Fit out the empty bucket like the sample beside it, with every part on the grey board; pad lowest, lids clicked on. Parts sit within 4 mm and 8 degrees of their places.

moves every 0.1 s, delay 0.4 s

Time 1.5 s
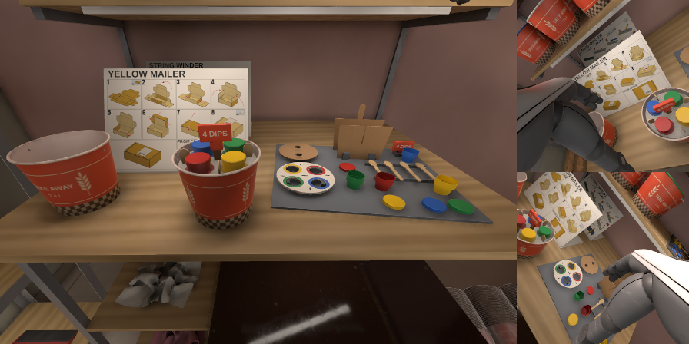C531 R559490314500600500466500594096t515488623i521606624m504606625e604492254 L459488318500600500534500406096t515512623i521394624m504394625e441488248 E480531

hold
L497505498500501500500
L492514493500503500500
L487522489500505500500
L486526487500506500500
L489524489500506500500
L491518491500505500500
L491517492499504499500
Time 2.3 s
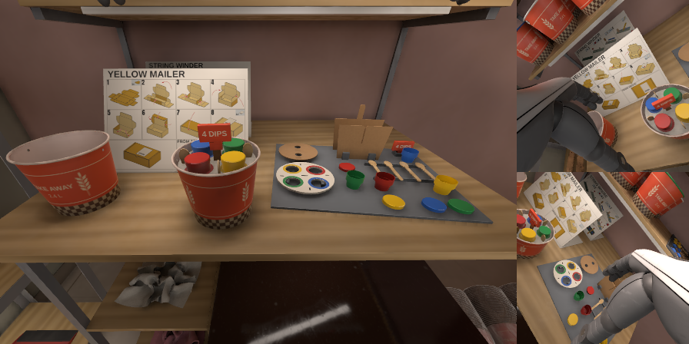C531 R559490314500600500466500594096t515488623i521606624m504606625e604492254 L457492316500600500532500405096t515512623i521394624m504394625e434488247 E480531

L490519491499505499500
L490520491500505500500e475508492
L491517492500504500500
L490519490500504500500
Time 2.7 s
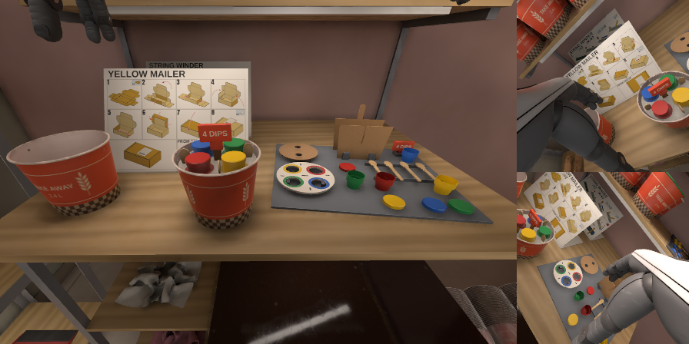C531 R559490314500600500466500594096t515488623i521606624m504606625e604492254 L451502311500600500524500403096t515512623i521394624m504394625e413492244 E480531

L487525488499506500500
L485526488499506500500
L487523489500506500500
L492515493500504500500
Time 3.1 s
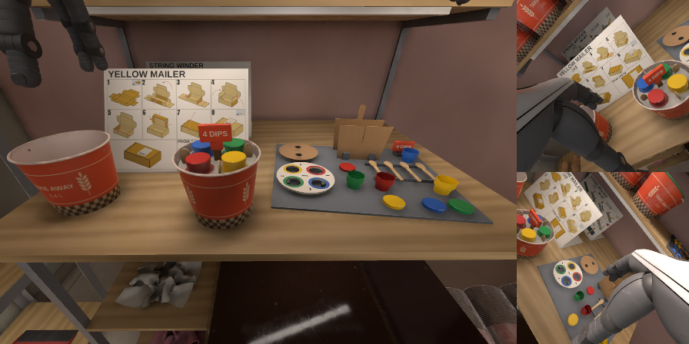C531 R559490314500600500466500594096t515488623i521606624m504606625e604492255 L448509308500600500518500402096t515512623i521394624m504394625e405495241 E480531

L497506497
hold
hold
hold
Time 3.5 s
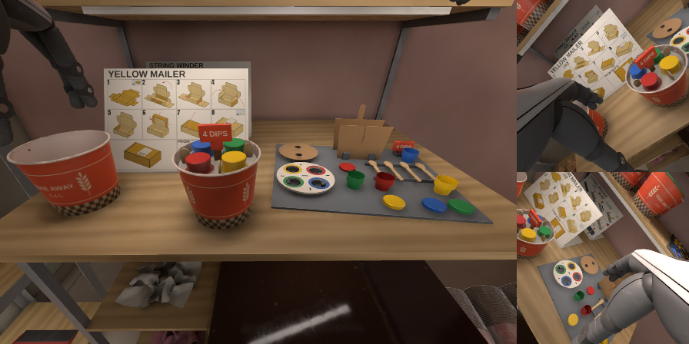C531 R559490314500600500466500594096t515488623i521606624m504606625e604492254 L442519303500600500509500400096t515512623i521394624m504394625e394502238 E480531

R500498499 L500498500
R501492498e501493498 L501492499e501500505
R501485498e502485497 L501484498e502497508
R501478498501500500500e502478496 L501478498501500500500e503492507
R501474498e499475496 L500474498e505488506
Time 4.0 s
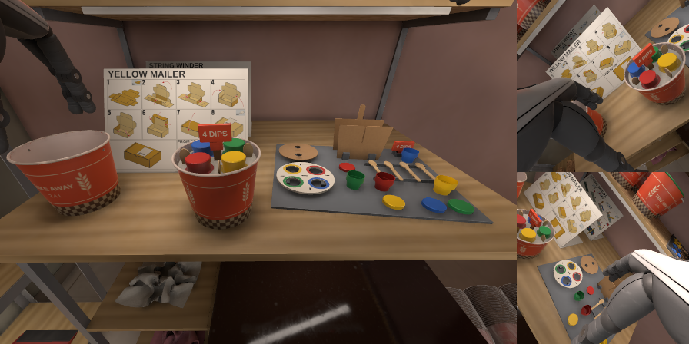C531 R559490314500600500466500594096t515488623i521606624m504606625e604492254 L442520303500600500509500400096t515512623i521394624m504394625e392503237 E480531

R500472499e496473496 L500472500e508486505
R499476500e497475497 L500475500e507486504
R500478500e499477497 L500479500e506486502
R500479500e500478497 L500480500e505485501
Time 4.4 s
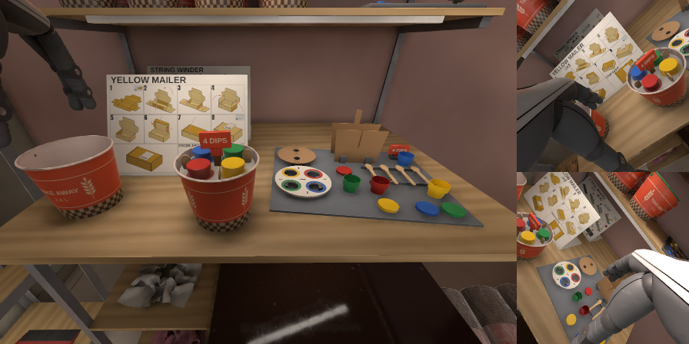C531 R559490316500600500466500594096t515488623i521606624m504606625e603492256 L441519305500600501509501400096t515512623i521394624m504394625e392507242 E480531

R500480501e500478497 L500480501e505485500
R500481501e500478497 L500480501e505485501
R500480501e500478497 L500480501e506485501
R499479501e499477498 L500480500e505485501
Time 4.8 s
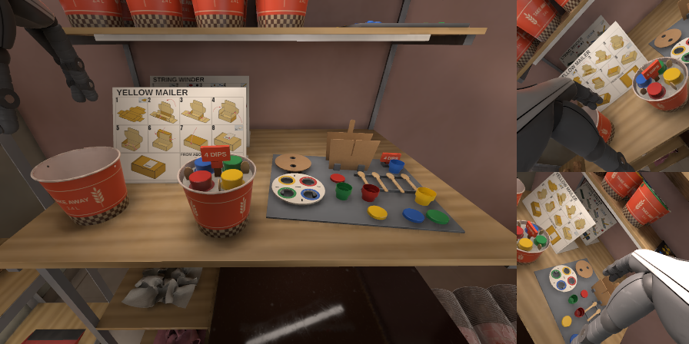C531 R557488320500600501466499594096t515488623i521606624m504606625e600490259 L440518309500600501509501400096t515512623i521394624m504394625e393511248 E480531

R499479501e499477498 L499480501e506486502
R499481501e500478498 L499481501e506487503
R500483502e501479499 L500484501e505489503
R500488502e503483499 L500488502e504492503
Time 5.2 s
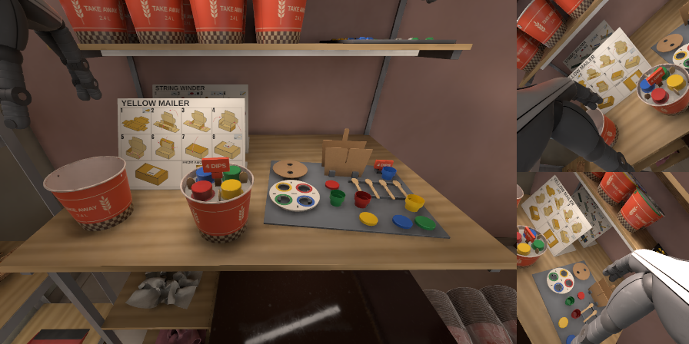C531 R556489324500600501466500594096t515488623i521606624m504606625e599490262 L438518313500600501509501400096t515512623i521394624m504394625e394513252 E480531

R499495502499500500500e502491501 L499495502499500500500e504500505
Le503503505
hold
hold
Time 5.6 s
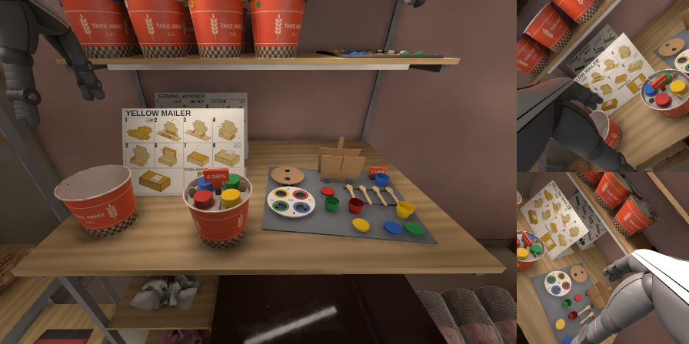C531 R554490329500600501466500594096t515488623i521606624m504606625e598489265 L437520317500600501509501400096t515512623i521394624m504394625e395517257 E480531

hold
B501498498
B503491491
L501500501 B507480480
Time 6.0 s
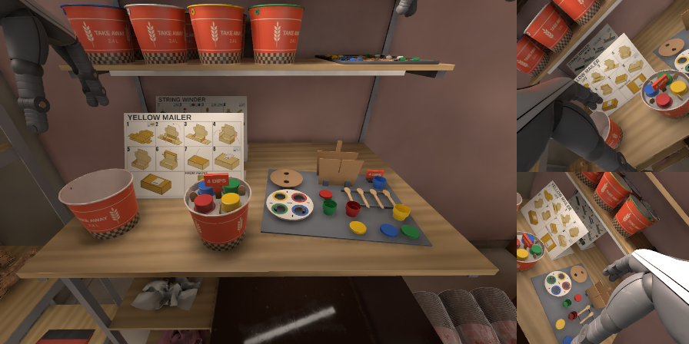C531 R553492330500600499466501594096t515488623i521606624m504606625e598490266 L436522318500600500509500400096t515512623i521394624m504394625e396520259 E480531

B511468469
B514458459
B516450451
B517444445
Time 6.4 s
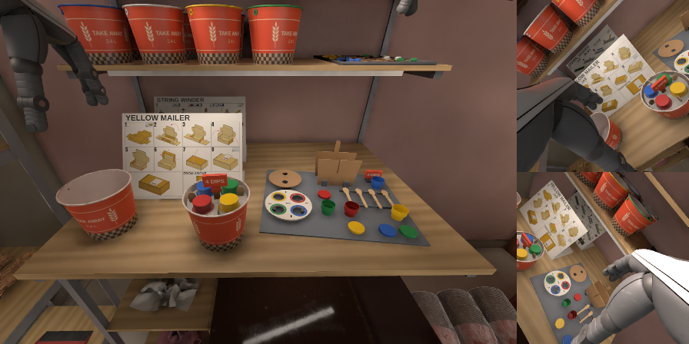C531 R553491330500600500466500594096t515488623i521606624m504606625e598490266 L436521318500600500509500400096t515512623i521394624m504394625e397520260 E480531

B518440442
B519439441
B519440442
B517445446
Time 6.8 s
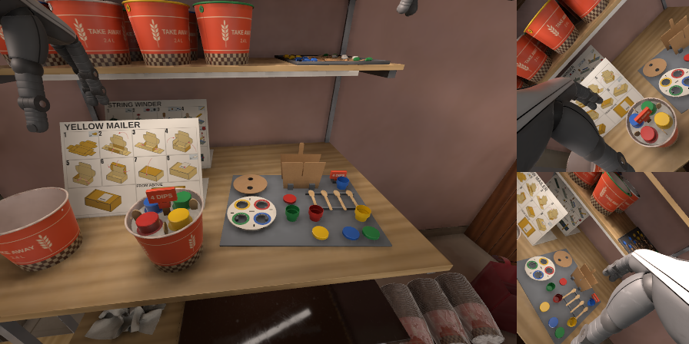C531 R554492330500600500466500594096t515488623i521606624m504606625e598490266 L436521318500600500509500400096t515512623i521394624m504394625e396520259 E480531

B515451452
B512460460
B510470470
B506482481
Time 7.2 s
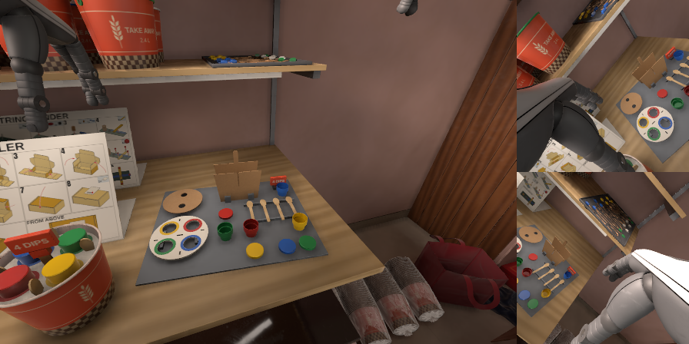C531 R554492330500600500466500594096t515488623i521606624m504606625e597490266 L436521318500600500509500400096t515512623i521394624m504394625e396520259 E480531

B503493492
hold
hold
hold
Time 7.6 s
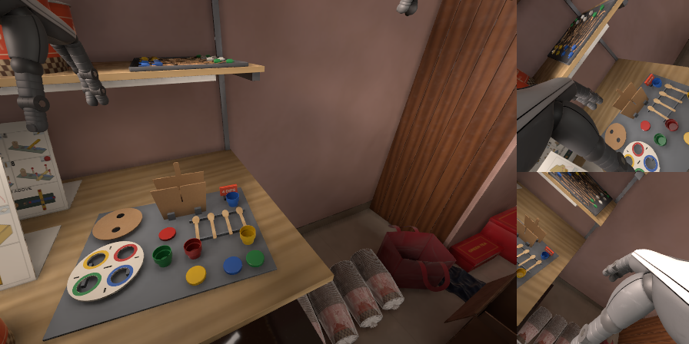C531 R553492330500600499466500594096t515488623i521606624m504606625e597490266 L436521318500600499509500400096t515512623i521394624m504394625e395520259 E480531

hold
hold
hold
hold
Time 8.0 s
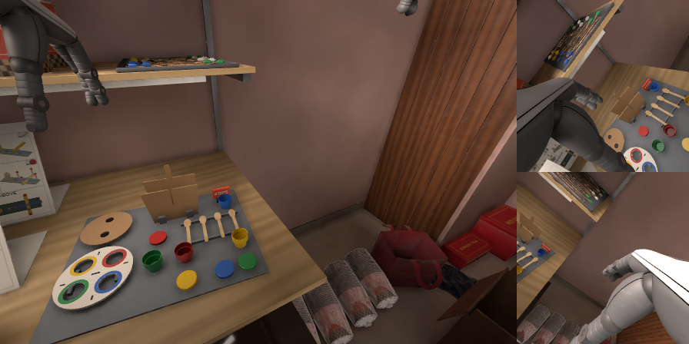C531 R553491330500600500466500594096t515488623i521606624m504606625e598490266 L436521318500600500509500400096t515512623i521394624m504394625e396520259 E480531

hold
E502500
E517500
E545500
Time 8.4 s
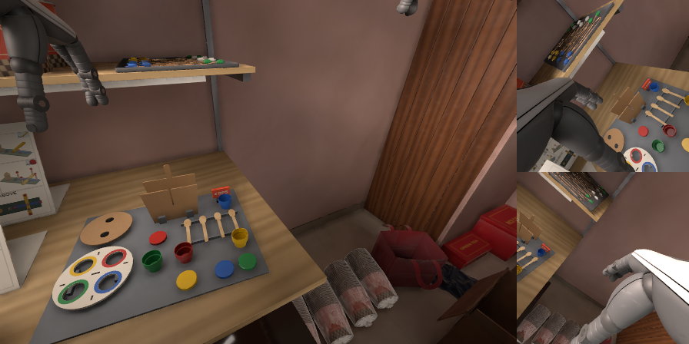C531 R553492330500600500466500594096t515488623i521606624m504606625e597490266 L436521318500600500509500400096t515512623i521394624m504394625e396520259 E480531

E579500
E609499
E628499
E633499
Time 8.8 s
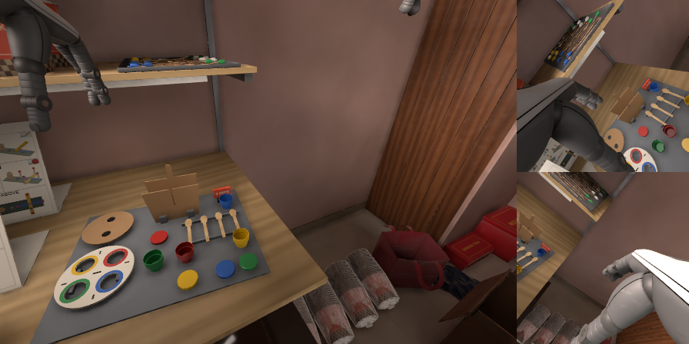C531 R555492329500600500467500595096t515488623i521606624m504606625e598490264 L438521319500600500507500400096t515512623i521394624m504394625e396520261 E481531

E623499
E599500
E565500
hold
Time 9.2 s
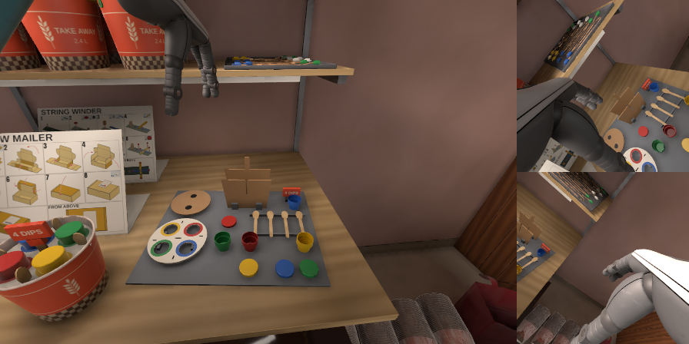C531 R591492297500600500508500600096t515488623i521606624m504606625e605490221 L480521335500600500467500406096t515512623i521394624m504394625e418520298 E505531

hold
hold
hold
hold
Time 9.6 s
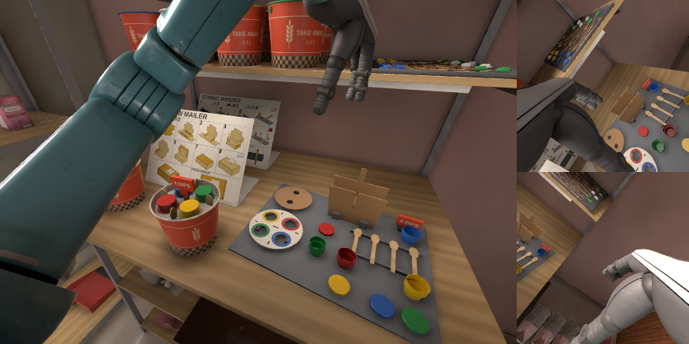C531 R613492247500600500552500586096t515488623i521606624m504606625e591490173 L530521331500600500428500431096t515512623i521394624m504394625e459520325 E531531

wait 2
Lm500503500
Li498500500m500520498
Li496500500m500547483
Li495500500m502556459
Lm502540454
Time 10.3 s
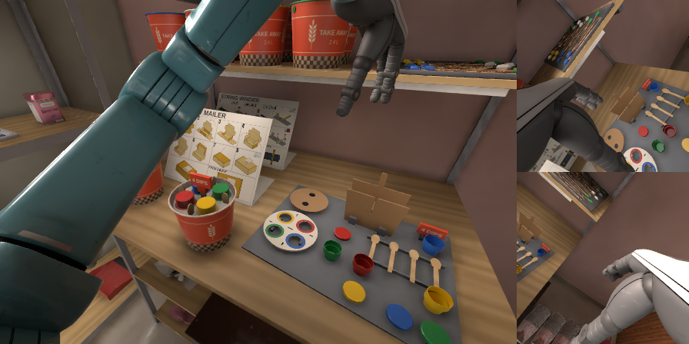C531 R614492241500600500556500583096t515488623i521606624m504606625e588490168 L535521329500600500425500434096t515512623i521394624m504394625e464520327 E534531

Li498500500m502517466
hold
hold
R497506500502497499500 L501510507500499500500t500499500i499501500e493500502
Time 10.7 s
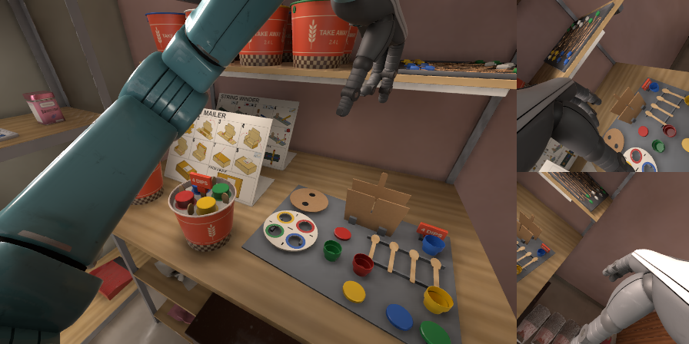C531 R614492241500600500556500583096t515488623i521606624m504606625e588490168 L535521329500600500425500434076t515512623i517395624m505448598e464520327 E534531

R493513501503493498500 L501521515500498500500t500494501i499507501e482503505
R490519501505488498500 L501532524500498500500t500488501i500511501e481510508
R488523501506485497500 L501540530500497500500t500486500i500514499e485517509
R487527501507484497500 L502545533501496500500t500487496i500513492
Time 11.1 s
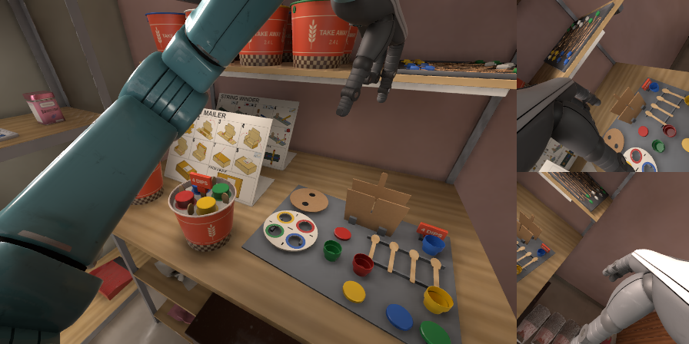C531 R614492241500600500555500583096t515488623i521606624m504606625e588490168 L535522329500600500425500434071t515512623i516395624m506457575e464520327 E534531

R487527502507485498500 L503545533501496500500t500488489i500513485
R488521501507487498500 L502538529501497500500t500488484i501511485
R491517500506489499500 L501533523500498500500t500491486i500503492
R493515500504491499500 L501524518500498500500t500495492i501504496
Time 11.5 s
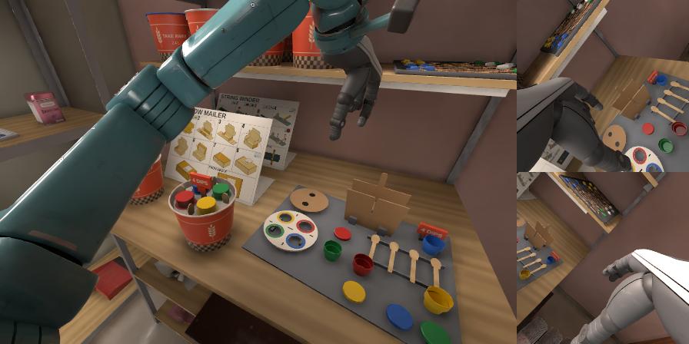C531 R609500242504600508539491592096t515488623i521606624m504606625e593497161 L536536340499600500428500431051t515499624i515409624m506457575e457524330 E534531

R494514501503492500500 L501520515500498500500t500499500i500501500
R492518501505490500500 L501523517501498500500t500495500i501507497m500500498
R490522501506487500500 L502531522501498500500t500499500i500499500m500500499
R490522501506487499500 L502537527500497500500t501494497i501505498m500500498
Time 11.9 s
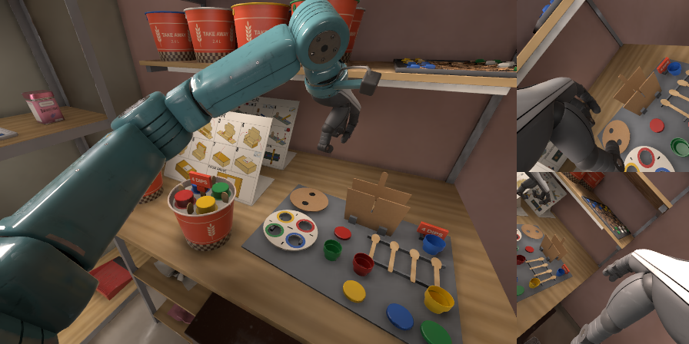C531 R605509243504598518521481596096t515488623i521606624m504606625e600510155 L536551351499600500431500428031t516485608i516421609m506457575e454533333 E534531

R491519501506489500500 L502538528500496501500t500502499i500498500m500500501
R492515501505491500500 L501531523t500501499
R494513500504492500500 L501522516501498500500
R493517500504490501500 L501521515
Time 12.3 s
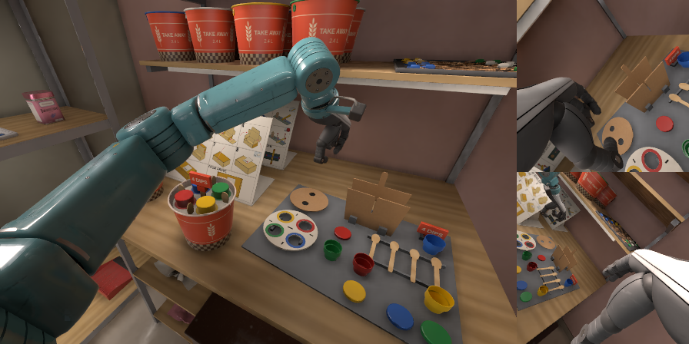C531 R601517243501597526506474596096t515488623i521606624m504606625e605521153 L537563360499600501433500426026t516482608i516425608m506457573e453539334 E534531

R491522501506487501500 L501524517501498500500
R489526502507485502500 L502533524500497500500
R488527502507485502500 L503540529500497500500
R489527502507485502500 L502545532501497500500
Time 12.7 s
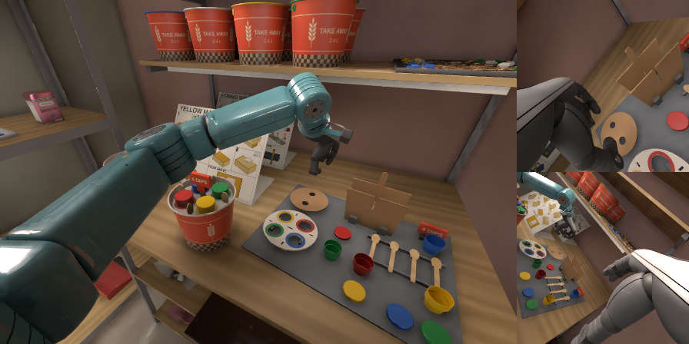C531 R597524244496594534491466594096t515488623i521606624m504606625e610535153 L538576370498600501436500423027t516482606i516424607m506457574e454547334 E534531

R489525502507485502500 L502545533501496500500
R491520501505488502500 L502544532501496500500
R494514501504491502500 L502541529501497500500e524512492
R497507501 L501533522501498500500e521508492
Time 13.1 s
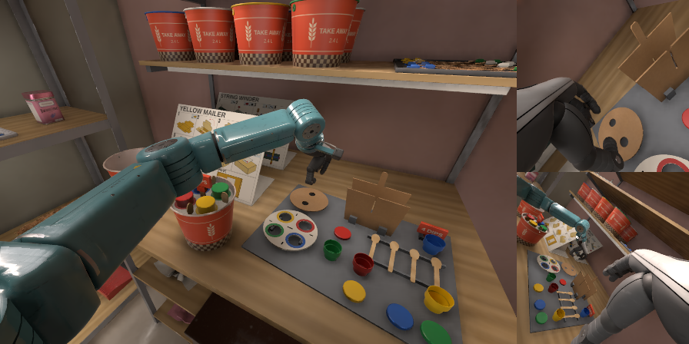C531 R592534245487590541474457587096t515488623i521606624m504606625e612549155 L538590379498600501439499421027t516482606i516424607m506457574e456552334 E534531

R499503500 L501523513501498500500
L501514505
L501504502
hold
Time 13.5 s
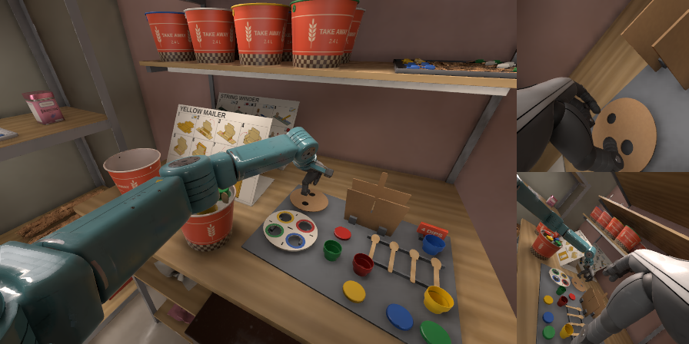C531 R589542246478586545462450578096t515488623i521606624m504606625e612564158 L539609392497600501443499418027t516482606i516424607m506457574e465560331 E534531

hold
hold
L500506500
L499512500
L499514500
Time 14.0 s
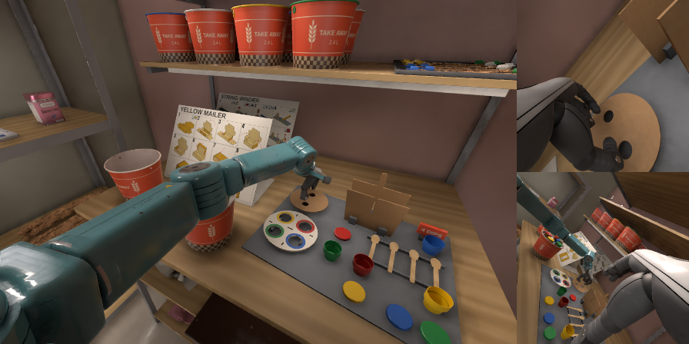C531 R589543246478587545462450578096t515488623i521606624m504606625e612565158 L539613395497600502444500417027t516482606i516424607m506457574e469562330 E534531

L499511500
L500508500
L501507500
hold
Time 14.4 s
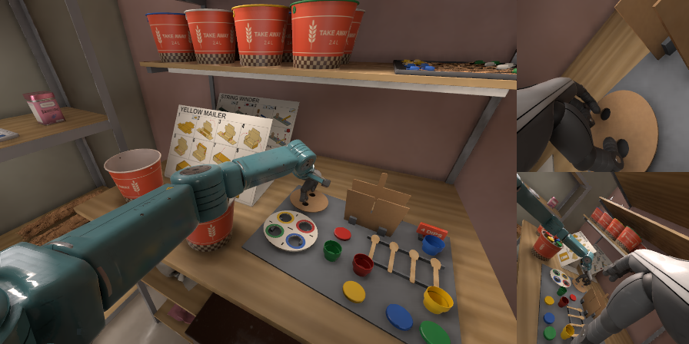C531 R589543246478587545462450578096t515488623i521606624m504606625e612565158 L539617395497600502444500417027t516482606i516424607m506457574e469563329 E534531

L500502499
hold
hold
Lt500498500i500503500
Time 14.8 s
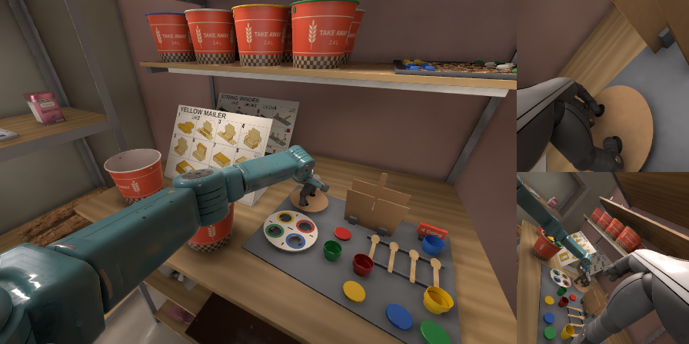C531 R589543246478587545462450578096t515488623i521606624m504606625e612565158 L539620395497600502444500417027t516482606i516424607m506457574e470565329 E534531

Lt501492500i501508500
Lt501491500i500506500
Lt500498500i500501500m500500499
Lt500499499i500501499m500500497
hold
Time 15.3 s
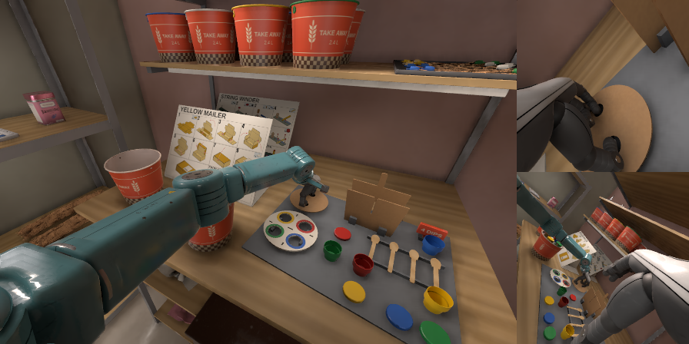C531 R589543246478587545462450578096t515488623i521606624m504606625e612565158 L539620395497600502444500417026t516482606i516424607m506457574e470565329 E534531

Lt500497499i500503499m500500497
Lm500500497
Li500503499m500500497
Lm500500497
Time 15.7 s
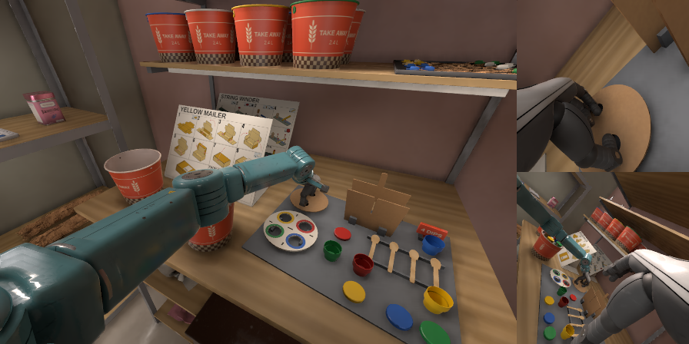C531 R589543246478587545462450578096t515488623i521606624m504606625e612565158 L539620395497600502444500417020t516478607i517428607m506457573e470565329 E534531

Li500503500m500500497
L500499500
L500494500t500496499m500499498
L499487500
L496480499500498500500
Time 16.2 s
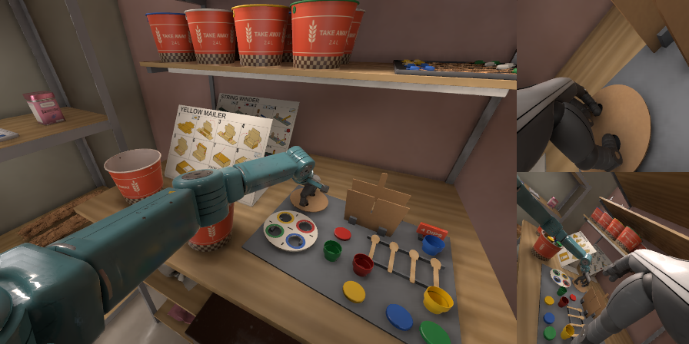C531 R589543246478587545462450578096t515488623i521606624m504606625e612565158 L539620395497600502444500417020t516478606i517429607m506457569e470565329 E534531

L491475497500496500500
L481470494499493500500
L471466491499490501500
L465462489499488501500e463483509
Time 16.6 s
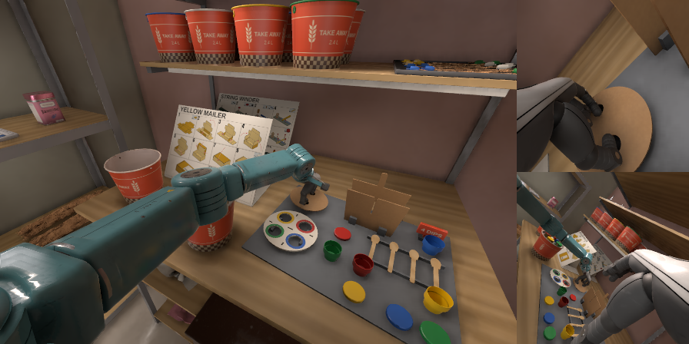C531 R589543246478587545462450578096t515488623i521606624m504606625e612565158 L539618395497600502444500417020t516478607i517429608m506456566e469564329 E534531

L464461488498487501500e465481506
L466464489498487501500e473483504
L471468491498489501500e477486501
L478477493498492501500
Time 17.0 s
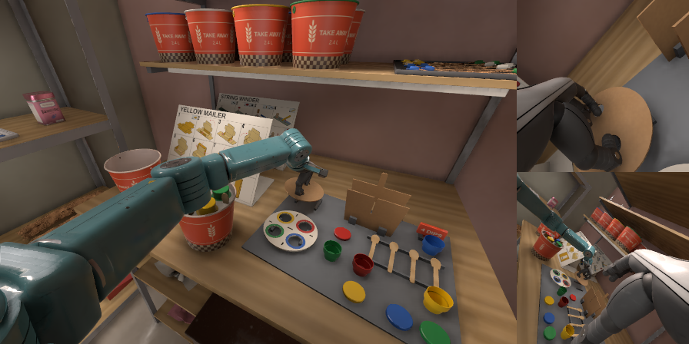C531 R589543246478587545462450578096t515488623i521606624m504606625e612565158 L529603391496600501454499411020t516478607i517429608m506456566e454558334 E534531

L484482494499494500500
L482480494499493500500
L476474492498491501500
L470468490498489501500
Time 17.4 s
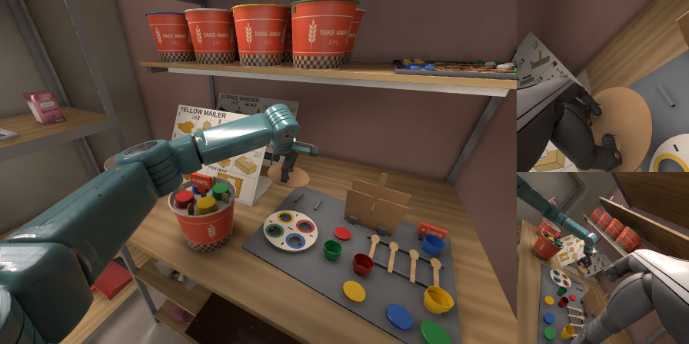C531 R589542246478587545462450578096t515488623i521606624m504606625e612565158 L516589387496600499470497405020t516477607i517429608m506456566e444552334 E534531

L468465489498488501500
L473470491499490500500
L481479494499493500500
L490490497499496501500
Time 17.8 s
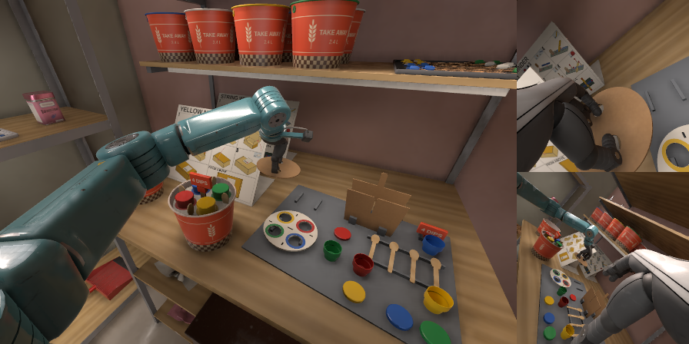C531 R589542246478587545462450578096t515488623i521606624m504606625e612565158 L509581384496600497480496402020t516477607i517429608m506456566e440549334 E534531

R500500500
L500500500
hold
B500501501
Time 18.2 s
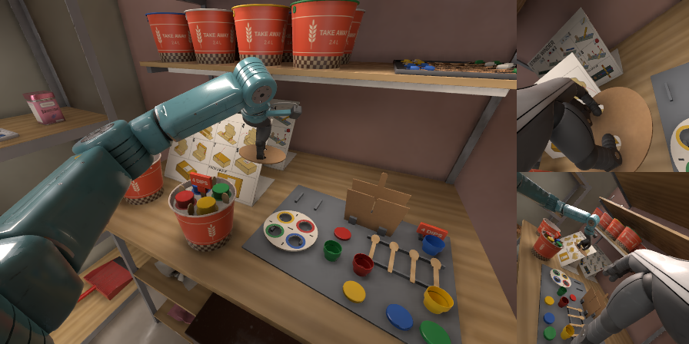C531 R589542246478587545462450578096t515488623i521606624m504606625e612565158 L497569381496600495494495400020t516477607i517429608m506456566e433545333 E534531

B500510510
B499524526
B498539542
B498548552
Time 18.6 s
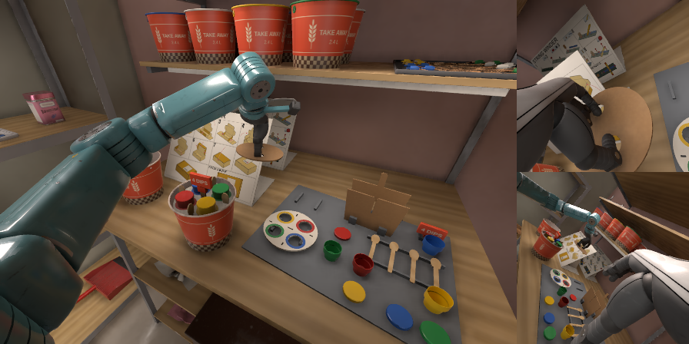C531 R589542246478587545462450578096t515488623i521606624m504606625e612565158 L496568380496600494495494400020t516477607i517429608m506456566e433544333 E534531

B498549553
B498543546
B498530533
B499513515
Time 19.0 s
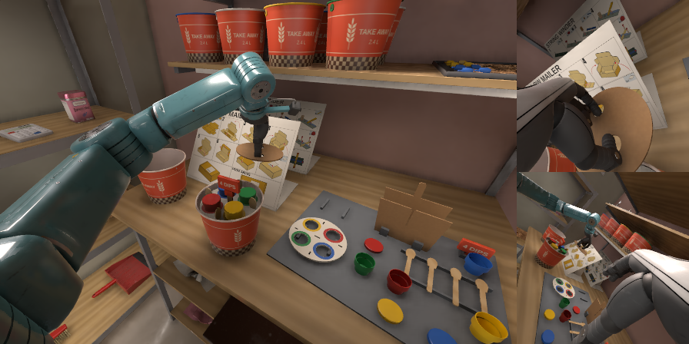C531 R589542246478586545462450578096t515488623i521606624m504606625e613565154 L496568380495600494495494400020t516477607i517429608m506456566e438544333 E534531

hold
hold
hold
hold
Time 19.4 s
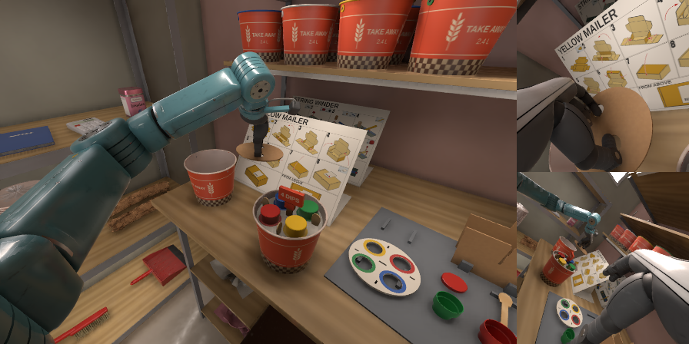C531 R589542246478587545462450578096t515488623i521606624m504606625e613565156 L497568380496600494495494400020t516477607i517429608m506456566e436544333 E534531

hold
hold
hold
hold
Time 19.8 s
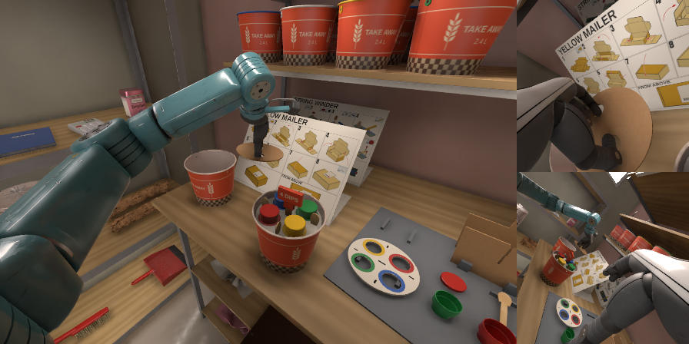C531 R589542246478587545462450578096t515488623i521606624m504606625e612565158 L497568380496600494495494400020t516477607i517429608m506456566e433544333 E534531

L492503505
L483506511
L474509517499500500500
L469511520498500500500
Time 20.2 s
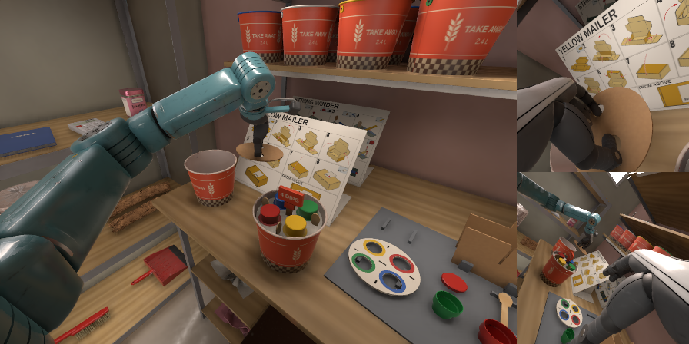C531 R589542246478587545462450578096t515488623i521606624m504606625e612565158 L496568380496600494495494400020t516477607i517429608m506456566e433544333 E534531

L473510517
L479507513
L480506512500500500500
L478508513
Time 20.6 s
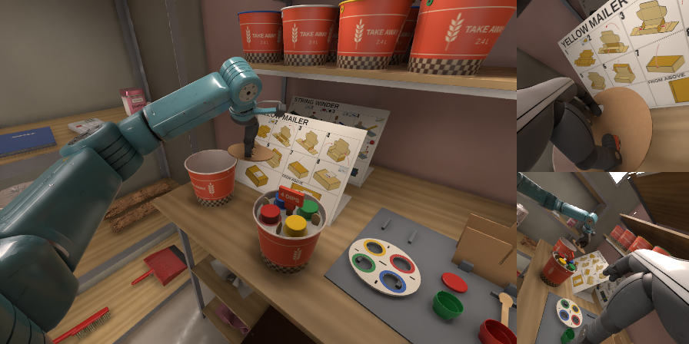C531 R589542246478587545462450578096t515488623i521606624m504606625e612565158 L488571385496600493495493400020t516477607i517429608m506456566e429545333 E534531

L479508514499500500500
L479507513
L481507512
L479508513499499500500
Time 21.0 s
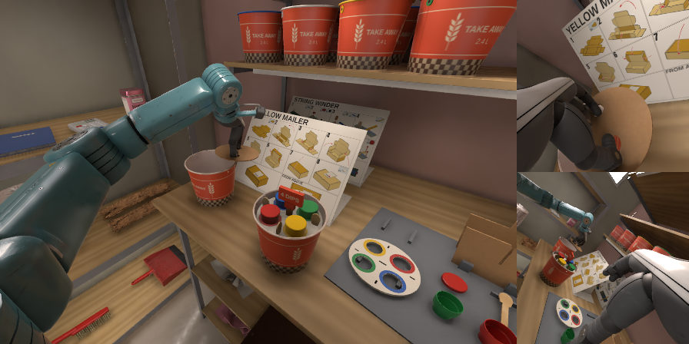C531 R589542246478587545462450578096t515488623i521606624m504606625e612565158 L479574391496600492495492400020t516477607i517429608m506456566e423547331 E534531

L473510517
L468512520499500500500e491498497
L470510518499500500500e494499498
L477507514e497501499
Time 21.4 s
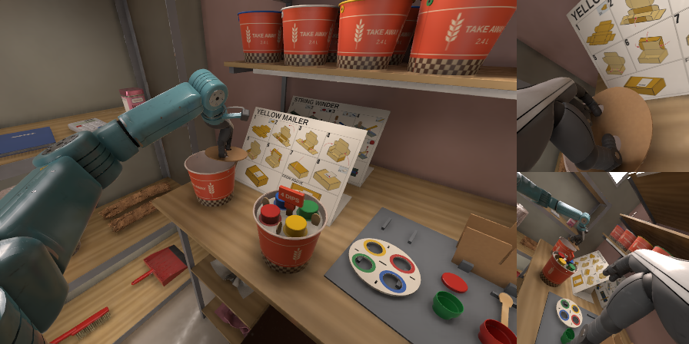C531 R589542246478587545462450578096t515488623i521606624m504606625e612565158 L470577397496599491495491401020t516477607i517429608m506456566e419548330 E534531

L489505507
L496501503
hold
L500499500
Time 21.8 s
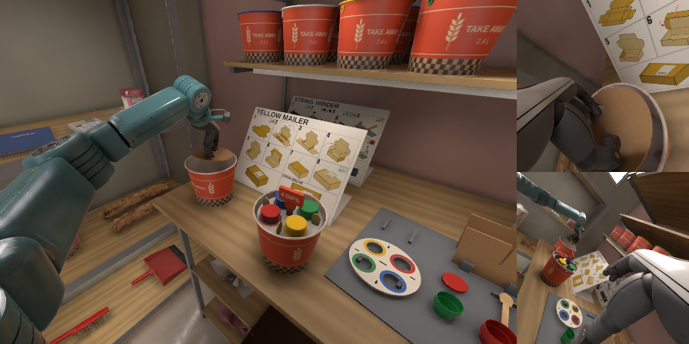C531 R589542246478587545462450578096t515488623i521606624m504606625e612565158 L458581404496599489496488401020t516477607i517429608m506456566e417549329 E534531

hold
hold
L501500500
hold
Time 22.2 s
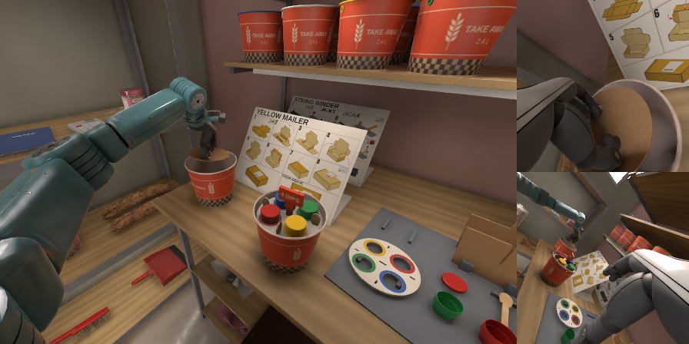C531 R589542246478587545462450578096t515488623i521606624m504606625e612565158 L456582406496599489496489401020t516477607i517429608m506456566e416549328 E534531

hold
L501500499499500500500
hold
L500500500
L500505500
L500513499
L500522499
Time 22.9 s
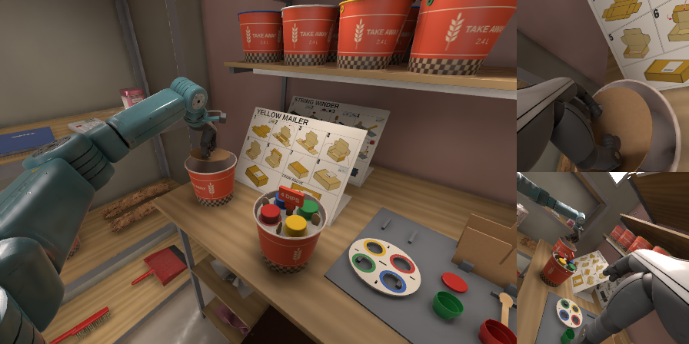C531 R589542246478587545462450578096t515488623i521606624m504606625e612565158 L456582405496599488496488401020t516477607i517429608m506456566e417549329 E534531

L500529499
L500534500t502496499i501504499
L500536500
L500538500
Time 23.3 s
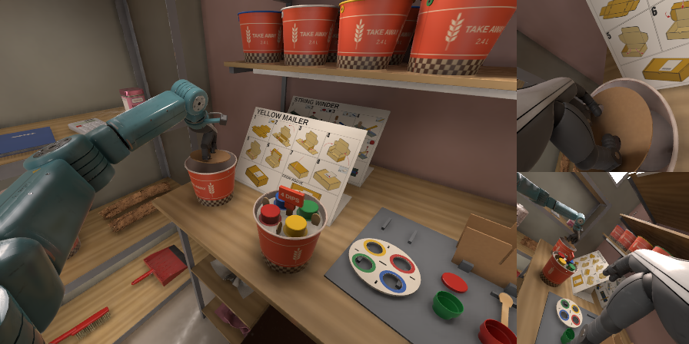C531 R589542246478587545462450578096t515488623i521606624m504606625e612565158 L456585405496599488496488401020t516477607i517429608m506456566e416550328 E534531

L500538500
L500534500t500495499m500500499
L500527500
L500521500t500494498m500500498e500503499
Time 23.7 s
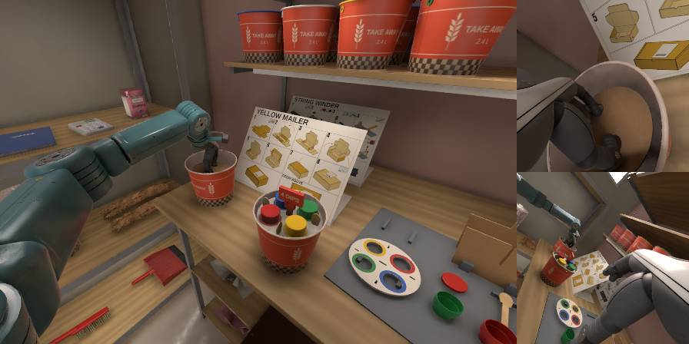C531 R589542246478587545462450578096t515488623i521606624m504606625e612565158 L456598405496599488496488401020t517478607i517429608m506456566e415555327 E534531

L500515500
L499512500
L500511500
L500509500500501501500
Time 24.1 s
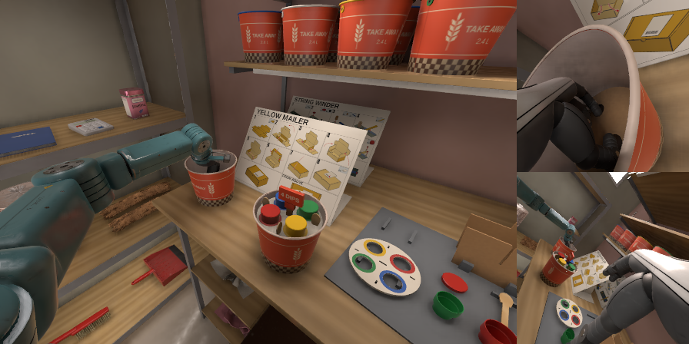C531 R589542246478587545462450578096t515488623i521606624m504606625e612565158 L456612405496599488496488401020t517478607i517429608m506456565e415560327 E534531

hold
L500500500500500500500
hold
L500500500
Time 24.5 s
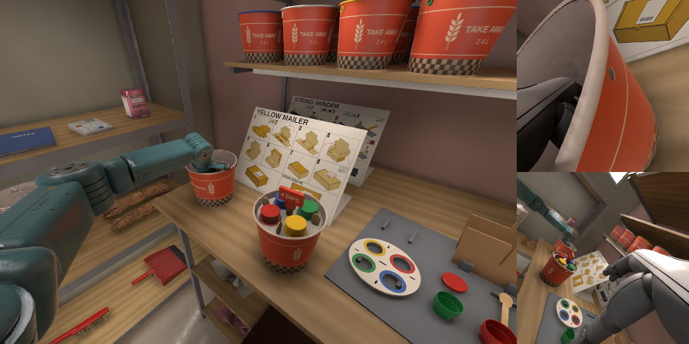C531 R589542246478587545462450578096t515488623i521606624m504606625e612565158 L456618405496599488496488401020t517477607i517429608m506456564e415561327 E534531

Lt500497499i500502499
Lt501500500i500501500
Lt500501500i500499500
Lt500502500i500498500
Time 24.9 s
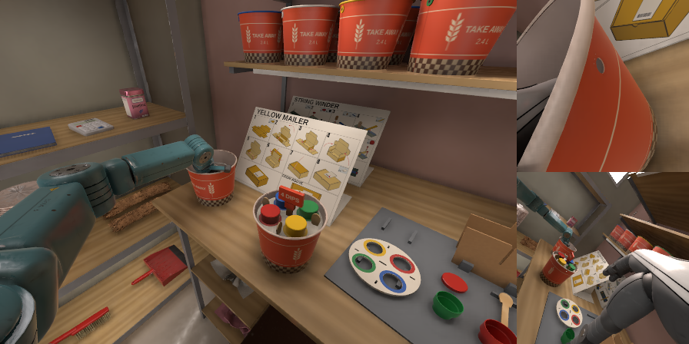C531 R589542246478587545462450578096t515488623i521606624m504606625e612565158 L456619405495599488495488401020t517477607i517429608m506456564e415561327 E534531

Lt499503500i500497500
Lt498507500i499493500m500501504
Lm500500506
Lt499504500m500500506
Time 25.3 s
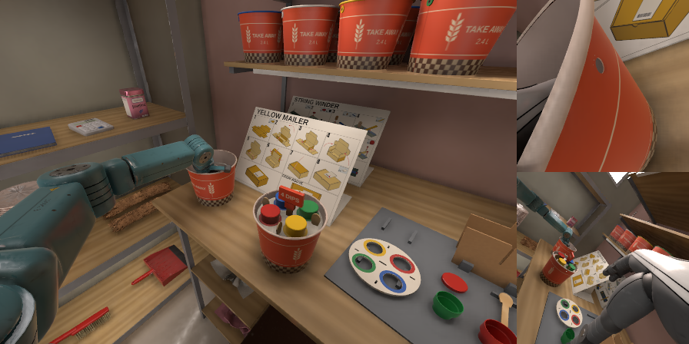C531 R589542246478587545462450578096t515488623i521606624m504606625e612565158 L456619405495599488495488401020t518478607i517429608m506456564e415561327 E534531

Lm500500506
Lm500500505
L500493500
L500481500m500500502
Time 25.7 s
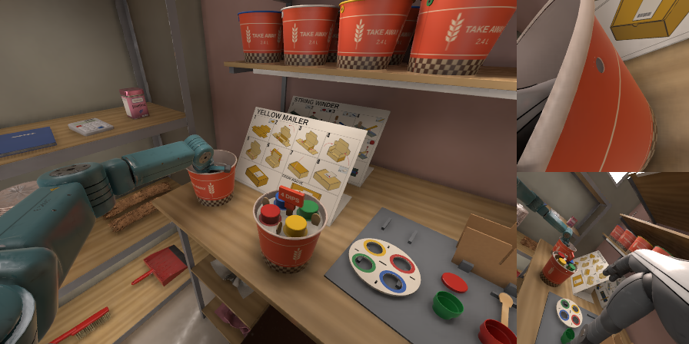C531 R589542246478587545462450578096t515488623i521606624m504606625e612565158 L456619405495599488495488401029t516483607i516423608m506456567e415561327 E534531

L500467500
L500454500
L500446500
L500444500
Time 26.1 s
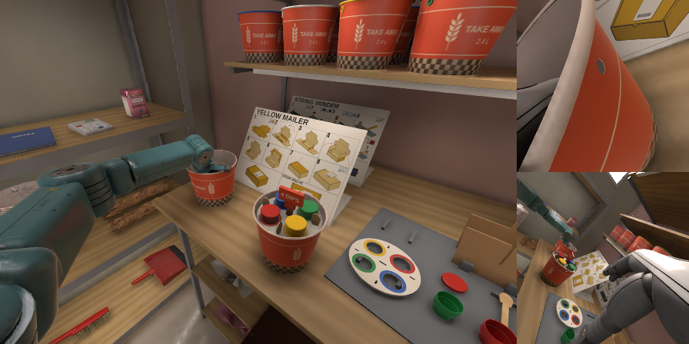C531 R589542246478587545462450578096t515488623i521606624m504606625e612565158 L456619405495599488495488401031t516485607i516422608m506456573e415561327 E534531

L502448499
L504456497
L510467492500501499500
L519477486500503499500e501490500
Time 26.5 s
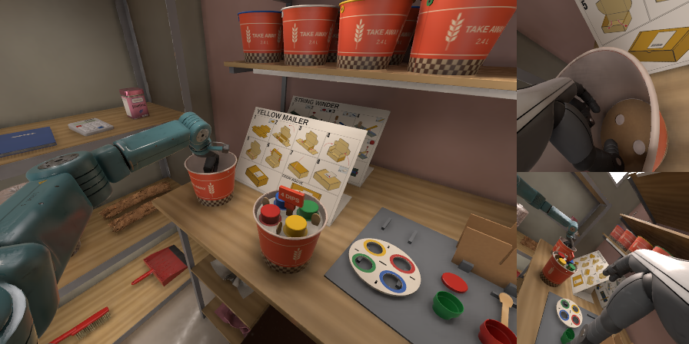C531 R589542246478587545462450578096t515488623i521606624m504606625e612565158 L456600405495599488495488401031t516485607i516422608m506456574e414555327 E534531

L529484479501504498500
L538487473501505497500
L543488469500506496500
L545488468500506496500
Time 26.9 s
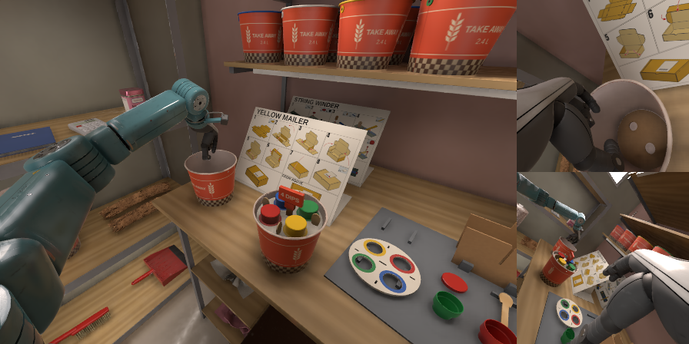C531 R589542246478587545462450578096t515488623i521606624m504606625e612565158 L459580403496599488494488401031t516485607i516422608m506456574e416549328 E534531

L541489470500506497500
L534490475500505497500
L527492481500504498500
L520495486500503498500e506496502
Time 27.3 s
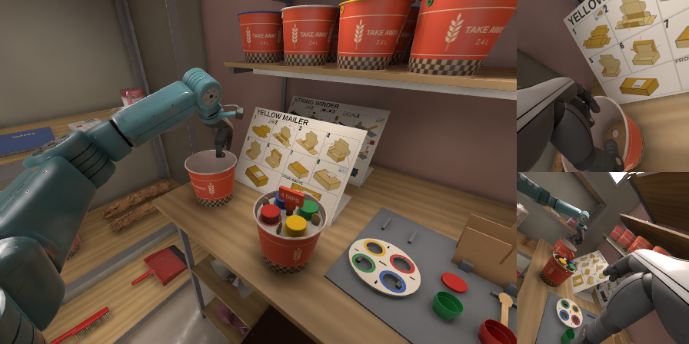C531 R589543246478587545462450578096t515488623i521606624m504606625e612565158 L473575393499599490487490401031t516485607i516422608m506456574e417548329 E534531

L522494485500503498500
L529492479500504497500
L537489474500505497500
L541488471500505497500
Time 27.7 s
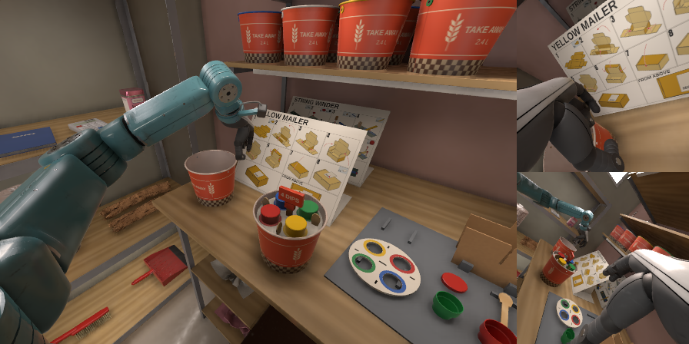C531 R589543246478587545462450578096t515488623i521606624m504606625e612565158 L488571382502600490480491403031t516485607i516422608m506456574e422548331 E534531

L537490473500505497500
L528493479500504498500
L517495488500503498500
L508498495
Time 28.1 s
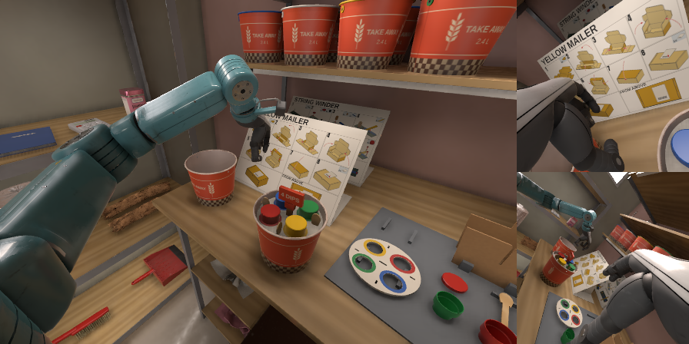C531 R589542246478587545462450578096t515488623i521606624m504606625e612565158 L501568373505599491474492404031t516485607i516422608m506456574e428546332 E534531

hold
hold
hold
hold
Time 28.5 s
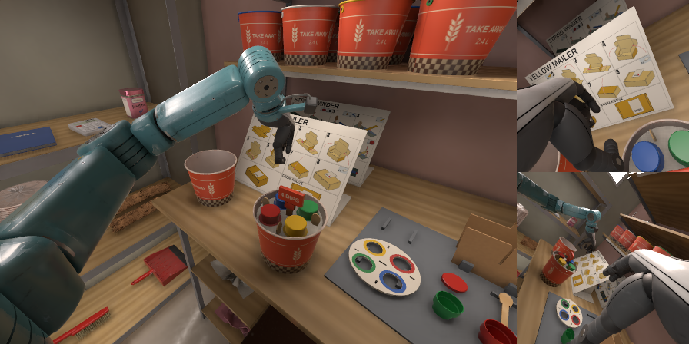C531 R589542246478587545462450578096t515488623i521606624m504606625e612565158 L513564365508599491468494405031t516485607i516422608m506456574e435545334 E534531

hold
L499500501
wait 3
Lt500500501i500499502m500500501
Lt501504508i500493510m499499512
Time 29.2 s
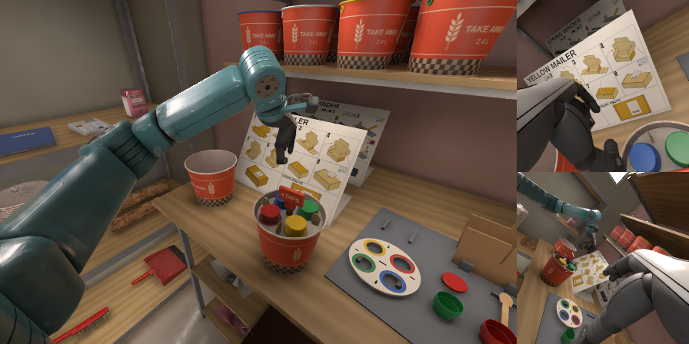C531 R589542246478587545462450578096t515488623i521606624m504606625e612565158 L513564364508599490467494406031t516485607i516422608m506456574e436545334 E534531

Lt503513515i502483516m499490532
Lt499522514i504476513m499461546
Lt499522508i506482506m501441537
Li504492501m501455519
Lt500507500i504498500m501473503
Lt499503500m501488500
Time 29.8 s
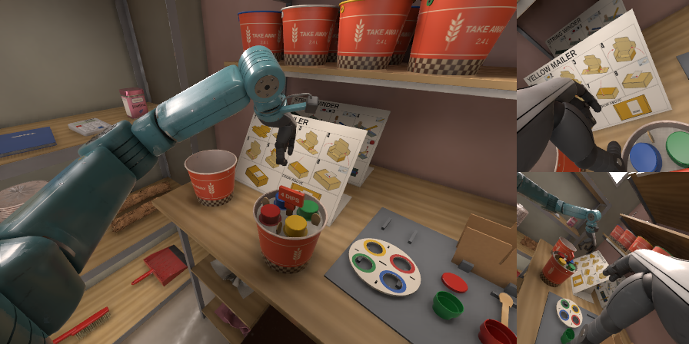C531 R589542246478587545462450578096t515488623i521606624m504606625e612565158 L513564364508599490467494406040t517489615i516413618m505456588e436545334 E534531

hold
hold
hold
hold
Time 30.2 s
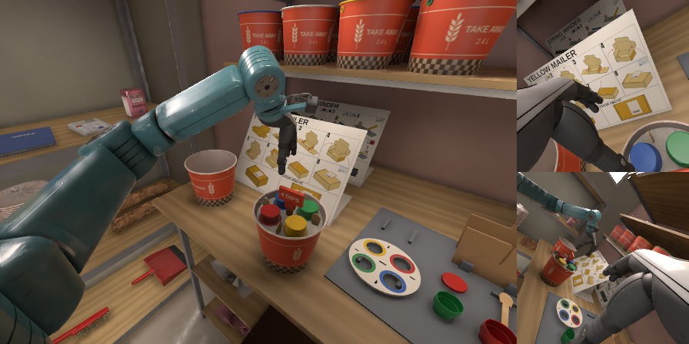C531 R589542246478587545462450578096t515488623i521606624m504606625e612565158 L513564364508599490467494406096t516512623i523395624m506400625e436545334 E534531

hold
B500495495
B500483482
B500468466
B500455453
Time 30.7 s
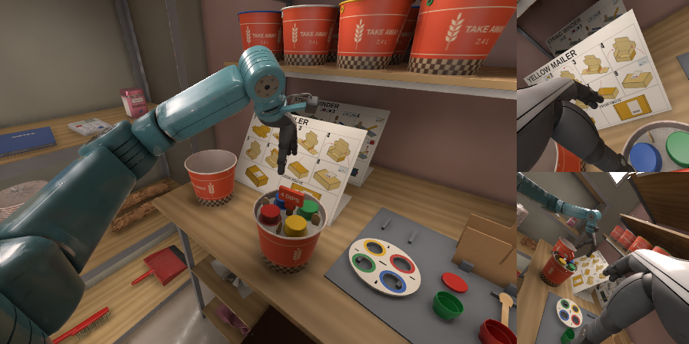C531 R589542246478587545462450578096t515488623i521606624m504606625e612565158 L513564364508599490467494406096t515512623i524394624m507394625e436545334 E534531

B500450448
B500454452
B500466463
B500482480
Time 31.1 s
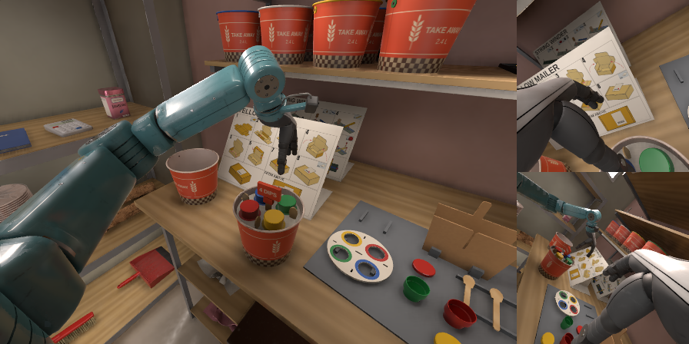C531 R589542246478587545462450578096t515488623i521606624m504606625e611565161 L514564364509599490467493406096t515512623i524394624m507394625e432545334 E534531

hold
hold
hold
hold
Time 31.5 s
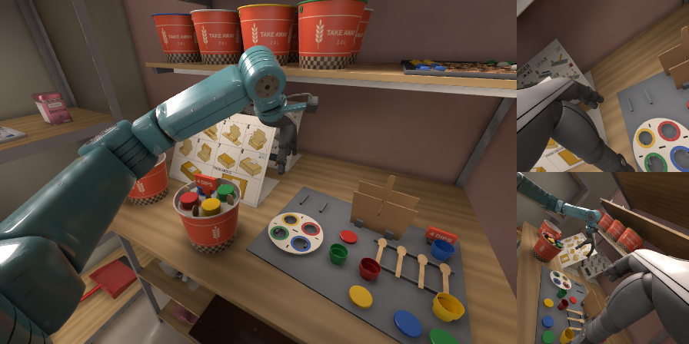C531 R588543246478586545462450578096t515488623i521606624m504606625e610565160 L513564365508599491467494406096t515512623i524394624m507394625e433545335 E534531

hold
hold
hold
hold
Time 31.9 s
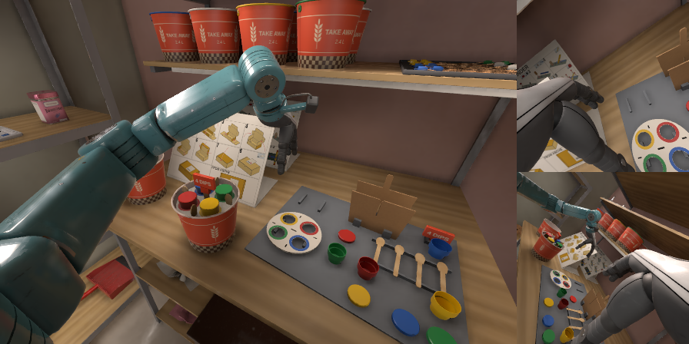C531 R589542246478587545462450578096t515488623i521606624m504606625e612565158 L513564364508599490468494406096t515512623i524394624m507394625e436545334 E534531

hold
hold
hold
hold
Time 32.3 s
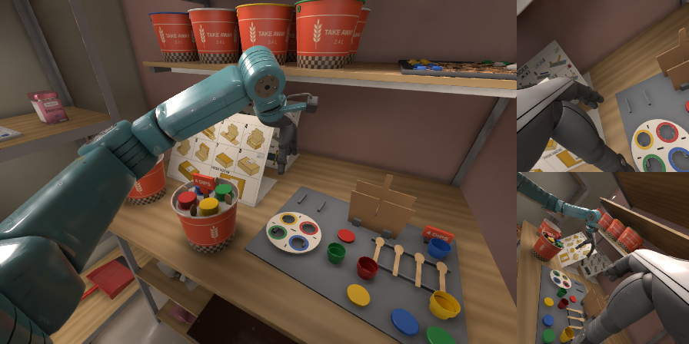C531 R589542246478587545462450578096t515488623i521606624m504606625e612565158 L513564364508599490467494406096t515512623i524394624m507394625e436545334 E534531

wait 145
L512502500500501499500t500491501i500508501m500504500
L525504499500503498500t500486501i500513501m500509500
L538506499500505498500t500484501i500514501m500512500
L545506499500505497500t500487500i500512500m500512500
L541506498500505497500t500487500i500512500m500512500
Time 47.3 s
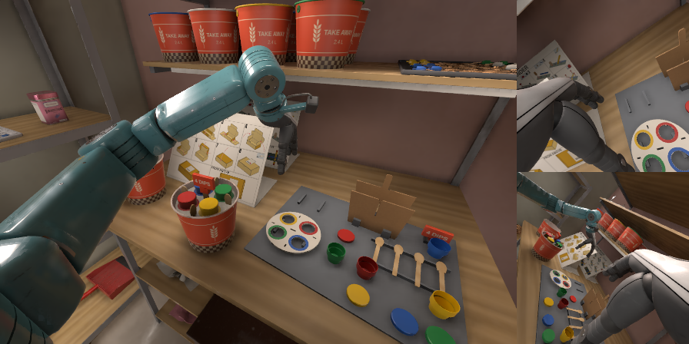C531 R589542246478587545462450578096t515488623i521606624m504606625e612565158 L514564364509599490467494406096t515512623i524395624m507394625e436545334 E534531

L532505498500504497500t500486500i500511500m500512500
L525503499501503497500t500486500i500512500m500512500
L523503500501503498500t500489500i500512500m500512500
L529504499500504498500t500491500i500512500m500512500
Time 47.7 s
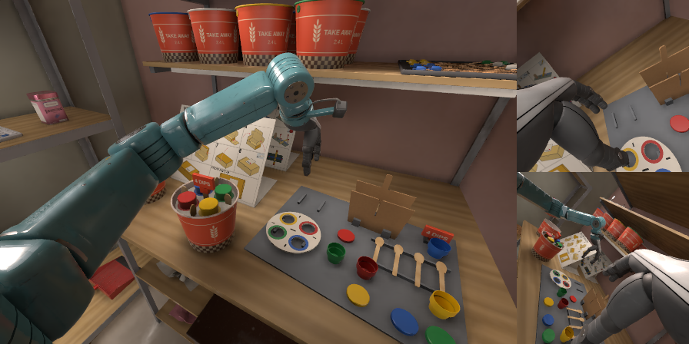C531 R589542246478587545462450578096t515488623i521606624m504606625e612565158 L530567364511599489461495408069t515494624i523412625m507408625e447546334 E534531

L534505499500504497500t500492500i500511500m500512500
L530505499500503497500t500493500i500505500m500511500
L524504500500502498500t500497500i500504500m500505500
L525503499500503498500t500497500m500504500e519497494
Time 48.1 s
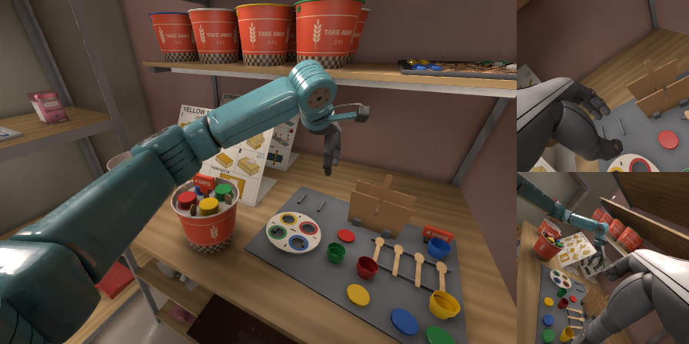C531 R589542246478587545462450578096t515488623i521606624m504606625e612565158 L542568364514598489456496410039t515479624i523427626m507422625e456547334 E534531

L532504499500504497500t500498499i500504499m500502499e525496492
L542505499500505497500t500499500i500501500m500502500
L547508499500506497500
L541511498500505497500
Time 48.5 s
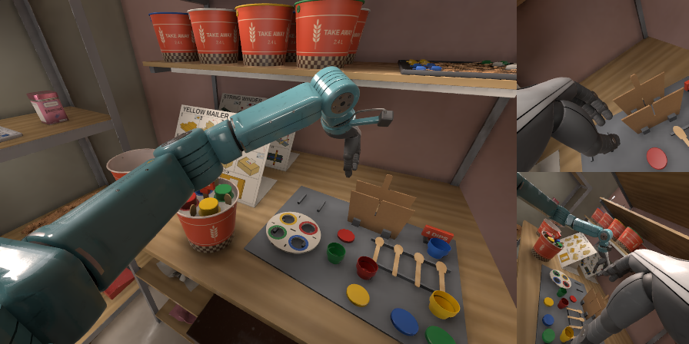C531 R589542246478587545462450578096t515488623i521606624m504606625e612565158 L554570363516598488452497412023t515472624i524435626m507434626e466548332 E534531

L530515499500503497500
L517524500
L508532501500501499500
L503532500
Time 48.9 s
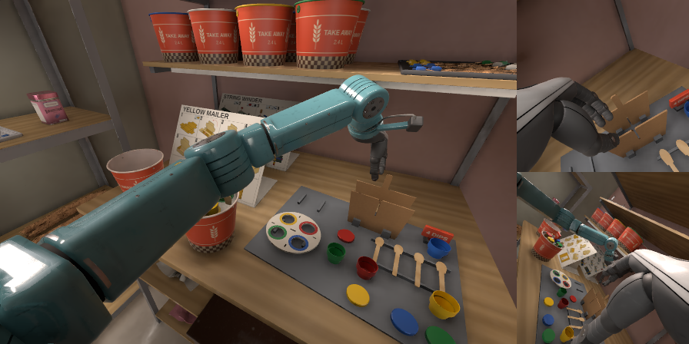C531 R589543246478587545462450578096t515488623i521606624m504606625e611565158 L573574363519597485444498417020t515471624i524436626m507436625e484546324 E534531

L501526500
L500515500
hold
hold
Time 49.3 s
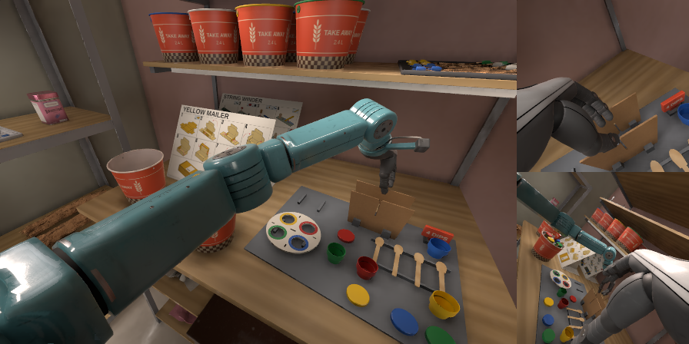C531 R589542246478587545462450578096t515488623i521606624m504606625e612565158 L578584363521597485443499418020t515471624i524436626m507436625e488550322 E534531

hold
hold
hold
L499499501
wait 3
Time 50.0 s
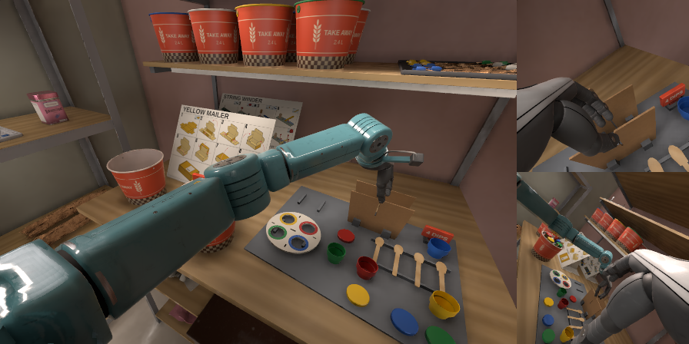C531 R589542246478587545462450578096t515488623i521606624m504606625e612565158 L579589363521597485443499418020t515471624i524436626m507436625e488554322 E534531

L500507499
L500513499
L500515499
L500512500500500499500
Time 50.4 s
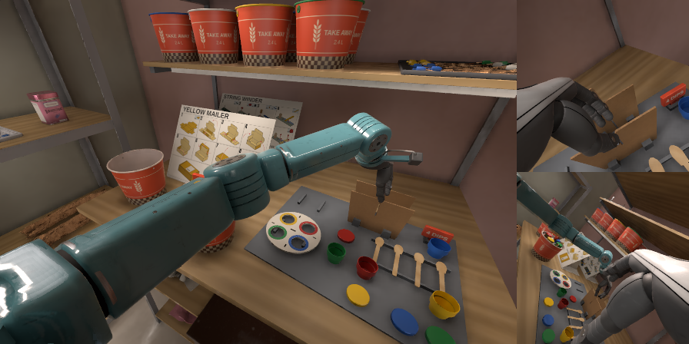C531 R589542246478587545462450578096t515488623i521606624m504606625e612565158 L578589363521597485443499418020t515471624i524436626m507436625e488554322 E534531

L500510500
L500508500
hold
hold
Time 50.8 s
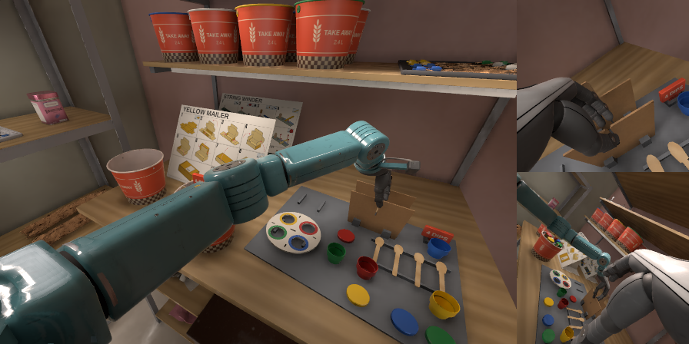C531 R589542246478587545462450578096t515488623i521606624m504606625e612565158 L578594362521597485443499418020t515471624i524436626m507436625e487556322 E534531

hold
Lt500495500i500506500m500505500
hold
Lt500495500i500506500m500506500
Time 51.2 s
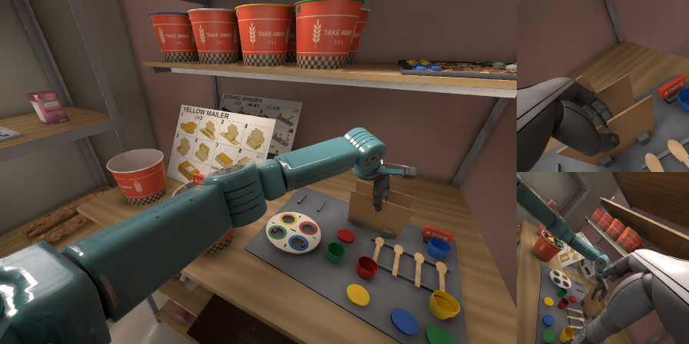C531 R589542246478587545462450578096t515488623i521606624m504606625e612565158 L578596362522596485443500418020t515471624i524436626m507436625e487558322 E534531

Lt500495500i500506500m500506500
Lt500496500i500506500m500506500
Lt500496500i500507500m500506500
Lt500495500m500505500
hold
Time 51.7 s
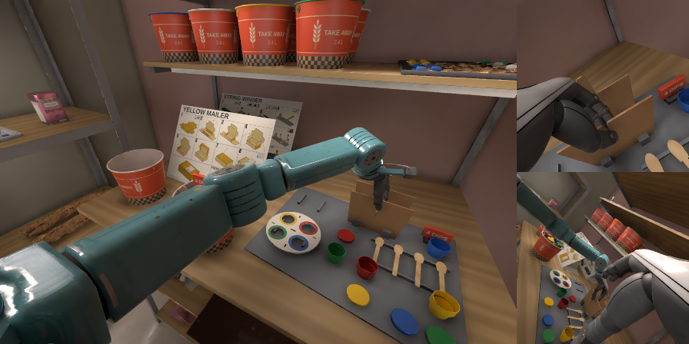C531 R589542246478587545462450578096t515488623i521606624m504606625e612565158 L578596362522596485443500418010t515466624i524442626m507441626e487558322 E534531

Lt500493498i499505498m499503498
L500501500t501486495i498508497m499506496
Lt502480491i497511495m499509494
hold
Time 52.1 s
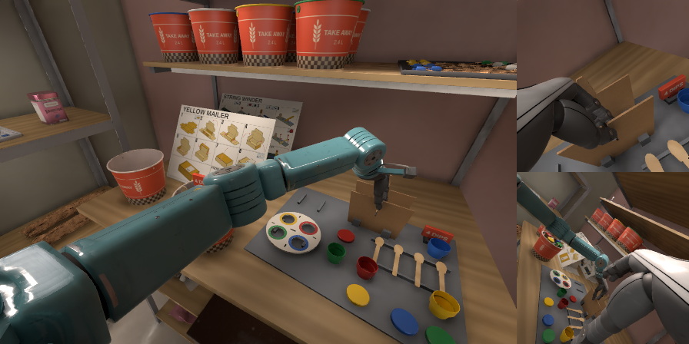C531 R589542246478587545462450578096t515488623i521606624m504606625e612565158 L578596362522596485443500418000t516463625i524448626m507447626e487558322 E534531

L500493500t502480492i497512496m499510496
L500481500m499509496
L495471500500498500500e495483505
L487467500500495500500
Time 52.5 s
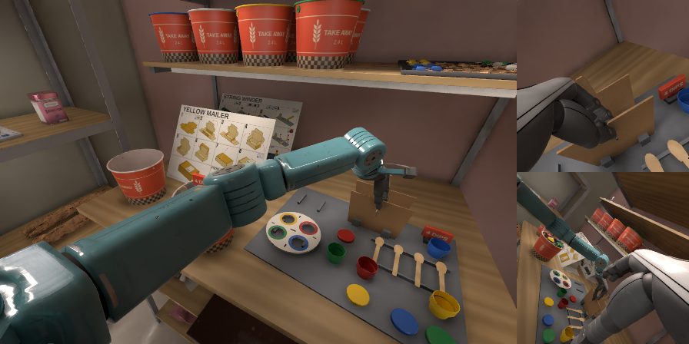C531 R589542246478587545462450578096t515488623i521606624m504606625e612565158 L578596362522596485443500418000t515461624i524449626m506448625e487558322 E534531

L475465501500491500500
L464467502500487500500
L458468503500485500500
L457469502499484500500
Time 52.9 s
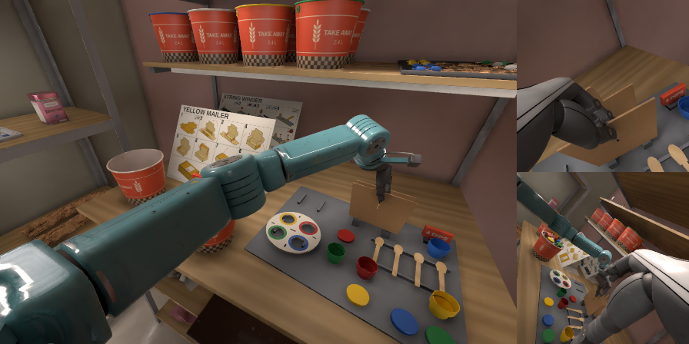C531 R589542246478587545462450578096t515488623i521606624m504606625e612565158 L577588363522596485445500417000t515462624i525450626m506449625e486555323 E534531

L462474501499486500500
L472481501500490501500
L478484501500492501500
L478484501499492500500e486488504
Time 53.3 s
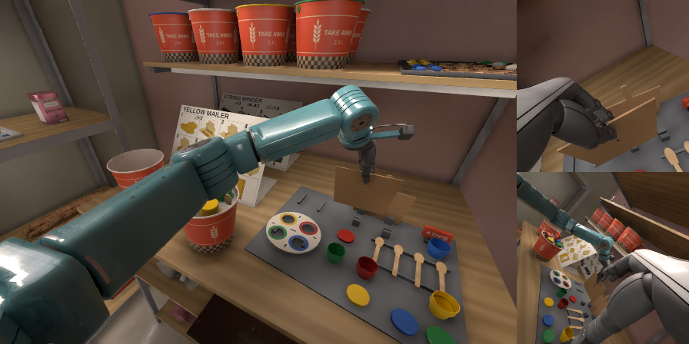C531 R589543246478587545462450578096t515488623i521606624m504606625e612565158 L562574363525596490461501408000t515462624i525450626m507449625e474550329 E534531

L472480501499489500500e482487504
L464475502500487500500t503479492
L464474502500487500500
L470479501500489501500
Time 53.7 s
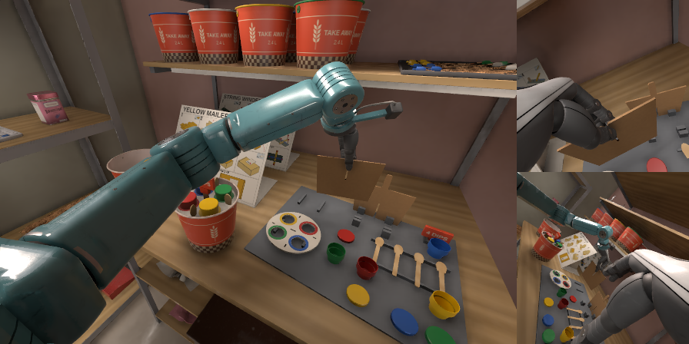C531 R589543246478587545462450578096t515488623i521606624m504606625e612565158 L550565364526596494476500403000t515462624i525450626m507449625e465547332 E534531

L482487500500493501500
L493494500
L499499500
L500501500
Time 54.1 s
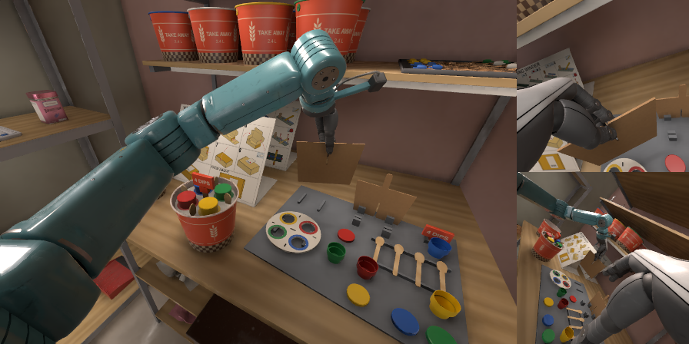C531 R588542246478587545462450578096t515488623i521606624m504606625e612564158 L536555364527596499494500400000t515462624i525450626m507449625e456541333 E534531

hold
B501501504
B503503514
Lt504479491i495511495 B506506528
B509509542
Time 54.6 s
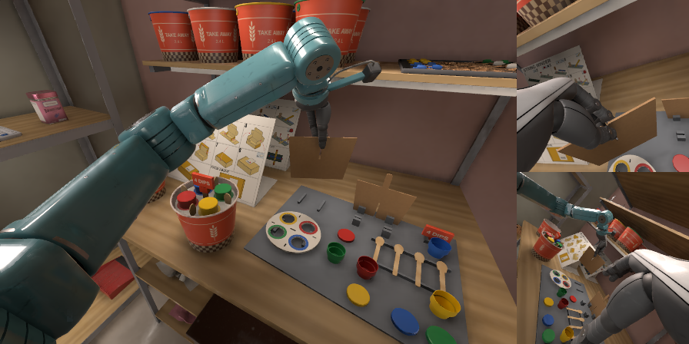C531 R588542246478587545462450578096t515488623i521606624m504606625e612564158 L532552364527596500498500400000t515462624i525450626m507449625e454539334 E534531

B512512553
B514514562
B515515569
B515515572
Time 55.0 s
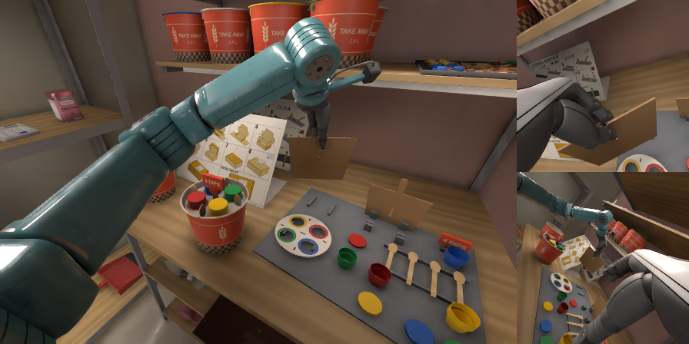C531 R588542246478586545462450578096t515488623i521606624m504606625e611564155 L533552364526596500498500400000t515462624i525450626m507449625e456539334 E534531

B515515571
B514514567
B513513560
B511511550
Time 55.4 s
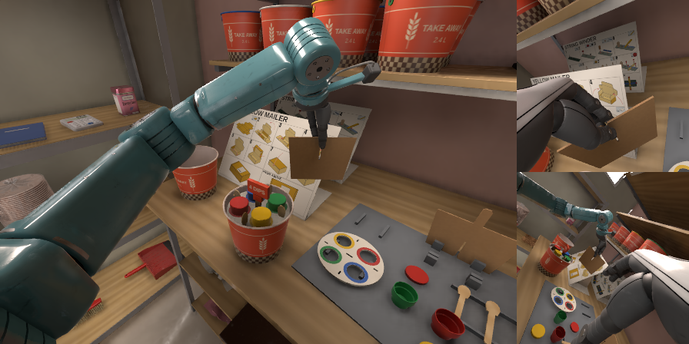C531 R588542246478587545462450578096t515488623i521606624m504606625e610564153 L532552364527596500498500400000t516462624i524450626m507449625e457539333 E534531

B508508537
B505505523
B502502510
hold
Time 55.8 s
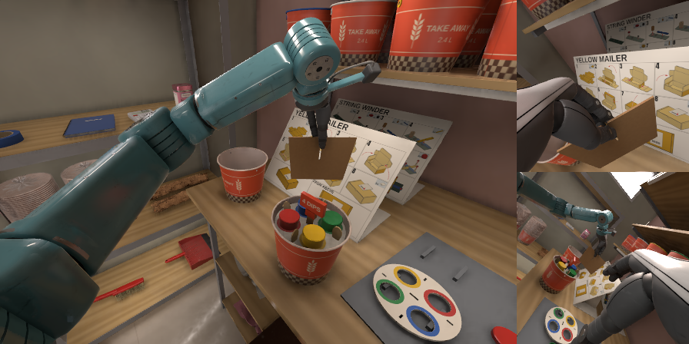C531 R588542246478587545462450578096t515488623i521606624m504606625e611564154 L533552364527596500498500400000t516462624i524450626m507449625e456539333 E534531

hold
hold
hold
L492501510500496500500
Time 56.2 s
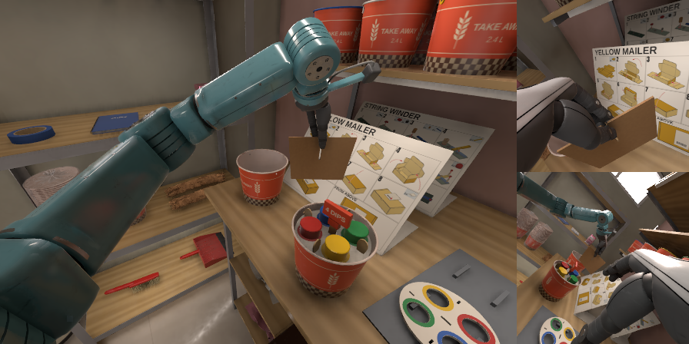C531 R588542246478587545462450578096t515488623i521606624m504606625e612564158 L533552364527596500498500400000t516462624i524450626m507449625e454539333 E534531

L484502519501492500500
L476503528501488500500
L473504532501486500500
L478503526501488501500
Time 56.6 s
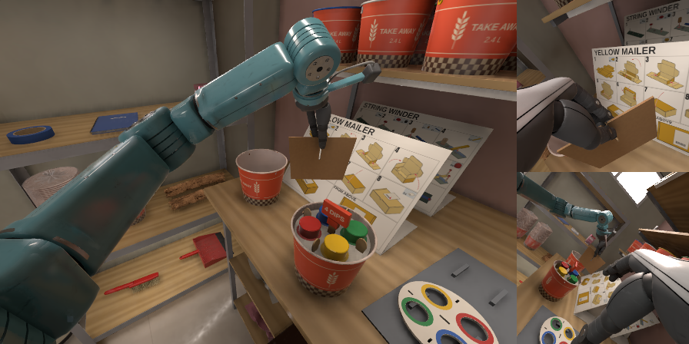C531 R588542246478587545462450578096t515488623i521606624m504606625e612564158 L531552366526596500500500400000t516462624i524450626m507449625e453539334 E534531

L483502520501491501500
L484501520501491500500
L482502522501490500500
L482503522501490500500
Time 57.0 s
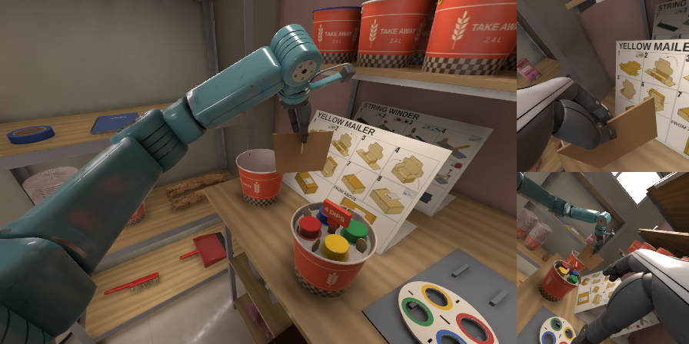C531 R588542246478587545462450578096t515488623i521606624m504606625e612564158 L522554377526596506516501401000t516462624i524450626m507449625e450540334 E534531

L483503520501491501500e497498500
L484502519501492501500e498495500
L483501521501491500500
L477503527501488500500
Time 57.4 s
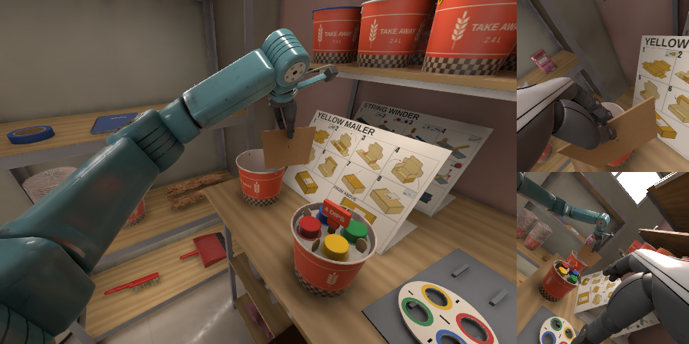C531 R588542246478587545462450578096t515488623i521606624m504606625e612564158 L514555387524596511531503405000t516462624i524450626m507449625e448541334 E534531

L473504533501485501500
L475504530501487501500
L482502522501490500500
L491501511
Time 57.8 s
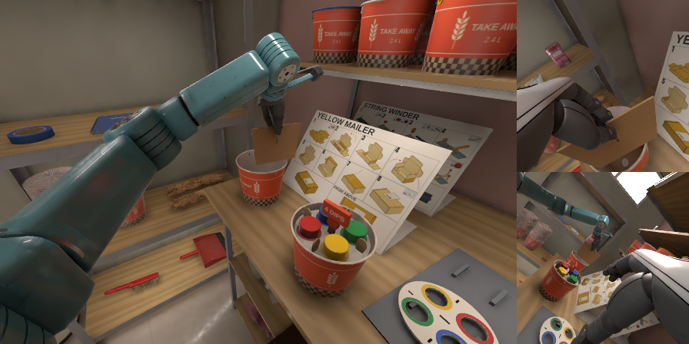C531 R588542246478587545462450578096t515488623i521606624m504606625e612564158 L507555395522596514542504409000t516462624i524450626m507449625e448539334 E534531

hold
L500500500
hold
hold
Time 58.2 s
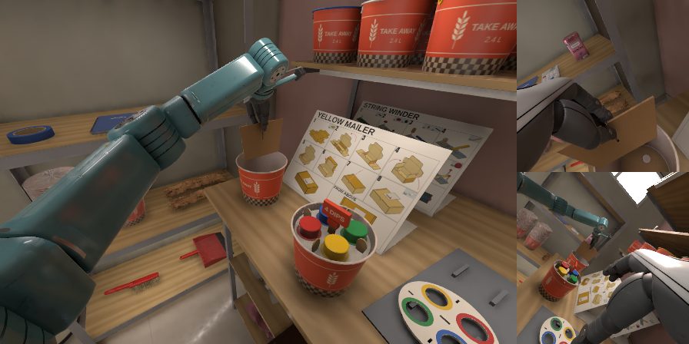C531 R588542246478587545462450578096t515488623i521606624m504606625e612564158 L498557406519597518557504418000t516462624i524450626m507449625e450539334 E534531

hold
hold
L501500500
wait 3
L500509499500499501500
L500519499
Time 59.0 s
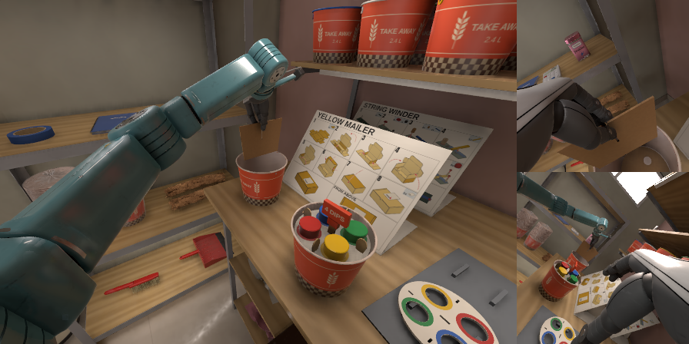C531 R588542246478587545462450578096t515488623i521606624m504606625e612564158 L498557406519596519557505418000t516462624i524450626m507449625e450539334 E534531

L500528499
L500531500499500500500
L500534500e493514501
L500535500
L500536500
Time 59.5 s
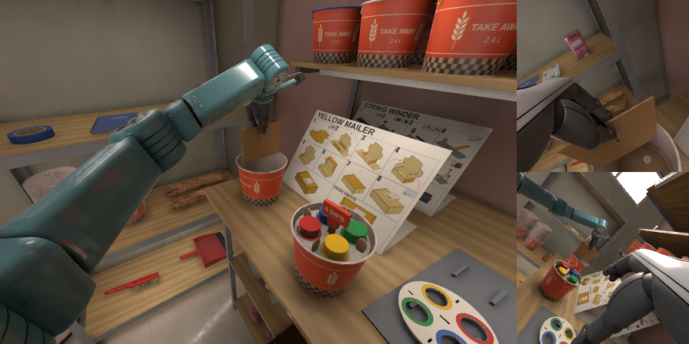C531 R588542246478587545462450578096t515488623i521606624m504606625e612564158 L498561406518597519558505418000t516462624i524450626m507449625e449541334 E534531

L500536500
L500532500
L500527499
L500520499
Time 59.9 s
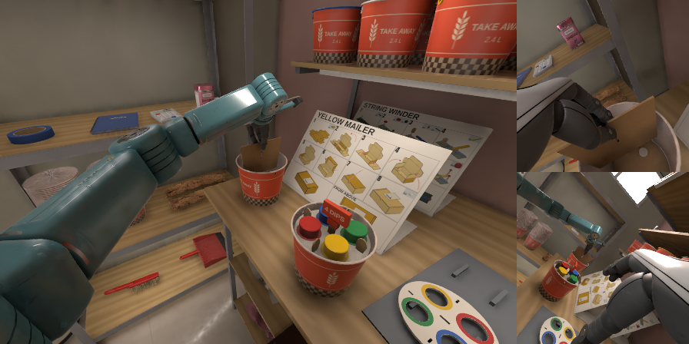C531 R588542246478587545462450578096t515488623i521606624m504606625e612564158 L498577406518597518558505418000t516462624i524450626m507449625e446550335 E534531

L500514500
L500511500
L500510500
L500506500
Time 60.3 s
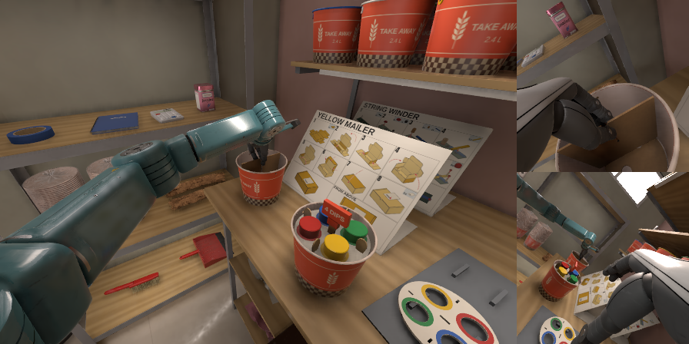C531 R588542246478587545462450578096t515488623i521606624m504606625e612564158 L498588406518597518558505418000t516462624i524450626m507449625e445555334 E534531

Lt505479492i496512495
hold
hold
Lt502489497i498506498m499504498
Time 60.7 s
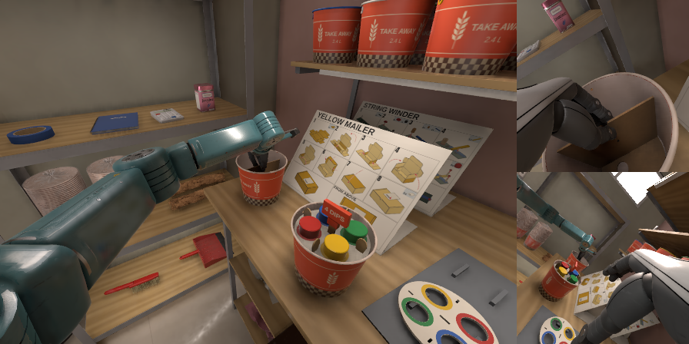C531 R588542246478587545462450578096t515488623i521606624m504606625e612564158 L498594406518597518558505418000t516462624i524450626m507449625e444557334 E534531

Lt499500500i500501500m500501500
Lt500501500i500499500m500499500
Lt500501499i500498500m500498499
Lt500501499i500497500m500497499
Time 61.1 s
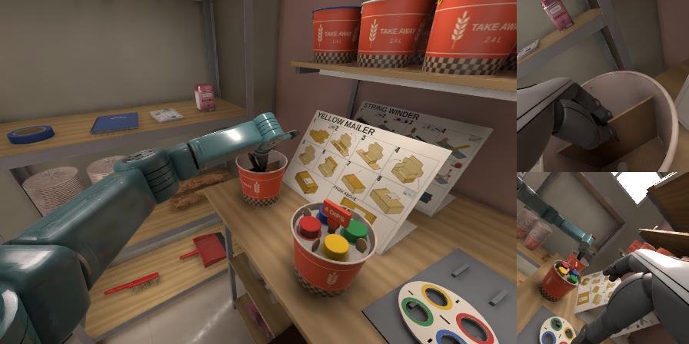C531 R588542246478587545462450578096t515488623i521606624m504606625e612564158 L498594406518597518558505418000t516462624i524450626m507449625e444557334 E534531

Lt500501499i501494501m500497500
Lt500508499i502485500m500490500
Lt500510500i501483499m500490500
Lt500507500i500488499
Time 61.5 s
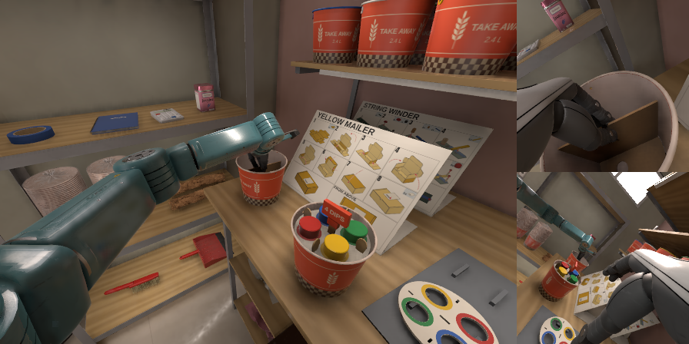C531 R588542246478587545462450578096t515488623i521606624m504606625e612564158 L498594406518597518558505418002t515465624i524450625m506447625e444557334 E534531

Lt500501500i499495499
L500493500t500497500
L500481500e500489501
L502473498500501501500e501484501
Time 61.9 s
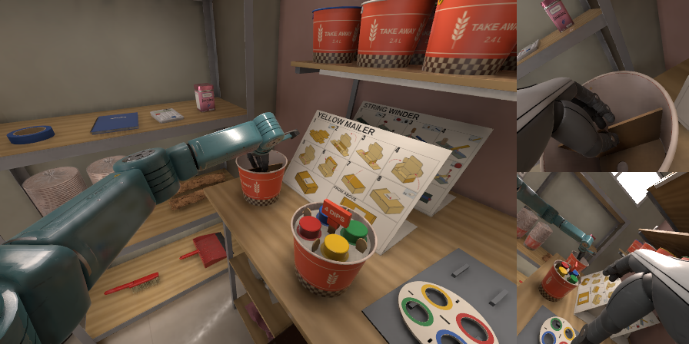C531 R588542246478587545462450578096t515488623i521606624m504606625e612564158 L498594406518597518558505418020t515472624i525438625m506438625e444557334 E534531

L506472494499504502500
L512476488497507504500
L516482482496511506500
L520487478495514508500
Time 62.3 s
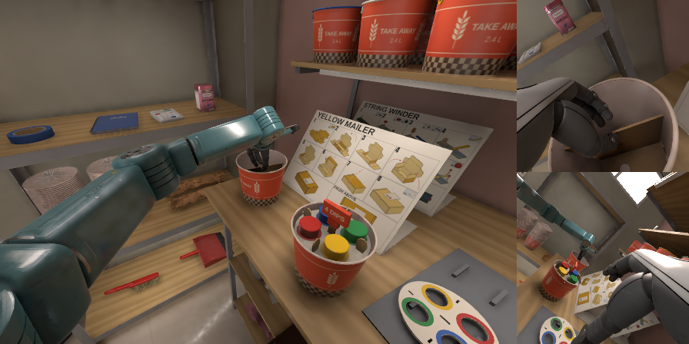C531 R588542246478587545462450578096t515488623i521606624m504606625e612564158 L498589406518597518558505418020t515471624i524435625m506436625e444555334 E534531

L522490476494515509500
L522492478495514508500
L518496481497511506500
L514499485498509505500
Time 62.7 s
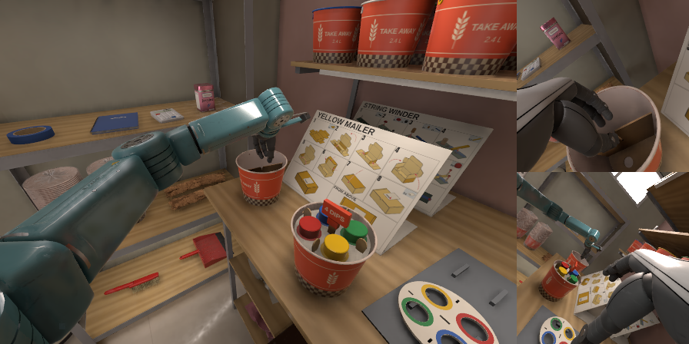C531 R588542246478587545462450578096t515488623i521606624m504606625e612564158 L503580400513598512546505412020t515470624i524435625m506436625e447550334 E534531

L511500487498508505500
L514502485498509506500
L519504480498512508500e513496499
L523507475498515510500e514496498
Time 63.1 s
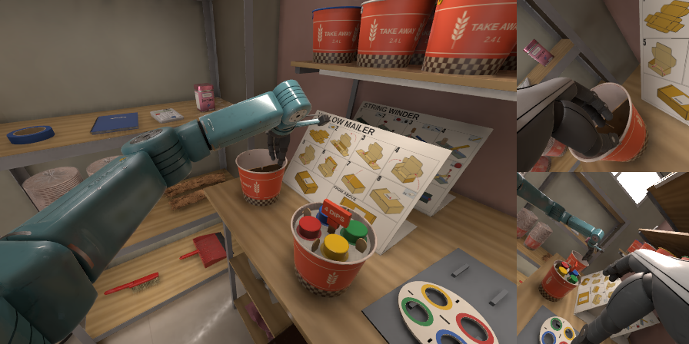C531 R588542246478587545462450578096t515488623i521606624m504606625e612564158 L511577390503600505529503404020t515470624i524435625m506436625e451548334 E534531

L525509473498516510500
L524510473498516510500
L523510474499515510500
L521509477499513509500
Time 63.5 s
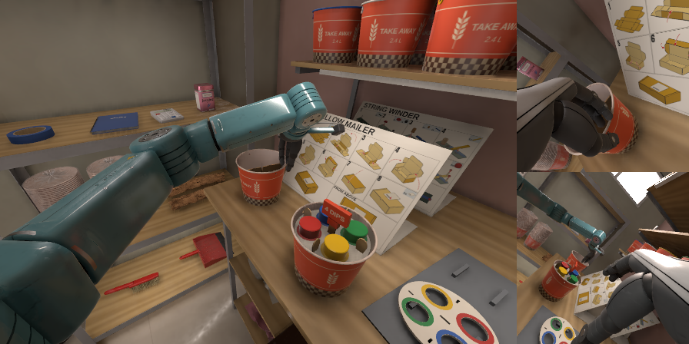C531 R588542246478587545462450578096t515488623i521606624m504606625e612564158 L518578383493600502513503401020t515470624i524435625m506436625e455547334 E534531

L516507482499510507500
L509505489499506504500
L504502496
L501500499500501500500
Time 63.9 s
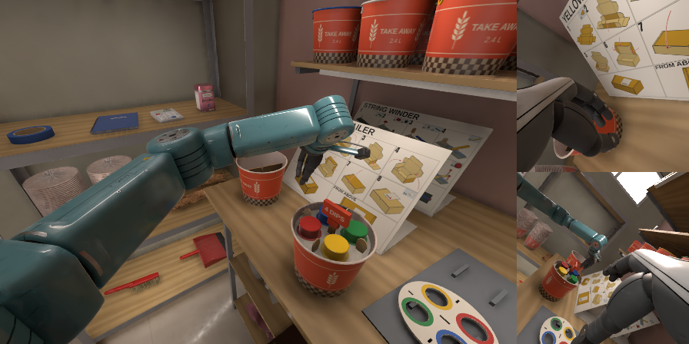C531 R588542246478587545462450578096t515488623i521606624m504606625e612564158 L528583372479598503490501401020t515470624i524435625m506436625e462547333 E534531

hold
hold
R498500500 L499488499
R497500500 L497475496
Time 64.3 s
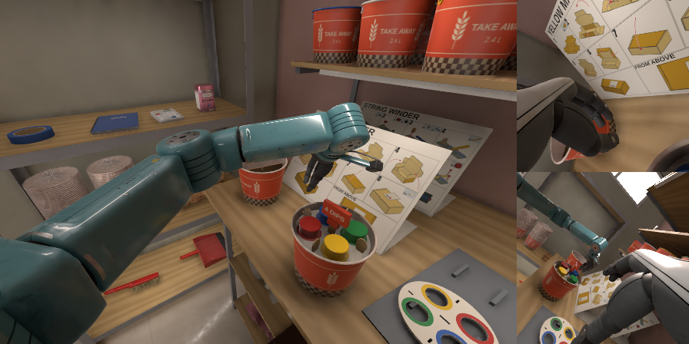C531 R588542246478587545462450578096t515488623i521606624m504606625e612564158 L531584368474597504482499402020t515470624i524435625m506436625e467548332 E534531

L496461493
L495453492e500473498
L495453492e500466496
L496460494e499464494
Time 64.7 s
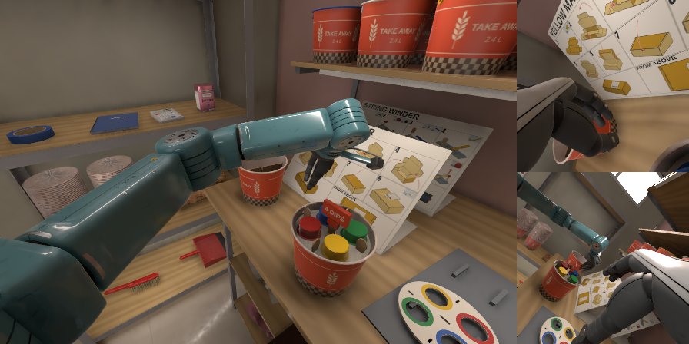C531 R588542246478587545462450578096t515488623i521606624m504606625e612564158 L530581367475597504482500402020t515470624i524435625m506436625e466547332 E534531

L497470495e497469494
L497478496e497476494
L497473496e498473492
L496465495e500468489
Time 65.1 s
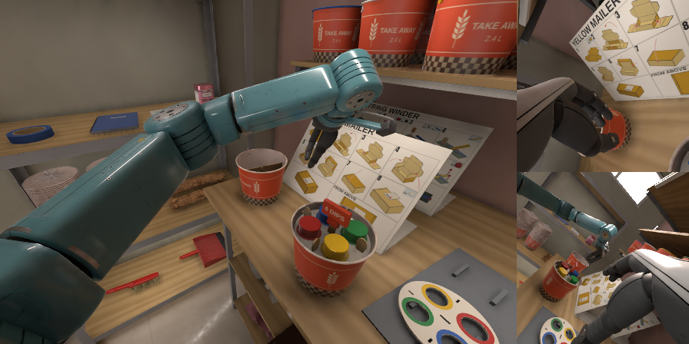C531 R588541245478587545462450578096t515488623i521606624m504606625e612564158 L528562364475597504482500402020t515470624i524435625m506436625e466536331 E534531

L496463494e498468487
L496468495e500474488
L498474496e501479489
L498476496e501481489
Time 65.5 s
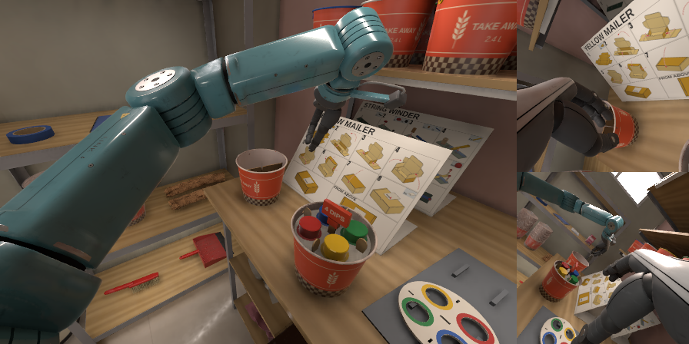C531 R588542245478587545462450578096t515488623i521606624m504606625e612564158 L527550362474597504482500402020t515470624i524435625m506436625e465524328 E534531

L496468495e503479487
L495458493e505476482
L495451492e508474478
L495451492e511477477
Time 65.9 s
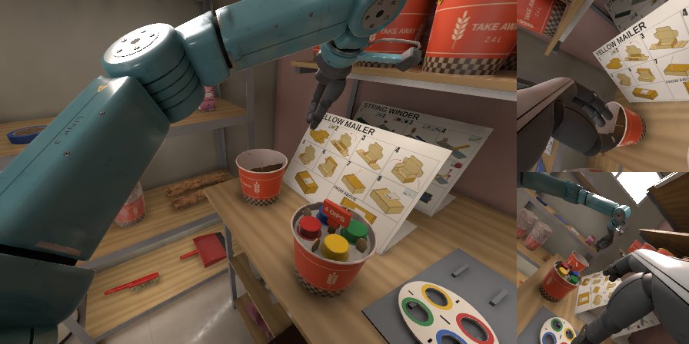C531 R588542246478587545462450578096t515488623i521606624m504606625e612564158 L526537360475597504482500402020t515470624i524435625m506436625e464513323 E534531

L495460493
L496472495
L498486498
hold
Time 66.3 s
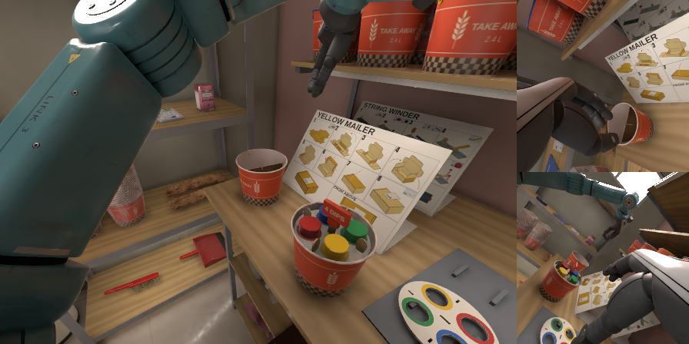C531 R588542245478587545462450578096t515488623i521606624m504606625e612564158 L524517357475597504482500402020t515470624i524435625m506436625e468500313 E534531

L500500500
hold
B500500499
B500500495
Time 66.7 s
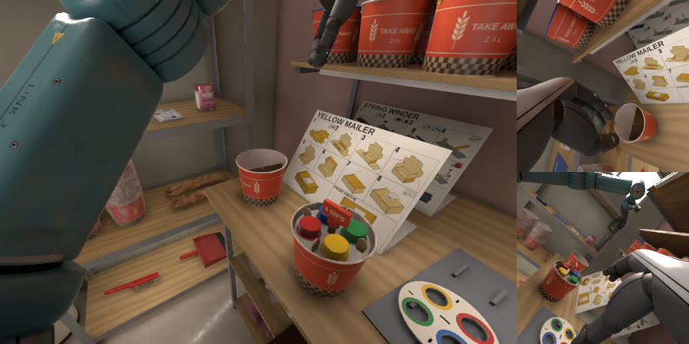C531 R588542245478587545462450578096t515488623i521606624m504606625e612564158 L523509355475597504482500402020t515470624i524435625m506436625e470497309 E534531

B500500486
B500500475
B499500465
B499500456
B500500447
B500500440
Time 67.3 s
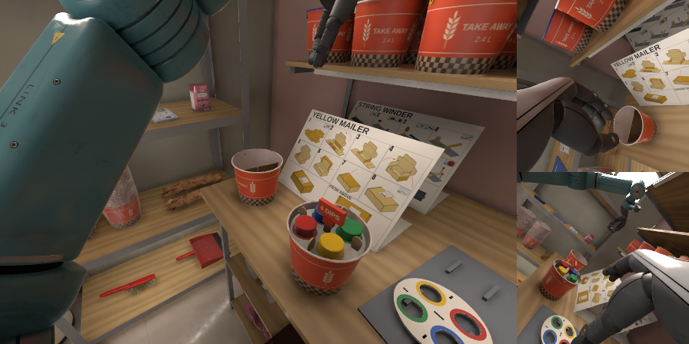C531 R588541245478587545462450578096t515488623i521606624m504606625e612564159 L523509356475597504482500402020t515470624i524435625m506436625e469497309 E534531

R500500500 B500500434
B499500429
B499501425
B499501422
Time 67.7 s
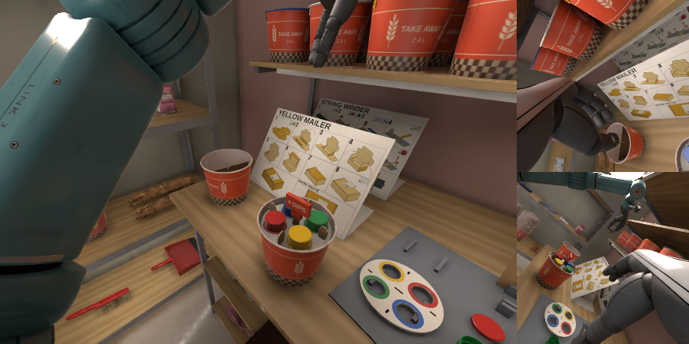C531 R588541245478587545462450578096t515488623i521606624m504606625e613564161 L523509356475597504482500402020t515470624i524435625m506436625e468497309 E534531

B500500421
B500500421
B500500422
B499500425
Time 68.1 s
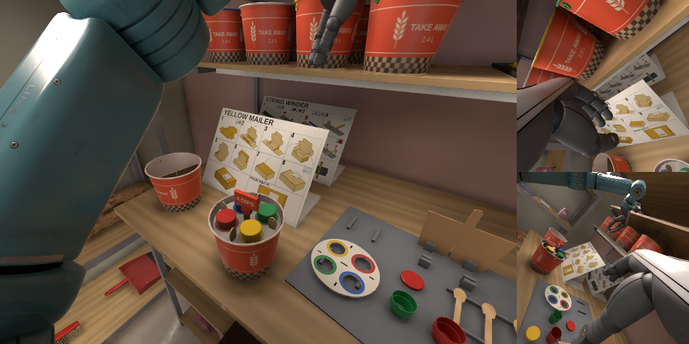C531 R587541245478586545462450578096t515488623i521606624m504606625e613564162 L523509355474597504482500402020t515470624i524435625m506436625e467497309 E534531

B499500430
B499500436
B500500442
B500501449
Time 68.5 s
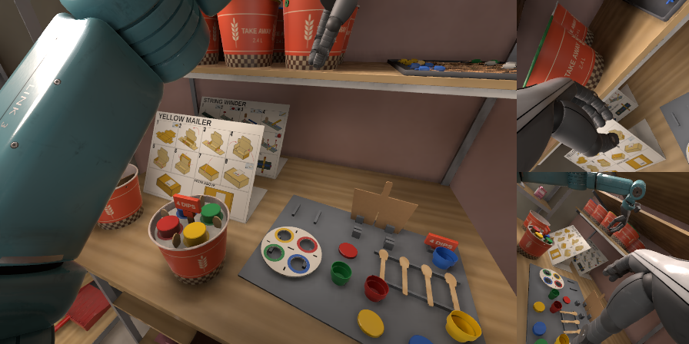C531 R587541245478586545462450578096t515488623i521606624m504606625e613564162 L523509355474597504482500402020t515470624i524435625m506436625e467497309 E534531

B500501458
B500500468
B500500478
B500500488
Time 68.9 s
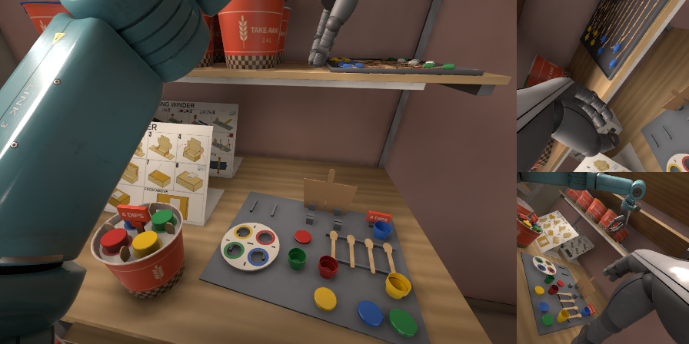C531 R587541245478586545462450578096t515488623i521606624m504606625e613564160 L523509356474597504482500402020t515470624i524435625m506436625e468497309 E534531

hold
hold
hold
hold
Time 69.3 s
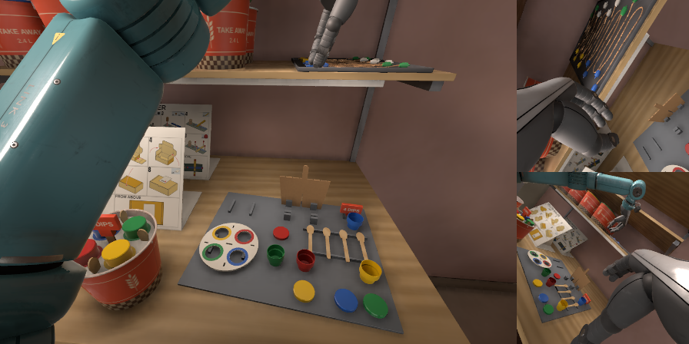C531 R587541245478586545462450578096t515488623i521606624m504606625e612564158 L523509355474597504482500402020t515470624i524435625m506436625e470497309 E534531

L498510498501500499500e486500506
L495523496501500497500e472501512
L491536495501501495500e462507519
L491543494502501494500e463513521
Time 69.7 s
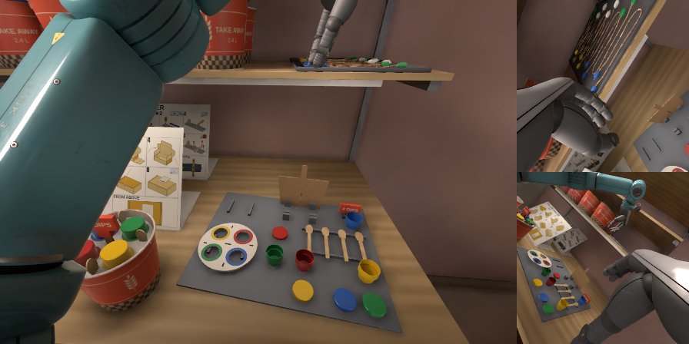C531 R587541245478587545462450578096t515488623i521606624m504606625e612564158 L523509356475597504482500402020t515470624i524435625m506436625e470497309 E534531

L494540497502501495500
L498533501501501496500
L500525503500500497500
L501522504500500497500
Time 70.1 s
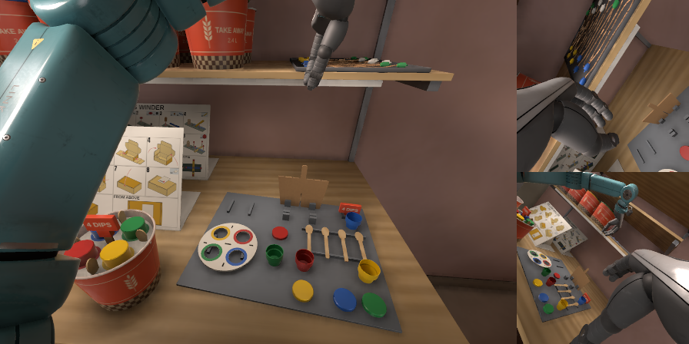C531 R588541245478587545462450578096t515488623i521606624m504606625e612564158 L520520354479598507481503402020t515470624i524435625m506436625e460499314 E534531

L504527509501500496500
L507535515502501496500
L510541522502501495500
L513542527502501495500
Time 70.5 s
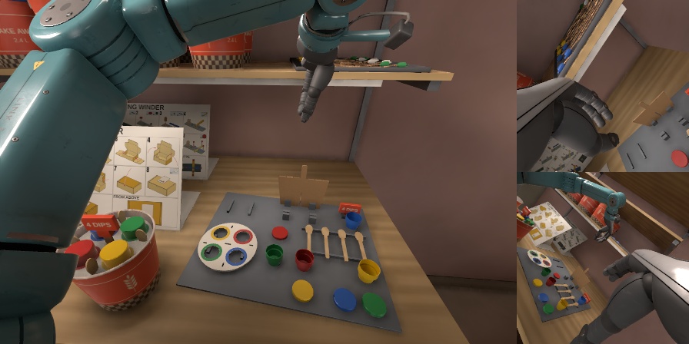C531 R587541245478587545462450578096t515488623i521606624m504606625e612564158 L520533354485599509481506402020t515470624i524435625m506436625e451505320 E534531

L516540530502501495500
L519537533502501495500
L520535535502500495500
L520534535502500495500
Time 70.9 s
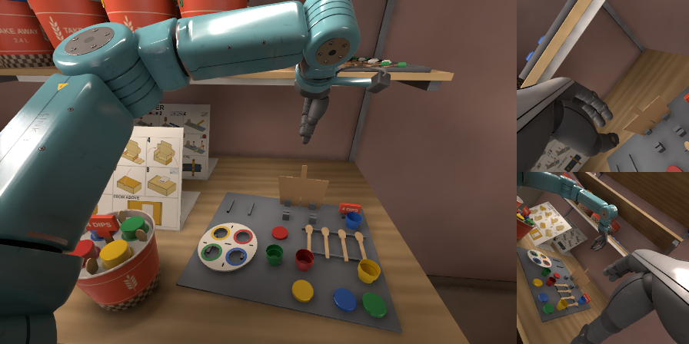C531 R587541245478587545462450578096t515488623i521606624m504606625e612564158 L523549362492599511481509402020t515470624i524435625m506436625e449512325 E534531

L519532532502501496500e519519504
L516532527501501496500e516516503
L511534517e511519503
L505536509e506520504
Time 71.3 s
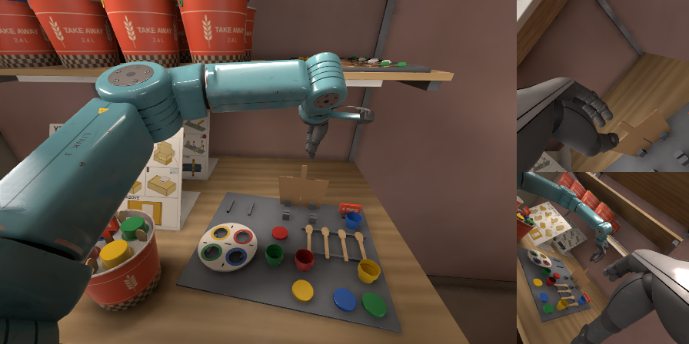C531 R587541245478587545462450578096t515488623i521606624m504606625e612564158 L531564376498599514481513403020t515470624i524435625m506436625e454522329 E534531

L502532504501500499500e502515503
L501525501
L500514500
hold
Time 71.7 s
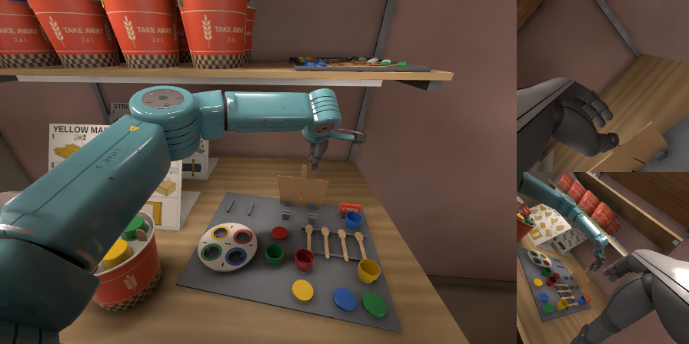C531 R587541245478587545462450578096t515488623i521606624m504606625e612564158 L537579385502599514481514403020t515470624i524435625m506436625e461531331 E534531

hold
hold
hold
hold
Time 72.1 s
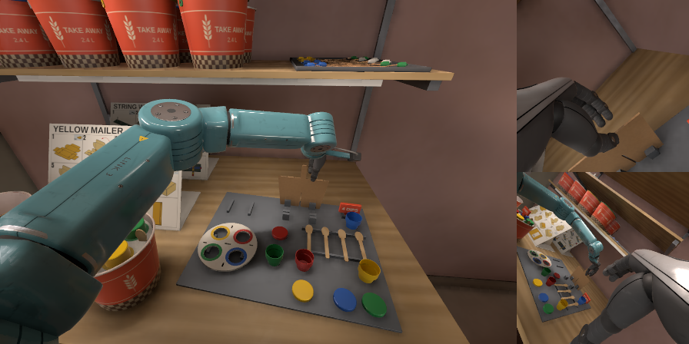C531 R587541245478587545462450578096t515488623i521606624m504606625e612564158 L537588386503599515481515403020t515470624i524435625m506436625e461536332 E534531

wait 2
L500506500
L500512499
L500514499
L500511500
L499510500
L499508500
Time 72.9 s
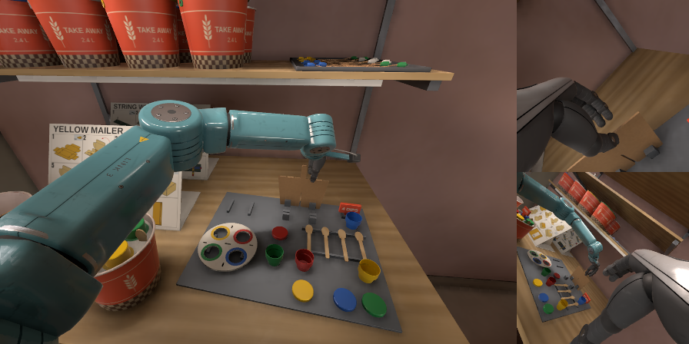C531 R587541245478587545462450578096t515488623i521606624m504606625e612564158 L537589386503599515481515403020t515470624i524435625m506436625e461536332 E534531

L500504500
hold
hold
hold
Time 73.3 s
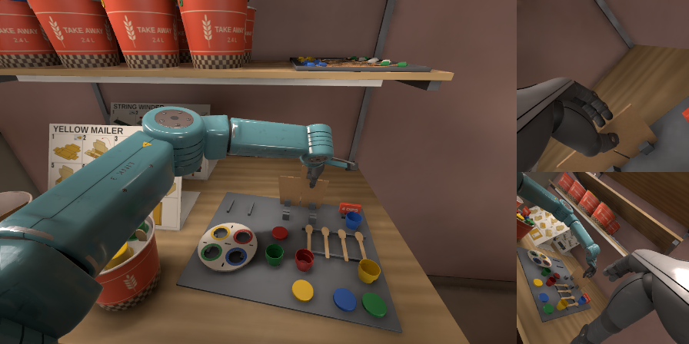C531 R587541245478587545462450578096t515488623i521606624m504606625e612564158 L537594386503599515481515403020t515470624i524435625m506436625e461539332 E534531

Lt500496500i500504500m500505500
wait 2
Lt500497500i500504500m500505500
Lt500497500i500504500m500505500
Li500504500m500505500
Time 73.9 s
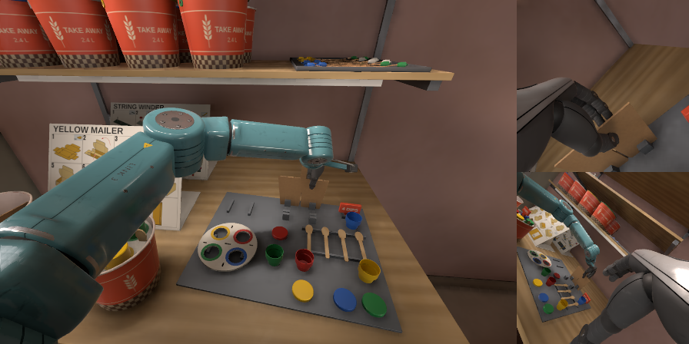C531 R587541245478587545462450578096t515488623i521606624m504606625e612564158 L537595386503599515481515403019t515470624i524436625m506436625e461539332 E534531

Lt500497500i500504500m500505500
Lt500497500i500504500m500505500
Lt500497500i500504500
Lt500501500i500505500m500501500
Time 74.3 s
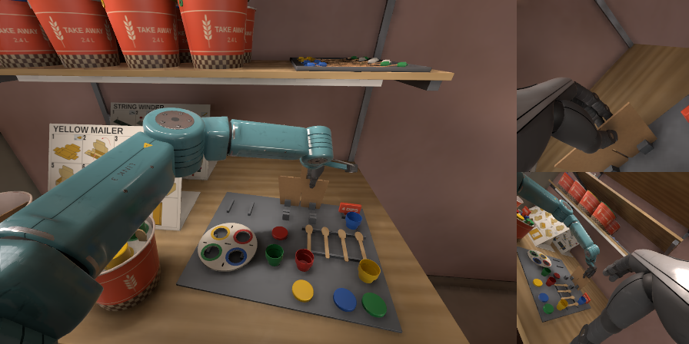C531 R587541245478587545462450578096t515488623i521606624m504606625e612564158 L537595386503599515481515403008t515465624i524441625m506443625e461539332 E534531

Lt500497499i500501500m500502499
Lt501490497i499503498m499506497
Lt502482494i498505497m499509496
Lt502481493i498507497m499509495
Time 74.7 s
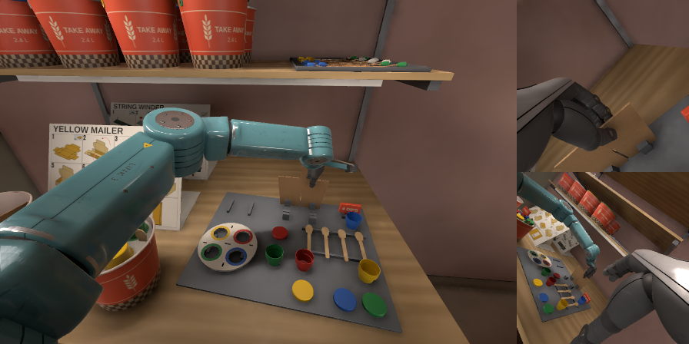C531 R587541245478587545462450578096t515488623i521606624m504606625e612564158 L537595386503599515481515403001t515463624i524446625m507448626e461539332 E534531

L500495500m499510495
L500484500i498508497m499511494
L498472498500501500500
L494464495500502500500e488479498
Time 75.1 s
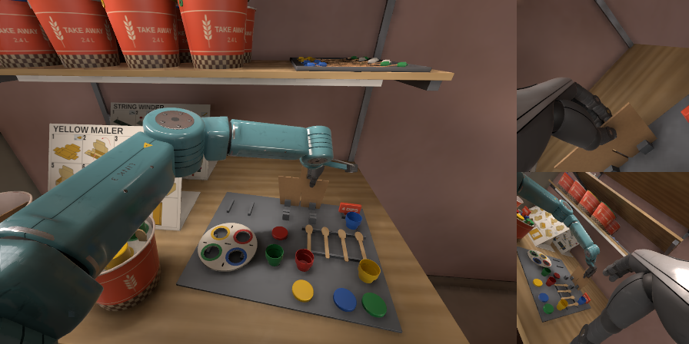C531 R587541245478587545462450578096t515488623i521606624m504606625e612564158 L537595386503599515481515403000t516461624i524448625m506448626e461539332 E534531

L488461490500504500500
L481461483500507500500
L478463480500508500500
L478466480500508500500
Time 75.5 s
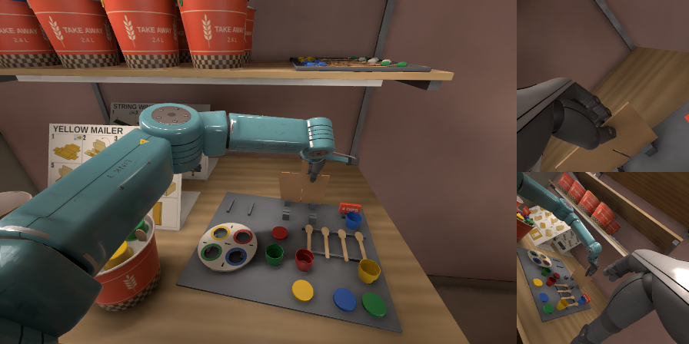C531 R587541245478587545462450578096t515488623i521606624m504606625e612564158 L537588386503599515480515403000t516461624i523448625m508449625e460537332 E534531

L482472483500507501500
L487479488499505501500
L489483490499504500500
L489483490500504500500e485492496
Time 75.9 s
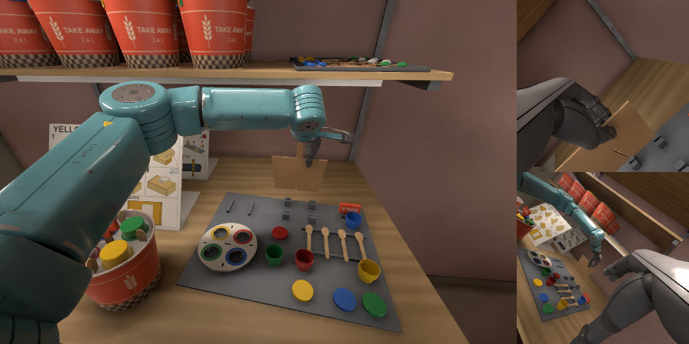C531 R587541245478587545462450578096t515488623i521606624m504606625e612564158 L530572379505599515472516405000t516461624i523448625m509449625e449528332 E534531

L486478487500505500500e482489494
L482472484500507500500
L482472484500507500500t501482493i499507497
L486478487499505500500
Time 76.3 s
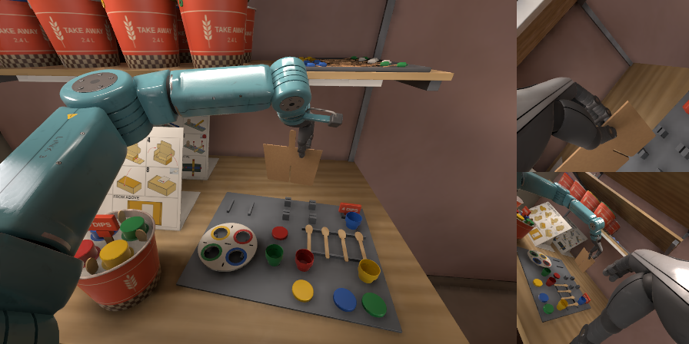C531 R587541245478587545462450578096t515488623i521606624m504606625e612564158 L523561373506599515463516408000t516461624i523448625m509449625e438524330 E534531

L491486491499503501500
hold
hold
hold
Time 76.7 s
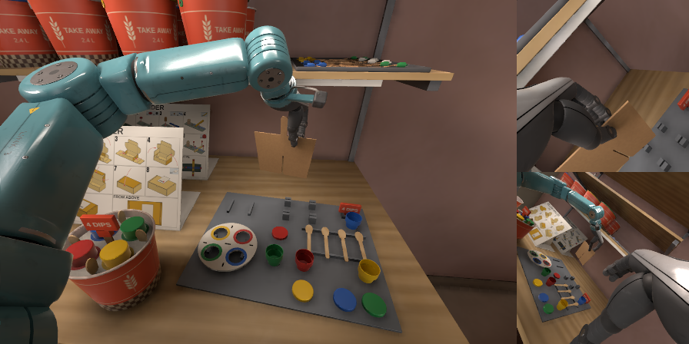C531 R587541245478587545462450578096t515488623i521606624m504606625e612564158 L517551367508599515456517412000t516461624i524448625m509449625e431521328 E534531

Li498506498m497511494
hold
B499501503
B498504511
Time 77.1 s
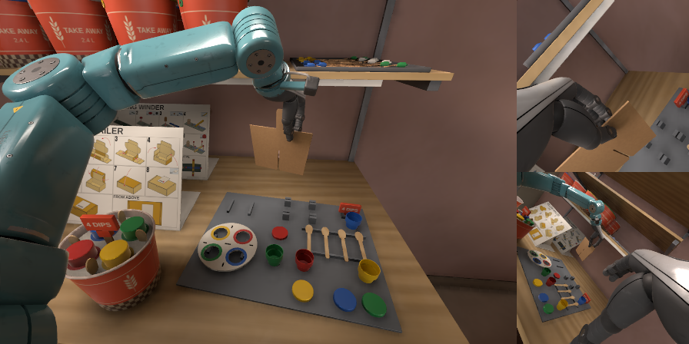C531 R587541245478587545462450578096t515488623i521606624m504606625e612564158 L515548365507599514453515413000t516461624i524448625m509449625e428520327 E534531

B496507523
B494511535
B491515546
B489518556
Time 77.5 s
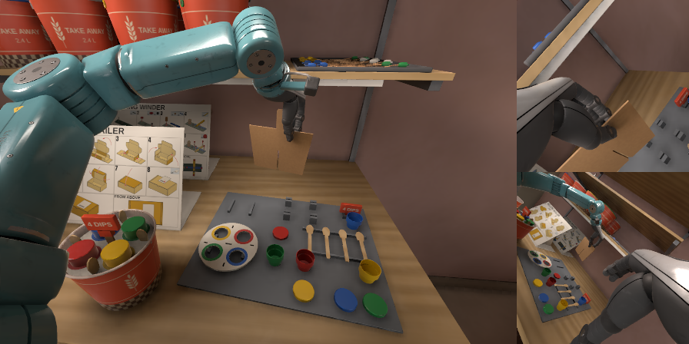C531 R587541245478587545462450578096t515488623i521606624m504606625e611564157 L515548365507599514453515413000t516461624i524447625m509449625e429520327 E534531

B487520564
B486522569
B485523573
B485524576
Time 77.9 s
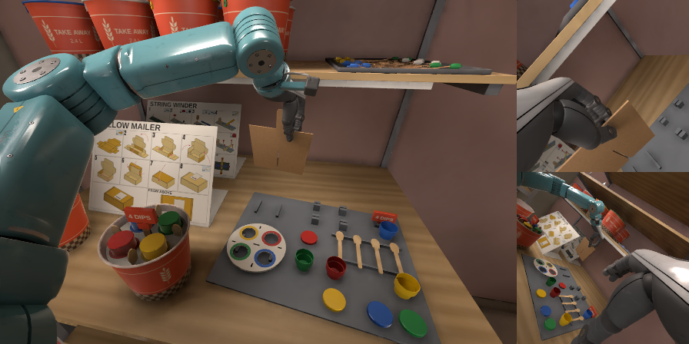C531 R587541245478587545462450578096t515488623i521606624m504606625e611564155 L515548365507599514453515413000t516461624i524447625m509449625e432520328 E534531

B485524577
B485523575
B486522571
B487520565
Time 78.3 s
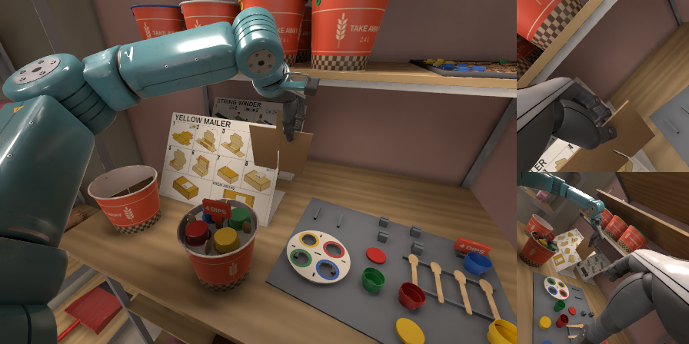C531 R587541245478587545462450578096t515488623i521606624m504606625e612564154 L515548365507599514453515413000t516461624i524448625m509450625e433520328 E534531

B488518557
B490515548
B493512538
B496508527
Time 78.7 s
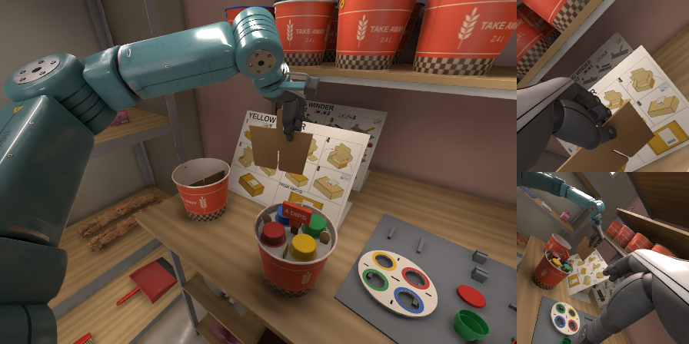C531 R587541245478587545462450578096t515488623i521606624m504606625e612564154 L515548365507599514453515413000t516461624i524448625m509450625e433520328 E534531

B498505515
hold
hold
hold
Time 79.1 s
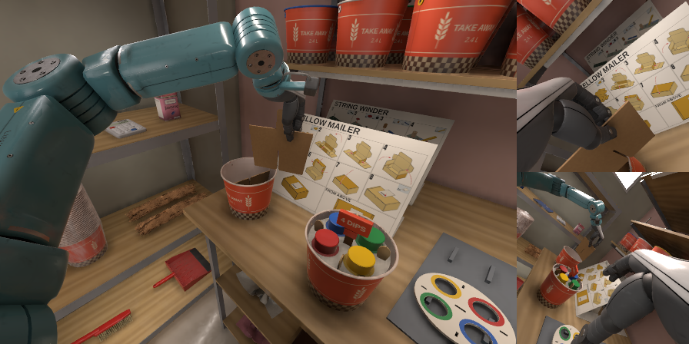C531 R588541245478587545462450578096t515488623i521606624m504606625e612564156 L515548365507599514453516413000t516461624i524448625m509450625e431520327 E534531

hold
hold
L496502505500503500500
L492504510500506500500
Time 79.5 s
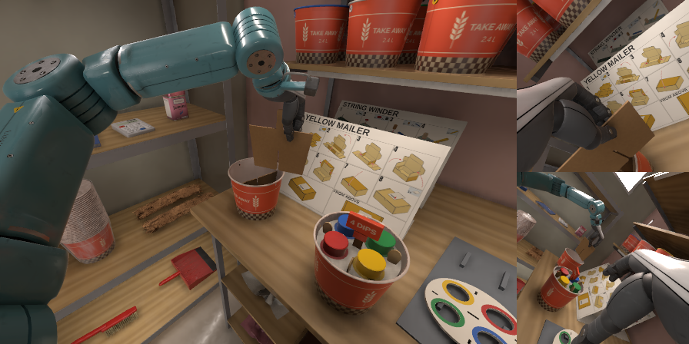C531 R587541245478587545462450578096t515488623i521606624m504606625e612564158 L515548365507599514453515413000t516461624i524447625m509450625e428520327 E534531

L488506514499508500500
L486506516499509500500
L488505514500508500500i498505498m497511494
L491504511500507500500
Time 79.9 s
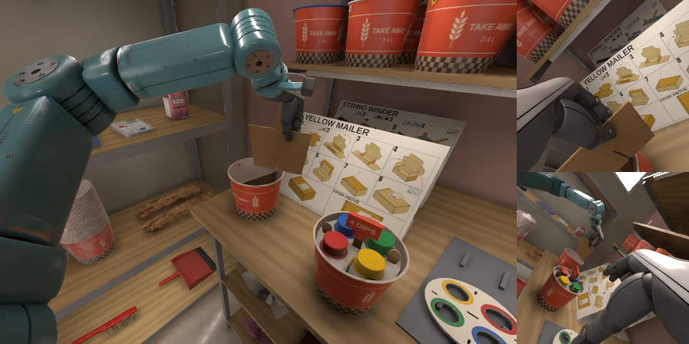C531 R587541245478587545462450578096t515488623i521606624m504606625e612564158 L514549366507599513451515414000t516461624i524447625m508450625e428521327 E534531

L492504510499507500500
L490506512499508500500
L490505512500507500500
L491504511500506500500
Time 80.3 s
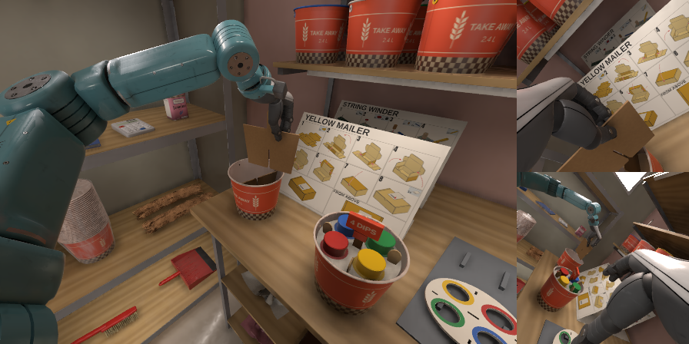C531 R587541245478587545462450578096t515488623i521606624m504606625e612564158 L509551372509599512441515421000t516461624i524447625m509450625e423525327 E534531

L489506512499508501500
L487507516499510501500
L487507516499509500500
L490505512500507500500
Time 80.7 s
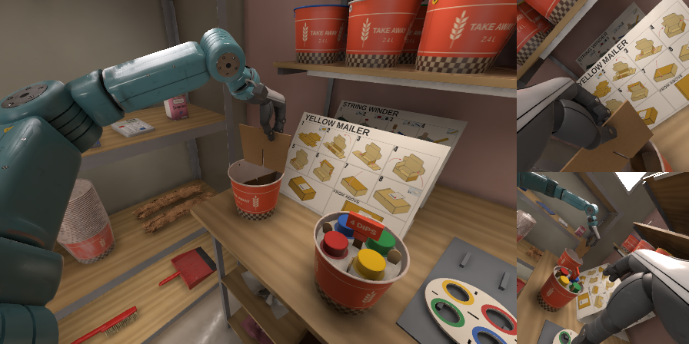C531 R587541245478587545462450578096t515488623i521606624m504606625e612564158 L505553377510599510433514427000t517461624i524447625m508450625e420528327 E534531

L495503506500504501500
hold
L500500500
hold
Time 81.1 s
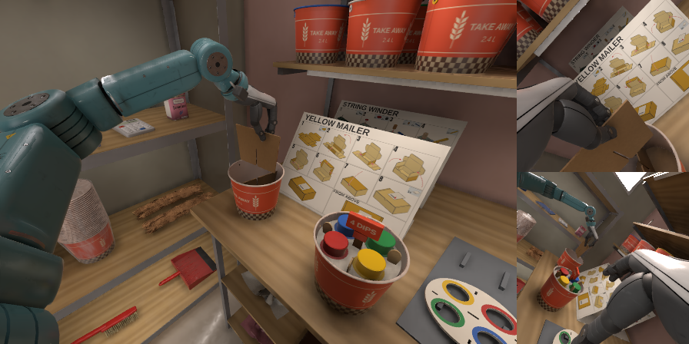C531 R587541245478587545462450578096t515488623i521606624m504606625e612564158 L500556383510599507424513436000t517461624i524447625m508450625e418531327 E534531

L500500500500501500500
L501499497500503499500
L503500494499506499500
L502504494499505500500e498500499
L501508496499503500500e499500500
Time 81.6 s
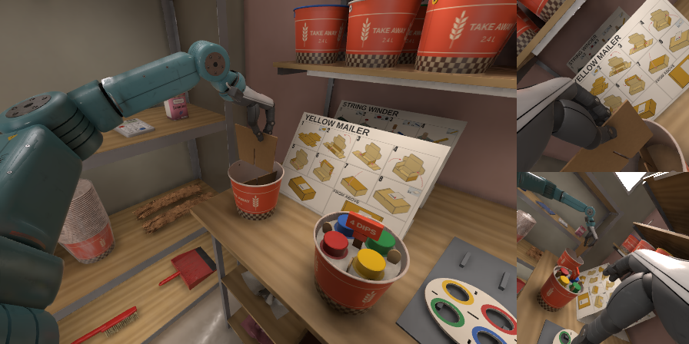C531 R587541245478587545462450578096t515488623i521606624m504606625e612564158 L499556384510599507422512438000t517461624i524447625m508450625e418532327 E534531

L500511498e498502500
L500514500
L500513500
L500513500t499482493i499506497
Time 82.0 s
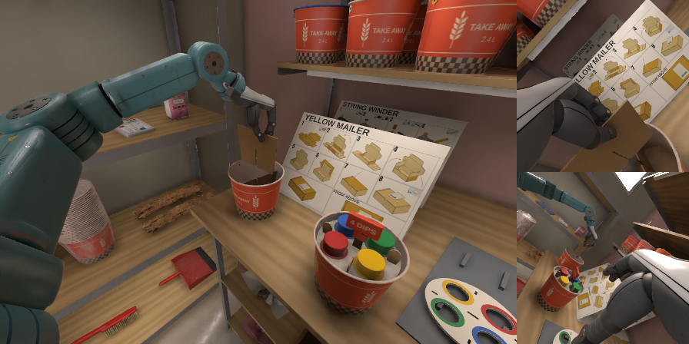C531 R588542245478587545462450578096t515488623i521606624m504606625e612564158 L500557382511599505419512443000t517461624i524447625m508450625e417533327 E534531

L500514500
L500515500
L500518500
L500521501499501500500
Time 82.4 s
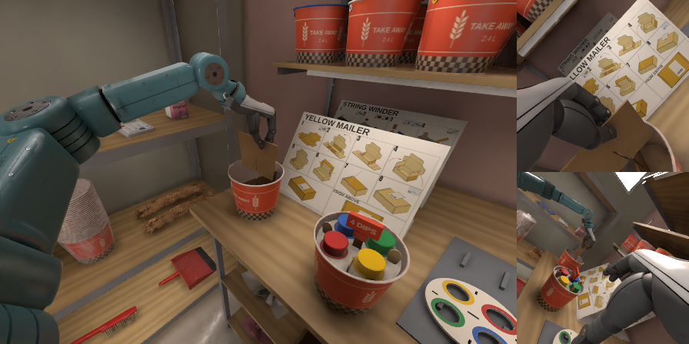C531 R587541245478587545462450578096t515488623i521606624m504606625e612564158 L500562381511599505418512444000t517461624i524447625m508450625e416534327 E534531

L500524502
L500524502499500499500
L500521501
L500515500
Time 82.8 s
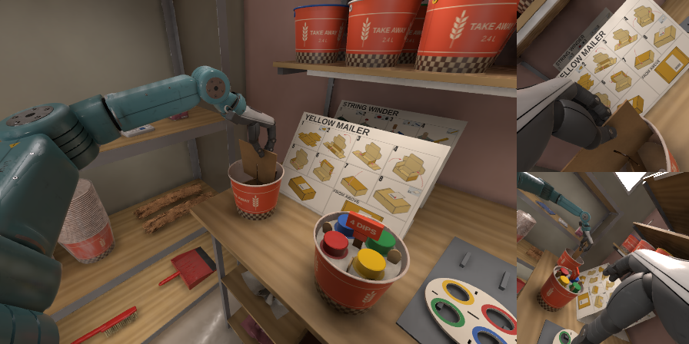C531 R587541245478587545462450578096t515488623i521606624m504606625e612564158 L500568381511599505418512444000t516461624i524447625m508450625e415536327 E534531

L499510501
L498508503
L497508504
L497511504
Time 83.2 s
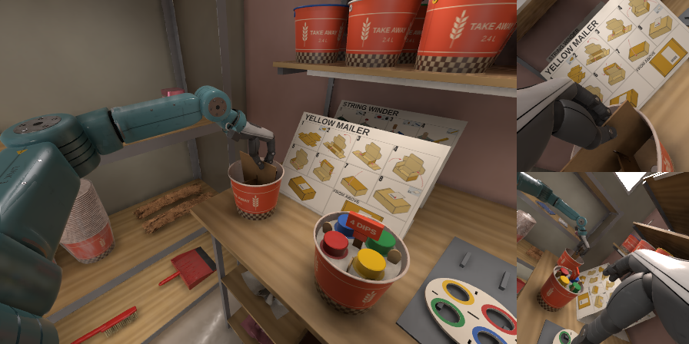C531 R587541245478587545462450578096t515488623i521606624m504606625e612564158 L500578382512599503418512444000t516461624i524447625m508450625e415540327 E534531

L498514503500500501500
L498517503e500501500
L498516503
hold
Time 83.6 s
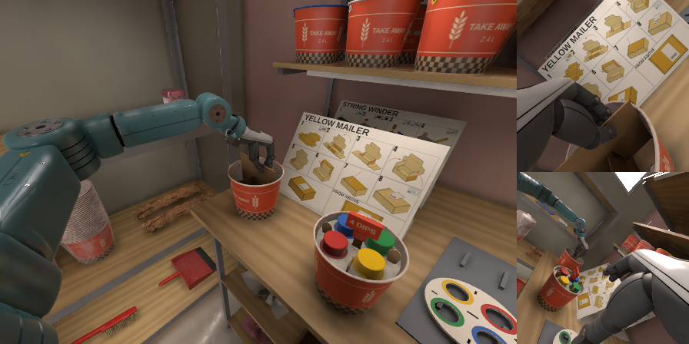C531 R587541245478587545462450578096t515488623i521606624m504606625e612564158 L500580383512599504418512444000t516461624i524447625m508450625e414541328 E534531

hold
L500499499
hold
hold
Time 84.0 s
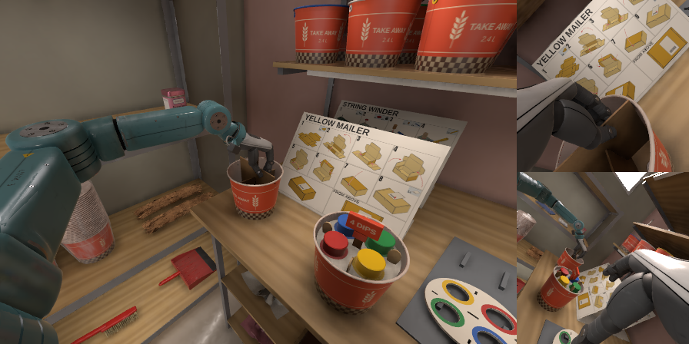C531 R587541245478587545462450578096t515488623i521606624m504606625e612564157 L499585383511599504418512444000t516461624i524447625m508450625e415542327 E534531

L499506500499499499500
L499512500497499497500
L499516500
L499515500
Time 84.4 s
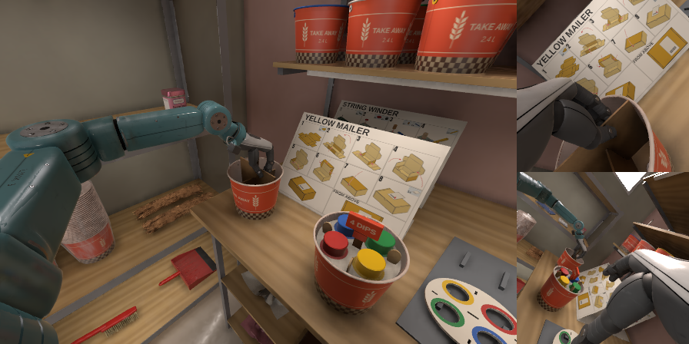C531 R587541245478587545462450578096t515488623i521606624m504606625e612564158 L499585383511599504418512444000t516461624i524447625m508450625e415542327 E534531

L500513499
L500509500
L500505500
hold
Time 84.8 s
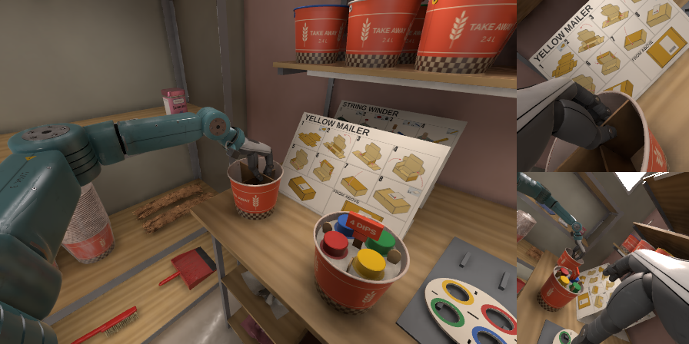C531 R587541245478587545462450578096t515488623i521606624m504606625e612564158 L499589383514599501419512443000t516461624i524447625m508450625e414544327 E534531

hold
hold
L500500501500497500500
L500499502501493500500
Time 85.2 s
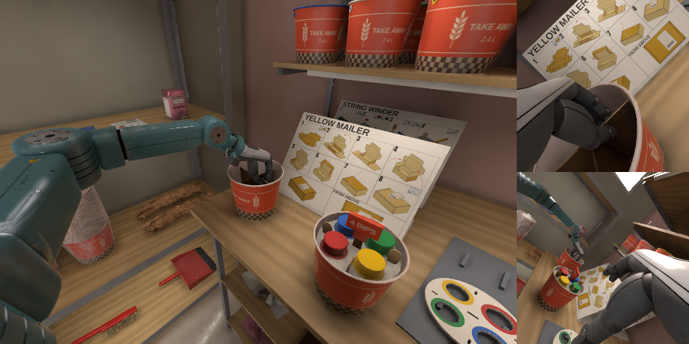C531 R587541245478587545462450578096t515488623i521606624m504606625e612564158 L499593383514599501419512443000t516461624i524447625m508449625e414545327 E534531

L501498502501491500500
L501498502501491501500
L501499501501496501500
L500499500501501500500
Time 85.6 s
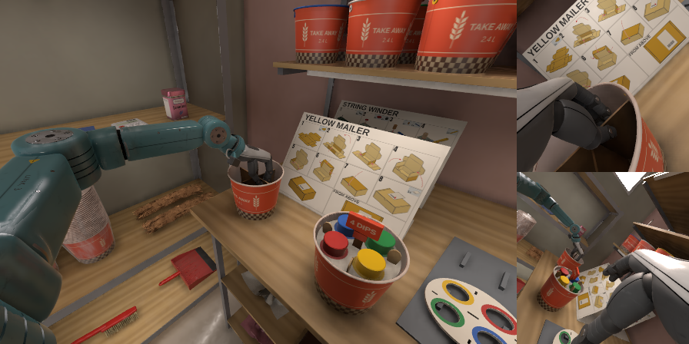C531 R587541245478587545462450578096t515488623i521606624m504606625e612564158 L499593384514599502420513441000t516461624i524447625m508449625e414545327 E534531

L499499499501505500500
L499500499500508500500
L499502499500507500500
L499504499500505500500
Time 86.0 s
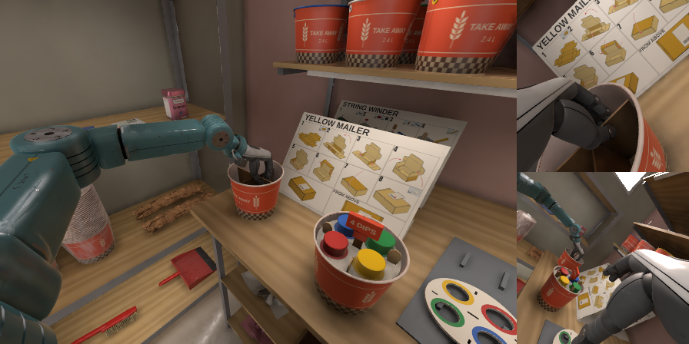C531 R587541245478587545462450578096t515488623i521606624m504606625e612564158 L499593384513599505426513434000t516461624i524447625m508449625e414544327 E534531

hold
hold
hold
hold
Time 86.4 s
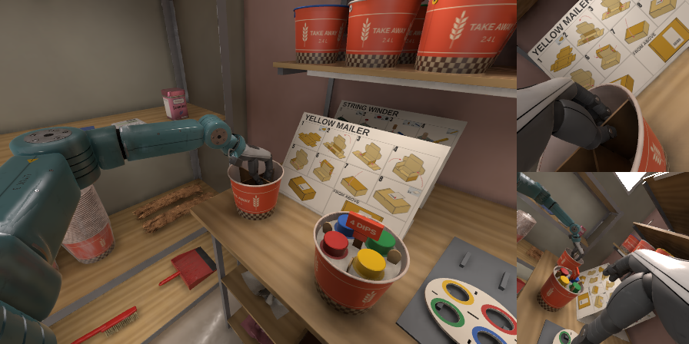C531 R587541245478587545462450578096t515488623i521606624m504606625e612564158 L499593384513599504421513441000t516461624i524447625m508450625e414545327 E534531

hold
L501500500
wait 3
L500500500500497500500
L501499501500493500500
L501498502500491500500e501493500
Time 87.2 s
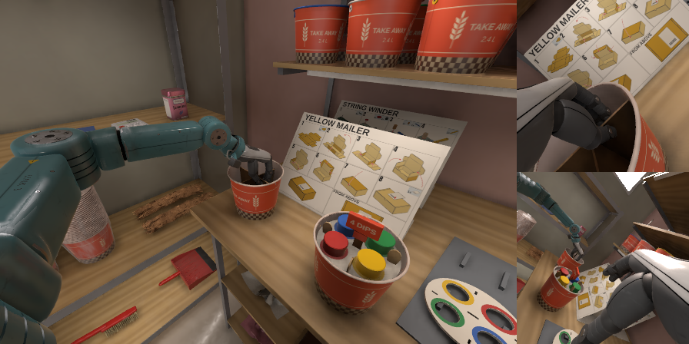C531 R587541245478587545462450578096t515488623i521606624m504606625e612564158 L499594384513599504419513442000t516461624i524447625m508450625e414545327 E534531

L502498501500491500500
L501498501500491500500
L501499501500493500500
L500499501500500500500
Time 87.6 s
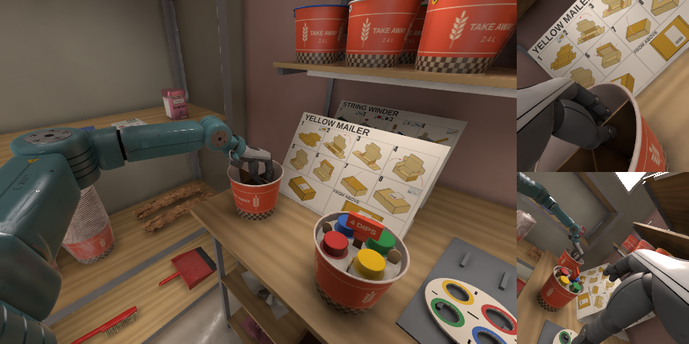C531 R587541245478587545462450578096t515488623i521606624m504606625e612564158 L499593384513599505423513437000t516461624i524447625m508449625e414545327 E534531

L499500499500507500500
L498500498500510500500
L498501498500510500500
L499502499500508500500
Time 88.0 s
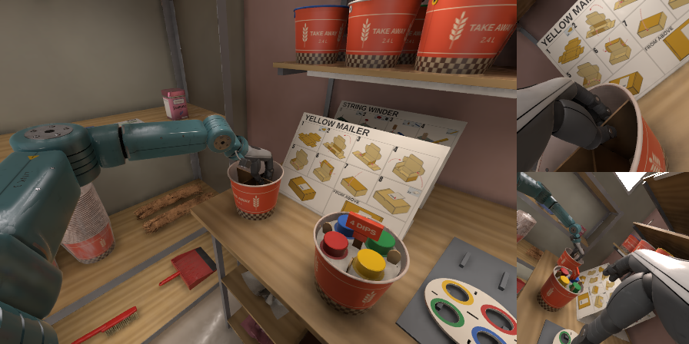C531 R588542245478587545462450578096t515488623i521606624m504606625e612564158 L500593385513599506430513429000t516461624i524447625m508449625e414543327 E534531

L499503500500505500500
L500502500
L500501500
hold
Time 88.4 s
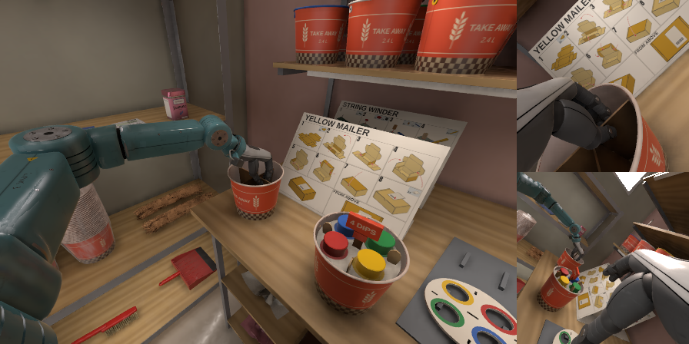C531 R588542245478587545462450578096t515488623i521606624m504606625e612564158 L499593384513599504422513439000t516461624i524447625m508449625e414544327 E534531

hold
L500499500t499491497i499503499m498506497
L500496500t501500500i500501500m500501500
L500486500t500501500i500499500m500499500
L500477500t500501500i500498500m500498500
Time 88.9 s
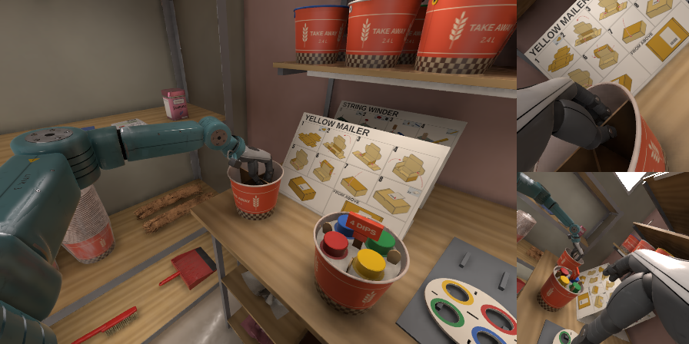C531 R588542245478587545462450578096t515488623i521606624m504606625e612564158 L499594384513599504420513442000t516461624i524447625m508450625e414545327 E534531

L503471497500499500500t499501499i500497499m500498499
L509470494500497500500t499502500i500497500m500497500
L519472488500494501500t499509500i500491500m500488499
L527477482499491502500t499514501i500486501m500484500e515481505
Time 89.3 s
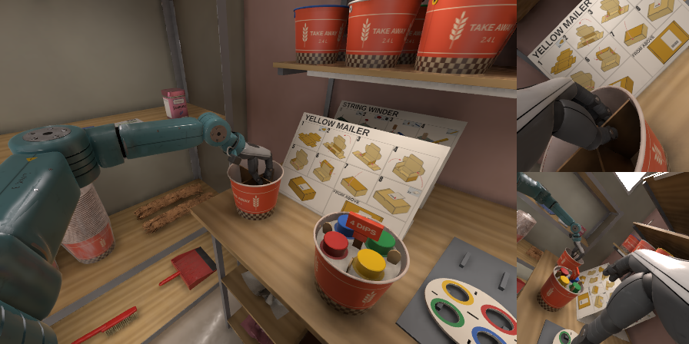C531 R588542245478587545462450578096t515488623i521606624m504606625e612564158 L499590384513599504420513442001t517463624i524446625m509448626e414544327 E534531

L534480477499489502500t499518500i500483500m500481500
L536480475499488502500t499519500i500482500m498481500
L530484479499490501500t500514500i500486500m498485500
L523488484500493501500t500508500
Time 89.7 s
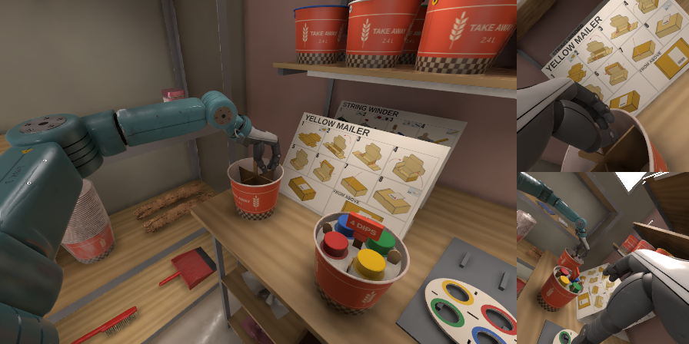C531 R588542245478587545462450578096t515488623i521606624m504606625e612564158 L505578380512599504424512437013t516468624i524439625m509441625e416540328 E534531

L518491487500494501500
L519490487499494501500
L526487483499492501500e528483500
L531484479499490501500
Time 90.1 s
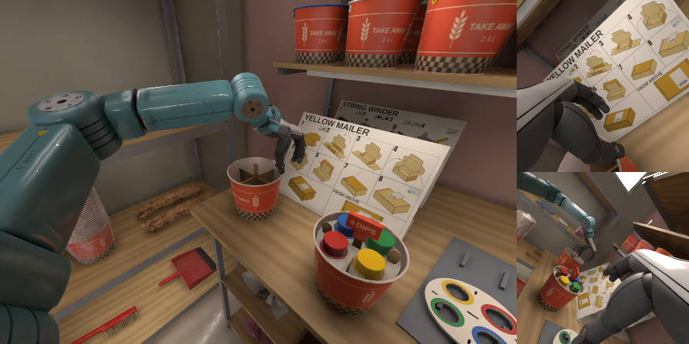C531 R587541245478587545462450578096t515488623i521606624m504606625e612564158 L517570371509599505434510426054t515488625i524419625m507419625e426532330 E534531

L528486481499491501500
L520489486499493501500
L510494493
hold
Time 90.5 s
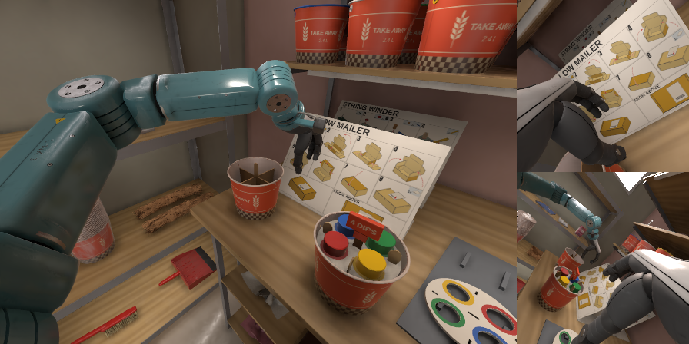C531 R587541245478587545462450578096t515488623i521606624m504606625e612564158 L527565364507600505442508419057t515489624i524417625m507417625e435527330 E534531

hold
hold
B499496500
B497486500
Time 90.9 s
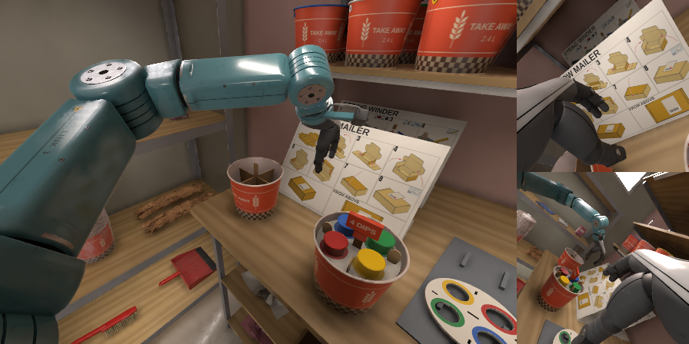C531 R587541245478587545462450578096t515488623i521606624m504606625e612564158 L534561359506600504449506414057t515489624i524417625m507417625e446522330 E534531

B493472499
B489458499
L503499497 B487449499
B486445499
B486445499
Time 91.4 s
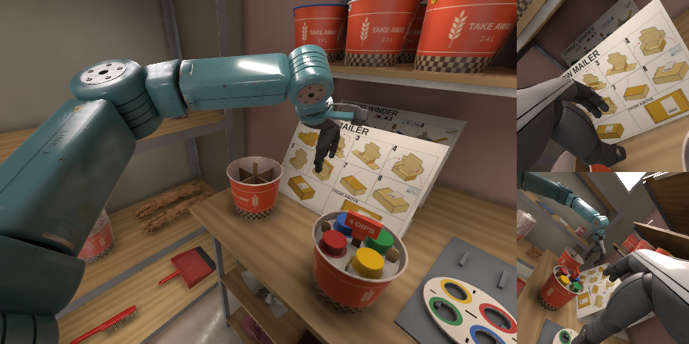C531 R588541245478587545462450578096t515488623i521606624m504606625e612564157 L534562359506600504449506414057t515489624i524417625m507417625e447522329 E534531

B487450500
B490459500
B493472500
B497487500
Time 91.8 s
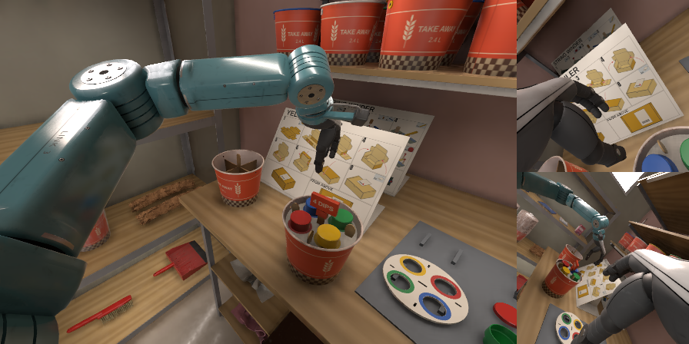C531 R587541245478587545462450578096t515488623i521606624m504606625e612564158 L535561359506600504449507414057t515489624i524417625m507417625e446522330 E534531

hold
hold
hold
hold
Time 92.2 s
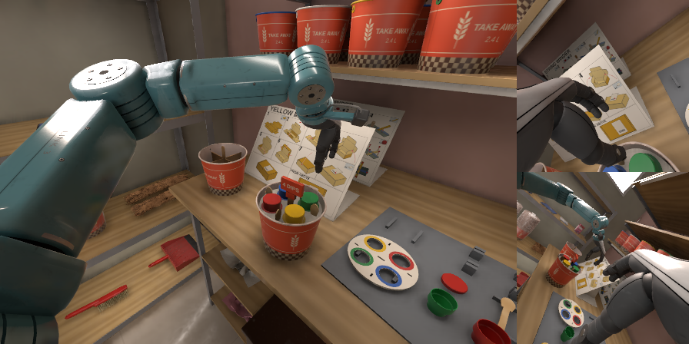C531 R587541245478586545462450578096t515488623i521606624m504606625e611564158 L534561360505600504449507414057t515489624i524417625m507417625e445522330 E534531

hold
hold
L507509496500498500500
L515519490499495501500
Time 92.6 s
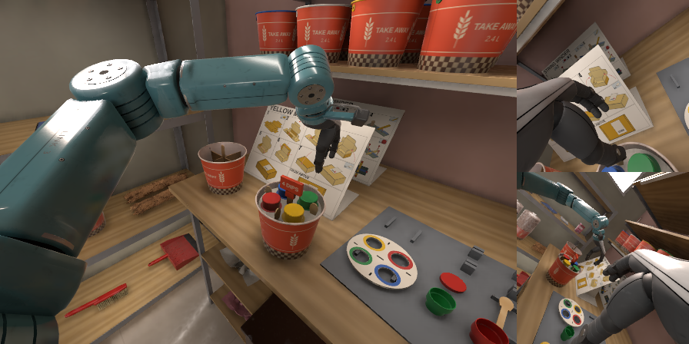C531 R587541245478587545462450578096t515488623i521606624m504606625e612564158 L534562359506600504449507414057t515489624i524417625m507417625e446522329 E534531

L523529485499493501500
L526533483499492501500
L523530484499493501500
L518523488500494501500
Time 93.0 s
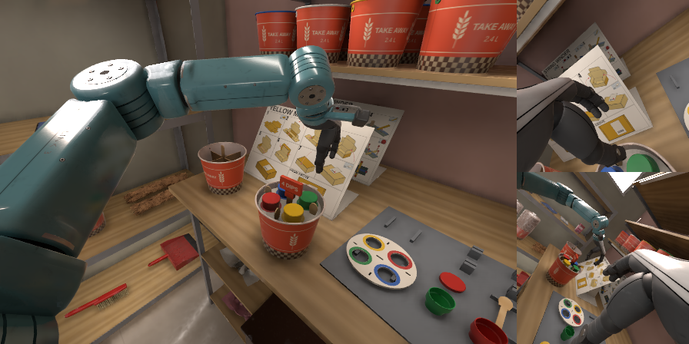C531 R587541245478587545462450578096t515488623i521606624m504606625e612564158 L536563359506600504450507414057t515489624i524417625m507417625e447522330 E534531

L514519490500495500500e520502496
L514518490499496500500e519503496
L517521489499495500500
L519526487499494501500
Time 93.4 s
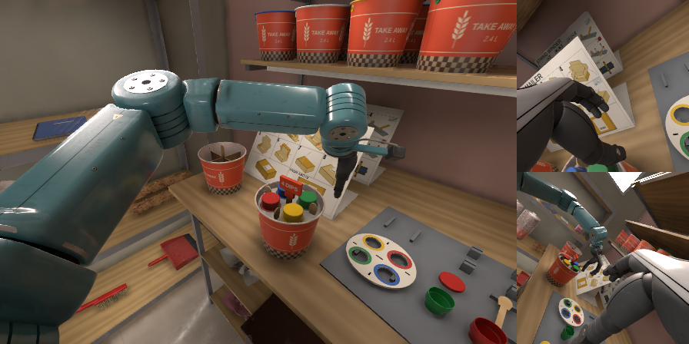C531 R587541245478587545462450578096t515488623i521606624m504606625e612564158 L545575352504600503459504409057t515489624i524417625m507417625e459525330 E534531

L517522489500494501500
L514517491500495500500
L515519489499495500500
L519525487499494501500
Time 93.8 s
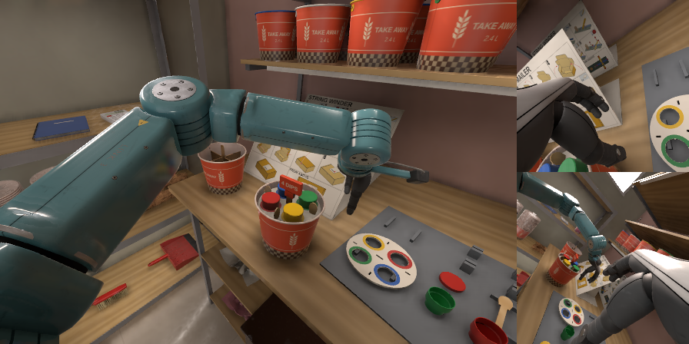C531 R587541245478587545462450578096t515488623i521606624m504606625e612564158 L552584348503600502466503406057t515489624i524417625m507417625e469528328 E534531

L525532484499493501500
L527535482499492501500e537521479
L523530484499493500500
L516521488500495500500
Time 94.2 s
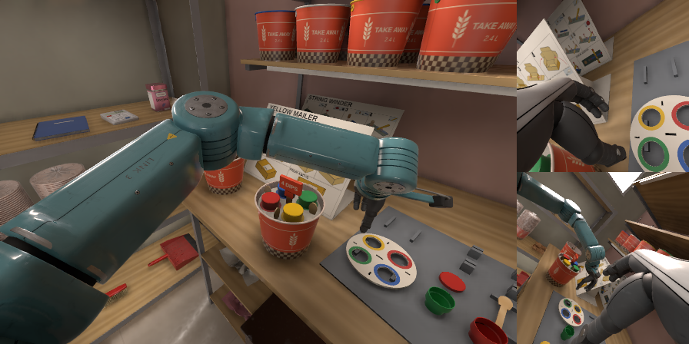C531 R587541245478587545462450578096t515488623i521606624m504606625e612564158 L559592343502600501474502403057t515489624i524417625m507417625e479533325 E534531

L508511495500497500500e510514493
L503504499e503507498
hold
hold
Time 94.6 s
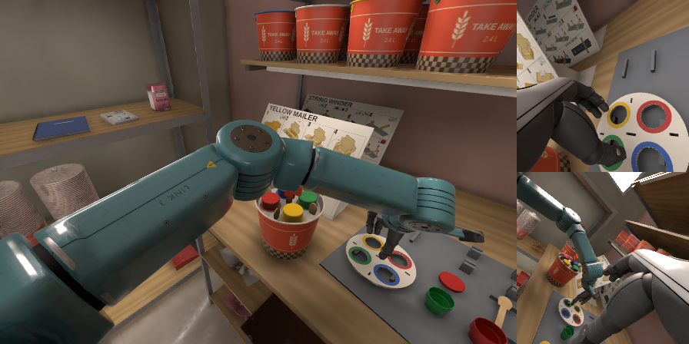C531 R587541245478587545462450578096t515488623i521606624m504606625e612564158 L569606336500600500484500401057t515489624i524417625m507417625e493541318 E534531

hold
hold
L499499501
L499499501
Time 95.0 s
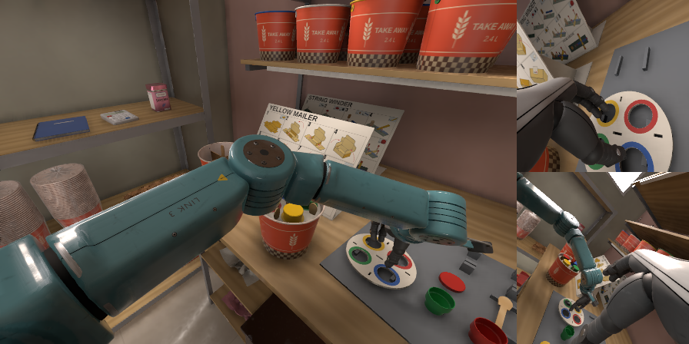C531 R587541245478587545462450578096t515488623i521606624m504606625e612564158 L571609335500600500487500401057t515489624i524417625m507417625e496545315 E534531

hold
hold
L500507499e499509501
L500514499e500518501
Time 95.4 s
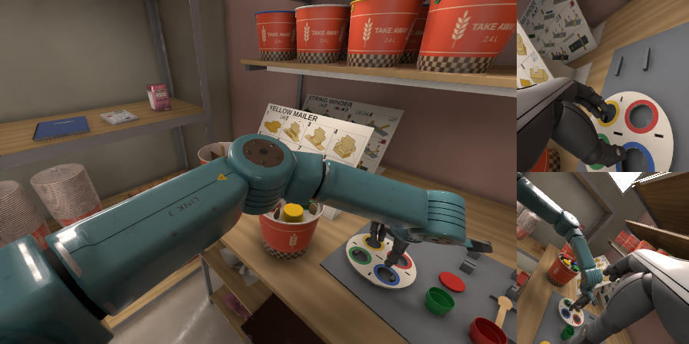C531 R587541245478587545462450578096t515488623i521606624m504606625e612564158 L571609335500600500487500401057t515489624i524417625m507417625e496545316 E534531

L500515500e500517500
L500509500500502500500e499511501
L500504499500505500500e495508504
L500502500500508500500e493505506
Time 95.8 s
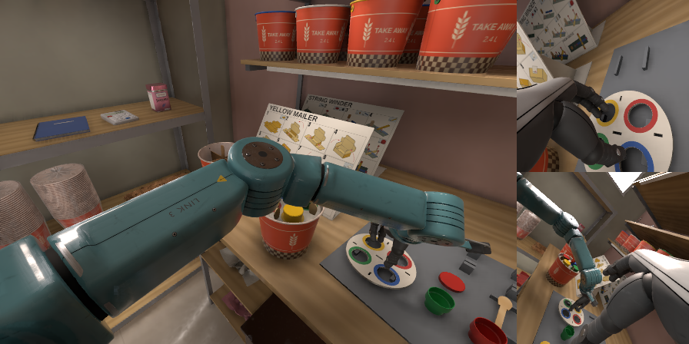C531 R587541245478587545462450578096t515488623i521606624m504606625e612564158 L571611335500600500487500401057t515489624i524417625m507417625e496546316 E534531

L500501501500510500500
L500500500500509500500
L500503499500505500500
L501506500
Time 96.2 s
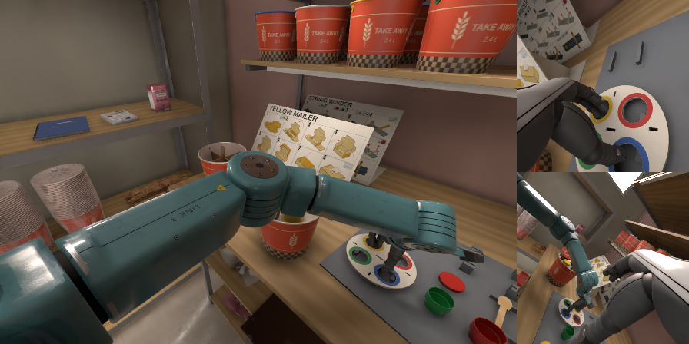C531 R587541245478587545462450578096t515488623i521606624m504606625e612564158 L571614335500600500482500402057t515489624i524417625m507417625e495552317 E534531

hold
L500502500
hold
hold
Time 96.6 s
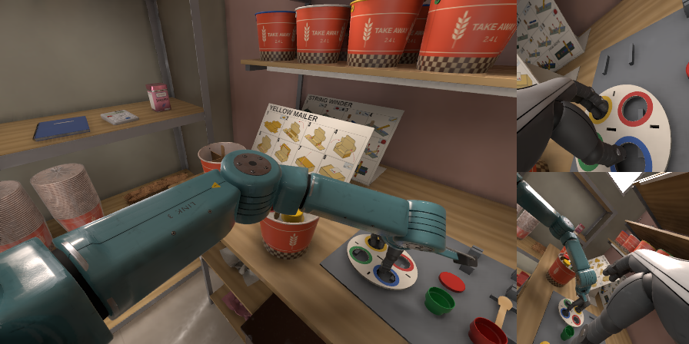C531 R587541245478587545462450578096t515488623i521606624m504606625e612564158 L571615335500600500472500404057t515489624i524417625m507417625e492552319 E534531

hold
Lt500496500i500503500m500503500
Lt500494500i500505500m500505500
hold
Lt500497500i499501500m500501500
Lt500490499i499504500m500503499
Lt501482498i499507500m499507499
L500498500t501480497i500509499m499509498
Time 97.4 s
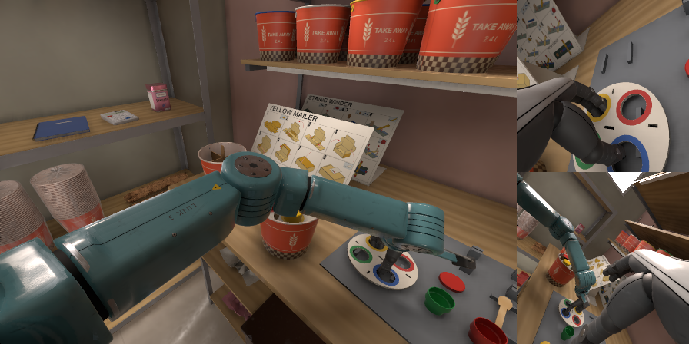C531 R587541245478587545462450578096t515488623i521606624m504606625e612564158 L571616335500600500472500404054t515488625i524419625m507419625e492553319 E534531

L499488501t501481497i500510499m499510498
L497476503m499511498
L491465508
L484457513500499500500t501481497
L479454516500498500500e480472512
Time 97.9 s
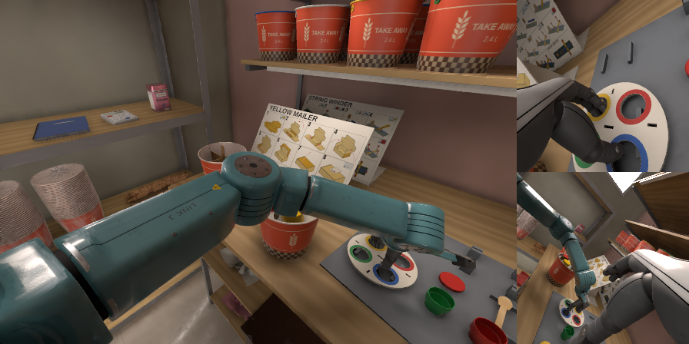C531 R587541245478587545462450578096t515488623i521606624m504606625e612564158 L571616335500600500472500404050t515485624i523420626m507419625e492553319 E534531

L477453518500498500500e478472511
L476454519e476475510
L475456520500498501500e476478508
L474460521e475481507
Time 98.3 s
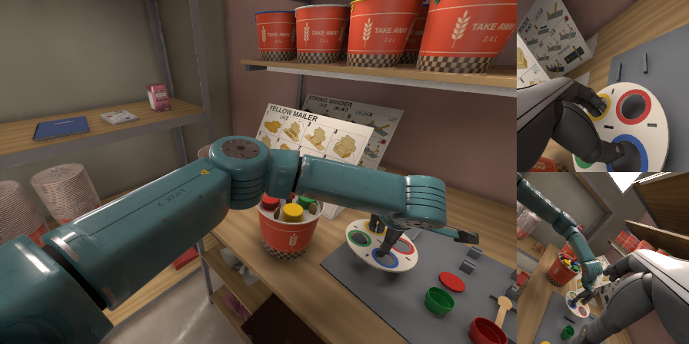C531 R587541245478587545462450578096t515488623i521606624m504606625e612564158 L567602338500600500473500404050t515485624i523421625m507420625e487546322 E534531

L475466521500498500500e478484506
L479475517e481489505
L484483513500499500500e486492503
L484487513
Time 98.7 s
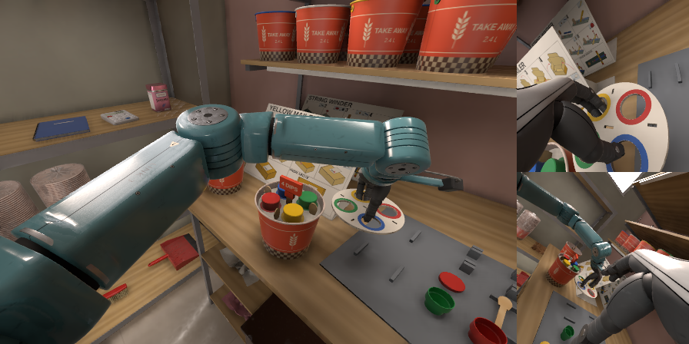C531 R587541245478587545462450578096t515488623i521606624m504606625e612564158 L557583346500600500476500403050t515485624i523421625m507420625e477535326 E534531

L481485516500498500500
L471485523500497501500
L464486530500497501500
L459491533500497500500
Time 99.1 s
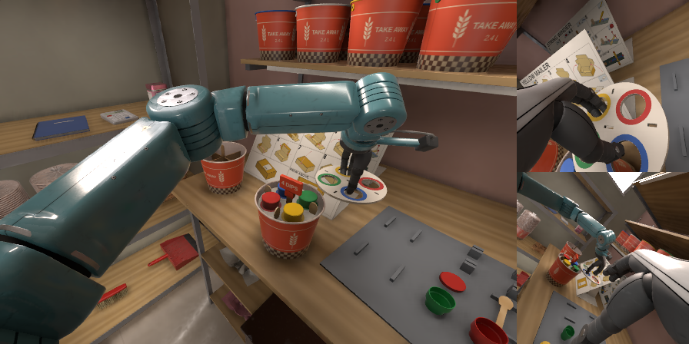C531 R587541245478587545462450578096t515488623i521606624m504606625e612564158 L548571353500600500477500403050t515485624i523421625m507420625e469529328 E534531

L457496534500497500500e465502505
L457499534500497500500e466502503
L457501535500497500500e469504502
L457504535500497500500e470506501
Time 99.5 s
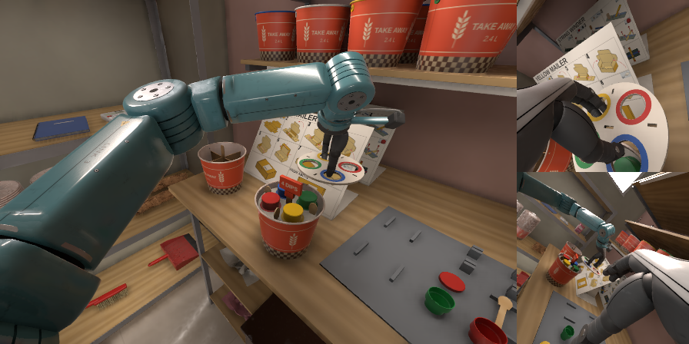C531 R587541245478587545462450578096t515488623i521606624m504606625e612564158 L536565363499600500481500402050t515485624i523421625m507420625e459528330 E534531

L457505535500497500500
L457505534500497500500
L457507534501497500500
L457508535501497500500
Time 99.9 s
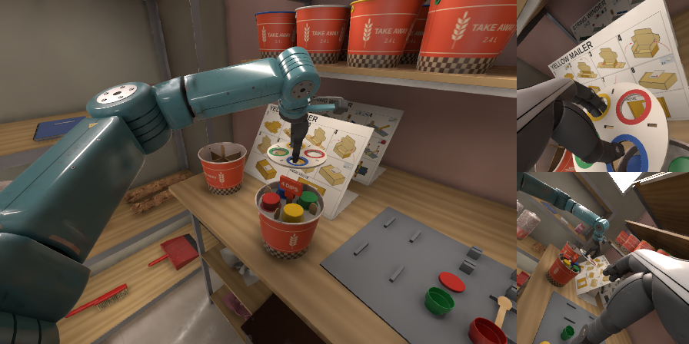C531 R587541245478587545462450578096t515488623i521606624m504606625e612564158 L518564377500600500485500401050t515485624i523421625m507420625e445529332 E534531

L457508535500497500500e483504498
L458507534500497501500
L458506534501497500500
L458508534500497500500t500481497
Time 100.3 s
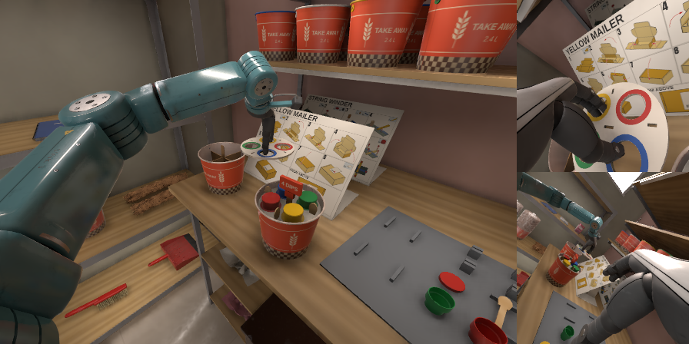C531 R587541245478587545462450578096t515488623i521606624m504606625e612564158 L500566392500600500489500401050t515485624i523421625m507420625e434533332 E534531

L458508533500497500500
L464507529
L471507524501498500500
L482509515
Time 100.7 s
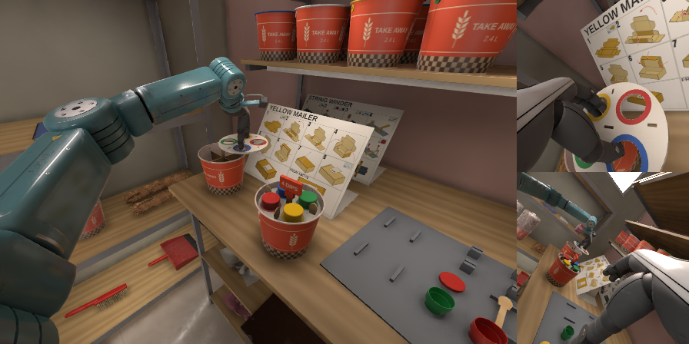C531 R587541245478587545462450578096t515488623i521606624m504606625e612564158 L481570406500600500494500400050t515485624i523421625m507420625e429535331 E534531

L490511508501499501500
L496508503
L499503501
hold
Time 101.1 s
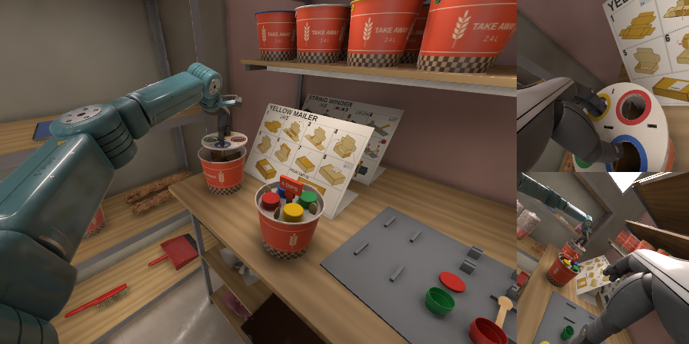C531 R587541245478587545462450578096t515488623i521606624m504606625e612564158 L466573419500600499497499400050t514485624i523421625m507420625e430538332 E534531

hold
hold
hold
hold
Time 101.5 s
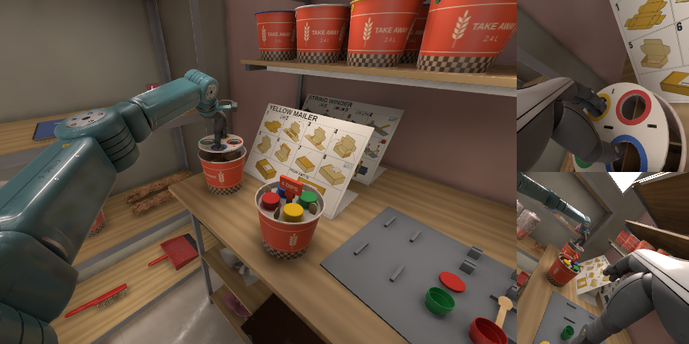C531 R587541245478587545462450578096t515488623i521606624m504606625e612564158 L463576421499600500498500400050t514485624i523421625m507420625e430539332 E534531

L500500499
hold
L500500500
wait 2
L502503499499499499500
L503505499
L503505500500499499500
L501504500
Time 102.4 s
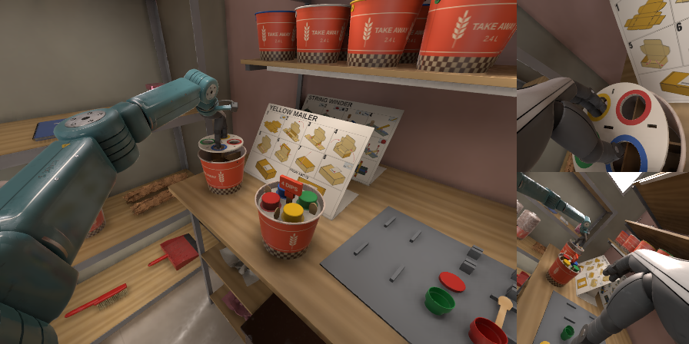C531 R587541245478587545462450578096t515488623i521606624m504606625e612564158 L463576421499600500498500400050t514485624i523421625m507420625e430539332 E534531

L500504500
L500503500
hold
hold
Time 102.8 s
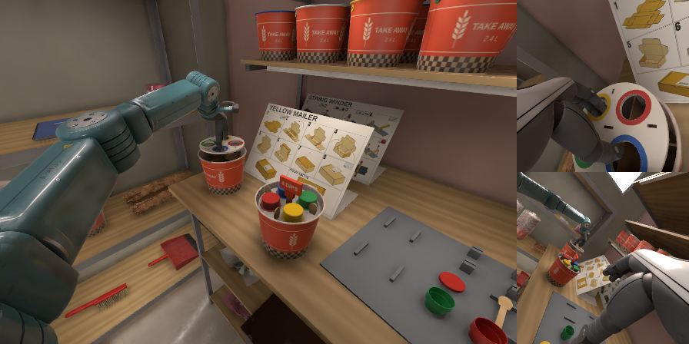C531 R587541245478587545462450578096t515488623i521606624m504606625e612564158 L464578421501600500499500400050t514485624i523421625m507420625e430540332 E534531

hold
L500508500
L500516499
L501521499e496505500
L501520499
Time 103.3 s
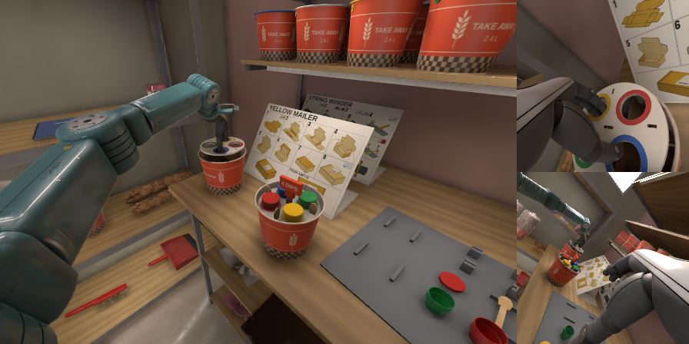C531 R587541245478587545462450578096t515488623i521606624m504606625e612564158 L464579421501600500499500400050t514485624i523421625m507420625e430540332 E534531

L501516499
L500512500
hold
L500502500
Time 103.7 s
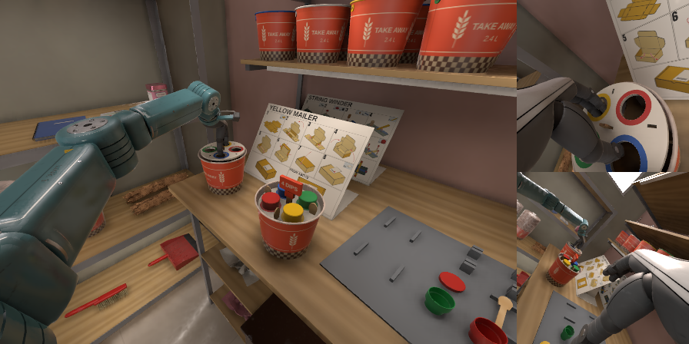C531 R587541245478587545462450578096t515488623i521606624m504606625e612564158 L464584420501600500499500400050t514485624i523421625m507420625e429542332 E534531

hold
hold
Lt502486498i501507499m499508498
Lt500495500i500502500m500503500
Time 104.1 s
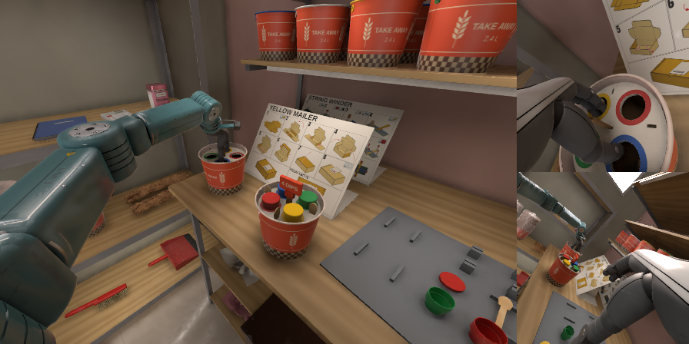C531 R587541245478587545462450578096t515488623i521606624m504606625e612564158 L464589420501600500499500400050t514485624i523421625m507420625e428544332 E534531

Lt500501500i500499500m500499500
Lt500501500i500498500
Lt500501500i500498500m500498500
Lt500502500i500498500m500498500
Lt500503500i500497500m500497500
Lt500502500i500497500m500497500
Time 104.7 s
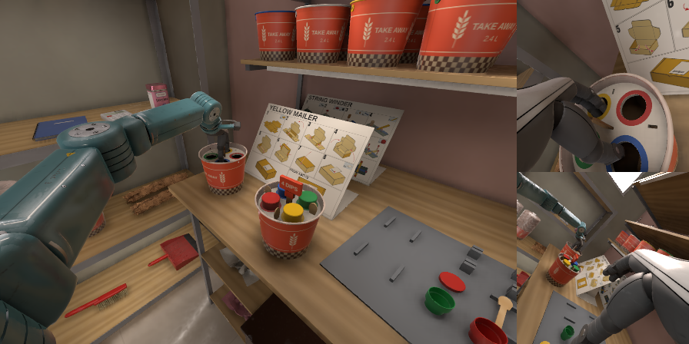C531 R587541245478587545462450578096t515488623i521606624m504606625e612564158 L464589420501600500499500400054t514488625i523420626m507418625e428544332 E534531

L500498500t500502500i500498500m500499500
L500488500t500501500
L500476500t501500500
L501468498m499501500
L503467495500501500500
L507472488500504500500
L512479479500506500500
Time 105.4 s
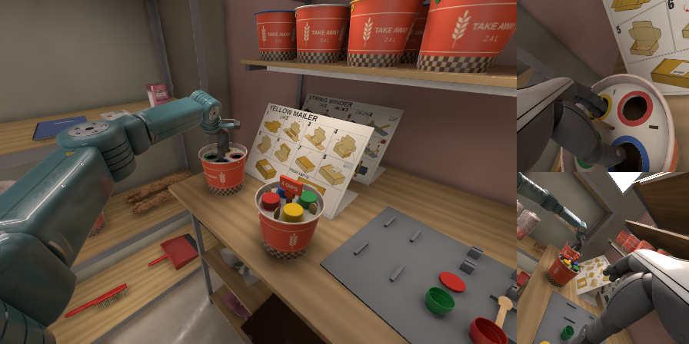C531 R587541245478587545462450578096t515488623i521606624m504606625e612564158 L464588420501600500499500400060t514491625i523416626m507415625e428543332 E534531

L518485468500508500500
L523488460500510500500e477495492
L524490458499511500500e480494492
L522490461499510500500
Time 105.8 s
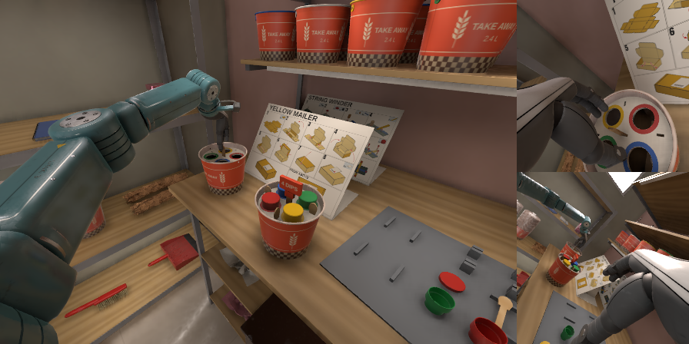C531 R587541245478587545462450578096t515488623i521606624m504606625e612564158 L466575418501600500497500400059t515491625i523416626m506416625e427539331 E534531

L517493470499508500500
L512495479499506500500
L512495480499505500500
L515493475500506500500
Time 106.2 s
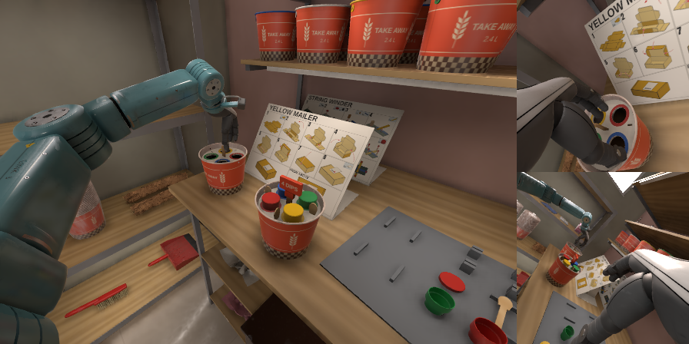C531 R587541245478587545462450578096t515488623i521606624m504606625e612564158 L475569402501600500483501401059t515491625i523416626m506416625e419537328 E534531

L519492467500509500500
L521491463499510500500
L519492468499508499500
L514494477499506500500
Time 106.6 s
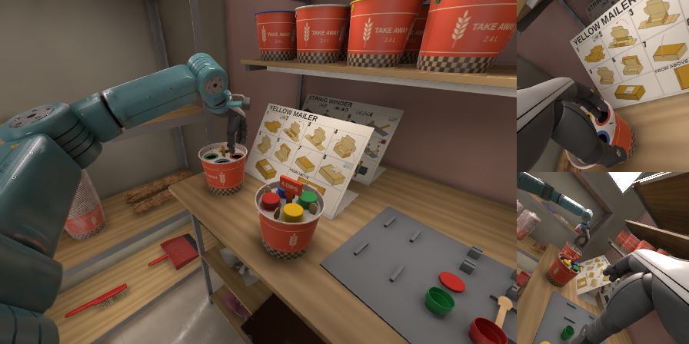C531 R587541245478587545462450578096t515488623i521606624m504606625e612564158 L481566391500600500473500404059t515491625i523416626m506416625e416536327 E534531

L507497488
L502499496500502500500
hold
hold
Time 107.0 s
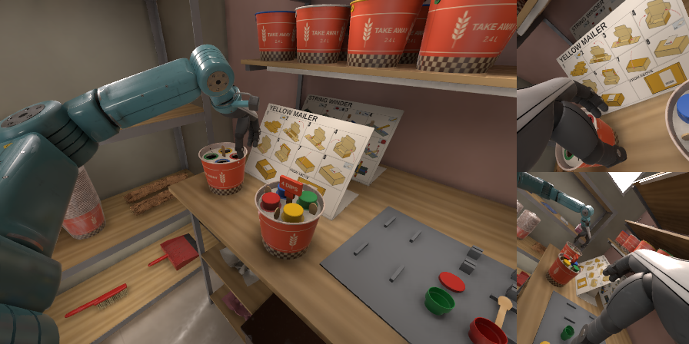C531 R587541245478587545462450578096t515488623i521606624m504606625e612564158 L490562376501600500461500408059t515491625i523416626m506416625e415535327 E534531

hold
hold
B500500497
B500499490
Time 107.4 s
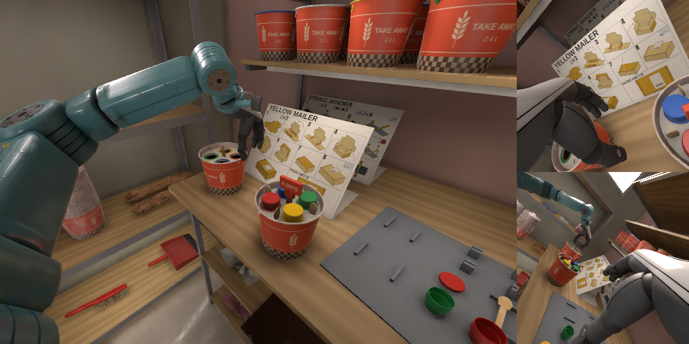C531 R587541245478587545462450578096t515488623i521606624m504606625e612564158 L491562374501600500458500409059t515491625i523416626m506416625e415535327 E534531

B501497479
B501495468
B502494458
B502493449
B502492441
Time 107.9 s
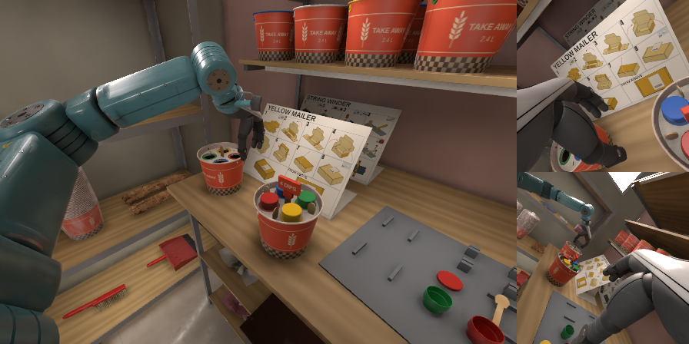C531 R587541245478587545462450578096t515488623i521606624m504606625e612564158 L491562374501600500458500409059t515491625i523416626m506416625e415535326 E534531

B502490434
B502489429
B502489425
B502489423
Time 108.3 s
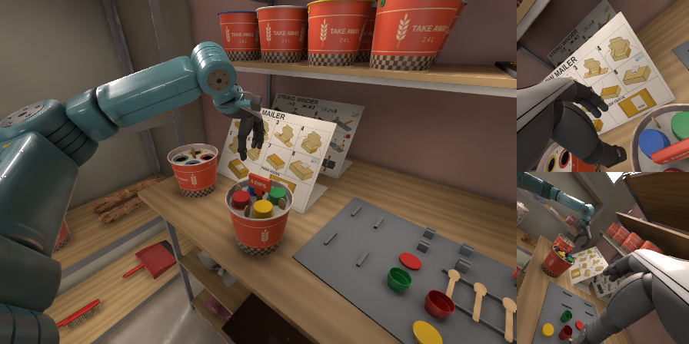C531 R587541245478587545462450578096t515488623i521606624m504606625e612564158 L491562374501600500458500409059t515491625i523416626m506416625e415535327 E534531

B502489422
B502489423
B502490426
B502490430
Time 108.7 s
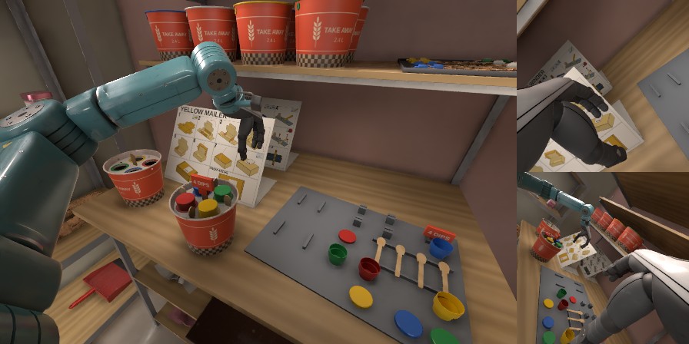C531 R587541245478587545462450578096t515488623i521606624m504606625e612564158 L491562374500600499458500409059t515491625i523416626m506416625e415535327 E534531

B502491436
B502492443
B501493451
B501494460
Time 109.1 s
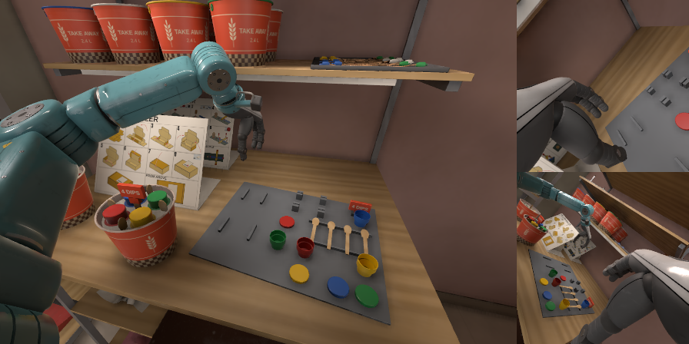C531 R587541245478586545462450578096t515488623i521606624m504606625e612564158 L491562374500600499458500409059t515491625i523416626m506416625e415535327 E534531

B501495471
B501497482
B500499492
hold
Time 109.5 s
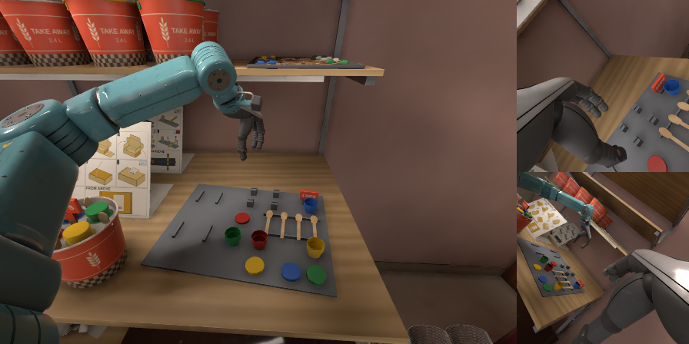C531 R587541245478586545462450578096t515488623i521606624m504606625e612564158 L491562374500600499458500409059t515491625i523416626m506416625e415535327 E534531

hold
hold
hold
hold
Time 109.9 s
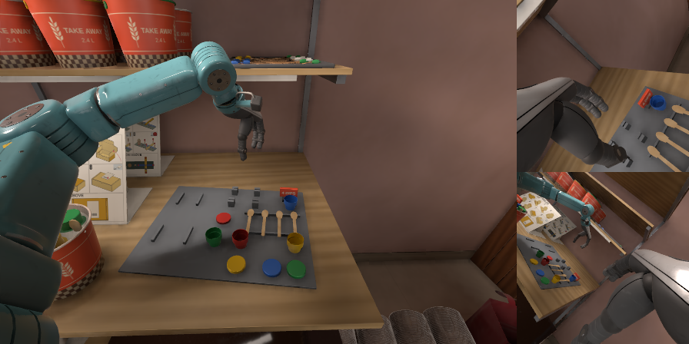C531 R587541245478587545462450578096t515488623i521606624m504606625e611564158 L491562374500600500458500409059t515491625i523416626m506416625e415535327 E534531

hold
L505507492500502500500
L511516483500505500500t500495500i500502500m500503500
L516524474500507500500t500499500m500502500
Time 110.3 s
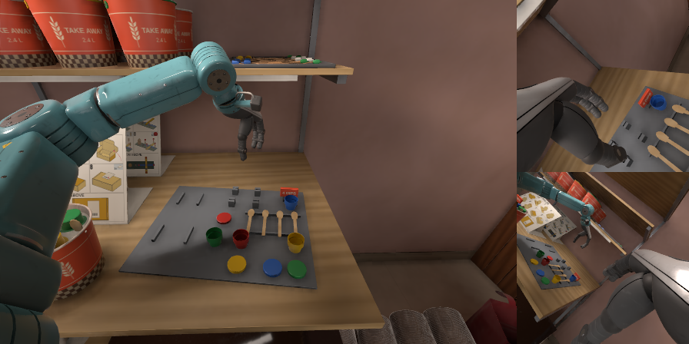C531 R587541245478587545462450578096t515488623i521606624m504606625e612564158 L491562374501600500458500409059t515491625i523416626m506416625e415535327 E534531

L519528469500508500500t500497500m500502500
L518526471500508500500t500490499i500506500m500505499
L514521476500507500500t500498500i500501500m500502500
L511516481499506500500t500502500m500499500
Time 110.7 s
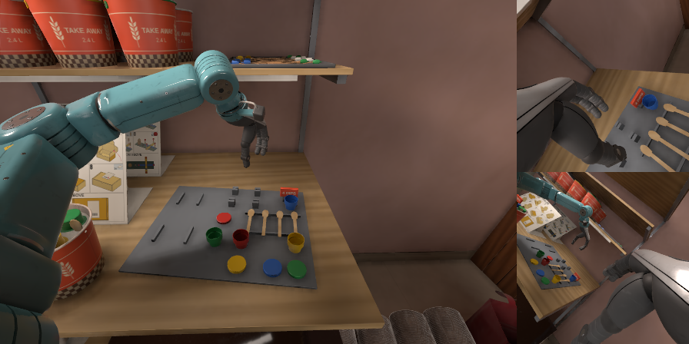C531 R587541245478587545462450578096t515488623i521606624m504606625e612564158 L494566370501600500454500411056t515489625i523417626m506417625e415536327 E534531

L510515484499505500500t500505500
L512518480500505500500
L515521476500506500500e506502503
L513519478500506500500
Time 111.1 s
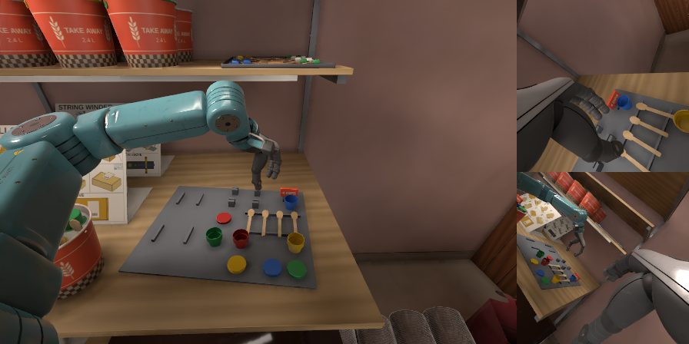C531 R587541245478587545462450578096t515488623i521606624m504606625e612564158 L501576358500600500445500417048t515483624i523420626m506421625e415540327 E534531

L511515483500505500500
L510516483500505500500
L512519480500506500500
L517525472500508500500
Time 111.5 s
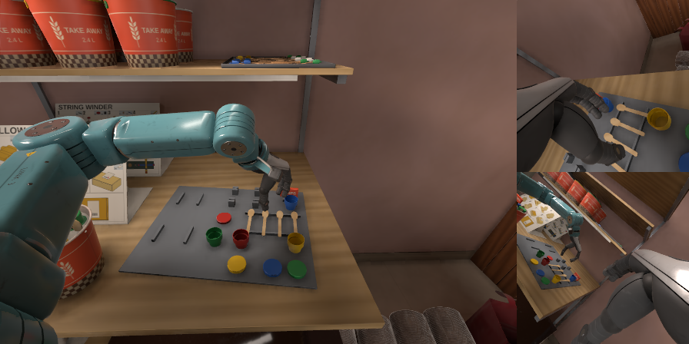C531 R587541245478587545462450578096t515488623i521606624m504606625e612564158 L506584349500600500438500421054t515487624i523419625m506418625e417541328 E534531

L520529467499509500500
L519531469499508500500
L515531475500507500500
L510528484500505500500
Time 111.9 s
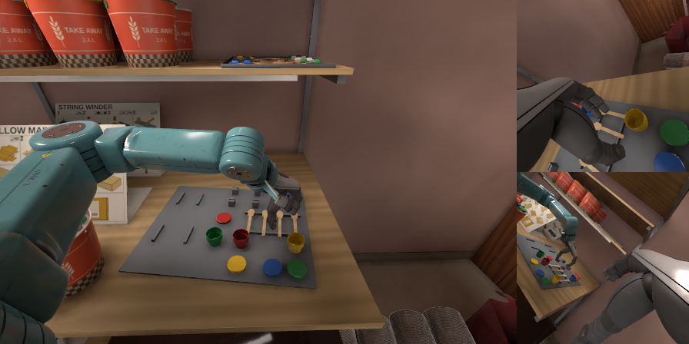C531 R587541245478587545462450578096t515488623i521606624m504606625e612564158 L511592341500600500432500427054t515488624i523419625m506418625e420543330 E534531

L505523492e508510501
L501514498e503505500
hold
hold
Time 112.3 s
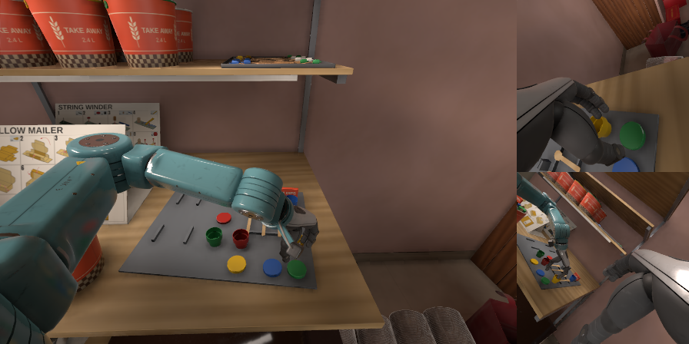C531 R587541245478587545462450578096t515488623i521606624m504606625e612564158 L518605329500600500424499435054t515488624i523419625m506418625e428549332 E534531

hold
hold
L500506500
L500513500
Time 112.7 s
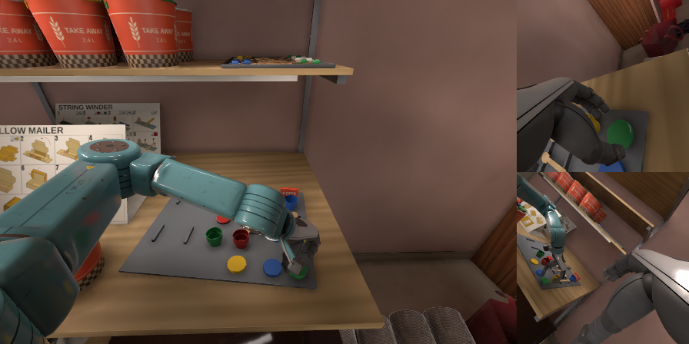C531 R587541245478587545462450578096t515488623i521606624m504606625e612564158 L519610328500600499423499436054t515488624i523419625m506418625e430552333 E534531

L500514499
L500511500
L500509500
L500508500
hold
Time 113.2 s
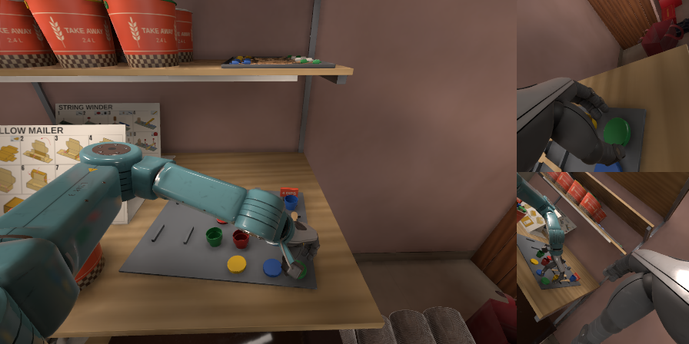C531 R587541245478587545462450578096t515488623i521606624m504606625e612564158 L519613328499600499423499436054t515488624i523419625m506418625e430554333 E534531

hold
hold
Lt500494500i500505500m500505500
Lt500488500i500511500m500511500
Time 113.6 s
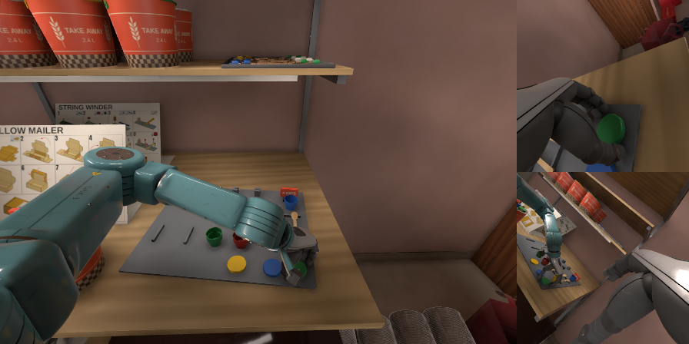C531 R587541245478587545462450578096t515488623i521606624m504606625e612564158 L519617328500600499423499436054t515488624i523419625m506418625e430556332 E534531

Lt500488500i500512500m500512500
Lt500497500i500505500m500504500
Lt500495499i500501499m500500499
Lt501488497i500503498m500502498
Lt501484497i499506499m500505498
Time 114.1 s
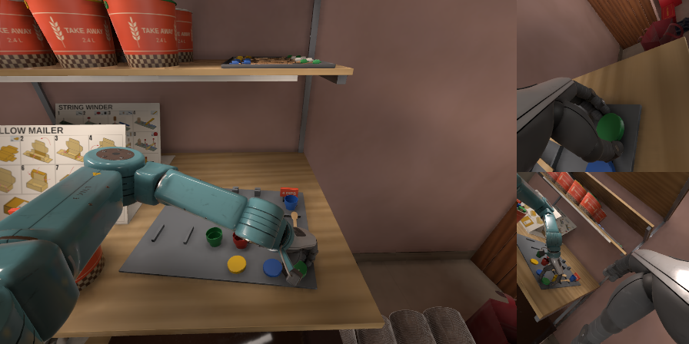C531 R587541245478587545462450578096t515488623i521606624m504606625e612564158 L519617328500600499423499436041t515481624i523425626m506425625e430556332 E534531

Li499507499
L500494500t501486497i499509499m500508498
L500483500i499510498
L497474502e495484500
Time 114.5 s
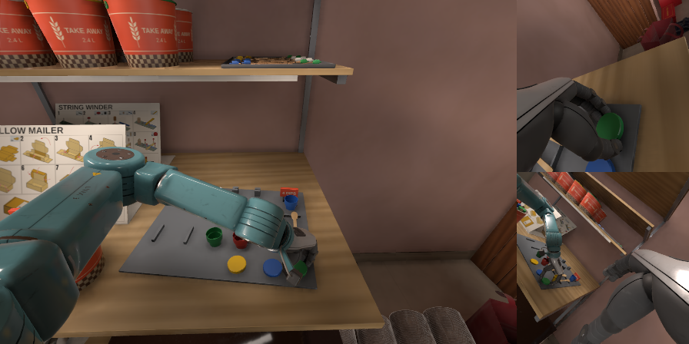C531 R587541245478587545462450578096t515488623i521606624m504606625e612564158 L519617328500600499423499436039t515479624i524425625m506425625e430556332 E534531

L492473504e488483499
L482479508e478487495
L471487512e465492490
L461492516
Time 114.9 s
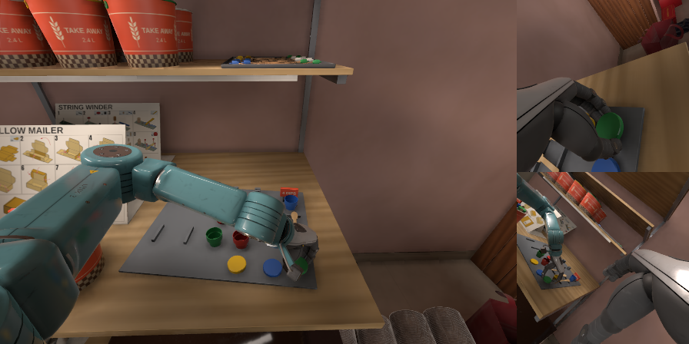C531 R587541245478587545462450578096t515488623i521606624m504606625e612564158 L519612328500600499423499436038t515479624i524426625m506426625e430555332 E534531

L453495519
L453497519
L458498517
L467499514
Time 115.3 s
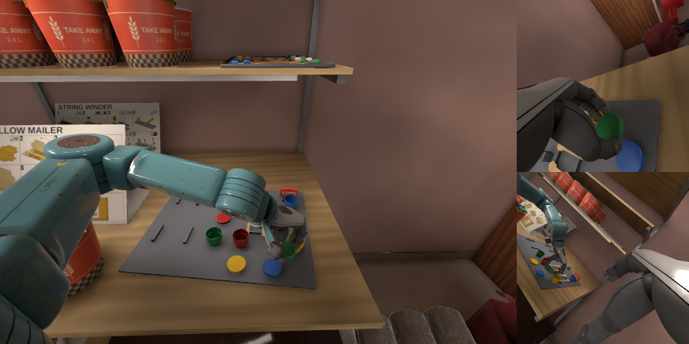C531 R587541245478587545462450578096t515488623i521606624m504606625e612564158 L510604332500600499423500436038t515479624i524426625m506426625e421549330 E534531

L477499510
L477500510
L470501513
L463502515
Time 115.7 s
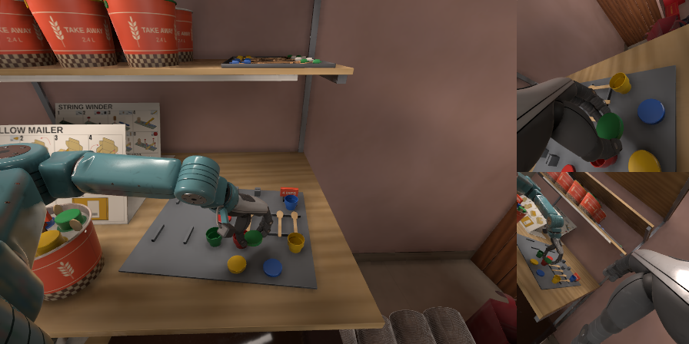C531 R587541245478587545462450578096t515488623i521606624m504606625e612564158 L490603340500600499423500436038t515479624i524426625m506426625e398549317 E534531

L461503516501500500500
L467504514
L478506509
L489505504
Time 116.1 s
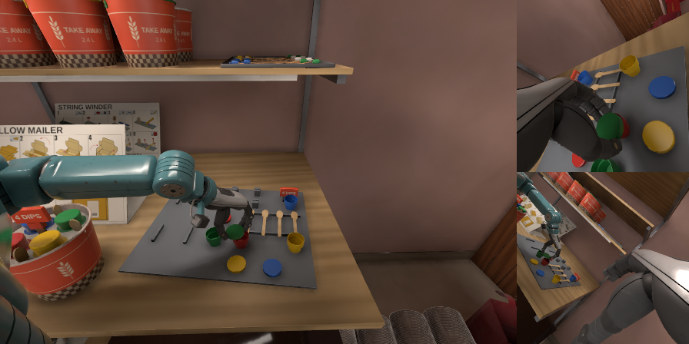C531 R587541245478587545462450578096t515488623i521606624m504606625e612564158 L479603344500600499423500436038t515479624i524426625m506426625e392549311 E534531

hold
L499501500t502485497i499508499
hold
hold
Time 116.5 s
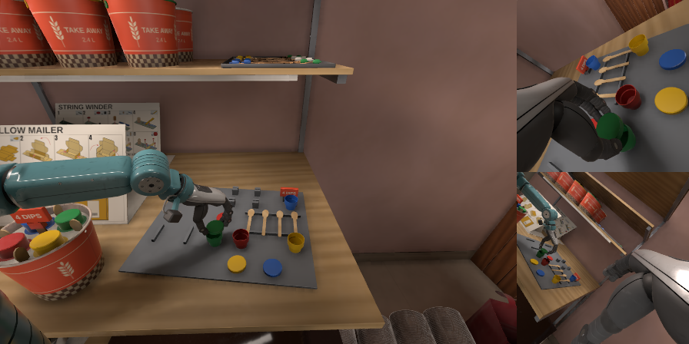C531 R587541245478587545462450578096t515488623i521606624m504606625e612564158 L467605349500600500423500436038t515479624i524426625m506426625e384549302 E534531

L500504499499500500500
L499508499
L499508499
L499506500
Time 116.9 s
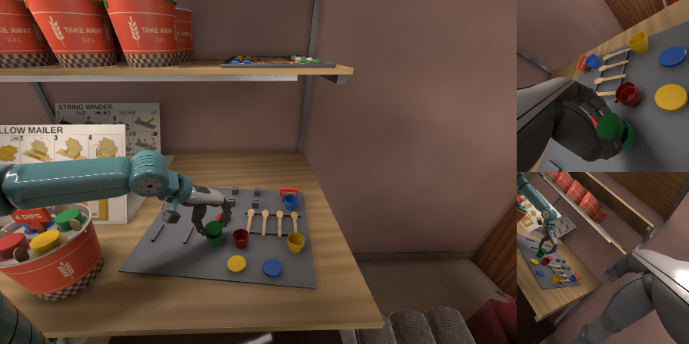C531 R587541245478587545462450578096t515488623i521606624m504606625e612564158 L467605349500600500423500436038t516479624i524426625m506426625e383549302 E534531

hold
hold
hold
Lt501492499i499504499m500503499
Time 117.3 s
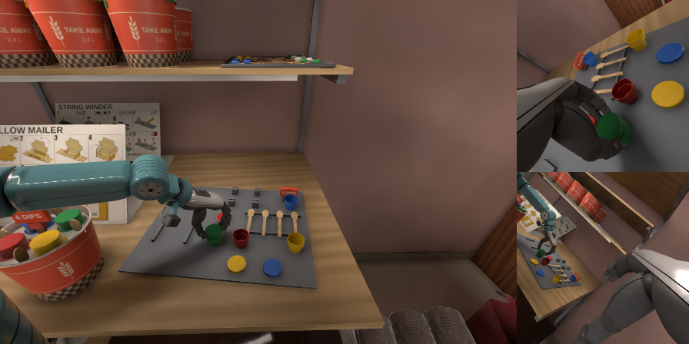C531 R587541245478587545462450578096t515488623i521606624m504606625e612564158 L466608349500600499423500436038t516479624i524426625m506426625e384549302 E534531

Lt499500500i500501500m500501500
Lt500501500i500499500m500499500
Lt500501500i500498500m500498500
Lt500501500i500497500m500497500
Lt500502500
hold
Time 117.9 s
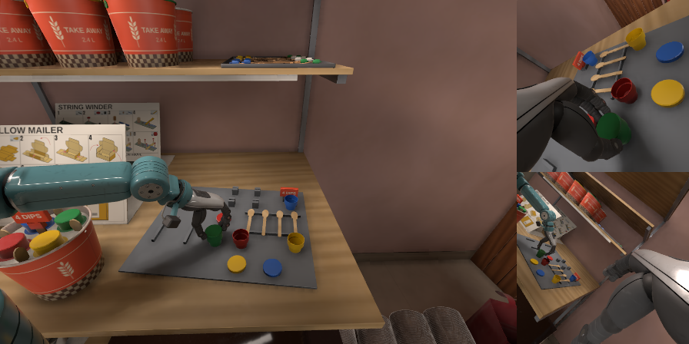C531 R587541245478587545462450578096t515488623i521606624m504606625e612564158 L466608349500600500423500436040t516481624i524425625m506426625e384549302 E534531

Lt500502500
L500498500
L501494500
L501491500m500499500
L501491500
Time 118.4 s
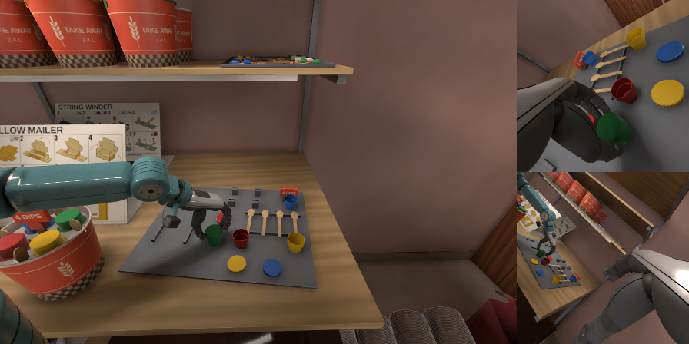C531 R587541245478587545462450578096t515488623i521606624m504606625e612564158 L466608349500600500423500436045t515483624i524423625m506423625e383549302 E534531

L501493500
hold
L500499500
hold
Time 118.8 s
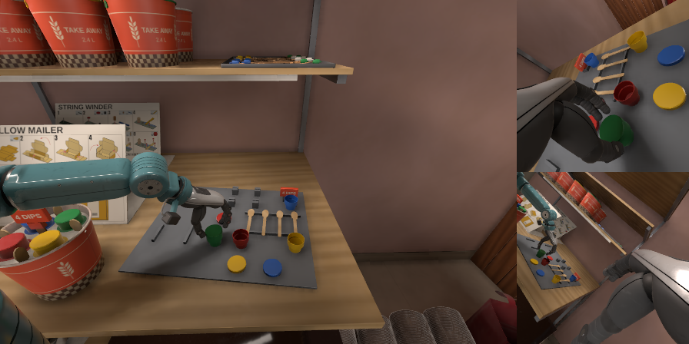C531 R587541245478587545462450578096t515488623i521606624m504606625e612564158 L467606349500600500423500436046t515484624i524423625m506422625e383549302 E534531

hold
Lt500494500i500506500m500505500
Lt500489500i500511500m500511500
Lt500488500i500512500m500511500
Lt500499500i499501500m501500500
Lt500494499i499503499m500502499
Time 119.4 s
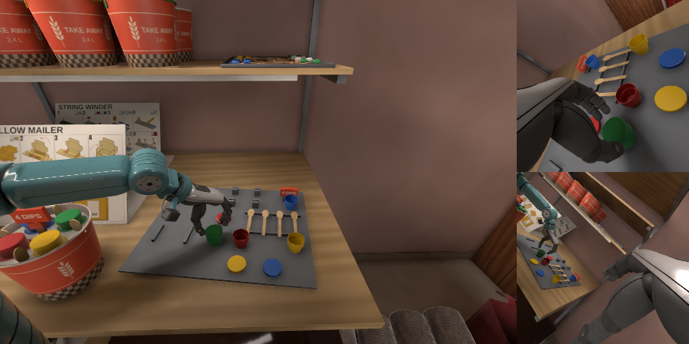C531 R587541245478587545462450578096t515488623i521606624m504606625e612564158 L467604349500600500423500436046t515484624i524423625m506422625e383549302 E534531

Lt500498500i500503500m500504500
Lt500497500i500504500m500503500
Lt500493498i500505499m500504499
Lt500499500i500501500m500502500
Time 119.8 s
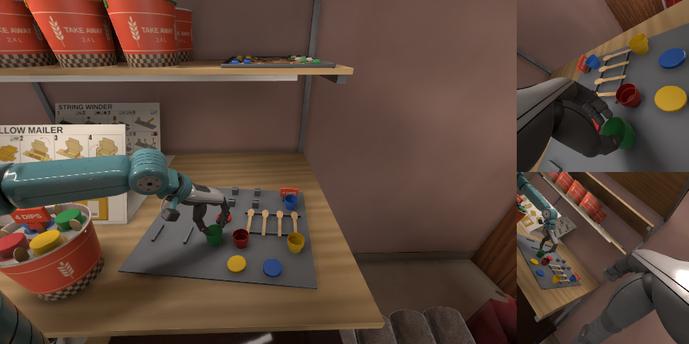C531 R587541245478587545462450578096t515488623i521606624m504606625e612564158 L467604349500600500423500436026t516474624i524433626m506432625e383549302 E534531

Lt500497500i500502500m500502500
Lt500502501i500499501m500500501
Lt500499500i500501500m500501500
L500502500t500502500i500499500m500500501
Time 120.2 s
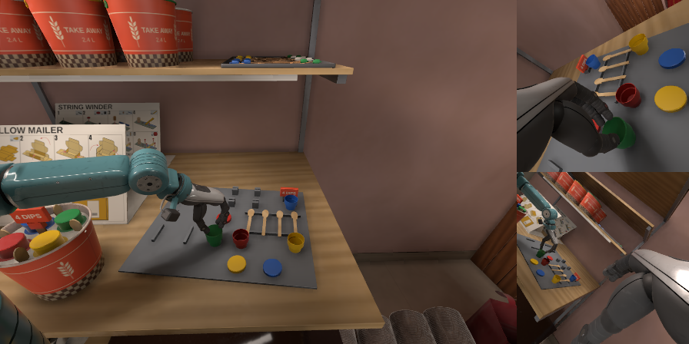C531 R587541245478587545462450578096t515488623i521606624m504606625e612564158 L467604349500600500423500436021t516471624i524436625m506434625e383549302 E534531

L500506500i500499500
L500509500
L500510500
L500513500m500499500
L499516500t500500501
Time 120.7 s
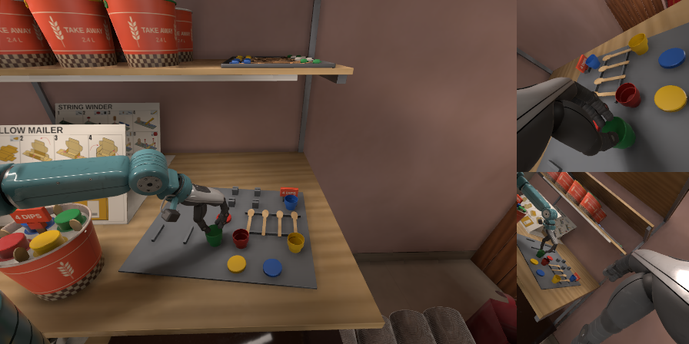C531 R587541245478587545462450578096t515488623i521606624m504606625e612564158 L467605349500600500423500436018t515469624i524437625m506436625e383549302 E534531

L498517500i500497501
L498517500t500500501i500498501
L498514500t500496499i500501500m500501500
L498508501t501494499m500502500
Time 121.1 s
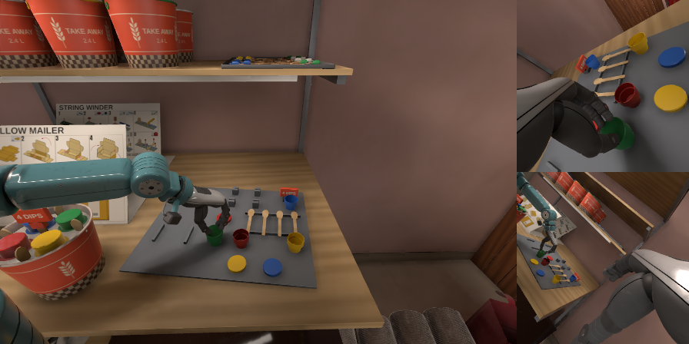C531 R587541245478586545462450578096t515488623i521606624m504606625e612564158 L467606350501600501423501436019t515472624i523438625m506437624e384549303 E534531

L498502500t501495499
L498496500t500496499m500501500
L499493500t500498500i500499500m500499500
L500494500t499503501i500497501m500497501
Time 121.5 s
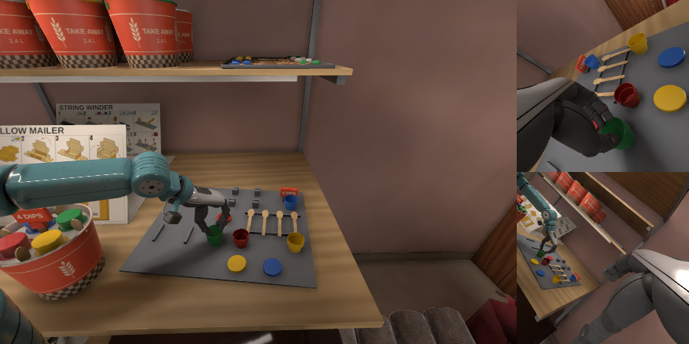C531 R587541245478586545462450578096t515488623i521606624m504606625e612564158 L467606350500600500423500436019t515471624i523438625m506437625e384549303 E534531

hold
hold
hold
L500500500500497499500t500506500i500495500m500495500
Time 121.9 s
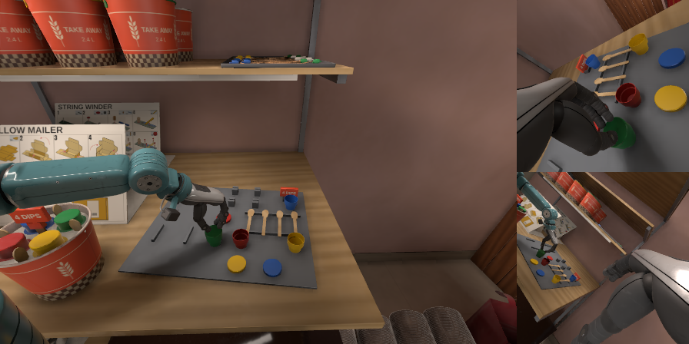C531 R587541245478587545462450578096t515488623i521606624m504606625e612564158 L467604349500600499423499436014t516467623i523438625m506438625e384549302 E534531

L500500500500494499500t500511500i500490500m500489500
L500500500500491500500t500516500i500485500m500485500
L500500501500490500500t500513500i500487500m500487500
L500500501500491500500
L500500500500494500500
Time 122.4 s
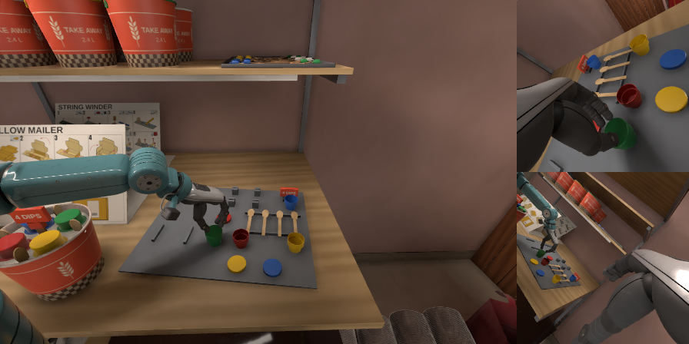C531 R587541245478587545462450578096t515488623i521606624m504606625e612564158 L467604349500600499424500435021t515471624i523435626m506435625e383549301 E534531

L500500500500497500500
hold
hold
hold
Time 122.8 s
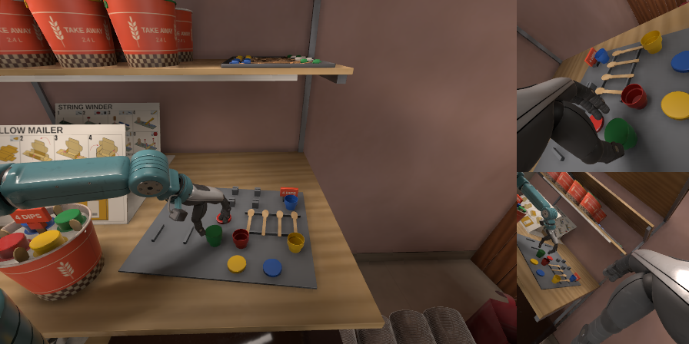C531 R587541245478587545462450578096t515488623i521606624m504606625e612564158 L467604349501600500434500425052t515486624i523419626m506419625e384549302 E534531

hold
L500501500
L500505500
L500510499
L500512499
L500511500
hold
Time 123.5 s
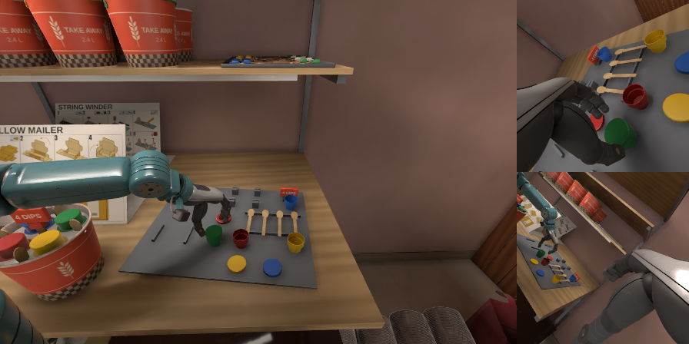C531 R587541245478587545462450578096t515488623i521606624m504606625e612564158 L467604349501600500436500424054t515487624i523419626m506418625e384549302 E534531

L500502500
hold
hold
Lt500493500i500505500m500506500
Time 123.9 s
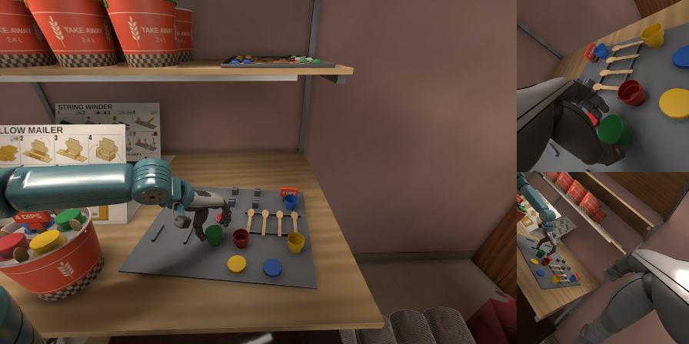C531 R587541245478587545462450578096t515488623i521606624m504606625e612564158 L467608349501600499436500423054t515487624i523419626m506418625e384549302 E534531

Lt500488500i500511500m500511500
Lt500487500i500512500m500512500
Lt500499500i500502500m500501500
Lt501494499i500502499m500501499
Lt501487497i499504498m500504498
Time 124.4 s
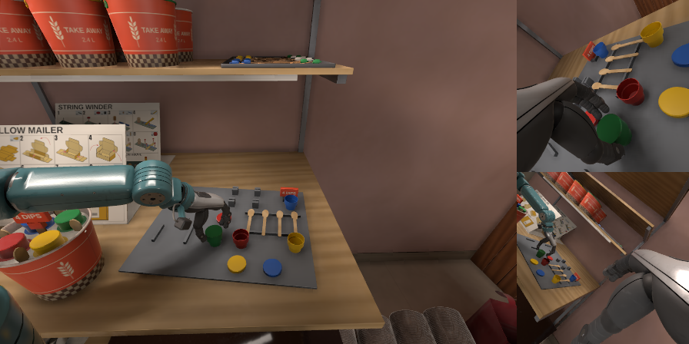C531 R587541245478587545462450578096t515488623i521606624m504606625e612564158 L467609349501600500436500424048t515485624i523421626m506421626e384549302 E534531

Lt502484496i499507498m500506497
Lt501486497m500506498
L500497500t501485497i499510499m500508498
L500492500
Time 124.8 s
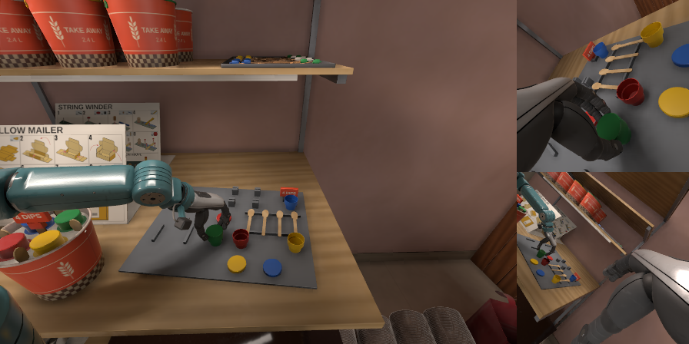C531 R587541245478587545462450578096t515488623i521606624m504606625e612564158 L467608349501600500436500424040t515480625i524425626m506426626e384549302 E534531

L498487502500499500500
L495483505500498500500
L489479512500495499500
L482476519500492500500
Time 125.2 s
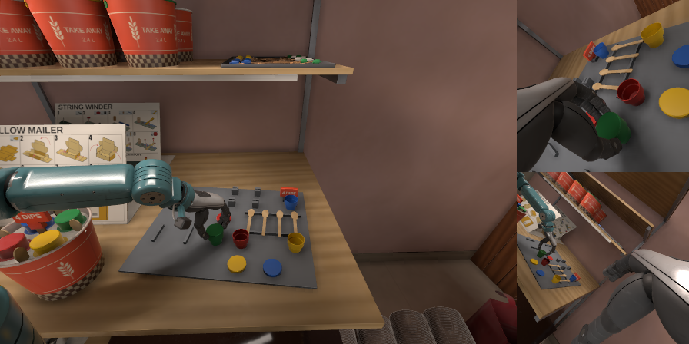C531 R587541245478587545462450578096t515488623i521606624m504606625e612564158 L467608349501600500436500424038t515479624i524426625m506426625e384549302 E534531

L476472524500490500500
Re500500501 L473469527500489500500e498502496
L473470527500488500500
L476473524500489500500
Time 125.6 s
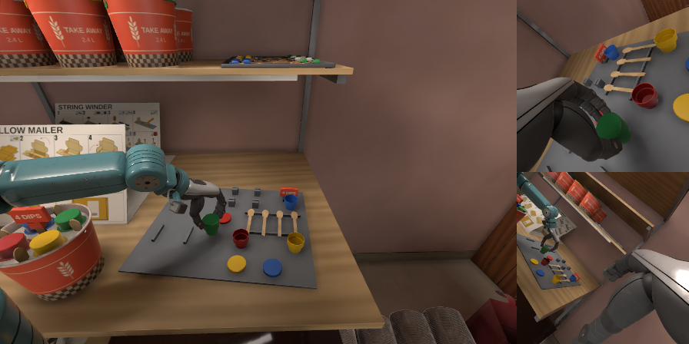C531 R587541245478587545462450578096t515488623i521606624m504606625e612564158 L463600353501600500440501420038t515479624i524426626m506427625e383549301 E534531

L481479519500492500500
L487485514500494500500
L488486512500495501500
L485482516500493501500
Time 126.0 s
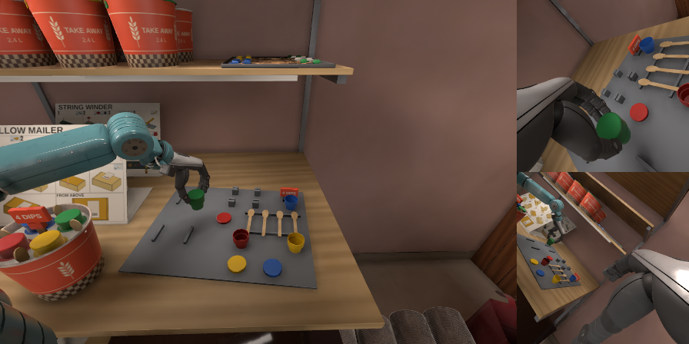C531 R587541245478587545462450578096t515488623i521606624m504606625e612564158 L452587364502600500454501411038t515479624i524426626m506427625e382549299 E534531

L480477521500491500500
L476474524500490500500
L477475522501490500500
L483480517501492501500
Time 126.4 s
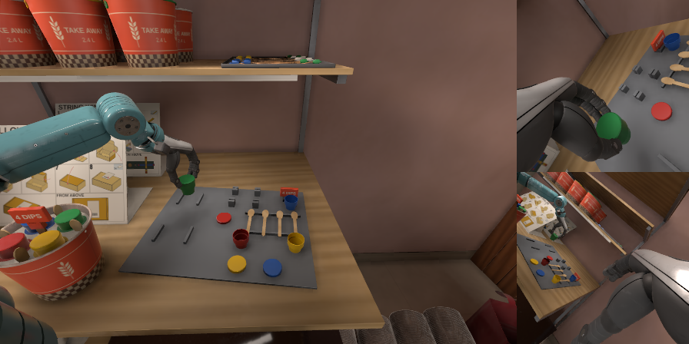C531 R587541245478587545462450578096t515488623i521606624m504606625e612564158 L446580370501600499462500408038t515479624i524426626m506427625e383548300 E534531

L489487511500495501500
hold
hold
L500500500
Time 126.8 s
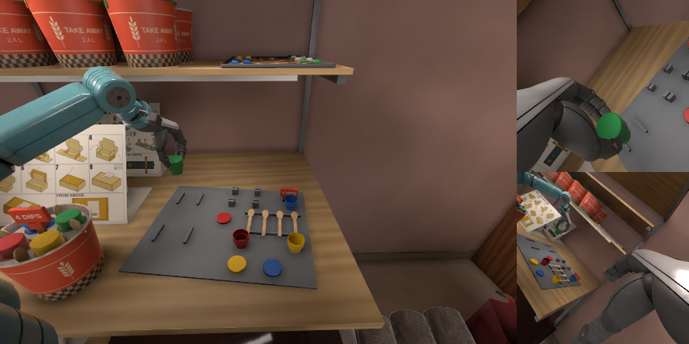C531 R587541245478587545462450578096t515488623i521606624m504606625e612564158 L437570379502600500475500403038t515479624i524426626m506427625e385547304 E534531

hold
B500500503
B500501512
B499503525
B498504539
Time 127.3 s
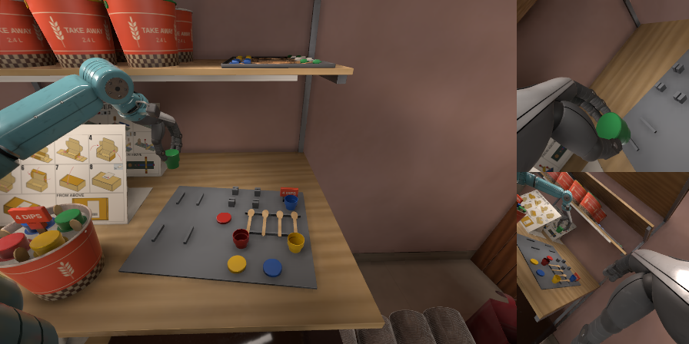C531 R587541245478587545462450578096t515488623i521606624m504606625e612564158 L435567381501600500478500402038t515479624i524426626m506427625e386546305 E534531

B498505550
B498505559
B497506567
B497507572
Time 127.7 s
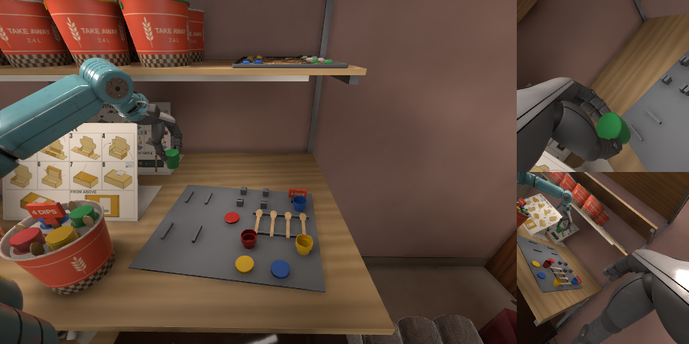C531 R587541245478587545462450578096t515488623i521606624m504606625e612564158 L435567381501600500478500402038t515479624i524426626m506427625e386546305 E534531

B497507574
B497507574
B497506571
B497506566
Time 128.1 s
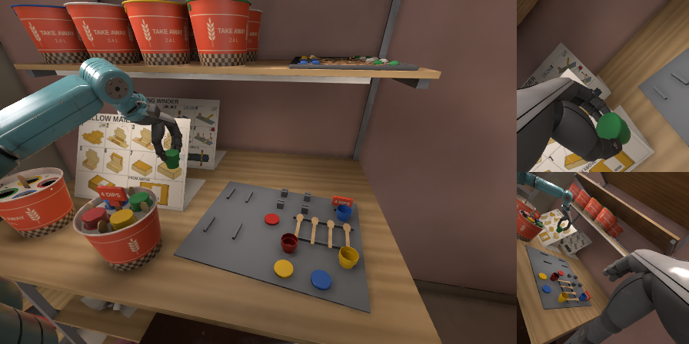C531 R587541245478587545462450578096t515488623i521606624m504606625e610564154 L435567381501600500478500402038t515479624i524426626m506427625e389546308 E534531

B497506559
B498505549
B498503538
B499502526
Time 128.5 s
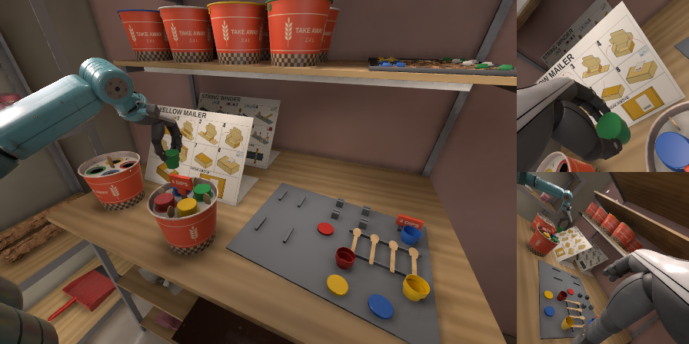C531 R587541245478587545462450578096t515488623i521606624m504606625e611564155 L435568381501600500478500402038t515479624i524426626m506427625e389546308 E534531

B500501512
hold
hold
hold
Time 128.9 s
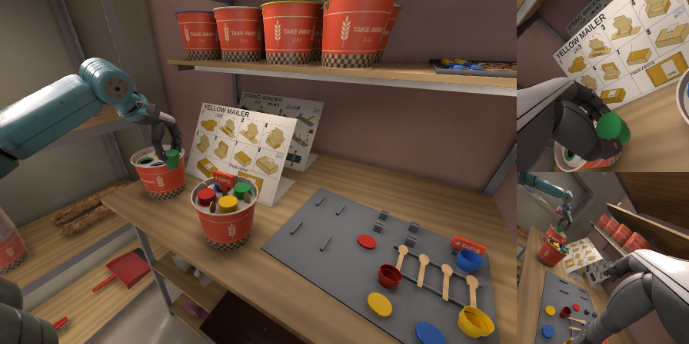C531 R587541245478587545462450578096t515488623i521606624m504606625e612564156 L435568381501600500478500402038t515479624i524426626m506427625e387546306 E534531

hold
hold
hold
L491500509500497500500
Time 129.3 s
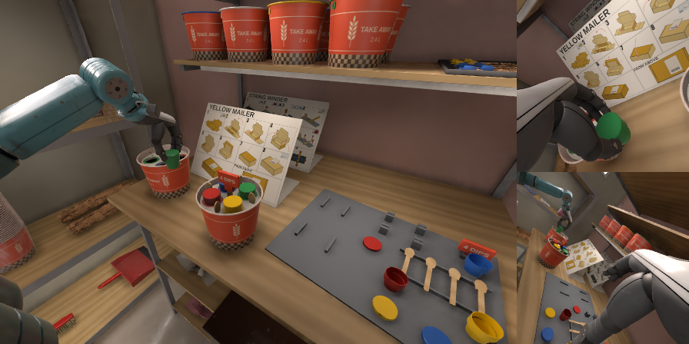C531 R587541245478587545462450578096t515488623i521606624m504606625e612564158 L435567381501600500478500402038t515479624i524426626m506427625e386546305 E534531

L482500518500494500500
L476501523500493499500
L475501524500492499500
L478500520501493500500
L483500516501495501500
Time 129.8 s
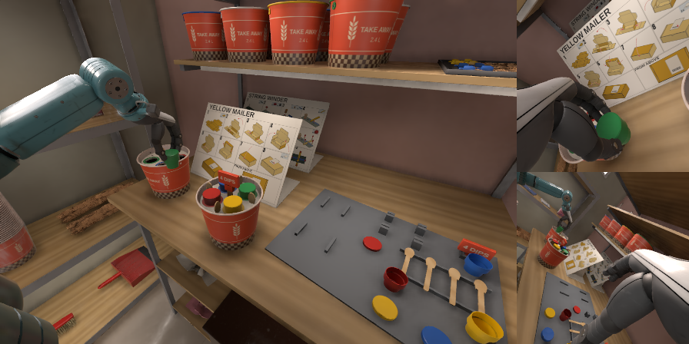C531 R587541245478587545462450578096t515488623i521606624m504606625e612564158 L432567384501600500481500402038t515479624i524426626m506427625e387546306 E534531

L483500517500495500500
L480500519500493500500
L481501518500493500500
L483500516501494500500
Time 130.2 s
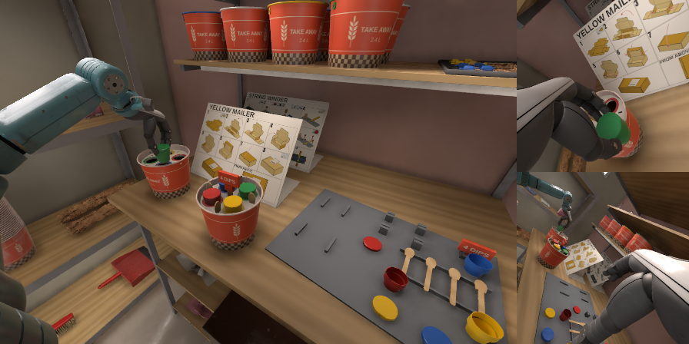C531 R587541245478587545462450578096t515488623i521606624m504606625e612564158 L424568392502600500490500400038t515479624i524426626m506427625e388545308 E534531

L479500521501494500500
L473500526500492500500
L474501525500492500500
L480500519501493500500
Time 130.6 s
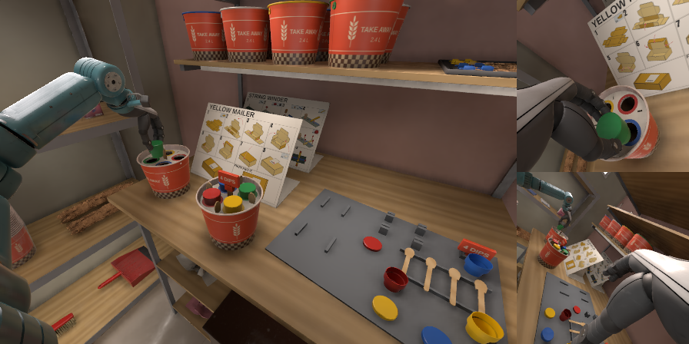C531 R587541245478587545462450578096t515488623i521606624m504606625e612564158 L416568399502600500499500400038t515479624i524426626m506427625e392545311 E534531

L489500510
L496500503
L499500501
hold
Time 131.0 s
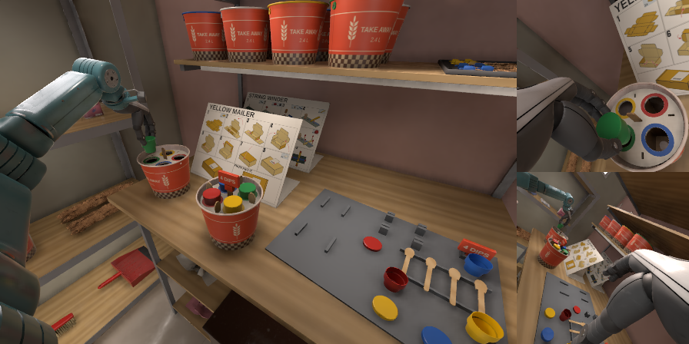C531 R587541245478587545462450578096t515488623i521606624m504606625e612564158 L406568409503600500509500400038t515479624i524426626m506427625e398543317 E534531

hold
L501507500
L501516500
L501521500
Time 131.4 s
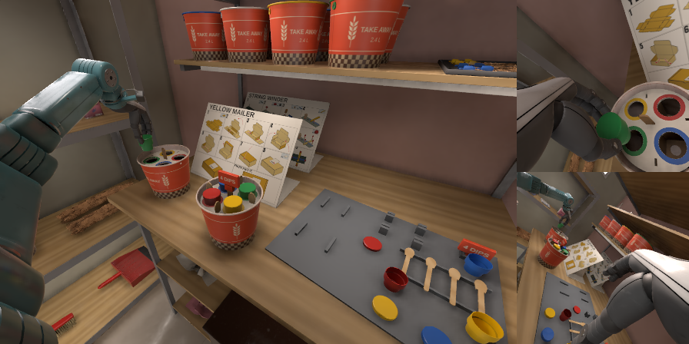C531 R587541245478587545462450578096t515488623i521606624m504606625e612564158 L403568412503600501513500401038t515479624i524426626m506427625e400542319 E534531

L501522499
L501522499
L500521500t500484497m500506499
L499516500
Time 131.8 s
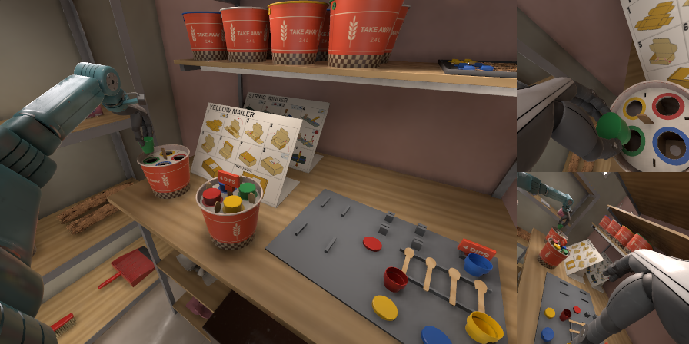C531 R587541245478587545462450578096t515488623i521606624m504606625e612564158 L403571412503600501513501401038t515479624i524426626m506427625e399544318 E534531

L500511500
hold
L500502500
hold
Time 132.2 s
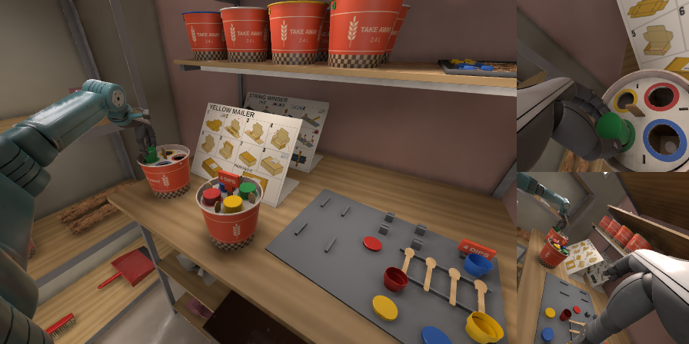C531 R587541245478587545462450578096t515488623i521606624m504606625e612564158 L403581412503600501513501401038t514479624i524426626m506426625e397547316 E534531

L500500500
Lt501488498i500507499m500506499
Lt500496500i500502500m500502500
Lt500501500i500499500m500499500
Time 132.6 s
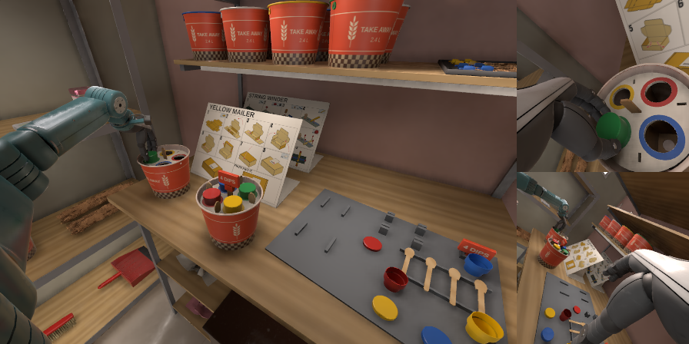C531 R587541245478587545462450578096t515488623i521606624m504606625e612564158 L403583412503600501513501401038t514479624i524426626m506426625e397547316 E534531

Lt500501500i499498500
Lt500501500i500498500m500498500
Lt500502500i500498500m500497500
Lt500505500i500496500m500495500
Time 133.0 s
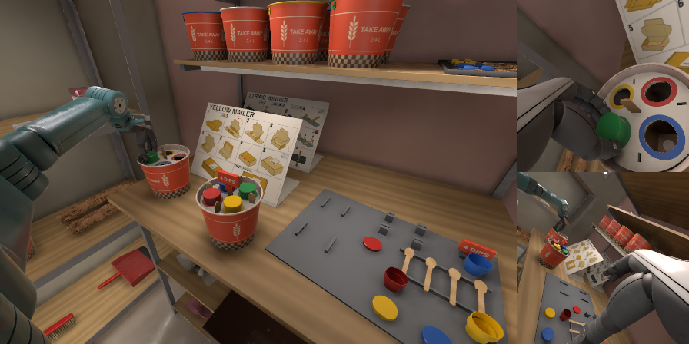C531 R587541245478587545462450578096t515488623i521606624m504606625e612564158 L403583412503600501513501401039t514480624i524426626m506426626e397547316 E534531

Lt501504500m500496500
Lm500498500
hold
L500498500i500500499
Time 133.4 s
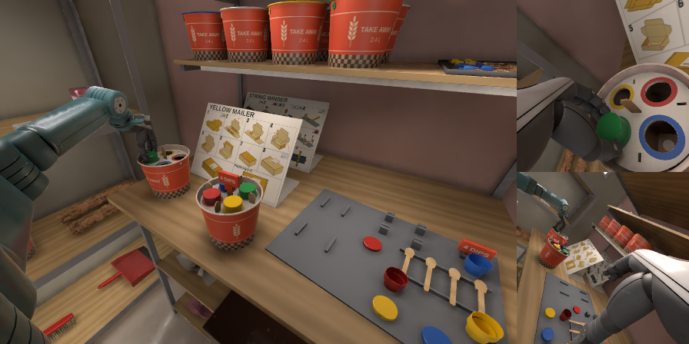C531 R587541245478587545462450578096t515488623i521606624m504606625e612564158 L403583412503600501513501401043t514482624i524423626m506424626e397547316 E534531

L500489500
L501478500
L505474498e502491502
L511476495500501500500t501500500
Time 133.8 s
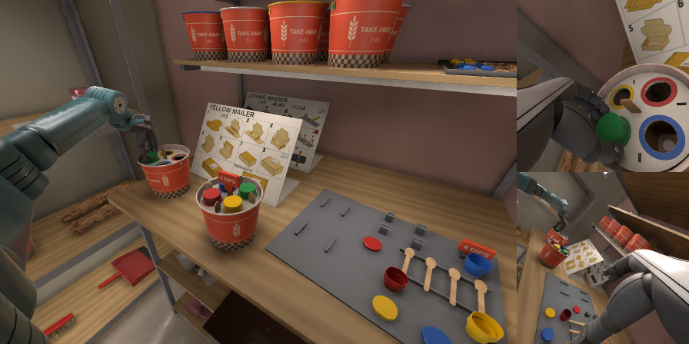C531 R587541245478587545462450578096t515488623i521606624m504606625e612564158 L403583412503600501513501401050t514485624i524420626m506420626e397547316 E534531

L522483491500502500500
L532490488500503500500
L542495484499504500500
L548496482499505500500
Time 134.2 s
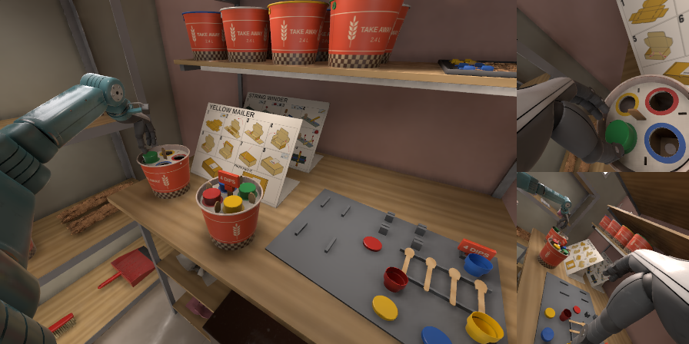C531 R587541245478587545462450578096t515488623i521606624m504606625e612564158 L405575411503600501512501401050t514485624i524420625m506420626e398545317 E534531

L551496481500505500500
L551496480500505500500
L551496480499505500500
L551496480499505500500e509495508
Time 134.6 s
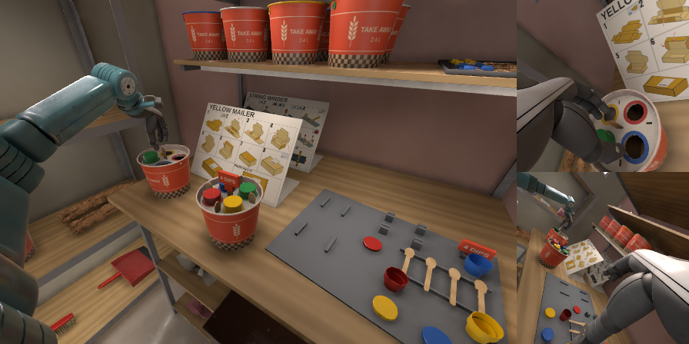C531 R587541245478587545462450578096t515488623i521606624m504606625e612564158 L420570406503600501508500400050t515485624i524420625m506420626e396544316 E534531

L551497481500505500500
L551496481500505500500
L551497480499505500500
L551496481499505500500
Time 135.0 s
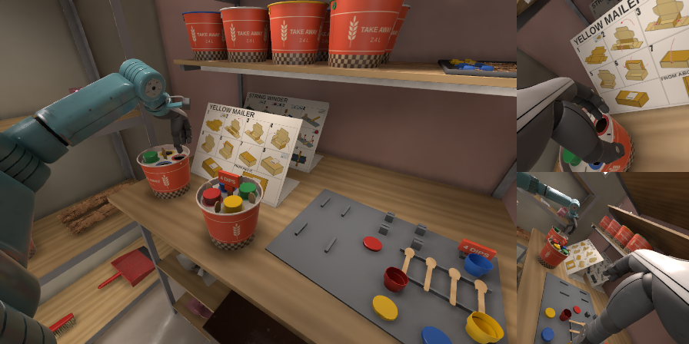C531 R587541245478587545462450578096t515488623i521606624m504606625e612564158 L441569397502600501500501400050t515485624i524420625m506420626e398544317 E534531

L551498481500505500500e522494513
L551500480500505500500e525492513
L551504480500505500500
L550509481500505500500
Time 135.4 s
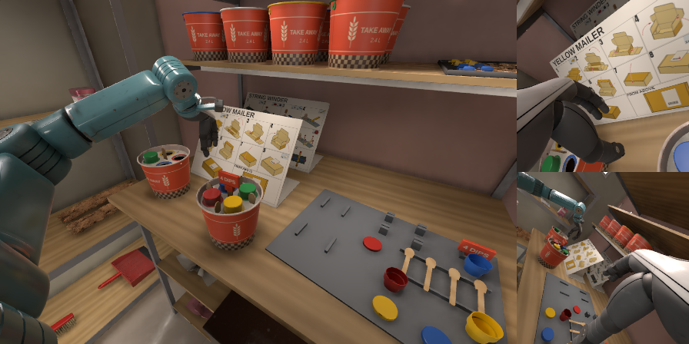C531 R587541245478587545462450578096t515488623i521606624m504606625e612564158 L463567389502600500493500400050t515485624i524420625m506420626e404543322 E534531

L548515482499505500500
L548518482500504500500
L547521482500504500500
L547522482500505499500e532504508
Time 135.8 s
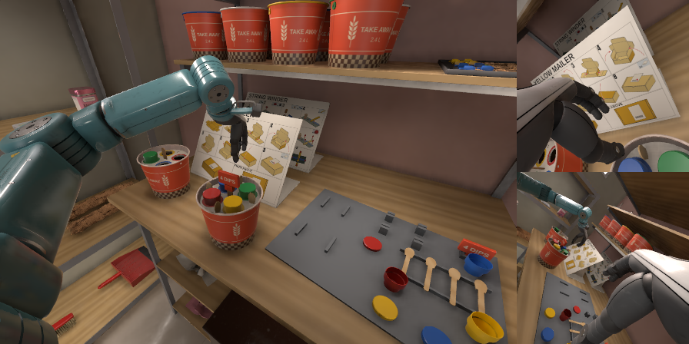C531 R587541245478587545462450578096t515488623i521606624m504606625e612564158 L488569380501600500485501401050t515485624i524420625m506420626e417540328 E534531

L547523482500505499500e532503506
L546522482500504500500
L546523482500504500500
L546523482500505500500
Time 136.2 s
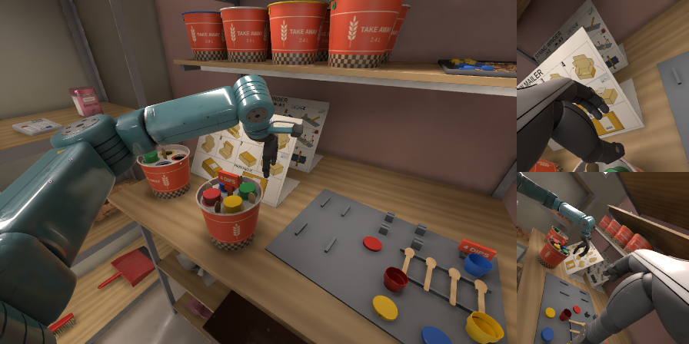C531 R587541245478587545462450578096t515488623i521606624m504606625e612564158 L505576373501600500480500402050t515485624i524420625m506420626e428542332 E534531

L546523482500505500500
L547522482500504500500
L547522482500504500500e542508494
L546523482500505500500e541507492
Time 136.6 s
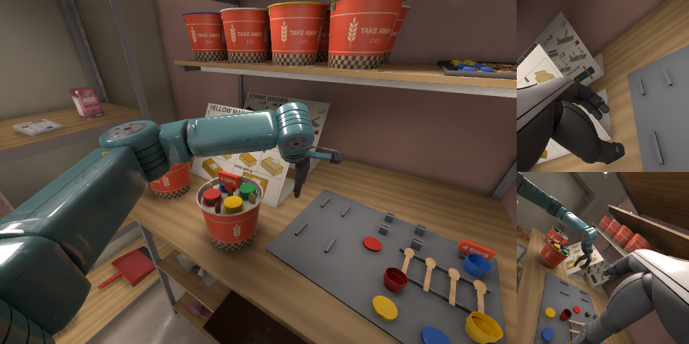C531 R588542245478587545462450578096t515488623i521606624m504606625e612564158 L525586365501600500473500404050t515485624i524420625m506420626e443545334 E534531

L546523482501505500500
L546522482501504499500
L545521483500504499500
L542520484500504500500
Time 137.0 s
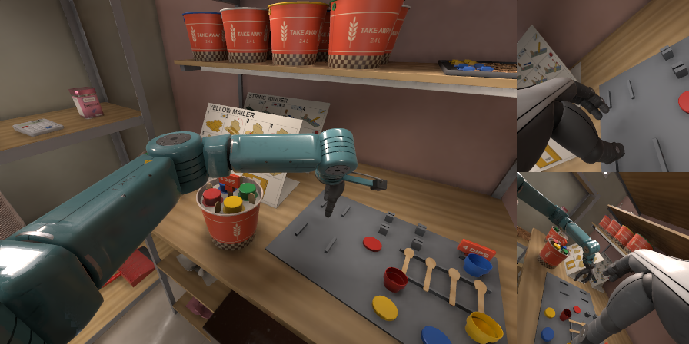C531 R587541245478587545462450578096t515488623i521606624m504606625e612564158 L545596358500600499467499406050t515485624i524420625m506420626e461549333 E534531

L533516487500504500500
L523512490
L512506496
L504502499
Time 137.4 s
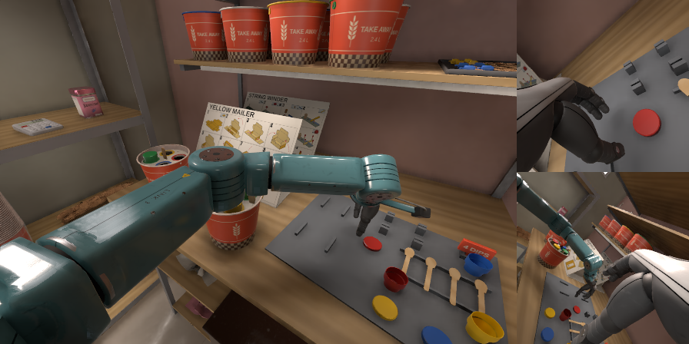C531 R587541245478587545462450578096t515488623i521606624m504606625e612564158 L565605350500600499461500408050t515485624i524420625m506420626e479553327 E534531

hold
hold
L499507500501501500500t500502500i500498501m500499500
L498513500e498503501
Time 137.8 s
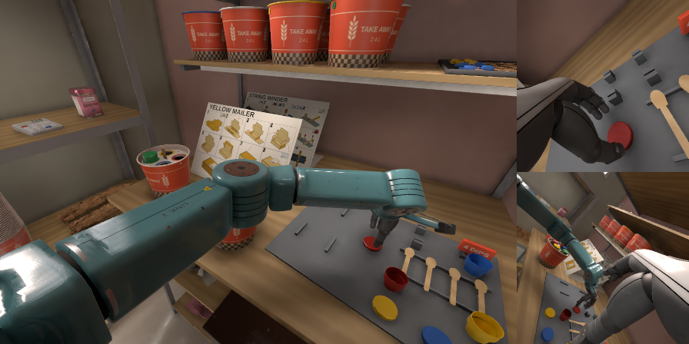C531 R587541245478587545462450578096t515488623i521606624m504606625e612564158 L573609347500600499459499409050t515485624i524420625m506420626e489556321 E534531

L498515500t500502500i500499500
L498512500
L499511499
L500508500
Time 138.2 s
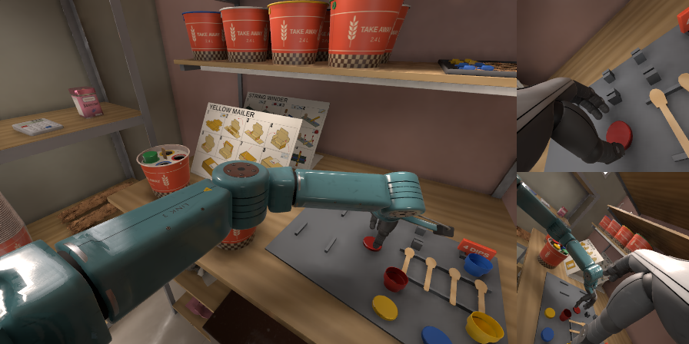C531 R587541245478587545462450578096t515488623i521606624m504606625e612564158 L573611347500600500458500409052t515486624i524419625m506420626e489557321 E534531

L500505500
hold
hold
Lt500494500i500506500m500507499
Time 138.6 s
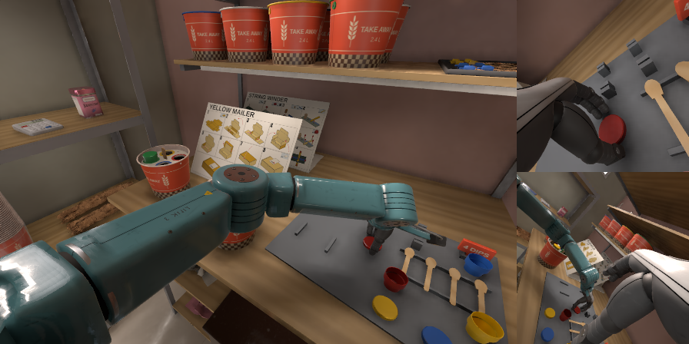C531 R587541245478587545462450578096t515488623i521606624m504606625e612564158 L572616347500600500458500409053t515487624i524419625m506419626e488559321 E534531

Lt500489500i500511500m500512500
Lt500488500i500512500m500512500
Lt500489500i500506500m500505500
Lt500497499i499500500m500501499
Lt501491498i499502499m500503498
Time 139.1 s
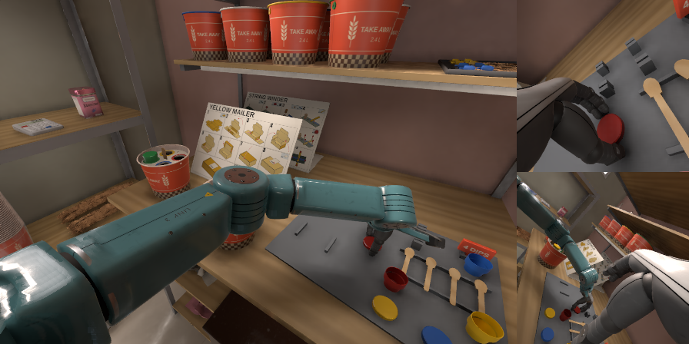C531 R587541245478587545462450578096t515488623i521606624m504606625e612564158 L572617347500600501458501409052t515487624i524420625m506420626e488560321 E534531

Lt501485496i499506498m500507497
Lt501484497i500507499
L500495500t501484497i500509499m500509498
L500486498501501500500
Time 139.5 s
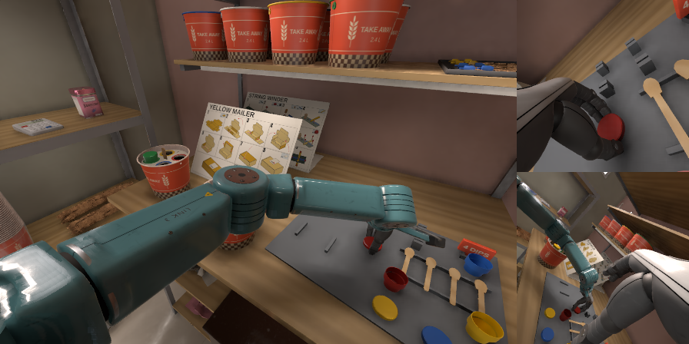C531 R587541245478587545462450578096t515488623i521606624m504606625e612564158 L572616347500600500458500409040t515482625i524427626m506428626e488560321 E534531

L500481494501503500500
L500484489500504500500
L500487484500506500500
L499488479500508500500
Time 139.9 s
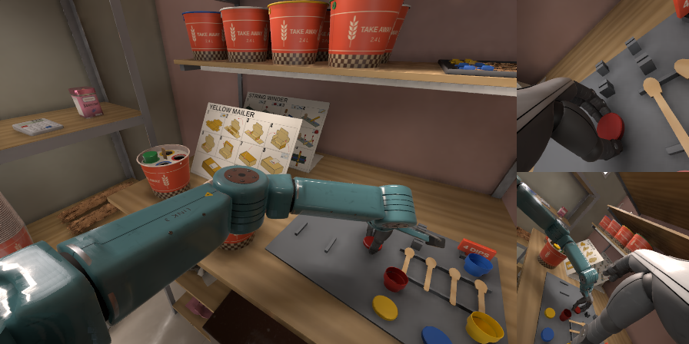C531 R587541245478587545462450578096t515488623i521606624m504606625e612564158 L572615347500600500458500409038t515481624i524427625m507428625e488558321 E534531

L499487475500509500500
L499487472499510500500e494491504
L499489474499509500500
L499493480500507500500
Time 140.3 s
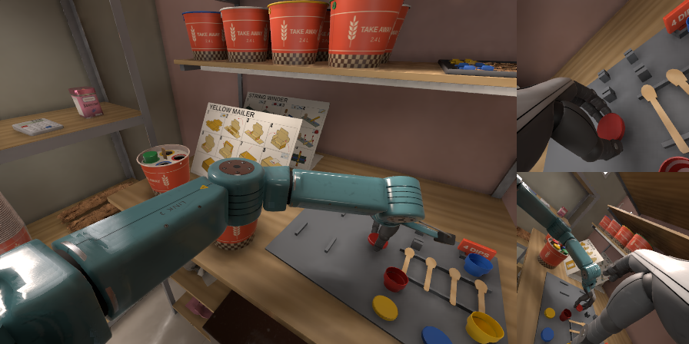C531 R587541245478587545462450578096t515488623i521606624m504606625e612564158 L572609341500600501451501413038t515481624i524428626m507428625e486556323 E534531

L499497480500508500500
L499500475500510500500
L499503475499509500500
L499506482499506501500
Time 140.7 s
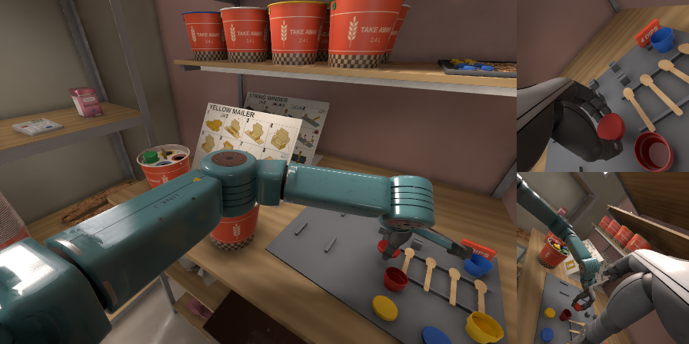C531 R587541245478587545462450578096t515488623i521606624m504606625e612564158 L572604332501600501441501419038t515481624i524428626m507428625e484553324 E534531

L500506491
L500503496500501500500
hold
hold
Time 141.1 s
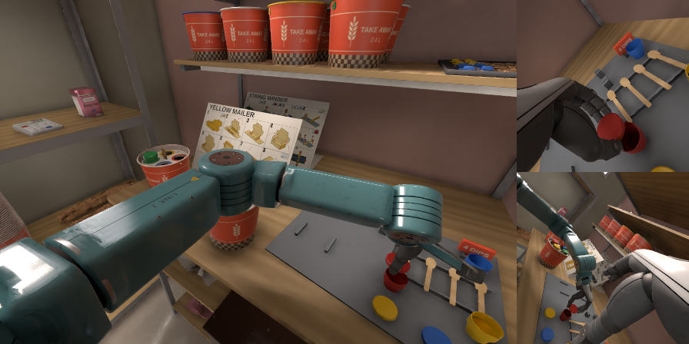C531 R587541245478587545462450578096t515488623i521606624m504606625e612564158 L571604321501600501430501428038t515481624i524428626m507428625e483554325 E534531

hold
L500504501499500499500
L499508501499500498500
L499509501
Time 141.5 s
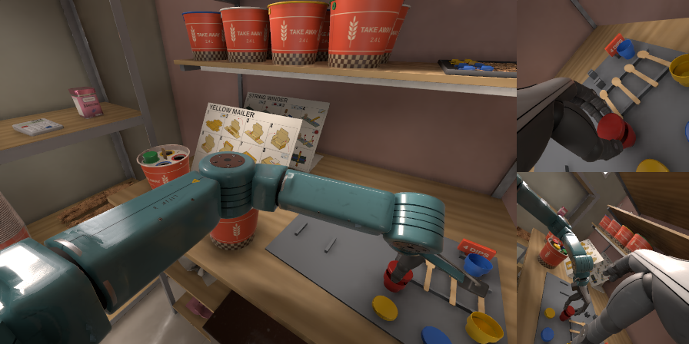C531 R587541245478587545462450578096t515488623i521606624m504606625e612564158 L571605319501600501429501429038t515481624i524428626m507428625e483555324 E534531

L499506500
L500503500
hold
hold
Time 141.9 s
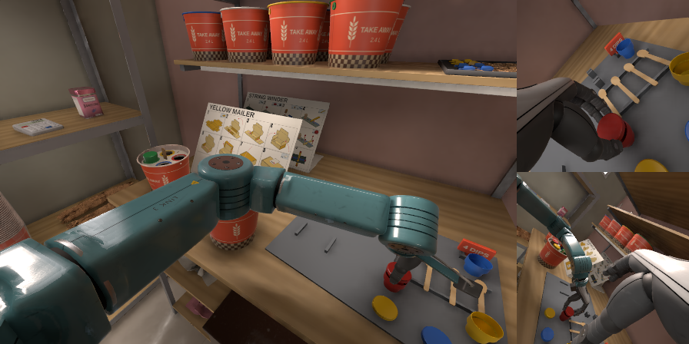C531 R587541245478587545462450578096t515488623i521606624m504606625e612564158 L571607319502600500429501429038t515481624i524428626m507428625e482556325 E534531

hold
Lt501492499i499504499m500504499
Lt501500500i500501500m500501500
Lt500501500i500499500m500499500
Lt500501500i500498500m500498500
Lt500501500i500497500m500497500
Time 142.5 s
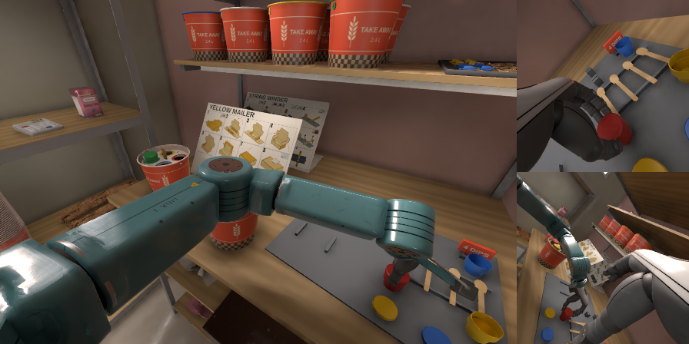C531 R587541245478587545462450578096t515488623i521606624m504606625e612564158 L571608320502600500429501429038t515481624i524428626m507428625e482557325 E534531

Lt500502500i500497500m500497500
Lt500503500i500497500m500497500
Lt500501500i500497500m500497500
hold
Li499499500
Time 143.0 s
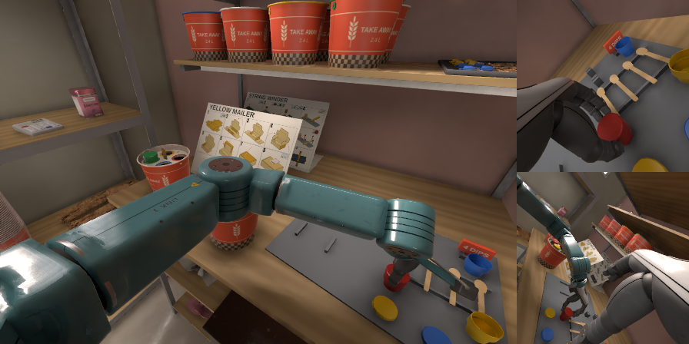C531 R587541245478587545462450578096t515488623i521606624m504606625e612564158 L571608320502600500429501429043t516483624i524425626m507426626e482557325 E534531

L500498500
L500494500e500492501
L501491500500500501500e502491500
L501491499500500502500
L501493499500500502500
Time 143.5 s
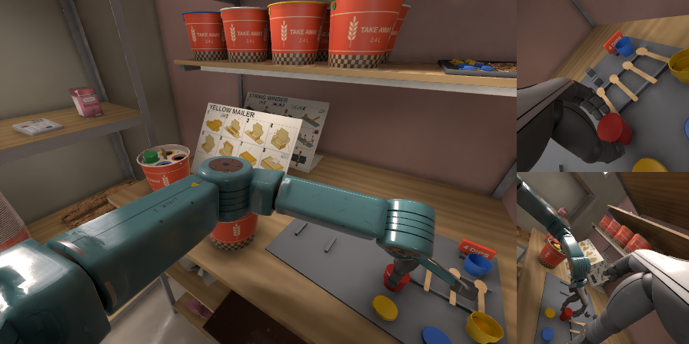C531 R587541245478587545462450578096t515488623i521606624m504606625e612564158 L571608320502600500429501429048t516485624i524422626m507422626e482557325 E534531

hold
hold
hold
Lt500494500i500506500m499506500
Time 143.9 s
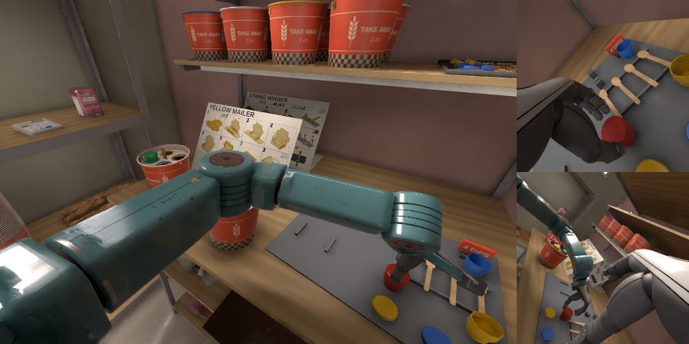C531 R587541245478587545462450578096t515488623i521606624m504606625e612564158 L571605319501600500429500429048t516485624i523422626m507422626e483554325 E534531

Lt500488500i500511500m499512500
Lt499488500i500512500m500512500
Lt499494500i500506500m500506500
Lt500496500i500505500m500503500
Lt500499499i500502499m500502499
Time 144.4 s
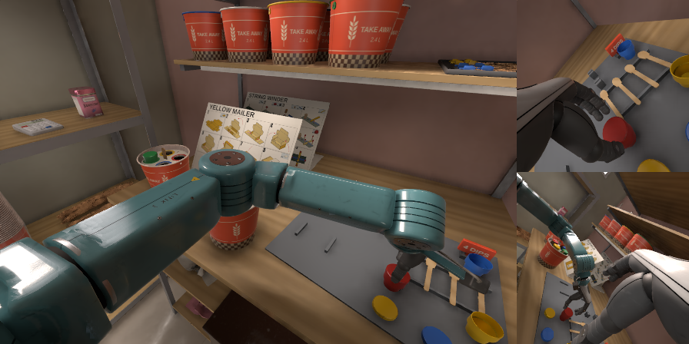C531 R587541245478587545462450578096t515488623i521606624m504606625e612564158 L571604319500600500429500429042t516482625i523425626m506425626e483554324 E534531

Lt501493498i500505499m500505498
Lt500499500i500501500m500501500
L500502500t500495499i500503499m500502499
L500506500t500492498i500504499m500503499
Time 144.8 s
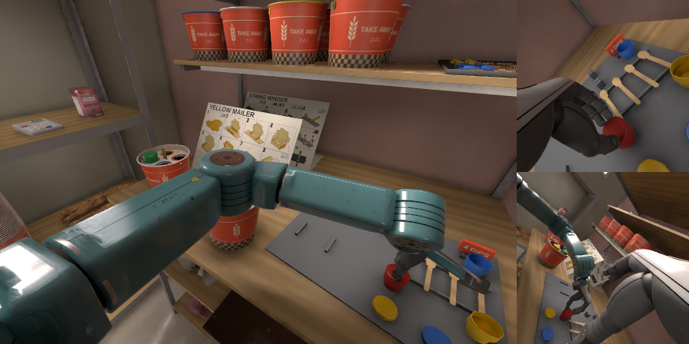C531 R587541245478587545462450578096t515488623i521606624m504606625e612564158 L571604319500600500429500429024t515473625i524434626m506434626e483554324 E534531

L500509500t500501500i500499500m500499500
L500509500t500504501
L500512500t500507502i500496501m500496501
L500515500t500507503i501495502m500496502
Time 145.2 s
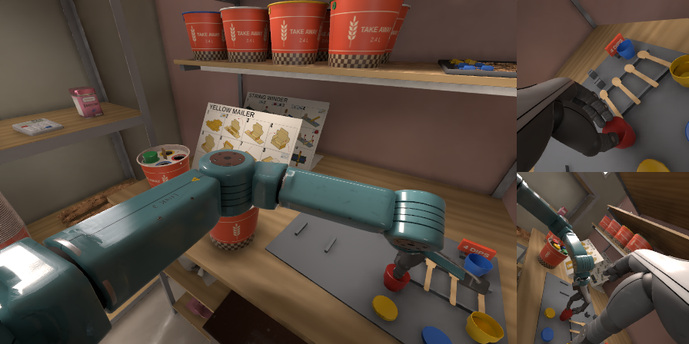C531 R587541245478587545462450578096t515488623i521606624m504606625e612564158 L571605319500600500429500429016t515469623i523438625m506437625e483554324 E534531

L499517500t500508503i501494502m500495502
Lt500509503i501493503
L499513501t500510503i501493502m501495503
L499508501t500511503i501493502
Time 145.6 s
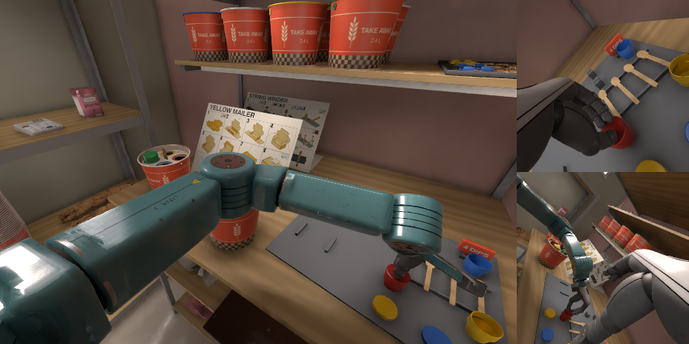C531 R588541245478587545462450578096t515488623i521606624m504606625e612564158 L572606320501600500429501429012t515466623i523440624m506439624e484555325 E534531

L499502500t500512502i501493501m501496502
L499496500t500512502i501494501
L499494499i500501499
Lt501500500i500504499m500499500
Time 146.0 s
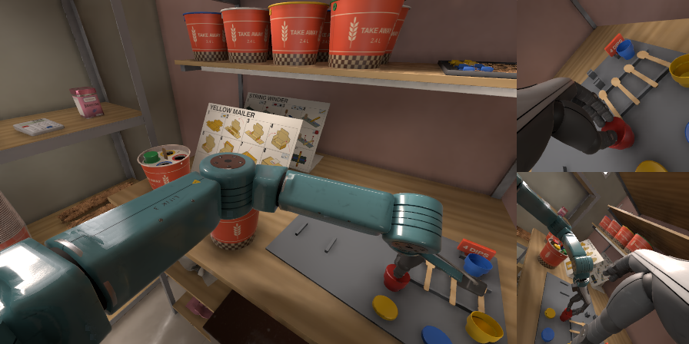C531 R587541245478587545462450578096t515488623i521606624m504606625e612564158 L572606320501600500429501429015t515467624i523437625m506436625e484555325 E534531

L500498500t500494499m499502499
Lm499503499
Lt500495499
L500500500500499500500t500503499i500495500m500496499
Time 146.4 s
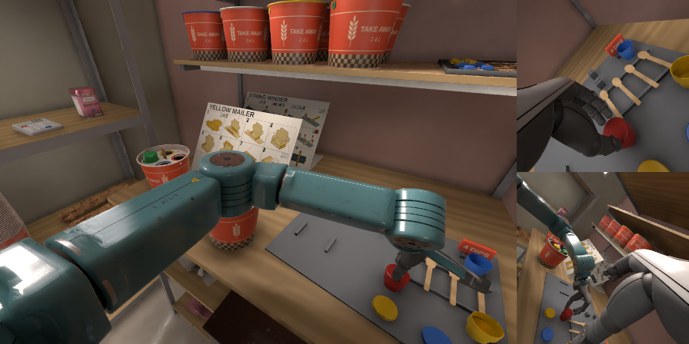C531 R587541245478587545462450578096t515488623i521606624m504606625e612564158 L571604319500600500429500429030t515478626i524433626m507433627e483554324 E534531

L500500500500495500500t500510499i500489500m500489499
L500500500500490500500t500515500i500484500m500484500
L500500500500487500500t500512500e510496494
L500500500500485500500
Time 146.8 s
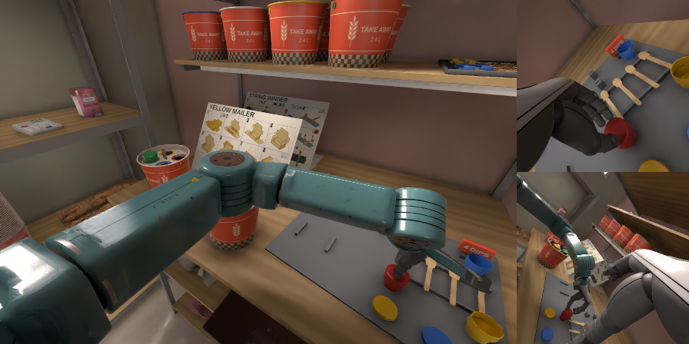C531 R587541245478587545462450578096t515488623i521606624m504606625e612564158 L571604319500600500429500429022t515472625i524435625m506435626e483554324 E534531

L500500500500484500500
L500501500500486501500
L501500501500490501500t500501500
L501500500500494500500
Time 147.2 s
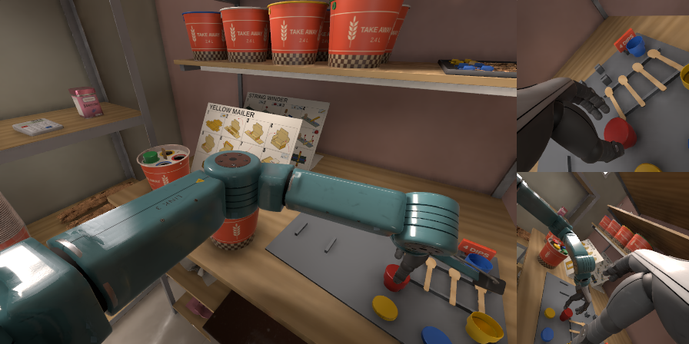C531 R587541245478587545462450578096t515488623i521606624m504606625e612564158 L571604320500600500441500419051t515486625i524420625m506420625e486554323 E534531

L500500500501497500500
hold
L500500500500500500500
L500503500
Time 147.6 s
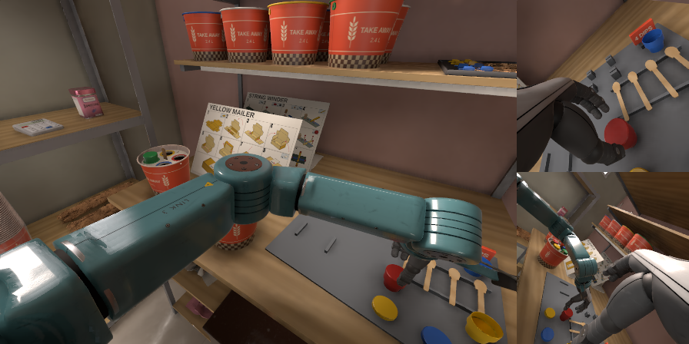C531 R587541245478587545462450578096t515488623i521606624m504606625e612564158 L571604320500600499456499410053t515487624i524419625m506419626e490554320 E534531

L500508500
L500511500
L500511500
L500508500
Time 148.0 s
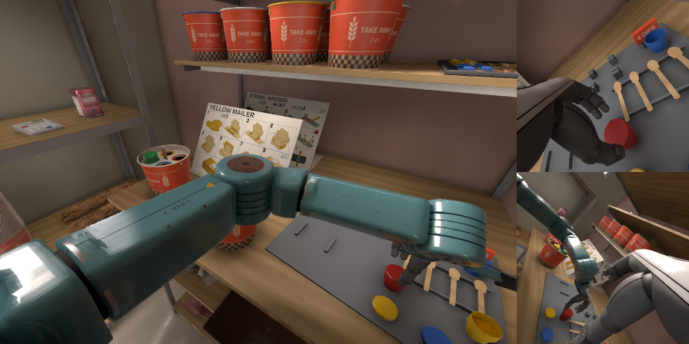C531 R587541245478587545462450578096t515488623i521606624m504606625e612564158 L572604320500600500458500409054t515488624i524419625m506419626e491554320 E534531

hold
L500501500
hold
hold
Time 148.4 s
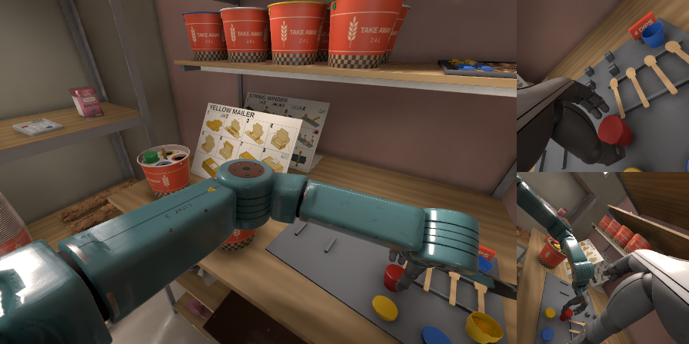C531 R587541245478587545462450578096t515488623i521606624m504606625e612564158 L571608320500600500458500409054t515488624i524419625m506419626e491556319 E534531

Lt500494500i500506500m500506500
Lt500489500i500511500m500511500
Lt500488500i500512500m500512500
Lt500497500i500501500m500501500
Lt501495499i499501500m500501499
Lt501488498i499503499m500504498
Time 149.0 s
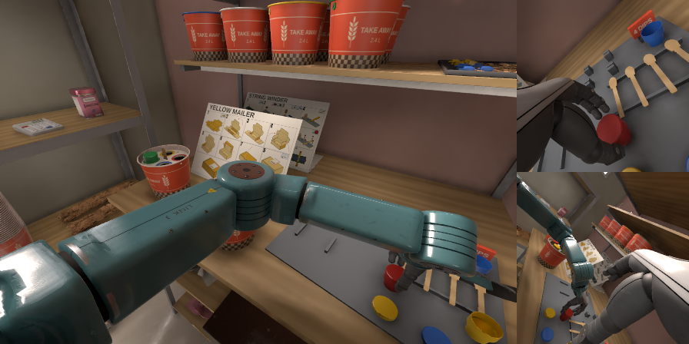C531 R587541245478587545462450578096t515488623i521606624m504606625e612564158 L571609320500600500458500409049t515485625i524422625m506422626e491556319 E534531

Lt501485496i499507498m500507497
Lt501486497
L500497500t501485497i499510499m500510498
L500491500i499509499
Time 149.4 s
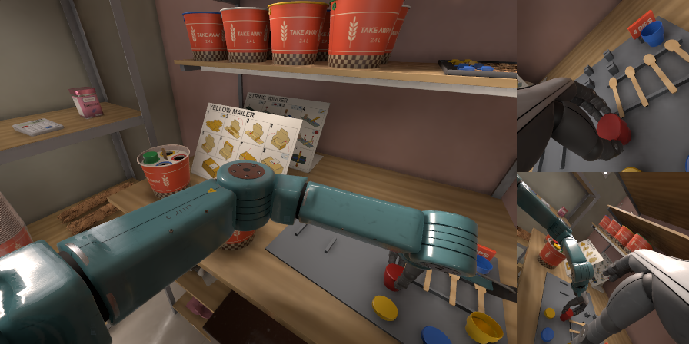C531 R587541245478587545462450578096t515488623i521606624m504606625e612564158 L572609320500600500458500409040t515481625i524426626m506426626e491556319 E534531

L498485502m500509498
L495482504t501484497
L487481509500498500500e489487509
L477482515500497500500e480487514
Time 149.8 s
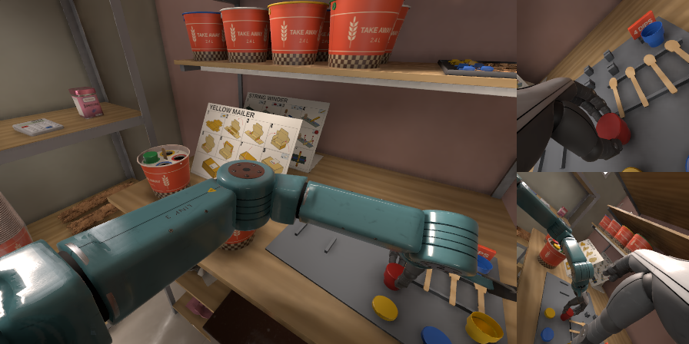C531 R587541245478587545462450578096t515488623i521606624m504606625e612564158 L571608319500600500458500409038t515480624i524427625m506427625e491556319 E534531

L468482522500496500500e471489518
L461480527500494500500e465490519
L457478530500494501500e461490518
L456478530500494501500e459489516
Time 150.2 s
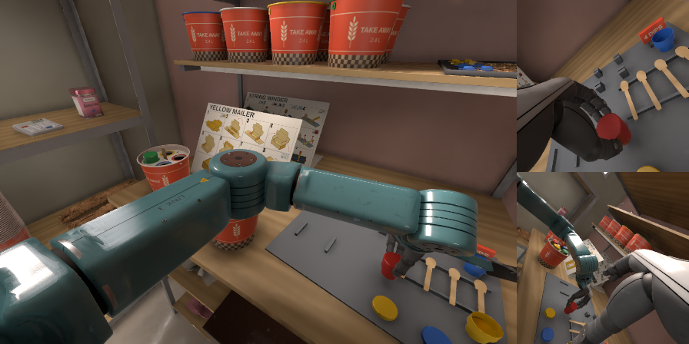C531 R587541245478587545462450578096t515488623i521606624m504606625e612564158 L567600322500600500459500409038t515480624i524427626m506427625e488552321 E534531

L456478530500494500500e459489513
L456479530499494500500e459490510
L457478530499494501500e459491507
L457478529500494501500e461491504
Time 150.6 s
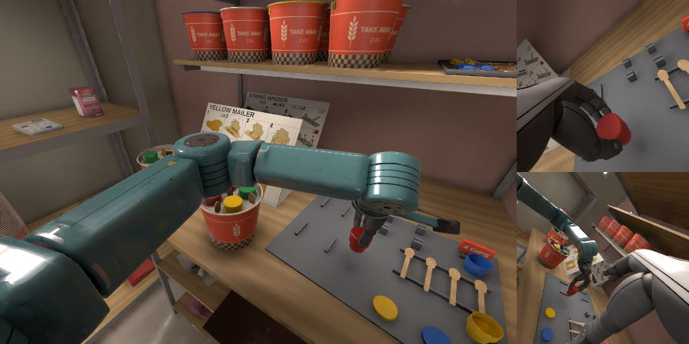C531 R587541245478587545462450578096t515488623i521606624m504606625e612564158 L551592334500600500466500406038t515480624i524427626m506427625e474548329 E534531

L457478529500494501500e460492502
L457478530500494500500e462493500
L457479530500494500500e464494498
L457478530500494500500e466493496
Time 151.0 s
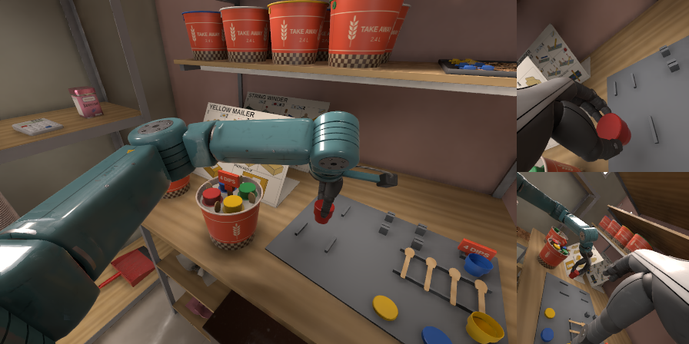C531 R587541245478587545462450578096t515488623i521606624m504606625e612564158 L532582346500600499475499403038t515480624i524427626m506427625e456543334 E534531

L459480527500494501500e470493495
L463483525500494501500
L471487520500496500500
L480491515501497500500
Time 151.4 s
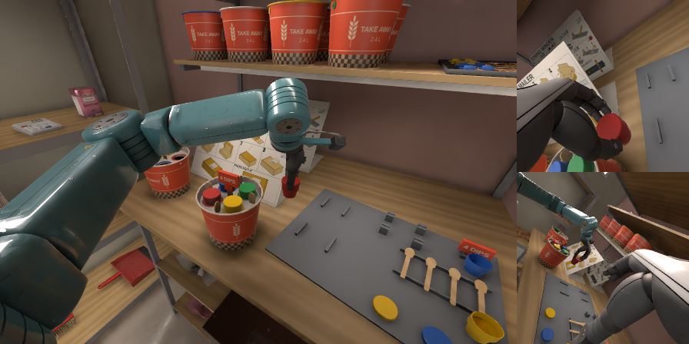C531 R587541245478587545462450578096t515488623i521606624m504606625e612564158 L514573359500600499483500401038t515480624i524427626m506427625e439540334 E534531

L480495514501497500500
L474497517500496501500
L466499523500495500500
L458500529500494500500
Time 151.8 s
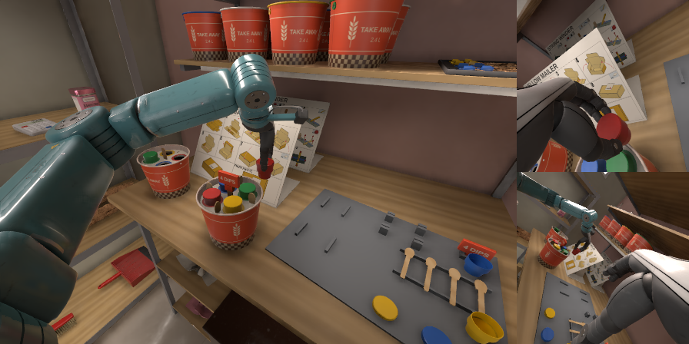C531 R587541245478587545462450578096t515488623i521606624m504606625e612564158 L499566368500600499490499400038t515480624i524427626m506427625e428539332 E534531

L454501532500494500500e476502491
L453502532500494500500e477501490
L453502531501493500500
L453502532501493501500
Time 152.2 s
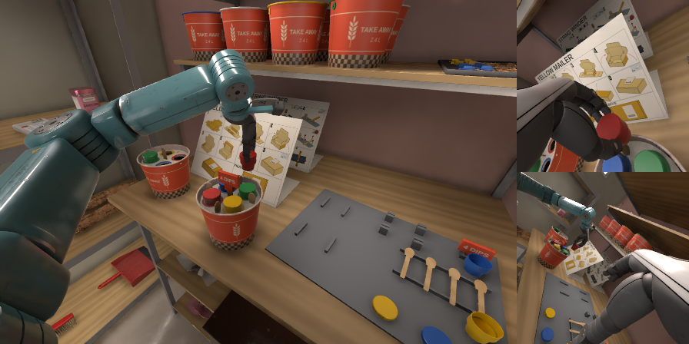C531 R587541245478587545462450578096t515488623i521606624m504606625e612564158 L487565377500600500497500400038t515480624i524427626m506427625e421539330 E534531

L453502532500494501500
L453502532500494500500
L453502532501493500500
L453502532501493500500
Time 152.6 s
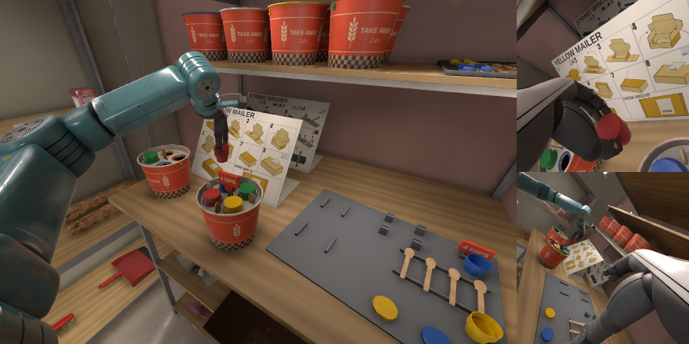C531 R588542245478587545462450578096t515488623i521606624m504606625e612564158 L467566391500600500506500400038t515480624i524427626m506427625e412541326 E534531

L454503532500494500500
L456503531500494500500
L462502526501494501500e510493506
L471501520501496501500
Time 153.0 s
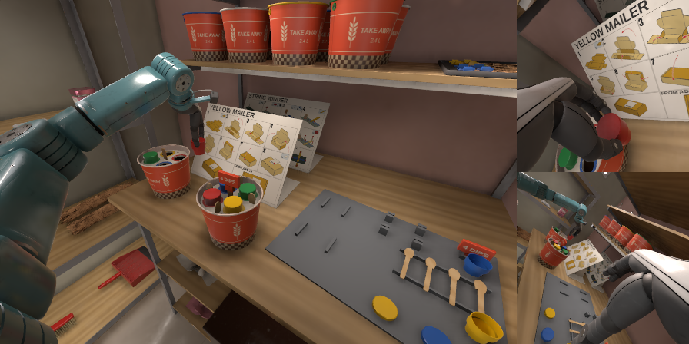C531 R588542245478587545462450578096t515488623i521606624m504606625e612564158 L446567404500600499516500401038t515480624i524427626m506427625e409542325 E534531

L482500512501498501500
L493500505501499500500
hold
hold
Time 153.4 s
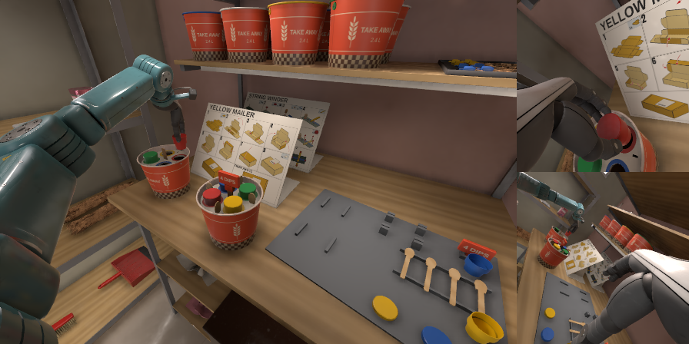C531 R587541245478587545462450578096t515488623i521606624m504606625e612564158 L429568416500600499524499403038t515480624i524427626m506427625e412541326 E534531

hold
hold
L500508500
L500516499501500499500
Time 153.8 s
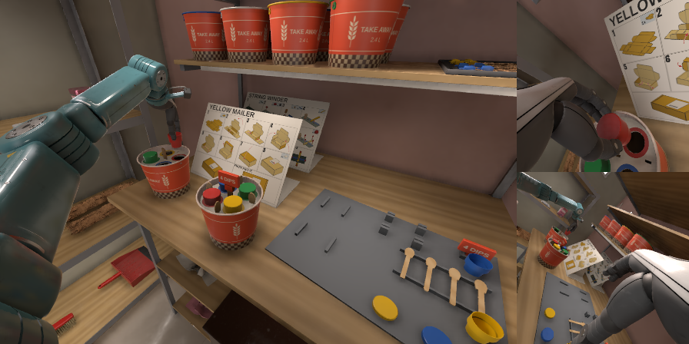C531 R587541245478587545462450578096t515488623i521606624m504606625e612564158 L425568418500600500525500403038t515480624i524427626m506427625e414540327 E534531

L500521498
L500522498
L500522499500500499500
L501521500
L500517500
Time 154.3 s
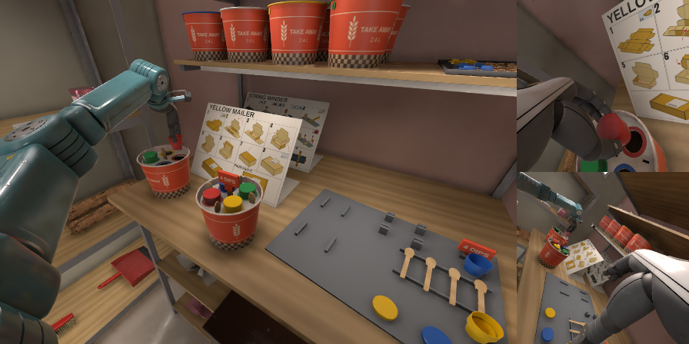C531 R587541245478587545462450578096t515488623i521606624m504606625e612564158 L425572418500600501526501403038t515480624i524427626m506427625e411542326 E534531

L500511499
L500505500
hold
hold
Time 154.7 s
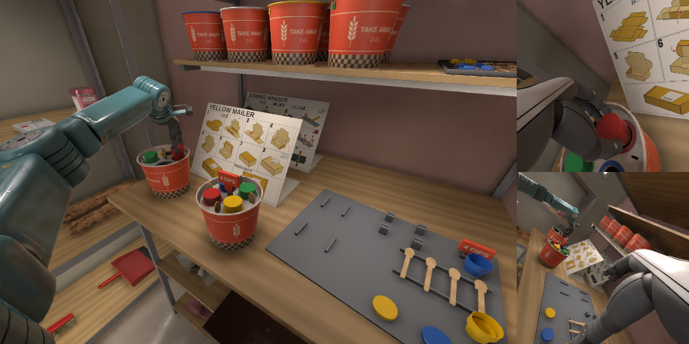C531 R587541245478587545462450578096t515488623i521606624m504606625e612564158 L426580418501600501525501403038t515480624i524427626m506427625e409545325 E534531

hold
Lt500488498i499506499m500506499
Lt500496500i500502500m500502500
Lt500501500i500499500m500499500
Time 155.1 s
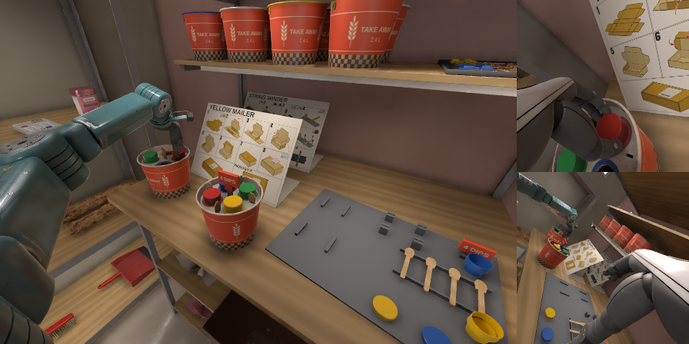C531 R587541245478587545462450578096t515488623i521606624m504606625e612564158 L426583418501600501525501403038t515480624i524427626m506427625e409546325 E534531

Lt500501500i500499500m500499500
Lt500501500i500498500m500498500
Lt500502500i500497500m500498500
Lt500505500i500494500m500495500
Lt500504500i499495500
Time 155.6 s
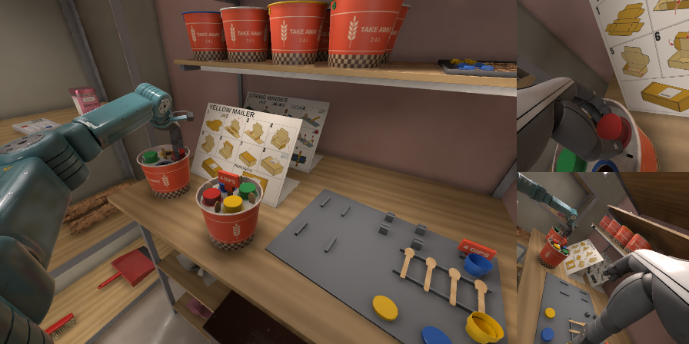C531 R587541245478587545462450578096t515488623i521606624m504606625e612564158 L426583418501600501525501403040t515482625i525427626m506426626e409546325 E534531

Lt500502500i499497500
hold
L500498499
L501489498
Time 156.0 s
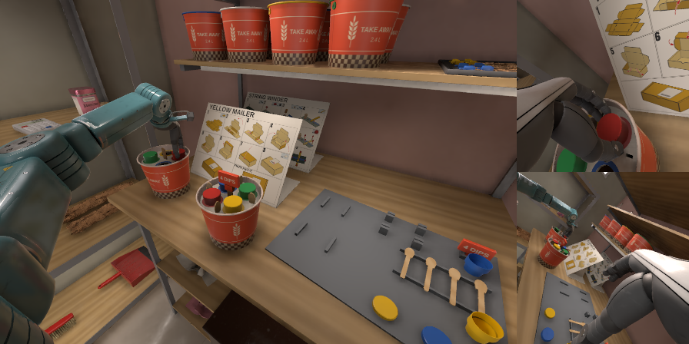C531 R587541245478587545462450578096t515488623i521606624m504606625e612564158 L426583418501600501525501403046t515484625i525423626m506423626e409546325 E534531

L502479497500502500500
L505478491500505500500
L509483484500509500500
L512487477500513500500
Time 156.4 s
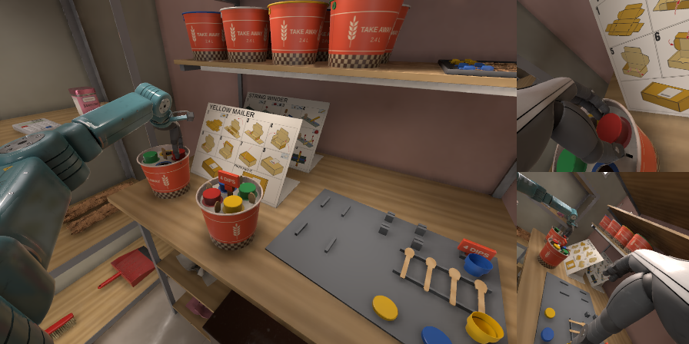C531 R587541245478587545462450578096t515488623i521606624m504606625e612564158 L426583417501600501525500403051t515486625i524420626m506420626e409546325 E534531

L515490472500516500500
L518491468499518500500
L519491467499519500500
L519491466499520500500
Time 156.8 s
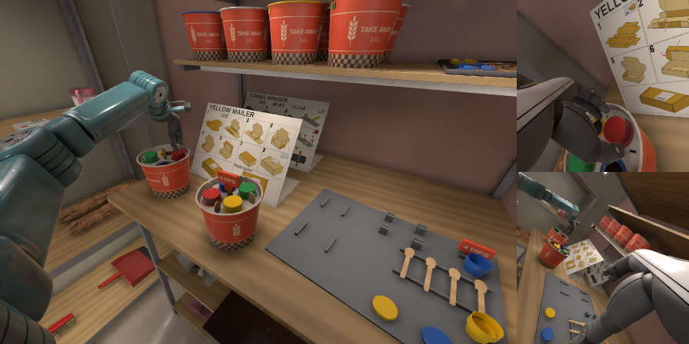C531 R587541245478587545462450578096t515488623i521606624m504606625e612564158 L428575414501600501519501402051t515486625i524420626m506420626e406544323 E534531

L519491466499520500500
L519491466499519499500
L519491467499519499500
L519491467499519500500
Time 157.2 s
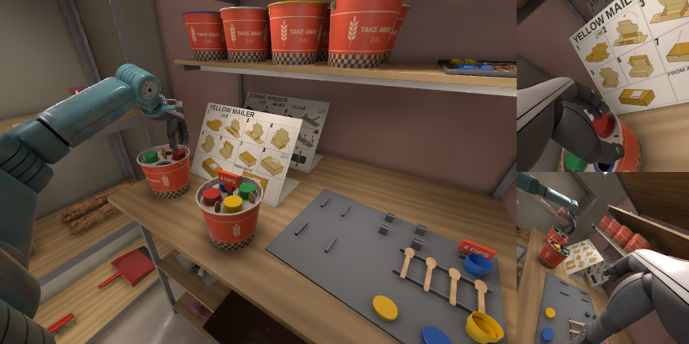C531 R587541245478587545462450578096t515488623i521606624m504606625e612564158 L436570399501600501490501401051t515486625i524420626m506420626e395545315 E534531

L519491467499519500500
L518491468500519500500
L517491469500518500500
L513493476499514499500
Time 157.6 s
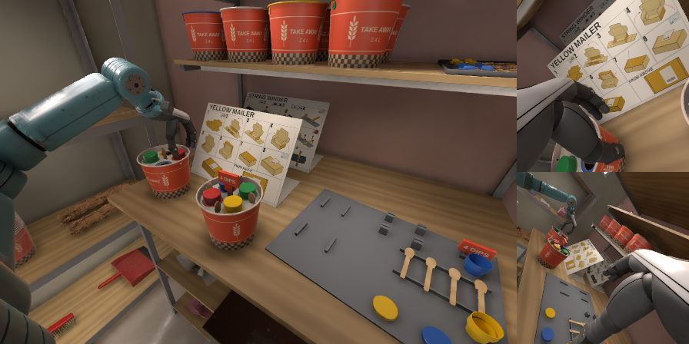C531 R587541245478587545462450578096t515488623i521606624m504606625e612564158 L443567386501600500465501406051t515486625i524420626m506420626e392545311 E534531

L509496483499510499500
L505498492499505500500
L502499497
hold
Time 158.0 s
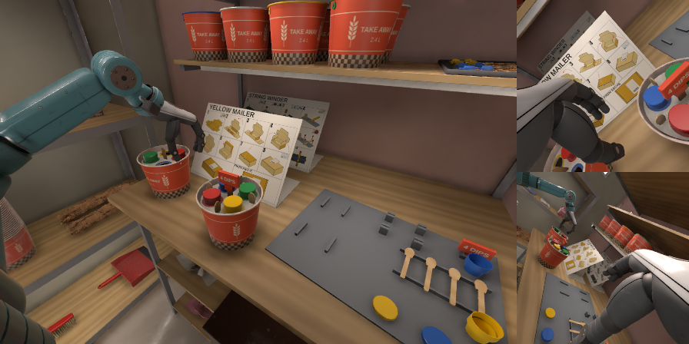C531 R587541245478587545462450578096t515488623i521606624m504606625e612564158 L451563373500600500441501419051t515486625i524420626m506420626e389545308 E534531

hold
B500500499
B501500494
B502499485
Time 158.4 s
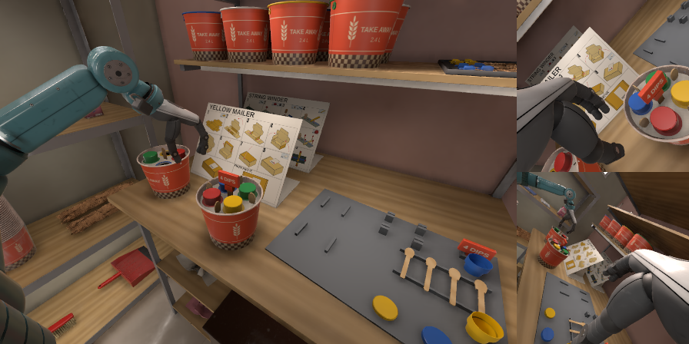C531 R587541245478587545462450578096t515488623i521606624m504606625e612564158 L453562368501600499434500425051t515486625i524420626m506420626e388545308 E534531

B504499473
B505499462
B507498453
B508497445
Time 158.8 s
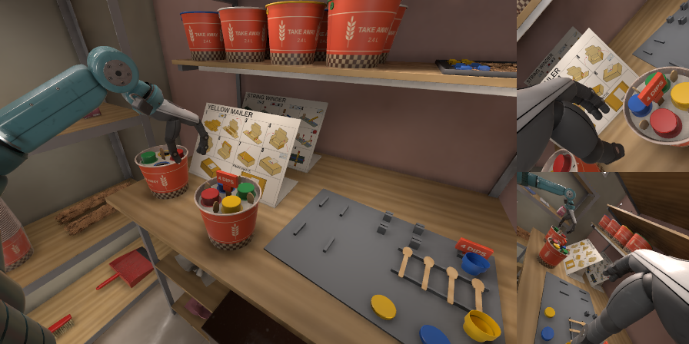C531 R587541245478587545462450578096t515488623i521606624m504606625e612564159 L453562368501600499434500425051t515486625i524420626m506420626e388545307 E534531

B509497437
B509497431
B510497426
B510496424
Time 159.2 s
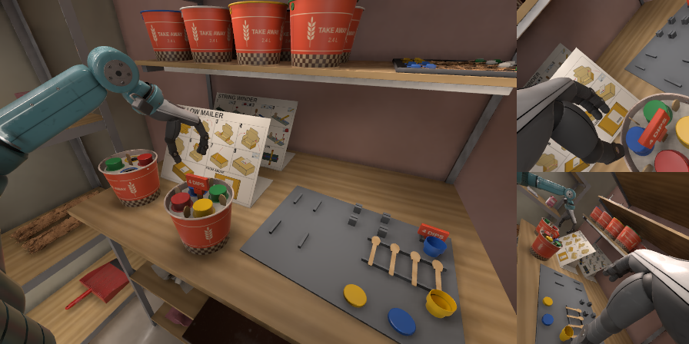C531 R587541245478587545462450578096t515488623i521606624m504606625e613564160 L454562368501600499434500425051t515486625i524420626m506420626e386545305 E534531

B511496422
B511497423
B510497425
B510497428
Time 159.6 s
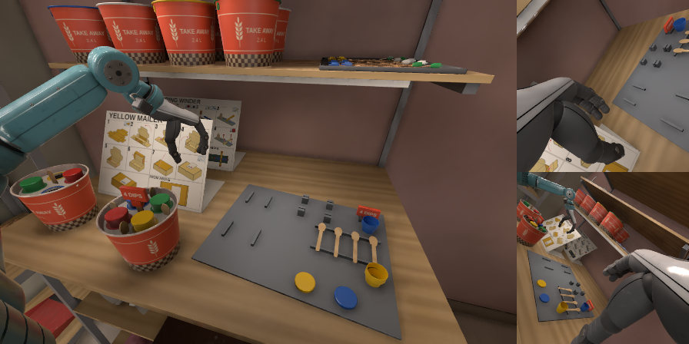C531 R587541245478587545462450578096t515488623i521606624m504606625e613564161 L453562368501600499434500425051t515486625i524420626m506420626e385545304 E534531

B509497433
B508497440
B507497448
B506498457
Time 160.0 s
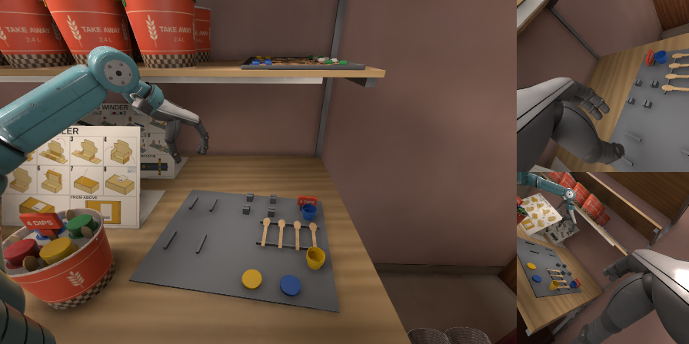C531 R587541245478587545462450578096t515488623i521606624m504606625e613564161 L453562368501600499434500425051t515486625i524420626m506420626e385545305 E534531

B505499468
B503499478
B501500489
hold
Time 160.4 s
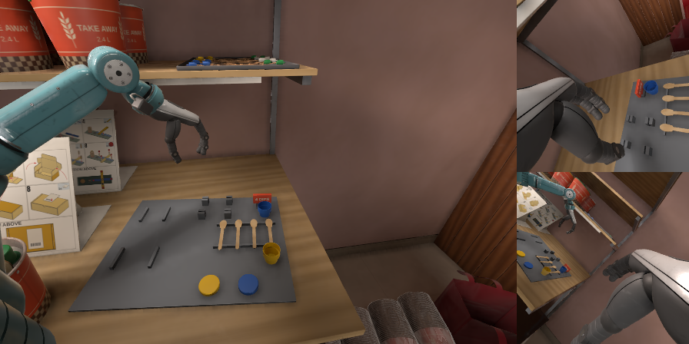C531 R587541245478586545462450578096t515488623i521606624m504606625e612564160 L453562368501600499434500425051t515486625i524420626m506420626e387545306 E534531

hold
hold
hold
hold
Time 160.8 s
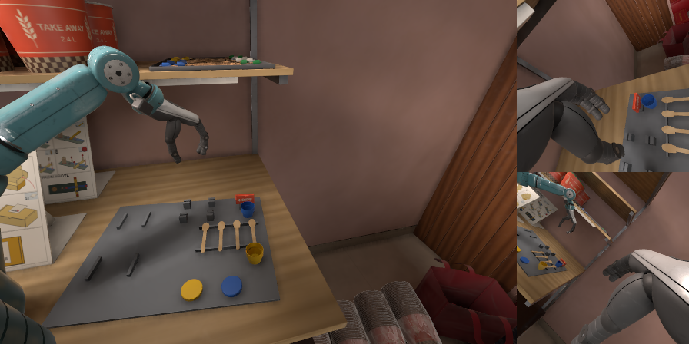C531 R587541245478587545462450578096t515488623i521606624m504606625e612564158 L453562368501600499434500425051t515486625i524420626m506420626e388545308 E534531

hold
L500501499500501500500
L504506493500504500500t500502500i500499500m500498500
L508513486500508500500
L513521478500512500500
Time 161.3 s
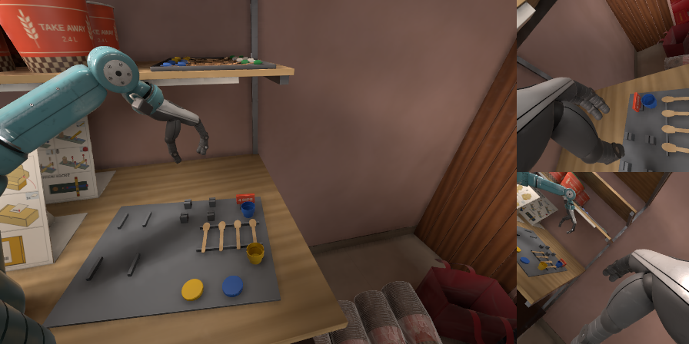C531 R587541245478587545462450578096t515488623i521606624m504606625e612564158 L453562368501600499434500425051t515486625i524420626m506420626e388545308 E534531

L516527472500516500500
L517528471500517500500
L515525473500516500500
L511520479500512500500
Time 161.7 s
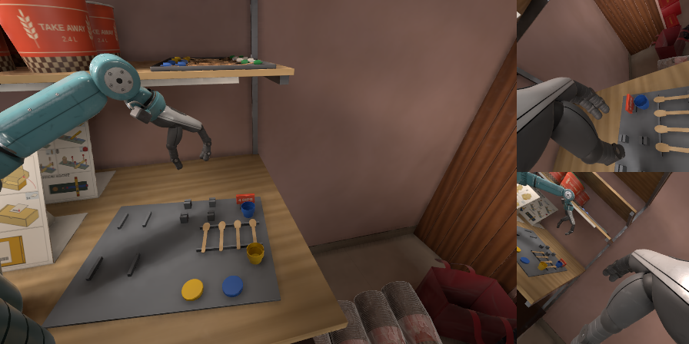C531 R587541245478587545462450578096t515488623i521606624m504606625e612564158 L456566364501600499428500430053t515487625i524420626m506419626e387545306 E534531

L509515484500509500500
L508514485499508500500
L510516483499510500500
L512520479500512499500
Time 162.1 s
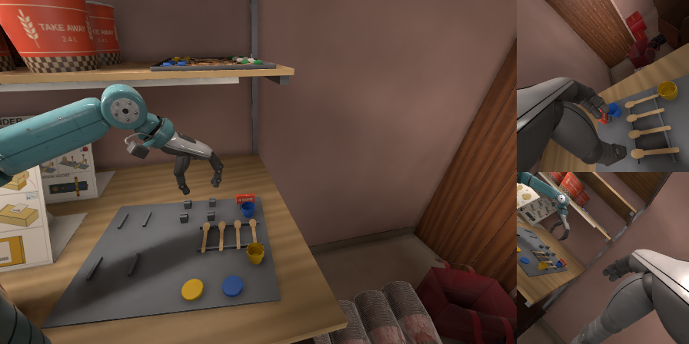C531 R587541245478587545462450578096t515488623i521606624m504606625e612564158 L463578351500600500413500450054t515488625i524419626m506419626e384546302 E534531

L513523476500513500500
L511519480500511500500
L509515485500509500500
L509514485500509500500
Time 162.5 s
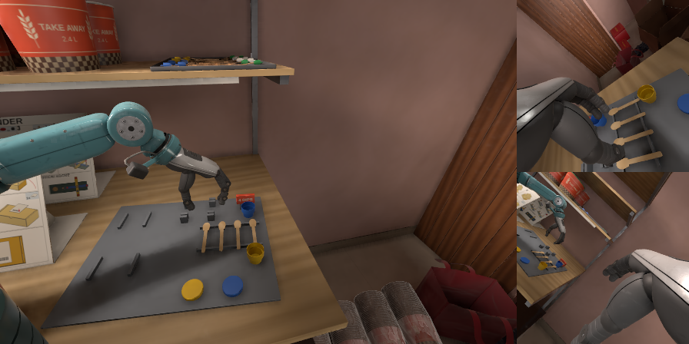C531 R587541245478587545462450578096t515488623i521606624m504606625e612564158 L467583345500600499408500461054t515488625i524419626m506419626e383547301 E534531

L510517482500511500500
L513522477500514500500
L516527472500516500500
L518529469500517500500
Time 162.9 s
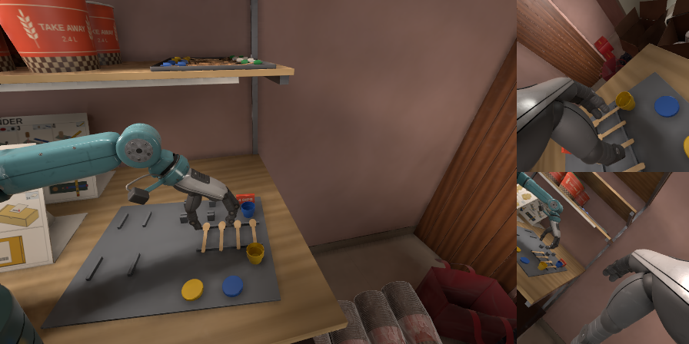C531 R587541245478587545462450578096t515488623i521606624m504606625e612564158 L471591337500600500403500476054t515488625i524419626m506419626e383547301 E534531

L517527471500516500500
L513521477500513500500
L509515484500510500500
L505508491
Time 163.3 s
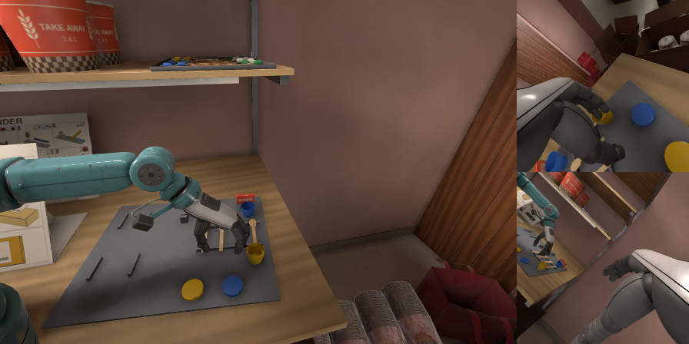C531 R587541245478587545462450578096t515488623i521606624m504606625e612564158 L477601326499600500400499497054t515488625i524419626m506419626e385548304 E534531

hold
hold
hold
L500506500499500500500
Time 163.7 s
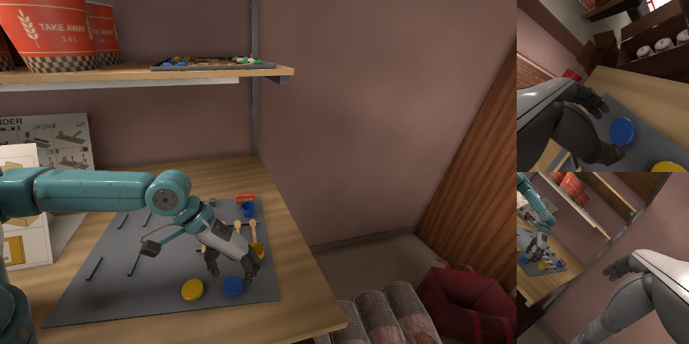C531 R587541245478587545462450578096t515488623i521606624m504606625e612564158 L482609318499600500401499515054t515488625i524419626m506419626e389551309 E534531

L500512500
L500514500
L500511500500500499500
L499509500
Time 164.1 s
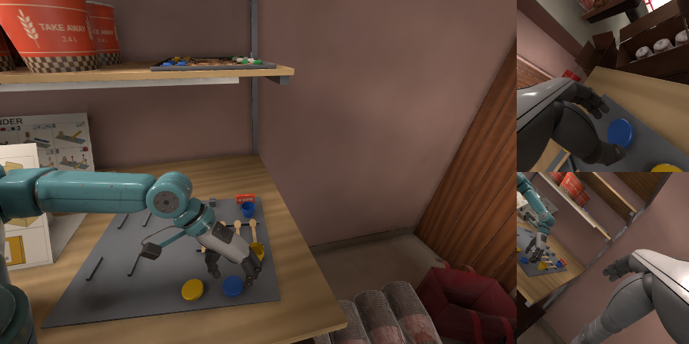C531 R587541245478587545462450578096t515488623i521606624m504606625e612564158 L482610317500600500401500515054t515488625i524419626m506419626e390551310 E534531

L499507500
hold
L501501500
hold
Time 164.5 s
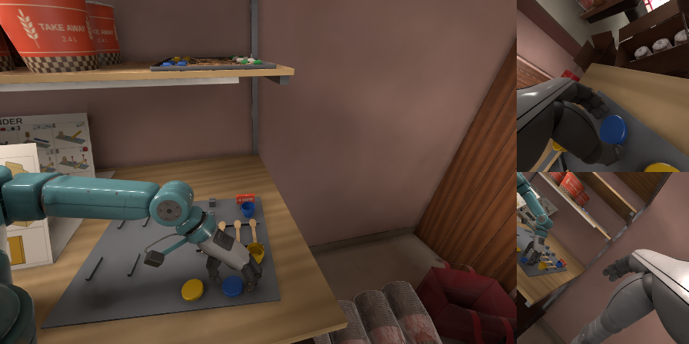C531 R587541245478587545462450578096t515488623i521606624m504606625e612564158 L482615317500600499401500515054t515488625i524419626m506419626e390552310 E534531

L500501500m500500499
Lt500497500i500503500m500503500
Lt500491500i500508500m500509500
Lt501488500i500512500m500512500
Lt500488500i500511500m500511500
Lt500501500i500502500m500502500
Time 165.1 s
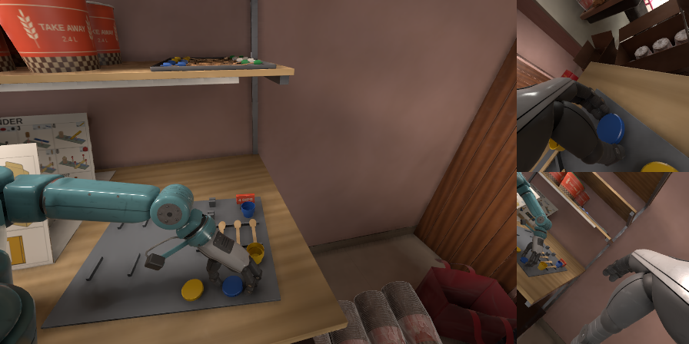C531 R587541245478587545462450578096t515488623i521606624m504606625e612564158 L482617317500600499401501515053t515488624i524419626m506419625e390553310 E534531

Lt501494499i499503499m500501499
Lt501488497i499506498m500504498
Lt502482497i499508498m500506498
L500499500m500506498
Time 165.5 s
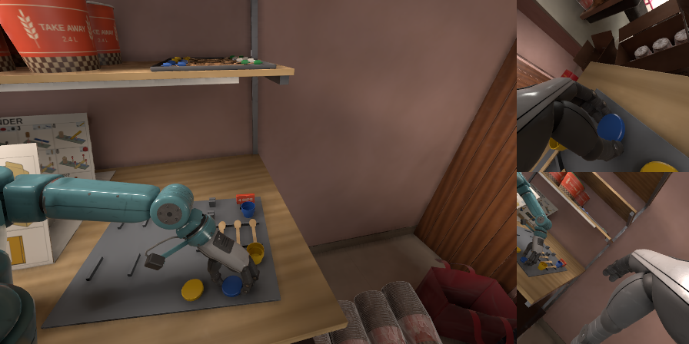C531 R587541245478587545462450578096t515488623i521606624m504606625e612564158 L482616317500600499401500515039t515483625i524428626m506429626e390552310 E534531

L500490503t501483497i499510498m500508498
L501480507500499499500
L502475517499496499500
L503475528499493500500
L504479540500490500500t501488498i499507499m500505499
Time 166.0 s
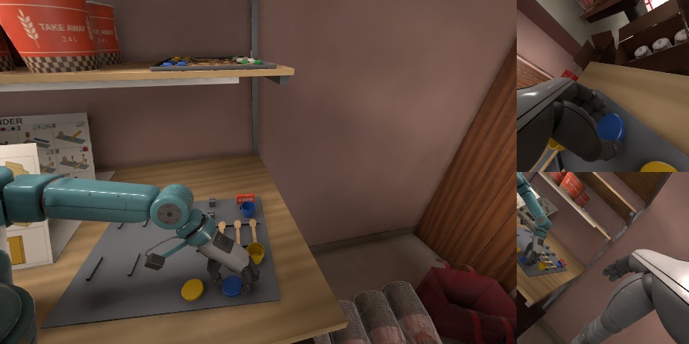C531 R587541245478587545462450578096t515488623i521606624m504606625e612564158 L482616317500600499401500515038t515481624i524428626m506428625e390552310 E534531

L505485547501488500500
L505492548500488500500e513499513
L505497545500488500500i499508498m500506498
L504499536501491500500t502486497i499509498
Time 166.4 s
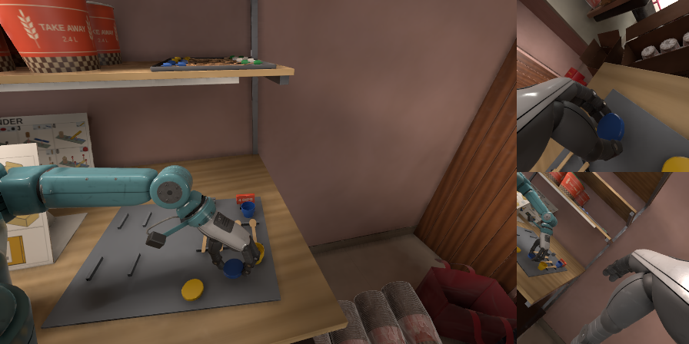C531 R587541245478587545462450578096t515488623i521606624m504606625e612564158 L483607324501600498400501510038t515481624i524428626m506429625e391551310 E534531

L503500526501493500500t502484497i499510498m499508497
L502500524501494500500t502485497i499508498m499506498
L503501527500493500500t502488498i499507499m500505499
L504502536500491500500
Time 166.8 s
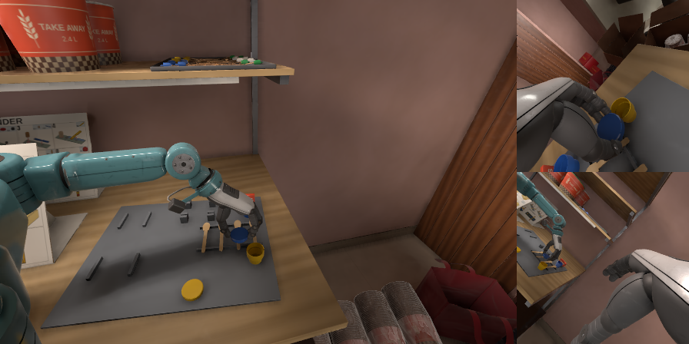C531 R587541245478587545462450578096t515488623i521606624m504606625e612564158 L485603346501600498400501491038t515481624i524428626m507429625e397551316 E534531

L505502544501489500500
L504502544501489500500t501487498
L504503539501490500500t501485497i499509498m500506498
L503504527501493500500t501483497m500507498e515499509
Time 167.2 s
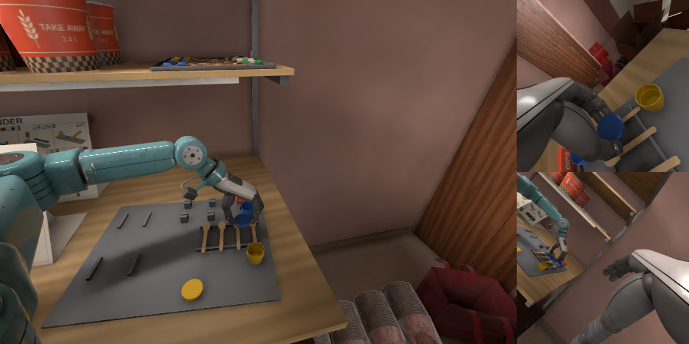C531 R587541245478587545462450578096t515488623i521606624m504606625e612564158 L486603355501600499402501483038t515482624i524428625m506429625e400552319 E534531

L502505515501496500500i499510498
L500503506
hold
hold
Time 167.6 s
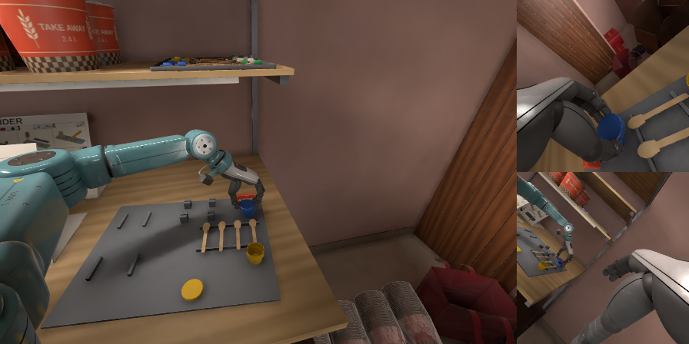C531 R587541245478587545462450578096t515488623i521606624m504606625e612564158 L488604373501600499405501468038t515482624i524428626m507429625e408553324 E534531

L500501500
hold
L500504500
L500507499501500500500
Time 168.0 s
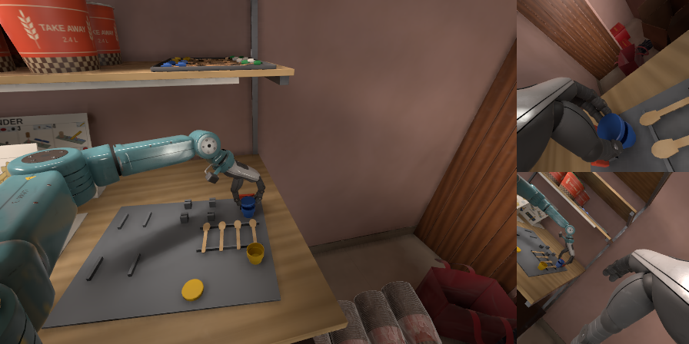C531 R587541245478587545462450578096t515488623i521606624m504606625e612564158 L488606377501600500407501464038t515481624i525428626m507429625e410553325 E534531

L500507499
L500505500
hold
hold
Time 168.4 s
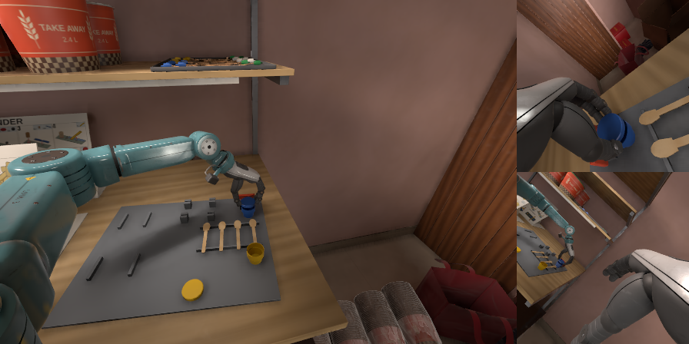C531 R587541245478587545462450578096t515488623i521606624m504606625e612564158 L488607377501600500407501464038t515481624i525428626m507429625e410553325 E534531

hold
Lt501491499i499505499m500504499
Lt500501500i500501500m500501500
Li500499500m500499500
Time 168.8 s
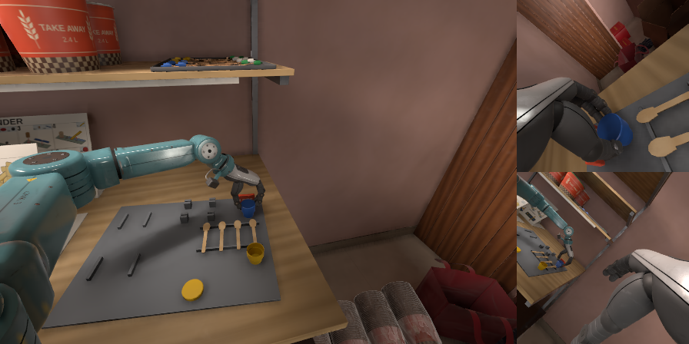C531 R587541245478587545462450578096t515488623i521606624m504606625e612564158 L488609377501600501407501464038t515481624i525428626m507429625e410554325 E534531

Lt500501500i500498500m500498500
Lt500501500i500497500m500497500
Lt500502500i500497500m500497500
Lt500503500i500497500m500497500
Lt500501500i500497500m500496500
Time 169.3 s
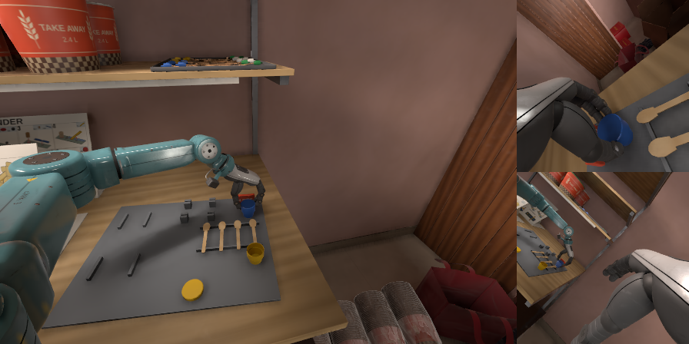C531 R587541245478587545462450578096t515488623i521606624m504606625e612564158 L488608377501600501407501464041t515484625i525427626m507428626e410554325 E534531

Li499498500
Lt500499500
L500498500
L500495500
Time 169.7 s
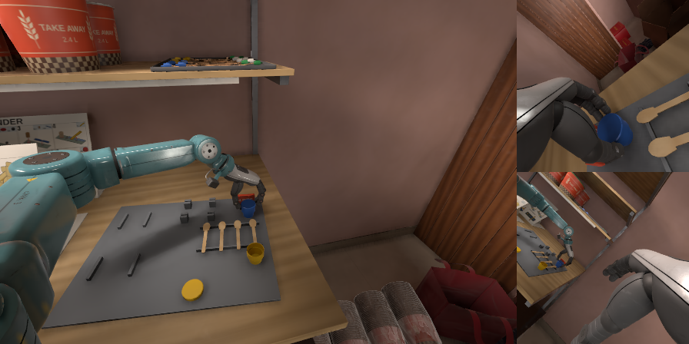C531 R587541245478587545462450578096t515488623i521606624m504606625e612564158 L488608377501600501407501464047t515486625i525423626m507424626e410554325 E534531

L500492499499500501500
L500491499
L500493500499500501500
L500497500
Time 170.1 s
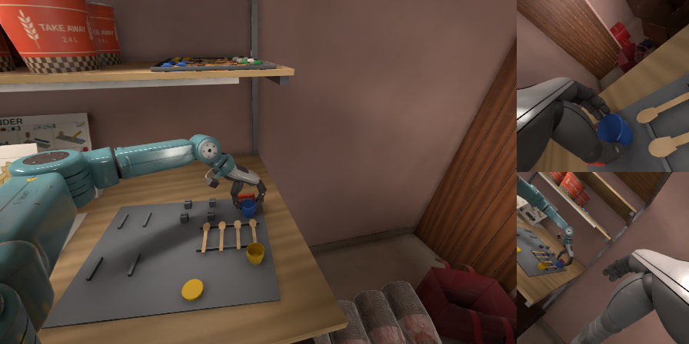C531 R587541245478587545462450578096t515488623i521606624m504606625e612564158 L488608377501600501407501464048t515485625i524422626m507422626e410554325 E534531

L500499500
hold
hold
Lt500494500i500506500m499506500
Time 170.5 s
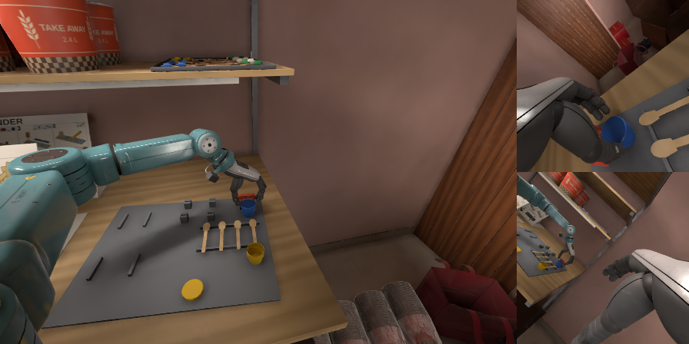C531 R587541245478587545462450578096t515488623i521606624m504606625e612564158 L488605377500600499407500464048t515485625i524422626m507422626e410553325 E534531

Lt500488500i500512500m499512500
Lt500488500i500512500m500513500
Lt500493500i500507500m500506500
Lt500496500i500504500m500504500
Lt501499499i500503499m500502499
L500502500t501494499i499504499m500505499
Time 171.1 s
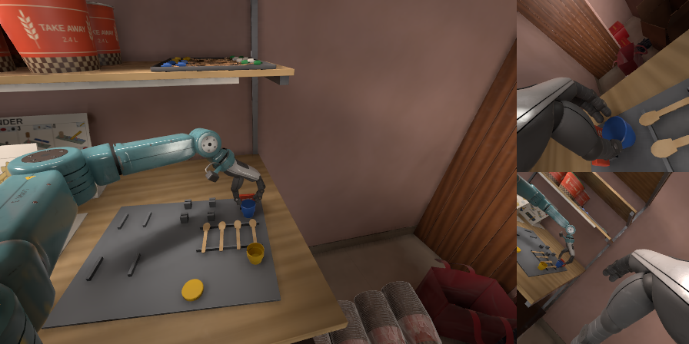C531 R587541245478587545462450578096t515488623i521606624m504606625e612564158 L488605377500600499407500464033t515478625i524430626m506430626e410553325 E534531

L500506500t500499500i500501500m500501500
L500509500t500499500i500499500
L500510500m500498500
L500514500i500497500
L500517500i501497501m500497501
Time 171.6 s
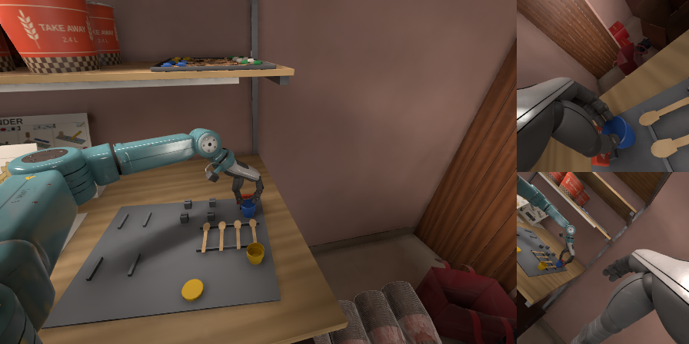C531 R587541245478587545462450578096t515488623i521606624m504606625e612564158 L488605377500600499407500464020t515471624i524437625m506436625e410553325 E534531

L499518500t499500501i501496501
Lt500499500i500498501m500499501
L498514499t500495499i500501500m500502500
L499509499t500494499
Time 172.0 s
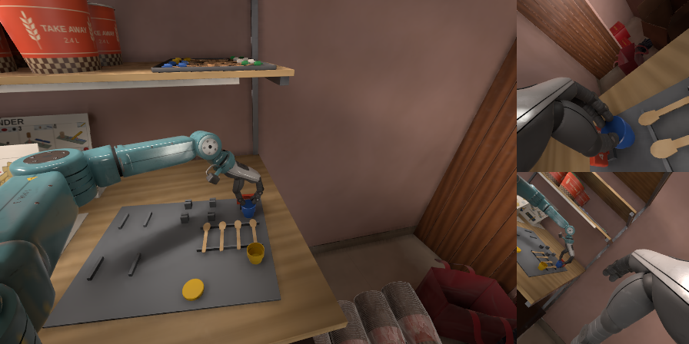C531 R588541245478586545462450578096t515488623i521606624m504606625e612564159 L489606378501600500407501464018t515471624i523438624m506438624e410554326 E534531

L499502499t500495499
L499496499
L499493500t500499500m500499500
Lt500505502i500497501m500497501
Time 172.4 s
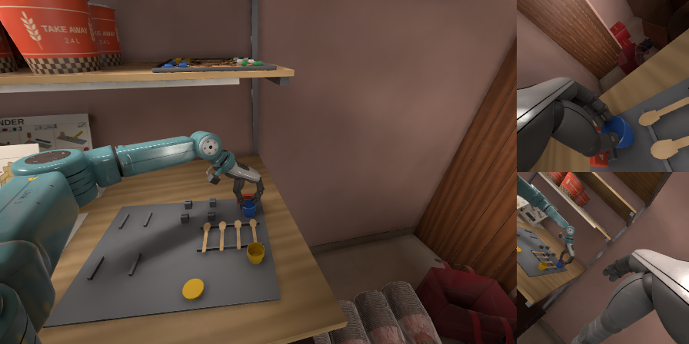C531 R588542246478586545462450578096t515488623i521606624m504606625e612565159 L489606378501600500407501464018t515470624i523438625m506437625e410554326 E534531

hold
Lt500504501
hold
Lt500505500i500495500m500495500
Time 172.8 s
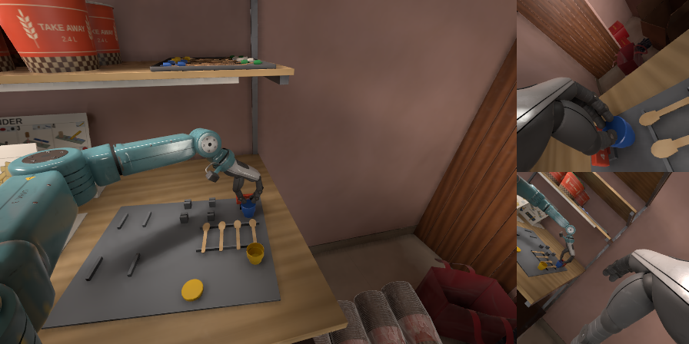C531 R587541245478587545462450578096t515488623i521606624m504606625e612564158 L488604377500600499407500464012t515466623i523439624m506439624e410553325 E534531

Lt500510500i500490500m500490500
Lt500515500i500485500m500485500
Lt500513500i500487500m500487500
Lt500509500
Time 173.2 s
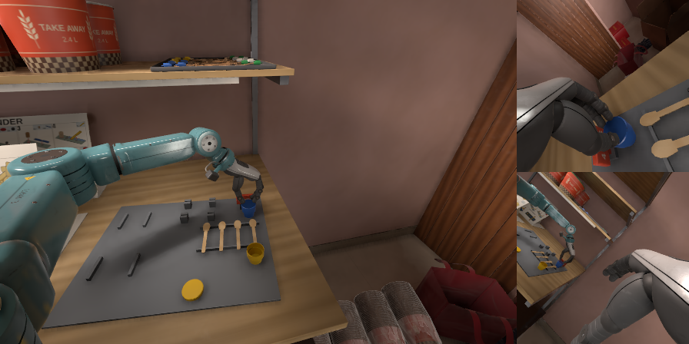C531 R587541245478587545462450578096t515488623i521606624m504606625e612564158 L488604377500600499407500464020t515471624i523436625m506436625e410553325 E534531

hold
hold
hold
L501503500
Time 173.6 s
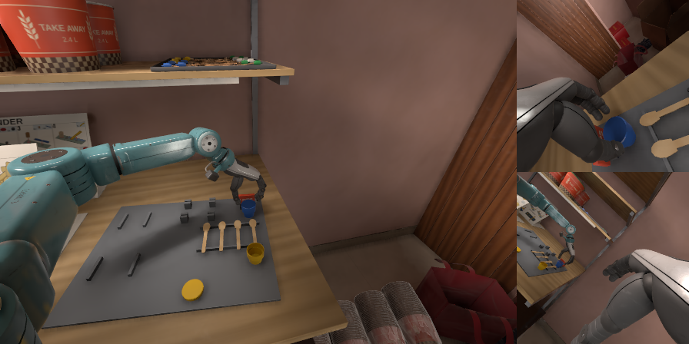C531 R587541245478587545462450578096t515488623i521606624m504606625e612564158 L488604377500600499407500464049t515485625i524421625m506421625e410553325 E534531

L502507501500499500500
L502510501
L501511501
L500509500
hold
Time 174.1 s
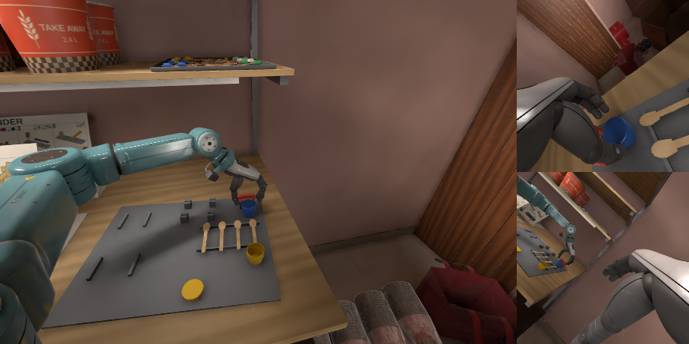C531 R587541245478587545462450578096t515488623i521606624m504606625e612564158 L488605377500600499407500464054t515488625i524419625m506419625e410553325 E534531

hold
hold
Lt500493500i500506500m500506500
Lt500488500i500511500m500511500
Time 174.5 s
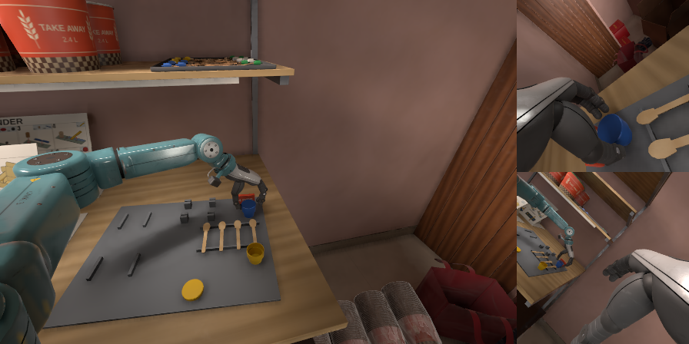C531 R587541245478587545462450578096t515488623i521606624m504606625e612564158 L489609377500600499407500463054t515488625i524419625m506419625e411555325 E534531

Lt500487500i500512500m500512500
Lt500498500i500501500m500501500
Lt501493498i500501499m500501499
Lt501487497i499504499m500503498
Lt501485497i499507499m500506498
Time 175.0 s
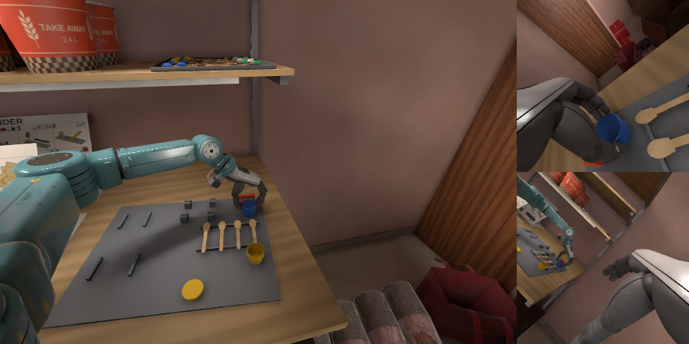C531 R587541245478587545462450578096t515488623i521606624m504606625e612564158 L489609377500600499407500464044t515483625i524424626m506424625e411555325 E534531

Lt501485497i499510499m500509498
L500497500i499510498
L500492500t501485497
L499485499
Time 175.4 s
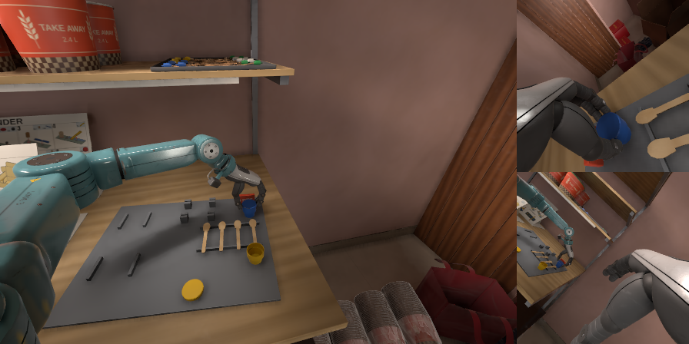C531 R587541245478587545462450578096t515488623i521606624m504606625e612564158 L489609377500600499407500463039t515480624i524425625m506426625e411555325 E534531

L498479496
L496472490
L493466482500501500500
L492463478500502500500e484486491
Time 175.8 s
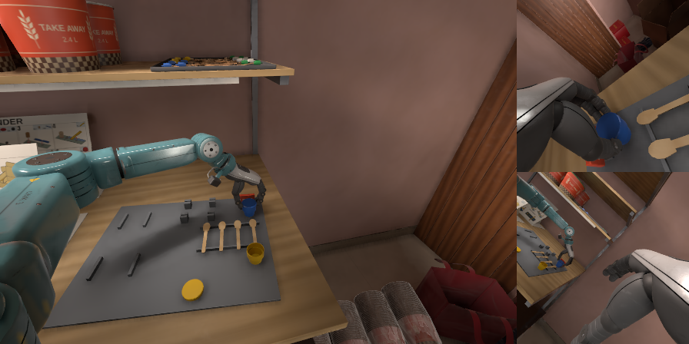C531 R587541245478587545462450578096t515488623i521606624m504606625e612564158 L489607377500600499407500463038t515480624i524426625m506427625e410554325 E534531

L491462477500502500500
L492467480499502500500
L494476485
L495481489
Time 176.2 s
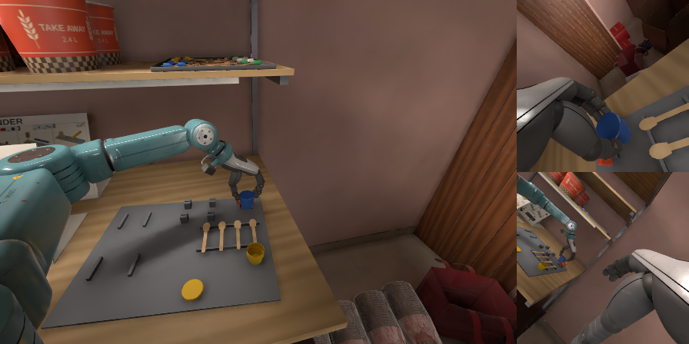C531 R587541245478587545462450578096t515488623i521606624m504606625e612564158 L487596373500600500407500464038t515480624i524426625m506427625e407551323 E534531

L495482489500501501500
L495477486
L494470482500502500500
L493469482
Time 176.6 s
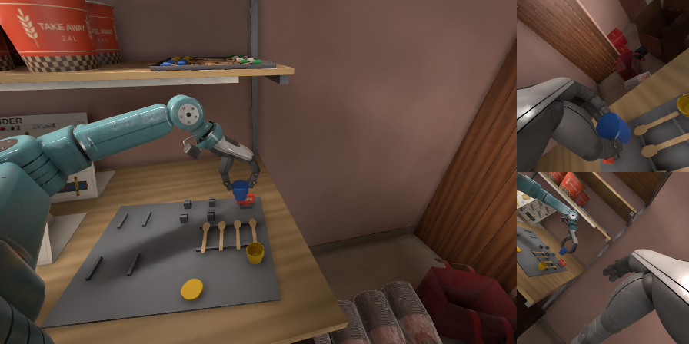C531 R587541245478587545462450578096t515488623i521606624m504606625e612564158 L484582364500600500406500466038t515480624i524426625m506427625e402546320 E534531

L494476485499501500500
L496485491
L499493496
hold
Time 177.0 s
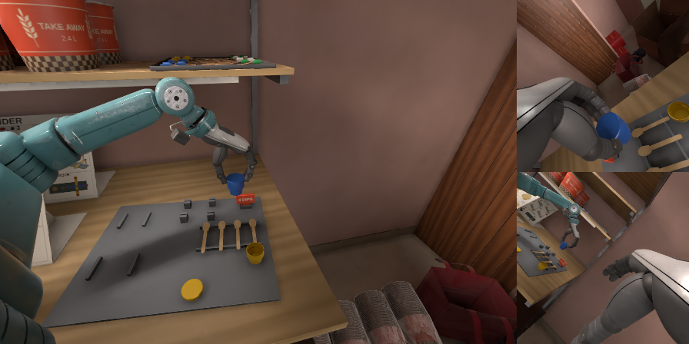C531 R587541245478587545462450578096t515488623i521606624m504606625e612564158 L481572358500600500405500468038t515480624i524426625m506427625e399545318 E534531

hold
hold
B499501503
B497505510
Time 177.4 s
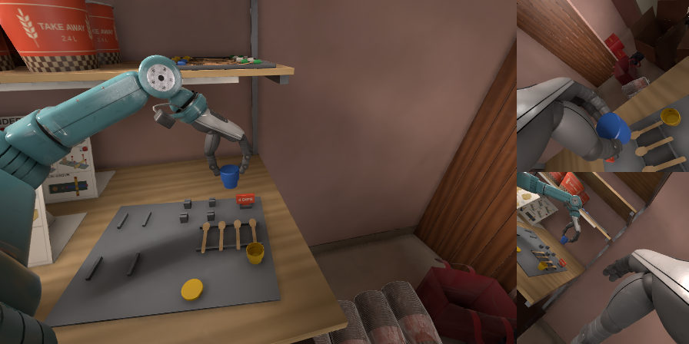C531 R587541245478587545462450578096t515488623i521606624m504606625e612564158 L479565354500600499405499469038t515480624i524426625m506427625e398543317 E534531

B493510520
B488516531
B484520542
L498500500 B481524551
B478528559
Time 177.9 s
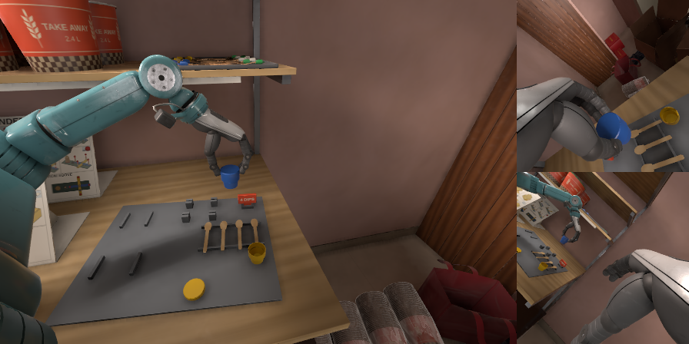C531 R587541245478587545462450578096t515488623i521606624m504606625e611564158 L480565354499600499405499469038t515480624i524426625m506427625e398543317 E534531

B476531565
B474534571
B472535575
B470536577
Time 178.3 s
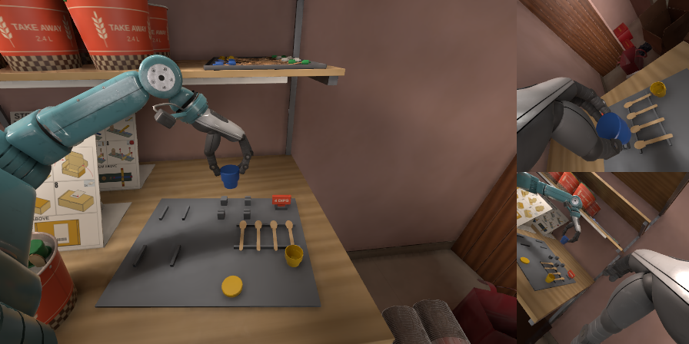C531 R587541245478587545462450578096t515488623i521606624m504606625e612564158 L480565354499600499405499469038t515480624i524426625m506427625e398543317 E534531

B470536578
B471536578
B472535575
B473534571
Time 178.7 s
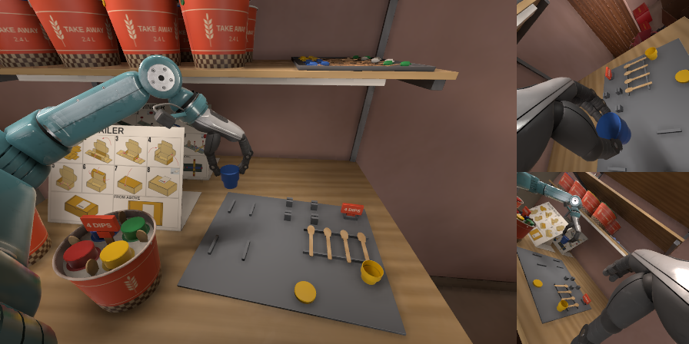C531 R587541245478587545462450578096t515488623i521606624m504606625e612564158 L480565354500600499405499469038t515480624i524426625m506427625e398543317 E534531

B475531566
B478528560
B481525552
B484521543
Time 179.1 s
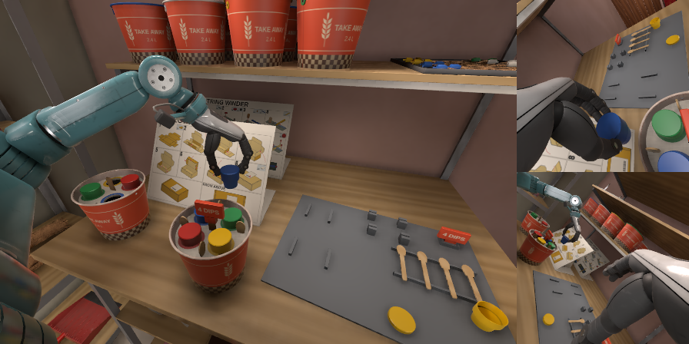C531 R587541245478587545462450578096t515488623i521606624m504606625e612564158 L480565354500600499405500469038t515480624i524426625m506427625e398543317 E534531

B488516533
B492511523
B496505512
hold
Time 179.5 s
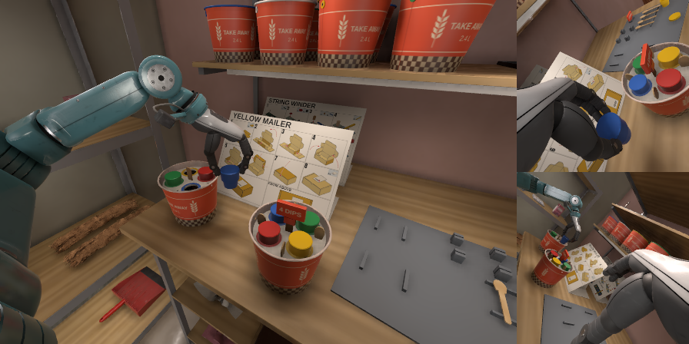C531 R587541245478587545462450578096t515488623i521606624m504606625e612564158 L480565354500600499405500469038t515480624i524426625m506427625e398543317 E534531

hold
hold
hold
hold
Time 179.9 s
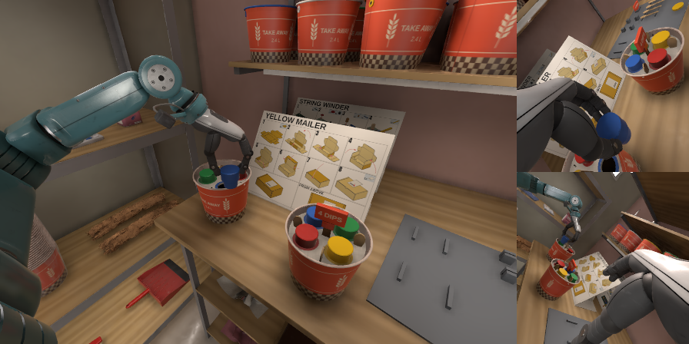C531 R587541245478587545462450578096t515488623i521606624m504606625e612564158 L480565354500600499405500469038t515480624i524426625m506427625e399543317 E534531

hold
hold
L497501507500502500500
L494502514500504500500
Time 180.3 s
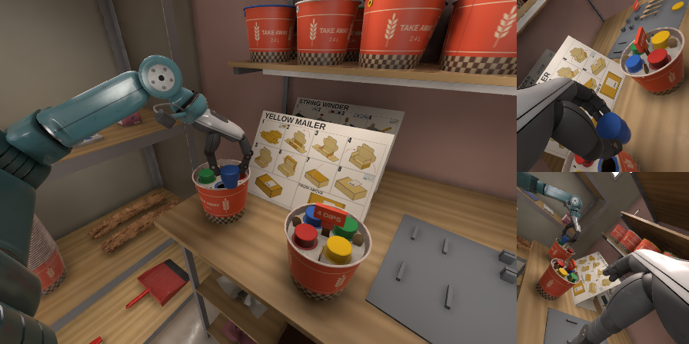C531 R587541245478587545462450578096t515488623i521606624m504606625e612564158 L480565354500600499405499469038t515480624i524426625m506427625e398543317 E534531

L493503517501505500500
L493503516501504500500
L493503516500504500500
L493503517500505500500
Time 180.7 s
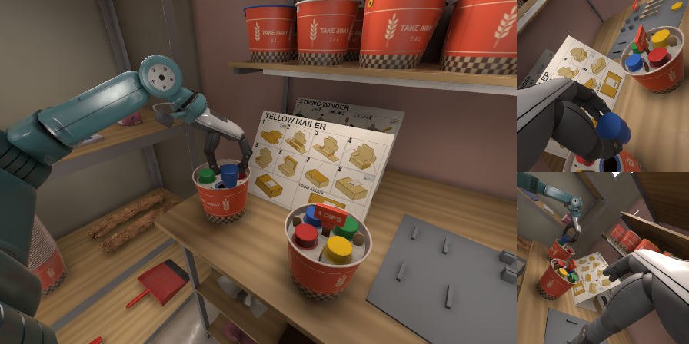C531 R587541245478587545462450578096t515488623i521606624m504606625e612564158 L479565356500600499404499471038t515480624i524426625m506427625e398543317 E534531

L493503517500505500500
L493502517501504500500
L492503517501504499500
L492503518500505500500
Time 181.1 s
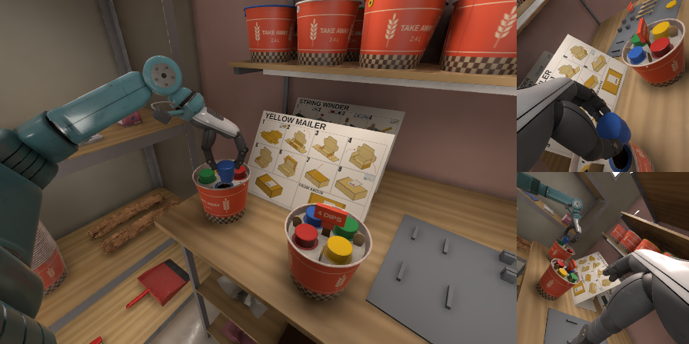C531 R587541245478587545462450578096t515488623i521606624m504606625e612564158 L476566363500600500403500477038t515480624i524426625m506427625e400544319 E534531

L495502512500503500500
hold
hold
hold
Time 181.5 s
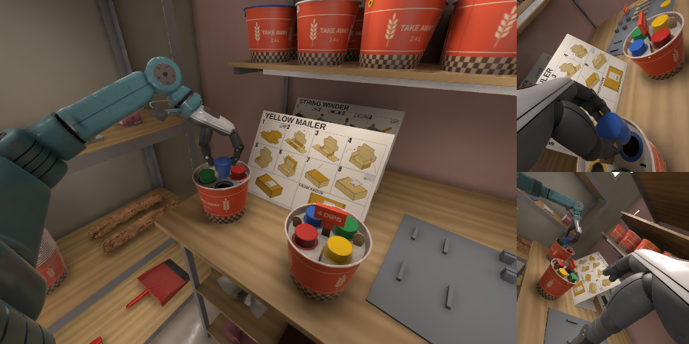C531 R587541245478587545462450578096t515488623i521606624m504606625e612564158 L472567370501600500401501484038t515480624i524426625m506427625e402544321 E534531

L500508501t502484497
L500516501
L500521500
L500522500
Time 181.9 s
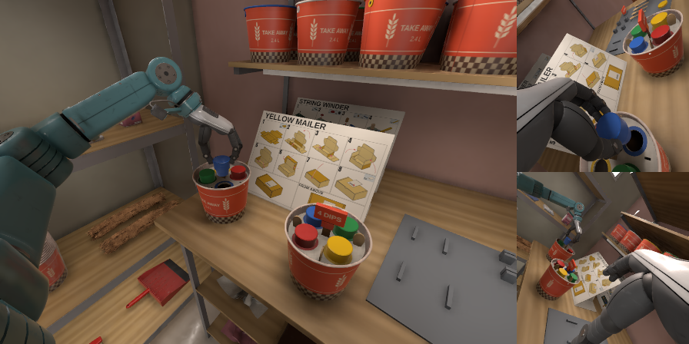C531 R587541245478587545462450578096t515488623i521606624m504606625e612564158 L472568372501600500401501486038t515480624i524426625m506427625e404544322 E534531

L500522500
L500521500
L500517500
L500511500
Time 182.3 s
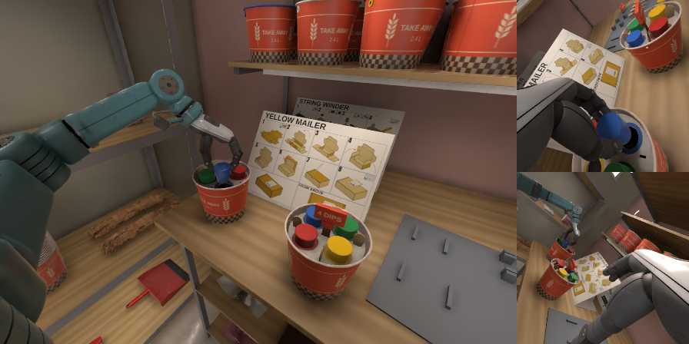C531 R587541245478587545462450578096t515488623i521606624m504606625e612564158 L472574373501600500401501485038t516480624i524426625m506427625e403546321 E534531

L500505500
hold
hold
hold
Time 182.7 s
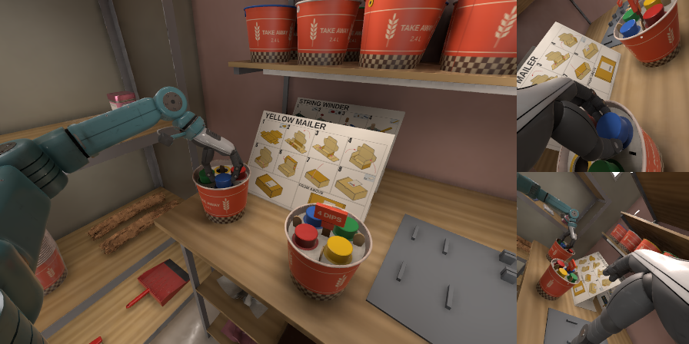C531 R587541245478587545462450578096t515488623i521606624m504606625e612564158 L472582373500600500401501485038t516480624i524426625m506427625e401548320 E534531

Lt501492499i500504500m500504499
Lt501500500i500501500m500501500
Lt500501500i500499500m500499500
Lt500501500i500498500m500498500
Lt500501500i500497500m500497500
Lt500502500i500497500m500497500
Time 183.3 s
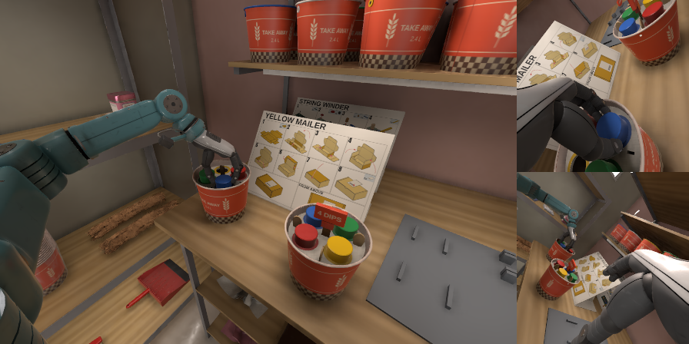C531 R587541245478587545462450578096t515488623i521606624m504606625e612564158 L472583373501600500401501485038t516480624i524426625m506427625e401548320 E534531

Lt499504500i500496500m500496500
Li500498500
hold
hold
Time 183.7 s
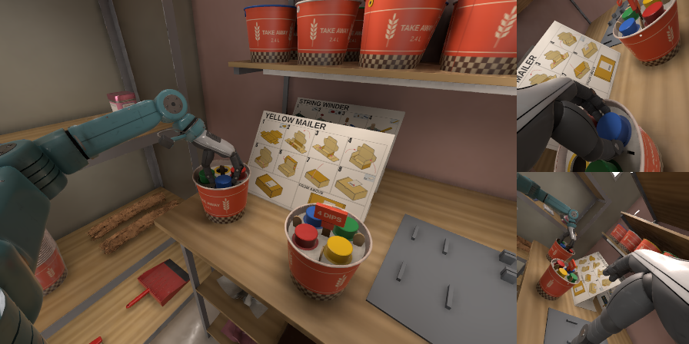C531 R587541245478587545462450578096t515488623i521606624m504606625e612564158 L472583373501600500401501485043t516482625i524424626m507425626e401548320 E534531

L500495500
L500486499
L500481496
L499482492500499500500
L499487488
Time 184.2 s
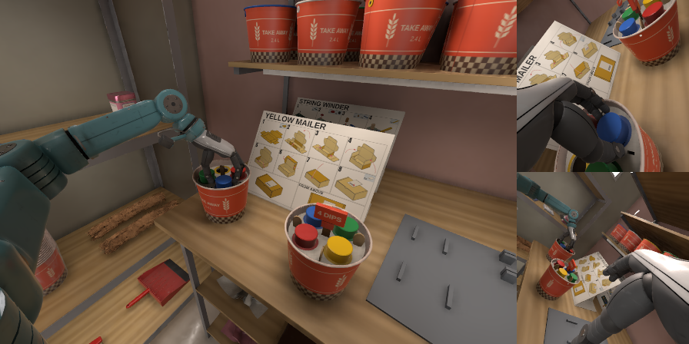C531 R587541245478587545462450578096t515488623i521606624m504606625e612564158 L472583373501600500401501485050t515486625i524421626m507421626e401548320 E534531

L499492485500498500500
L499496483500498500500
L498497481499497500500
L498497480499497500500
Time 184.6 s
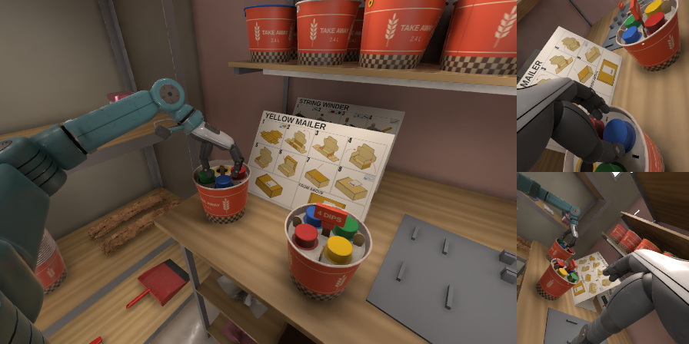C531 R587541245478587545462450578096t515488623i521606624m504606625e612564158 L472577371501600500401501485050t515486625i524421626m507421626e401547320 E534531

L498496480500498500500
L499496480500498500500
L499496480499497500500
L499498484
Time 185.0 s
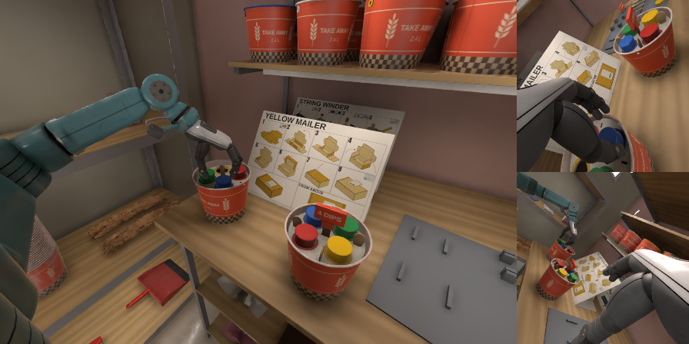C531 R587541245478587545462450578096t515488623i521606624m504606625e612564158 L471574364500600500402500482050t515486625i524421626m507421626e397546316 E534531

L499499492500499500500
hold
hold
hold
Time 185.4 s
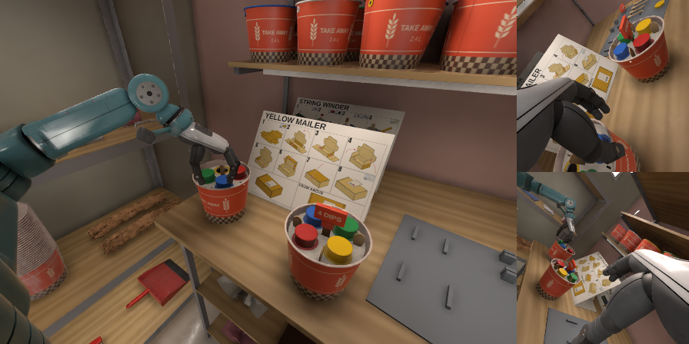C531 R587541245478587545462450578096t515488623i521606624m504606625e612564158 L471572355500600500402500478050t515486625i524421626m507421626e392546312 E534531

B501498495
B502495486
B504492475
B505490466
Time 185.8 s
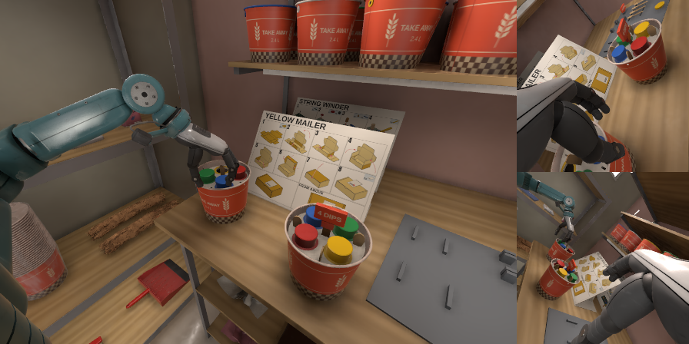C531 R587541245478587545462450578096t515488623i521606624m504606625e612564158 L470572353500600500403500477050t515486625i524421626m507421626e391546311 E534531

B507487457
B508484449
B509481441
B509479435
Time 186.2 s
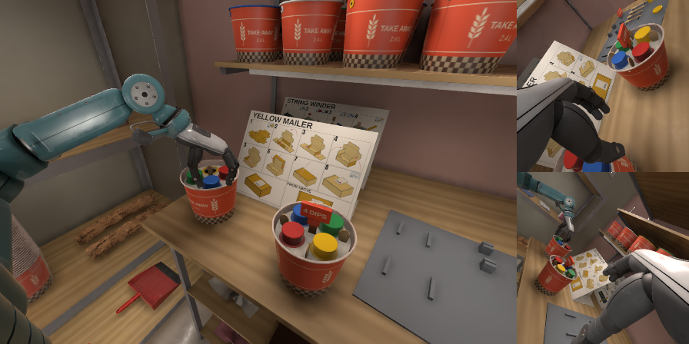C531 R587541245478587545462450578096t515488623i521606624m504606625e612564160 L470572353500600500403500477050t515486625i524421626m507421626e389546310 E534531

B510478429
B510477425
B510475422
B511475421
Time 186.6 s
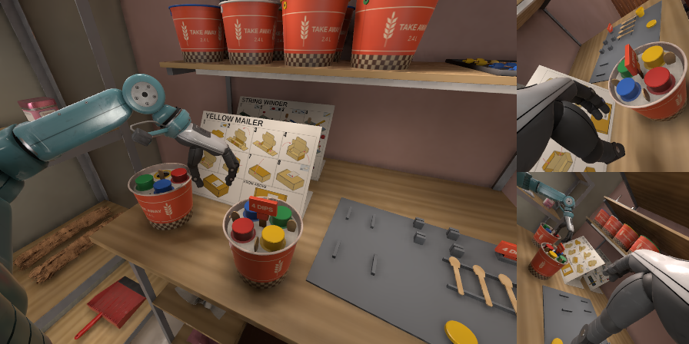C531 R587541245478587545462450578096t515488623i521606624m504606625e612564161 L470572353500600500403500477050t515486625i524421626m507421626e387546308 E534531

B511475421
B511475422
B511476424
B510477427
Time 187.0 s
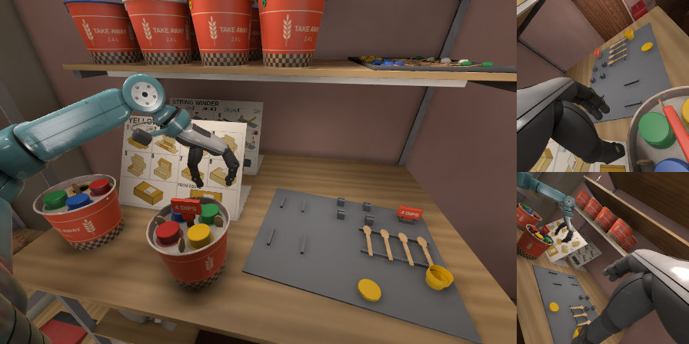C531 R587541245478587545462450578096t515488623i521606624m504606625e612564162 L470572353500600500403500477050t515486625i524421626m507421626e387546308 E534531

B509479432
B509481439
L499500500500500500500 B508483446
B507485453
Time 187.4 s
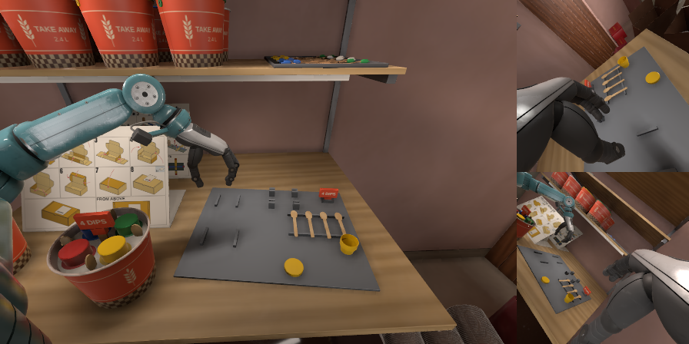C531 R587541245478586545462450578096t515488623i521606624m504606625e612564162 L470572353500600500403500477050t515486625i524421626m507421626e387546308 E534531

B506488461
B504491471
B503494481
B502497491
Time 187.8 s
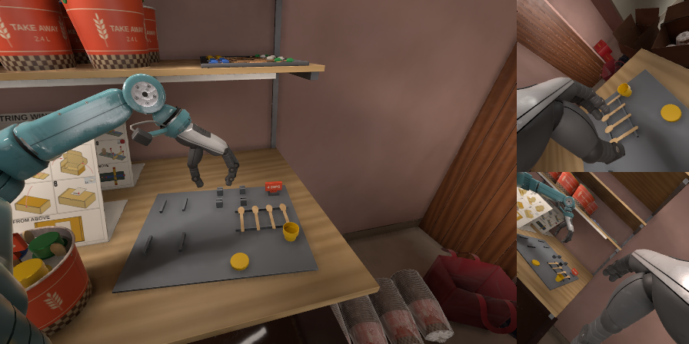C531 R587541245478587545462450578096t515488623i521606624m504606625e612564160 L470572353500600500403500477050t515486625i524421626m507421626e388546309 E534531

hold
hold
hold
hold
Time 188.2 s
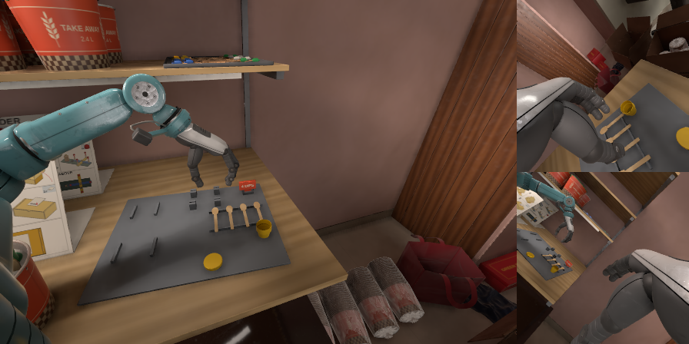C531 R587541245478586545462450578096t515488623i521606624m504606625e612564158 L470572353500600500403500477050t515486625i524421626m507421626e391546311 E534531

hold
L499511494500501500500t500502500i500498500m500498500
L499522488500502500500
L498528484500503500500
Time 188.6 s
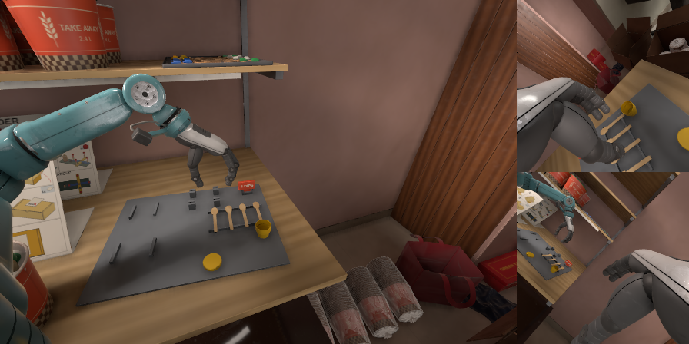C531 R587541245478587545462450578096t515488623i521606624m504606625e612564158 L470572353500600500403500477050t515486625i524421626m507421626e391546311 E534531

L498529483500503500500
L499524486
L499519489500502500500
L499520488
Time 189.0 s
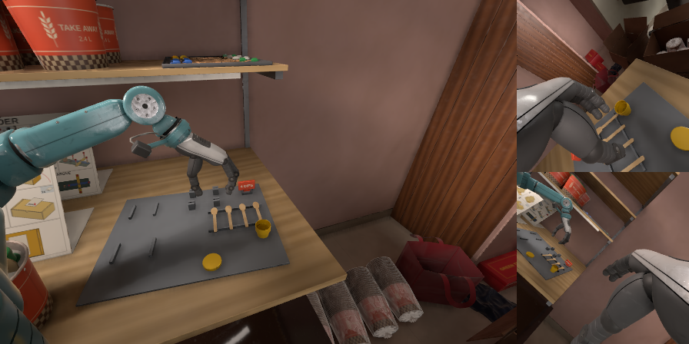C531 R587541245478587545462450578096t515488623i521606624m504606625e612564158 L470578350500600500402500479053t515487625i524419626m507419626e389547309 E534531

L499524486500502500500
L499522488500502500500
L499520489499502500500
L499525486500503500500
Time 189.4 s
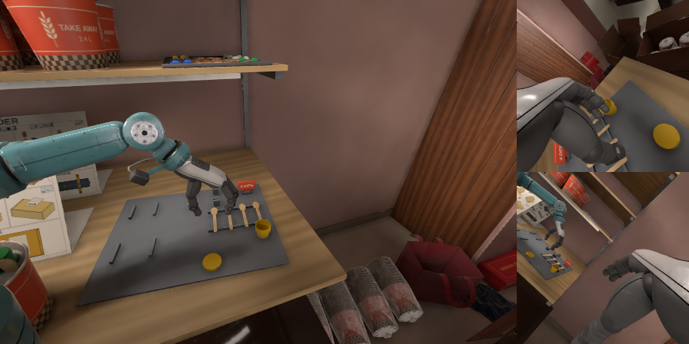C531 R587541245478587545462450578096t515488623i521606624m504606625e612564158 L469588344500600500402500482053t515488625i524419626m507419626e386547305 E534531

L498531482500503500500
L498530482500503500500
L498523487
L499513493
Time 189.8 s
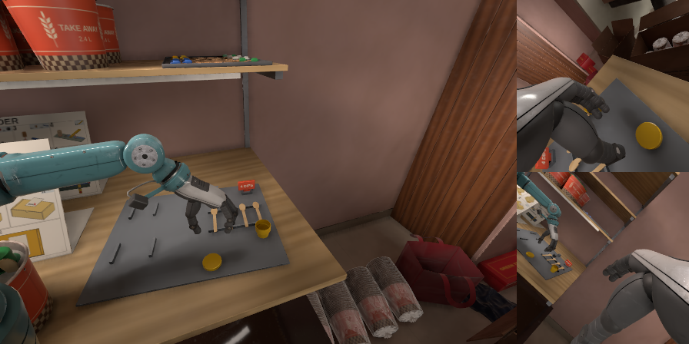C531 R587541245478587545462450578096t515488623i521606624m504606625e612564158 L469598339500600500401500485053t515488625i524419626m507419626e384547302 E534531

hold
hold
hold
L500506500
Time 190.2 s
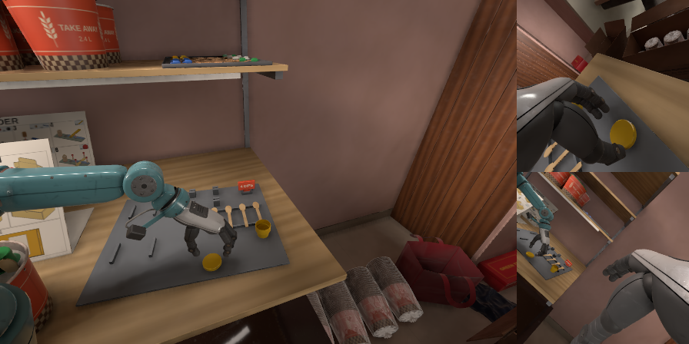C531 R587541245478587545462450578096t515488623i521606624m504606625e612564158 L468609332500600500401500488053t515488625i524419626m507419626e382547300 E534531

L500512500
L499514500499501500500
L499511501
L500509500
L500507500
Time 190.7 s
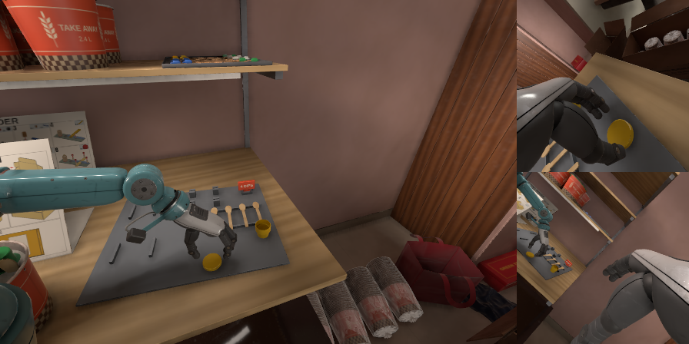C531 R587541245478587545462450578096t515488623i521606624m504606625e612564158 L468611332500600500401500488053t515488625i524419626m507419626e382547300 E534531

L500504500
hold
hold
Lm500499500
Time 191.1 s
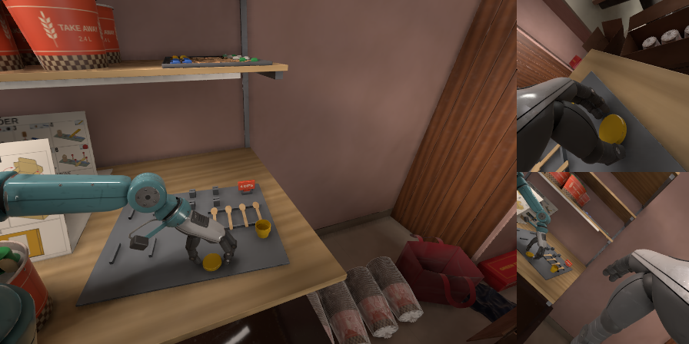C531 R587541245478587545462450578096t515488623i521606624m504606625e612564158 L468615332500600499401500489053t515488625i524419626m507419626e383548301 E534531

Lt500497500i500503500m500503500
Lt500491500i500508500m500509500
Lt500488500i500512500m500512500
Lt500488500i500511500m500511500
Lt500497499i499501499m500501499
Lt501490498i499502499m500502499
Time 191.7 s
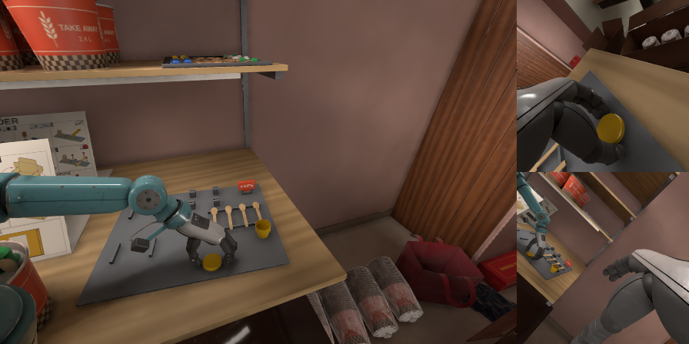C531 R587541245478587545462450578096t515488623i521606624m504606625e612564158 L468616332500600499401500489048t515485625i524422626m507422625e383548301 E534531

Lt501484496i499505498m500504497
Li499507499m499506498
L501499500t501484497i499510499m499509498
L502491502500499500500i499510498
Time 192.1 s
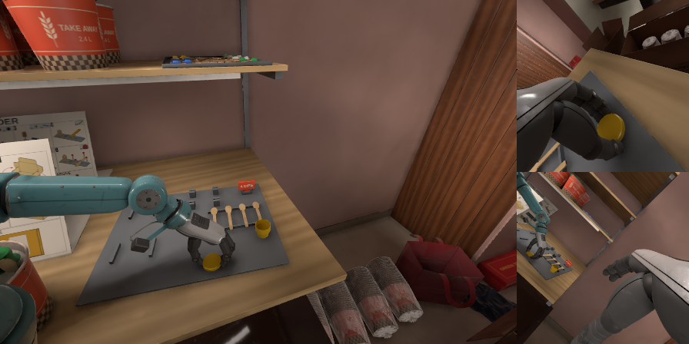C531 R587541245478587545462450578096t515488623i521606624m504606625e612564158 L468616332500600499401500489040t515482625i524427626m507427626e383548301 E534531

L505483504500498500500
L511482509500495500500m500508498
L518486513500492500500
L522488517500490500500
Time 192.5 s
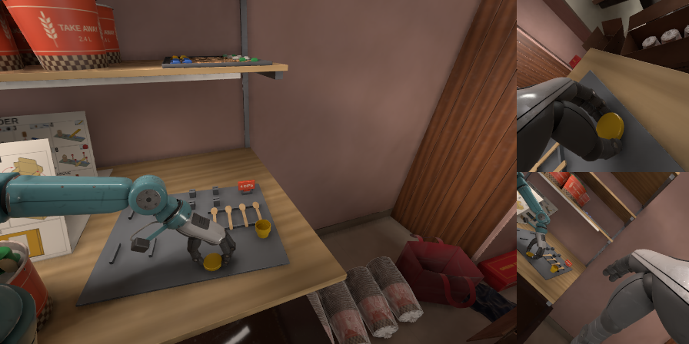C531 R587541245478587545462450578096t515488623i521606624m504606625e612564158 L468616332500600499401500489038t515480624i524426626m506427625e383548301 E534531

L522490518500490500500
L518493514500491500500
L514494511500493500500
L515494512500492500500
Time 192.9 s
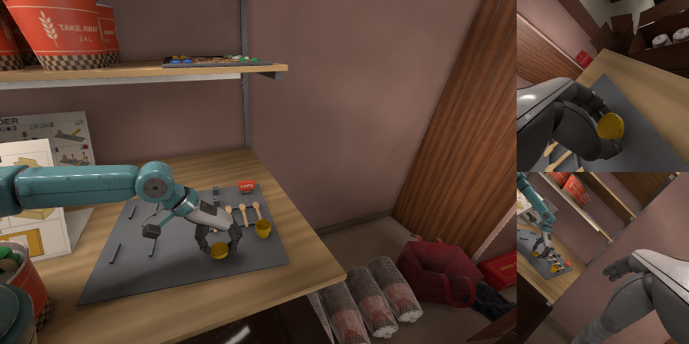C531 R587541245478587545462450578096t515488623i521606624m504606625e612564158 L474609336500600499402499480038t515480624i524427625m506428625e385549304 E534531

L519493514501491500500
L517494513501492500500
L514495511500494499500e513500511
L516496512500492500500e515498513
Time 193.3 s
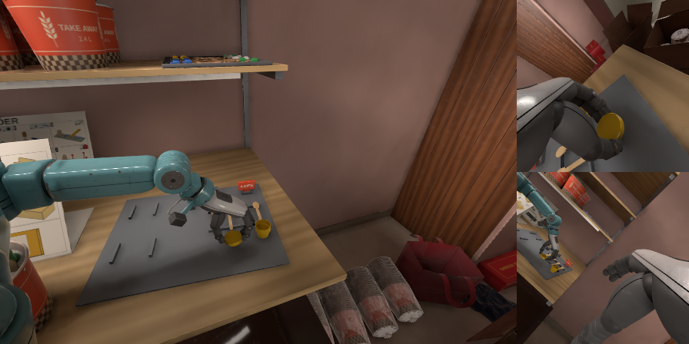C531 R587541245478587545462450578096t515488623i521606624m504606625e612564158 L481606342500600498405499468038t515480624i524427625m506428625e391551310 E534531

L521497516501490500500
L524500518501489500500
L523502518500489500500
L517504513500491500500
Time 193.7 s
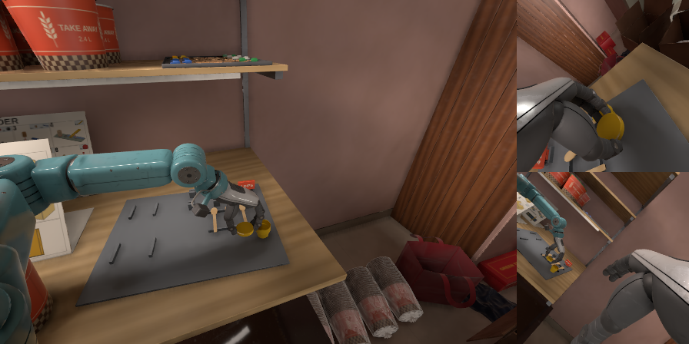C531 R587541245478587545462450578096t515488623i521606624m504606625e612564158 L488603348500600499409499458038t515480624i524427625m506428625e397552316 E534531

L510506508501495500500
L504504504
hold
L500500500500500499500
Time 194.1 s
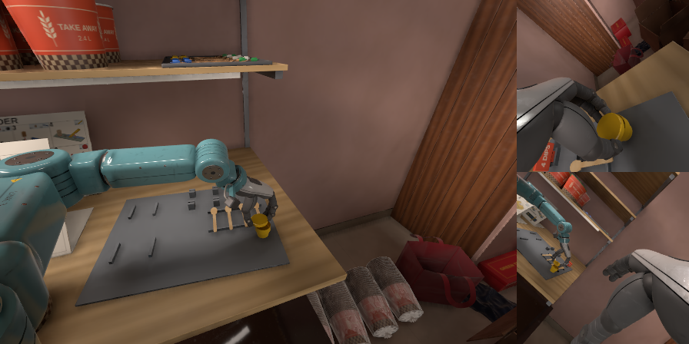C531 R587541245478587545462450578096t515488623i521606624m504606625e612564158 L498603355500600499417499444038t515480624i524427625m506428625e406553323 E534531

hold
hold
hold
hold
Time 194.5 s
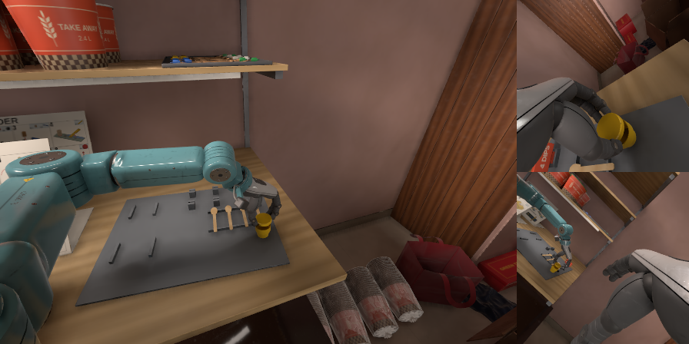C531 R587541245478587545462450578096t515488623i521606624m504606625e612564158 L499605357500600500419500442038t515480624i524427625m506428625e409554325 E534531

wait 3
L499504499500500501500
L499508498501500501500
L499508498
L500506500
hold
L500501500
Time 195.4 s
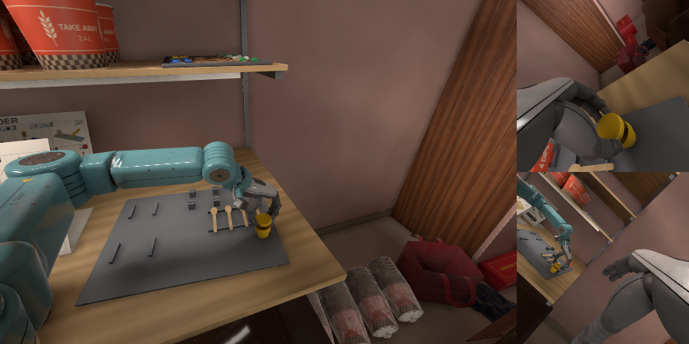C531 R587541245478587545462450578096t515488623i521606624m504606625e612564158 L499605357500600499419500441038t515480624i524427625m506428625e409554324 E534531

hold
hold
Lt501487497i499506499m500505498
Lt500496500i500502500m500502500
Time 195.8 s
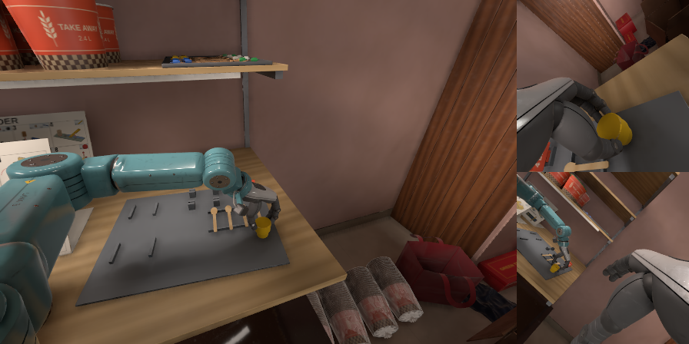C531 R587541245478587545462450578096t515488623i521606624m504606625e612564158 L499608356500600500419500441038t515480624i524427625m506428625e409555324 E534531

Lt500501500i500499500m500499500
Lt500501500i500499500m500499500
Lt500501500i500498500m500498500
L500500500t500502500i500498500m500498500
Lt500503500i500497500m500497500
Lm500497500
Lt500501500
hold
L500499500
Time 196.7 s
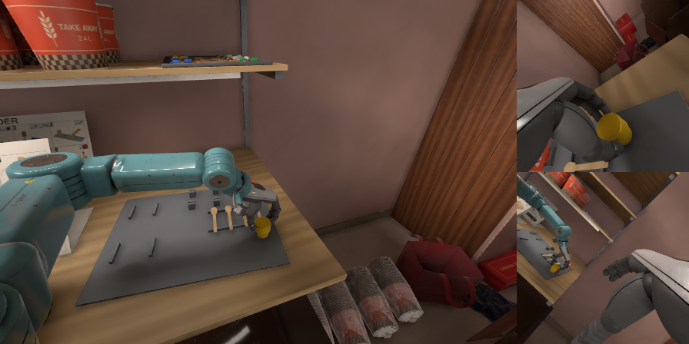C531 R587541245478587545462450578096t515488623i521606624m504606625e612564158 L499608356500600500419500441043t515483625i524424625m506425626e409555324 E534531

L500496500
L500493500
L500491500
L500492500499500500500
L500495500
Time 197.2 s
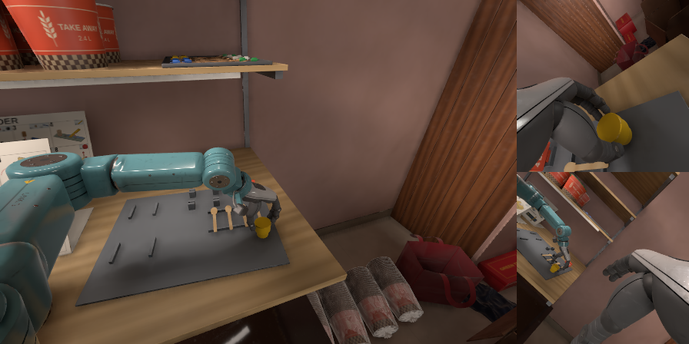C531 R587541245478587545462450578096t515488623i521606624m504606625e612564158 L499608356500600500419500441047t515485625i524423625m506422626e409555324 E534531

hold
hold
hold
Lt500493500i500506500m500506500
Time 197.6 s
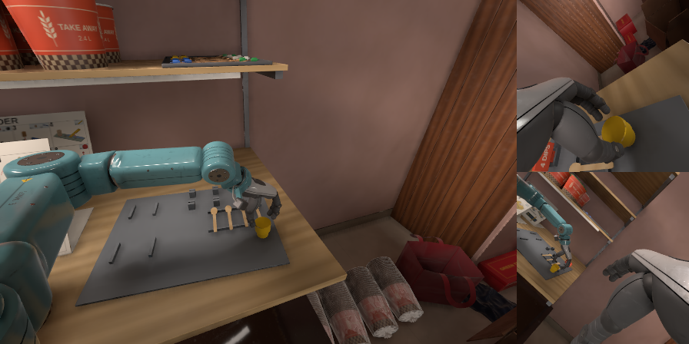C531 R587541245478587545462450578096t515488623i521606624m504606625e612564158 L499604356500600499419499441047t515485625i524422625m506422626e409554324 E534531

Lt500488500i500511500m500512500
Lt500487500i500512500m500512500
Lt501496499i499502499m500502499
Lt501491498i499504499m500504498
Lt500498500i500502500m500502500
Lt500496499i500503500m500504500
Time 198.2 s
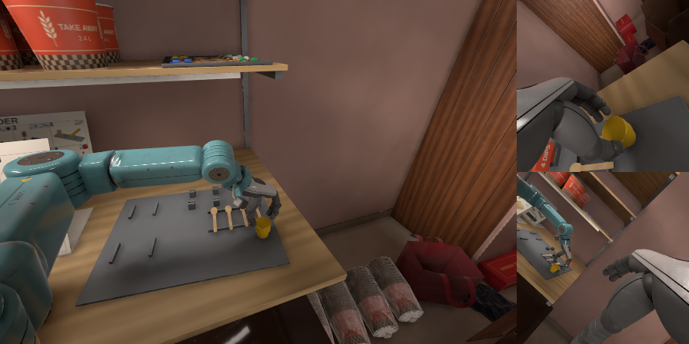C531 R587541245478587545462450578096t515488623i521606624m504606625e612564158 L499604356500600499419499441037t515480625i524428625m506428626e409554324 E534531

Lt500493498i500504499m500504499
Lt500501500i500499500m501500500
Lt500497500i500501500m500501500
L500502500t500504502i500499501m500498501
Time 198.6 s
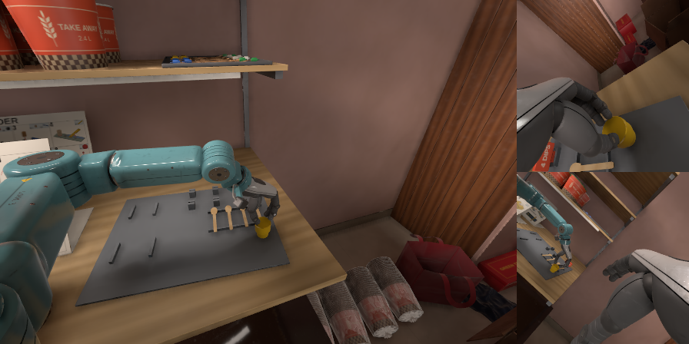C531 R587541245478587545462450578096t515488623i521606624m504606625e612564158 L499604356500600499419499441020t516470624i523434625m506435624e409554324 E534531

L500506500t500500501m500501500
L500509500t500503501m500499501
L499510500
L499513500t500502500
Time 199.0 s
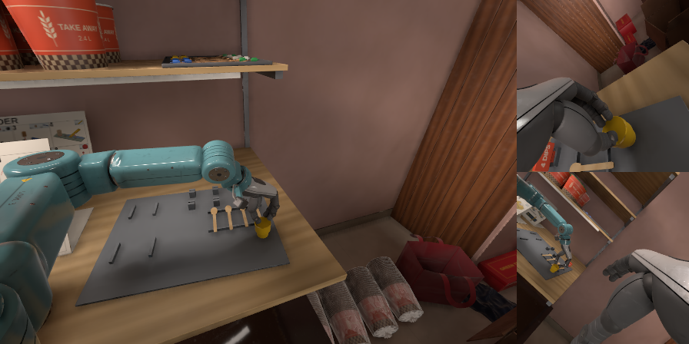C531 R587541245478587545462450578096t515488623i521606624m504606625e612564158 L499604356500600499419499441017t515468623i524436625m507437625e409554324 E534531

L499517500
L499518499i501499501m500498501
Lt500501501i501498501
L498514499m500497501
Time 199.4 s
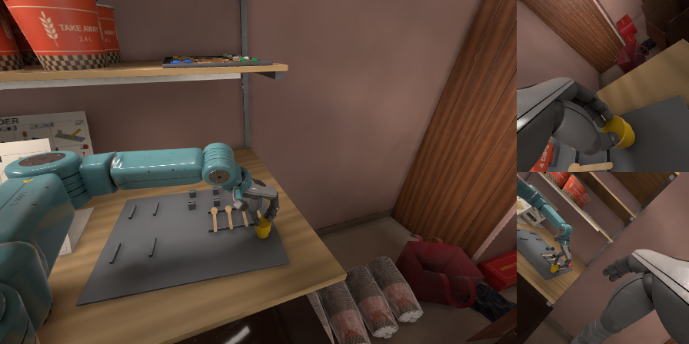C531 R587541245478587545462450578096t515488623i521606624m504606625e612564158 L499605357500600500419500441018t515469624i523436625m506437625e409554325 E534531

L498508499t500501501i501497501
L498502499t500502501m501496501
L499497499
L499494499
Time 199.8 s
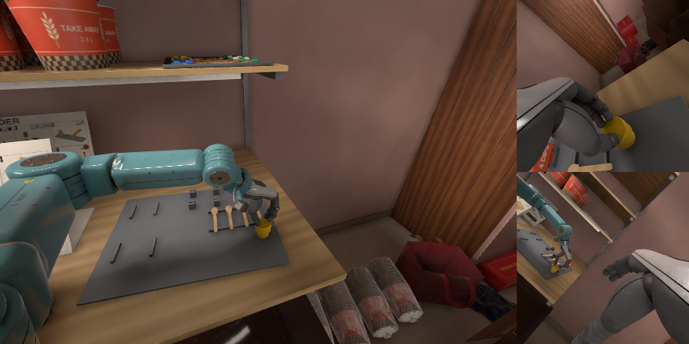C531 R587541245478586545462450578096t515488623i521606624m504606625e612564159 L500605357501600500419501441018t515470624i523437625m506437625e409555325 E534531

Lt500501500m500501500
L500498500t500499500i500501500
hold
hold
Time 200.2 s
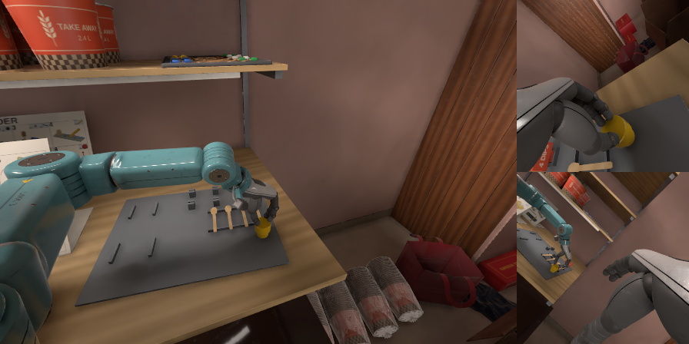C531 R587541245478587545462450578096t515488623i521606624m504606625e612563158 L499605356500600499419499441021t515471625i524435626m507434626e409554324 E534531

hold
L500500501500497500500t500501500i499499500m500499500
L501500501500493500500t500507500i500493500m500493500
L501500501500491500500t500513500i500487500m500488500
L501500500501490500500t500515500i500485500m500485500
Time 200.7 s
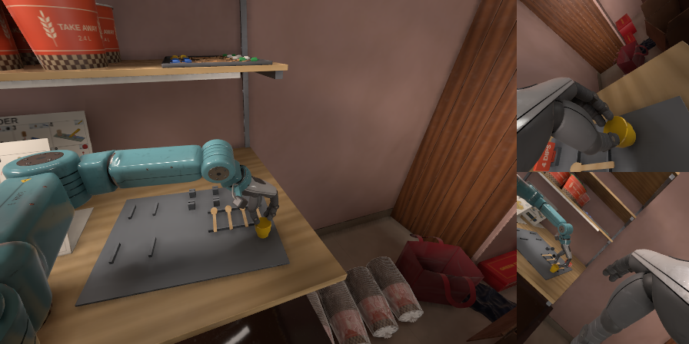C531 R587541245478587545462450578096t515488623i521606624m504606625e612563158 L499603356500600499419499441020t515471625i524436626m507435626e409554324 E534531

L501500500501491500500t500511499i500489499
L501500500500493500500
L500500501500496500500
hold
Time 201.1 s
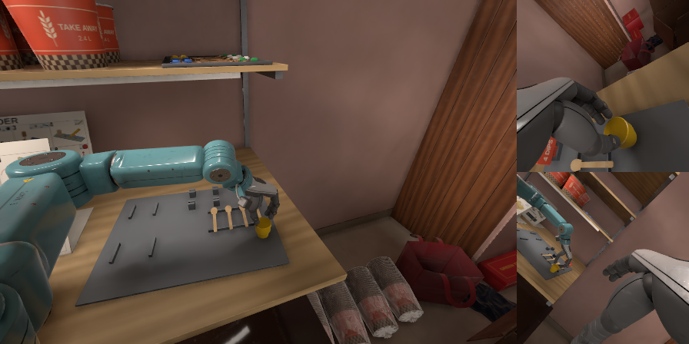C531 R587541245478587545462450578096t515488623i521606624m504606625e612564158 L499603356500600499424499435032t515476625i524429626m507429626e409554325 E534531

hold
hold
hold
L500501500
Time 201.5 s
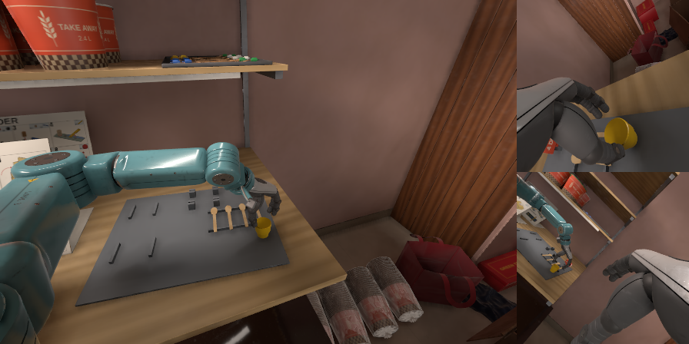C531 R587541245478587545462450578096t515488623i521606624m504606625e612564158 L499603357500600500431500427053t515487624i524419625m507419626e410555325 E534531

L500505500
L500510499
L500511500
L500510500
L500506500
hold
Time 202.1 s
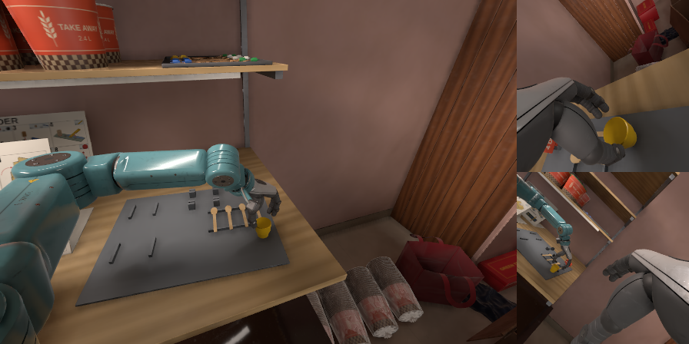C531 R587541245478587545462450578096t515488623i521606624m504606625e612564158 L499605356500600500431500427054t515487624i524419625m507418626e410555325 E534531

L500500500
hold
Lt500497500i500503500m500503499
Lt500491500i500509500m500509499
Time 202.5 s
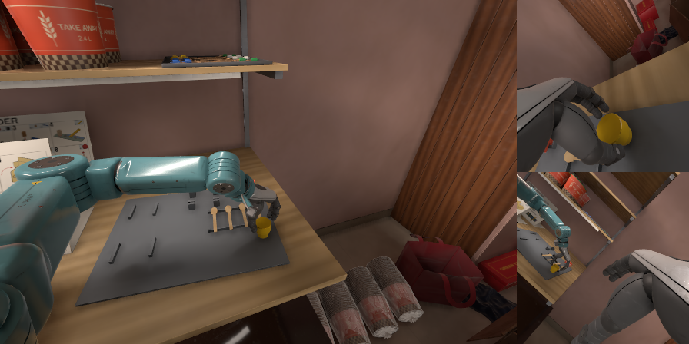C531 R587541245478587545462450578096t515488623i521606624m504606625e612564158 L499608356500600500431500427054t515487624i524419625m507418626e410556325 E534531

Lt500488500i500512500m500512500
Lt500489500i500512500m500512500
Lt500498500i499500500m499499500
Lt501491498i499500499m499500498
Lt502484497i499503499m499503498
Lm500506498
L500499500t501486497i499509499m500509498
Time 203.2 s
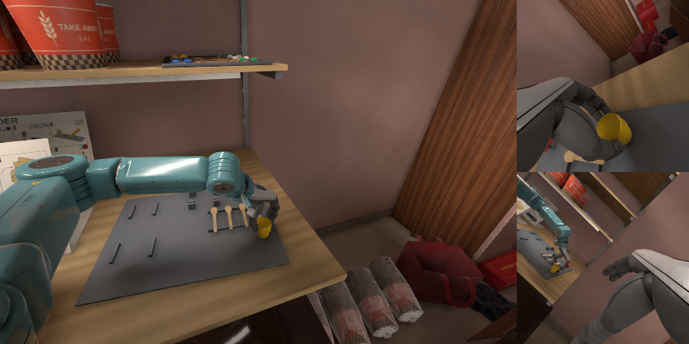C531 R587541245478587545462450578096t515488623i521606624m504606625e612564158 L499608356500600500431500427039t515482625i525427626m507427626e410556325 E534531

L501494500i499510498
L501486500t500486497m500509498
L500473500e501488501
L499462500e500484501
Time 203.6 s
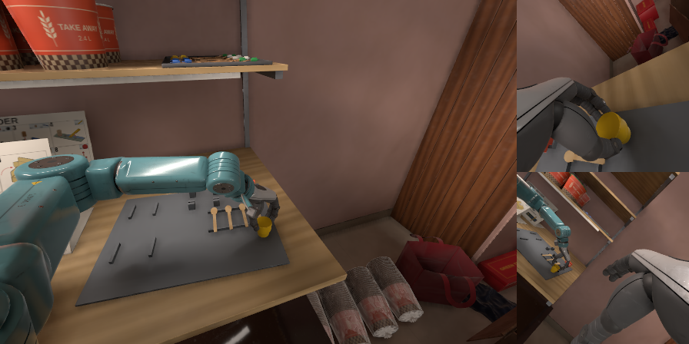C531 R587541245478587545462450578096t515488623i521606624m504606625e612564158 L499608356500600500431500427039t516479624i524425625m506425625e410556325 E534531

L500456500
L500457500
L500466500
L500475500
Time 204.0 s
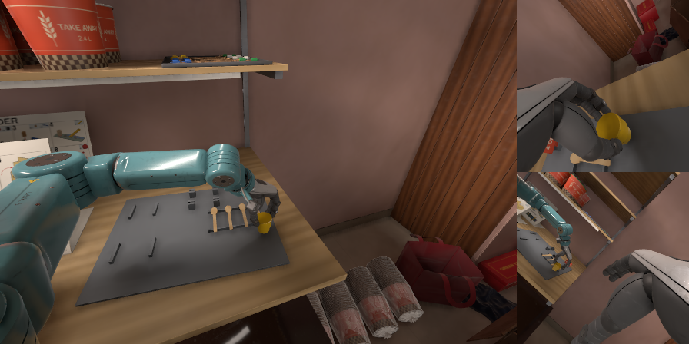C531 R587541245478587545462450578096t515488623i521606624m504606625e612564158 L499602356500600500431500427038t515480624i524427625m506426625e410554325 E534531

L500474500
L500469500
L500470500
L500475500
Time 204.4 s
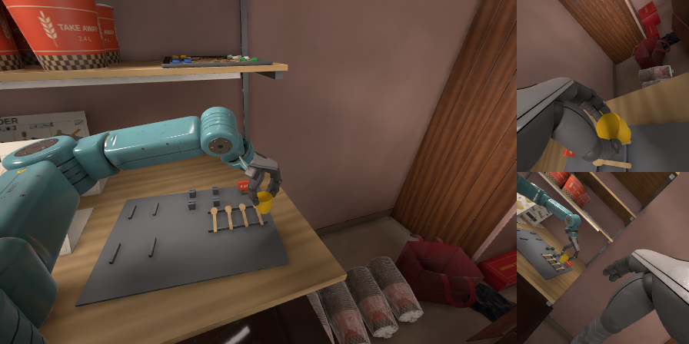C531 R587541245478587545462450578096t515488623i521606624m504606625e612564158 L499585356500600500431500427038t515480624i524427625m506426625e411548326 E534531

L500485500
hold
hold
hold
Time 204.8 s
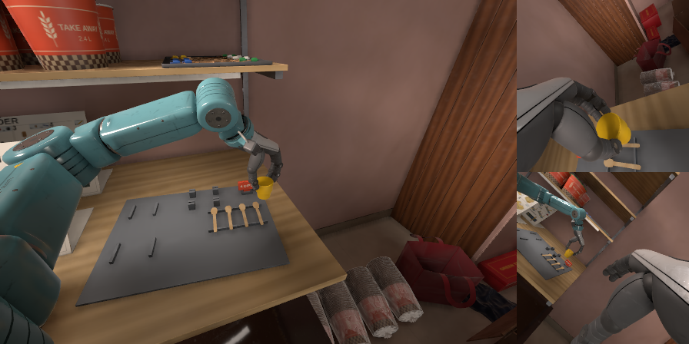C531 R587541245478587545462450578096t515488623i521606624m504606625e612564158 L499573356500600500431500427038t515480624i524427625m506426625e413545327 E534531

hold
B500501501
B498503506
B495508515
B491515527
B487522538
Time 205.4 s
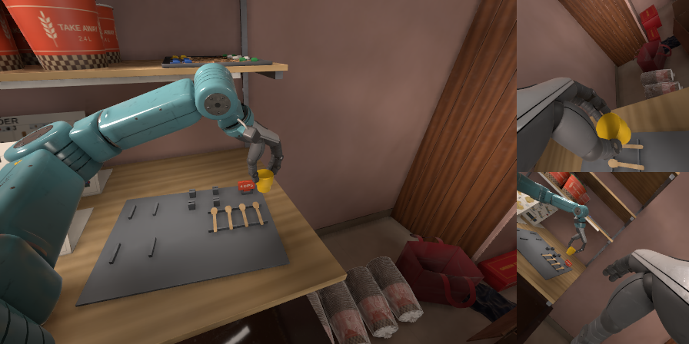C531 R587541245478587545462450578096t515488623i521606624m504606625e612564158 L499569356500600500431500427038t515480624i524427625m506426625e414544327 E534531

B483527548
B480531556
B478534563
B476537569
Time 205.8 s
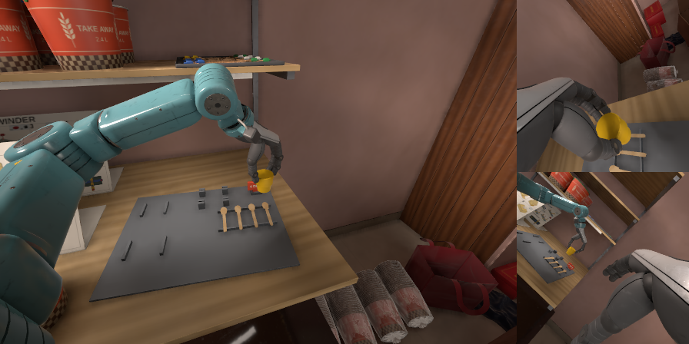C531 R587541245478586545462450578096t515488623i521606624m504606625e611564158 L499569356500600500431500427038t515480624i524427625m506426625e413544327 E534531

B474540574
B473542576
B472542577
B472541577
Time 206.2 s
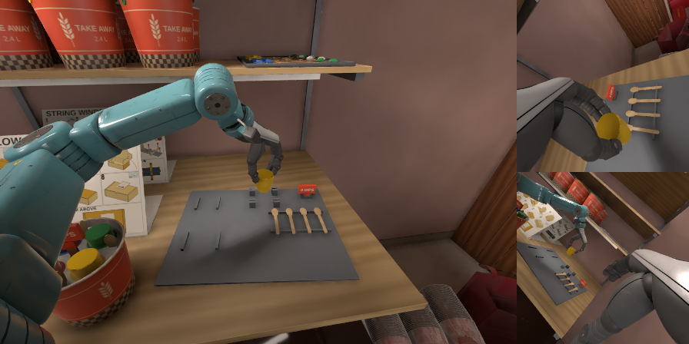C531 R587541245478587545462450578096t515488623i521606624m504606625e612564158 L499569356500600500431500427038t515480624i524427625m506426625e414544327 E534531

B473540575
B475538571
B477535566
B479532559
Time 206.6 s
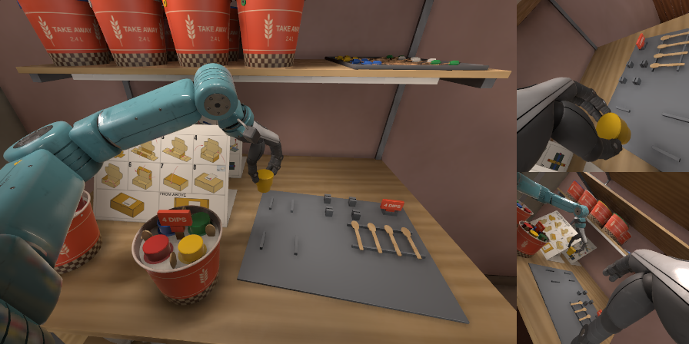C531 R587541245478587545462450578096t515488623i521606624m504606625e612563158 L499569356500600500431500427038t515480624i524427625m506426625e414544327 E534531

B483528550
B486523541
B490517531
B493511520
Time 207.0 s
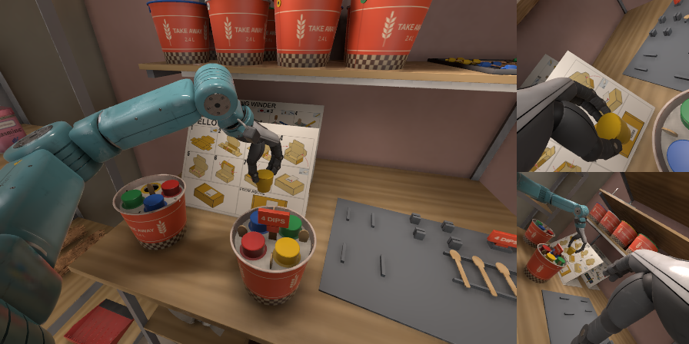C531 R587541245478587545462450578096t515488623i521606624m504606625e612563158 L499569356500600500431500427038t515480624i524427625m506426625e414544327 E534531

B497505509
hold
hold
hold
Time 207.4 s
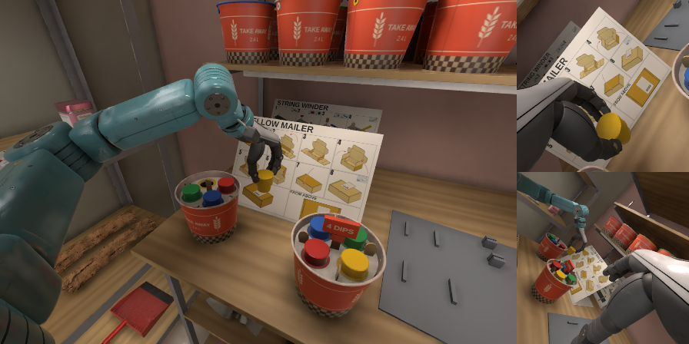C531 R587541245478587545462450578096t515488623i521606624m504606625e612564158 L499569356500600500431500427038t515480624i524427625m506426625e414544327 E534531

hold
hold
hold
L493499504500503500500
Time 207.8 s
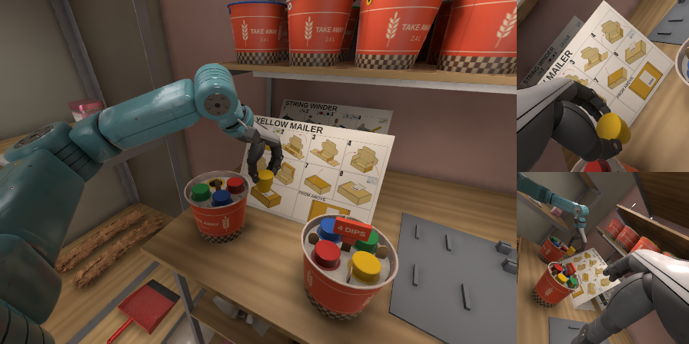C531 R587541245478587545462450578096t515488623i521606624m504606625e612564158 L499569356500600500431500427038t515480624i524427625m506426625e414544327 E534531

L484499509500507500500
L476499513500510500500
L473499514500511500500
L477499513500510500500
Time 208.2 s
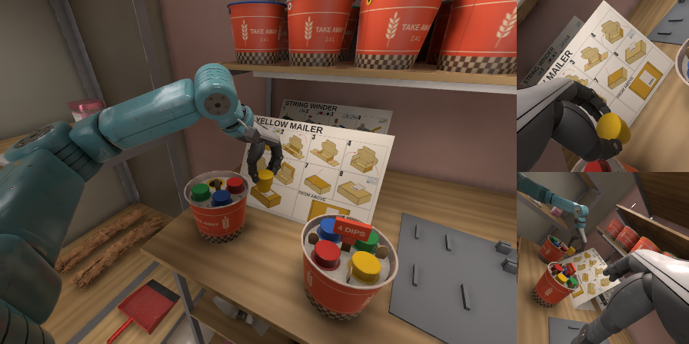C531 R587541245478587545462450578096t515488623i521606624m504606625e612564158 L499569356500600500431500427038t515480624i524427625m506426625e414544327 E534531

L483499510500508500500
L484499509500507500500
L482499510500508500500
L482499511500508500500
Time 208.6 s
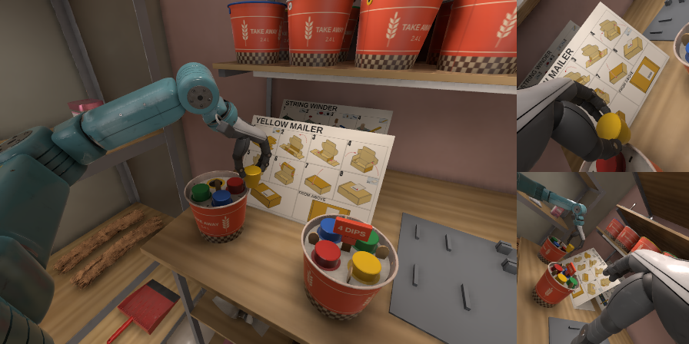C531 R587541245478587545462450578096t515488623i521606624m504606625e612564158 L491569361500600500422500437038t515480624i524427625m506426625e407545324 E534531

L483499510500507500500
L483499509500507500500
L482499510500508500500
L477499513500510500500
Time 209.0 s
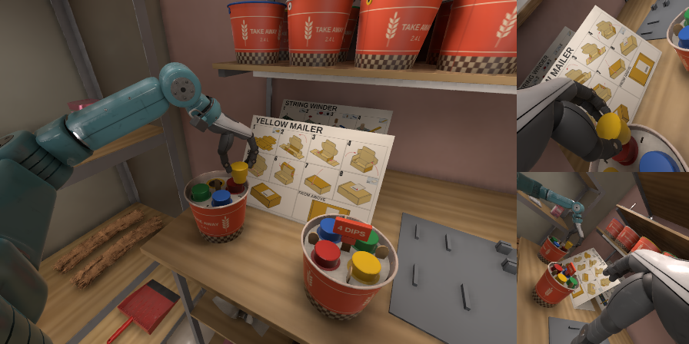C531 R587541245478587545462450578096t515488623i521606624m504606625e612564158 L483568365500600500415500447038t515480624i524427625m506426625e403546321 E534531

L473499515500511500500
L475499514500510500500
L482499511500508500500
L491500506500505501500
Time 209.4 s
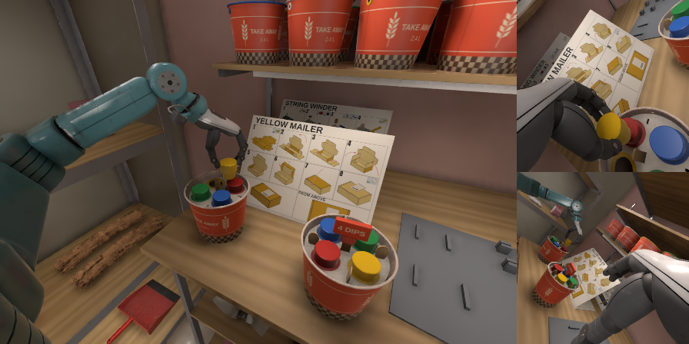C531 R587541245478587545462450578096t515488623i521606624m504606625e612564158 L475568370500600500410500457038t515480624i524427625m506426625e401546320 E534531

hold
hold
hold
hold
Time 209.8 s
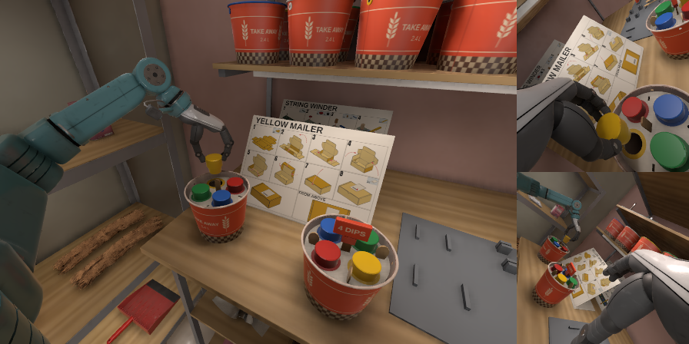C531 R587541245478587545462450578096t515488623i521606624m504606625e612564158 L465567376501600500404501471038t515480624i524427625m506426625e401546320 E534531

hold
L501500500
hold
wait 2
L500508500
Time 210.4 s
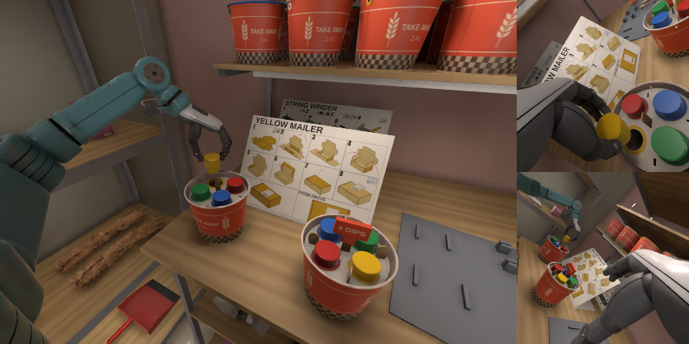C531 R587541245478587545462450578096t515488623i521606624m504606625e612564158 L465567376500600500404500472038t515480624i524427625m506426625e401546320 E534531

L500516500
L500521500
L500522500
L500523500
L500521500
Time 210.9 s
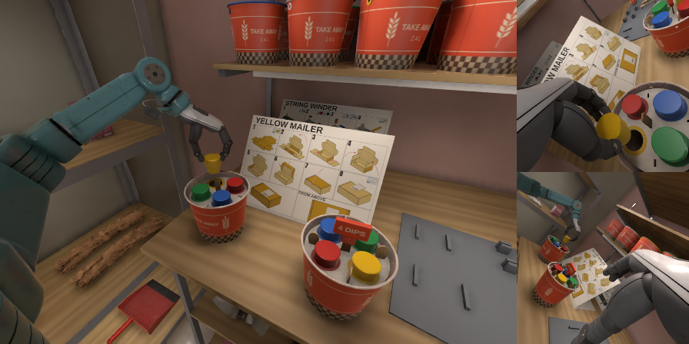C531 R587541245478587545462450578096t515488623i521606624m504606625e612564158 L465569376500600500404500471038t515480624i524427625m506426625e401546320 E534531

L500516500
L500511500
hold
hold
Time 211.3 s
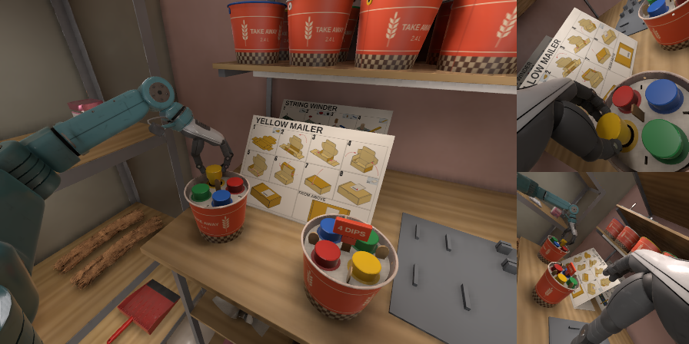C531 R587541245478587545462450578096t515488623i521606624m504606625e612564158 L465578376500600500404500471038t515480624i524427625m506426625e399549318 E534531

L500500500
hold
Lt501488498i499505500m500506499
Lt500496500i500502500m500502500
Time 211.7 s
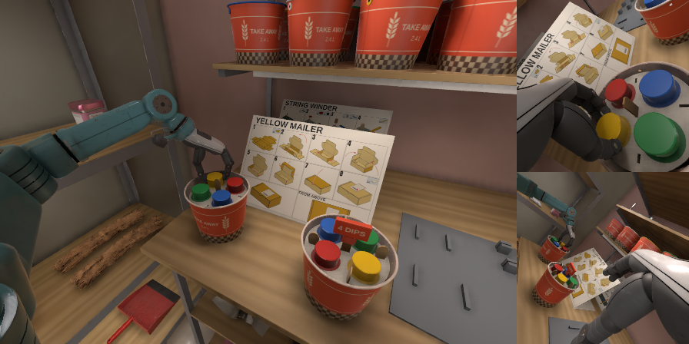C531 R587541245478587545462450578096t515488623i521606624m504606625e612564158 L465583376500600500404500471038t515480624i524427625m506426625e398550317 E534531

Lt500501500i500499500m500499500
Lt500501500
Lt500502500i500498500m500498500
Lt500502500i500498500m500498500
Lt500504500i500496500m500496500
Li500497500m500497500
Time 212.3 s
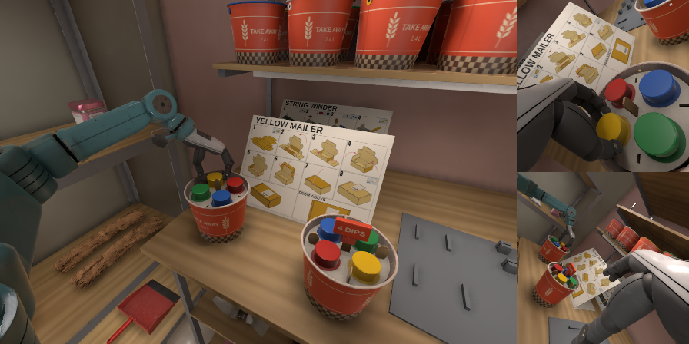C531 R587541245478587545462450578096t515488623i521606624m504606625e612564158 L465583376500600500404500471040t515481624i524426625m506425625e398550317 E534531

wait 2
L500498500
L500490499
L501481497499500499500e501493501
L503478491497500499500
L505480484496500499500
L506486479494499498500
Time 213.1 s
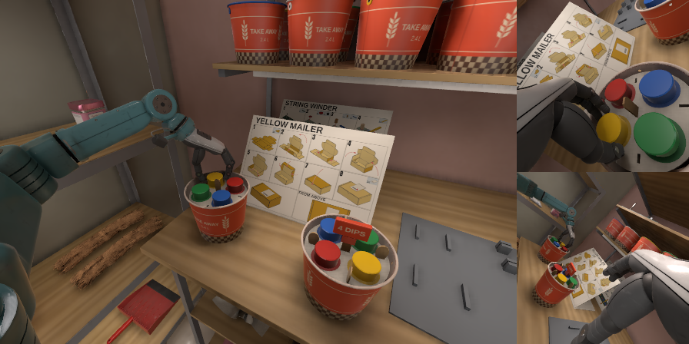C531 R587541245478587545462450578096t515488623i521606624m504606625e612564158 L465583376500600500404500471049t515486624i524421625m507421625e398550317 E534531

L506490477494499498500
L505494480494499498500
L505498482495500498500
L507503477493500498500
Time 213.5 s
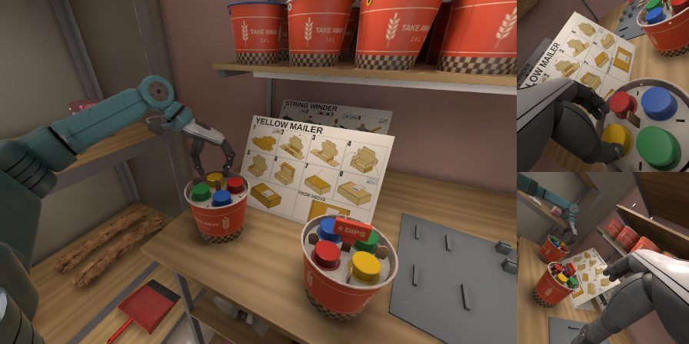C531 R587541245478587545462450578096t515488623i521606624m504606625e612564158 L466575372501600497404500471049t515486624i524421625m507421625e398547318 E534531

L508506471492499497500
L508506472492499497500
L506505478494499498500
L503503488496500499500
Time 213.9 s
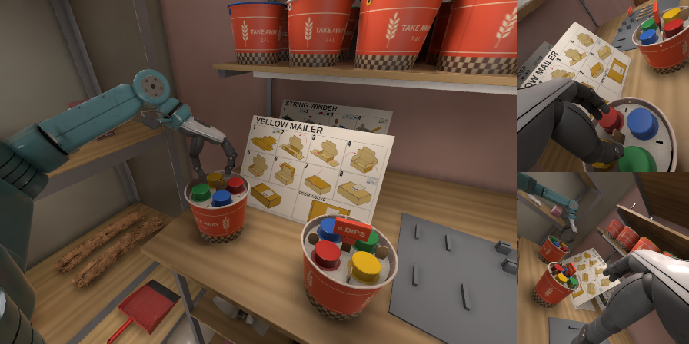C531 R587541245478587545462450578096t515488623i521606624m504606625e612564158 L469572363504599489405501470049t515486624i524421625m507421625e396547316 E534531

L501501496
hold
hold
Lt500501500i499498500m500501500
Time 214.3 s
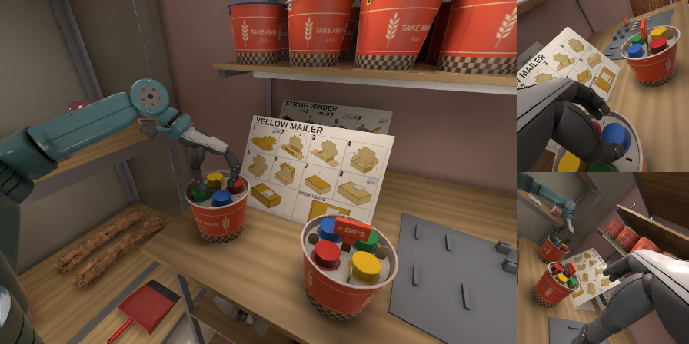C531 R587541245478587545462450578096t515488623i521606624m504606625e612564158 L472574352508597479405501469049t515486624i524421625m507421625e393547312 E534531

Lt501506501i498491501m499509497
Lt500516501i495485501m498526481
Lt501521499i495478499m499533462
Lt500520498i494482498m501525457
Li495488498m501509472
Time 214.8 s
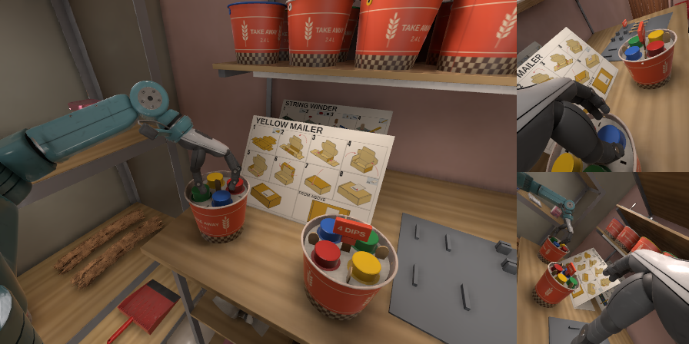C531 R587541245478587545462450578096t515488623i521606624m504606625e612564158 L472574350508597477405501469050t515486624i524421625m507421625e392547312 E534531

Lm501502488
Lm500501494
Lm500501496
Lm500500497 B501499497
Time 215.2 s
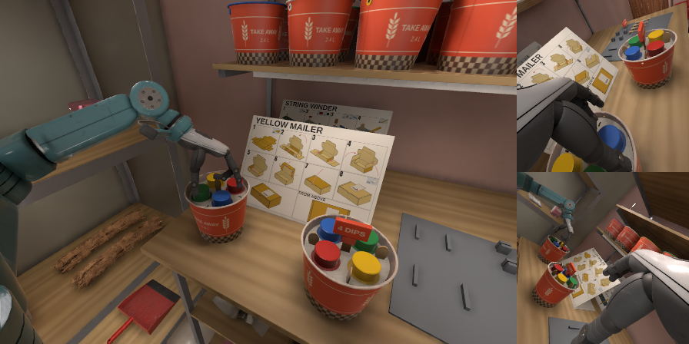C531 R587541245478587545462450578096t515488623i521606624m504606625e612564158 L472574351508597477405501469064t515506624i518399625m505455590e392547312 E534531

B504495491
B508490481
B512485470
B516481460
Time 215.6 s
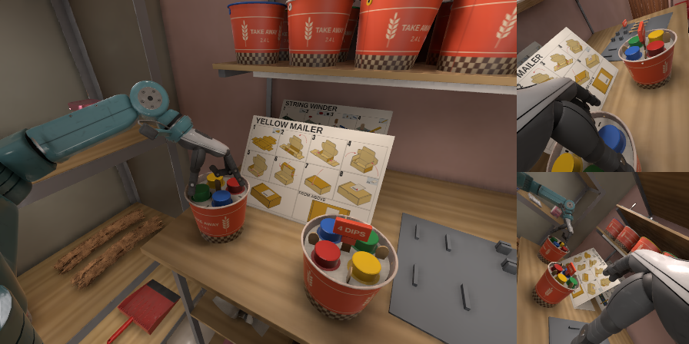C531 R587541245478587545462450578096t515488623i521606624m504606625e612564158 L472574351508597477405501469071t515512623i515395624m506457576e392547312 E534531

B519477452
B522473444
B524469437
L501500499 B526466432
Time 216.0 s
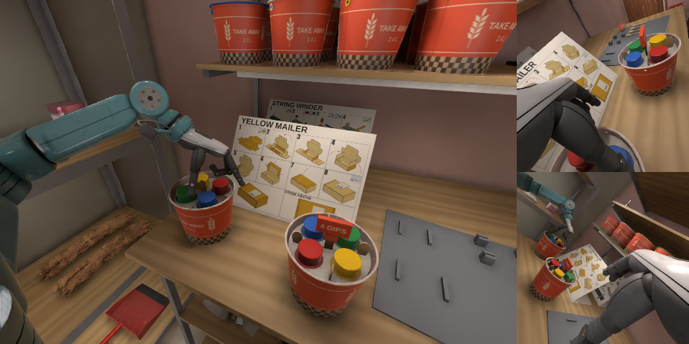C531 R587541245478587545462450578096t515488623i521606624m504606625e613564156 L472574351508597477405501469071t515512623i515395624m506456575e396547314 E534531

B528463427
B529462424
B529461422
B529461421
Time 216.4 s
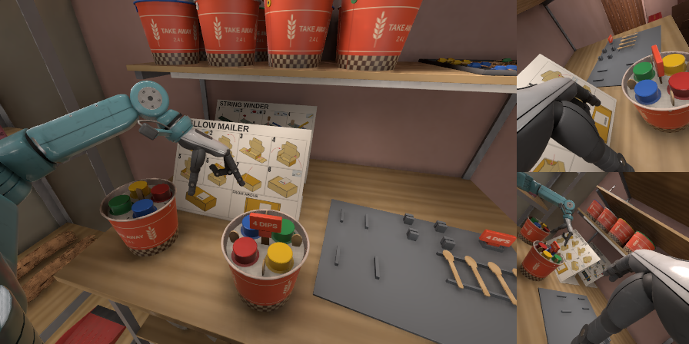C531 R587541245478587545462450578096t515488623i521606624m504606625e612564158 L472574351508597477405501469071t515512623i515395624m506456575e393547312 E534531

B529461421
B529462424
B528464428
B526467432
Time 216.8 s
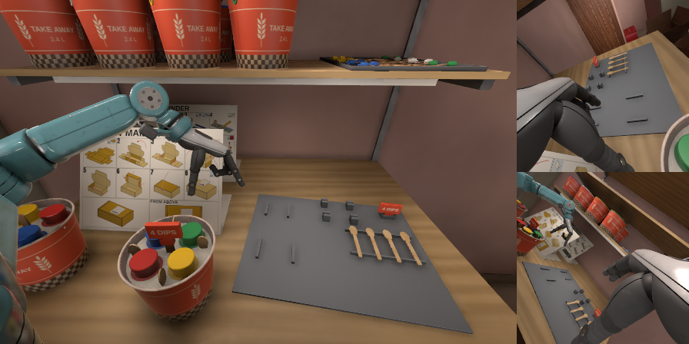C531 R587541245478587545462450578096t515488623i521606624m504606625e612564158 L472575350508597477405501469071t515512623i515395624m506456575e392547312 E534531

B523470438
B521473445
B518477454
B515482462
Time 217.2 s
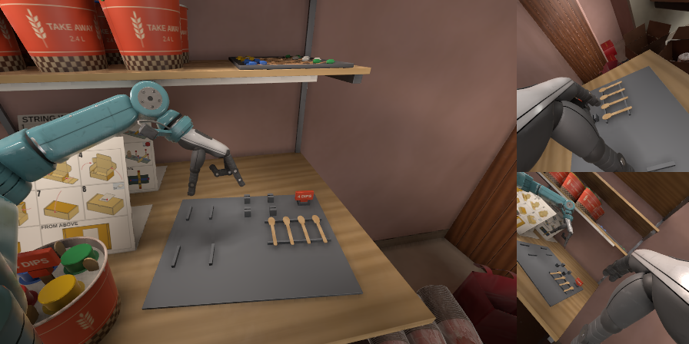C531 R587541245478587545462450578096t515488623i521606624m504606625e612564158 L472574350508597477405500469071t515512623i515395624m506456575e392547312 E534531

B511487472
B508491482
B504496492
hold
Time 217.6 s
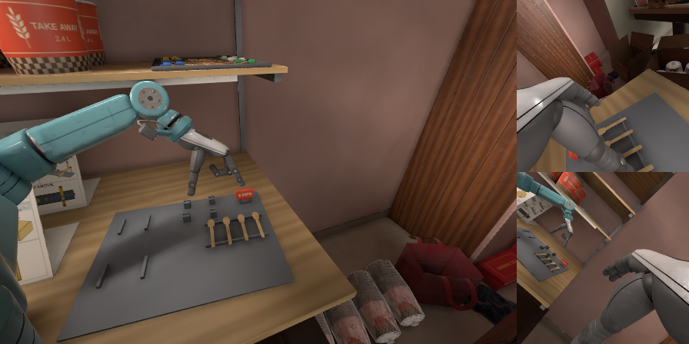C531 R587541245478586545462450578096t515488623i521606624m504606625e612564156 L472574350508597477405500469071t515512623i515395624m506456575e394547314 E534531

hold
hold
hold
hold
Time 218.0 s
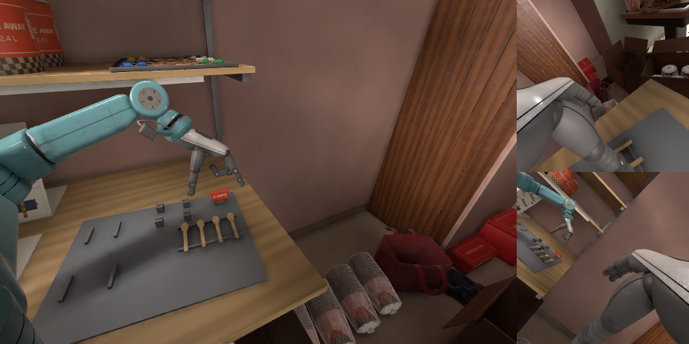C531 R587541245478586545462450578096t515488623i521606624m504606625e611564158 L472574350508597477405500469071t515512623i515395624m506456575e392547312 E534531

hold
hold
hold
hold
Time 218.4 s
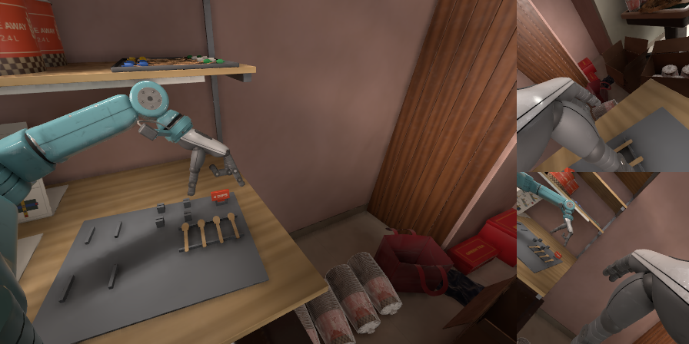C531 R587541245478587545462450578096t515488623i521606624m504606625e612564158 L472574350508597477405501469071t515512623i515395624m506456575e392547312 E534531

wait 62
L501510505497500499500t500492501i500504501
L502521510493500498500t500486501i500510501
L503527514491500497500t500485501i500513501
L504527515491499496500t500488500
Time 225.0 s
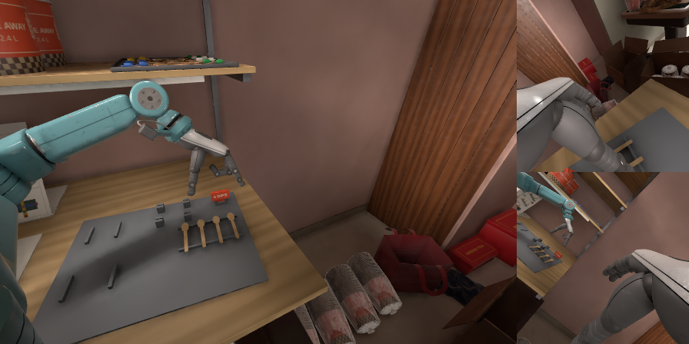C531 R587541245478587545462450578096t515488623i521606624m504606625e612564158 L472574350508597477405501469071t515512623i515395624m506456575e392547312 E534531

L503523512493499497500t500488500i500509499
L502519509495500498500t500487500i500511500
L502519509494500498500t500487500i500512500
L503523511493500498500t500489500i500512500
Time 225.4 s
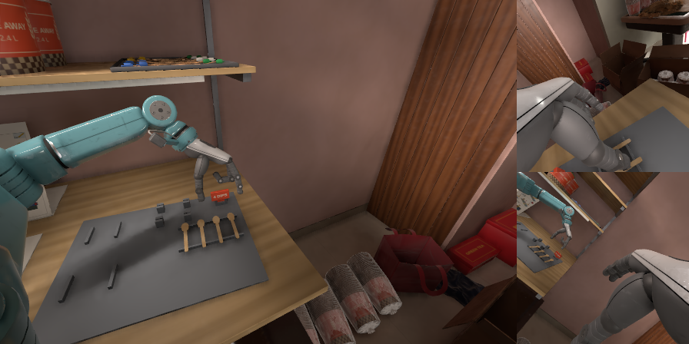C531 R587541245478587545462450578096t515488623i521606624m504606625e612564158 L473583354512594467405501469051t515498624i515408626m506456575e394549314 E534531

L503521510494500498500t500491500i500512500
L502519509494499498500t500492500i500512500
L502523511493499497500t500491500i500511500
L503530515491500496500t500499499i500503499m500500499
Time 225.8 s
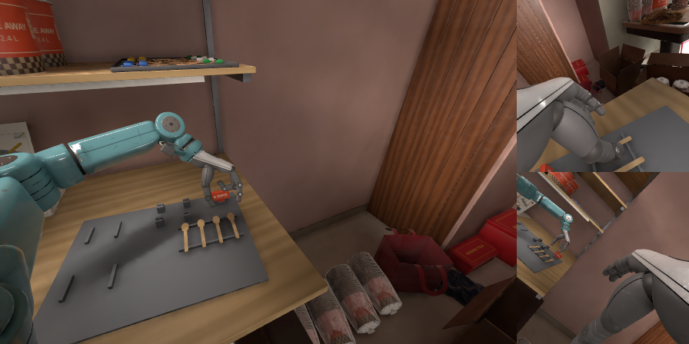C531 R587541245478587545462450578096t515488623i521606624m504606625e612564158 L474592359515590458405501468030t515483624i515420626m506456575e398552318 E534531

L504529515491500497500t501492498i501508498m500500497
L503523511493500498500t500497500i500502500m501500500
L501512505496499499500t500497500i500504500m500500501
L500504501t501493498i501507498m500500498
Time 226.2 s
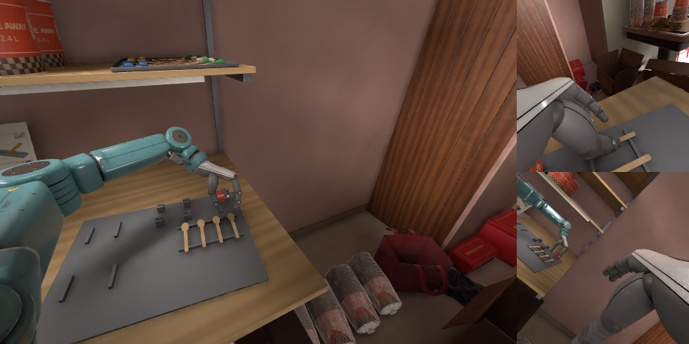C531 R587541245478587545462450578096t515488623i521606624m504606625e612564158 L476601363519584449405502468013t515473625i515434626m506456575e404557322 E534531

Lt500501500i500499500m499500501
Lt500497499i500503499m500500499
Lt499504502i499495502m500500502
Lt500499500i499500500m500500501
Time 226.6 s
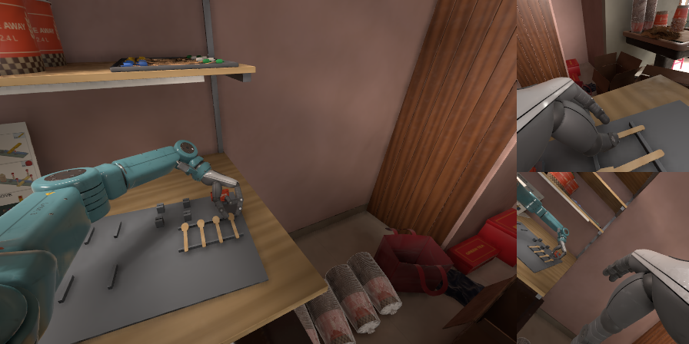C531 R587541245478587545462450578096t515488623i521606624m504606625e612564158 L477609366522578442406502467008t515470624i516438625m507457574e413563325 E534531

L499500501t499502501i499496501
hold
hold
Lt500501500
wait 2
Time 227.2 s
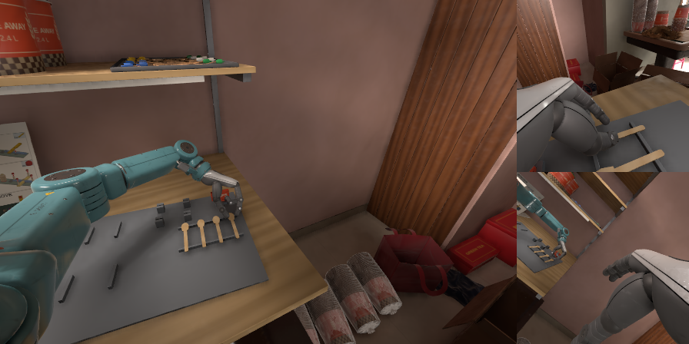C531 R587541245478587545462450578096t515488623i521606624m504606625e612564158 L477609367522579442406501467006t515468624i515438625m506457574e413563325 E534531

L500506500
L499512500500501500500
L500514500e504502501
L500512500
L500509500
L500507500
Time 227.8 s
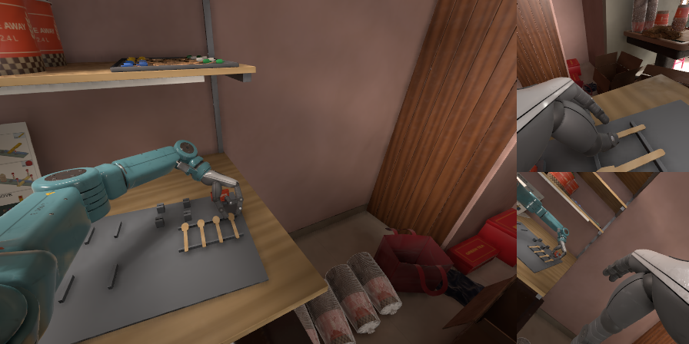C531 R587541245478587545462450578096t515488623i521606624m504606625e612564158 L476610367522579442406502467009t515470624i515436625m506456574e413563325 E534531

L500504500
hold
hold
hold
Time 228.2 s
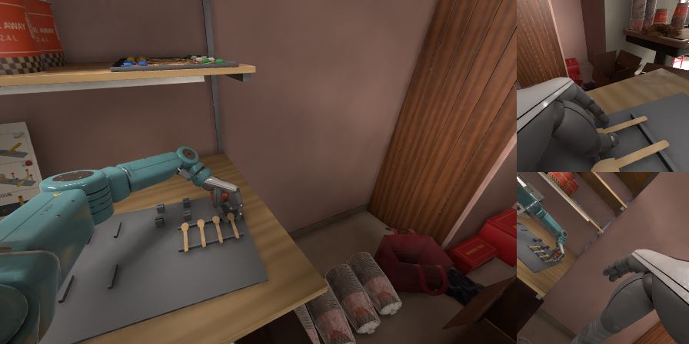C531 R587541245478587545462450578096t515488623i521606624m504606625e612564158 L476615367521579442405502468009t515470624i515436625m506456574e415564326 E534531

Lt500496500i500504500
hold
Lt500496500i500505500
Lt500496500i500505500
Li500505500
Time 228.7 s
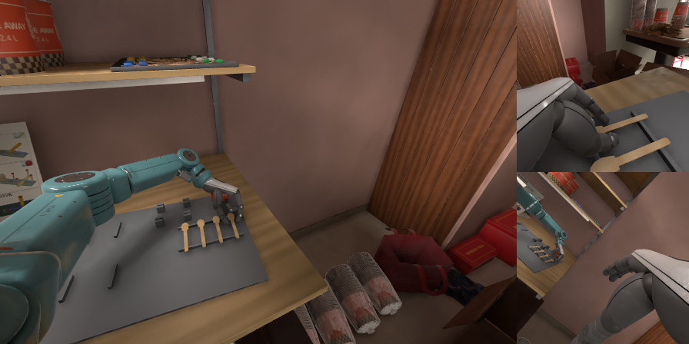C531 R587541245478587545462450578096t515488623i521606624m504606625e612564158 L476616367521579442405502468008t515470624i515437625m506456574e415565326 E534531

Lt500497500i501505500
Lt500501500i500502500
Lt500498499i500502499m500500499
L500497500m500500497
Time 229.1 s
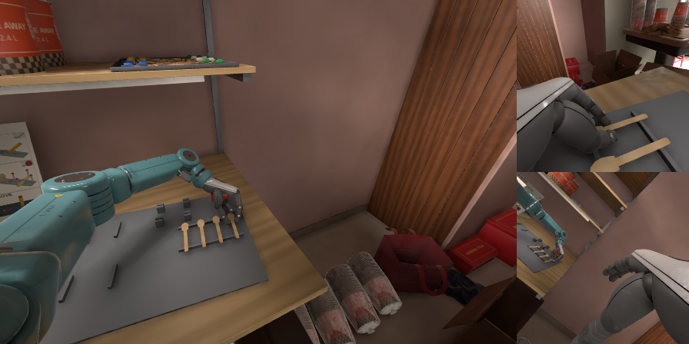C531 R587541245478587545462450578096t515488623i521606624m504606625e612564158 L476616367521579442405502468001t515465624i516442626m506457574e415565326 E534531

L500492500t500495499i500503499
L499483499501499500500m500500497
L498475497503497501500
L497467495507495503500t501497500i501504499
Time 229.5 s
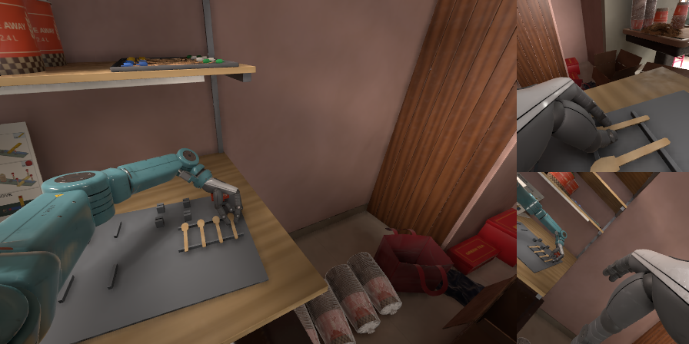C531 R587541245478587545462450578096t515488623i521606624m504606625e612564158 L476616367521579442405501468000t515465624i516444626m506456574e415565326 E534531

L496460492510492504500
L496457490511490505500
L496458490511489505500
L497464492509491504500
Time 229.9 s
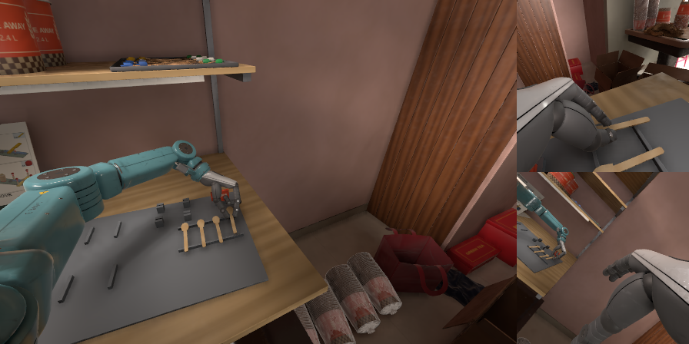C531 R587541245478587545462450578096t515488623i521606624m504606625e612564158 L476608366522581445406501465000t515464624i516443626m506456571e411562325 E534531

L497474494507493504500
L498479495505494504500
L498478495505495503500
L497473493507494504500
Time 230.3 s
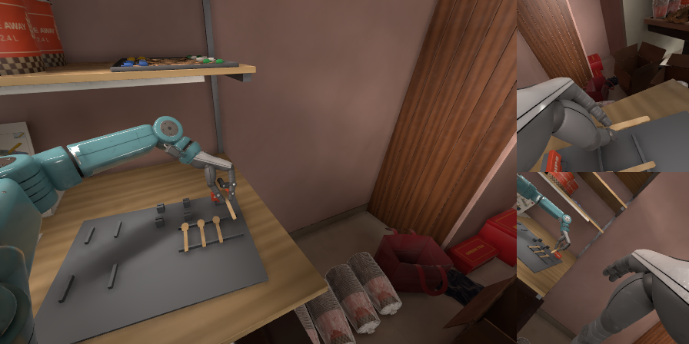C531 R587541245478587545462450578096t515488623i521606624m504606625e612564158 L474590363522590462412501452000t515465625i516444626m506456571e398553317 E534531

L497466491509491506500
L497465492508491506500
L498472494506493505500
L499483496504496504500
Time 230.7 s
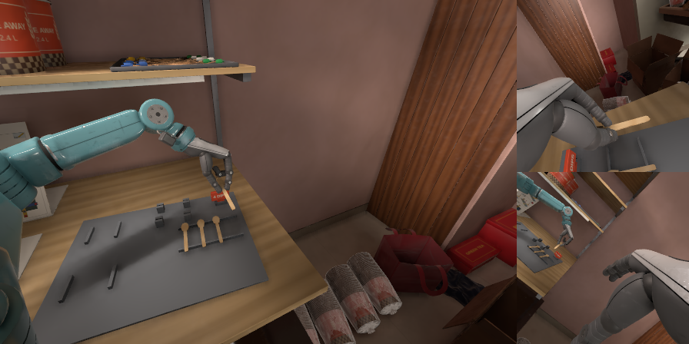C531 R587541245478587545462450578096t515488623i521606624m504606625e612564158 L473581361520594472417501445000t515465625i516444626m506456571e393549313 E534531

L500493498
hold
L500501500500500500500
hold
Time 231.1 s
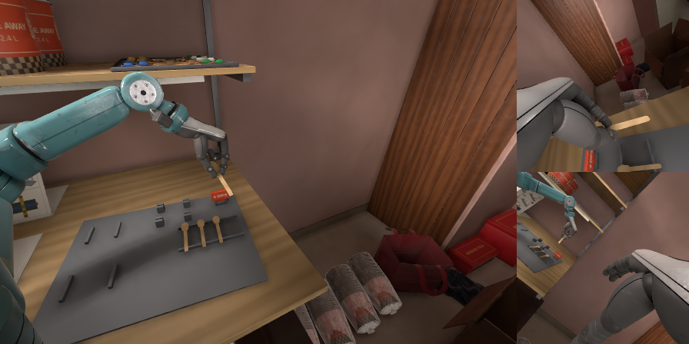C531 R587541245478587545462450578096t515488623i521606624m504606625e612564158 L472568358514598485424501435000t515465625i516444626m506456570e391547311 E534531

hold
hold
hold
hold
hold
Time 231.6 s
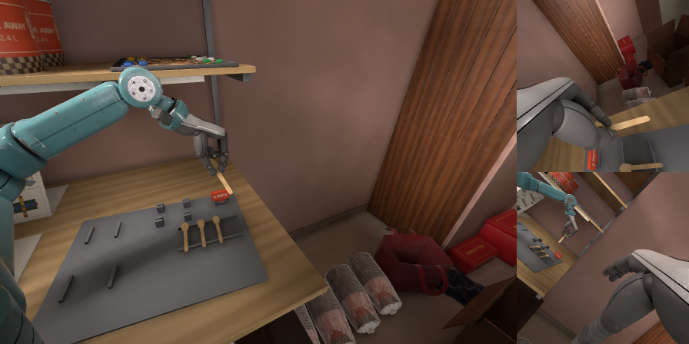C531 R587541245478587545462450578096t515488623i521606624m504606625e612564158 L472567358513598486424501435000t515465625i516444626m506456571e391546311 E534531

B499501503
B496504509
B492508519
B488512530
B484516540
B481520548
B478523555
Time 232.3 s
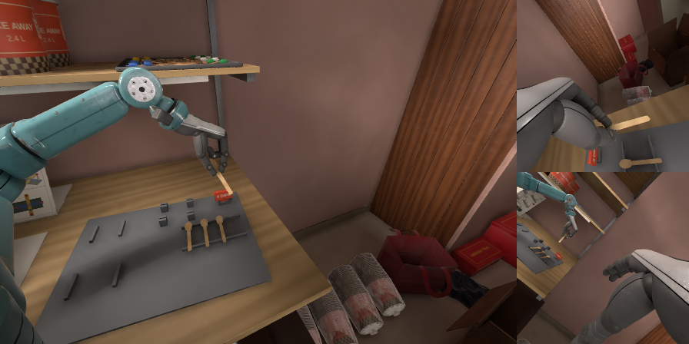C531 R587541245478587545462450578096t515488623i521606624m504606625e612564157 L472567358513598486424501435000t515465625i516444626m506456571e392546312 E534531

B475525562
B472526569
L500500499 B470528573
B468530576
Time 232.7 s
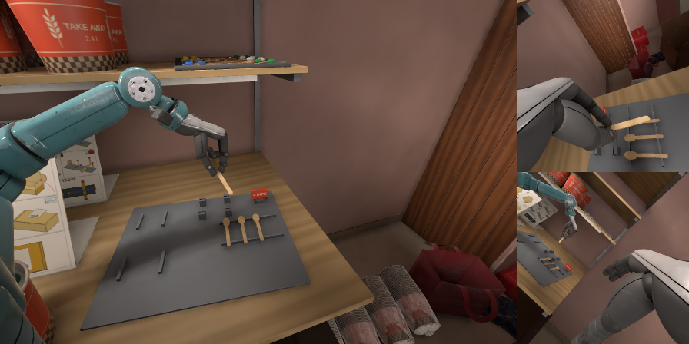C531 R587541245478587545462450578096t515488623i521606624m504606625e612564158 L472567358513598486424501435000t515465625i516444626m506456570e391546311 E534531

B467531578
B467530579
B468530579
B469529577
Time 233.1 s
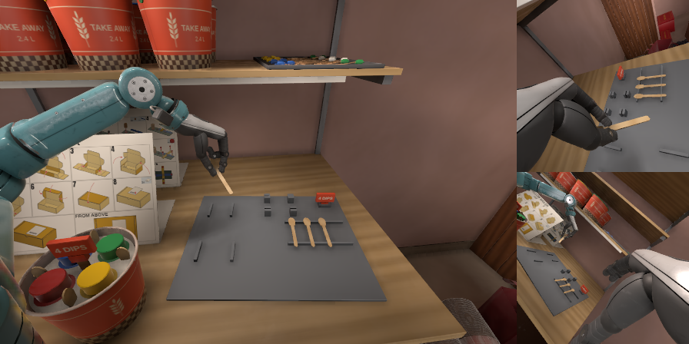C531 R587541245478587545462450578096t515488623i521606624m504606625e613564155 L472567358513598486424501435000t515465625i516444626m506456570e397546314 E534531

B470528573
B472527568
B475525562
B478522555
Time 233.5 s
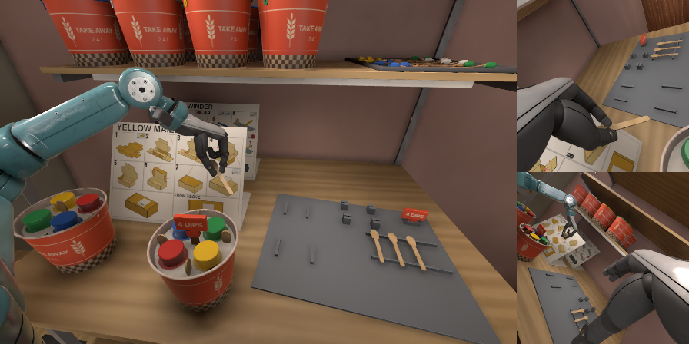C531 R587541245478587545462450578096t515488623i521606624m504606625e613564154 L472567358514598486424501435000t515465625i516444626m506456570e397546314 E534531

B481519547
B485515539
B488511530
B492508520
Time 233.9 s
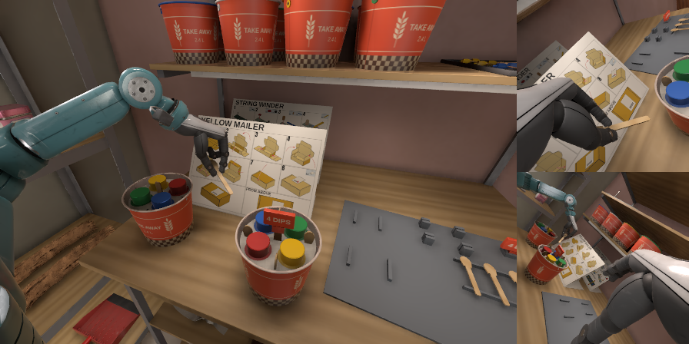C531 R587541245478587545462450578096t515488623i521606624m504606625e613564155 L472567358514598486424501435000t515465625i516444626m506456570e396546313 E534531

B497504509
hold
hold
hold
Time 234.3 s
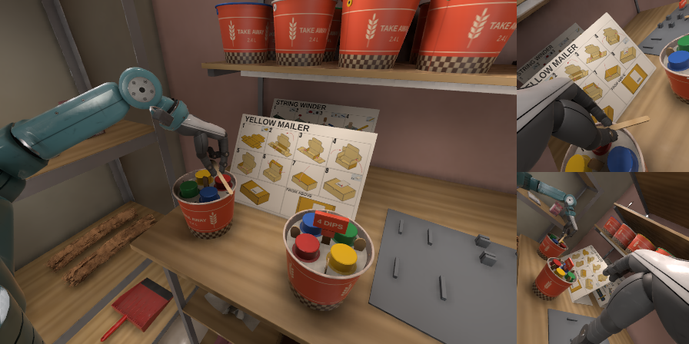C531 R587541245478587545462450578096t515488623i521606624m504606625e612564157 L472567358514598486424501435000t515465625i516444626m506456570e393546312 E534531

hold
hold
hold
hold
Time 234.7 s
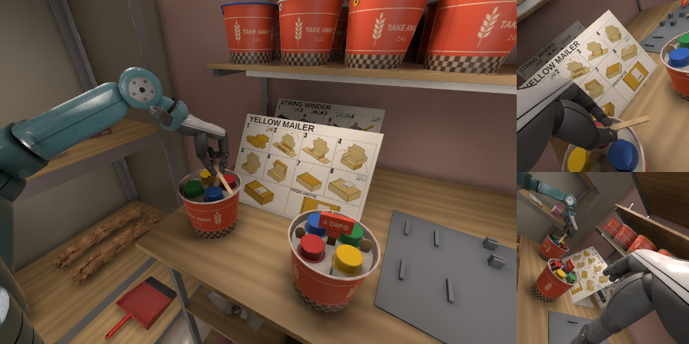C531 R587541245478587545462450578096t515488623i521606624m504606625e612564158 L472567358513598486424501435000t515465625i516444626m506456570e391546311 E534531

hold
L498499506502497502500
L496498512504494504500
L495498518506491506500
L494498520507489507500
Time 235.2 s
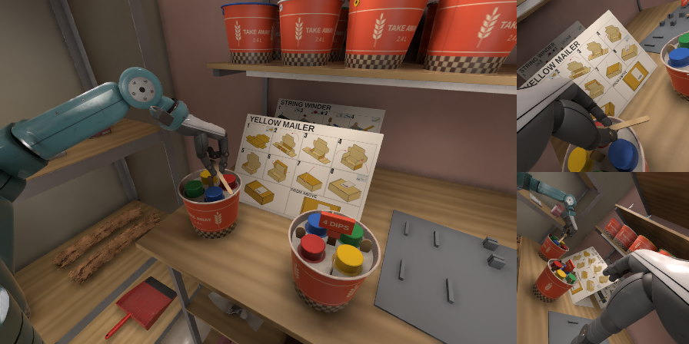C531 R587541245478587545462450578096t515488623i521606624m504606625e612564158 L472567358513598486424501435000t515465625i516444626m506456570e391546311 E534531

L495498518506491506500
L496498514505493505500
L496498514505493506500
L495498517505491507500
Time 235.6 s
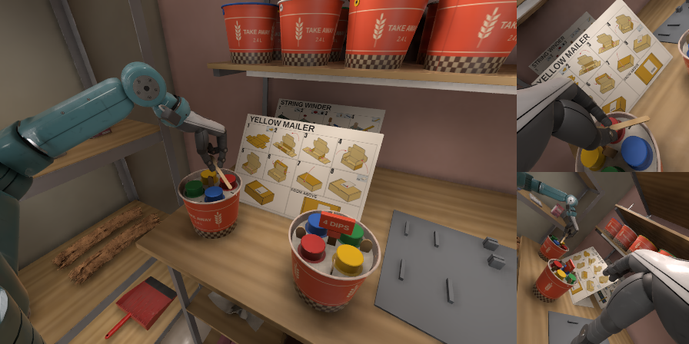C531 R587541245478587545462450578096t515488623i521606624m504606625e612564158 L470567364508599493431501428000t515465625i516444626m506456570e393546313 E534531

L494499522506489509500
L494499525507488510500
L493499527506487511500
L493500526506487511500
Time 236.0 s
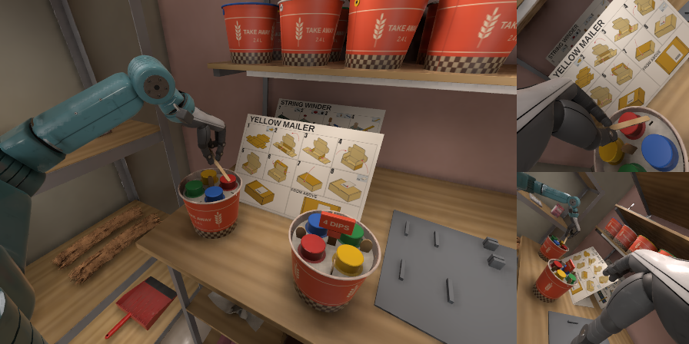C531 R587541245478587545462450578096t515488623i521606624m504606625e612564158 L467566372498600502441501419000t515465625i516444626m506456570e397546317 E534531

L495504520505490509500
L497506514503493506500
L498504507502496503500
hold
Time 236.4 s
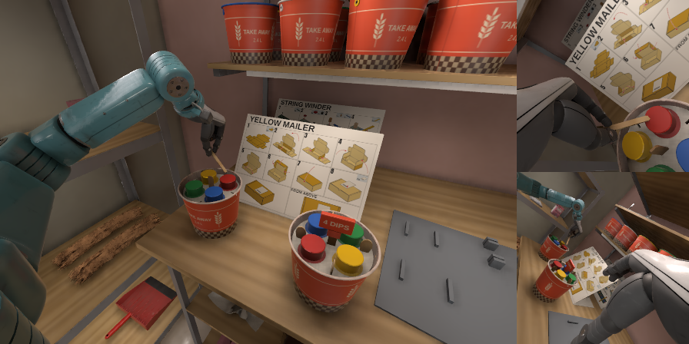C531 R587541245478587545462450578096t515488623i521606624m504606625e612564158 L464565382484598508455500411000t515465625i516444626m506456570e403546321 E534531

hold
L499509501
L499518501
L497519502499500501500
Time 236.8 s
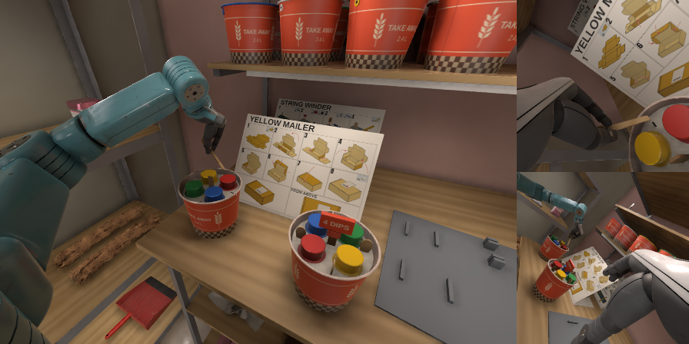C531 R587541245478587545462450578096t515488623i521606624m504606625e612564158 L462567387476596510463501407000t515465625i516444626m506456570e407546324 E534531

L495513502
L496506502
hold
hold
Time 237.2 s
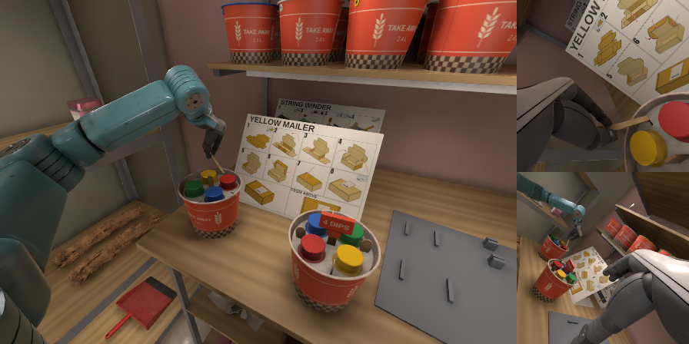C531 R587541245478587545462450578096t515488623i521606624m504606625e612564158 L462572387475596510464501407000t515465625i516444626m506456570e406548323 E534531

hold
hold
hold
L501500500
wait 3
L499500500500501499500
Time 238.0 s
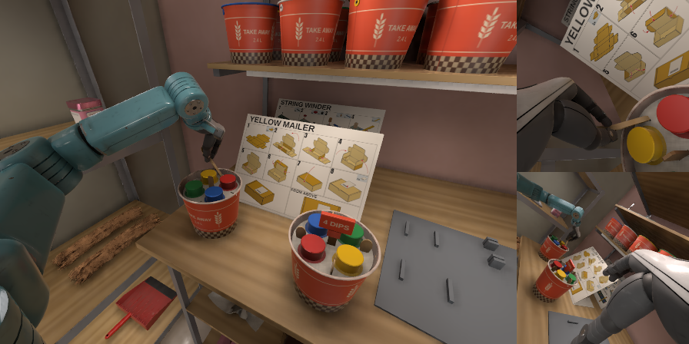C531 R587541245478587545462450578096t515488623i521606624m504606625e612564158 L461574388475596510463500407000t515465625i516444626m506456570e405548323 E534531

L498501501
L498502501
L499502500501500501500
L503500498503500506500
L507498496506500512500
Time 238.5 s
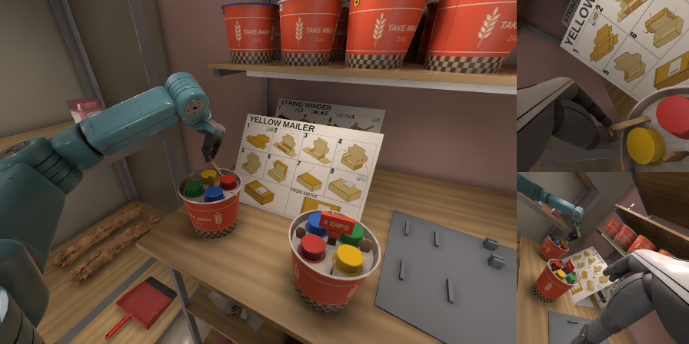C531 R587541245478587545462450578096t515488623i521606624m504606625e612564158 L461574388475596510463500407000t515465625i516444626m506456570e405548323 E534531

L511497496507500515500
L512497495508500516500e518497510
L511498495508500516500e517497509
L510499495507500515500
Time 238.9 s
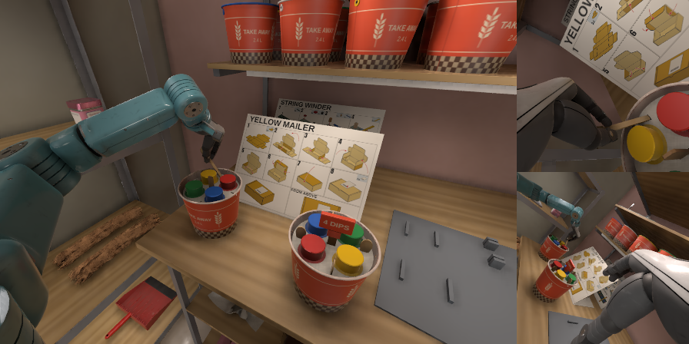C531 R587541245478587545462450578096t515488623i521606624m504606625e612564158 L461574388472595512463501407000t515465625i516444626m506456570e405549323 E534531

L507500497504500510500
hold
hold
hold
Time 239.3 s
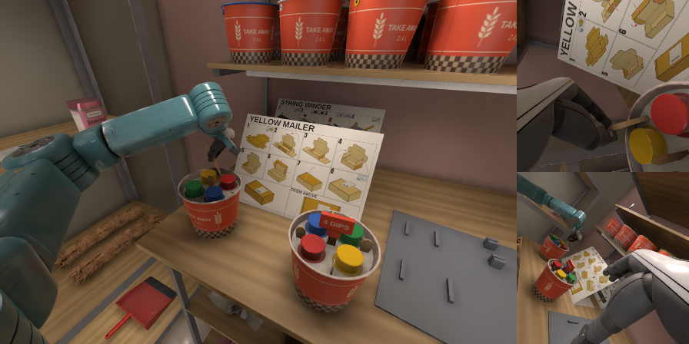C531 R587541245478587545462450578096t515488623i521606624m504606625e612564158 L464573386452585522462503407000t515465625i516444626m506456570e412548327 E534531

L502502498501500502500
L505503497503500505500
L506503497504500507500
L506504497504500508500
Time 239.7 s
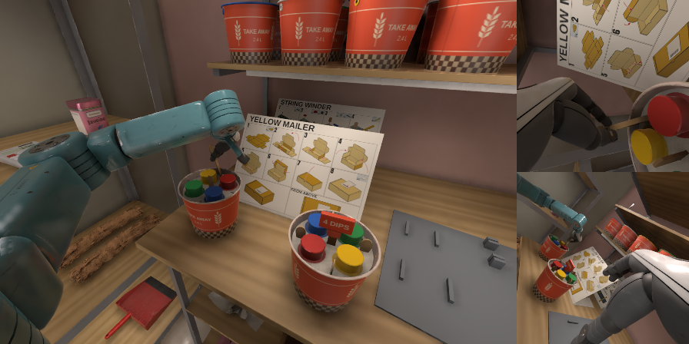C531 R587541245478587545462450578096t515488623i521606624m504606625e612564158 L466572386445579525462503408000t515465625i516444626m506456570e416548328 E534531

L506508497503501507500
L505511498502500506500
L504513499502500504500
L503513499502500503500
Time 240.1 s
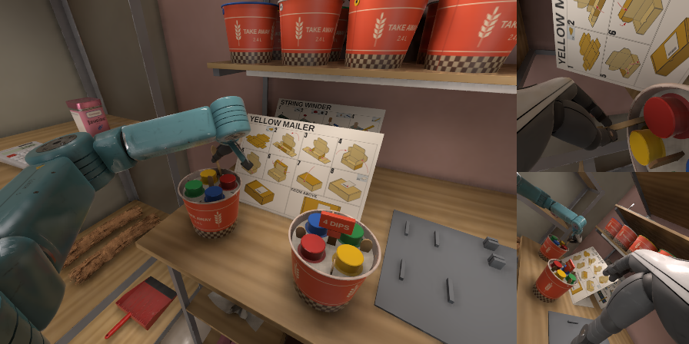C531 R587541245478587545462450578096t515488623i521606624m504606625e612564158 L467573385440575528462504408000t515465625i516444626m506456570e418548329 E534531

L501509499
hold
hold
hold
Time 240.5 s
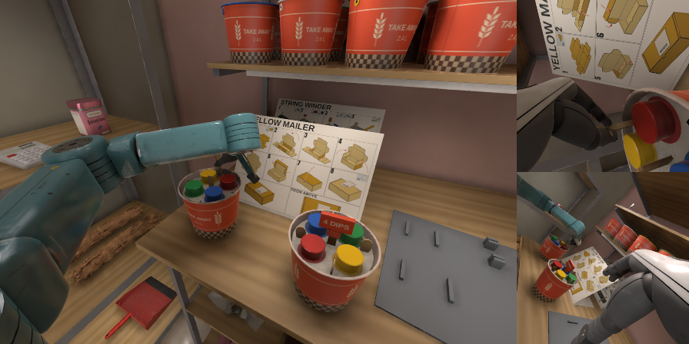C531 R587541245478587545462450578096t515488623i521606624m504606625e612564158 L469578384433568531461504408000t515465625i516444626m506456570e421551330 E534531

Lt500498499i500501499
Lt500499500i500501500
Lt500501500i500499500
Lt500502500i500498500
Lt500503500i500498500
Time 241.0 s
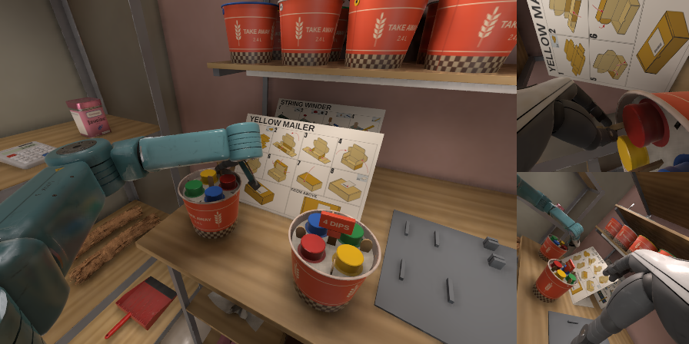C531 R587541245478587545462450578096t515488623i521606624m504606625e612564158 L469579384433567531461504408000t515465625i516444626m506456570e421551330 E534531

Lt500503500i499497500
Lt500507500i499492500m500500501
Li499492500m500500502
Lm500500502
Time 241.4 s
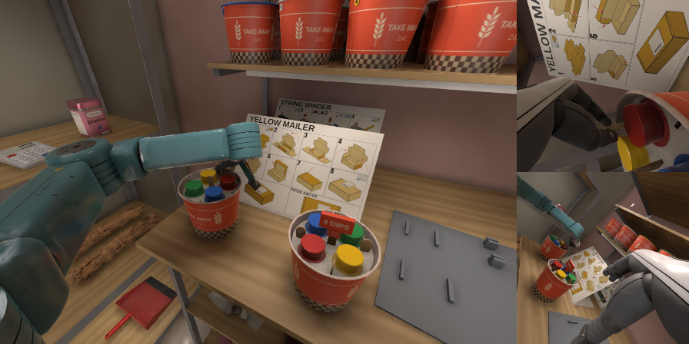C531 R587541245478587545462450578096t515488623i521606624m504606625e612564158 L469579384433567531461504408002t515467625i516442626m506456570e421551330 E534531

Lt500501500m500500502
Lm500500502
hold
L501495500
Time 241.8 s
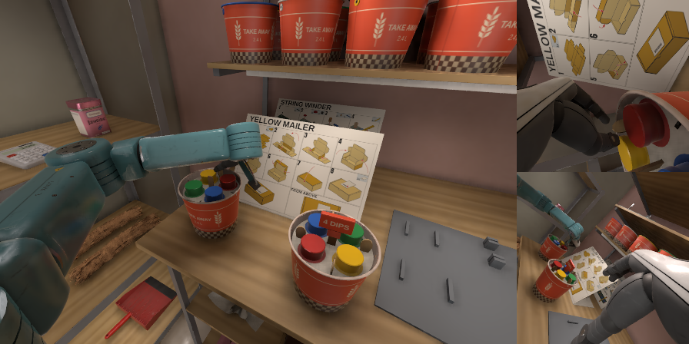C531 R587541245478587545462450578096t515488623i521606624m504606625e612564158 L469579384433567531461504408012t515473625i515434626m506456572e421551330 E534531

L501485499499501499500
L502480498498503497500
L503482498497504495500
L505486497496506492500
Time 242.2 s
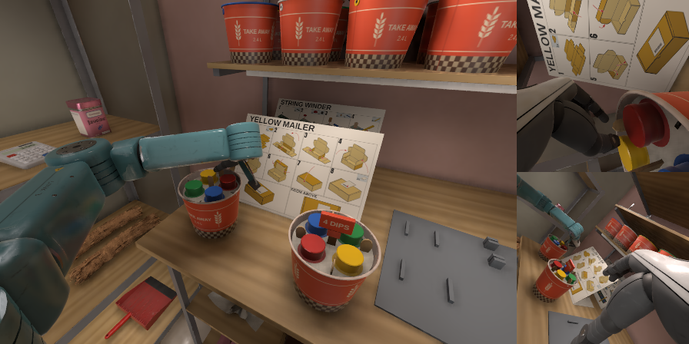C531 R587541245478587545462450578096t515488623i521606624m504606625e612564158 L469579384433567531461504408013t515473625i515433626m506456574e421551330 E534531

L507487496494509489500
L508487495493510488500
L509487495493510488500
L509488495493510488500e487493494
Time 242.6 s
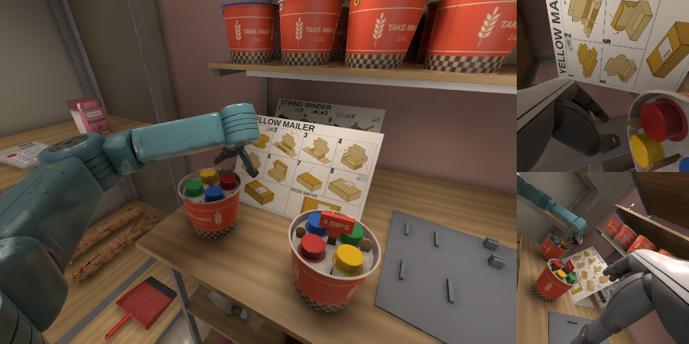C531 R587541245478587545462450578096t515488623i521606624m504606625e612564158 L471572383438572532457503410013t515473625i515433626m506456574e420549330 E534531

L507489496493509489500
L506491497494508492500
L505494498495506494500
L505493498494506493500
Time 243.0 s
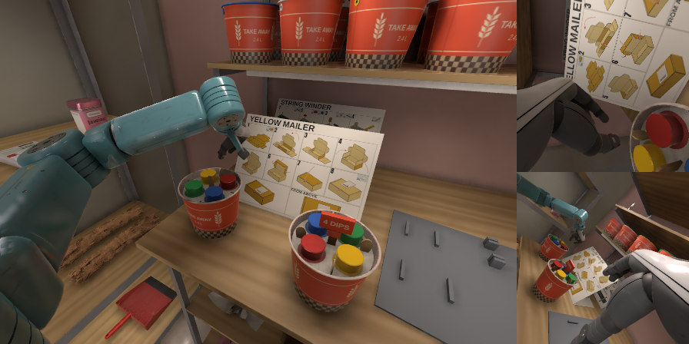C531 R587541245478587545462450578096t515488623i521606624m504606625e612564158 L475567381456584532445503417013t515473625i515433626m506456574e416547328 E534531

L506491497492508492500
L507489496491509491500
L508489497491509490500
L508490497492509491500
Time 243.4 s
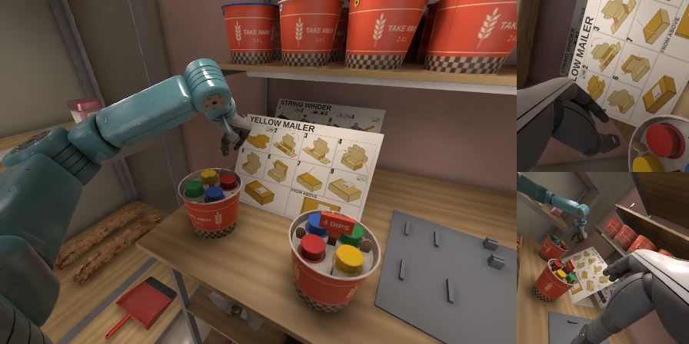C531 R587541245478587545462450578096t515488623i521606624m504606625e612564158 L478564380470591529436503423013t515473625i515433626m506456574e412546327 E534531

L506492498494507494500
L504495499496504496500
hold
hold
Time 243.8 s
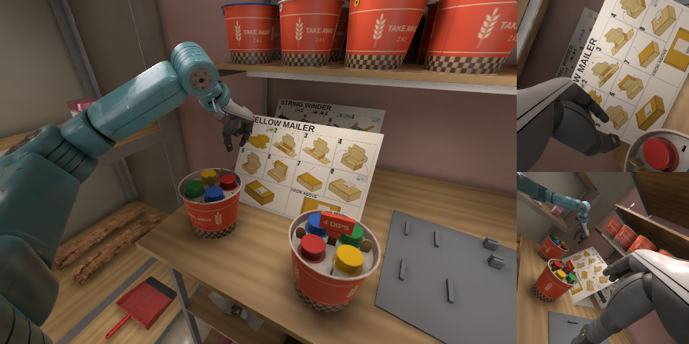C531 R587541245478587545462450578096t515488623i521606624m504606625e612564158 L482560378486597519427503431013t515473625i515433626m506456574e412545326 E534531

hold
hold
hold
L499501499
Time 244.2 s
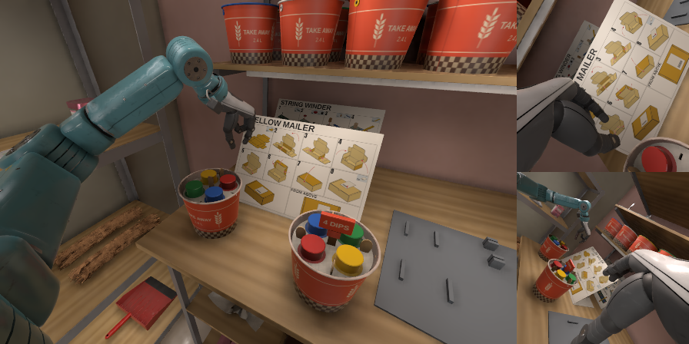C531 R587541245478587545462450578096t515488623i521606624m504606625e612564158 L484558377492598515424504435013t515473625i515433626m506456574e412545326 E534531

hold
L500501500
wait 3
B502498494
B505494484
B509490473
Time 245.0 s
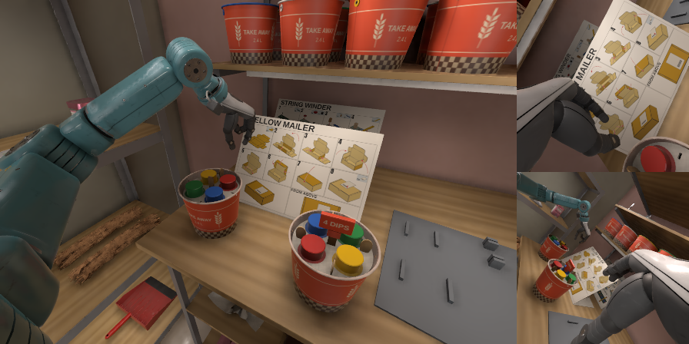C531 R587541245478587545462450578096t515488623i521606624m504606625e612564158 L483559377492598515424504435013t515473625i515433626m506456574e412545326 E534531

B512485463
B514482453
B517478444
B519476437
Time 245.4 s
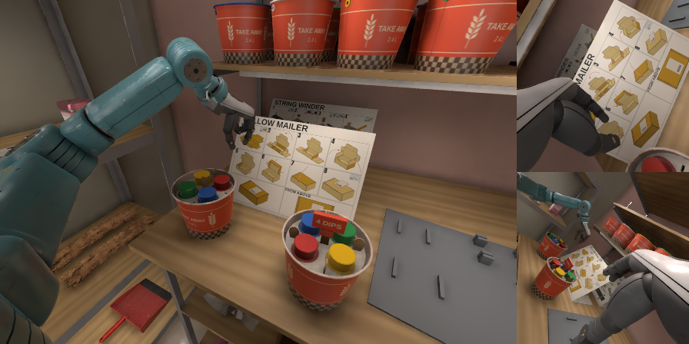C531 R587541245478587545462450578096t515488623i521606624m504606625e612564159 L484559377492598515424504435013t515473625i515433626m506456574e410545325 E534531

B521473431
B522471427
B523470424
B523470423
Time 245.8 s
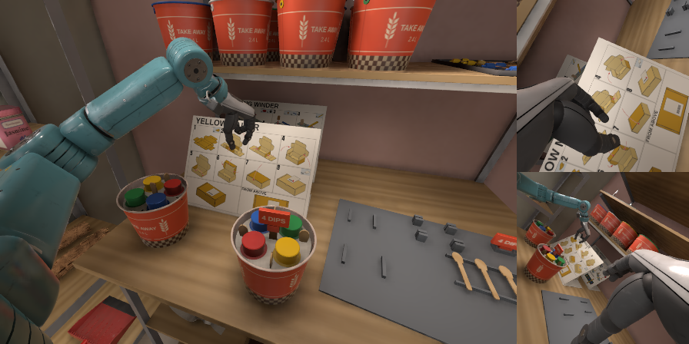C531 R587541245478587545462450578096t515488623i521606624m504606625e612564161 L484559377492598515424504435013t515473625i515433626m506456574e408545324 E534531

B522470423
B522470425
B521472428
B520474433
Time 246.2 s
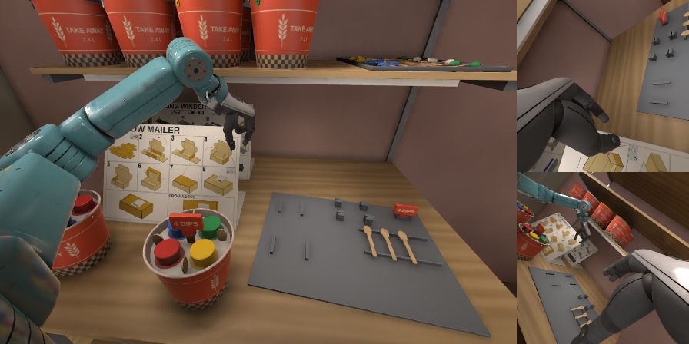C531 R587541245478587545462450578096t515488623i521606624m504606625e611564161 L483559377491598515424503435013t515473625i515433626m506456574e406545323 E534531

B518477440
B516480449
B513484458
B510488467
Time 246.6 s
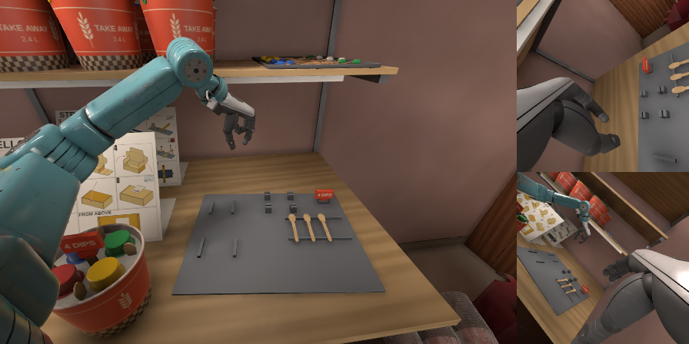C531 R587541245478586545462450578096t515488623i521606624m504606625e612564158 L483559377491598515424503435013t515473625i515433626m506456574e411545326 E534531

B507492477
B503496489
hold
hold
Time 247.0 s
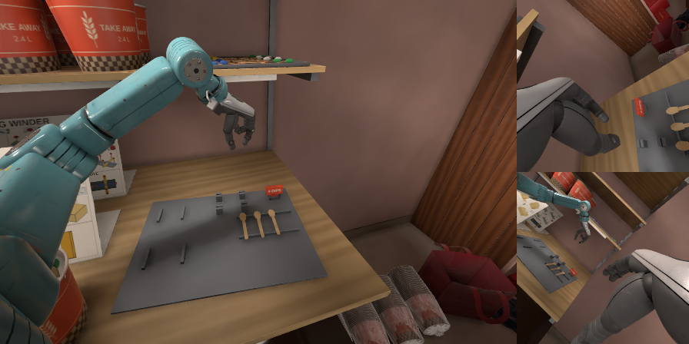C531 R587541245478586545462450578096t515488623i521606624m504606625e611564159 L483559377491598515424503435013t515473625i515433626m506456574e409545325 E534531

hold
hold
hold
hold
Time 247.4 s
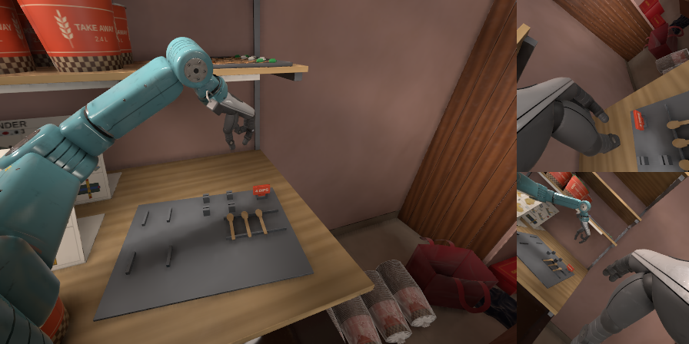C531 R587541245478587545462450578096t515488623i521606624m504606625e612564158 L483559377491598515424504435013t515473625i515433626m506456574e412545326 E534531

L500501500t500498500i500502500
L502508499498502498500i500503500
L504516498495505496500
L506525498492507495500
L508531498490509493500
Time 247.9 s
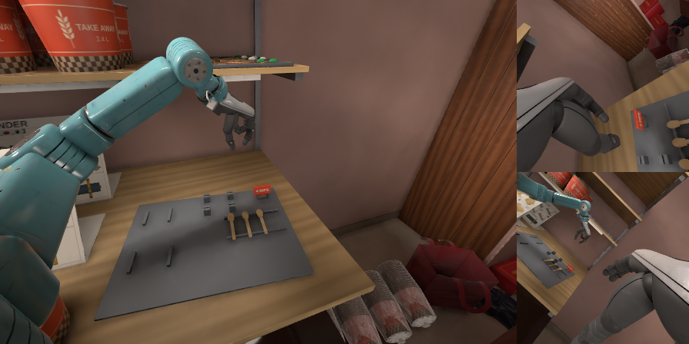C531 R587541245478587545462450578096t515488623i521606624m504606625e612564158 L483559377492598515424504435013t515473625i515433626m506456574e412545326 E534531

L508531497490509493500
L506526498491507494500
L505519498494506496500
L505516498495505497500
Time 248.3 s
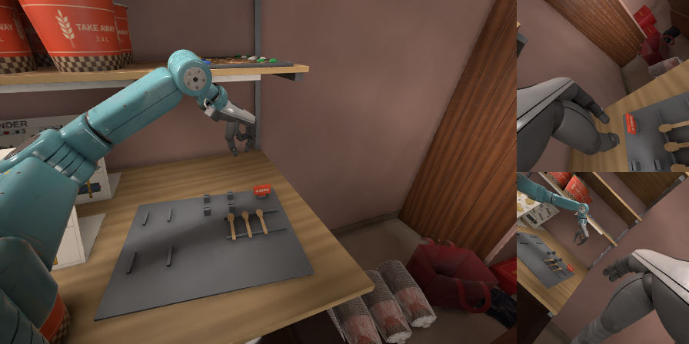C531 R587541245478587545462450578096t515488623i521606624m504606625e612564158 L485565376497600509420503440010t515471625i515436626m506456574e410547326 E534531

L505519498494505497500
L506524498492507496500
L506524498492507496500
L506521499493506497500
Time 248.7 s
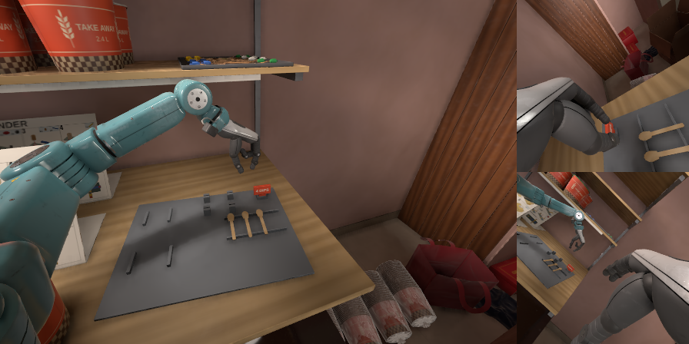C531 R587541245478587545462450578096t515488623i521606624m504606625e612564158 L488576375506600497414503449009t515471625i515436626m506456574e410552325 E534531

L505518499494505498500
L505517498494505498500
L506523498492506497500
L508529498489508496500
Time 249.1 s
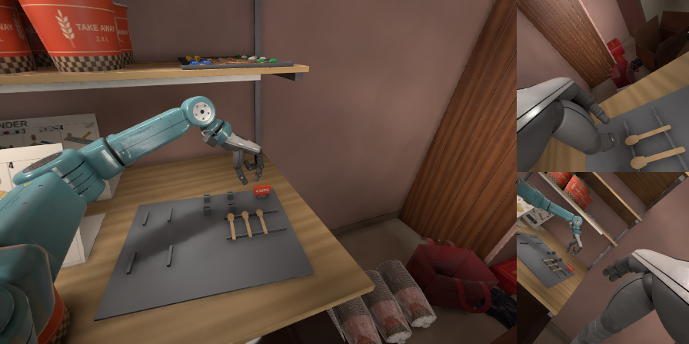C531 R587541245478587545462450578096t515488623i521606624m504606625e612564158 L491585374510598485410503456009t515471625i515436626m506456574e412556326 E534531

L510533497488509496500e523513507
L510533497488509497500
L508526498491507498500
L505519498494505498500
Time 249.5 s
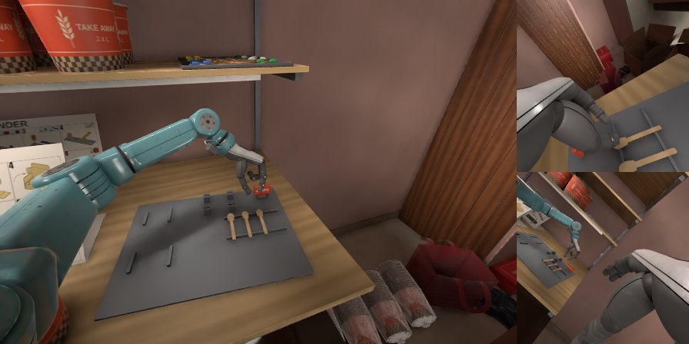C531 R587541245478587545462450578096t515488623i521606624m504606625e612564158 L493593373512596475407502464009t515471625i515436626m506456574e416560327 E534531

L502510499497503499500
hold
L501500500
hold
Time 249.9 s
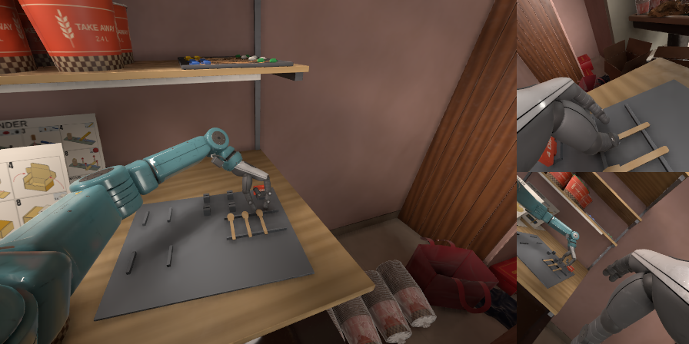C531 R587541245478587545462450578096t515488623i521606624m504606625e612564158 L497606371513590457403502475009t515471625i515436626m506456574e426565330 E534531

hold
hold
L499499501
hold
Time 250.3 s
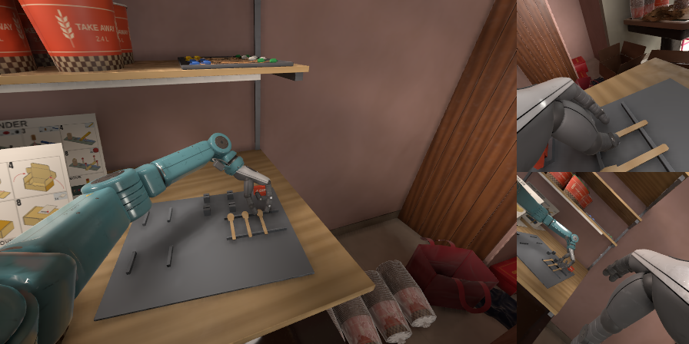C531 R587541245478587545462450578096t515488623i521606624m504606625e612564158 L498609370512588455403502478009t515471625i515436626m506456574e429567330 E534531

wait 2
L500507500
L500513500499500500500
L500514500
L500512500
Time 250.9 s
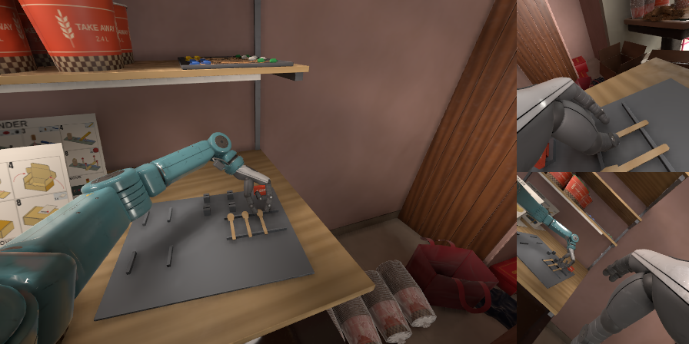C531 R587541245478587545462450578096t515488623i521606624m504606625e612564158 L498609371512588455403502478009t515471625i515436626m506456574e429567330 E534531

L500510499
L500508499
hold
hold
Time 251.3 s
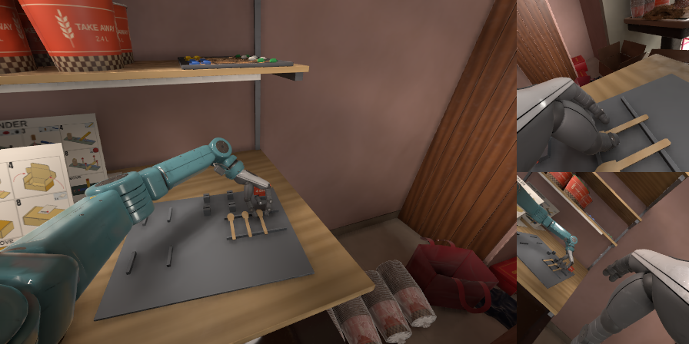C531 R587541245478587545462450578096t515488623i521606624m504606625e612564158 L498613371512588454403502478009t515471625i515436626m506456574e430568330 E534531

hold
Lt500494500i500507500
hold
Lt500494499i501507499
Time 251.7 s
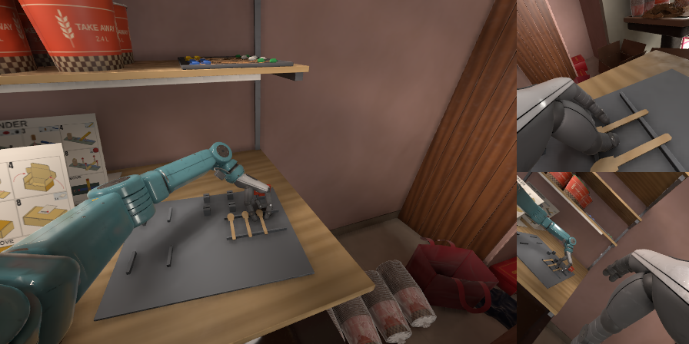C531 R587541245478587545462450578096t515488623i521606624m504606625e612564158 L498616370512588454403502478009t515471625i515436626m506456574e431570330 E534531

Lt500494499i501507499
Lt500494500i501506500
Lt500497499i500503499m500500499
L500497500i500503498m500500498
L500492500m500500497
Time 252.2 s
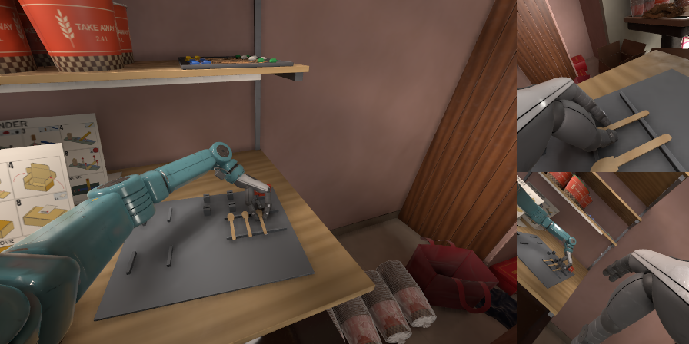C531 R587541245478587545462450578096t515488623i521606624m504606625e612564158 L498616370512588454403502478000t515465625i516443626m506456574e431570330 E534531

L498485498501500500500
L494479495502501501500
L487474489504503501500
L480469483507504501500
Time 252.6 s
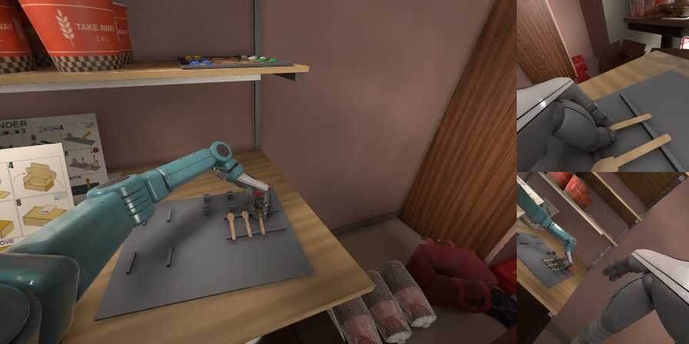C531 R587541245478587545462450578096t515488623i521606624m504606625e612564158 L498615370512588454403502478000t515465625i516445626m506456573e431570330 E534531

L474464478510505501500
L471462475511506502500e457477485
L472463475510506502500
L475467478509505501500
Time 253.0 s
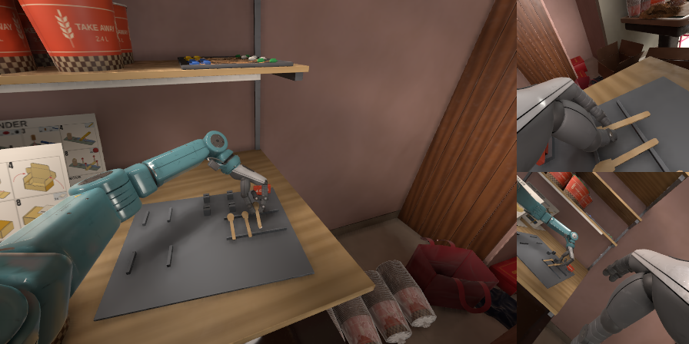C531 R587541245478587545462450578096t515488623i521606624m504606625e612564158 L494605367510590458402502480000t515465624i516444625m506456571e425566329 E534531

L480474483507504501500
L486482488505503501500
L487483489505503500500
L483478486506504500500
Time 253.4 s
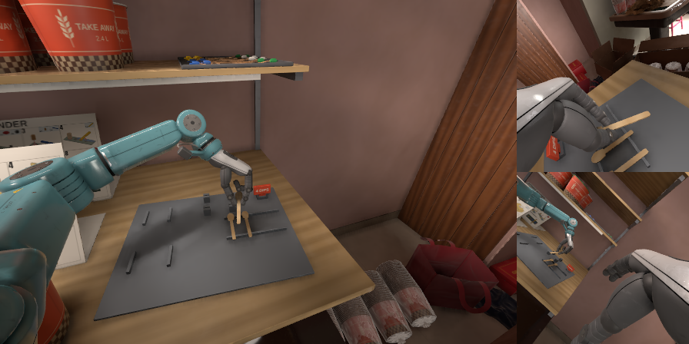C531 R587541245478587545462450578096t515488623i521606624m504606625e612564158 L482590358505596473401502488000t515465624i516444625m506456571e407558323 E534531

L478471481508505500500
L474466478510505501500
L475469479509504501500
L481476484507504500500
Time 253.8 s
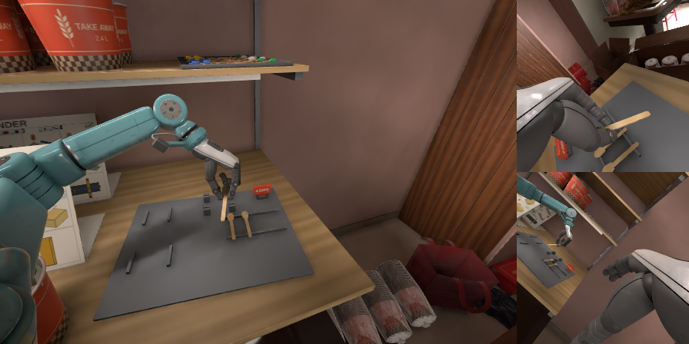C531 R587541245478587545462450578096t515488623i521606624m504606625e612564158 L475581352503598482400502493000t515465624i516444625m506456571e399553318 E534531

L488486490504503500500
L495494496
hold
hold
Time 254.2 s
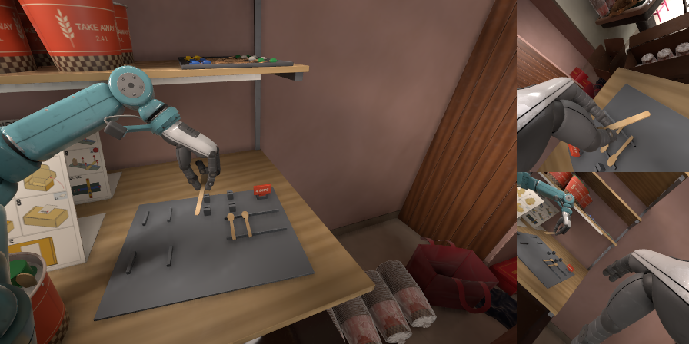C531 R587541245478587545462450578096t515488623i521606624m504606625e612564158 L465568344501600495400501500000t515465624i516444625m506456571e390547309 E534531

B500501501
Lt501498499m500500499 B497504507
B492511519
B487520532
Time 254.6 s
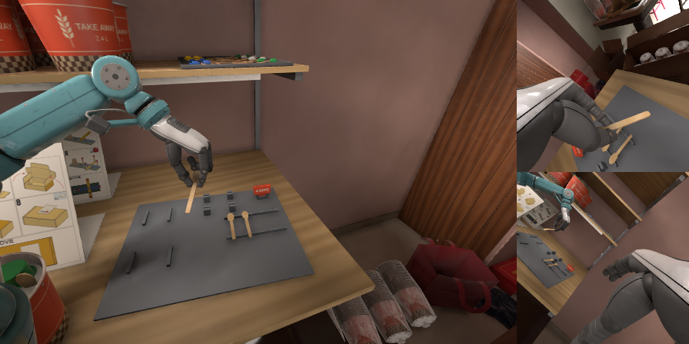C531 R587541245478587545462450578096t515488623i521606624m504606625e612564158 L463566342501600498400501502000t515465624i516444625m506456571e387546306 E534531

B482527544
B478533555
B474538564
B471541570
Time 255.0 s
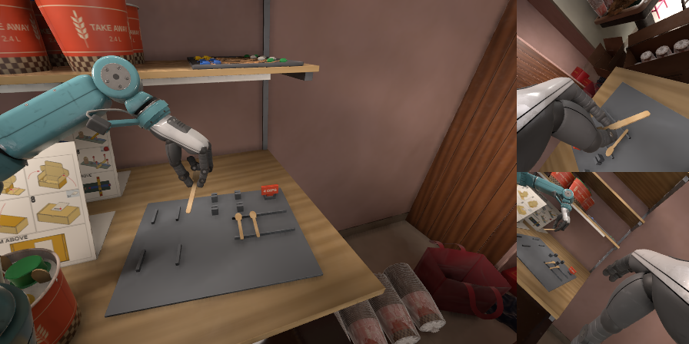C531 R587541245478586545462450578096t515488623i521606624m504606625e611564158 L463566342501600497400501502000t515465624i516444625m506456570e387546307 E534531

B469543573
B469544574
B470543572
B471540568
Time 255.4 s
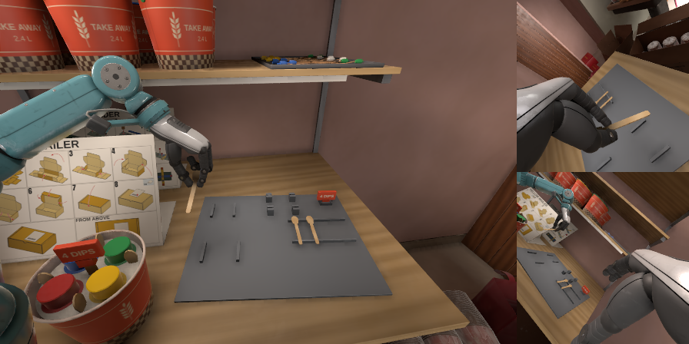C531 R587541245478587545462450578096t515488623i521606624m504606625e613564154 L463566342501600497400501502000t515465624i516444625m506456570e392546309 E534531

B474536561
B479530552
B484524542
B488518530
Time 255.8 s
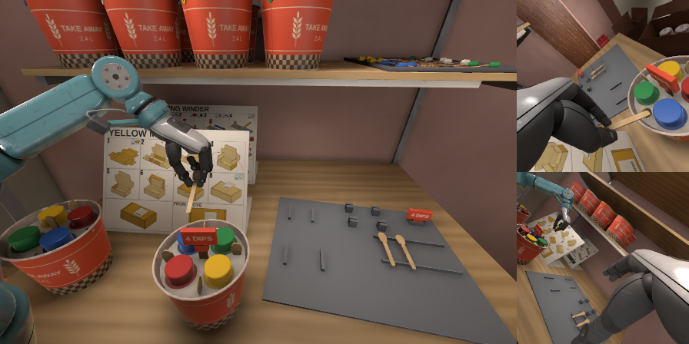C531 R587541245478587545462450578096t515488623i521606624m504606625e612564157 L463566342502600497400502502000t515465624i516444625m506456570e387546306 E534531

B493510516
hold
hold
hold
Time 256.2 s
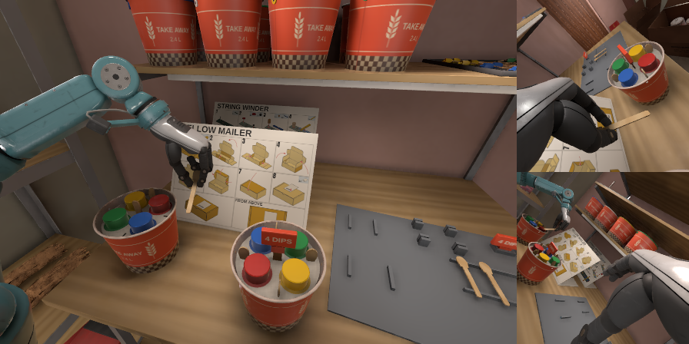C531 R587541245478587545462450578096t515488623i521606624m504606625e613564156 L463566342502600497400502502000t515465624i516444625m506456570e390546307 E534531

hold
hold
hold
hold
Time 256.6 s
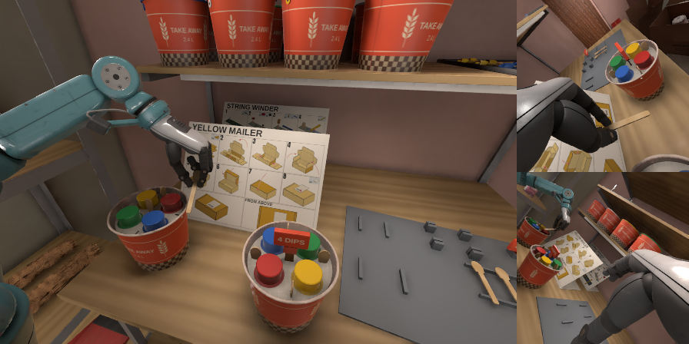C531 R587541245478587545462450578096t515488623i521606624m504606625e611564158 L463566342501600497400501502000t515465624i516444625m506456570e387546307 E534531

L491500502503501500500
L480499503506502499500
L470499504509503499500
L466499506511504499500
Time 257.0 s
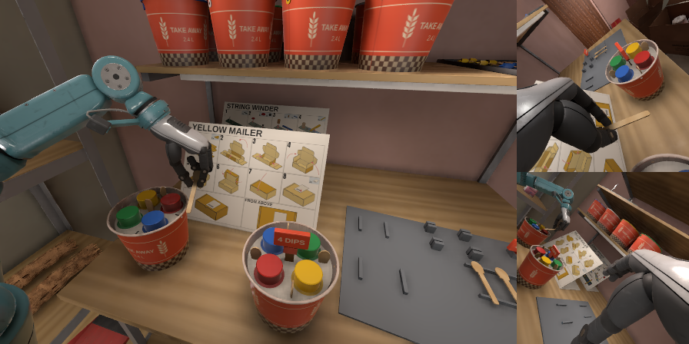C531 R587541245478587545462450578096t515488623i521606624m504606625e612564158 L463566342501600497400501502000t515465624i516444625m506456570e387546307 E534531

L470500506510503499500
L477500505507502499500
L477500504507503500500
L473499505509503499500
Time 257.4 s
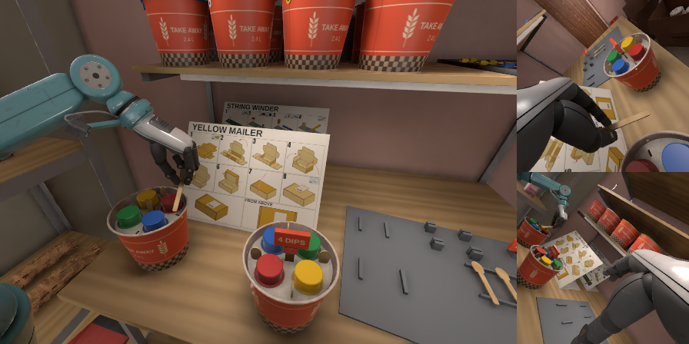C531 R587541245478587545462450578096t515488623i521606624m504606625e612564158 L454565344503600507400502505000t515465624i516444625m506456570e383543300 E534531

L475499504508502499500
L478499504506502499500
L476500505507503499500
L469500506510503499500
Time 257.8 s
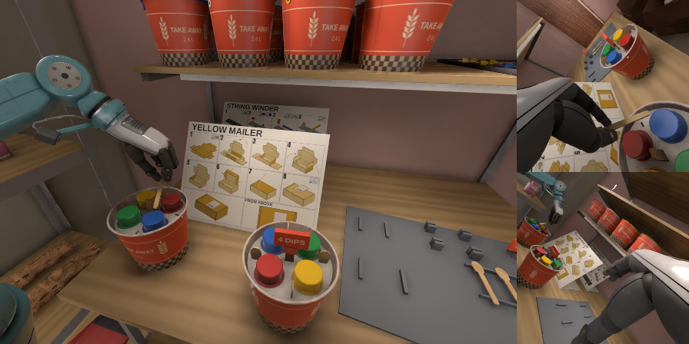C531 R587541245478587545462450578096t515488623i521606624m504606625e612564158 L443565347504598519401503510000t515465624i516444625m506456570e378540290 E534531

L465500506511503498500
L466501506510504498500
L477506505507503499500
L488509503504501500500
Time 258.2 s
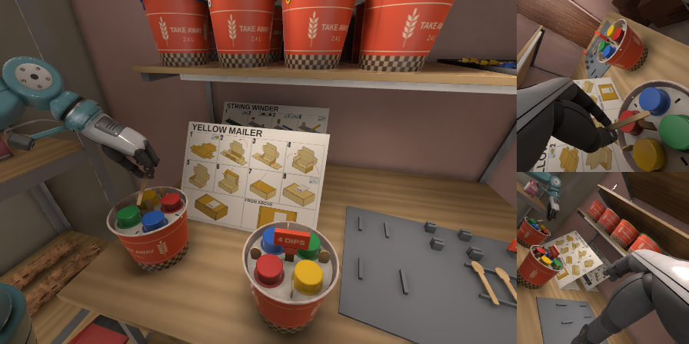C531 R587541245478587545462450578096t515488623i521606624m504606625e612564158 L432565349507595530401503514000t515465624i516444625m506456570e375539282 E534531

L495507501
hold
hold
hold
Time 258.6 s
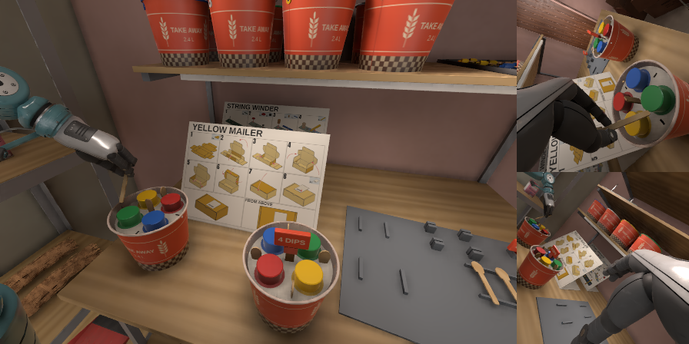C531 R587541245478587545462450578096t515488623i521606624m504606625e612564158 L420566352511590542402504519000t515465624i516444625m506456570e373540275 E534531

hold
hold
L501500500
hold
L501500499
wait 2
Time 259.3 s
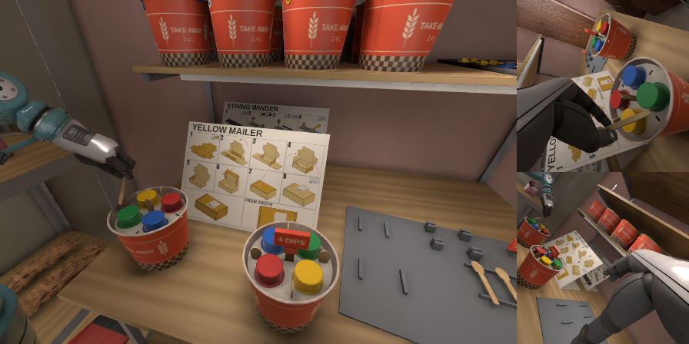C531 R587541245478587545462450578096t515488623i521606624m504606625e612564158 L420568352511590542402503519000t515465624i516444625m506456570e372541274 E534531

L499509501
L499517502500501500500
L500517505
L501512506
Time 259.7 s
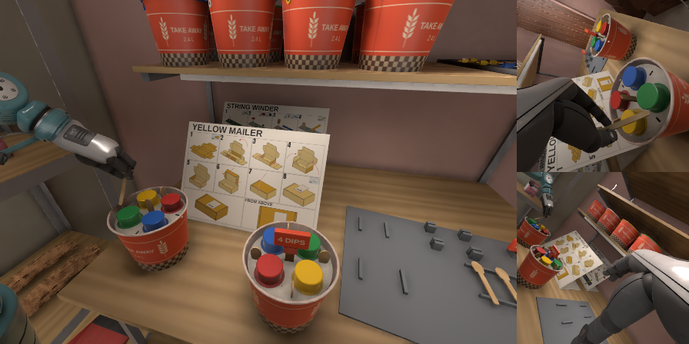C531 R587541245478587545462450578096t515488623i521606624m504606625e612564158 L420568352511590542402503519000t515465624i516444625m506456570e372541274 E534531

L501507505
hold
L500500500
hold
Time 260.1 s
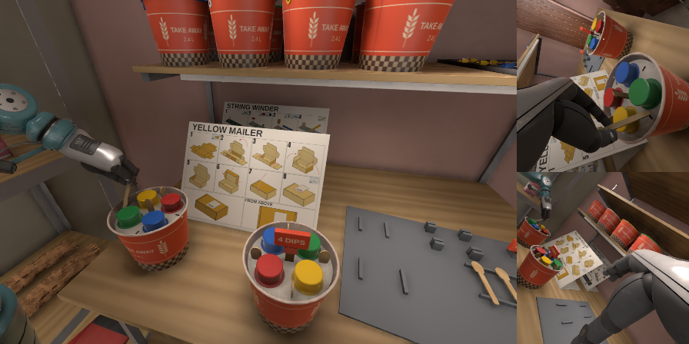C531 R587541245478587545462450578096t515488623i521606624m504606625e612564158 L420573353512590542402503520000t515465624i516444625m506456570e372541274 E534531

hold
L500500501
L500501501501500500500
L500502502
L500501501501500499500
L500500497506500498500
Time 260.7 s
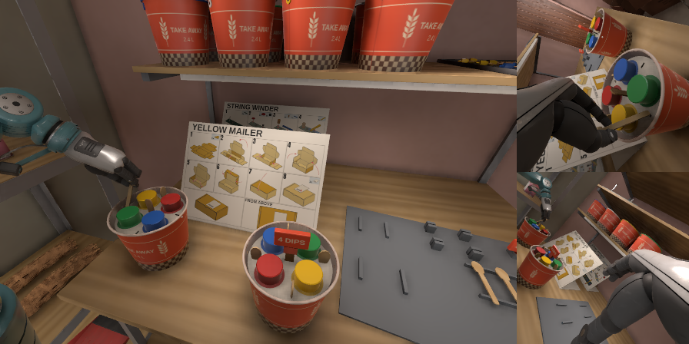C531 R587541245478587545462450578096t515488623i521606624m504606625e612564158 L420574354511590542402503520000t515465624i516444625m506456570e372542275 E534531

L499498492513500497500
L498497489517500496500
L497498488517500496500
L497500489517500496500
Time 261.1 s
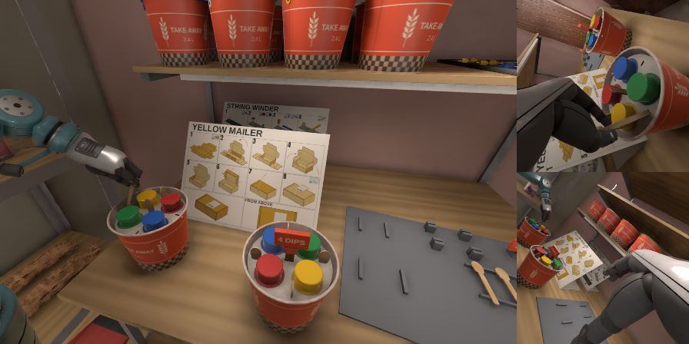C531 R587541245478587545462450578096t515488623i521606624m504606625e612564158 L420575355512589544402504520000t515465624i516444625m506456570e372542275 E534531

L497500490516500496500
L498500493510500498500
hold
hold
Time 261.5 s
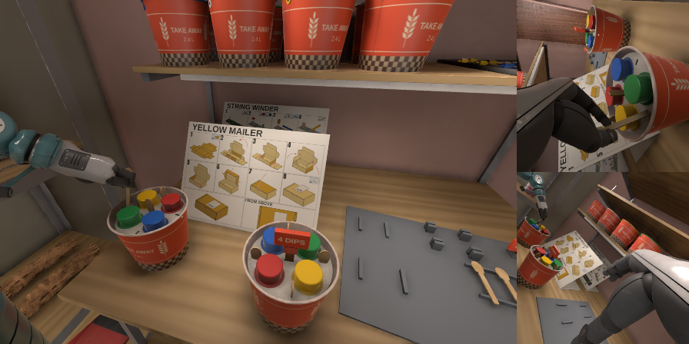C531 R587541245478587545462450578096t515488623i521606624m504606625e612564158 L419574351516575564402504520000t515465624i516444625m506456570e370546263 E534531

hold
L500501498502501499500
L499502496505501498500
L499503495507500498500
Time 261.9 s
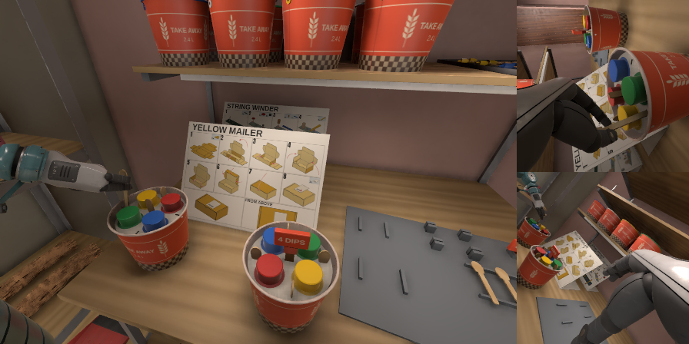C531 R587541245478587545462450578096t515488623i521606624m504606625e612564158 L419573349518566573402504521000t515465624i516444625m506456570e370551254 E534531

L499503495507500499500
L499504495506501499500
L499505495506501499500
L499508496505500499500
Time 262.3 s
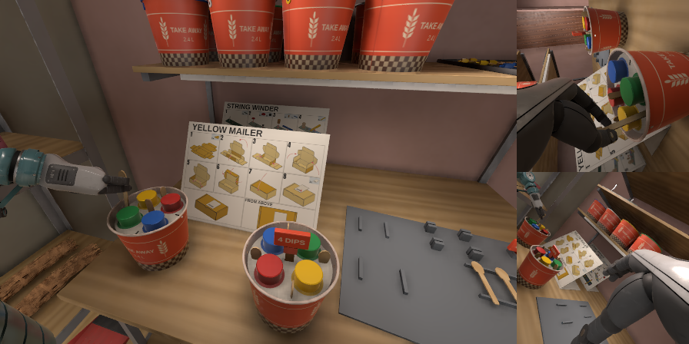C531 R587541245478587545462450578096t515488623i521606624m504606625e612564158 L419574348520562576402505522000t515465624i516444625m506456570e371554251 E534531

L499511497504500499500
L500513497503500499500
L500512498
L500507499501500500500
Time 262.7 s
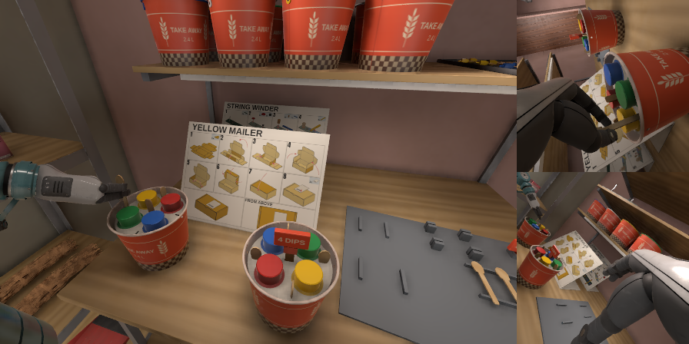C531 R587541245478587545462450578096t515488623i521606624m504606625e612564158 L418575346521555581403504523000t515465624i516444625m506456570e372558247 E534531

hold
hold
hold
Lt500499500i500501500
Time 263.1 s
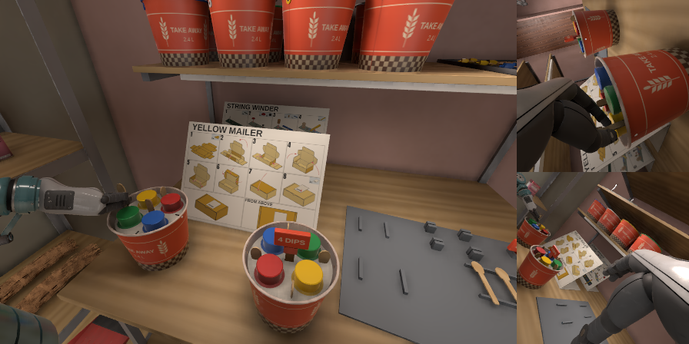C531 R587541245478587545462450578096t515488623i521606624m504606625e612564158 L418580345521552583403504523000t515465624i516444625m506456570e373562244 E534531

Lt499500500i500501500
Lt500501500i500499500
Lt500502500i500498500
Lt501502500i500497500
Lt500503500i499497500
Lt500506500i499492500m500500502
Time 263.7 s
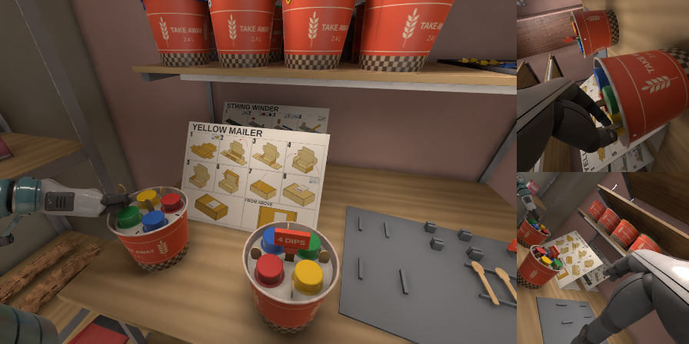C531 R587541245478587545462450578096t515488623i521606624m504606625e612564158 L418580345521551583403504523001t515466624i516444626m506456570e373563244 E534531

Lt500505500
Lm500500502
Li500497500m500500502
hold
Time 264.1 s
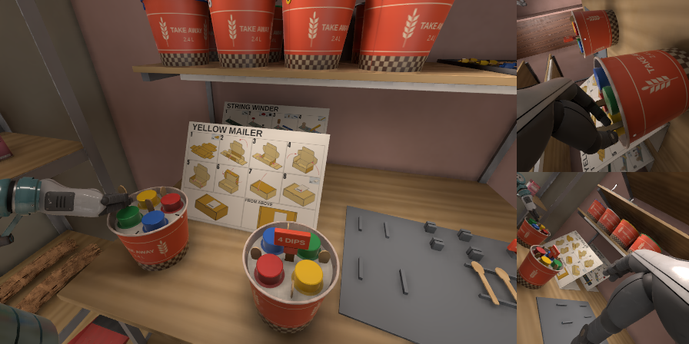C531 R587541245478587545462450578096t515488623i521606624m504606625e612564158 L418580345521551583403504523004t515468624i516441625m506456570e373563244 E534531

hold
L500495500
L501485500499500500500
L505481502496499500500
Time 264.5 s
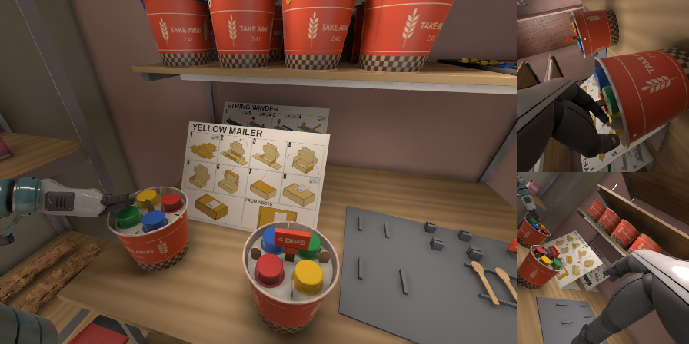C531 R587541245478587545462450578096t515488623i521606624m504606625e612564158 L418580345521551583403504523012t515472624i515435625m506456573e373563244 E534531

L509485504493498501500
L514491506490497502500
L518495507487496503500
L522496508485496503500
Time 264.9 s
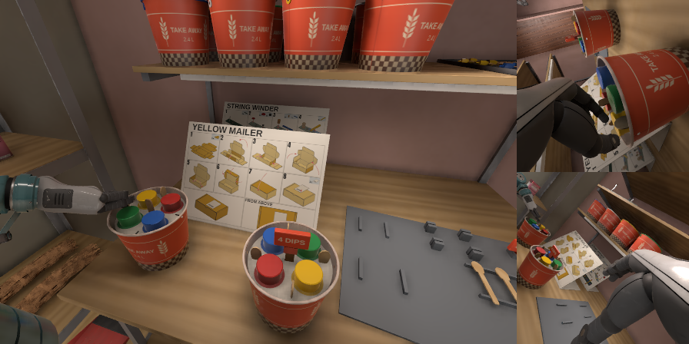C531 R587541245478587545462450578096t515488623i521606624m504606625e612564158 L419576345521552582403504522013t515473624i515434625m506456574e372560245 E534531

L523497509484496502500
L522498509484495502500
L519498508486496501500
L516498506489497501500
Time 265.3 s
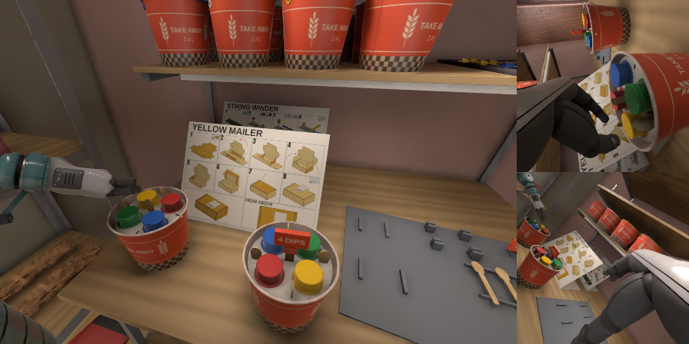C531 R587541245478587545462450578096t515488623i521606624m504606625e612564158 L424573347516564575402504518013t515473624i515434625m506456574e371551251 E534531

L512499505491497501500
L512500505491497501500
L516499507489497500500
L519498508486496501500
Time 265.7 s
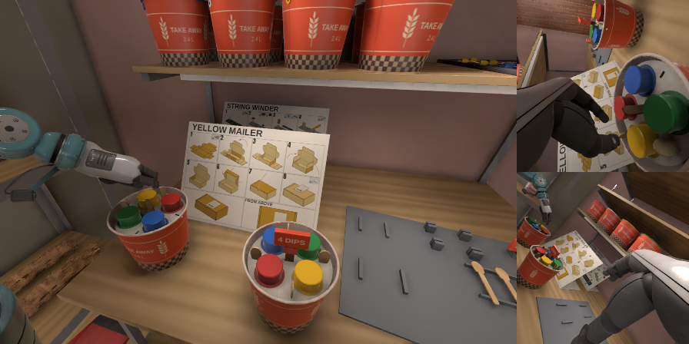C531 R587541245478587545462450578096t515488623i521606624m504606625e612564158 L433573350510580559401505511013t515473624i515434625m506456574e371540265 E534531

L521499509485496501500
L519499508486496501500
L514499506489497500500
L508499504494498500500
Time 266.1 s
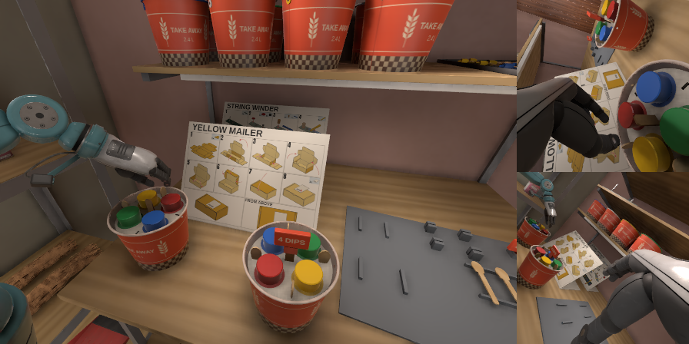C531 R587541245478587545462450578096t515488623i521606624m504606625e612564158 L439573353506589545400505505013t515473624i515434625m506456574e374537279 E534531

L503500502498499500500
hold
hold
B500499499
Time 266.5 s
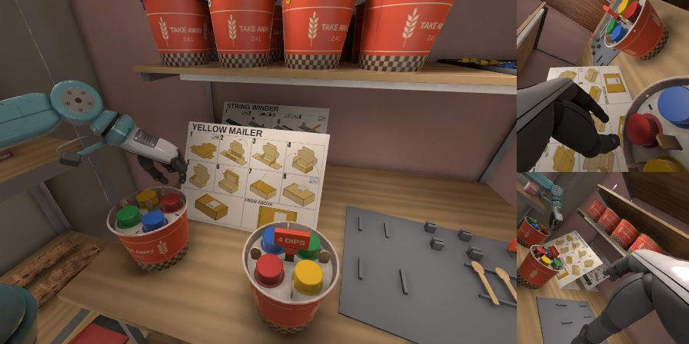C531 R587541245478587545462450578096t515488623i521606624m504606625e612564158 L446573355504596529400504499013t515473624i515434625m506456574e377538288 E534531

B503496493
B507489482
B512480468
B516472455
B519466445
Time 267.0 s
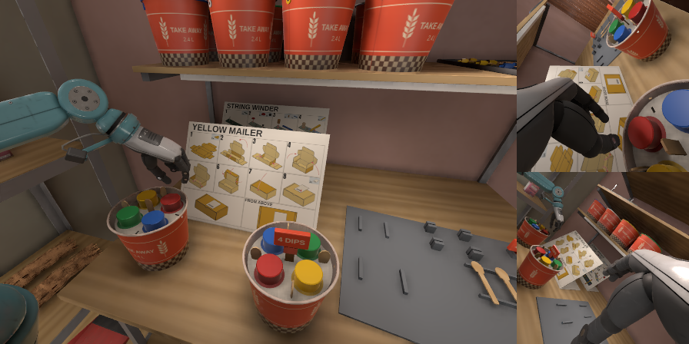C531 R587541245478587545462450578096t515488623i521606624m504606625e612564158 L447573355503596527400504498013t515473624i515434625m506456574e378539290 E534531

B522461437
B524457431
B524455427
B524454426
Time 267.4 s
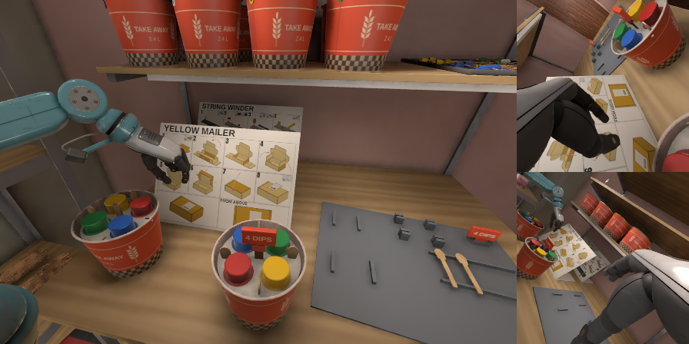C531 R587541245478587545462450578096t515488623i521606624m504606625e612564158 L447573355504596527400504498013t515473624i515434625m506456574e378539290 E534531

B524455427
B523457431
B521461437
B519467446
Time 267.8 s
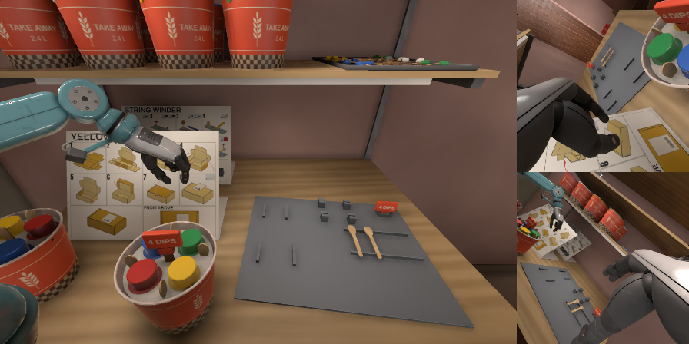C531 R587541245478587545462450578096t515488623i521606624m504606625e612564157 L447573355503596527400504499013t515473624i515434625m506456574e378539290 E534531

B515474456
B511481468
B507489481
hold
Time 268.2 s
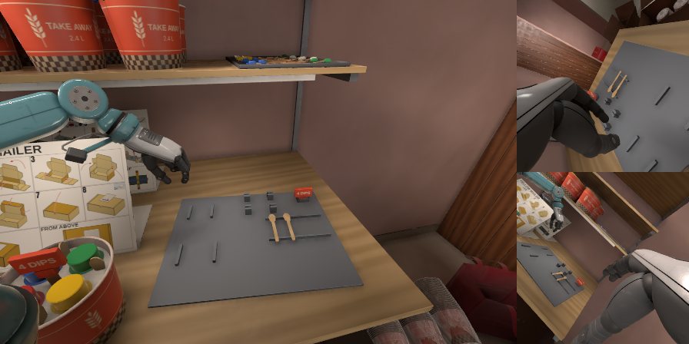C531 R587541245478586545462450578096t515488623i521606624m504606625e611564158 L447573355503596527400504498013t515473624i515434625m506456574e377539290 E534531

hold
hold
hold
hold
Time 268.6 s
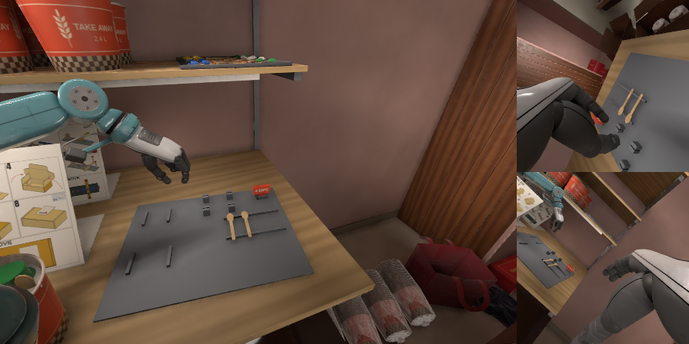C531 R587541245478586545462450578096t515488623i521606624m504606625e611564158 L447573355503596527400504498013t515473624i515434625m506456574e377539290 E534531

hold
hold
L505506502496499500500
L511514505492498500500t500497500i500503500m500500499
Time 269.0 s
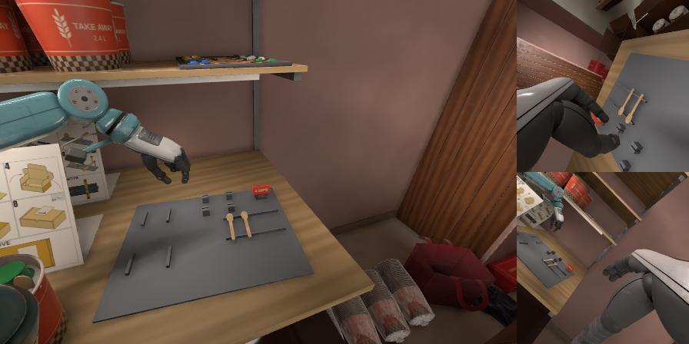C531 R587541245478587545462450578096t515488623i521606624m504606625e612564158 L447573355503596527400504498013t515473624i515434625m506456574e378539290 E534531

L517521508487497500500t500498500i500502500m500500501
L520524509485496499500t500497500i500503500m500501500
L518522509486496499500i500502499m500500499
L514518507489497500500t499500500i499500500m499500500
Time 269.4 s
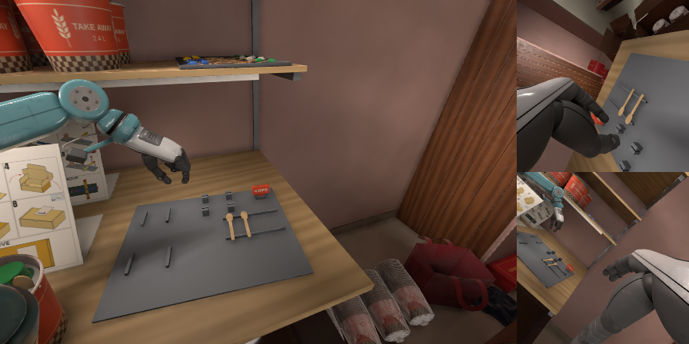C531 R587541245478587545462450578096t515488623i521606624m504606625e612564158 L447574355503597525400504498013t515473624i515434625m506456574e378539291 E534531

L512515505491498500500i500499500m500500501
L511514505492498499500t500501500m500500501
L513517506490497499500
L515519507489497499500
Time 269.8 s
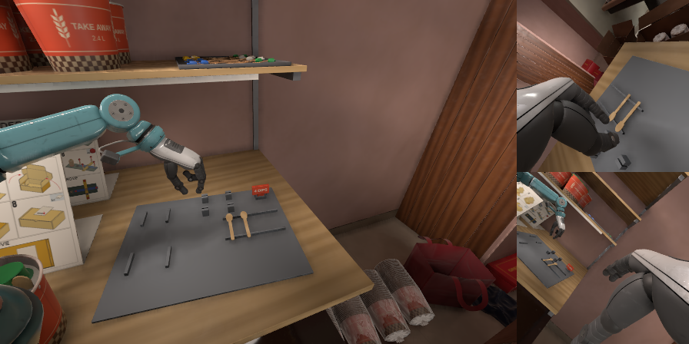C531 R587541245478587545462450578096t515488623i521606624m504606625e612564158 L455583358504600505400504492008t515470624i516437625m507457574e384545302 E534531

L513517506490497499500
L511514505492498499500
L512516505491498499500
L515521507488497499500
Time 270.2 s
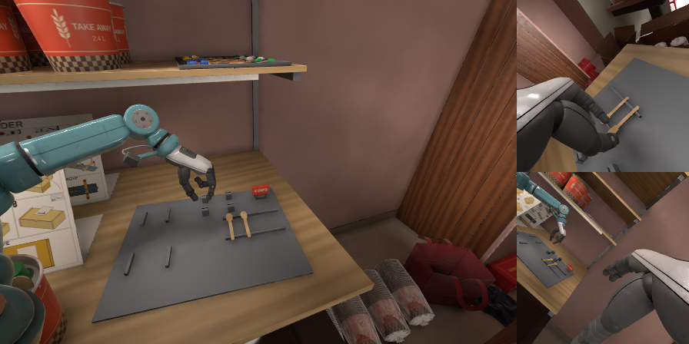C531 R587541245478587545462450578096t515488623i521606624m504606625e612564158 L460590360505600491401504488009t515471624i516436625m506457574e390550309 E534531

L519525509486496498500
L520526509485496497500
L516522508487496498500
L512516506491497499500
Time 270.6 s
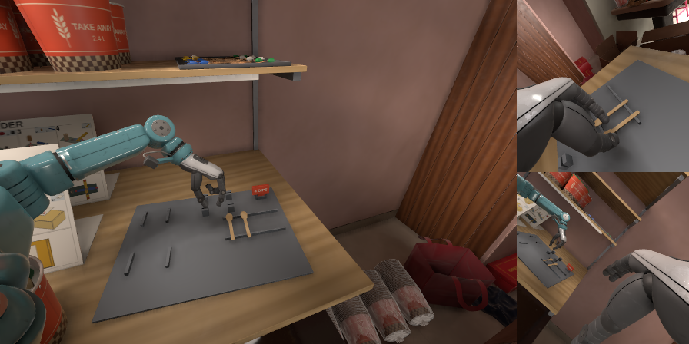C531 R587541245478587545462450578096t515488623i521606624m504606625e612564158 L466597362507597477401503484009t515471624i516436625m506457574e396555315 E534531

L506509503
L502503500499500500500
hold
hold
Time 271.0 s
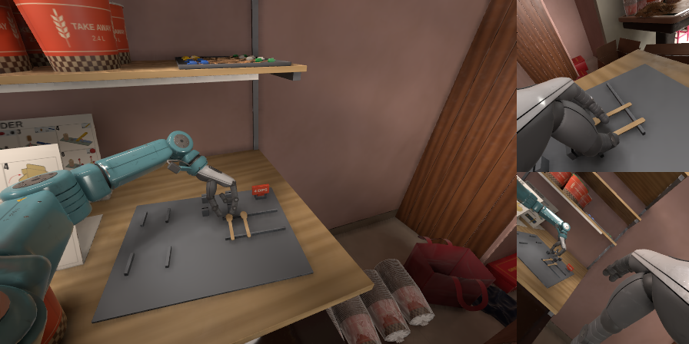C531 R587541245478587545462450578096t515488623i521606624m504606625e612564158 L473607365512590458402502478009t515471624i516436625m506457574e407563322 E534531

hold
hold
L499500501
hold
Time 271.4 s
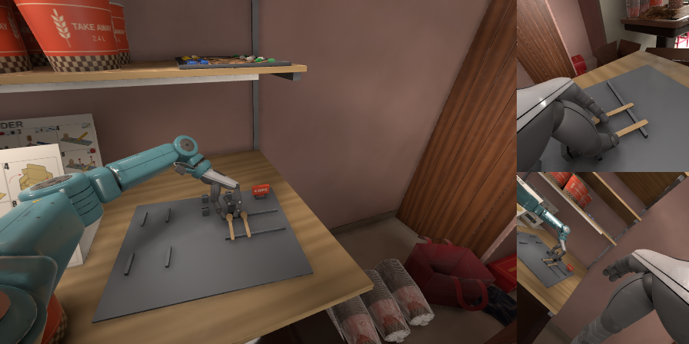C531 R587541245478587545462450578096t515488623i521606624m504606625e612564158 L475609365512588455403502477009t515471624i516436625m506457574e410565323 E534531

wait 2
L500506500
L500512499
L500514499
L500511500
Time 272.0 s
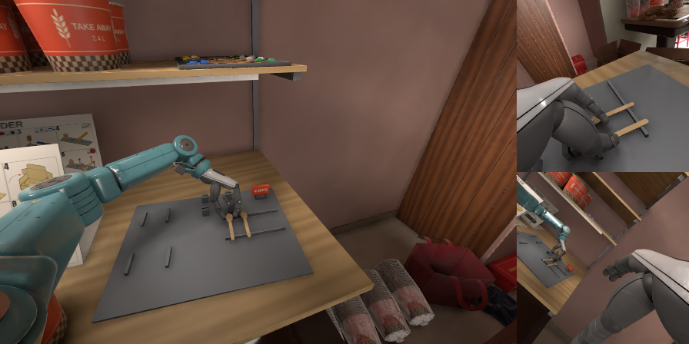C531 R587541245478587545462450578096t515488623i521606624m504606625e612564158 L475609365512588455403502477009t515471624i516436625m506457574e410565323 E534531

L500509500
L500507500
L500504500500499500500
hold
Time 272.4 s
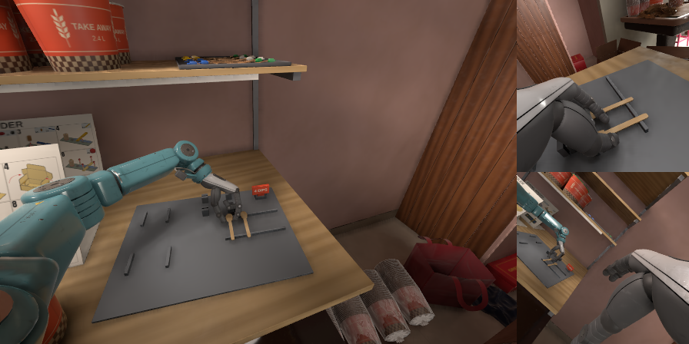C531 R587541245478587545462450578096t515488623i521606624m504606625e612564158 L475613365512588455403502477009t515471624i516436625m506457574e410566323 E534531

hold
Lt500498500i500502500
Lt500495500i500504500
Li500504500
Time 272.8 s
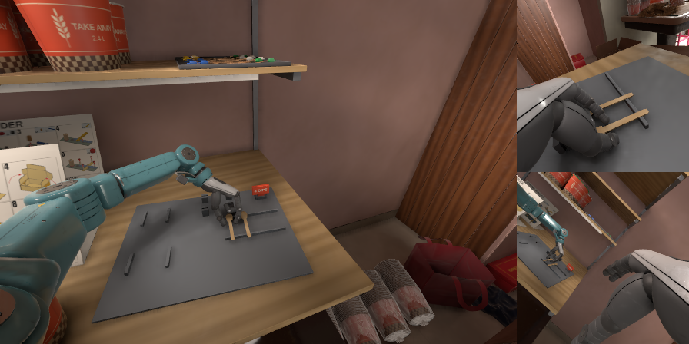C531 R587541245478587545462450578096t515488623i521606624m504606625e612564158 L475616365513588455403502476009t515471624i516436625m506457574e410567323 E534531

Lt500496500i500505500
Lt500496500i500505500
Li501505500
Lt500496500i501505500
Lt500499499i500502499
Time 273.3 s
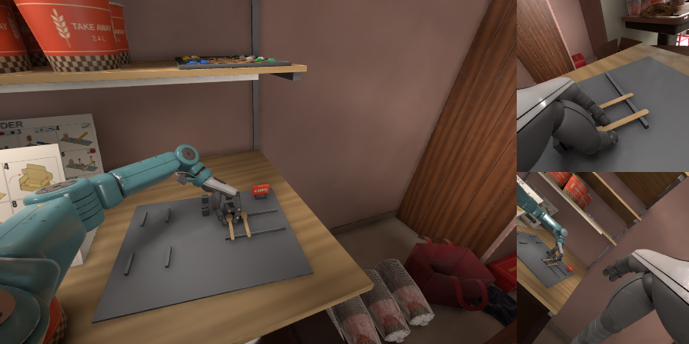C531 R587541245478587545462450578096t515488623i521606624m504606625e612564158 L475616365513588455403502476003t515466624i516439625m506457574e410567323 E534531

L500499500t500498499i500502499m500500498
L500495500m500500497
L500488499t500497499i500503499
L498479496502501500500m500500498e491488498
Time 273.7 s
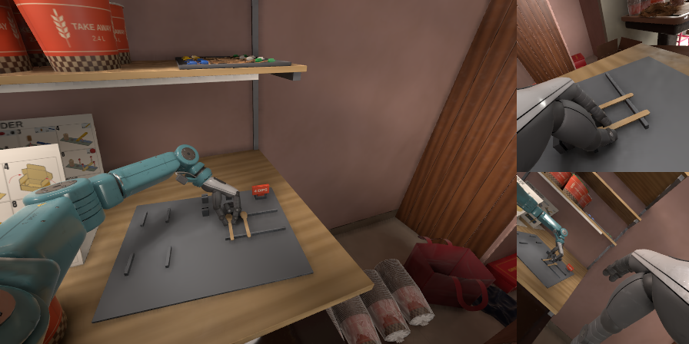C531 R587541245478587545462450578096t515488623i521606624m504606625e612564158 L475616365513588455403502476000t515464625i516443626m506457574e410567323 E534531

L495471491504502500500e484483495
L490463484507503501500
L486457478509504502500
L485453475510504502500
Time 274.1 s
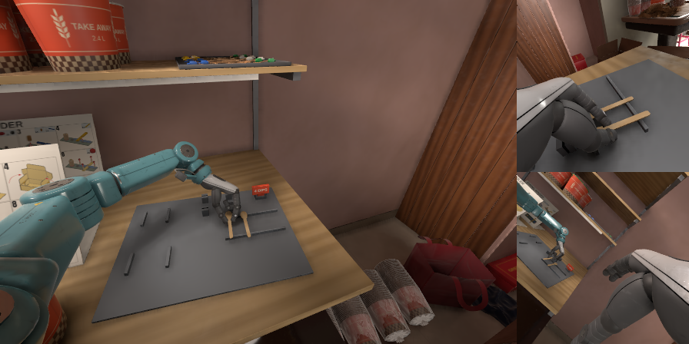C531 R587541245478587545462450578096t515488623i521606624m504606625e612564158 L474611364512589456403502477000t515464624i516443625m506456571e408565322 E534531

L485454475511504502500
L487459478510504502500
L489466482507504501500
L492474487505503500500
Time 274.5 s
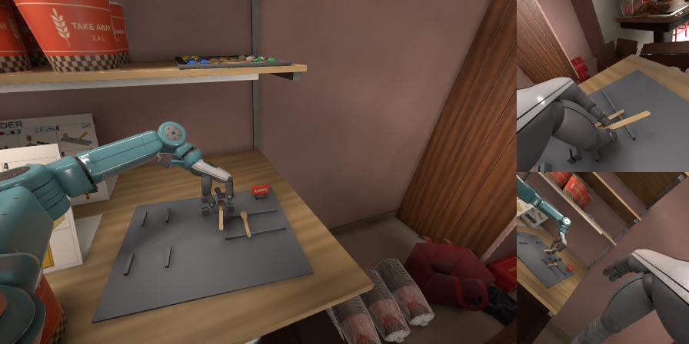C531 R587541245478587545462450578096t515488623i521606624m504606625e612564158 L470596358509593465402502481000t515464624i516443625m506456571e400558318 E534531

L493480489504502500500
L492476487505502501500
L489468483507503501500
L487462479509504501500
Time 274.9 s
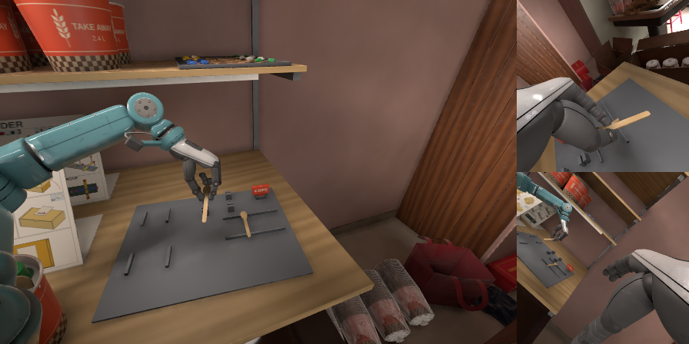C531 R587541245478587545462450578096t515488623i521606624m504606625e612564158 L465579350505597478401502487000t515464624i516443625m506456571e391550311 E534531

L487460478510504501500
L489467482508503501500
L492477487505502500500
L496488494503502500500
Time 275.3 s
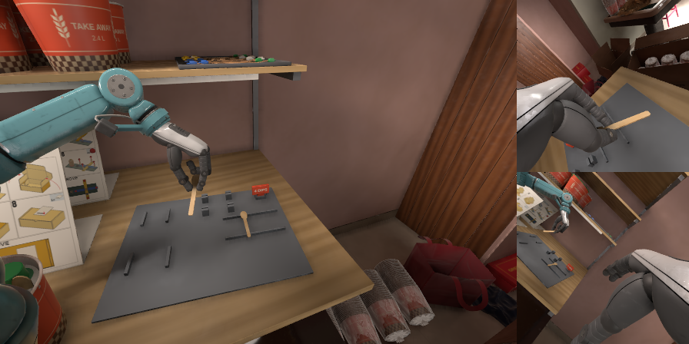C531 R587541245478587545462450578096t515488623i521606624m504606625e612564158 L461568344503599487400502490000t515464624i516443625m506456571e387546306 E534531

L498496498
hold
L500500500499500500500
hold
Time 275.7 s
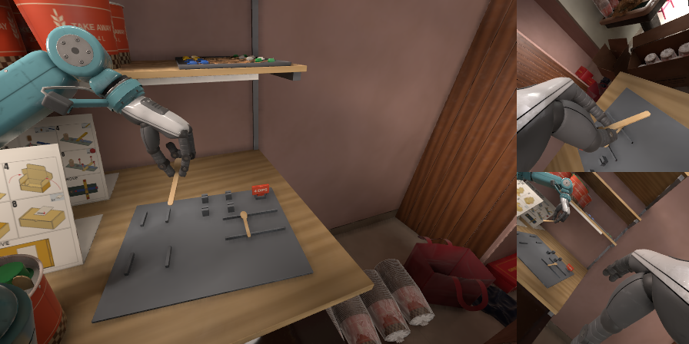C531 R587541245478587545462450578096t515488623i521606624m504606625e612564158 L456555337502600499400502495000t515464624i516443625m506456571e383543301 E534531

B499501501
B496505508
B491512521
B485521535
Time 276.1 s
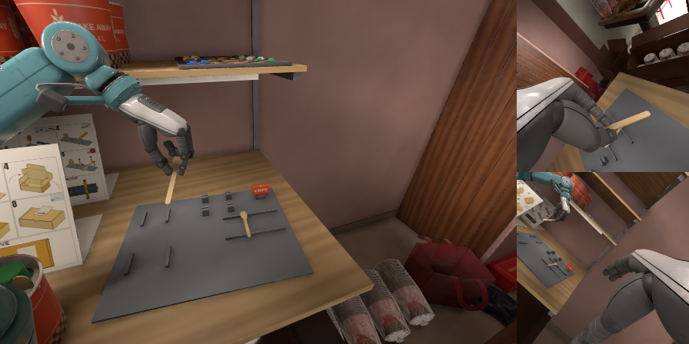C531 R587541245478587545462450578096t515488623i521606624m504606625e612564158 L456555337502600498400502496000t515464624i516443625m506456571e383543301 E534531

B478529548
B473534559
B469538567
B467540571
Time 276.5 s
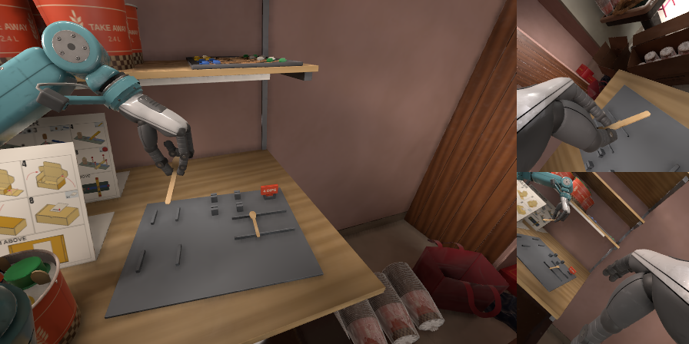C531 R587541245478586545462450578096t515488623i521606624m504606625e612564156 L456555337502600498400501496000t515464624i516443625m506456571e385543303 E534531

B467541572
B468540569
B470536564
B474531556
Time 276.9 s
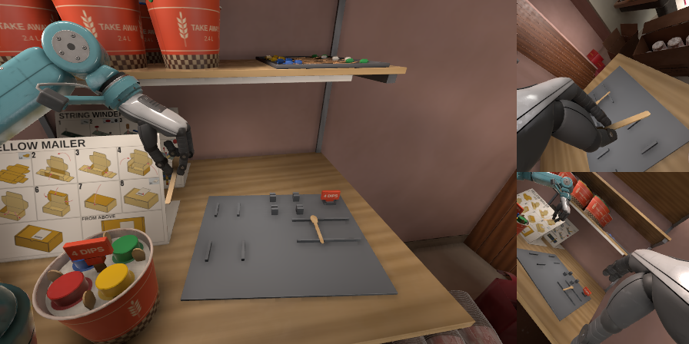C531 R587541245478587545462450578096t515488623i521606624m504606625e612564158 L456555337502600498400502496000t515464624i516443625m506456571e383543301 E534531

B480525544
B487518531
B493510517
Lt501498500m500500499
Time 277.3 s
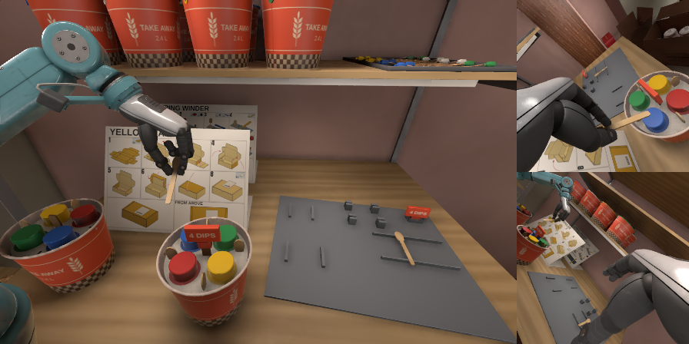C531 R587541245478587545462450578096t515488623i521606624m504606625e613563155 L456555337502600498400502496000t515464624i516443625m506456571e388543303 E534531

hold
hold
hold
hold
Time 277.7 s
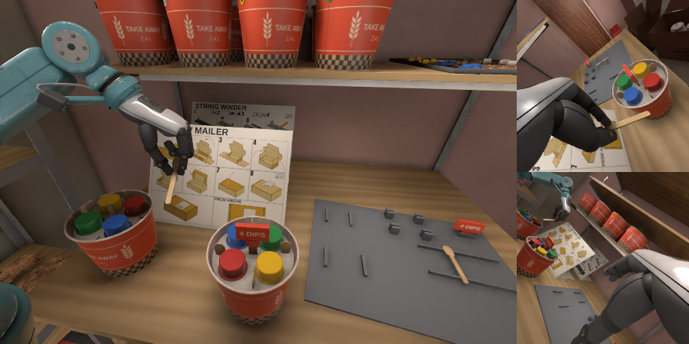C531 R587541245478587545462450578096t515488623i521606624m504606625e612564157 L456555337502600498400502496000t515464624i516443625m506456571e384543301 E534531

hold
hold
L494503502503501500500
L487506504507502500500
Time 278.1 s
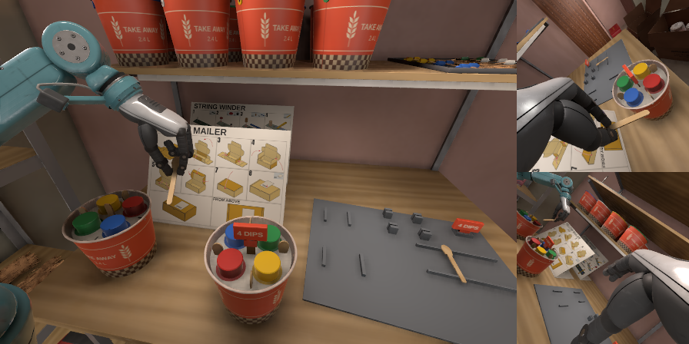C531 R587541245478587545462450578096t515488623i521606624m504606625e612564158 L456555337502600498400502496000t516465624i516444625m506456570e384543301 E534531

L480508505510503501500
L478510506511504501500
L481509505509504500500
L485507504507503500500
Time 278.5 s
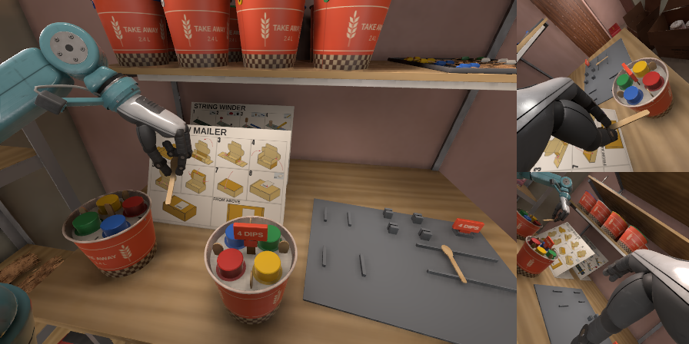C531 R587541245478587545462450578096t515488623i521606624m504606625e612564158 L454556338502600501400502497000t516465624i516444625m506456570e383542300 E534531

L484507505508503500500
L482508505509503500500
L483507505508503500500
L485506505507502500500
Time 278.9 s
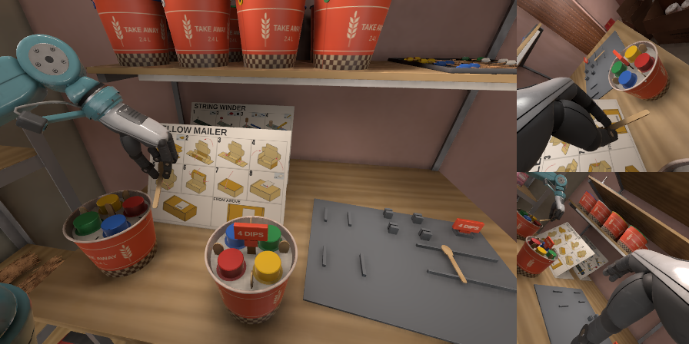C531 R587541245478587545462450578096t515488623i521606624m504606625e612564158 L446559340502599515400502502000t516465624i516444625m506456570e378539290 E534531

L482508506509503500500
L477511507512504499500
L478510506511504499500
L482508504508503500500
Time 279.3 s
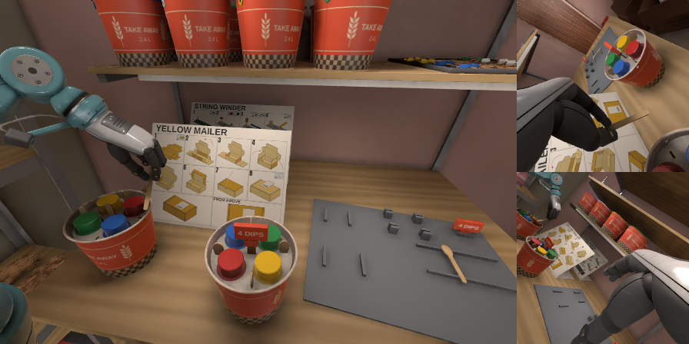C531 R587541245478587545462450578096t515488623i521606624m504606625e612564158 L439562343503596526400501507000t516465624i516444625m506456570e375538282 E534531

L491505503505502500500
hold
L500500500
hold
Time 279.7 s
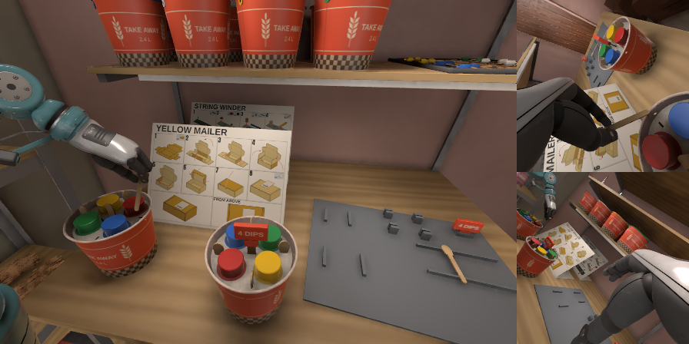C531 R587541245478587545462450578096t515488623i521606624m504606625e612564158 L431566346506591540401501512000t516465624i516444625m506456570e372539274 E534531

hold
hold
hold
L501500500
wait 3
L500509500
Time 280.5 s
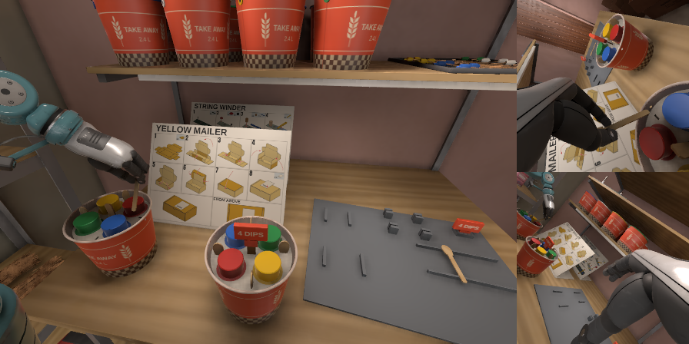C531 R587541245478587545462450578096t515488623i521606624m504606625e612564158 L429567347506590543401501513000t516465624i516444625m506456570e372540271 E534531

L499517501
L499517504
L501512506
L501506505
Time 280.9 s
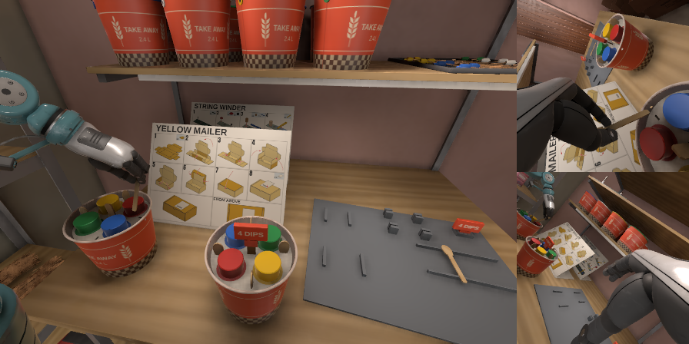C531 R587541245478587545462450578096t515488623i521606624m504606625e612564158 L430567347506590543401501513000t516465624i516444625m506456570e372540272 E534531

hold
Lt500496499i500502500
L500500499
hold
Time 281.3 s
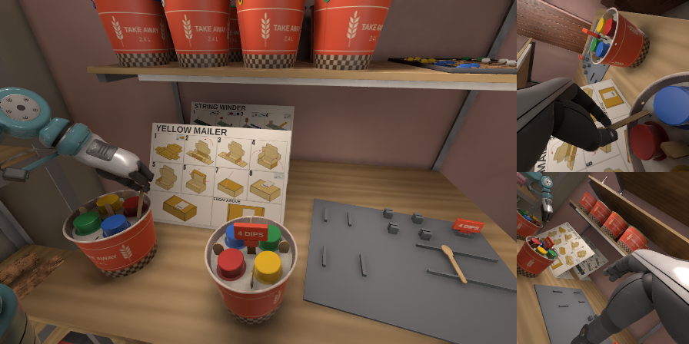C531 R587541245478587545462450578096t515488623i521606624m504606625e612564158 L430574348506590543401501513000t516465624i516444625m506456570e372541272 E534531

L500501501500500501500
L500502502
L501502502
L501501501501500500500
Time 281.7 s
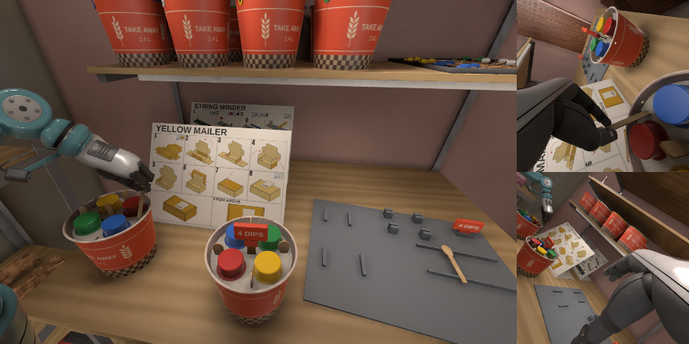C531 R587541245478587545462450578096t515488623i521606624m504606625e612564158 L429574348506590543401501513000t516464624i516443626m506456570e372541272 E534531

L500500497506500499500
L499498492513500498500
L498497489517500498500
L498498488517500498500
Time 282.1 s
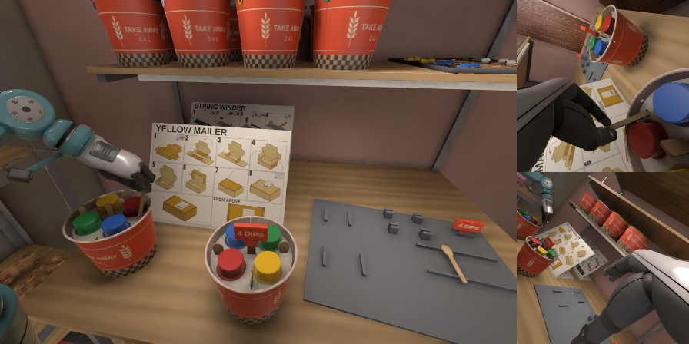C531 R587541245478587545462450578096t515488623i521606624m504606625e612564158 L430574349505590543401500513000t516464624i516443626m506456570e372541272 E534531

L498500488517500498500
L499500489516501497500
L499500493510501498500
L500500498504500499500
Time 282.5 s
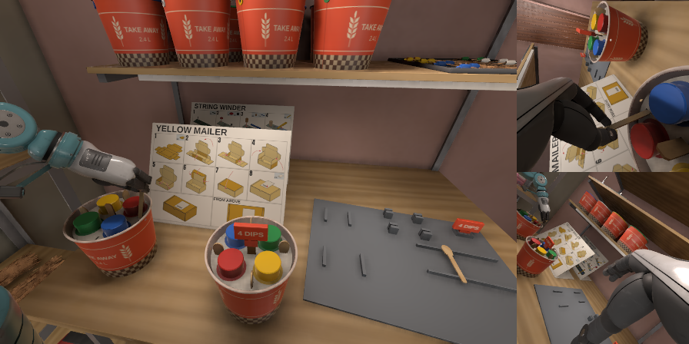C531 R587541245478587545462450578096t515488623i521606624m504606625e612564158 L429573346507580559401499513000t516464624i516443626m506456570e371542264 E534531

hold
L500500500
hold
L499501498502501499500
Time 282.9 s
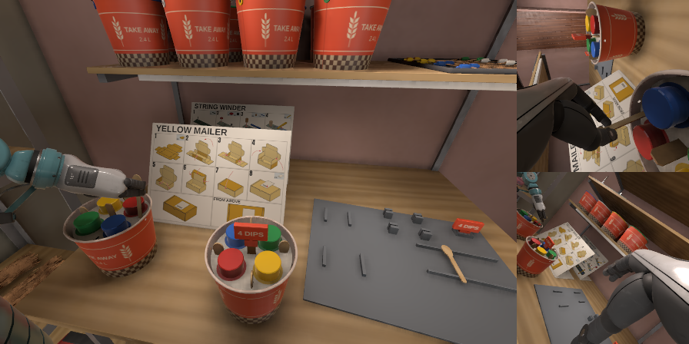C531 R587541245478587545462450578096t515488623i521606624m504606625e612564158 L429573343510568573401500513000t516464624i516443626m506456570e371548251 E534531

L499502497505502498500
L498503495506503498500
L498503494507503497500
L499503495507502497500
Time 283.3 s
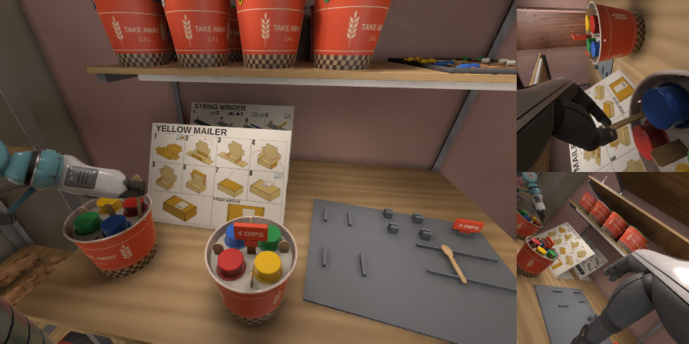C531 R587541245478587545462450578096t515488623i521606624m504606625e612564158 L429573343510567573401500513000t516464624i516443626m506456570e371549250 E534531

L499504496506502497500
L499508496505502498500
L499511496504501499500
L499512496504500500500
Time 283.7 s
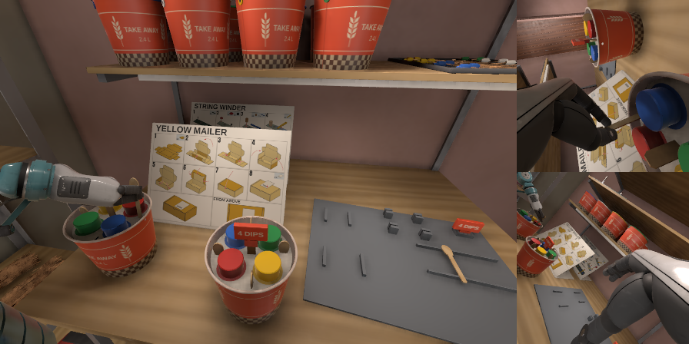C531 R587541245478587545462450578096t515488623i521606624m504606625e612564158 L428574341515559579402503517000t516464624i516443626m506456570e372555246 E534531

L500512497503500500500
L500508499
hold
Lt500498499i501504498
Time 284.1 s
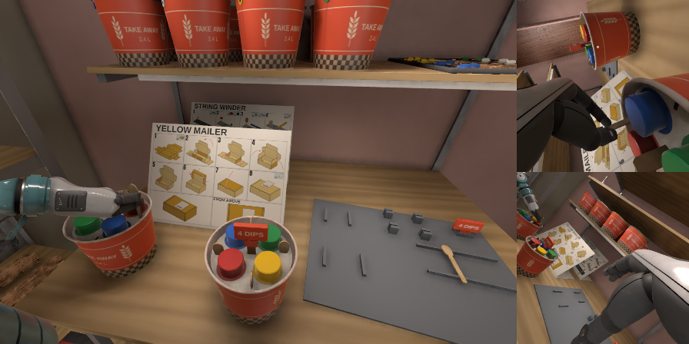C531 R587541245478587545462450578096t515488623i521606624m504606625e612564158 L428577340518553583402504519000t516464624i516443626m506456570e373561241 E534531

hold
Li500502499
Lt500499500i500500501
Lt500499500i499499501
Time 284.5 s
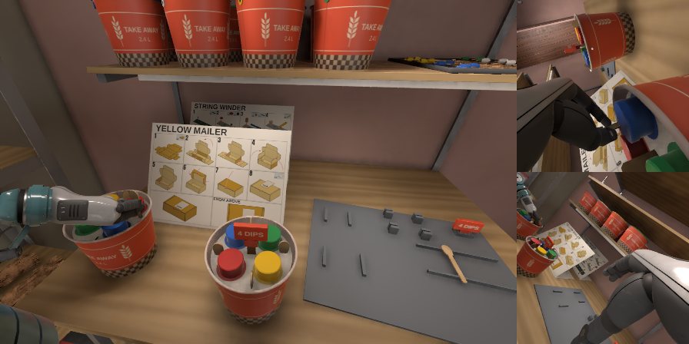C531 R587541245478587545462450578096t515488623i521606624m504606625e612564158 L428580339518551584402503519000t516464624i516443626m506456570e374564239 E534531

Lt500501500i500498500
Lt500502500i500498500
Lt500503500i500497500
Lt500506500i499493500m500500501
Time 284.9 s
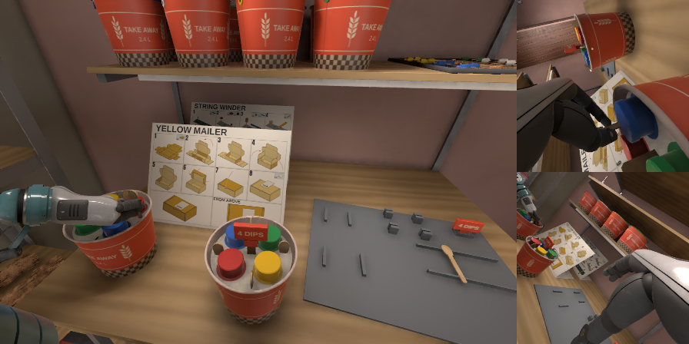C531 R587541245478587545462450578096t515488623i521606624m504606625e612564158 L428580339518551584402503519000t515465624i516442626m506456570e374564239 E534531

Lt500507500i499492499m500500502
Lt500505500m500500502
Li500497500m500500502
L500499500i500499500m500500502
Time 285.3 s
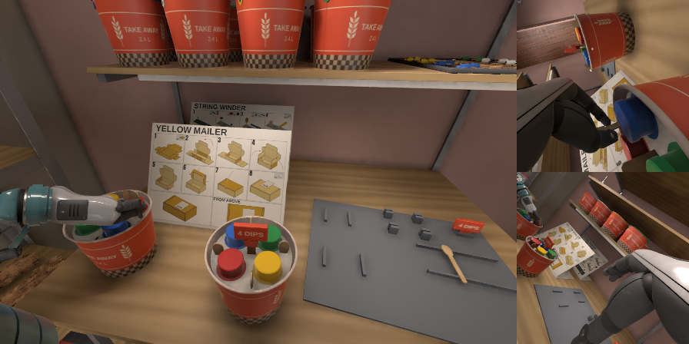C531 R587541245478587545462450578096t515488623i521606624m504606625e612564158 L428580339518551584402503519003t515467624i516440626m506456570e374564239 E534531

L500490500
L501481500
L501480500m500500501
L500483500
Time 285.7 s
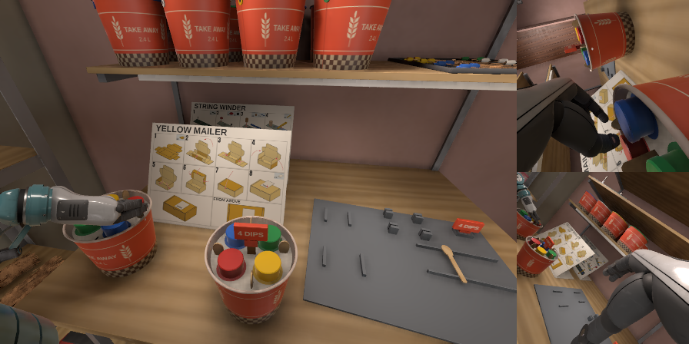C531 R587541245478587545462450578096t515488623i521606624m504606625e612564158 L428580339518551584402503519013t515472624i515433626m507456573e374564239 E534531

L500485500
L500485500
L500485500
L500485500
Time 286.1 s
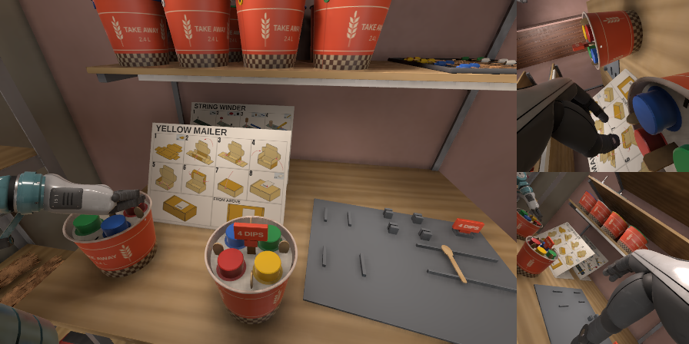C531 R587541245478587545462450578096t515488623i521606624m504606625e612564158 L428573339518552584402503519013t515473624i515433625m507456574e374561240 E534531

L500490500
hold
hold
hold
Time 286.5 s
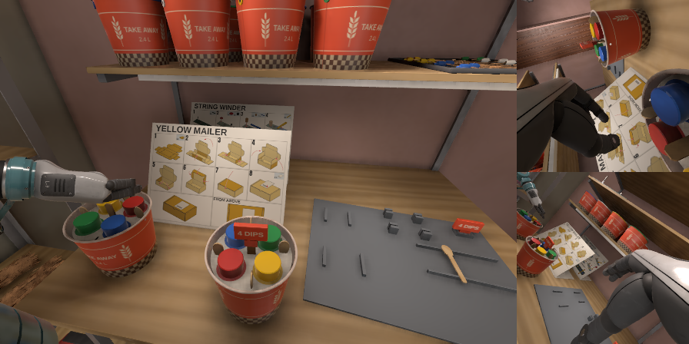C531 R587541245478587545462450578096t515488623i521606624m504606625e612564158 L428566339518552584402503519013t515473624i515433625m507456574e373559242 E534531

B501498497
B504494488
L501500500 B509488475
B514482462
B517477451
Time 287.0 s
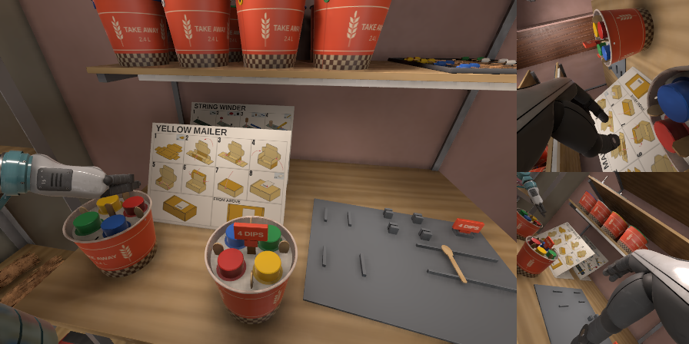C531 R587541245478587545462450578096t515488623i521606624m504606625e612564158 L428565339518551584402503519013t515473624i515433625m507456574e373559242 E534531

B520472442
B522468435
B524465429
B525464426
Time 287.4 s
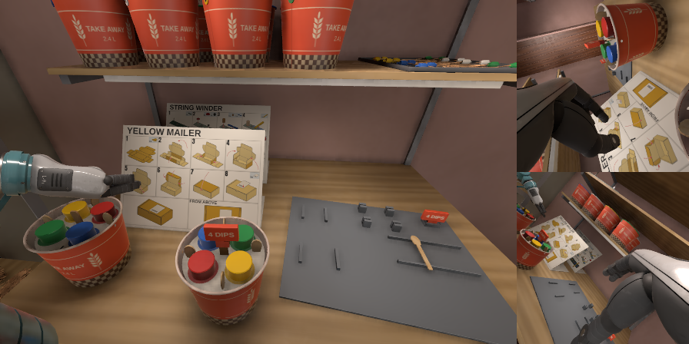C531 R587541245478587545462450578096t515488623i521606624m504606625e611564160 L428565339518551584402503519013t515473624i515433625m507456574e371559240 E534531

B525464425
B524464427
B523466431
B521470438
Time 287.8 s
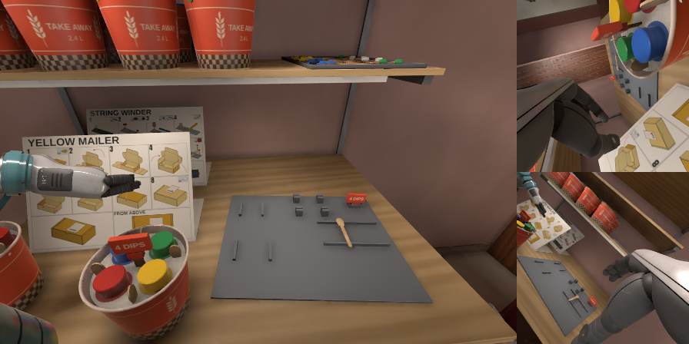C531 R587541245478587545462450578096t515488623i521606624m504606625e611564161 L428565339518551584402503519013t515473624i515433625m507456574e369559239 E534531

B518475446
B515479456
B511485468
B507491481
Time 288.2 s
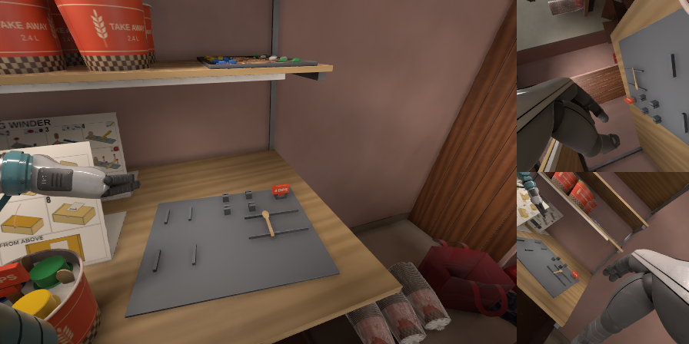C531 R587541245478586545462450578096t515488623i521606624m504606625e611564161 L428565339518551584402503519013t515473624i515433625m507456574e369559239 E534531

B503497493
hold
hold
hold
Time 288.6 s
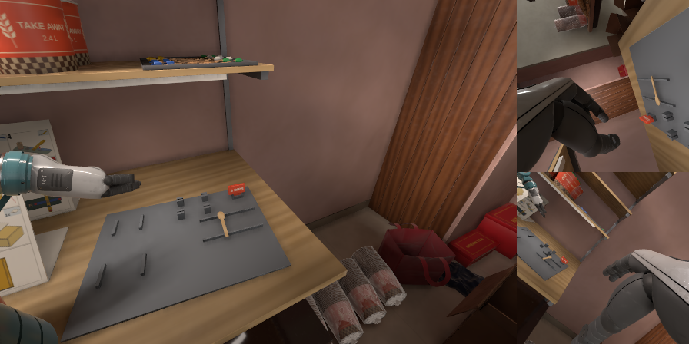C531 R587541245478586545462450578096t515488623i521606624m504606625e611564159 L428565339518551584402503519013t515473624i515433625m507456574e371558241 E534531

hold
hold
hold
L503503503496499500500t500498500i500503500
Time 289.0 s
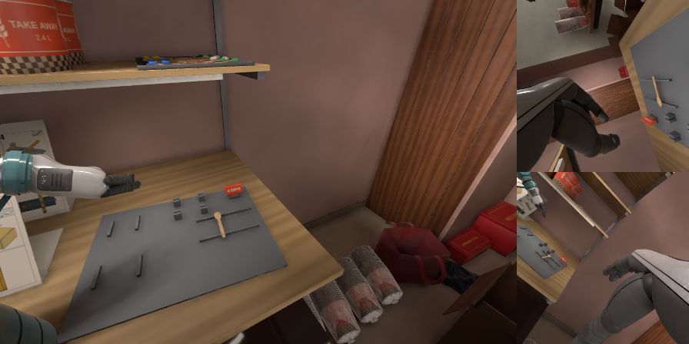C531 R587541245478587545462450578096t515488623i521606624m504606625e612564158 L428565339518551584402503519013t515473624i515433625m507456574e373559242 E534531

L507507505492497501500t500497500m500500499
L511511509488496502500t500498500i500502500m499500500
L514513510485495502500t500498499i500503499
L516514512484495502500t499500500i500501500m500500501
L516515512483494502500
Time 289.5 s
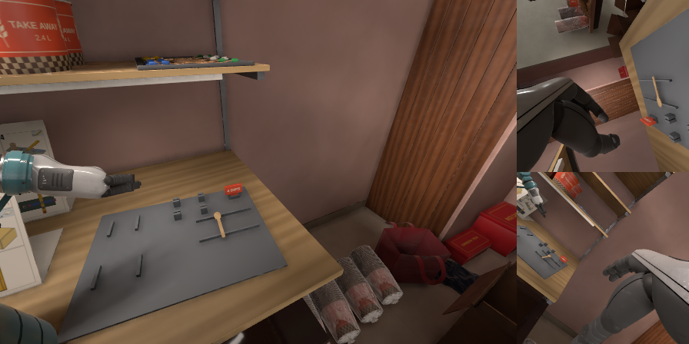C531 R587541245478587545462450578096t515488623i521606624m504606625e612564158 L429565340518553583402504519012t515472624i515434625m507456574e372558243 E534531

L516516513483494501500t500501501
L516516513483494501500
L516516513483494500500
L516516513483494500500
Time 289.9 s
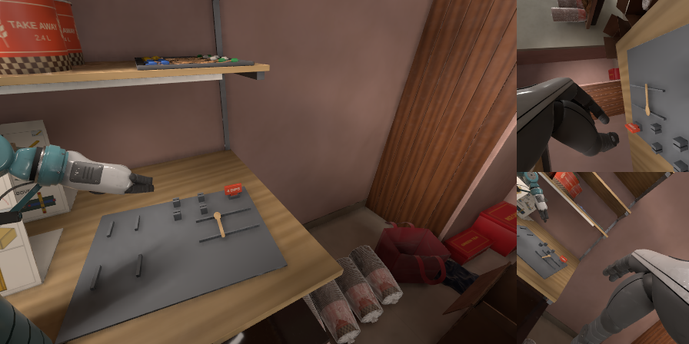C531 R587541245478587545462450578096t515488623i521606624m504606625e612564158 L434571343511569571401504511008t515470624i515437625m506457574e370546253 E534531

L515516513483495500500
L515516513483495500500
L515516513483494499500
L515516513483494499500
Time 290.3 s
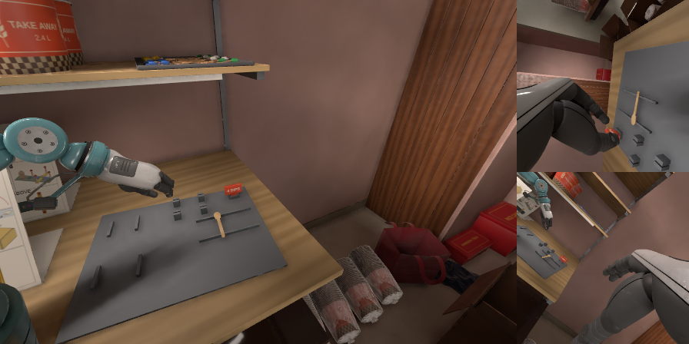C531 R587541245478587545462450578096t515488623i521606624m504606625e612564158 L440579348504585552400504501009t515471625i515436625m506457574e372538270 E534531

L515517513483494498500
L515517513483494498500
L515517513483494498500
L515517513484494497500
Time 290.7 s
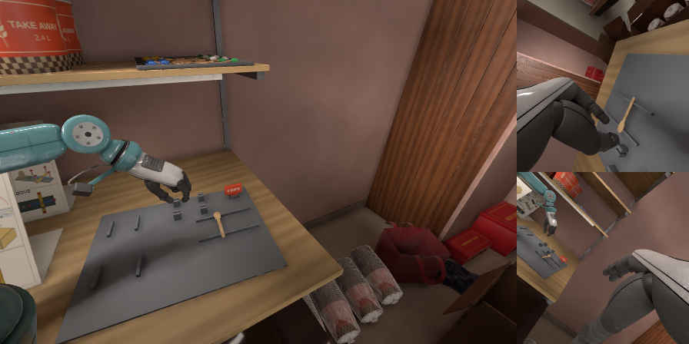C531 R587541245478587545462450578096t515488623i521606624m504606625e612564158 L447586353502596529400504492009t515471625i515436625m506457574e376539286 E534531

L515518514484495497500
L514518513483495497500
L514518513483494496500
L514518513484494496500
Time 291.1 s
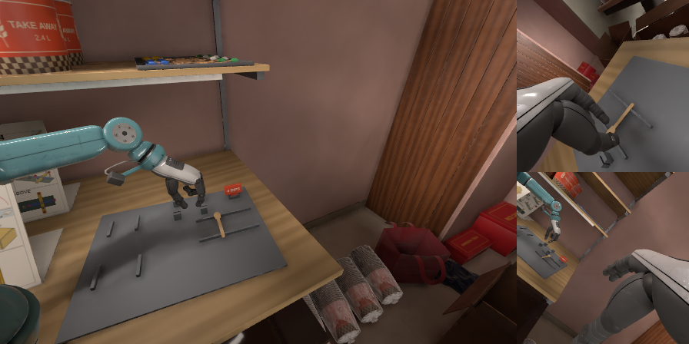C531 R587541245478587545462450578096t515488623i521606624m504606625e612564158 L453593357503600503402504483009t515471625i515436625m506456574e383545300 E534531

L514518512485495496500
L513516511486495496500
L510513509488496497500
L507509507492497498500
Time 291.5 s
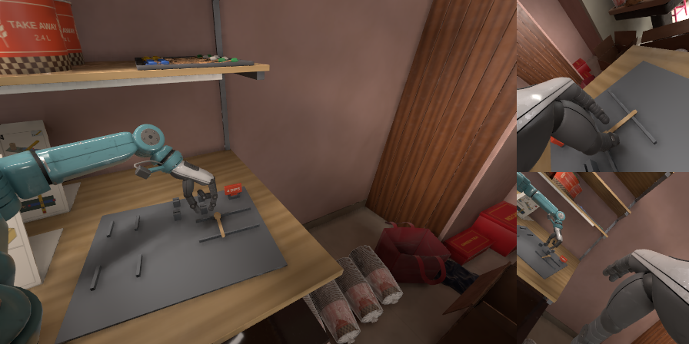C531 R587541245478587545462450578096t515488623i521606624m504606625e612564158 L460601362509597479404503474009t515471625i515436625m506456574e391552311 E534531

L504505503496498499500
hold
hold
hold
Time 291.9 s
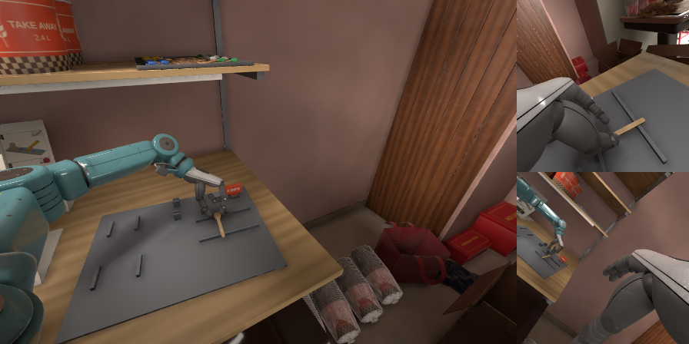C531 R587541245478587545462450578096t515488623i521606624m504606625e612564158 L465607366517590460406502466009t515471625i515436625m506456574e400558318 E534531

hold
hold
L499500501
hold
hold
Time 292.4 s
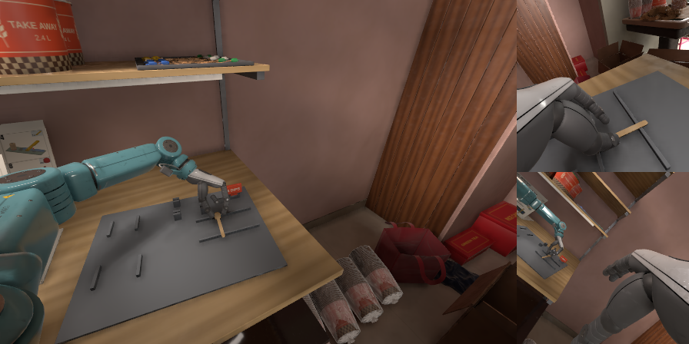C531 R587541245478587545462450578096t515488623i521606624m504606625e612564158 L466609367518588457406502465009t515471625i515436625m506456574e402560319 E534531

hold
L499506500
L499512500
L500514500
L500512500
L500509500
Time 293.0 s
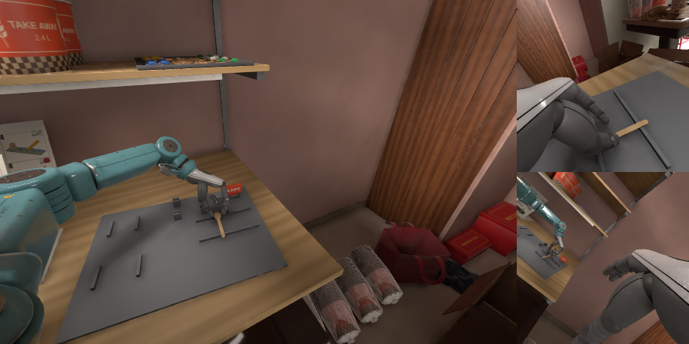C531 R587541245478587545462450578096t515488623i521606624m504606625e612564158 L466609367518588457406502465009t515471625i515436625m506456574e402560319 E534531

L500507500
hold
hold
hold
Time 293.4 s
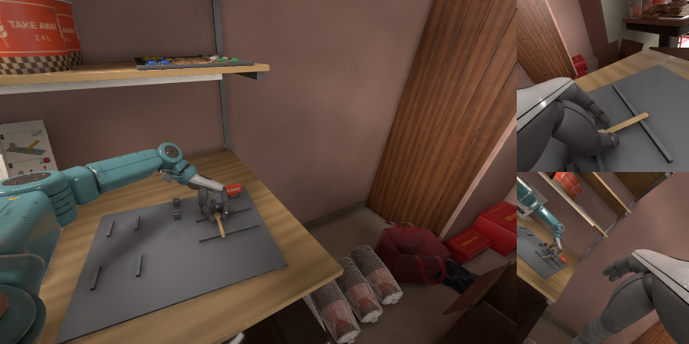C531 R587541245478587545462450578096t515488623i521606624m504606625e612564158 L466614367518588457406502465009t515471625i515436625m506456574e402561319 E534531

Lt500494500i500505500
hold
Lt500493500i500505500
Lt500494500i501505500
Lt500494500i501505500
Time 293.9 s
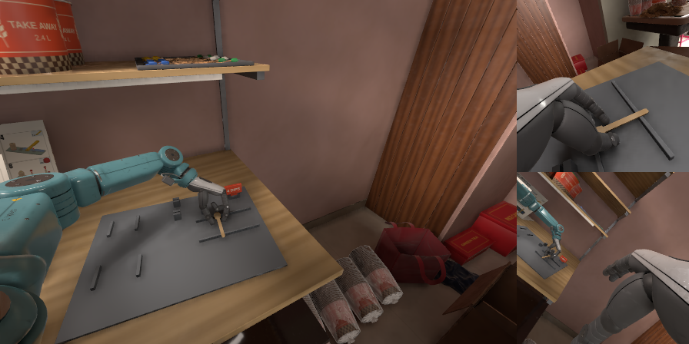C531 R587541245478587545462450578096t515488623i521606624m504606625e612564158 L466616367518588457406502465009t515471625i515436625m506456574e403562320 E534531

Lt500498499i500502499
Lt500497498i500503498m500500498
Lm500500497
L500497500
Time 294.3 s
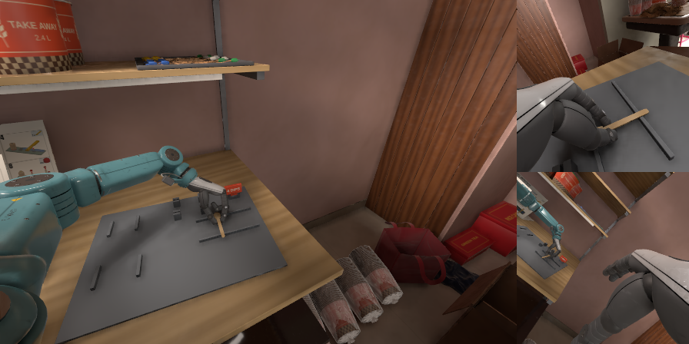C531 R587541245478587545462450578096t515488623i521606624m504606625e612564158 L466616367518588457406502465000t515464625i516442626m506456574e403562320 E534531

L500491500m500500498
L501480498501499501500
L503468495504498502500
L505457491507496503500
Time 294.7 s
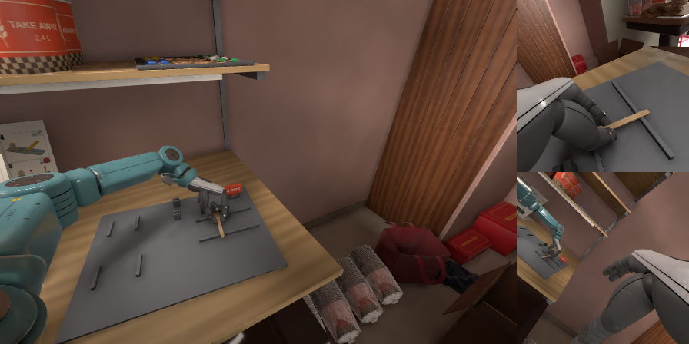C531 R587541245478587545462450578096t515488623i521606624m504606625e612564158 L466616367518588457406502465000t515463624i516443625m507456573e403562319 E534531

L508450487510495504500
L509448486511494505500
L509449486511494505500
L508458488509495504500
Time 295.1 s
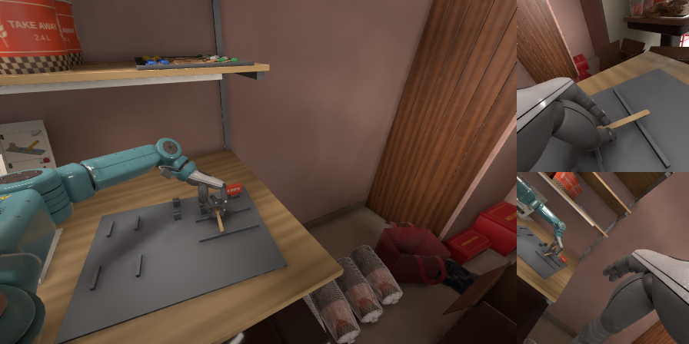C531 R587541245478587545462450578096t515488623i521606624m504606625e612564158 L466608366517590459407501463000t515463624i516443625m507456571e400559318 E534531

L506470492507497503500
L505475494505498503500
L505473493505497503500
L506466490507496504500
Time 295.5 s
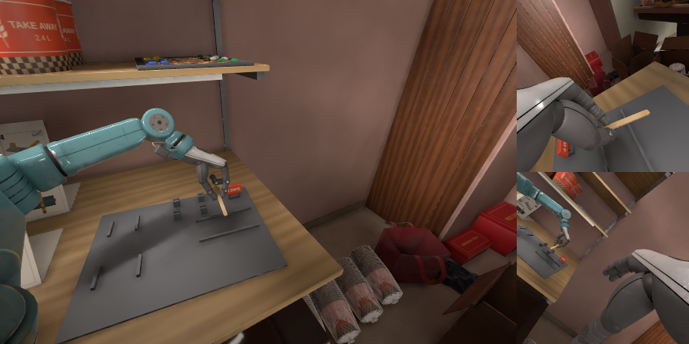C531 R587541245478587545462450578096t515488623i521606624m504606625e612564158 L470586361513596475410501456000t515463624i516443625m507456571e393551313 E534531

L508457488509495505500e506492507
L508458488509495505500e511490510
L507466491507496504500
L504479494504498503500
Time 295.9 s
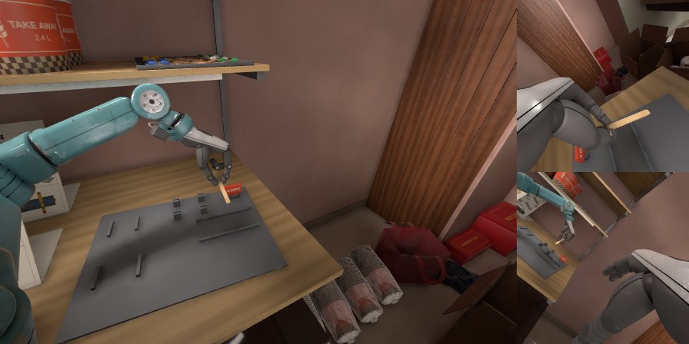C531 R587541245478587545462450578096t515488623i521606624m504606625e612564158 L472574358510598485412501452000t515463624i516443625m507456571e393549312 E534531

hold
L500498500
L500500500500500500500
hold
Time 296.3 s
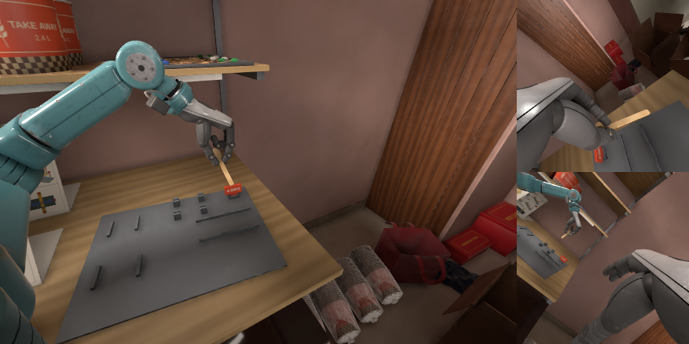C531 R587541245478587545462450578096t515488623i521606624m504606625e612564158 L475556354503600498416502446000t515463624i516443625m507456571e397545317 E534531

hold
hold
hold
L501501500
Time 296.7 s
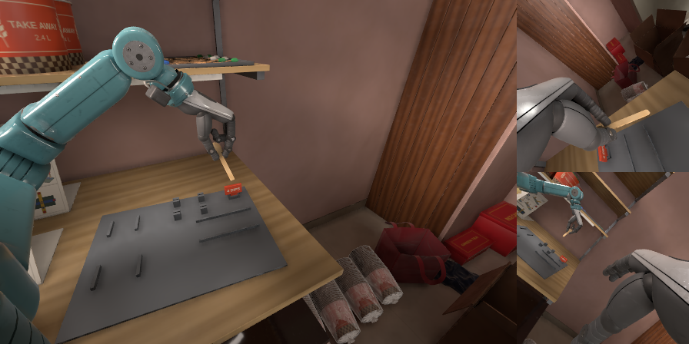C531 R587541245478587545462450578096t515488623i521606624m504606625e612564158 L475555354502600499416501446000t515463624i516443625m507456571e398545317 E534531

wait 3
B500500502
B499501507
B498502515
B497503524
B496504532
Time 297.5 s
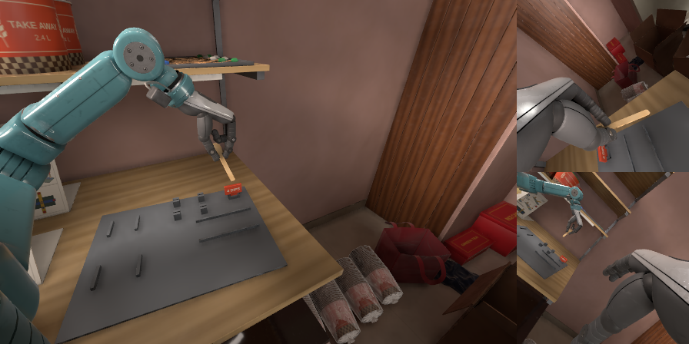C531 R587541245478587545462450578096t515488623i521606624m504606625e612564158 L475555354502600499416501446000t515463624i516443625m507456571e398545317 E534531

B495504539
B494505546
B494506553
B493506559
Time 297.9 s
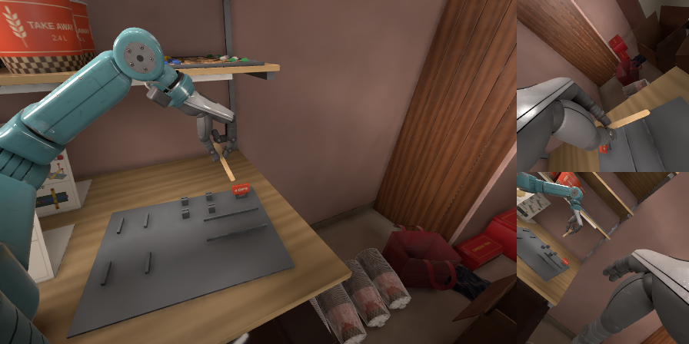C531 R587541245478587545462450578096t515488623i521606624m504606625e612564158 L475555354502600499416501446000t515463624i516443625m507456571e398545317 E534531

B492507564
B491508568
Lt501497500i500502500m500500499 B491508573
B491508576
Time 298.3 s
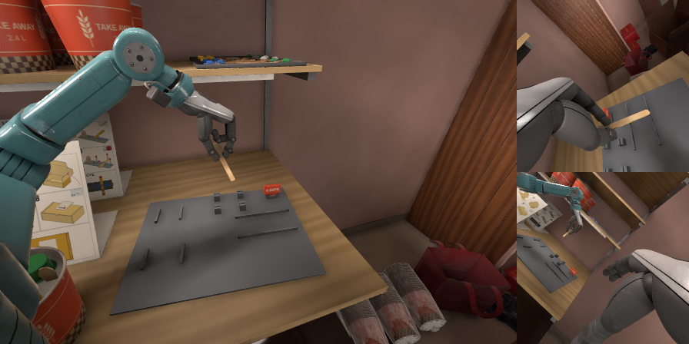C531 R587541245478587545462450578096t515488623i521606624m504606625e612564158 L475555354502600499416501446000t515463624i516443625m507456571e398545317 E534531

B490508579
B490508581
B490509582
B490509582
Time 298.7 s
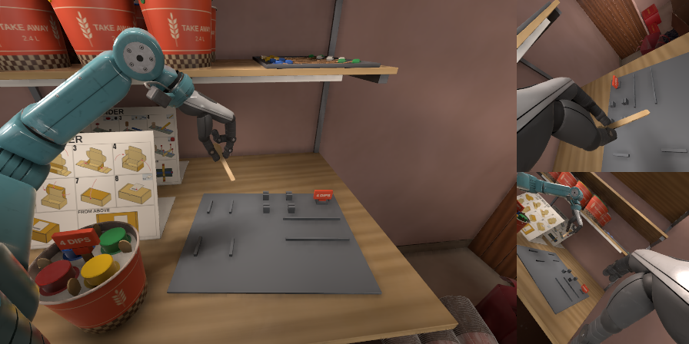C531 R587541245478587545462450578096t515488623i521606624m504606625e612563158 L475555353502600499416501446000t515463624i516442625m507456571e398545317 E534531

B490509581
B490508580
B490508578
B490508574
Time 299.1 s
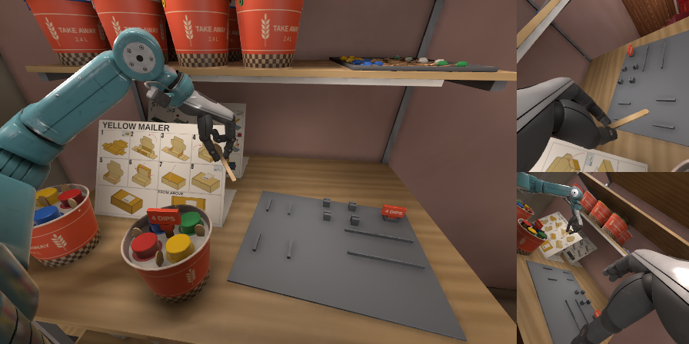C531 R587541245478587545462450578096t515488623i521606624m504606625e613563162 L475555354502600499416502446000t516463625i516442626m507456570e394545314 E534531

B491508570
B492507566
B493506562
B493506556
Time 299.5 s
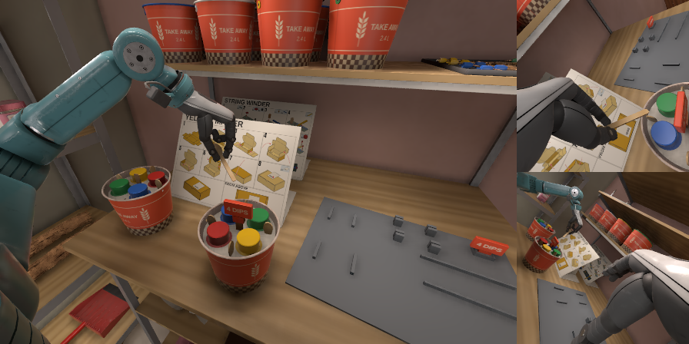C531 R587541245478587545462450578096t515488623i521606624m504606625e612563158 L475555354502600499416502446000t516463625i516442626m507456570e398545317 E534531

B494506549
B495505542
B496504535
B497503527
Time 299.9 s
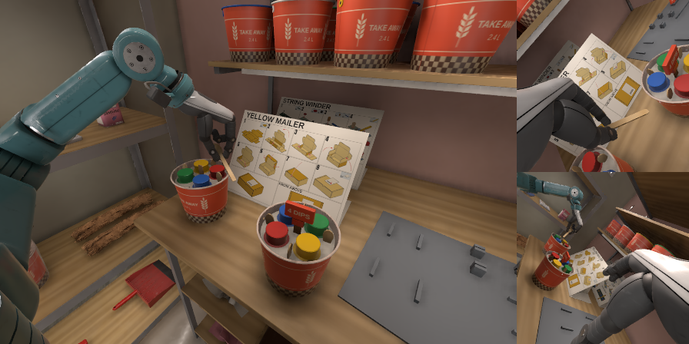C531 R587541245478587545462450578096t515488623i521606624m504606625e612563158 L475555353502600499416502446000t516463625i516442626m507456570e398545317 E534531

B498502519
B499501511
hold
hold
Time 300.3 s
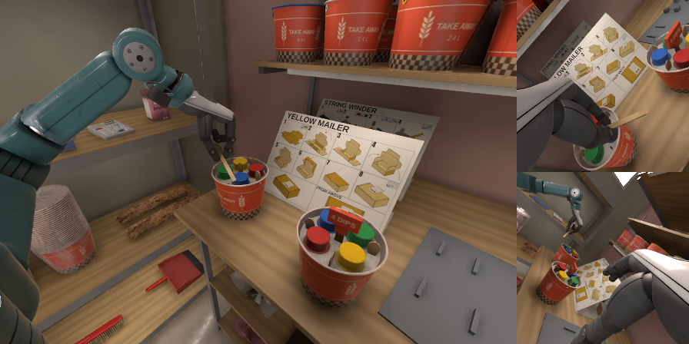C531 R587541245478587545462450578096t515488623i521606624m504606625e612563158 L475555353502600499416502446000t516463625i516442626m507456570e398545317 E534531

hold
hold
Le503507502
Le506511505
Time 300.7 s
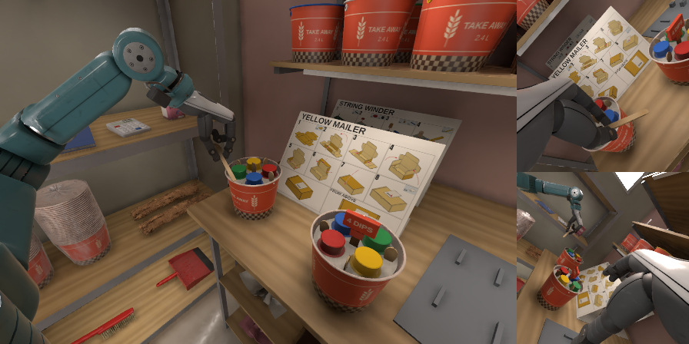C531 R587541245478587545462450578096t515488623i521606624m504606625e612564158 L475555354502600499416501446000t516463625i516442626m507456570e398545317 E534531

Le506512505
Le508513506
Le510514507
Le511515507
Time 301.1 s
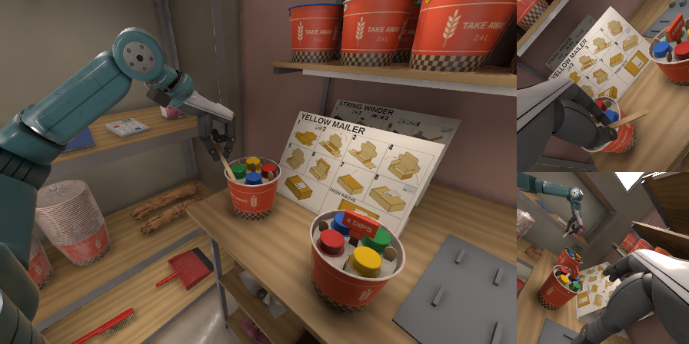C531 R587541245478587545462450578096t515488623i521606624m504606625e612564158 L475555354502600499416502446000t516463625i516442626m507456570e398546317 E534531

Le512516507
Le511513506
hold
hold
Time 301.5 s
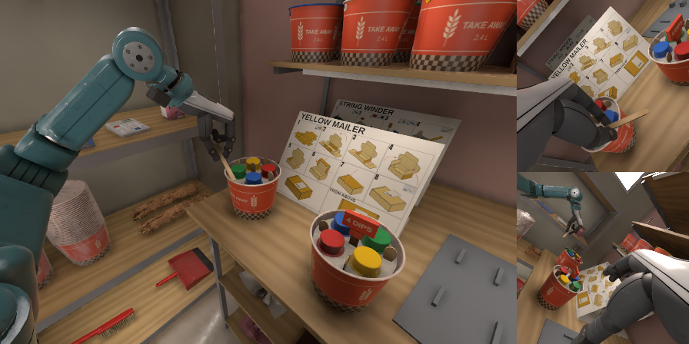C531 R587541245478587545462450578096t515488623i521606624m504606625e612564158 L475555353502600499416502446000t516463625i516442626m507456570e401551320 E534531

L500500501
L501502504502499501500
L503504508504498503500
L504506514506496505500
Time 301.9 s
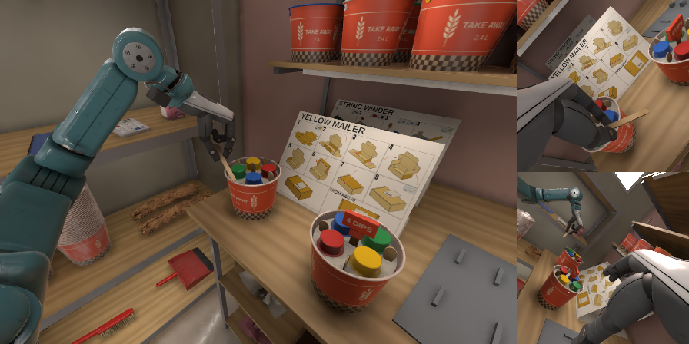C531 R587541245478587545462450578096t515488623i521606624m504606625e612564158 L475555353502600499416501446000t516463625i516442626m507456570e405556322 E534531

L503507519508495506500
L503507517508495505500
L502506514507496504500
L502506513506496505500
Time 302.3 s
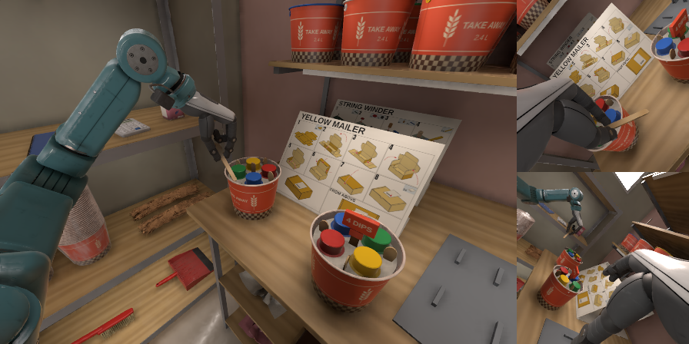C531 R587541245478587545462450578096t515488623i521606624m504606625e612564158 L476556356499600503417501444000t516463625i516442626m507456570e407557323 E534531

L503506515506496505500
L503506514506496505500t500498499i501504499
L502506513506497504500
L502506514506496505500
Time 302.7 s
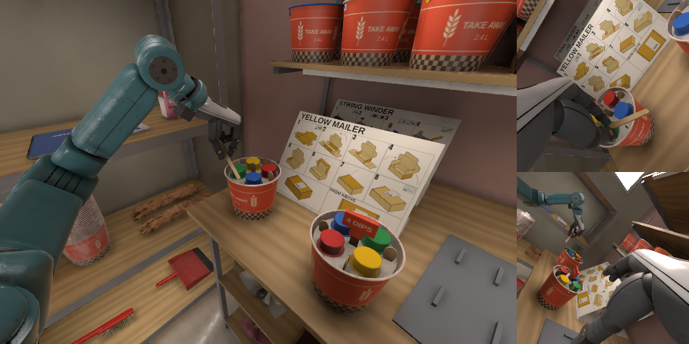C531 R587541245478587545462450578096t515488623i521606624m504606625e612564158 L477559363492599512421501439000t516463625i516442626m507456570e409557324 E534531

L503507516506495506500
L504508518507495507500
L504509519508495507500
L502509515507496505500
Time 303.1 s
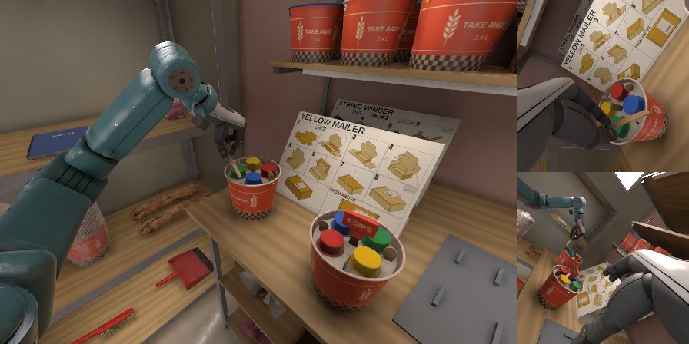C531 R587541245478587545462450578096t515488623i521606624m504606625e612563158 L477561369485597520424501435000t516463625i516443626m507456570e412558326 E534531

L502509509504498503500
L501506504502499502500
hold
hold
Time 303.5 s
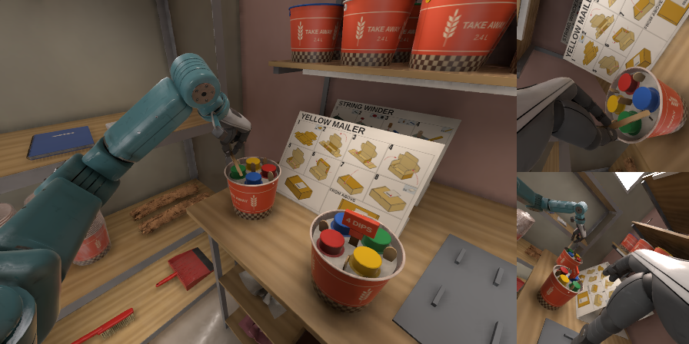C531 R587541245478587545462450578096t515488623i521606624m504606625e612563158 L478564377474592528429501430000t515464625i516443626m507456570e417559328 E534531

hold
hold
hold
L499499500
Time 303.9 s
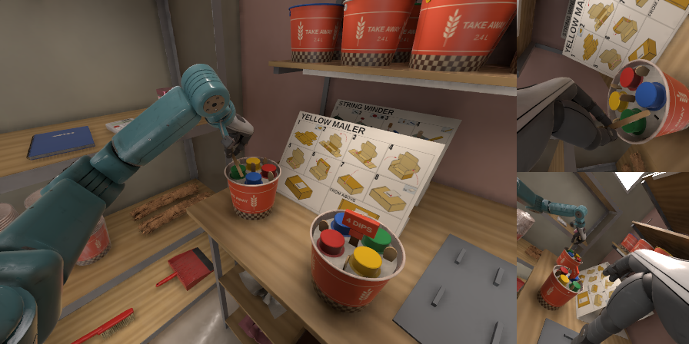C531 R587541245478587545462450578096t515488623i521606624m504606625e612564158 L479567379470590531431501428000t515464625i516443626m507456570e418560328 E534531

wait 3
L500510500501499499500
L499518501503498498500
L497519503
L495513504
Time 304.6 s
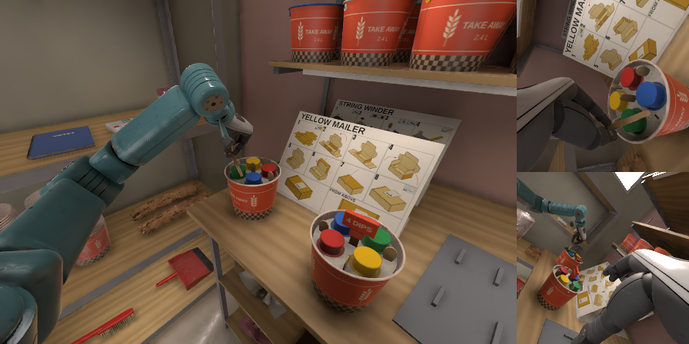C531 R587541245478587545462450578096t515488623i521606624m504606625e612564158 L478567379470590531430501428000t515464625i516443626m507456570e418560328 E534531

L497506503501500500500
L499502501
hold
hold
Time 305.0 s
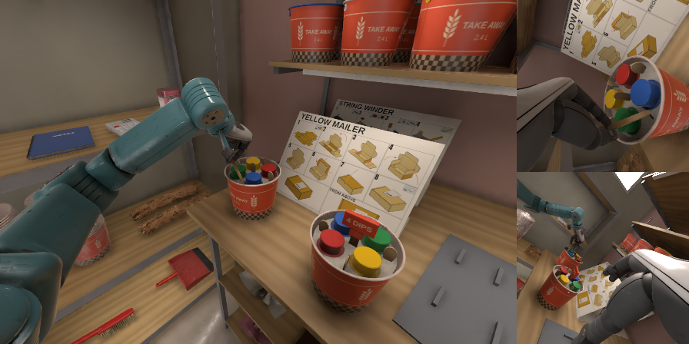C531 R587541245478587545462450578096t515488623i521606624m504606625e612564158 L478572380471590532432504427000t515464625i516443626m507456570e415562326 E534531

L499501501499500500500
L499501502
L499501502
L499501501501500501500
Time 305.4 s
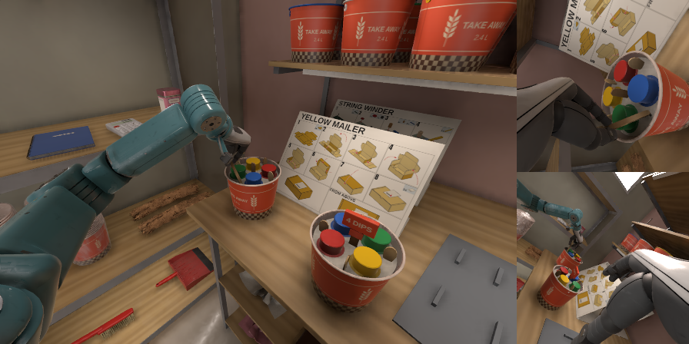C531 R587541245478587545462450578096t515488623i521606624m504606625e612564158 L477574381471590533432505427000t515464625i516443626m507456570e413563326 E534531

L502500497504500505500
L506499494509500510500
L509498493511500512500
L509498492512500513500
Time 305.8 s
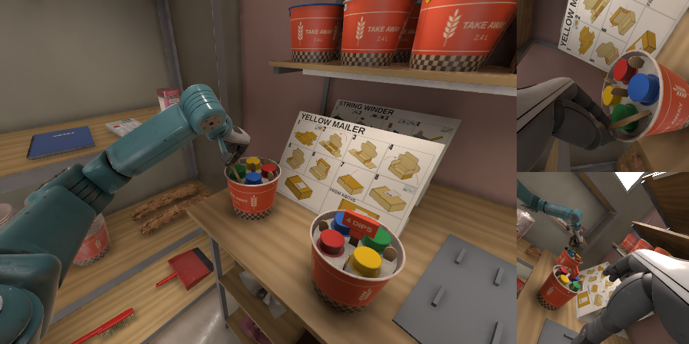C531 R587541245478587545462450578096t515488623i521606624m504606625e612564158 L477574381471590532432504427000t515464625i516443626m507456570e413563326 E534531

L509499492512500513500
L508499492511500512500
L505500495507500507500
L502500498503500503500
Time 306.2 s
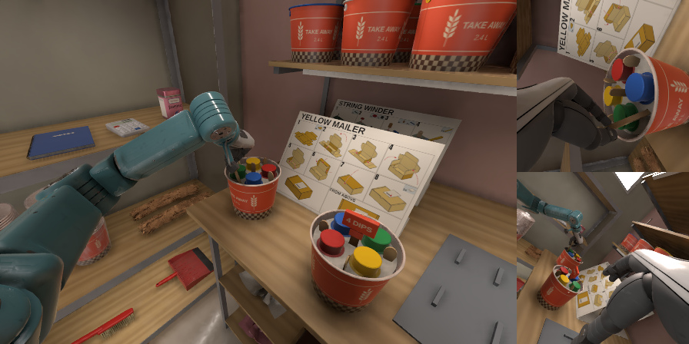C531 R587541245478587545462450578096t515488623i521606624m504606625e612564158 L478574380461582542431504427000t515464625i516443626m507456570e416563327 E534531

hold
hold
L502502499501500502500
L503503497503500503500
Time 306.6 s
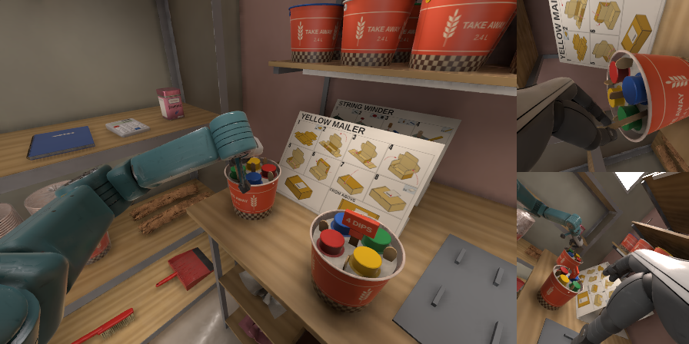C531 R587541245478587545462450578096t515488623i521606624m504606625e612563158 L481573377449568553431504428000t515464625i516443626m507456570e421564329 E534531

L504503496505501504500
L504503496505501505500
L503504496504500505500
L503506497504500504500
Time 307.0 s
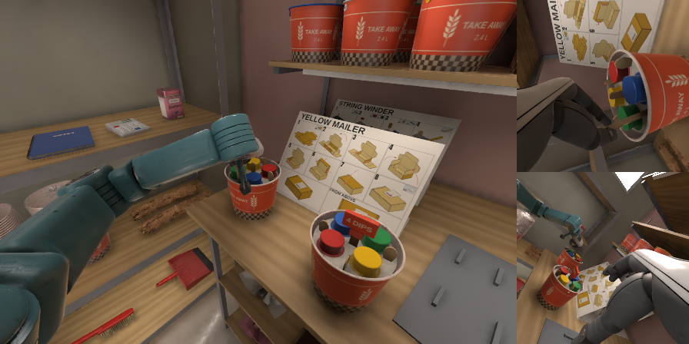C531 R587541245478587545462450578096t515488623i521606624m504606625e612564158 L481573377447566554431503428000t515464625i516443626m507456570e422565329 E534531

L503509497504500504500
L503512497503500503500
L502513498502500502500
L501512499501500502500
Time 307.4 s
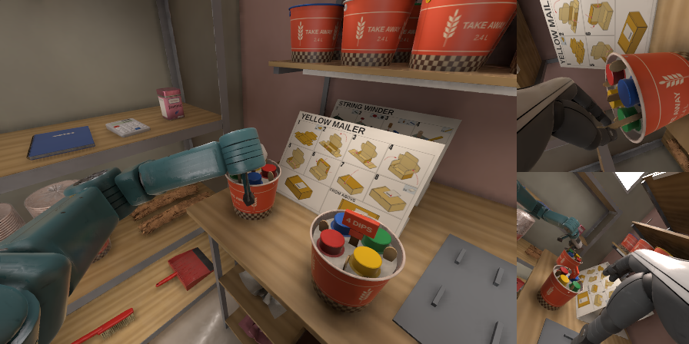C531 R587541245478587545462450578096t515488623i521606624m504606625e612564158 L483574375443558559430504429000t515464625i516443626m507456570e424566329 E534531

hold
L500502500
hold
hold
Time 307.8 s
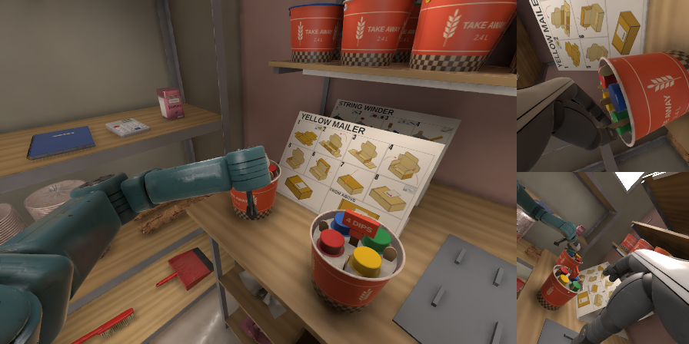C531 R587541245478587545462450578096t515488623i521606624m504606625e612564158 L484579375441553561430504429000t515464625i516443626m507456570e425569329 E534531

Lt500498500i500501500
Lt500499500i500501500
Lt500501500i500499500
Lt500502500i500498500
Lt500503500i500497500
Lt500503500
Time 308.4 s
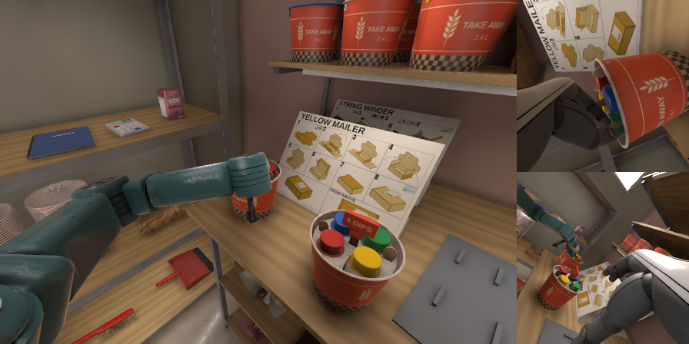C531 R587541245478587545462450578096t515488623i521606624m504606625e612564158 L484580375441553561430503429000t515464625i516443626m507456570e425569328 E534531

Lt500507500i499493500m500500502
hold
Lm500500502
Lm500500502
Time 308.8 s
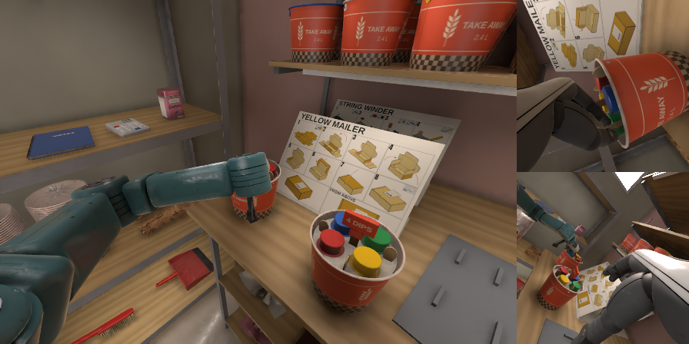C531 R587541245478587545462450578096t515488623i521606624m504606625e612564158 L484580375441553561430503429002t515466625i516441626m507456570e425569328 E534531

hold
hold
hold
hold
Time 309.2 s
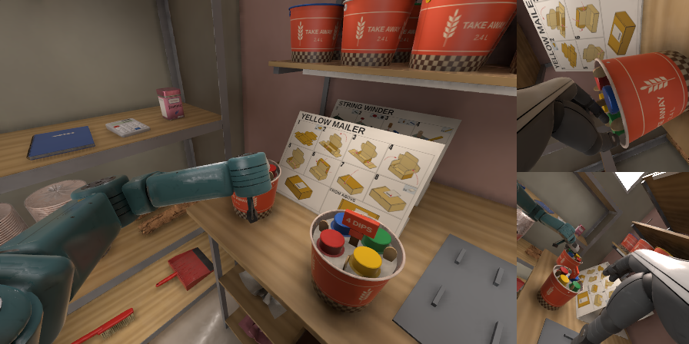C531 R587541245478587545462450578096t515488623i521606624m504606625e612564158 L484580375441553561430503429012t515472625i515434626m507456572e425569328 E534531

L501494500
L501484500
L505477497499500499500
L511476493498499497500
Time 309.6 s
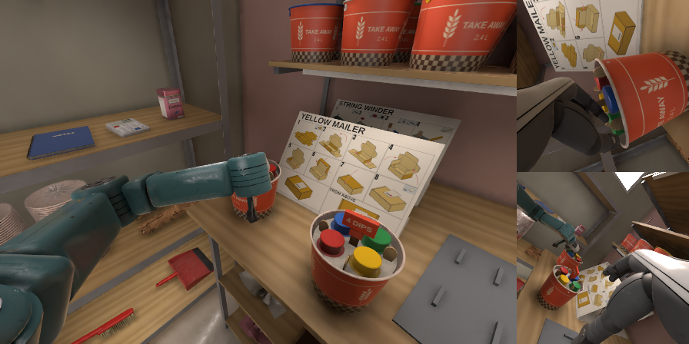C531 R587541245478587545462450578096t515488623i521606624m504606625e612564158 L484580375441553561430503429012t515472625i515434626m507456574e425569328 E534531

L519480488495497495500e526491508
L529485483493496493500e534485509
L537488479491496491500e532464510
L539489477491495490500e530450508
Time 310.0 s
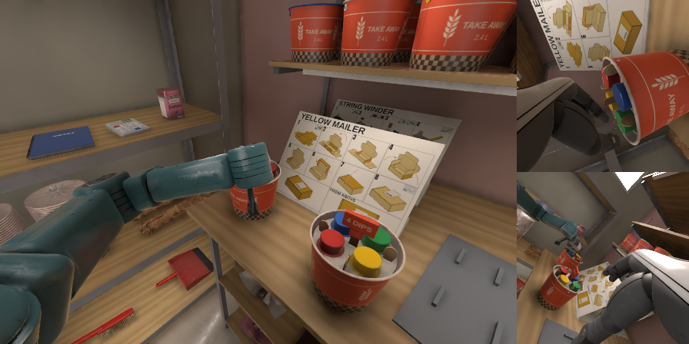C531 R587541245478587545462450578096t515488623i521606624m504606625e612564158 L485574374441553561430503429012t515472625i515434626m507456574e427567330 E534531

L534490479492495491500e526455504
L526493484493496492500e521472501
L521495488494497493500e518482499
L520495488495498494500e516488499
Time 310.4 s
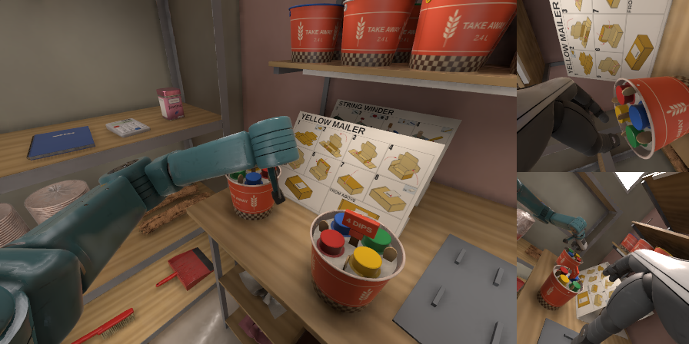C531 R587541245478587545462450578096t515488623i521606624m504606625e612564158 L496568367444564553433503426012t515472625i515434626m507456574e439559333 E534531

L524493485495498493500e520484497
L531492481493496491500e524477495
L533491480492496490500e525474493
L527493483494497492500e521480493
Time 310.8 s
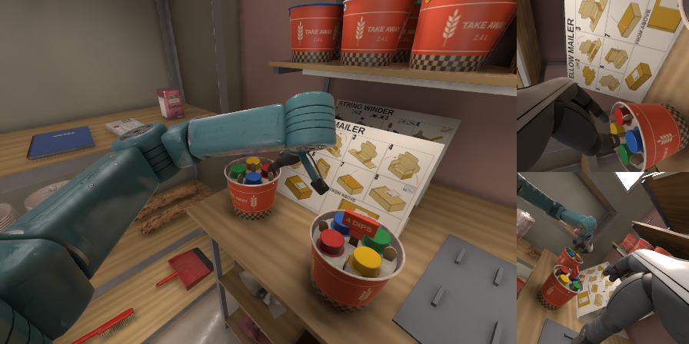C531 R587541245478587545462450578096t515488623i521606624m504606625e612564158 L510565359450576541439503421012t515472625i515434626m507456574e451544334 E534531

L518495489496498495500e513487495
L508498495e506492497
Le501497499
L499500500500500499500
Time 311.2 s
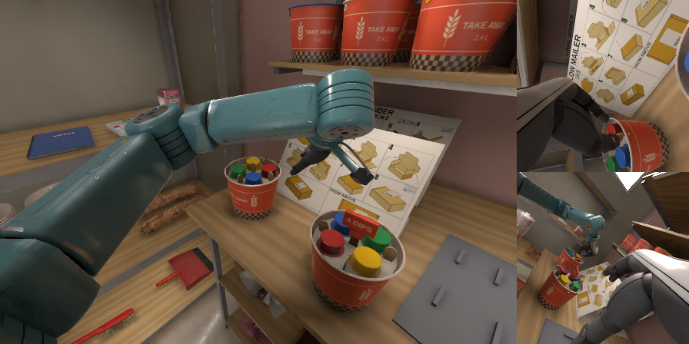C531 R587541245478587545462450578096t515488623i521606624m504606625e612564158 L521562352457584532443502418012t515472625i515434626m507456574e458536332 E534531

L499500500
hold
hold
hold
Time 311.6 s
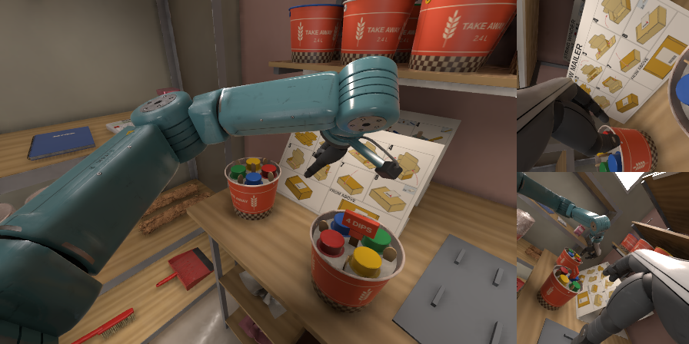C531 R587541245478587545462450578096t515488623i521606624m504606625e612564158 L526562349460587528445502416012t515472625i515434626m507456574e462533331 E534531

Lt500504501i500495501m499500504
Lt500515502i501484502m499498519
Lt500528501i504472501m498477542
Lt500532498i508468498m498453546
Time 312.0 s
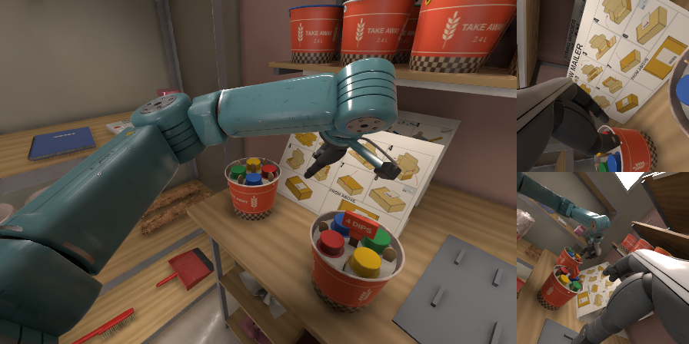C531 R587541245478587545462450578096t515488623i521606624m504606625e612564158 L526562349460588528445502416012t515472625i515434626m507456574e462533331 E534531

Lt500526496i506476496m501445531
Li505487497m502463512
Lm502477501
Lt500503499
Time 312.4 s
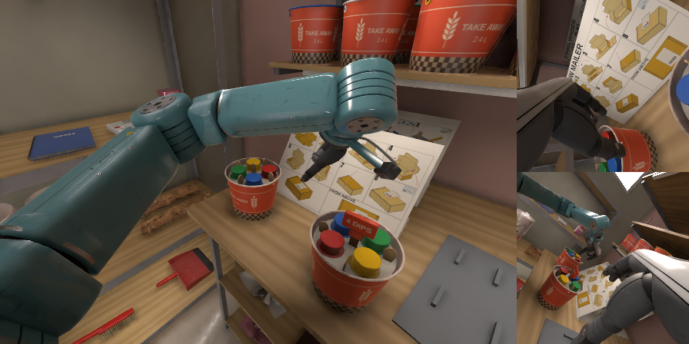C531 R587541245478587545462450578096t515488623i521606624m504606625e612564158 L526562349460587528445502416047t515492627i517412628m505448605e462533331 E534531

hold
Lm500498499
hold
hold
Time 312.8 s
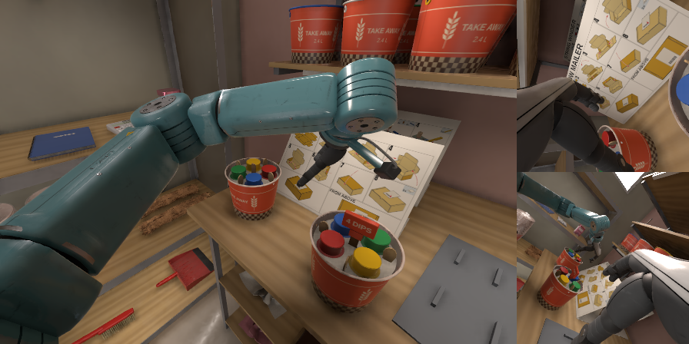C531 R587541245478587545462450578096t515488623i521606624m504606625e612564158 L526562349460587528445502416096t515511623i524395625m506398626e462533331 E534531

hold
B502495493
B504485480
B507474465
B510465452
B512458442
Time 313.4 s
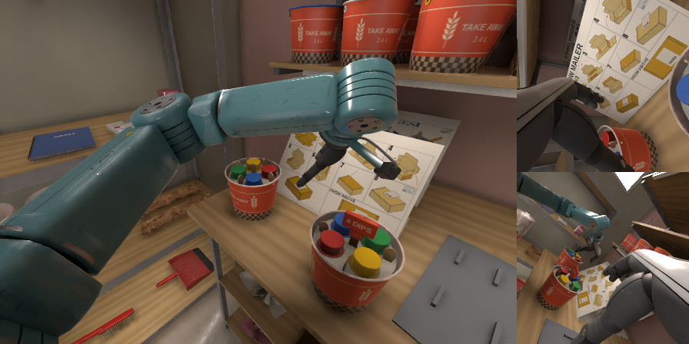C531 R588541245478587545462450578096t515488623i521606624m504606625e612564158 L526562349461588528445502416096t515512623i524395625m506394625e461533331 E534531

B513453434
B513449429
B513448428
B513450430
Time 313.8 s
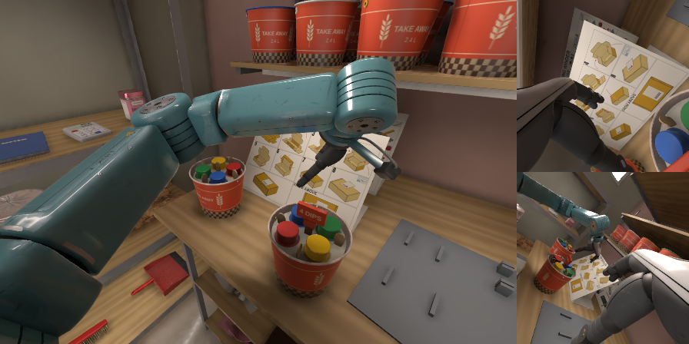C531 R587541245478587545462450578096t515488623i521606624m504606625e611564161 L526562349461588528445502416096t515512623i524395625m506394625e457533331 E534531

B512454436
B510459444
B509467454
B507476466
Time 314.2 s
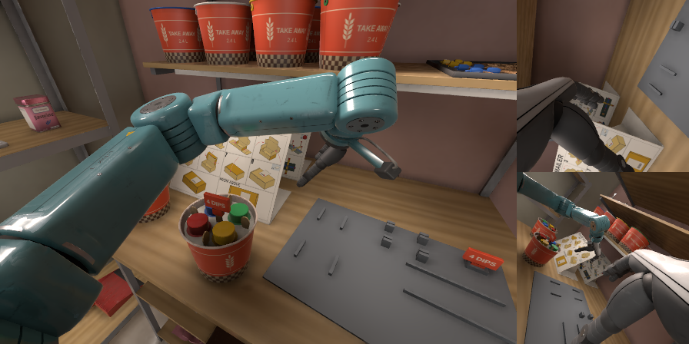C531 R587541245478586545462450578096t515488623i521606624m504606625e610564162 L526562349460587528445502416096t515512623i524395625m506394625e455533331 E534531

B504487480
hold
hold
hold
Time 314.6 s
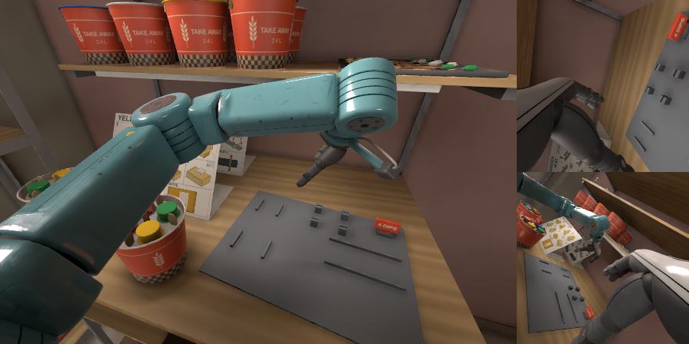C531 R587542245478586545462450578096t515488623i521606624m504606625e611564159 L526562349460587528445502416096t515512623i524395625m506394625e461533332 E534531

hold
hold
hold
hold
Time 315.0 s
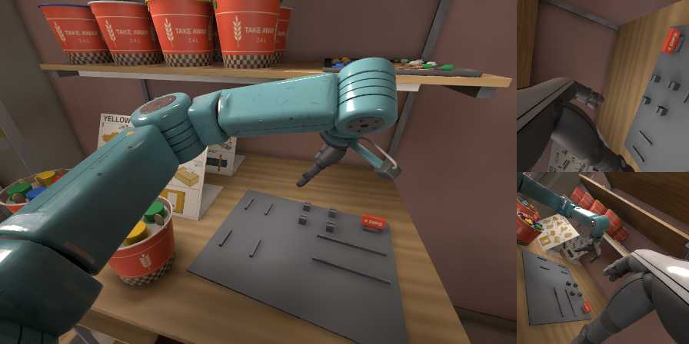C531 R588541245478587545462450578096t515488623i521606624m504606625e612564158 L526562349460587528445502416096t515512623i524395625m506394625e462533331 E534531

hold
hold
hold
hold
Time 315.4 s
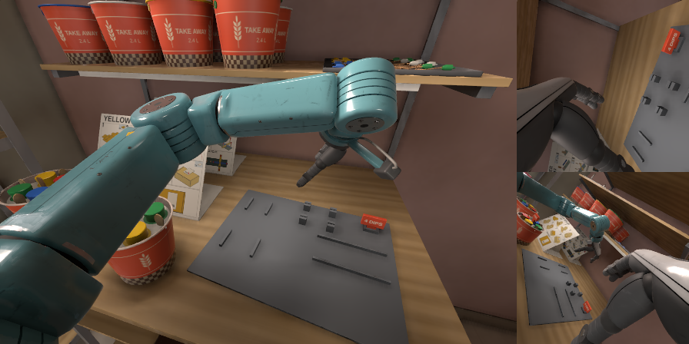C531 R587541245478587545462450578096t515488623i521606624m504606625e612564158 L526562349460587528445502416096t515512623i524395625m506394625e462533331 E534531

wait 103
L508506502499499498500t500489502i500506501m500506500e504499499
L517514505497498496500t500483502i500512501m500512500e508495497
L527521507496497494500t500484501i500511500m500512500e512497496
L533525508495497492500t500488500m500512500e517504496
L531525508495497492500t500490500i500507499m500512500e518512497
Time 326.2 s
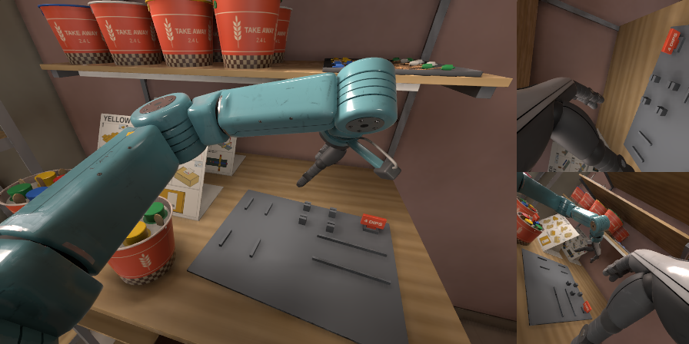C531 R587541245478587545462450578096t515488623i521606624m504606625e612564158 L526562349460587528445502416096t515512623i524395625m506394625e462533331 E534531

L526521508496497493500t500487500i500511500m500512500e516512497
L520515506497498494500t500486500i500513500m500512500
L516513504498499496500t500489500i500512500m500512500
L519515505498498495500t500491500i500512500m500512500
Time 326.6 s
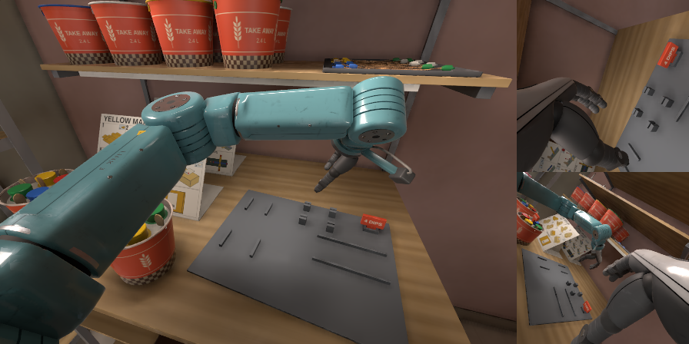C531 R587541245478587545462450578096t515488623i521606624m504606625e612564158 L536570351467592522449502414072t515495624i524408625m506407625e467533330 E534531

L523519506497498494500t500497500i500512500m500511500
L523519506497498494500i500501500m500501500
L521517505497498494500i500501500m500501500
L518514505498498495500t500499500i500501500m500501500
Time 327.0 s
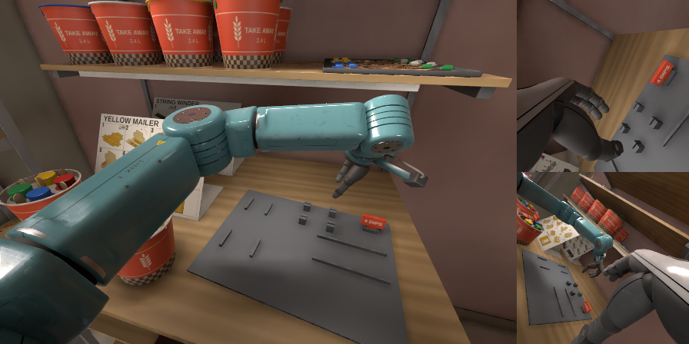C531 R588541245478587545462450578096t515488623i521606624m504606625e612564158 L546577354474595516452501412044t515480625i524421625m506422625e474537328 E534531

L517513504498498496500t500498500i500504500
L521517506497498494500t500497500i500504500m500503500
L528523508496497492500t500496500i500501500m500501500
L533526509496497491500t500498500i500501500m500501500
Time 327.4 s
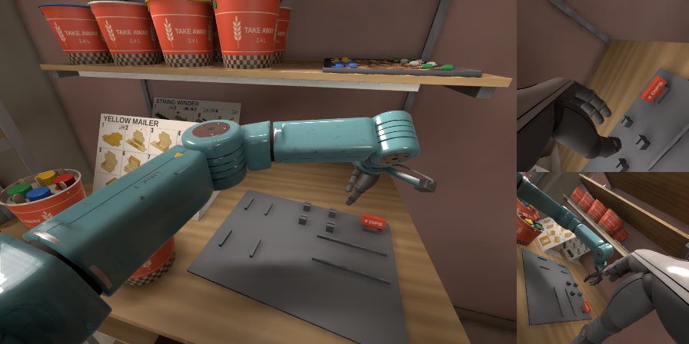C531 R587542245478587545462450578096t515488623i521606624m504606625e612564158 L555585356481598510455501411034t515477625i524428626m506429625e480542326 E534531

L534527508497497491500
L528522507497497493500
L519515505498498495500
L510507503500499496500
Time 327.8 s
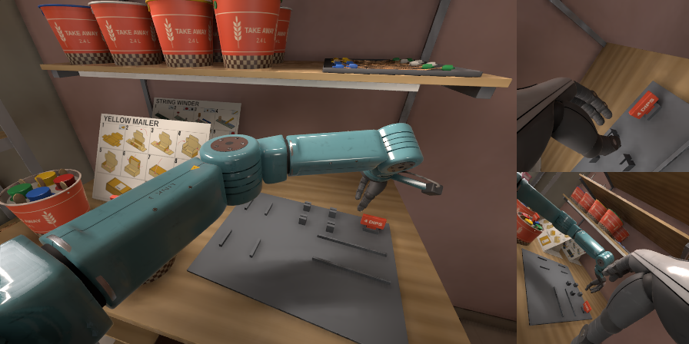C531 R588541245478587545462450578096t515488623i521606624m504606625e612564158 L565593358489599505458500409027t515474625i524432626m506432625e487547322 E534531

L503503501
hold
hold
L500506500
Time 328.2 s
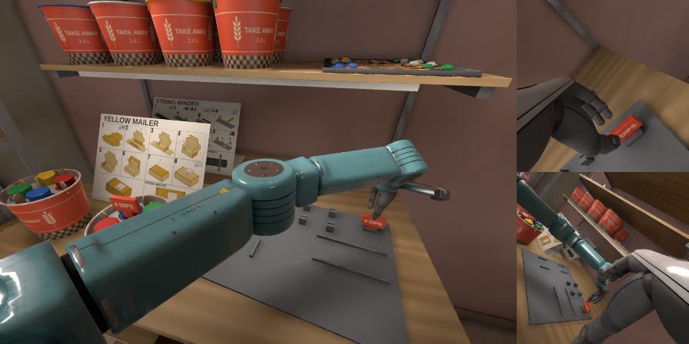C531 R587542245478587545462450578096t515488623i521606624m504606625e612564158 L577602361499600500462499407026t515473625i524433626m506432625e499552312 E534531

L500512500499500501500
L501514500
L501511500
L500509499
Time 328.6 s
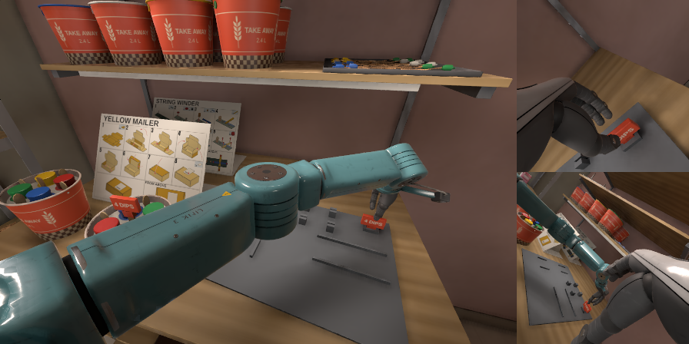C531 R587541245478587545462450578096t515488623i521606624m504606625e612564158 L578603361501600500462501407026t515473625i524433625m506432625e500553312 E534531

L499507500
L500504501
hold
hold
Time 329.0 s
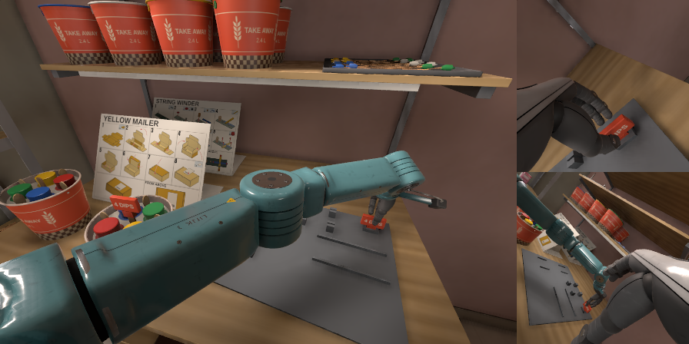C531 R587542245478587545462450578096t515488623i521606624m504606625e612564158 L578608361500600499462499407026t515473625i524433625m506432625e501555310 E534531

hold
Lt500497500i500503500m500503500
Lt500495500i500505500m500505500
Lt500495500i500505500
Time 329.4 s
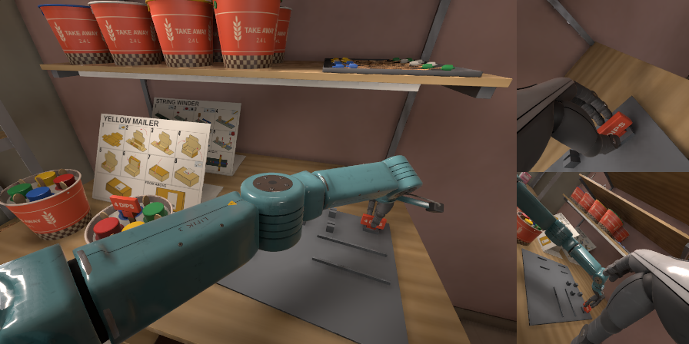C531 R587541245478587545462450578096t515488623i521606624m504606625e612564158 L578610362500600500462499407026t515473625i524433625m506432625e501556310 E534531

Lt500495500i500506500m500505500
Lt500495500i500506500m500505500
Lt500495500i500506500m500505500
Lt500495500i500506500m500505500
Li500506500m500505500
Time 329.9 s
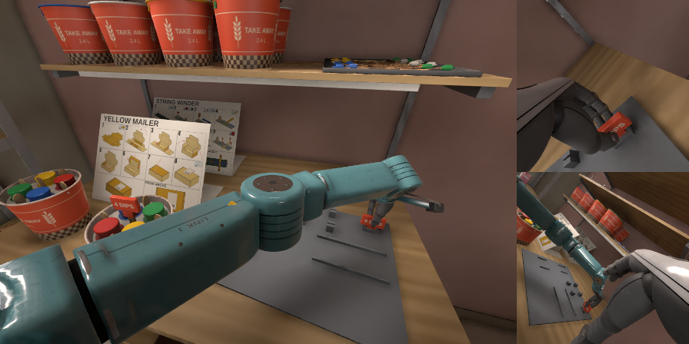C531 R587541245478587545462450578096t515488623i521606624m504606625e612564158 L578610361500600500462499407017t515469625i524437626m506437625e501556310 E534531

Lt500496499i500503499m500501499
L500501500t501488495i499505497m500504497
Lt502480492i498508496m500506496
Lt502479492i497509496m500508496
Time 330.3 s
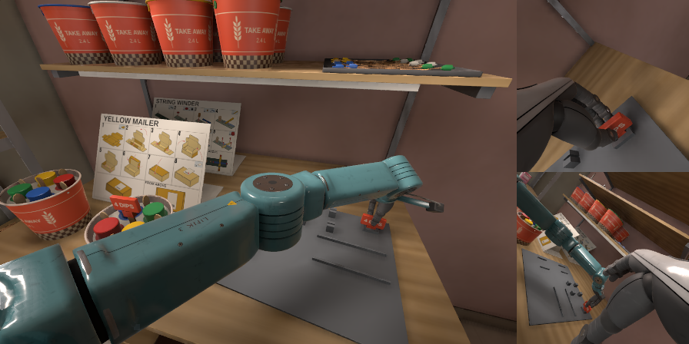C531 R587541245478587545462450578096t515488623i521606624m504606625e612564158 L578610361500600500462499407007t515465625i524443626m506442626e501556310 E534531

L500498499i497510496
L499488499t502481493
L497477500
L491469497500503500500e481483521
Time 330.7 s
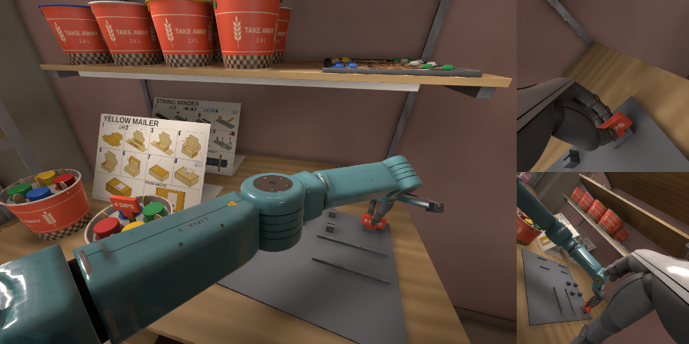C531 R587541245478587545462450578096t515488623i521606624m504606625e612564158 L578610362500600500462499407005t515463624i524444625m507443625e501556310 E534531

L482465493499505500500
L472464490499508501500
L468465488500509501500
L472470489500508500500
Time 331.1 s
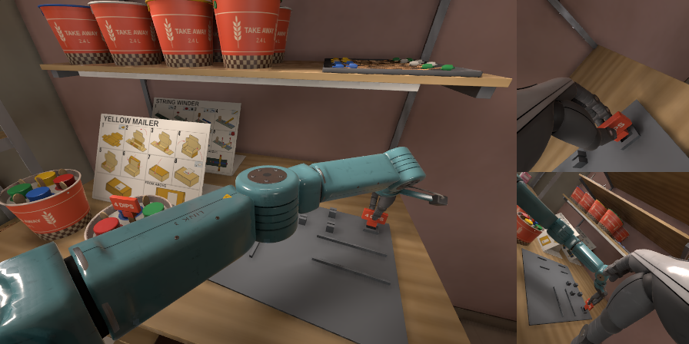C531 R587541245478587545462450578096t515488623i521606624m504606625e612564158 L577603361500600500462500408005t515463624i523444625m507443625e500554312 E534531

L478477492499506500500
L483482494499505500500
L484484494499505501500
L480479492499506501500
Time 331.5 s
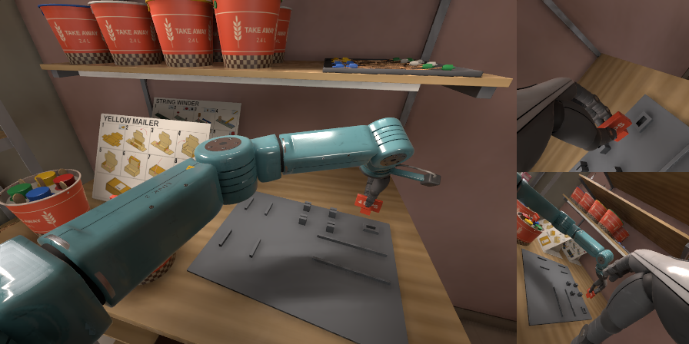C531 R588541245478587545462450578096t515488623i521606624m504606625e612564158 L566588357499600500452500412005t515463624i523444625m507443625e484547324 E534531

L475474491500507500500
L477476491500506500500e474489507
L482483493500505500500e482489504
L491491496
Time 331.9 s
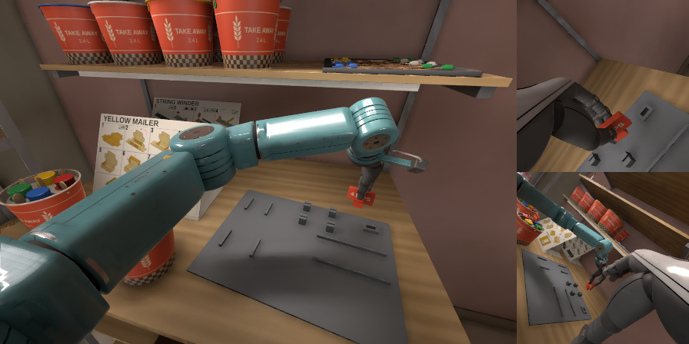C531 R587541245478587545462450578096t515488623i521606624m504606625e612564158 L558580354499600499445499416005t515463624i523444625m507443625e474544329 E534531

L497496499
L500500500499500501500
L501500501
hold
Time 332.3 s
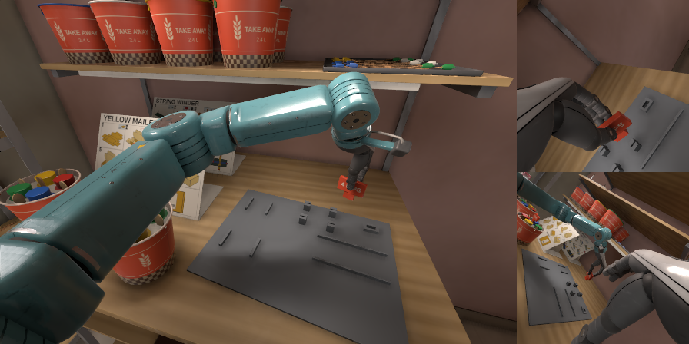C531 R587541245478587545462450578096t515488623i521606624m504606625e612564158 L550572351500600500438500421005t515463624i523444625m507443625e463540332 E534531

B500501501
B499504506
B498510516
B496517529
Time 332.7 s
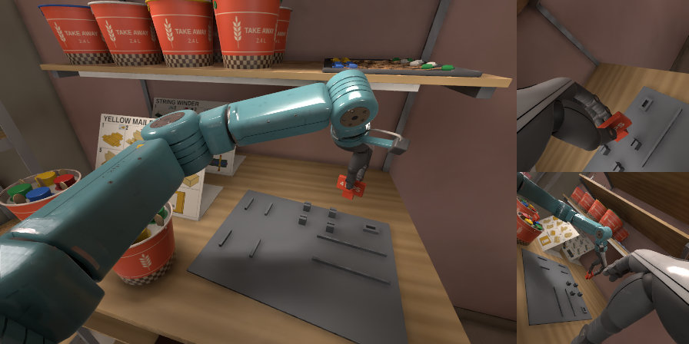C531 R587542245478587545462450578096t515488623i521606624m504606625e612565158 L550571350499600499438499422005t515463624i523444625m507443625e463540332 E534531

B494524540
B493531550
B492536558
B490540566
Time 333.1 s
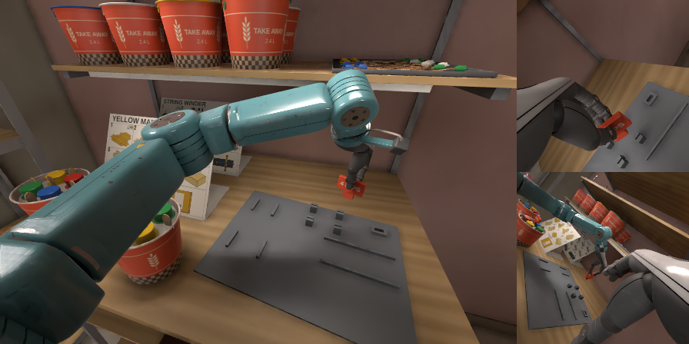C531 R587542246478586545462450578096t515488623i521606624m504606625e611565157 L549571351499600499438499422005t515463624i523444625m507443625e465540332 E534531

B489543571
B488545575
B488545576
B488545576
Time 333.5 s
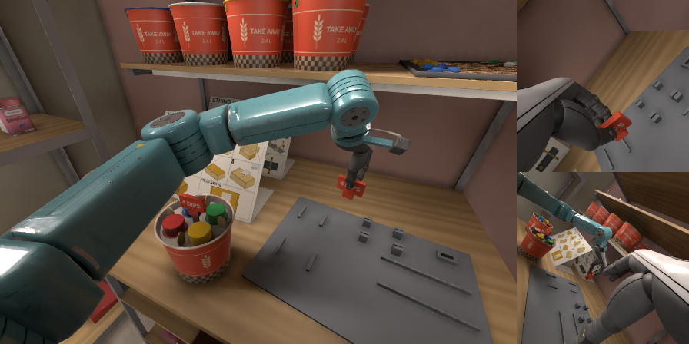C531 R587542245478587545462450578096t515488623i521606624m504606625e612564154 L549571351499600499438499421005t515463624i523444625m507443625e468540332 E534531

B488544574
B489542571
B490539565
B492535557
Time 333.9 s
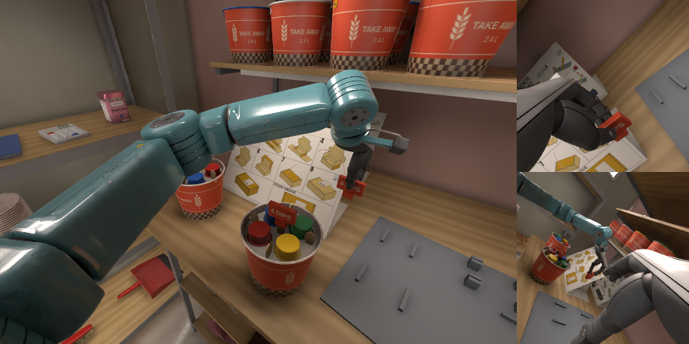C531 R588542245478587545462450578096t515488623i521606624m504606625e613564153 L550571350499600499438499422005t515463624i523444625m507443625e469540331 E534531

B493529548
B495523538
B496516527
B498509516
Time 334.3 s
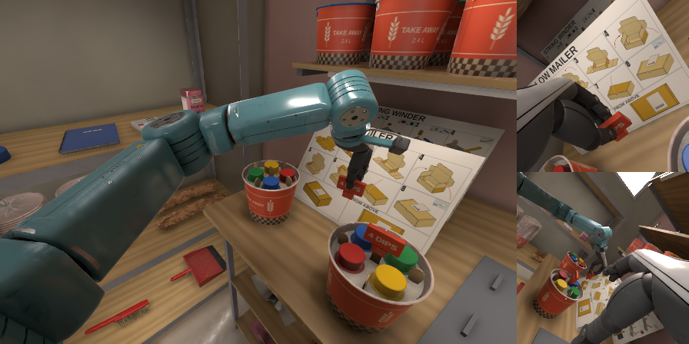C531 R588542245478587545462450578096t515488623i521606624m504606625e613564154 L550571350499600499438499422005t515463624i523444625m507443625e468540331 E534531

Lt503482493m499509496
hold
hold
hold
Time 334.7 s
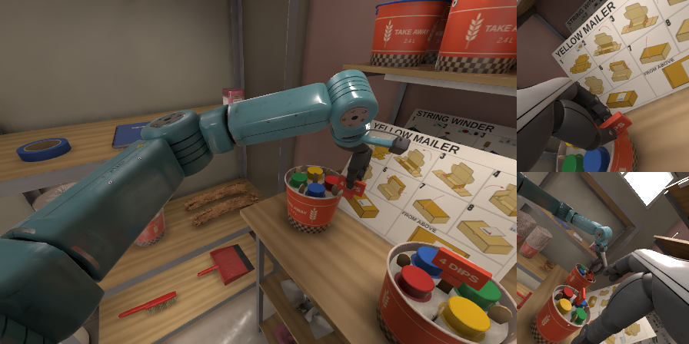C531 R588542245478587545462450578096t515488623i521606624m504606625e612564158 L550571350499600499438499422005t515463624i523444625m507443625e463540332 E534531

hold
L496498508500502500500
L492496515501505499500
L490495520501506499500
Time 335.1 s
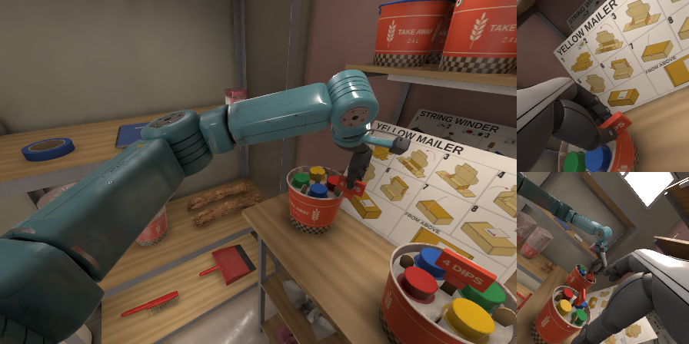C531 R587542245478587545462450578096t515488623i521606624m504606625e612565158 L550571350499600499438499422005t516463624i523444625m507443625e463540332 E534531

L489494521501506499500
L490495520501506499500
L491496518500506499500
L492496516500505499500
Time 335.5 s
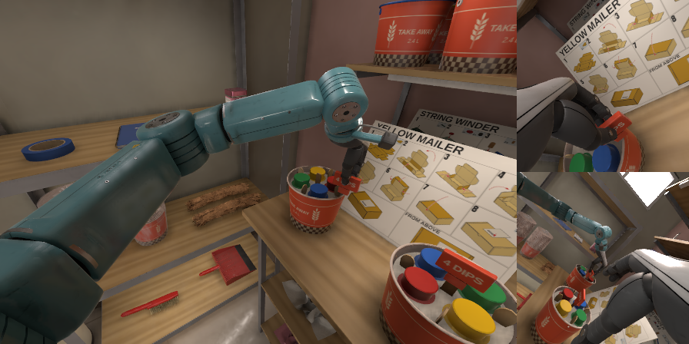C531 R588542245478587545462450578096t515488623i521606624m504606625e612565158 L547570355500600500435500424005t516463624i523444625m507443625e461540333 E534531

L492496516500505499500
L490497519501506499500
L488497523501507499500
L489498522501507499500
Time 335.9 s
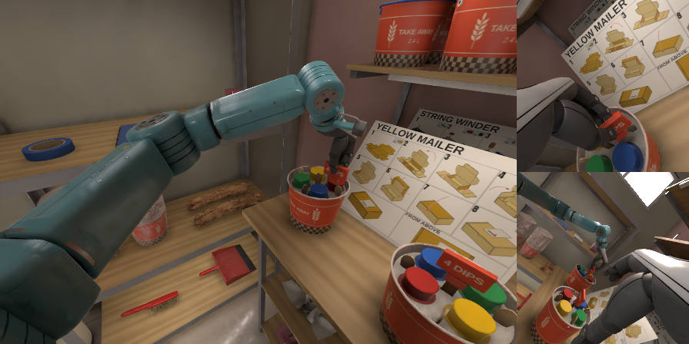C531 R588542245478587545462450578096t515488623i521606624m504606625e612565158 L543568363501600501428501430005t516463624i523444625m507443625e456541333 E534531

L492500517500505499500
L496501509
L499501503500501500500
hold
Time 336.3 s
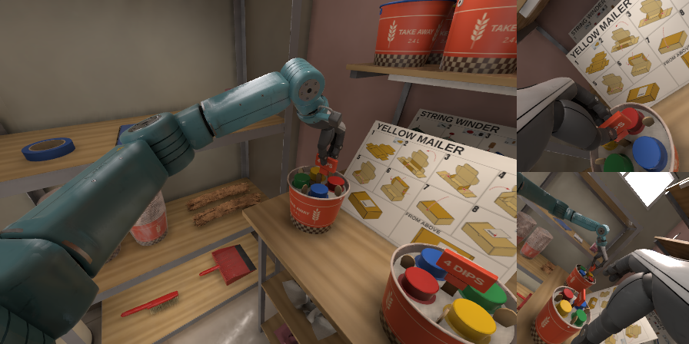C531 R588542245478587545462450578096t515488623i521606624m504606625e612565158 L539567371503600501422503437005t516463624i523444625m507443625e454541334 E534531

L500500500
hold
hold
L501500500
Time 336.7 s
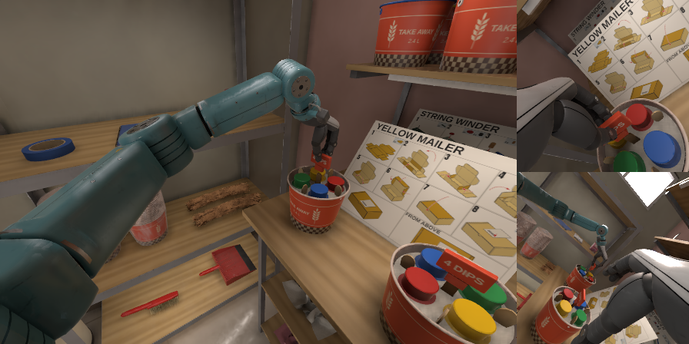C531 R588542245478587545462450578096t515488623i521606624m504606625e612565158 L538567375503600501420503440005t516463624i523444625m507443625e453542334 E534531

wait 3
L501503499
L502506498
L501507499
L500505500
L500504500
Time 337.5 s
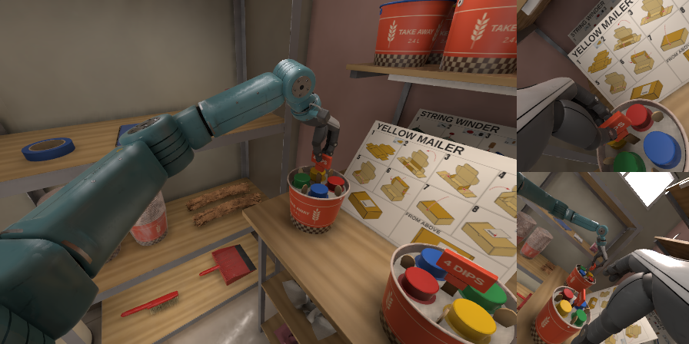C531 R588542245478587545462450578096t515488623i521606624m504606625e612565158 L538567375503600501420503440005t516463624i523444625m507443625e453542334 E534531

L501503499
hold
hold
hold
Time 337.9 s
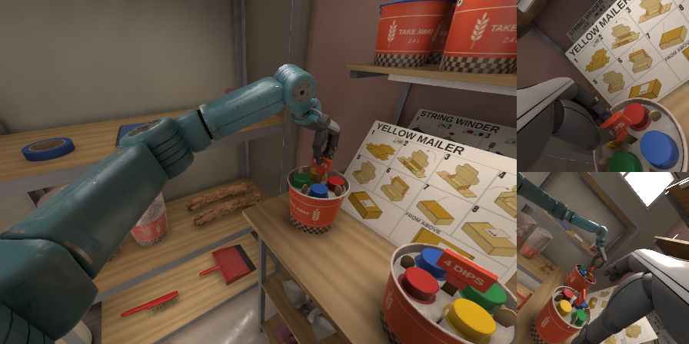C531 R588542245478587545462450578096t515488623i521606624m504606625e612565158 L538569374503600501420503440005t516463624i523444625m507443625e453543334 E534531

L500504500
L500507500500501500500
L499509501
L499508500e496502500
L500504500e497499500
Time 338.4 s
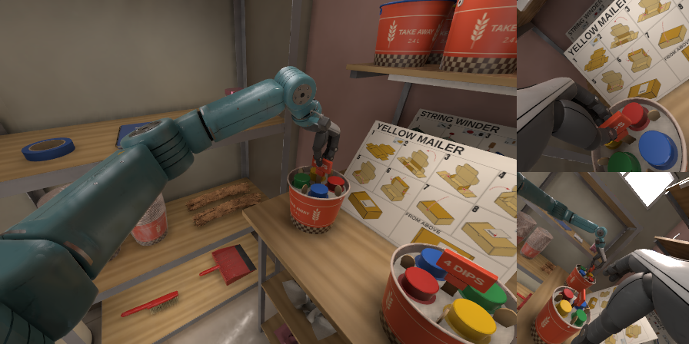C531 R588542245478587545462450578096t515488623i521606624m504606625e612565158 L538570374503600501420503440005t516463624i523444625m507443625e453544334 E534531

hold
hold
hold
L500501500t501486495i499507497m499506497
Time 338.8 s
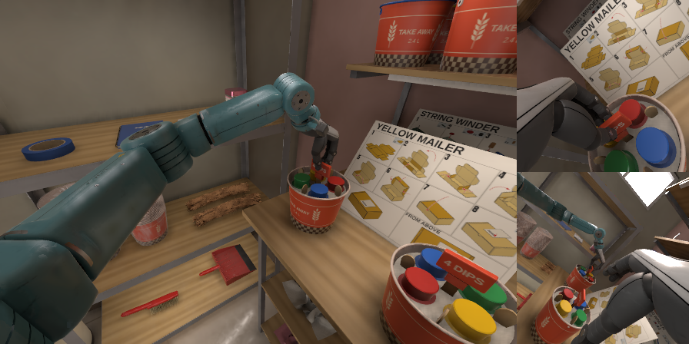C531 R588542245478587545462450578096t515488623i521606624m504606625e612565158 L538574374503600501419503441005t516463624i523444625m507443625e452545334 E534531

Lt500495498i500502499m500502499
Lt500501500i500499500m500499500
Lt500501500m500499500
Lt500502500i499498500m500498500
Lt500502500i500498500m500498500
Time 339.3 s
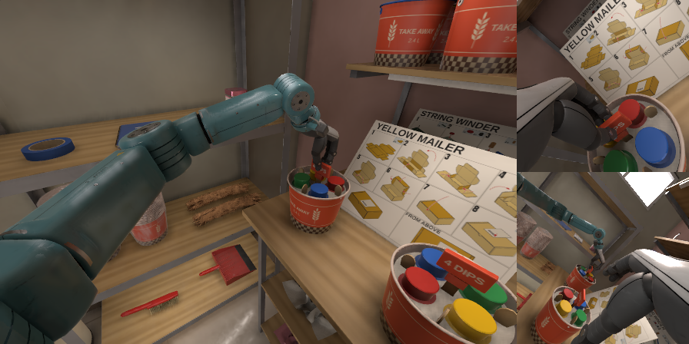C531 R587541245478587545462450578096t515488623i521606624m504606625e612564158 L538573374503600501419504441005t516463624i524443625m506443625e452545334 E534531

Lt500505500i500493500m500494500
Lt500507500i500492500m500493500
Li500494500
hold
L500498500
L500489500
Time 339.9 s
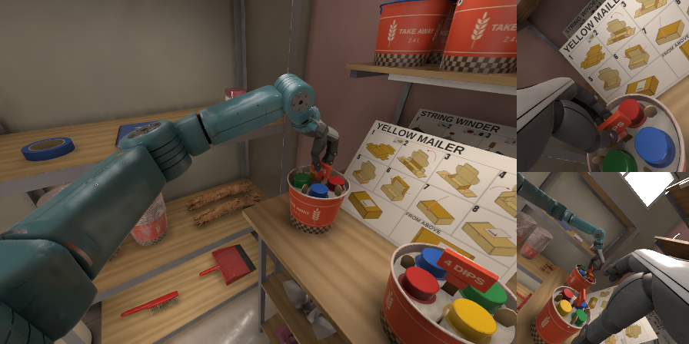C531 R587541245478587545462450578096t515488623i521606624m504606625e612564158 L538574374503600501419503441012t515467624i523440626m507439625e452545334 E534531

L499479500
L495476501
L489480502
L479487504
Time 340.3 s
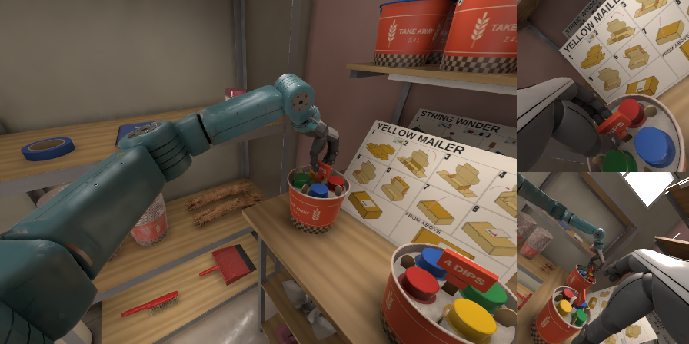C531 R587541245478587545462450578096t515488623i521606624m504606625e612564158 L538573374503600501419503441024t515473624i523434626m507434625e452545334 E534531

L472493504
L473497504
L478498504
L479499504
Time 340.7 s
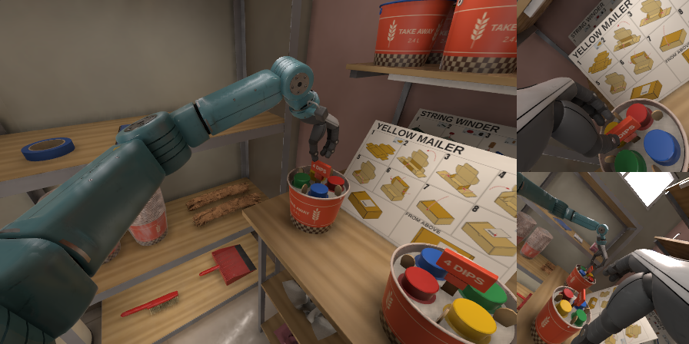C531 R587541245478587545462450578096t515488623i521606624m504606625e612564158 L536565375503600501419503441024t515473624i523434626m507434625e451541334 E534531

L476499504
L477499503
L480499503e484498498
L476498504e481498497
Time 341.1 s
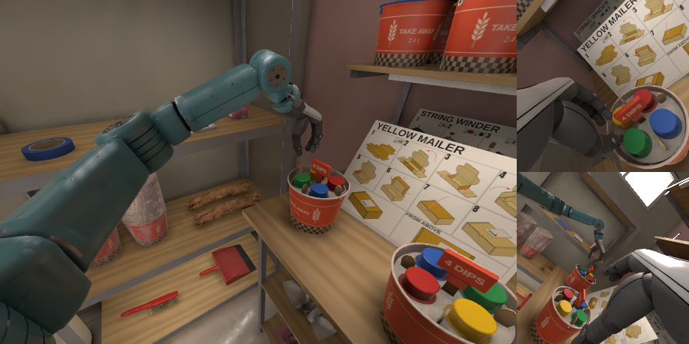C531 R587541245478587545462450578096t515488623i521606624m504606625e612564158 L525563376504600501419504441024t515473624i523434626m507434625e443541334 E534531

L470497505e476501495
L469499505e477502495
L475499504
L487499502
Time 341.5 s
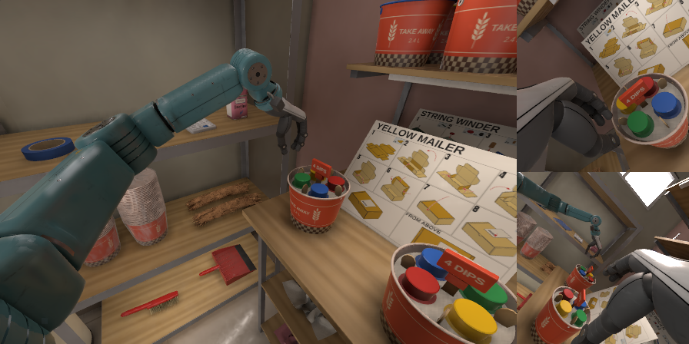C531 R587541245478587545462450578096t515488623i521606624m504606625e612564158 L516562378503600501419504441024t515473624i523434626m507434625e435542333 E534531

L496499501
hold
hold
hold
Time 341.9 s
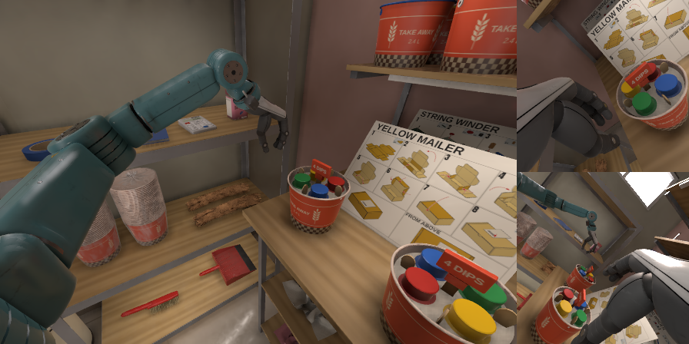C531 R588542245478587545462450578096t515488623i521606624m504606625e612565158 L503562380504600501419504441024t515473624i523434626m507434625e425543331 E534531

hold
hold
hold
hold
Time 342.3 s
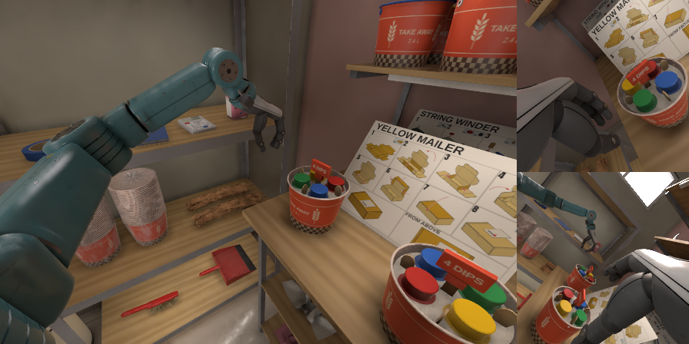C531 R588542245478587545462450578096t515488623i521606624m504606625e612565158 L503562380503600501419503441024t515473624i523434626m507434625e425543331 E534531

hold
hold
hold
hold
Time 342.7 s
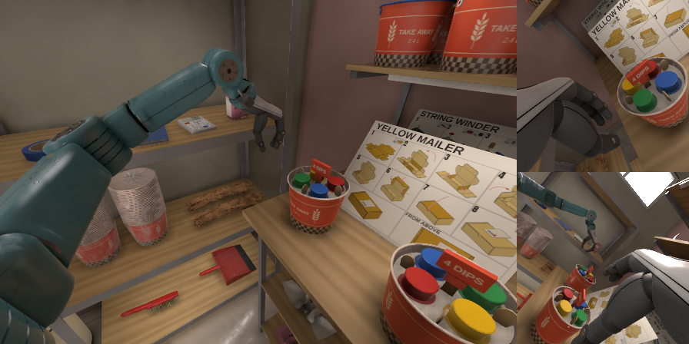C531 R588542245478587545462450578096t515488623i521606624m504606625e612565158 L503562380503600501419503441024t515473624i523434626m507434625e425543331 E534531

done
